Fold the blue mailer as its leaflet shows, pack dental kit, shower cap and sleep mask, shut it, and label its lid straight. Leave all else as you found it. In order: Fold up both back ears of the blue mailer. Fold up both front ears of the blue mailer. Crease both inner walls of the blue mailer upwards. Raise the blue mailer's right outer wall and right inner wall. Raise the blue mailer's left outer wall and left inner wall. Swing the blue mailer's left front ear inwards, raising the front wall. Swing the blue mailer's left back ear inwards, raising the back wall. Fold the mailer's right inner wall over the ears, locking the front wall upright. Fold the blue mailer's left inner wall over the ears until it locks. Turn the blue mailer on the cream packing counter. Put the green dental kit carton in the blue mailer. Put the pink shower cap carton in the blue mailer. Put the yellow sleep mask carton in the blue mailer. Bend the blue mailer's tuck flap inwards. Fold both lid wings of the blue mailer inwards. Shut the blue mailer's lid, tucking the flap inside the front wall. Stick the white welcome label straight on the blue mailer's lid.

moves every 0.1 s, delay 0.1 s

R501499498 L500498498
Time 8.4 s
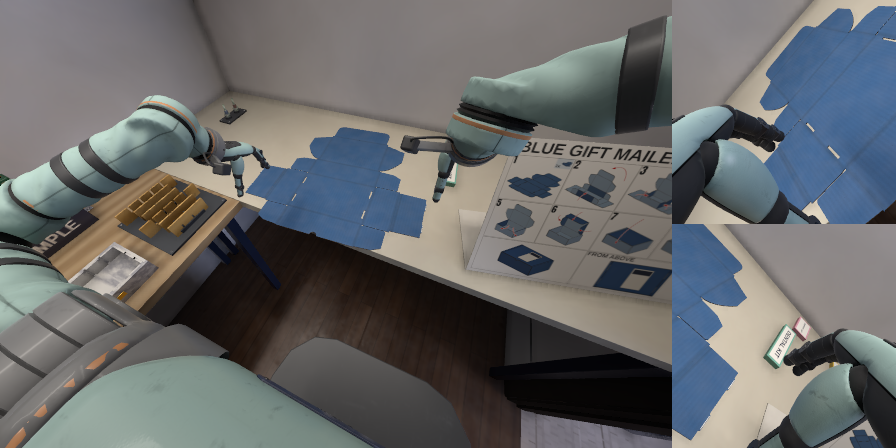C554 R546576332500600500541500591081t513490603i518589604m503590605e583496263 L447587351500600500459500409080t513510603i518411604m503411605e377557289 E524547

R501496498 L500496498e500494500
R500490498e500495499 L500490498e498478499
R500482498501500500500e499489498 L500483498501500500500e498464498
R501477498e499484497 L501477498e498459498
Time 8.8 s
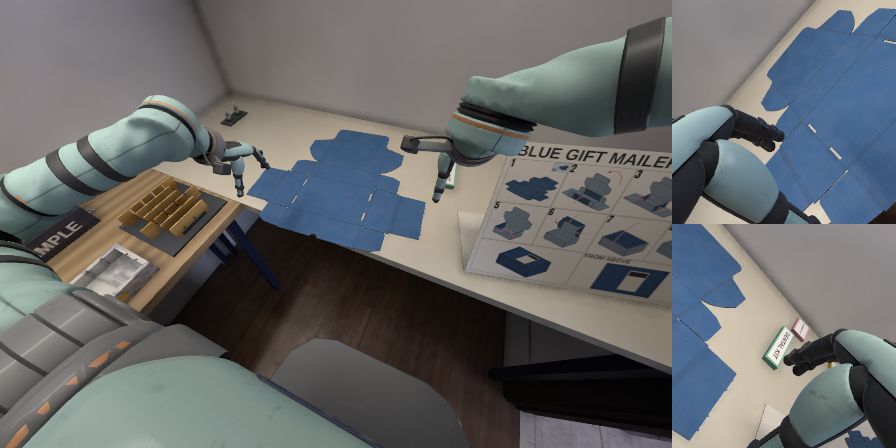C554 R546575332500600500541500591081t513490603i518589604m503590605e583497263 L447587352500600500459500409080t513510603i518411604m503411605e376555289 E524547

R500472498e498480496 L500472497e499455498
R500474498e498481497 L500472498e500457498
R501476499e498481497 L500475499e501460499
R501477499e497481497 L500476499e501461498
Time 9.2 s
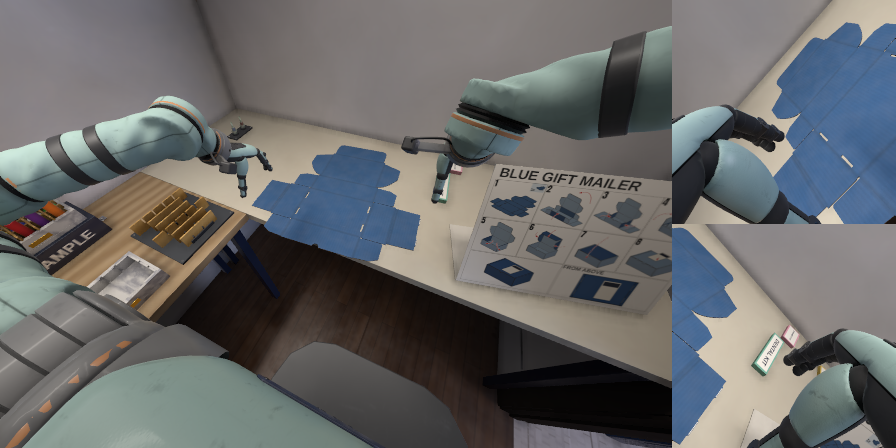C552 R548574337500600501542499591081t513490603i518589604m503590605e585499266 L450586356500600500459500409080t513510603i518411604m503411605e378547293 E524547

R501480499e497483498 L501479499e501466499
R501481499e498485499 L501481499e502468499
R500482499e498485499 L500481498e502470499
R500482498e498485500 L500481498e501473499
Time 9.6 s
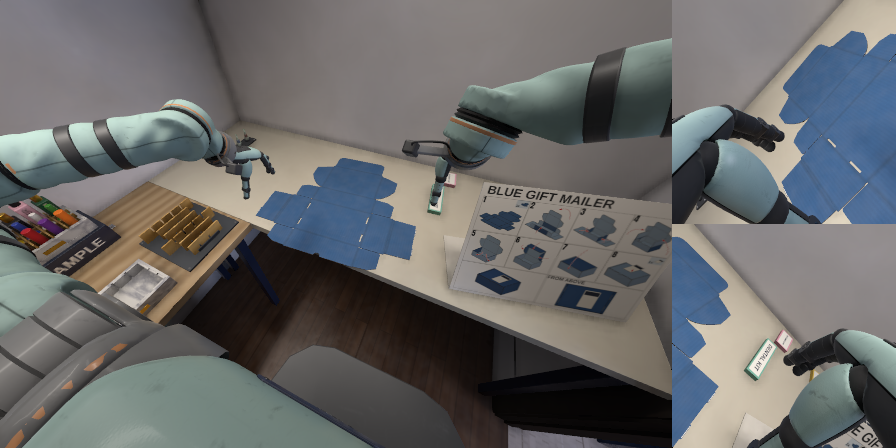C550 R550575341500600500542500591081t513490603i518589604m503590605e585499268 L451587360500600500459500409080t513510603i518411604m503411605e381538296 E524547

R501480498e498483499 L500480499e502472500
R501480499e498483499 L500480499e501476500
R501482499e499485500 L500481498e500482501
R501484499e499485501 L501483498e500484501
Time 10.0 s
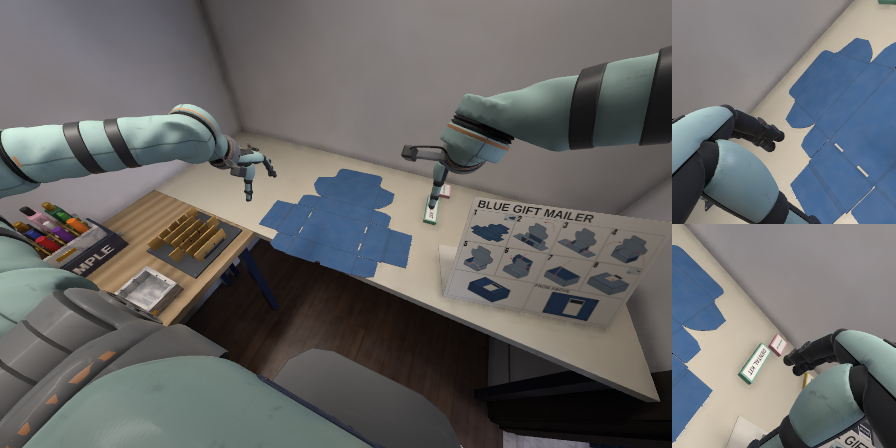C549 R552577343500600500542500591081t513490603i518589604m503590605e586501270 L452588363500600500459500409080t513510603i518411604m503411605e383536299 E524547

R501488499e499487502 L501487499e500488502
Le501493502
hold
hold
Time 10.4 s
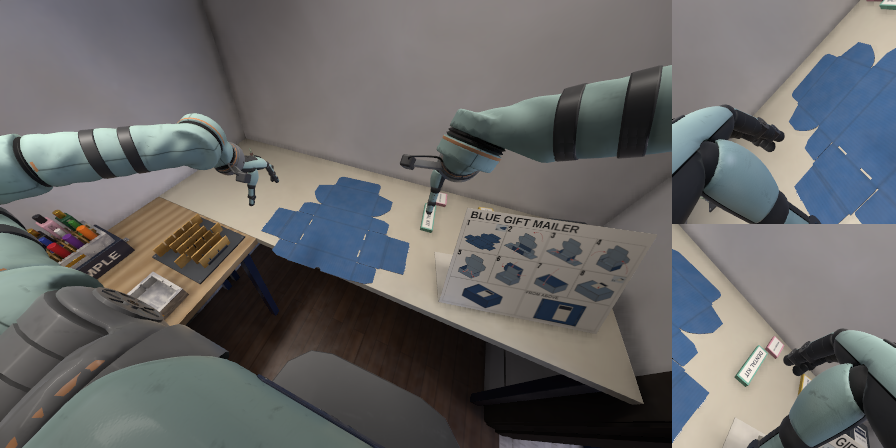C548 R552580345500600500542500591081t513490603i518589604m503590605e586503272 L453591364500600500459500409080t513510603i518411604m503411605e383537301 E524547

R501497499500500500500 L501497499500500500500
hold
E499500
E485499
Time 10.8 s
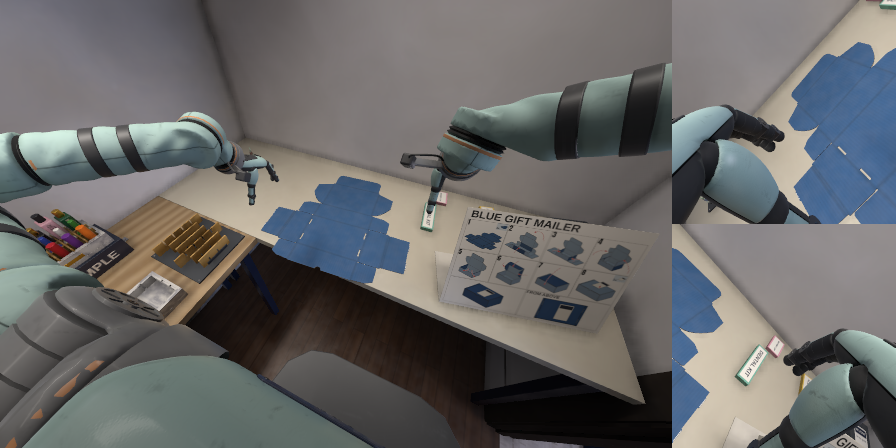C548 R552579345500600500542500591081t513490603i518589604m503590605e586503271 L453590364500600500459500409080t513510603i518411604m503411605e383537300 E524547

E457498
L500498498 E423497
E394495
E377494
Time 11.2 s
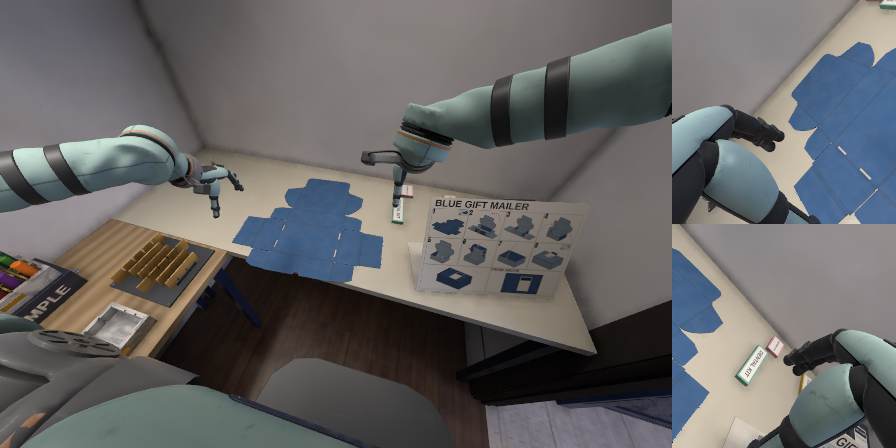C548 R520579355500600500515500599081t513490603i518589604m503590605e573503293 L419591347500600500485500401080t513510603i518411604m503411605e369537266 E508547

E375494
E388495
E416496
hold
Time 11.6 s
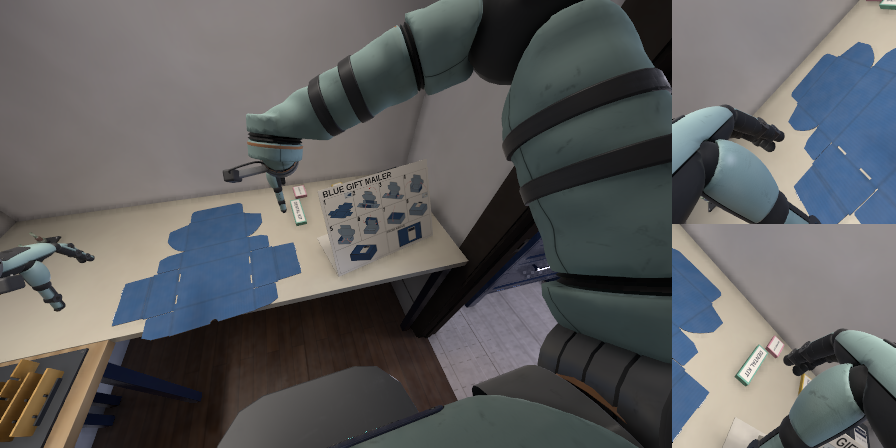C546 R458580349500600500466500594081t513490603i518589604m503590605e534503321 L374591294500600500534500406080t513510603i518411604m503411605e369537199 E479545

hold
hold
hold
hold
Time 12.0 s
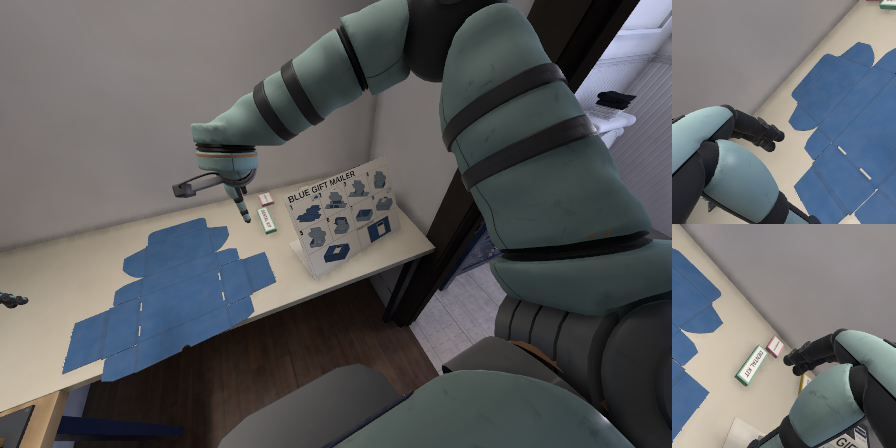C546 R450580346500600500459500591081t513490603i518589604m503590605e528504323 L370591284500600500541500409080t513510603i518411604m503411605e372538190 E475545

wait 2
B501501500
B504507501
B510516502
B517526503
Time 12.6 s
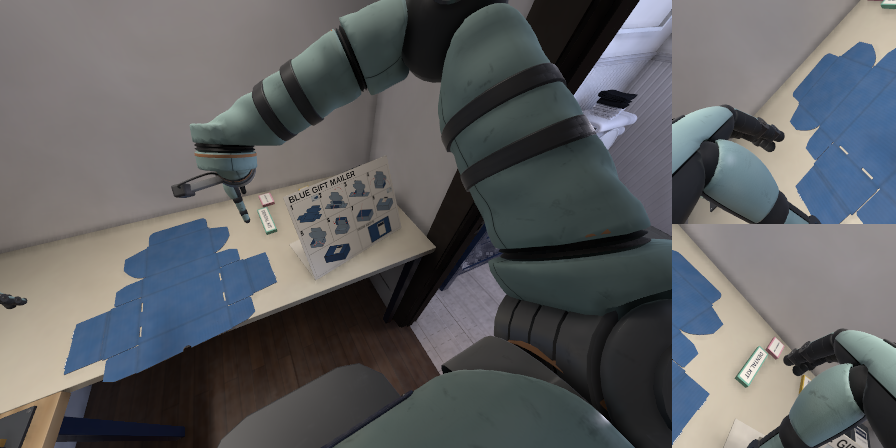C546 R449579346499600500459500591081t513490603i518589604m503590605e526504323 L369590284499600500541500409080t513510603i518411604m503411605e371538190 E475545

B523535504
B527542505
B530548506
B533552507
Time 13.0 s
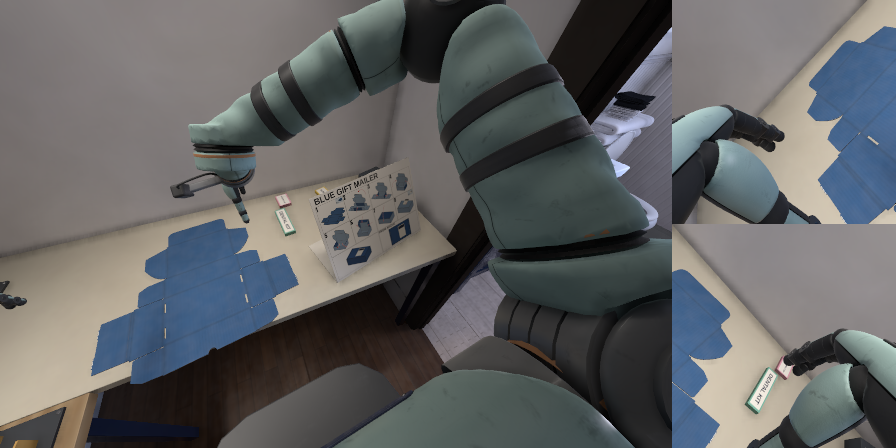C546 R449580346500600500459500591081t513490603i518589604m503590605e530504323 L369591284500600500541500409080t513510603i518411604m503411605e374538189 E475545

B534553507
B534553507
B533551506
L503497499 B530547506
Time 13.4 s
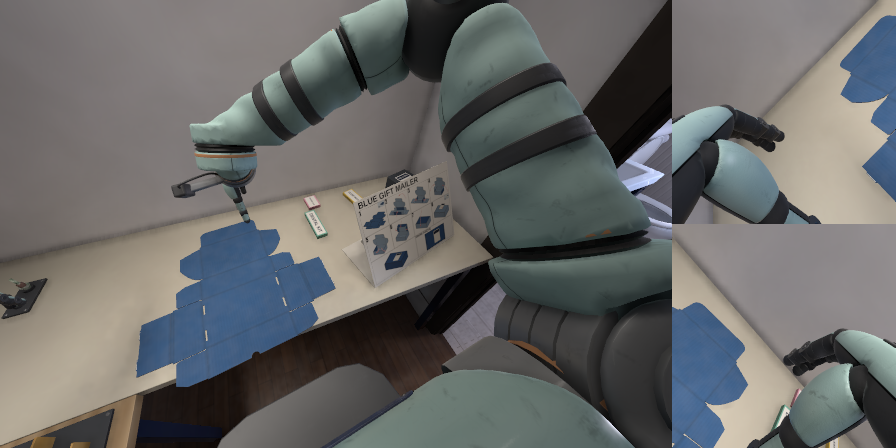C546 R450580346500600500459500591081t513490603i518589604m503590605e528503323 L370591284500600500541500409080t513510603i518411604m503411605e372537190 E475545

B526541505
B521533504
B515524503
B509514502
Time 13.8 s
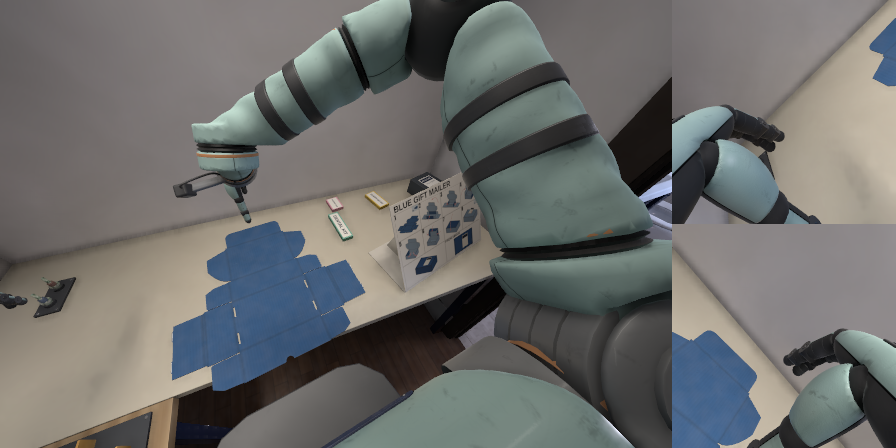C546 R451580346500600500459500591081t513490603i518589604m503590605e532503323 L371592284500600500541500409080t513510603i518411604m503411605e376537189 E475545

hold
hold
hold
hold
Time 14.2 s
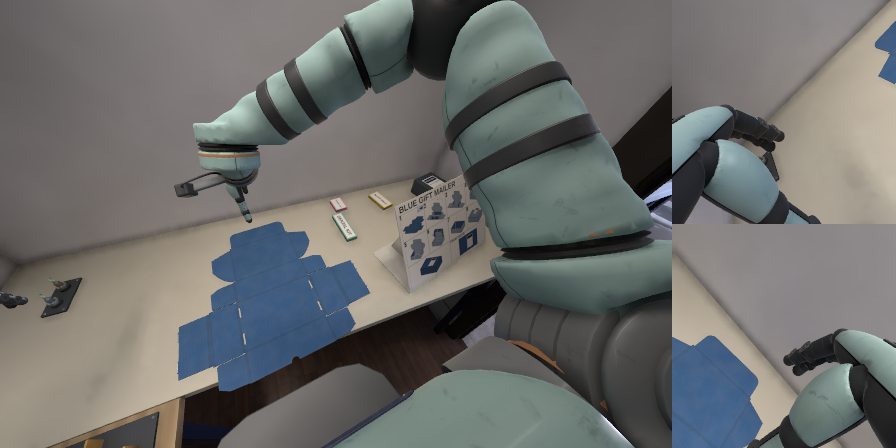C546 R451579346500600500459500591081t513490603i518589604m503590605e528503323 L371590284500600500541500409080t513510603i518411604m503411605e372537190 E475545

hold
hold
hold
hold
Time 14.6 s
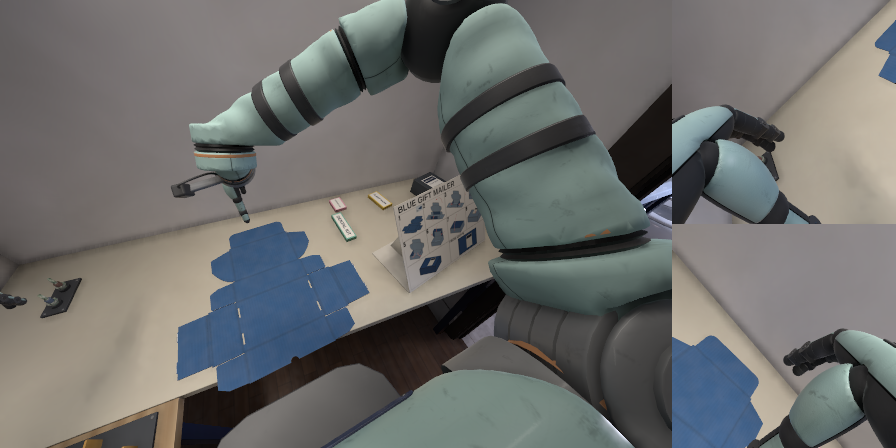C546 R450580346500600500459500591081t513490603i518589604m503590605e528504323 L370591284500600500541500409080t513510603i518411604m503411605e372538190 E475545

hold
E504500
E520500
E542500
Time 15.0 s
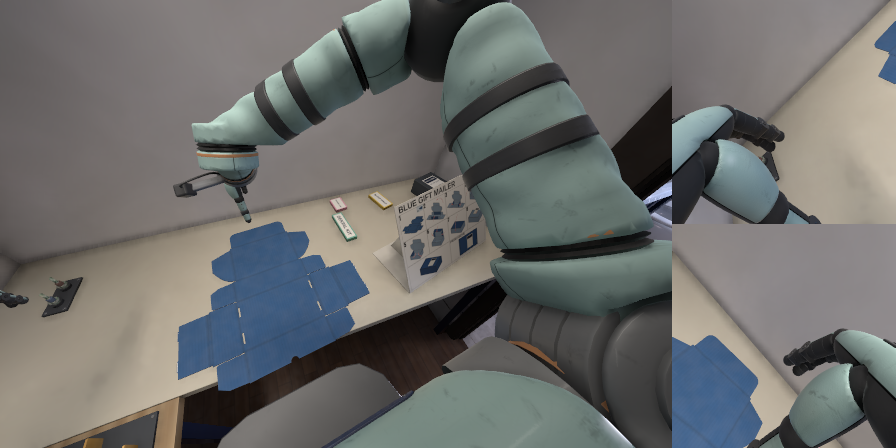C546 R452580347500600500461500592081t513490603i518589604m503590605e529503323 L371591288500600500539500408080t513510603i518411604m503411605e370537193 E476545

E554500
E545500
hold
hold
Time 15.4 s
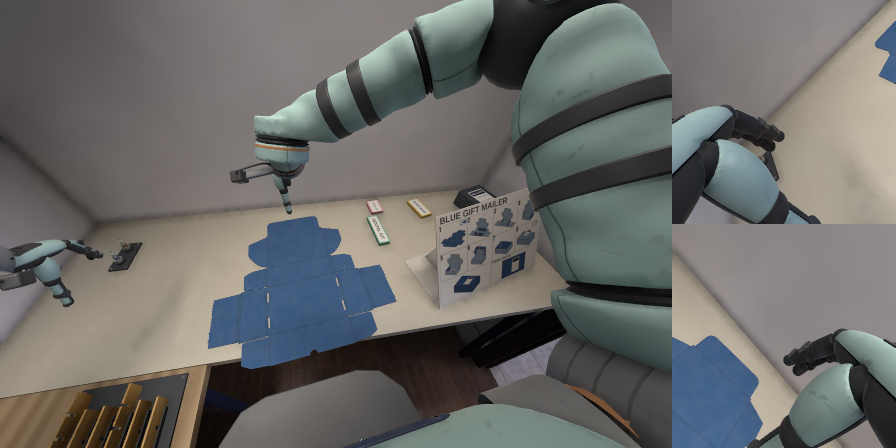C546 R476580354500600500480500598081t513490603i518589604m503590605e547503315 L384591311500600500521500402080t513510603i518411604m503411605e366537218 E488545

hold
hold
hold
hold
hold
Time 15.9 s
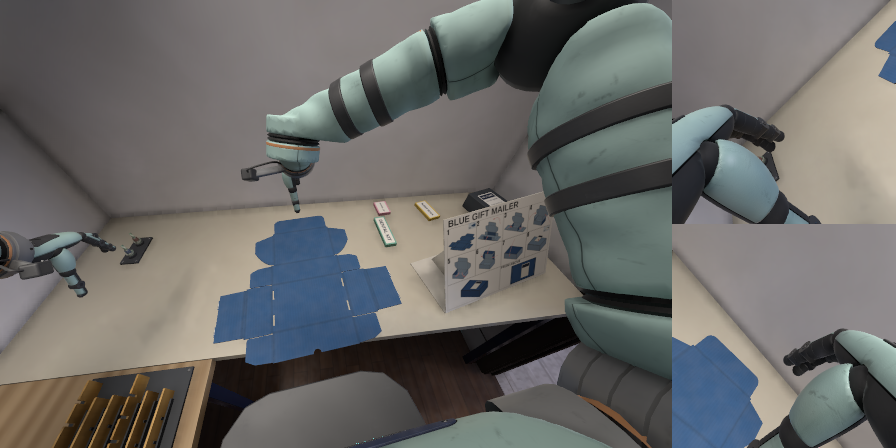C546 R477580354500600500481500598081t513490603i518589604m503590605e548503314 L385591313500600500519500402080t513510603i518411604m503411605e365537220 E488545

Lm500502500
Li498500500m500517498
Li496500500m500540486
Li496500500m501548466
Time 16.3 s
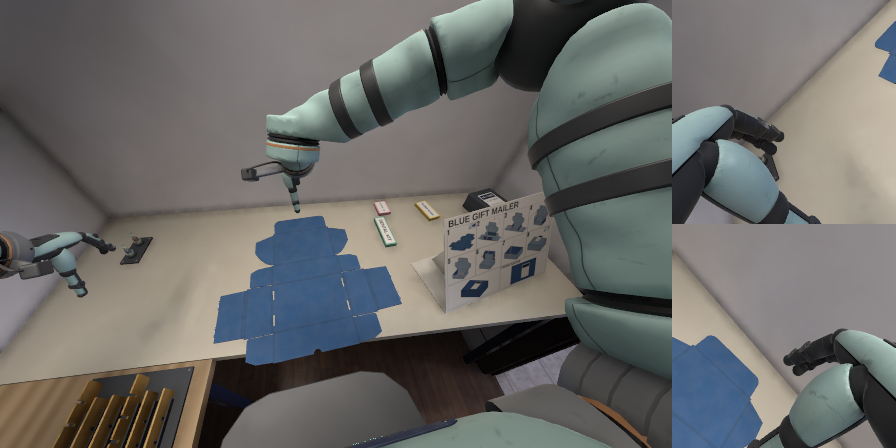C546 R477580354500600500481500598081t513490603i518589604m503590605e548503314 L385591313500600500519500402080t513510603i517411604m503421604e365537220 E488545

Li497500500m502534461
Lm502514471
R501499499 Lm501503487
hold
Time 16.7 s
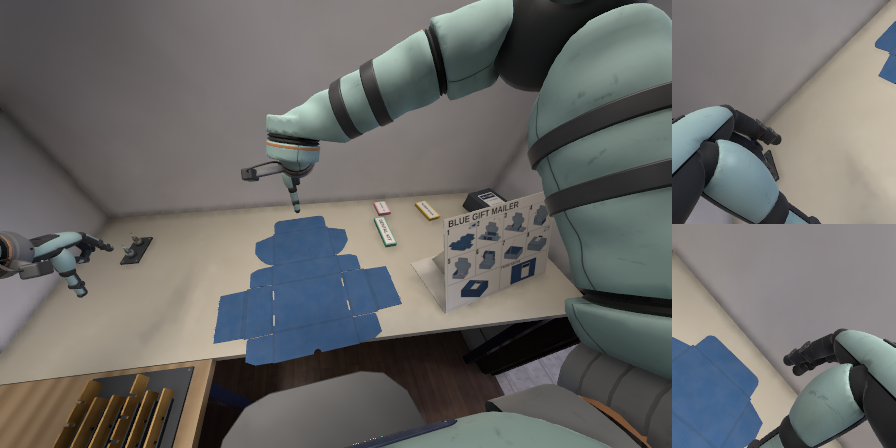C546 R477580354500600500481500598081t513490603i518589604m503590605e548503314 L385591313500600500519500402061t513511603i513411604m505463565e365537220 E488545

hold
Rm500498500
Ri498500500m500483498
Ri496500500m500460486
Ri496500500m501452466
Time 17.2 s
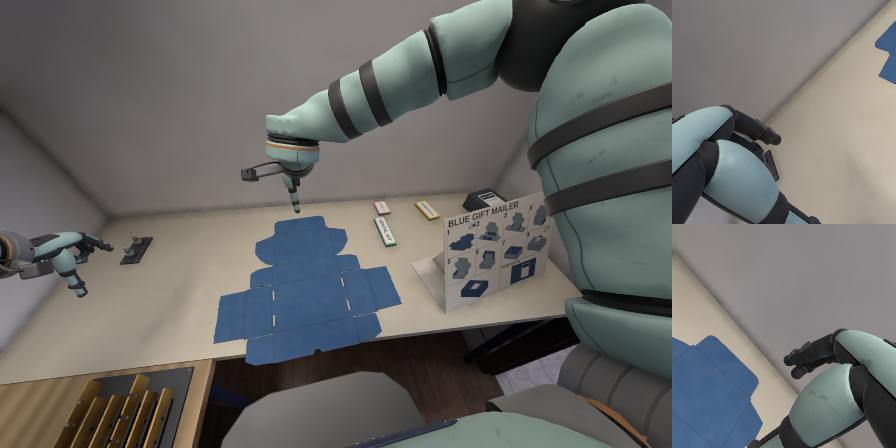C546 R477580354500600500481500598081t513490603i517589604m503579605e548503314 L385591313500600500519500402060t513511603i513411604m505463563e365537220 E488545

Ri497500500m502466461
Rm502486471
Rm501497487
hold
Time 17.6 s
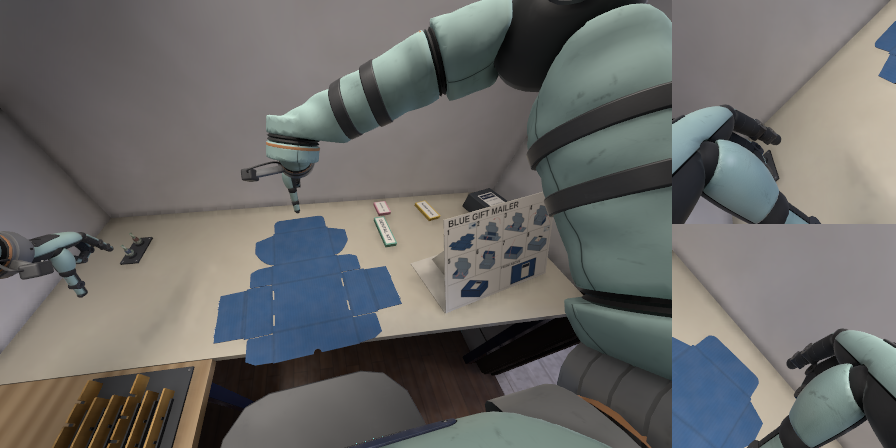C546 R477580354500600500481500598061t513490603i513589604m505537565e548503314 L385591313500600500519500402060t513511603i513411604m505463563e365537220 E488545

hold
R500500498499500501500
R496504493496500503500
R490511486491500506500
R484517478484500511500e500517510
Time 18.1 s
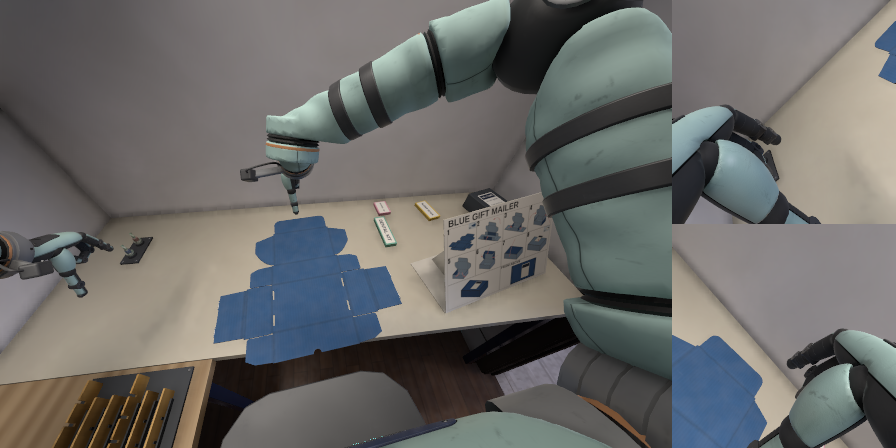C546 R475582352497600496481504598061t513489603i513589604m505537563e548506316 L385591313500600500519500402060t513511603i513411604m505463563e365537220 E488545

R477520471478501515500e501522512
R470520464473503520500e502531515
R464515458467506525500e505539517
R459506457461509529500e507546517
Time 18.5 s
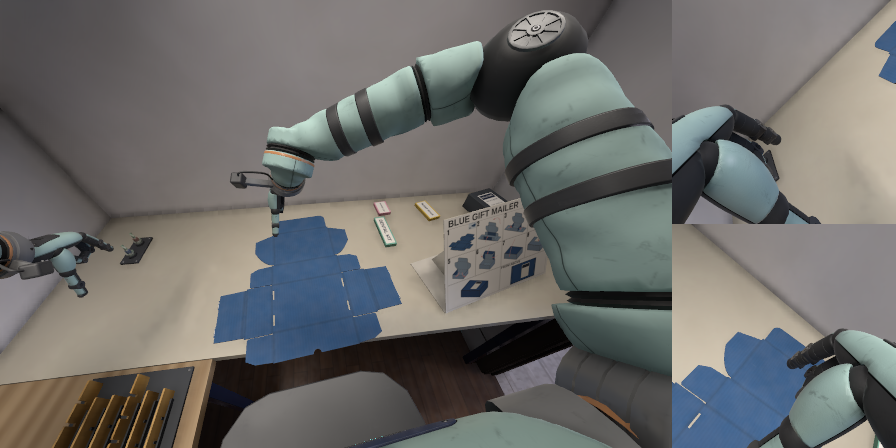C546 R464590340476592468480528594061t513489603i513589604m505537563e548514320 L385591313500600500519500402060t513511603i513411604m505463563e365537220 E488545

R457493462457513533500e509554516
R459481473453518536500e512561513
R467469490448524537500e516564508
R479464508443530536500e519569503
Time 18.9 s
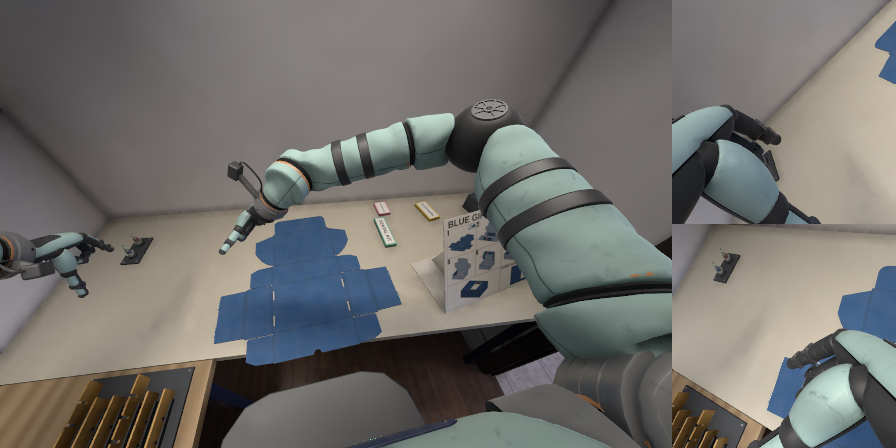C546 R444586323434536434472569567061t513489603i513589604m505537563e551536326 L385591313500600500519500402060t513511603i513411604m505463563e365538220 E488545

R496464524437533534500e524571496
R515473538431534531500e529572489
R533487551428534527500
R549508558427534524500
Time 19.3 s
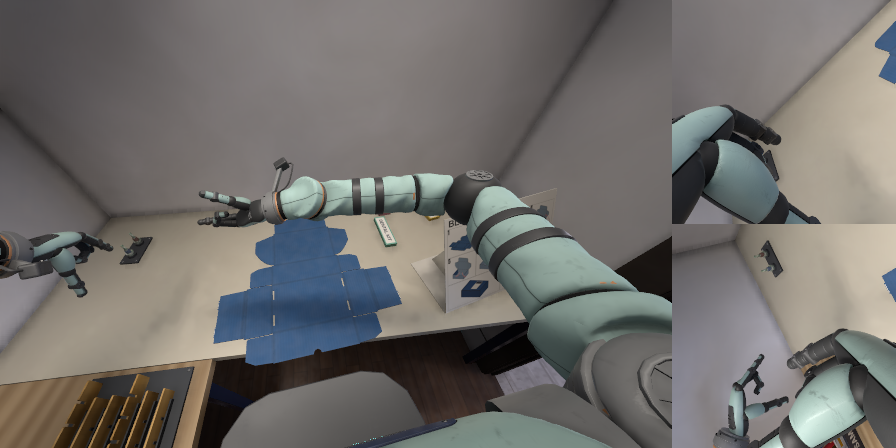C546 R440569334414451484449586507061t513489603i513589604m505537563e561563325 L385591312500600500519500402060t513511603i513411604m505463563e366537219 E488545

R561530558426533522500e533565465
R569551549427532520500e532561458
R574566534429530517500e532554453
R576575514431527515500e531547449
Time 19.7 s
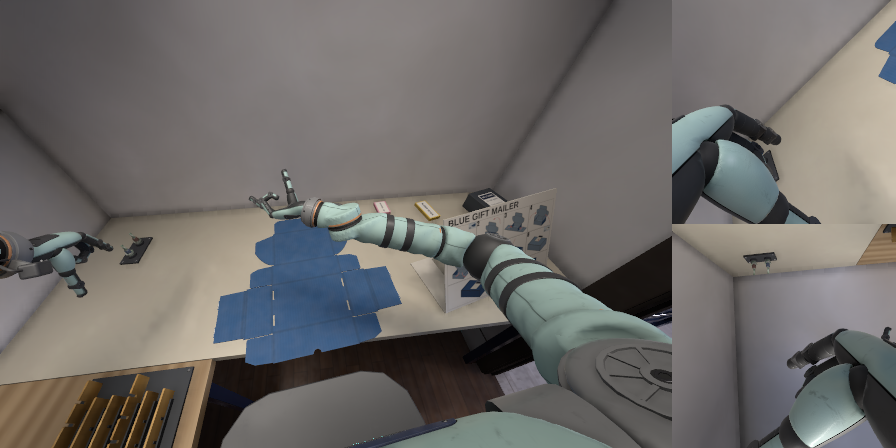C546 R465582361448465578417543464061t513489603i513589604m505537563e576590312 L385591312500600500519500402060t513511603i513411604m505463563e365537220 E488545

R573577495435524514500e529539447
R568572478440522512500e526531446
R561563465445519511500e524524446
R554552456450515510500e522517449
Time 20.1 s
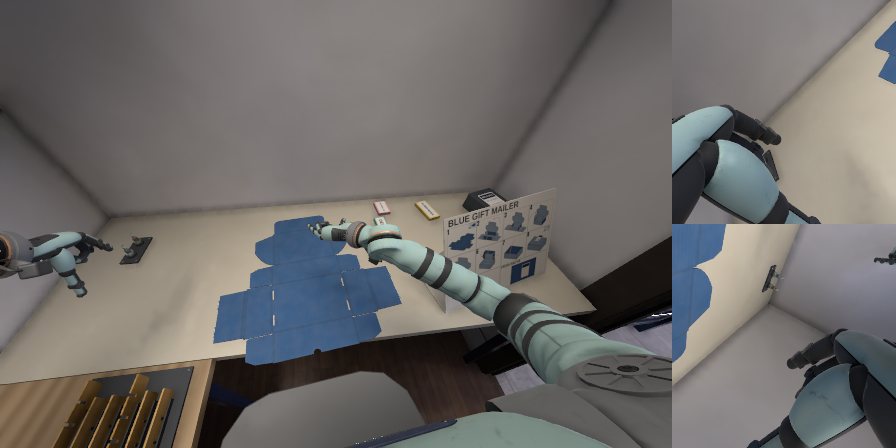C546 R497617361480547586402492482061t513489603i513589604m505537563e589606289 L385591313500600500519500402060t513511603i513411604m505463563e365537220 E488545

R547540452455512510500e520511452
R539529452461510509500e517507457
R532520455467508507500e514503463
R526513460473506505500e511501469
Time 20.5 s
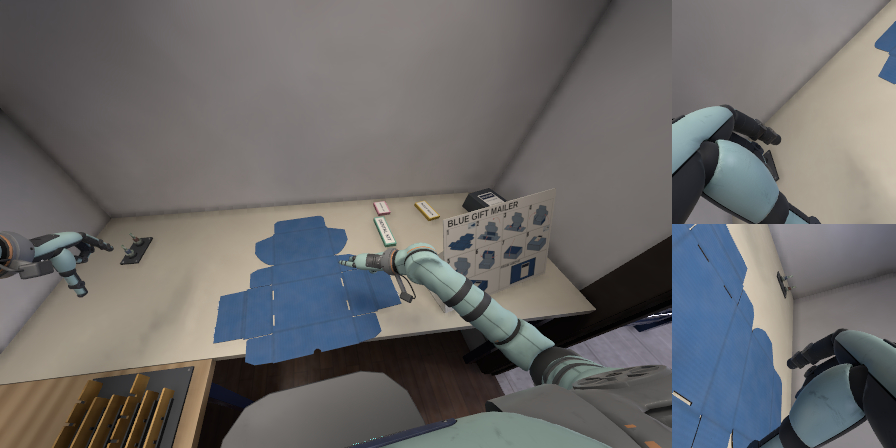C546 R518637340482589542404474513061t513489603i513589604m505537563e598612268 L385591313500600500519500402060t513511603i513411604m505463563e365538220 E488545

R520507467479504505500e509499474
R515504475485503504500e507498481
R510501483490502502500e505498488
R505500491494501501500e502499495
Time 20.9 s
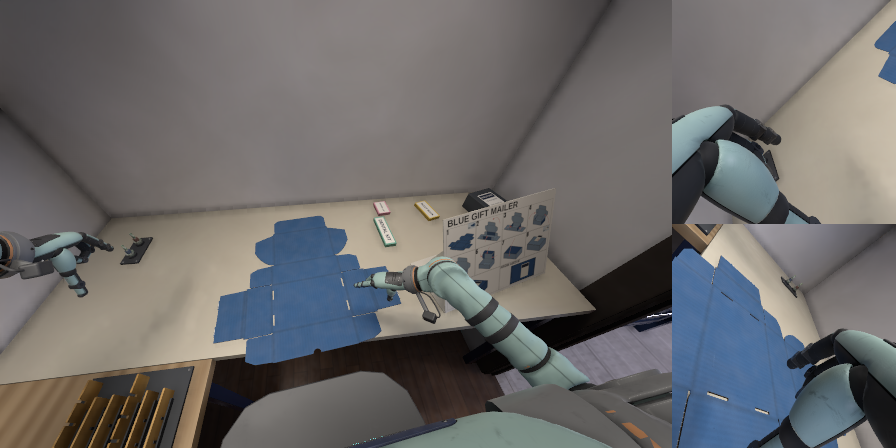C546 R527642323476596511408474530061t513489603i513589604m505537563e602612255 L385591313500600500519500402060t513511603i513411604m505463563e365538220 E488545

hold
hold
hold
hold
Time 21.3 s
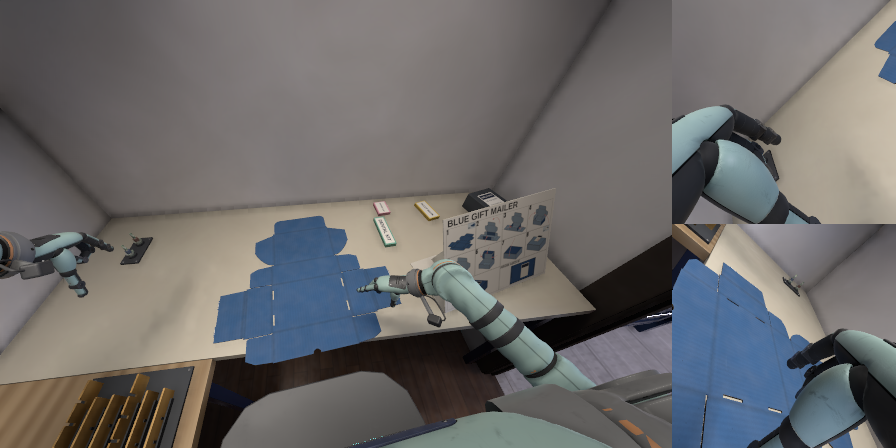C546 R528642322475597508409474531061t513489603i513589604m505537563e602611255 L385591313500600500519500402060t513511603i513411604m505463563e365538220 E488545

hold
R501497499
hold
hold
hold
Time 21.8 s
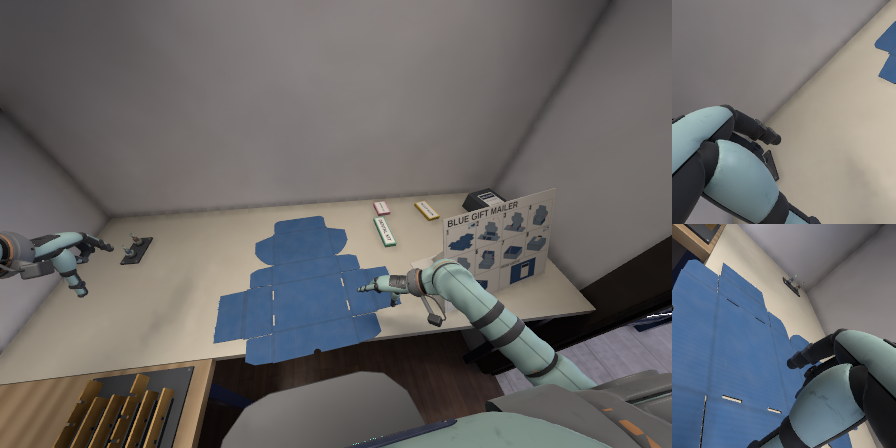C546 R528642322476597508408474531061t513489603i513589604m505537563e603611255 L385591313500600500519500402060t513511603i513411604m505463563e365538220 E488545

R501504499t500505501i500496501 L511514508502507499500t500499500i500501500
R501508499t500508502i500492502m500500499 L523529516504514499500t500491502i500509502m500500499
R500510500t500501500i500499500m500500499 L527533520504517499500t500498501i500501501
R500510500t500503500i500497500m499500500 L527533520504517499500t500495501i500504501
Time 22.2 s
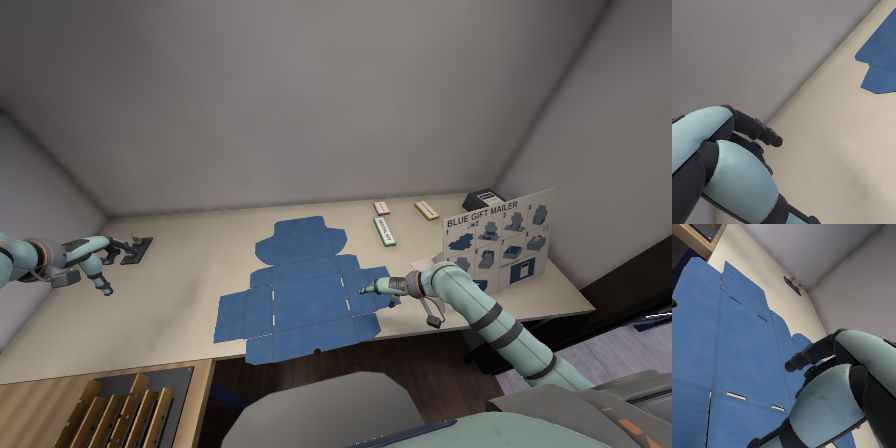C546 R528645322475597508408474531053t513495605i513584605m505537562e602612254 L391600318501600503506503400054t513506604i513416605m505463562e363549224 E488545

R501510499t500505497i500495496m500500501 L527534520505517499500t500495501i500505501
R502510499t500507495i500491493 L527534519505517498500t500485502i500516502m500500498
R502509499t500510490i500488487 L527533518505516498500t500498499i500504497m500500501
R501509498t500511488i500489489 L527533519505516499500t500499496i500501494
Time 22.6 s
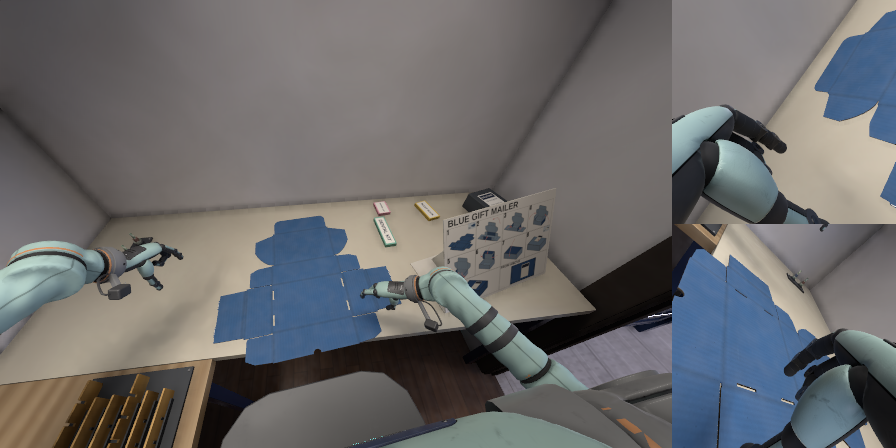C546 R528650322475597508408474531043t513501601i513576600m505537563e601613253 L403615327506599508480509403041t513498606i513425607m505463561e366569232 E488545

R500510499t500511493i500493496 L526533519505517499500t500502494i500497493
R500510499t500509498i501494499m500500498 L526533519505517499500t500499493i500501493
R501509499t500498499i500498499m500500499e494505497 L526533519505517499500t500497494i500503494
R501509499t500501498 L526533519505517498500t500495493i500504494
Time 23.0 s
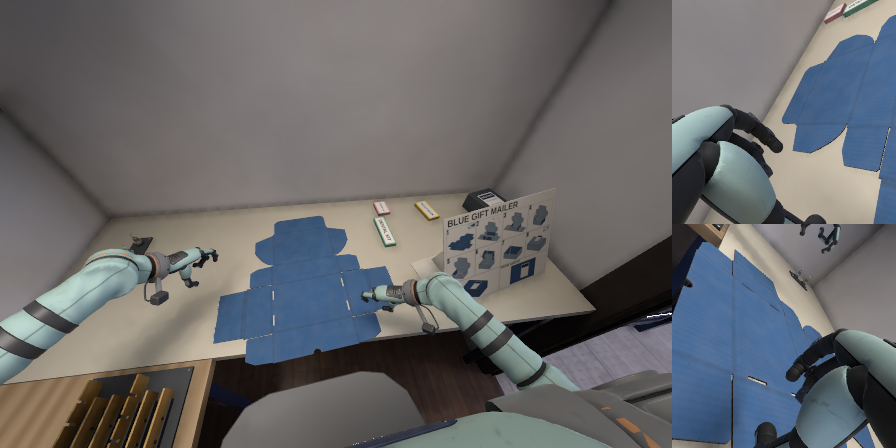C546 R528655322475597508408474531025t513513593i514565593m505537562e599614252 L415631336510599513456516412040t513497599i513426598m505463563e372583241 E488545

R500510499t500503498i501494497 L526533519505516498500t500495493i500504494
R500510499t500499499i500501500m500500501 L525533519505516499500t500495494i500504496
R500510500t500502499i499500500 L525534519505516499500t500496496i500504498
R500509500t500500499i499504501 L524533518504515499500t500496499i500501500
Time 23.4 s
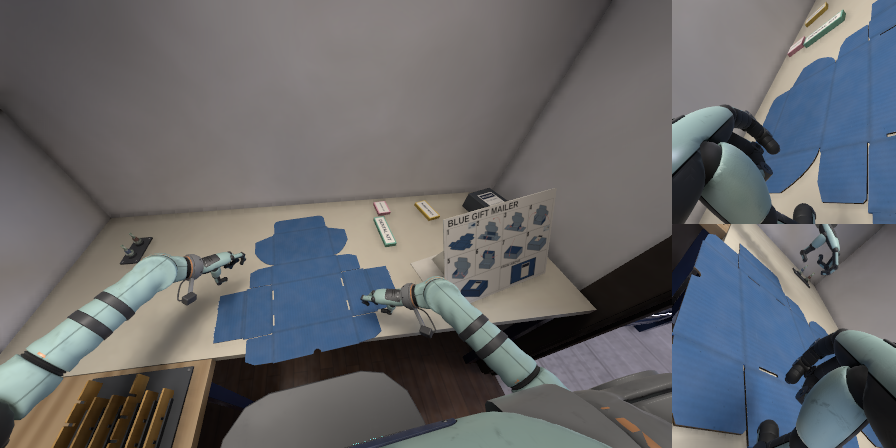C546 R528660322475597508409474531024t513513591i514563591m505537562e597616251 L427646344516597516435523427031t513491592i513431591m505463563e382594252 E488545

R500508499 L515533510503509500500t500492499i501507498m500500498
R500506499 L505531502t500498500i500502500m500500499
R500504499 L501524498t500495499i500505499
R500502499 L500515498500500500500t500501500i499499501m500500501
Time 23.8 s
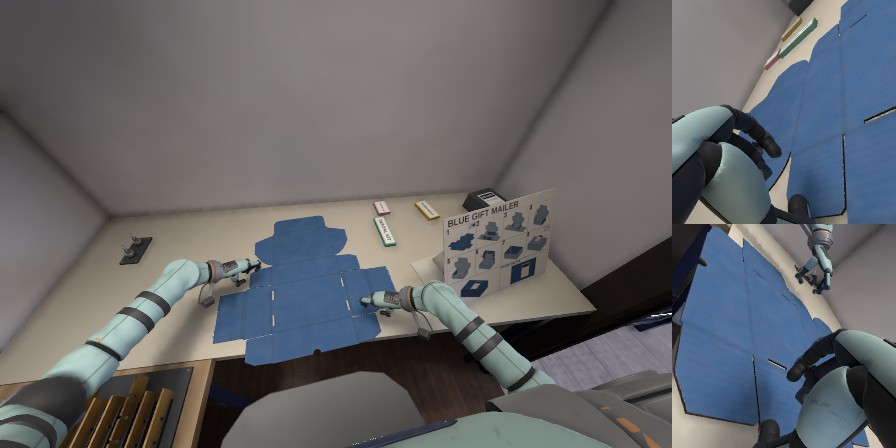C546 R528664321475597508409474531025t513513590i513566591m505537563e595616250 L432661348519597517428526436024t513486591i514436591m505463562e395602259 E488545

L499506499
hold
R500499499 Li500499500
Lt500501500
hold
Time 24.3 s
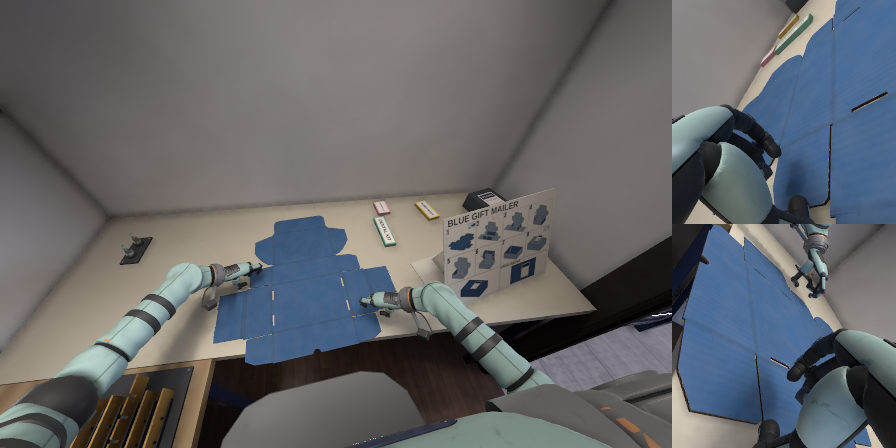C546 R528664322475597508409474531025t513513590i513566591m505537563e595617250 L432664348519597517427526436025t513487590i513435591m505463562e397604260 E488545

hold
L500498498
L500497498
hold
hold
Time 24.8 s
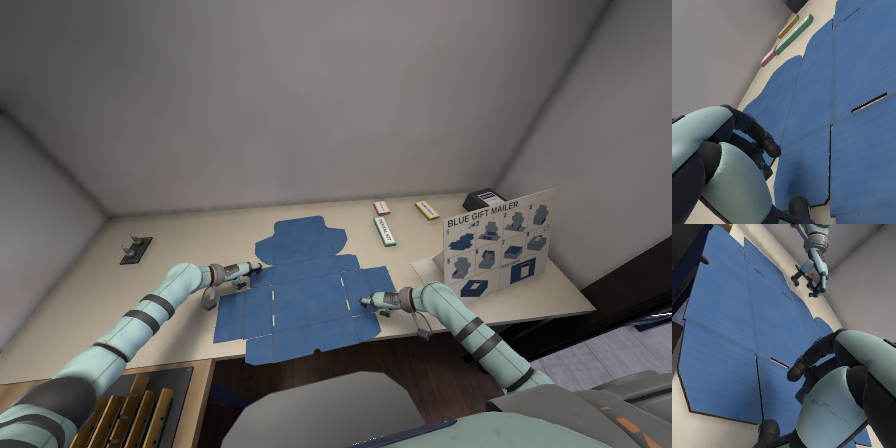C546 R528664322475597508409474531025t513513590i513566591m505537563e595617250 L432664348519597517428526436025t513487590i513435591m505463562e397604259 E488545

hold
R500502500 L501501499
R500505500 L501504499
R499505500 L501505499
R499505500 L501505498
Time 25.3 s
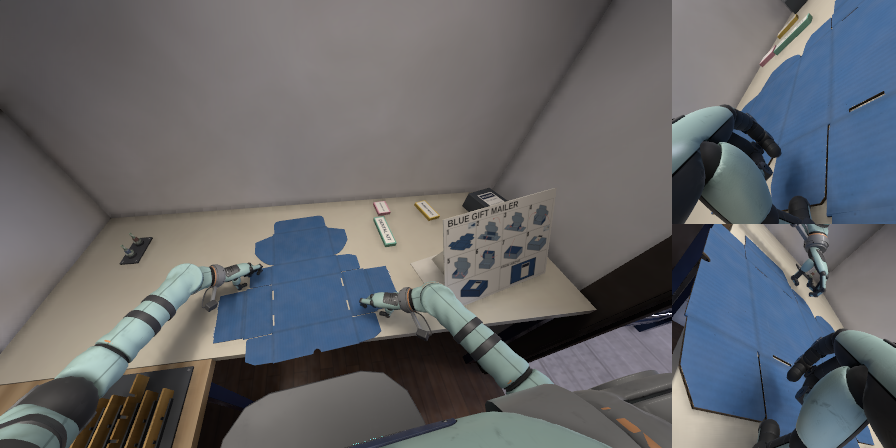C546 R528666322475597508409474531025t513513590i513566591m505537563e594617251 L432665348519597517427526436025t513487590i513435591m505463562e398605259 E488545

R499505500 L501506498
R499505500 L501505499
L500502499
hold
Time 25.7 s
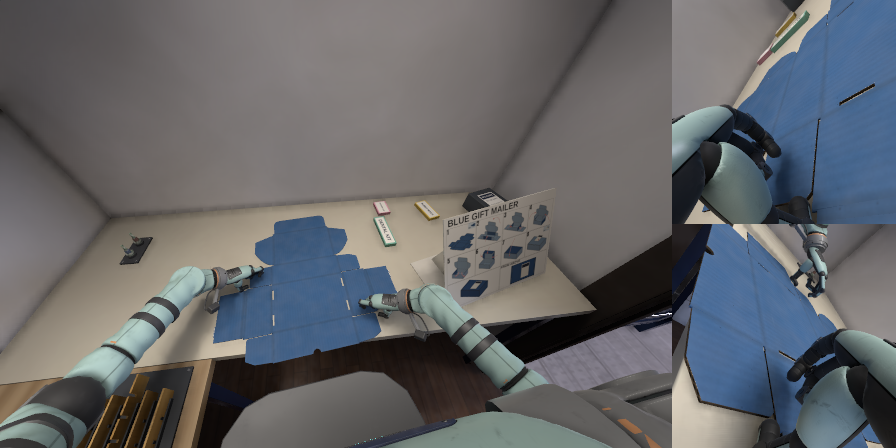C546 R527668322476597508408474531025t513514590i513566591m505537563e593618251 L433668348519597517428526436025t513487590i513435591m505463562e399606260 E488545

Rt500499501
Rt500498501
L501500499
R496500502 L504498497
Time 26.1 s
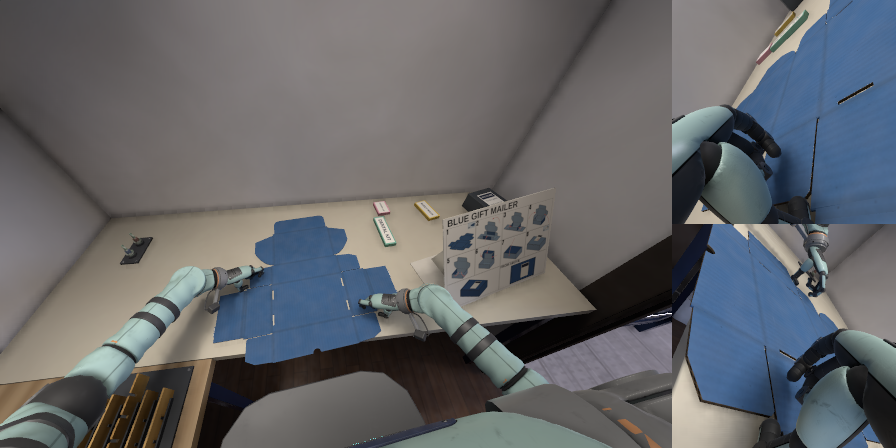C546 R527668323476597508408475531025t513514590i513566591m505537563e593618252 L433668348519597517427526436025t513487590i513435591m505463562e399606260 E488545

R494499504 L507496495
R495499499500501501500 L507497497500501500500t501500500
R498500491500503501500 L506498499500503500500
R501500486501504501500 L506498500500504500500
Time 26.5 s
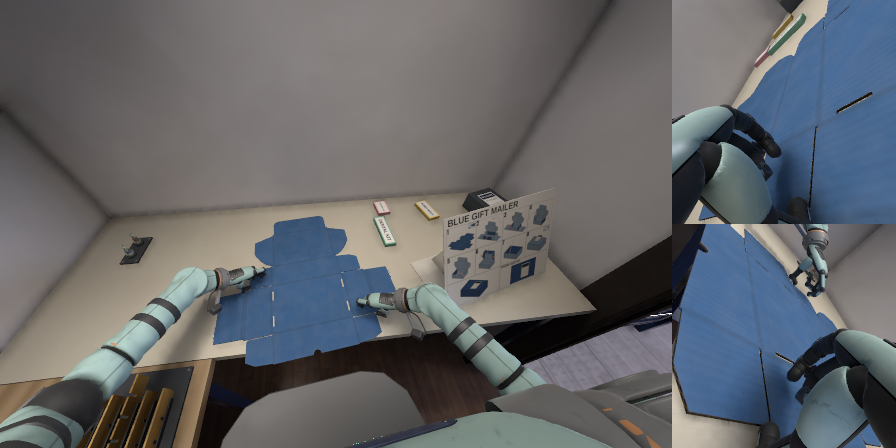C546 R526668322476597508409475532026t512512591i513566591m505537563e592618252 L435667347519597517426525437025t513487590i513435591m505463562e399606259 E488545

R501500484501505500500t502499501e497502477 L506498500500505500500t501500500
R501499484500505500500e496502479 L505498500500505500500
R501499486500504501500e498500483 L504498501501504500500
R505499489t502499500e502497487 L498498504
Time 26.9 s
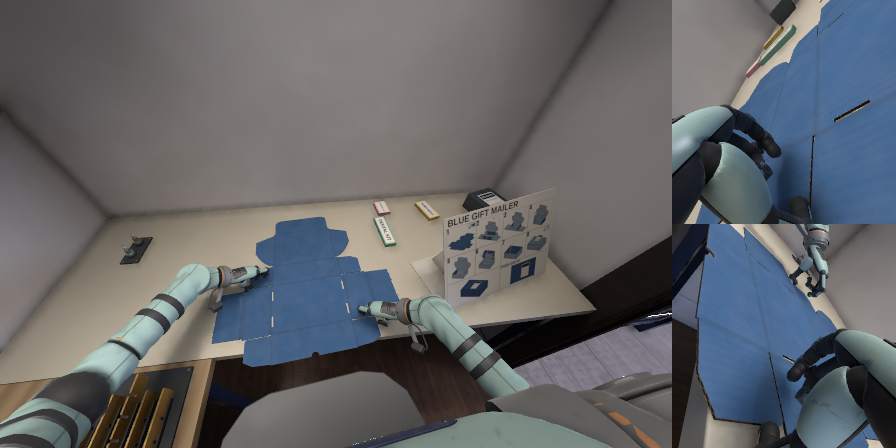C546 R526668316476597511412474539026t513513591i513566591m505537563e592618242 L437667347520597515422526443025t514487590i513435591m505463562e401605262 E488545

R508497491 L493497506500501500500
R507488494 L495497505500506500500
R503480500t500501500 L498498503500512500500
R499484518500498500500t499501500 L500498502500514500500
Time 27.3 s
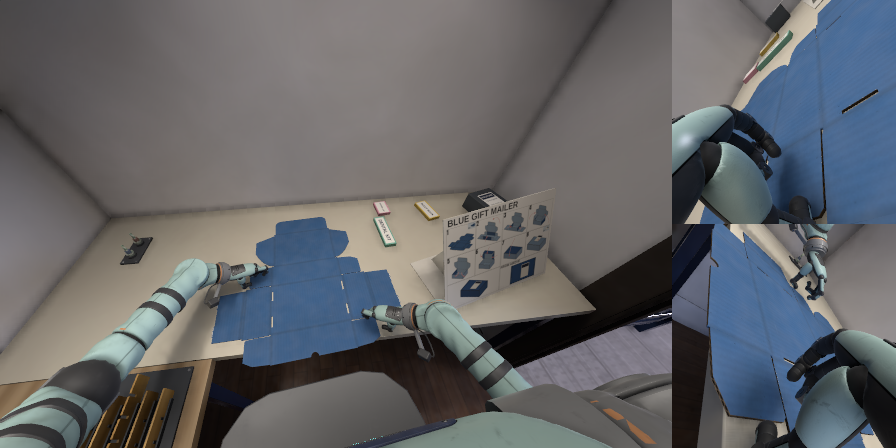C546 R528663314476597511412474539026t514512591i513566591m505537563e595617239 L436667349522597513417526451025t514487590i513435591m505463562e404604268 E488545

R496493535500496500500e497503540 L501498502500513500500
R495497543500495500500e492503546 L501499502499509500500
R495497544500495500500e491500547
R495496544500496500500e489498546 L500498499
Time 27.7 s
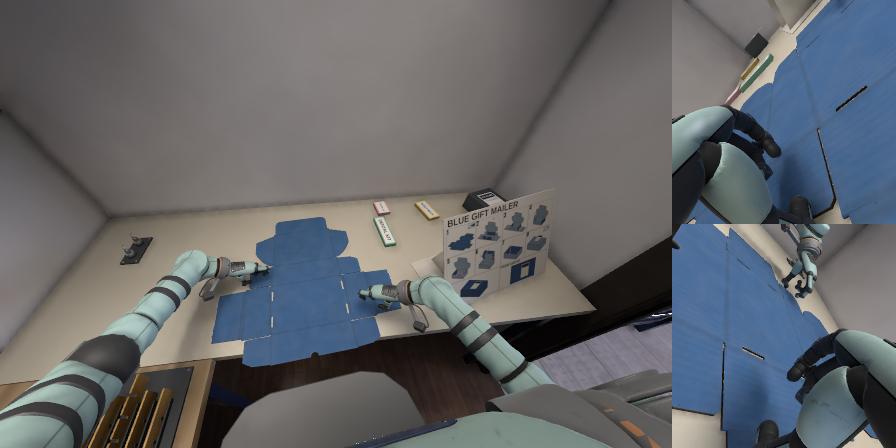C546 R526662331475597508409474533026t513513591i513566591m505537563e592617258 L436667350524597510411526463025t514487590i513435591m505463562e408601274 E488545

R494496543500496500500
R494496542501496500500
R495498541501495500500
R496507534500494499500
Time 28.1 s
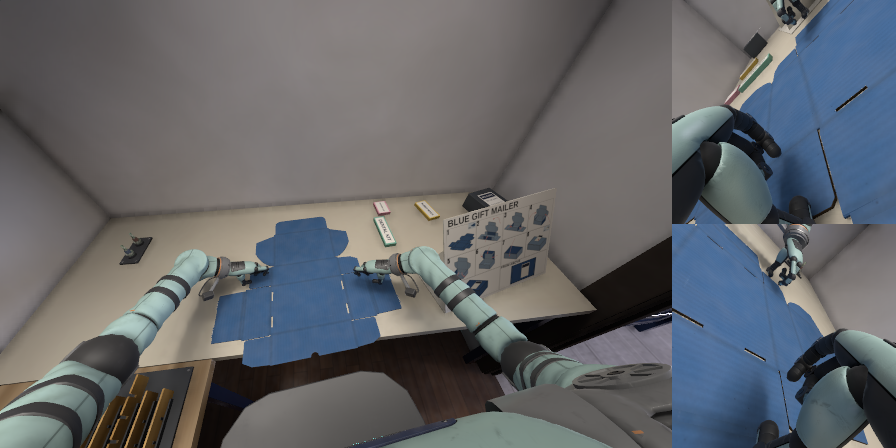C546 R525661348475596507407474527026t513513591i513566591m505537563e588615273 L436667350524597510411526462025t514487590i513435591m505463562e407601273 E488545

R496515525501494499500
R497513515501495500500
R499508508501497500500
R500503503
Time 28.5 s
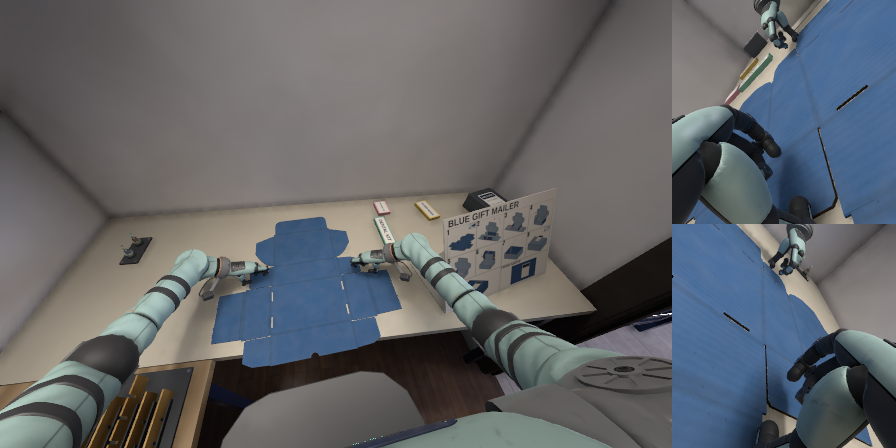C546 R523667359474596505405473519025t514513590i513566591m505537563e578612288 L436667349524597510411526462025t514487590i513435591m505463562e407601273 E488545

R500500500500500499500
hold
hold
hold
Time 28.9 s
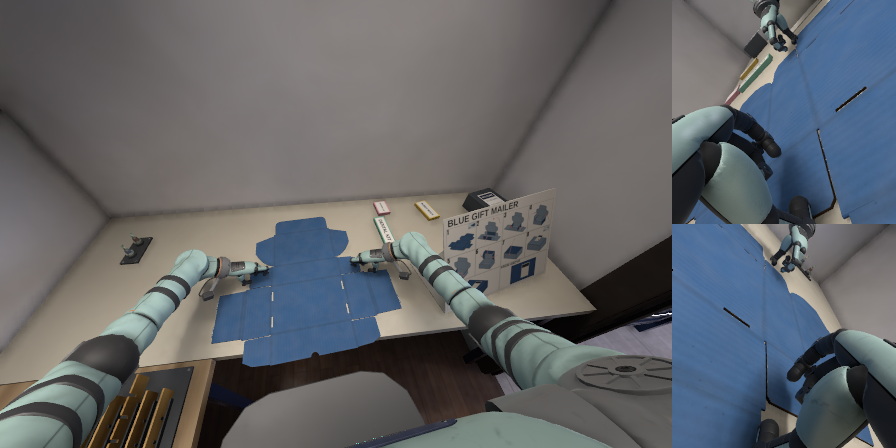C546 R523667360475597505405474519025t514513590i513566591m505537563e577611289 L436667350524597510411526462025t514487590i513435591m505463562e407601273 E488545

R500500499t499499500
R499500502 L498496498501498500500
R496498507500498500500t498499500 L493492495501494500500
R495499507t498499500 L490493495500493500500
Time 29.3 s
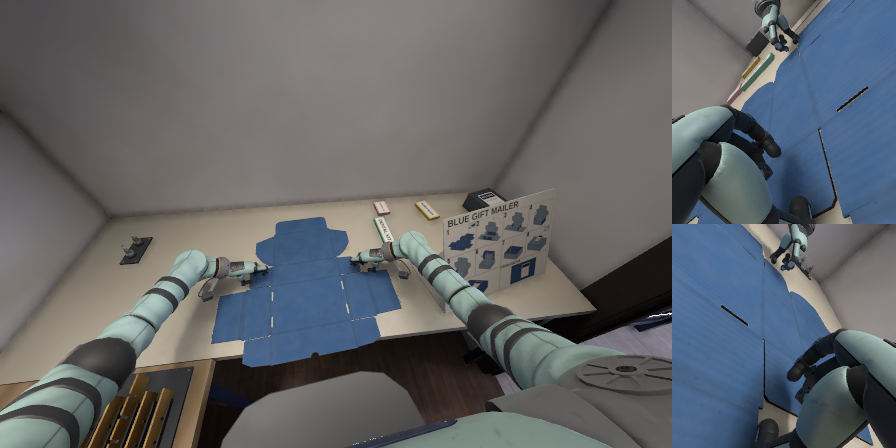C546 R522667361475597504405474517026t513513590i513566591m505537563e575610291 L434665349523597511413526459025t514487590i513435591m505463562e404602270 E488545

R497502503t499500500 L489499497
R500502497501503500500t501500500 L491501498
R503501490501508500500t502500500
R505501485500511500500t502500500
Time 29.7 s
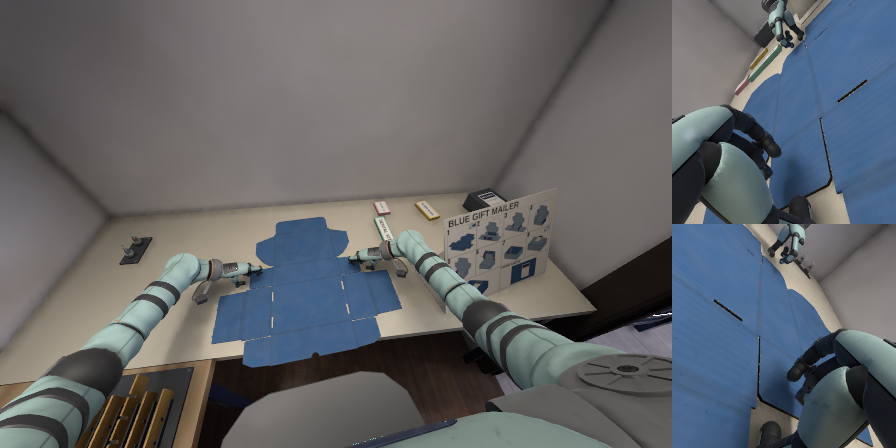C546 R522668361475597505405475520025t512513590i513566591m505537563e575611291 L431666348523597512414526456025t514487590i513435591m505463562e403602268 E488545

R505501483500512500500
R502500488500508501500
R499498498500500501500t502498501
R494497506500494501500
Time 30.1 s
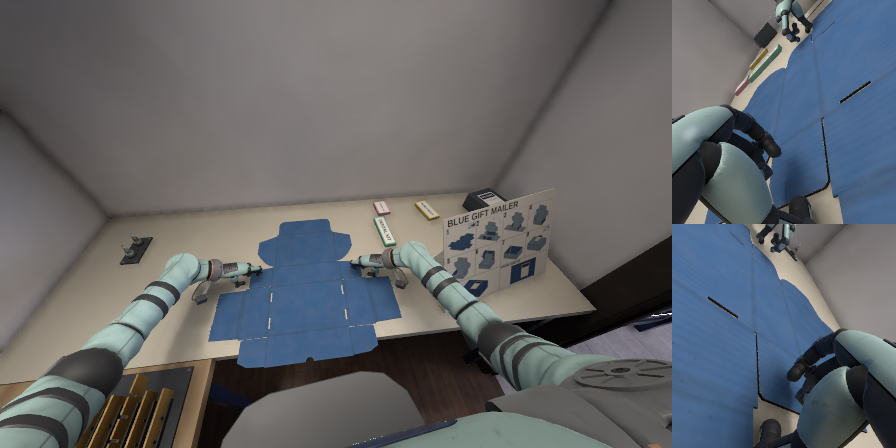C546 R523668357476597508409475532024t513514590i513566591m505537563e580615282 L431665349523597512414526456025t514487590i513435591m505463562e403602269 E488545

R490495510500490501500
R491495508500492500500
R496496503500496500500t499500500
hold
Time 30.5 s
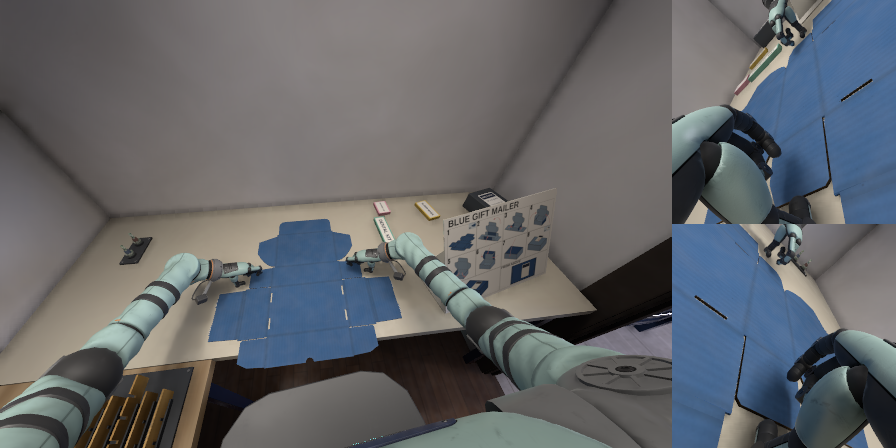C546 R520667360475597505406474521026t514513591i513566591m505537563e576612288 L431666348523597512414526456025t514487590i513435591m505463562e403602268 E488545

hold
hold
R501501497500498500500 L503502500500503500500
R501503496500497500500 L505505500500506500500
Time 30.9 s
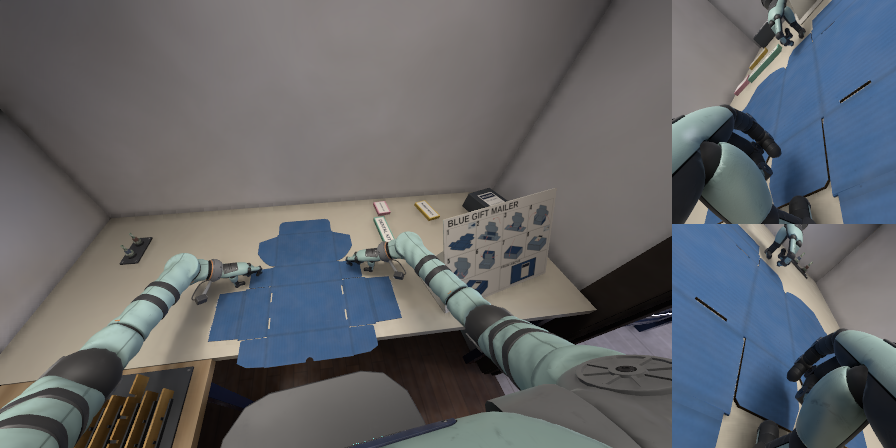C546 R520667360474597505406474520026t513513591i513566591m505537563e576612290 L431666349523597512414526457025t514487590i513435591m505463562e403602269 E488545

R500504497500498500500 L505503500500505500500
R498502498500499499500 L505501499500502501500
R493502497500500497500 L507500500499500503500
R489501497499500495500 L510498501498500505500
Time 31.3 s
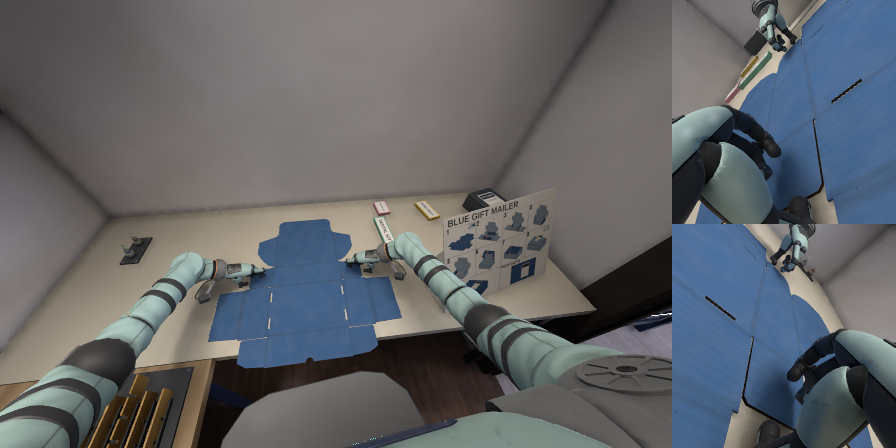C546 R518668359477597505405476518025t513513590i513566591m505537563e575612290 L434668349522597510411524461025t514487590i513435591m505463562e406601272 E488545

R492501498 L507498501
R495500499 L505498500
R496497498t502502500 L504495500500500499500t500497499
R495493498501500503500t502503499 L504491500501500498500
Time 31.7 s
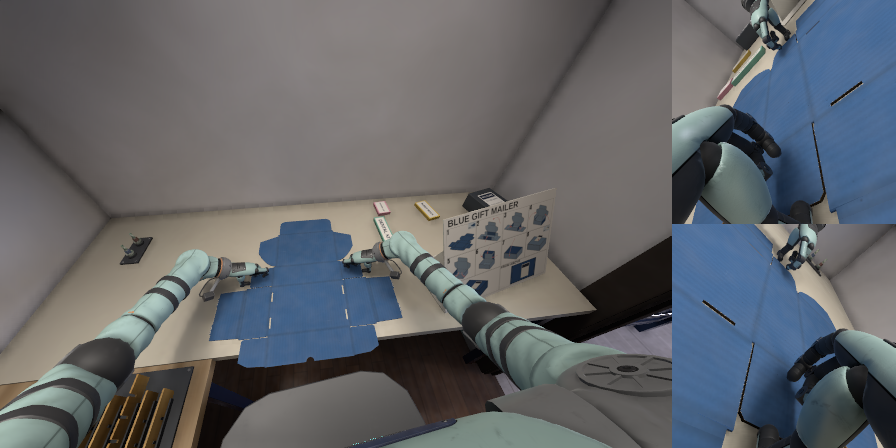C546 R517668359480598504404480518028t512511591i513566591m505537563e575611291 L435667349519598508410521461028t512490591i513435591m505463562e406601272 E488545

R495489498501500504500 L505487500501499497500t501496498
R495485497501500505500t502505498 L506485499502499496500t502495498
R493483497t503506498 L508483499502500496500
R490482497t503506497 L511482499t504494498
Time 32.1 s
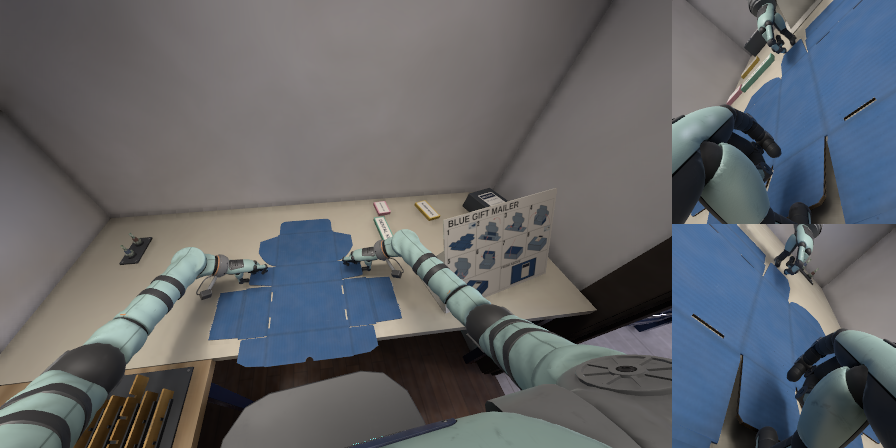C546 R517663359476597505405475517029t511510592i513566591m505537563e576611289 L436662349522597510411524461028t511490591i513435591m505463562e403601270 E488545

R486481497t504507497 L515482500500500499500t505494498
R482482497499501502500t505507497 L517483501t505495498
R478484496500501505500 L521484502501500495500t505496498
R475486496501500508500 L523486502503500491500t505498499
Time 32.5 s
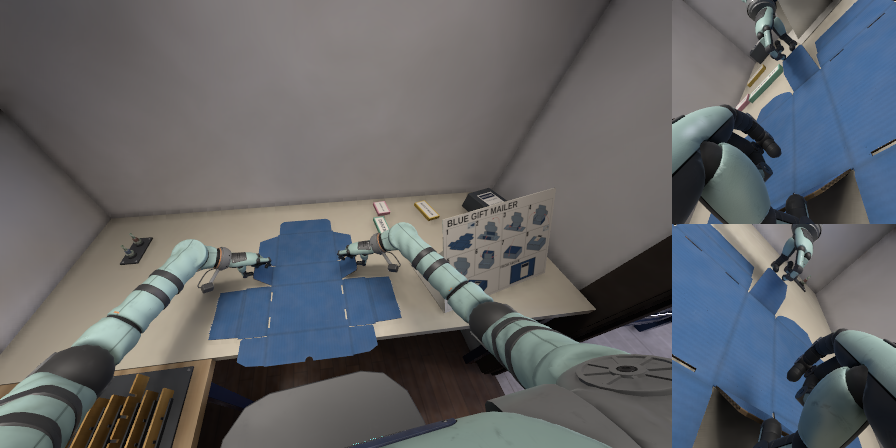C546 R511654359474596505405473517023t513515589i513566591m505537563e577610291 L441654350523597511411526462023t513485589i513435591m505463562e400600270 E488545

R472490495502500512500 L525489501505500488500
R472494494502500515500t502498501 L526492501506499486500t502501501
R472500493503500517500 L527498501507499485500t501502501
R473505494503501516500t501495502 L528504501507500485500t501503501
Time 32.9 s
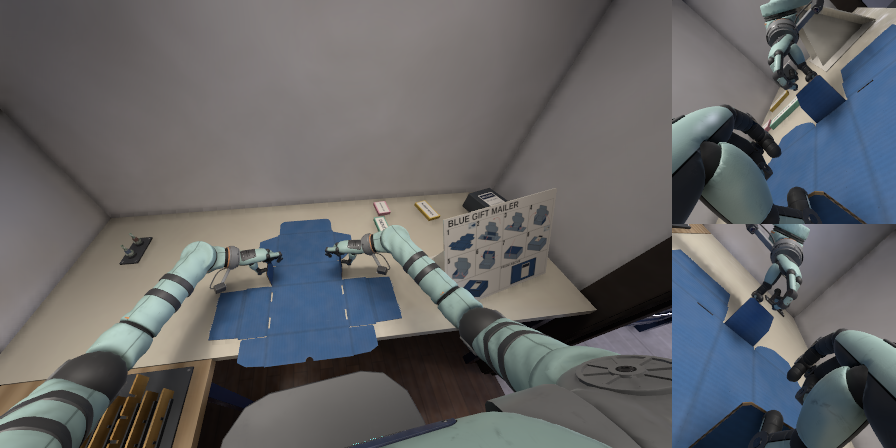C546 R498650357454588508413453515022t516517589i513566591m505537563e571614287 L454649351543589519419547465021t517482589i513435591m505463562e407605267 E488545

R475511495502501512500 L526512501505500489500t499504502
R478517496501500507500t499497501 L523518501503500494500t499504501
R482525497t499498501 L518526501t498504501
R488526497t499498501 L512526501t498503501
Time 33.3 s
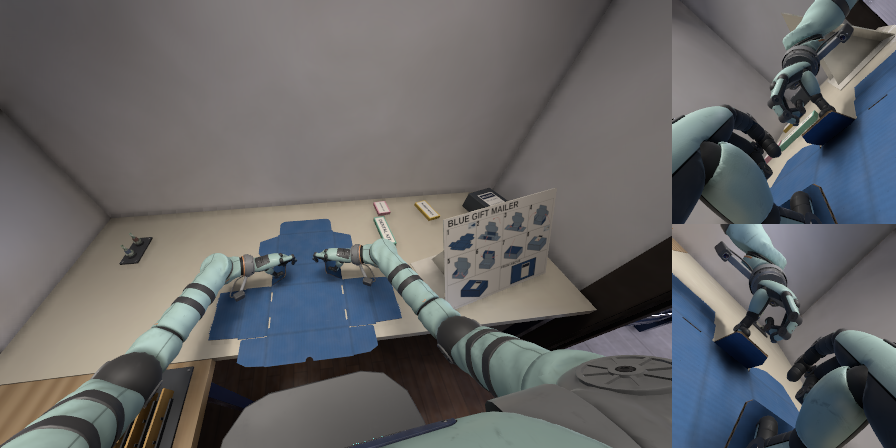C546 R488657356443582510419443515025t516514590i513566591m505537563e562617286 L464656352552582523424557468024t516486590i513435591m505463562e415609269 E488545

R503498500500501497500t499498501 L498497499499500503500
R519468501499501493500 L482467496498500506500e465494488
R528462494499503491500e544497496 L475462486497501507500t499500500
R533470486498506491500t499501500 L473470476496504508500t499499500
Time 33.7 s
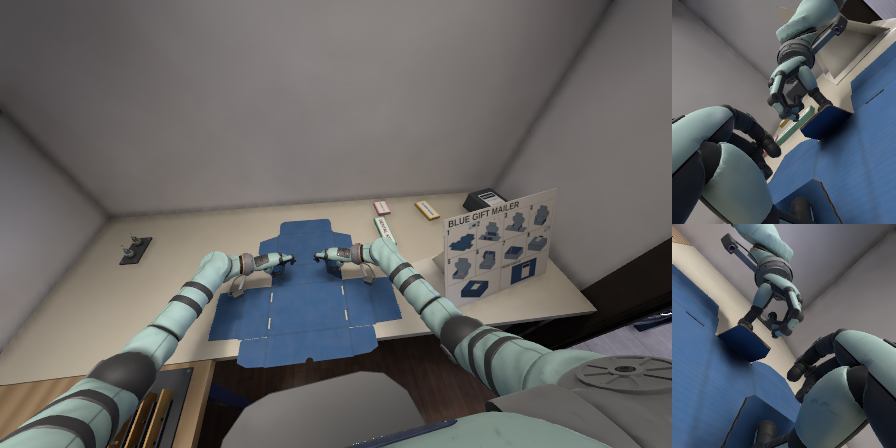C546 R494652355451587510415450518027t514512591i513566591m505537563e569616284 L459651350546587520420550466027t514488591i513435591m505463562e408607266 E488545

R538482478497509491500 L471482467496507509500
R540493471497511491500e547497472 L470493460496509509500
R534504464498508492500 L476504456497508508500
R527512459498505494500 L484513453498506506500
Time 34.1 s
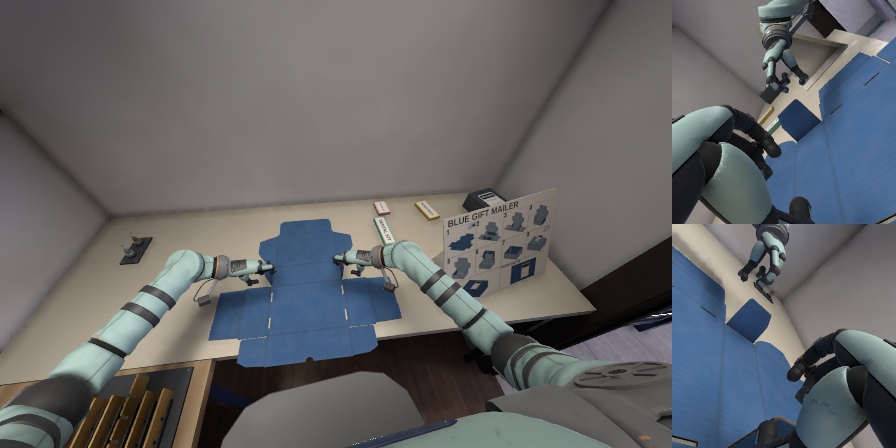C546 R509648345464592513413462531026t514513591i513566591m505537563e585615277 L447647336536592512412538472026t513487591i513435591m505463562e396603259 E488545

R523517457497503495500 L488518451498505505500
R522519456497501496500 L489519450498505504500
R521520455498501496500e514499459 L490520450498505504500
R520520457498501496500e510498458 L491521451498505504500
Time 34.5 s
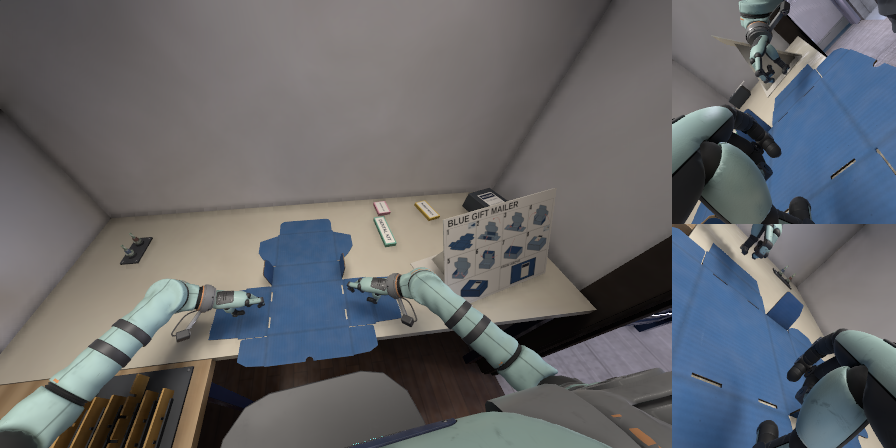C546 R519656327471595512412469535026t514513591i513566591m505537563e595615260 L441655316530595508407531478026t513487591i513435591m505463562e388604244 E488545

R515521463499500497500 L495522458498504503500
R509522471499499498500 L499521468498502502500
R505517481 L500516479499501502500
R503510488499499499500 L500510488
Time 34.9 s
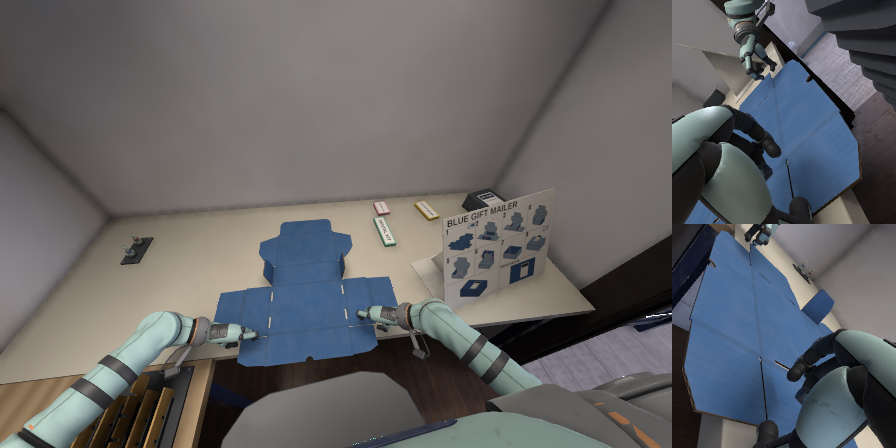C546 R525666312475596510411473536026t514513591i513566591m505537563e598615245 L439665300526597505405526482026t513487591i513435591m505463562e386605232 E488545

L500504494
R500500499 L500500498500501500500
hold
hold
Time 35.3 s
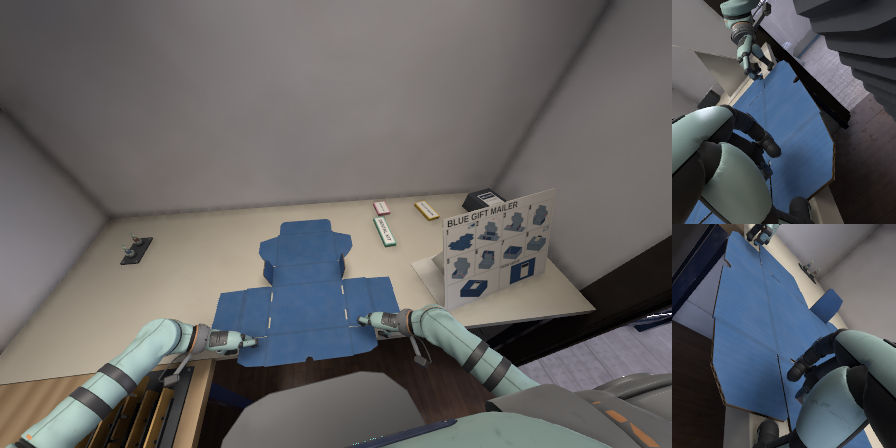C546 R525668310476597509410474536026t513513591i513566591m505537563e599614243 L439667297525597505405526483026t513487591i513435591m505463562e387606229 E488545

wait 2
L501499500
hold
Rt499500500
L500499500
hold
R500500499 L501499500
R495500499499500498500 L506500500499500503500
R490501499498500495500 L510500501499500505500
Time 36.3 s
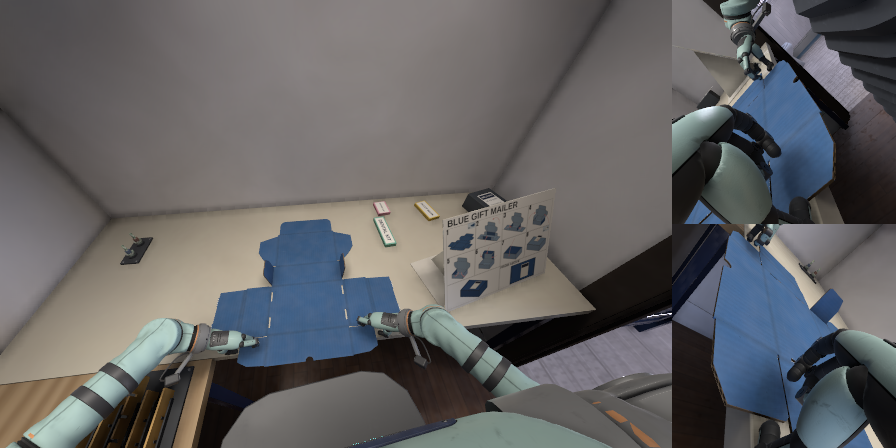C546 R524668310477597509410476536025t512513590i513566591m505537563e598615243 L440668297523597504404524482026t513487591i513435591m505463562e387606230 E488545

Rt501500500 L507499501499500504500
R496500499 L505499501t500498499
R496497500501500501500t503502499 L504496501500500499500t500496498
R496493499501500502500t504503499 L504492500501500497500
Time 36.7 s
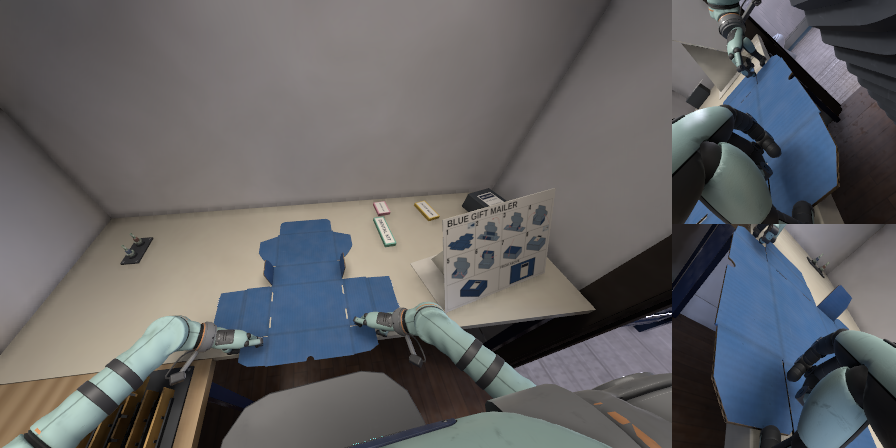C546 R523668310481598508409480536028t510511591i513566591m505537563e597616244 L441668298520598504404520482029t514491592i513435591m505463562e387605231 E488545

R496488499501500504500t505504499 L505488500501500496500t500494498
R495485498501500505500t506505498 L506486500501500495500t500494497
R493483498 L508484500t500493497
R490483498500501502500t507506497 L511483500
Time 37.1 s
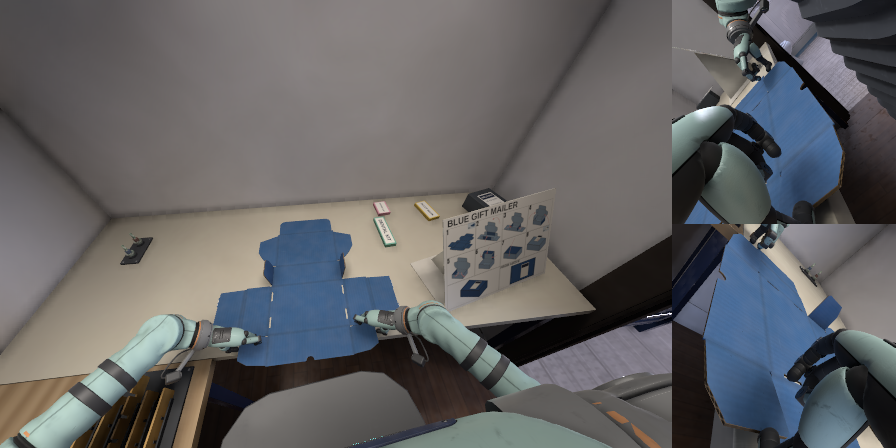C546 R522662309477597509409475534028t510510591i513566591m505537563e599614244 L442662298524597505405525482028t514490591i513435591m505463562e385604230 E488545

R486482498t507506497 L515482501t501492497
R482482497500501502500t508506497e489508497 L518482501500500498500t501493497
R478484496501501505500t507505498 L522484502500500495500
R475487496503501508500 L524487503501500491500
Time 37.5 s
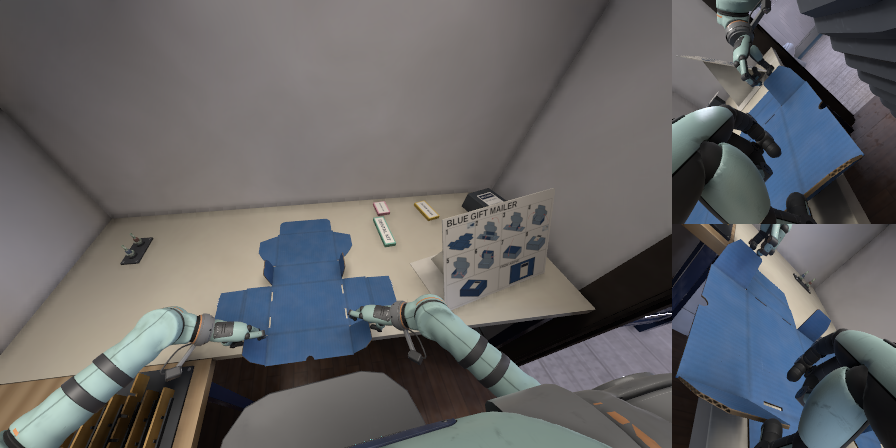C546 R516653309474596510410472535021t514517588i513566591m505537563e596616244 L448653298526596505405527482021t514482588i513435591m505463562e383602231 E488545

R473490496504501512500t505499500 L525489503502500487500t501500500
R472494494505500515500t504497501 L526492503503500484500t501502501
R472499494506500515500t502496502 L527497503503500483500t500503501
R473503494506500515500t500496502e486506492 L527503502503500485500t500504501
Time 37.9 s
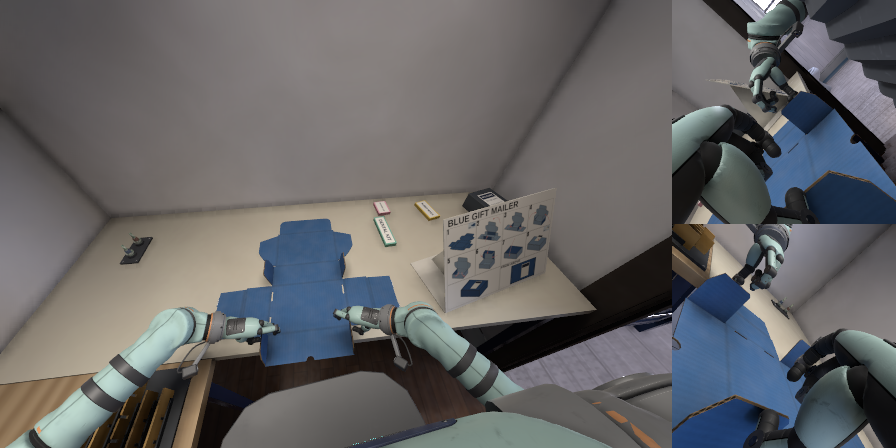C546 R505650307459590516416456533022t518516589i513566591m505537563e593618241 L459649299543590508412544484021t515483588i513435591m505463562e388606231 E488545

R476510495505500511500t499497501e486506496 L526511502503500489500t500504502
R479517497503501506500 L523518502502500493500t500504501
R482525498501501503500t499498501 L519526502t500503501
R488526498 L512526502
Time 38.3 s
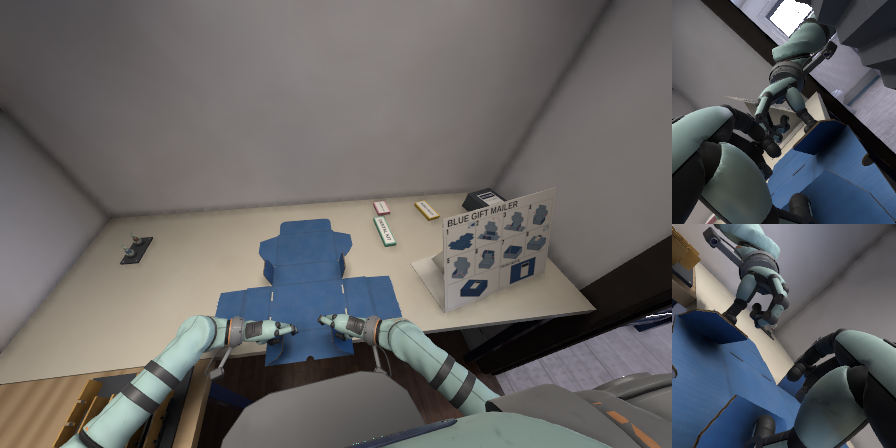C546 R494658306447582521424443530025t517513590i513566591m505537563e585621241 L471658301556582510419557485025t515487590i513435591m505463562e401616231 E488545

R503498500499500498500 L497499500499500503500
R518469503498500494500t499499500e512494495 L482469498499500507500
R527463509497500492500t498500500e514493498 L473463501499500508500t501501500
R531471516497502492500t497501500 L467470506498500508500t499500500
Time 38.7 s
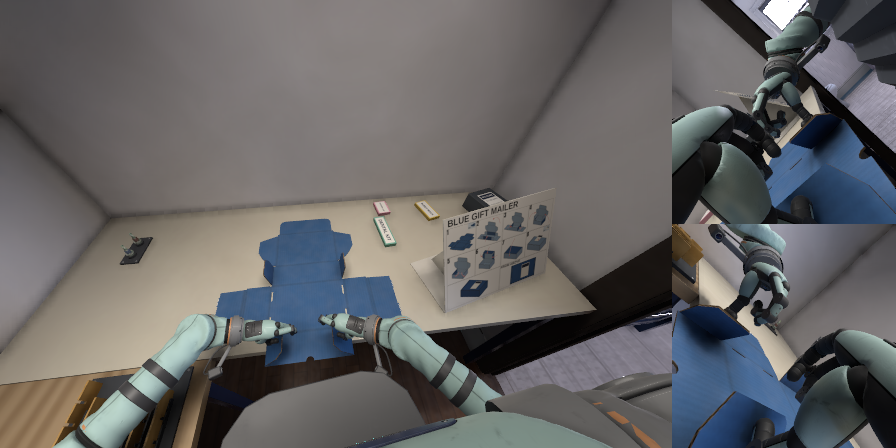C546 R500652308453586519420449532027t516512591i513566591m505537563e588620241 L465651301549586510415550485026t515488590i513435591m505463562e394611232 E488545

R535483524496503492500 L461482514498500509500t499499500
R539493531496504491500 L457493520498500509500
R540502533497504492500e519490521 L456502521498500508500t499499500
R540510530497504493500e516490517 L456509519499500507500
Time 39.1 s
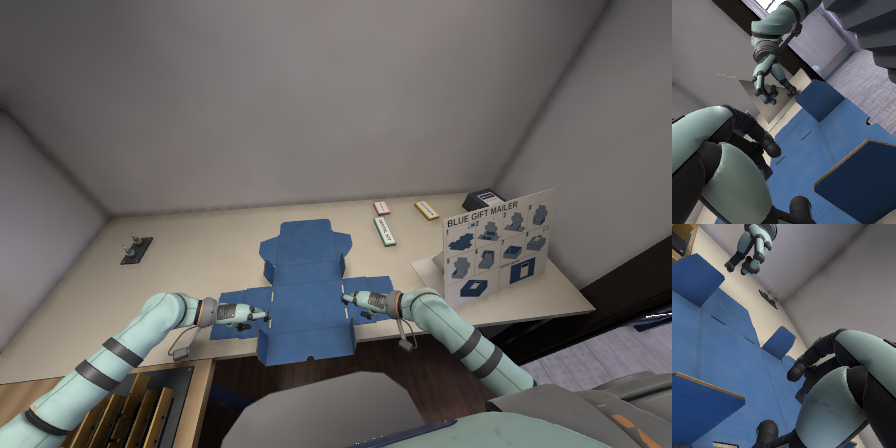C546 R514648318464592516416460538026t514513591i513566591m505537563e595617247 L448647308539592507410540483025t514487590i513435591m505463562e386604236 E488545

R540515527498504494500e515489515 L456515516499500506500
R539518525498503495500e512490514 L456518514499500505500
R539520525498503496500 L456520513499500506500
R537521524498503496500 L459521513499500506500
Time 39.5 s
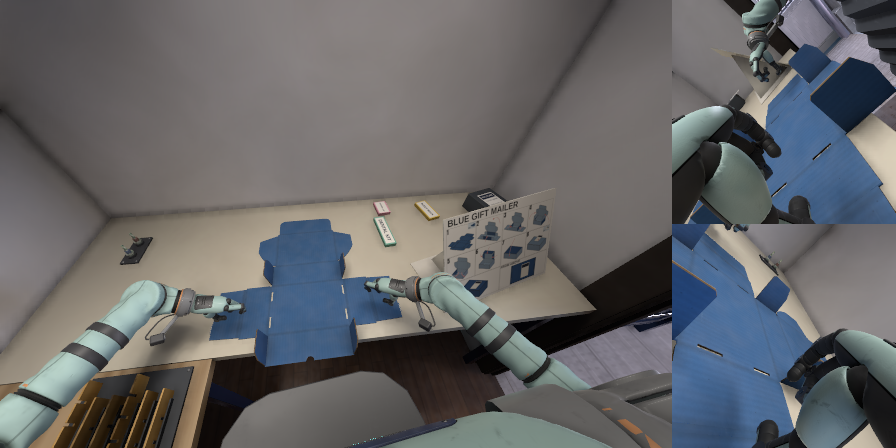C546 R534657332472595514416469544026t514513591i513566591m505537563e603611255 L426656316530595505406531483025t513487590i513435591m505463562e384600244 E488545

R529522518499503496500 L469522511500500505500
R520522512500502497500 L479522507
R513517507500501498500 L487517504500499502500
R507510503500501498500 L492511501500500502500
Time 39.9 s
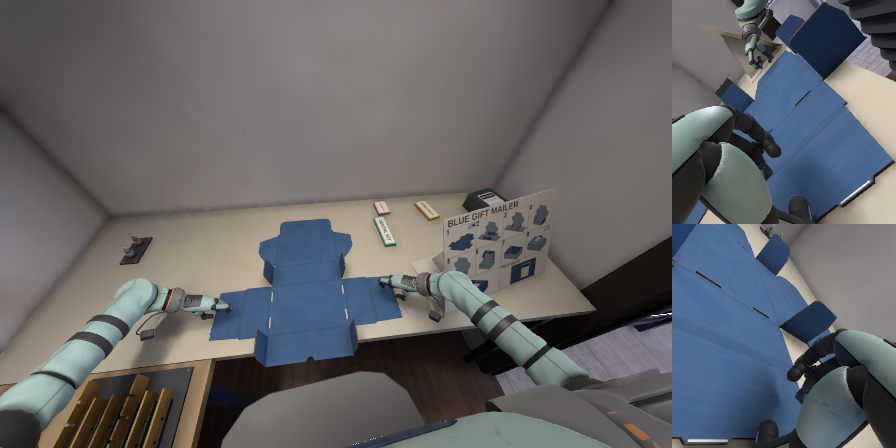C546 R544666337476596513416473547026t514513591i513566591m505537563e602611258 L415665319527596505405527483025t513487590i513435591m505463562e387601249 E488545

R503504501 L496505500500500502500
hold
R500500499500500500500t499500500
hold
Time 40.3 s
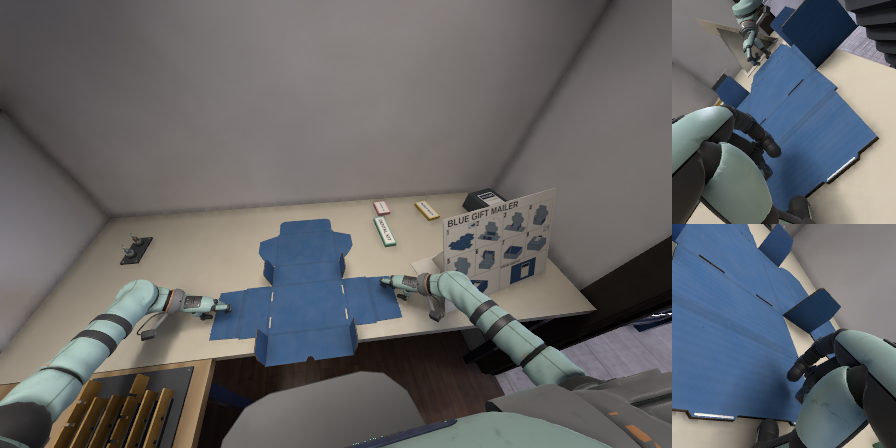C546 R545668338478597513416474547025t513513590i513566591m505537563e602611259 L414667320525597505405526482025t513487590i513435591m505463562e389601252 E488545

hold
R499500499 L501501500
R498501499 L501503500
R494501499498500498500 L505502501499500503500
R491501498497500496500 L508500501499500505500
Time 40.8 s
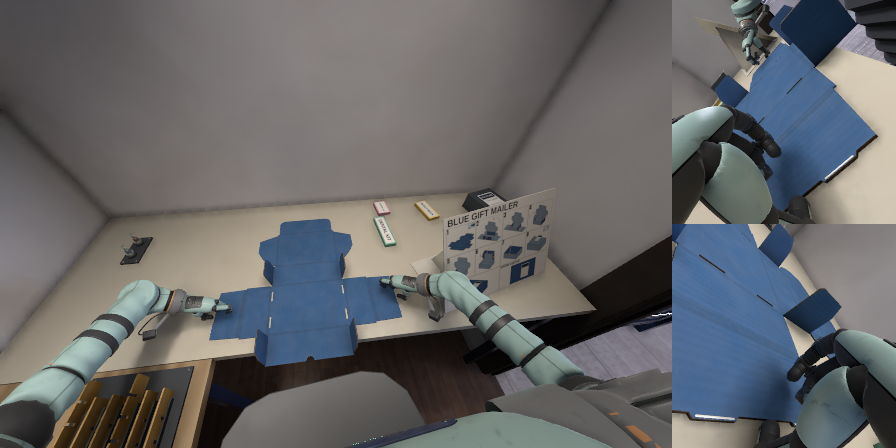C546 R545668338478597513416474548025t513513590i513566591m505537563e601611259 L414668320525597505405526482025t513487590i513435591m505463562e389602252 E488545

R493500499 L506499501
L504499500
R496496499t503501500 L504496500
R496492499501500502500t504502500 L504492500500500498500
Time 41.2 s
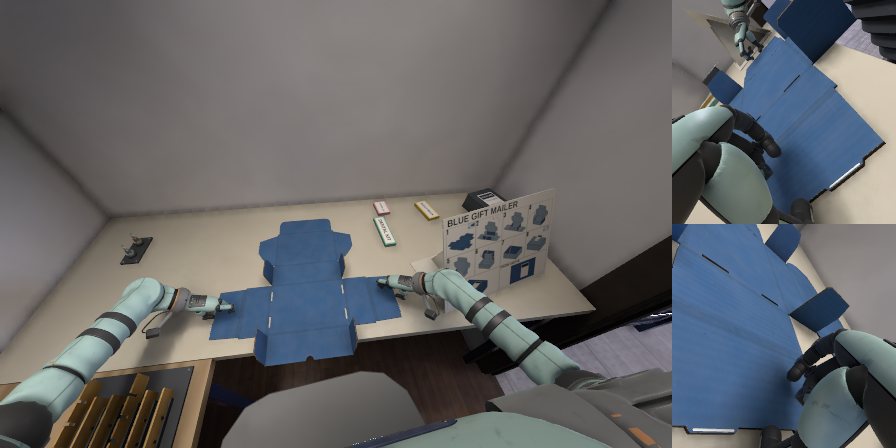C546 R543668338482598510415479548027t510511591i513566591m505537563e602611261 L415668321520598504404521482027t514489591i513435591m505463562e389601252 E488545

R496488498502500504500t505502499 L504488499501500496500t499497499
R495485498502501504500t506503499 L505485499501500496500t499496498
R493484498t506504498 L507484499501500497500t500495498
R491483497501500502500t507505498 L509483500t500494498
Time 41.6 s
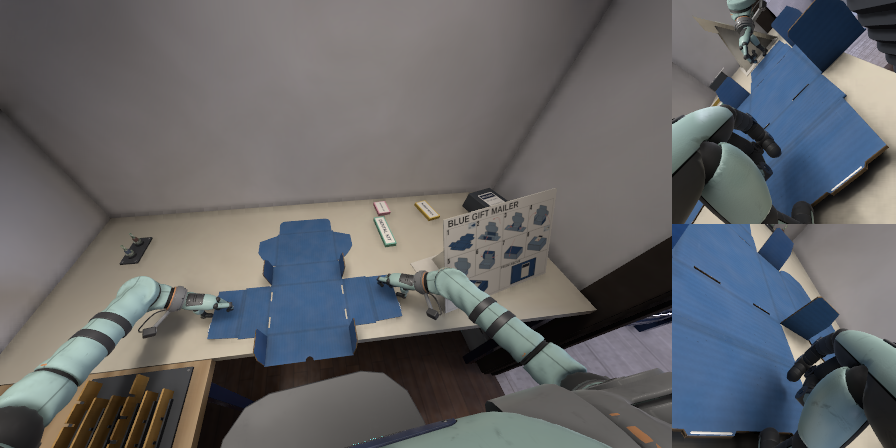C546 R542663338479597512416475548029t510510592i513566591m505537563e603610260 L416663320524597505405524482028t513490592i513435591m505463562e386600249 E488545

R489483497 L512483501t501494498
R487483498t508506498 L514483501t502493497
R485485498t508505498 L516485501
R486489497t508505498 L514490501t502494498
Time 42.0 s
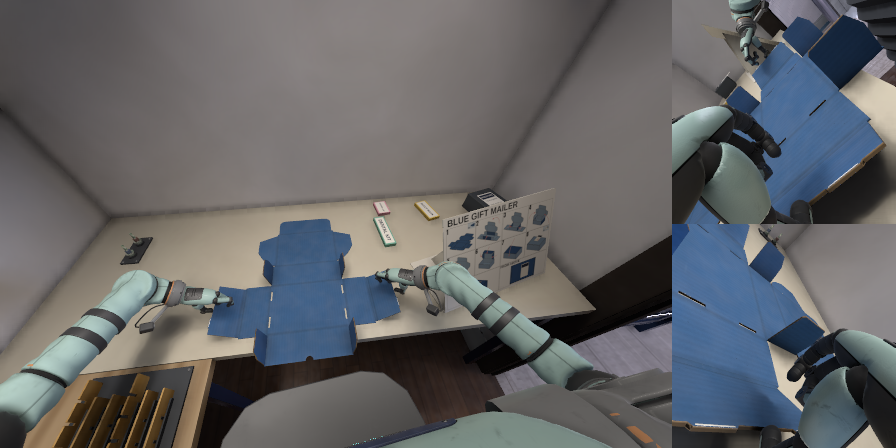C546 R539656338478597513415475547027t511512590i513566591m505537563e605608261 L419656321524597505405524482027t513489590i513435591m505463562e384598249 E488545

R495497499t508503499 L505498500
R506505500e498503495 L496502499499499499500
R513511500t505499500 L503495500498495501500t502500500
R516513501t499498501 L515486501498489503500t500502501
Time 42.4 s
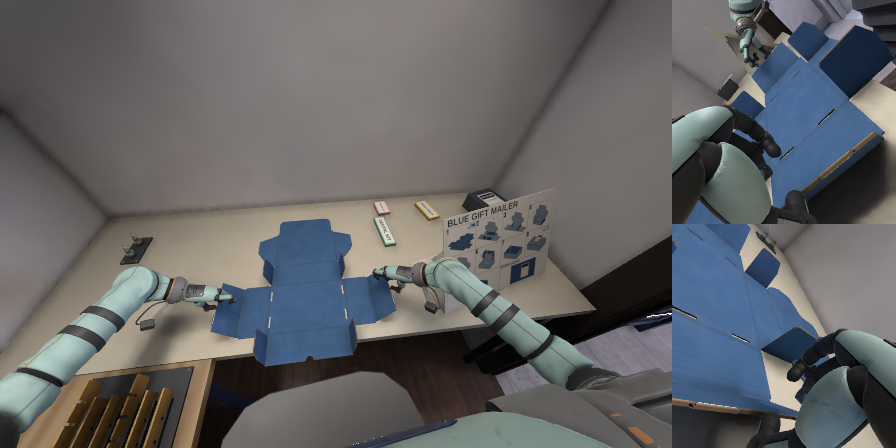C546 R539655337477597512416474547022t519516589i513566591m505537563e605609260 L421654321524597504405524480021t514483589i513435591m505463562e383597247 E488545

R517513500t495497502 L523490500497483506500t499504502e492494490
R514515500t494497502 L528500500496478508500
R507518500t496498501 L529504502495476509500t499502501
R502519500 L529505503495476508500
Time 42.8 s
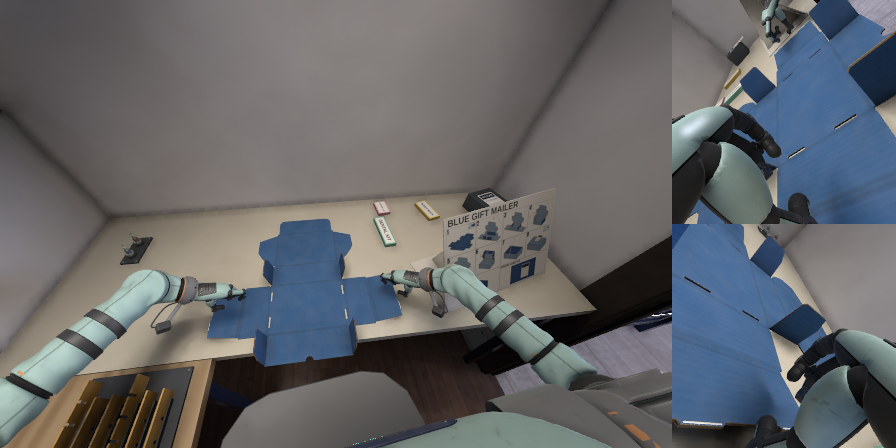C546 R545662338477596513416474547025t514514591i513566591m505537563e604610259 L431652322512599504412512453025t514486590i513435591m505463562e381595245 E488545

R500512500 L529505503496476508500
L529506502497476507500e518520503
L528506502499475504500
L528507502500473501500
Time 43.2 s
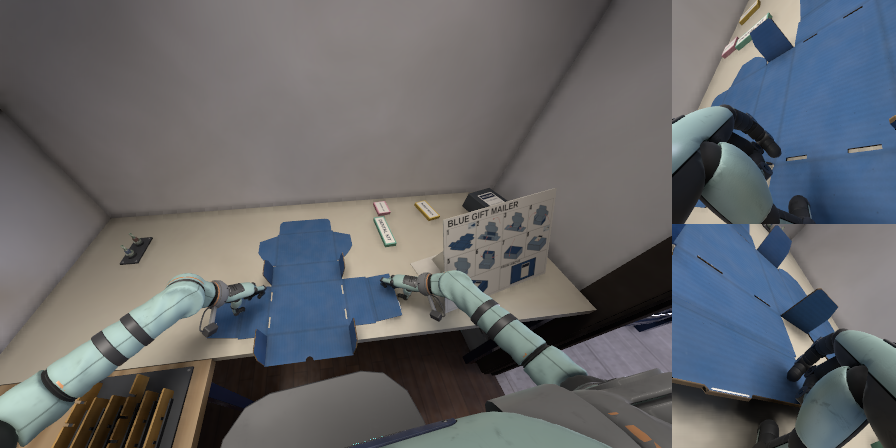C546 R545667338477596513416474547025t513513591i513566591m505537563e602611259 L442655323501600500431500428025t513487590i513435591m505463562e385600247 E488545

L527508502500473501500
L525510503501474501500
L519519502501480501500
L512526500500487501500
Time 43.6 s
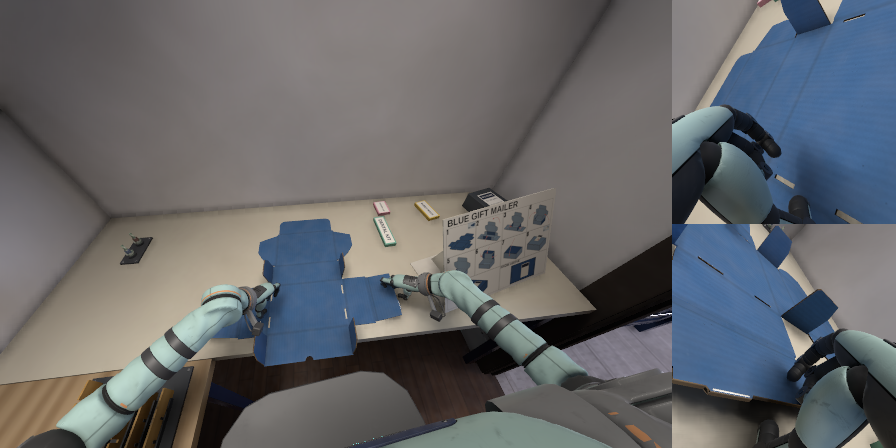C546 R545667338477597513416474547025t513513591i513566591m505537563e602611259 L454659325500600500465500406025t513487590i513435591m505463562e401614244 E488545

L505518499500493500500
hold
hold
hold
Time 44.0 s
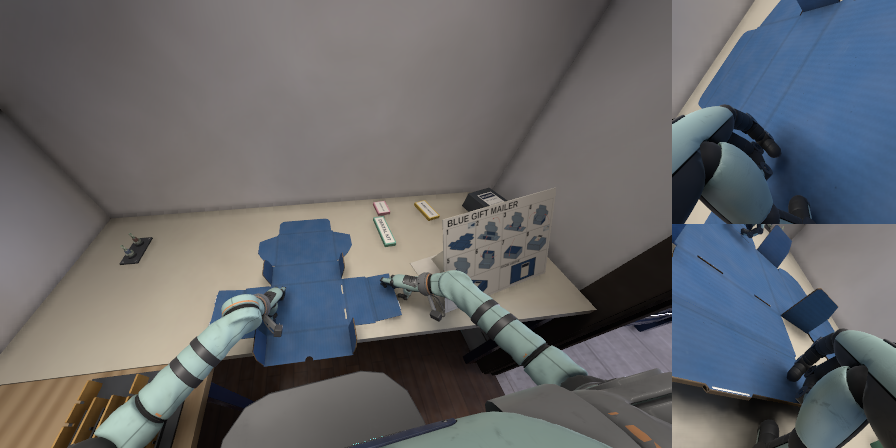C546 R545667338477597513416474547025t513513591i513566591m505537563e602611259 L457666325500600500477500403025t513487590i513435591m505463562e408618242 E488545

L500499499
hold
R498499500 L500501499
R496501501 L499506499
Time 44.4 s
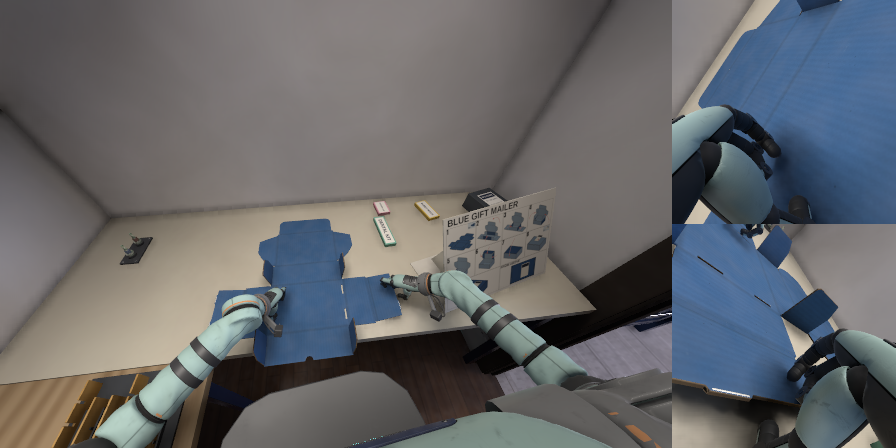C546 R545667338477597513416474547025t513513591i513566591m505537563e602611259 L457666325500600500477500403025t513487590i513435591m505463562e408618242 E488545

R490501500 L499508499
R481499498 L499506499
R481495497 L499504499
R488489498 Li500499501
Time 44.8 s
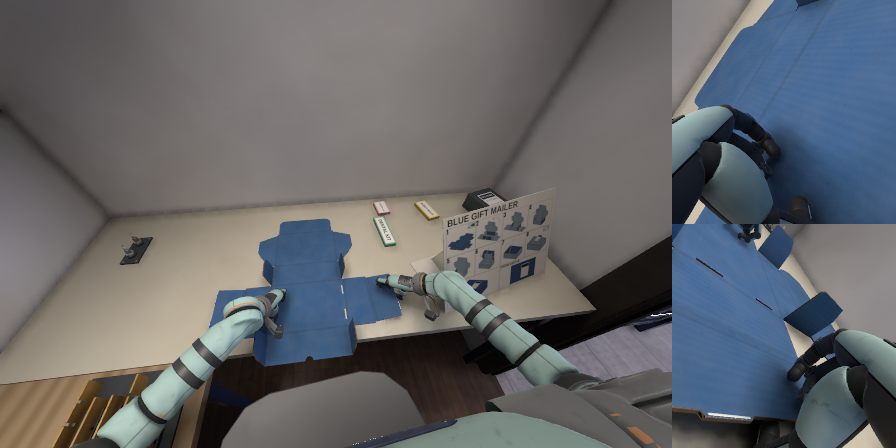C546 R541668339477597513416474547025t513513591i513566591m505537563e600612260 L457669325500600500477500403025t513487590i513435591m505463562e409619242 E488545

R493482499
R492475500 Lt500501500
R489468499
R484463498e504496504 Lt500501501
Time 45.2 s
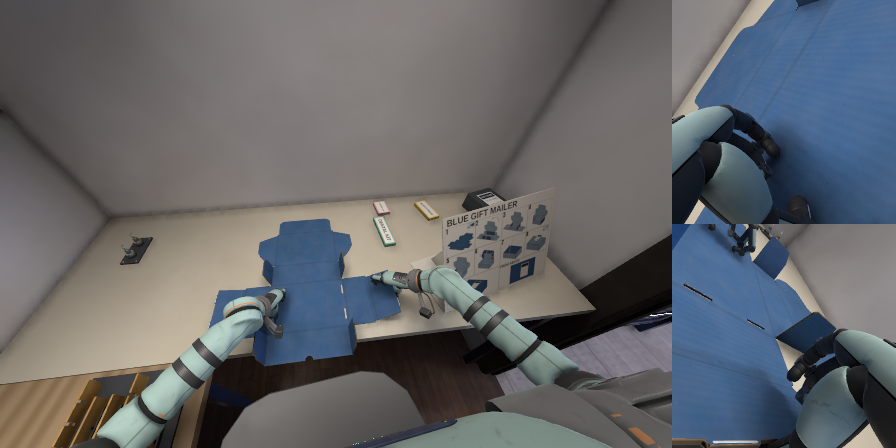C546 R536661338477597513416474547026t513513591i513566591m505537563e601611262 L457669325500600500477500403025t513486590i513435591m505463562e409619242 E488545

R477462497e499499507 Li500499502
R470462496t501501499e494501512 Lt500501501
R465465496e488504515
R460471495e481508517
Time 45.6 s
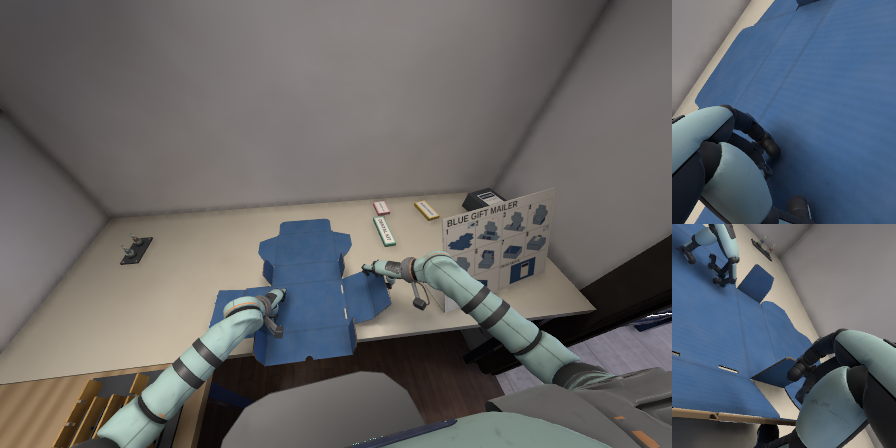C546 R527645337477597513416474547026t513513591i513566591m505537563e601610265 L457669325500600500477500403025t513487590i513435591m505463562e409619242 E488545

R456477495501500502500e475512513 Lt500501501i500498502
R453483494503500506500t501500500
R452489493505500510500
R454497493506500512500
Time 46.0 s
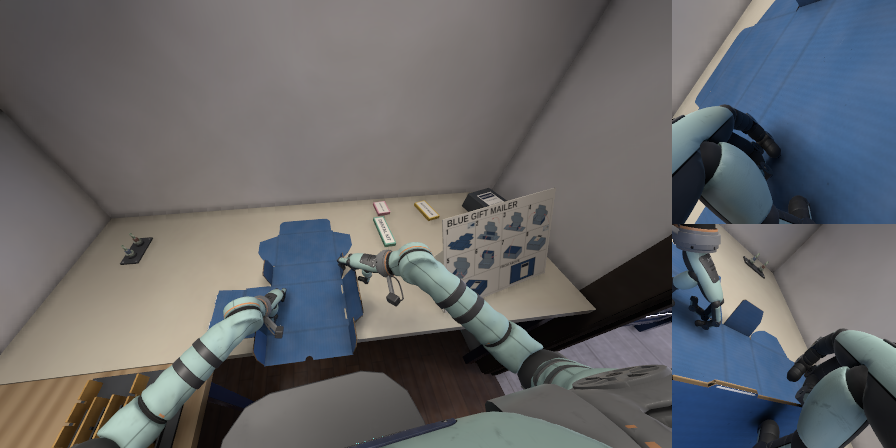C546 R508635335474595515417470547026t514513590i513566591m505537563e591615270 L457669325500600500477501403025t513487590i513435591m505463562e409619242 E488545

R456504493507500512500 Li499497502
R458511493507500512500
R460519493506500511500e471512484
R463526494505500509500 Li499497502
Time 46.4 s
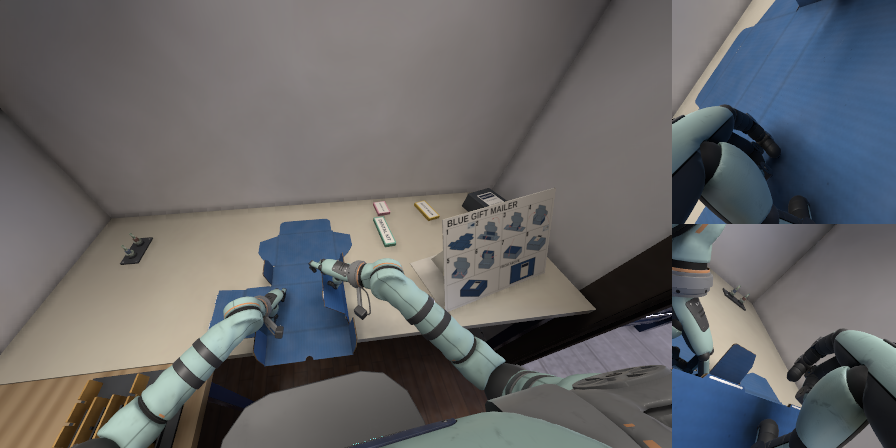C546 R485637333456586525425449542026t514513590i513566591m505537563e574623264 L457669325501600501477501403025t513487590i513435591m505463562e409619242 E488545

R471526496503500505500
R483519498 Lt499502501i499497502
R499503500500501499500t499500500
R516481502498501497500 Li499496502
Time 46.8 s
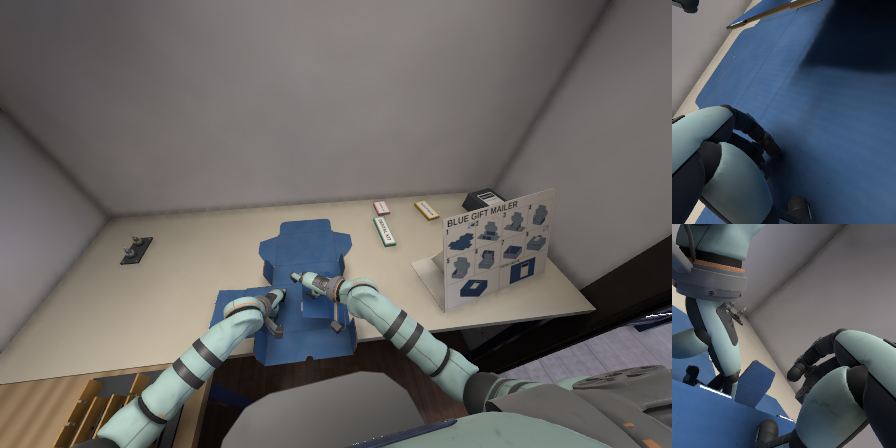C546 R475646331450582528428443540025t514513590i513566591m505537563e568624263 L457669325501600501477501403025t513487590i513435591m505463562e409619242 E488545

R528468504496500493500
R534468505493500488500
R534468506491500484500
R530466506490500481500
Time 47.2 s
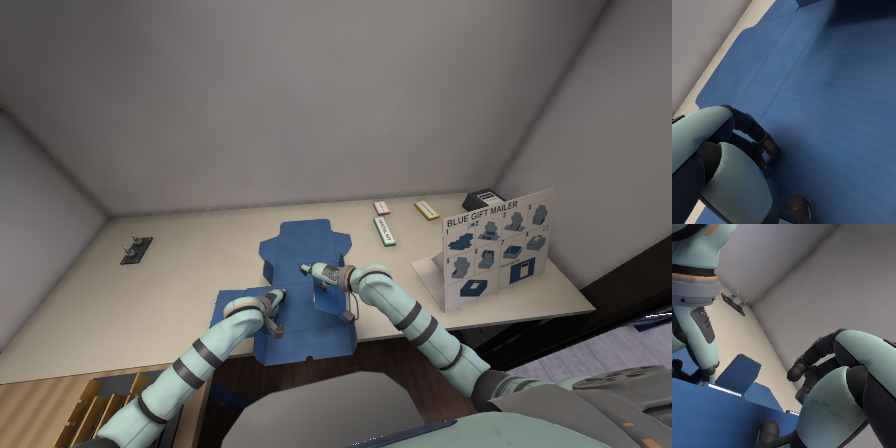C546 R485636332460589523423454544025t513513590i513566591m505537563e573623265 L457669325501600501477501403024t513486591i513435591m505463562e409619243 E488545

R514471504489500480500 L499504499t500503501
R490482501488500479500
R482490500491500483500 Li499496502
R490494500496500492500
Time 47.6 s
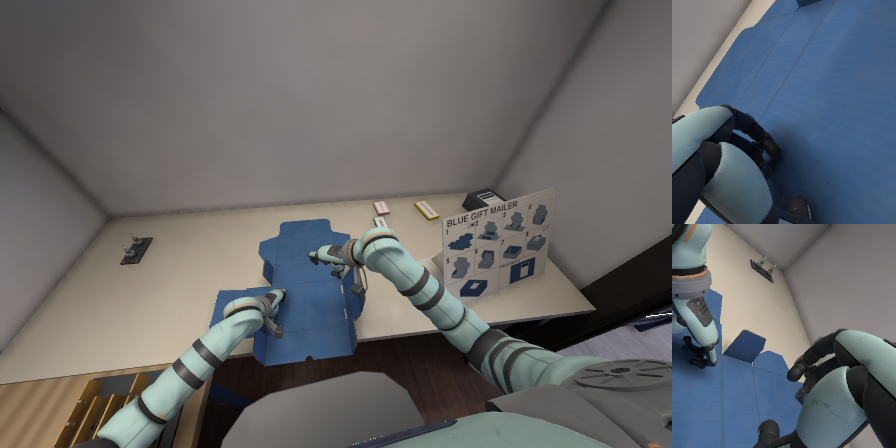C546 R490624333490599506414488549025t513513590i513566591m505537563e570615287 L457669325500600501477501403025t513487591i513435591m505463562e409619242 E488545

hold
Li499495502
Lt500503500
Rt500500501i500501501
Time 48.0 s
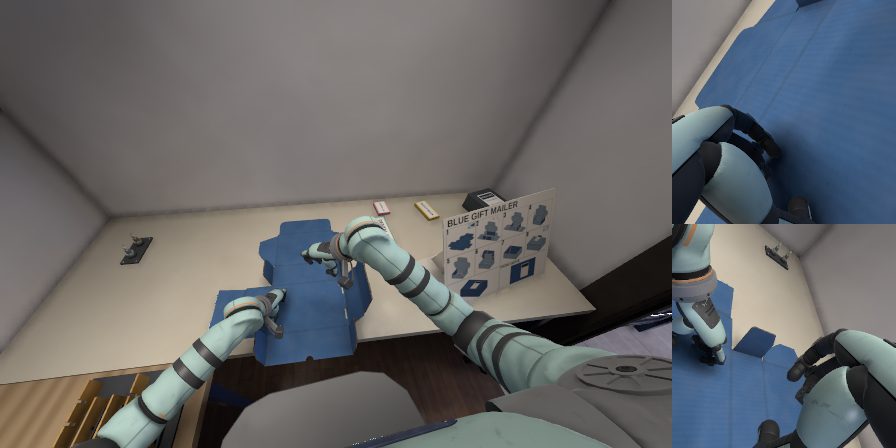C546 R490624333494600503413493549025t513513590i513566591m505537563e569615288 L457669325501600500477501403025t513487591i513435591m505463562e409619242 E488545

R499499500t501496507i500506508m499501510
Rt502489512i502514513m498512529 Lt501504500
Rt500481512i503518511m498531539
Rt501482507i504513505m499548531
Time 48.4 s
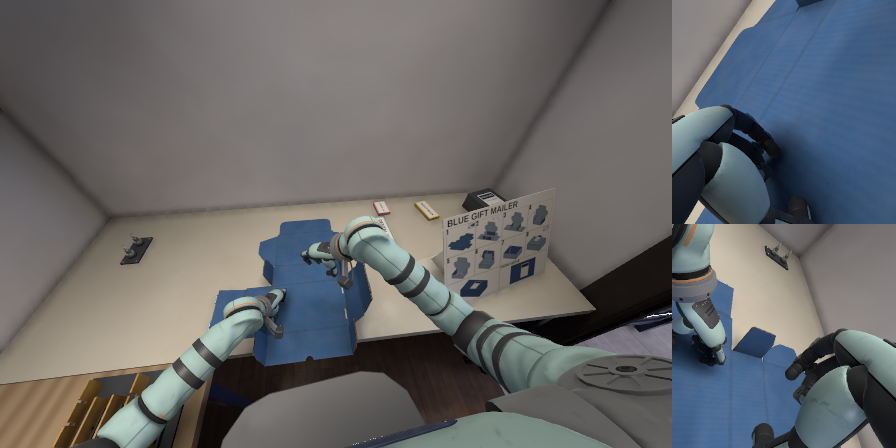C546 R489624333494600503413493549034t514509597i513573600m505537574e569614288 L457669325501600501477501403025t513487590i513435591m505463562e409619242 E488545

Rt499487502i503506501m500537515 Lt502504500
Rt499494499i502504499m500526502
Rm500512499 Li499494502
Lt503503500
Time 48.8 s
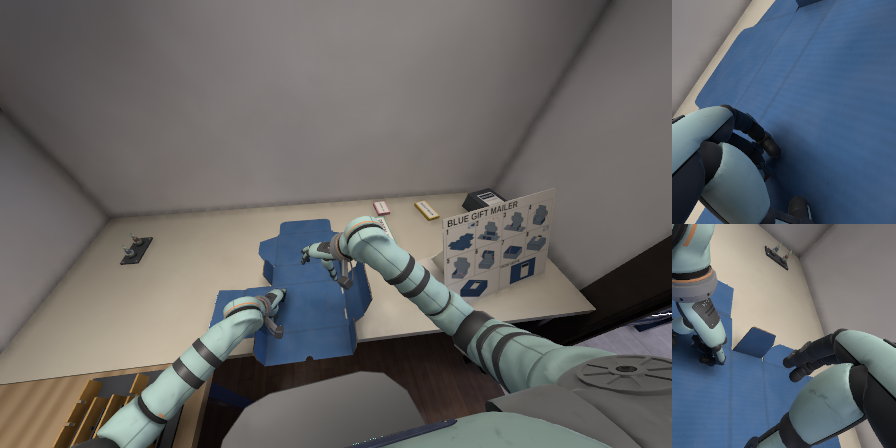C546 R489624333494600503413493549081t514490604i517587605m503583606e569614288 L457669325501600500477501403025t513487590i513435591m505463562e409619242 E488545

Rt499499500
Lt504503500
Lt501502500i500498501
Lt499498500i500503500m500500499
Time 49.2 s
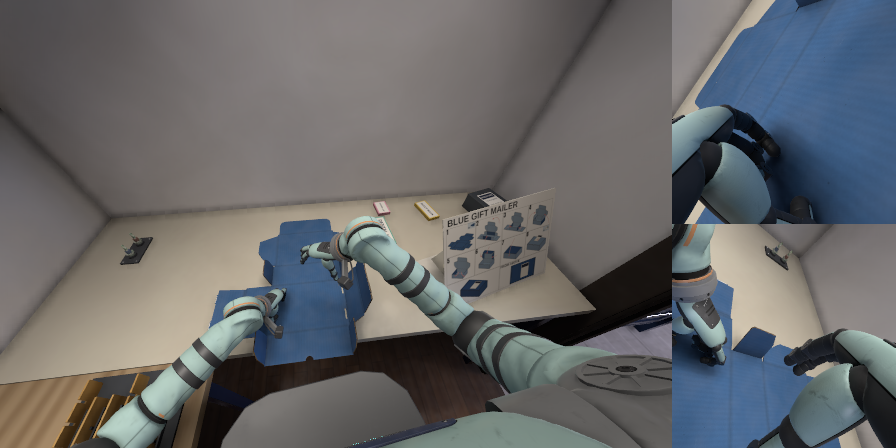C546 R489624333494600503413493549081t513489603i518589604m503590605e569615288 L457669325500600500477501403026t515488590i513434591m505463562e409618242 E488545

R496500498499505499500t500503501i500497501m500497500 L500503499t499498500
R489503496499514498500e481508491 L500500499t499499500i500501500
R484505494499521498500t500506501i500495501m500494500e473510487 L495491498500503501500t499501500i500498500m500500501
R482505492498523498500t500510502i500491502m500497501e476505494 L488477496500508500500
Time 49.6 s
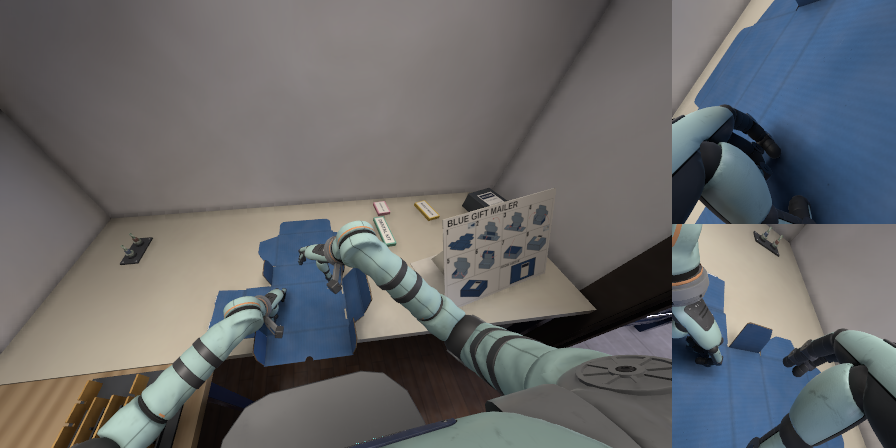C546 R486625332496600503421495561081t513492604i518587605m503587605e565616286 L457669325500600500476500403025t514487590i513435591m505463562e409619242 E488545

R483506491498523498500t500502500i500496500m500497500e482499503 L479472496500516500500t500501500
R485509493498521498500t500502500i500499500m500498500e486497507 L469479495500524500500
R489518495499515498500t500514501i500492501m500493500e497495510 L463485495499528499500t500499500i500502500
R496531498t500501500i500499500m500498500e509496506 L461487495499529499500t500496499i500505499m500500498
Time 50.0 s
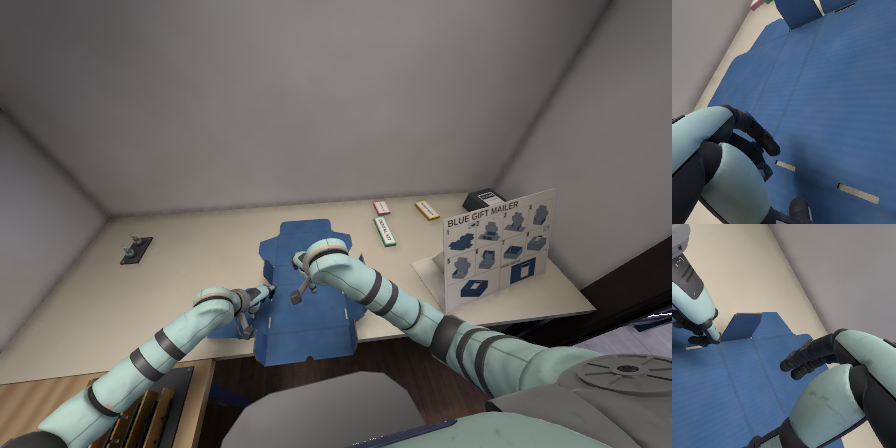C546 R479629329499600500445500584072t513497605i518581605m503583605e557617287 L446659323500600500450500414027t513488590i513433591m505463563e395609244 E488545

R501539500t500508501i500494501m500496501e514500499 L464490495501528497500t500499500i500501500m500500499e467461505
R502541499t500494499i500504499m500501500e512502496 L468494496504527493500e480475500
R502542498e509503495 L469497496505527490500m500500501e491488498
R502541498e506502495 L469498497505527490500e500499501
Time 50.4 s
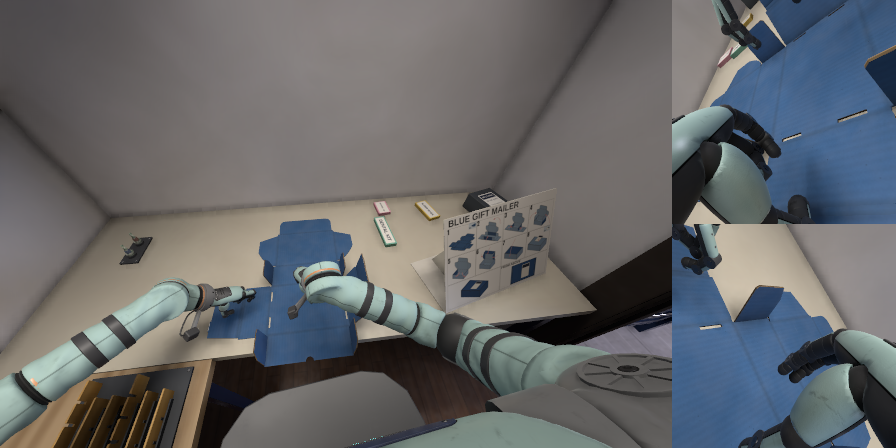C546 R479650328501600500448500585066t513501605i518579606m503580605e561616286 L429657321509600503416509447025t513487590i513435591m505463562e379592245 E488545

R501538499e504502496 L470499498505526490500
R501534500e501502497 L471501497505525490500
R502527500e500501497 L475512497504520492500
R502517499e500501498 L480530498502510496500
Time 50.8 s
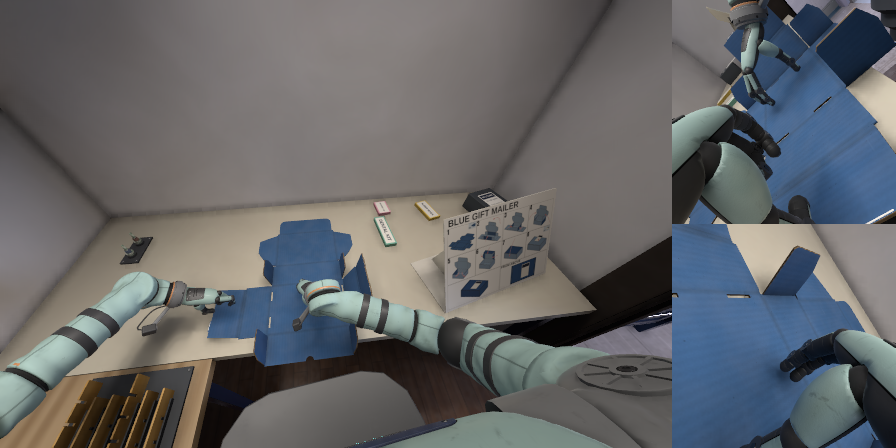C546 R479665329501600500447500585070t513499605i518581605m503581605e562617285 L417659320525597505405525480025t513487590i513434591m505463562e383595250 E488545

R501509498e500501499 L490531498
L500516499
L510503501
L519499502
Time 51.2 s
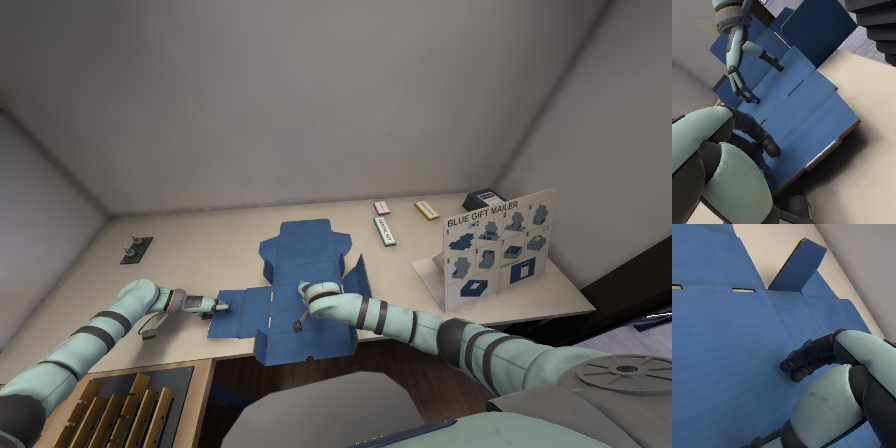C546 R478665329500600500448500585070t512498605i517581605m503581604e561617286 L416668321526597505405526483025t513487590i513434591m505463562e388599254 E488545

Rt501499500m501500502 L519495503
L512489502
L507482500
Rm502501502 L507475500
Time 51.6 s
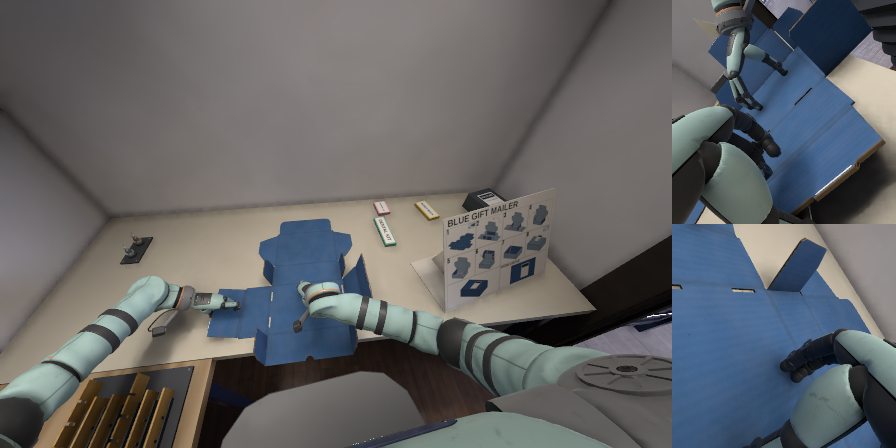C546 R479665329500600501448499585070t512498605i517581605m503580605e562617286 L421664321525597505405526483026t513487591i513434591m505463562e387599253 E488545

R503508498 L511468501
Rt502500500 L516463502
L523461503
R502508498 L529462504
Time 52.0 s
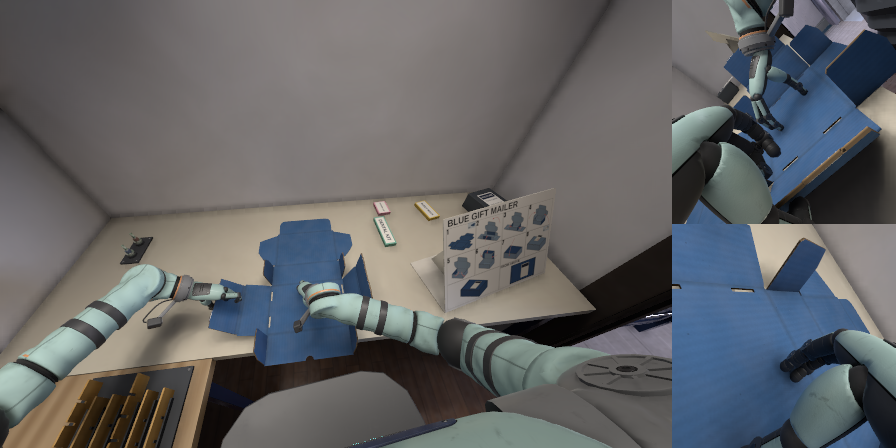C546 R479665329500600501448499585070t513498605i517581605m503580605e562617286 L428648322525597505405525482026t513487591i513434591m505463562e381593251 E488545

L535466505e496488509
L540471505e500491513
Rt501499500 L544477506500500497500e506499514
L547483506501500492500e512509513
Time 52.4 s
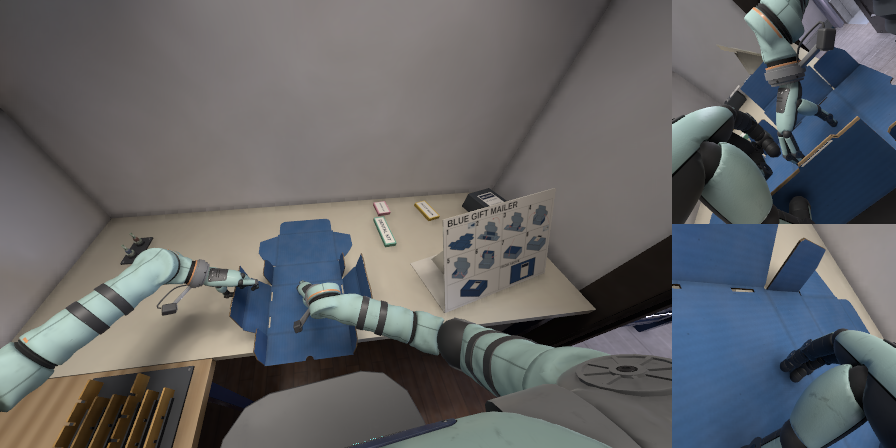C546 R479666330500600501448499585070t513498605i517581605m503580605e562617286 L443637324525597505405526482026t513487591i513434591m505463562e380589255 E488545

Rm501502502 L547490506502500488500
L545496506503500486500
L541502505503500486500
L537508504503500489500
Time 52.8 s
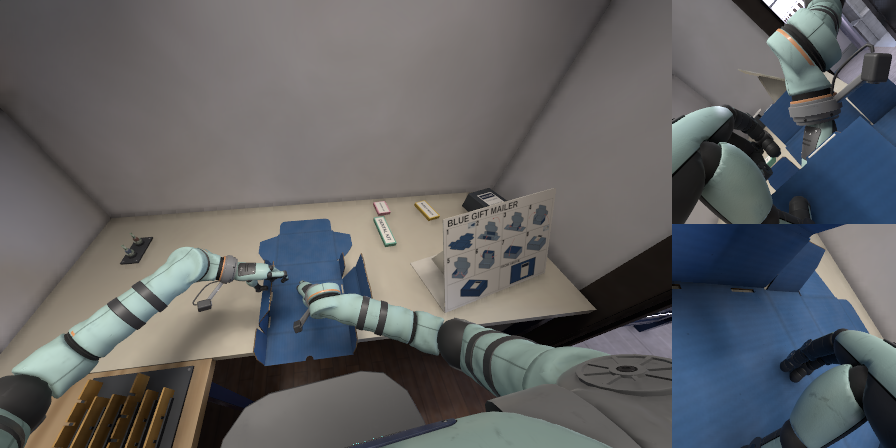C546 R478665329499600502448498585070t513498605i517581605m503580605e562617286 L465634327544589508412545484025t513487590i513434591m505463562e390599260 E488545

L526508497501500497500
L511504486499499506500
Rt501499499 L499498478498499512500
L492493475497500515500
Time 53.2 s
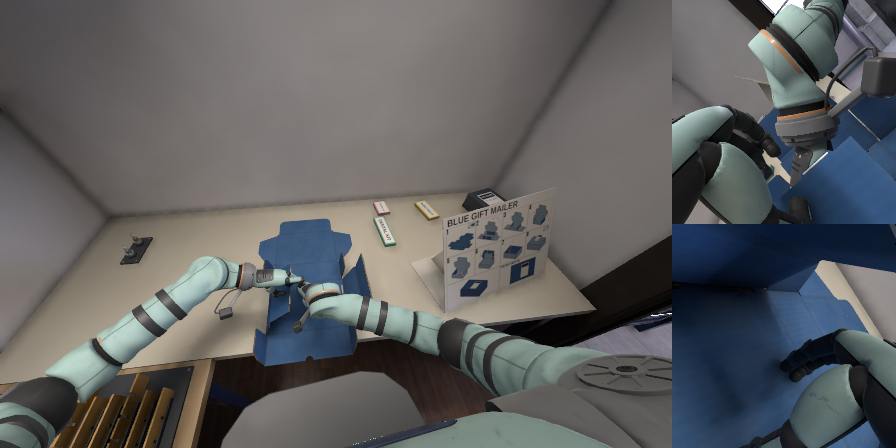C546 R478665329499600502448498585070t513498604i517581605m504580605e561617285 L471636321539592508410540483025t513487590i513434591m505463562e390599259 E488545

L488490476497501515500
Rt501499500 L487490477496500515500
L485493477496500517500
Rm501502501 L482498477496501519500
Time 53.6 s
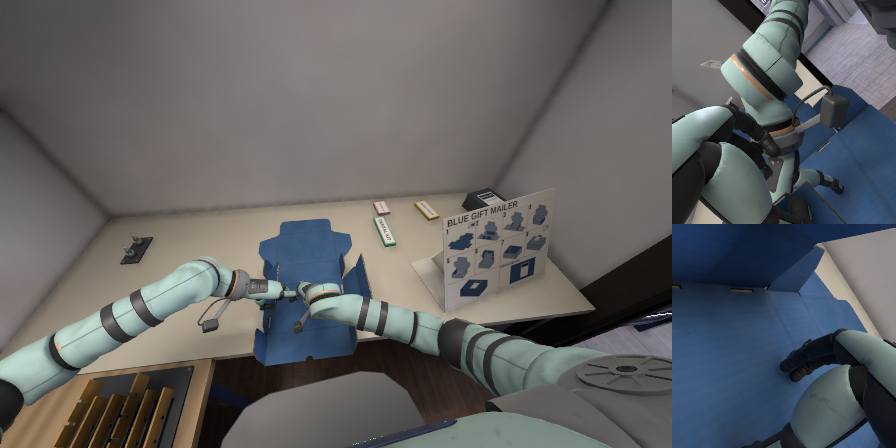C546 R478665329499600502448498585070t513498604i517581605m504581605e562617285 L465633310515599504403516481025t513487590i513434591m505463562e381588259 E488545

L480501478495500520500
L478502478495500520500
L483501483496500516500
Rt501499501 L492500492
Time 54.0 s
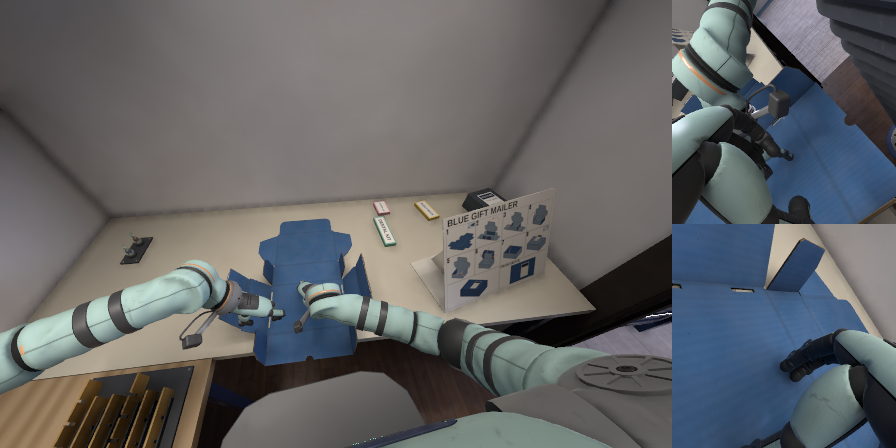C546 R478665329499600502448498585070t513498604i517581605m504581605e562617286 L456634302490600499402490481025t513487590i513434591m505463562e378581260 E488545

hold
hold
Rt501498500 L500499501
hold
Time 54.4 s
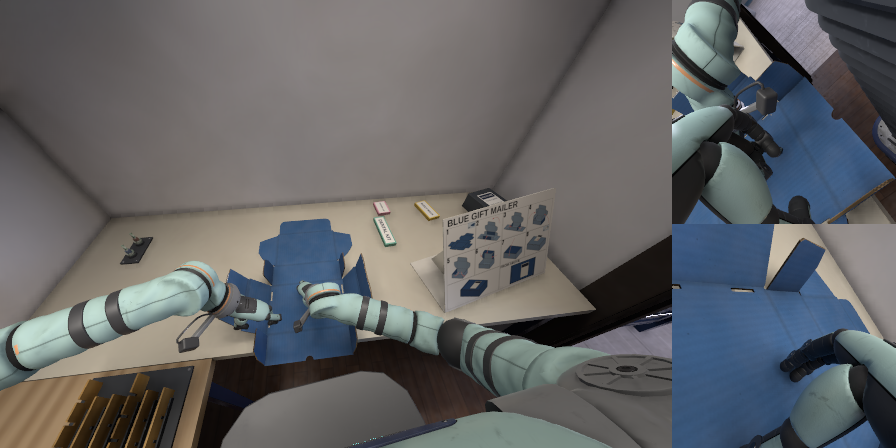C546 R478665329500600501448499585069t513499605i517581605m504580605e562617286 L455634301487599498403486481025t513487590i513434591m505463562e377579261 E488545

hold
L501500501
Rm501503501
hold
L500499500
Rt501497499
Li500500501
Lt500501503i500497505m500500503
Lt501507510i501490511m499498517
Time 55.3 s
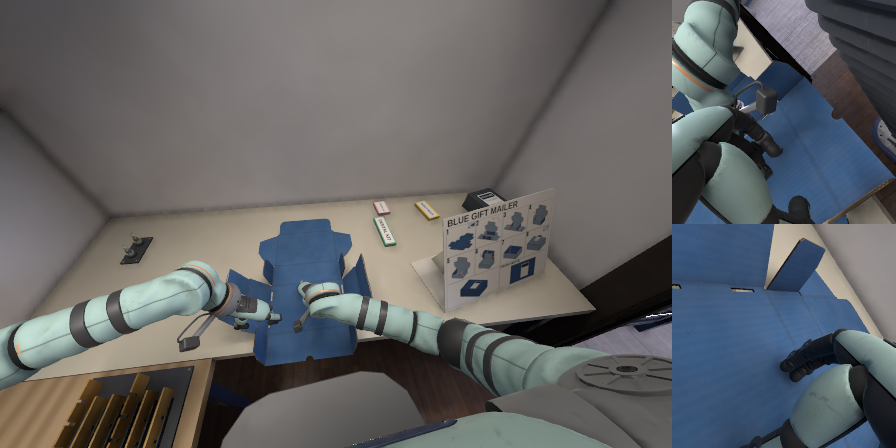C546 R478665329500600501448499585070t513498605i517581605m504581605e562617286 L455634301487599498403486481025t513487590i513434592m505463562e377579261 E488545

Lt501516513i502482512m498481535
Lt501521510i504481508m498454538
Lt500517503i504488502m499455525
Lt498509500m500469509
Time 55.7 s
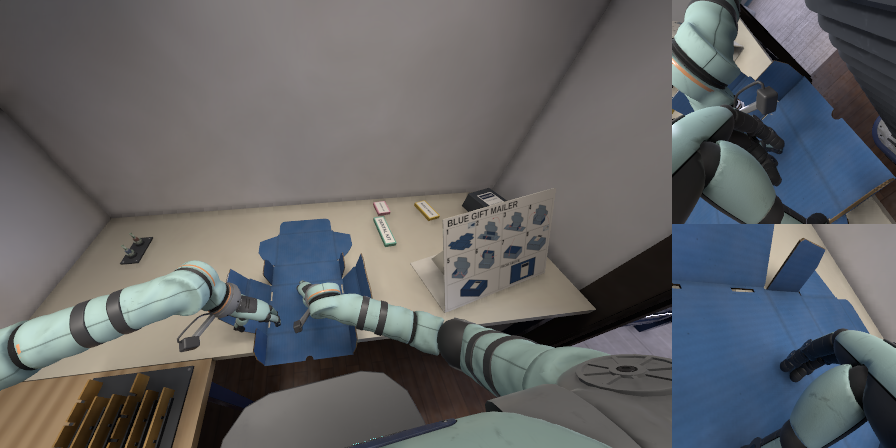C546 R478665329500600501448499585070t513498604i517581605m504580605e562617286 L455634301487599498403486481067t514505604i516413604m503436603e377579261 E488545

Lm500483500
hold
hold
R502510498 L497508494499502504500t500498501i500505502m500503500
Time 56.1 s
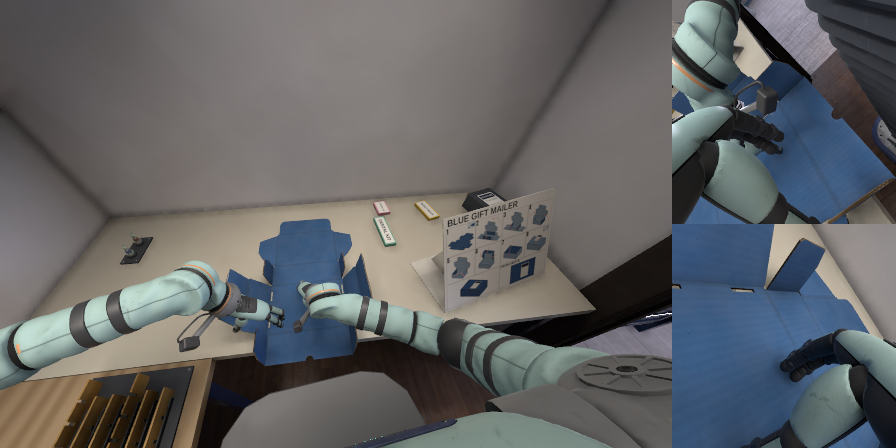C546 R478665329500600501448499585070t513498604i517581605m504580605e562617286 L455634301487599498403486481080t512510603i518411604m503412605e377579261 E488545

R502511498 L495517488499502507500t500493501i500507501m500505500
Rm500504502 L494519486499502507500t500490501i500508501m500505500
L494519487498502507500t500493501i500507500m500506500
L497521492499501505500t501491500m500505500
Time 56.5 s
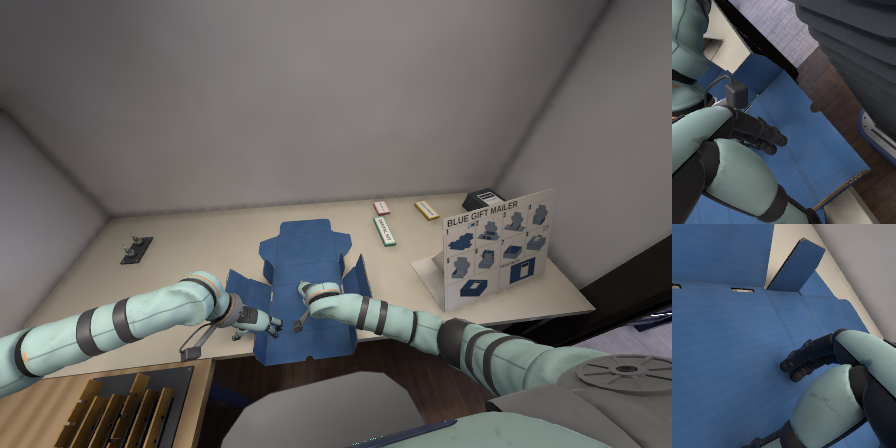C546 R478665330500600501448499585070t513498604i517581605m504581605e561617286 L453640297479598497404479484076t512506604i517418606m503416605e378581260 E488545

L500524497500501502500t500493499i500506500m500507500
L500525500t500494499m500510500
R502512499t501497500m501504501 L501523501t500499499i500504500m500505500
L501513501t500497500i500504500m500505500
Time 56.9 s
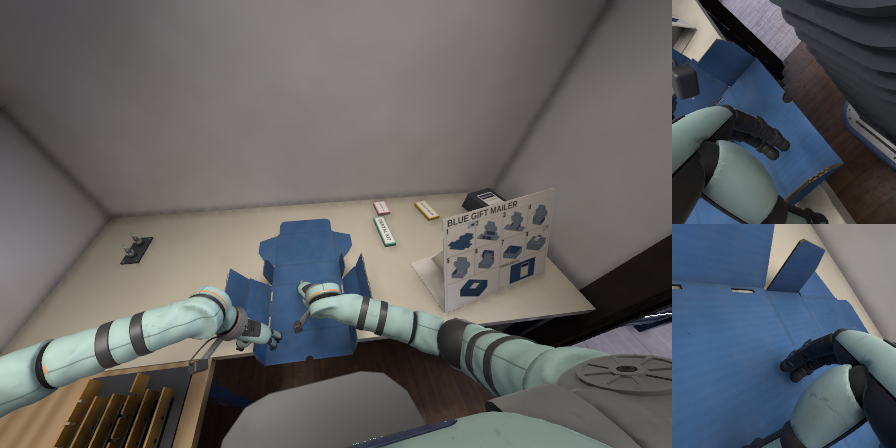C546 R478665330499600502448498585070t512498604i517581605m503581605e562617286 L452651294474597496404474486058t513495605i517425605m503424605e380586259 E488545

Li500501500m500501500
L500500501t500491500i500504500m500503500
Lt500496500i500504500m500504500
L500499501t500496500i500504500m500505500
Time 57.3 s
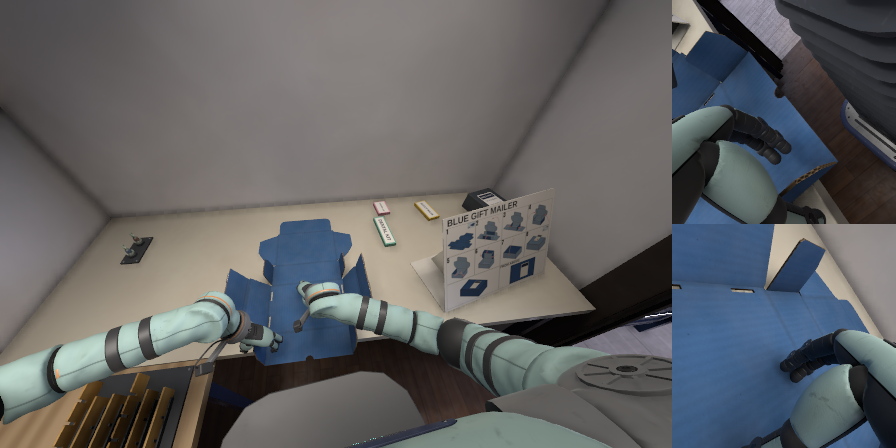C546 R478665330500600501448499585070t512498605i517581605m503580605e561617286 L452655294474597497404474486049t513490605i517429605m503428605e381589258 E488545

Lt500496500i500505500m500505500
Li500505500m500505500
Lt500496500i500505500m500505500
Lt500496500i500505500m500505500
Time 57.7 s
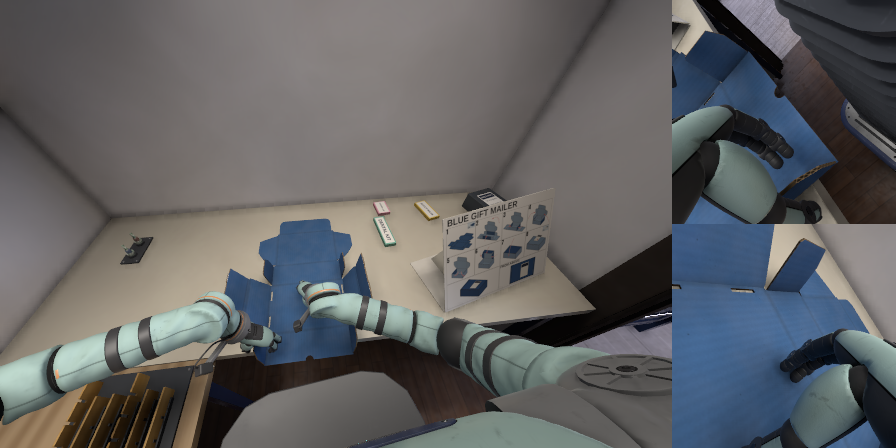C546 R478665330500600501448499585070t512498605i517581605m503580605e561617286 L452655294474597497404474486039t513486605i517435605m503435605e381589258 E488545

Rt502497499m502505501 Lt500496500i500505500m500505500
Lt500496500i500506500m500505500
Lt500496500i500506500m500505500
Rm501505502 Lt500496500i500506500m500505500
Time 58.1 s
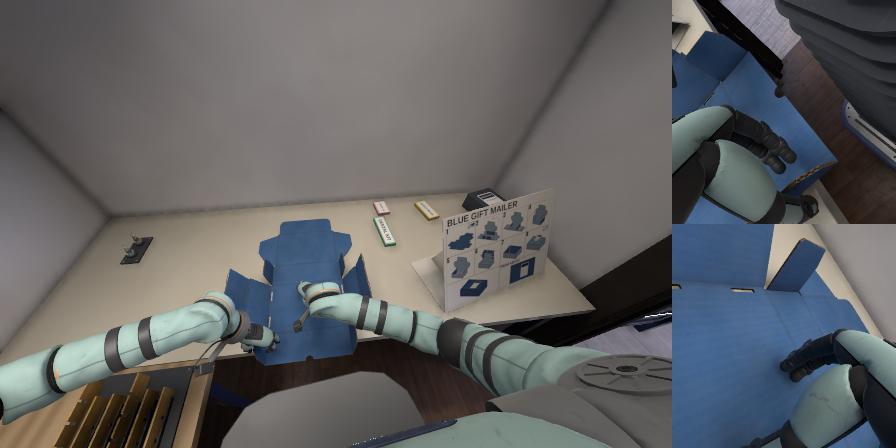C546 R478665330500600501448499585070t513498604i517581605m504580605e561617286 L452655294474597497404474486028t513482605i517441606m503441605e381589258 E488545

Lt500496500i500506500m500505500
Lt500495500i500506500m500505500
Rm501506502 Lt500495500i500506500m500505500
Lt500495500i500506500m500505500
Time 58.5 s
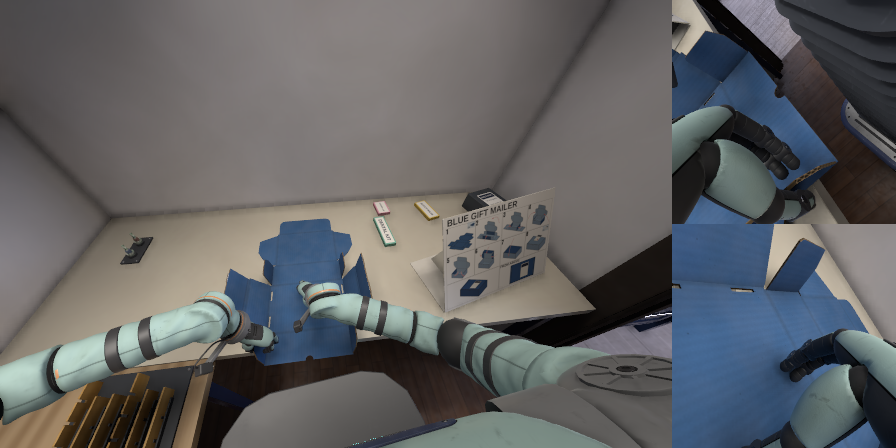C546 R478665330499600502448498585070t513498604i517581605m504580605e561617286 L452655294474597497404474486018t513478605i517447606m503446605e381589258 E488545

Lt500495500i500506500m500505500
Lt500495500i500506500m500505500
Rt501497500 Lt500495500i500506500m500506500
Lt500495500m500506500
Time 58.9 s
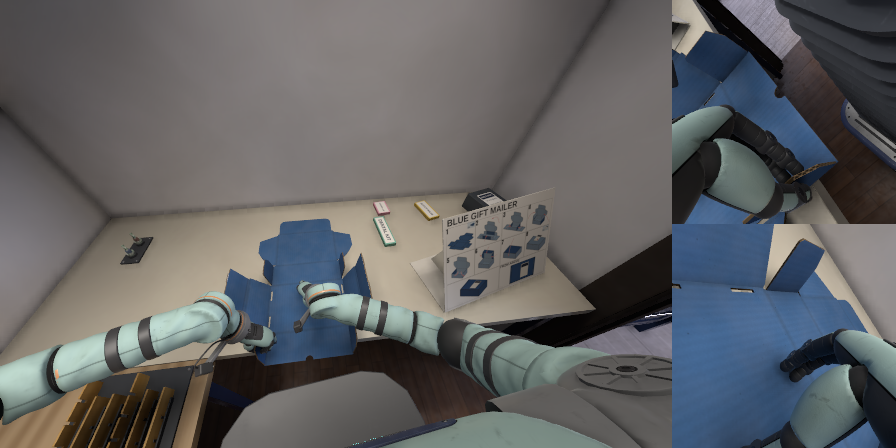C546 R478665330499600502448498585070t513498604i517581605m504580605e561617286 L452655294474597497404474486005t513471605i517455606m503453606e381589258 E488545

Lt500497499i500504498m500501499
R501512498498500499500t501497500m501506501 Lt501491496i500507497m500502498
Lt501484494i499510496m500503497
Lt502483493i499511495m500504497
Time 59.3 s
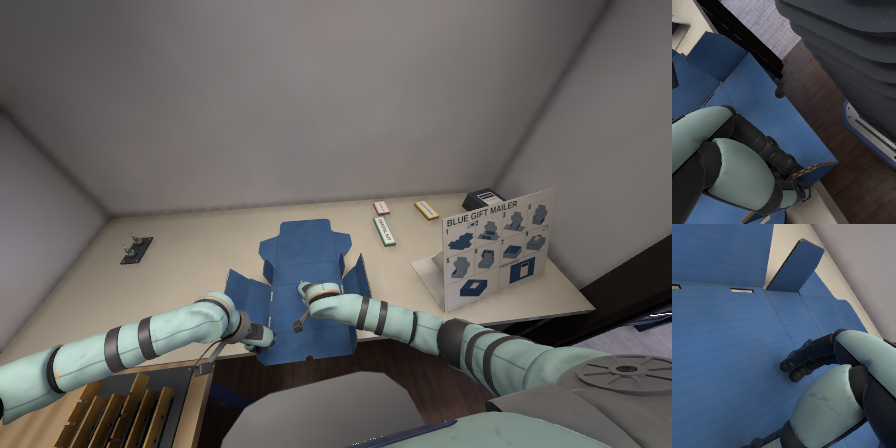C546 R478665330499600502448498585070t513498604i517581605m504580605e561617286 L452655294474597497404474486002t513470605i518457606m503455605e381589258 E488545

Lm500503498
hold
hold
hold
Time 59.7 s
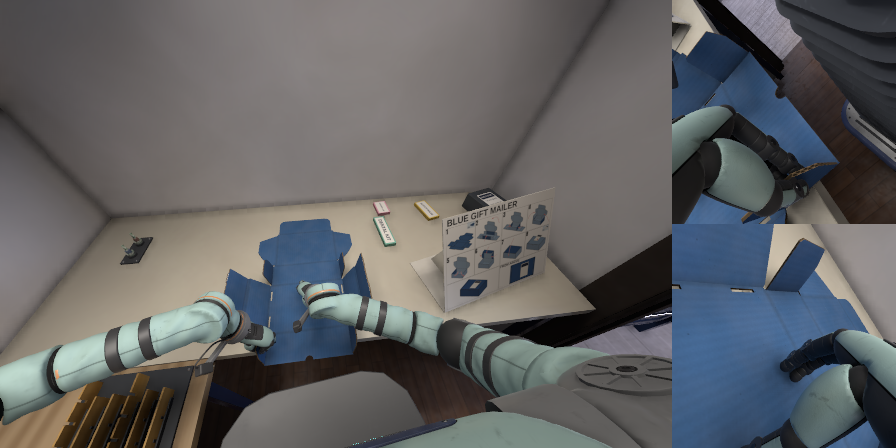C546 R478665330499600502448498585070t512498605i517581605m504581605e561617286 L452655294475597497404474486000t513468604i518457606m503455604e381589258 E488545

L501497505
L502494509
Rm501506501 L500491515
L498491520
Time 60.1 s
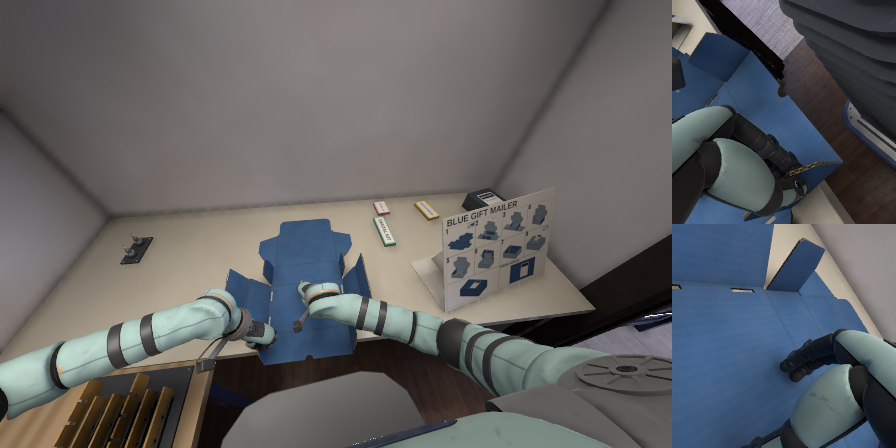C546 R478665330500600501448499585070t512499605i517581605m503581605e561617286 L453653297475597496404474486000t514468604i519457606m503455604e382588261 E488545

L497492525
L496495528t500486495i498512495
Rt502495499 L496501530
L495506530
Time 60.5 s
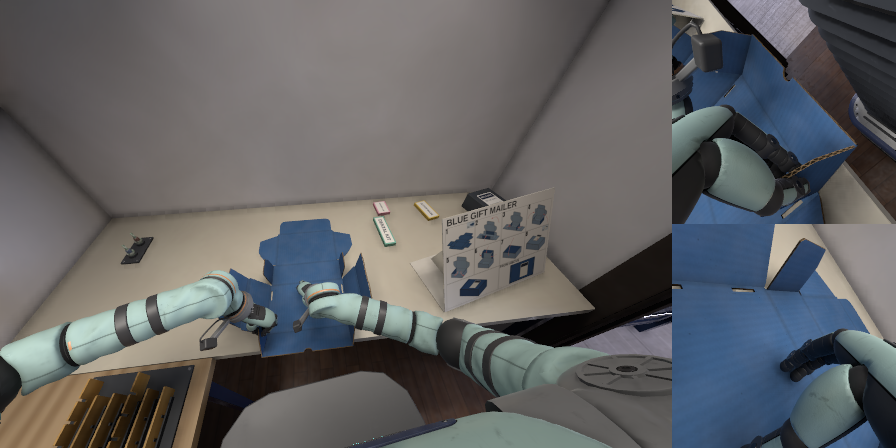C546 R478665330500600501448499585069t512499605i517581605m503581605e561617286 L452650306475597496404474486000t515469604i519458606m503456604e384585267 E488545

Rt503494499 L495511527
L495515524t500484494m500501500
L496517520
L496517515
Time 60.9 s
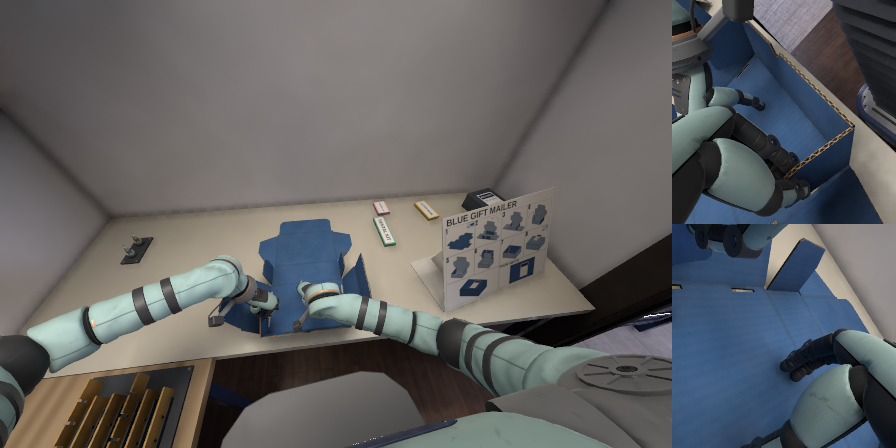C546 R478665330500600501448499585069t512499605i517581605m503581605e561617286 L451653316475597496404474486000t513470604i520459605m503457603e387587270 E488545

L497512508
L498506501
L499496492
L500488484
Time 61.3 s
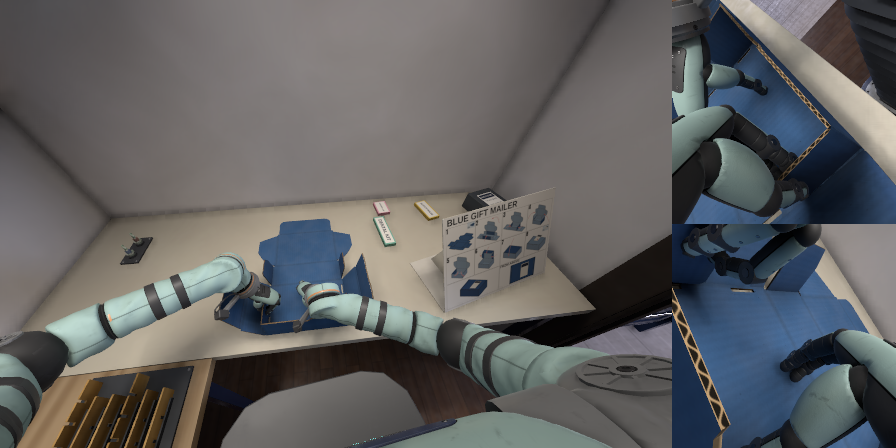C546 R478665330499600501448498585070t513498605i517581605m504580605e561617286 L450657320475597496404474486000t512470604i520459605m503457604e390588271 E488545

L501487478
Rm501506500 L501489476t502487496i497509496
L500493481t500496499i499503499
L500494490t499501500i500501500m500499500
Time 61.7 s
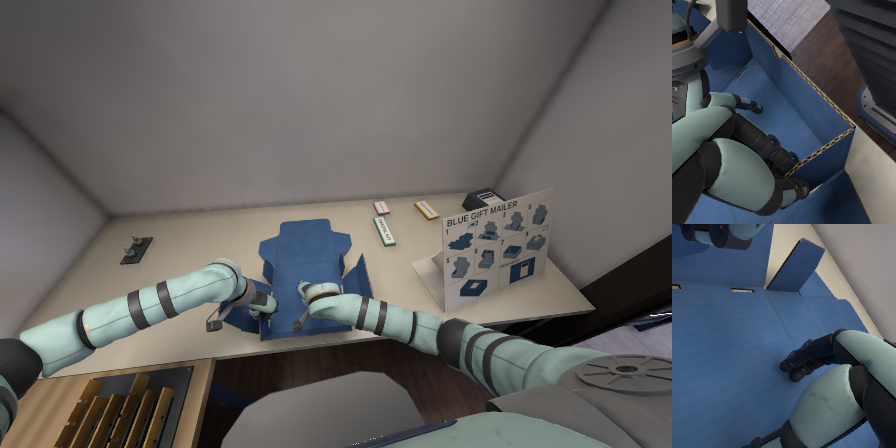C546 R478665330500600501448499585070t513498605i517581605m504580605e561617286 L451651311474597497405474485000t513469604i520458606m503457604e385586268 E488545

Rm501506501 L499479506t499502500i501500500
Rt503495499 L496465521t499500500i500502500e499482513
L494476535t499500500i500501500m500499500
R502511498m501507502 L493494546t500502500i499497501m500497501
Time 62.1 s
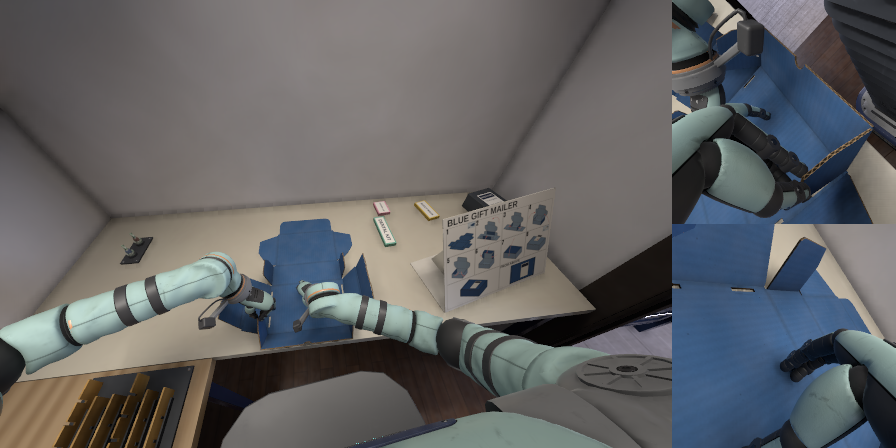C546 R478666330500600501448499585070t513498604i517581605m503580604e561617286 L450643313474597497404474485002t512471605i520457606m503456604e383581269 E488545

L493502551t500508500i500485501m500491501
L492503551t500502500i499494500m500497501
L492503551t500505500i499491499m500493501
Rt502496500 L493502547t501509500i499491499m500490501
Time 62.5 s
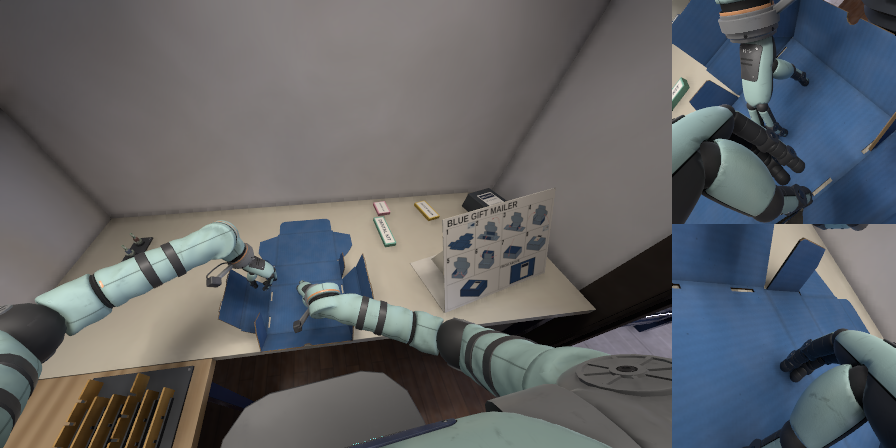C546 R478666330500600501448499585071t513497604i517581605m504580605e561617286 L447642334475597496404474486013t512475605i519449606m503450605e392580279 E488545

L496501529i499490499
Lt500505500m500493500
Rt502497499 Lt500501500
Rt502497499m500509501 Lt500499500
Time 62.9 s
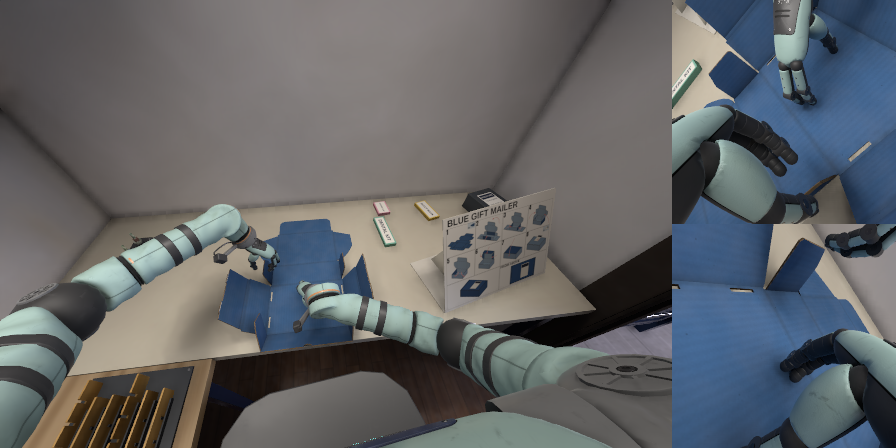C546 R478666329499600501448499585070t513497605i517581605m504580605e561617285 L445643347475597496404474486030t513483605i518440605m503441606e400580286 E488545

hold
hold
Rm500508502 L499500501
hold
L499500501
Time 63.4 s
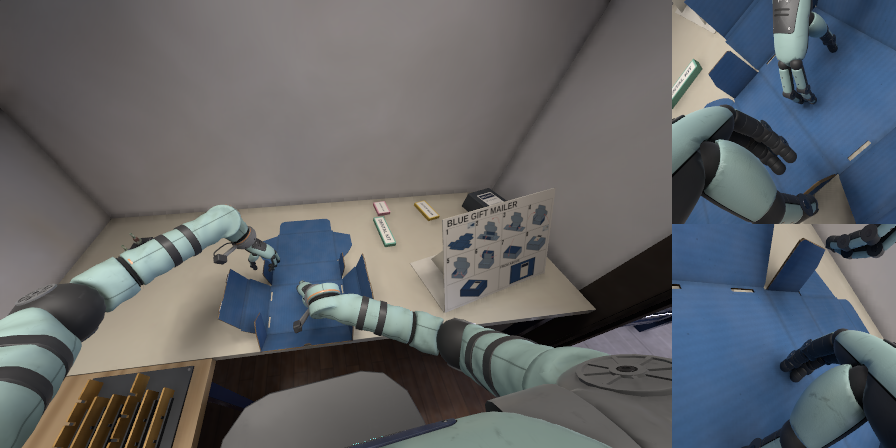C546 R478666330499600501448498585070t513498604i517581605m503580605e561617286 L445643347474597496404474486030t513482605i518439605m503439605e400580286 E488545

Rt502497500m500509501
hold
hold
L500515503t500498499m500501499
L500529506t500493499i500503500m500502500
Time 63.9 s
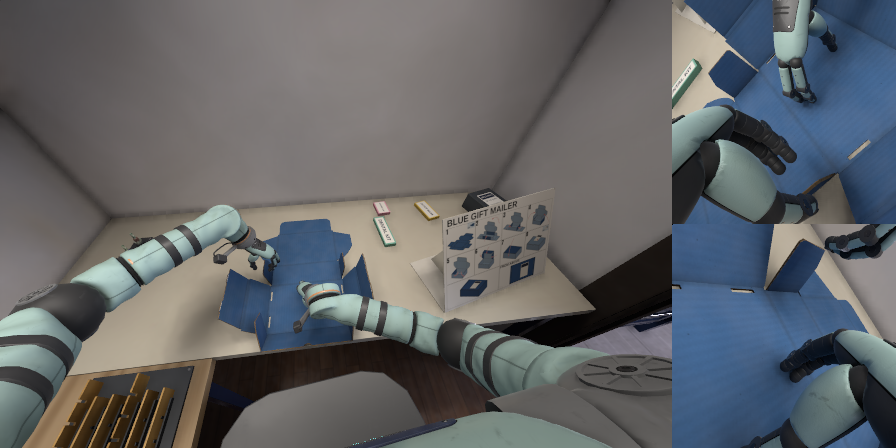C546 R478665330499600502448498585070t513498605i517581605m503580606e561617286 L445644347474597497404474486030t513482605i518439605m503439605e400580286 E488545

Rm501509501 L500526506t500499500i499500500m500501500
L500516504t500492499i500504500m500502500
L500508502t500502500i500501500m500501500
Rt502497499 L500502501
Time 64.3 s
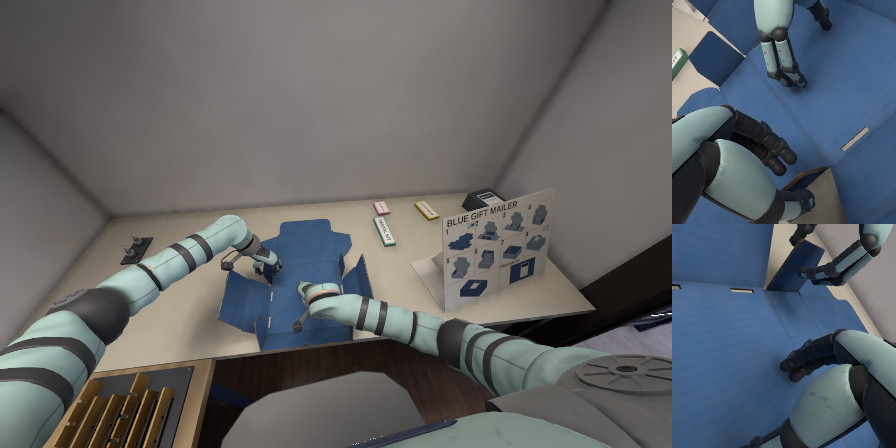C546 R478665330499600502448498585070t513498605i517581605m504580606e561617286 L445654349474597496404474486021t513476604i518442605m503442605e406585287 E488545

Lt500504501
Rm500509500 Lt500499500i500502500m500503500
Lt500496500i500504500m500505500
Lt500495500
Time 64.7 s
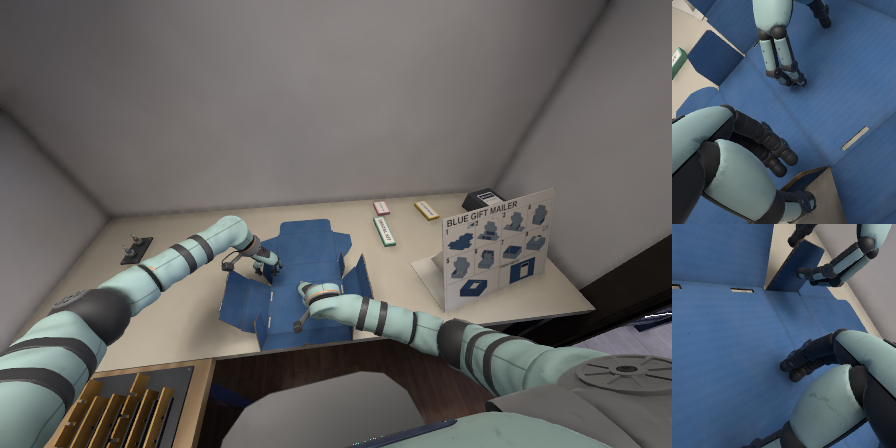C546 R478666330499600502448498585070t513498604i517581605m503581605e561617286 L445654349474597496404474486023t513479604i518443605m503443605e406586287 E488545

Li500504500m500505500
Lt500497500i500504500m500505500
Lt500496500i500504500m500505500
Li500504500m500505500
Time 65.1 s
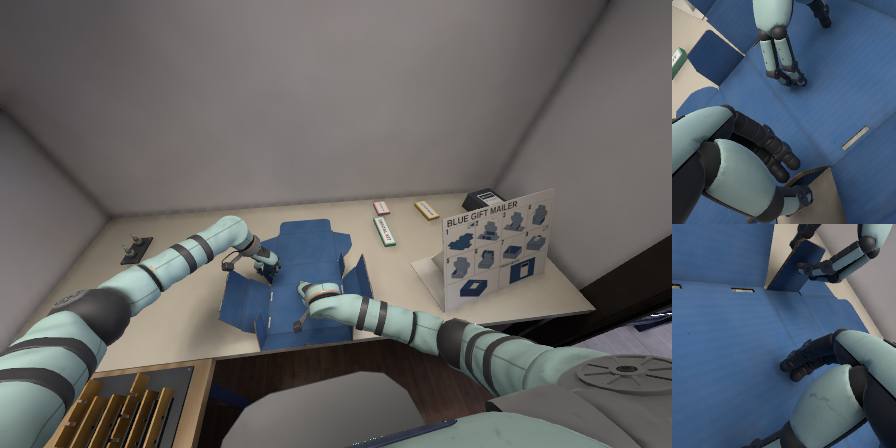C546 R478666330499600501448499585070t513498604i517581605m503581605e561617286 L445654349474597497404474486013t513474604i518448605m503449605e406586287 E488545

Lt500496500i500504500m500505500
Lt500496500i500504500m500505500
Rm501509501 Lt500496500i500505500m500505500
Lt500501500i500505500m500501500
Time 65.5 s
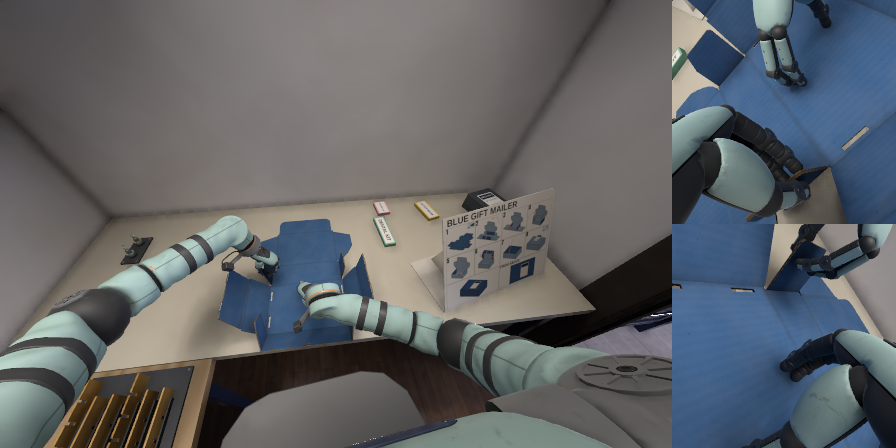C546 R478666330500600501448499585070t513498604i517581605m503581605e561617286 L445654349474597497404474486004t513471605i518452605m503454606e406585287 E488545

Rt502497500 Li500505500
Lt501491497i500504498m501504498
Lt502475490i499512493m501509495
Lt505464481i498519488m501513493
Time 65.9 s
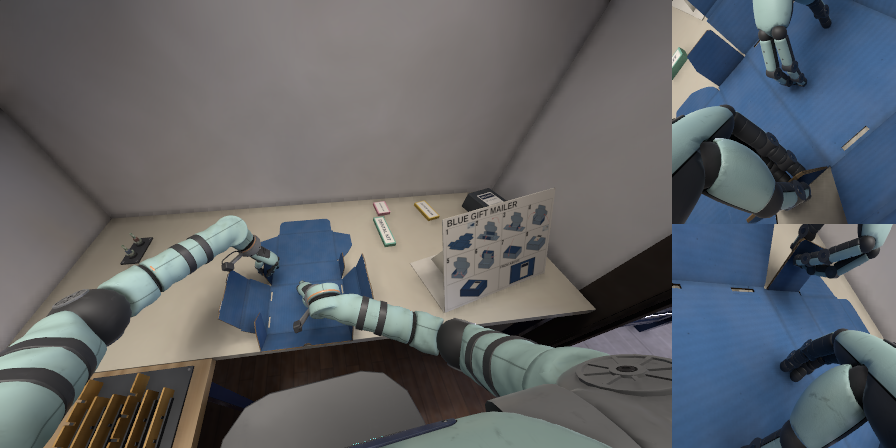C546 R478666330500600501448499585070t513498604i517581605m504581605e561617286 L445654349474597497404474486001t513470604i518456605m503455606e406586287 E488545

Lt505464479i498521487m501515492
Lt505466479m501516491
Rt502497500m500509501
hold
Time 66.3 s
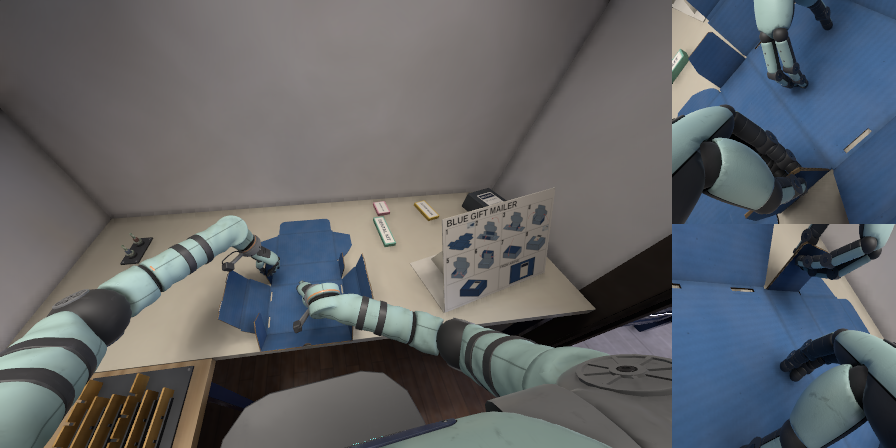C546 R478666330499600501448499585070t513498605i517581605m504581605e561617286 L446654349475597497404475486000t513466604i517457604m503454606e406586287 E488545

hold
hold
Rm500508501 L498499497
L500498492502500502500
Rt501497499 L501499486504501502500
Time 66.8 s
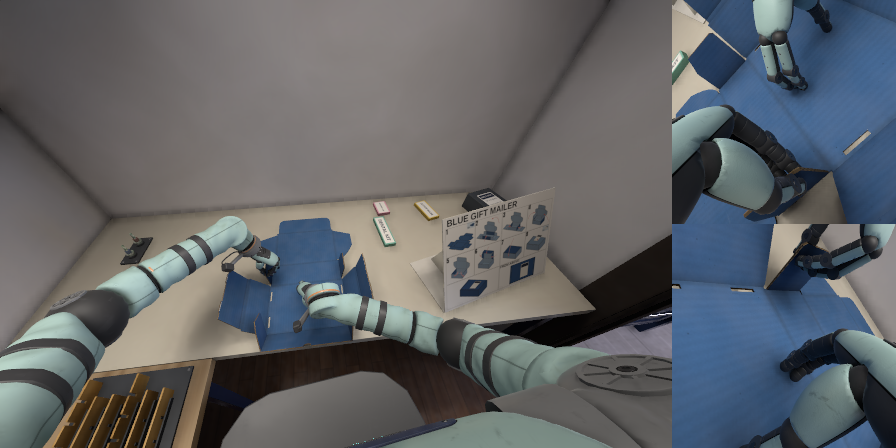C546 R478665329499600501448499585070t513498605i517581605m504581605e561617285 L446654348475597498404475486000t513466604i517457604m503455606e405586286 E488545

R502511498m499509501 L502500481505501502500
L503502477504501501500
L504505476503501501500
Rt502500500 L503509477502501501500
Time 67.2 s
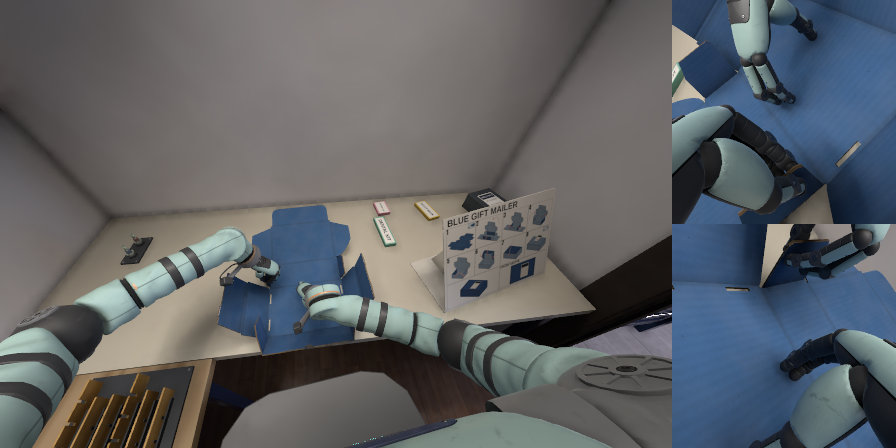C546 R478666329499600502447498585073t512495604i517581605m505581605e562617285 L448654341474596506404475486000t513466603i517457604m503456605e398587280 E488545

Rt502501500m497508501 L503513478501500501500
Rt502502501 L503517481499500500500
L502520484497500500500m501513493
Rt502502501 L501520489495499500500
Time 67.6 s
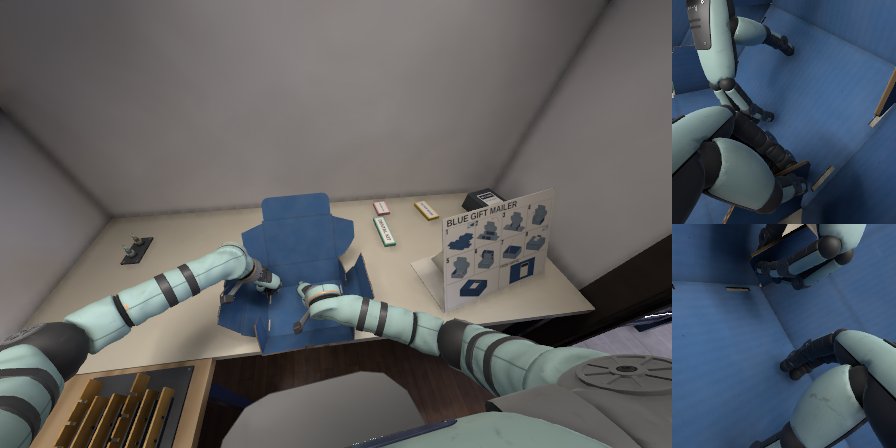C546 R478666329499600502447498585072t512496604i517581605m504582605e561617286 L449658333473596509404475486000t513467604i517457604m503458604e394589276 E488545

Rm497507501 L501519493493498500500
Rm497506501 L501517497491498499500
Rt503502500 L500517499489497499500
Rm496505501 L499515501488497499500
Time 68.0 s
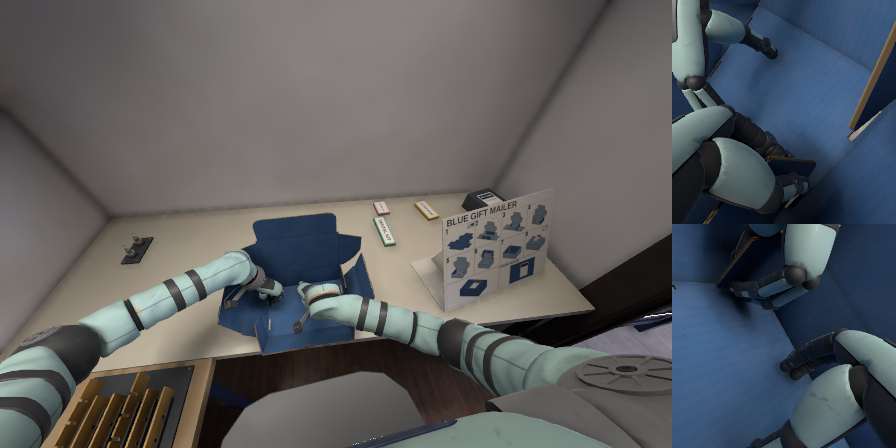C546 R478666329499600501447498585072t512497604i517581605m504582605e561617286 L450665330475597499404475486000t515467604i517457604m505458604e397592276 E488545

Rm496505502 L498513502488497499500t502466479i499520488m500512494
Rt503502501 L497513501
Rm497503502 L497513501
Rm497501501
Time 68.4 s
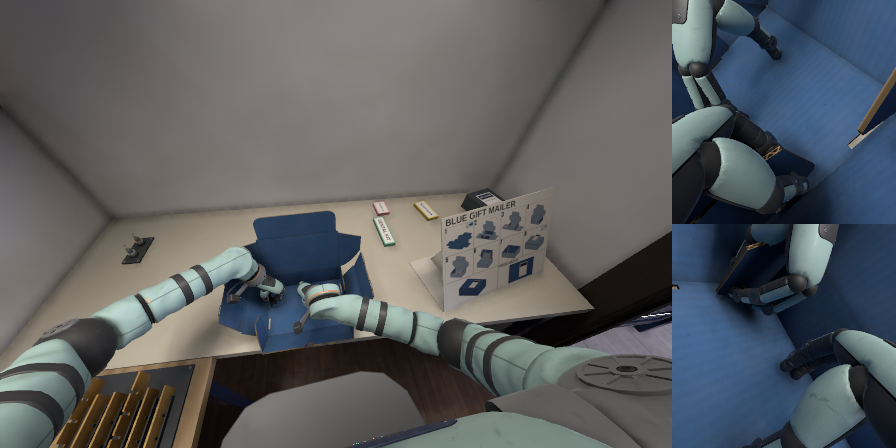C546 R478666330499600502447498585071t512499605i517581605m503584606e561617288 L450666332477597490404476485000t515467604i517458604m503458604e401593280 E488545

Rt503502500i500499500m498505500
R502508504t503505501i500497501m499503500
R501489503498500499500t502503501i500498501m499502500 L496513501495500502500
R501468501499499499500t501498500i500502500
R504455495502502501500t499493499i500506499m501499499e507501496
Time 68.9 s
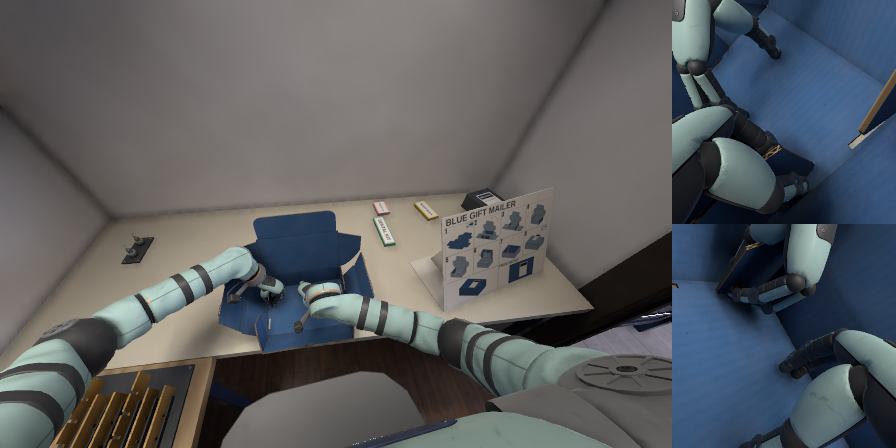C546 R478661329500600501446499584068t513502605i517579606m503586606e562617287 L451666331478597489404476485000t515467604i517457604m503459604e401593279 E488545

R510455487504506503500t499491499i500507499m501500499e509506486
R516459481507510504500m501501499e509511474 L497512500
R521464477508515504500e507514465
R522477476506521504500t500498500i500501500m500502500
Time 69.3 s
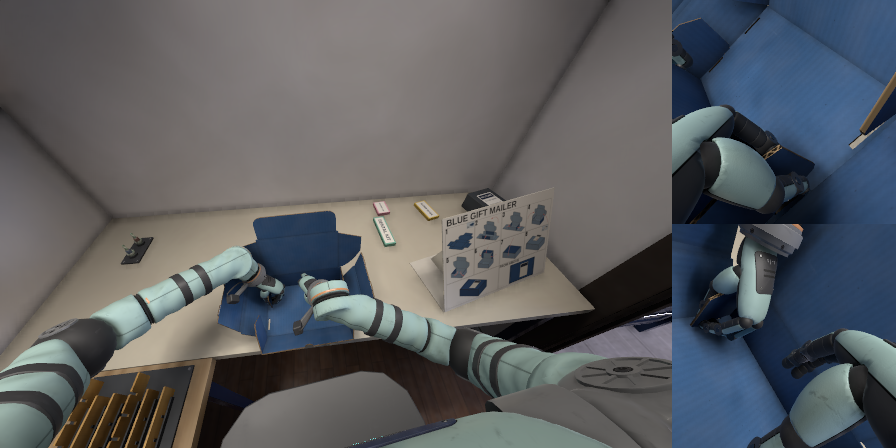C546 R483645323496600508454491588080t512493604i517586605m503586605e565620280 L451666331478597490404476485000t515467604i517457604m503459604e401593279 E488545

R521491476504525504500i500501499m500502500
R521497476503527504500t500498499i500502499m500502500
R521498476502528504500m500502500
R522498476502528504500t500499500e491504451
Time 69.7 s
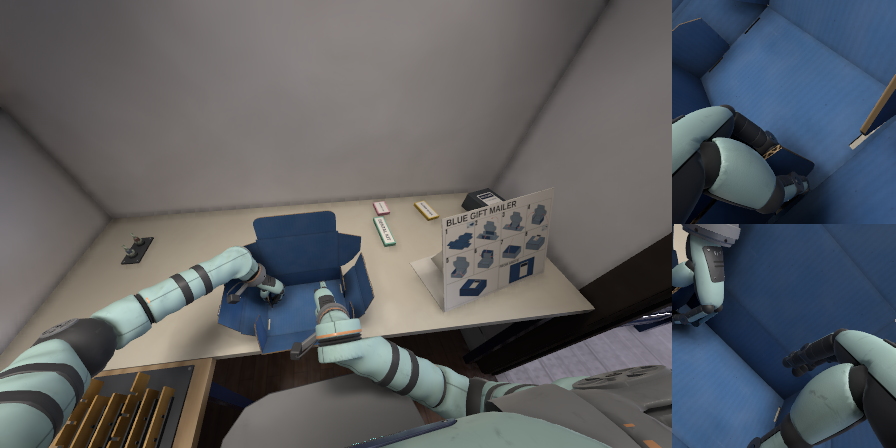C546 R492638312493598517488482598081t512491604i517586605m504588605e564626259 L451666331478597490404476485000t515467604i517457604m503459604e401593279 E488545

R524498479503528504500e494500455
R532499489505528505500e502497461
R540500498507527505500e510495469
R540505502507525504500e513495474
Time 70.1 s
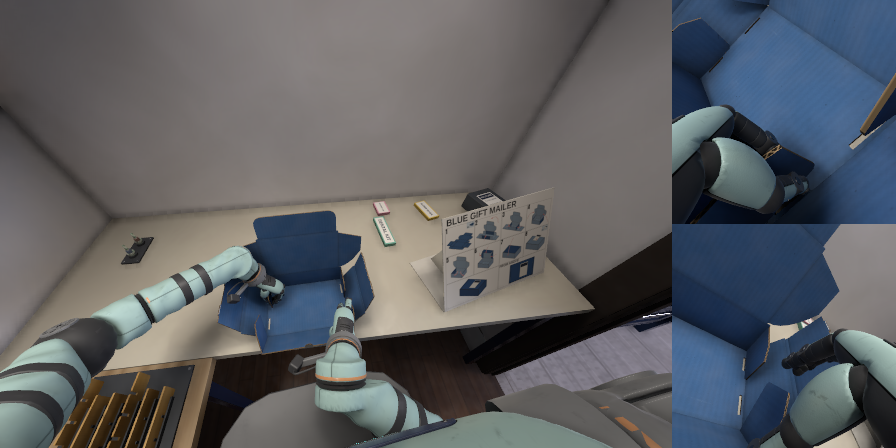C546 R504637303494597525530478593081t512490603i517585605m504589605e563626240 L451666331478597489404476485000t515467604i517457604m503459604e401593279 E488545

R535512503506522503500e511495480
R521523503505514502500e513497494
R507531502503507500500e511500504
R501526502501504499500e505500504
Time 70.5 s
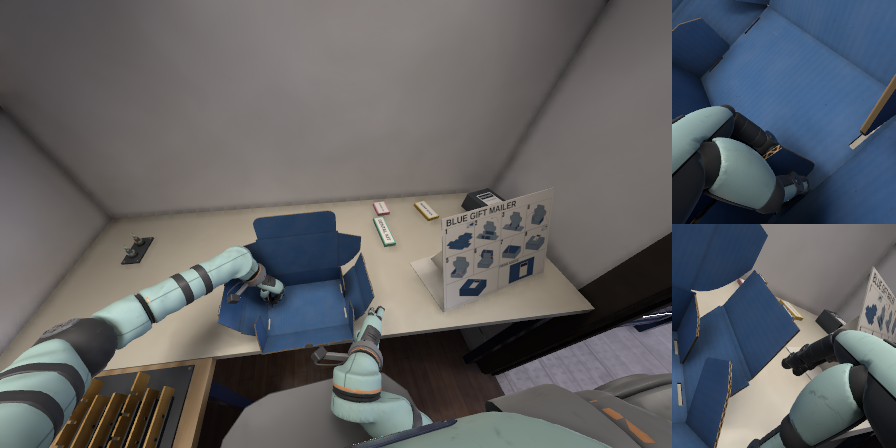C546 R518645303498593537559471576081t512490603i517585605m504589605e569624233 L451666331478597489404476485000t515467604i517457604m503459604e401593279 E488545

R500517504500502500500
R499510510500501501500
R497506515501500501500
R496501516502499500500
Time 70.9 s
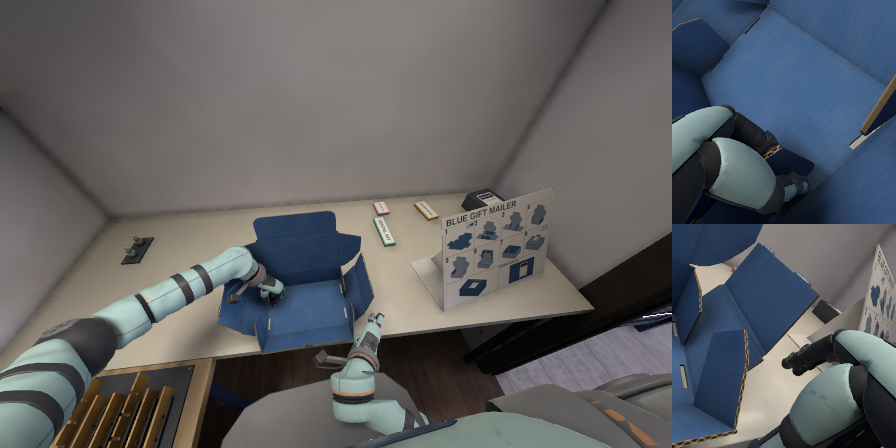C546 R518652304499593538561471574081t512490603i517585605m504589605e570625235 L451666331478597489404476485000t515467604i517457604m503459604e401593279 E488545

R497497515503499498500
R496493514503497497500
R494491515503493497500
R491491517503486497500t502501500i501505498
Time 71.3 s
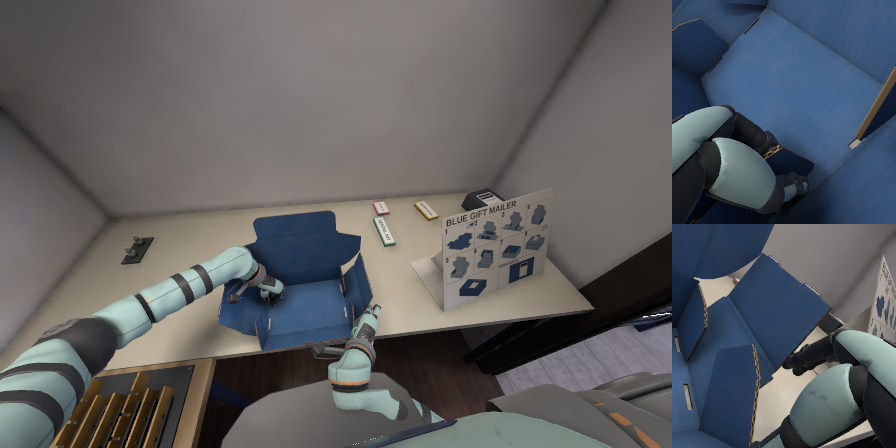C546 R517651310500591542558466574081t511489603i517585606m504589605e569625239 L451666331478597489404476485000t515467604i517457604m503459604e401593279 E488545

R488492520503480496500t503501501i501506498
R487493520502479496500t504502501
R487494519501480498500i500503499
R487496518500481498500t505503501
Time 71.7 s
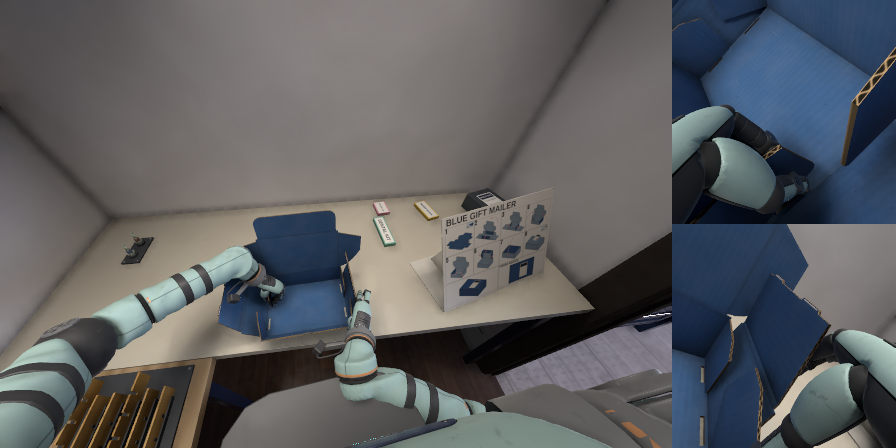C546 R513647316494589545535460585081t510488602i518588604m504589605e577624251 L450666331478597489404476485000t515467604i517457604m503459604e401593279 E488545

R489497517499483498500t505503501
R493498512499490499500
Rt504504502
hold
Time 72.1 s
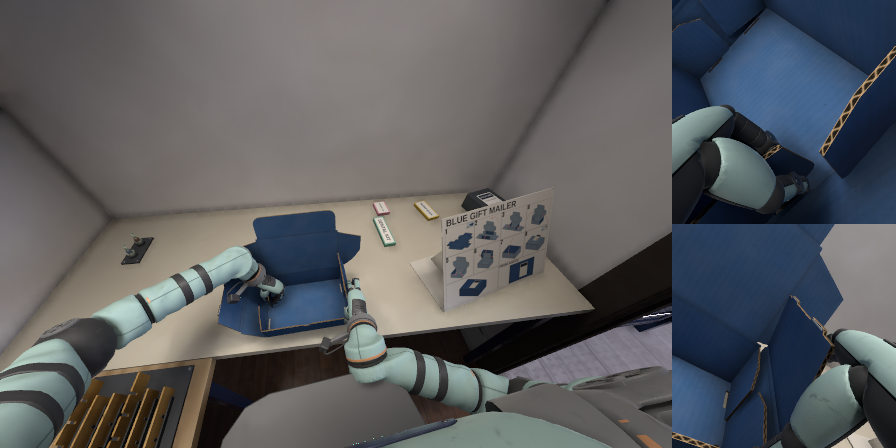C546 R508646322486589543514459590081t512487602i517589604m504589605e583621262 L450666331478597489404476485000t515467604i517457604m503459604e401593279 E488545

Rt504505502
R497500503500498500500t504505502i501500500
R493500506502487500500e517488522
R489499508503475500500t504505502e529476540
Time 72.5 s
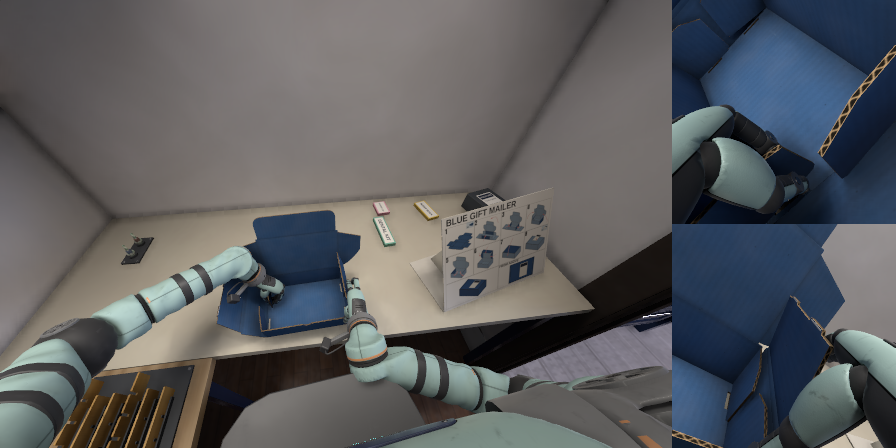C546 R508646322484589542510459591081t513488603i517589604m504589605e587619266 L450666331478597489404476485000t515467604i517457604m503459604e401593279 E488545

R488501507498471500500e530469544
R487503506492471499500t503506502e523465545
R487506506486473496500i502501500e514463549
R487508506481476493500i503501500e503462552
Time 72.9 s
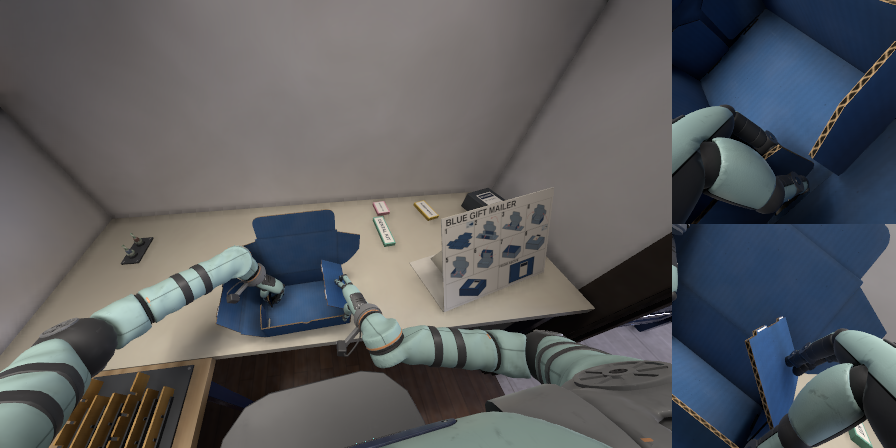C546 R503646323471590532476461589081t514488603i516589604m504589605e595608281 L450666331477597489404476485000t515467604i517457604m503459604e400593279 E488545

R488509506479481488500t501507502e491464550
R490510505479487484500t500507502i500501500e480469546
R493511505480495481500t499506502i499500500e471477540
R495512505481500478500t499506502m500497501
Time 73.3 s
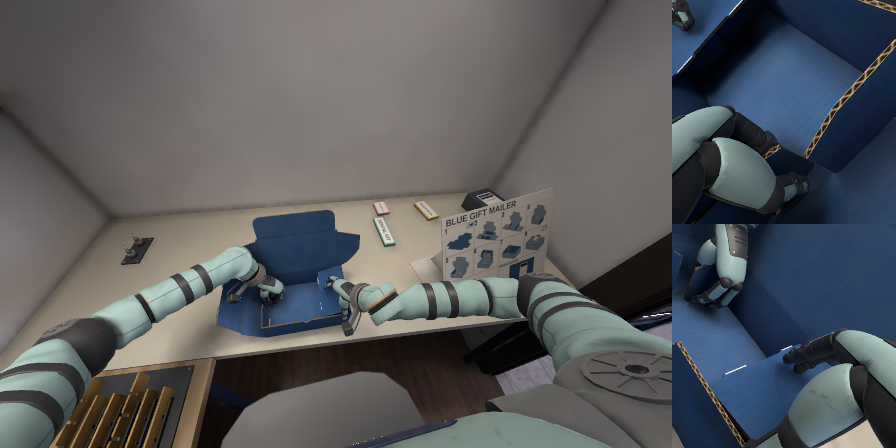C546 R500650323485599494447497585081t515489603i519589604m504592604e589592305 L450666331478597489404476485000t515467604i517457604m503459604e401593279 E488545

R497511506484504478500t498506502
R500510505487506479500m499497501 L496513499
R502508504490507482500t499509502
R503507503493507486500t499509503
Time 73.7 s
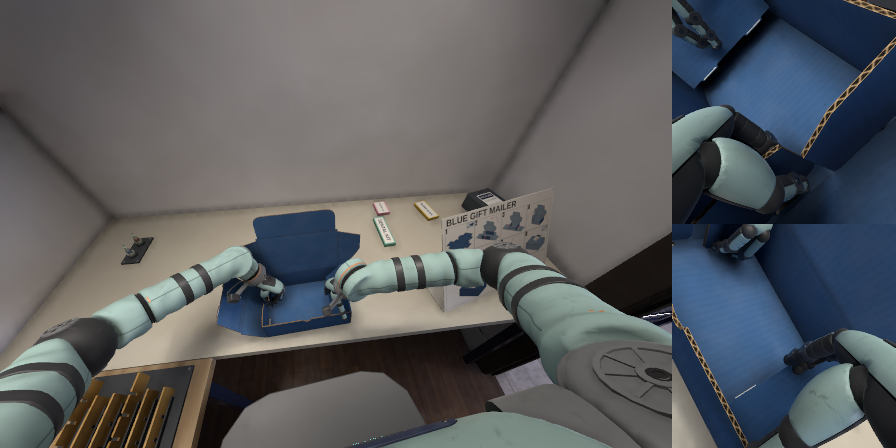C546 R500654323514595473457530585081t513487602i518589604m504590605e576588314 L451666331478597489404476485000t515467604i517457604m503459604e401593279 E488545

R505506496497502493500t500509503
R508505490502494499500m498498501
R512506492505484503500t500507502
R514507498507475506500t498507502
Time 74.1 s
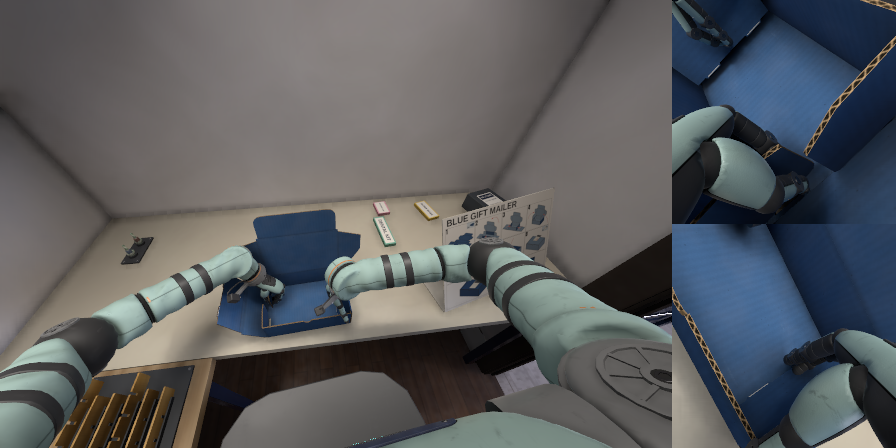C546 R503655320521594473456534583081t516490604i518589604m504590605e578588313 L451666331478597489404476485000t515467604i517457604m503459604e401593279 E488545

R515508504507470508500t496507502
R514508509505469508500t495506501i500499500m499497500
R512507512501469508500e521479502
R509505514499469508500i500498501m500499500
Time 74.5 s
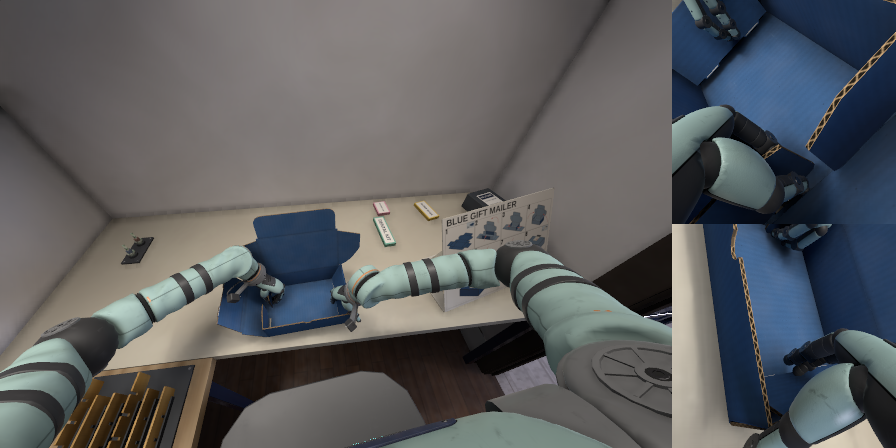C546 R508658321519598490425522562081t514494605i518589604m503589606e587586311 L451666331478597489404476485000t515467604i517457604m503459604e401593279 E488545

R506504515500471508500t500498500i500497501m500497500
R502504514501473507500t501500500i500494501m500499500
R500503512500475505500t501506501i500493502m500498500
R499502511500479504500
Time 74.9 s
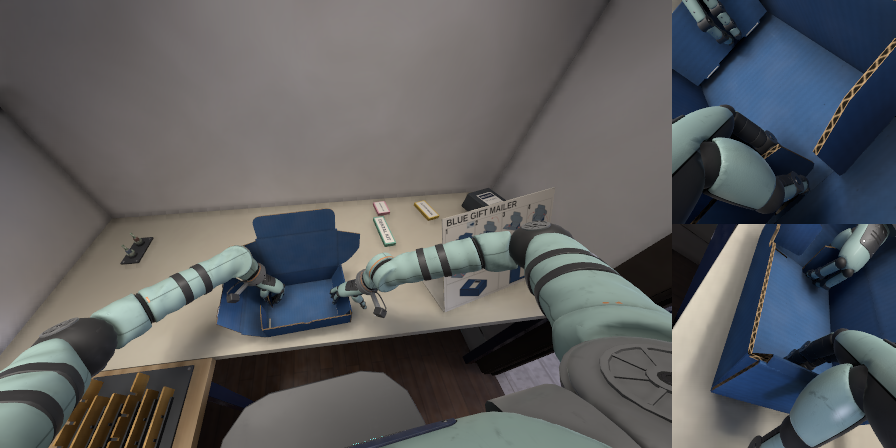C546 R510660326511599498403511523078t512496605i518585605m504587605e590575314 L451665331478597489404476485000t515467604i517457604m503459604e401593279 E488545

R498502510500483504500m500498501
R497502508499486503500i499497500m500498500
R496501506499488502500m500499500
R495500504499490502500t500501500
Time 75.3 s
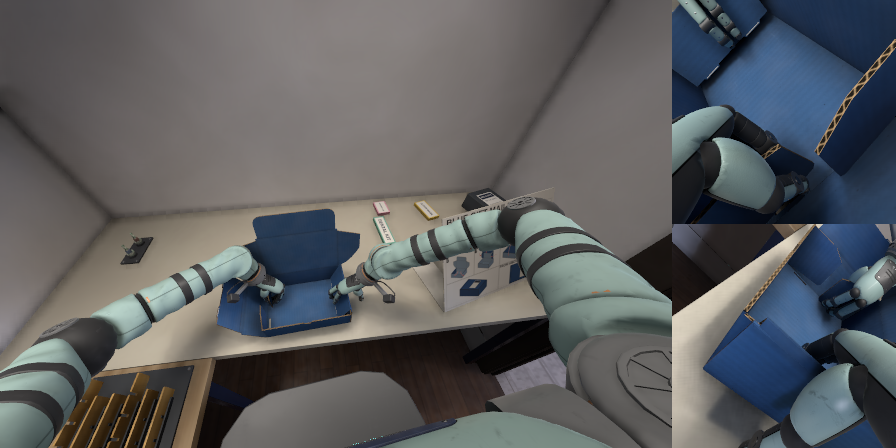C546 R510660330505600500400505495069t512502606i518582606m504586606e583568320 L451665331478597489404476485000t515467604i517457604m503459604e401593278 E488545

R495501503499494502500t500501500i500498500m500499500
R496501503500497502500t500501500
R496501501t500501500i500498500
R496501501t500501500
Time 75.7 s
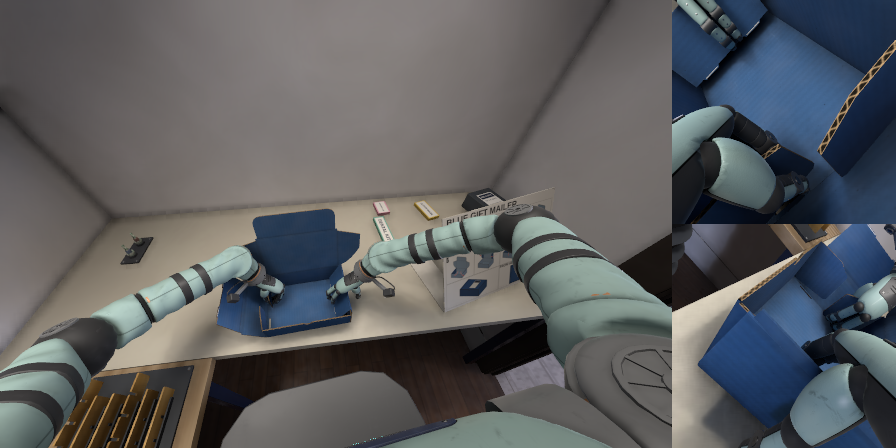C546 R508660331502600500401502485066t513503606i518580606m504585606e583572319 L451665331478597489404476485000t515467604i517457604m503459604e401593278 E488545

R496500502500500501500m500499500
R496500502i500499500
R496501501499500501500t500501499
R496501501i500498500
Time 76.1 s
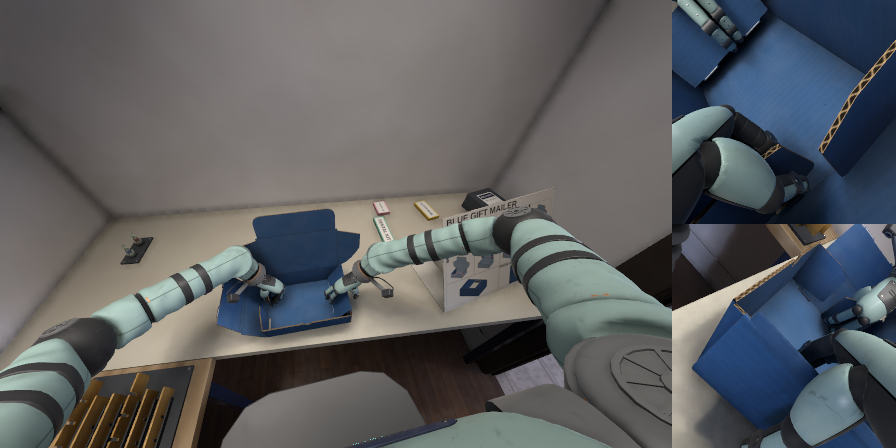C546 R506661330500600501401500485065t513504606i518579606m504584606e583573319 L451665331478597489404476485000t515467604i517457604m503459604e401593278 E488545

R497500501t500501500m500499500
Rt500502500i500497500m500497500
R500500501499500502500t500503500i500497500
R502499502499500505500
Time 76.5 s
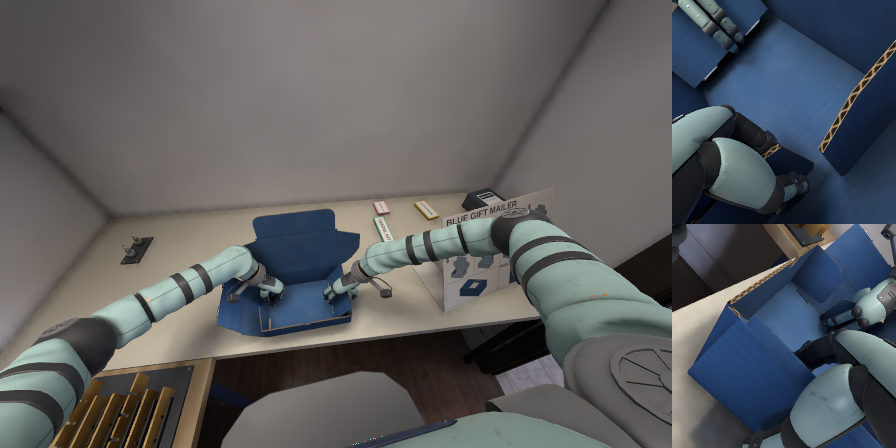C546 R505661330499600500401499485061t513506605i518577606m504582605e583574318 L451665331478597489404476485000t515467604i517457604m503459604e401593278 E488545

R503498503499500508500i500497500m500498500
R504498503498500509500t500502500i500496500m500498500
R505499502498500510500m500498500
R505500502498500510500t500502500i500496500m500498500
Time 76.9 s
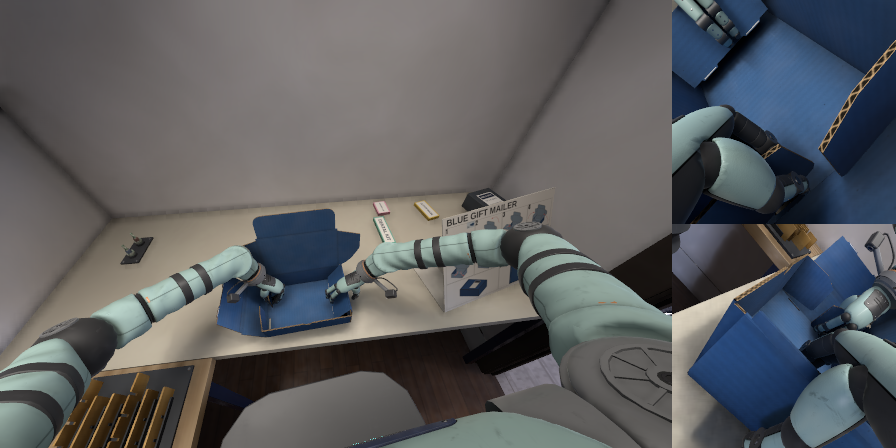C546 R506660330489599498402489485057t513508605i518576606m504580605e588579313 L451665331478597489404476485000t515467604i517457604m503459604e401593278 E488545

R503500502499500509500t500502499i500496500m500498500
R501499502499500507500t500502499m500498500
R500499502499500504500t500504499i500494500m500497500
Rt500506500i500492500m500495500
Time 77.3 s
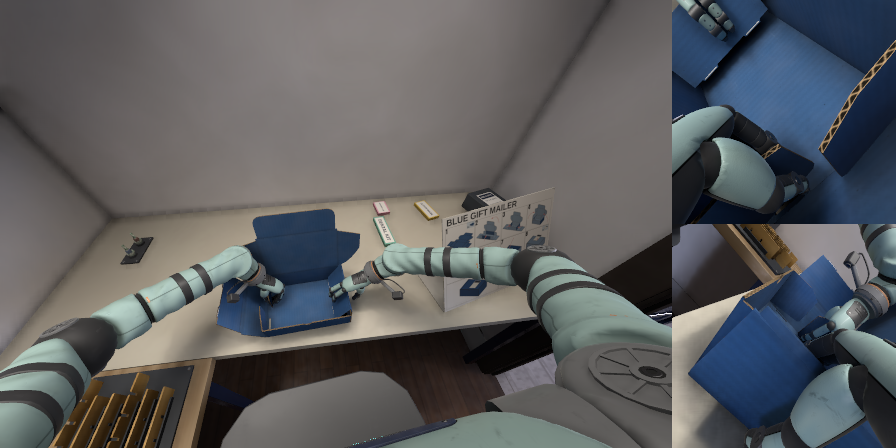C546 R508659330476597496404475485053t513511605i518575606m504578605e593586307 L451665331478597489404476485000t515467604i517457604m503459604e401593278 E488545

Rt500507500i500491500m500495500
Rt500508499i500489499m500495499
Rt501508498i500488499m500494499
Rt501508498i500487499m500494499
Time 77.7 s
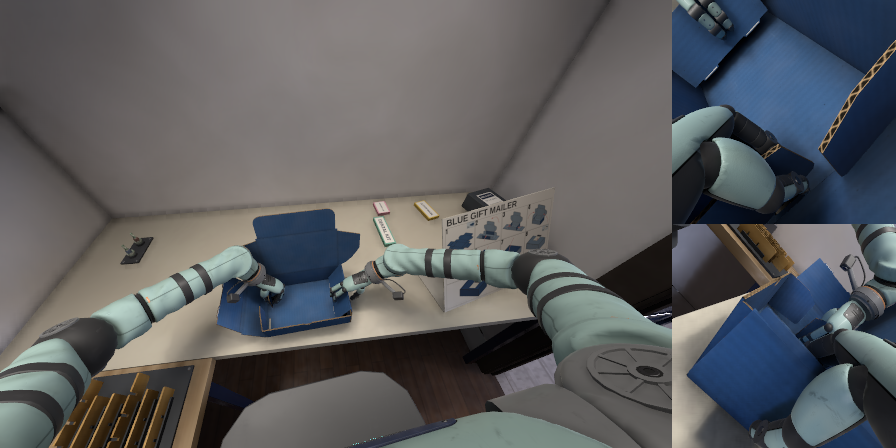C546 R508659330474597496405474485042t513518604i518571606m504573605e593587306 L451665331478597489404476485000t515467604i517457604m503459604e401593278 E488545

Rt501508499i499487499m500493500
Rt500508498i499486498m500493499
Rt500507498i499486498m500493499
Rt500508498i500484497m500493499
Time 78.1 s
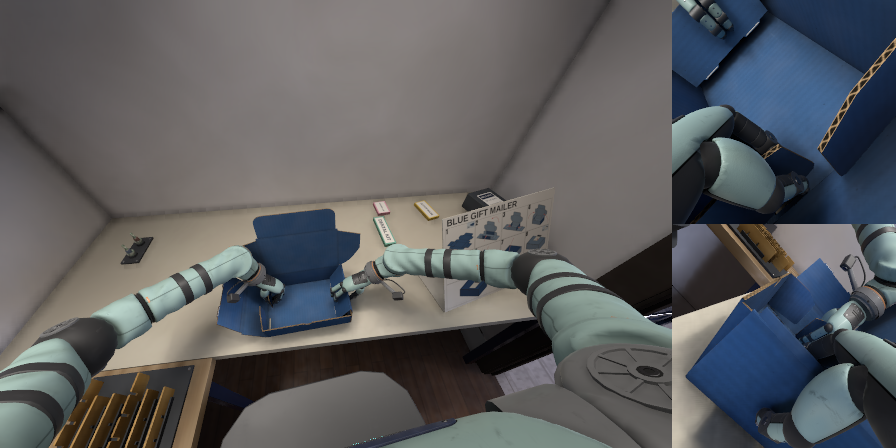C546 R507659330474597496405474485028t514526603i517567605m504568605e593587306 L451665331478597489404476485000t515467604i517457604m503459604e401593279 E488545

R501499503t501509498i500484497m500493499
Rt501510497i500484497m500493499
Rt501512496i499483496m500492498
R501498502t501514495i499482496
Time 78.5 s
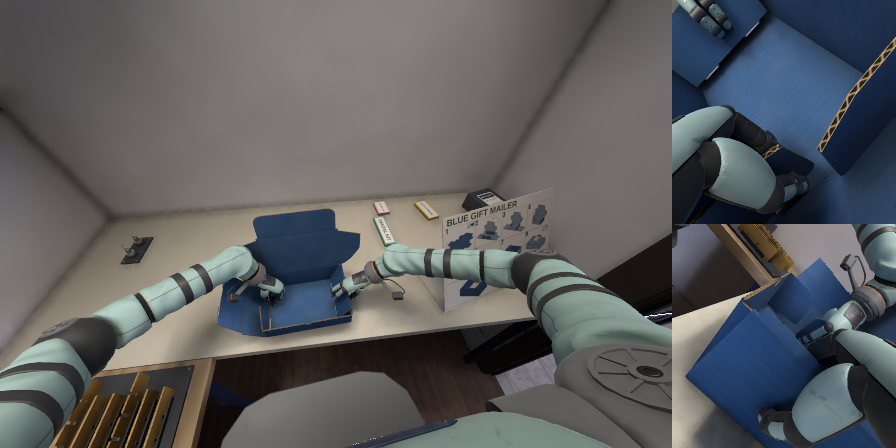C546 R507659330474597496405474485025t514527603i518564605m504565605e593587306 L451665331478597489404476485000t515467604i517457604m503459604e401593279 E488545

Rm500492498
Rt501515494i500481495m500492498
Rt502516494m500492498
Rt502517493i500481495m500492498
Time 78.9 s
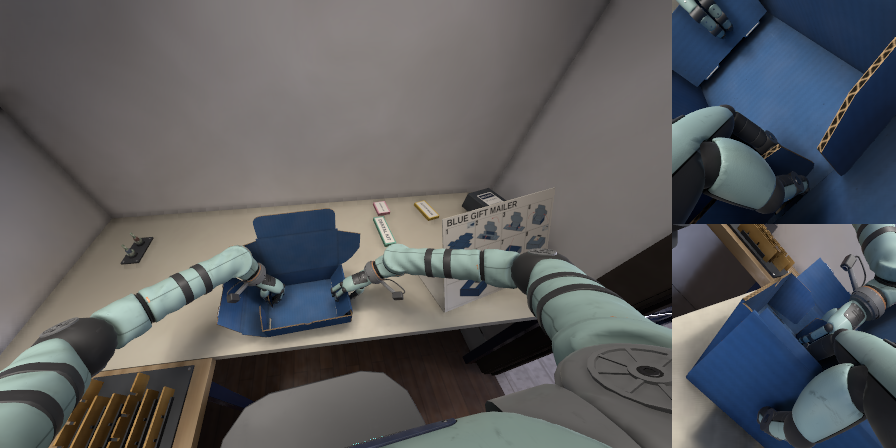C546 R507659330475597496405474485023t513528602i518563605m503564605e593587306 L451665331478597489404476485000t515467604i517457604m503459604e401593278 E488545

hold
Rt502519493i499479495m500491498
hold
Rt502521491i499477493m500489497
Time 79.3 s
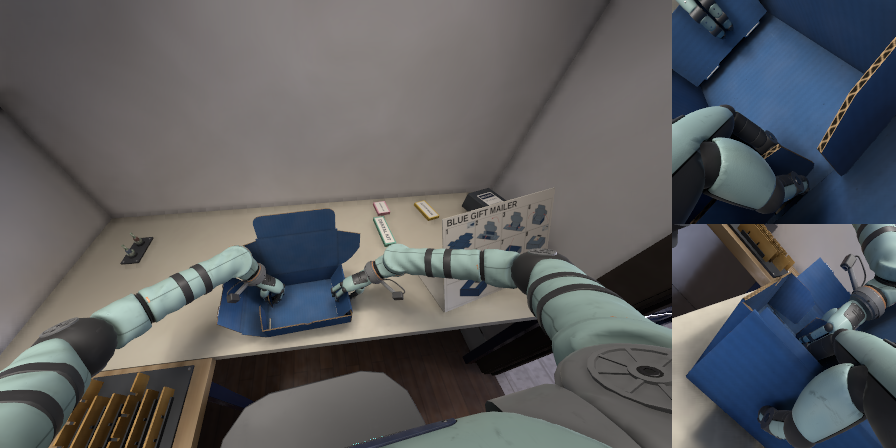C546 R507659330475597496405474485023t514528603i518563606m503564605e593587306 L451665331478597489404476485000t515467604i517457604m503459604e401593278 E488545

Rt503522490i499476493
Rt503523489i500476492
hold
Rt503525488i500475491m501489496
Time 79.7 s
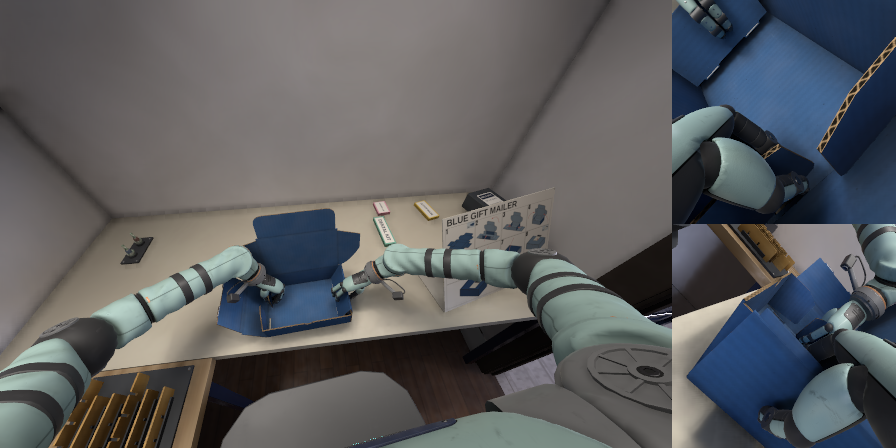C546 R507659330475597496405474485021t513529603i517562606m503563605e593587306 L451665331478597489404476485000t515467604i517457604m503459604e401593278 E488545

hold
Rt503526487i498474491m500488496
Rt503527486m500488496
hold
Rt504528485i500473490m501487496
hold
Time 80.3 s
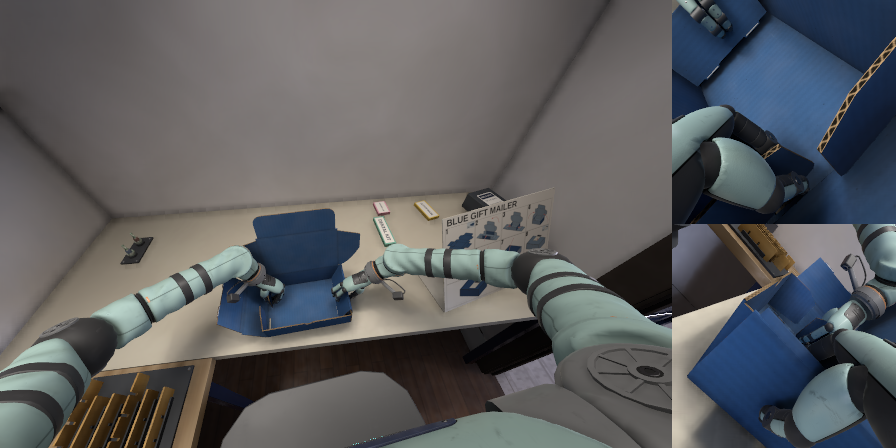C546 R508659330475597496405474485020t513529602i517562606m503563605e593587306 L451665331478597489404476485000t515467604i517457604m503459604e401593278 E488545

R500501502
R500506502500500499500
R500511501500500497500 L496510499
R499515501500500496500e493501504 L496504500
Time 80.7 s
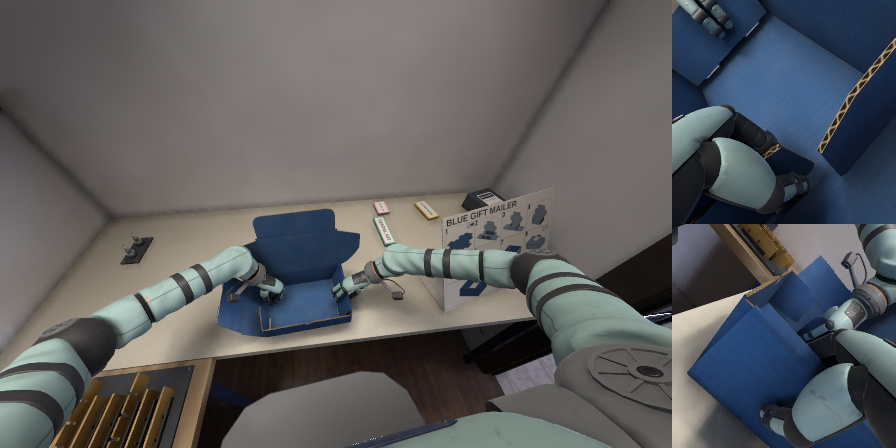C546 R507660331475597497404475485019t514530602i520561606m504562605e593587306 L450666331478597489404476485000t515467604i517457604m503459604e401593279 E488545

R499518501500500496500 L496500501
R499521500 L498498501
R499523500 L499498501
R499500502500500500500 L499501502500500500500
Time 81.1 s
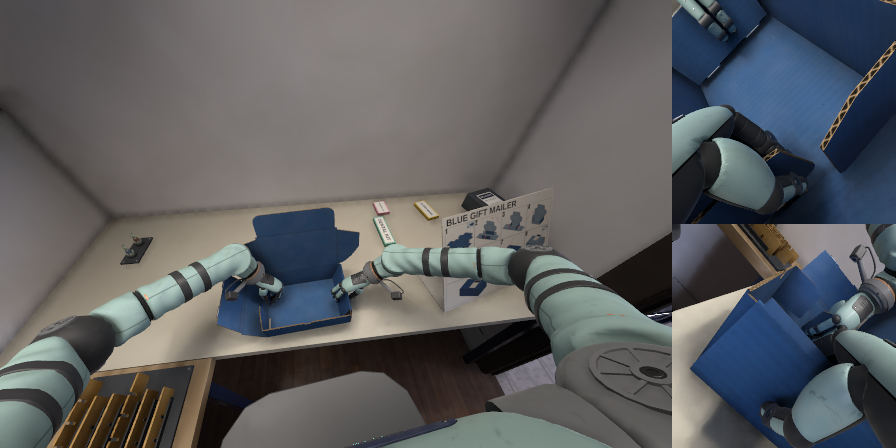C546 R507661331477597497404477485018t515531601i520561605m505562604e592586308 L450664331477596487404475486000t514467604i517457604m503458605e401592279 E488545

hold
hold
hold
hold
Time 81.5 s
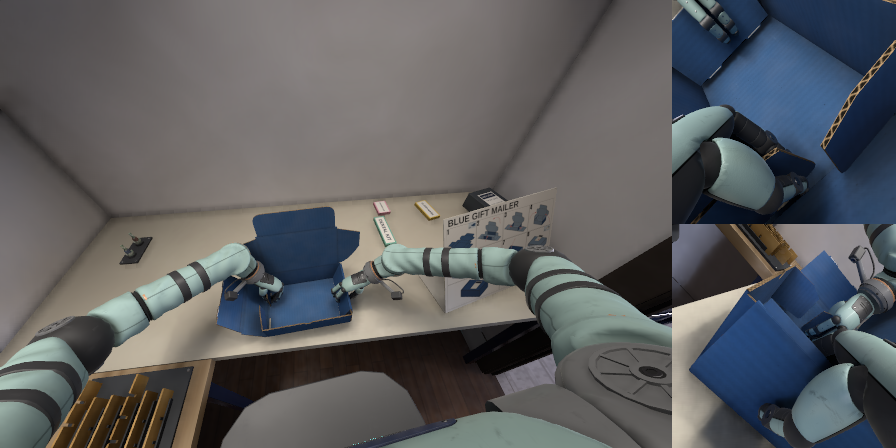C546 R507661330477597497404477485018t514529602i520560605m504561605e593586306 L450664330478597488404476486000t515467604i517457604m503458605e400592277 E488545

hold
R500499499500498499500t502522490i497481494m499492498
R499498499500497499500t501508497i499493498m500497499
R497499499500498498500t500499500i501500500m500501500 Lt504466479m502513492
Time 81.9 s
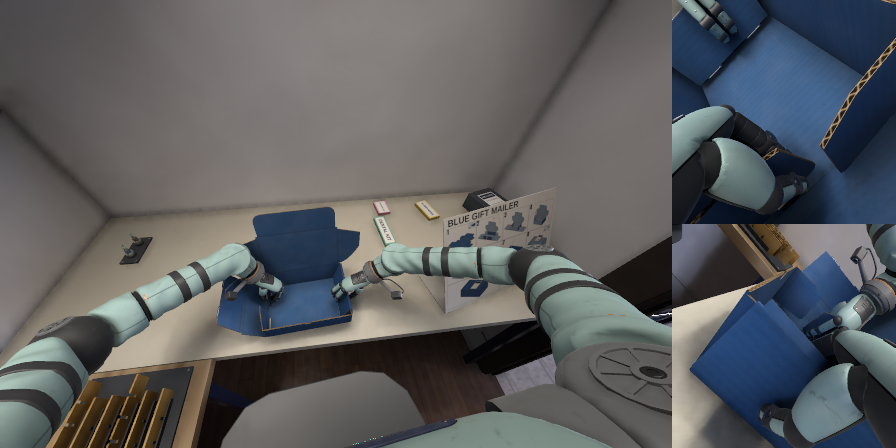C546 R507661330478598496404478483020t514529602i519561605m504561605e592586306 L450664330478597488404476486000t515467604i517457604m503458605e401592277 E488545

R496502499t500499500i501501500m501501500
R496507499500500498500t500500499i501501500m500502500
R496511500501500497500t500500499i500502500m500502500
R497511500m500502500
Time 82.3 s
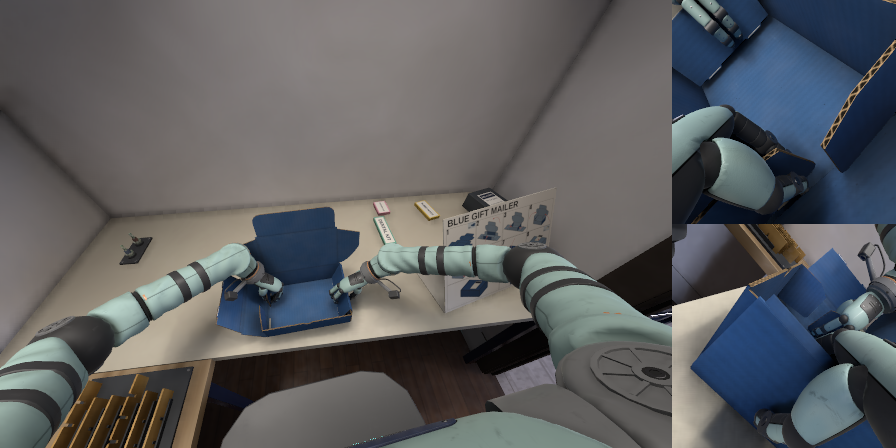C546 R506663330481598497403481483028t515523602i521564605m504564605e589586308 L450664330478597488404476486000t515467604i517457604m503458605e400592277 E488545

R498509499
R500506498500500500500t498498502i497499500m499500500
R500506498t498502501i497495499m499498500
Rt499509499i497490499m499496500
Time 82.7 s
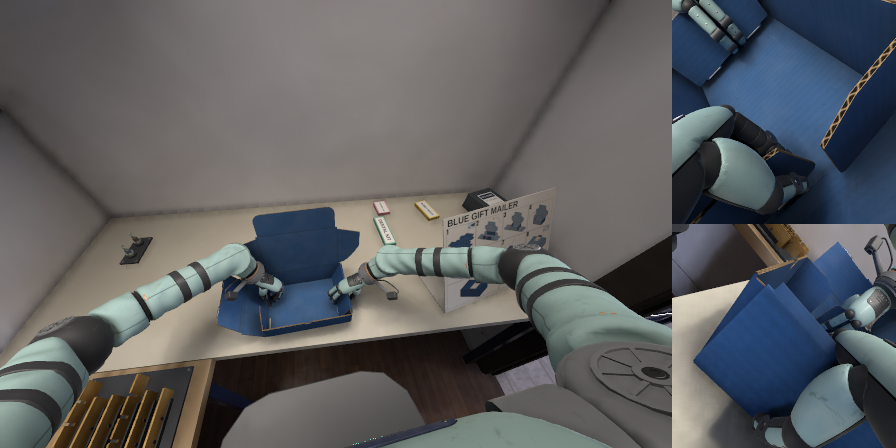C546 R506664331482598497403481483032t514521603i519565605m504565605e589587308 L450664331478597488404476486000t515467604i517457604m503458605e401592278 E488545

Rt501515496i499488498m500494499
Rt500512497i499492498m500496499
Rt500509498i500495499
Rt500506499i500498499m500500501
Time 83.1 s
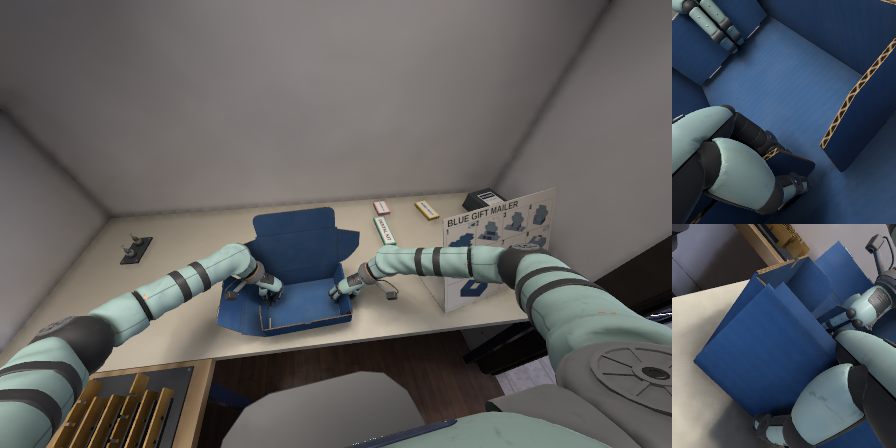C546 R506665331482598497403482483025t513522603i518559604m503560604e589587308 L450664331478597488404476486000t515467604i517457604m503458605e401592278 E488545

R500499500500500500500t500503500i500499500m500501501
hold
Rt500504500i500497500m500499500
hold
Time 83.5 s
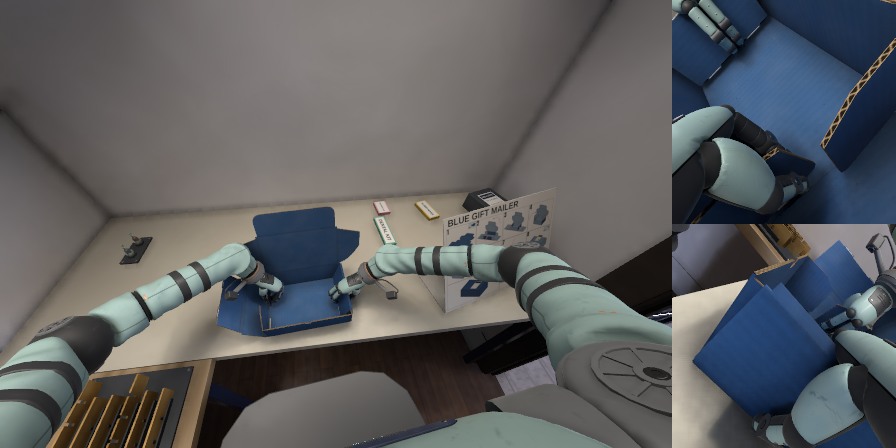C546 R506664331483598497403483483027t514521604i518561605m503562605e589586308 L450664330478597488404476486000t515467604i517457604m503458605e401592277 E488545

R500499499500500500500t499505499
Rt499506499i499496500m500498500
hold
Rm500498499
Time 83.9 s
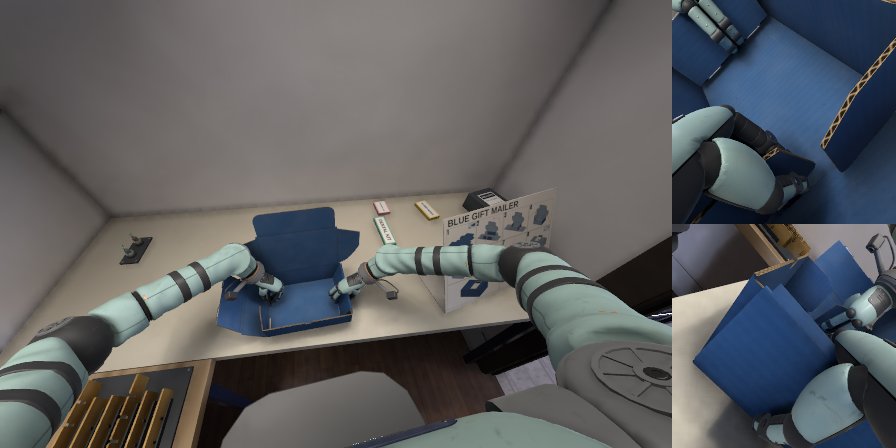C546 R506664331483599497403483483026t513522604i518560605m503561605e589586308 L450664330478597488404476486000t515467604i517457604m503458605e401592277 E488545

R500499499
Lt504467479m502514491
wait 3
R500503499500500502500t500503499i500498499m500499500
R501507499500500503500t500501500i500499500m500499500
R501509499500500503500t500499500i500501500m500501500
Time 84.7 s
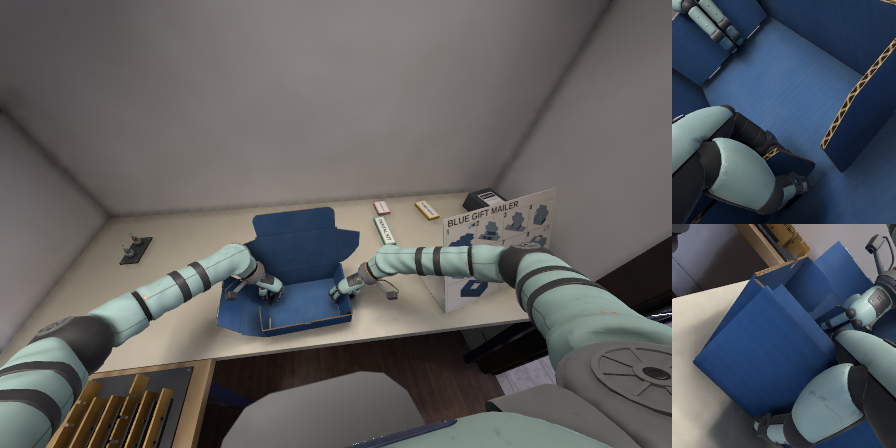C546 R506664331482598497403482483026t513522604i517560605m503560605e589587308 L450664330478597488404476486000t515467604i517457604m503458605e401592277 E488545

R501511499499500503500t500499500i500502500m500502500
R502512499t500499500i500503500m500503500
Rt500499500i500503500m500503500
Rt500497500i500504500m500504500
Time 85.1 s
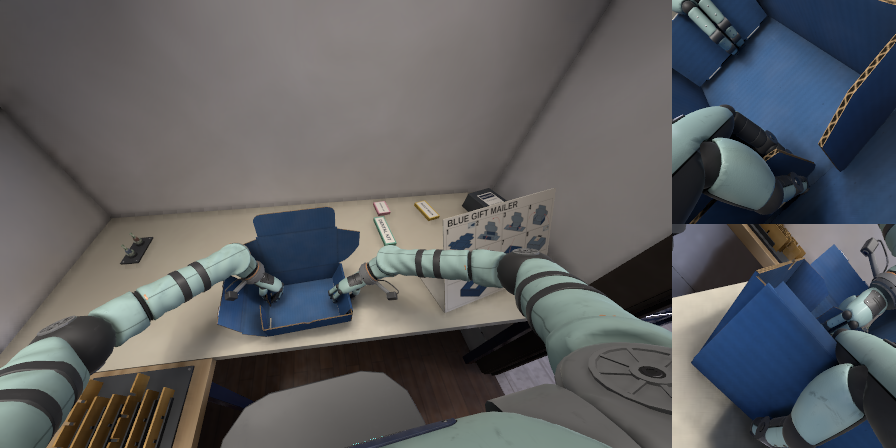C546 R506665332479598496404479483031t513519605i517562605m503562605e589589307 L450664331478597488404476486000t515467604i517457604m503458605e401592278 E488545

Rm500504500
Rt500496500i500502500m500502500
hold
Rm500499500
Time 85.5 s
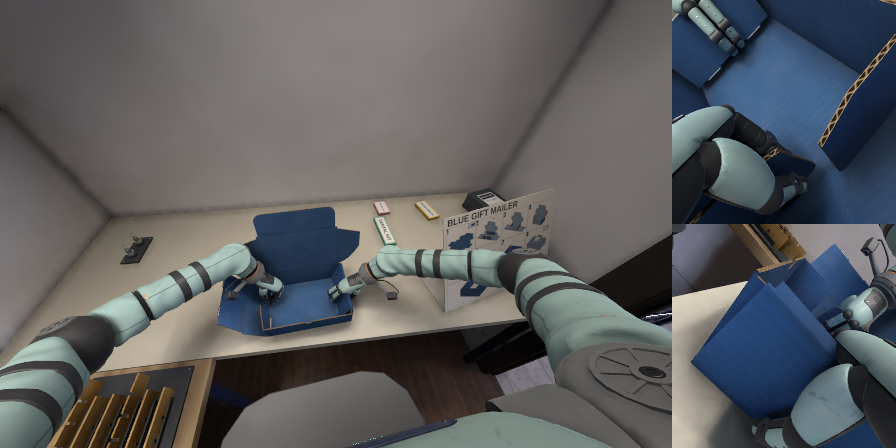C546 R506665332480598497404479483035t513519604i517566605m503567605e589589307 L450664331478597488404476486000t515467604i517457604m503458605e401592279 E488545

Rt499496501
Rt499495501
R503510499t499496501i500497500m500498500
R503502499t499497500i500495500m500496500
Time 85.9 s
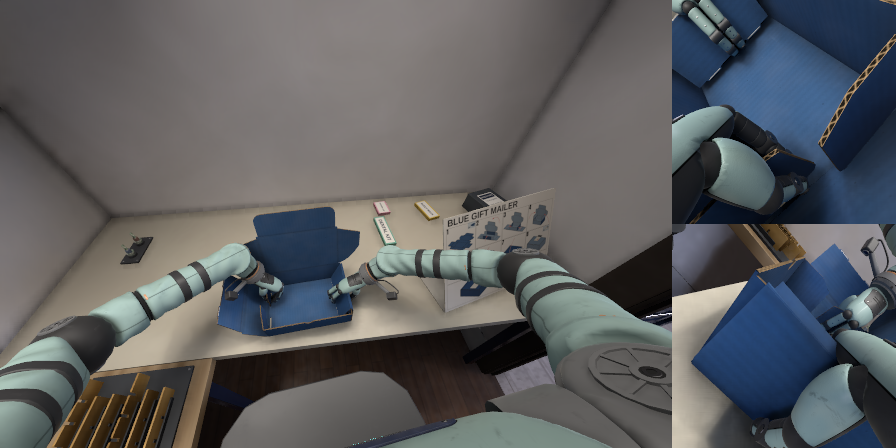C546 R506665332480598496404479483035t513518604i517567605m503566605e589589307 L450664331478597488404476486000t515467604i517457604m503458605e401592279 E488545

R503495499t500498500i500499500m500501500
R505492500500500503500t500504500i500498500m500499500
R506492500500500504500t501509499i500496499m500499500
R506495499499500503500
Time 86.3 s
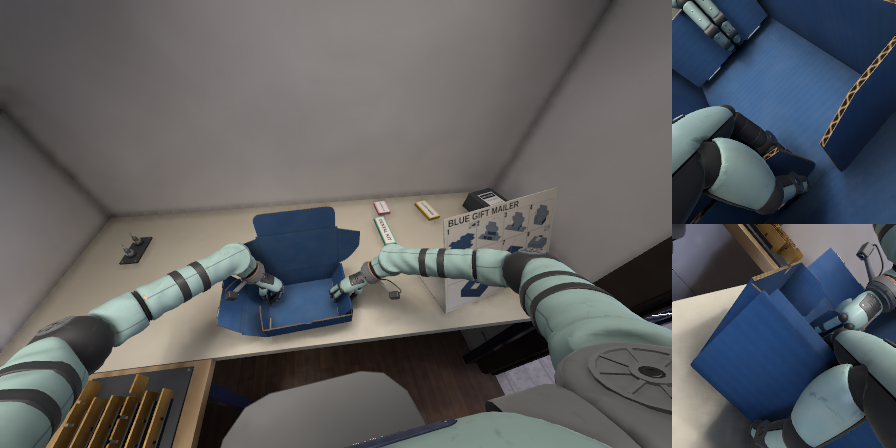C546 R507662331478597496404478483035t513518604i517565606m503566605e591588306 L450664330478597487404476486000t515467604i517457604m503458605e401592277 E488545

R505499499499500502500t500507499i500494499m500497500
R503503500i500494499m500496499
R501507500500500501500t500503499 Li499519489m502515490
R501508499t500503499i500494499m500497499
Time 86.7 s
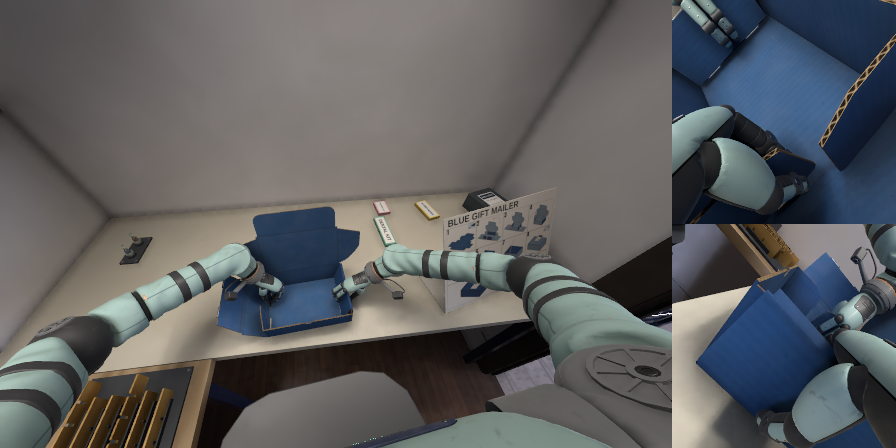C546 R508663331475597495405475483024t513526603i518562605m503563605e592589304 L450664330478597488404476486000t515467604i517457604m503458605e401592277 E488545

R501509499i500495500m500497500
R502509499t500501500
R502509499t500501500i500496500
Rt500502500i500495499m500498500
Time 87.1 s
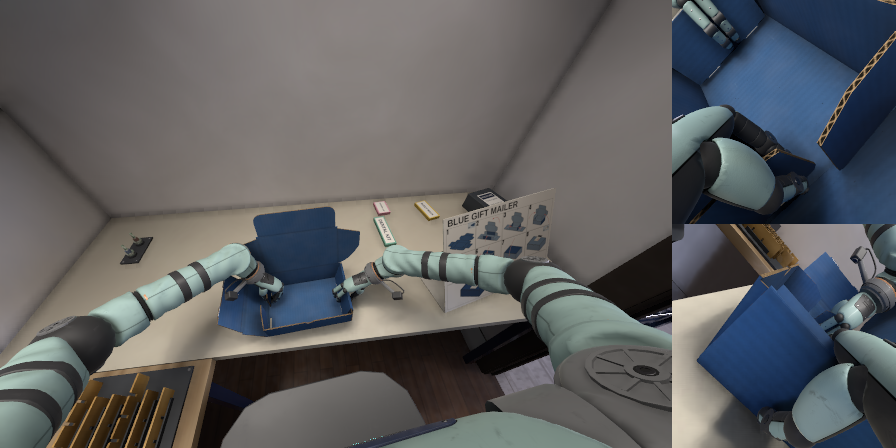C546 R508664332474597495405474483021t513527603i518560605m503561605e592591304 L450664331478597488404476486000t515467604i517457604m503458605e401592278 E488545

hold
Rm500498500
Rt500502500
Rt500506498i500494499m500497499
R502508499t502518493i499486496m500493498
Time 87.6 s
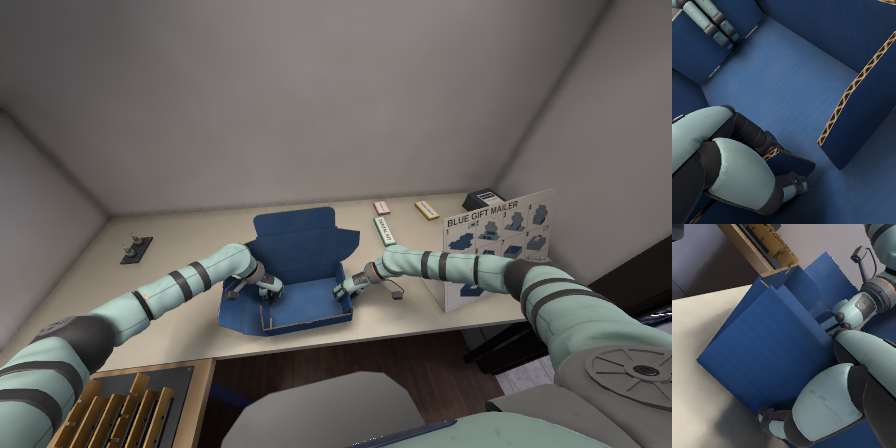C546 R508664332475597496405474483019t513528603i518559605m503560605e592591304 L450664331478597488404476486000t515467604i517457604m503458605e401592278 E488545

R502507499t504529485i499478492m500489496
R502506499500500501500t504530484i499478491m500489496
R501505499500500502500t504530484i500480492m500490497
R501503499499500503500t504530483i500481492
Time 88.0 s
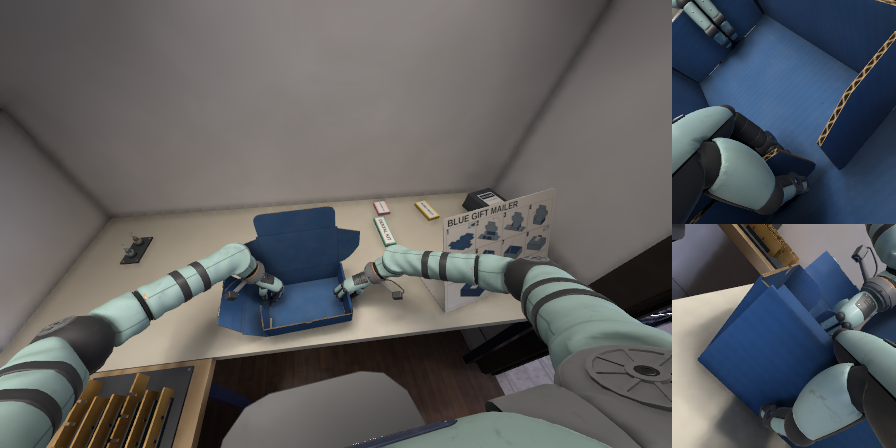C546 R508664332475597496405475484008t513531602i517551603m503553603e592590304 L450664331478597488404476486000t515467604i517457604m503458605e401592278 E488545

R502503499499499504500
Rm501494497
Rt504531482
R502503499499500503500
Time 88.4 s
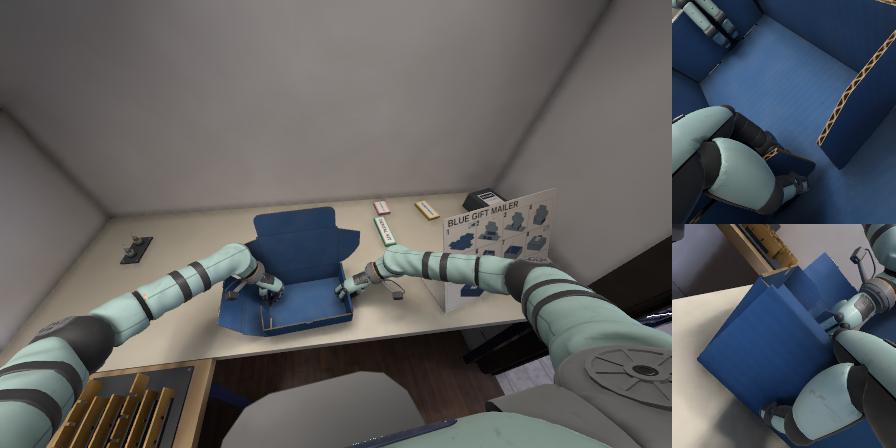C546 R509664332474597496405474483007t514531603i520550603m503551603e592591303 L450664331478597488404476486000t515467604i517457604m503458605e401592278 E488545

hold
hold
R501501498498499504500
R502499498498499505500
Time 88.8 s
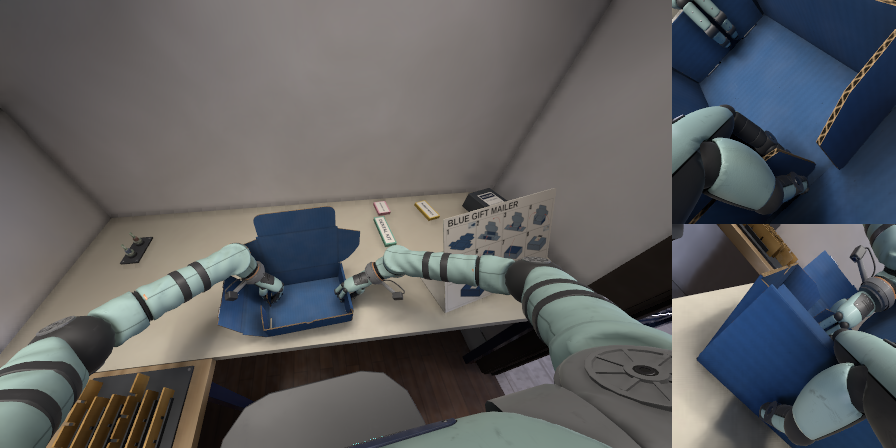C546 R509664332474597496405474484007t514531603i520550603m504551603e592591303 L450664331478597488404476486000t515467604i517457604m503458605e401592278 E488545

hold
hold
hold
hold
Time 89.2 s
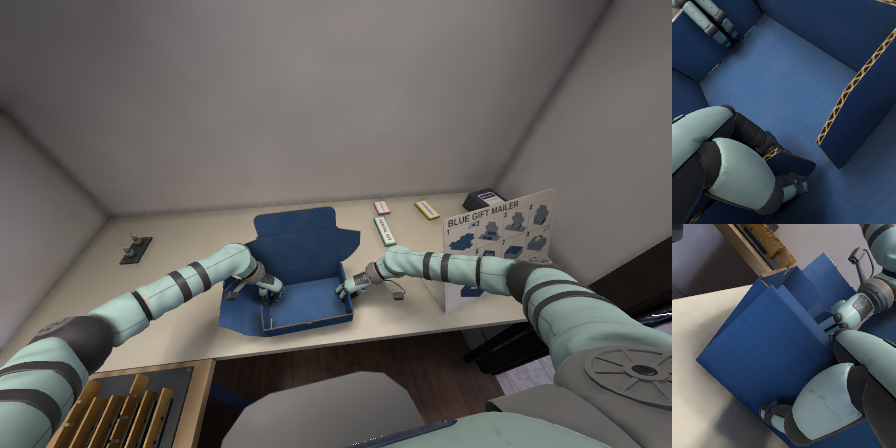C546 R509664331473596496405473484007t514531603i520550603m504551603e593591303 L450664330478597488404476486000t515467604i517457604m503458605e401592277 E488545

hold
R500503498499499501500t504526486i496486494m500496498
R500507499500499499500t504523489i497488495m500498499 Lt504467480m501516489
R500510499500499499500t504520491i498490496e494503502
R500512499500499499500t501518493i500492497m500498500e493505501
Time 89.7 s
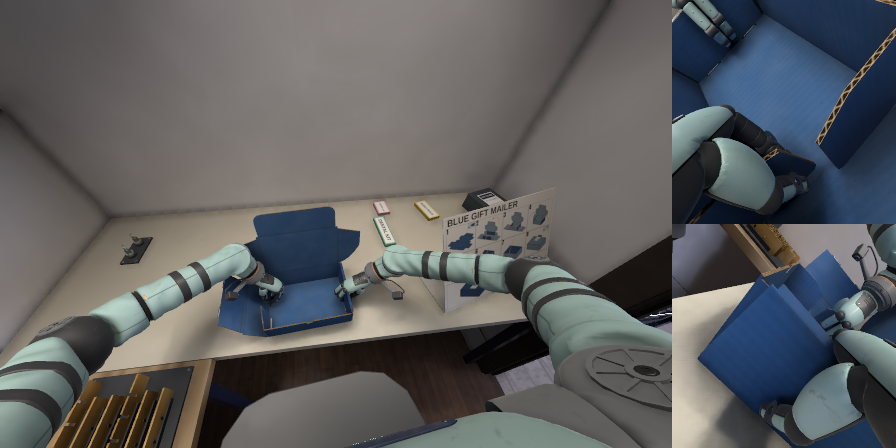C546 R508664332476597496404476483007t514531602i518550604m504552603e592590304 L450664331478597488404476486000t515467604i517457604m504457605e401592278 E488545

Rt501516493m500499499
R499512498499500500500t501515494i499493497m500499499
Rt501514494m500499499
Rt501514495i499493498
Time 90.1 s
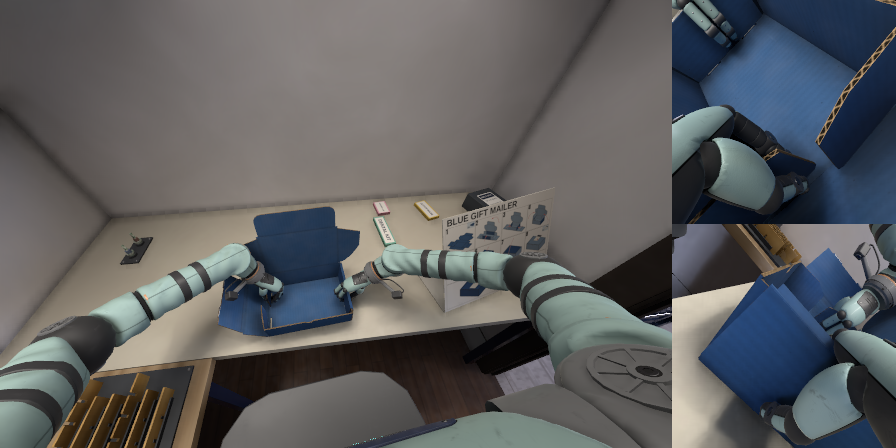C546 R508664332477597496404476483008t514531603i518551604m504553603e591589306 L450664331478597488404476486000t515467604i517457604m504458605e401592278 E488545

Rt501513495
Ri500494498m500499500
hold
Rt501513495
R499511499500500499500t501510497i500495499
R499505498501500496500t500503499i500498500m500499500
R499499498501500492500t500499500i499500500m500501500
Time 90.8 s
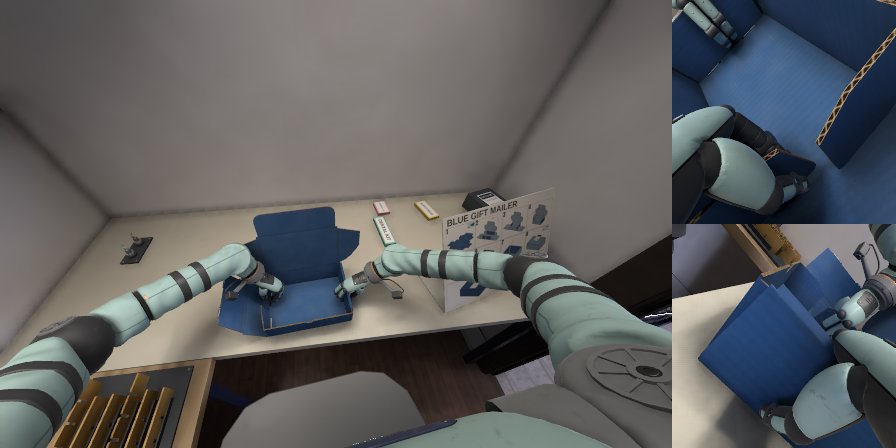C546 R509664332479598496404479483009t513531603i518553605m504553604e591588306 L450664331478597488404476486000t515467604i517457604m504458605e401592278 E488545

R497498498502499489500i500500499
R497498499503499488500t500499500
R498498499502500492500
Ri500498500
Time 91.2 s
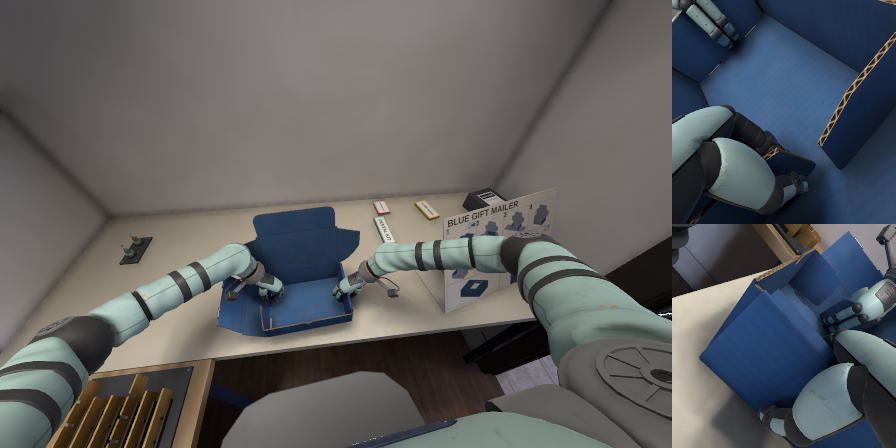C546 R509663331493600499402493483013t513529603i518555604m504555604e588580312 L450664330478597488404476486000t515467604i517457604m504458605e401592277 E488545

R500498499500500499500 Li499518490m501517488
Rt500502500i499499501m500500501
Rt501516494i499490497m500495499
R500499499t503529486i499481492m500490496
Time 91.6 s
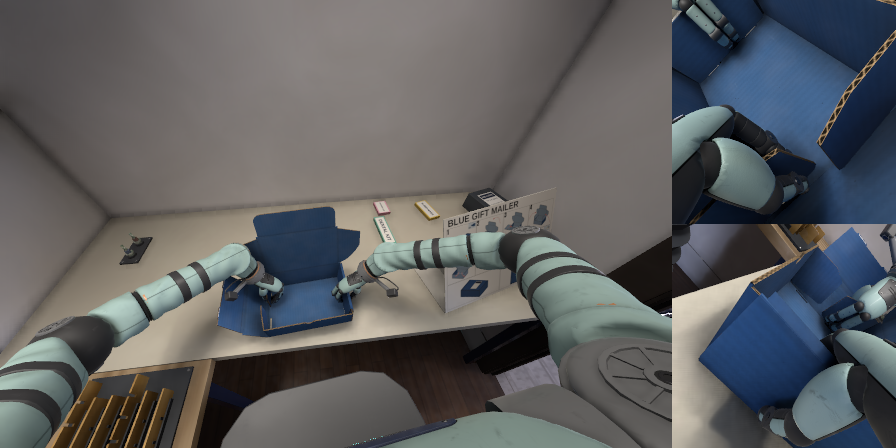C546 R508663331493600499402493483014t513529603i518555605m504556605e588580312 L450664330478597488404476486000t515467604i517457604m504458605e400592277 E488545

Rt504531482i499478490m500488495
Rt504529484i499480491m500489496
R499498499500500502500
R500498499499500504500t503528483
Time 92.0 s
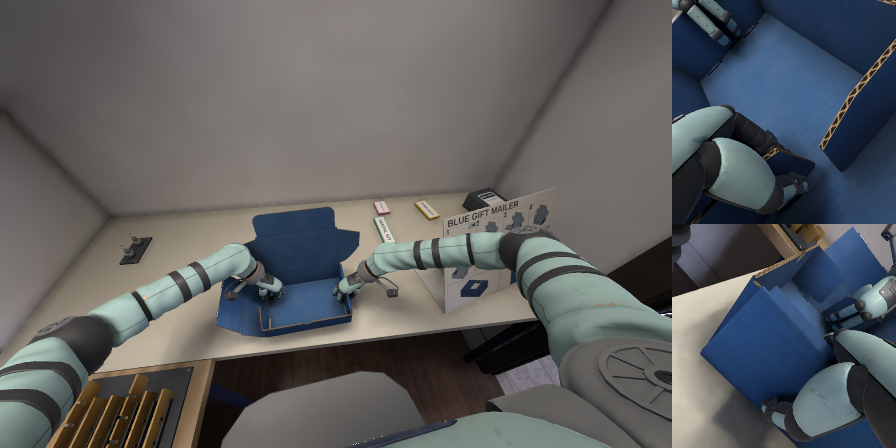C546 R508663331492600499402492483003t515534602i523549604m504550604e588580312 L450664330478597487404476486000t515467604i517457604m503458604e401592277 E488545

R501498499498500505500t502529482
R501498499499499506500
hold
R500498499500500502500t502528483i493480490
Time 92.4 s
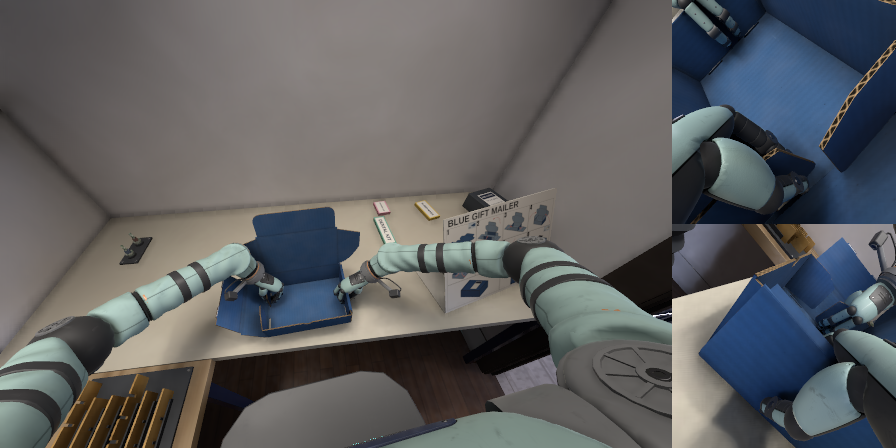C546 R509663331486599498403486483003t516535602i524550604m504551604e590584308 L450664330478597487404476486000t515467604i517457604m503458604e400592277 E488545

hold
hold
hold
R499500499499500501500t502522488i498484492m501493496
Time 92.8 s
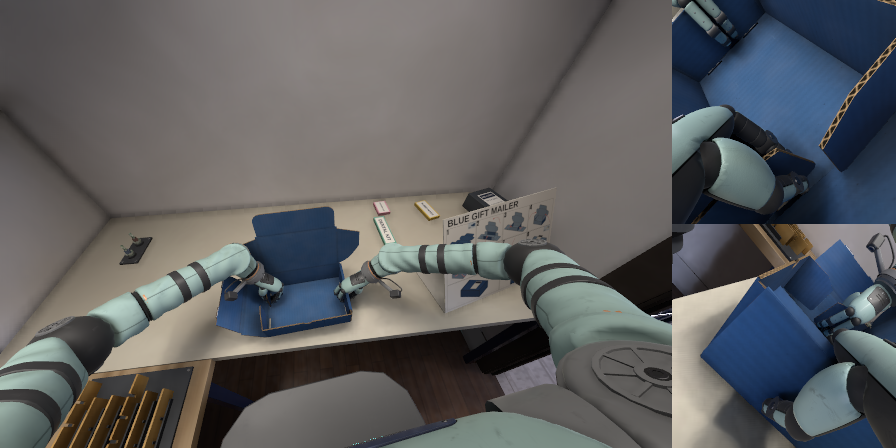C546 R509663331485599497403485483003t514535602i518550604m503551604e590584308 L450664330478597487404476486000t515467604i517457604m503458604e400592277 E488545

R500502499499500502500t501516493i499488495m501495497
R500505499500500503500t501511496i500491497m501496498
R500508500500500504500t501509497i501493498m500497499
R500511499t500507497i500495498m500498499
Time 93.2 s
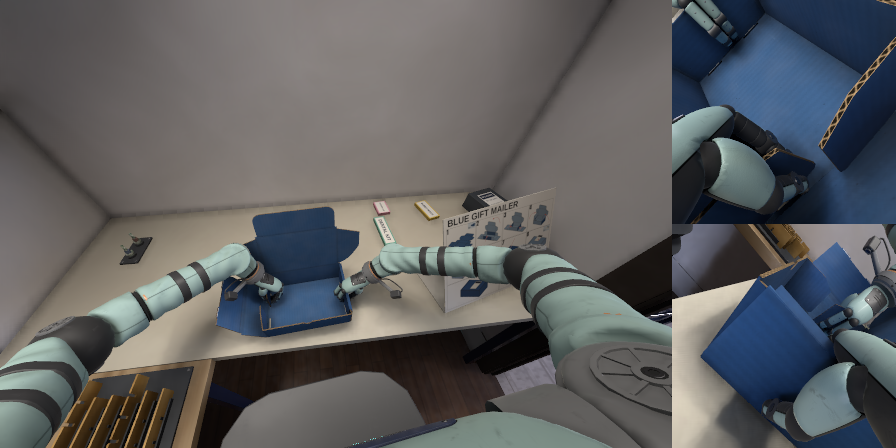C546 R508664331482598497403481483004t514534602i518550604m504551604e591586307 L450664330478597488404476486000t515467604i517457604m503458604e401592278 E488545

R501514499i500496499m499499500
Rt500507498i500497499
Rt500506498i500498499m499500500
Rt500505499
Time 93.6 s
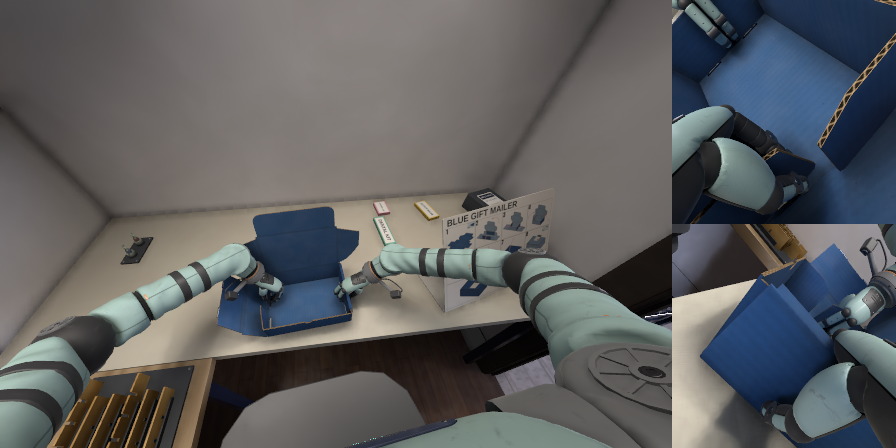C546 R508664332481598497403480483005t513533603i518550604m503551604e590588307 L450664331478597488404476486000t515467604i517457604m503458605e401592279 E488545

hold
Ri499499500m501500500
hold
Rt500505499
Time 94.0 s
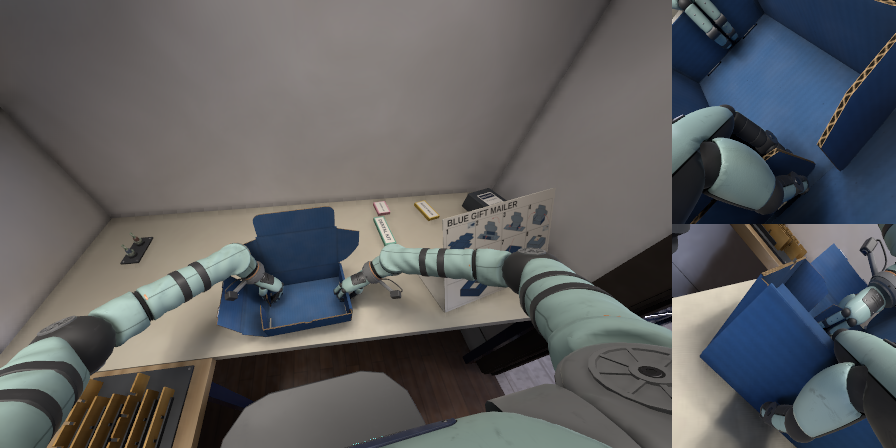C546 R508664332480598497403480483006t513532603i517551604m504551604e591588307 L450664331478597488404476486000t515467604i517457604m503458605e401592279 E488545

hold
hold
R502514499
R502516499
hold
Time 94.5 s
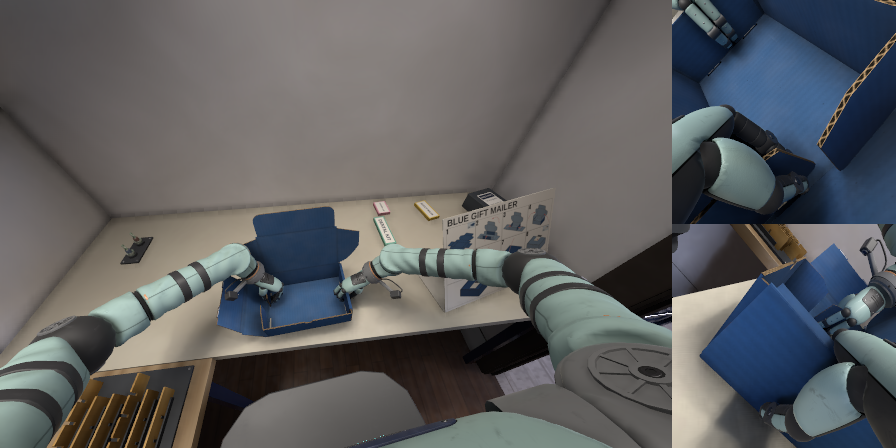C546 R508664332480598497404480483007t513532603i517551604m504551604e591588307 L450664331478597488404476486000t515467604i517457604m503458605e401592279 E488545

hold
hold
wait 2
R502516499 L500502500
L501503500
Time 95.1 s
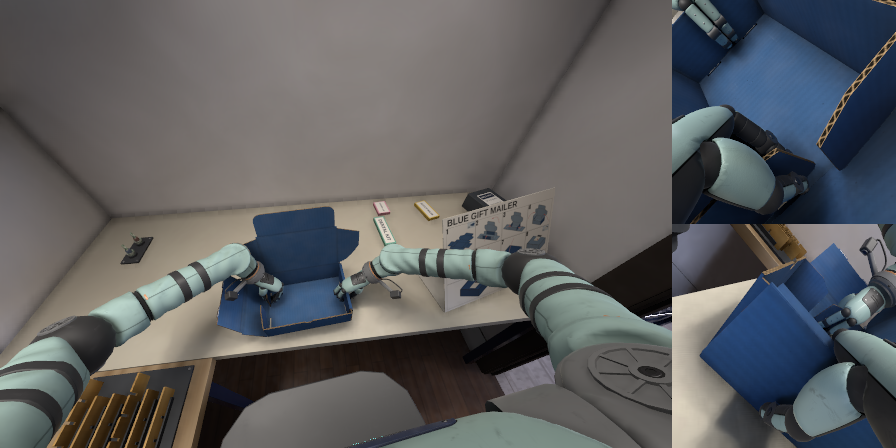C546 R508664332480598497404480483007t513532603i517550604m504551604e590588307 L450664331478597488404476486000t515467604i517457604m503458605e401592279 E488545

L501504500
L500505499
hold
hold
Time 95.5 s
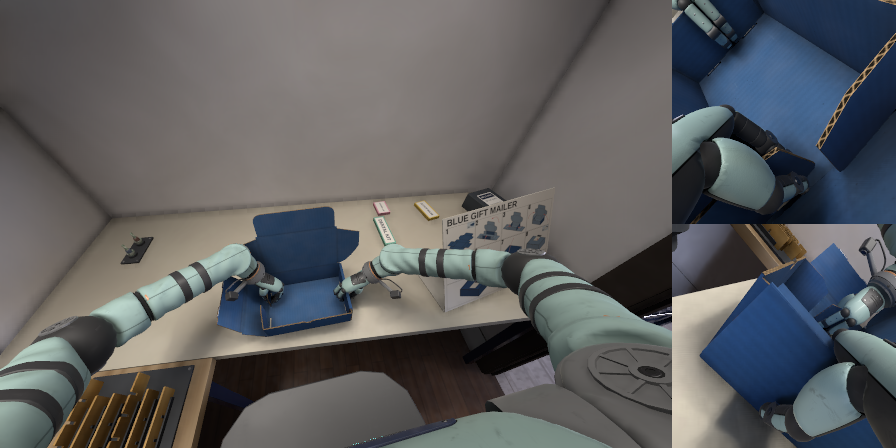C546 R508664333480598497404480483007t513532603i517550604m504551604e590588307 L450665331478597488404476485000t515467604i517457604m503458604e401592279 E488545

hold
R501513499500500497500 L500505500
R501509499500500495500 L500507500
R500507499501500495500e494492508
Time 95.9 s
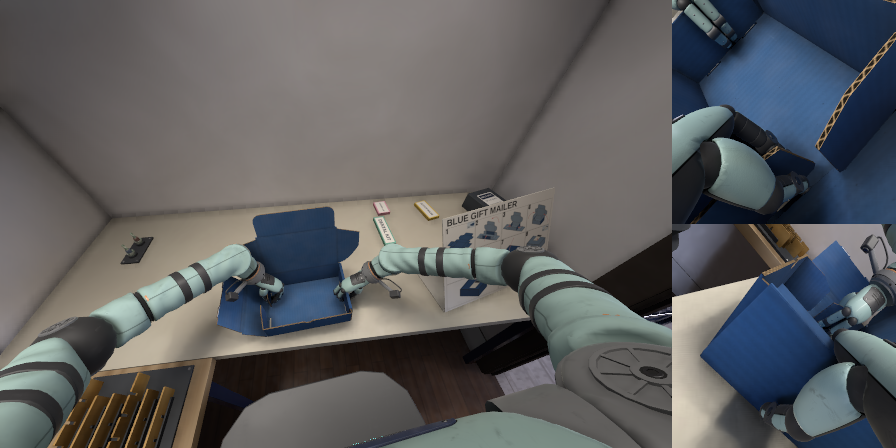C546 R508664332484599497403483483006t513532603i517551604m504552604e590586309 L450665331478597489404477485000t516467604i517457604m503458604e401592279 E488545

R500505499501500495500t500506498i500497499m500499500e495491509 Lt503466479i498521488m501511494
R500504499e496497504
Rm500497500
R499505499t501504499m500497499
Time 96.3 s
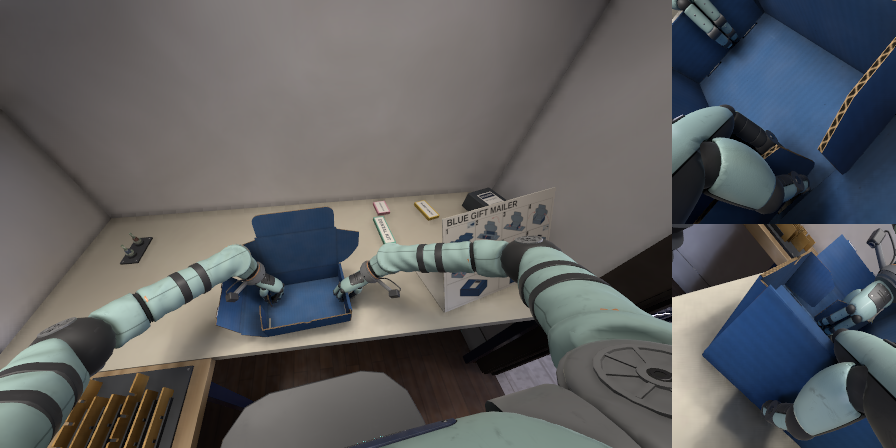C546 R508664332487599498402486483006t513534603i517552605m504553605e589584310 L450665331478597489404477485000t516467604i518457604m504458604e400593278 E488545

hold
Rt501508497i500493498m500496498
Rt502519491i500486495m500492497
Rt505530482i499478490m500488495
Rt505530481i499478489m500488494
Rt505530481m500488494
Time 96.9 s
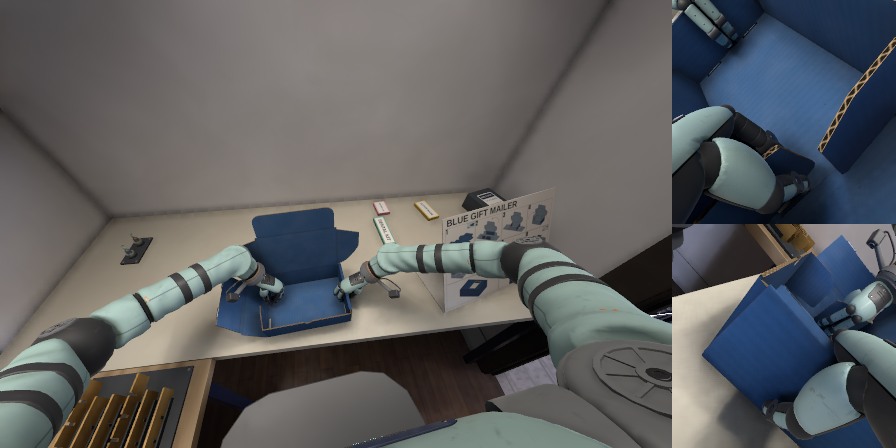C546 R508664332486599498402486483003t513535603i519550604m503551605e589584310 L450665331478597489404477485000t516467604i518457604m504458604e400593278 E488545

Rm501488494
Ri498478489
hold
hold
L499500500500500500500
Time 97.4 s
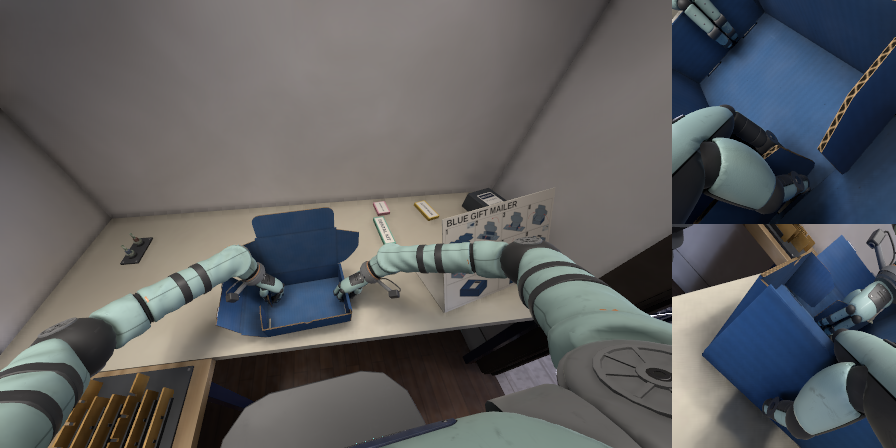C546 R508664332486599498402486483003t513535603i517550604m504551604e589584310 L450665331478597489404477485000t516467604i518457604m504458604e400593278 E488545

hold
L499501500
hold
L499499500500500500500
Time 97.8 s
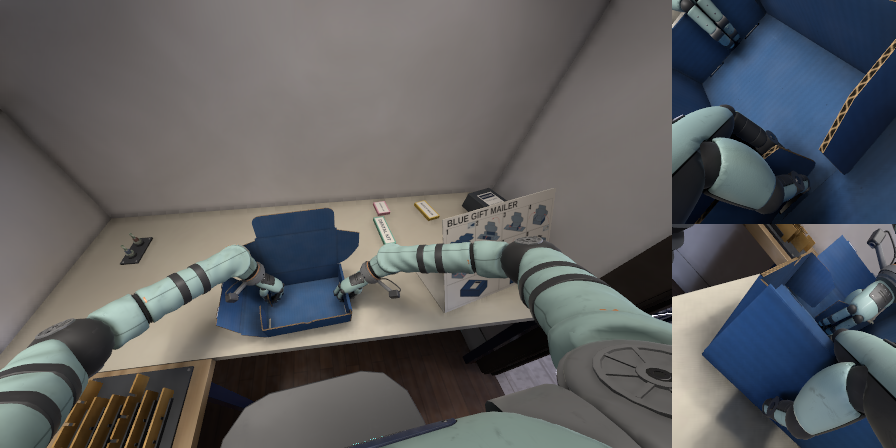C546 R508664332486599498402486483003t513535603i517550604m504551604e589584310 L451665331479597490404477485000t516467604i518457604m504458605e400592277 E488545

hold
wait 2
L500500499
L499499500500500500500
hold
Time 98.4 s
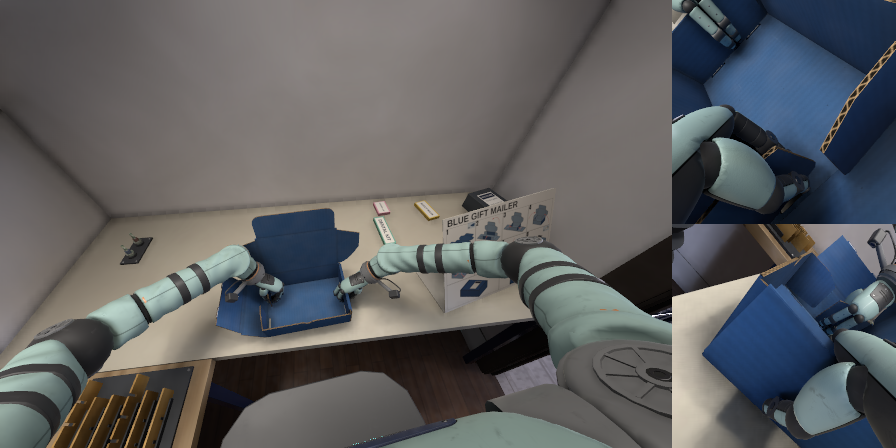C546 R508664332486599498402486483003t513535602i517551604m504551604e589584310 L451664331479597490404478485000t516467604i518457604m504458605e400592277 E488545

hold
hold
Lt501478490i499513494m501507496
Lt500496499i500502499m500501499
Lt500501500i501499500m500499500
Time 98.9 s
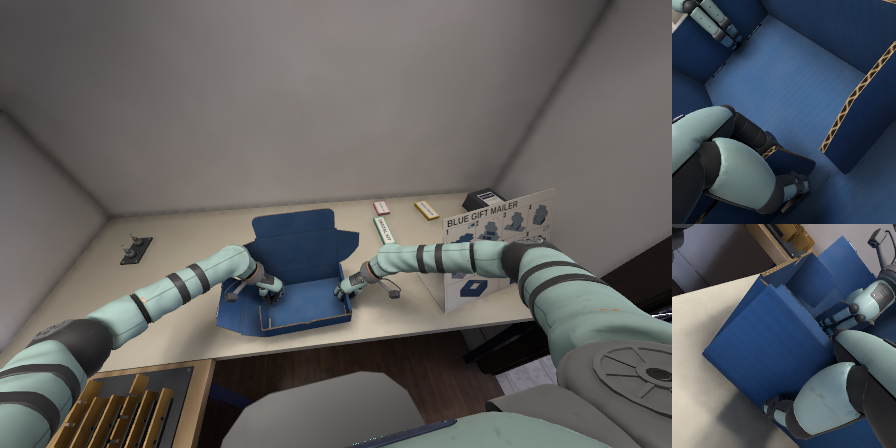C546 R508664331486599498402486483003t513535602i517551604m504551604e589584310 L450664331480597490404478485000t516467604i516457604m505458605e400592277 E488545

Lt500501500i501498500m499499500
Lt500501499i501498500m500498500
Lt500502499i500498500m500497500
Lt499505500i501493500m500491500
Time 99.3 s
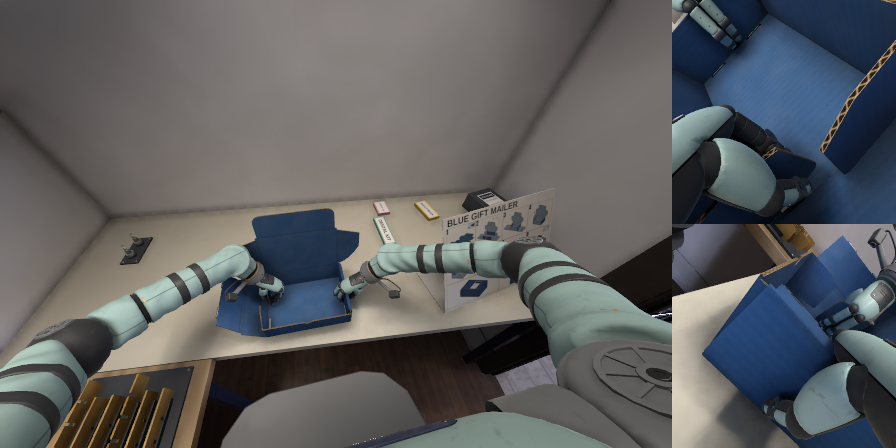C546 R508664332486599498402486483003t513535602i517551604m504551604e589584310 L450664331479597490404478485002t516470604i518454604m504456605e400592277 E488545

L500499499t498506500
Lt498504501i500495501
Lt498501501
L499498499500499501500t498504501i500495501m500495501
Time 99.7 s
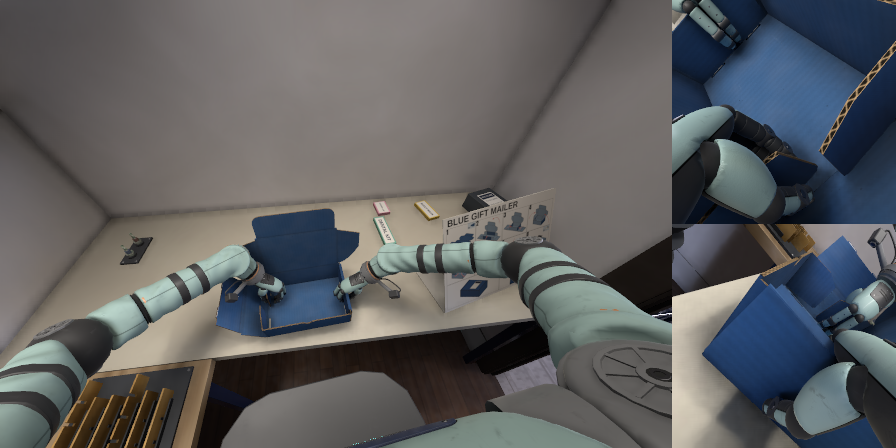C546 R508664331486599498402486483003t513535602i517551604m504551604e589584309 L451664331479597490404478485015t514475604i518448605m504448605e400592277 E488545

Rt504529482m500487493 L498493496499496504500t499504500i500495500
L497488490501494505500m500496500
L496485483504495503500t500505500i500494500m500494500
L496487477505496501500t500501500i500498500m500498500
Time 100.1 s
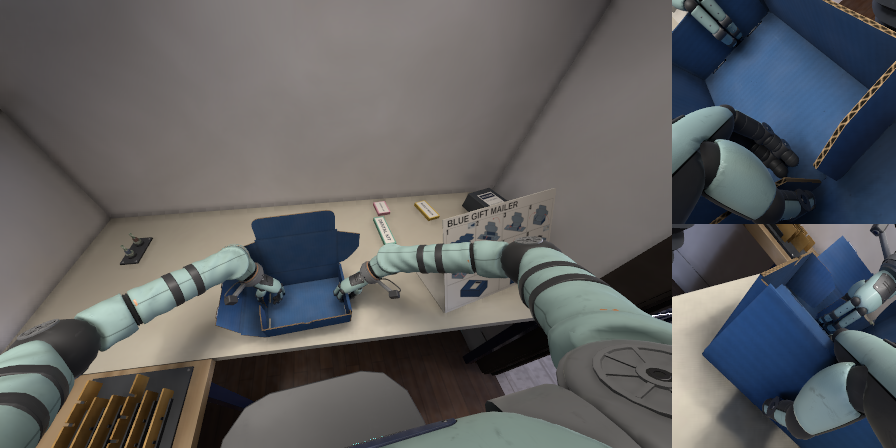C546 R508664331486599498402486483003t513535603i517550604m504551604e589584309 L449661328475596490406473478023t513479605i518443605m504443605e397590276 E488545

L499494471503496500500
L501499474500497500500t500494500i500505500m500505500
L501500486t500495500m500505500
Lt500497500i500501500m500501500
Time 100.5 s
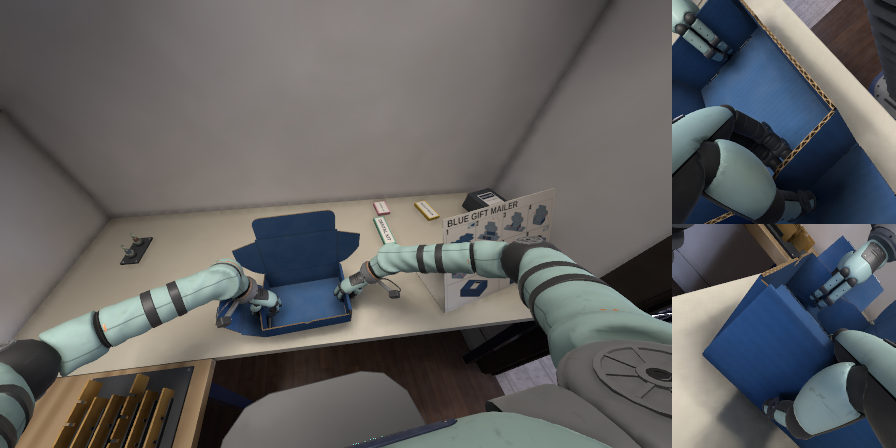C546 R509664332487599498402486483003t513535603i517550604m504551604e589584310 L449659317474596493408473473022t513478605i518443605m504443605e389589269 E488545

Lt501488497i499507498m500504499
Lt500497499i500502499m500501499
Lt500491497i500507498m500504498
Lt501486495i500510497m500506498
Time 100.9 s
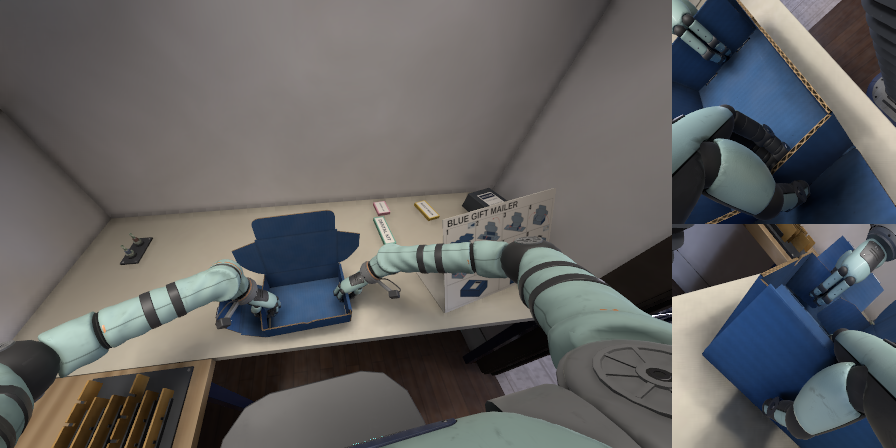C546 R508664331486599498402486483003t513535603i517550604m504551604e589584310 L449659317474596492408473473010t513470603i518449604m504447604e388589268 E488545

Lt503475488i499517494m500509497
Lt504473484i499518491m500510496
L500499500
Lt504474484i499519490m500510496
hold
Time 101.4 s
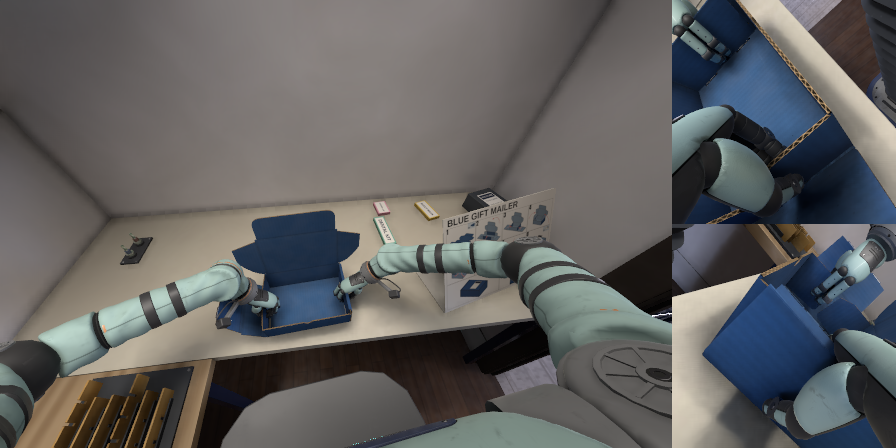C546 R508664332487599498402486483003t513535603i517550604m504551604e589584310 L449659317475596492407473473000t513464602i517454603m503452603e388589268 E488545

Lt505473484m501511496
Lt505472483
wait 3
L500499498
hold
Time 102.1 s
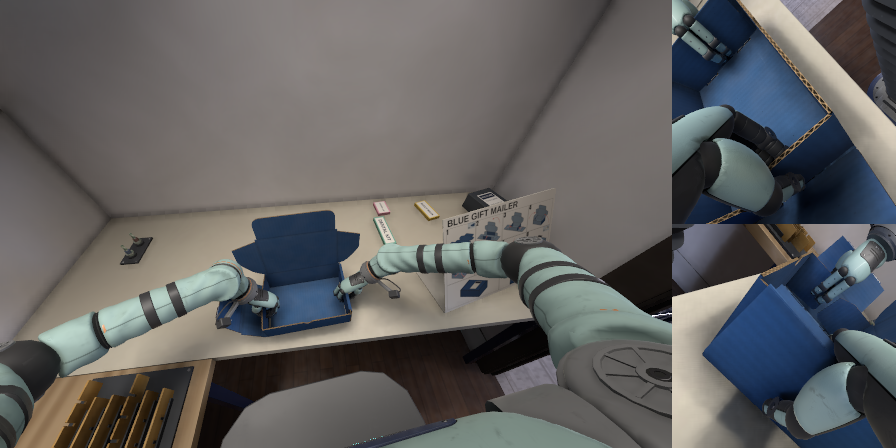C546 R508664331486599498402486483003t513535603i517550604m504551604e589584310 L449659317475596492407474473000t513464602i518454603m504452604e388589268 E488545

hold
L501502500501501498500
L502504501501503497500
R500506499500499499500 L501507502501504497500
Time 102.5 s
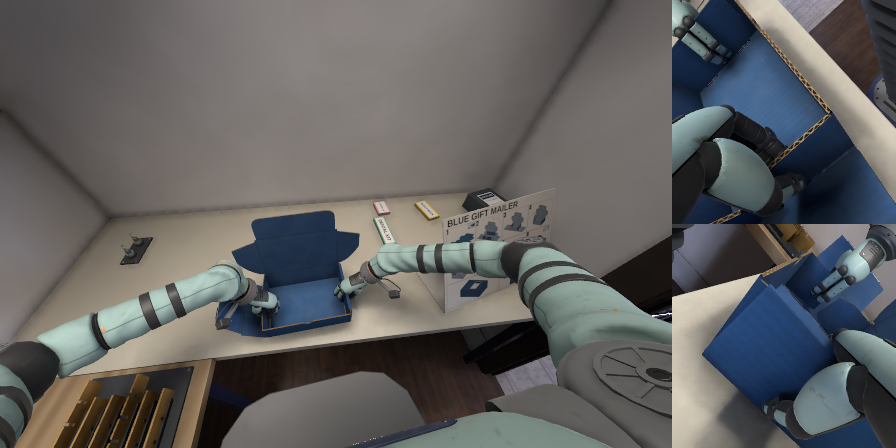C546 R508664332487599498402486483003t513535603i517550604m504551604e589584310 L450659317477597494407476474000t513464602i518455603m504453604e388590268 E488545

R500508499500499500500 L501508502500504498500
R500511499500499500500t505530481m500489495 L500506501500503499500
R501512499500500500500
R501513499500500500500
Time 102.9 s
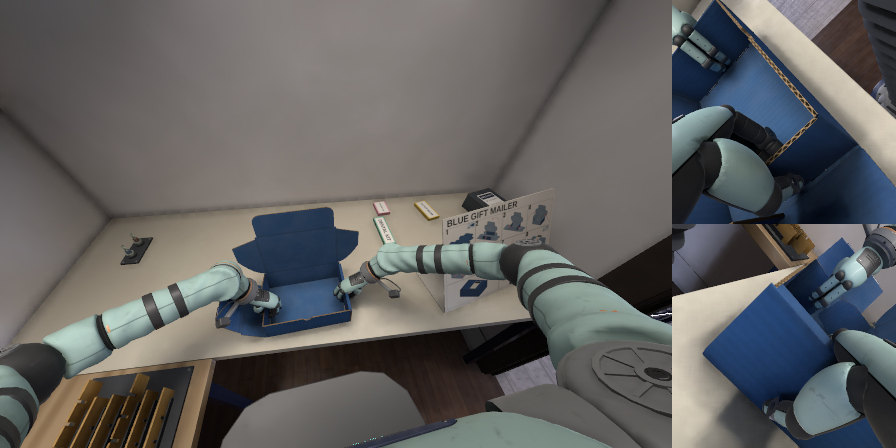C546 R508664332485599497403485482003t513535603i517550604m504551604e589585309 L450661318479598495405479479000t513464602i518455603m504452604e389591268 E488545

hold
hold
hold
hold
R501514499499500502500t503525486i499483492m501491496 L500502499t505477487i499513494m499508495
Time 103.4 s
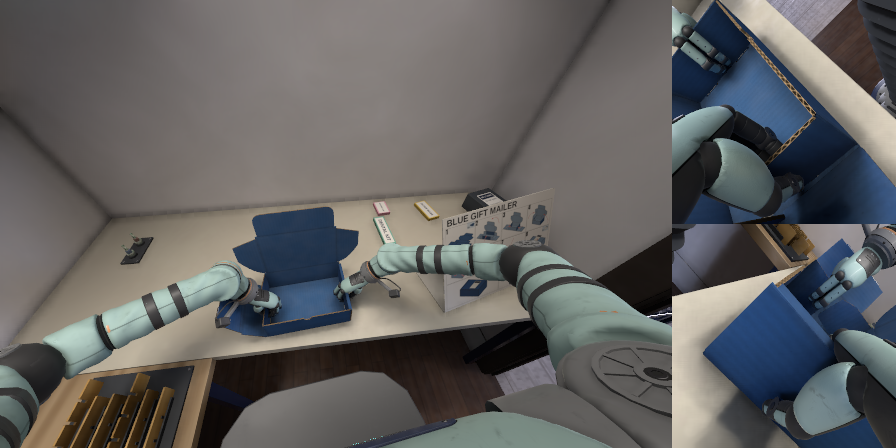C546 R508664332485599497403485482003t513535603i517550604m503551604e589585310 L450661319479598496405479478000t513464602i518455603m504453604e389591269 E488545

R501514499499500504500t503521490i500486494m501493497 Lt504482491i499510496m499507496
R501515499499500503500t502518492i501488496m501494498 L500501499t504485493i499508497m500505497
R501516499500500503500t502516493i502491496m500496498 L500500499t504488495i499506498m501505498
Rt502515494i500492497m500496499 Lt503489496m501504498
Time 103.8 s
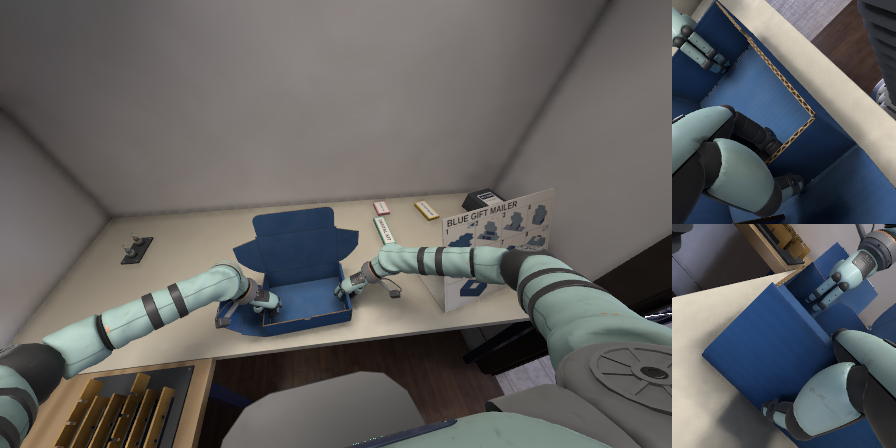C546 R508665332482598496403482482004t513533603i517549604m504550604e590587308 L451660319479598496405479479000t512464602i517454603m503452604e389591269 E488545

Rt501514495i500493498m500497499 Lt503491496i500505498
R502515499t501513495i500494498 Lm500503498
Rt501512496 Lt503491497i500504499
Lm500503499
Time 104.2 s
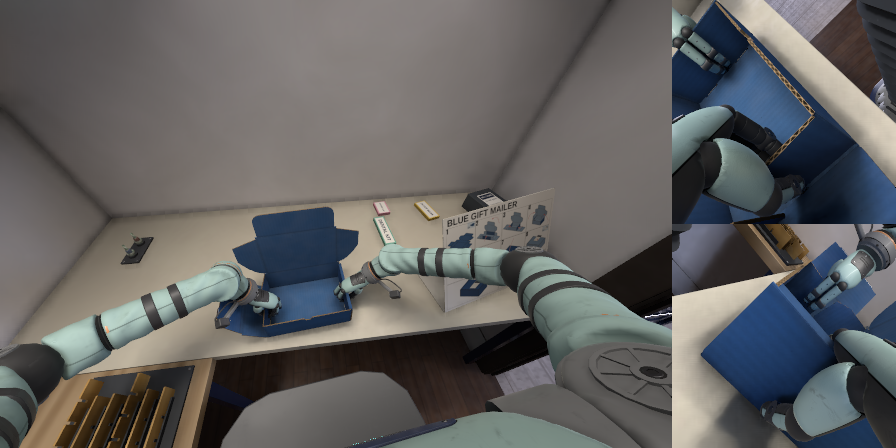C546 R508665332481598497403481482004t513533603i518549604m504550604e590588308 L451660318479598496405479479000t513465602i517454603m504452604e389591268 E488545

Ri500495498m500498499 Lt503492497
Rt501512496
Rt501511496
hold
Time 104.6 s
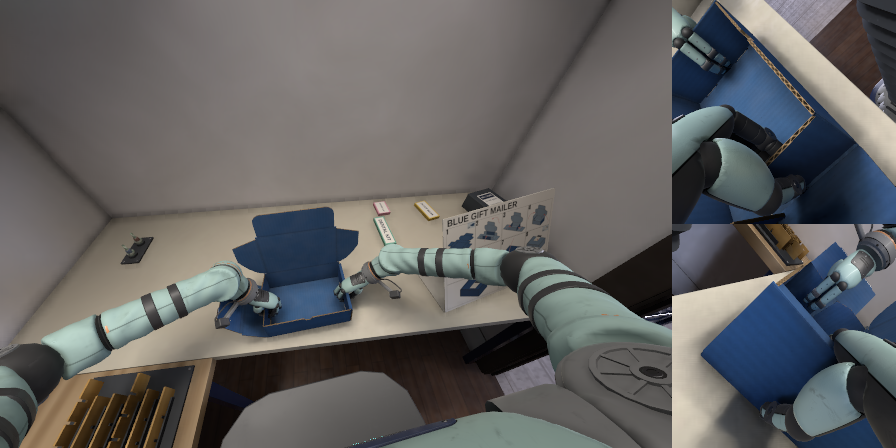C546 R508665332481598497403481482005t513532603i518549604m504550604e590588308 L451660318479598496405479479000t513465602i517454604m504452604e389591268 E488545

hold
R502515499498499504500 L500499500
R502516499498499506500 L500499499
R503516499499500506500 L501499499
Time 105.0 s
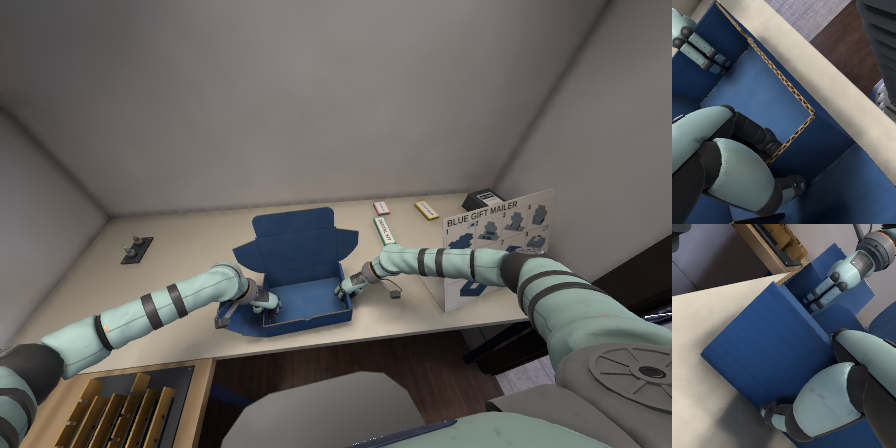C546 R508665332479598496404479482005t513532603i518549604m504550604e590589307 L451660318479598496405479479000t513465602i517454604m504452604e389591268 E488545

R503515499499500505500
hold
hold
hold
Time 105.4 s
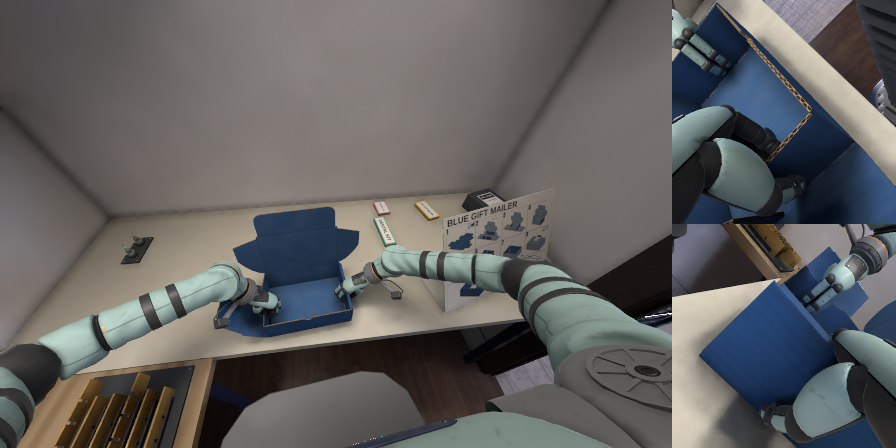C546 R508665332476597496405475482005t513531603i518549604m504549604e591591305 L451659318479598496405479479000t513465602i517454604m504453604e389590268 E488545

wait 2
L501500502
hold
L501500501
hold
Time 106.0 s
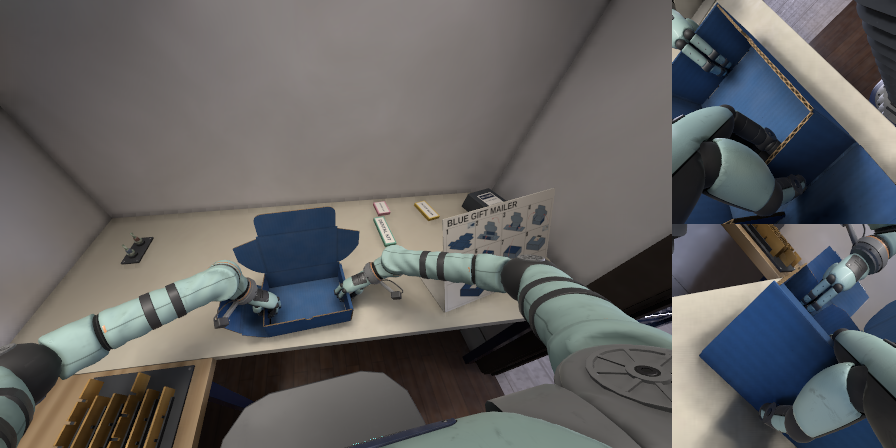C546 R508665333475597496405475482005t513531603i518549604m504549604e591591305 L451659318479598496405479479000t514465602i518454604m504453604e389590269 E488545

Lt501495498i500503499m500502499
Lt500499500i500501500m500501500
Lt500501500i500499500m500499500
Lt500501500i500498500m500498500
Lt500502500i500497500m500497500
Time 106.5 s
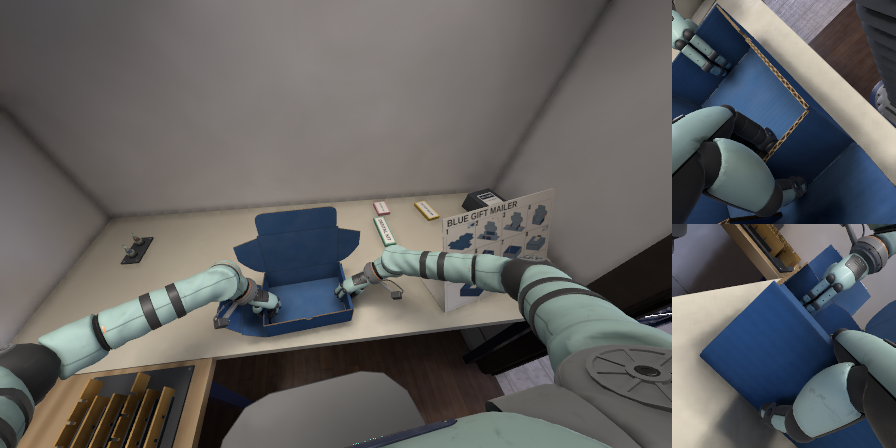C546 R508665333475597496405475482005t513532603i518549604m504550604e591591305 L451659318479598495405479479002t513467603i518453604m504452604e389590268 E488545

Lt500502500i500497500m500496500
R501515498 Lt500504500i500497500m500496500
hold
hold
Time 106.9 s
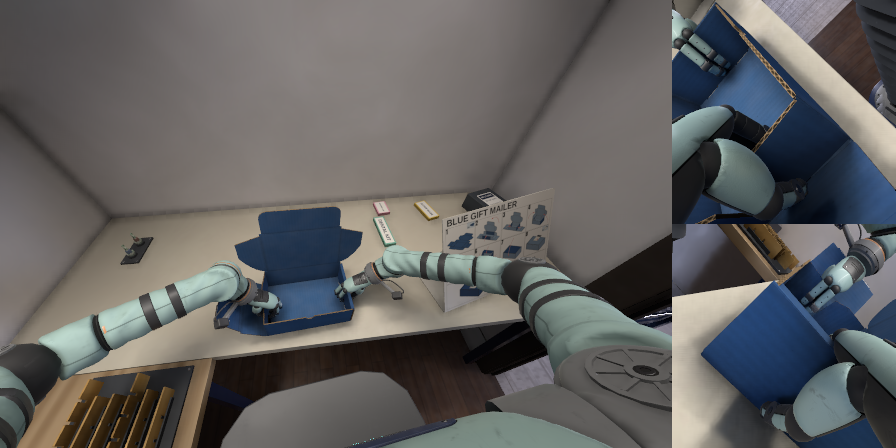C546 R508665332473596496405473482005t513532603i518550604m504550604e590592304 L451659318479598495405479479007t513469603i518450604m504448604e389590268 E488545

Lt501503500
L499500505t500507501i500496501m500497501
L496499514499500502500t500510502i500495501m500496501
L494498522499500504500t499507502i500497501m500499501
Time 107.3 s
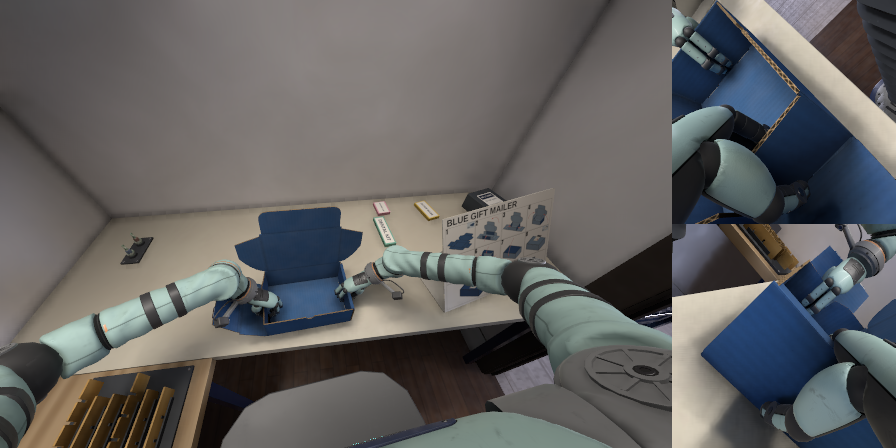C546 R508665333473596496405473482005t513532603i518550604m504550604e591592304 L450659319479598495405478479013t514472603i518447605m504446604e389590269 E488545

L494500526499500504500t499505502
L496501523
L498500513500500501500t499501501
hold
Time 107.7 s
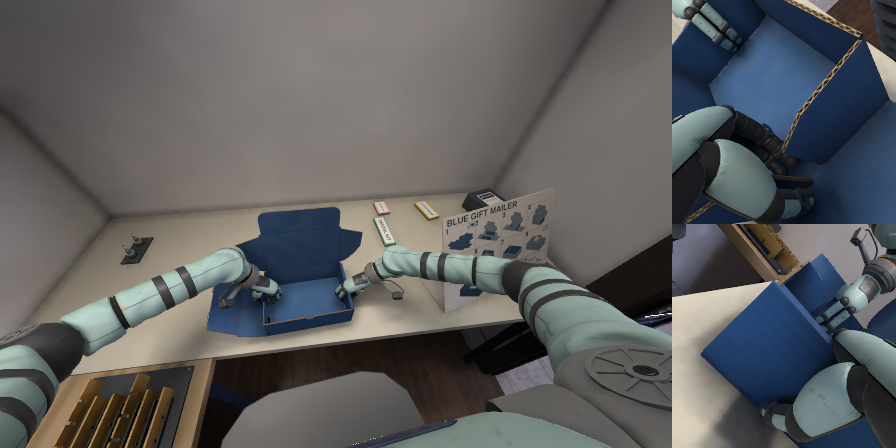C546 R508665332474596496405473482005t513532603i518550604m504550604e590592304 L448659329474596494406474479020t513478605i518445605m504445605e394589275 E488545

hold
Lt499495500i500504500m500504500
Lt500493499m500505500
Lt500493499i500505500m500505500
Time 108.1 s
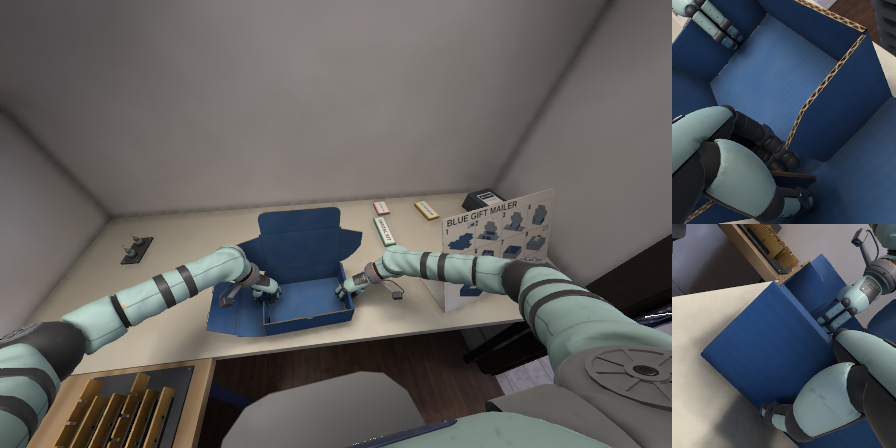C546 R508665332474596496405473482005t513532603i518550604m504550604e591592304 L448659329474596494406473479014t513474605i518448605m504448605e394589275 E488545

Lt500494500i500505500m500505500
Li500505500m500505500
Lt500496500i500505500m500505500
Lt500494500i500505500m500505500
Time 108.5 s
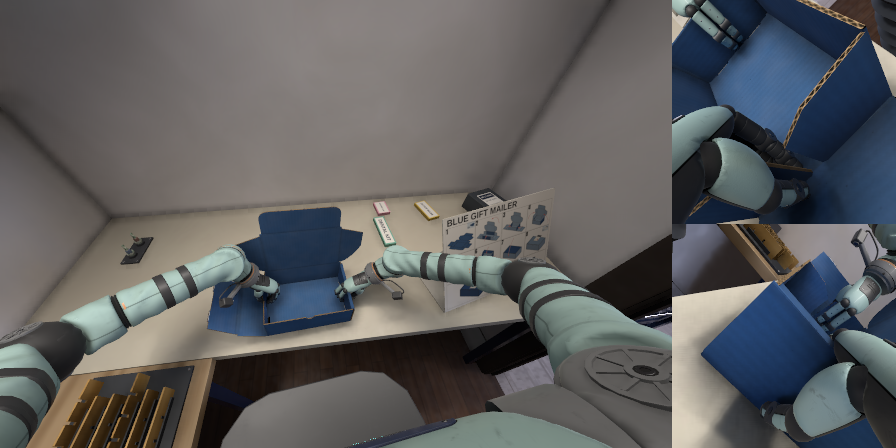C546 R508665332473596496405473482005t513532603i518550604m504550604e591592304 L448659329474596494406473479004t513470605i518453605m504453605e394589275 E488545

Lt500496499i500505500m500501500
Lt501484494i499509496m500505497
Lt503473486i499515491m500510494
L500501502t505468481i498518488m501512492
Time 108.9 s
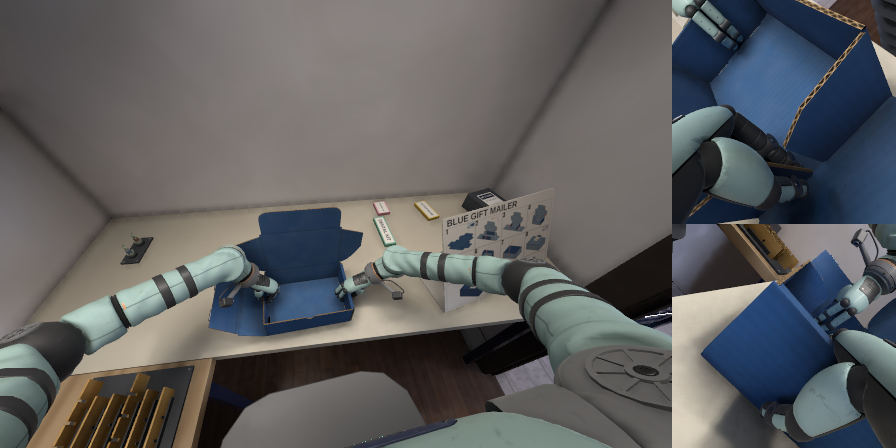C546 R508665332473596496405473482005t513532603i518550604m504550604e591592304 L448659329474596494406474479000t512467605i517457605m503455605e394589275 E488545

L501503502t505470482m501511493
L502504501t505469483i500519490m501513494
L502503500
L500502500m502512494
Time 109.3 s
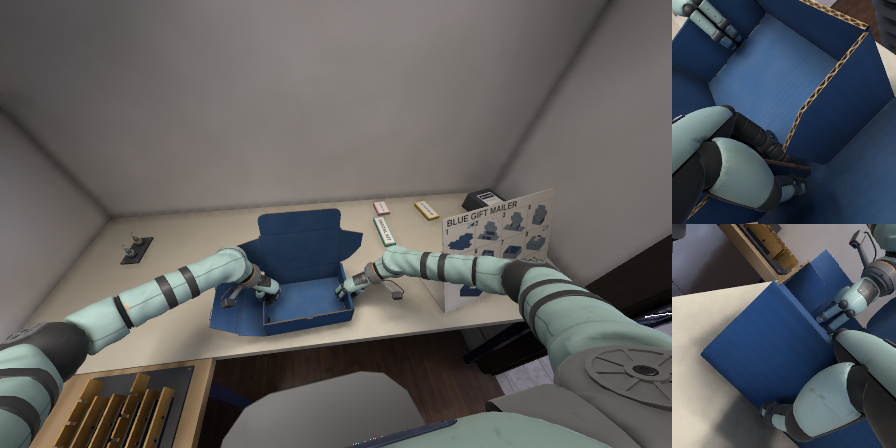C546 R508665332473596496405473482005t513532603i518550604m504550604e591592304 L449660328474596494406474479000t512466604i518457604m501455605e394589275 E488545

L499502501
hold
hold
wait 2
R500509498500499496500t501514495i499493498m500496499 L500504501t505466480i499520489m504514492
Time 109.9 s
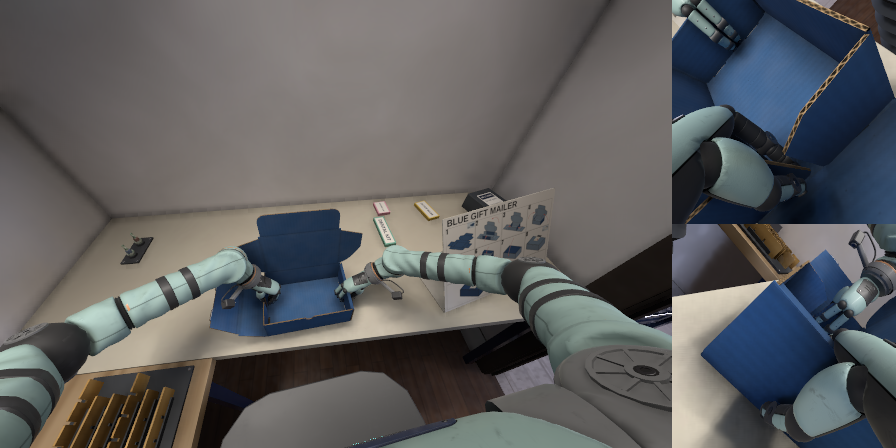C546 R508665332474596496405474482005t513532603i518550604m504550604e590591305 L449661328474597495406474479000t512466604i517457604m501455605e395590275 E488545

R500504498501499492500t501515494i499492497m500496498 L500508501t504472485i499516491m503512493
R499504498501500494500t501505498i500497499m500498499 Lt501490496i500506497m501504498
R500504498t500498500i501500499m500500499 Lt499501500i499500500m498499500
Rt500498500i501501500m500501500 Lt499501500i499499500m495498500
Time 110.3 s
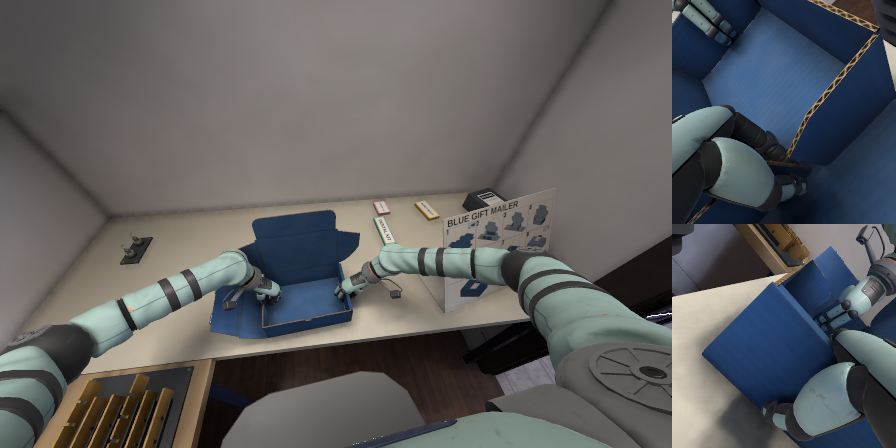C546 R508664331482598496403481482005t513533603i517550604m504551605e590587307 L449663328474597494406474479000t514467604i518456605m506455605e395591274 E488545

Rt500497500i500501500m500502500 Lt499502500i500498500m499498500
Ri500501500 Lt500502500i500498500m499497500
Lt500505500i500494500m499494500
Ri500501500 Lt500505500i500494500m500494500
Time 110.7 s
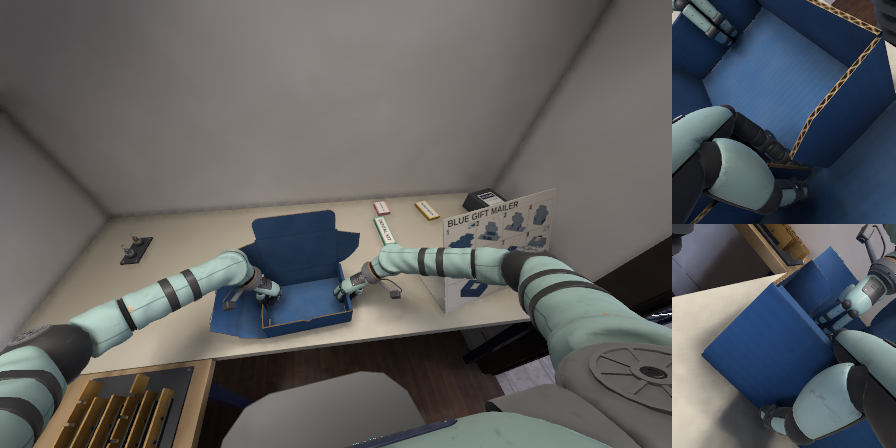C546 R508664331482598496403481482010t513530603i518552604m504553605e590587307 L449663328474596494406474479004t512470605i517454605m501452605e395591274 E488545

Lm502496500
hold
R501501499t500497501i500503500m500502500 L500497499t500502500i501497501m502498500
R500484499501500495500 L499486499500499499500t500503500i501496501m501497500
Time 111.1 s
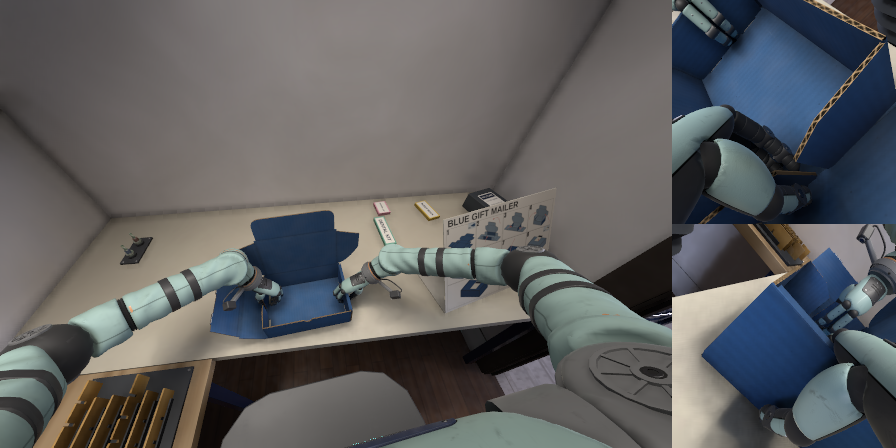C546 R508664331482598496403481482011t513530603i518553604m504553605e590587307 L449663328474596494406473479014t512474605i517448605m502447605e395590274 E488545

R498464498502502490500t500498500i500503500m500502500 L498473498500499498500t500502500
R497453498502506488500t500494500i500504500m500504500e496438529 L496461495501499497500t500505500i500495500m500495500
R496455497502510488500t500494501i500502501 L494454493501497496500t500502500i500498500m500498500
R490471496501516491500t500491501i500505501m500506501e483453519 L485455489502492492500t500507500i500494500m500494500
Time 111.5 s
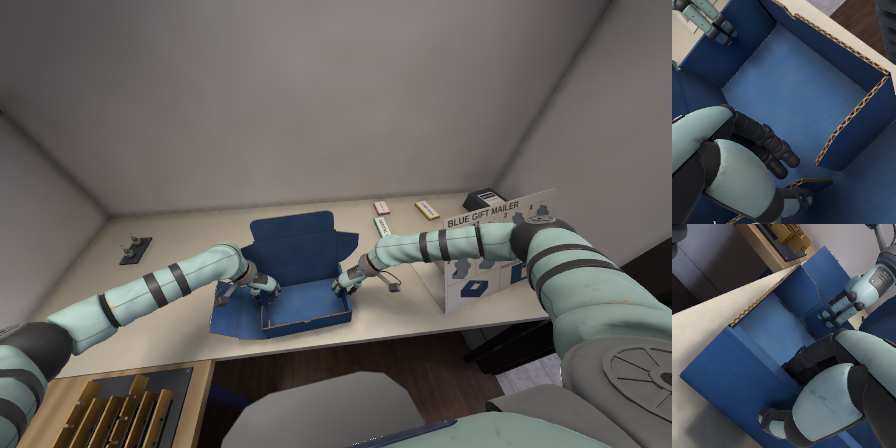C546 R508652331493600499401493486017t513526603i518557604m504556605e590570314 L448652326477597495406476477020t512477605i518444606m503444605e390585272 E488545

R483487493499521496500t500495501i500502501m500503501e489490507 L476460486504487488500t500501500i500499500m500499500
R479493491499524500500t500493500i500506500m500506500 L471465485506484485500t500506500i500494500m500494500
R479496493500526501500t500498500i500501500m500501500 L468470485507483484500t501501500i500499500m500499500
R479507497501527501500t500494500i500506500m500505500 L464483486509484482500t501506500i500494500m500494500
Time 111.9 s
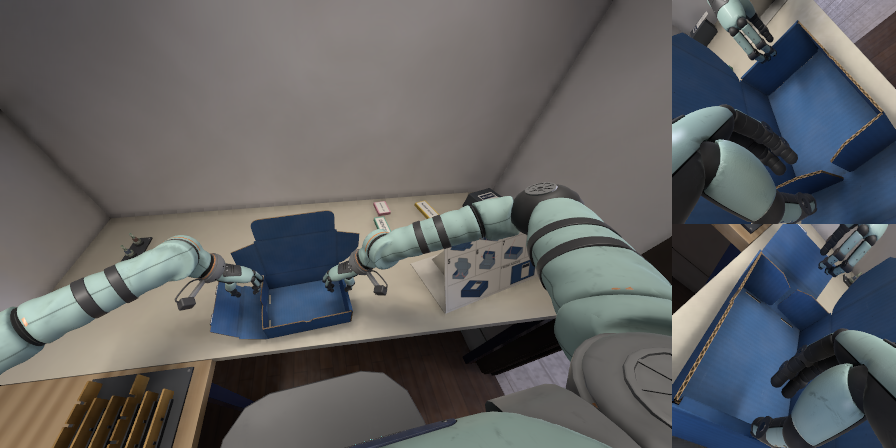C546 R502644329501600499401501515030t513518604i518561606m504561605e587563318 L440634322494600499409494460029t512481605i518440606m503440605e376577259 E488545

R479521499501527500500t500498500i500501500m500501500 L460499487512486480500t500501500i500499500m501500500
R480530500501526500500t500494500i500506500m500506500 L457506489513486480500t500506500i500494500m500494500
R482533500501523501500 L457509489513486481500t500501500i500499500m500499500
R490534499501514500500t500496500 L469523488512490485500t500506500i500494500m500494500
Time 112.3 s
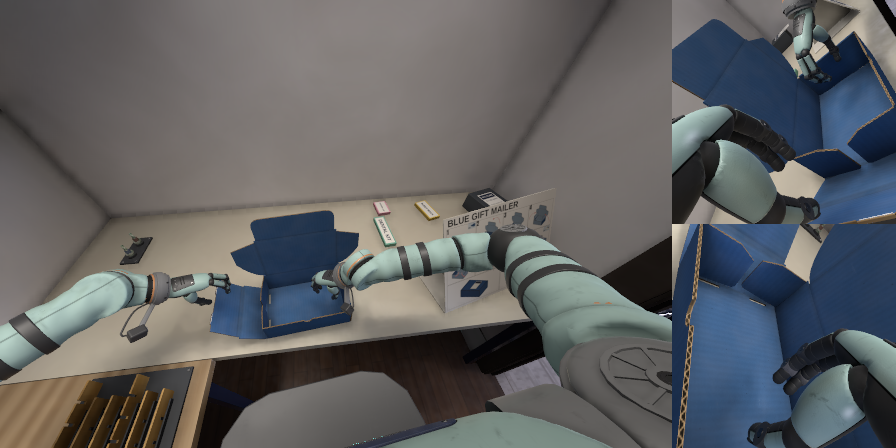C546 R491654329501600499417501556041t513513604i518566605m504566605e580588311 L421631317524595519425531441039t513486605i518435606m503435605e369579228 E488545

R498534499501505500500 L483539488511495488500t500501500i500499500m500499500
R501527499 L492547488510498490500t500507500i500494500m500494500
R503517499e495508495 L498546489509499491500t500509500i500491500m500491500
R504510499e497503498 L516524497505503495500
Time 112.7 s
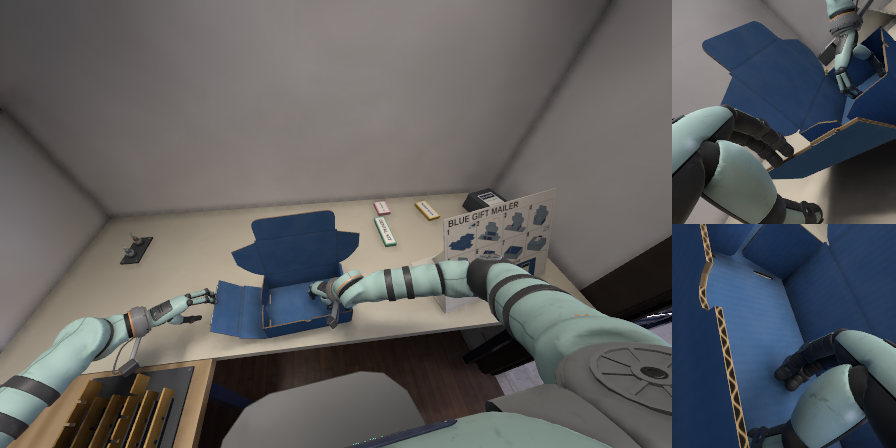C546 R489665329500600500422500563045t513510604i518568605m504568605e577595308 L415645314538586534436551443045t513489605i518431606m503432605e379596219 E488545

R503511499e498504498 L533497507501508499500
L538486512500511500500
L535487513500513500500
Rt501499501 L532489513500514499500
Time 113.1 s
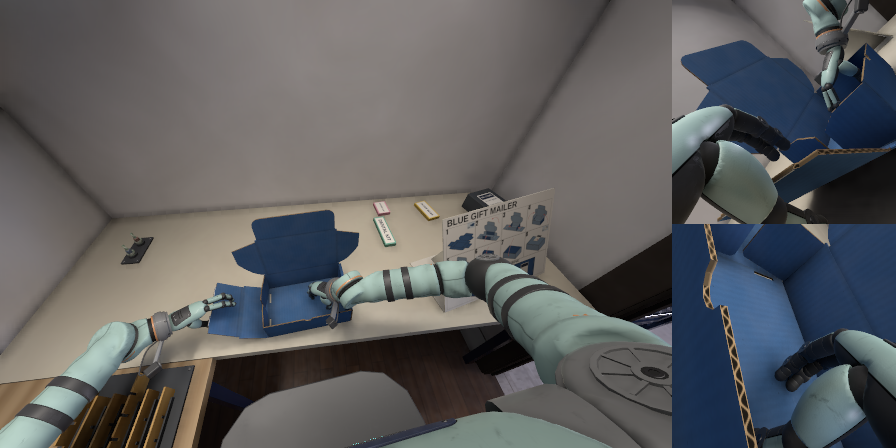C546 R489665330500600500422499563045t512511604i518568605m503568605e576595309 L426648315546582533433557452061t513497605i518423606m503423605e384603224 E488545

L531491512500514498500
L530495512500514498500
Ri500502501m500501501 L530498512501514498500
L528501511500513501500
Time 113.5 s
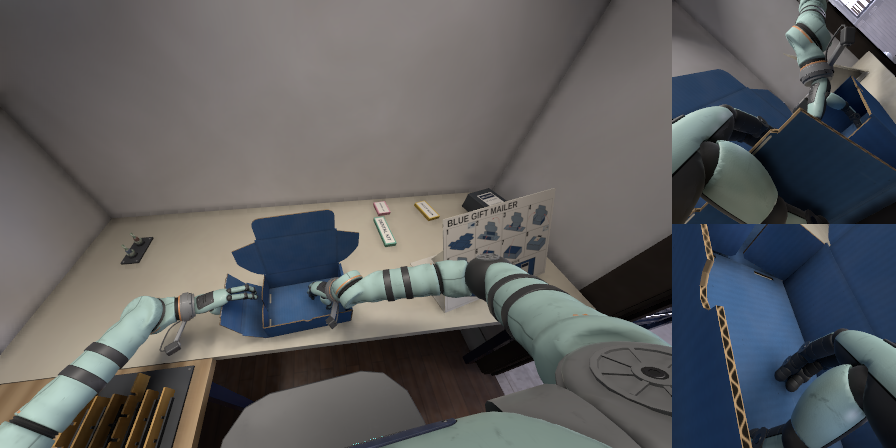C546 R489665330500600500422500563045t512510604i518568605m503568605e576595309 L440645320554581523426559468062t513498605i518423606m503423605e386604237 E488545

L525503510499511504500
Rm500502501 L522506509497509509500
R503511499i500503500 L521511509495507515500e501488529
Rt502497501 L519514508493504522500t500492501
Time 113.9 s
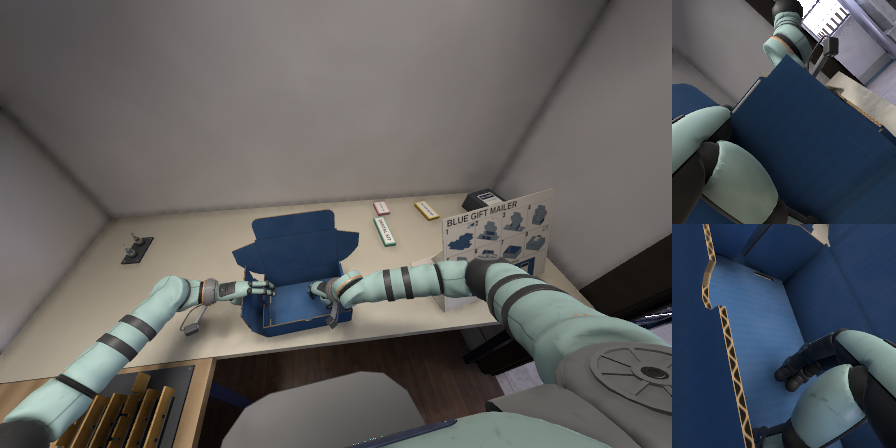C546 R489665331500600501422499563045t512511605i517568606m503569605e576595310 L450645324551585513417553481069t513505604i518423606m503423605e389604250 E488545

Rt502496500 L516516508492502526500t500489501
Rt503496500 L512517507492501528500t500486501
Rt503495500 L508517506492501528500t499484501
Ri501500499 L506516505492500527500t498483501
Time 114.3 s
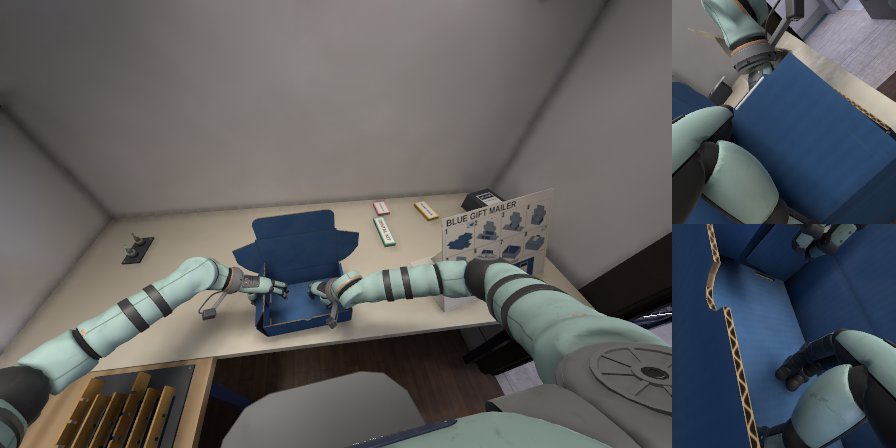C546 R489666331500600501422499563045t511512604i517570606m503569605e576595310 L455649325512599504403513481071t514507603i518423606m503423605e387592265 E488545

Rt503495501 L503515504493500525500t498490502m500502500
L500514504495500515500t498495501i500503500m500503500
Rt504494501m500500501 L497512503t499496501m500505500
Ri499499501 L495512501m500505500
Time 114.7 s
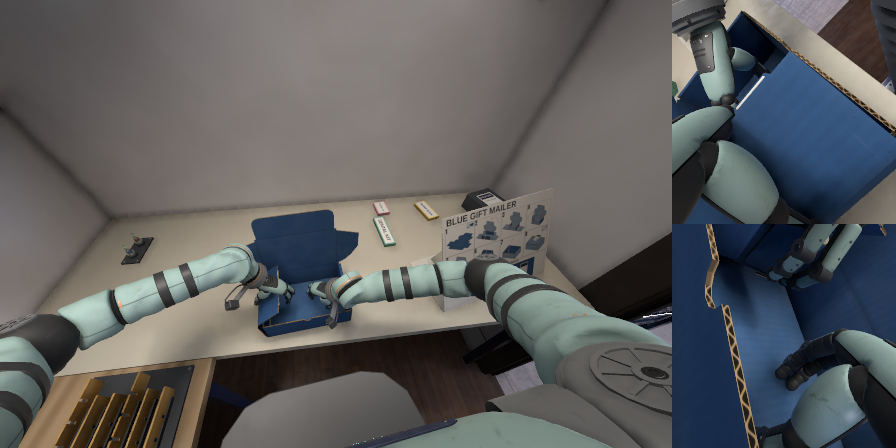C546 R488665330500600501422500563045t512512604i518569605m504569605e575595309 L456653325475597497405475481072t515509603i518423606m503424605e393585278 E488545

L494513501499500496500t497493502i500503500m500505500
Rt503494500 L495515501499500494500t497492502m500504500
L496517501500499491500t497491503i500505500m500505500
Rt504493500 L496517501500499489500i500503500m500505500
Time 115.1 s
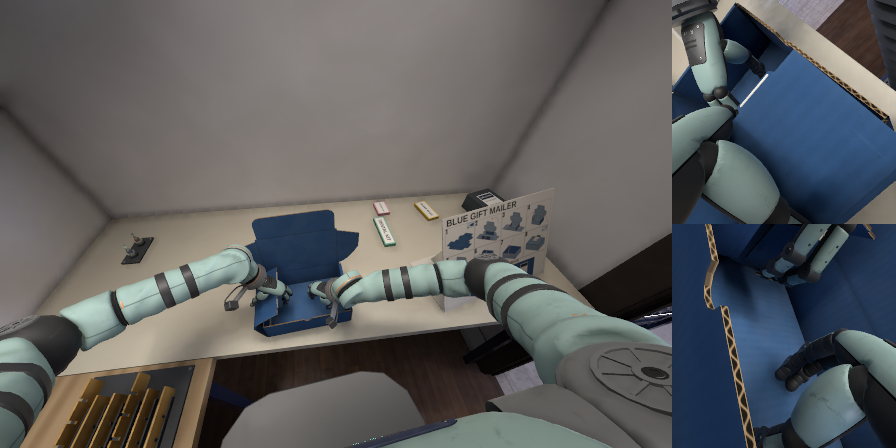C546 R489666331500600501422500563045t512511604i518569605m503569605e576595310 L454655326477597497405477481075t515517601i518428606m503431605e392587276 E488545

L496518500500500488500t497487505i500505500m500505500
L498517500501500488500t497487506i500504500m500504500
L501515500502500488500t497484508i500506500m500505500
Rt505494501i501501500 L503513500502500488500i500506500m500504500
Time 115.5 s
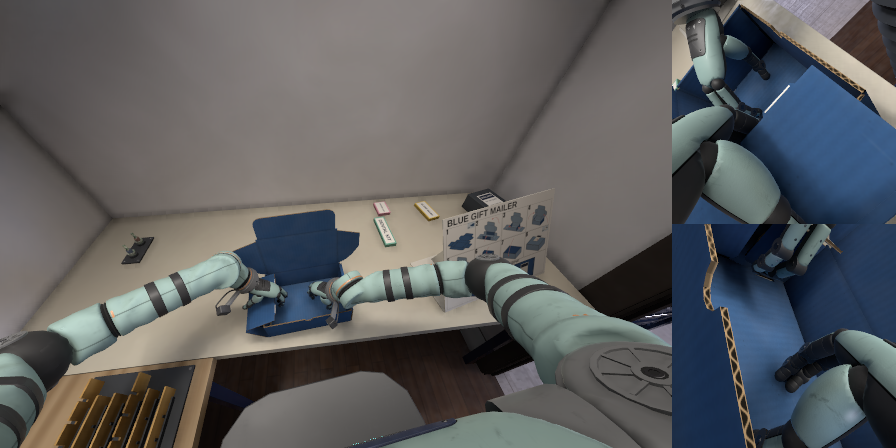C546 R489666331500600501422499563045t512510604i517568605m503567605e576595309 L452658325486599498403486480080t517528594i518432606m504436605e391589272 E488545

Rt505496501i501502500 L504512500501500489500i500506500m500505500
Rt506498501i501504500m501504501 L504509500501500489500i500507500m500505500
Rt505498500i501503500 L503506500502500489500t497479510i500503499m500501500
Rt503509500i500498500m500501500 L502504499502500489500t497476510i500504498m500501499
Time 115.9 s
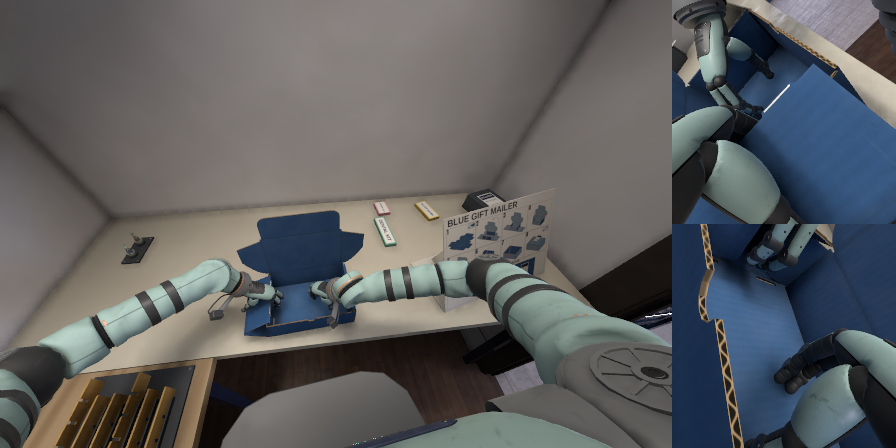C546 R489666330500600501422500563049t511504605i517565605m503566605e577595309 L450660324499600499402499481073t516528595i518441606m504442605e390593266 E488545

Rt503520498i500492499m500497499 L502503499502500488500i500502499
Rt503529496i500486498m500494499 L503502500502500488500t498477510
Rt504527496i500489498m500495499 L503503500502499488500
Rt504522498i500495500m500499500 L504503500502499490500
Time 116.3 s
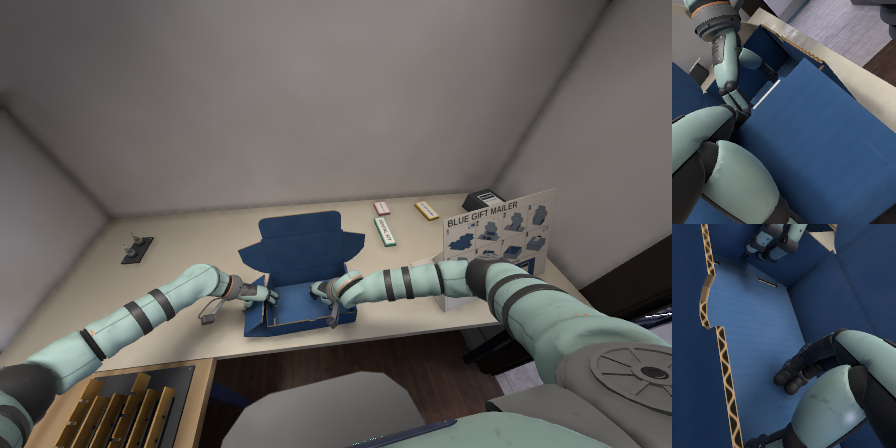C546 R490666330501600500422501563039t509508604i517557604m503562604e577595309 L449660324513599502403513481067t513522598i518443605m504443605e389596261 E488545

Rt505515499i500505501m500503501 L504502501502500492500
Rt505511500i500508502m500505501
Rt504508500i501510502
Rt504506500i501510502m500506501
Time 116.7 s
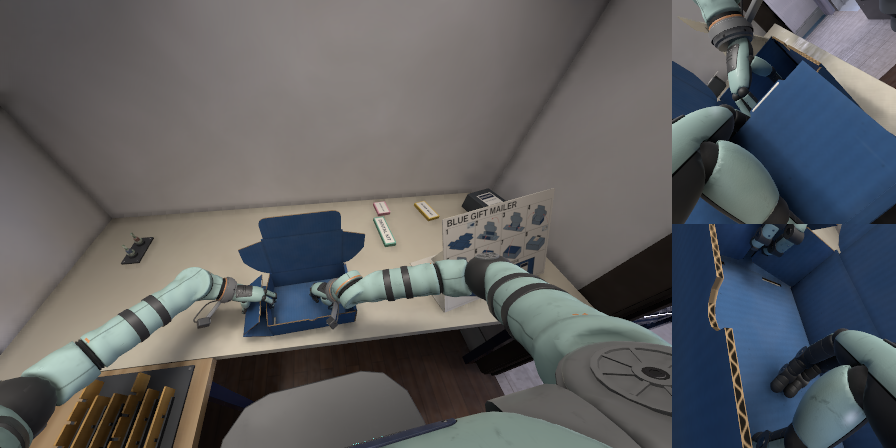C546 R490666330502600499422502563035t508510604i517555603m503561604e576595310 L448660324520598504404520481067t512523598i518443605m504443605e389597260 E488545

Rt504505501i501510502
Rt504504501i500510502
Ri500510502m500504502
Rt504504500i500510501
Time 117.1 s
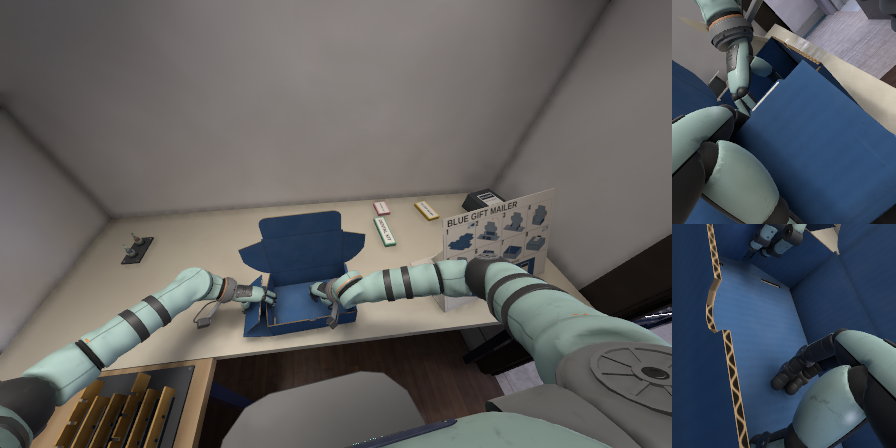C546 R489666330501600500422501563040t508508604i517557604m503564604e576595309 L448660324520598504404520481067t513523598i518443605m504443605e389597259 E488545

Rm500504501
Rt504504500i500510501
hold
hold
Rt504503501
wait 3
L506502501
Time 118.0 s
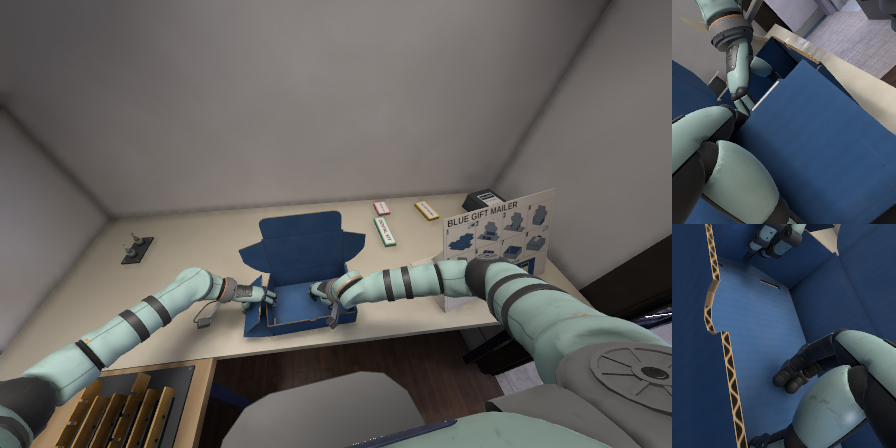C546 R489666330501600500422501563043t508507604i517561604m504565604e577595309 L449660324520598504404520481067t513523598i518443605m504443605e389597259 E488545

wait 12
L499497500500499500500m500499500
L494489498499499502500t500480508i500496501m500495501
L494476499499498504500t500485505i500484502m500484502
L495463500498496505500t500486502i500483500m500483500
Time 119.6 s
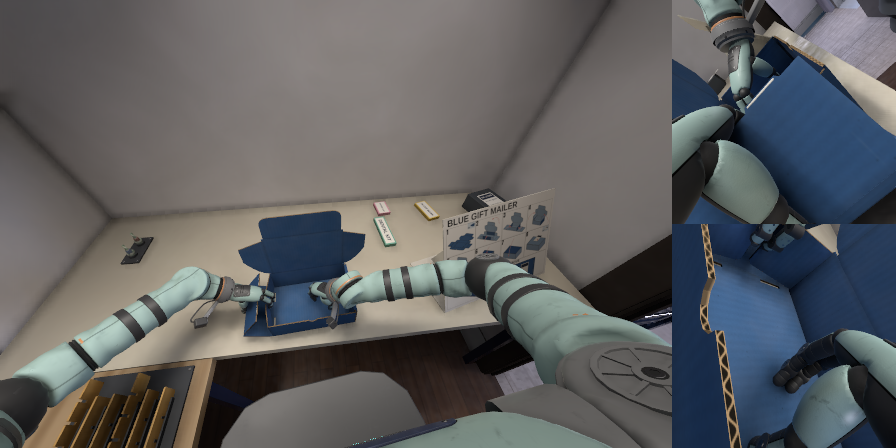C546 R489666330501600500422501562043t508508604i518561604m504566604e576595309 L447657323518598504404518481059t513513602i518441605m504441605e387595259 E488545

L496454500498494505500t500497500i500480499m500480499
L496450500498492505500t500496500i500492499m500493499
L494448499498491505500m500497500
L492450499498491504500i500502500m500504500
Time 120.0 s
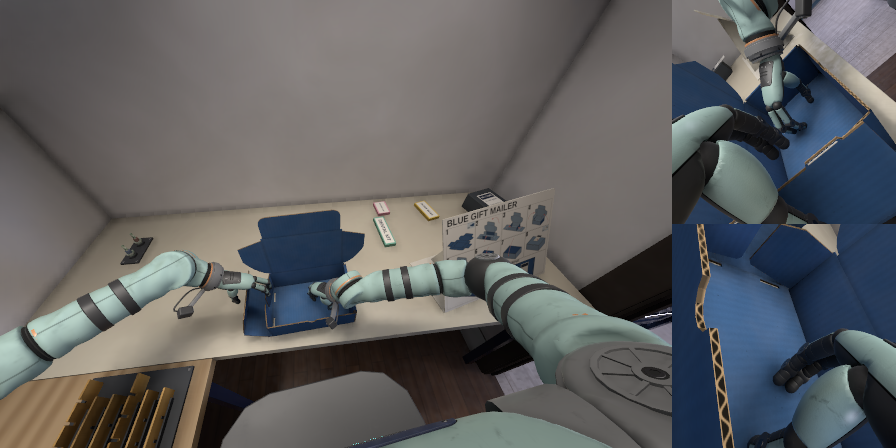C546 R489666330501600500422501562044t509508604i518562604m504566604e576595309 L444639323509600503405509471069t513502604i518420606m503421605e378582259 E488545

L488463498498491502500t500496500i500504500m500504500
L486478498499492500500t500496500
L491490500500495500500
Lt500493500i500505500m500504500
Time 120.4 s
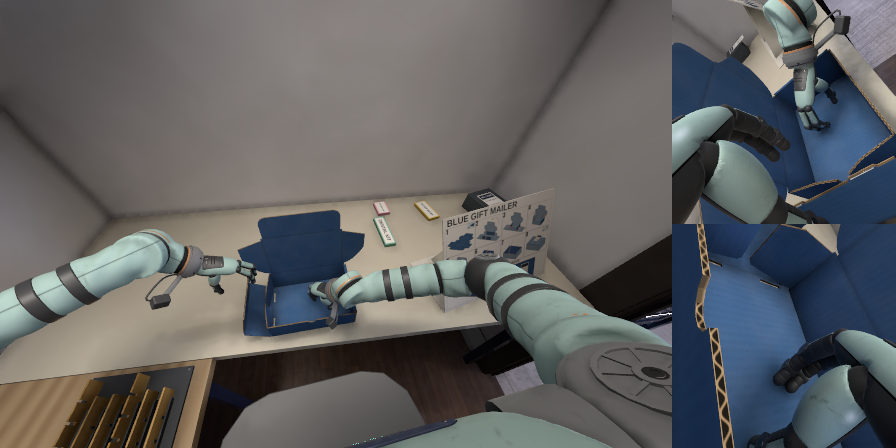C546 R489666330501600500422501562044t509508604i518562604m504566604e575595309 L439622321504600502409505458061t513498605i518424606m504425605e371570256 E488545

L500500501t500499500i500501500m500501500
Lt500493500i500504500m500502500
Lt500502500i500498500m500498500
L500499501
L500499502
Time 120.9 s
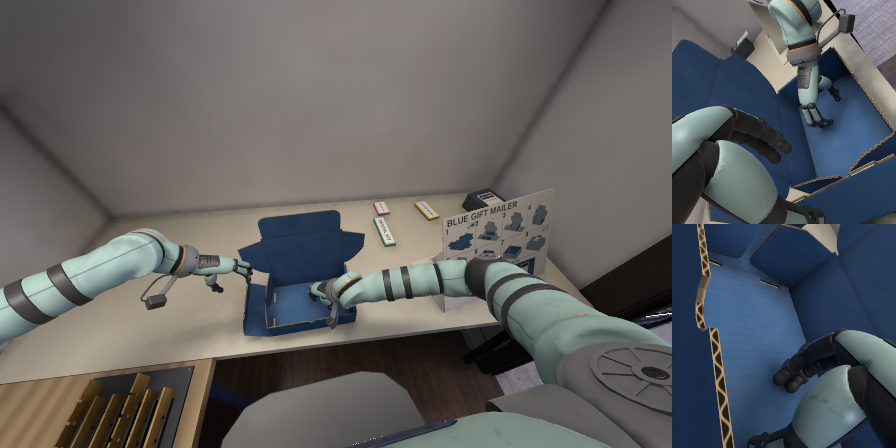C546 R489666330501600500422501562044t509508604i518562604m504566604e576595309 L438622321504600502410505457052t513492605i518428606m504427605e371569256 E488545

L500499503
hold
hold
hold
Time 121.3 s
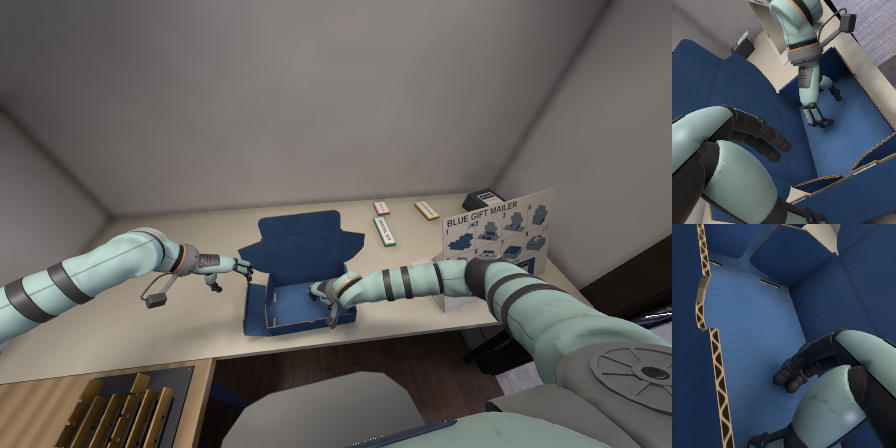C546 R489666330501600500422501562044t509508604i518562604m504566604e576595309 L438621322504600502410505457058t513496605i518426606m504425605e371569256 E488545

L483511497504497491500
R502511500 L466523494508493483500t500492500i500505500m500503500
L463530491511490481500t500499500i500501500m500502500
L470536490511489482500t500497500i500504500m500505500
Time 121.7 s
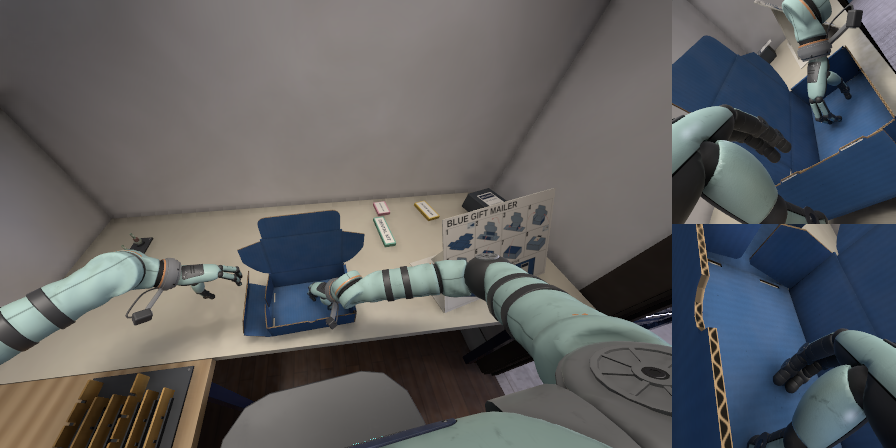C546 R489666330501600500422501562044t509508604i518562604m504566604e576595309 L428630320523596513417527451052t513492605i518428606m504427605e369577241 E488545

R503511500500501500500 L481542490511489484500t500493500i500505500
L491546491511489486500t500500499i500501500m500502500
L500548494509491488500t500492499i500505499m500503499
L507545498508496490500t500502500i500499500m500501500
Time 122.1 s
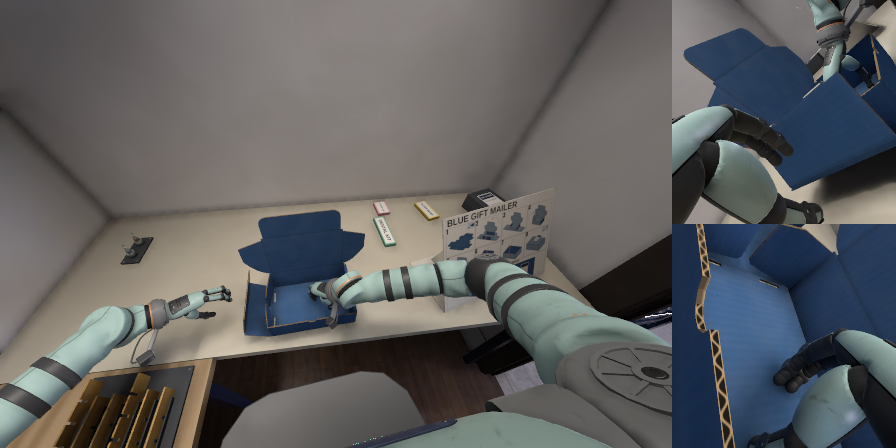C546 R489666330501600500422501563044t509508604i518562604m504566604e576595309 L423646317539587530432550446046t513489605i518431606m504430605e377593228 E488545

L516526503505500495500m500500501
L522505506501502499500m500499500e507507506
L523492507500505500500t500502500m500499500e497497511
L523487507500509500500
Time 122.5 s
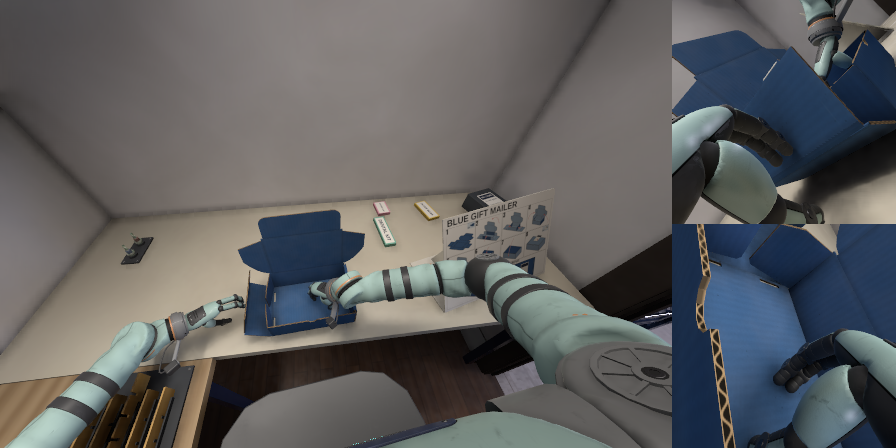C546 R489666330501600500422501563044t509508604i518562604m504566604e576595309 L432654318546582534434558451047t513490605i518431606m504430605e386606228 E488545

L523488508500512500500
L523490509499513500500
L524493510499513500500
L524495510500513500500
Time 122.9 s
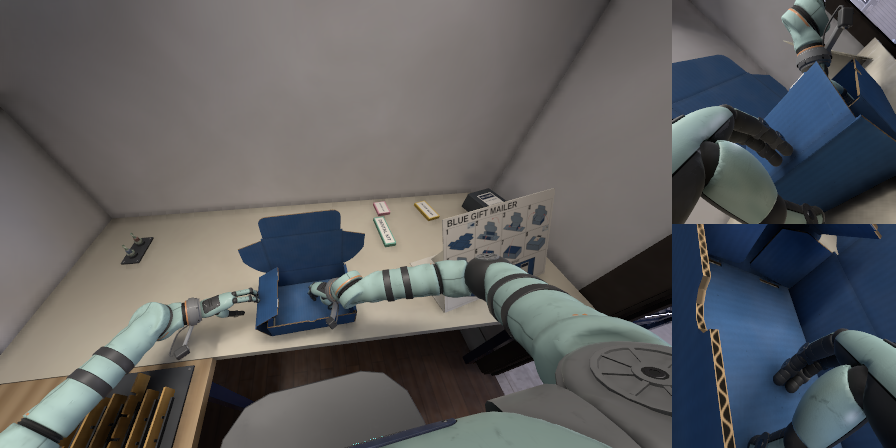C546 R489666330501600500422501563044t509508604i518562604m504566604e576595309 L442649321552582524426558465048t513491605i518430606m504430605e387605238 E488545

L523497510500514500500
L522498509500514500500t500503500i500497500m500498500
L521499509500512500500
L520499508499510502500i500497500m500497500
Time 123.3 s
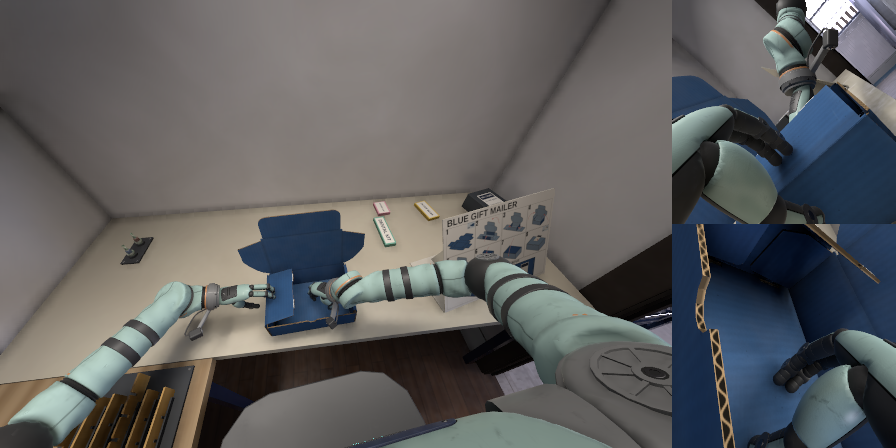C546 R489666330501600500422501563044t509508604i518562604m504566604e576595309 L452649324556581514421558481051t513493605i518428606m504429605e392605250 E488545

L516499506498507510500t500503500i500497500m500495500
L512499505496504519500t500503500m500495500
L510501504495502525500t500504500i500496500m500494500e487473526
L509503503495500526500m500497500
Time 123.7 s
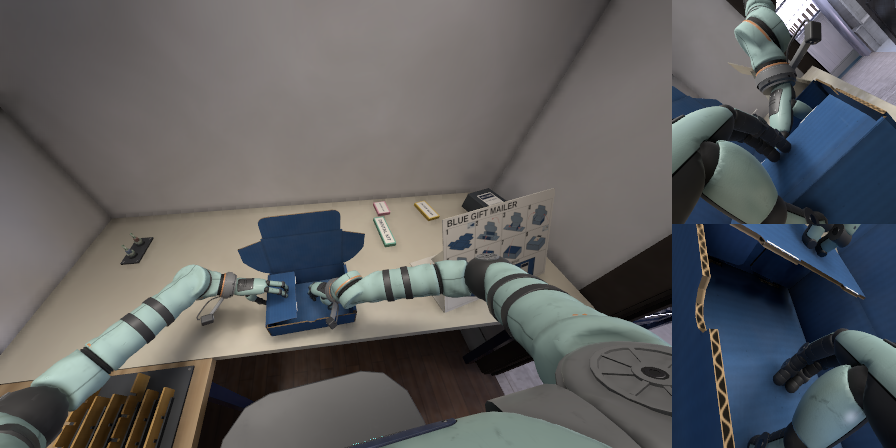C546 R489665330501600500422501563044t509508604i518562604m504566604e576595309 L458649325535594505408535485059t513496605i518425606m503423605e390598260 E488545

L506502502497500516500t500502500m500499500
L502499501499500505500m500501500
hold
Lt500496500i500501500
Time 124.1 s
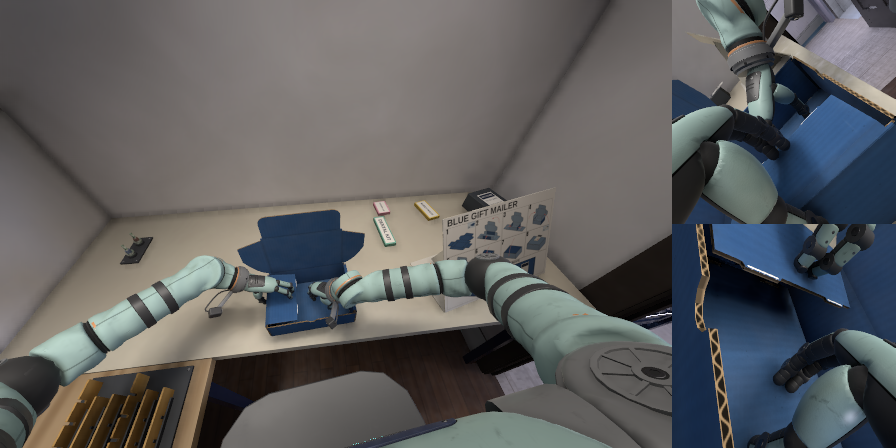C546 R489665330501600500422501563044t509508604i518562604m504566604e576595309 L459650325521598503404521484063t513498605i518423606m503422605e389593265 E488545

L500501501499500502500t500490500i500505500m500503500
L502504501497501513500t501485500i500509500m500505500
L504506502496501523500t501488500i500507500
L505507502495500528500t501491500i500505500m500504500
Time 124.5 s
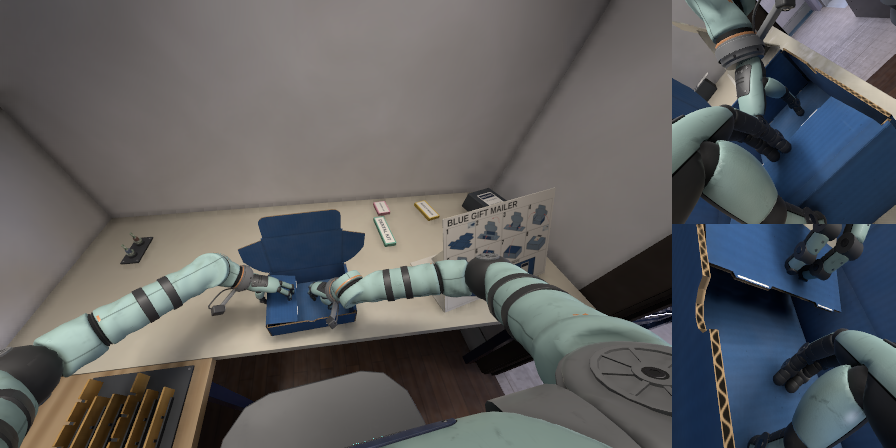C546 R489665330501600500422501563044t509508604i518562604m504566604e576595309 L459651325508600501402508484054t512493605i518428606m504425605e389591268 E488545

L505507502495500527500t500493500i500502500
L502506502497500517500t500496500i499500500m500501500
L500505502t500501500
R502511500 L498506501t500494500i500504500m500502500
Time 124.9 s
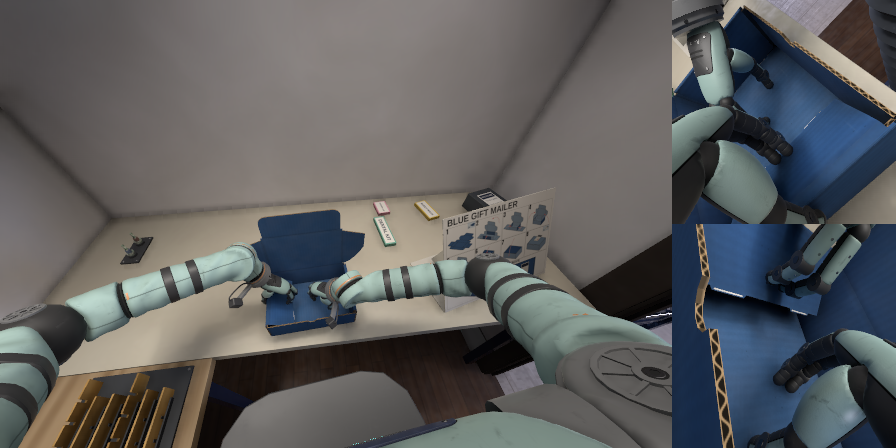C546 R489665330501600500422501563044t509508604i518562604m504566604e575595309 L458654325477597496404477484052t513494605i517430606m504428605e395584280 E488545

L497508500501500499500t501485499i500510499m500505500
L497508500501500496500t502471495i500518497m500509499
L497508500500500493500t503461488i499524493m500512497
L497508500501501492500t503466490i500519495
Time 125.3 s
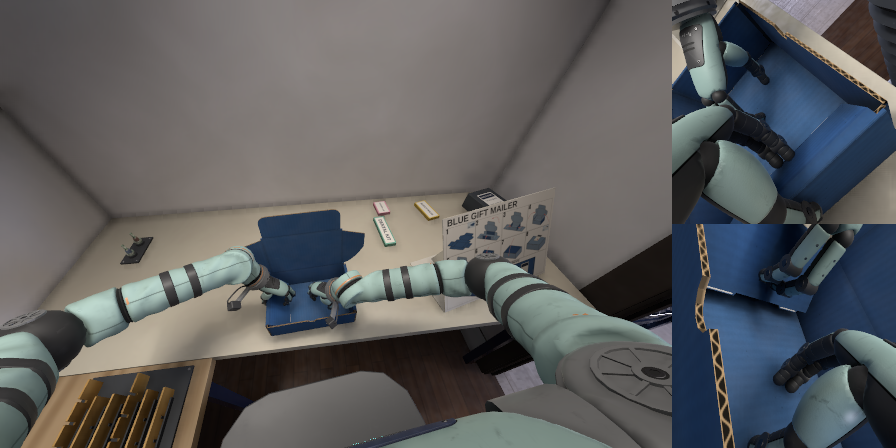C546 R489665330501600500422501563044t509508604i518562604m504566604e576595309 L457657325481598497403481484036t513486604i517440605m504435605e394585278 E488545

L498509500501500491500t503468489i500515496m500510498
L500509500501500492500t502478494i500505500m500505500
L500509500501500493500t501484496i500503500m500501501
L499510500501500493500t501487497i500502500
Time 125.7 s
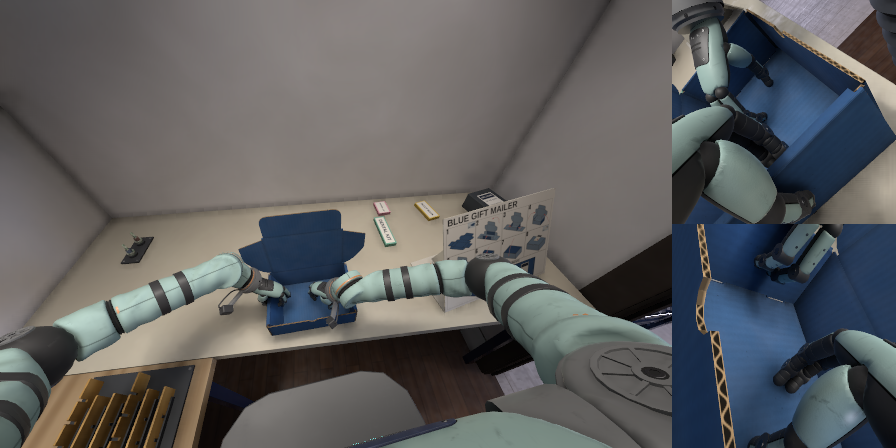C546 R489665330501600500422501563044t508508604i517562604m503566604e576595310 L455659326492600499402492484019t513479603i517449603m504445603e392589274 E488545

L498509500501500493500t501486497i500503500
L496507499501500493500t502478493i500508498m500502500
L495505499501500492500t503473490i500514495m500504499
L495504500501501492500t504471488i499518492m500506498
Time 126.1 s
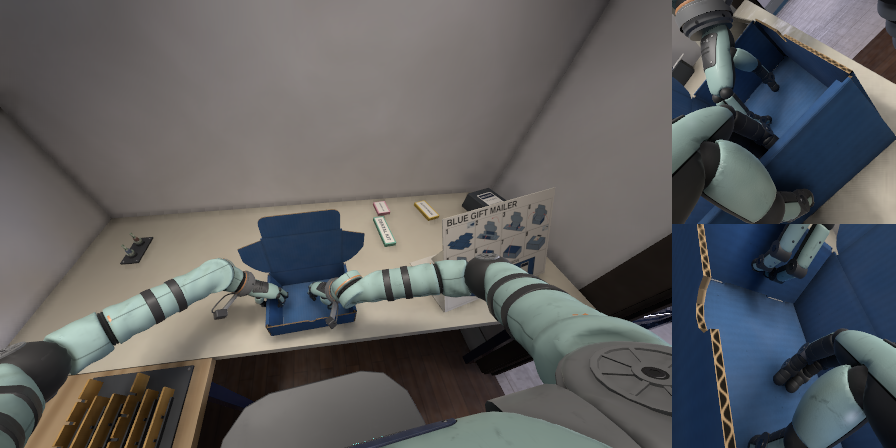C546 R489665330501600500422501563044t509508604i517563604m504567604e575595309 L454659325503600500401503483019t513477603i517445604m504444603e390591269 E488545

L495504499501501492500t504468485i499525489m500511496
L495503499501500491500i499526489m500512496
L494503500501499491500t504470486
L495502500501500493500t504472487i499527488
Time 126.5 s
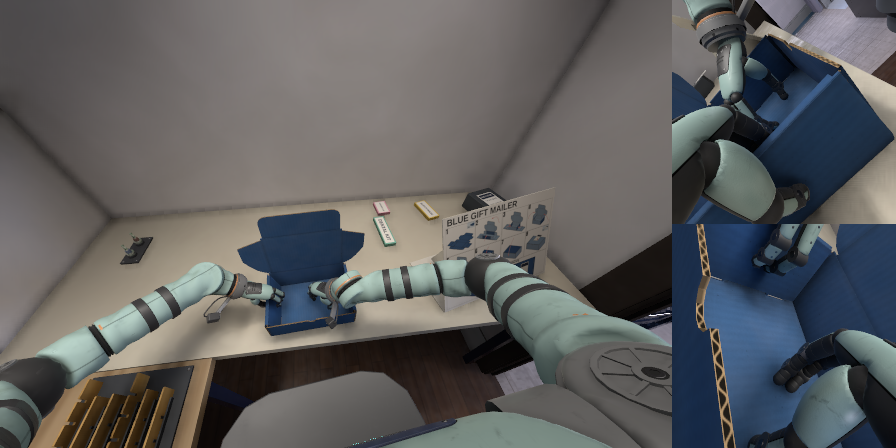C546 R488665330501600500422501563044t509508604i518563604m504567604e575595309 L453659325516599502403516484015t513472602i518445605m503444604e390595265 E488545

L496502500501500495500
hold
hold
Lt504474487i498523488m501509497
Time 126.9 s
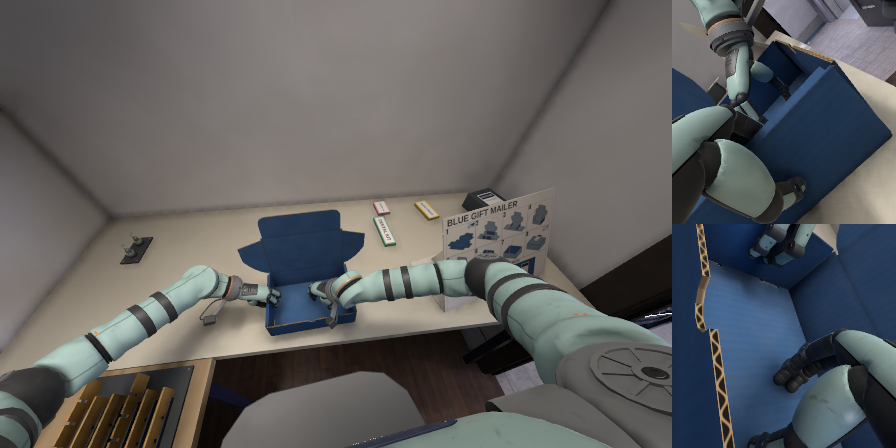C546 R489665330501600500422501563044t509508604i518562604m504566604e576595309 L452660325522597503404522484004t513468601i519452603m503450602e390597262 E488545

hold
hold
hold
L500506500t504477488i499520490m500507497
L500511500t503483493i500515493m500505498
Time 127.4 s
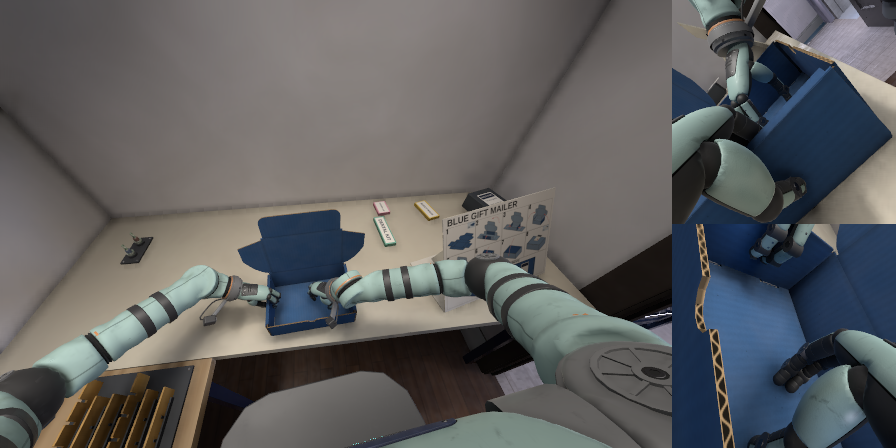C546 R489665330501600500422501563044t509508604i518562604m504566604e576595309 L452660325522597503404522484003t513468602i517452604m504451603e390597262 E488545

L500515500500500501500t502489496i499512495m500503499
L500518500t501490497i498509497m500501500
L500520500499501501500t501493498i497507498
L500517500t501494499i499506498m500501500
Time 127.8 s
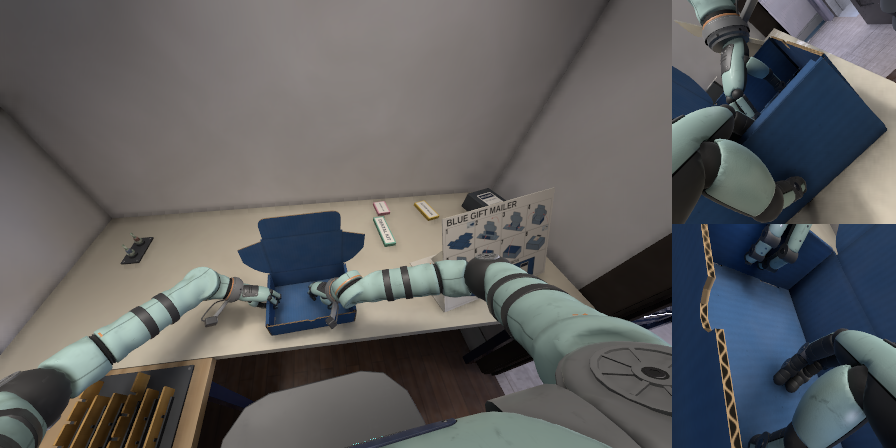C546 R489665330501600500422501563044t509508604i517563604m504567604e575595310 L452663325521598504404522484004t513467602i518451604m504450604e392599263 E488545

L500512500t501496499i500506498m500501500
L500510500i500505498
Lt501496499m499500500
Lt500497499i500504499
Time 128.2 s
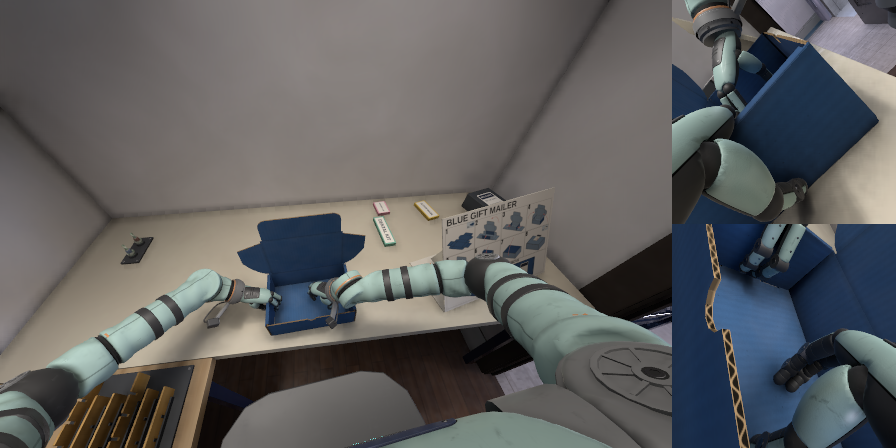C546 R489665330501600500422501563044t509509604i517563604m504567604e575595310 L452665325521598503404521484005t513468602i518451604m504450604e392599263 E488545

hold
Lm501500500
Lt500497500
L499500502
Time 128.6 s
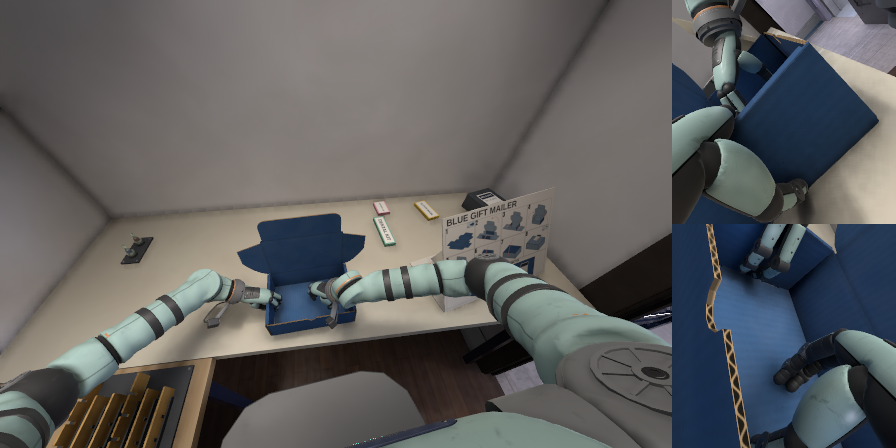C546 R489665330501600500422501563044t509509604i517563604m504567604e575595310 L452665325521598503404522484006t513469602i518451605m503449604e392599263 E488545

hold
L500502502
Lt500495499i499506499m500502500
L500500501
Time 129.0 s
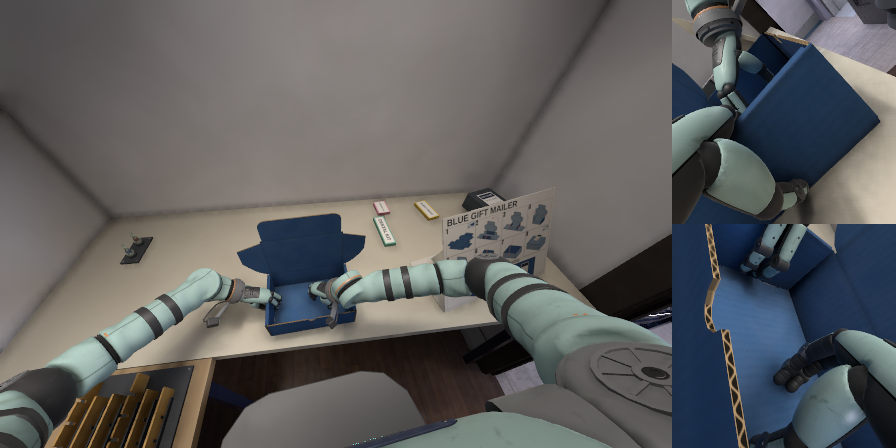C546 R489665330501600500422501563044t509508604i518563604m504567604e575595309 L452664325521598503403521484007t513469603i518451605m504449604e392599262 E488545

hold
Lt500494498i500506498
hold
L500500501
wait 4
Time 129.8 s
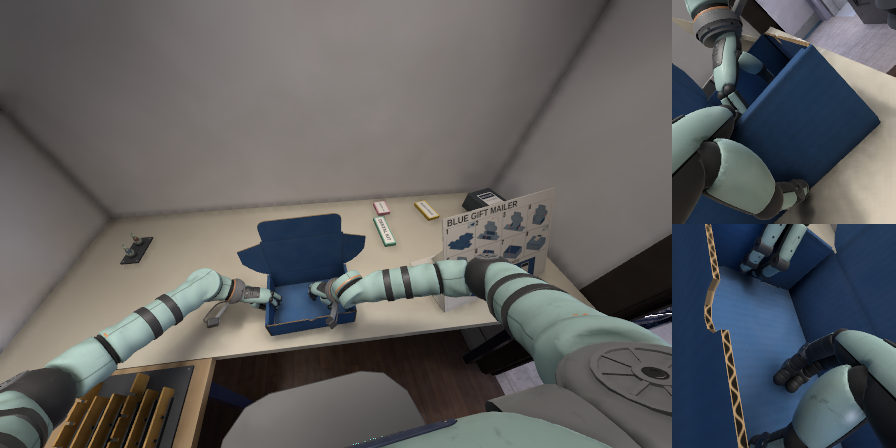C546 R489665330501600500422501563044t509508604i518563604m504567604e576595309 L452664325521598503403521484006t513469603i518452605m504450604e392599262 E488545

R502493500 Lt500497499i500503499
R502474501 L500497501t500499500i500501500m500501500
R500460501t502501500 L500481500t500501500i500499500m500499500
R501456498t501500500 L500463498
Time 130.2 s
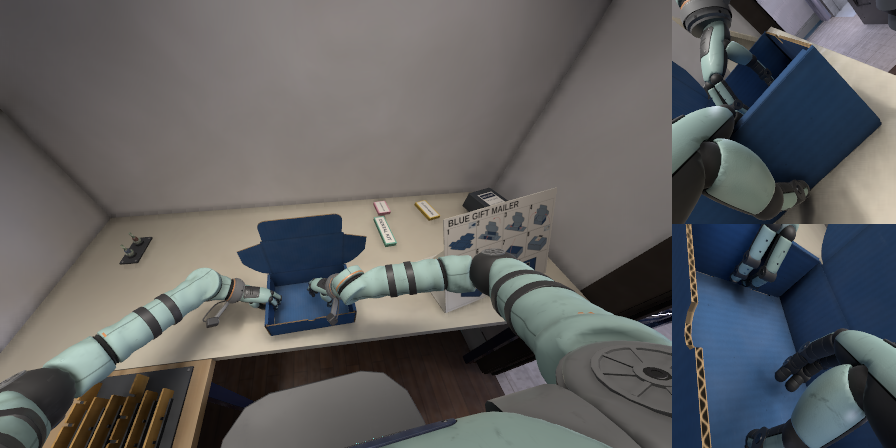C546 R489656329501600500423501563045t512510605i517568605m504568605e579590309 L452661324521598503403521484008t513471604i518451606m504450605e391597260 E488545

R507460496500498500500e511475511 L500451497i500499500m500498500
R514467496500495500500t500497500i500503500m500503500 L498448496500499500500i500501500m500499500
R527479496500492500500 L483462490499495503500t500502499i500495500m500495500
R538490496500489500500 L467479483497491506500i500494500m500497500
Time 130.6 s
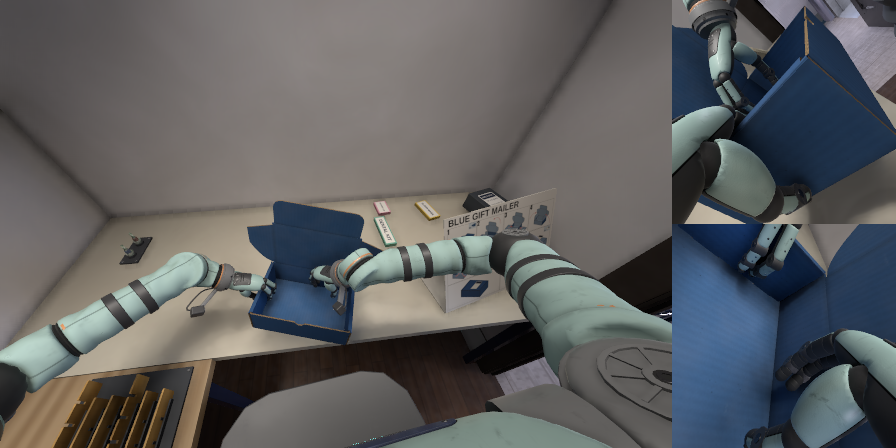C546 R496642328500600501418500558049t512509605i517570605m504570605e587580312 L449642322518598504404518481012t513474604i518450606m504447605e381586259 E488545

R543494496499487500500t500497500i500503500m500503500 L461486480496490508500t500508500i500487499m500492500
R549497497499486499500t492487500i500501500m500500501 L454488480497489509500t500504501i499495499m500499499
R498498498499499502500t485469501i500505500m500504500 L503498499500500498500i499502499
R493495498t496488499 Li500504500m499503500
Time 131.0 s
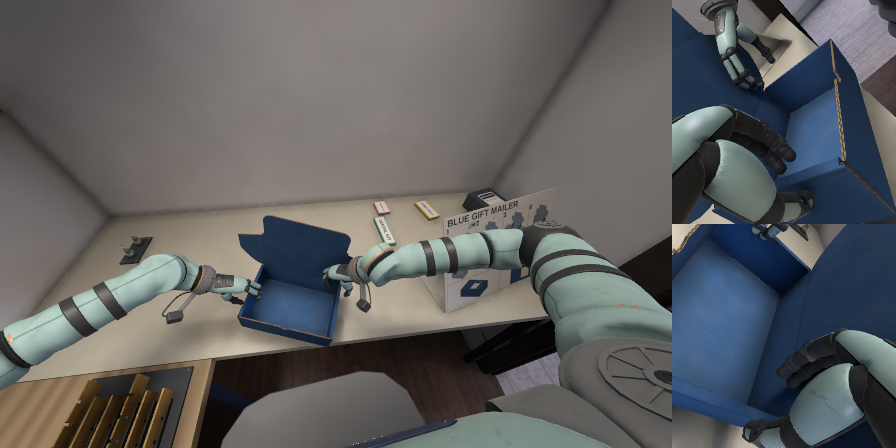C546 R502640327501600500415500552048t515511605i518572605m504572605e593576312 L442639319511599503404511474027t513479604i518438605m504440605e376581256 E488545

Rt499495500
Lm500501500
L501499498
L500499500500502500500t500504500i500497500m500496500
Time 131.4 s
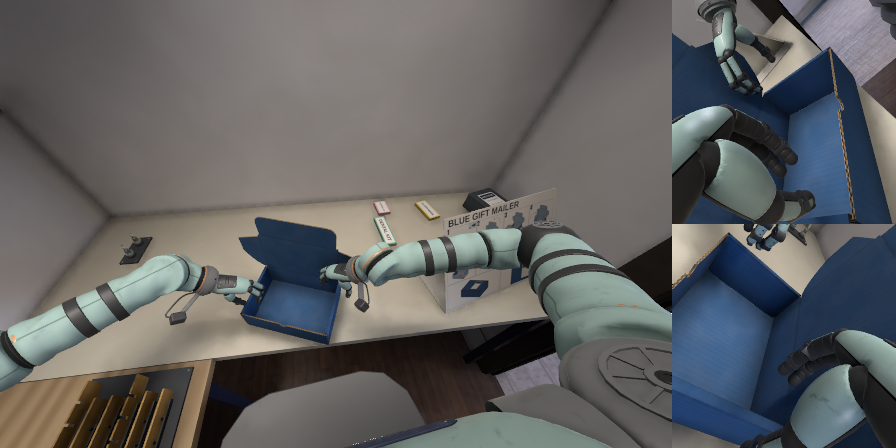C546 R500639327499600500414499552060t512502605i518576605m504575605e592576311 L444639318512599503404512474024t513478604i518442605m503442605e376581255 E488545

L498501509500511501500t500507500i500494500m500494500
L497503519500520502500t500503500i500497500m500497500
L497503523500523503500t500502500i500498500m500498500
L497504522500523503500t500499500i500501500m500501500
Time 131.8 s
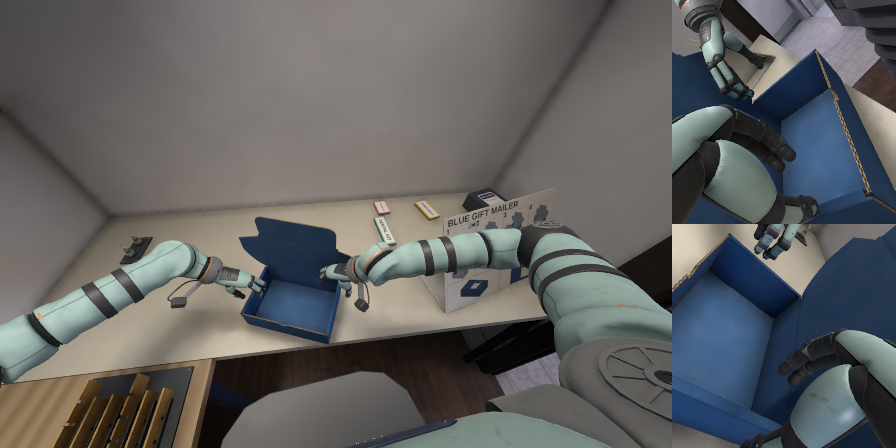C546 R500639327499600500414499552060t512503605i518576605m504575605e592576312 L443641325510599500401510499032t513483604i518438605m504438605e383583266 E488545

L498509515501518503500
L499516508501511502500
L499520503500505501500t500495499i500501500
L500520500t500499500
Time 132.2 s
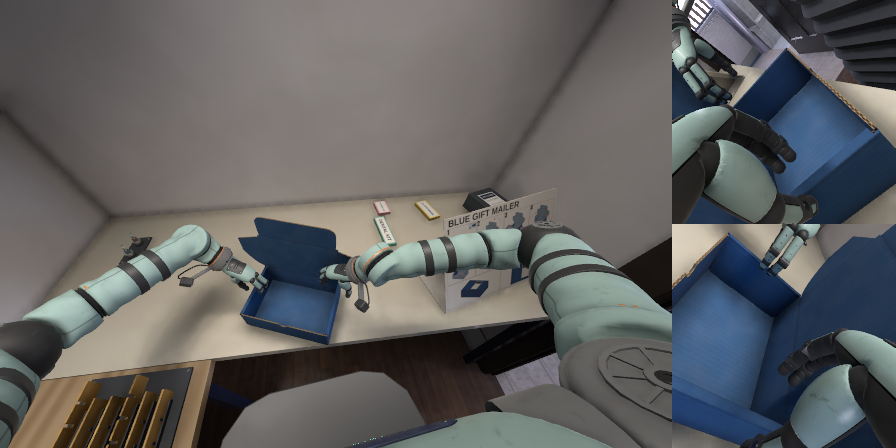C546 R500639326499600500414499552060t512503605i518576605m504575605e592576311 L442647330508600498402508518031t513482604i518439605m504439605e389584272 E488545

L500515499501500501500
L500509499t500499500i500502500m500502500
L500504499t500496500i500504500m500504500
Lm500504500
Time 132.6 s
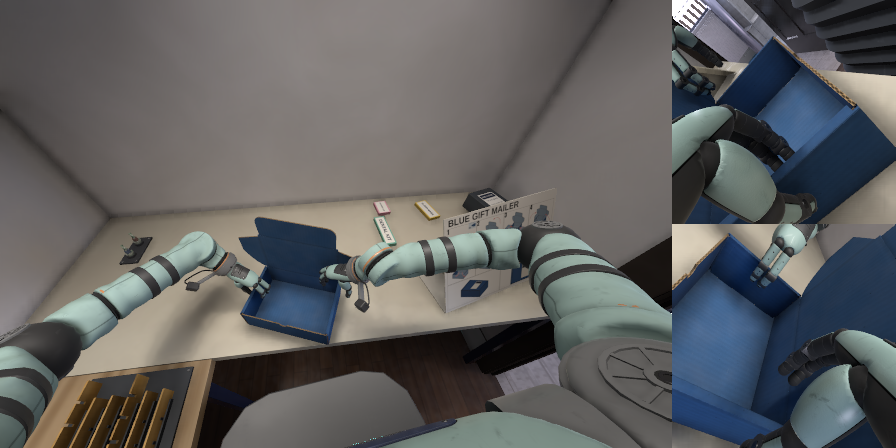C546 R500639327499600500414499552060t512503605i518576605m504575605e592576311 L442653330507600498402508519028t513480604i518440605m504440605e393588273 E488545

Lt500496500i500504500m500505500
Lt500497500i500504500m500504500
Lt500497500i500504500m500504500
Lt500497500i500504500m500505500
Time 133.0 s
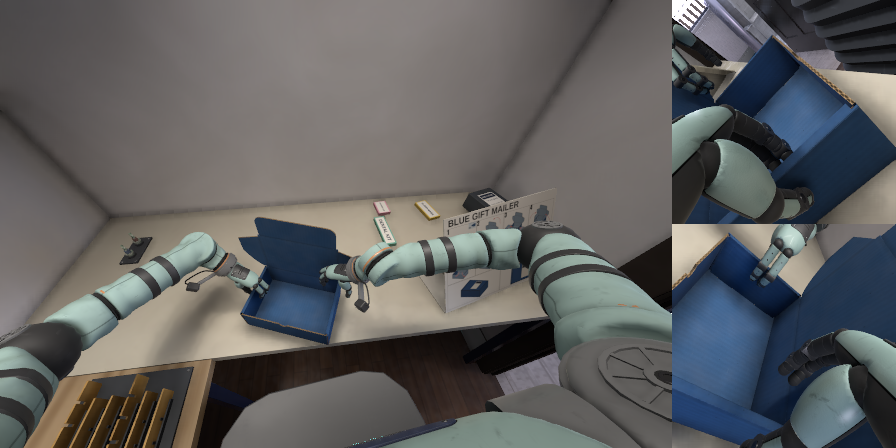C546 R500639327499600500414499552060t512503605i518576605m504575605e592576311 L442653330507600499402507519018t513476604i518445605m504445605e393588273 E488545

Lt500497500i500504500
Lt500496500i500504500m500505500
Lt500496500i500504500m500505500
Lt500496500i500504500m500505500
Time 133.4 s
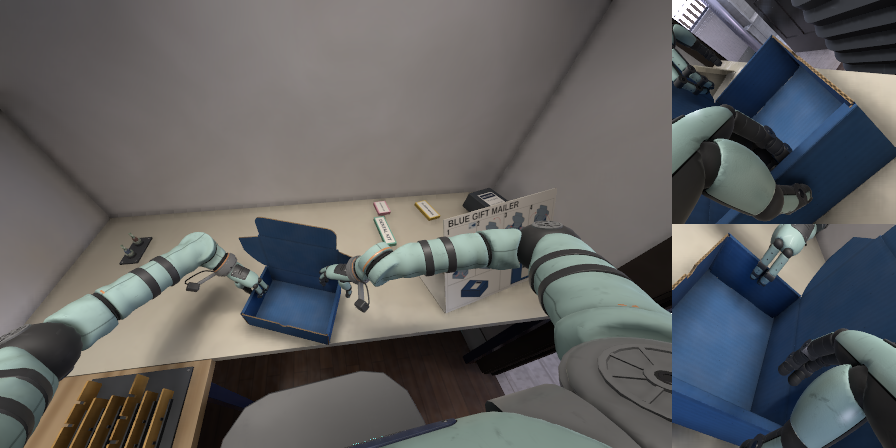C546 R500640327499600500414499552060t512503605i518576605m504575605e592576311 L442653330507600499402507519010t513473604i518450605m504450605e393588273 E488545

Lt500501500i500504500m499500500
Li500505500m500499500
Lt500495499i500502499m500503499
Lt501483495i499508497m501507498
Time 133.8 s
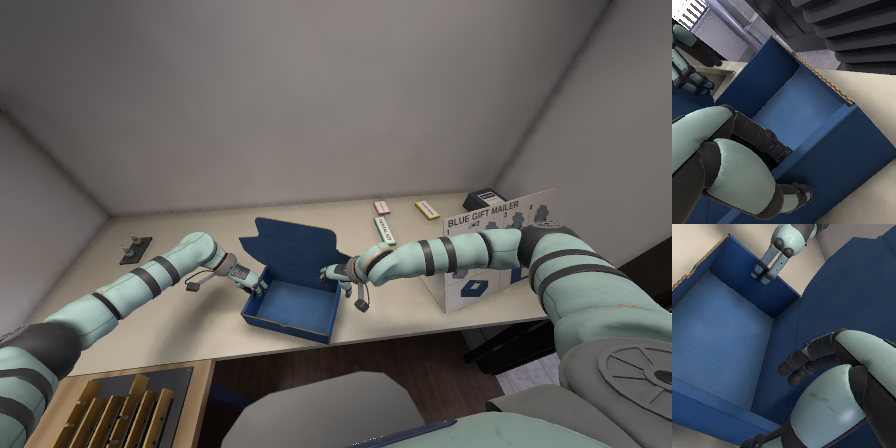C546 R500640327499600500414499552060t512503605i518576605m504575605e592576311 L442653330507600499402507519009t513473605i518453606m503451606e393588273 E488545

Lt503474490i499513494m501509496
Lt503473487i499515492m501510495
Lt503473488i498516492m500511495
hold
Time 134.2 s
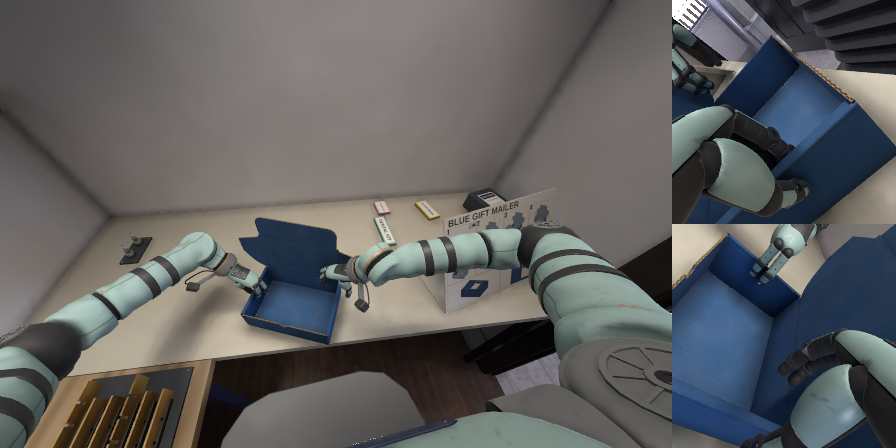C546 R500640327499600500414499552060t512503605i518576605m504575605e592576311 L442653330507600499402507519004t514470604i523454605m504453605e393588273 E488545

hold
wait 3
Lt504473487m501511494
L501498498
hold
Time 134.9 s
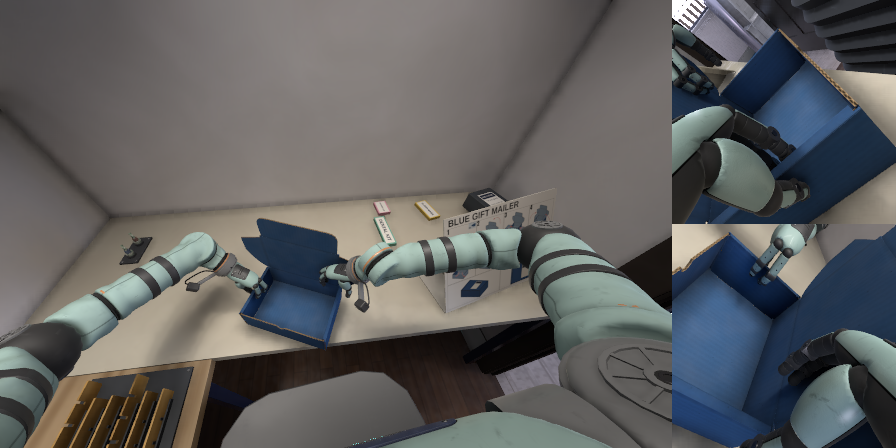C546 R500640327499600500414499552060t512503605i518576605m504575605e592576311 L442653330507600499402507519004t513470605i521455605m502453606e393588273 E488545

hold
hold
L499498496500496500500
L498498494500491501500
L498498493500488502500
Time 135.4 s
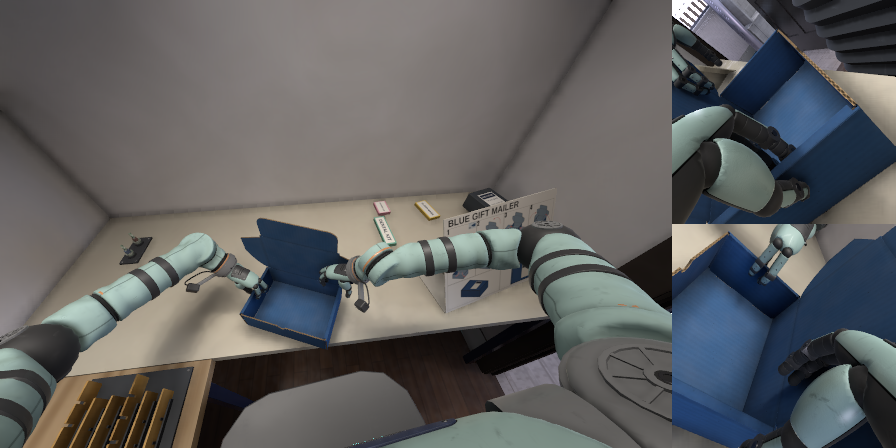C546 R500640327499600500414499552060t512503605i518576605m504575605e592576311 L441653329507600499401507514004t513470604i521455605m502453606e391588271 E488545

L499499492500486502500t505473487i496516492m502512494
L499499491500485503500
L500499490500484503500
L501498490500483502500i500515493m500511494
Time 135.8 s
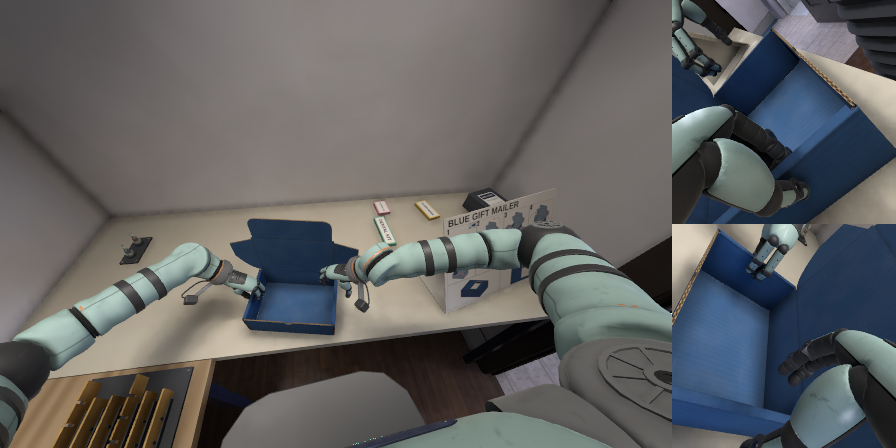C546 R500640327499600500414499552060t512503605i518576605m504575605e592576311 L441653326503600500400503496004t512470604i516454605m504453606e386588266 E488545

L502498490500483501500e489494488
L504499491500483500500
L505499491500483500500i494517491
L505498491500485500500
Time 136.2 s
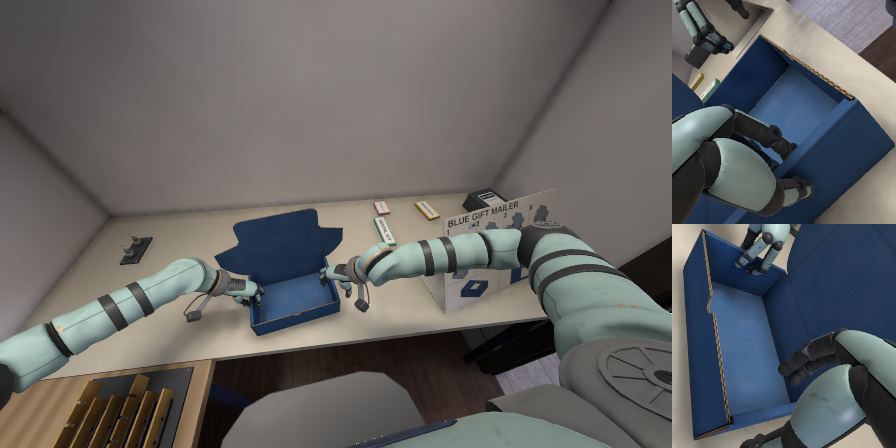C546 R500640327499600500414499552060t512503605i518576605m504575605e592576311 L442653322501600500406501467003t515471605i523456604m502454605e381586259 E488545

L505498493500486500500
L505498494500488500500i497516492
L505498495500490499500t502479491i498512494m502508496
Lt501493498i500504499m501503499
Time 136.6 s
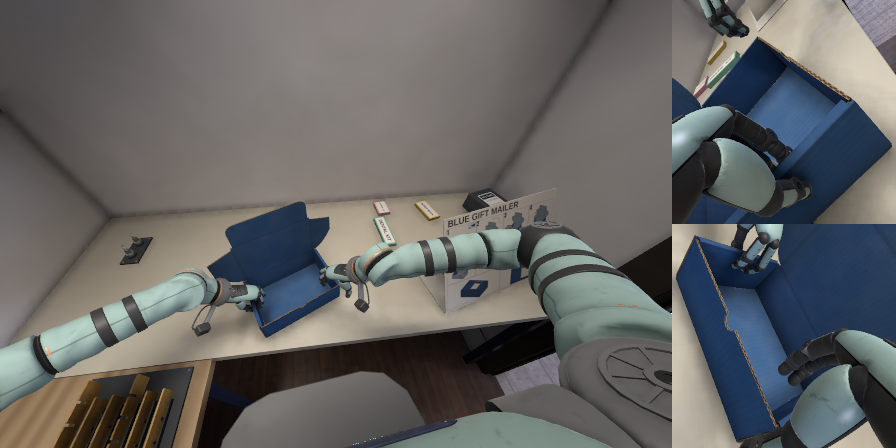C546 R500640327499600500414499552060t512503605i518576605m504575605e592576311 L444653319501600500414501448003t514471605i517454605m502454605e379586256 E488545

Lt500501500i501500500m500499500
Lt500502500i501499500m499499500
Lt500502500m499498500
Lt500502500i501498500m500497500
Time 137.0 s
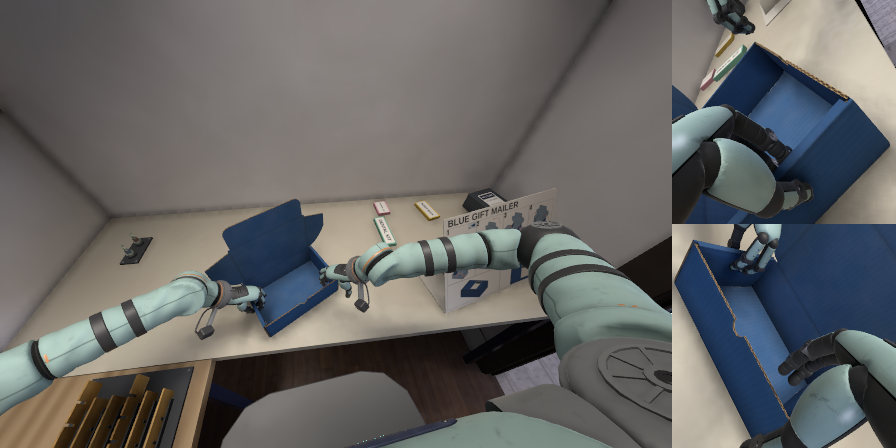C546 R500640327499600500414499552060t512503605i518576605m504575605e592576311 L444653319502600500416501446008t514473605i518452605m502453605e379586255 E488545

Lt500504500i501495500m500493500
Lt499507500i500490500m501491500
Lt499505500i499492500m501492500
L501499499
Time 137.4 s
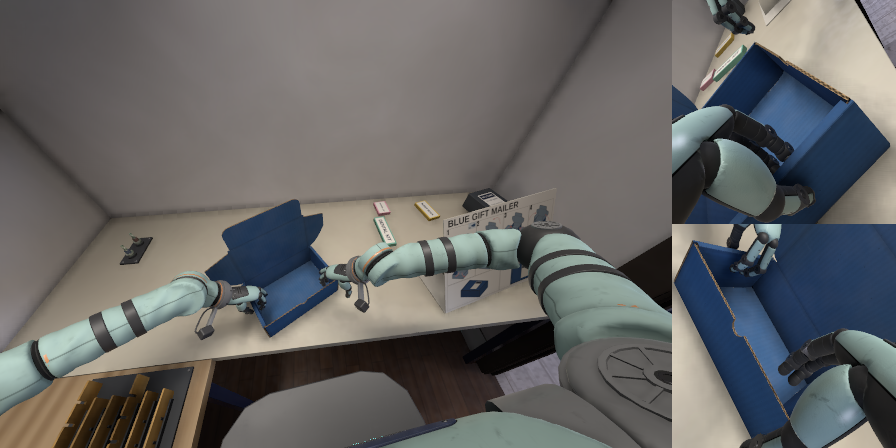C546 R500640327499600500414499552060t512503605i518576605m504575605e592576312 L444653319502600500416501446017t514477605i519448605m502447605e379586255 E488545

Lt499500499m501498500
hold
hold
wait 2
R523498508m500501500 L500490499500499501500i500499500
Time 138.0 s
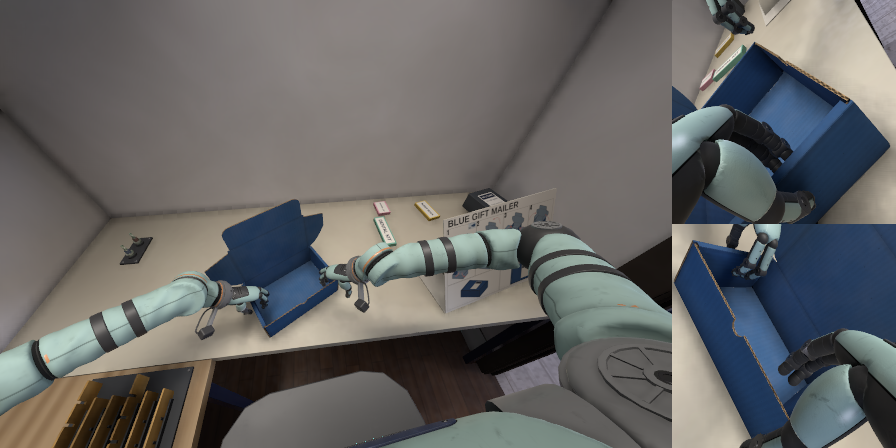C546 R500640327499600500414499552060t512503605i518576605m504575605e592576311 L444653319502600500416501446024t513479604i518443605m503442605e379586255 E488545

R545497516 L500481499t500501500m500499500
R552497519500499500500 L501477499i500499500
R553497519t500499499i500501500 L502477499t500502500i500498500m500498500
R552497519t500499499 L501478499
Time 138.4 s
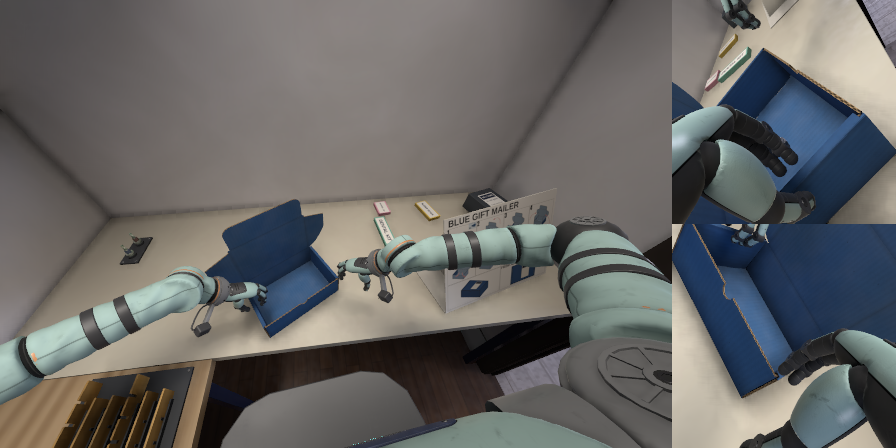C546 R516639333499600500414499551061t512503605i518576605m504576605e603568307 L444647319501600500416501445025t513480604i518442605m503442605e377583256 E488545

R547497518t500499500 L500479499
R528497511 L499487499
R509498503
hold
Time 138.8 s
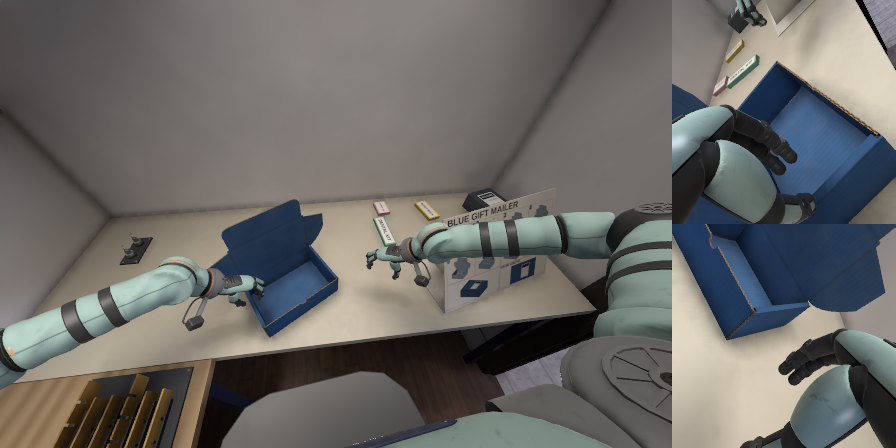C546 R534638340499600500414499551062t512502604i518576605m504576605e611557301 L444639319501600500416501445028t513481604i518440605m503440605e375578256 E488545

hold
hold
L501498499
hold
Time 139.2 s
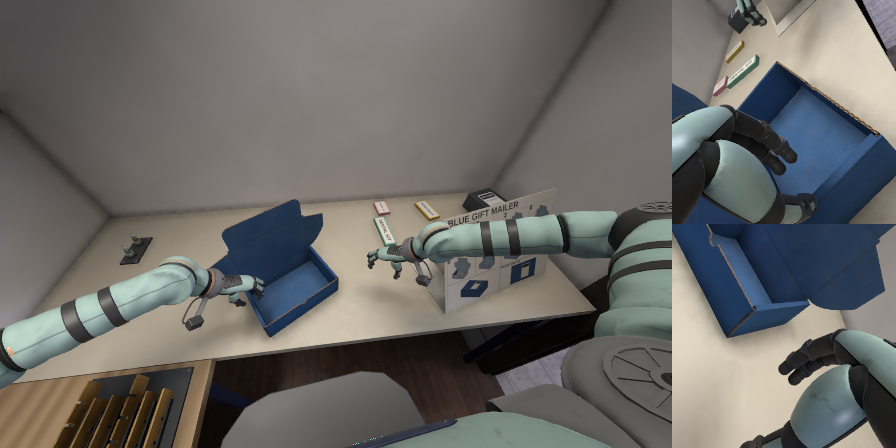C546 R535638340499600500414499551062t512502605i518576605m504576605e612556301 L444639319501600500416501445028t513481604i518440605m503440605e375578256 E488545

R499499498
hold
hold
hold
B499498503
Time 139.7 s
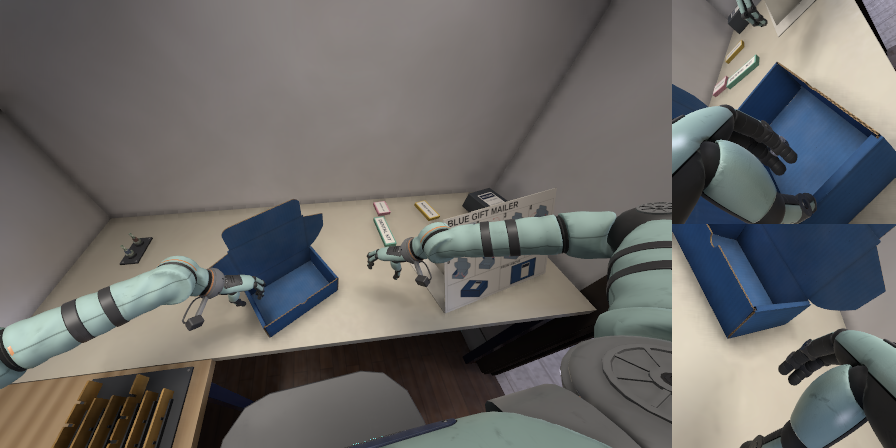C546 R534639340499600500414499551062t512502605i518576605m504576605e611557301 L444639319501600500416501445028t513481604i518440605m503440605e375578256 E488545

B497493511
B495486522
B493478533
B491471543
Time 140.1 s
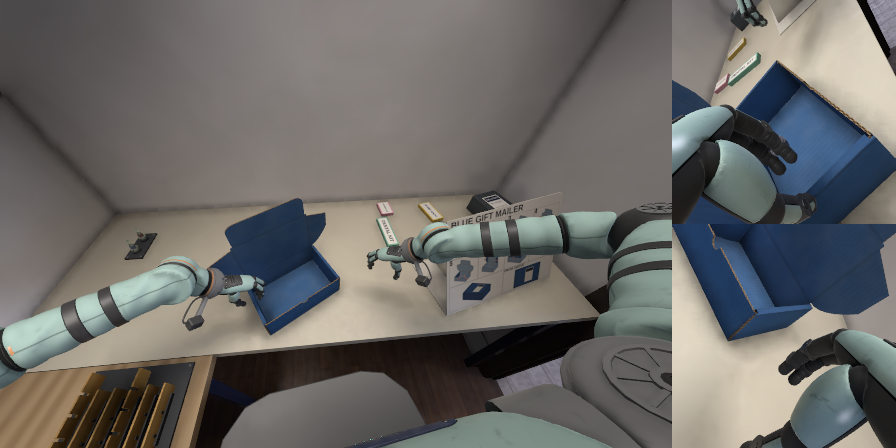C546 R535638339500600500414500551062t512502605i518576605m504576605e613557301 L445639319501600500416501445028t513481604i518440605m503440605e377578256 E488545

B489465552
B487460561
B486456567
B486452572
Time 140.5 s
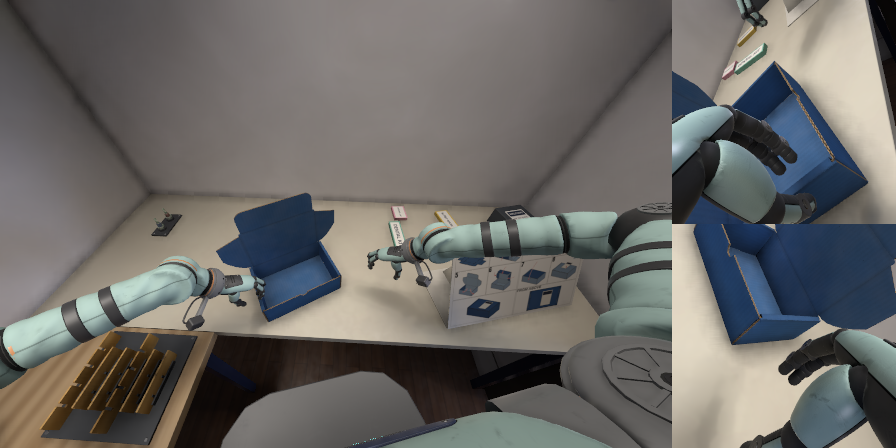C546 R535638340499600500414499551062t512502605i518576605m504576605e612557301 L445639319501600500416501445028t513481604i518440605m503440605e376578256 E488545

B485450575
B485449576
B485450576
B486451573
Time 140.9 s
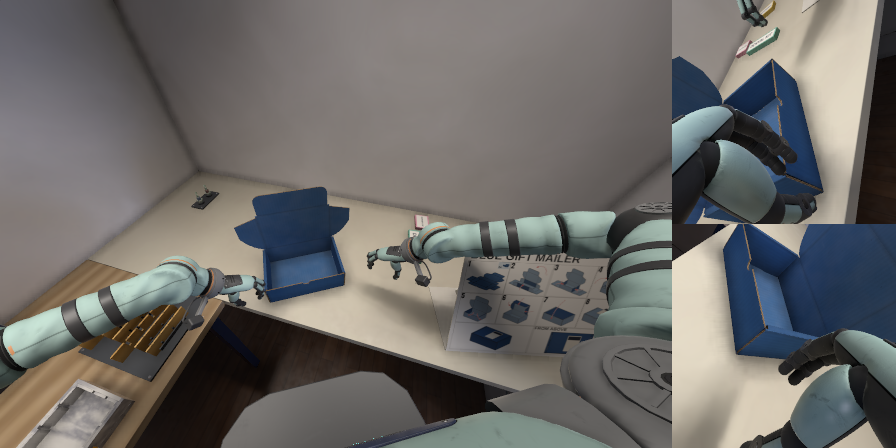C546 R534638340499600500414499551062t512502605i518576605m504576605e612557302 L444639320501600500416501445028t513481604i518440605m503440605e376579257 E488545

B486454569
B487459563
B489464555
B490469546
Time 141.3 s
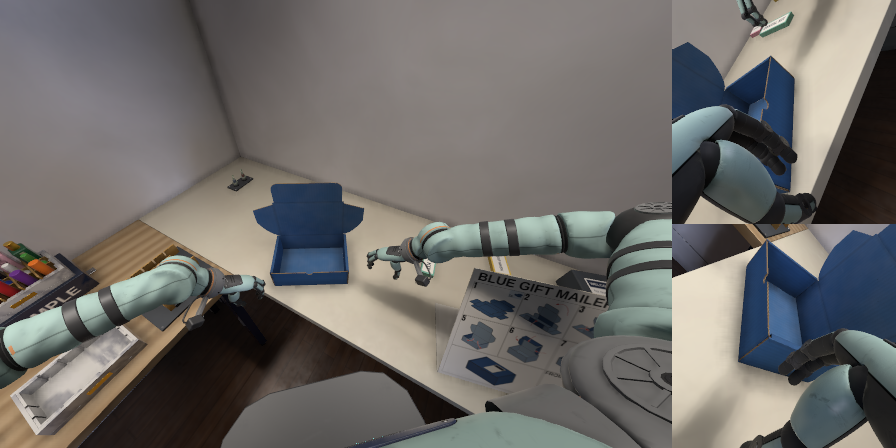C546 R534639340499600500414499551062t512502605i518576605m504576605e611557304 L444639320501600500416501445028t513481604i518440605m503440605e376579254 E488545

B492476537
B495483526
B497491514
hold
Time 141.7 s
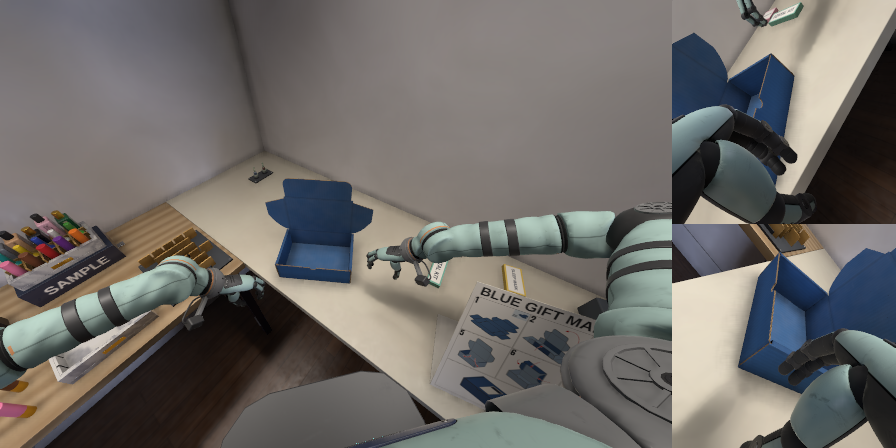C546 R534639340499600500414499551062t512502605i518576605m504576605e610557302 L444639319501600500416501445028t513481604i518440605m503440605e374578257 E488545

hold
hold
hold
hold
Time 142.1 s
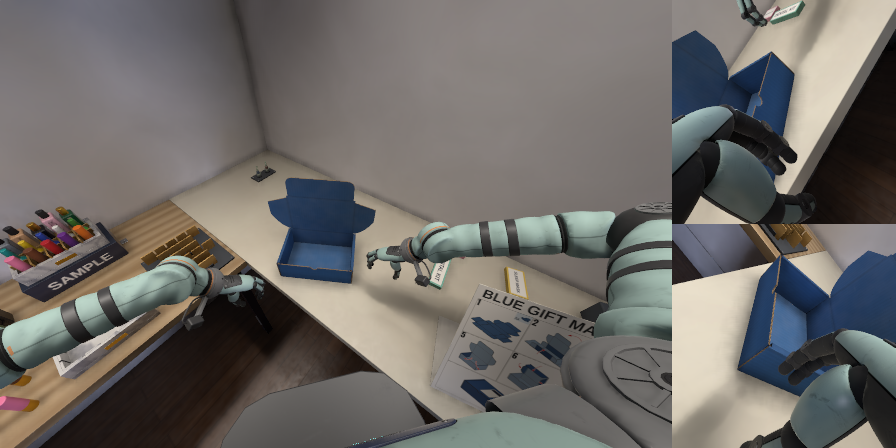C546 R535638340499600500414500551062t512502605i518576605m504576605e612557301 L444639319501600500416501445028t513481604i518440605m503440605e376578256 E488545

E498500
E483498
E455495
E426492
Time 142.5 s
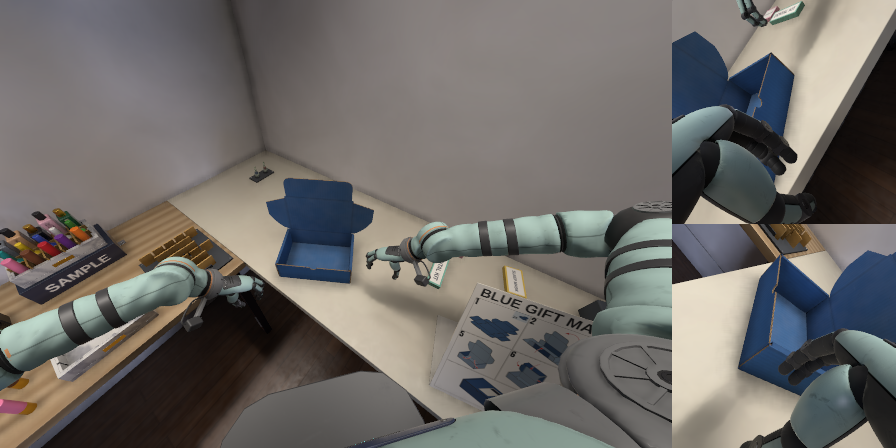C546 R532639340499600500413499549062t512502605i518576605m504576605e610557303 L443639318501600500417501444028t513481604i518440605m503440605e374578254 E487545

E410490
E417491
E444494
hold
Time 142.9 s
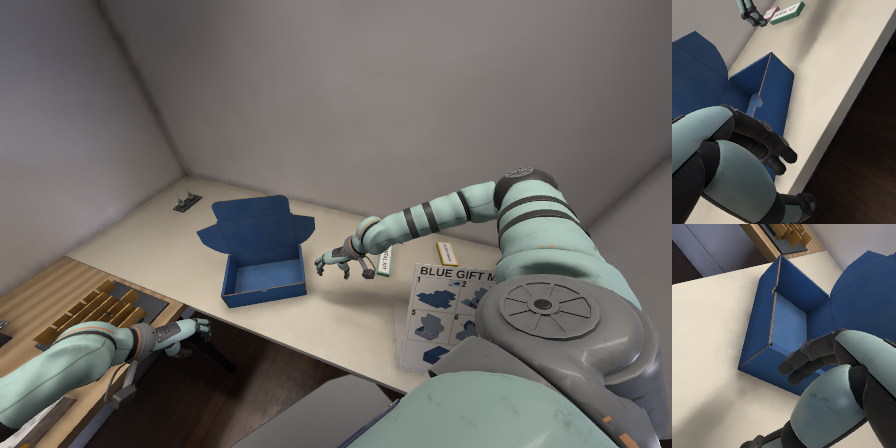C544 R495639345499600500402499517062t512502605i518576605m504576605e580557336 L417640294501600500441501420028t513481604i518440605m503440605e375579211 E468543

hold
hold
hold
hold
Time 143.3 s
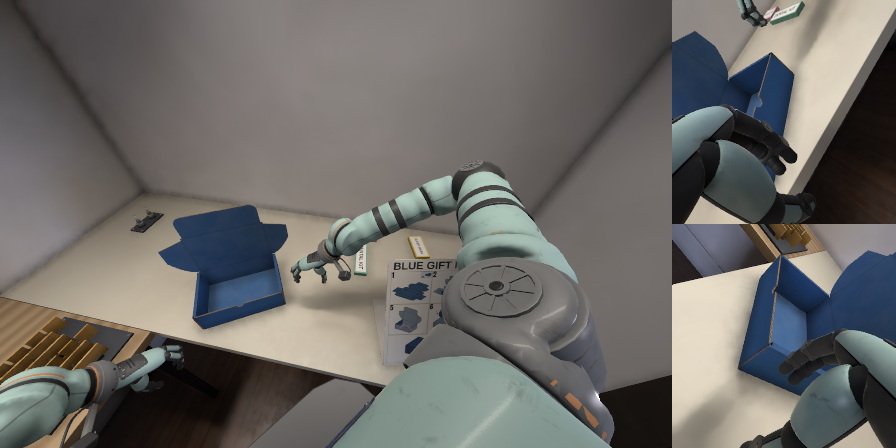C543 R483640344499600500400499508062t512502605i518576605m504576605e569558343 L412640286501600500449501414028t513481604i518440605m503440605e377579198 E462542

hold
R514497512501505490500t501499500i500502500m500502500
R527495526502510481500t501498500i500503500m500503500
R532495529506513481500
R535497529511515483500t500498500m500502500
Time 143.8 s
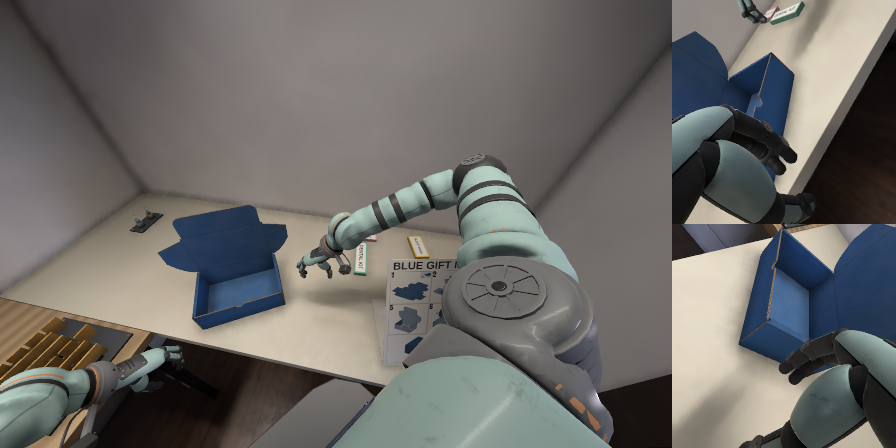C543 R489639349513599500402513515064t513501605i518578605m504578605e569554344 L412640286501600500449501414028t513481604i518440605m503440605e377579198 E462542

R538500528516515487500t500498500i500502500m500502500
R540502529519514492500t500498500
R541504529519512498500
R541506529518509502500
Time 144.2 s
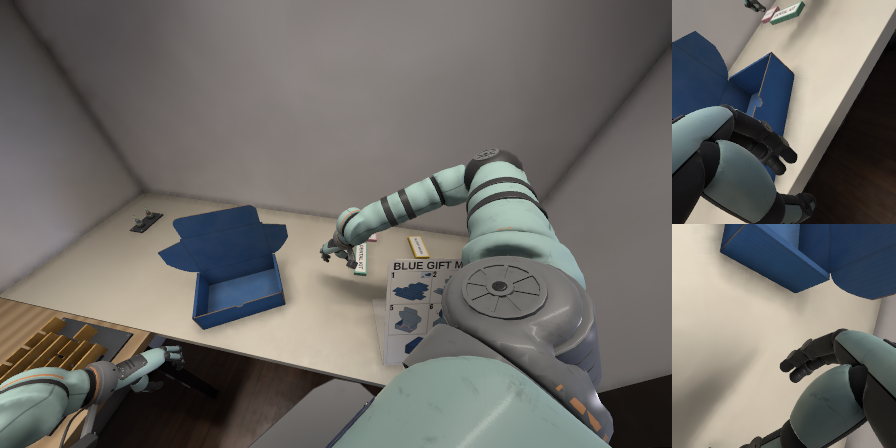C543 R509639364534592518413524543070t513498605i518581605m504580605e577552340 L412640285501600500449501414028t513481604i518440605m503440605e377579198 E462542

R540507530516506506500
R539508532513503509500
R539509533507499509500
R536509531502497508500
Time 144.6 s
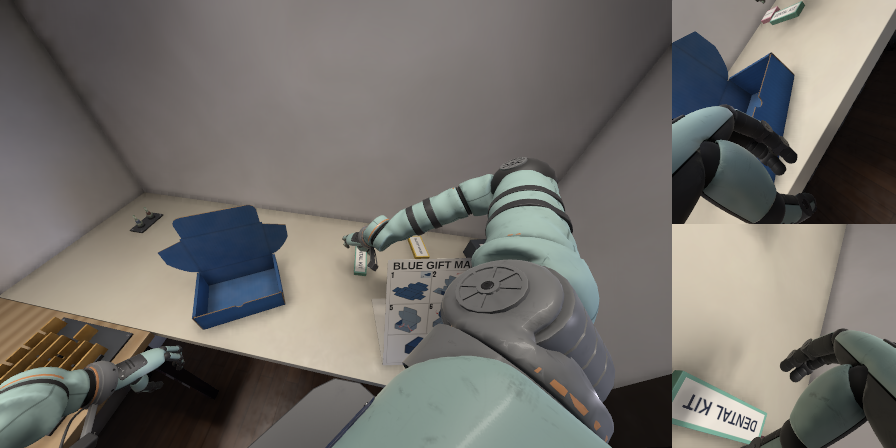C543 R526643379527590534415505552070t513498605i518581605m504580605e587552334 L411640286501600500449501414028t513481604i518440605m503440605e377579199 E462542

R522505519500497505500
R508500506
hold
hold
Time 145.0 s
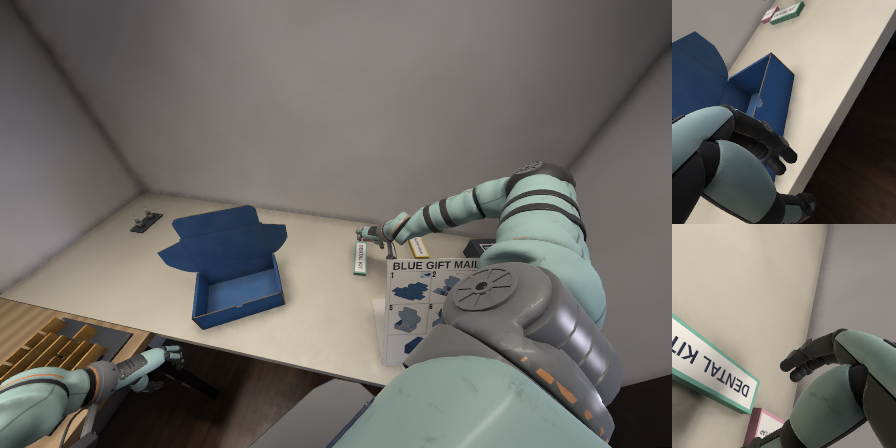C543 R533646386520592535413500550070t513498605i518581605m504580605e589552332 L411640286501600500449501414028t513481604i518440605m503440605e377579198 E462542

hold
hold
R493511501e490510507
R486524505
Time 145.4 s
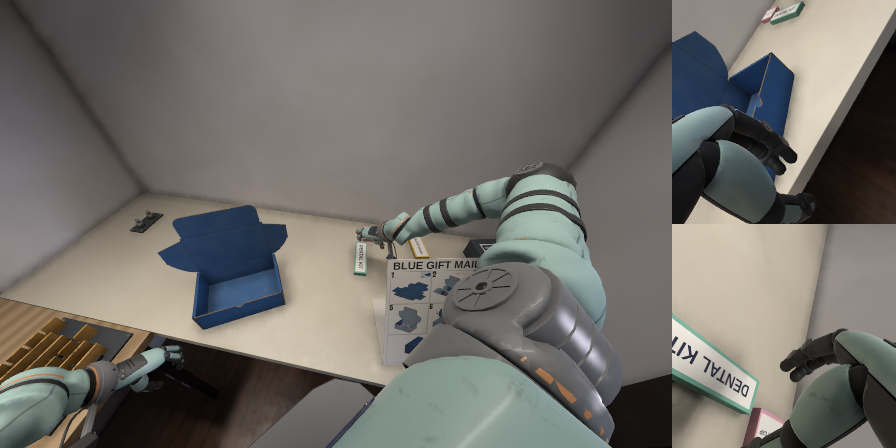C543 R533646386520591535413500550070t513498605i518581605m504580605e587554334 L411640286501600500449501414028t513481604i518440605m503440605e377579199 E462542

R485528507500500501500
R486527505
R492525501
R498522499
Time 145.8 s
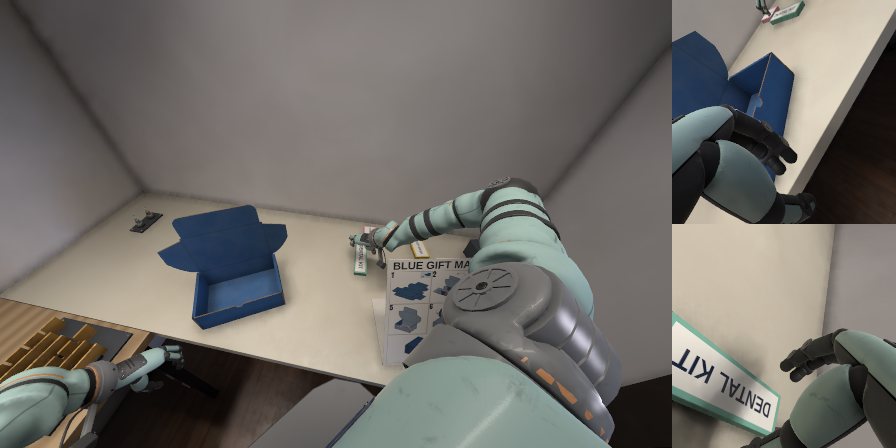C543 R527658389519592535413500550070t513498605i518581605m504580605e582563336 L411640286501600500449501414028t513481604i518440605m503440605e377579198 E462542

R501516499
R501510499
R500504499
hold
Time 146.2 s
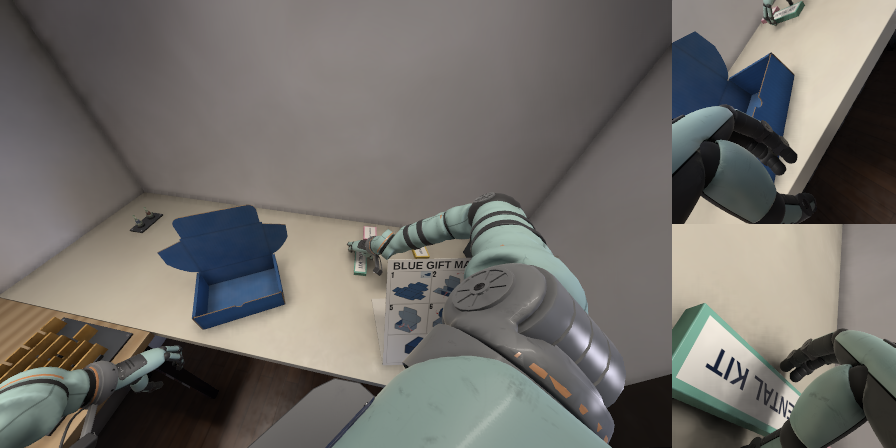C543 R527666389519592535413499550070t513498605i518581605m504580605e580571335 L411640285501600500449501414028t513481604i518440605m503440605e377579198 E462542

hold
Rt500505500i500493500m500494500
Rt500511500i500488500m500488500
Rt500512500i500487500m500488500
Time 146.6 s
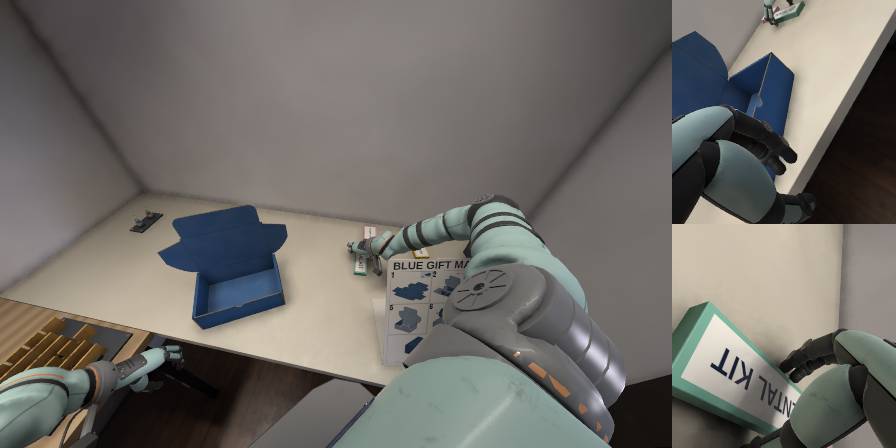C543 R527666389519592535413499550064t513500605i518577605m504577605e580571335 L412640286501600500449501414028t513481604i518440605m503440605e377579198 E462542

Rt500511500i500487500m500488500
Rt500511500i500495500m500490500
Rt500498500i500495500m500501500
Rt500500499i500499500m500500499
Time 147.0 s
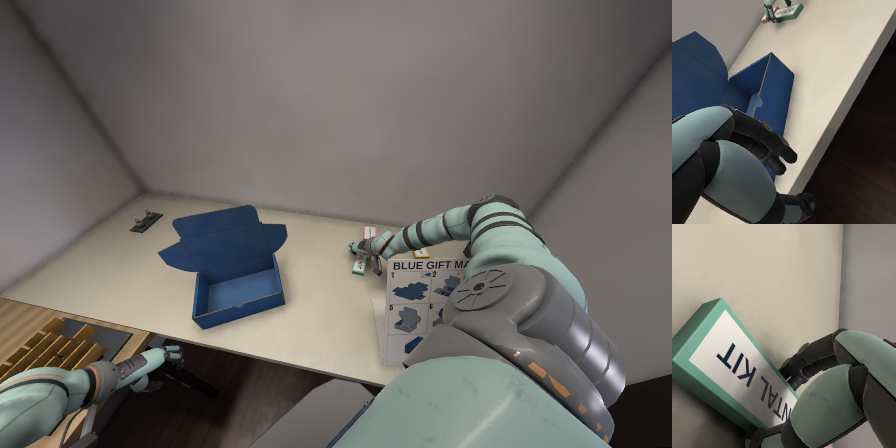C543 R527666389519592535413499550044t513509605i518565605m504567606e580571335 L411640286501600500449501414028t513481604i518440605m503440605e377579198 E462542

Rt500506499i500496499m500498499
Rt500513499i500493499m500495499
Rt500514499i500492499m500495499
Rt500514499i500491499m500494499
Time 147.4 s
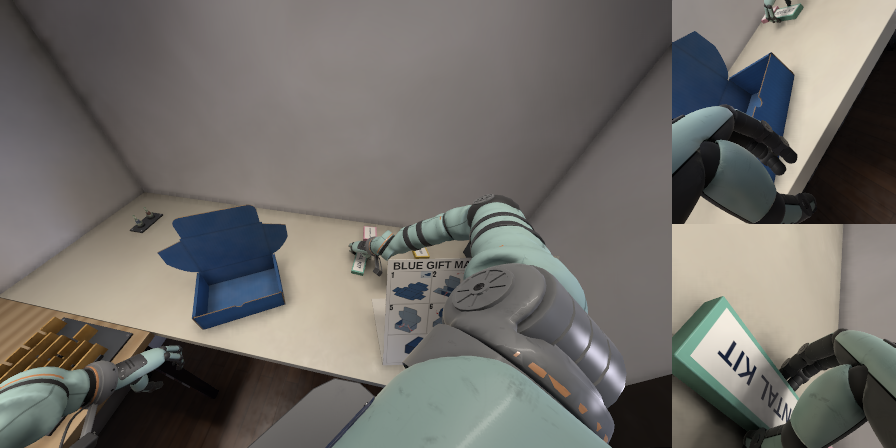C543 R527666389519592535413499550043t513510604i518564605m504567605e580571335 L411640286501600500449501414028t513481604i518440605m503440605e377579198 E462542

Ri500490498m500493499
Rt501514498
hold
hold
hold
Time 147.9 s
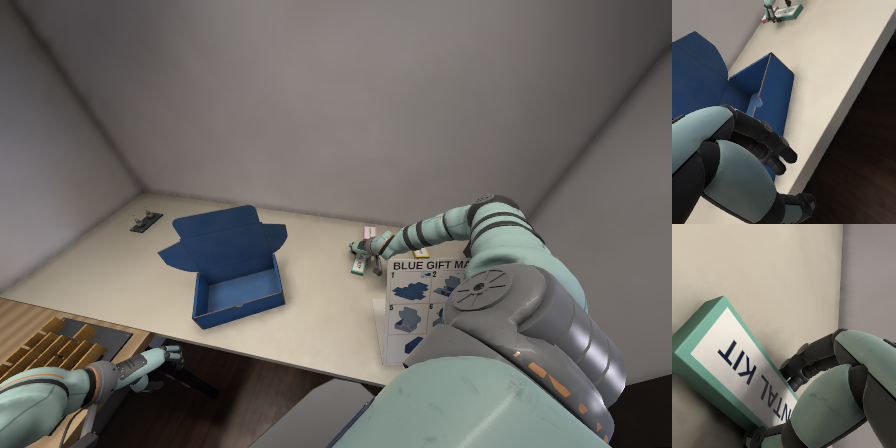C543 R527666389519592535413499550042t513510604i518563605m503566605e580571335 L411640286501600500449501414028t513481604i518440605m503440605e377579198 E462542

R500485499
R496472497500501500500
R481473491498503500500
R463479484496505500500
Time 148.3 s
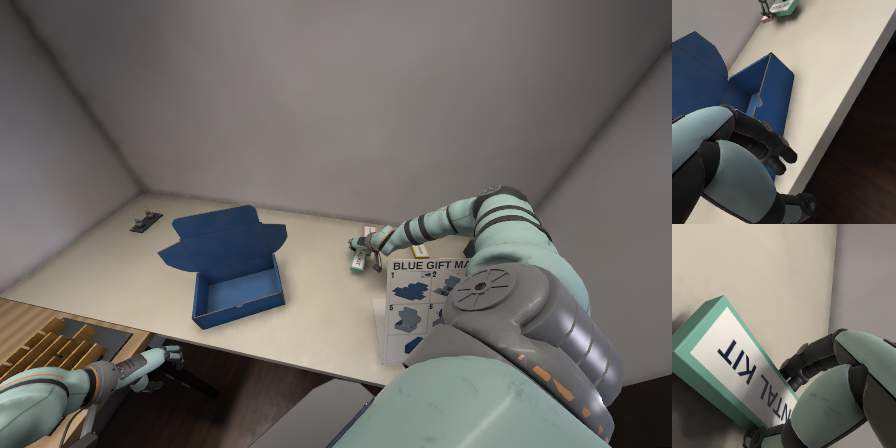C543 R525659388520592534414499551042t513510604i518562605m503566605e581566336 L411640285501600500449501414028t513481604i518440605m503440605e377579198 E462542

R455481481496506500500e477495513
R455482480496507500500e476497512
R455481479496507500500e475500511
R456481479497507500500e473503510
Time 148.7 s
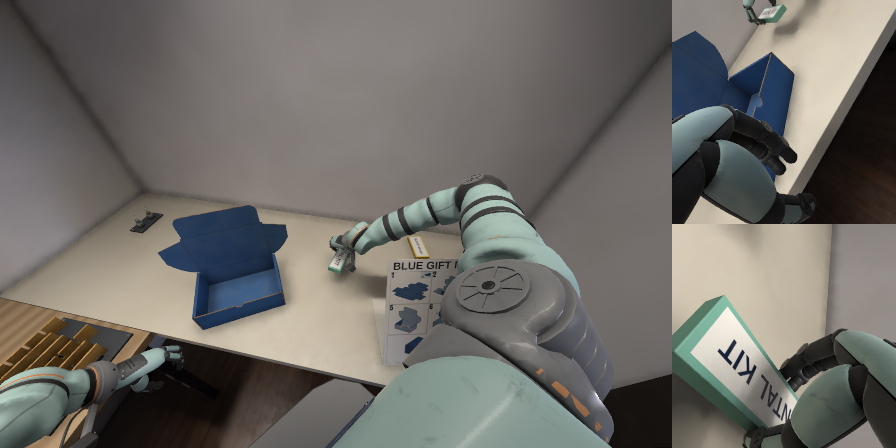C543 R503651379523594525420503560042t514510604i518562605m503566605e570564342 L412640286501600500449501414028t513481604i518440605m503440605e377579198 E462542

R456482479498507500500e468504510
R455483479498507500500e464506509
R454485479499507499500
R454486479499507499500
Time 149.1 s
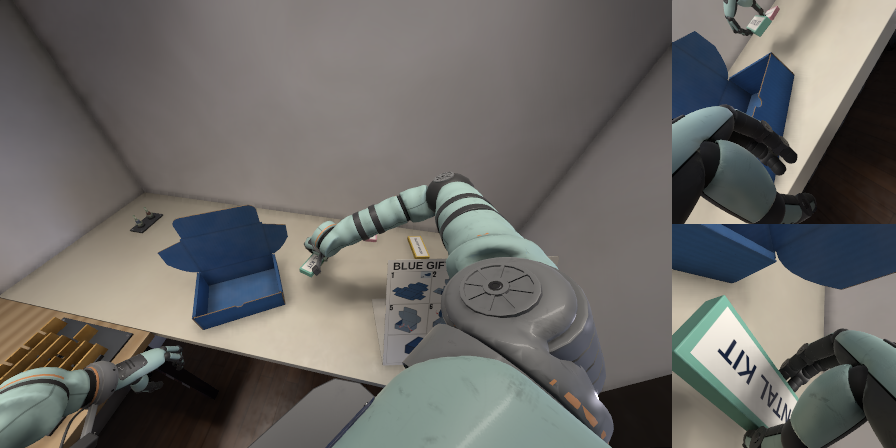C543 R483644370526595520427505568042t514510604i518562605m503566605e555566346 L412640285501600500449501414028t513481604i518440605m503440605e377579198 E462542

R453488479500508499500
R453490480501508499500
R453492480502508499500
R452495479503508499500e445510490
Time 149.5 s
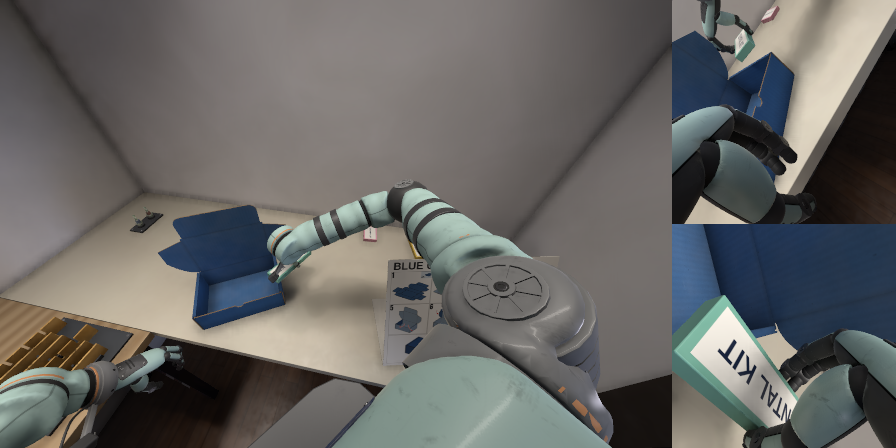C543 R465641362529594517435506576042t514510604i518562605m503566605e540570346 L412640285501600500449501414028t513481604i518440605m503440605e378579198 E462542

R452498479504509500500t499515498i500492499e443509485
R453501480504509500500
R453503481505509499500
R456507482505509500500
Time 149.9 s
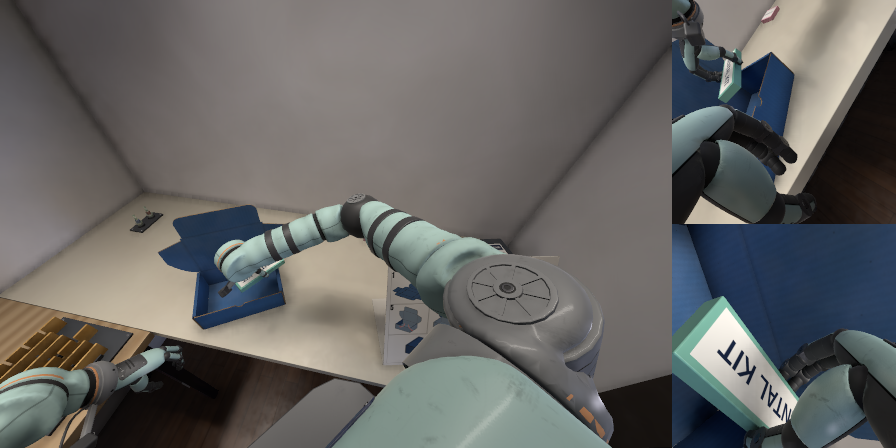C543 R441641353534592518448503585042t513510604i518563605m503566605e509576336 L412640285501600500449501414028t513481604i518440605m503440605e378579198 E462542

R474518488504506501500
R493528496
R502533500
R504533502
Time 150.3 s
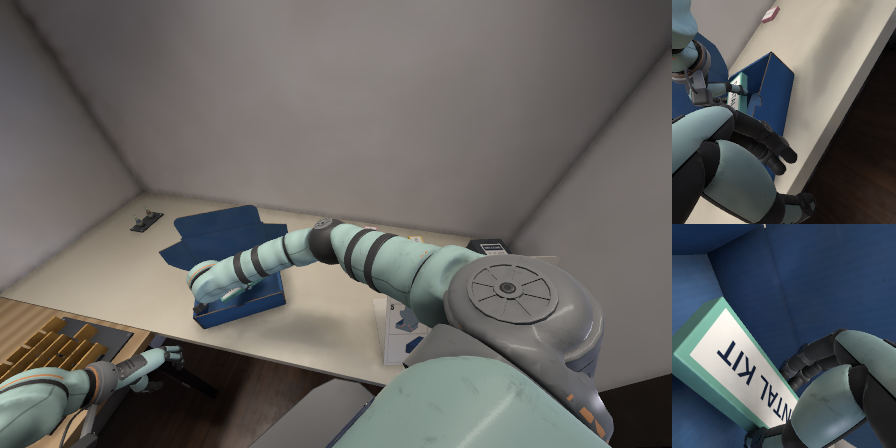C543 R434652350535592519453500588042t513510604i518563605m503566605e499583327 L412640286501600500449501414028t513481604i518440605m503440605e378579199 E462542

R503530502
R502525500e492509486
R501517500
R501510501t501511499i499493499m500496499
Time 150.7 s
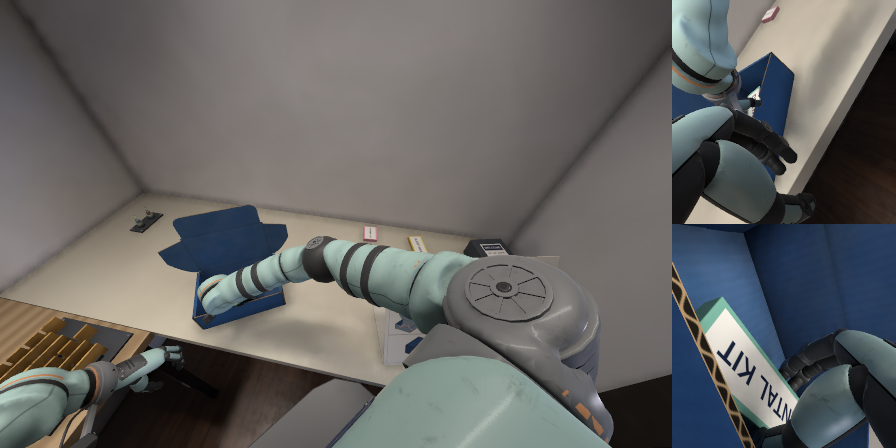C543 R433663350535592519453500588042t513510604i518563605m503566605e496587321 L412640285501600500449501414028t513481604i518440605m503440605e378579198 E462542

R502505500t500504500i500498500m500498500
Rt500499500i500501500m500501500
Rt500499500m500501500
Rt500498500i500502500m500502500
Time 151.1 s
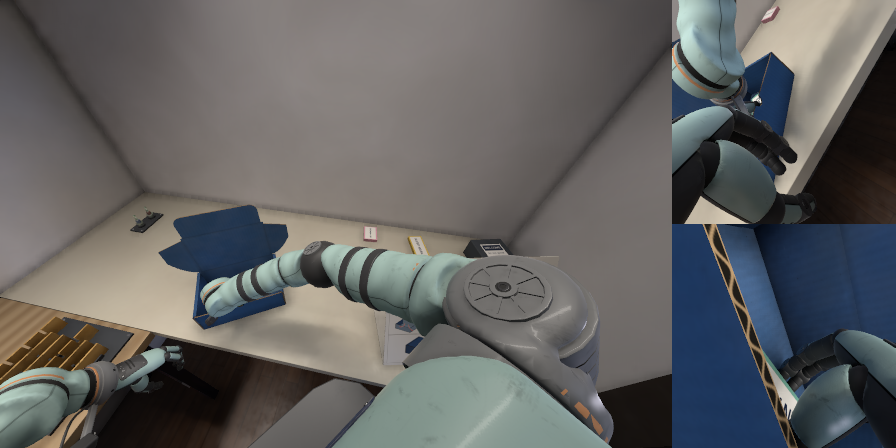C543 R433666350534592519453499588045t513508604i518564605m503567605e495588319 L412640286501600500449501414028t513481604i518440605m503440605e378579199 E462542

Rt500498500i500502500m500502500
Rt500495500i500507500m500505500
Rt500496500i500508500
Rt500499500
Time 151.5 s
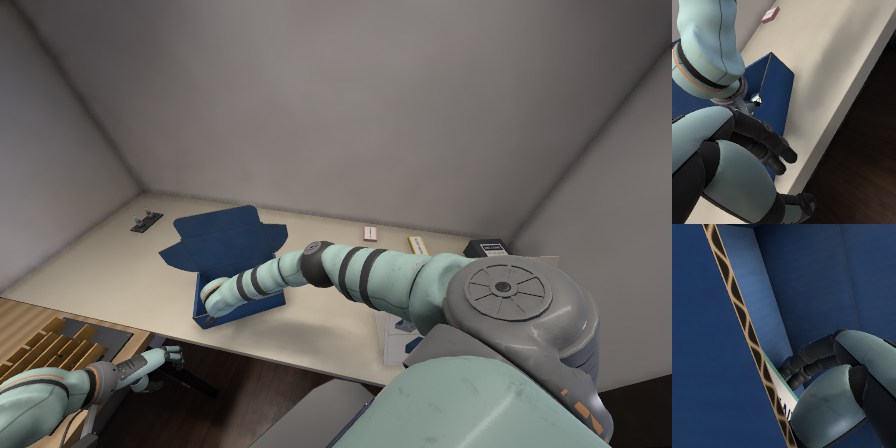C543 R433666350534592519453499588054t513504604i518570605m503572605e496588320 L412640285501600500449501414028t513481604i518440605m503440605e378579199 E462542

hold
Rm500501500
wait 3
R502498500
hold
hold
R502477500 L502498500
R502456500
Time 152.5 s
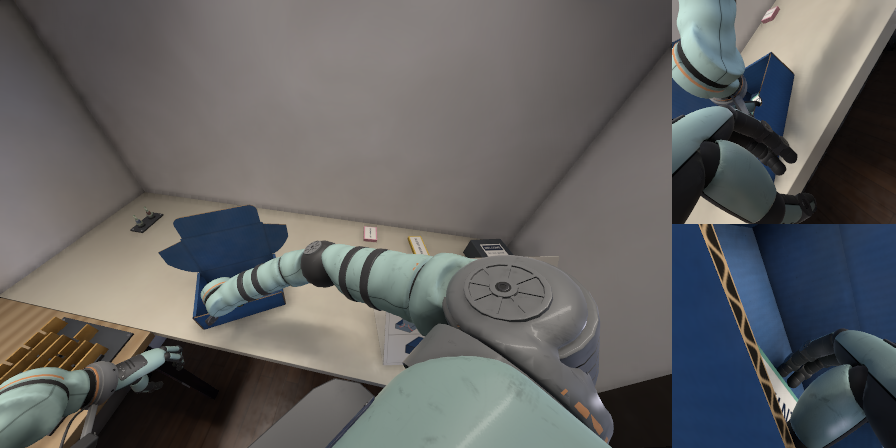C543 R434665350534592519453499588056t513505604i518573605m503573605e496588320 L412640285501600500449501414028t513481604i518440605m503440605e378579199 E462542

R502449500
R506452500t500498500i500503500m500503500e510477522
R525465500497501501500t500495500i500506500m500506500
R545480501495503502500t500498500i500503500m500502500
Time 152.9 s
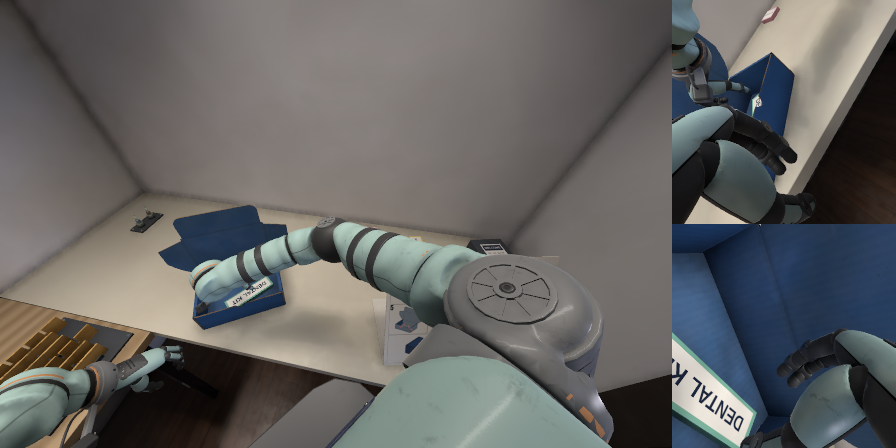C543 R436644350533592519452499588058t513504604i518575605m503575605e506578334 L412640285501600500449501414028t513481604i518440605m503440605e378579199 E462542

R555488507495505503500t500494500i500506500m500506500
R557492513495506504500t500497500i500502500m500502500
R554495519495507504500t500492500i500507500m500508500
R552497523496508504500t500490499i500508499m500510500e549489512
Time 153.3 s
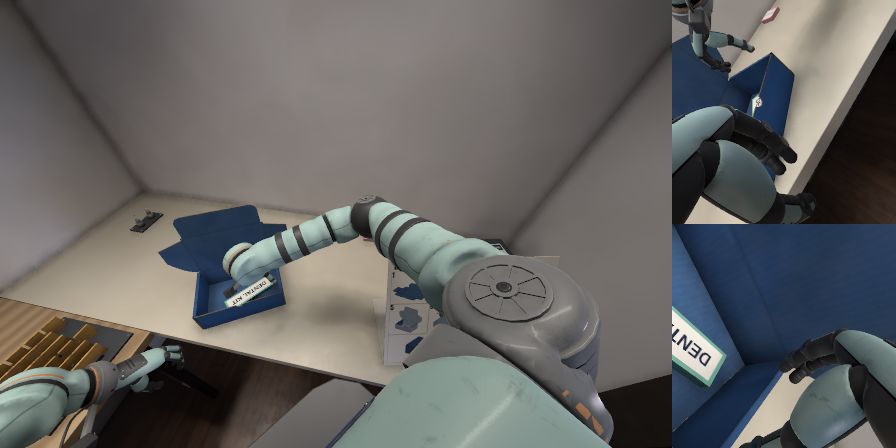C543 R456640353529595512457502590068t513499605i518580606m503580605e524576342 L412640285501600500449501414028t513481604i518440605m503440605e378579198 E462542

R550499527497509504500i500508499e547486509
R548500529498509504500e545489504
R547501531499509504500e542491501
R546501532499509504500
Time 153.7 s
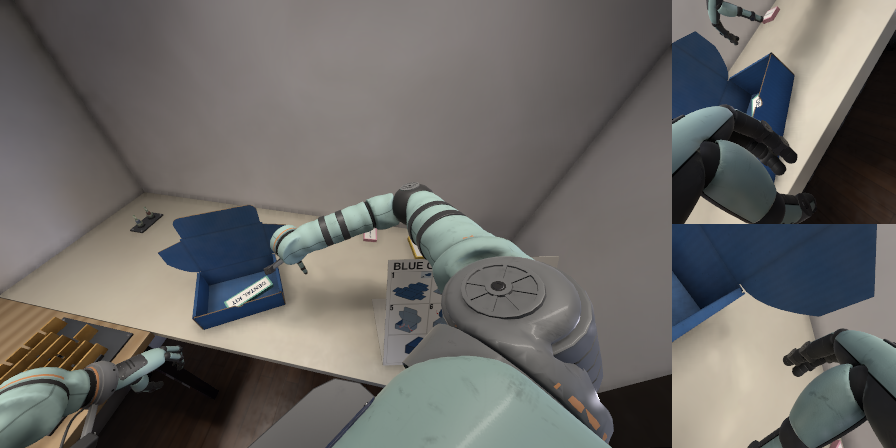C543 R480640366522597503471503595081t513490603i518588604m503589605e550570346 L412640286501600500449501414028t513481604i518440605m503440605e378579198 E462542

R545502533499510504500 L501499499
R545502534500510504500
R545503533500510504500
R544503533500510505500
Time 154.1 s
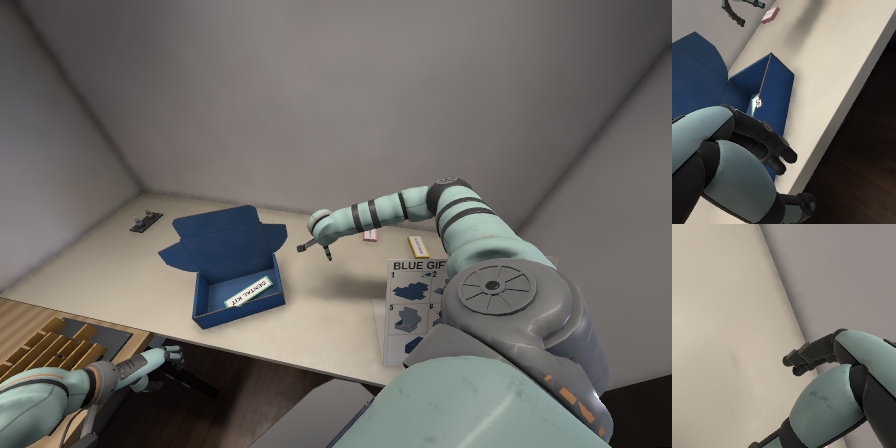C543 R497641379517599500483503598081t513489603i518588605m503589605e562567344 L412640285501600500449501414028t513481604i518440605m503440605e377579198 E462542

R544502533501510505500
R544502534502510505500e517490495
R544503533502510505500e514492495
R544502533502510505500
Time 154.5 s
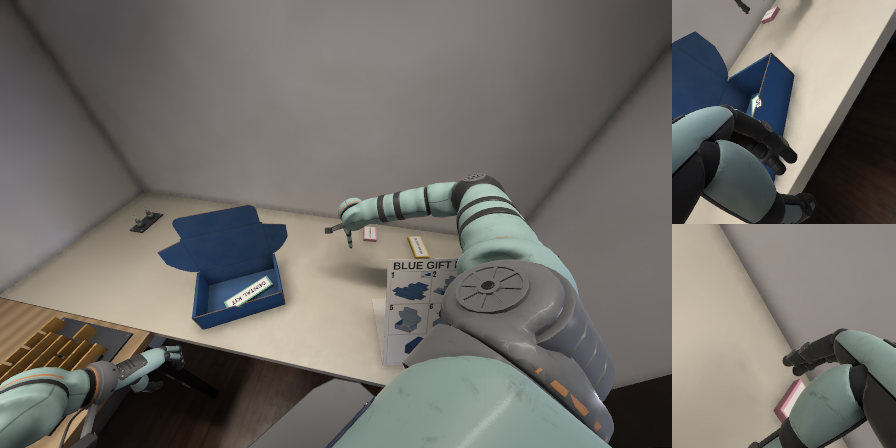C543 R519644396508600498500502600081t513489603i518588605m503589605e573562341 L412640285501600500449501414028t513481604i518440605m503440605e377579198 E462542

R545502532502510506500
R541501529502509506500
R525500518502506503500
R508499505
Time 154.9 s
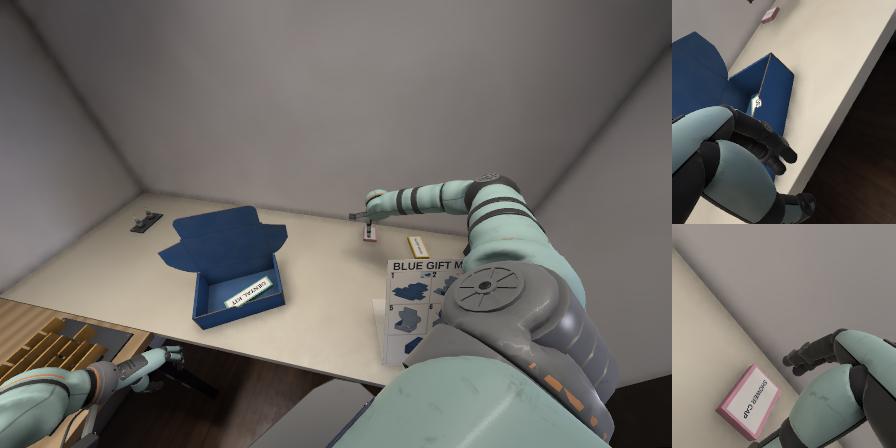C543 R536645409500600500513500599081t513489603i518588605m503589605e577562339 L412640285501600500449501414028t513481604i518440605m503440605e377580198 E462542

hold
hold
hold
hold
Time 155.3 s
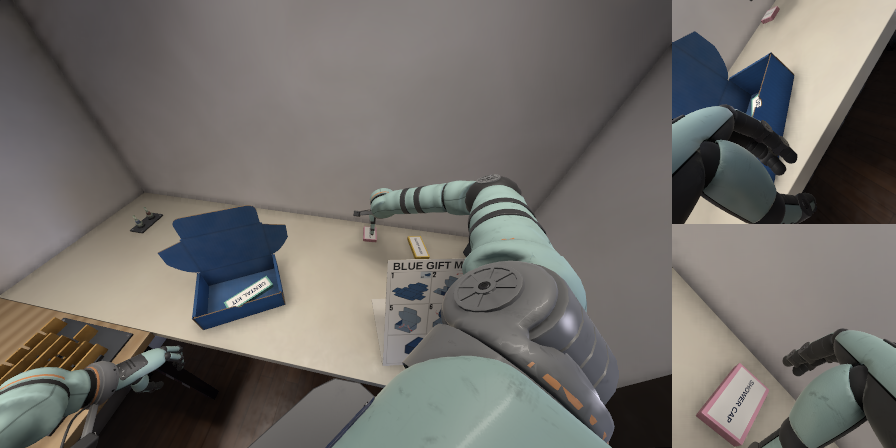C543 R538645410500600501515499599081t513489603i518588605m503589605e577563339 L412640285501600500449501414028t513481604i518440605m503440605e377580198 E462542

hold
R498498498
hold
hold
hold
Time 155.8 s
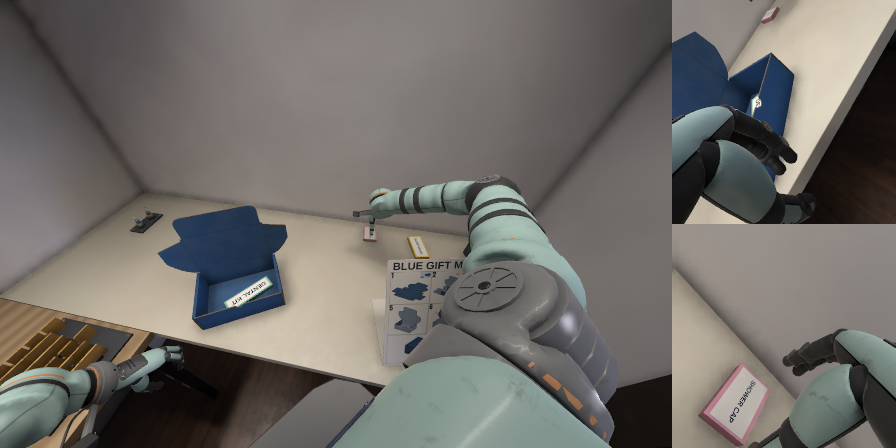C543 R537645410500600501515499599081t513489603i518588605m503589605e577563339 L412640285501600500449501414028t513481604i518440605m503440605e377580198 E462542

R501511507500499500500
R503524514500498500500
R503529516500498501500
R502529515500498501500
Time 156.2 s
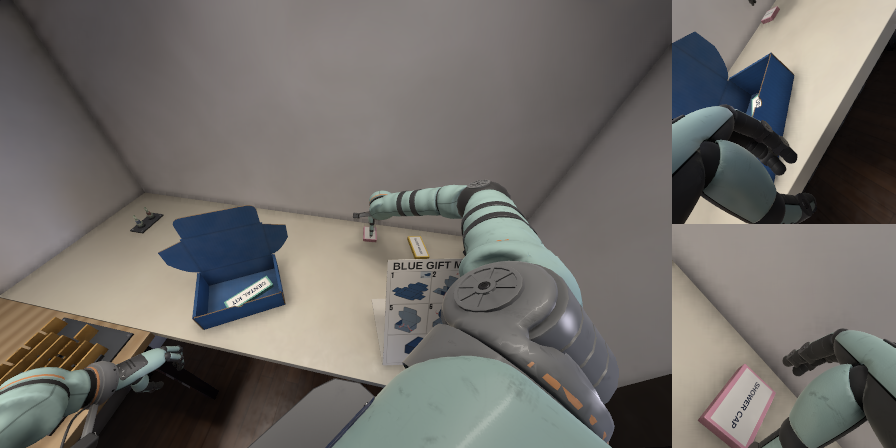C543 R538651414500600500514500599081t513489603i518588605m503589605e573567340 L412640286501600500449501414028t513481604i518440605m503440605e377580199 E462542

R501527509
R501523502
R500517499
R500510498
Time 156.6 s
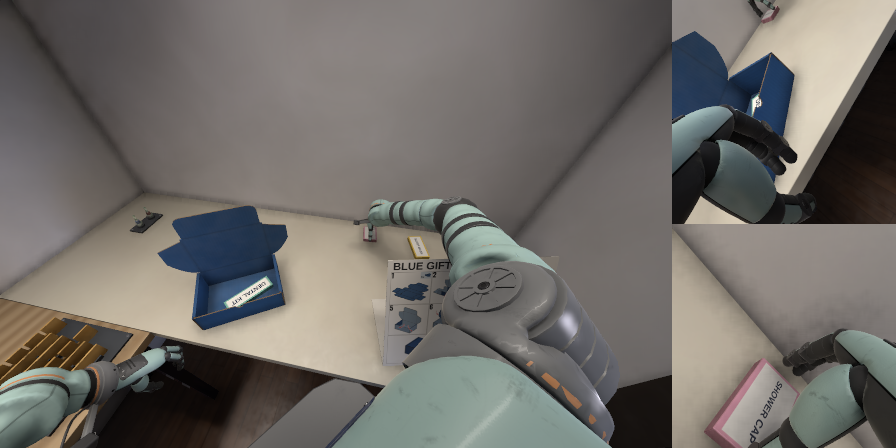C543 R538665418499600500512501599081t513489603i518588605m503589605e564579340 L412640285501600500449501414028t513481604i518440605m503440605e377580198 E462542

R500504498
hold
hold
Rt500507502i500497501m500497500
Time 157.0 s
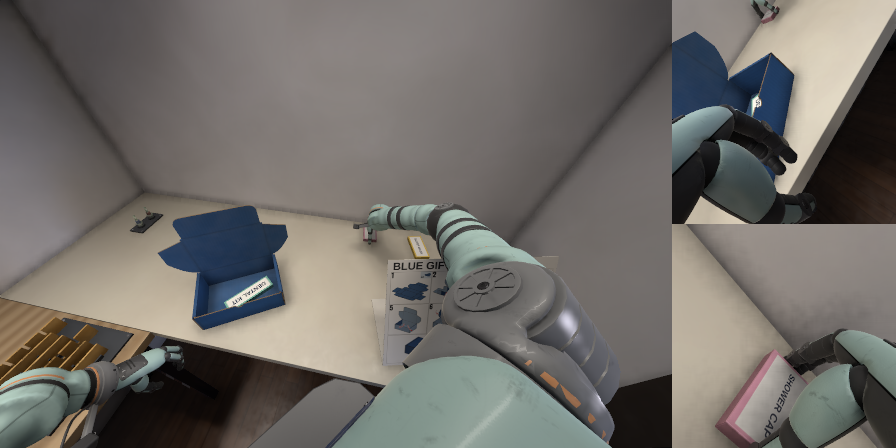C543 R538667418499600500512500599081t513489603i518588605m503589605e563580340 L412640285501600500449501414028t513481604i518440605m503440605e377580198 E462542

Rt500510502i500491501m500492500
Rt500509501i500488500m500488500
Rt500502500i500496500m500494500
Rt500505501i500502499m500503500
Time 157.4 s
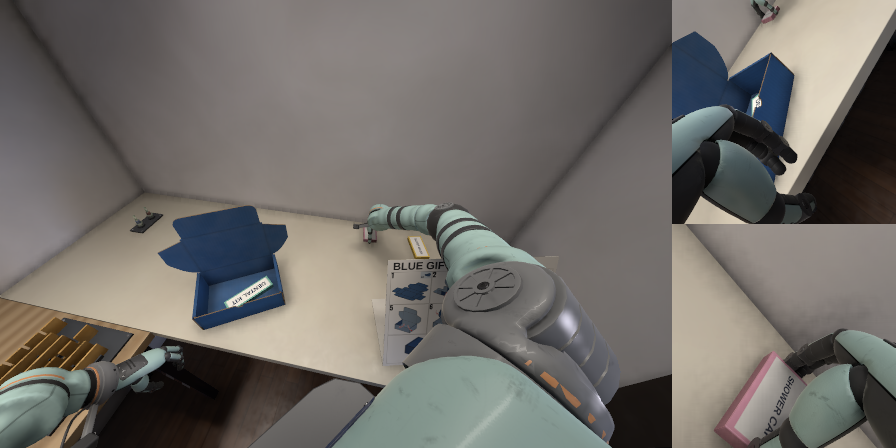C543 R538667418499600500512500599072t513495604i518579606m503580605e563580340 L412640285501600500449501414028t513481604i518440605m503440605e377580198 E462542

Rt500512502i500502500m500503500
Rt500515502i499497501m500500501
Rt500511502i499493502m500497500
Rt501511500i499489502m500493500
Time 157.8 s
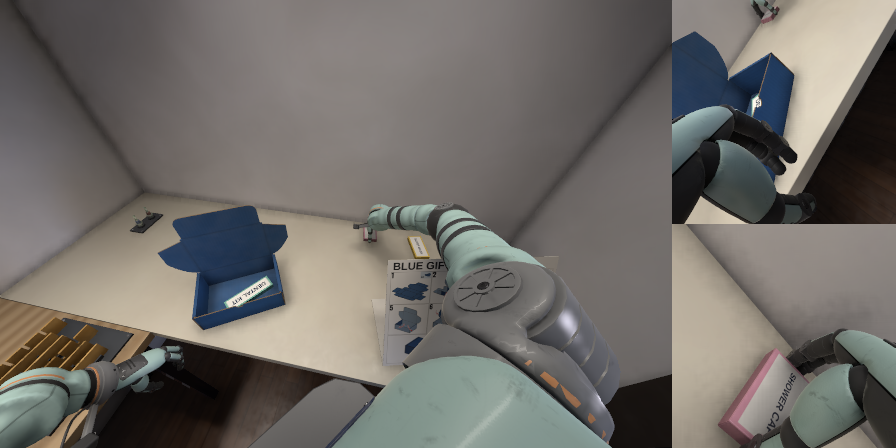C543 R538667418499600500512500599072t512500605i518584605m503584606e563580340 L412640285501600500449501414028t513481604i518440605m503440605e377580198 E462542

hold
Rm500495500
Rt500513501i500492501
hold
hold
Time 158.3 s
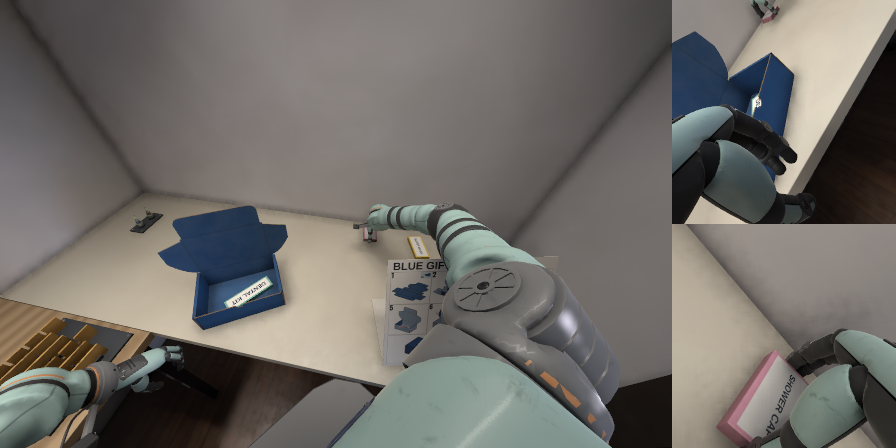C543 R538667418499600500512500599070t512499605i518581606m503582605e563580339 L412640285501600500449501414028t513481604i518440605m503440605e377580198 E462542

L499499498
hold
hold
hold
R500484499
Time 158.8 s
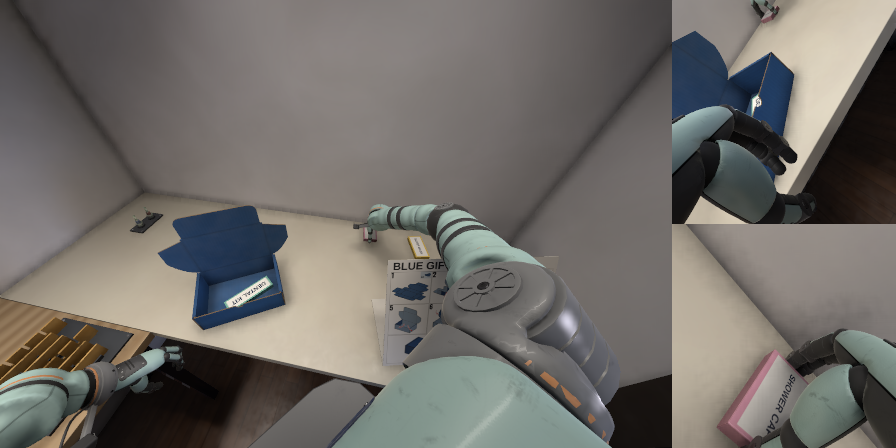C543 R538667418499600500512500599070t512499605i518582606m503582605e563580340 L411640285501600500449501414028t513481604i518440605m503440605e377579198 E462542

R497471497e515478504
R483474485498498499500e512478504
R467481472496496499500e506484503
R460483467496496499500e502488503
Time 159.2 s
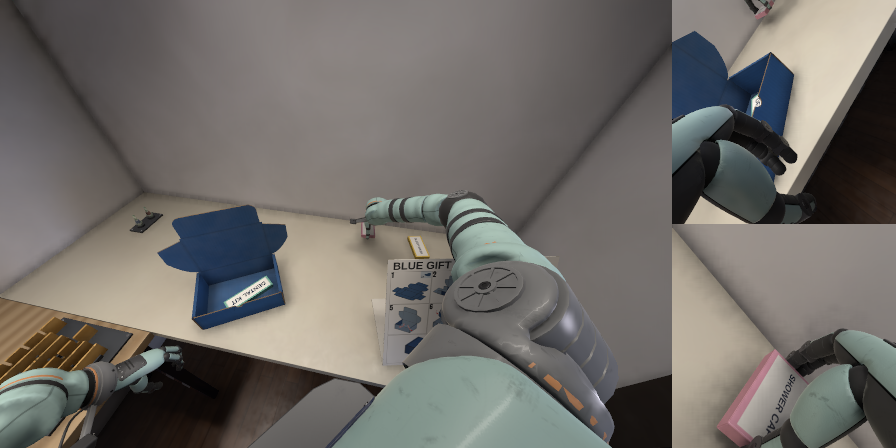C543 R533658414500600499510501600070t512499605i518582606m503582605e567573341 L411640285501600500449501414028t513481604i518440605m503440605e377579198 E462542

R459484465496496499500e499491503
R460485464496496499500e497493503
R460485464496496500500e493495504
R460486464496496500500
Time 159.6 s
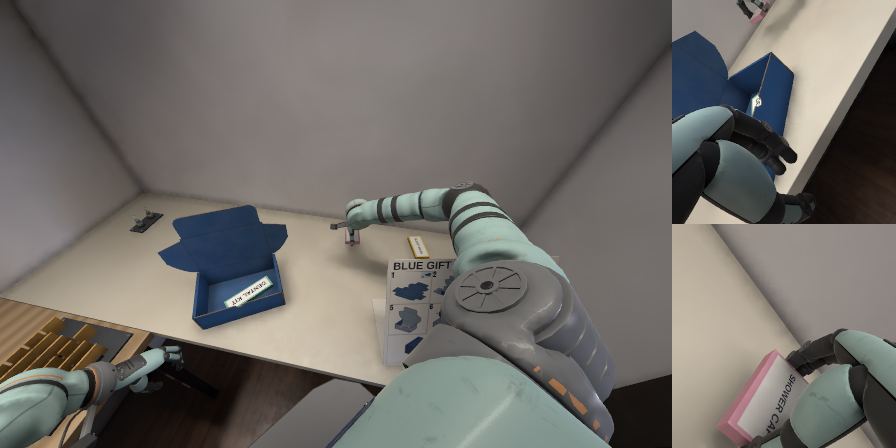C543 R513651397501600493503507600070t512499605i518582606m503582605e567568342 L411640285501600500449501414028t513481604i518440605m503440605e377579198 E462542

R460486464497496500500
R459487464498496500500
R459487464499496500500
R459487465500496500500
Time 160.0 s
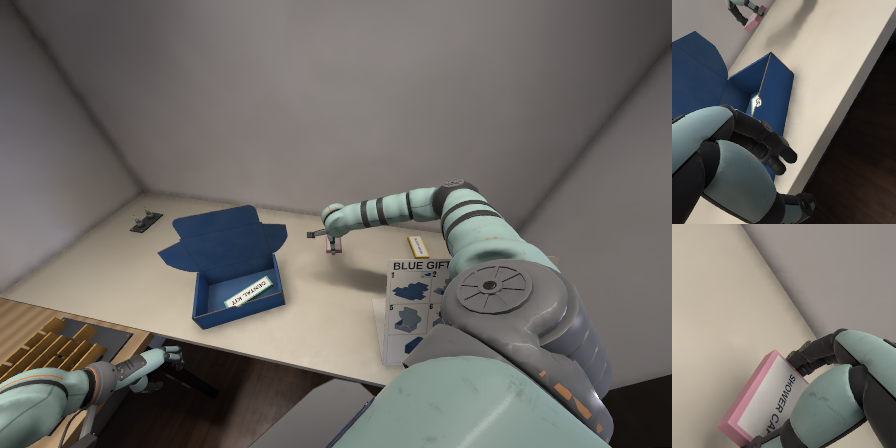C543 R495645382502600491497509600070t512499605i518582606m503582605e561569344 L411640285501600500449501414028t513481604i518440605m503440605e377579198 E462542

R459489466500496500500e473504505
R458490467500496501500
R457490467501497501500
R456491469501497501500
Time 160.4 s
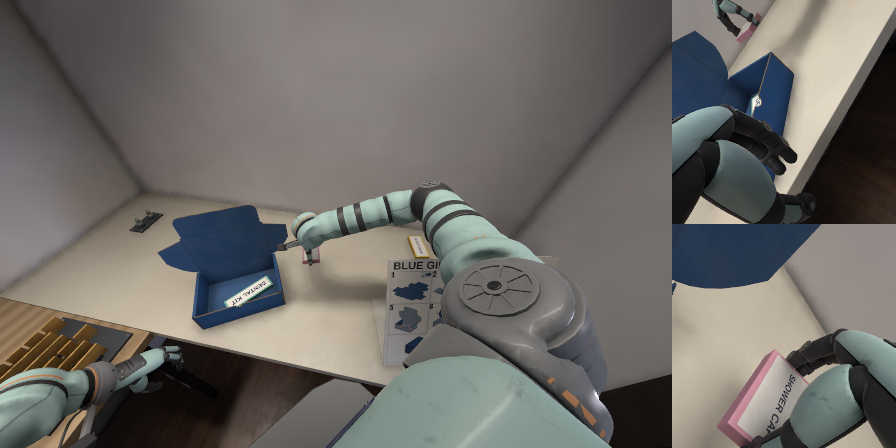C543 R479642369502600492492509599070t512499605i518582606m503582605e553570345 L411640285501600500449501414028t513481604i518440605m503440605e377579198 E462542

R455494471502497501500
R454496473503497501500
R453497475503497501500e455507492
R452498477503497501500e453506489
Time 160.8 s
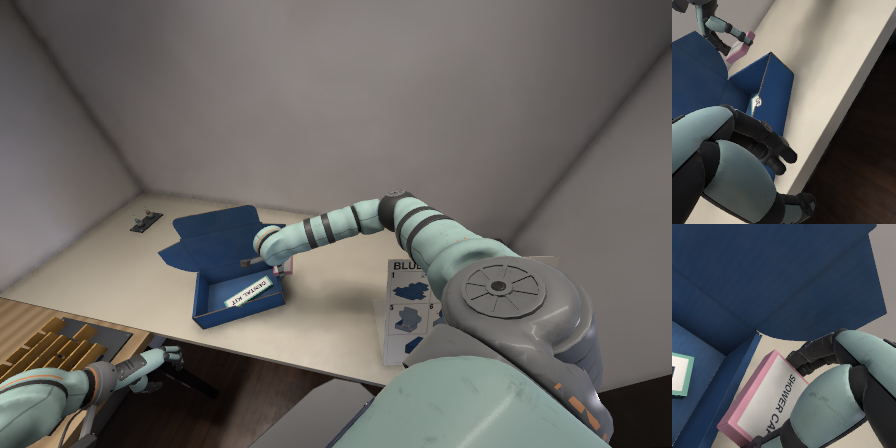C543 R458640357501600495488505599070t512499605i518582606m503582605e536575344 L412640285501600500449501414028t513481604i518440605m503440605e377579198 E462542

R451501480503497501500e453507485
R451504483503498502500e453508480
R454508486503498502500e456508477
R473521492
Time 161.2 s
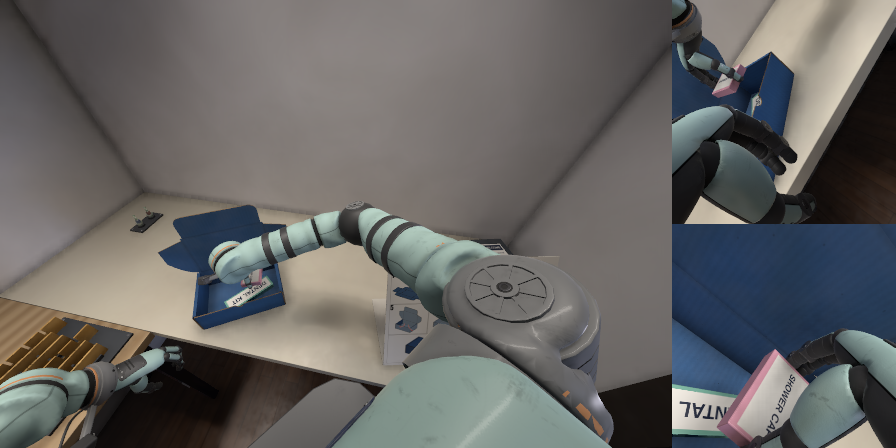C543 R436642349500600499484501599070t512499605i518582606m503582605e514578338 L412640285501600500449501414028t513481604i518440605m503440605e378579198 E462542

R493534497
R501535500
R503531501
R503523501
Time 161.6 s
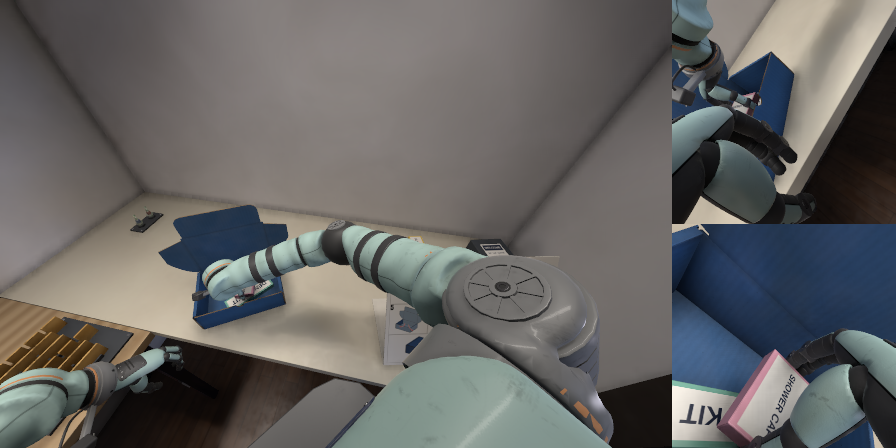C543 R431657348500600500483500599070t512499605i518582606m503582605e505586329 L412640285501600500449501414028t513481604i518440605m503440605e378579198 E462542

R502513500t501509501i500495501m500497500
R502506500t500503500i500498500m500499500
Rt500499500i500501500m500501500
Rt500499500i500501500m500501500
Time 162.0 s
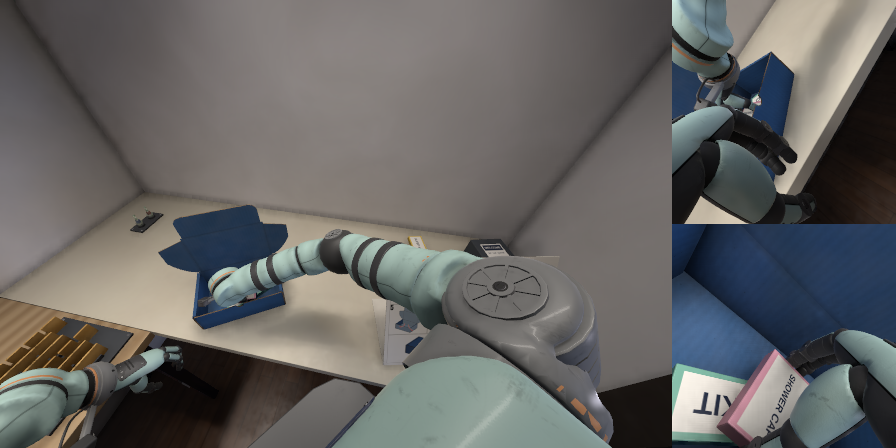C543 R431661348499600500483500599072t513498605i518582606m503582605e505588327 L412640285501600500449501414028t513481604i518440605m503440605e378579198 E462542

Rt500499500i500502500m500502500
R502498500t500498500i500502500m500503500
Rt500494499i500504499m500506500
Rt500494499
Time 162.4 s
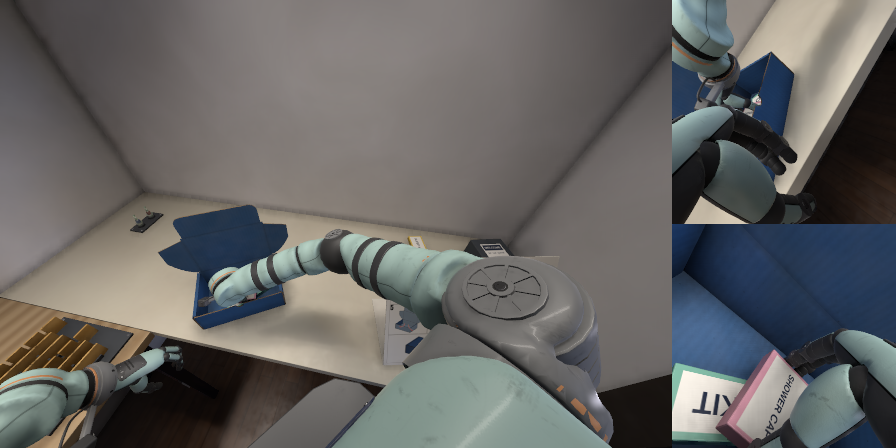C543 R431661348499600500483500599080t512494604i518586605m503586605e505588327 L412640285501600500449501414028t513481604i518440605m503440605e378579198 E462542

Ri500502499
Ri500502499
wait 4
Ri500504499
hold
R503499500 L502498501
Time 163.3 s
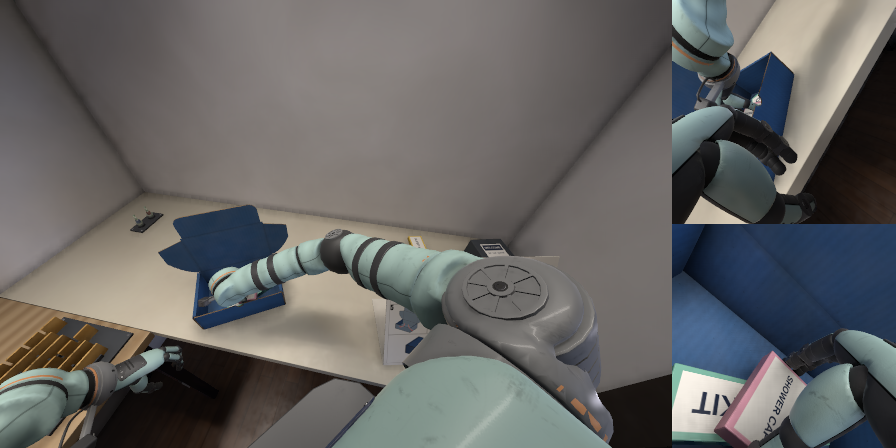C543 R431661348499600500483500599081t512490603i518586605m503589605e505588327 L412640285501600500449501414028t513481604i518440605m503440605e378579198 E462542

R503499501
hold
hold
L502499499
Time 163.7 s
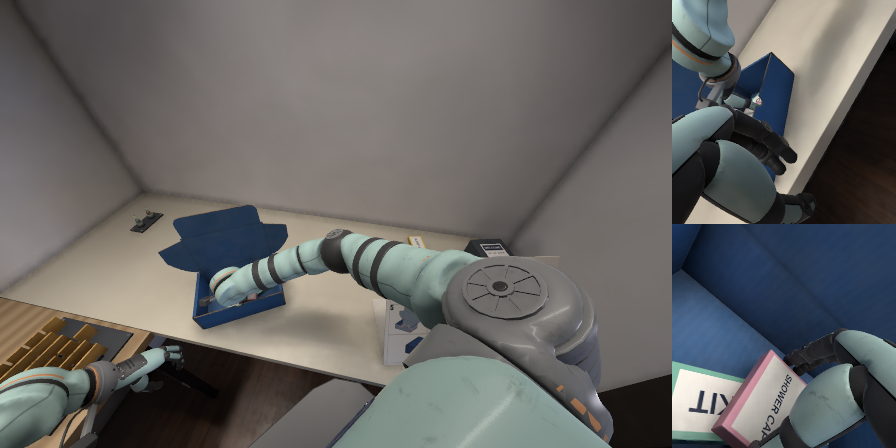C543 R431661349499600500483500599081t512490603i518588604m503589605e505588327 L412640286501600500449501414028t513481604i518440605m503440605e378579199 E462542

R501495499
R502481499e502490508
R502466500e505483514
R501459500
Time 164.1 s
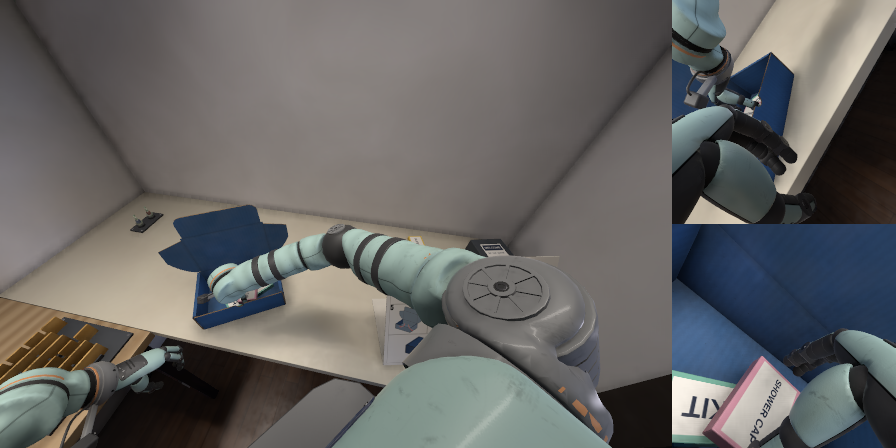C543 R432654349499600501483499599081t512490603i518588604m503589605e507584331 L412640285501600500449501414028t513481604i518440605m503440605e378579198 E462542

R505460500500501500500i500499500
R524471503499505500500t500501500m500499500
R543483507498508500500t500502501m500498500
R552490510498510500500t500505501i500499500m500497500e540493519
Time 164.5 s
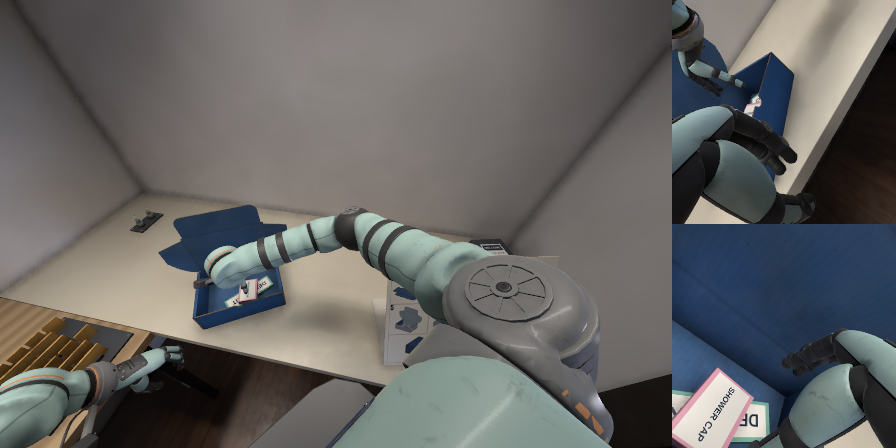C543 R438642350498600500488500599081t512491604i518585606m503589605e512580336 L412640285501600500449501414028t513481604i518440605m503440605e378579199 E462542

R554492512497511500500t500502501i500501500
R554494514497512499500m500498500
R553496514497512499500 L501498500
R552497515497512499500
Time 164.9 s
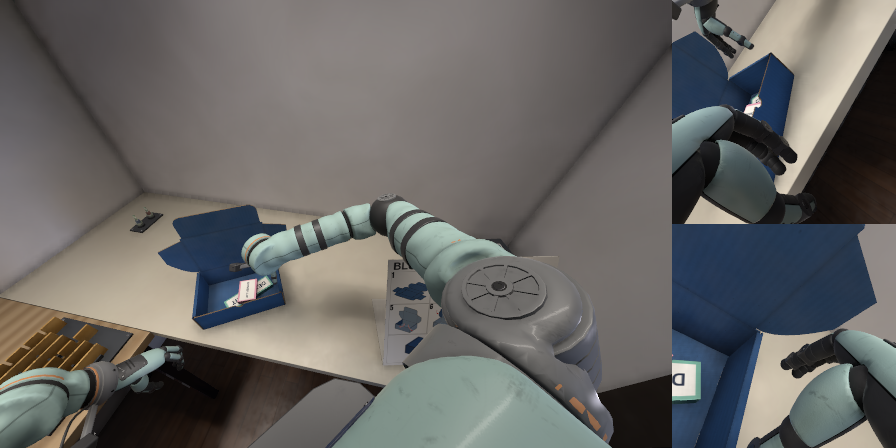C543 R461639355498600497505503600080t512493604i518584606m503586605e531577343 L412640285501600500449501414028t513481604i518440605m503440605e377579198 E462542

R552497516498512499500
R553498516498513499500
R553500517498513499500
R552501517498513498500e534485499
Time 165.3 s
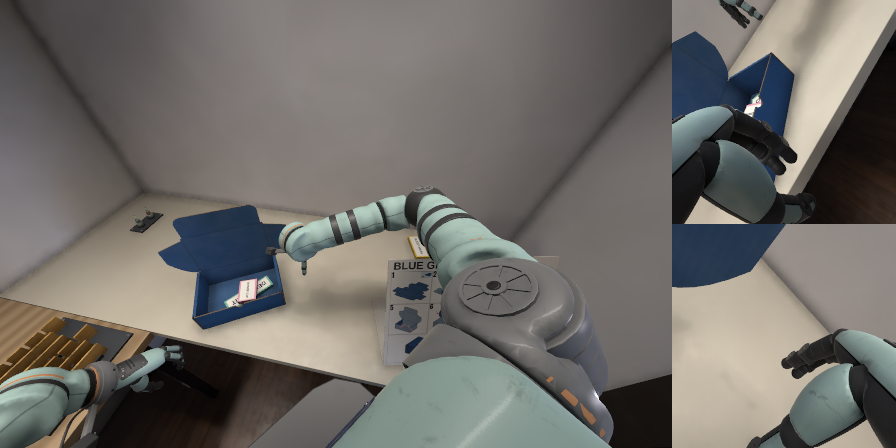C543 R487639363497600494526507596080t512493604i518585606m503586605e554572345 L412640286501600500449501414028t513481604i518440605m503440605e377579198 E462542

R552501517499513498500
R552501517499514499500
R551501517499514499500
R550502516500514498500
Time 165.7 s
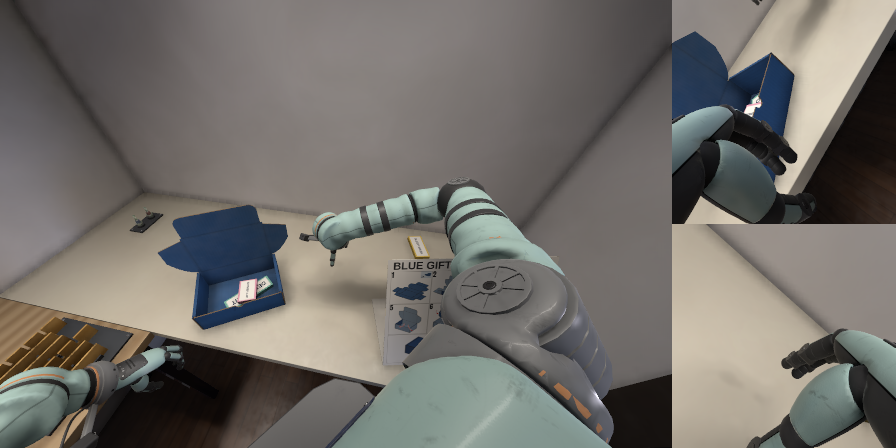C543 R509640370497600492545508589080t512493604i518585606m503586605e569565342 L412640286501600500449501414028t513481604i518440605m503440605e377579198 E462542

R550503516500514498500
R551503516500514499500
R551502516501515499500
R551502516501515498500
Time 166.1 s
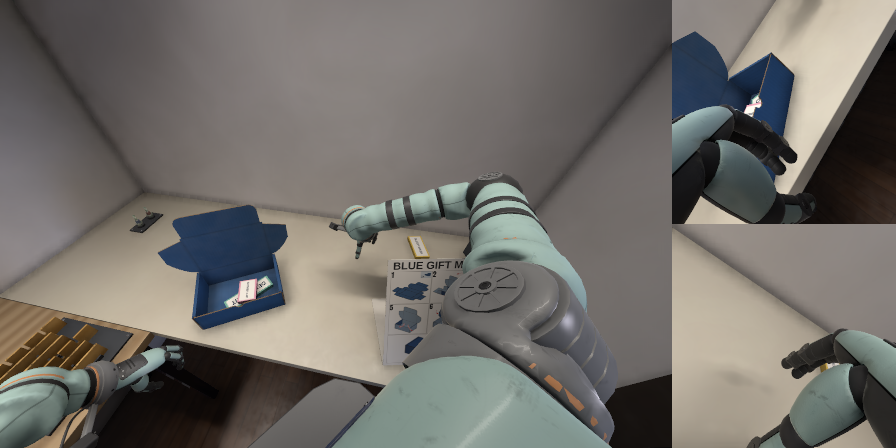C543 R529642377497600493561507579080t512493604i518585606m503586605e577561339 L412640286501600500449501414028t513481604i518440605m503440605e377579198 E462542

R550502515501515498500
R550503514502515498500
R551503514502515498500
R551502514503515499500
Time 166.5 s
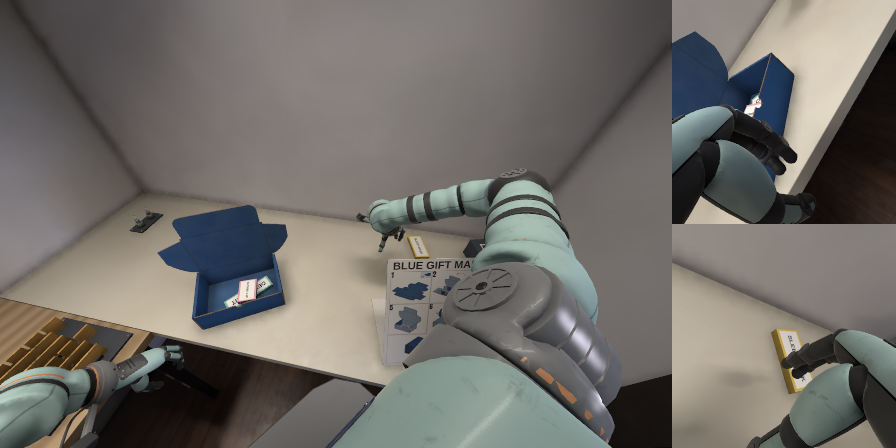C543 R552644384498600495578504562080t512493604i518585606m503586605e584557335 L412640286501600500449501414028t513481604i518440605m503440605e377579199 E462542

R550502513503515499500
R550502513503514498500
R547501512503513498500
R529499506502508499500
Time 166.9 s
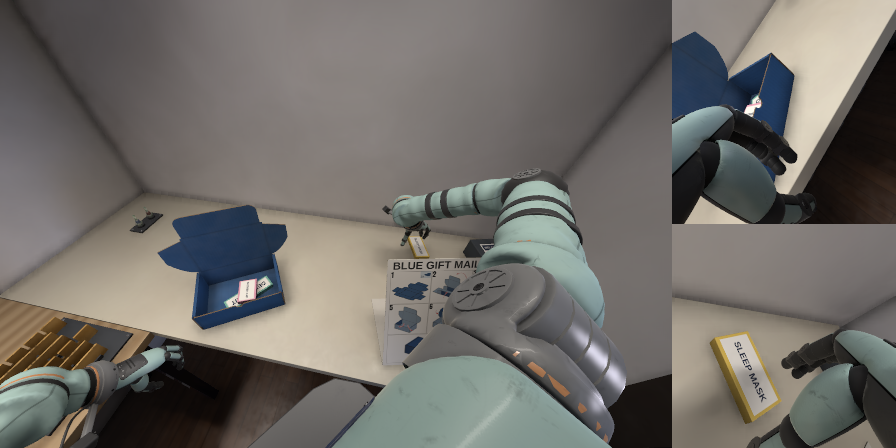C543 R577645391499600500591501541080t512493604i518585606m503586605e589556332 L412640286501600500449501414028t513481604i518440605m503440605e377579199 E462542

R509498501501503500500
hold
hold
hold
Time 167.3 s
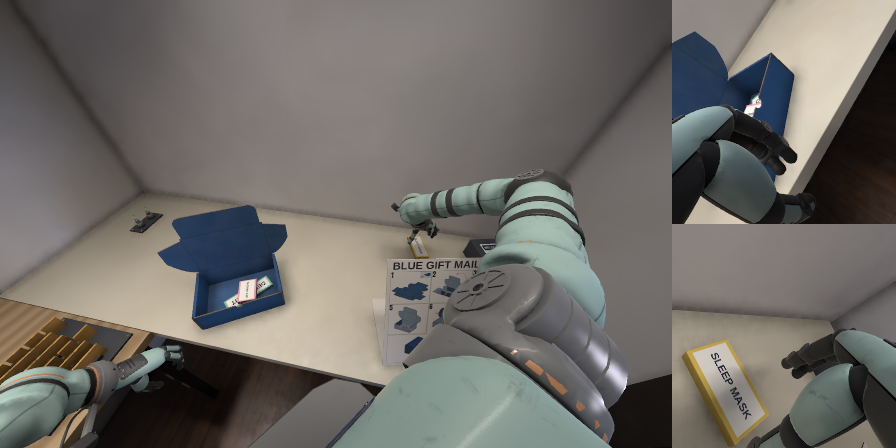C543 R579645391499600501592500539080t512493604i518585606m503586605e589556332 L412640286501600500449501414028t513481604i518440605m503440605e377579199 E462542

hold
R499499498
hold
R499498498
hold
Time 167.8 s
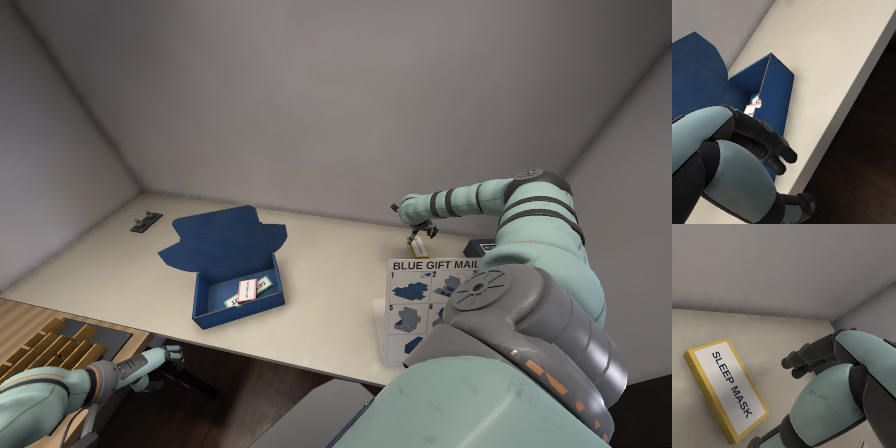C543 R579646391499600501592500539080t512493604i518585606m503586605e589556332 L412640286501600500449501414028t513481604i518440605m503440605e377579199 E462542

hold
R506511503
R512524508
R514529509e489523505
R513529507
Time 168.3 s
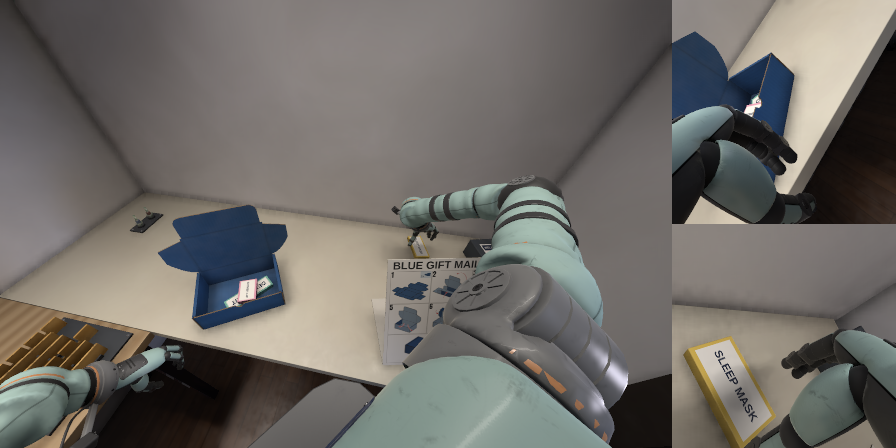C543 R581651393499600500592500539080t512493604i518585606m503586605e588560333 L412640286501600500449501414028t513481604i518440605m503440605e377579199 E462542

R507527503
R502523500
R500516499501501499500
R500510498
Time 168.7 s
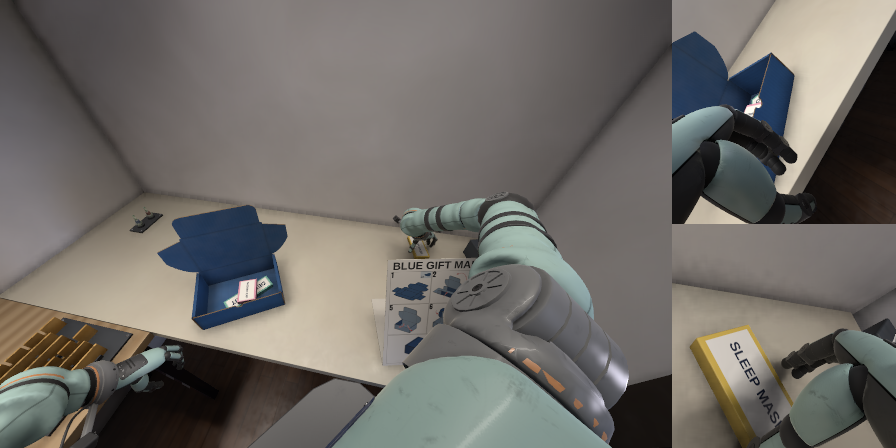C543 R585665395499600500592501538080t512493604i518585606m503586605e582571334 L412640286501600500449501414028t513481604i518440605m503440605e377579198 E462542

R500504498
R500500499
hold
Rt500503500m500497500
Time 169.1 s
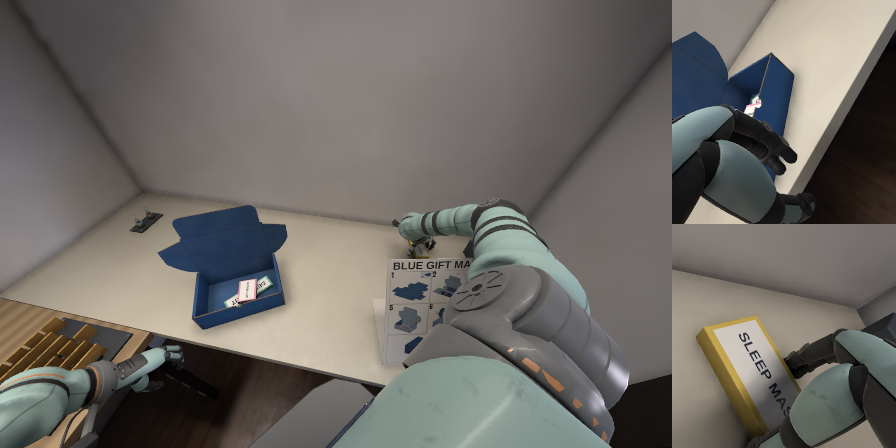C543 R585667395500600501593500538080t512493604i518585606m503586605e581573334 L412640286501600500449501414028t513481604i518440605m503440605e377579199 E462542

Rt500509500i500494500m500492500
Rt500512500i500490500m500488500
Rt500511500i500491499m500488500
Rt500511500i500491499m500488500
Rt500501500i500499500m500497500
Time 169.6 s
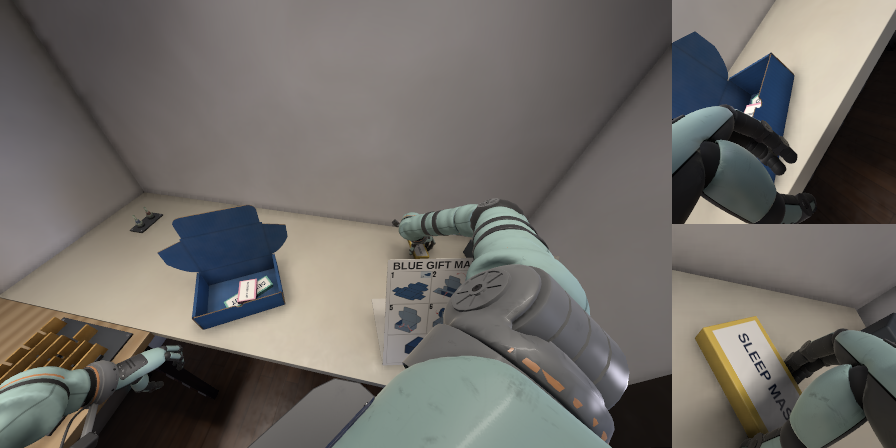C543 R585667395500600501593500538059t513504605i518576606m503575605e581573334 L412640286501600500449501414028t513481604i518440605m503440605e377579199 E462542

Rt501505500i500498501m500502500
Rt501511500i500495501m500502500
Rt501515499i500492500m500499499
Rt500512499i500491500m500497499
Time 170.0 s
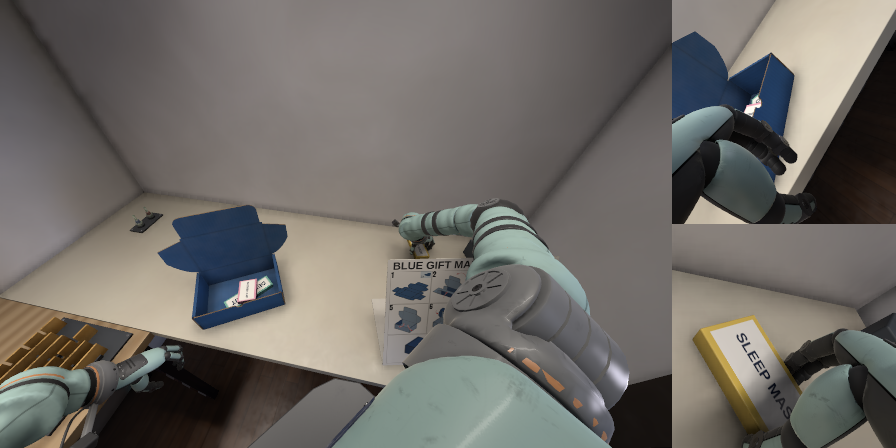C543 R585667395500600501593500538055t513507605i518576606m503573605e581573334 L412640286501600500449501414028t513481604i518440605m503440605e377579199 E462542

Rt501512499i500489500m500495500
Rt501513499i499488500m500494500
hold
hold
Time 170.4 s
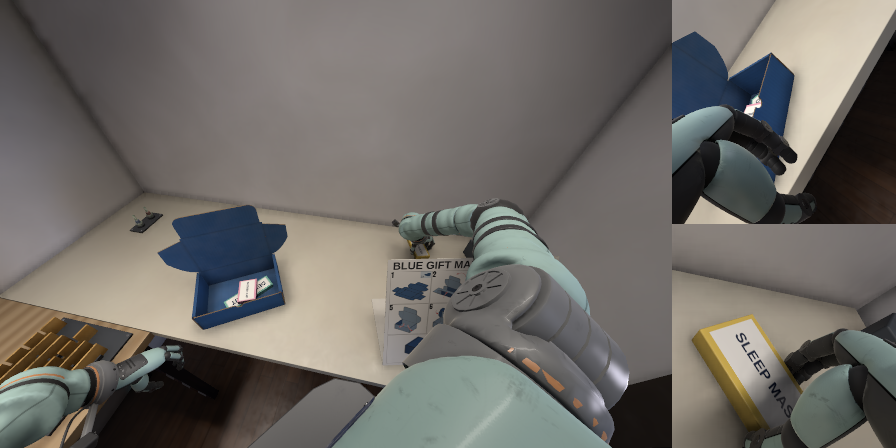C543 R585667395500600501593500538052t513508605i518575606m503571605e581573334 L412640286501600500449501414028t513481604i518440605m503440605e377579199 E462542

hold
L499499498
hold
L499499498
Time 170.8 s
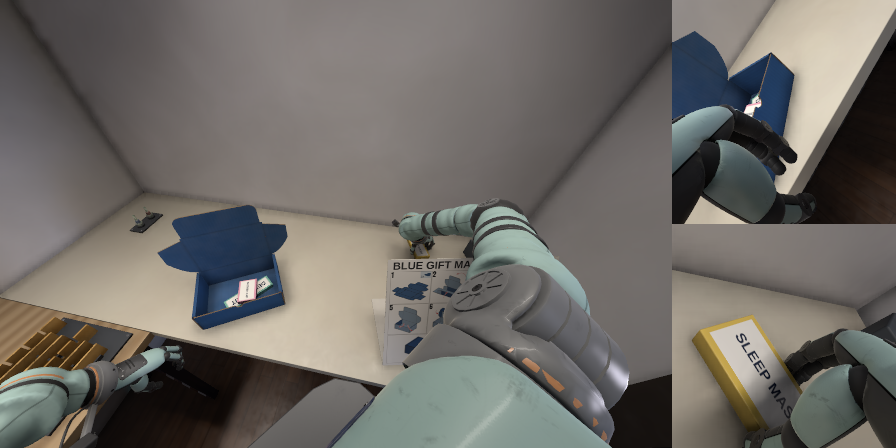C543 R585667395500600501593500538052t513508605i517575606m503571605e581573334 L411640285501600500449501414028t513481604i518440605m503440605e377579198 E462542

hold
hold
R500484499
R496471498500498500500
R478474494498492501500
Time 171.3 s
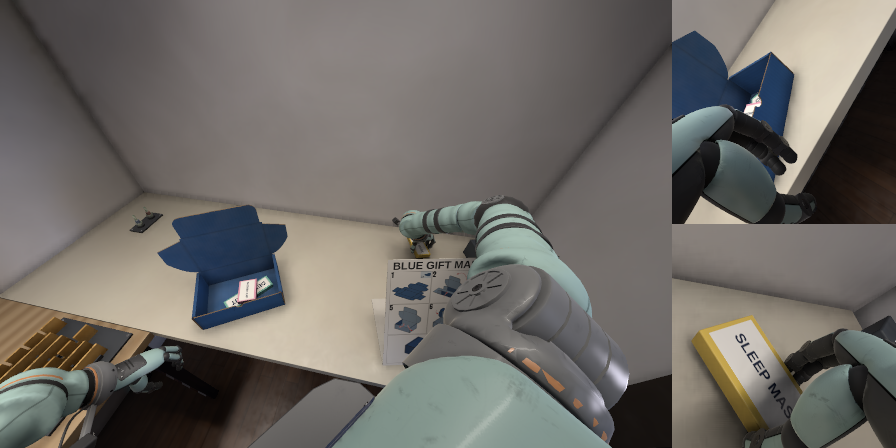C543 R585663395500600501592500538052t513508605i517575606m503571605e583571333 L411640285501600500449501414028t513481604i518440605m503440605e377579198 E462542

R457483489497485501500
R448487487497482501500
R447487487497481501500
R448487487498481501500
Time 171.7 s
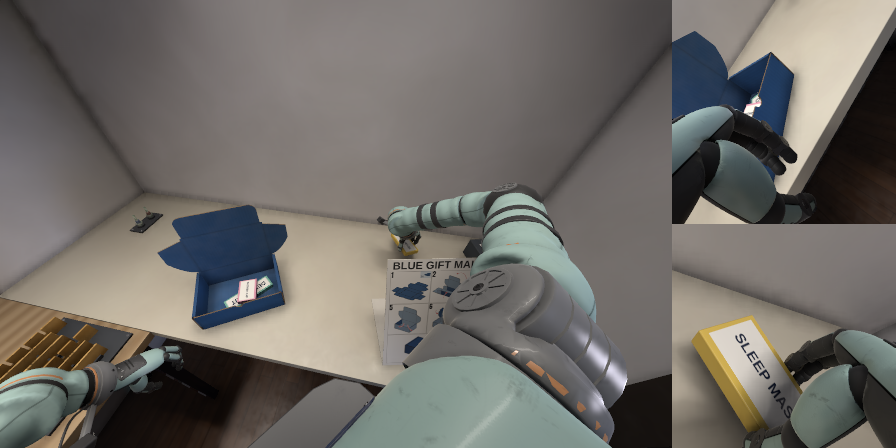C543 R563655390499600497579503561052t513508605i517575606m503571605e584564334 L411640285501600500449501414028t513481604i518440605m503440605e377579198 E462542

R448488486498481501500e490496507
R448488485498481501500e489499507
R448487485498481501500e490501506
R449488484499481502500e489503506
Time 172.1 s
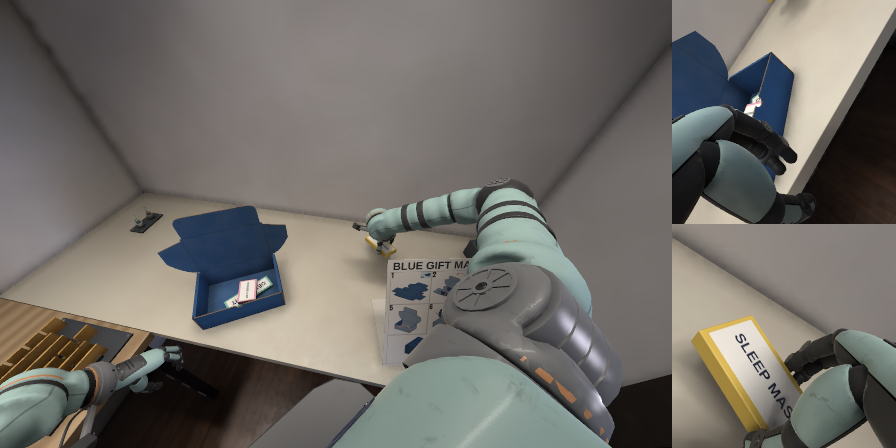C543 R543651385500600494561505579052t513508605i517575606m503571605e581563336 L411640285501600500449501414028t513481604i518440605m503440605e377579198 E462542

R448488484499481502500e486504507
R449489484500481501500
R449490483500482502500
R448489483500482502500
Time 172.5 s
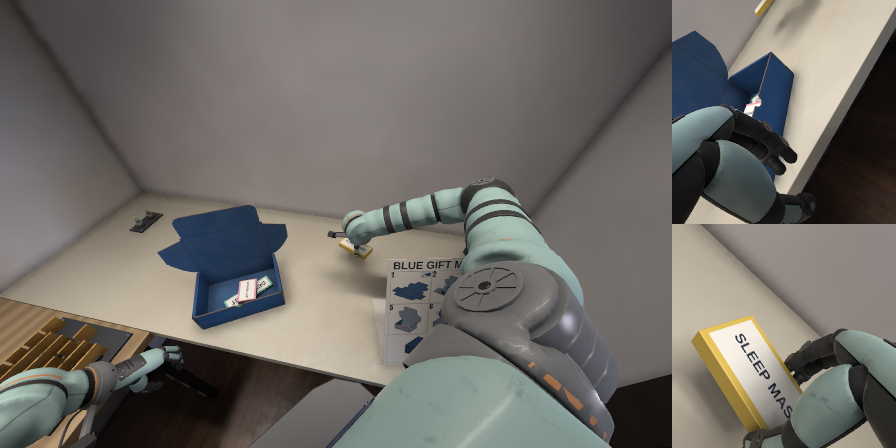C543 R517646378499600493532506594052t513508605i517575606m503571605e573565340 L411640285501600500449501414028t513481604i518440605m503440605e377579198 E462542

R449489483501482501500
R449490483501482502500
R449491482501482502500
R449492482501483501500e470507506
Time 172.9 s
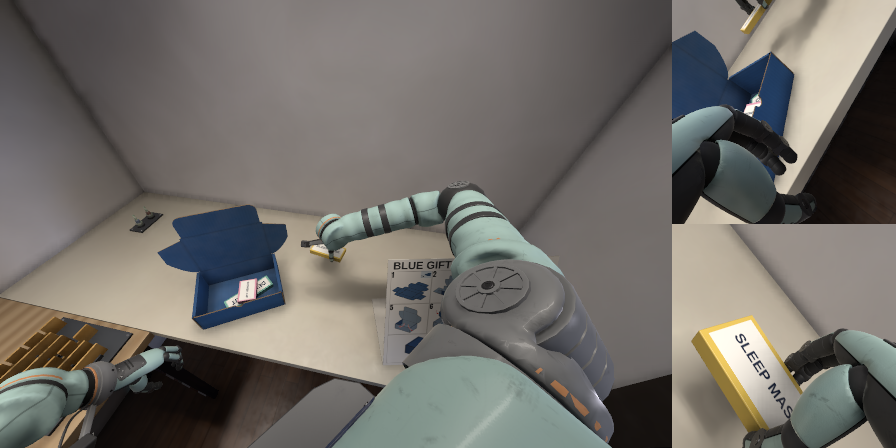C543 R497642372499600495508505600052t513508605i517575606m503571605e566569343 L411640285501600500449501414028t513481604i518440605m503440605e377579198 E462542

R449492482501483501500e469507505
R449493481501483501500e467508503
R449495481502483502500e465508502
R449497482502484502500
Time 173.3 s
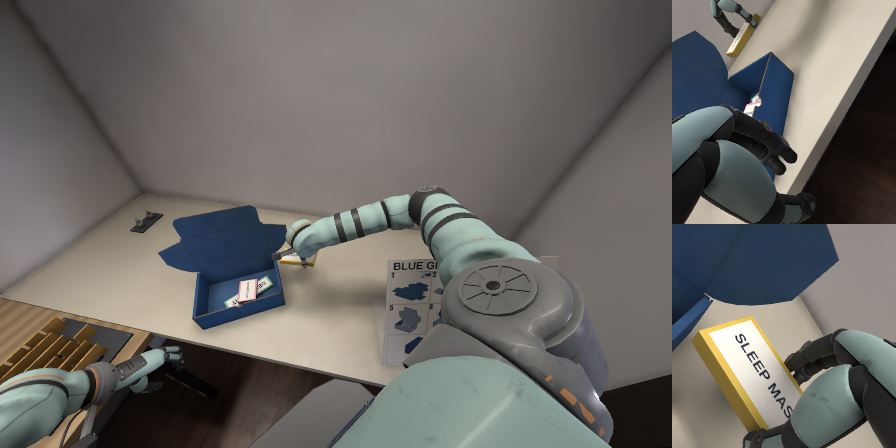C543 R470640363500600497478503598052t513508605i517575606m503571605e548573345 L411640285501600500449501414028t513481604i518440605m503440605e377579198 E462542

R450499482502484501500
R450500481501484501500
R450501481501485501500
R451503479502485501500e459506491
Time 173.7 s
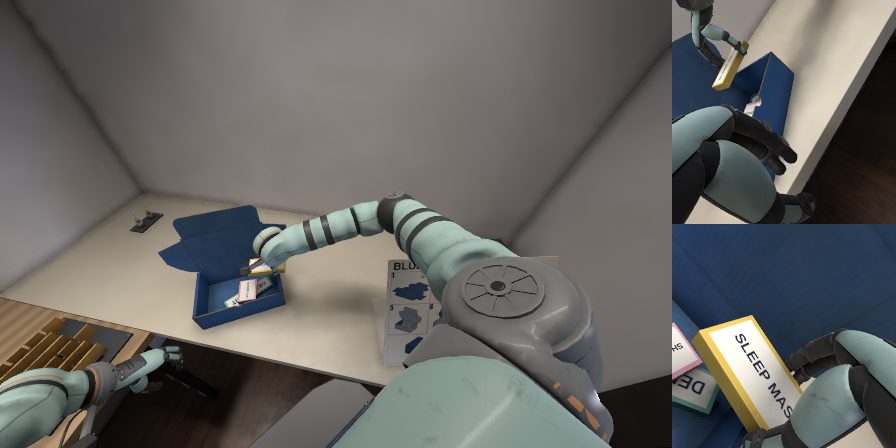C543 R448641356500600498456501590052t513508605i517575606m503571605e531577343 L411640285501600500449501414028t513481604i518440605m503440605e378579198 E462542

R456507478502486501500e462505489
R474517486501492501500
R492526495500497501500
R502528499
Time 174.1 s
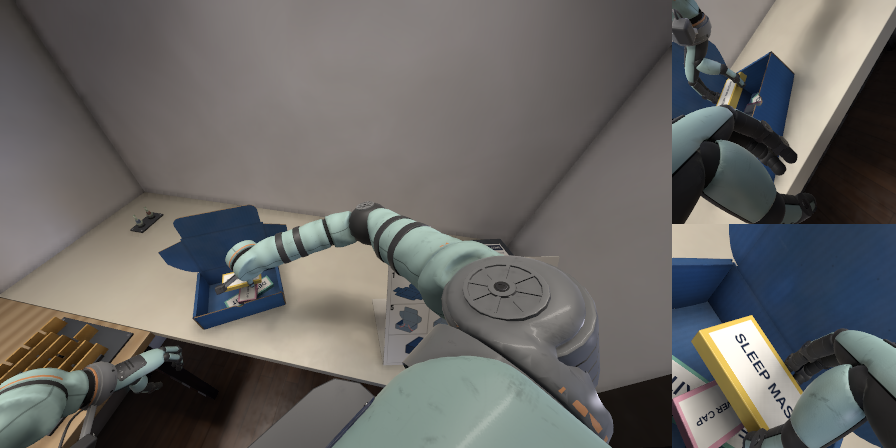C543 R435648350500600500444500583052t513508605i517574606m503571605e520581339 L412640285501600500449501414028t513481604i518440605m503440605e378579198 E462542

R504525500
R502517500
R501510500t500510499i500492500m501497500
R501504500t500503500i500497500m500499500
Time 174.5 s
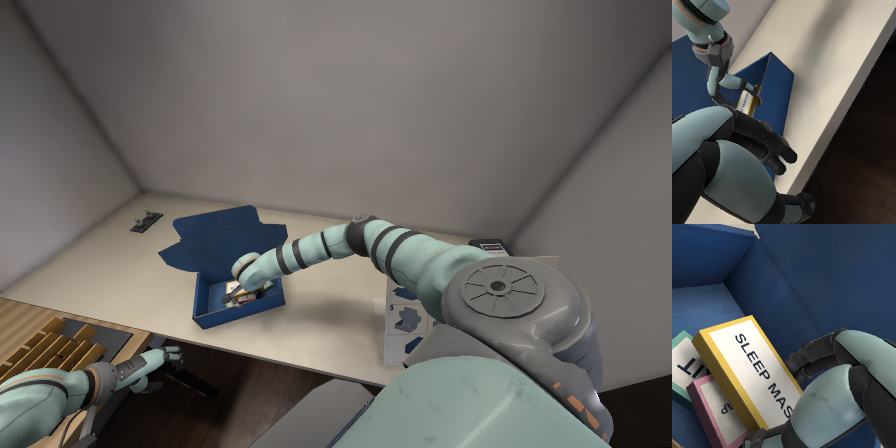C543 R435656350500600500444500583052t513508605i517575606m503571605e518585336 L411640285501600500449501414028t513481604i518440605m503440605e377579198 E462542

Rt500499500i500501500m500501500
R502499500t500499500i500502500
Rt500499500i500502500m500502500
Rt500498500i500502500m500503500
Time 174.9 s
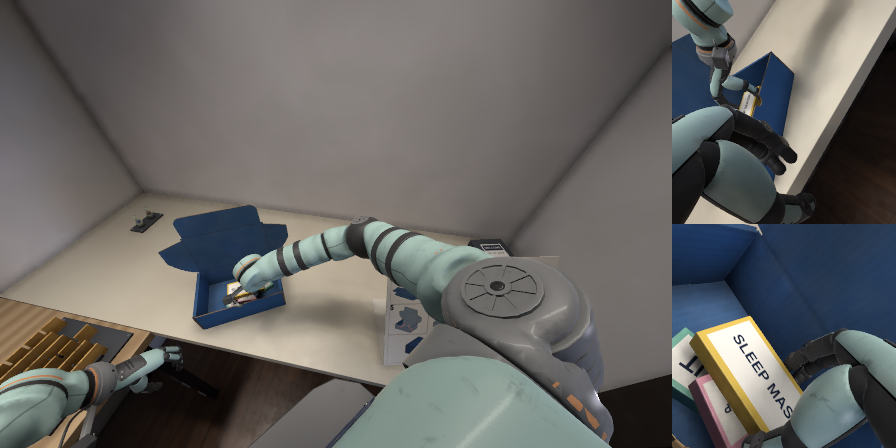C543 R435657350499600500444500583056t512506605i518576606m503572605e519586336 L412640285501600500449501414028t513481604i518440605m503440605e378579198 E462542

Rt500493500i500505500m500507500
Rt500492500i500507500m500508500
Ri500505500
Ri500501500
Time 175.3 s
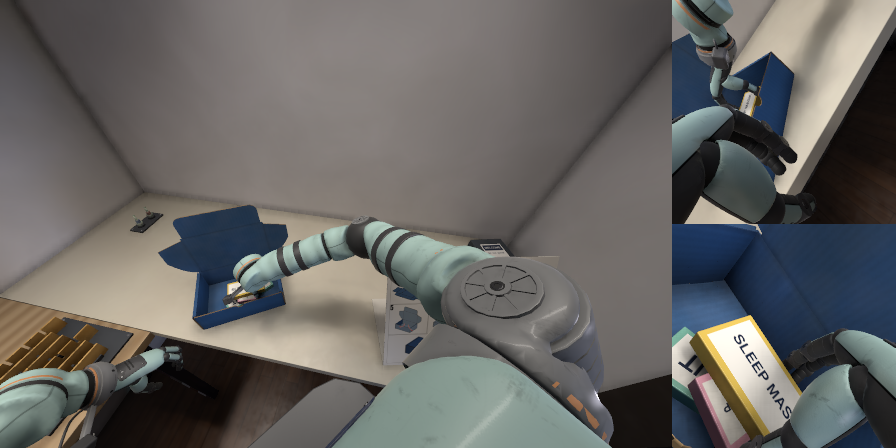C543 R435657350499600500444500583072t512498605i518584606m503581605e519586336 L412640285501600500449501414028t513481604i518440605m503440605e378579198 E462542

Ri500498500
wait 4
R502499500 L502498500
hold
hold
L502499500
hold
R502497499
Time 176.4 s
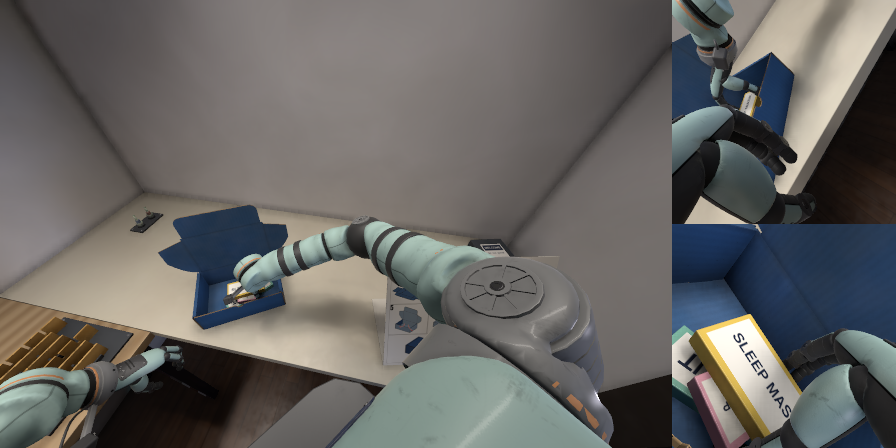C543 R435658350499600500444500583071t512497605i518581606m503581605e519586336 L412640285501600500449501414028t513481604i518440605m503440605e378579198 E462542

R502492499
R501488499
R501491500
hold
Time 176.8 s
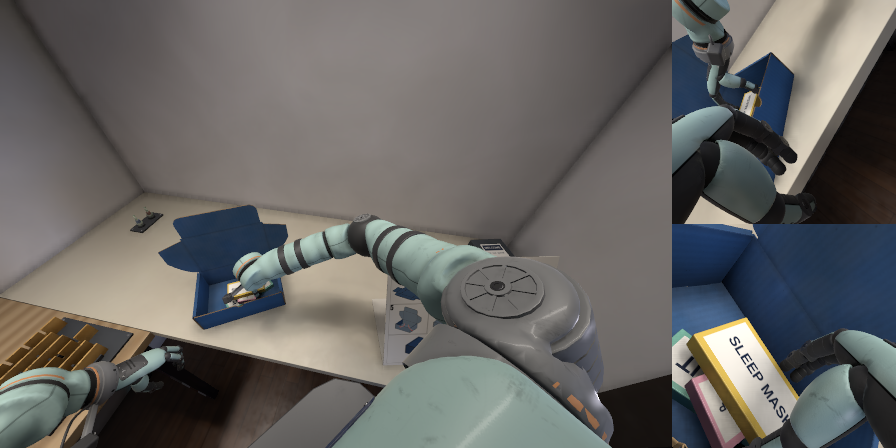C543 R435655350499600500444500583071t512497605i518581606m503581605e520585337 L412640285501600500449501414028t513481604i518440605m503440605e378579198 E462542

hold
hold
R500495499e501504496 L501495500
R500488499e507513487 L501488500e500488502
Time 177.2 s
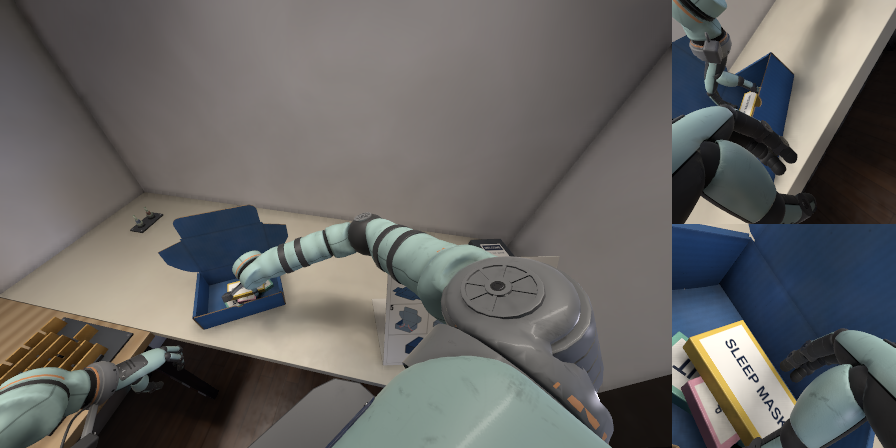C543 R435654350499600500444500583071t512497605i518581606m503581605e520585337 L412640285501600500449501414028t513481604i518440605m503440605e378580198 E462542

R501481499e510517478 L501481499e500478502
R502477499e507514473 L502477499e500474502
R502479499e504511471 L502478499e501476502
R502485499e500512469 L501484499e501481502
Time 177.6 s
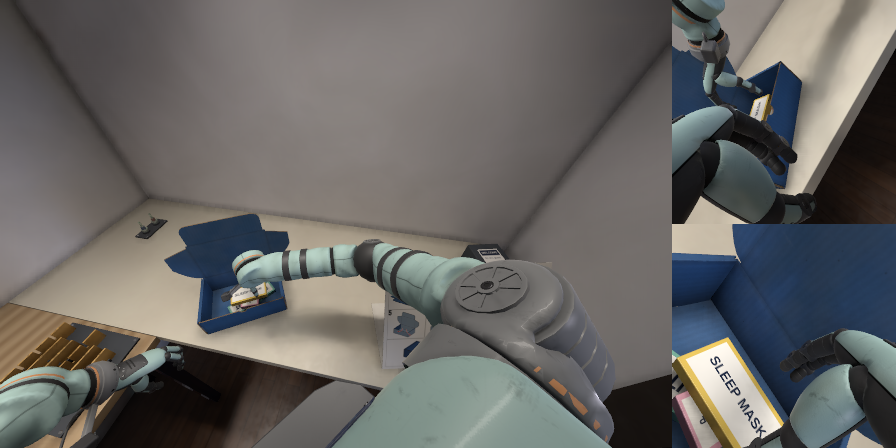C543 R434653351499600499444500583071t512497605i518582606m503581605e522598330 L411639287501600501449501414028t513481604i518440605m503440605e376579200 E462542

Re498517469 L500492500e501490502
R501500500e497514479 L500498500e500498502
R501501500
hold
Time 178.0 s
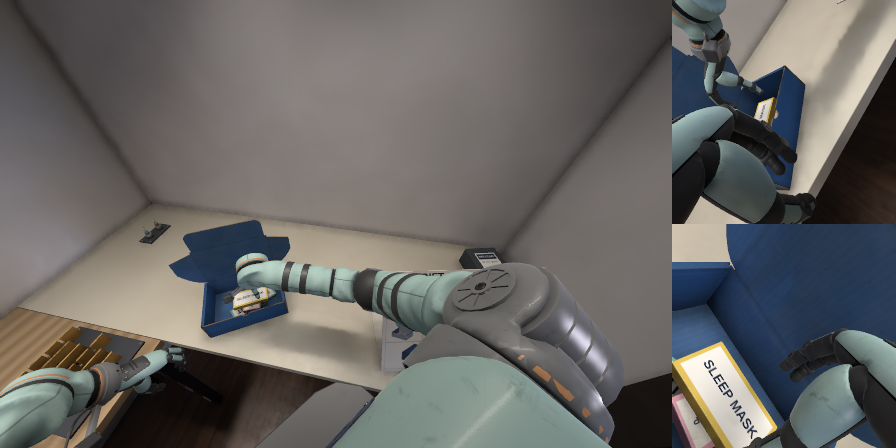C542 R434655352500600499444500583071t512497605i518582606m503581605e521608319 L410641287501600500449501414028t513481604i518440605m503440605e376578201 E462542

hold
R509493483499499499500
R517489466498498499500
R520490459499498500500
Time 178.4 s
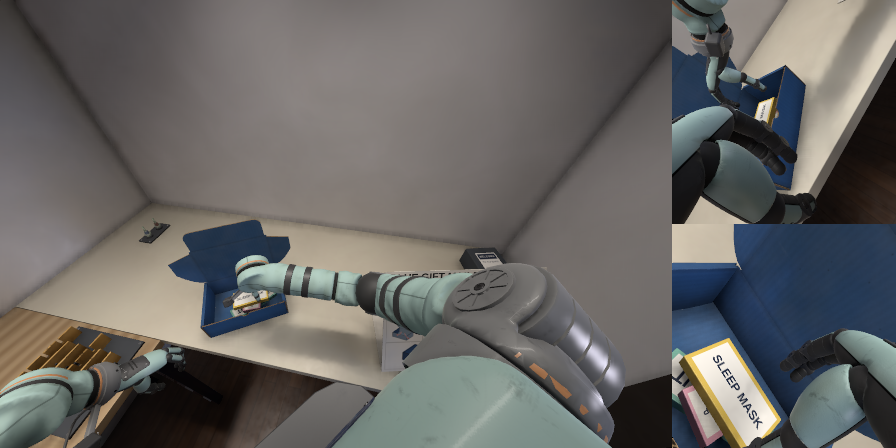C542 R437654347500600499443501582071t512497605i518582606m503581605e523610317 L411641287501600500449501414028t513481604i518440605m503440605e377577201 E462542

R520494458500498500500
R520496458502498502500e522515483
R518497461504498503500
R512499476503498502500
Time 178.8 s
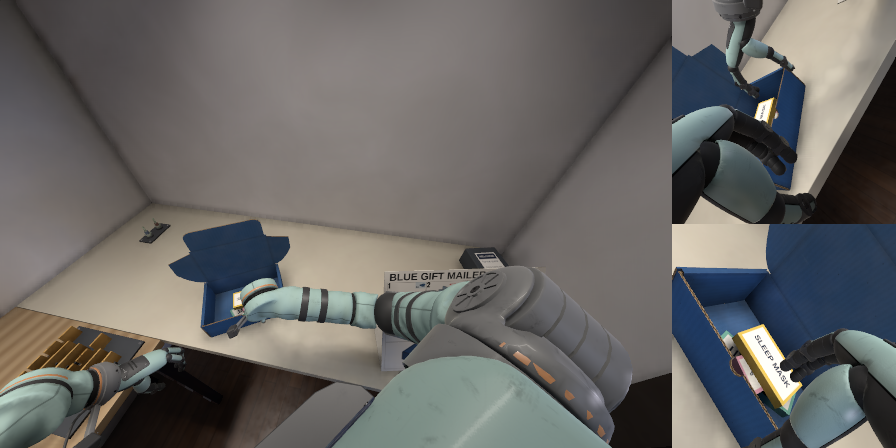C542 R444651329498600501440498580071t512497605i518582606m503581605e533617310 L410641287501600500449501414028t513481604i518440605m503440605e376577201 E462542

R504499492
R501499499
hold
hold
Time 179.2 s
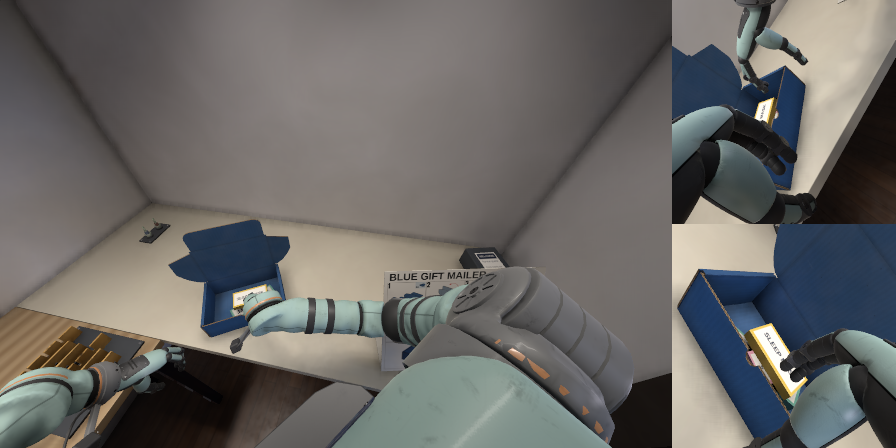C542 R446651325497600503439496579071t512497605i518582606m503581605e536619307 L410641287501600500449501414028t513481604i518440605m503440605e376577201 E462542

B505505493
B514515481
B524525469
B532532458
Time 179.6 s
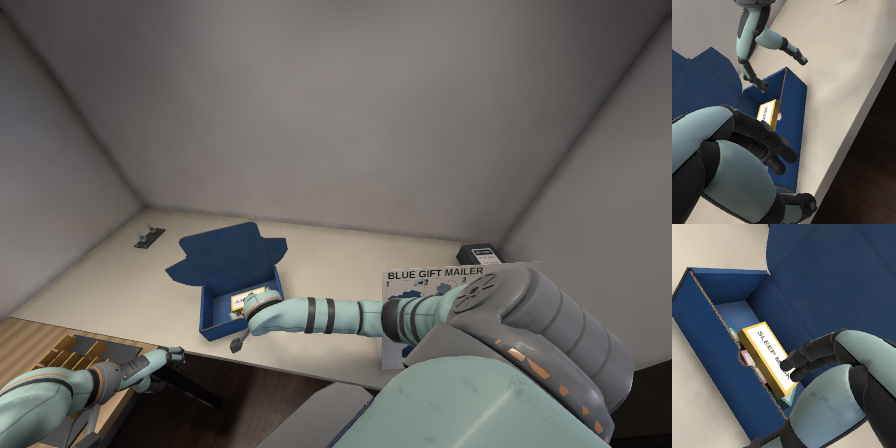C542 R444651325496600503439495579071t512497605i518582606m503581605e532619308 L409640288500600501449500414028t513481604i518440605m503440605e372577202 E462542

B538537450
B541540447
B542541447
B539538450
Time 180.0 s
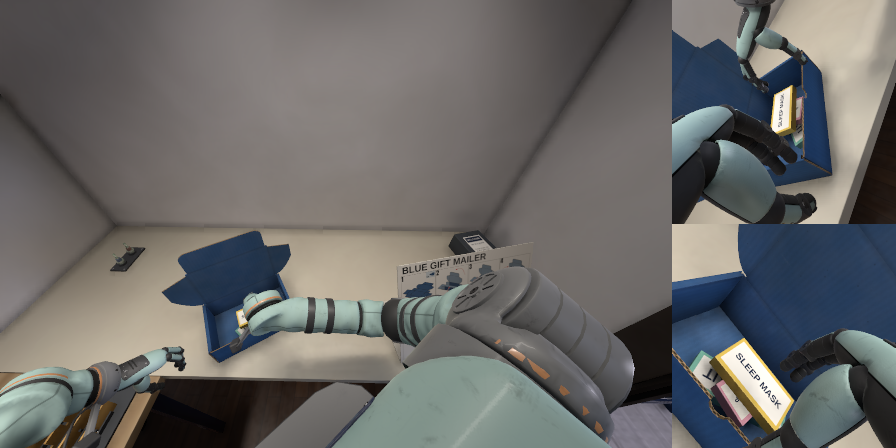C542 R447651325497600503439496579071t512497605i518582606m503581605e537619308 L411641288501600501449501414028t513481604i518440605m503440605e378578202 E462542

B532532457
B524524468
B515515481
hold
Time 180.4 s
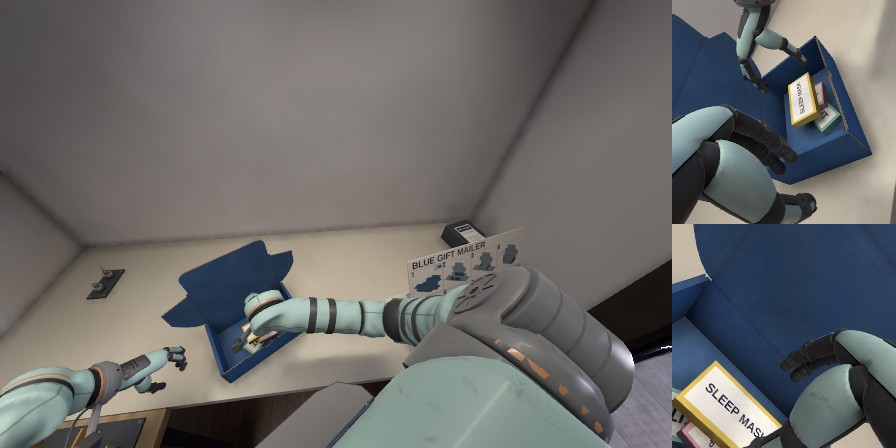C542 R448652325497600503439496579071t512497605i518582606m503581605e540619306 L412641287501600500449501414028t513481604i518440605m503440605e379577201 E462542

hold
B500500500
E512501
E538505
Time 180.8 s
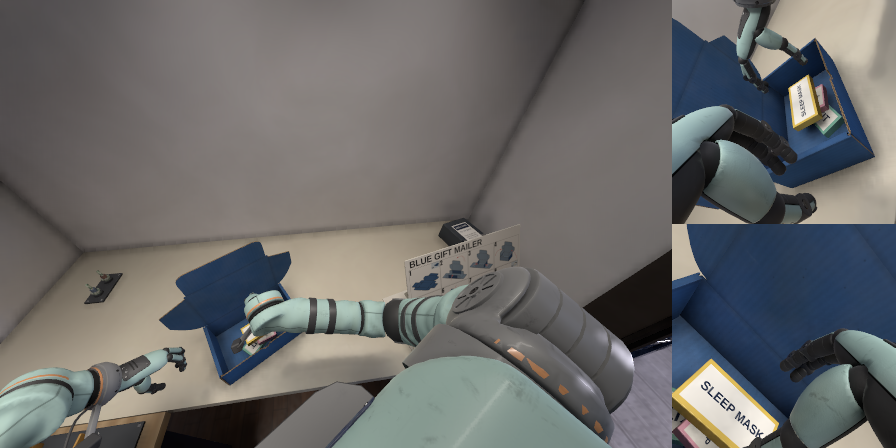C542 R446651325496600503439496579071t512497605i518582606m503581605e536619307 L410640287500600501449501414028t513481604i518440605m503440605e375577201 E462542

E572509
E599513
E612515
E605514
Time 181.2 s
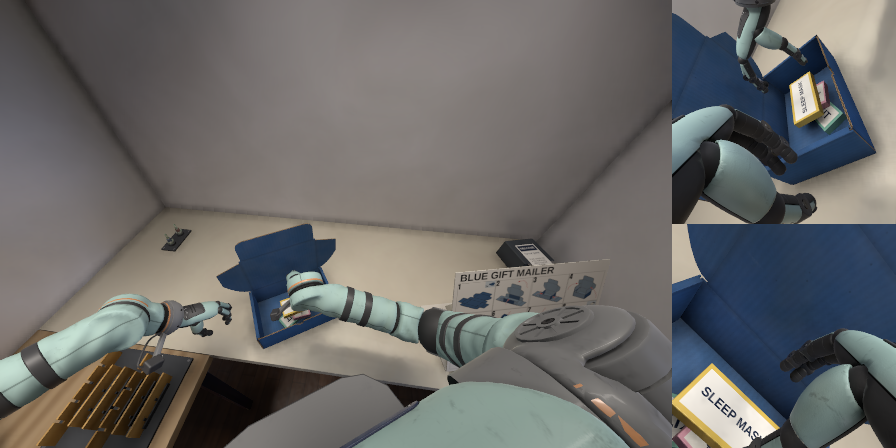C545 R478651337498600503467496594071t512497605i518582606m503581605e558618292 L432640312501600500425501434028t513481604i518440605m503440605e374577241 E480544

E580510
hold
hold
hold
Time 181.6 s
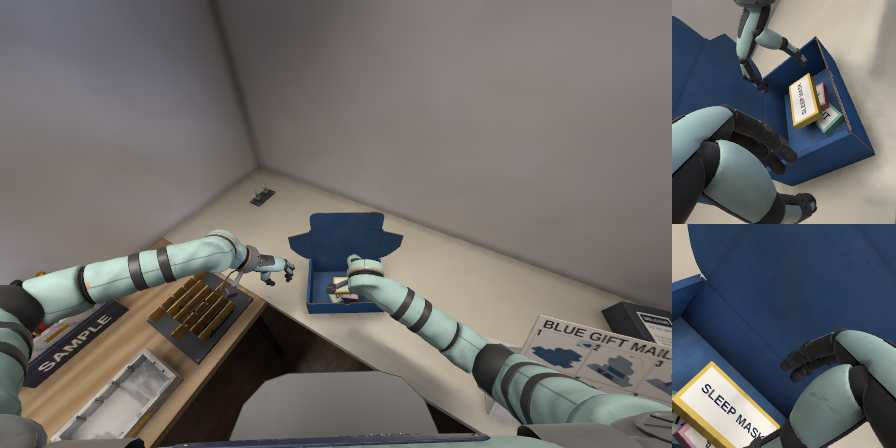C547 R514650339499600504500496600071t512497605i518582606m503581605e574618270 L462639331501600500407501463028t513481604i518440605m503440605e383576283 E499547

hold
hold
hold
hold
R501483497511500500500t500504500i500497500m501496500 L518512507503507499500t500501500i500499500m500499500
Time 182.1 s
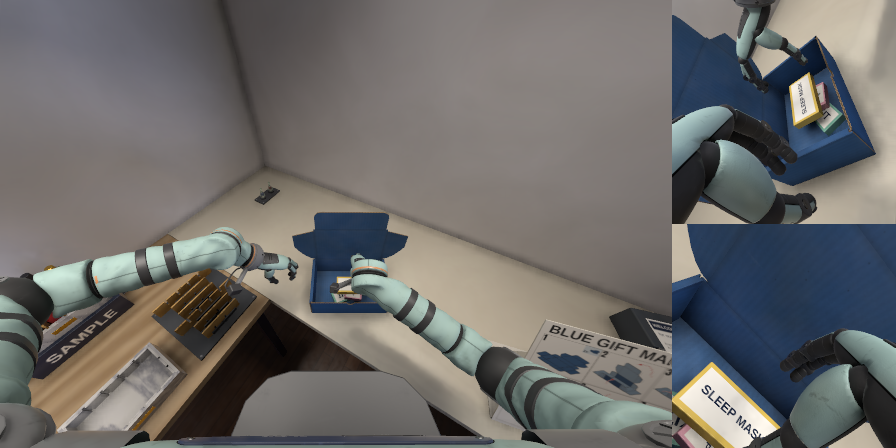C547 R514650339499600504501496600071t512497605i518582606m503581605e574618269 L463639331501600500407501463028t513481604i518440605m503440605e383576284 E500547

R501466495521500500500i500493500m501495500 L535525515506515497500t500502500i500498500m500498500
R502456493521500500500t500504500i500497500m500495500 L541528518507518496500
R502451493517500500500t500506500i500495500m500493500e505500496 L539527516507517497500
R502449494512500500500t500509500i500492500m500495500e500499502 L524516509505510498500
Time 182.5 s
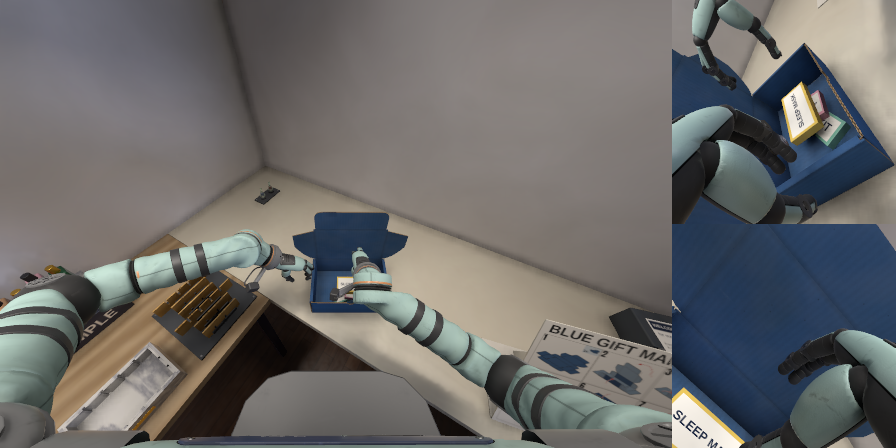C547 R515637338500596527501473596063t512501605i518576606m504577605e577618266 L475648337505600506402506481031t512482604i518439605m503439605e394585290 E500547

R501449496509500500500t500511500i500490500m500493500e493499506 L508504502503503499500
R500448500t500510500i500490500m500495500e486499511
R501449507503501499500t500509500i500495500m500493500e480497518
R503455519500501499500t500503500i500495500e479492525
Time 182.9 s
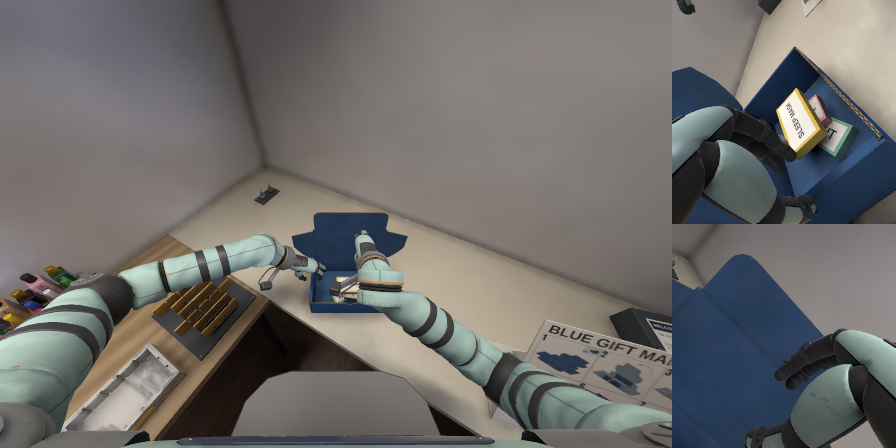C547 R515612338499592540501460592042t513513605i518566606m504569605e572618270 L481653339508599510401509490032t512483604i518438605m503438605e400589292 E500547

R505462530498500500500t500503500i500496500m500495500
R506474540496500500500t500499500i500498500
R507485542496500500500t500504499i500496499
R505492526498500500500t500502500i500499500m500498500 L501498499
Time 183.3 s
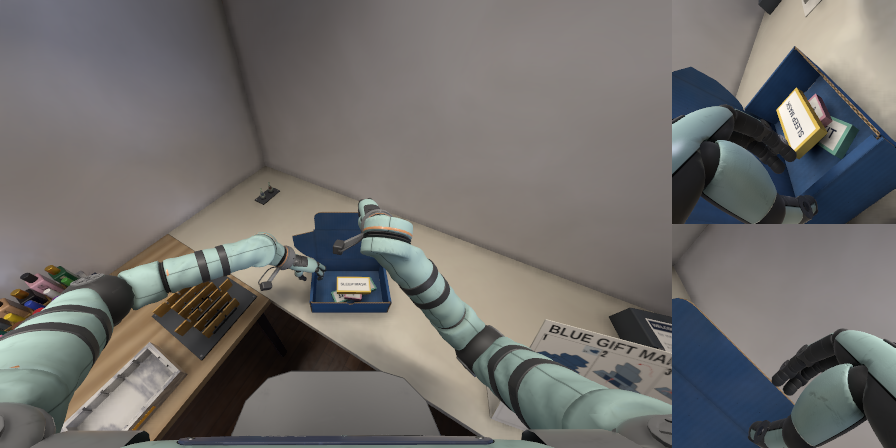C547 R517599353500593535501465593034t513516605i517562606m504563605e566611283 L481653339508599510401509490032t512483604i518438605m503438605e400589292 E500547

R503496507t500504499i500497499
R501498499t501508499i500495499m500497499
Rt500499500i500501500m500499500
R500501499t500499500i500501500m500498500 L500501499t500499501i500502500m500502500
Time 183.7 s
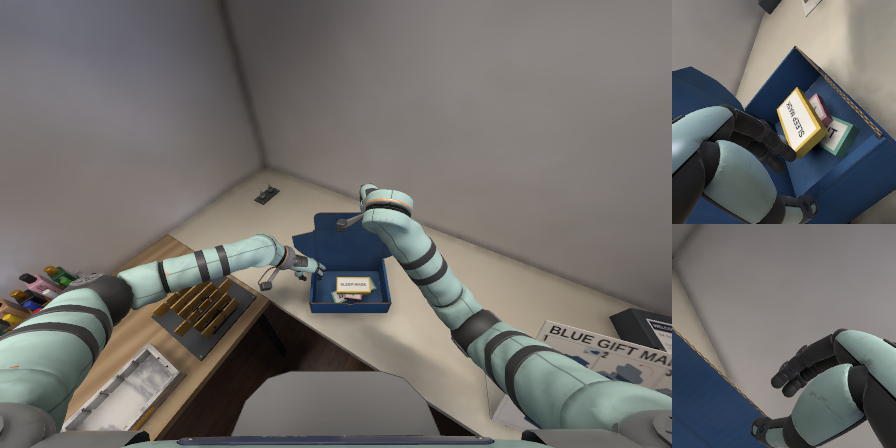C547 R518598357500594535501465594025t513522604i517557605m504561605e566610285 L481653339508599510401509490032t512483604i518438605m503438605e400589292 E500547

R500513501i500502501e509500499 L500514500t501495500i499503500
R501525502499500500500i500499500m500498500e514502495 L501526500t500498500i500502500
R501523502t500504500i500497500 L501524499t500496500i500503500m500502500
R501514500t500501500i500498500m500498500 L500515498t500499500i500502500m500503500
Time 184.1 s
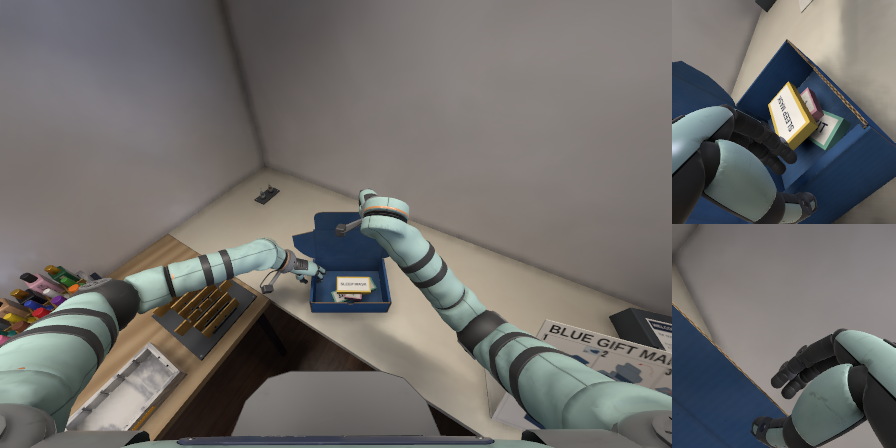C547 R518605358500594534501466594027t513519604i517559605m504559605e570610283 L481660339508599509401509490027t513480604i518441605m503440605e404593290 E500547

R501506498t500504500i500495500m500495500 L500507498t500496500i500505500m500505500
R500500498t500503500 Lt500496500m500505500
Ri500495500m500495500 Li500505500m500505500
Rt500503500i500495500m500495500 Lt500497500i500505500m500505500
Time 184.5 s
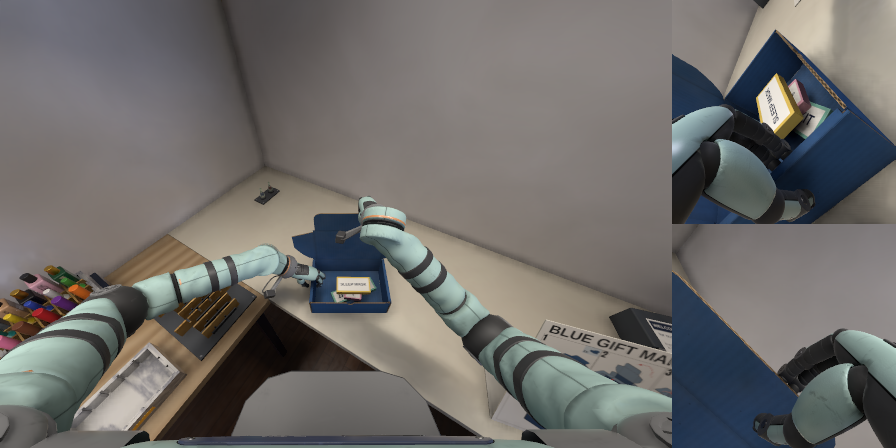C547 R518608358500594534501466594020t513523604i517555605m504555605e570611282 L481664339508599510401509490020t513477604i518445605m503445605e404595290 E500547

Rt500503500i500495500m500495500 Lt500497500i500505500m500505500
Ri500495500m500495500 Lt500496500i500505500m500505500
Rt500503500i500494500m500495500 Lt500496500i500505500m500503500
Rt500503501i500494500m500495500 Lt500496500i500505500m500500499
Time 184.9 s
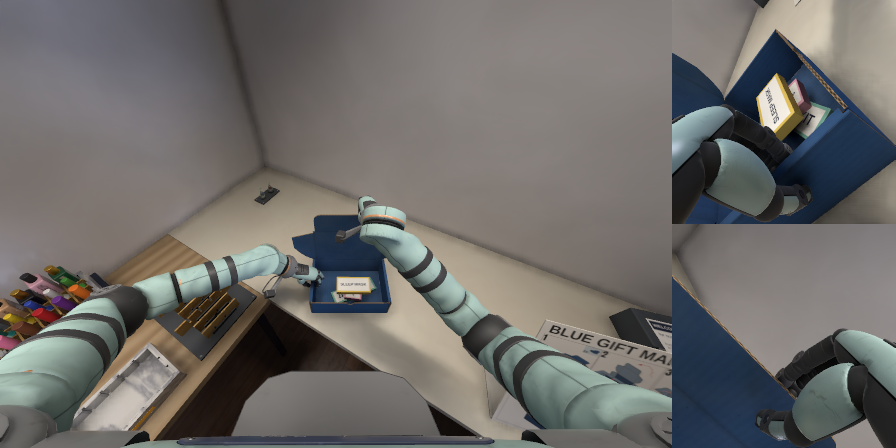C547 R518608358500594534501466594010t513526604i517549606m504549605e570611282 L481664339508599510401509490009t513473604i518451605m503450606e404595290 E500547

Rt500503501i500494500m500495500 Lt500501500i500506500
Rt500504500i500495499m500495499 Lt501489496i499507497m501505498
Rt500506500m500496500 Lt502477490i498515492m501510496
R500500498501500500500t500504499m500499499 L500500499t504468483i498520488m501512495
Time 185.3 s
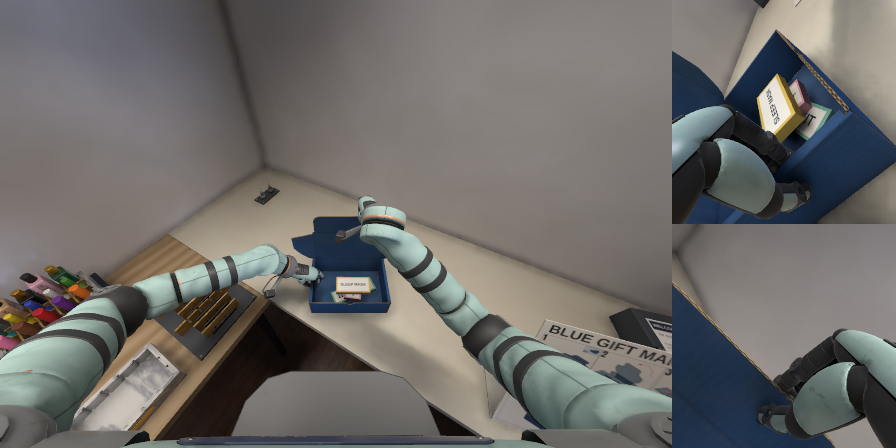C547 R518608358500594534501466594002t513529605i518544606m504544605e570611282 L481663339508599510401509490007t513472604i518454606m503450605e404595290 E500547

R501502490506500500500t501514495i499491497m500496498 L500503499t504470484
R501504482512500500500t503525488i498482492m500492495 L500507499
R501508484518500500500t504531482i498477487m501489493 Lt505471485
R501513491521500500500t504530483i498477487e526503484 L500506498
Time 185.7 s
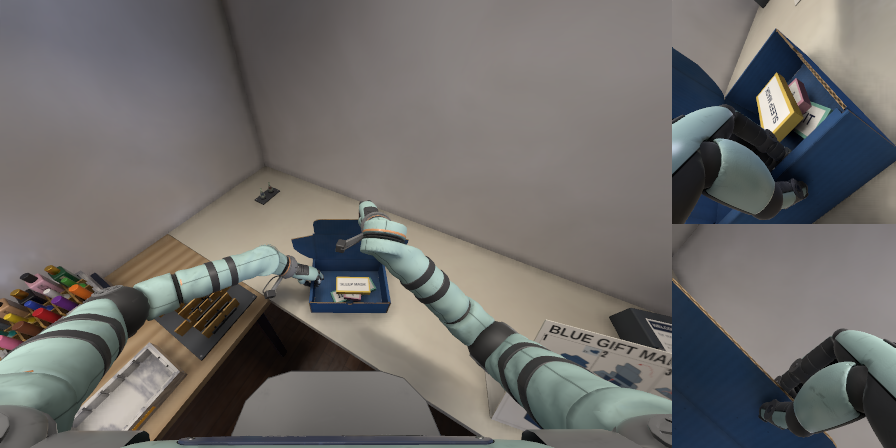C547 R518609354500589546501454589000t513533604i518543606m503543605e576614277 L481664340508599510401509490003t512469603i518454605m504452604e405595290 E500547

R501518498520500500500i497477487m502489494e523500488
R501523505518500500500t504530484
R501528510518500500500t504528484
R501530511518499500500
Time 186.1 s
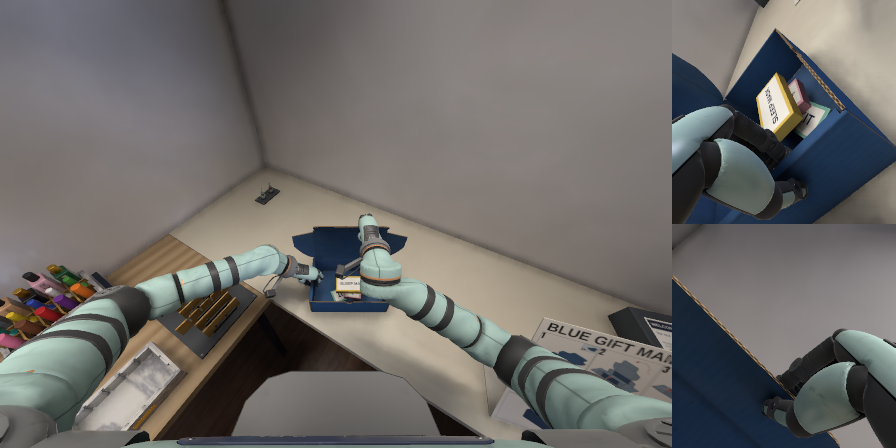C547 R518612354501573568501432573000t513535603i518544606m505544605e582614274 L481664341508599511401509490003t512469603i518454605m504452604e405596292 E500547

R500529511517499500500t504531483i497478488m498489495
R500529511517500500500
R500530512516500499500
R499530513514499499500
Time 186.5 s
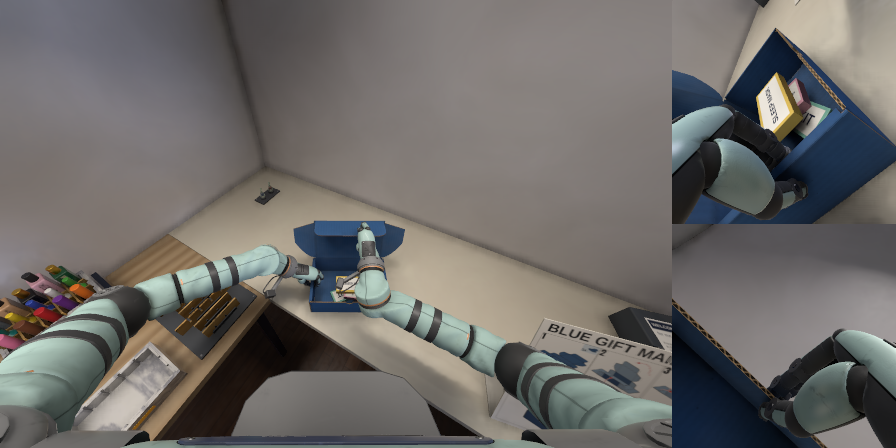C547 R518622359501550586501414550000t514532604i518543606m508545606e582615271 L481664340508599510401509490003t512469603i518454605m504452604e405595291 E500547

R499529513512499500500t503531483i497475487m496485493
R499524509508499500500
R499502494496500500500e505500497
R500479478485500500500e525500487
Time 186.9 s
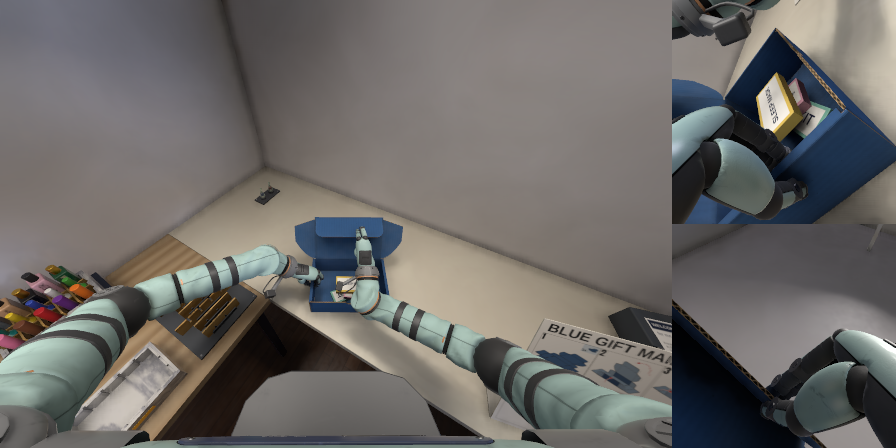C547 R518631364500528596501404528001t513534604i518546607m506549607e574616274 L481664340508599510401509490003t512469603i518454605m504452604e405595291 E500547

R501472469482499499500e527501481
R501475467484499499500e519503480
R501483469488500500500e511504481 L500502498
R501491474492501500500t503524488i498482491m499491495e506504483 L500499498t503477490i499515493m500508497
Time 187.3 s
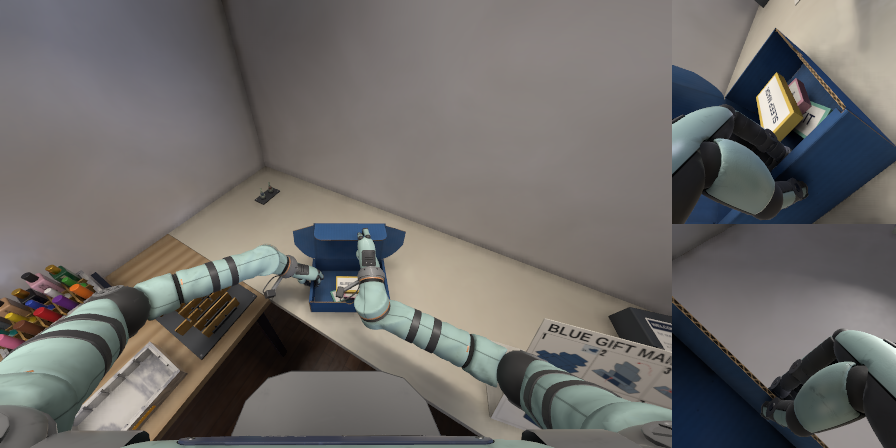C547 R518620352500547588500412547000t513534604i518543606m505545606e583616267 L481664340508599510401509490003t512469603i518454605m504452604e405595291 E500547

R500495484t501509497i500494498m500498499 L500499499t501492497i500505498m500503499
Rt500500499i500501500m501501500 Lt500501500i501500500m500499500
Rt500499499i499502500m501502500 Lt500501500i502499500
Rt500499500m501502500 Lt500501500i501499500m500498500
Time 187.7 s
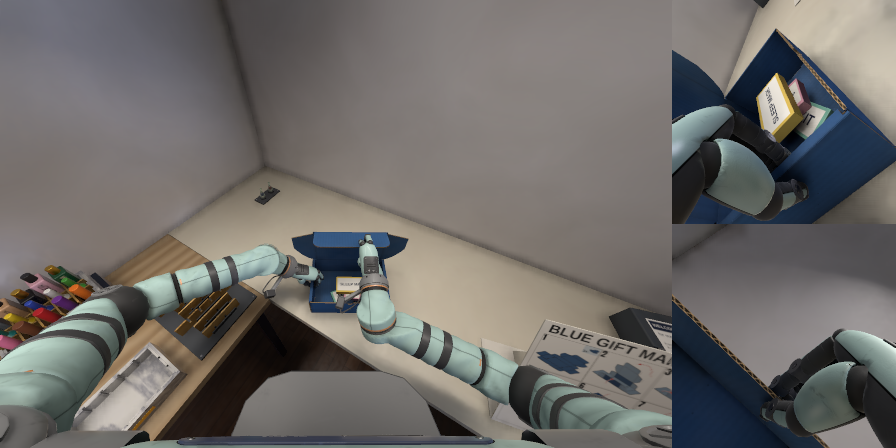C547 R518618345500553585501415553001t513531604i518544606m505546607e585618262 L481664339508599510401509490007t512471604i517453605m505451605e404595290 E500547

Rt500499500i500504501m500503500 Lt500502500i500498500m500498500
Rt500496500i500508500m500506500 Lt500505500i500493500m500494500
Rt500493500i500514500m499507499 Lt501506500i500492500m500494500
R501499499t500494500i500512497m499505499 Lt501504500m499496500
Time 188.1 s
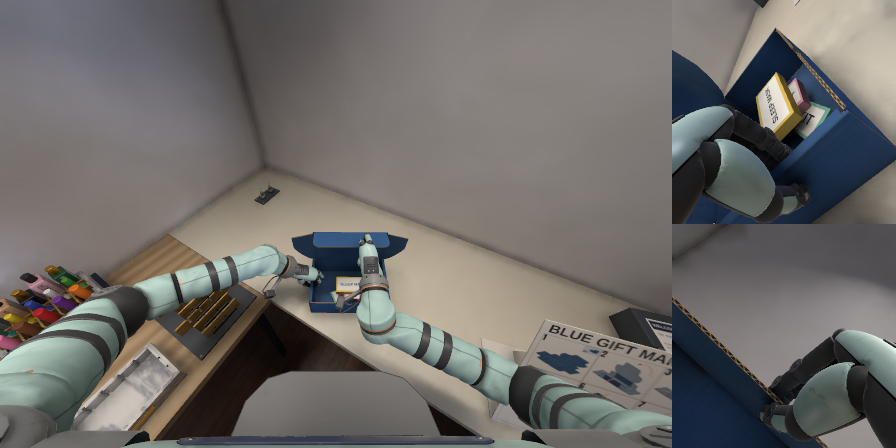C547 R518618344501553585501415553008t513529604i517549607m505550606e585618261 L481664339508599510401509490014t512475604i518448605m505447605e405595290 E500547

Rt500498500i500507497m499502499 Li500497500
Ri500499499
Ri500496501 Lt500500501
hold
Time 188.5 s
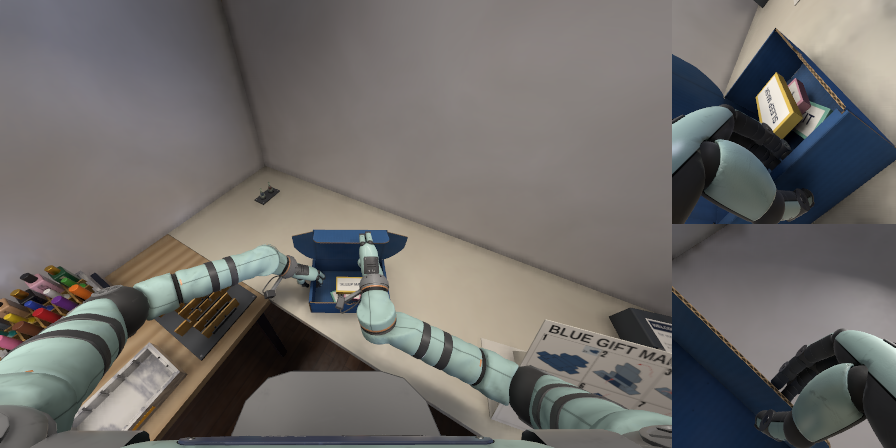C547 R518618344501553585501415553018t513525604i517557604m504554605e585618261 L481664339508599510401509490021t513477604i518444605m504444605e404595290 E500547

hold
Rm499499500
R500498496t500498500i500502500m499502500
R500494481498500500500m500502500
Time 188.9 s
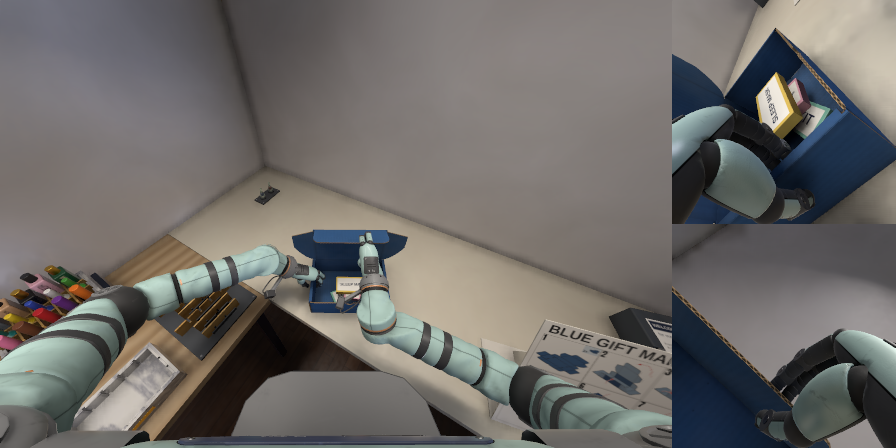C547 R518618344501553585501415553016t513525604i517554605m503554606e585618261 L481664339508599510401509490021t513477605i518444605m504444605e404595290 E500547

R502490469495499500500t500497500i500503500m500503500
R514492477491490501500e533488491
R527495490487480503500t500497500i500502500m500503500e562466504 L501495498t500503500i500497500m500497500
R533496497485476504500i500502500e571448509 L501477500t500504500m500496500
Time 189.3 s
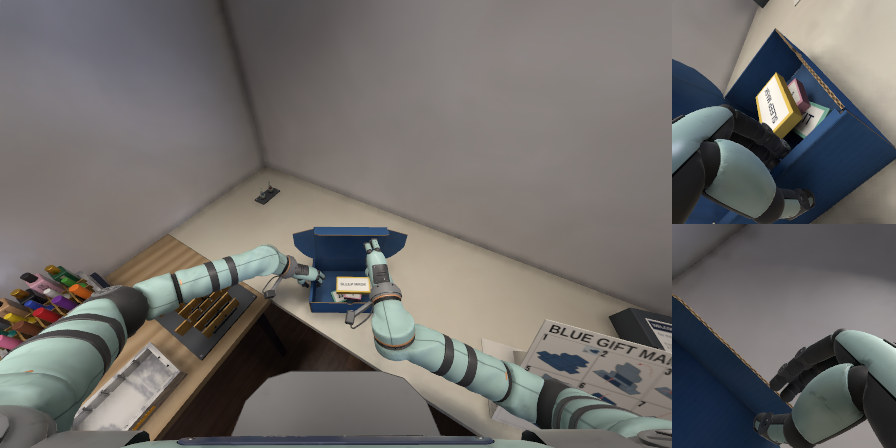C547 R522616335491562578495421561022t513522604i517557605m503557606e592616257 L481664339508599510401509490021t513477605i518444605m504444605e405595290 E500547

R534497499484475505500t500497500i500502500m500502500 L497459501500503499500t500503500m500497500
R533497499483475505500t500497500i500503500m500502500 L481457502501511494500t500504500i500496500m500496500
R531496498484475503500m500502500 L467461502502518488500t500502500i500498500m500498500
R526496502488475497500t500498500m500502500 L461463502502522484500t500505500i500496500m500496500
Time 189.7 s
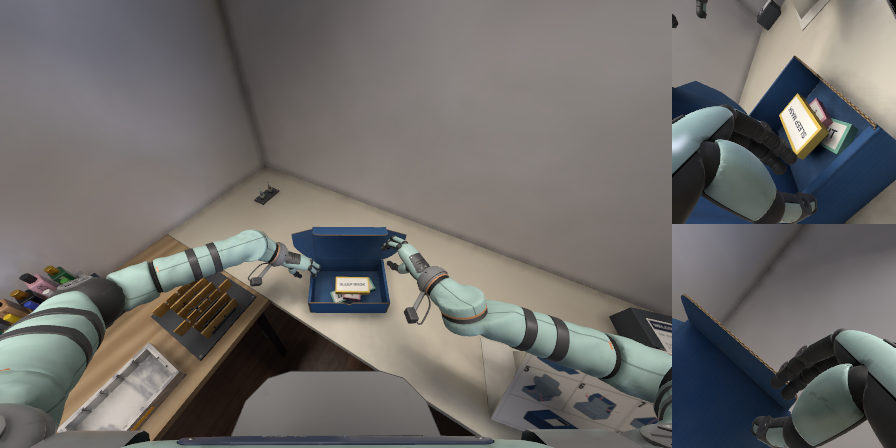C547 R534616333461576552474437573028t513519604i517559605m503559606e619590259 L475648340515598510401515501029t513482605i518440605m504440605e397588290 E500547

R522497507492474491500t500498500i500502500m500502500 L461465504503523484500i500497500
R520498511494474487500i500501500 L472470512508524488500t500503500
R520498513496475486500i500501500 L485476519512524493500t500501500
R520498514497475485500 L493480525516524497500
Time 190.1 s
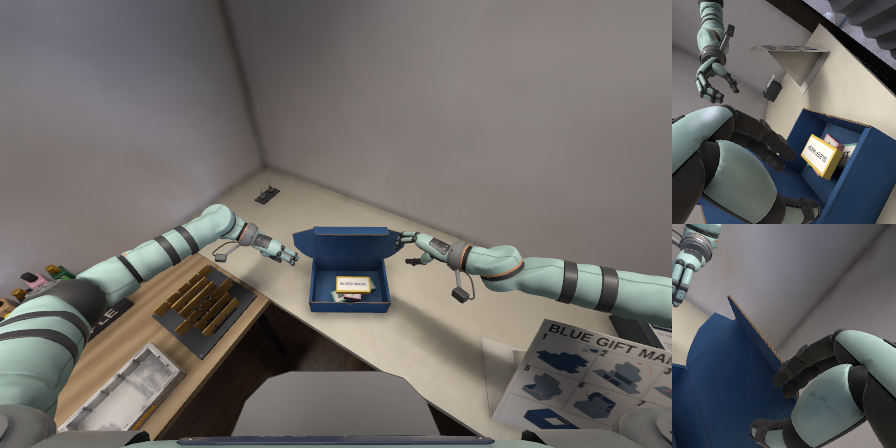C547 R545616336459588524435453560032t513517604i517561605m503562606e628556270 L463633346538592510415531542036t512485605i518436605m504436605e395585291 E500547

R520498514498474484500i500501500m500501500e486455533 L498483526518524499500t500499500i500501500
R520497513498474484500e483469530 L499483526519523500500m500501500
R518498511497474484500t500499501e481478529 L499484525518522500500i500499500m500499500
R514499511501475486500e482488526 L502491521516520500500i500501500m500501500
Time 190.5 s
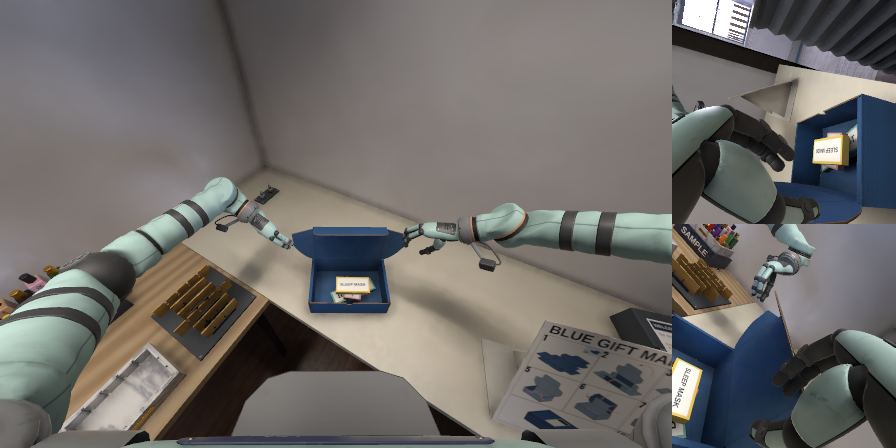C547 R553617341474596508409473530033t513517604i517562605m503562606e621542281 L462626357545587520436516575035t512485605i518437605m504437605e405580301 E500547

R510502513506475490500t500499500e485503522 L506501515513516500500
R507503515510474495500e487511518 L506502508507508501500i500501500e515499508
R504504515513474500500 L502500502503502501500e507498504
R502505514515475502500
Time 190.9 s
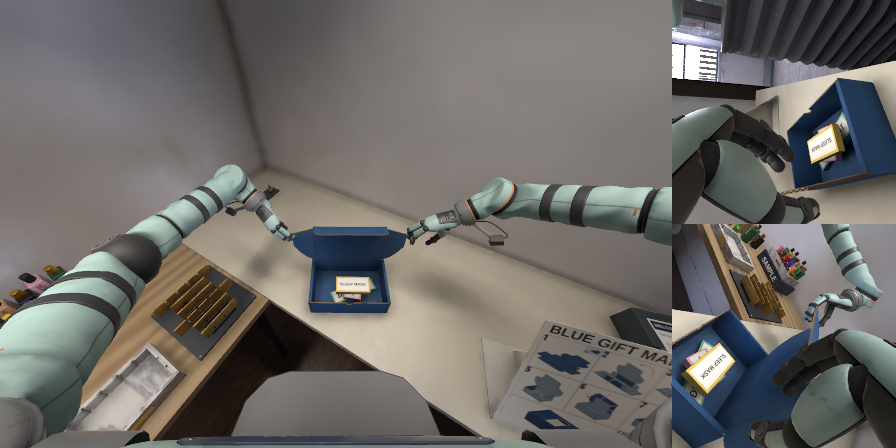C547 R557617346479597511402479494034t513516604i517562605m503563606e617543287 L464626362548584523448506585034t512485605i518438605m504437605e412578305 E500547

R502504514516475502500
R502506514515475502500
R502506514515475502500
R502505515515475502500
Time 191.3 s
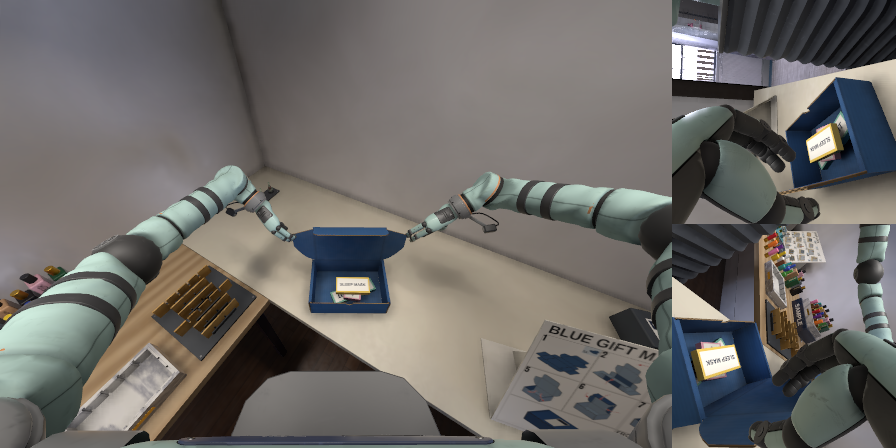C547 R558621355466591524416483448034t513516604i517562605m503563606e609553296 L464627362548584524448505585034t512485605i518437605m504437605e412578305 E500547

R502506515515475502500
R497511512513478502500
R493514508510484501500
R494509504506491500500 L500498498
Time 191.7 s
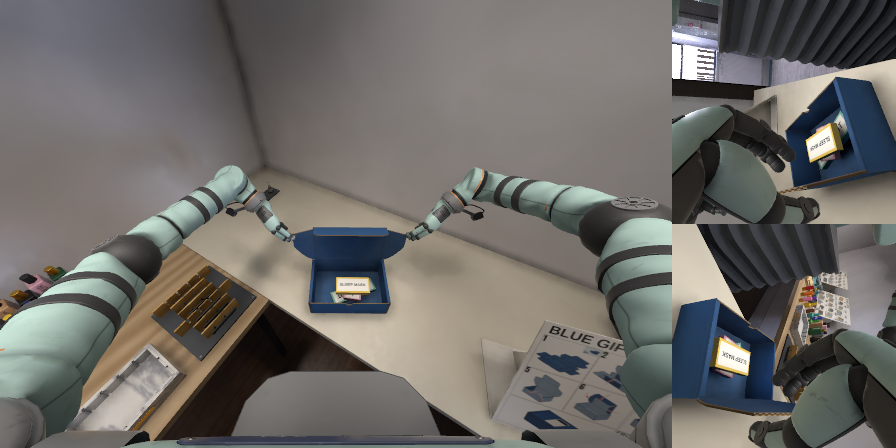C547 R558625360456585527436491423034t513516604i517562605m503563606e601557302 L464627362548584524448505585034t512485605i518437605m504437605e412578305 E500547

R498502500
hold
hold
R491511499i500499500m500499500 L509512499499500500500t500498500i500501500m500501500
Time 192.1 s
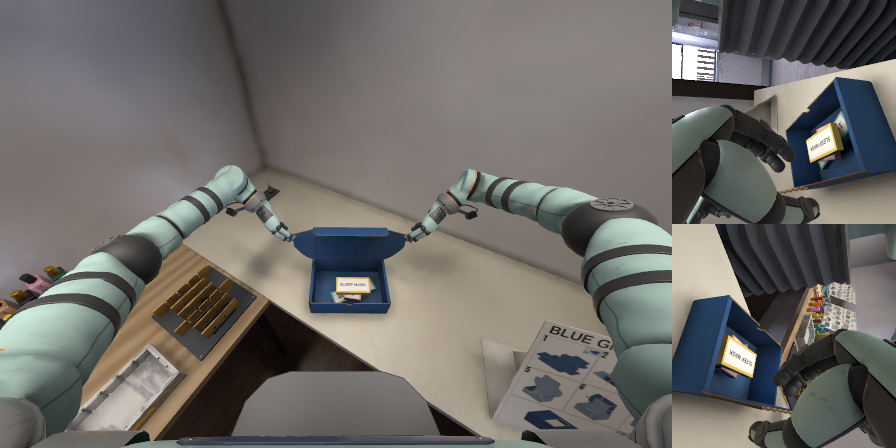C547 R557627361454584528440494420034t513516604i517562605m503563606e597559304 L464627362548584524448505585034t512485605i518437605m504437605e412578305 E500547

R484523499499500500500t500505499i500497499m500498499 L518524500498500500500t500494499i500503500
R485521500498500500500t500502500i500498500m500498500 L516521501t500498500i500502500m500502500
R490513500t500506499i500496499m500498499 L510512500500500500500t500494499i500503500
R495506498t500500501i500499500m500498500 L505504498t501487497i500508498m500505499
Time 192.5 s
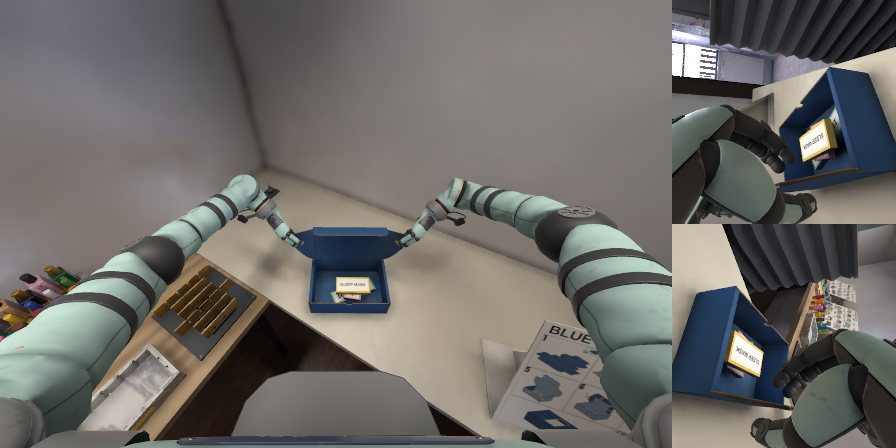C547 R551635361454585526441492420029t513518604i517560605m503561605e591565306 L470635362549585522448508585029t513481604i518440605m504439605e420581306 E500547

Rt500503500i500496500m500495500 L501500498500500500500t500496500i500504500m500504500
Rt500503501 Lt500499501i500503501m500504501
Rt500504500i500497500m500495500 Lt500501502i500501501m500503501
Rt500504500i500496500m500495500 L500498498t500498500i500504500m500504500
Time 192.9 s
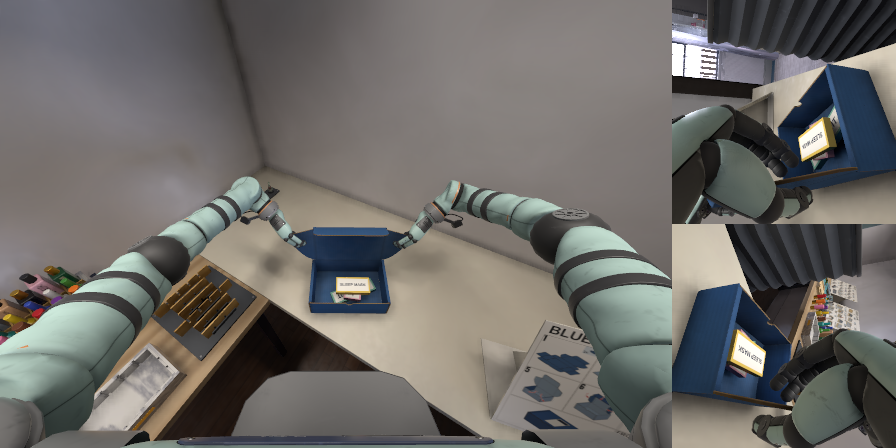C547 R551636361454585526440493420022t513522604i517556605m503556605e591566306 L471636363549585522448508585019t513476604i518444605m504443605e422581307 E500547

Rt500504500i500496500m500495500 Lt500496500i500506500m500506500
Rt500504500i500496500m500495500 Lt500495500m500505500
Rt500504500i500496500m500495500 Li500505500m500505500
Rt500505500i500496500m500500499 Lt500496500i500506500m500505500
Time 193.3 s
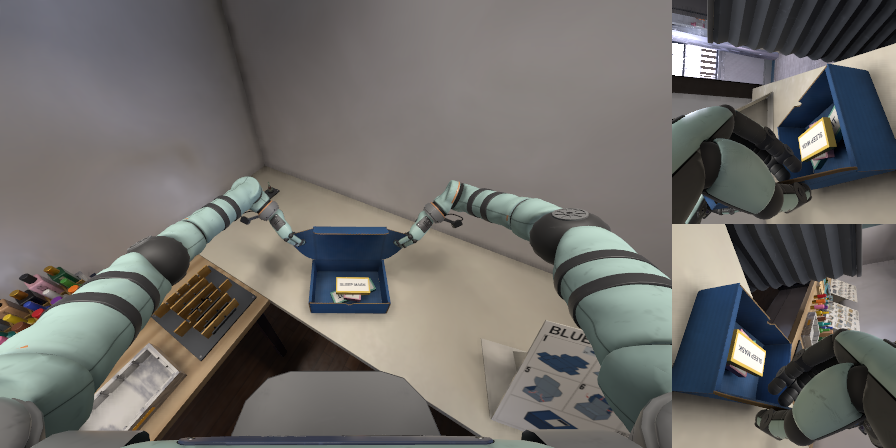C547 R551636361454585526440493420012t513526605i517552605m503551606e591566306 L471636362549585522448508585009t513471605i518451606m504449606e422581306 E500547

Rt500499500i500496500m500501499 Lt500501500i500506500m500501500
Ri500496500 Lt500501500i500506500
Rt500498500i500496500 Lt501491497i500505498m500504498
Ri500496500 Lt502480493i499510495m500508497
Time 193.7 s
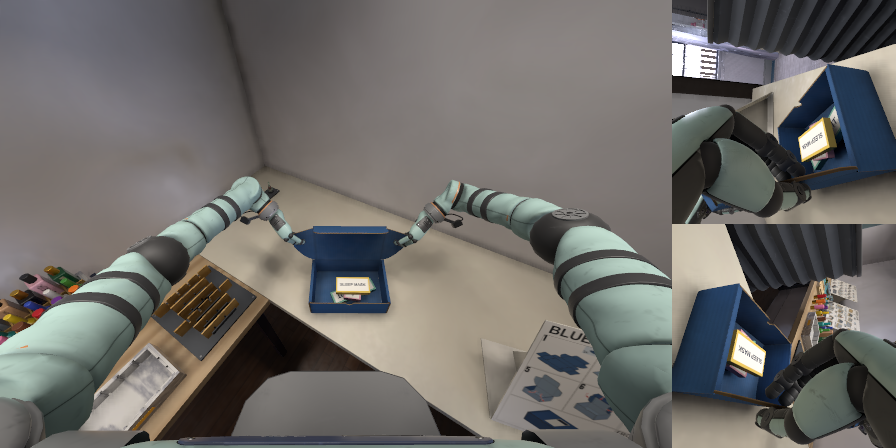C547 R551636361454585526440493420011t513526605i517547605m503552605e590566306 L471636362549585522448508585006t513472605i518456606m504450606e422582307 E500547

Ri500495500 Lt503476490i499512493m500509496
Rt500506499i500497499m500499500 Lm500509496
Rt501517495i500492496m500495499 Lt503477489i498512493m501510495
Rt503525490i499487493m501492497 Lt503477489m501511495
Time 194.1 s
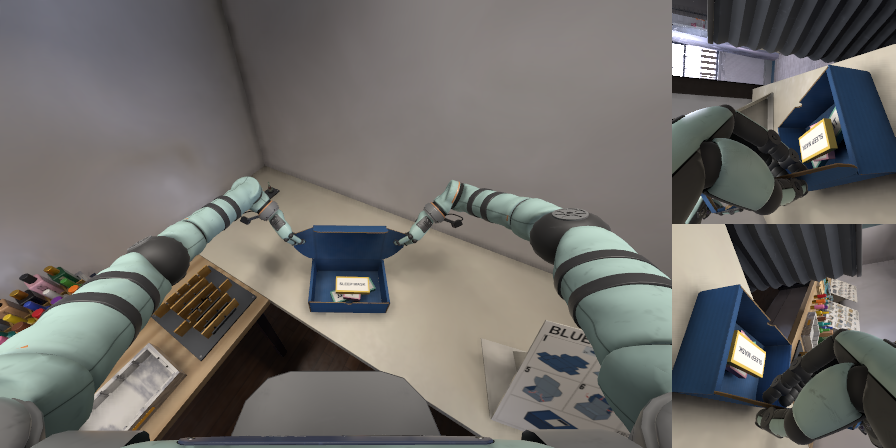C547 R551636361454585526440493420004t513530604i518543605m503551605e590566306 L471636362549585522448508585000t513467604i520459604m503451605e422581307 E500547

R499498496500501500500t503524489i499485492m501492496 L499498497501498500500
R499499488504508500500m500491496 L500499489504491500500
R497499479508516500500i499485492 L502499478507484501500
R494498473509519501500m500492497 L504499472509481500500
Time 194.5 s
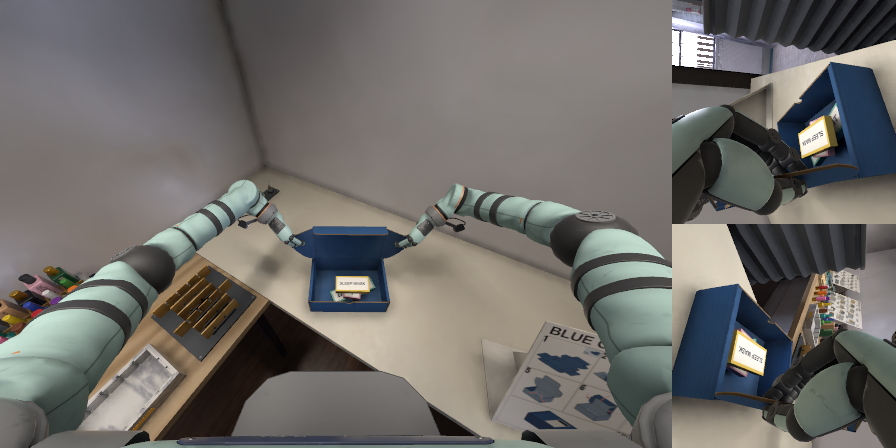C547 R550637358457584533434496425000t511533603i516542604m504550604e596565303 L471636360546584529441504580000t512467604i520459604m504452605e415584303 E500547

R492499473510520501500t506521490 L506501472510479498500
R490500476510521502500 L509502476510478497500
R488502479510520503500 L511503478510479497500t504477489e482519466
R486503481510519503500m500496498 L513505480510479497500e489520469
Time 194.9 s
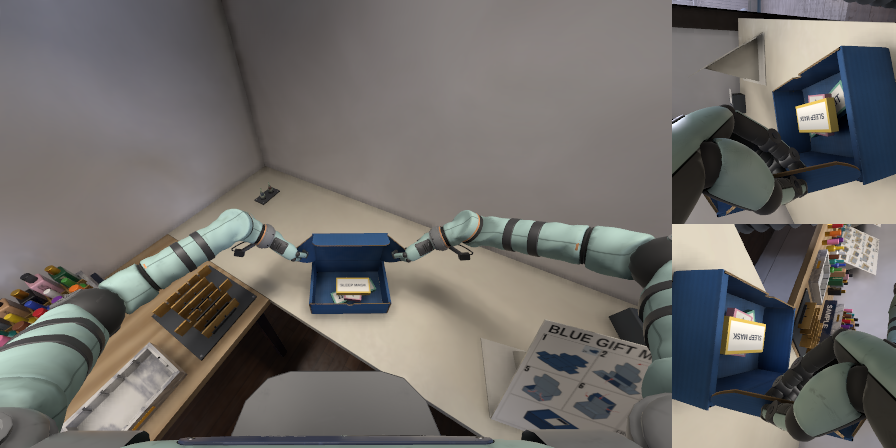C547 R547637349470577557414504449000t513532603i516541604m504546603e614562290 L473637350533577554418495557000t513467604i520459603m504454605e397592288 E500547

R484504483510520504500 L516505482509479496500e497523470
R483503486508520504500 L517505485508480495500t504476488i496512493m500506496e508530470
R482502489506519504500t503522490m500499499 L518505489507479495500e521537468
R482501494504519504500e489505512 L518503493504479496500e532540468
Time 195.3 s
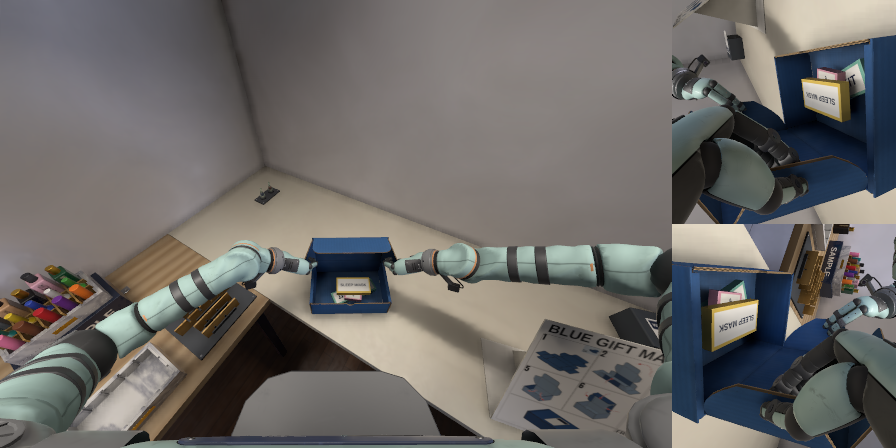C547 R541639343487568573403504478000t514533603i516542604m504545603e617561286 L480638344517567572404495528000t514467604i519457604m504456604e395602274 E500547

R482500498502519504500t502521490i500483491e487509512 L518501498501479496500i498515493m500504498
R482499500501518503500 L518500501500480496500
R484499501502515503500 L516500501501482497500
R490505496507509502500t501519491m500498499 L509505495507489498500t503479490i499517491
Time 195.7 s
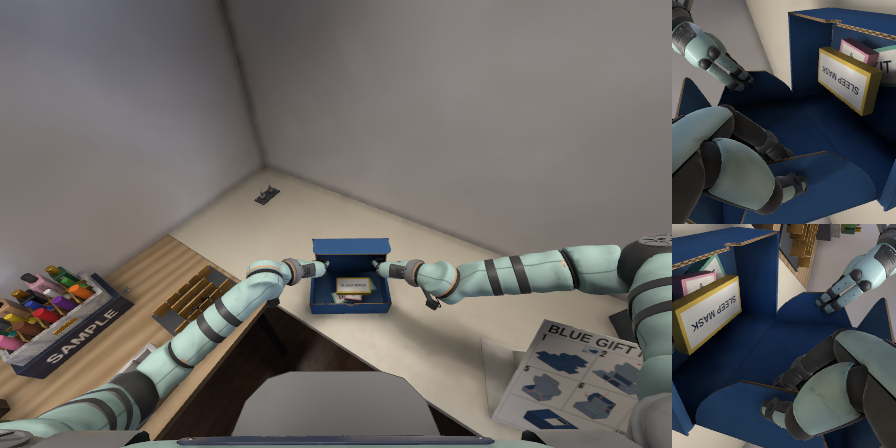C547 R534639343505565576400498509000t514534603i516544605m504545602e611566292 L487639344497565576400502495000t514466603i518455605m504456603e416620259 E500547

R496510489513503500500 L503511488513496499500
R500513486515500500500 L499514486515499500500
R502515486516499500500 L497516486516500500500
R504517487517499499500e499531481 L495518486516500500500
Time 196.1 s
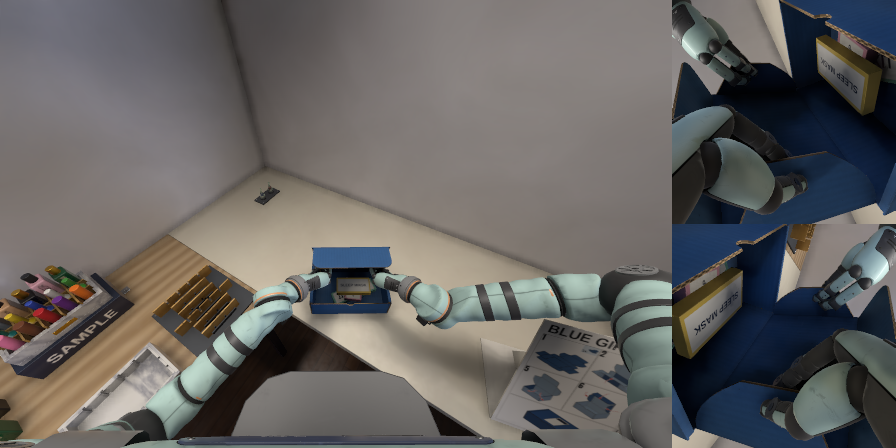C547 R534644339507548587401495511000t514534603i516544605m504544602e612580284 L487643339495547588401506492000t514466603i516456605m504456604e418623245 E500547

R506519487518499499500e497529482 L493521487517500501500
R507520489517499499500 L491521489517501502500
R508518491515499499500 L490519492514502502500
R505511495509499499500 L493513495508502501500
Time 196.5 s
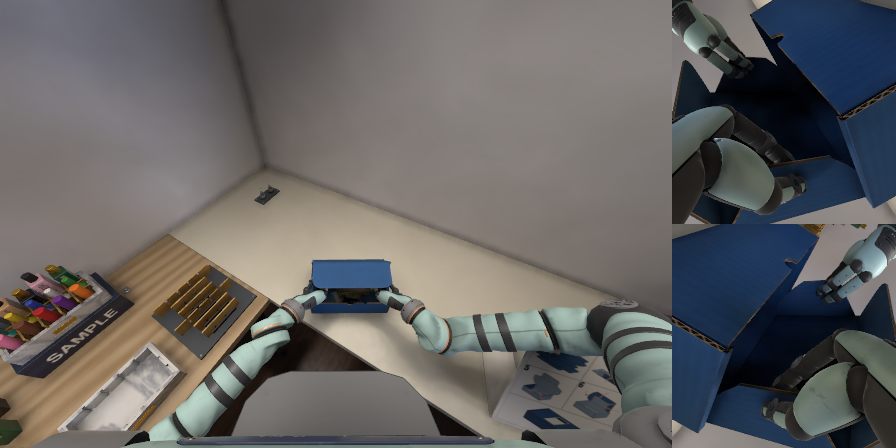C547 R536650335507527596401493509000t513534603i517543605m504545602e611588279 L484649335496527596400506494000t513466603i516456604m504455604e420624236 E500547

R501504498 L497506498503500501500
Rm500496499 L499502500
hold
hold
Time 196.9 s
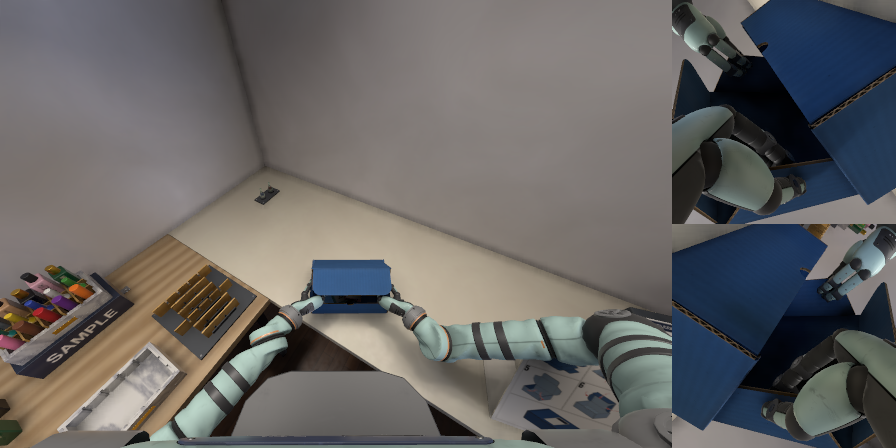C547 R537652334506522597401493508000t513533603i517543605m503545602e610592276 L483651335497521598400506495000t512466603i516457604m504455604e420624233 E500547

hold
R499499501
hold
R499499501
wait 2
Rt501514494i500487493m500497498
Rt500505498i500495498m500499499
Rt500499500i500501500m500501500
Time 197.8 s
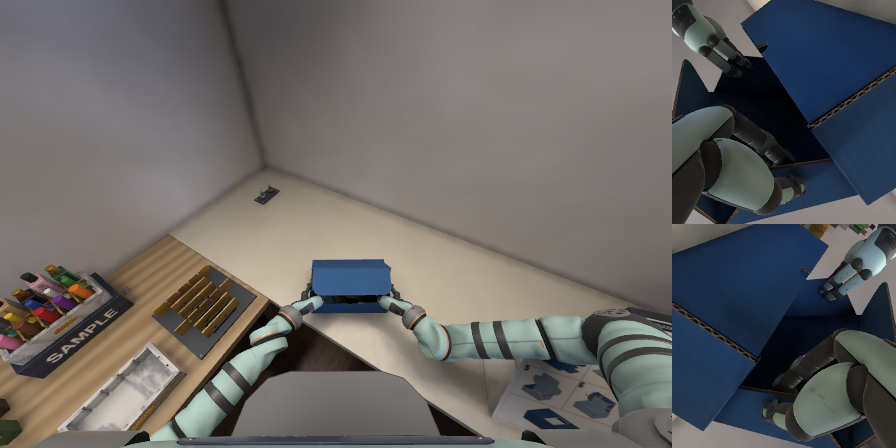C547 R537652334506522597401493508000t513532603i516542604m503544602e610592276 L483651335497522598400506495000t512466603i516457604m504455604e420624234 E500547

Ri500502500m500502501
Rt500499500i500502500m500503501
R499499500t500499500i500503500
Rt500498500i500503500m500503500
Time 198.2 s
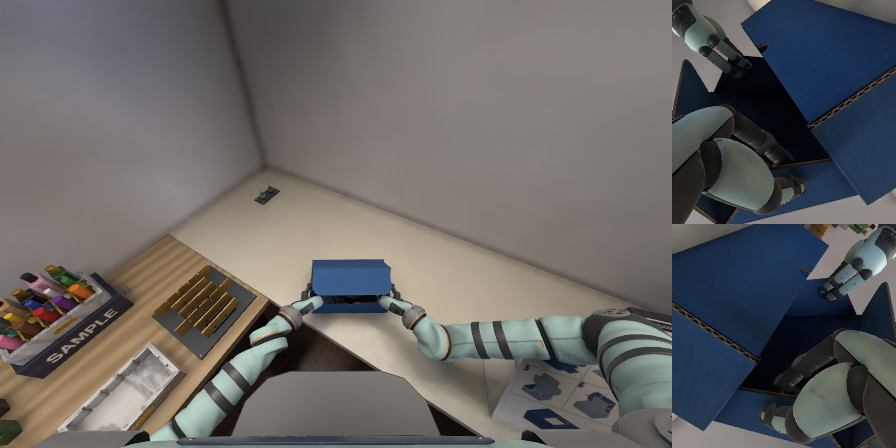C547 R537652334506522597401493508004t512530604i516545604m503547603e610592276 L483651335497522598400506495000t512466603i516457604m504455604e420624233 E500547

Rt501498499m500501499
Rm500500499
Rm500499500
R500499496t500498500i500505500m500502501
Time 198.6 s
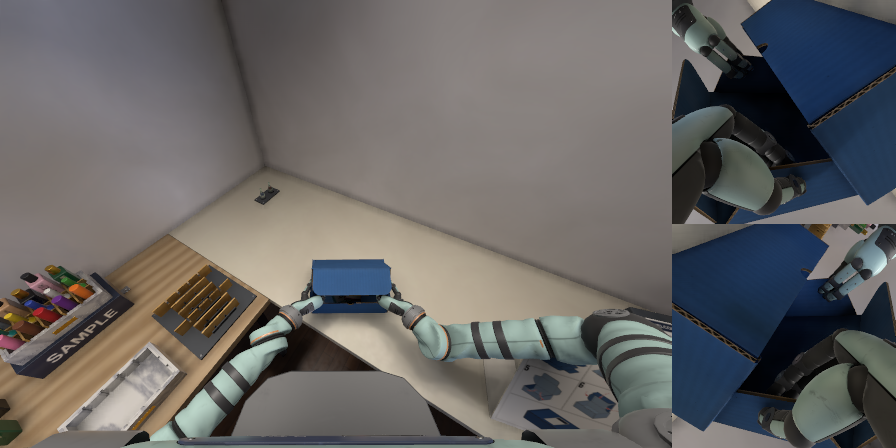C547 R537652334506523597401493508007t513527603i516547604m503548602e610592276 L483652335497522598400506495000t512466603i516457604m504455604e420624233 E500547

R502500477t500497501i500506501m500504502
R505500461t500496501i501507501m500507502
R507499467t500497501
R511498482t500496501i501504500m500506501
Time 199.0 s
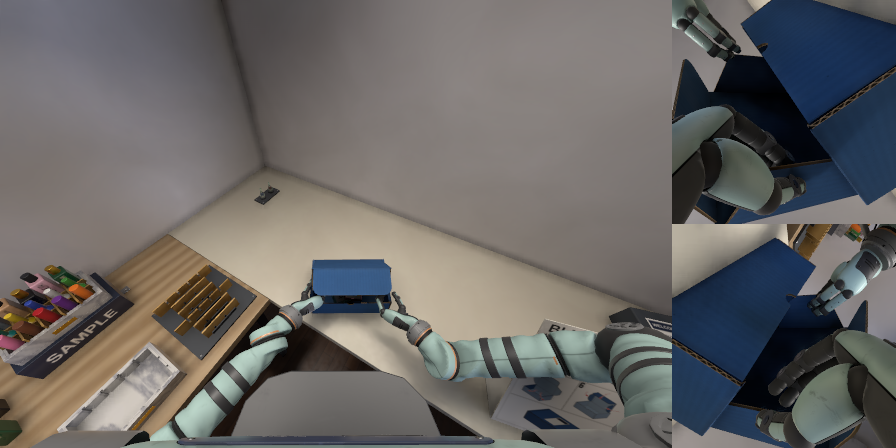C547 R539653322506523597401493508017t513524604i517554605m503554604e613593270 L483652335497522598400506495000t512466603i516457604m504455604e420624234 E500547

R524497494i500504500m500504501e512486495
R535495501499500501500i500503500m500503501e517477496
R528488503489504505500t500496500i500504500m500504500e519473496
R514480503478509508500t500498500i500502500m500502500e517470499
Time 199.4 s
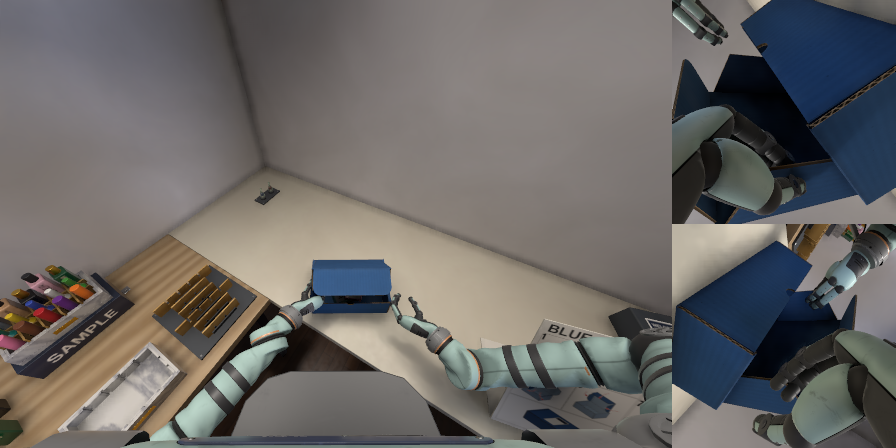C547 R551650321508530595401491511025t513521604i517558605m503558605e620584267 L483652335497522598400506495000t512466603i516457604m504455604e420624233 E500547

R507477502473511510500t500494500i500505500m500505500e515466502
R505476502472510510500t500497500i500502500m500502500
R505477503472510510500t500494500i500506500m500506500
R505478503473511511500t500498500i500502500m500502500 Lt505478489i500515492m499504498
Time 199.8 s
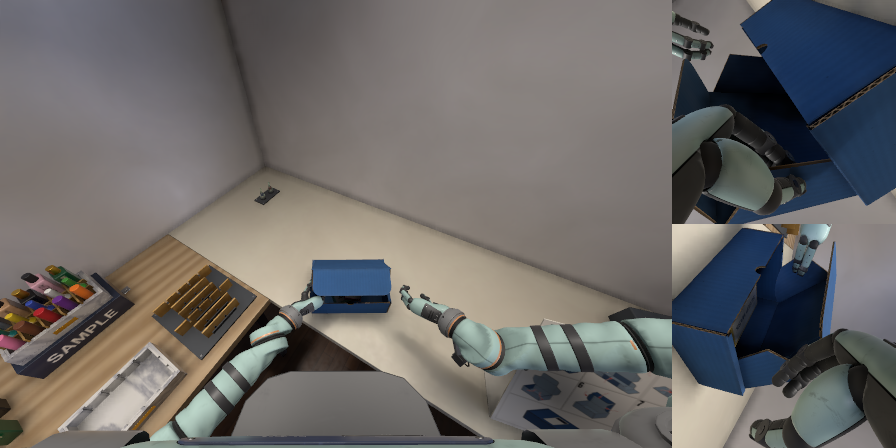C547 R554643321513564576406485529032t513517604i517562605m503562605e625572268 L483652335496522598400506495000t512466603i516457604m504455604e421624234 E500547

R504479503475512512500t500493500i500506500m500507500
R500480504478515512500t500498500i500502500m500502500
R493484506485520513500t500493500i500507500m500507500e497491510
R487487507493525514500t500498500i500502500m500501500e494511509
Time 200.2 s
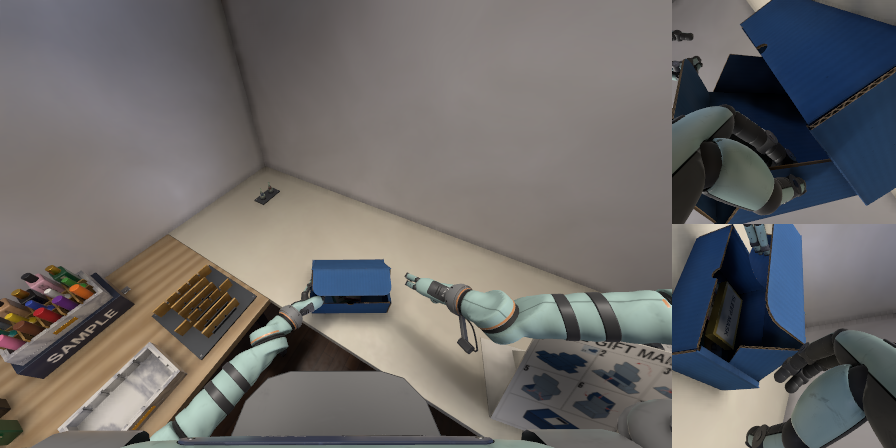C547 R555635322512588546418482554042t512512604i517567605m503567605e627559270 L483652335496522598400506495000t512466603i517457604m503455604e420624234 E500547

R484488507496528514500t500493500i500507500m500506500e492521509
R484489507496528514500t500498500i500501500m500502500e489524511
R483488507496528514500t500493500i500506500m500507500
R484489507496528514500t500498500i500502500m500502500
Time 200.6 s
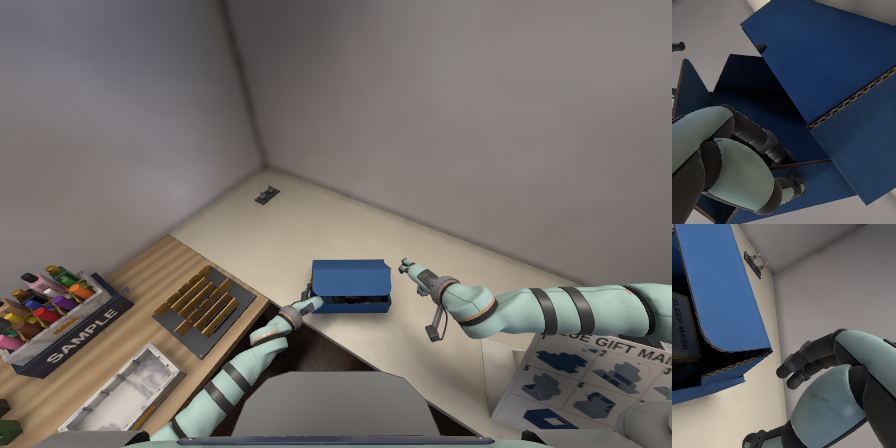C547 R547630325507594533458473587053t512506605i517572605m503572605e622568276 L483652335496522598400506495000t512466603i517457604m503455604e421624233 E500547

R484488508497528514500t500493500i500507500m500507500
R482490507497526513500t500498500i500502500m500502500e477533512
R471496505496518508500t500494500i500505500m500506500e468535518
R458502503496510504500e458537521
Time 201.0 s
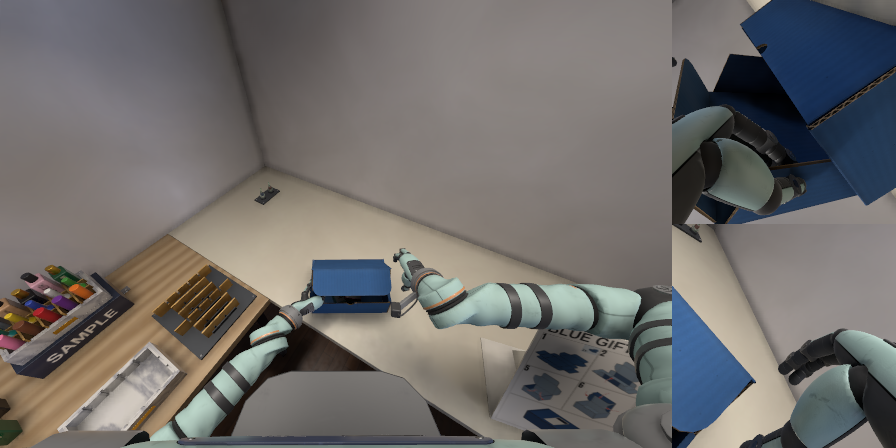C547 R540627328500596526495474596063t512502605i517577606m503577605e616579280 L483652335496522598400506495000t512466603i517457604m503455604e420624234 E500547

R450506502496504501500i500503500e452535521
R448509502496501500500e450530519
R452517503494500500500e453523515
R461521504493499500500e461515511 Lt503483492i499511495m500503499
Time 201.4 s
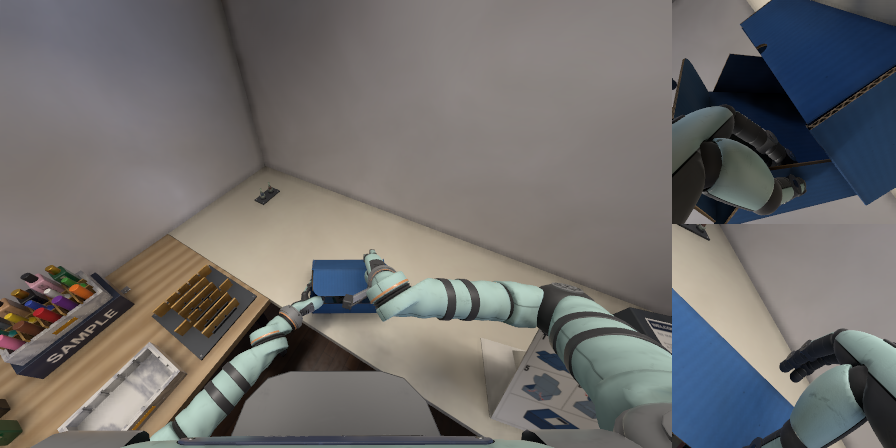C547 R519631329500598519501481598070t512498605i518580606m503581605e596594289 L483652334496522598400506495000t512466603i517457604m503455604e421624233 E500547

R478514503496499500500e478507506 Lt501494498i500504499m500501500
Re493502502 Lt500501500i500499500m500499500
R500499499t501501500 Lt501501500
Lt501501500i500498500m500498500
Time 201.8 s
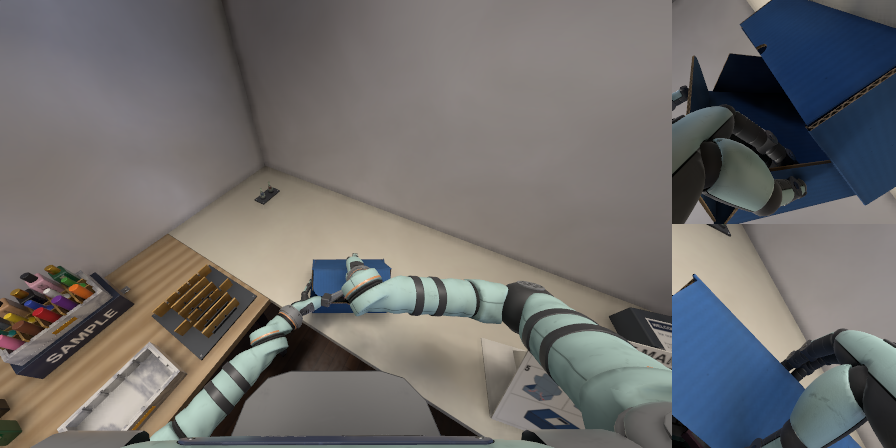C547 R511636330500599514500486599070t512498604i517580606m503581605e585598292 L483652334496522597400506495001t512468604i517456605m503454604e421624233 E500547

Lt501502500i500498500m500497500
Rt501500500 Lt501503500i500496500m500496500
Lm500498500
Rt502501500 Lt500502500i500496500m500498500
Lt500502501i500497501m500498501
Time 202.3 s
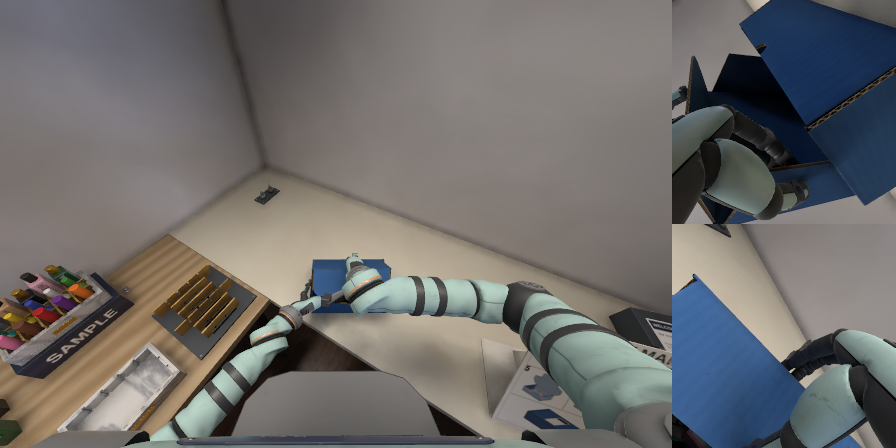C547 R511636330500599514500486599070t512498604i517581606m503581605e585598292 L483652335496522597400506495008t513471604i517452604m503450604e421624233 E500547

L500499495t500503501i500495501m500496501
L500500476
L499500459t500503500i500497500m501497501
L495498465t500503500i500497500m501497500
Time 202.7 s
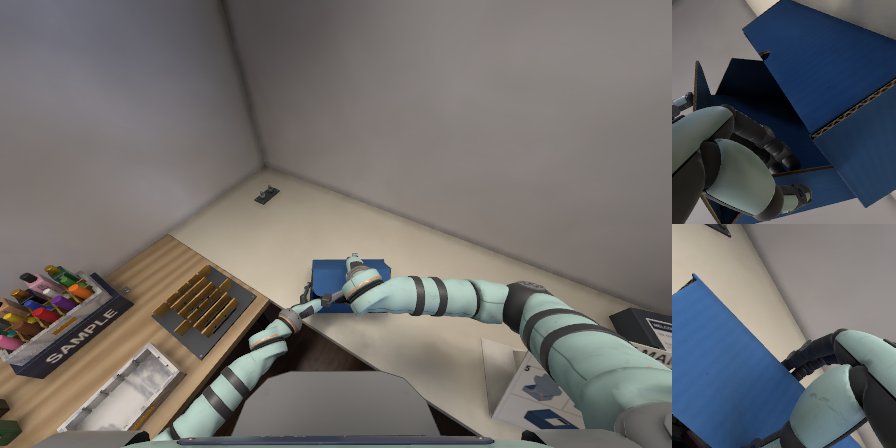C547 R510636329500599514500486599070t513498604i518581606m503581605e585598291 L483652327496523597400506495014t512474605i517447605m503447605e421623224 E500547

L489497481i500498500m500498500
L475497495t500504500i500496500m500496500
L464496502498500500500t500503500i500498500m500498500
Rt500500501 L473495507488501502500t500504500i500496500m500496500
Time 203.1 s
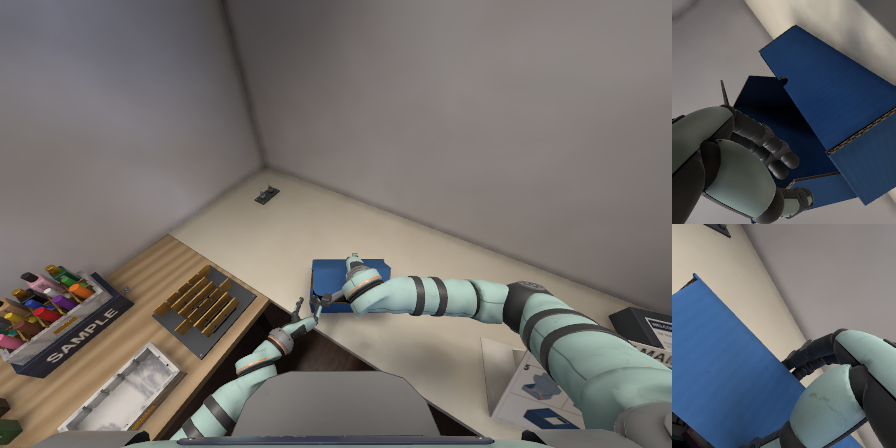C547 R510636330500599514500486599070t514498604i518581605m503581605e585598292 L475652321496523597400506495021t512478605i517444605m503443605e411619221 E500547

L487494509478503503500i500498500m500498500
L494493509473503504500t500504500i500496500m500497500
L496493509472503505500t500502500i500498500e466479557
Rt500506501i500496501m500497500 L497493510471504505500t500503500i500497500m500497500e472475561
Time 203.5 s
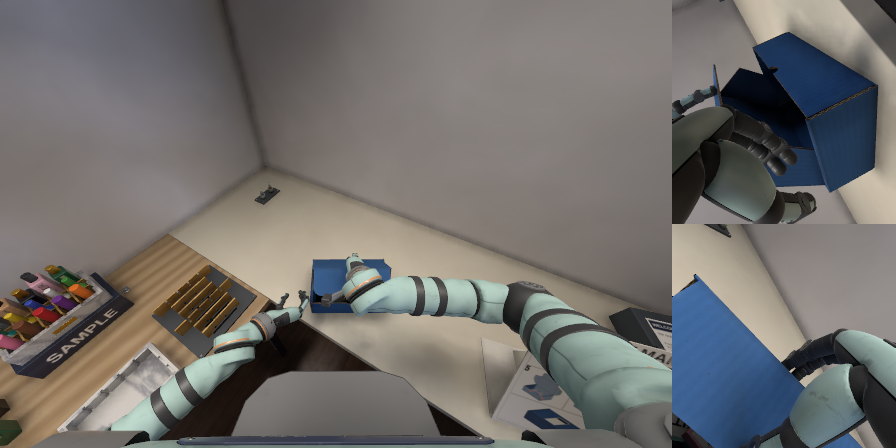C547 R511636330500599514500486599070t513498605i517581605m503581605e585598292 L469651324498548588400500497027t512481605i517441605m503441605e398614234 E500547

Rt500507501 L497493510471504505500
Rt500506500 L496494510471504505500t500503500i500497500m500497500
L495495510471504504500
L496494511471504504500t500504500i500497500m500497500
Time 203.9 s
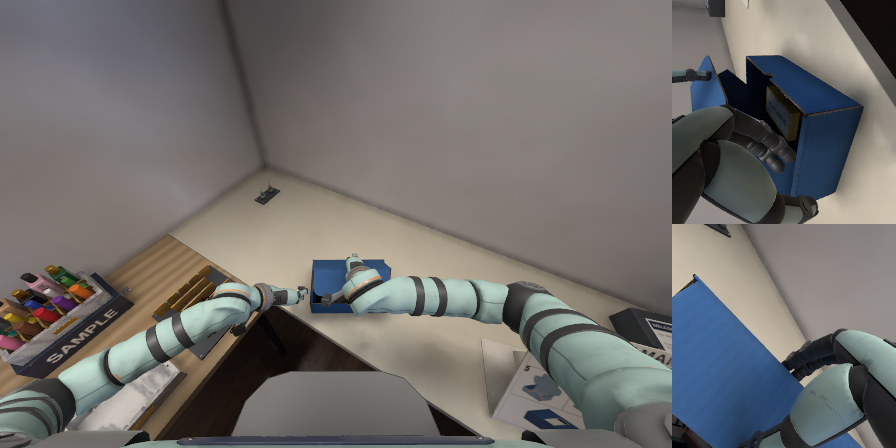C547 R511636330500599514500486599065t513502606i517580606m503580605e585598292 L467650327496580560400492504033t512483604i517438605m503438605e389603260 E500547

Rt500503500i500496500 L498494511472503503500t500502500e507474547
Rm500498500 L503500511480500492500t500504500i500497500m500496500e509493522
Rt500503500 L508508511489496480500t500502500m500498500
Ri500496500m500497500 L510512511495493475500t501505500i500496500m500496500
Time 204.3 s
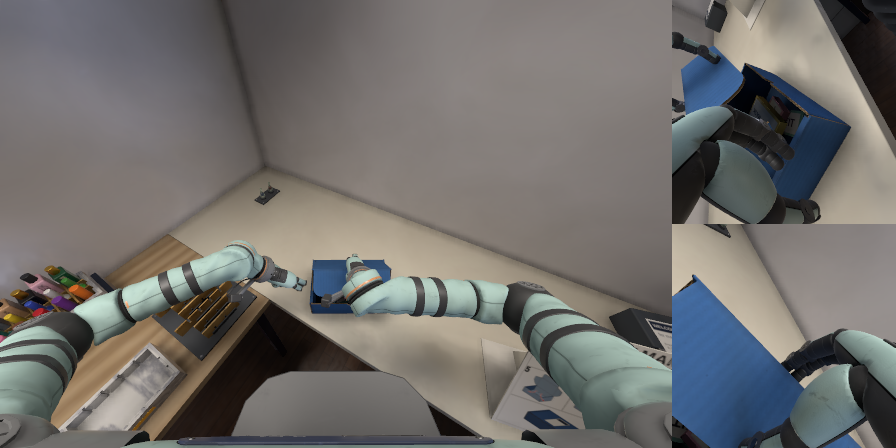C547 R510637329500599514500486599063t513503605i518578606m503579605e585598291 L467650331503597524400501509040t512487605i517434605m503434605e390595276 E500547

Rt500502500i500497500m500498500 L510513512497492473500t501502500i500498500m500498500
Rt500499500i500498500 L510514512497491472500t500505500i500496500m500496500
Ri500499500 L510515511498491474500t500502500i500498500m500498500
Rt500498500i501500500m501500500 L507515506499494484500t500505500i500495500m500496500
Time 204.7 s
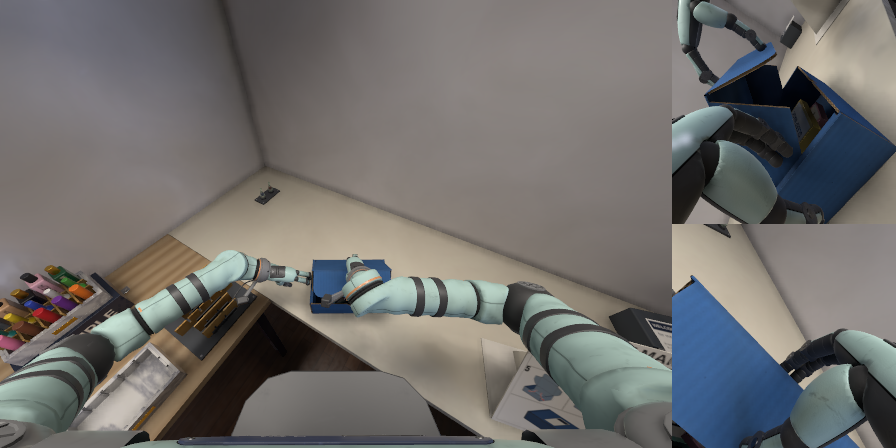C547 R511636329500599514500486599061t513504605i518578606m503578605e585598292 L472656336535592520407536498046t513490605i518431605m503431605e397604271 E500547

L502515501m500496500
L499515499m500496500
Rt500497500i500502500m500502500 L498514499m500496500
Rt500499500i499500500m499500500 L498510499
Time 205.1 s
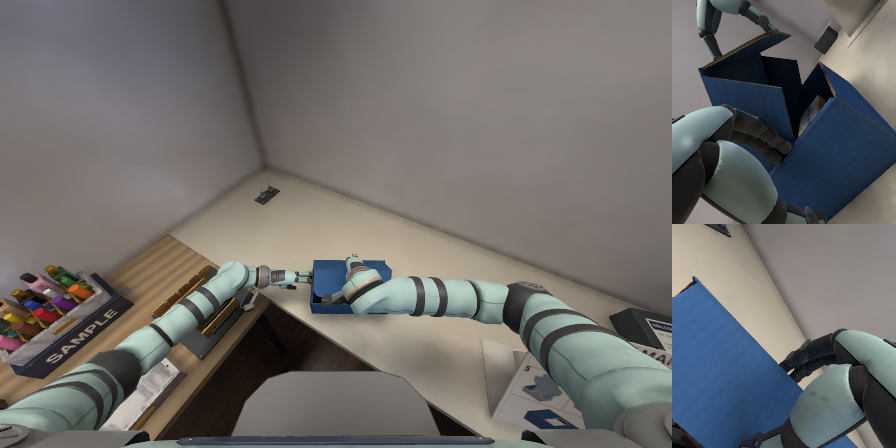C547 R511636329500599514500486599063t513502605i518578606m504578605e585598292 L473662338547586521413550493058t513495605i518424605m503424605e405611268 E500547

Li500504500m500502501
Rm500499500 Li501507501m501505501
Li501508501
Li501509501m501507502
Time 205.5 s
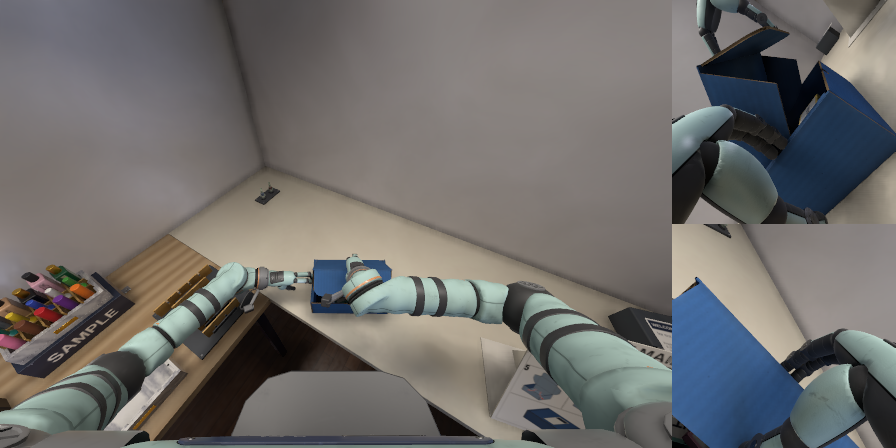C547 R511636330500599514500486599065t513501605i517579605m503579605e585598292 L472663339548585522414551493061t513495605i517421605m503421604e405612269 E500547

Li500510501m500508502
R502500501 Li500511501m500509502
Li500511500
R502499501 Li500512500m501509501
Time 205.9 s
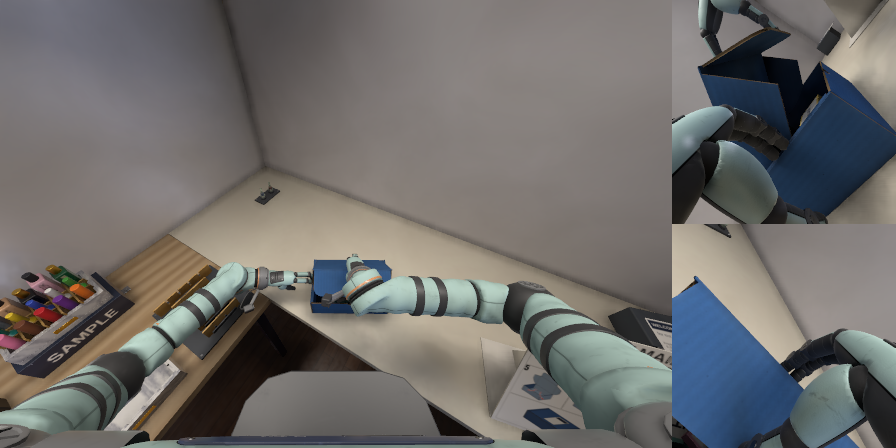C547 R511637330500599514500486599065t513501605i517579605m504579605e586598293 L472663339549585522414551493060t513495605i518423605m503423605e405612269 E500547

Li500512500m501510501
Rt499498500i500501500m500502500 Li500513500
Lm501510501
R500503500504501500500 Li500513500
R500510499511502500500 Li500513500m501510500
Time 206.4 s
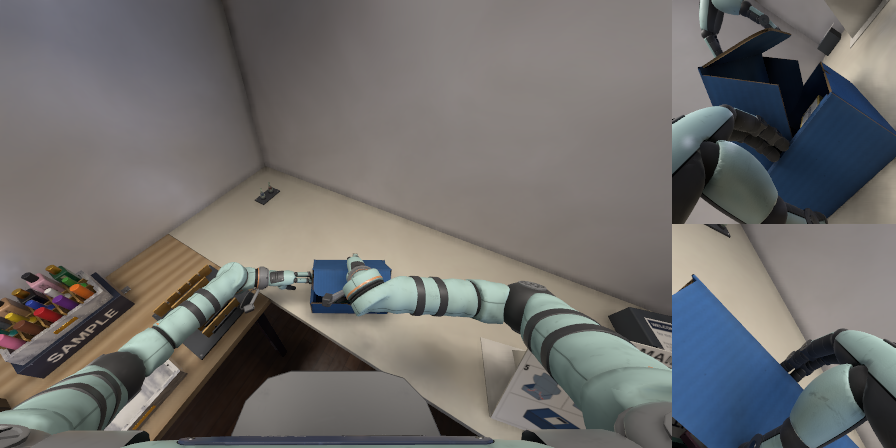C547 R511637330500599515501485599068t513499605i517579605m504580605e585598292 L472662339549584522414551493058t513495605i518424605m503424605e405612269 E500547

R500515500514501500500t500506500i500496500m500496500 Li500514500m501511500
R500517503512500500500t500509500i500494500m500495500
R500517507507500500500 Li500514500
R500517511499500500500t500506500e498496506
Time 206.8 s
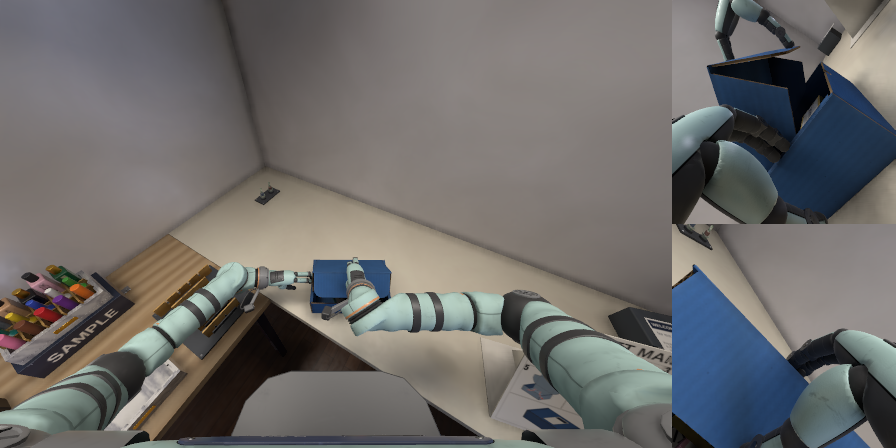C547 R511642331501595531502469595064t512501605i517578605m504578605e585601290 L472662339549584522414551493057t513495605i518425605m503425605e405612269 E500547

R501517509t500502500i500498500m500499500e498495506 Li500514500m501511500
R501516503502500500500t500501500i500499500e498502499
R500513498507500500500t500501500i500500501
R500511497507500500500t500501500m500501500 Li500515500
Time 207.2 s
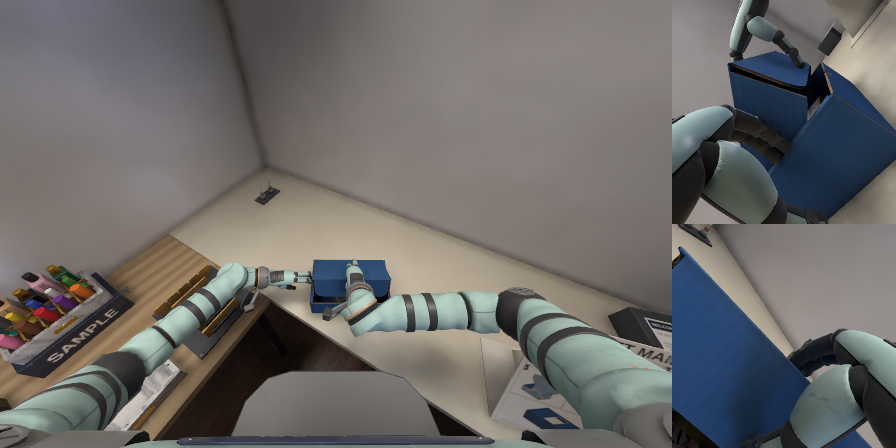C547 R511649333501594534502466594063t513501605i517577605m504577605e583602290 L473662339549584522414551493057t513495605i518425605m503426605e405612269 E500547

R500507498502500501500t500501500
R500505500494500501500i500499500
R500505501490500500500t500501500 Li500515499m501511500
R500507501490500500500i500499500
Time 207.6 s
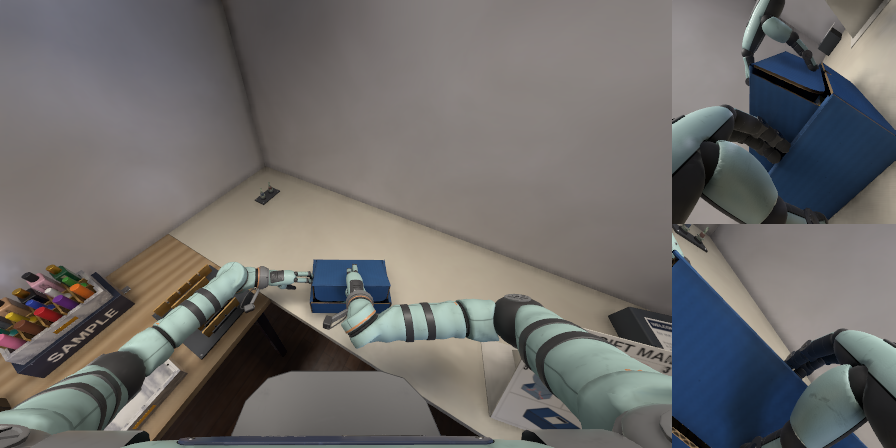C547 R511652332500593536502464593067t513500604i517579606m504579605e583602289 L473662339549584522414551493057t513495605i518426606m503426605e405612269 E500547

R500505496484500500500e501494506
R500501487474500500500e503491508
R499499481469500500500t500498500i500501500m500501501e502492507
R499501481470500500500i500501500e500494506
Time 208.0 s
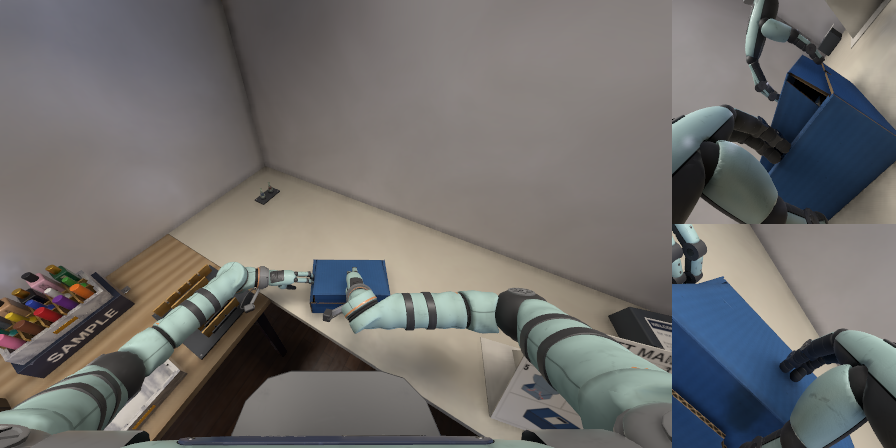C547 R511653328500599511502489599067t513501604i518579605m504581605e584600291 L473662339549584522415551493056t513495605i518426605m503426605e405612269 E500547

R499505485478500500500
R499509491489500500500m500498500
R499508496
hold
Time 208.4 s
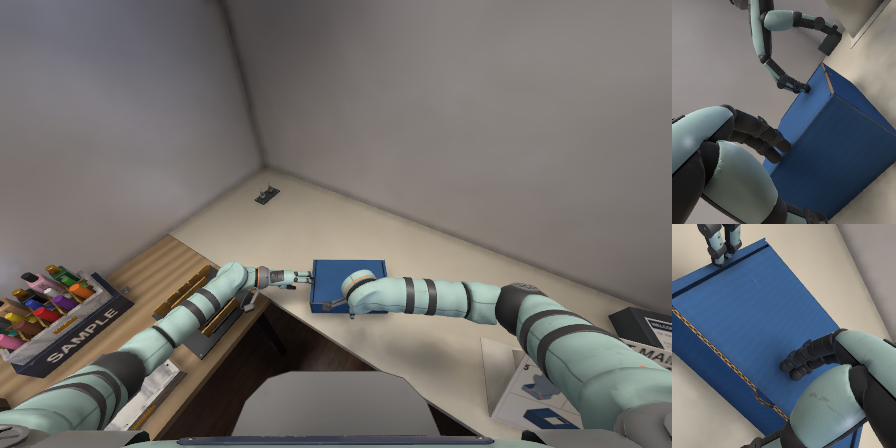C547 R511656320500598480502520598070t513499604i518580605m504582605e583599292 L473662339549584522415551493056t513495605i518426605m503426605e405612269 E500547

R500503499m500497501
hold
hold
L501502499499501504500
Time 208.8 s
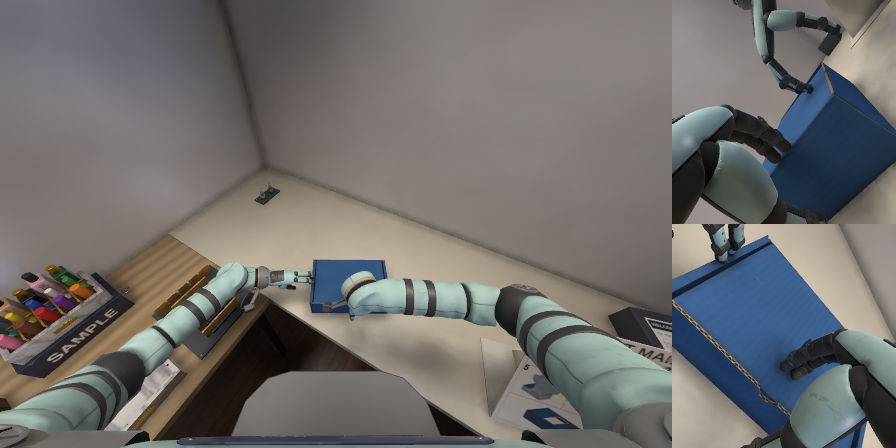C547 R511656320500598480502520598070t513498604i518581605m504582604e583599292 L473662339549584522414551493056t513495605i518426605m503426605e405612269 E500547

R500499500m500496502 L502495498m501510499
R500481499 L501485499499501503500
R499463498499499501500t500503500i500497500m500496501 L499476500500501504500t500499500i500510498m501504499
R496468495499493502500t500507501i500496501m500498500 L496479508500501512500i500496500m500494500
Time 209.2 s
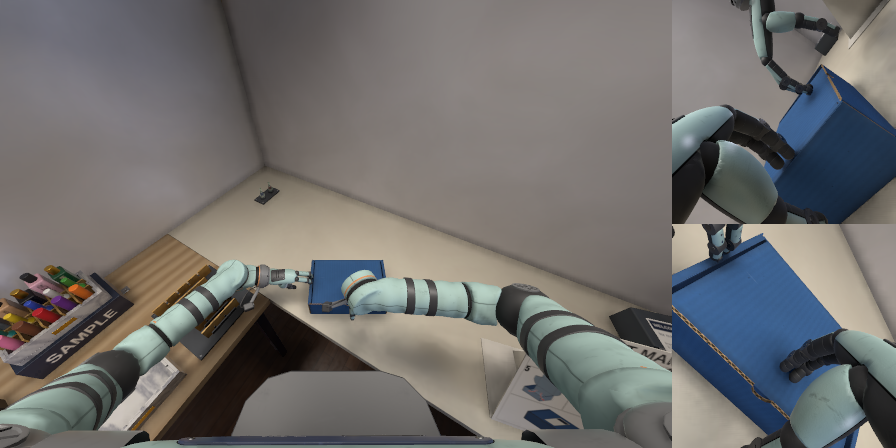C547 R511650319499598479502521598068t513498604i518580605m504579606e585597292 L473658338546586521413548494045t513495605i518439605m504436605e400608268 E500547

R492483491499488502500t500502500i500498500m500500499 L493487516500500522500t500498500i500490501m499493501
R491490491499486503500t500501500 L491491520502499526500i500490501
R492491491498486503500t500507500i500495500m500498499 L490492520505500526500t500497500m499498500
R492492491498485503500t500501500i500499500m500498500 L489492519507500525500t500498500
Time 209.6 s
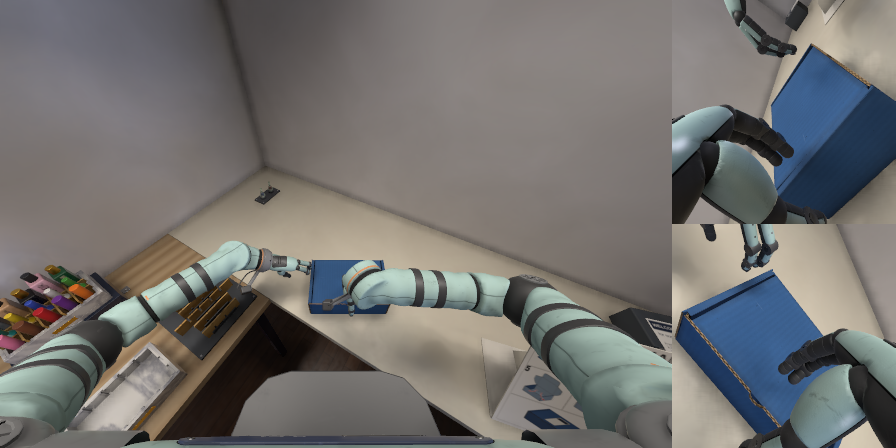C547 R508643317499598478486522597063t513502605i518577606m504578606e586595294 L470653345521595523403523494050t513494605i518432605m504430605e397599279 E500547

R491492490498485504500t500504500i500496500m500495500e503493504 L487492518509501524500t500497500i500501500m500502500
R490492489498486504500t500503500i500497500m500495500e502493505 L486493516512503524500t500495500i500504500
R490492490499486503500i500494500m500495500 L485493516514504523500t500498500i500502500
R491492490499485503500t500503500i500496500m500495500 L484493515515505522500t500495500i500503500m500502500
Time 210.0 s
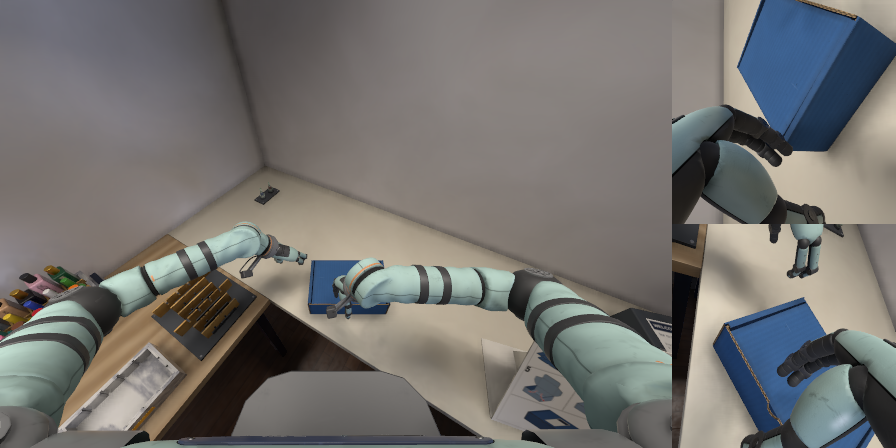C547 R503640312500597475461523589053t513507605i518573606m504573605e587592296 L462650354483590539402483497045t513490605i518432605m503431605e397589289 E500547

R491492490498486503500t500503500i500496500m500495500 L482494515516507520500t500499500i500501500m500502500
R491492491498486503500t500503500i500496500m500495500 L480494515516509519500t500496500i500503500
R491492491498486504500t500503500i500496500 L478494515517511518500t500499500i500501500m500502500
R493493492499489503500i500498500m500499500 L476493515517514516500t500496500i500503500
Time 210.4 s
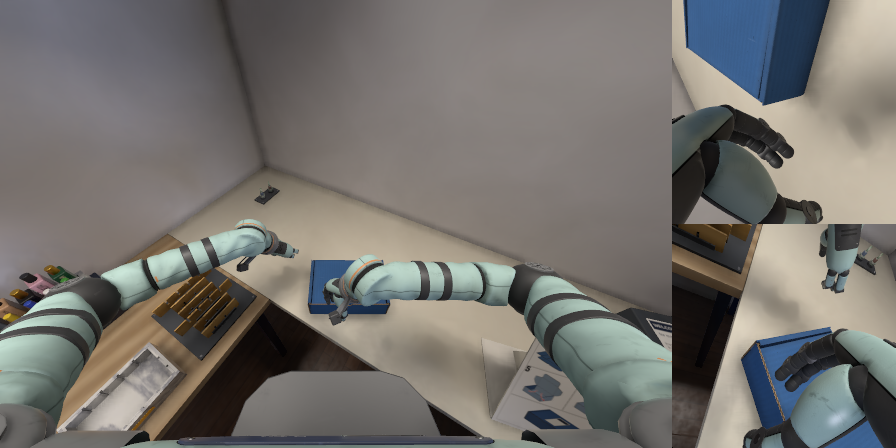C547 R499637308502596473441523578044t513510605i518567606m504567605e586590297 L452647363465570562411455500040t513487605i518434605m503433605e396587289 E500547

R495495494499492502500t501511498i500493499m500496499 L475492514516516514500t500501500i500499500
Rt500501500i500498500m500499500 L473491514514518513500i500499500
R500498498i500501500 L470490516511520513500i500499500
R501499499500500500500t499496500 L468488517506522512500
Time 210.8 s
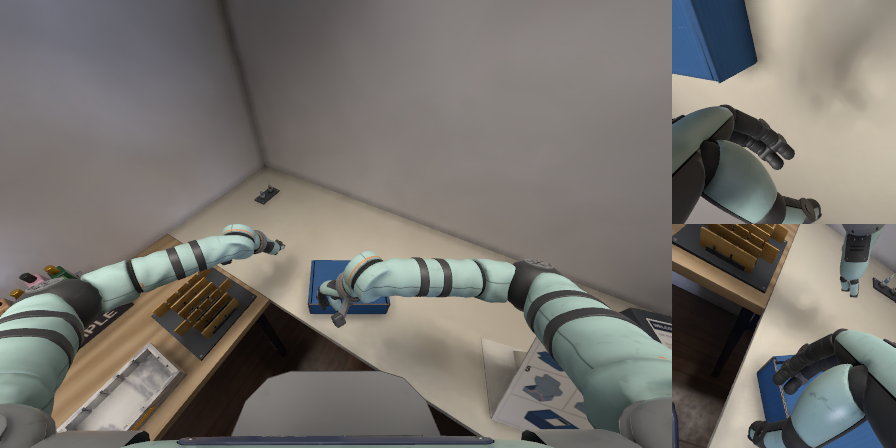C547 R497635306502596472433522571034t513517604i517562605m504564605e586589298 L442644370470548582422438508039t513486605i518434605m503434605e391584288 E500547

Rm500501500 L469487517501522511500
R501499499 L475487514498517509500
L484489510496511506500
L492493505497506503500
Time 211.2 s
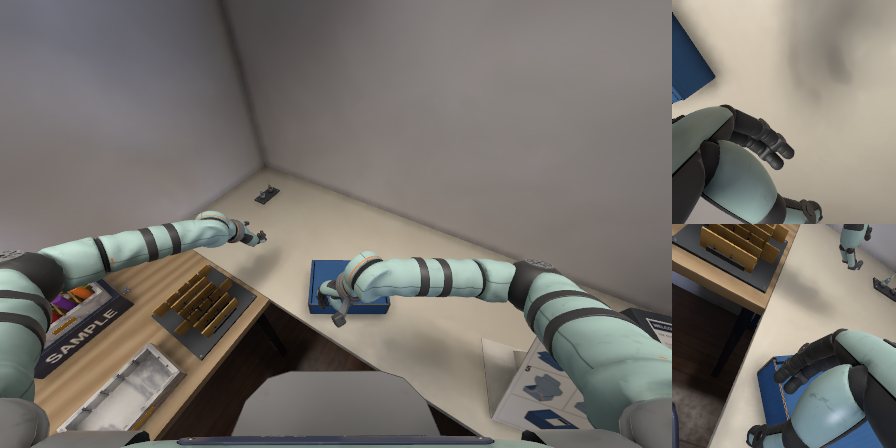C547 R497635306502596472433522571040t512513604i518566605m504565605e587589298 L430639378490541591438426526040t513487605i518434605m503434605e387569291 E500547

L499496500
hold
hold
hold
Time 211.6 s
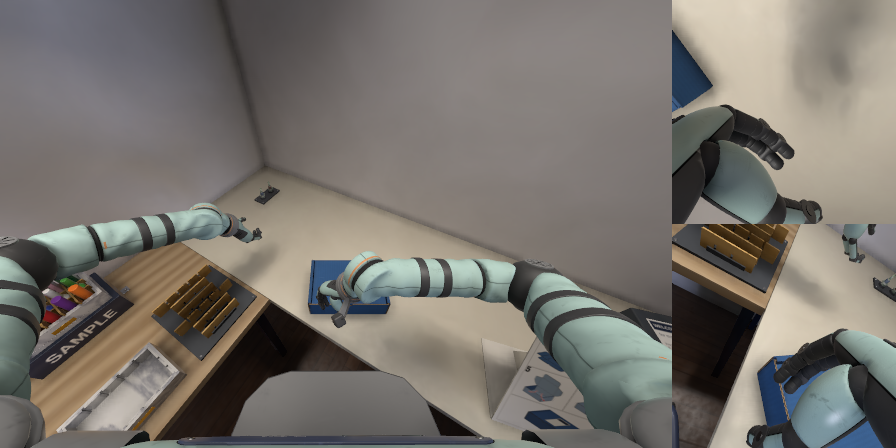C547 R497635306502596472433522571040t512513604i518566605m504566605e586589298 L428638379493543590442425532040t513487605i518434605m503434605e387565293 E500547

hold
hold
R500498498
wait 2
R501499499
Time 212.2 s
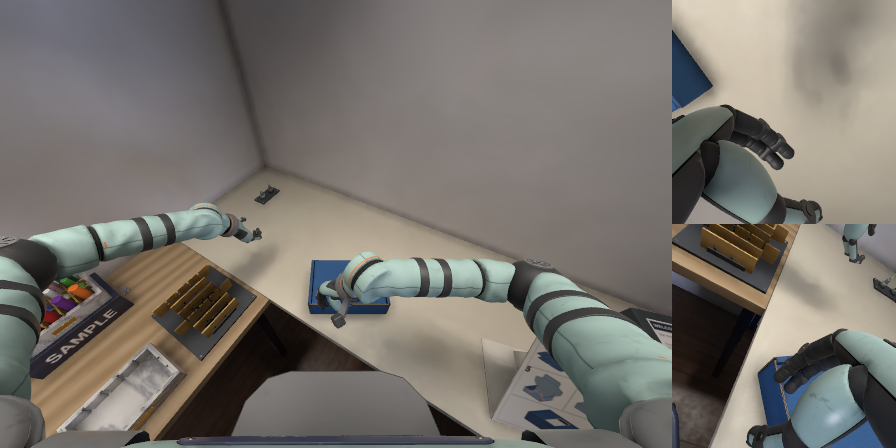C547 R497635306502596472433522571040t512513604i518566605m504566605e586589298 L428638379493543590442425532040t513487605i518434605m503434605e387565293 E500547

hold
Re499510492
Re496529479
Re491540469
Re485543464
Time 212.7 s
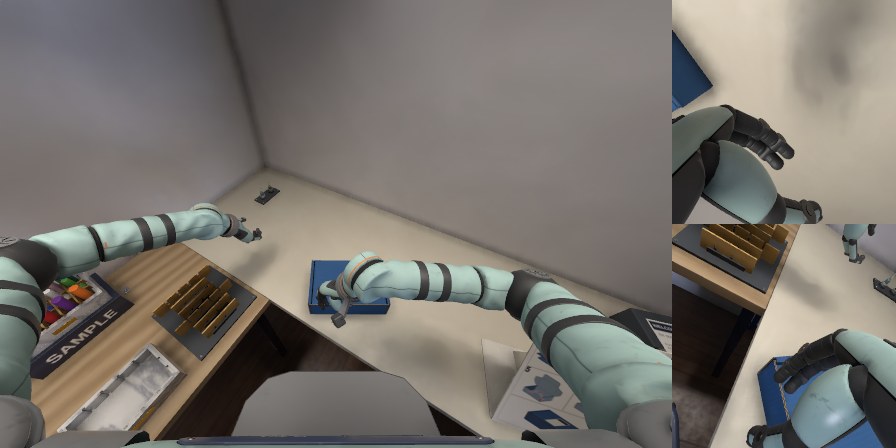C547 R497635306502596472433522571040t512513604i518566605m504566605e584600290 L428638379493543590442425532040t513487605i518434605m503434605e387565293 E500547

Re479541461
Re474537459
Re469532459
Re475521471
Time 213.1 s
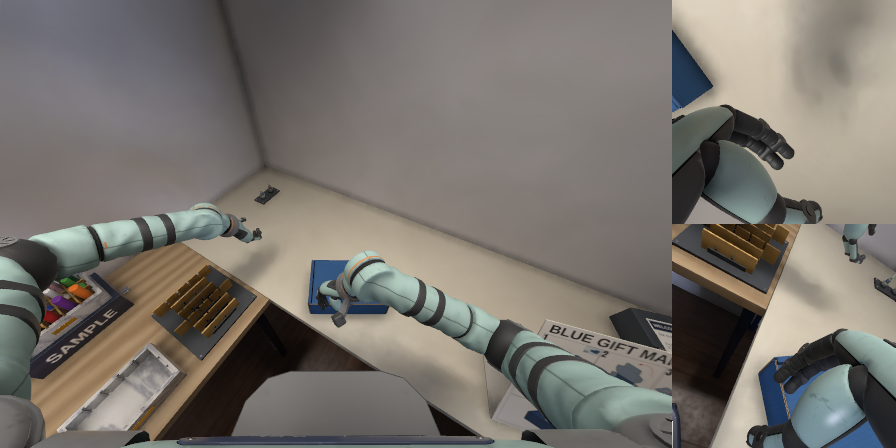C547 R497635306501596471433522571040t512513604i518566605m504566605e577613277 L428638379493543590442425532040t513487605i518434605m503434605e387565293 E500547

hold
hold
hold
B500498496
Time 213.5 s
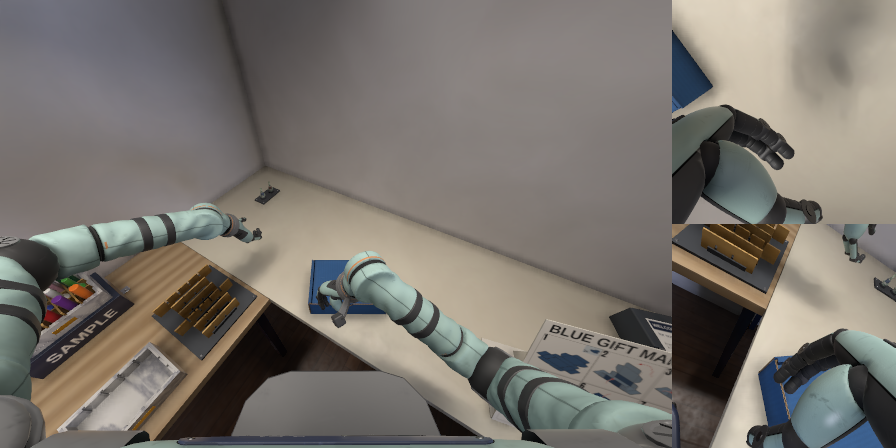C547 R497635306502596472433522571040t512513604i518566605m504566605e571618270 L428638379493543590442425532040t513487605i518434605m503434605e387565293 E500547

B499493487
B497487475
B495480464
B493474453
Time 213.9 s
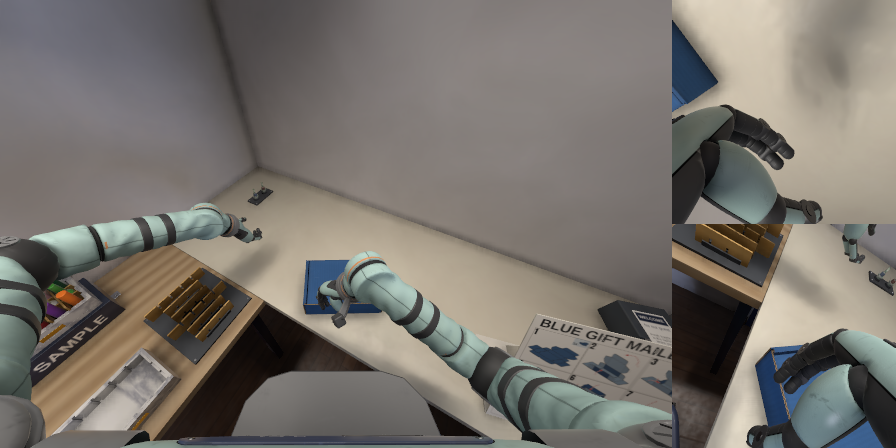C547 R498635306502596472434522571040t512513604i518566605m504566605e573618269 L429638379494543590442425532040t513487605i518434605m503434605e389565293 E500547

B492469443
B491466435
B490463430
B490461426
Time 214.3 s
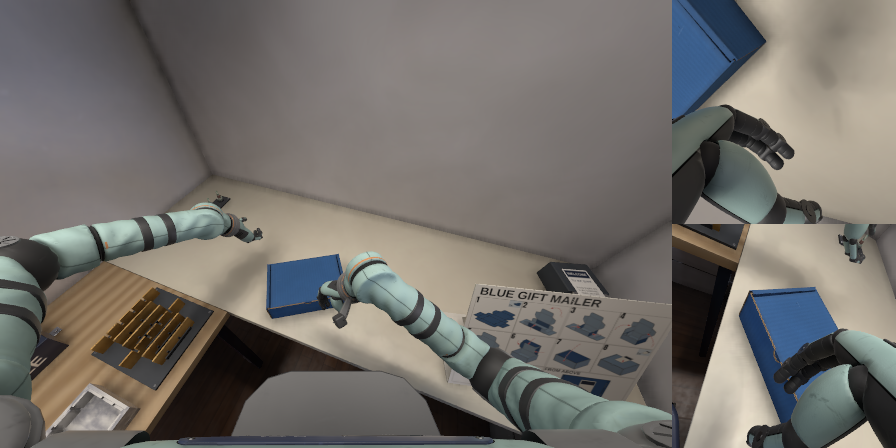C547 R497635306502596472433522571040t512513604i518566605m504566605e574618266 L428638379493543590442425532040t513487605i518434605m503434605e391565295 E500547

B489460425
B489461426
B490462429
B491465435
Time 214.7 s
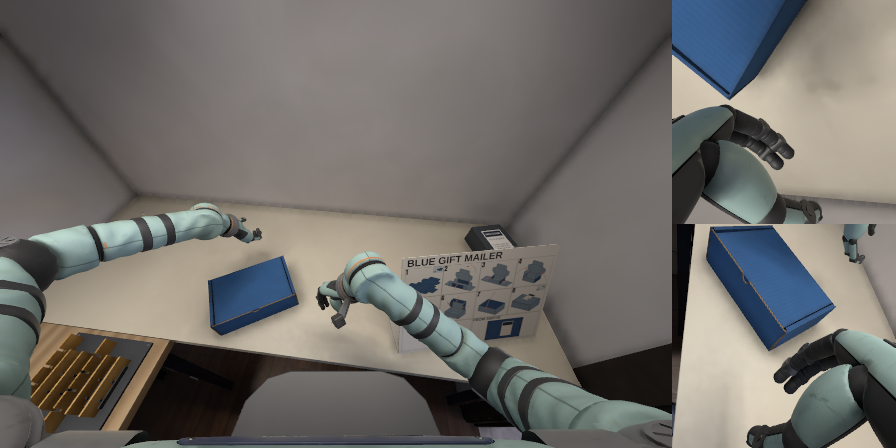C547 R497635306502596472433522571040t512513604i518566605m504566605e571618269 L428638379493543590442425532040t513487605i518434605m503434605e387565292 E500547

B492469443
B493474451
B495480462
B497486474
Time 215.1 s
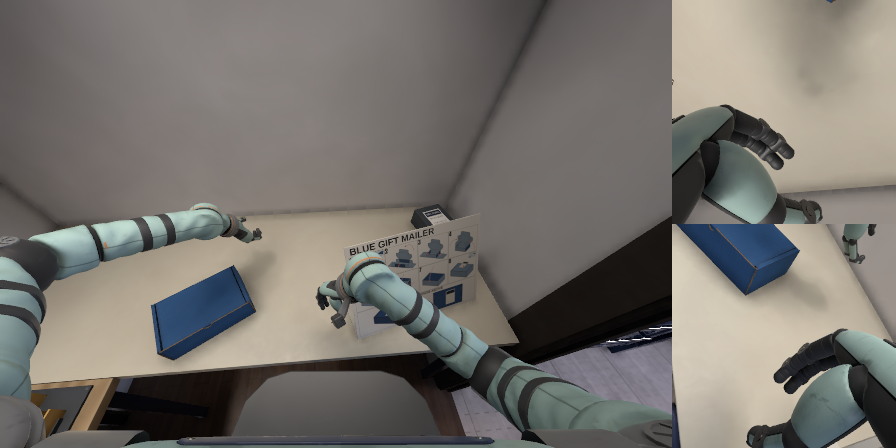C547 R496635306501596472433522571040t512513604i518566605m504566605e571618268 L428637379493543590442425532040t513487605i518434605m503434605e387565294 E500547

B499492486
B500496492
B502495490
B504493486
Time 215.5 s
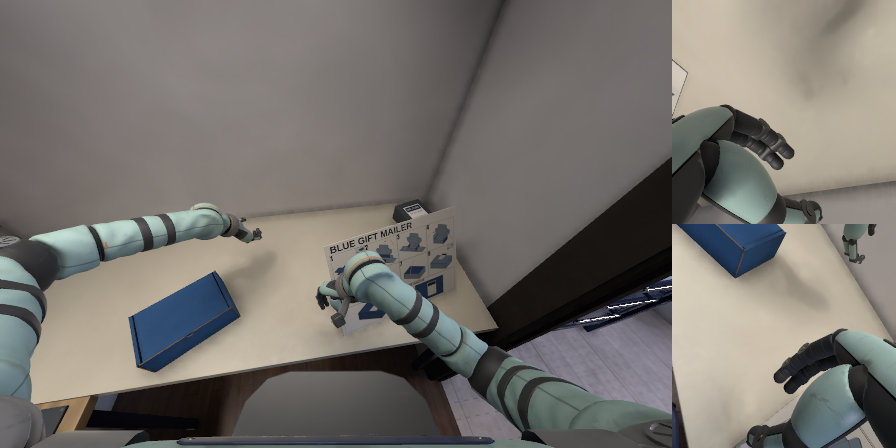C547 R496635306502596472433522571040t512513604i518566605m504566605e570618270 L428638379493543590442425532040t513487605i518434605m503434605e387565293 E500547

B503495490
hold
B500499499
B501499497
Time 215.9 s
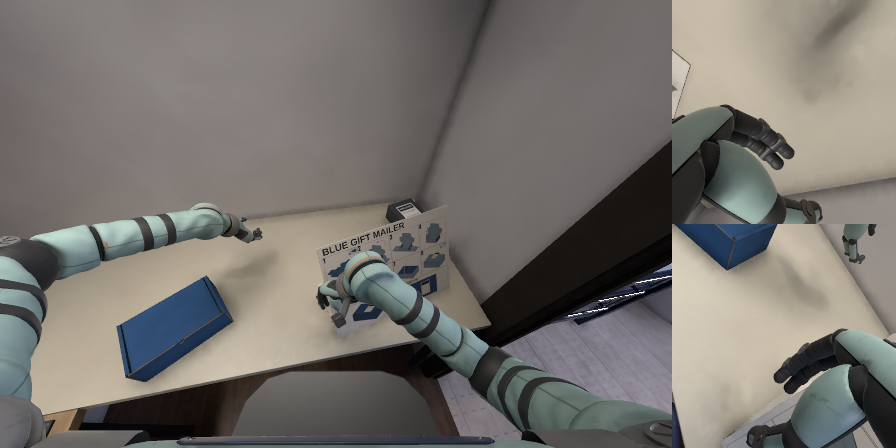C547 R496635306502596472433522571040t512513604i518566605m504566605e570618269 L428638379493543590442425532040t513487605i518434605m503434605e386565292 E500547

B501498495
B501497494
B502497493
B503496491
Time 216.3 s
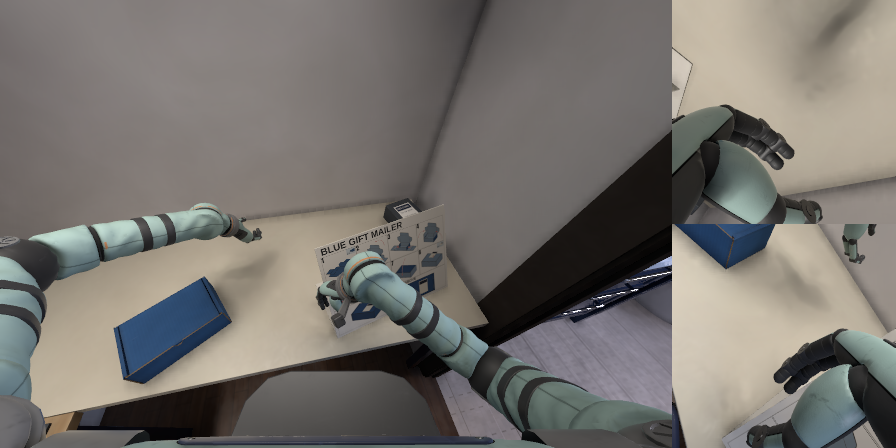C547 R497635306502596472433522571040t512513604i518566605m504566605e572618270 L428638379493543590442425532040t513487605i518434605m503434605e388565293 E500547

B503495489
B503494488
B503494488
B503493487
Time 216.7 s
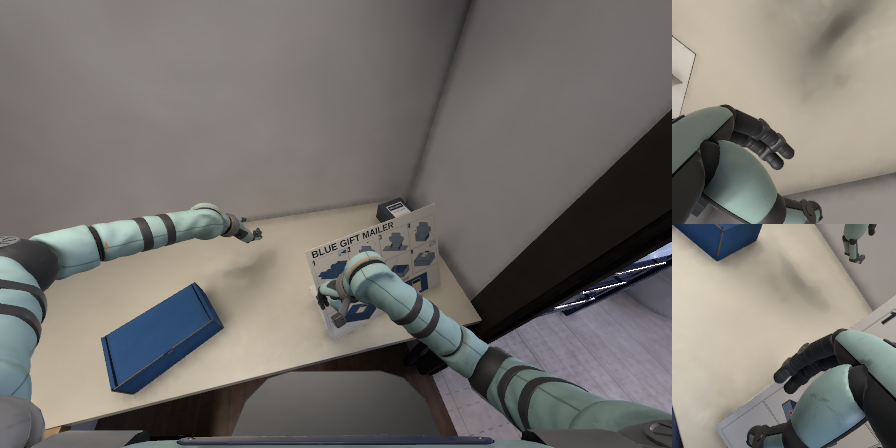C547 R497635306502596472433522571040t512513604i518566605m504566605e571618269 L428638379493543590442425532040t513487605i518434605m503434605e387565293 E500547

B503493486
B503493485
B504492484
B504492483
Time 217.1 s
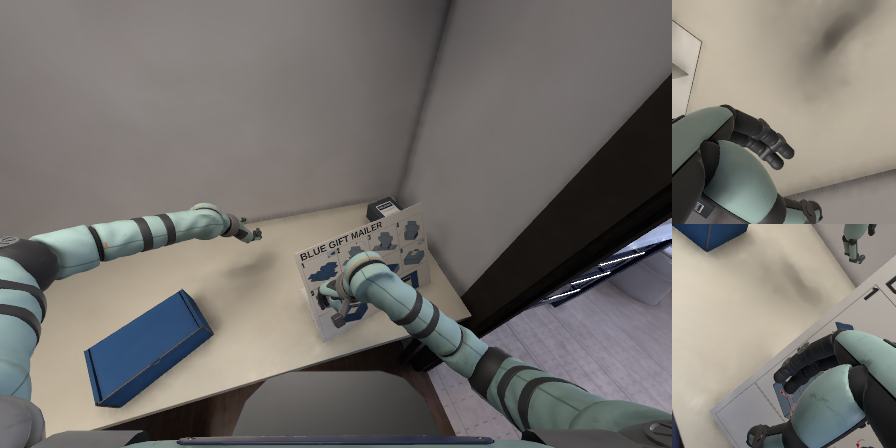C547 R497635306502596472433522571040t512513604i518566605m504566605e571618270 L428638379493543590442425532040t513487605i518434605m503434605e387565293 E500547

B504492483
B504491483
B504491483
B504492483
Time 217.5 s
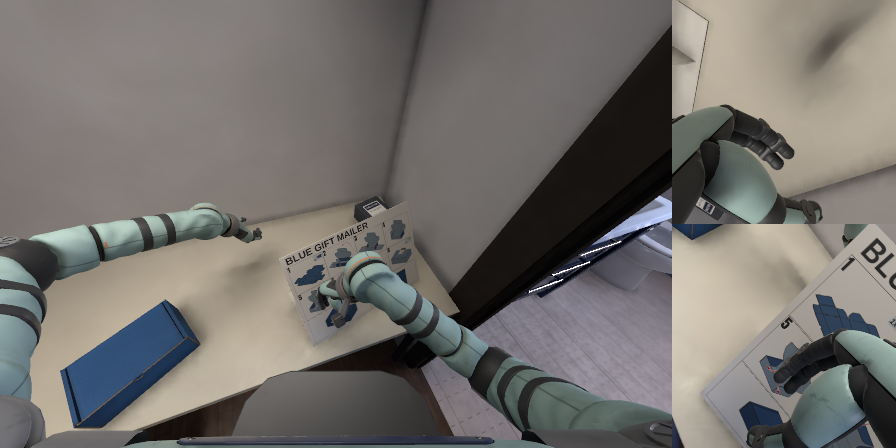C547 R497635306502596472433522571040t512513604i518566605m504566605e571618269 L428638379493543590442425532040t513487605i518434605m503434605e387565293 E500547

B504492483
B504492483
B504492483
B504492484
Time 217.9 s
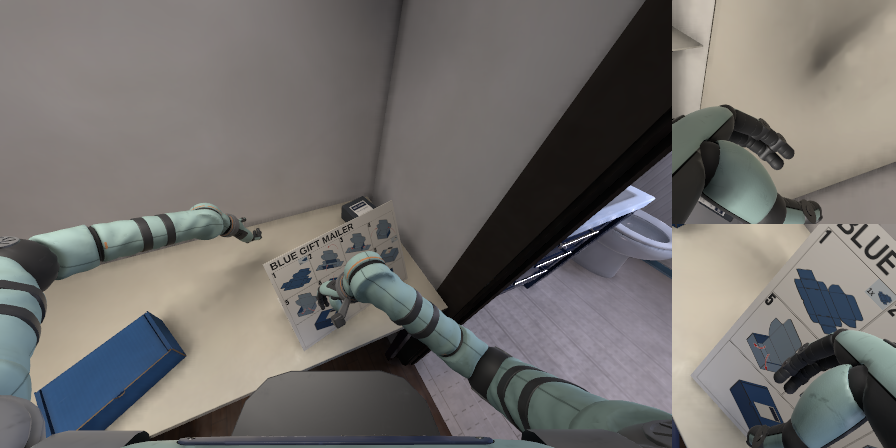C547 R497635306502596472433522571040t512513604i518566605m504566605e571618270 L428638379493543590442425532040t513487605i518434605m503434605e387565293 E500547

B504492485
B504493485
B504493486
B503494488
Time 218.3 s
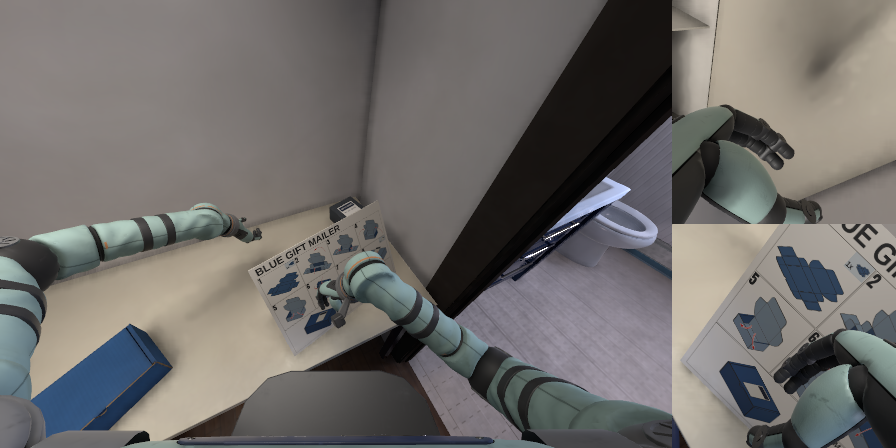C547 R497635306502596472433522571040t512513604i518566605m504566605e571618270 L428638379493543590442425532040t513487605i518434605m503434605e387565293 E500547

B502494489
B502495489
B503496490
B502496492
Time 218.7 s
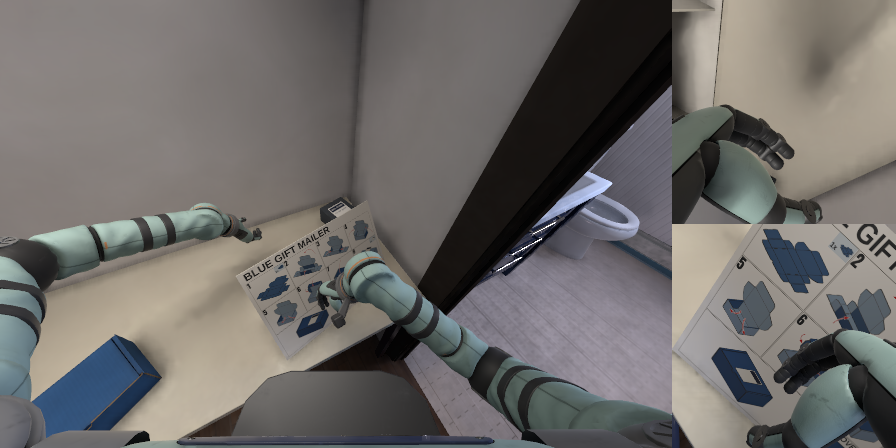C547 R497635306502596472433522571040t512513604i518566605m504566605e571618269 L428638379493543590442425532040t513487605i518434605m503434605e387565293 E500547

B501496494
B501498495
B501499496
B501499498
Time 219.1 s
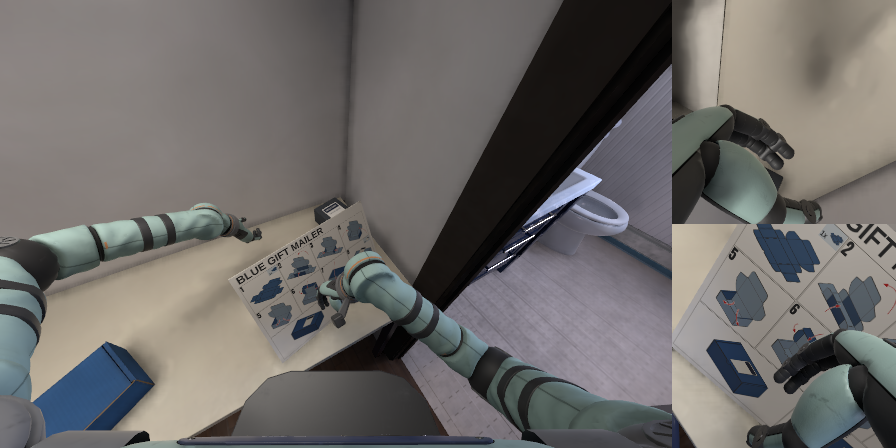C547 R497635306502596472433522571040t512513604i518566605m504566605e570618269 L428638379493543590442425532040t513487605i518434605m503434605e387565293 E500547

hold
hold
hold
hold
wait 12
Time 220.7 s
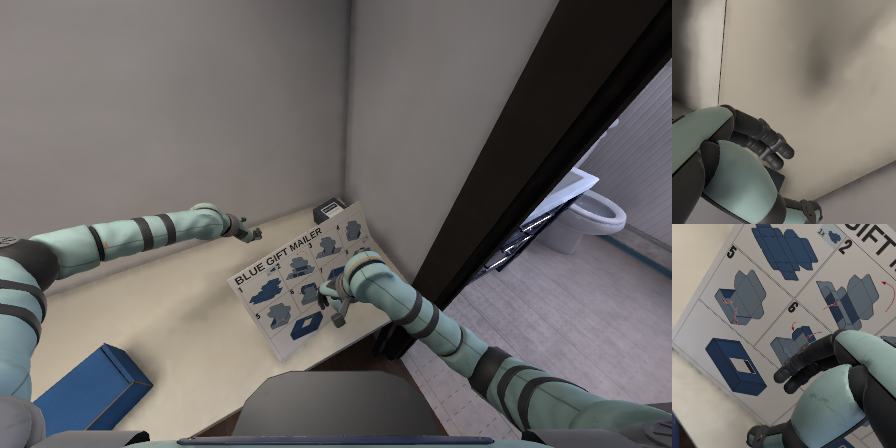C547 R497635306502596472433522571040t512513604i518566605m504566605e571618270 L428638379493543590442425532040t513487605i518434605m503434605e387565293 E500547

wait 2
B499494496
B498483489
B497474484
B497475485
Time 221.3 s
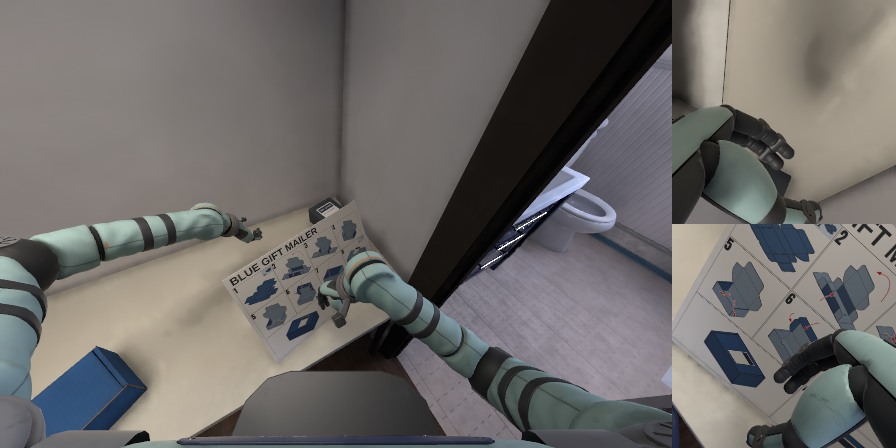C547 R498635306503596472434523571040t512513604i518566605m504566605e573618270 L430638379494543590441425532040t513487605i518434605m503434605e389565292 E500547

B498485491
B502492490
B509490477
B515483460
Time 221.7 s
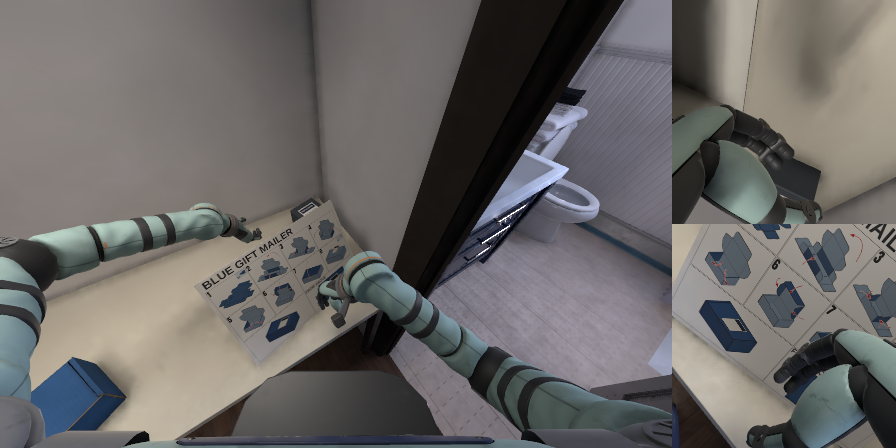C547 R495635307501596472433521571040t512513604i518566605m504566605e567618271 L427637380493543590442425531040t513487605i518434605m503434605e383565293 E500547

B519478448
B522475442
B521475444
B518478452
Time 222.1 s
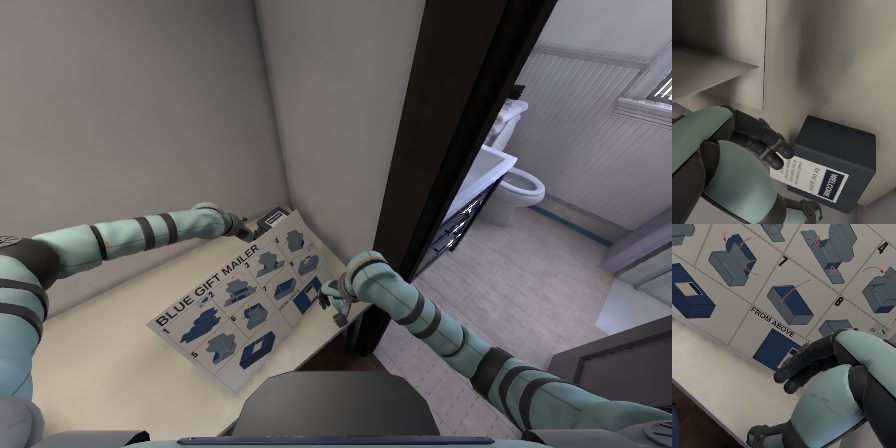C547 R498636306502596472433522571040t512513604i518566605m504566605e571618269 L430638379494543590442425532040t513487605i518434605m503434605e386565289 E500547

B512485467
B506493485
hold
hold
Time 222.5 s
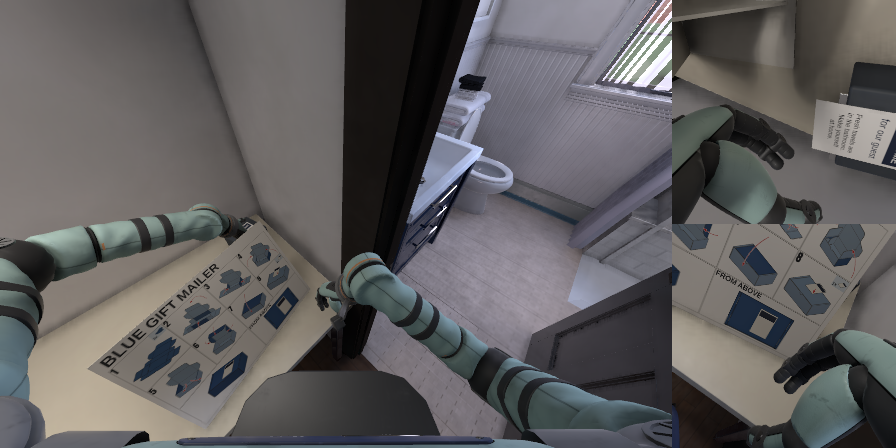C547 R496635305502596472433522571040t512513604i518566605m504566605e569618269 L427637378493543590442425531040t513487605i518434605m503434605e385565292 E500547

hold
hold
hold
hold
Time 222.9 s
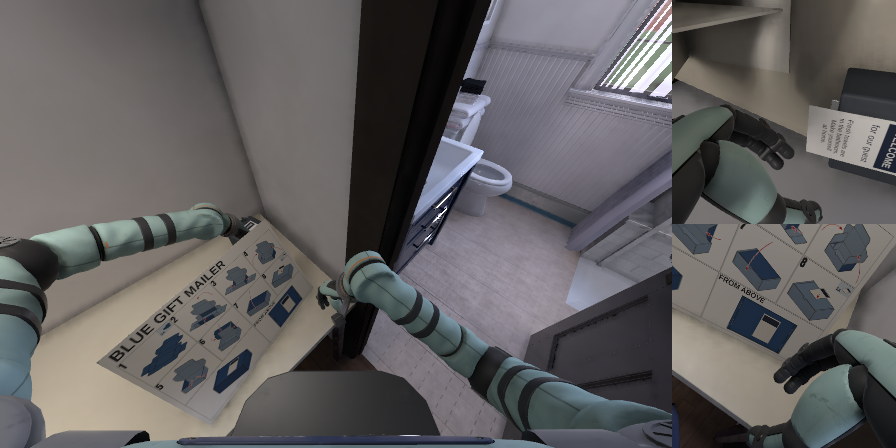C547 R497635306502596472433522571040t512513604i518566605m504566605e572618270 L429638379493543590442425532040t513487605i518434605m503434605e388565293 E500547

hold
hold
hold
L505506504495501501500
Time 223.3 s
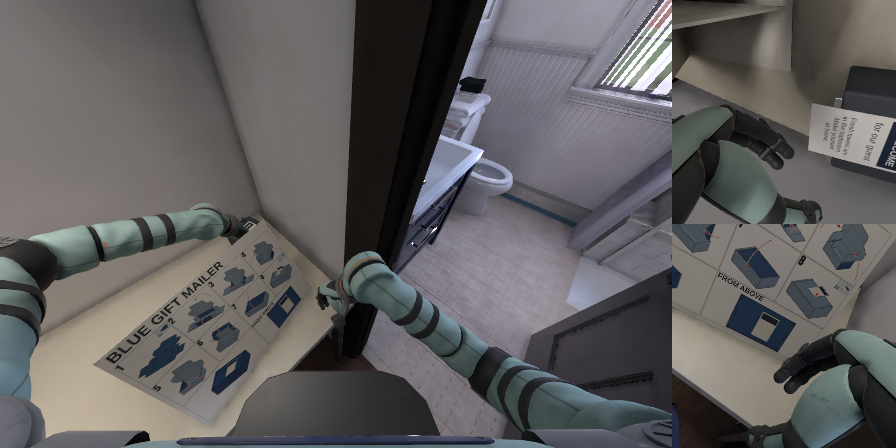C547 R497635306502596472433522571040t512513604i518566605m504566605e571618270 L428638379493543590442425532040t513487605i518434605m503434605e387565293 E500547

L511514510490501502500
L512518510490501502500
L510519507492501501500
L505520502
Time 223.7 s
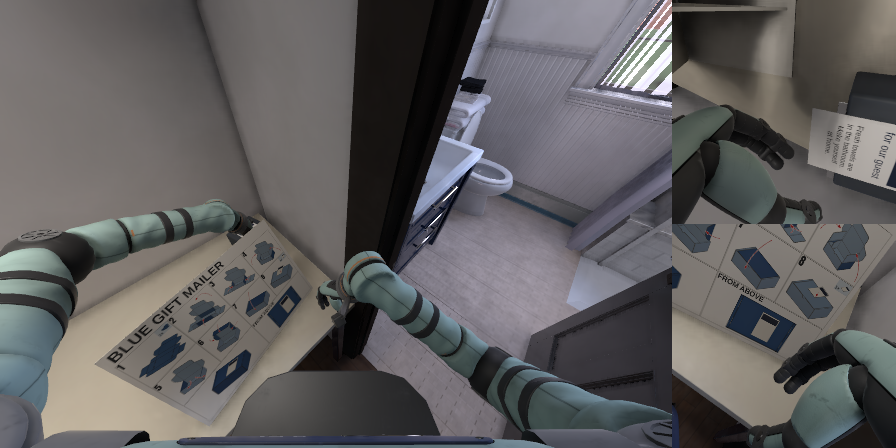C547 R497635306502596472433522571040t512513604i518566605m504566605e571618269 L432645383494554584444428542040t513487605i518434605m503434605e394568298 E500547

L502521498
L500520498
L500518498
L501514499
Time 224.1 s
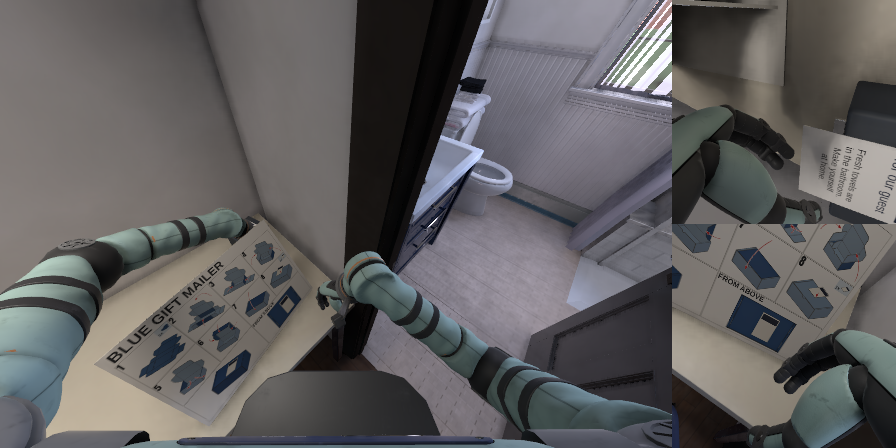C547 R497635306502596472433522571040t512513604i518566605m504566605e571618270 L432656383494556583444429543040t513487605i518434605m503434605e401577300 E500547

L501511499
L501506499
L500501500t500497500i500503500m500503500
L497499501t500496500i500502500m500501500
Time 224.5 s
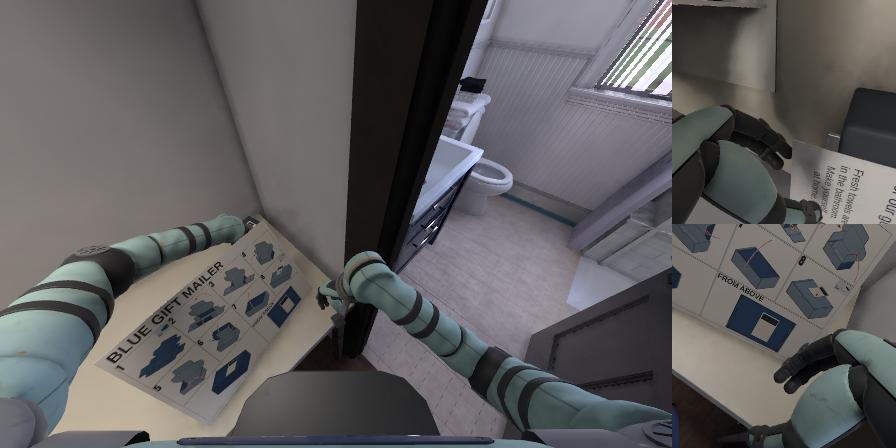C547 R497635306502596472433522571040t512513604i518566605m504566605e571618269 L432660383494556583444429543040t513487605i518434605m503434605e403579300 E500547

L495498501t500498500m500502500
L495498502t500499500i500501500
L495498502t500495499i500504499m500503499
L497498501t500499500i500501500m500501500
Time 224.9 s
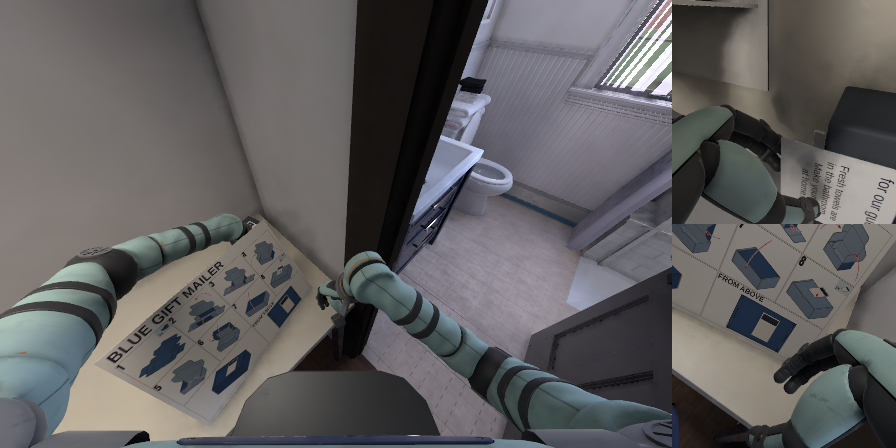C547 R497635306502596472433522571040t512513604i518566605m504566605e571618270 L430660385494556583444429543034t513484604i518437605m503437605e404580300 E500547

Lt500495499i500502500m500501500
Lt499500500m500501500
Lt500498500m500501500
Lt500494499i500504499m500502499
Lt500497500i500504500m500504500
Lt500497500
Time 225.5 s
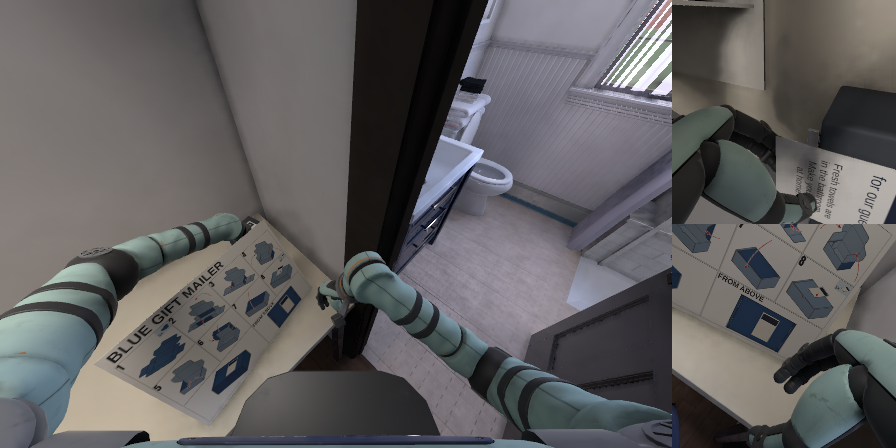C547 R497635306502596472433522571040t512513604i518566605m504566605e571618270 L429660385494555583444429543028t513480604i518440605m503438605e404580300 E500547

Lt500498501i500502501m500504501
Li500503500m500504500
Lt500497500i500504500m500505500
Lt500496500i500505500m500505500
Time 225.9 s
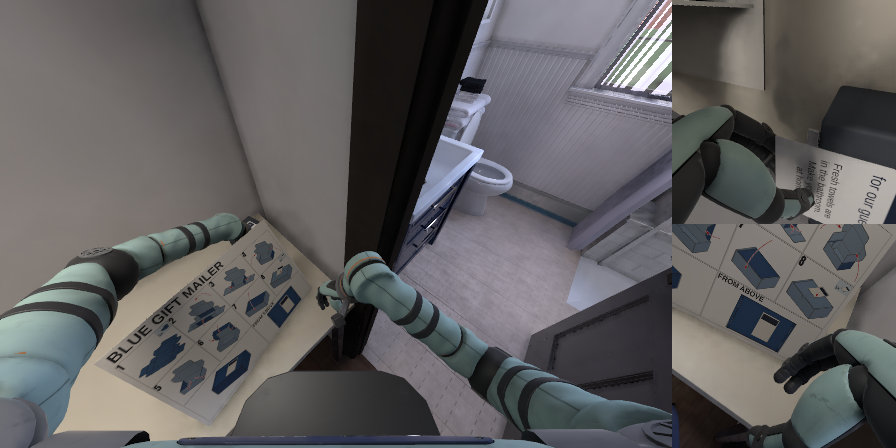C547 R497635306502596472433522571040t512513604i518566605m504566605e571618269 L429660385494555583444429543019t513476605i518444605m503444605e404580300 E500547

Lt500496500i500504500m500505500
Lt500496500i500505500m500505500
Lt500496500i500505500m500505500
Lt499496500i500505500m500505500
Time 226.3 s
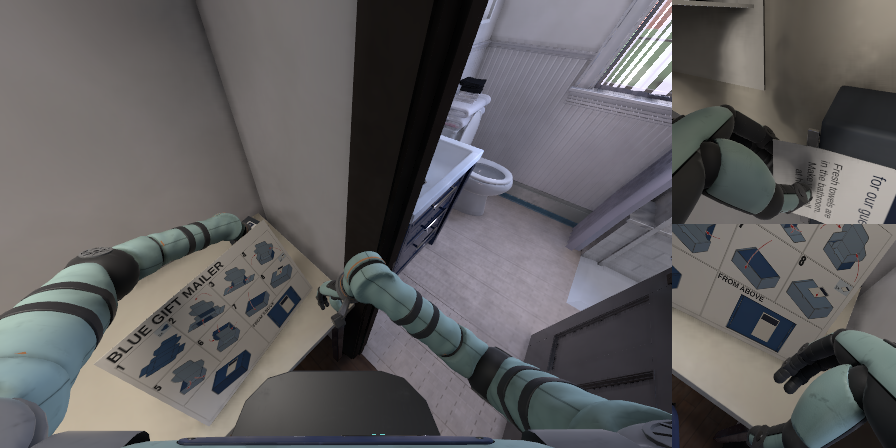C547 R497635306502596472433522571040t512513604i518566605m504566605e571618269 L429660385494555583444429543010t513472605i518449605m503449605e404580300 E500547

Lt499496500i500505500m500505500
Lt500495500i500505500m500505500
Lt500499500m500501500
Lt501495498i500502499m500501499
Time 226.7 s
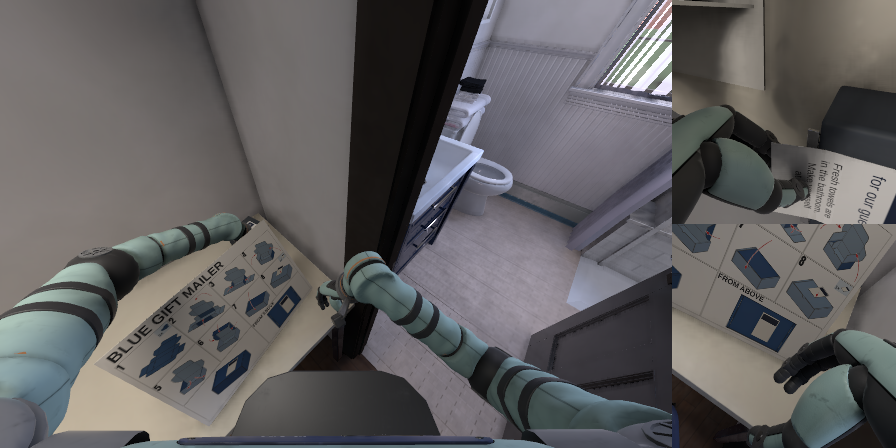C547 R497635306502596472433522571040t512513604i518566605m504566605e571618270 L429660385494555583444429543002t513469605i518455606m503454606e404580300 E500547

Lt501491497i500503498m500502498
Lt501489495i500504497m500504497
Lt501490496
Lt501489497i499504499m500505498
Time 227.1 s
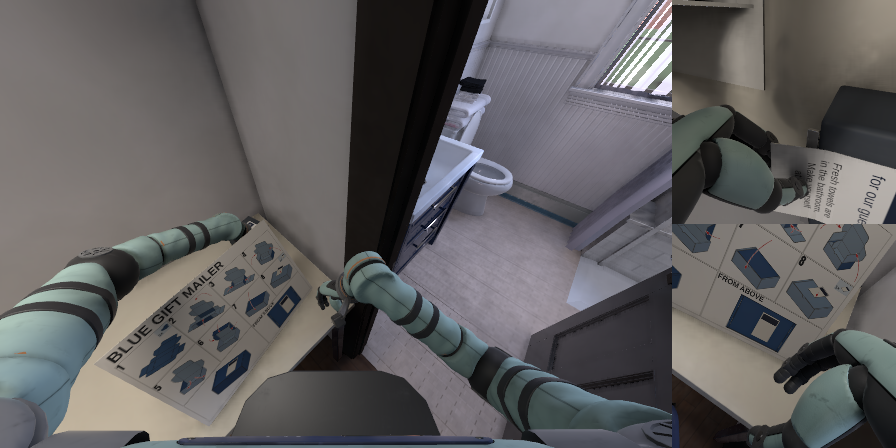C547 R497635306502596472433522571040t512513604i518566605m504566605e571618270 L429660385494555583444429543000t512468604i518458604m503454605e404580300 E500547

hold
hold
Lt502490496m501506497
L501498499
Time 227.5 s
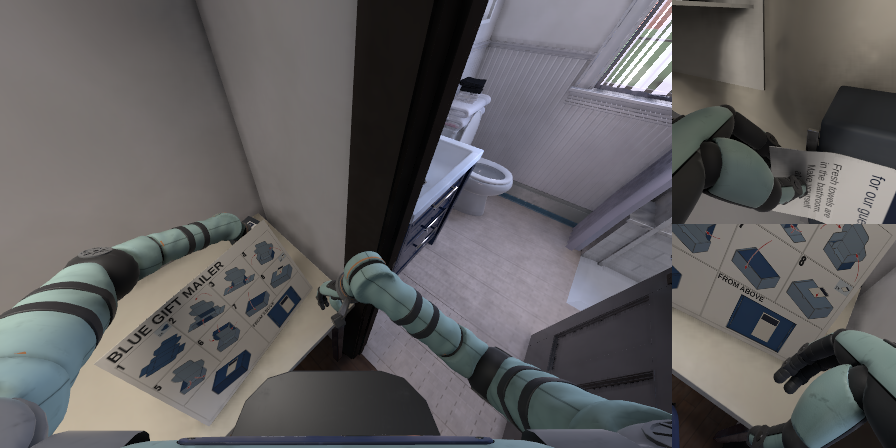C547 R497635306502596472433522571040t512513604i518566605m504566605e571618270 L429660385494555583444429543000t512467605i517458605m503454606e404580300 E500547

L502492499
L502484498
L502481497
L502479498i500505498m500502499e492484502
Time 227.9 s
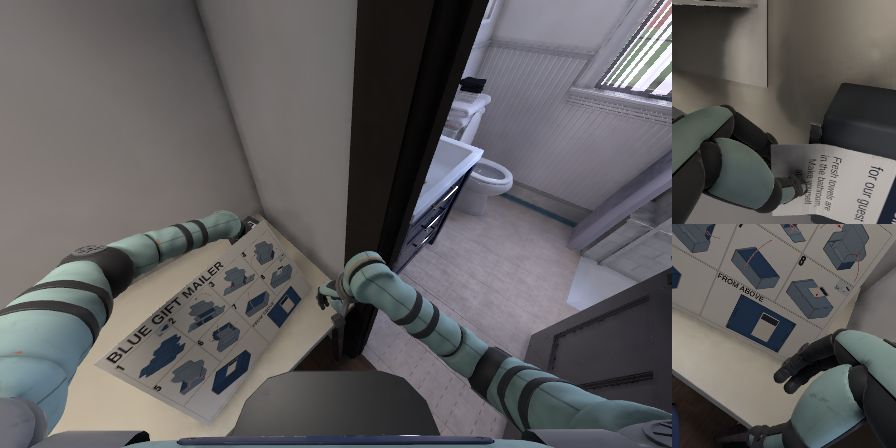C547 R497635306502596472433522571040t512513604i518566605m504566605e571618269 L430657385494555583444429543000t513466604i517457605m504456604e402578299 E500547

L502471499
L502464499
L502461498
L501460498
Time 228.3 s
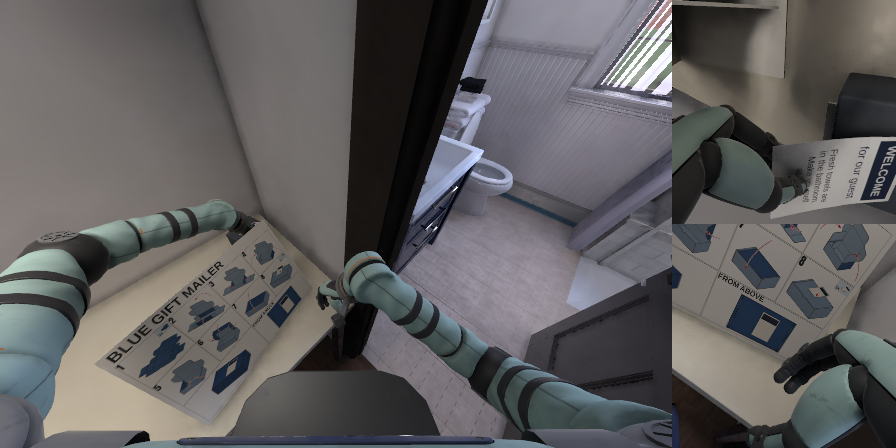C547 R497635306502596472433522571040t512513604i518566605m504566605e571618270 L430643384494555583444429543000t513466604i517457605m504456604e395567300 E500547

L501460499
L501463499
L501476499
hold
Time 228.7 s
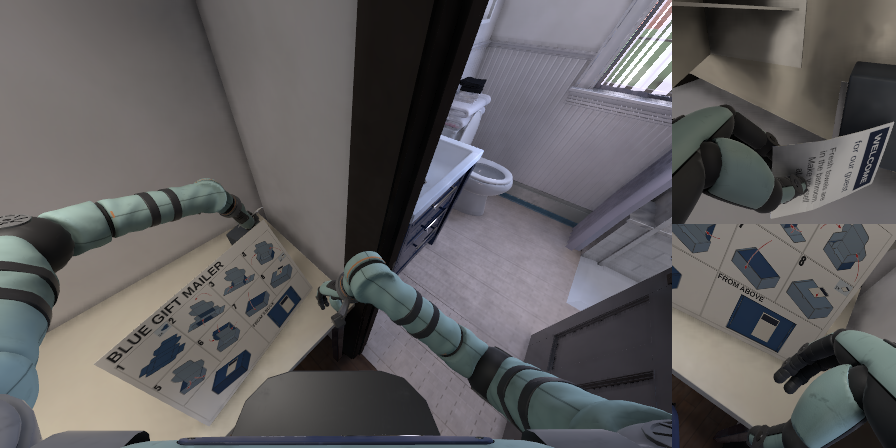C547 R497635306502596472433522571040t512513604i518566605m504566605e571618270 L430629384494555583444429543000t513466604i517457605m504456604e392560299 E500547

Lt500491497
hold
hold
hold
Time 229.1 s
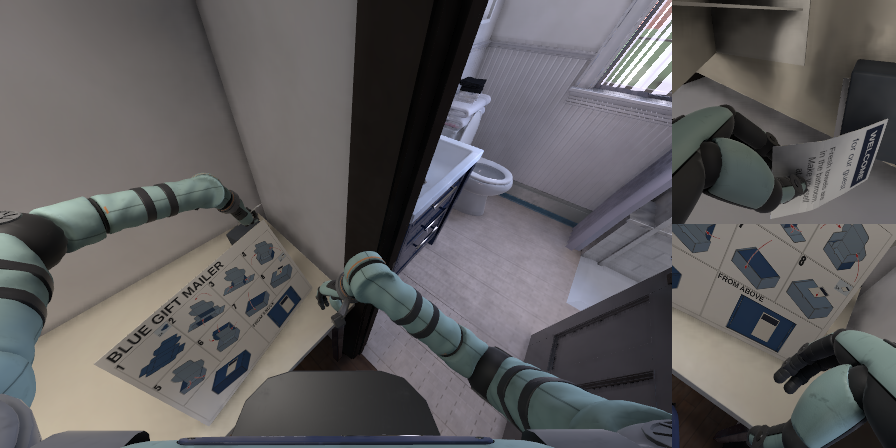C547 R497635306502596472433522571040t512513604i518566605m504566605e571618269 L430627384494555583444429543000t513466604i517457605m504456604e392559299 E500547

L502498499
hold
hold
hold
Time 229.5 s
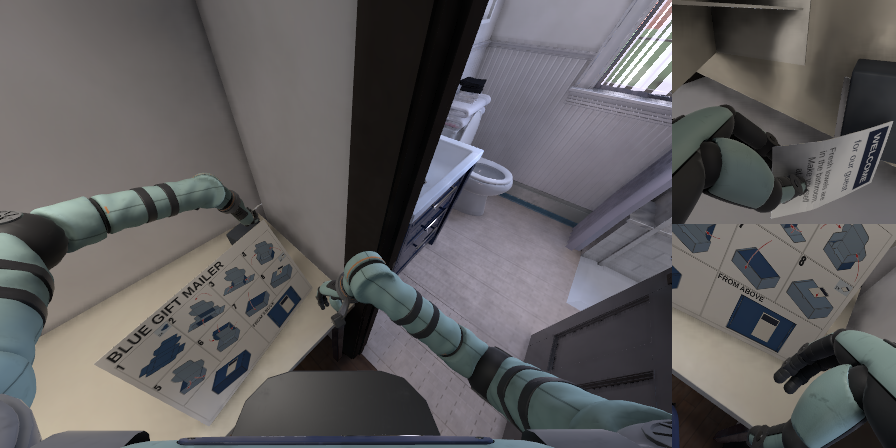C547 R497635306502596472433522571040t512513604i518566605m504566605e571618270 L430627384494555583444429543000t513466604i517457605m504456604e392559299 E500547

B500501503
B498503512
B494506525
B492509538
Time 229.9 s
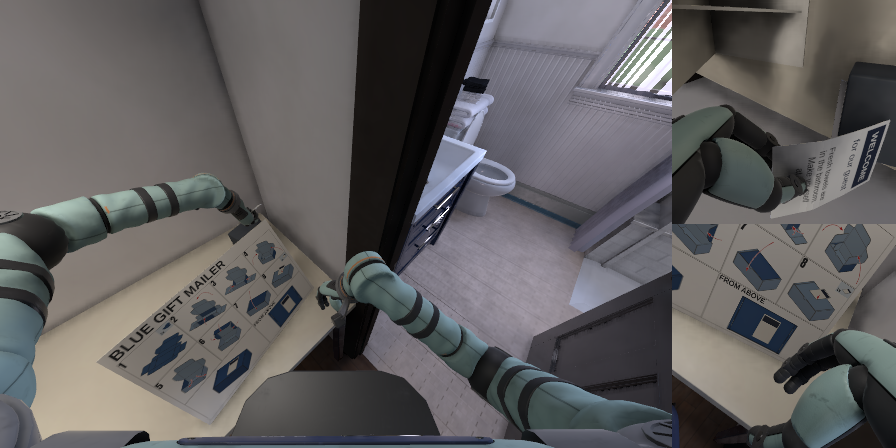C547 R496635306502596472433522571040t512513604i518566605m504566605e569618269 L430627384494556583444429543000t513466604i517457605m504456604e389559296 E500547

L498497496 B490512549
B487514559
B485515566
B484516570
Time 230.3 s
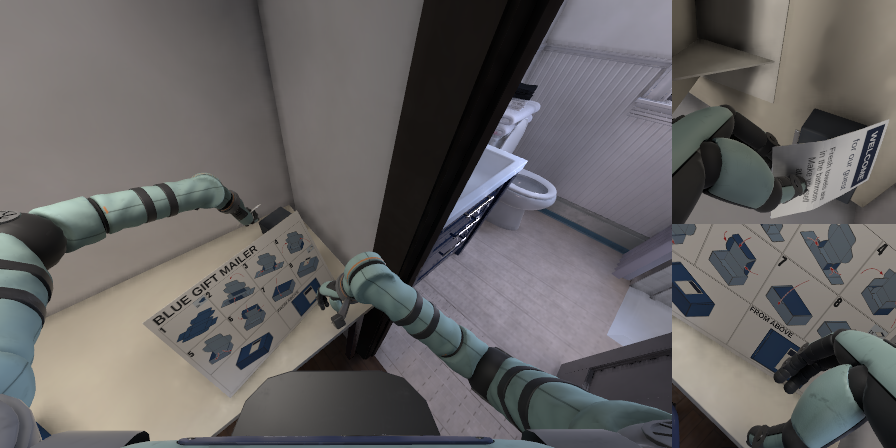C547 R497635306502596472433522571040t512513604i518566605m504566605e569618270 L430627384494555583444429543000t513466604i517457605m504456604e389558294 E500547

B484517573
B484518573
Lt499491497m500501500 B485517570
B486515565
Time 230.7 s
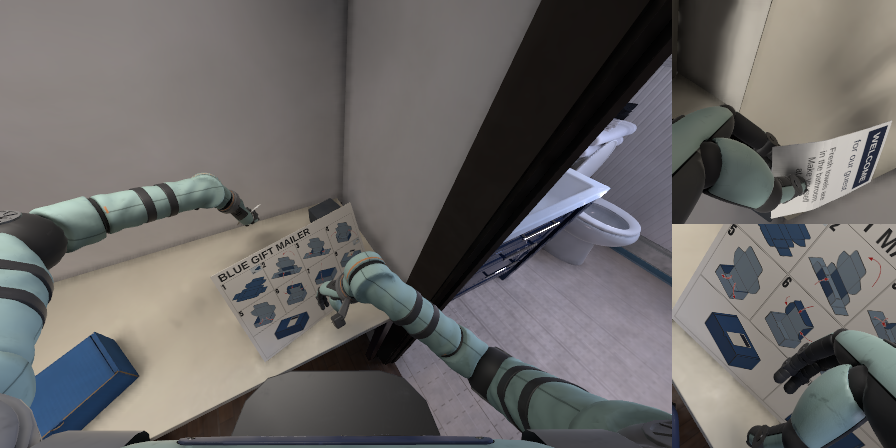C547 R497635306502596472433522571040t512513604i518566605m504566605e571618269 L430627384494555583444429543000t513466604i517457605m504456604e392559299 E500547

B487513557
B490511547
B493509536
B495506523
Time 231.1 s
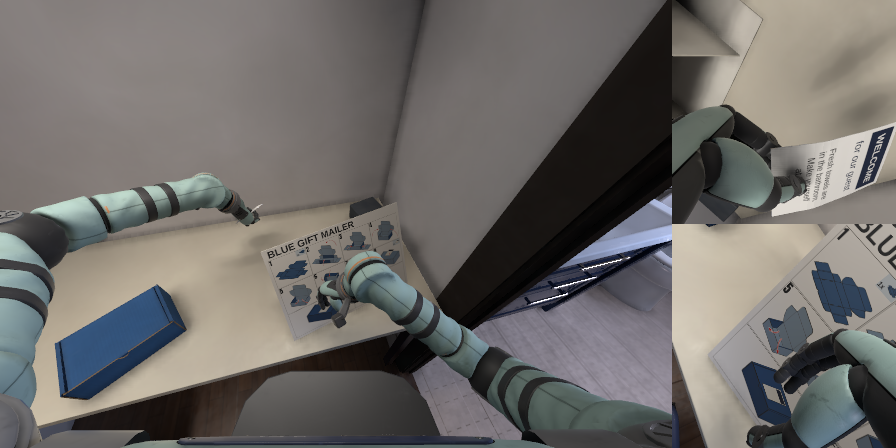C547 R497635306502596472433522571040t512513604i518566605m504566605e572618270 L431627385494555583444429543000t513466604i517457605m504456605e393559299 E500547

B498503510
B500504508
B502511516
B504520528
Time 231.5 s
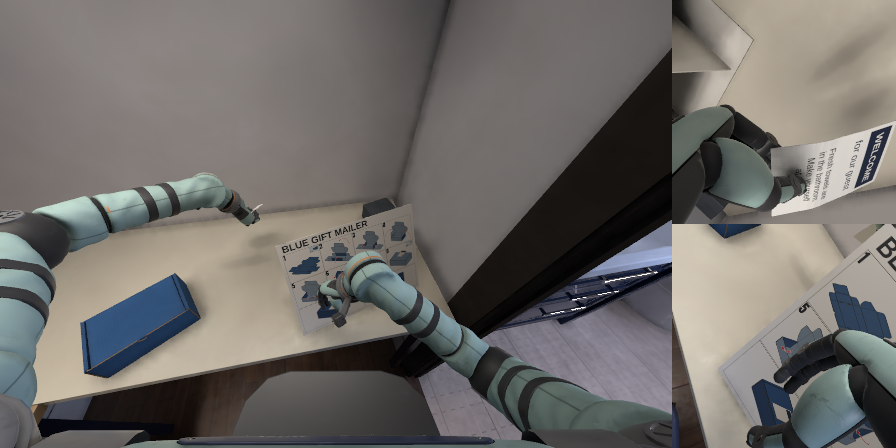C547 R497635306502596472433522571040t512513604i518566605m504566605e571618270 L431627385494555583444429543000t513466604i517457605m504456605e392559299 E500547

B506528540
B506535551
B507541560
B507545567
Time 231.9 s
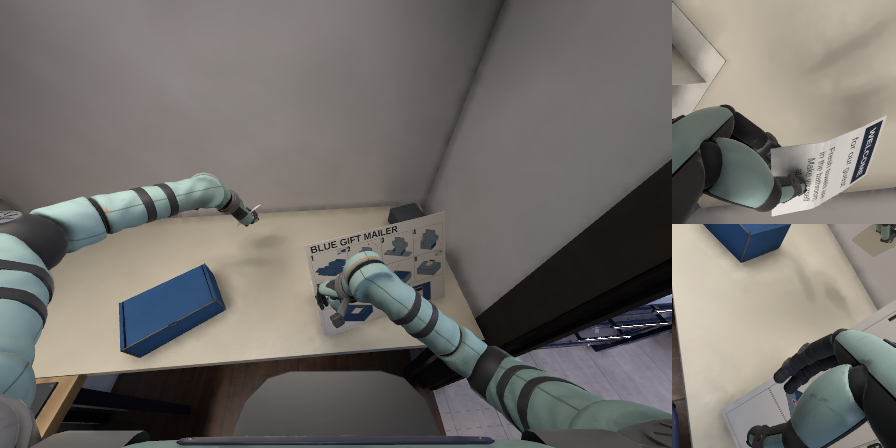C547 R496635306502596472433522571040t512513604i518566605m504566605e569618270 L429627384494555583444429543000t513466604i517457605m504456605e390559298 E500547

B507549572
B508551574
B508551574
B507549572
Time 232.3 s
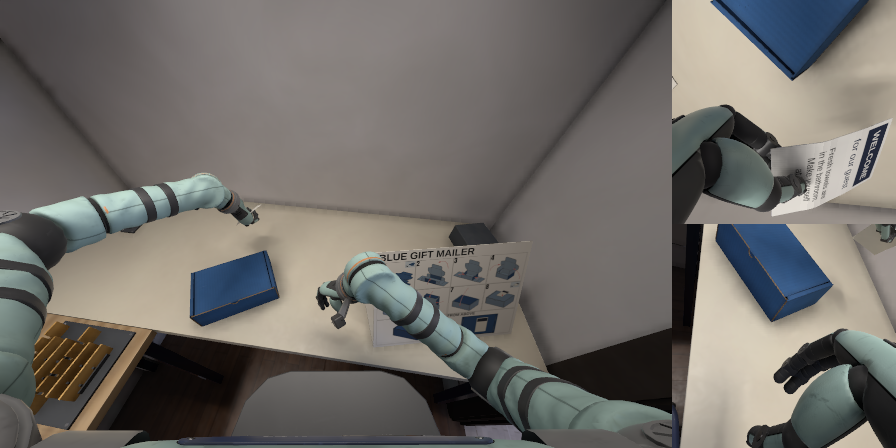C547 R497635306502596472433522571040t512513604i518566605m504566605e567618272 L430627384494555583444429543000t513466604i517457605m504456605e387558296 E500547

B507546568
B507542561
B506537553
B505529543
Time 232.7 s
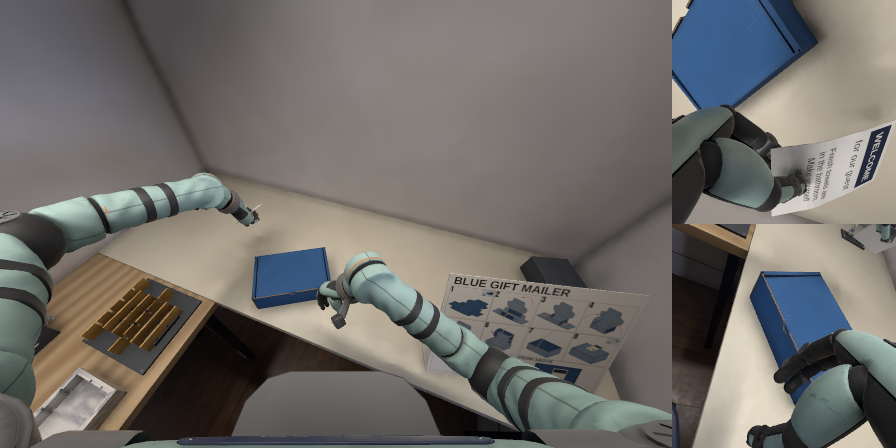C547 R497635306502596472433522571040t512513604i518566605m504566605e570618270 L431627384494555583444429543000t513466604i517457605m504456605e390558296 E500547

B504521532
B503513520
hold
hold
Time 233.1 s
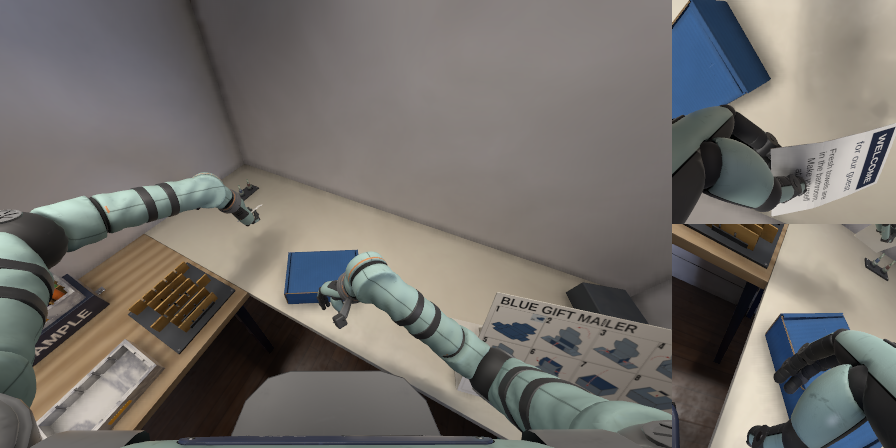C547 R498635306502596472433522571040t512513604i518566605m504566605e573618269 L432627384494555583444429543000t513466604i517457605m504456605e394558299 E500547

hold
hold
hold
R498497502501499500500 L500500498500501500500
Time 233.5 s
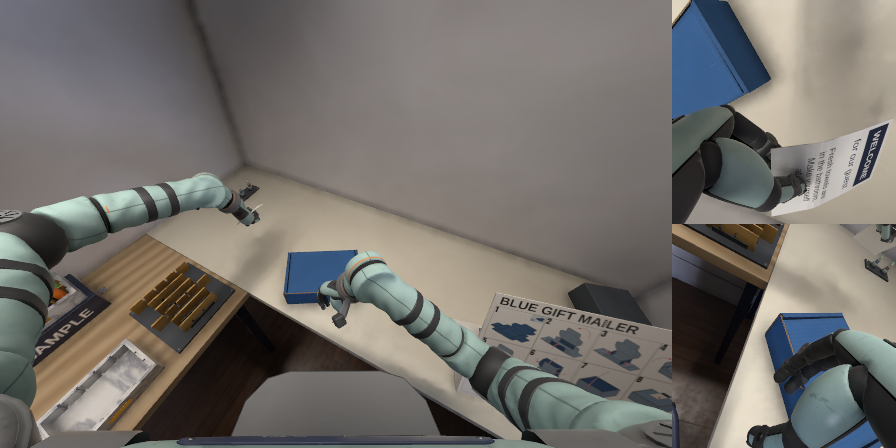C547 R496635306502596472433522571040t512513604i518566605m504566605e570618270 L430626384494555583444429543000t513466604i517457605m504456605e391559299 E500547

R497491518504495502500 L513502491500507502500
R497484534507491504500 L527505484501513503500
R498480541509490504500 L534507482501515504500
R499480541509489504500 L535507481501516504500
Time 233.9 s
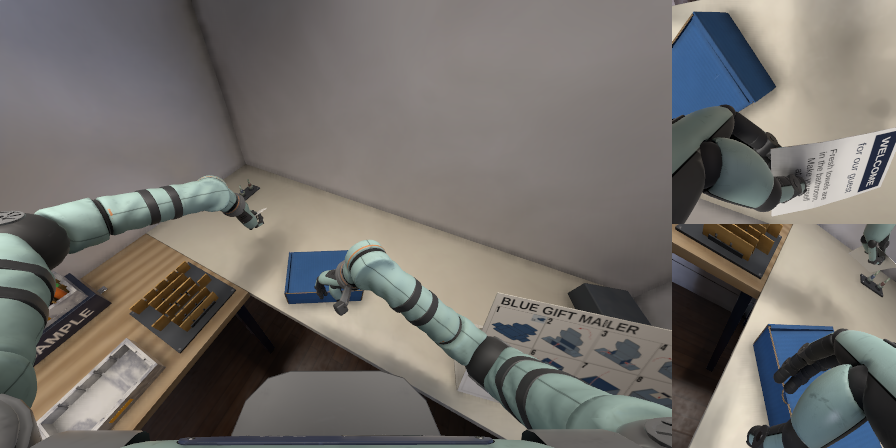C547 R496632314501597477428516567040t512513604i518566605m504566605e571615275 L437628381501555584451428548000t513466604i517457605m504456605e393559299 E500547

R498481541508489504500e494485523 L534507481501517504500
R497482542508488504500e492485522 L533507480501517504500
R498484543507488503500e492483523 L532506480501516503500
R499488543507488503500 L531505480501515502500
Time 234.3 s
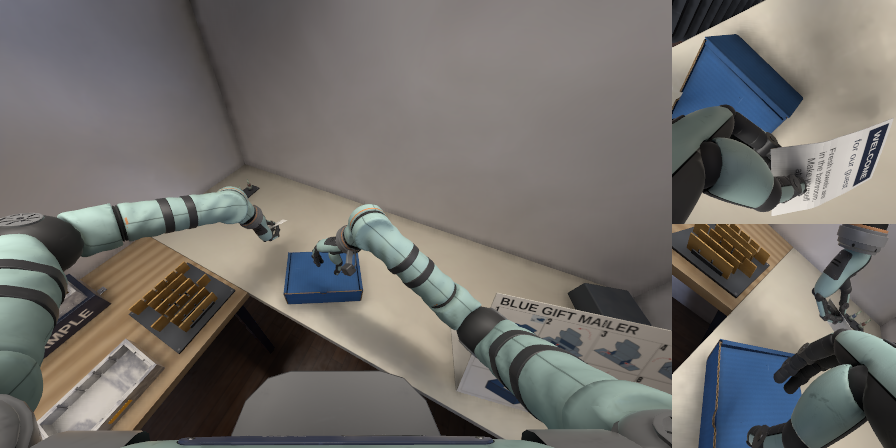C547 R494624334498599489416505554040t512513604i518566605m504566605e568608286 L452632372519554582469424557000t513466604i517457605m504456605e394561300 E500547

R500494544506487502500 L532505480501516502500
R502501544505487501500e490475524 L533505479501516502500
R504512542505486500500e490474523 L533504478501516501500
R505521537504485499500 L533502478500516499500
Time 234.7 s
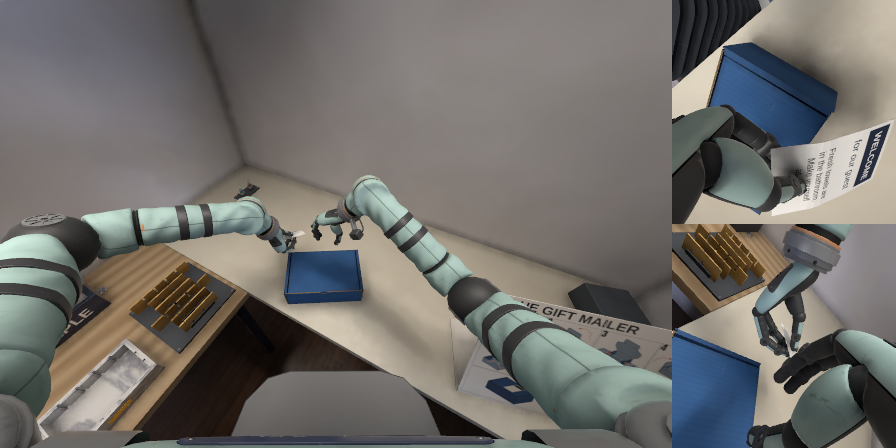C547 R494622354497600496407499537040t512513604i518566605m504566605e564598297 L467635364536553576486422561000t513466604i517457605m504456605e398564302 E500547

R504522524503488498500 L533501478499515498500
R503519512502492498500 L532499479498515497500
R502511503501496499500 L532498479496514496500t500492497m500503499
L532498481495512494500
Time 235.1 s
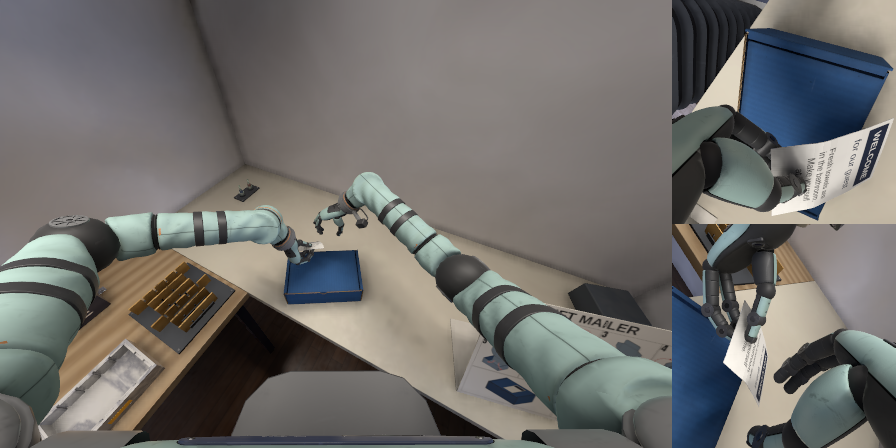C547 R496632366500600499402500518040t512513604i518566605m504566605e557591303 L483636353557553563500424565000t512466604i517457605m504456605e404567305 E500547

L526497486495509494500
L518497491495506496500
L509498495497503498500
hold
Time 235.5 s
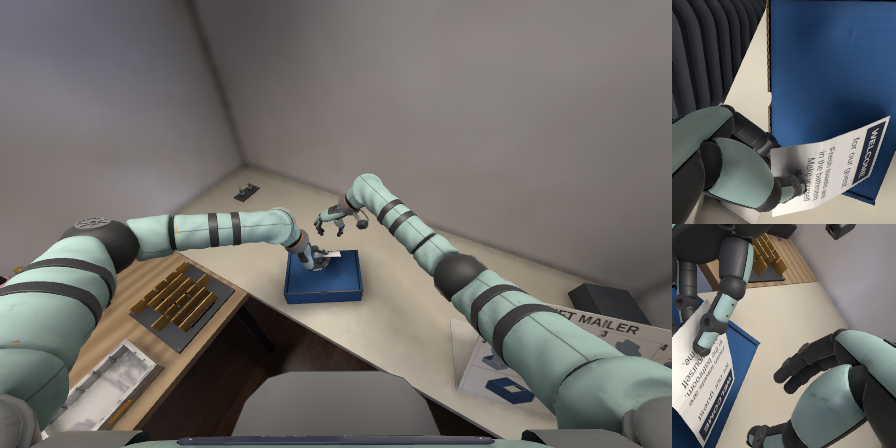C547 R496632366500600500402500518040t512513604i518566605m504566605e557591303 L493636347567553552503428570000t513466604i517457605m503456605e407570306 E500547

hold
hold
hold
hold
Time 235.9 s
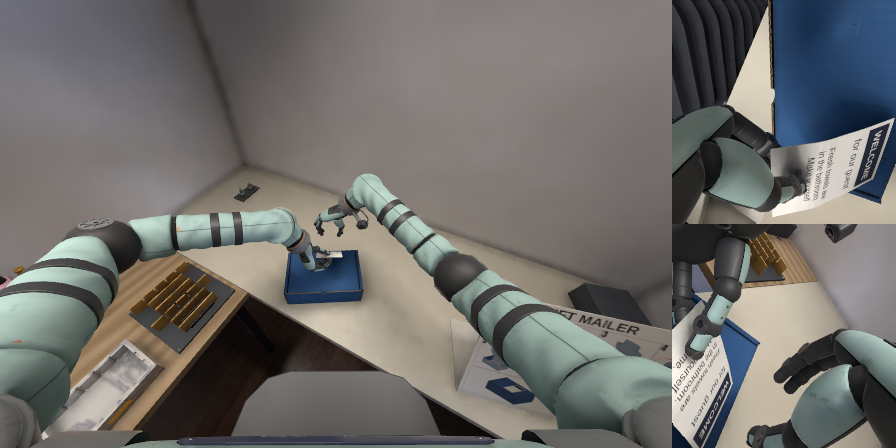C547 R496632366500600500402500518040t512513604i518566605m504566605e557591303 L493636347567553551503429570000t513466604i517457605m503456605e408570306 E500547

R500498498 L499499499
Le501498501
hold
hold
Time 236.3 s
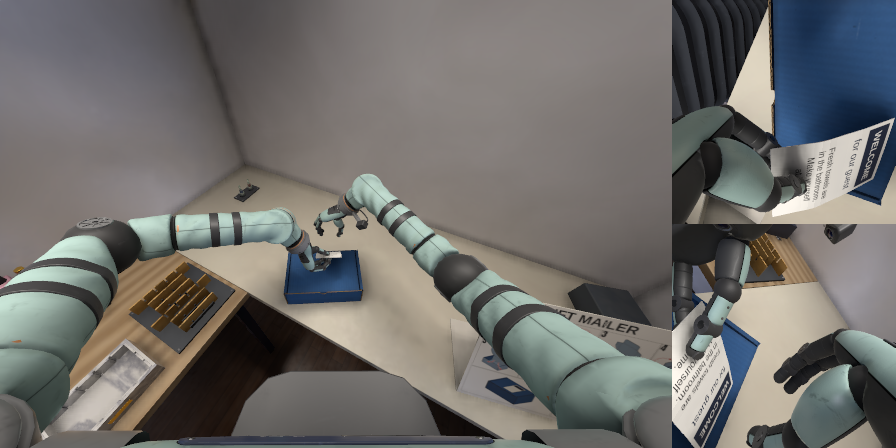C547 R495632366500600500402500518040t512513604i518566605m504566605e557591303 L493636347567553551503429570000t513466604i517457605m503456605e407570306 E500547

hold
R502501496500499499500 L501504499
R504505494500498499500 L501510500500501501500
R503508496 L501512500
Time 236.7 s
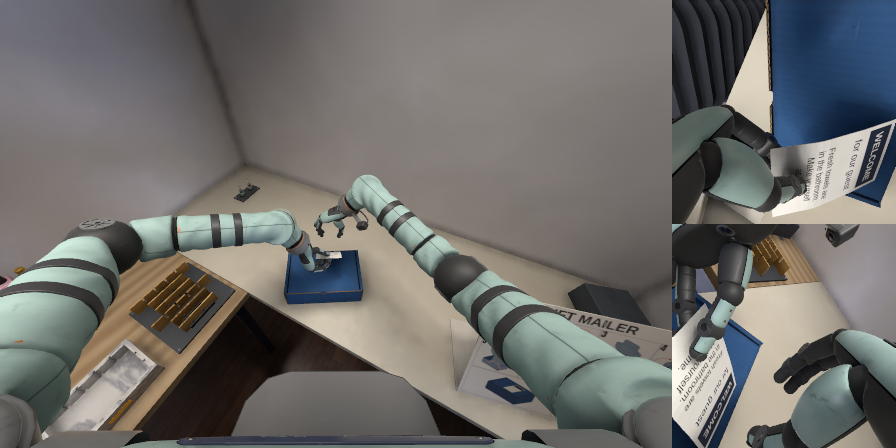C547 R496633365501600500401501517040t512513604i518566605m504566605e557591302 L493638347567553551503429570000t513466604i517457605m503456605e408570306 E500547

R502511497 L501512498
R501511495 L501511495
R501510492 L501510492
R501509491 L500510490
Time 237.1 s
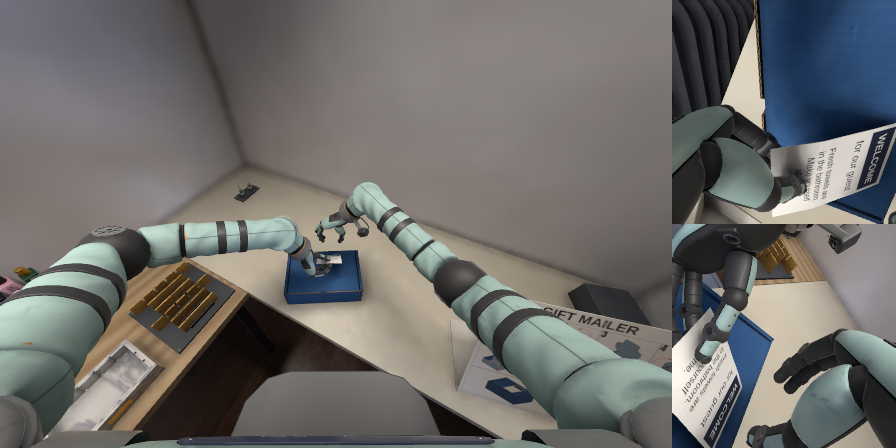C547 R496638364501600500401501516040t512513604i518566605m504566605e557593301 L493644346567554550504429570000t513466604i517457605m503456605e409574305 E500547

R501509491 L501509490
R500508494 L501508492
R501508498 L501508494
R501504499 L500504497
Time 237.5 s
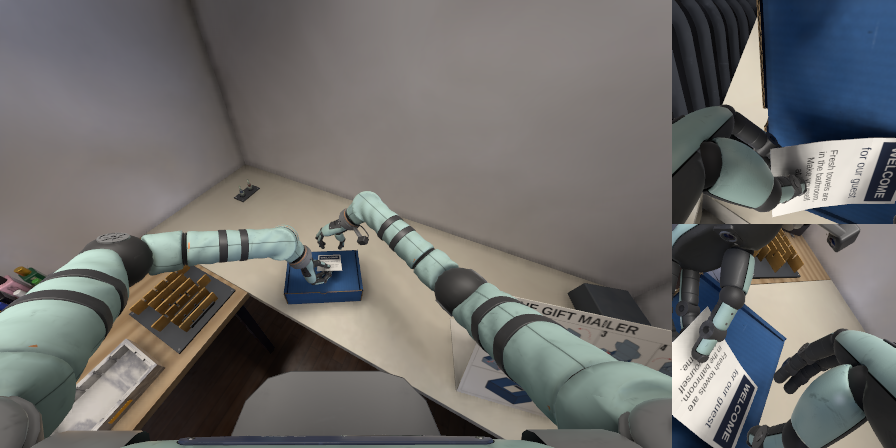C547 R496643361501600500401501516040t512513604i518566605m504566605e558597299 L493648343567554551504429570000t513466604i517457605m503456605e409577304 E500547

L500500499
hold
hold
R496507497 L500499498
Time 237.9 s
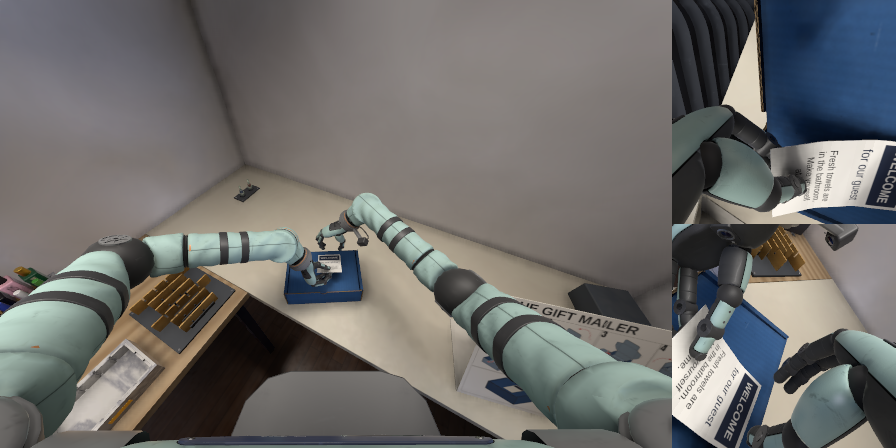C547 R496644361501600500401501516040t512513604i518566605m504566605e558597298 L493649343567554551504429570000t513466604i517457605m503456605e409578304 E500547

R493517495 Lt500493498
R495519494 L500502497t500494498i500504498
R498516495 L500504496
R501514496 L501505496m500502499
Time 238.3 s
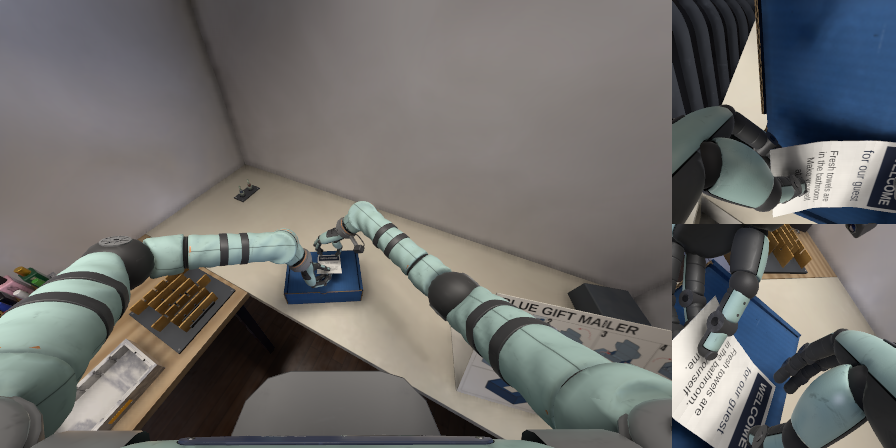C547 R494651360501600500401501516040t512513604i518566605m504566605e555598297 L493650342567554551504429570000t513466604i517457605m503456605e409578304 E500547

R501512497 L501505497t499494498i500503499
R501510498 L501503497
R501507499 Lt499495498
R501505499
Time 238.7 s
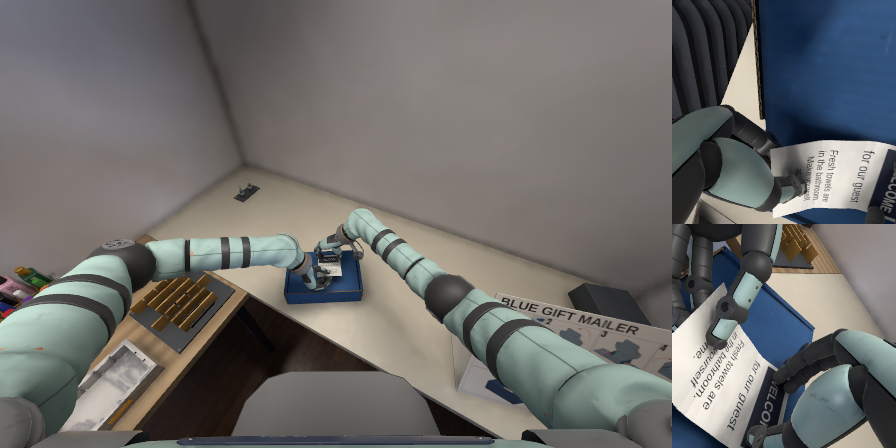C547 R494657360500600500401500516040t512513604i518565605m504565605e553599296 L493653341567554551504429570000t513466604i518457605m503456605e409580303 E500547

R501505499
hold
Rm499502501 Lt500496499i500502499m500501499
Lt500499500i500501500m500501500
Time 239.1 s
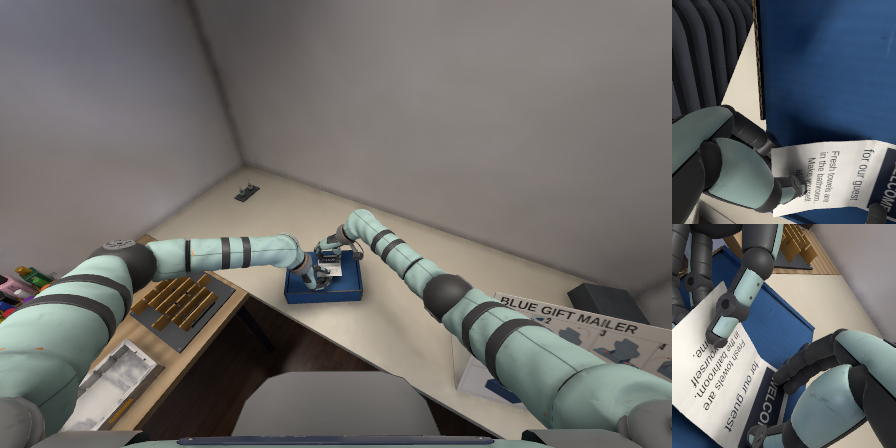C547 R494657360500600500401500516039t512513604i518565605m504564604e552599297 L493653342567554551504429570000t513467604i518457605m503456605e410580304 E500547

Lt500501500i500499500m500499500
Ri500502500m499503501 Lt500501500i500498500m500499500
Rt501501501m500503502 Lt500502500i500497500m500498500
Lt500503500i500497500m500497500
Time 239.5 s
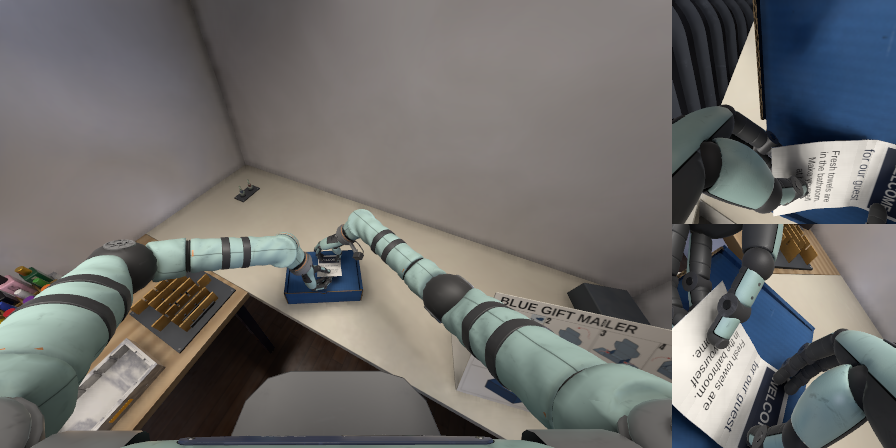C547 R494657360500600500401500516039t512513604i518565605m503564604e552599297 L493653342567554551504429570000t513468604i518456605m503454605e410580304 E500547

Ri500502501m500504502 Lt500505500i500493500m500493500
Li500492500m500493500
Rm499504502 Li500492500
hold
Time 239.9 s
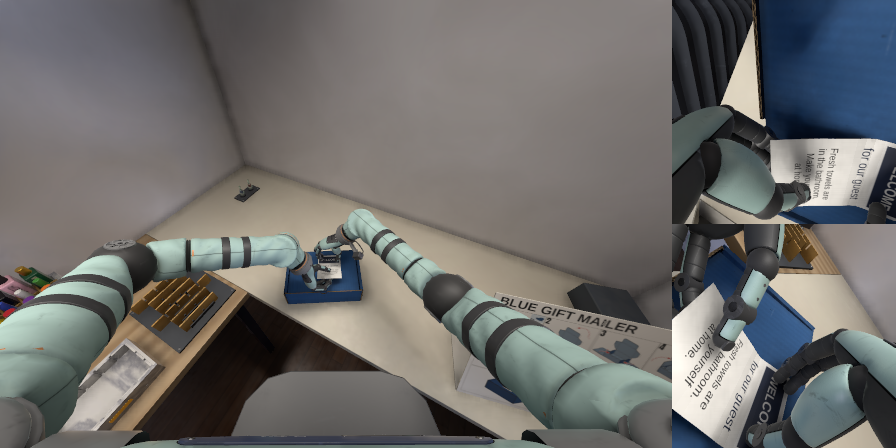C547 R494657360500600500401500516039t513513605i518566606m504564605e552599297 L493653342567554551504429570011t513472604i518449605m503448605e410580304 E500547

Rm499505502 Li500499501
Li500501501m500501500
Ri501501500
L500499501
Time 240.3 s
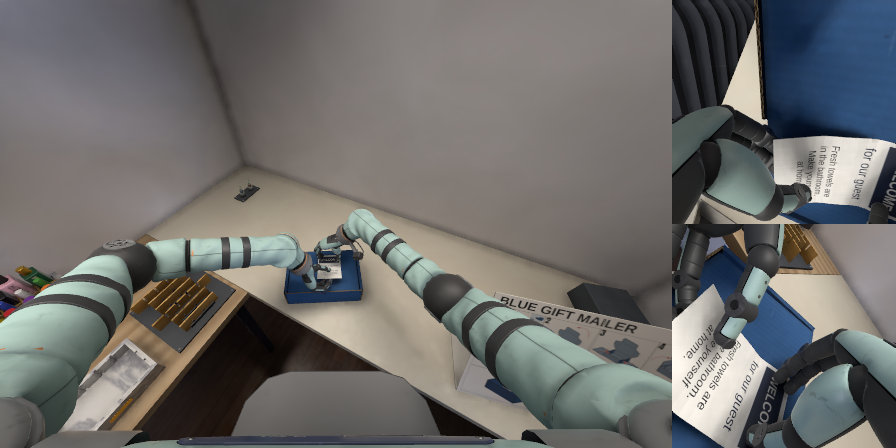C547 R494657360500600500401500516039t513513605i517566606m503565605e552599298 L493652342567554551504429570013t513473604i518447606m503447605e410580304 E500547

hold
Rt501500499m499506502
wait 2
Rt500499500 L500499501
Rm499507502
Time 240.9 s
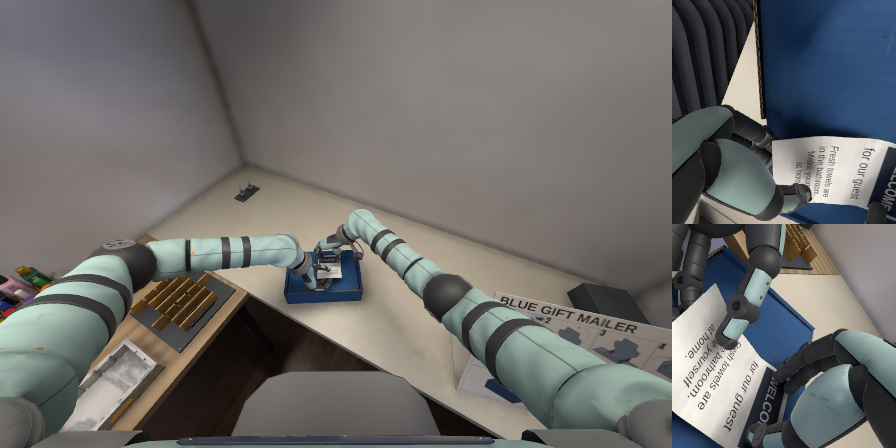C547 R494657360500600501401499516039t513513604i518566606m503565605e552599297 L493652342567554551504429570013t513473604i518447606m503448605e410580304 E500547

hold
hold
Ri500500499 L500498498t500502500i500499500m500498500
Rm499508502 L500497496t500503500i500498500
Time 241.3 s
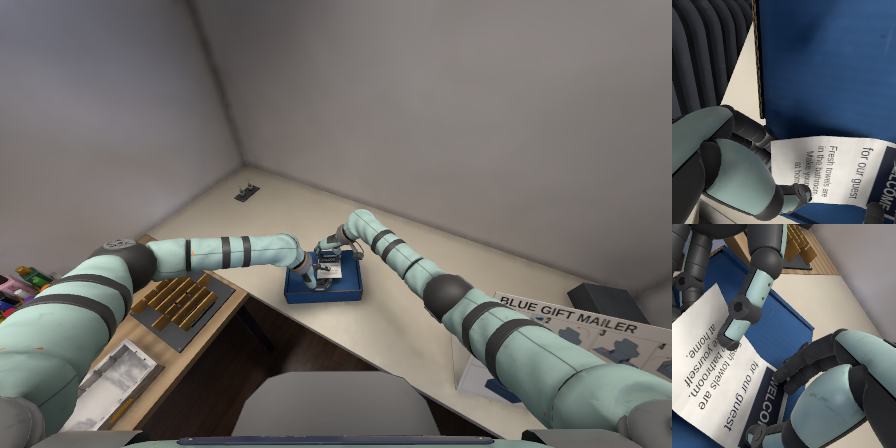C547 R494657360499600501401499516040t513512604i518566605m503565605e552599297 L493652342567554551504429570013t513473604i518447606m503448605e410580304 E500547

L500497494m500498500
L500497492
Rt499501500i500500501 L501497490
L501497488e496496500
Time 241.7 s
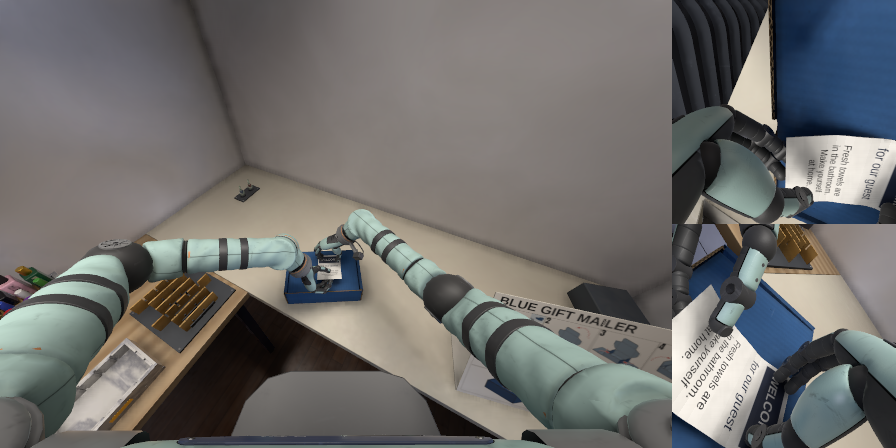C547 R494657360500600501401500516040t513513604i518566605m503565605e552599297 L493651339567554551504429570017t513476604i518445606m503446605e408579304 E500547

L501497482e494496499
Rm499508502 L501496479e493498497
Ri499499500 L500497486e495499498
Rm499509503
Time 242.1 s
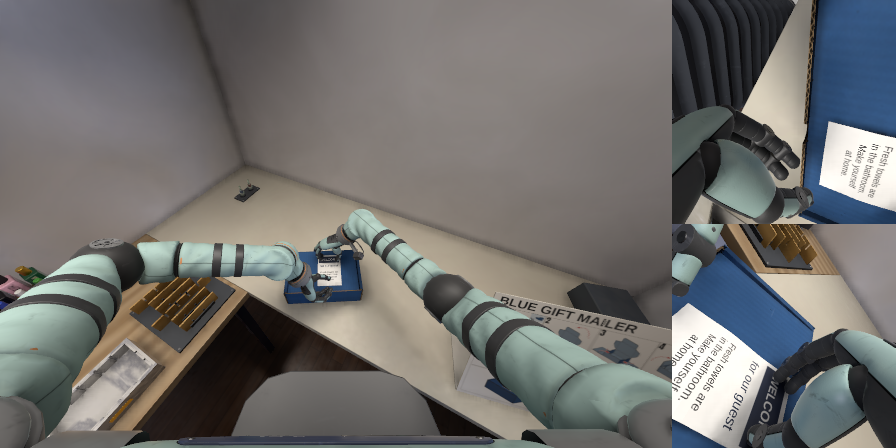C547 R494657360500600500401499516040t512513604i518566605m503565605e552599297 L493650332567554551504429570018t513476604i518445606m503446605e406578303 E500547

hold
Rm500509503
L498498499t500502500i500498500m500498500
Ri500499500 L483492496t500503500i500497500m500496500
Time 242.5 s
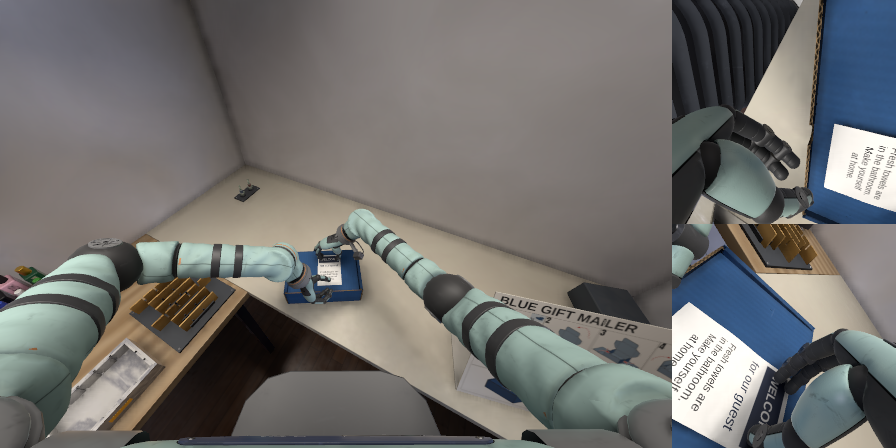C547 R494657360499600501401499516040t512513604i517566605m503565605e552599297 L493650331567554551504429570018t513476604i518445606m503445605e405578303 E500547

R501504499 L467486492t500502500i500498500m500498500
R500500499 L460484491t500506500i500494500m500494500
R500496499 L459484492t500502500i500498500m500498500
R500491498 L459484492t500507500i500493500m500493500
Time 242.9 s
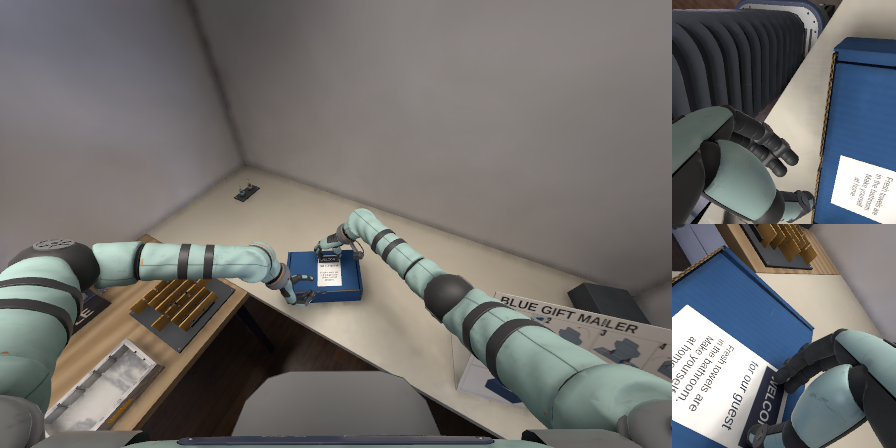C547 R494656360500600500401500516042t512513604i517565605m503571607e553599297 L477644327567554551504429570028t512481604i518440606m503440605e391570295 E500547

R501488496m500503500 L460483491t500502500i500499500m500499500
R502489488m500495498 L461483491t500507500i500494500m500494500
R503493480m500493498 L461483492t500502500i500499500m500499500
R503499476m500493498 L461482493t500507500i500494500m500494500
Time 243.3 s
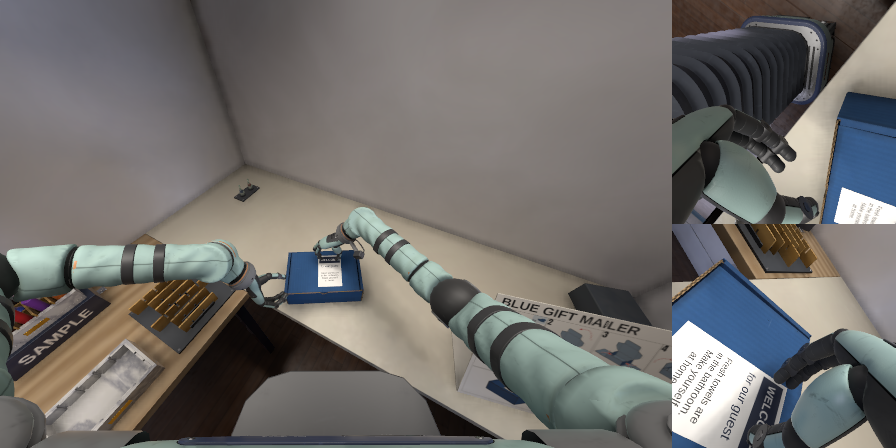C547 R495653355501600500401501517041t512513604i517565605m503569606e558602293 L459637324567554551504429570037t512486604i518436606m503435605e379560284 E500547

R502505476e514511488 L463483494t500510500i500490500m500490500
R502511486e510504495 L478490497t500512500i500488500m500488500
R501514495e501500499 L494496500
R502510500
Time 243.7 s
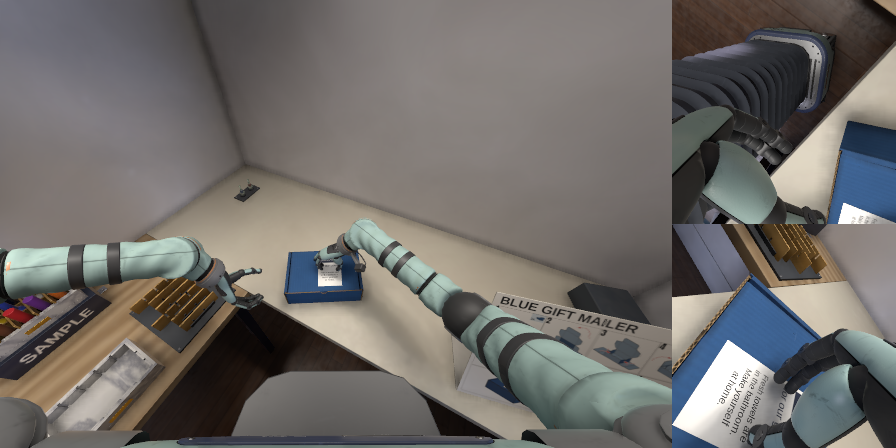C547 R495657349501600500401501517039t512513604i517565605m503566605e562605291 L448632323567554551504429570059t512496604i518425606m503424606e374554277 E500547

hold
R502498500i500501500m500501501
R502493499
R501488498 L501499499
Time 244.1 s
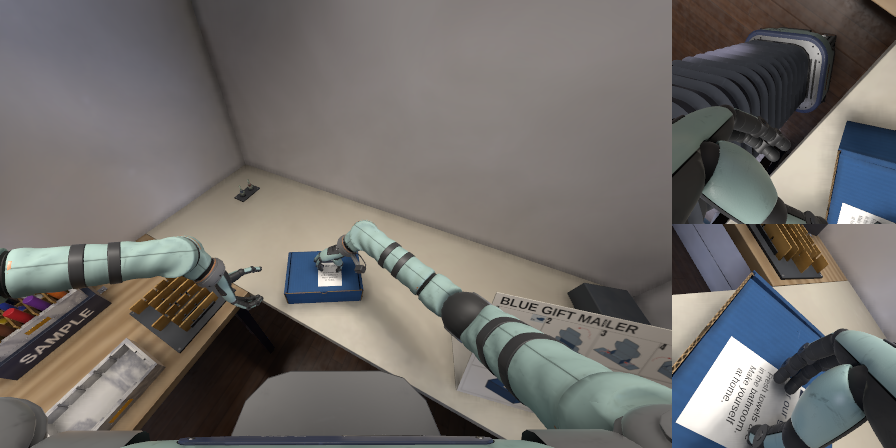C547 R495657349501600500401501516039t512513604i518565605m503566605e562605291 L448632323567554551504429570062t512498604i518423606m503423605e373554277 E500547

R501486495
R501488487
R502492480
R502500479
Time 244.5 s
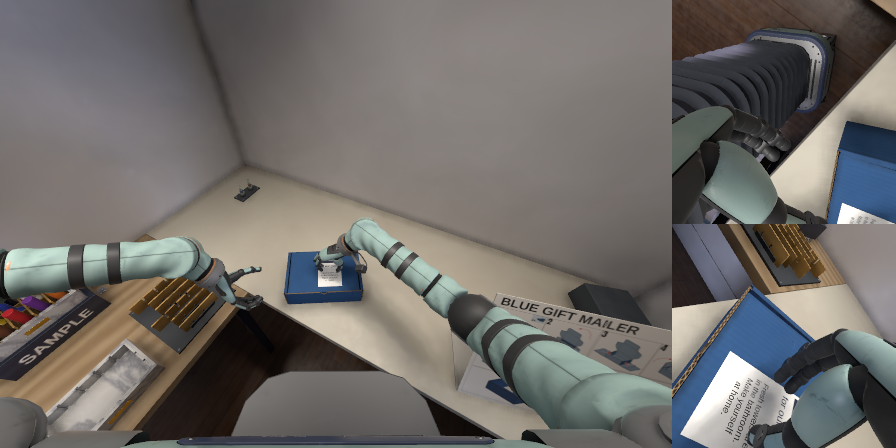C547 R495652345501600500401501517040t512513604i518565605m503566606e565606289 L448632323567554551504429570062t512498604i518423606m503423605e373554277 E500547

R502508482
R502513490
R501515497
R501511499
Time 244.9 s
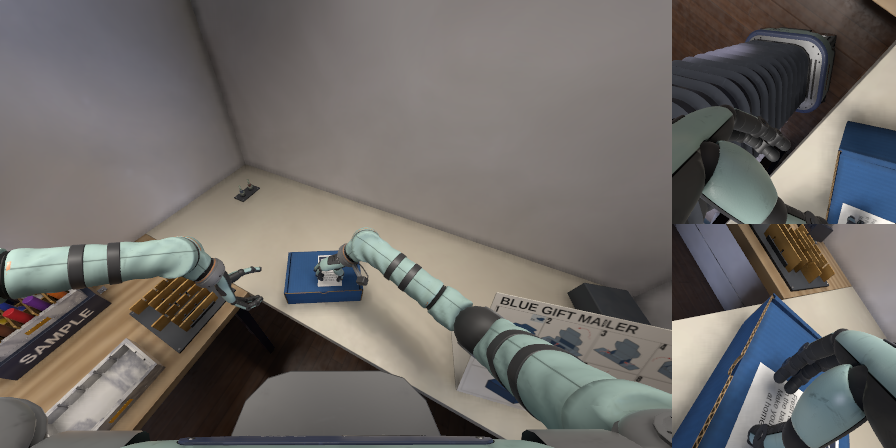C547 R495656340501600500401501517040t512513604i518565605m503566606e568609285 L448632323567554551504429570062t512498604i518423606m503423605e373554277 E500547

R501503499
R502498499
R502493499
R501493499
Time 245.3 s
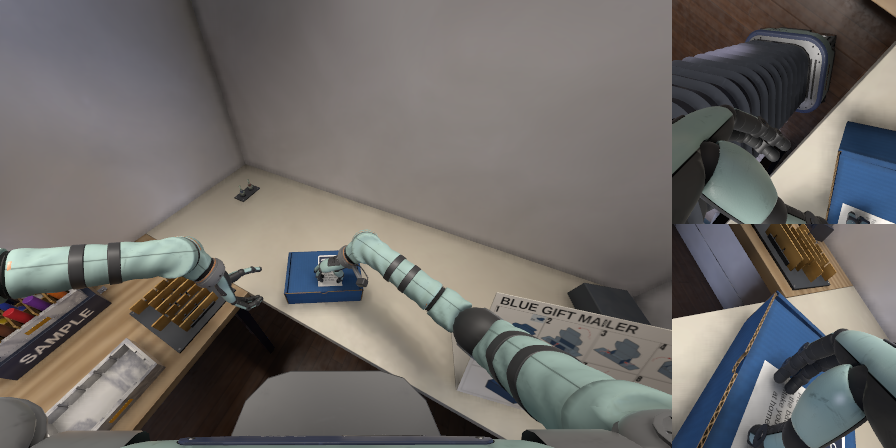C547 R495657340501600500401501516040t512513604i518566605m503566605e568609285 L448633323567554551504429570062t512498604i518423606m503423605e373554277 E500547

hold
hold
hold
hold
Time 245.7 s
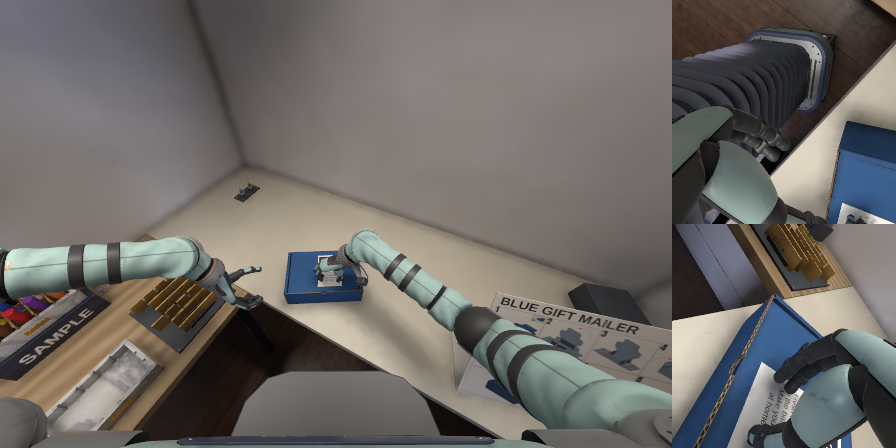C547 R495656340501600500401501516040t512513604i518566605m503566606e568609285 L448632323567554551504429570062t512498604i518423606m503423605e373554277 E500547

hold
L502498498
hold
hold
hold
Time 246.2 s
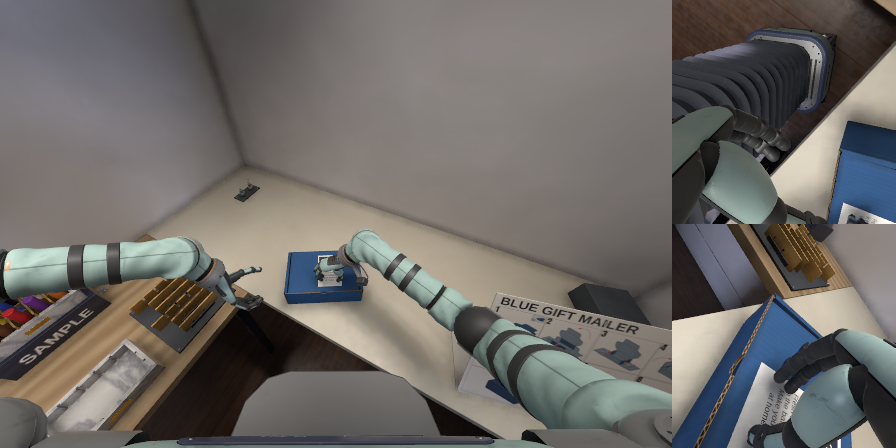C547 R495656340501600500401501516040t512513604i518566605m503566606e568609285 L449632323567554551504429570062t512498604i518423606m503423605e373554277 E500547

R506479497t501496500i500503500m500503500
R512460494t501497500
R519457490t500493500i500506500m500506500
R526460487t500498500i500502500m500502500
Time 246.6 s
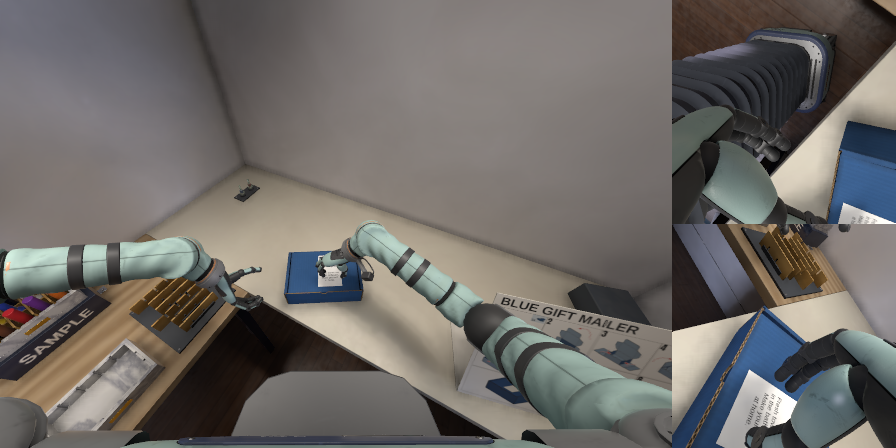C547 R500643337501600500401501517046t513510604i518569605m503569606e575607286 L449632323567554551504429570062t512498604i518423606m503423605e374554277 E500547

R532465484t500494500i500506500m500506500
R534470482t500498500i500502500m500502500
R532475483t500494500i500506500m500506500e530493490
R528478485t500498500i500502500m500501500
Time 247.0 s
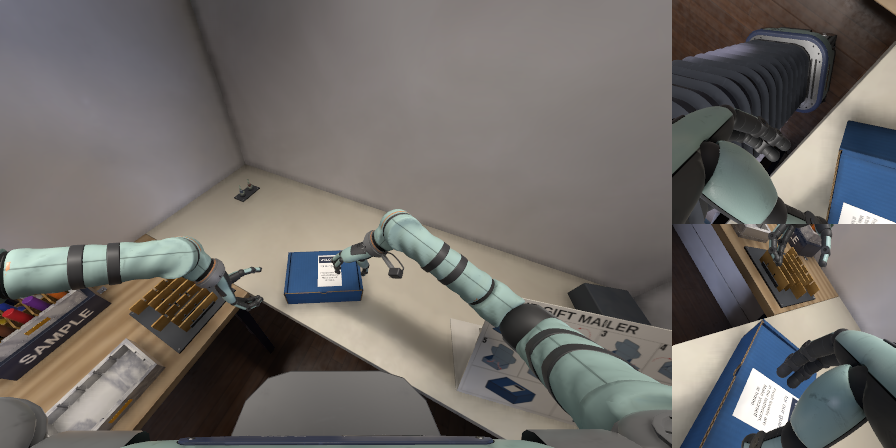C547 R512631331501600501401501517054t513506604i518573605m503573606e587604284 L448632323567554551504429570062t512498604i518423606m503423605e373554277 E500547

R520484489499500500500t500495500i500504500m500504500
R512490493t500497500
R506494496
hold
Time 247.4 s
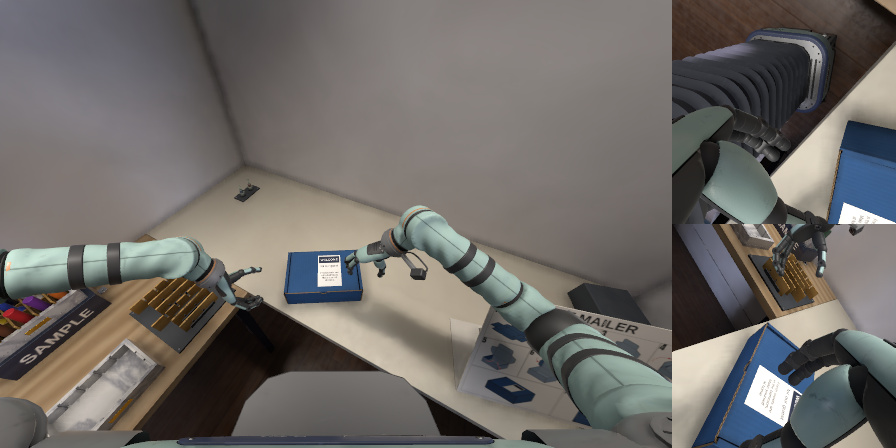C547 R519626327501600500401500517063t513502604i518577605m503577606e595601281 L448632323567554551504429570062t512498604i518423606m503423605e373554277 E500547

hold
hold
hold
hold
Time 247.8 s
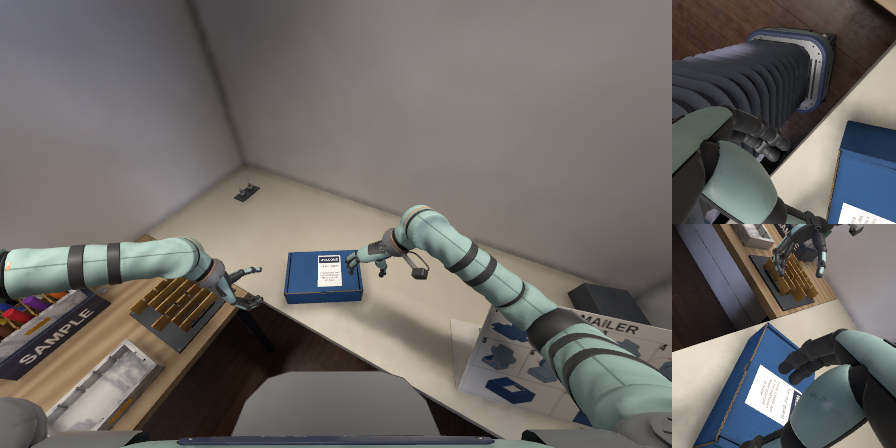C547 R519625327501600500401501517063t513501604i518577605m503577606e596601281 L449632323567554551504429570062t512498604i518423606m503423605e373554277 E500547

hold
hold
hold
hold
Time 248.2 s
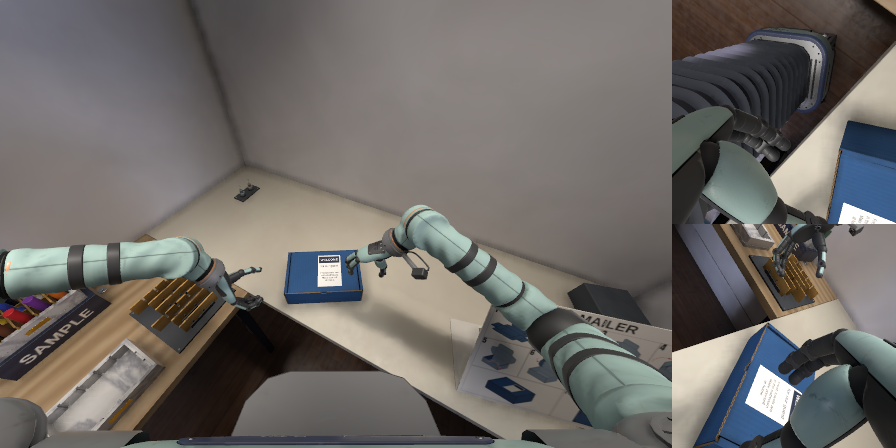C547 R519625327501600500401501517063t513501604i518577605m503577606e596601281 L448632323567554551504429570062t512498604i518423606m503423605e373554277 E500547

done
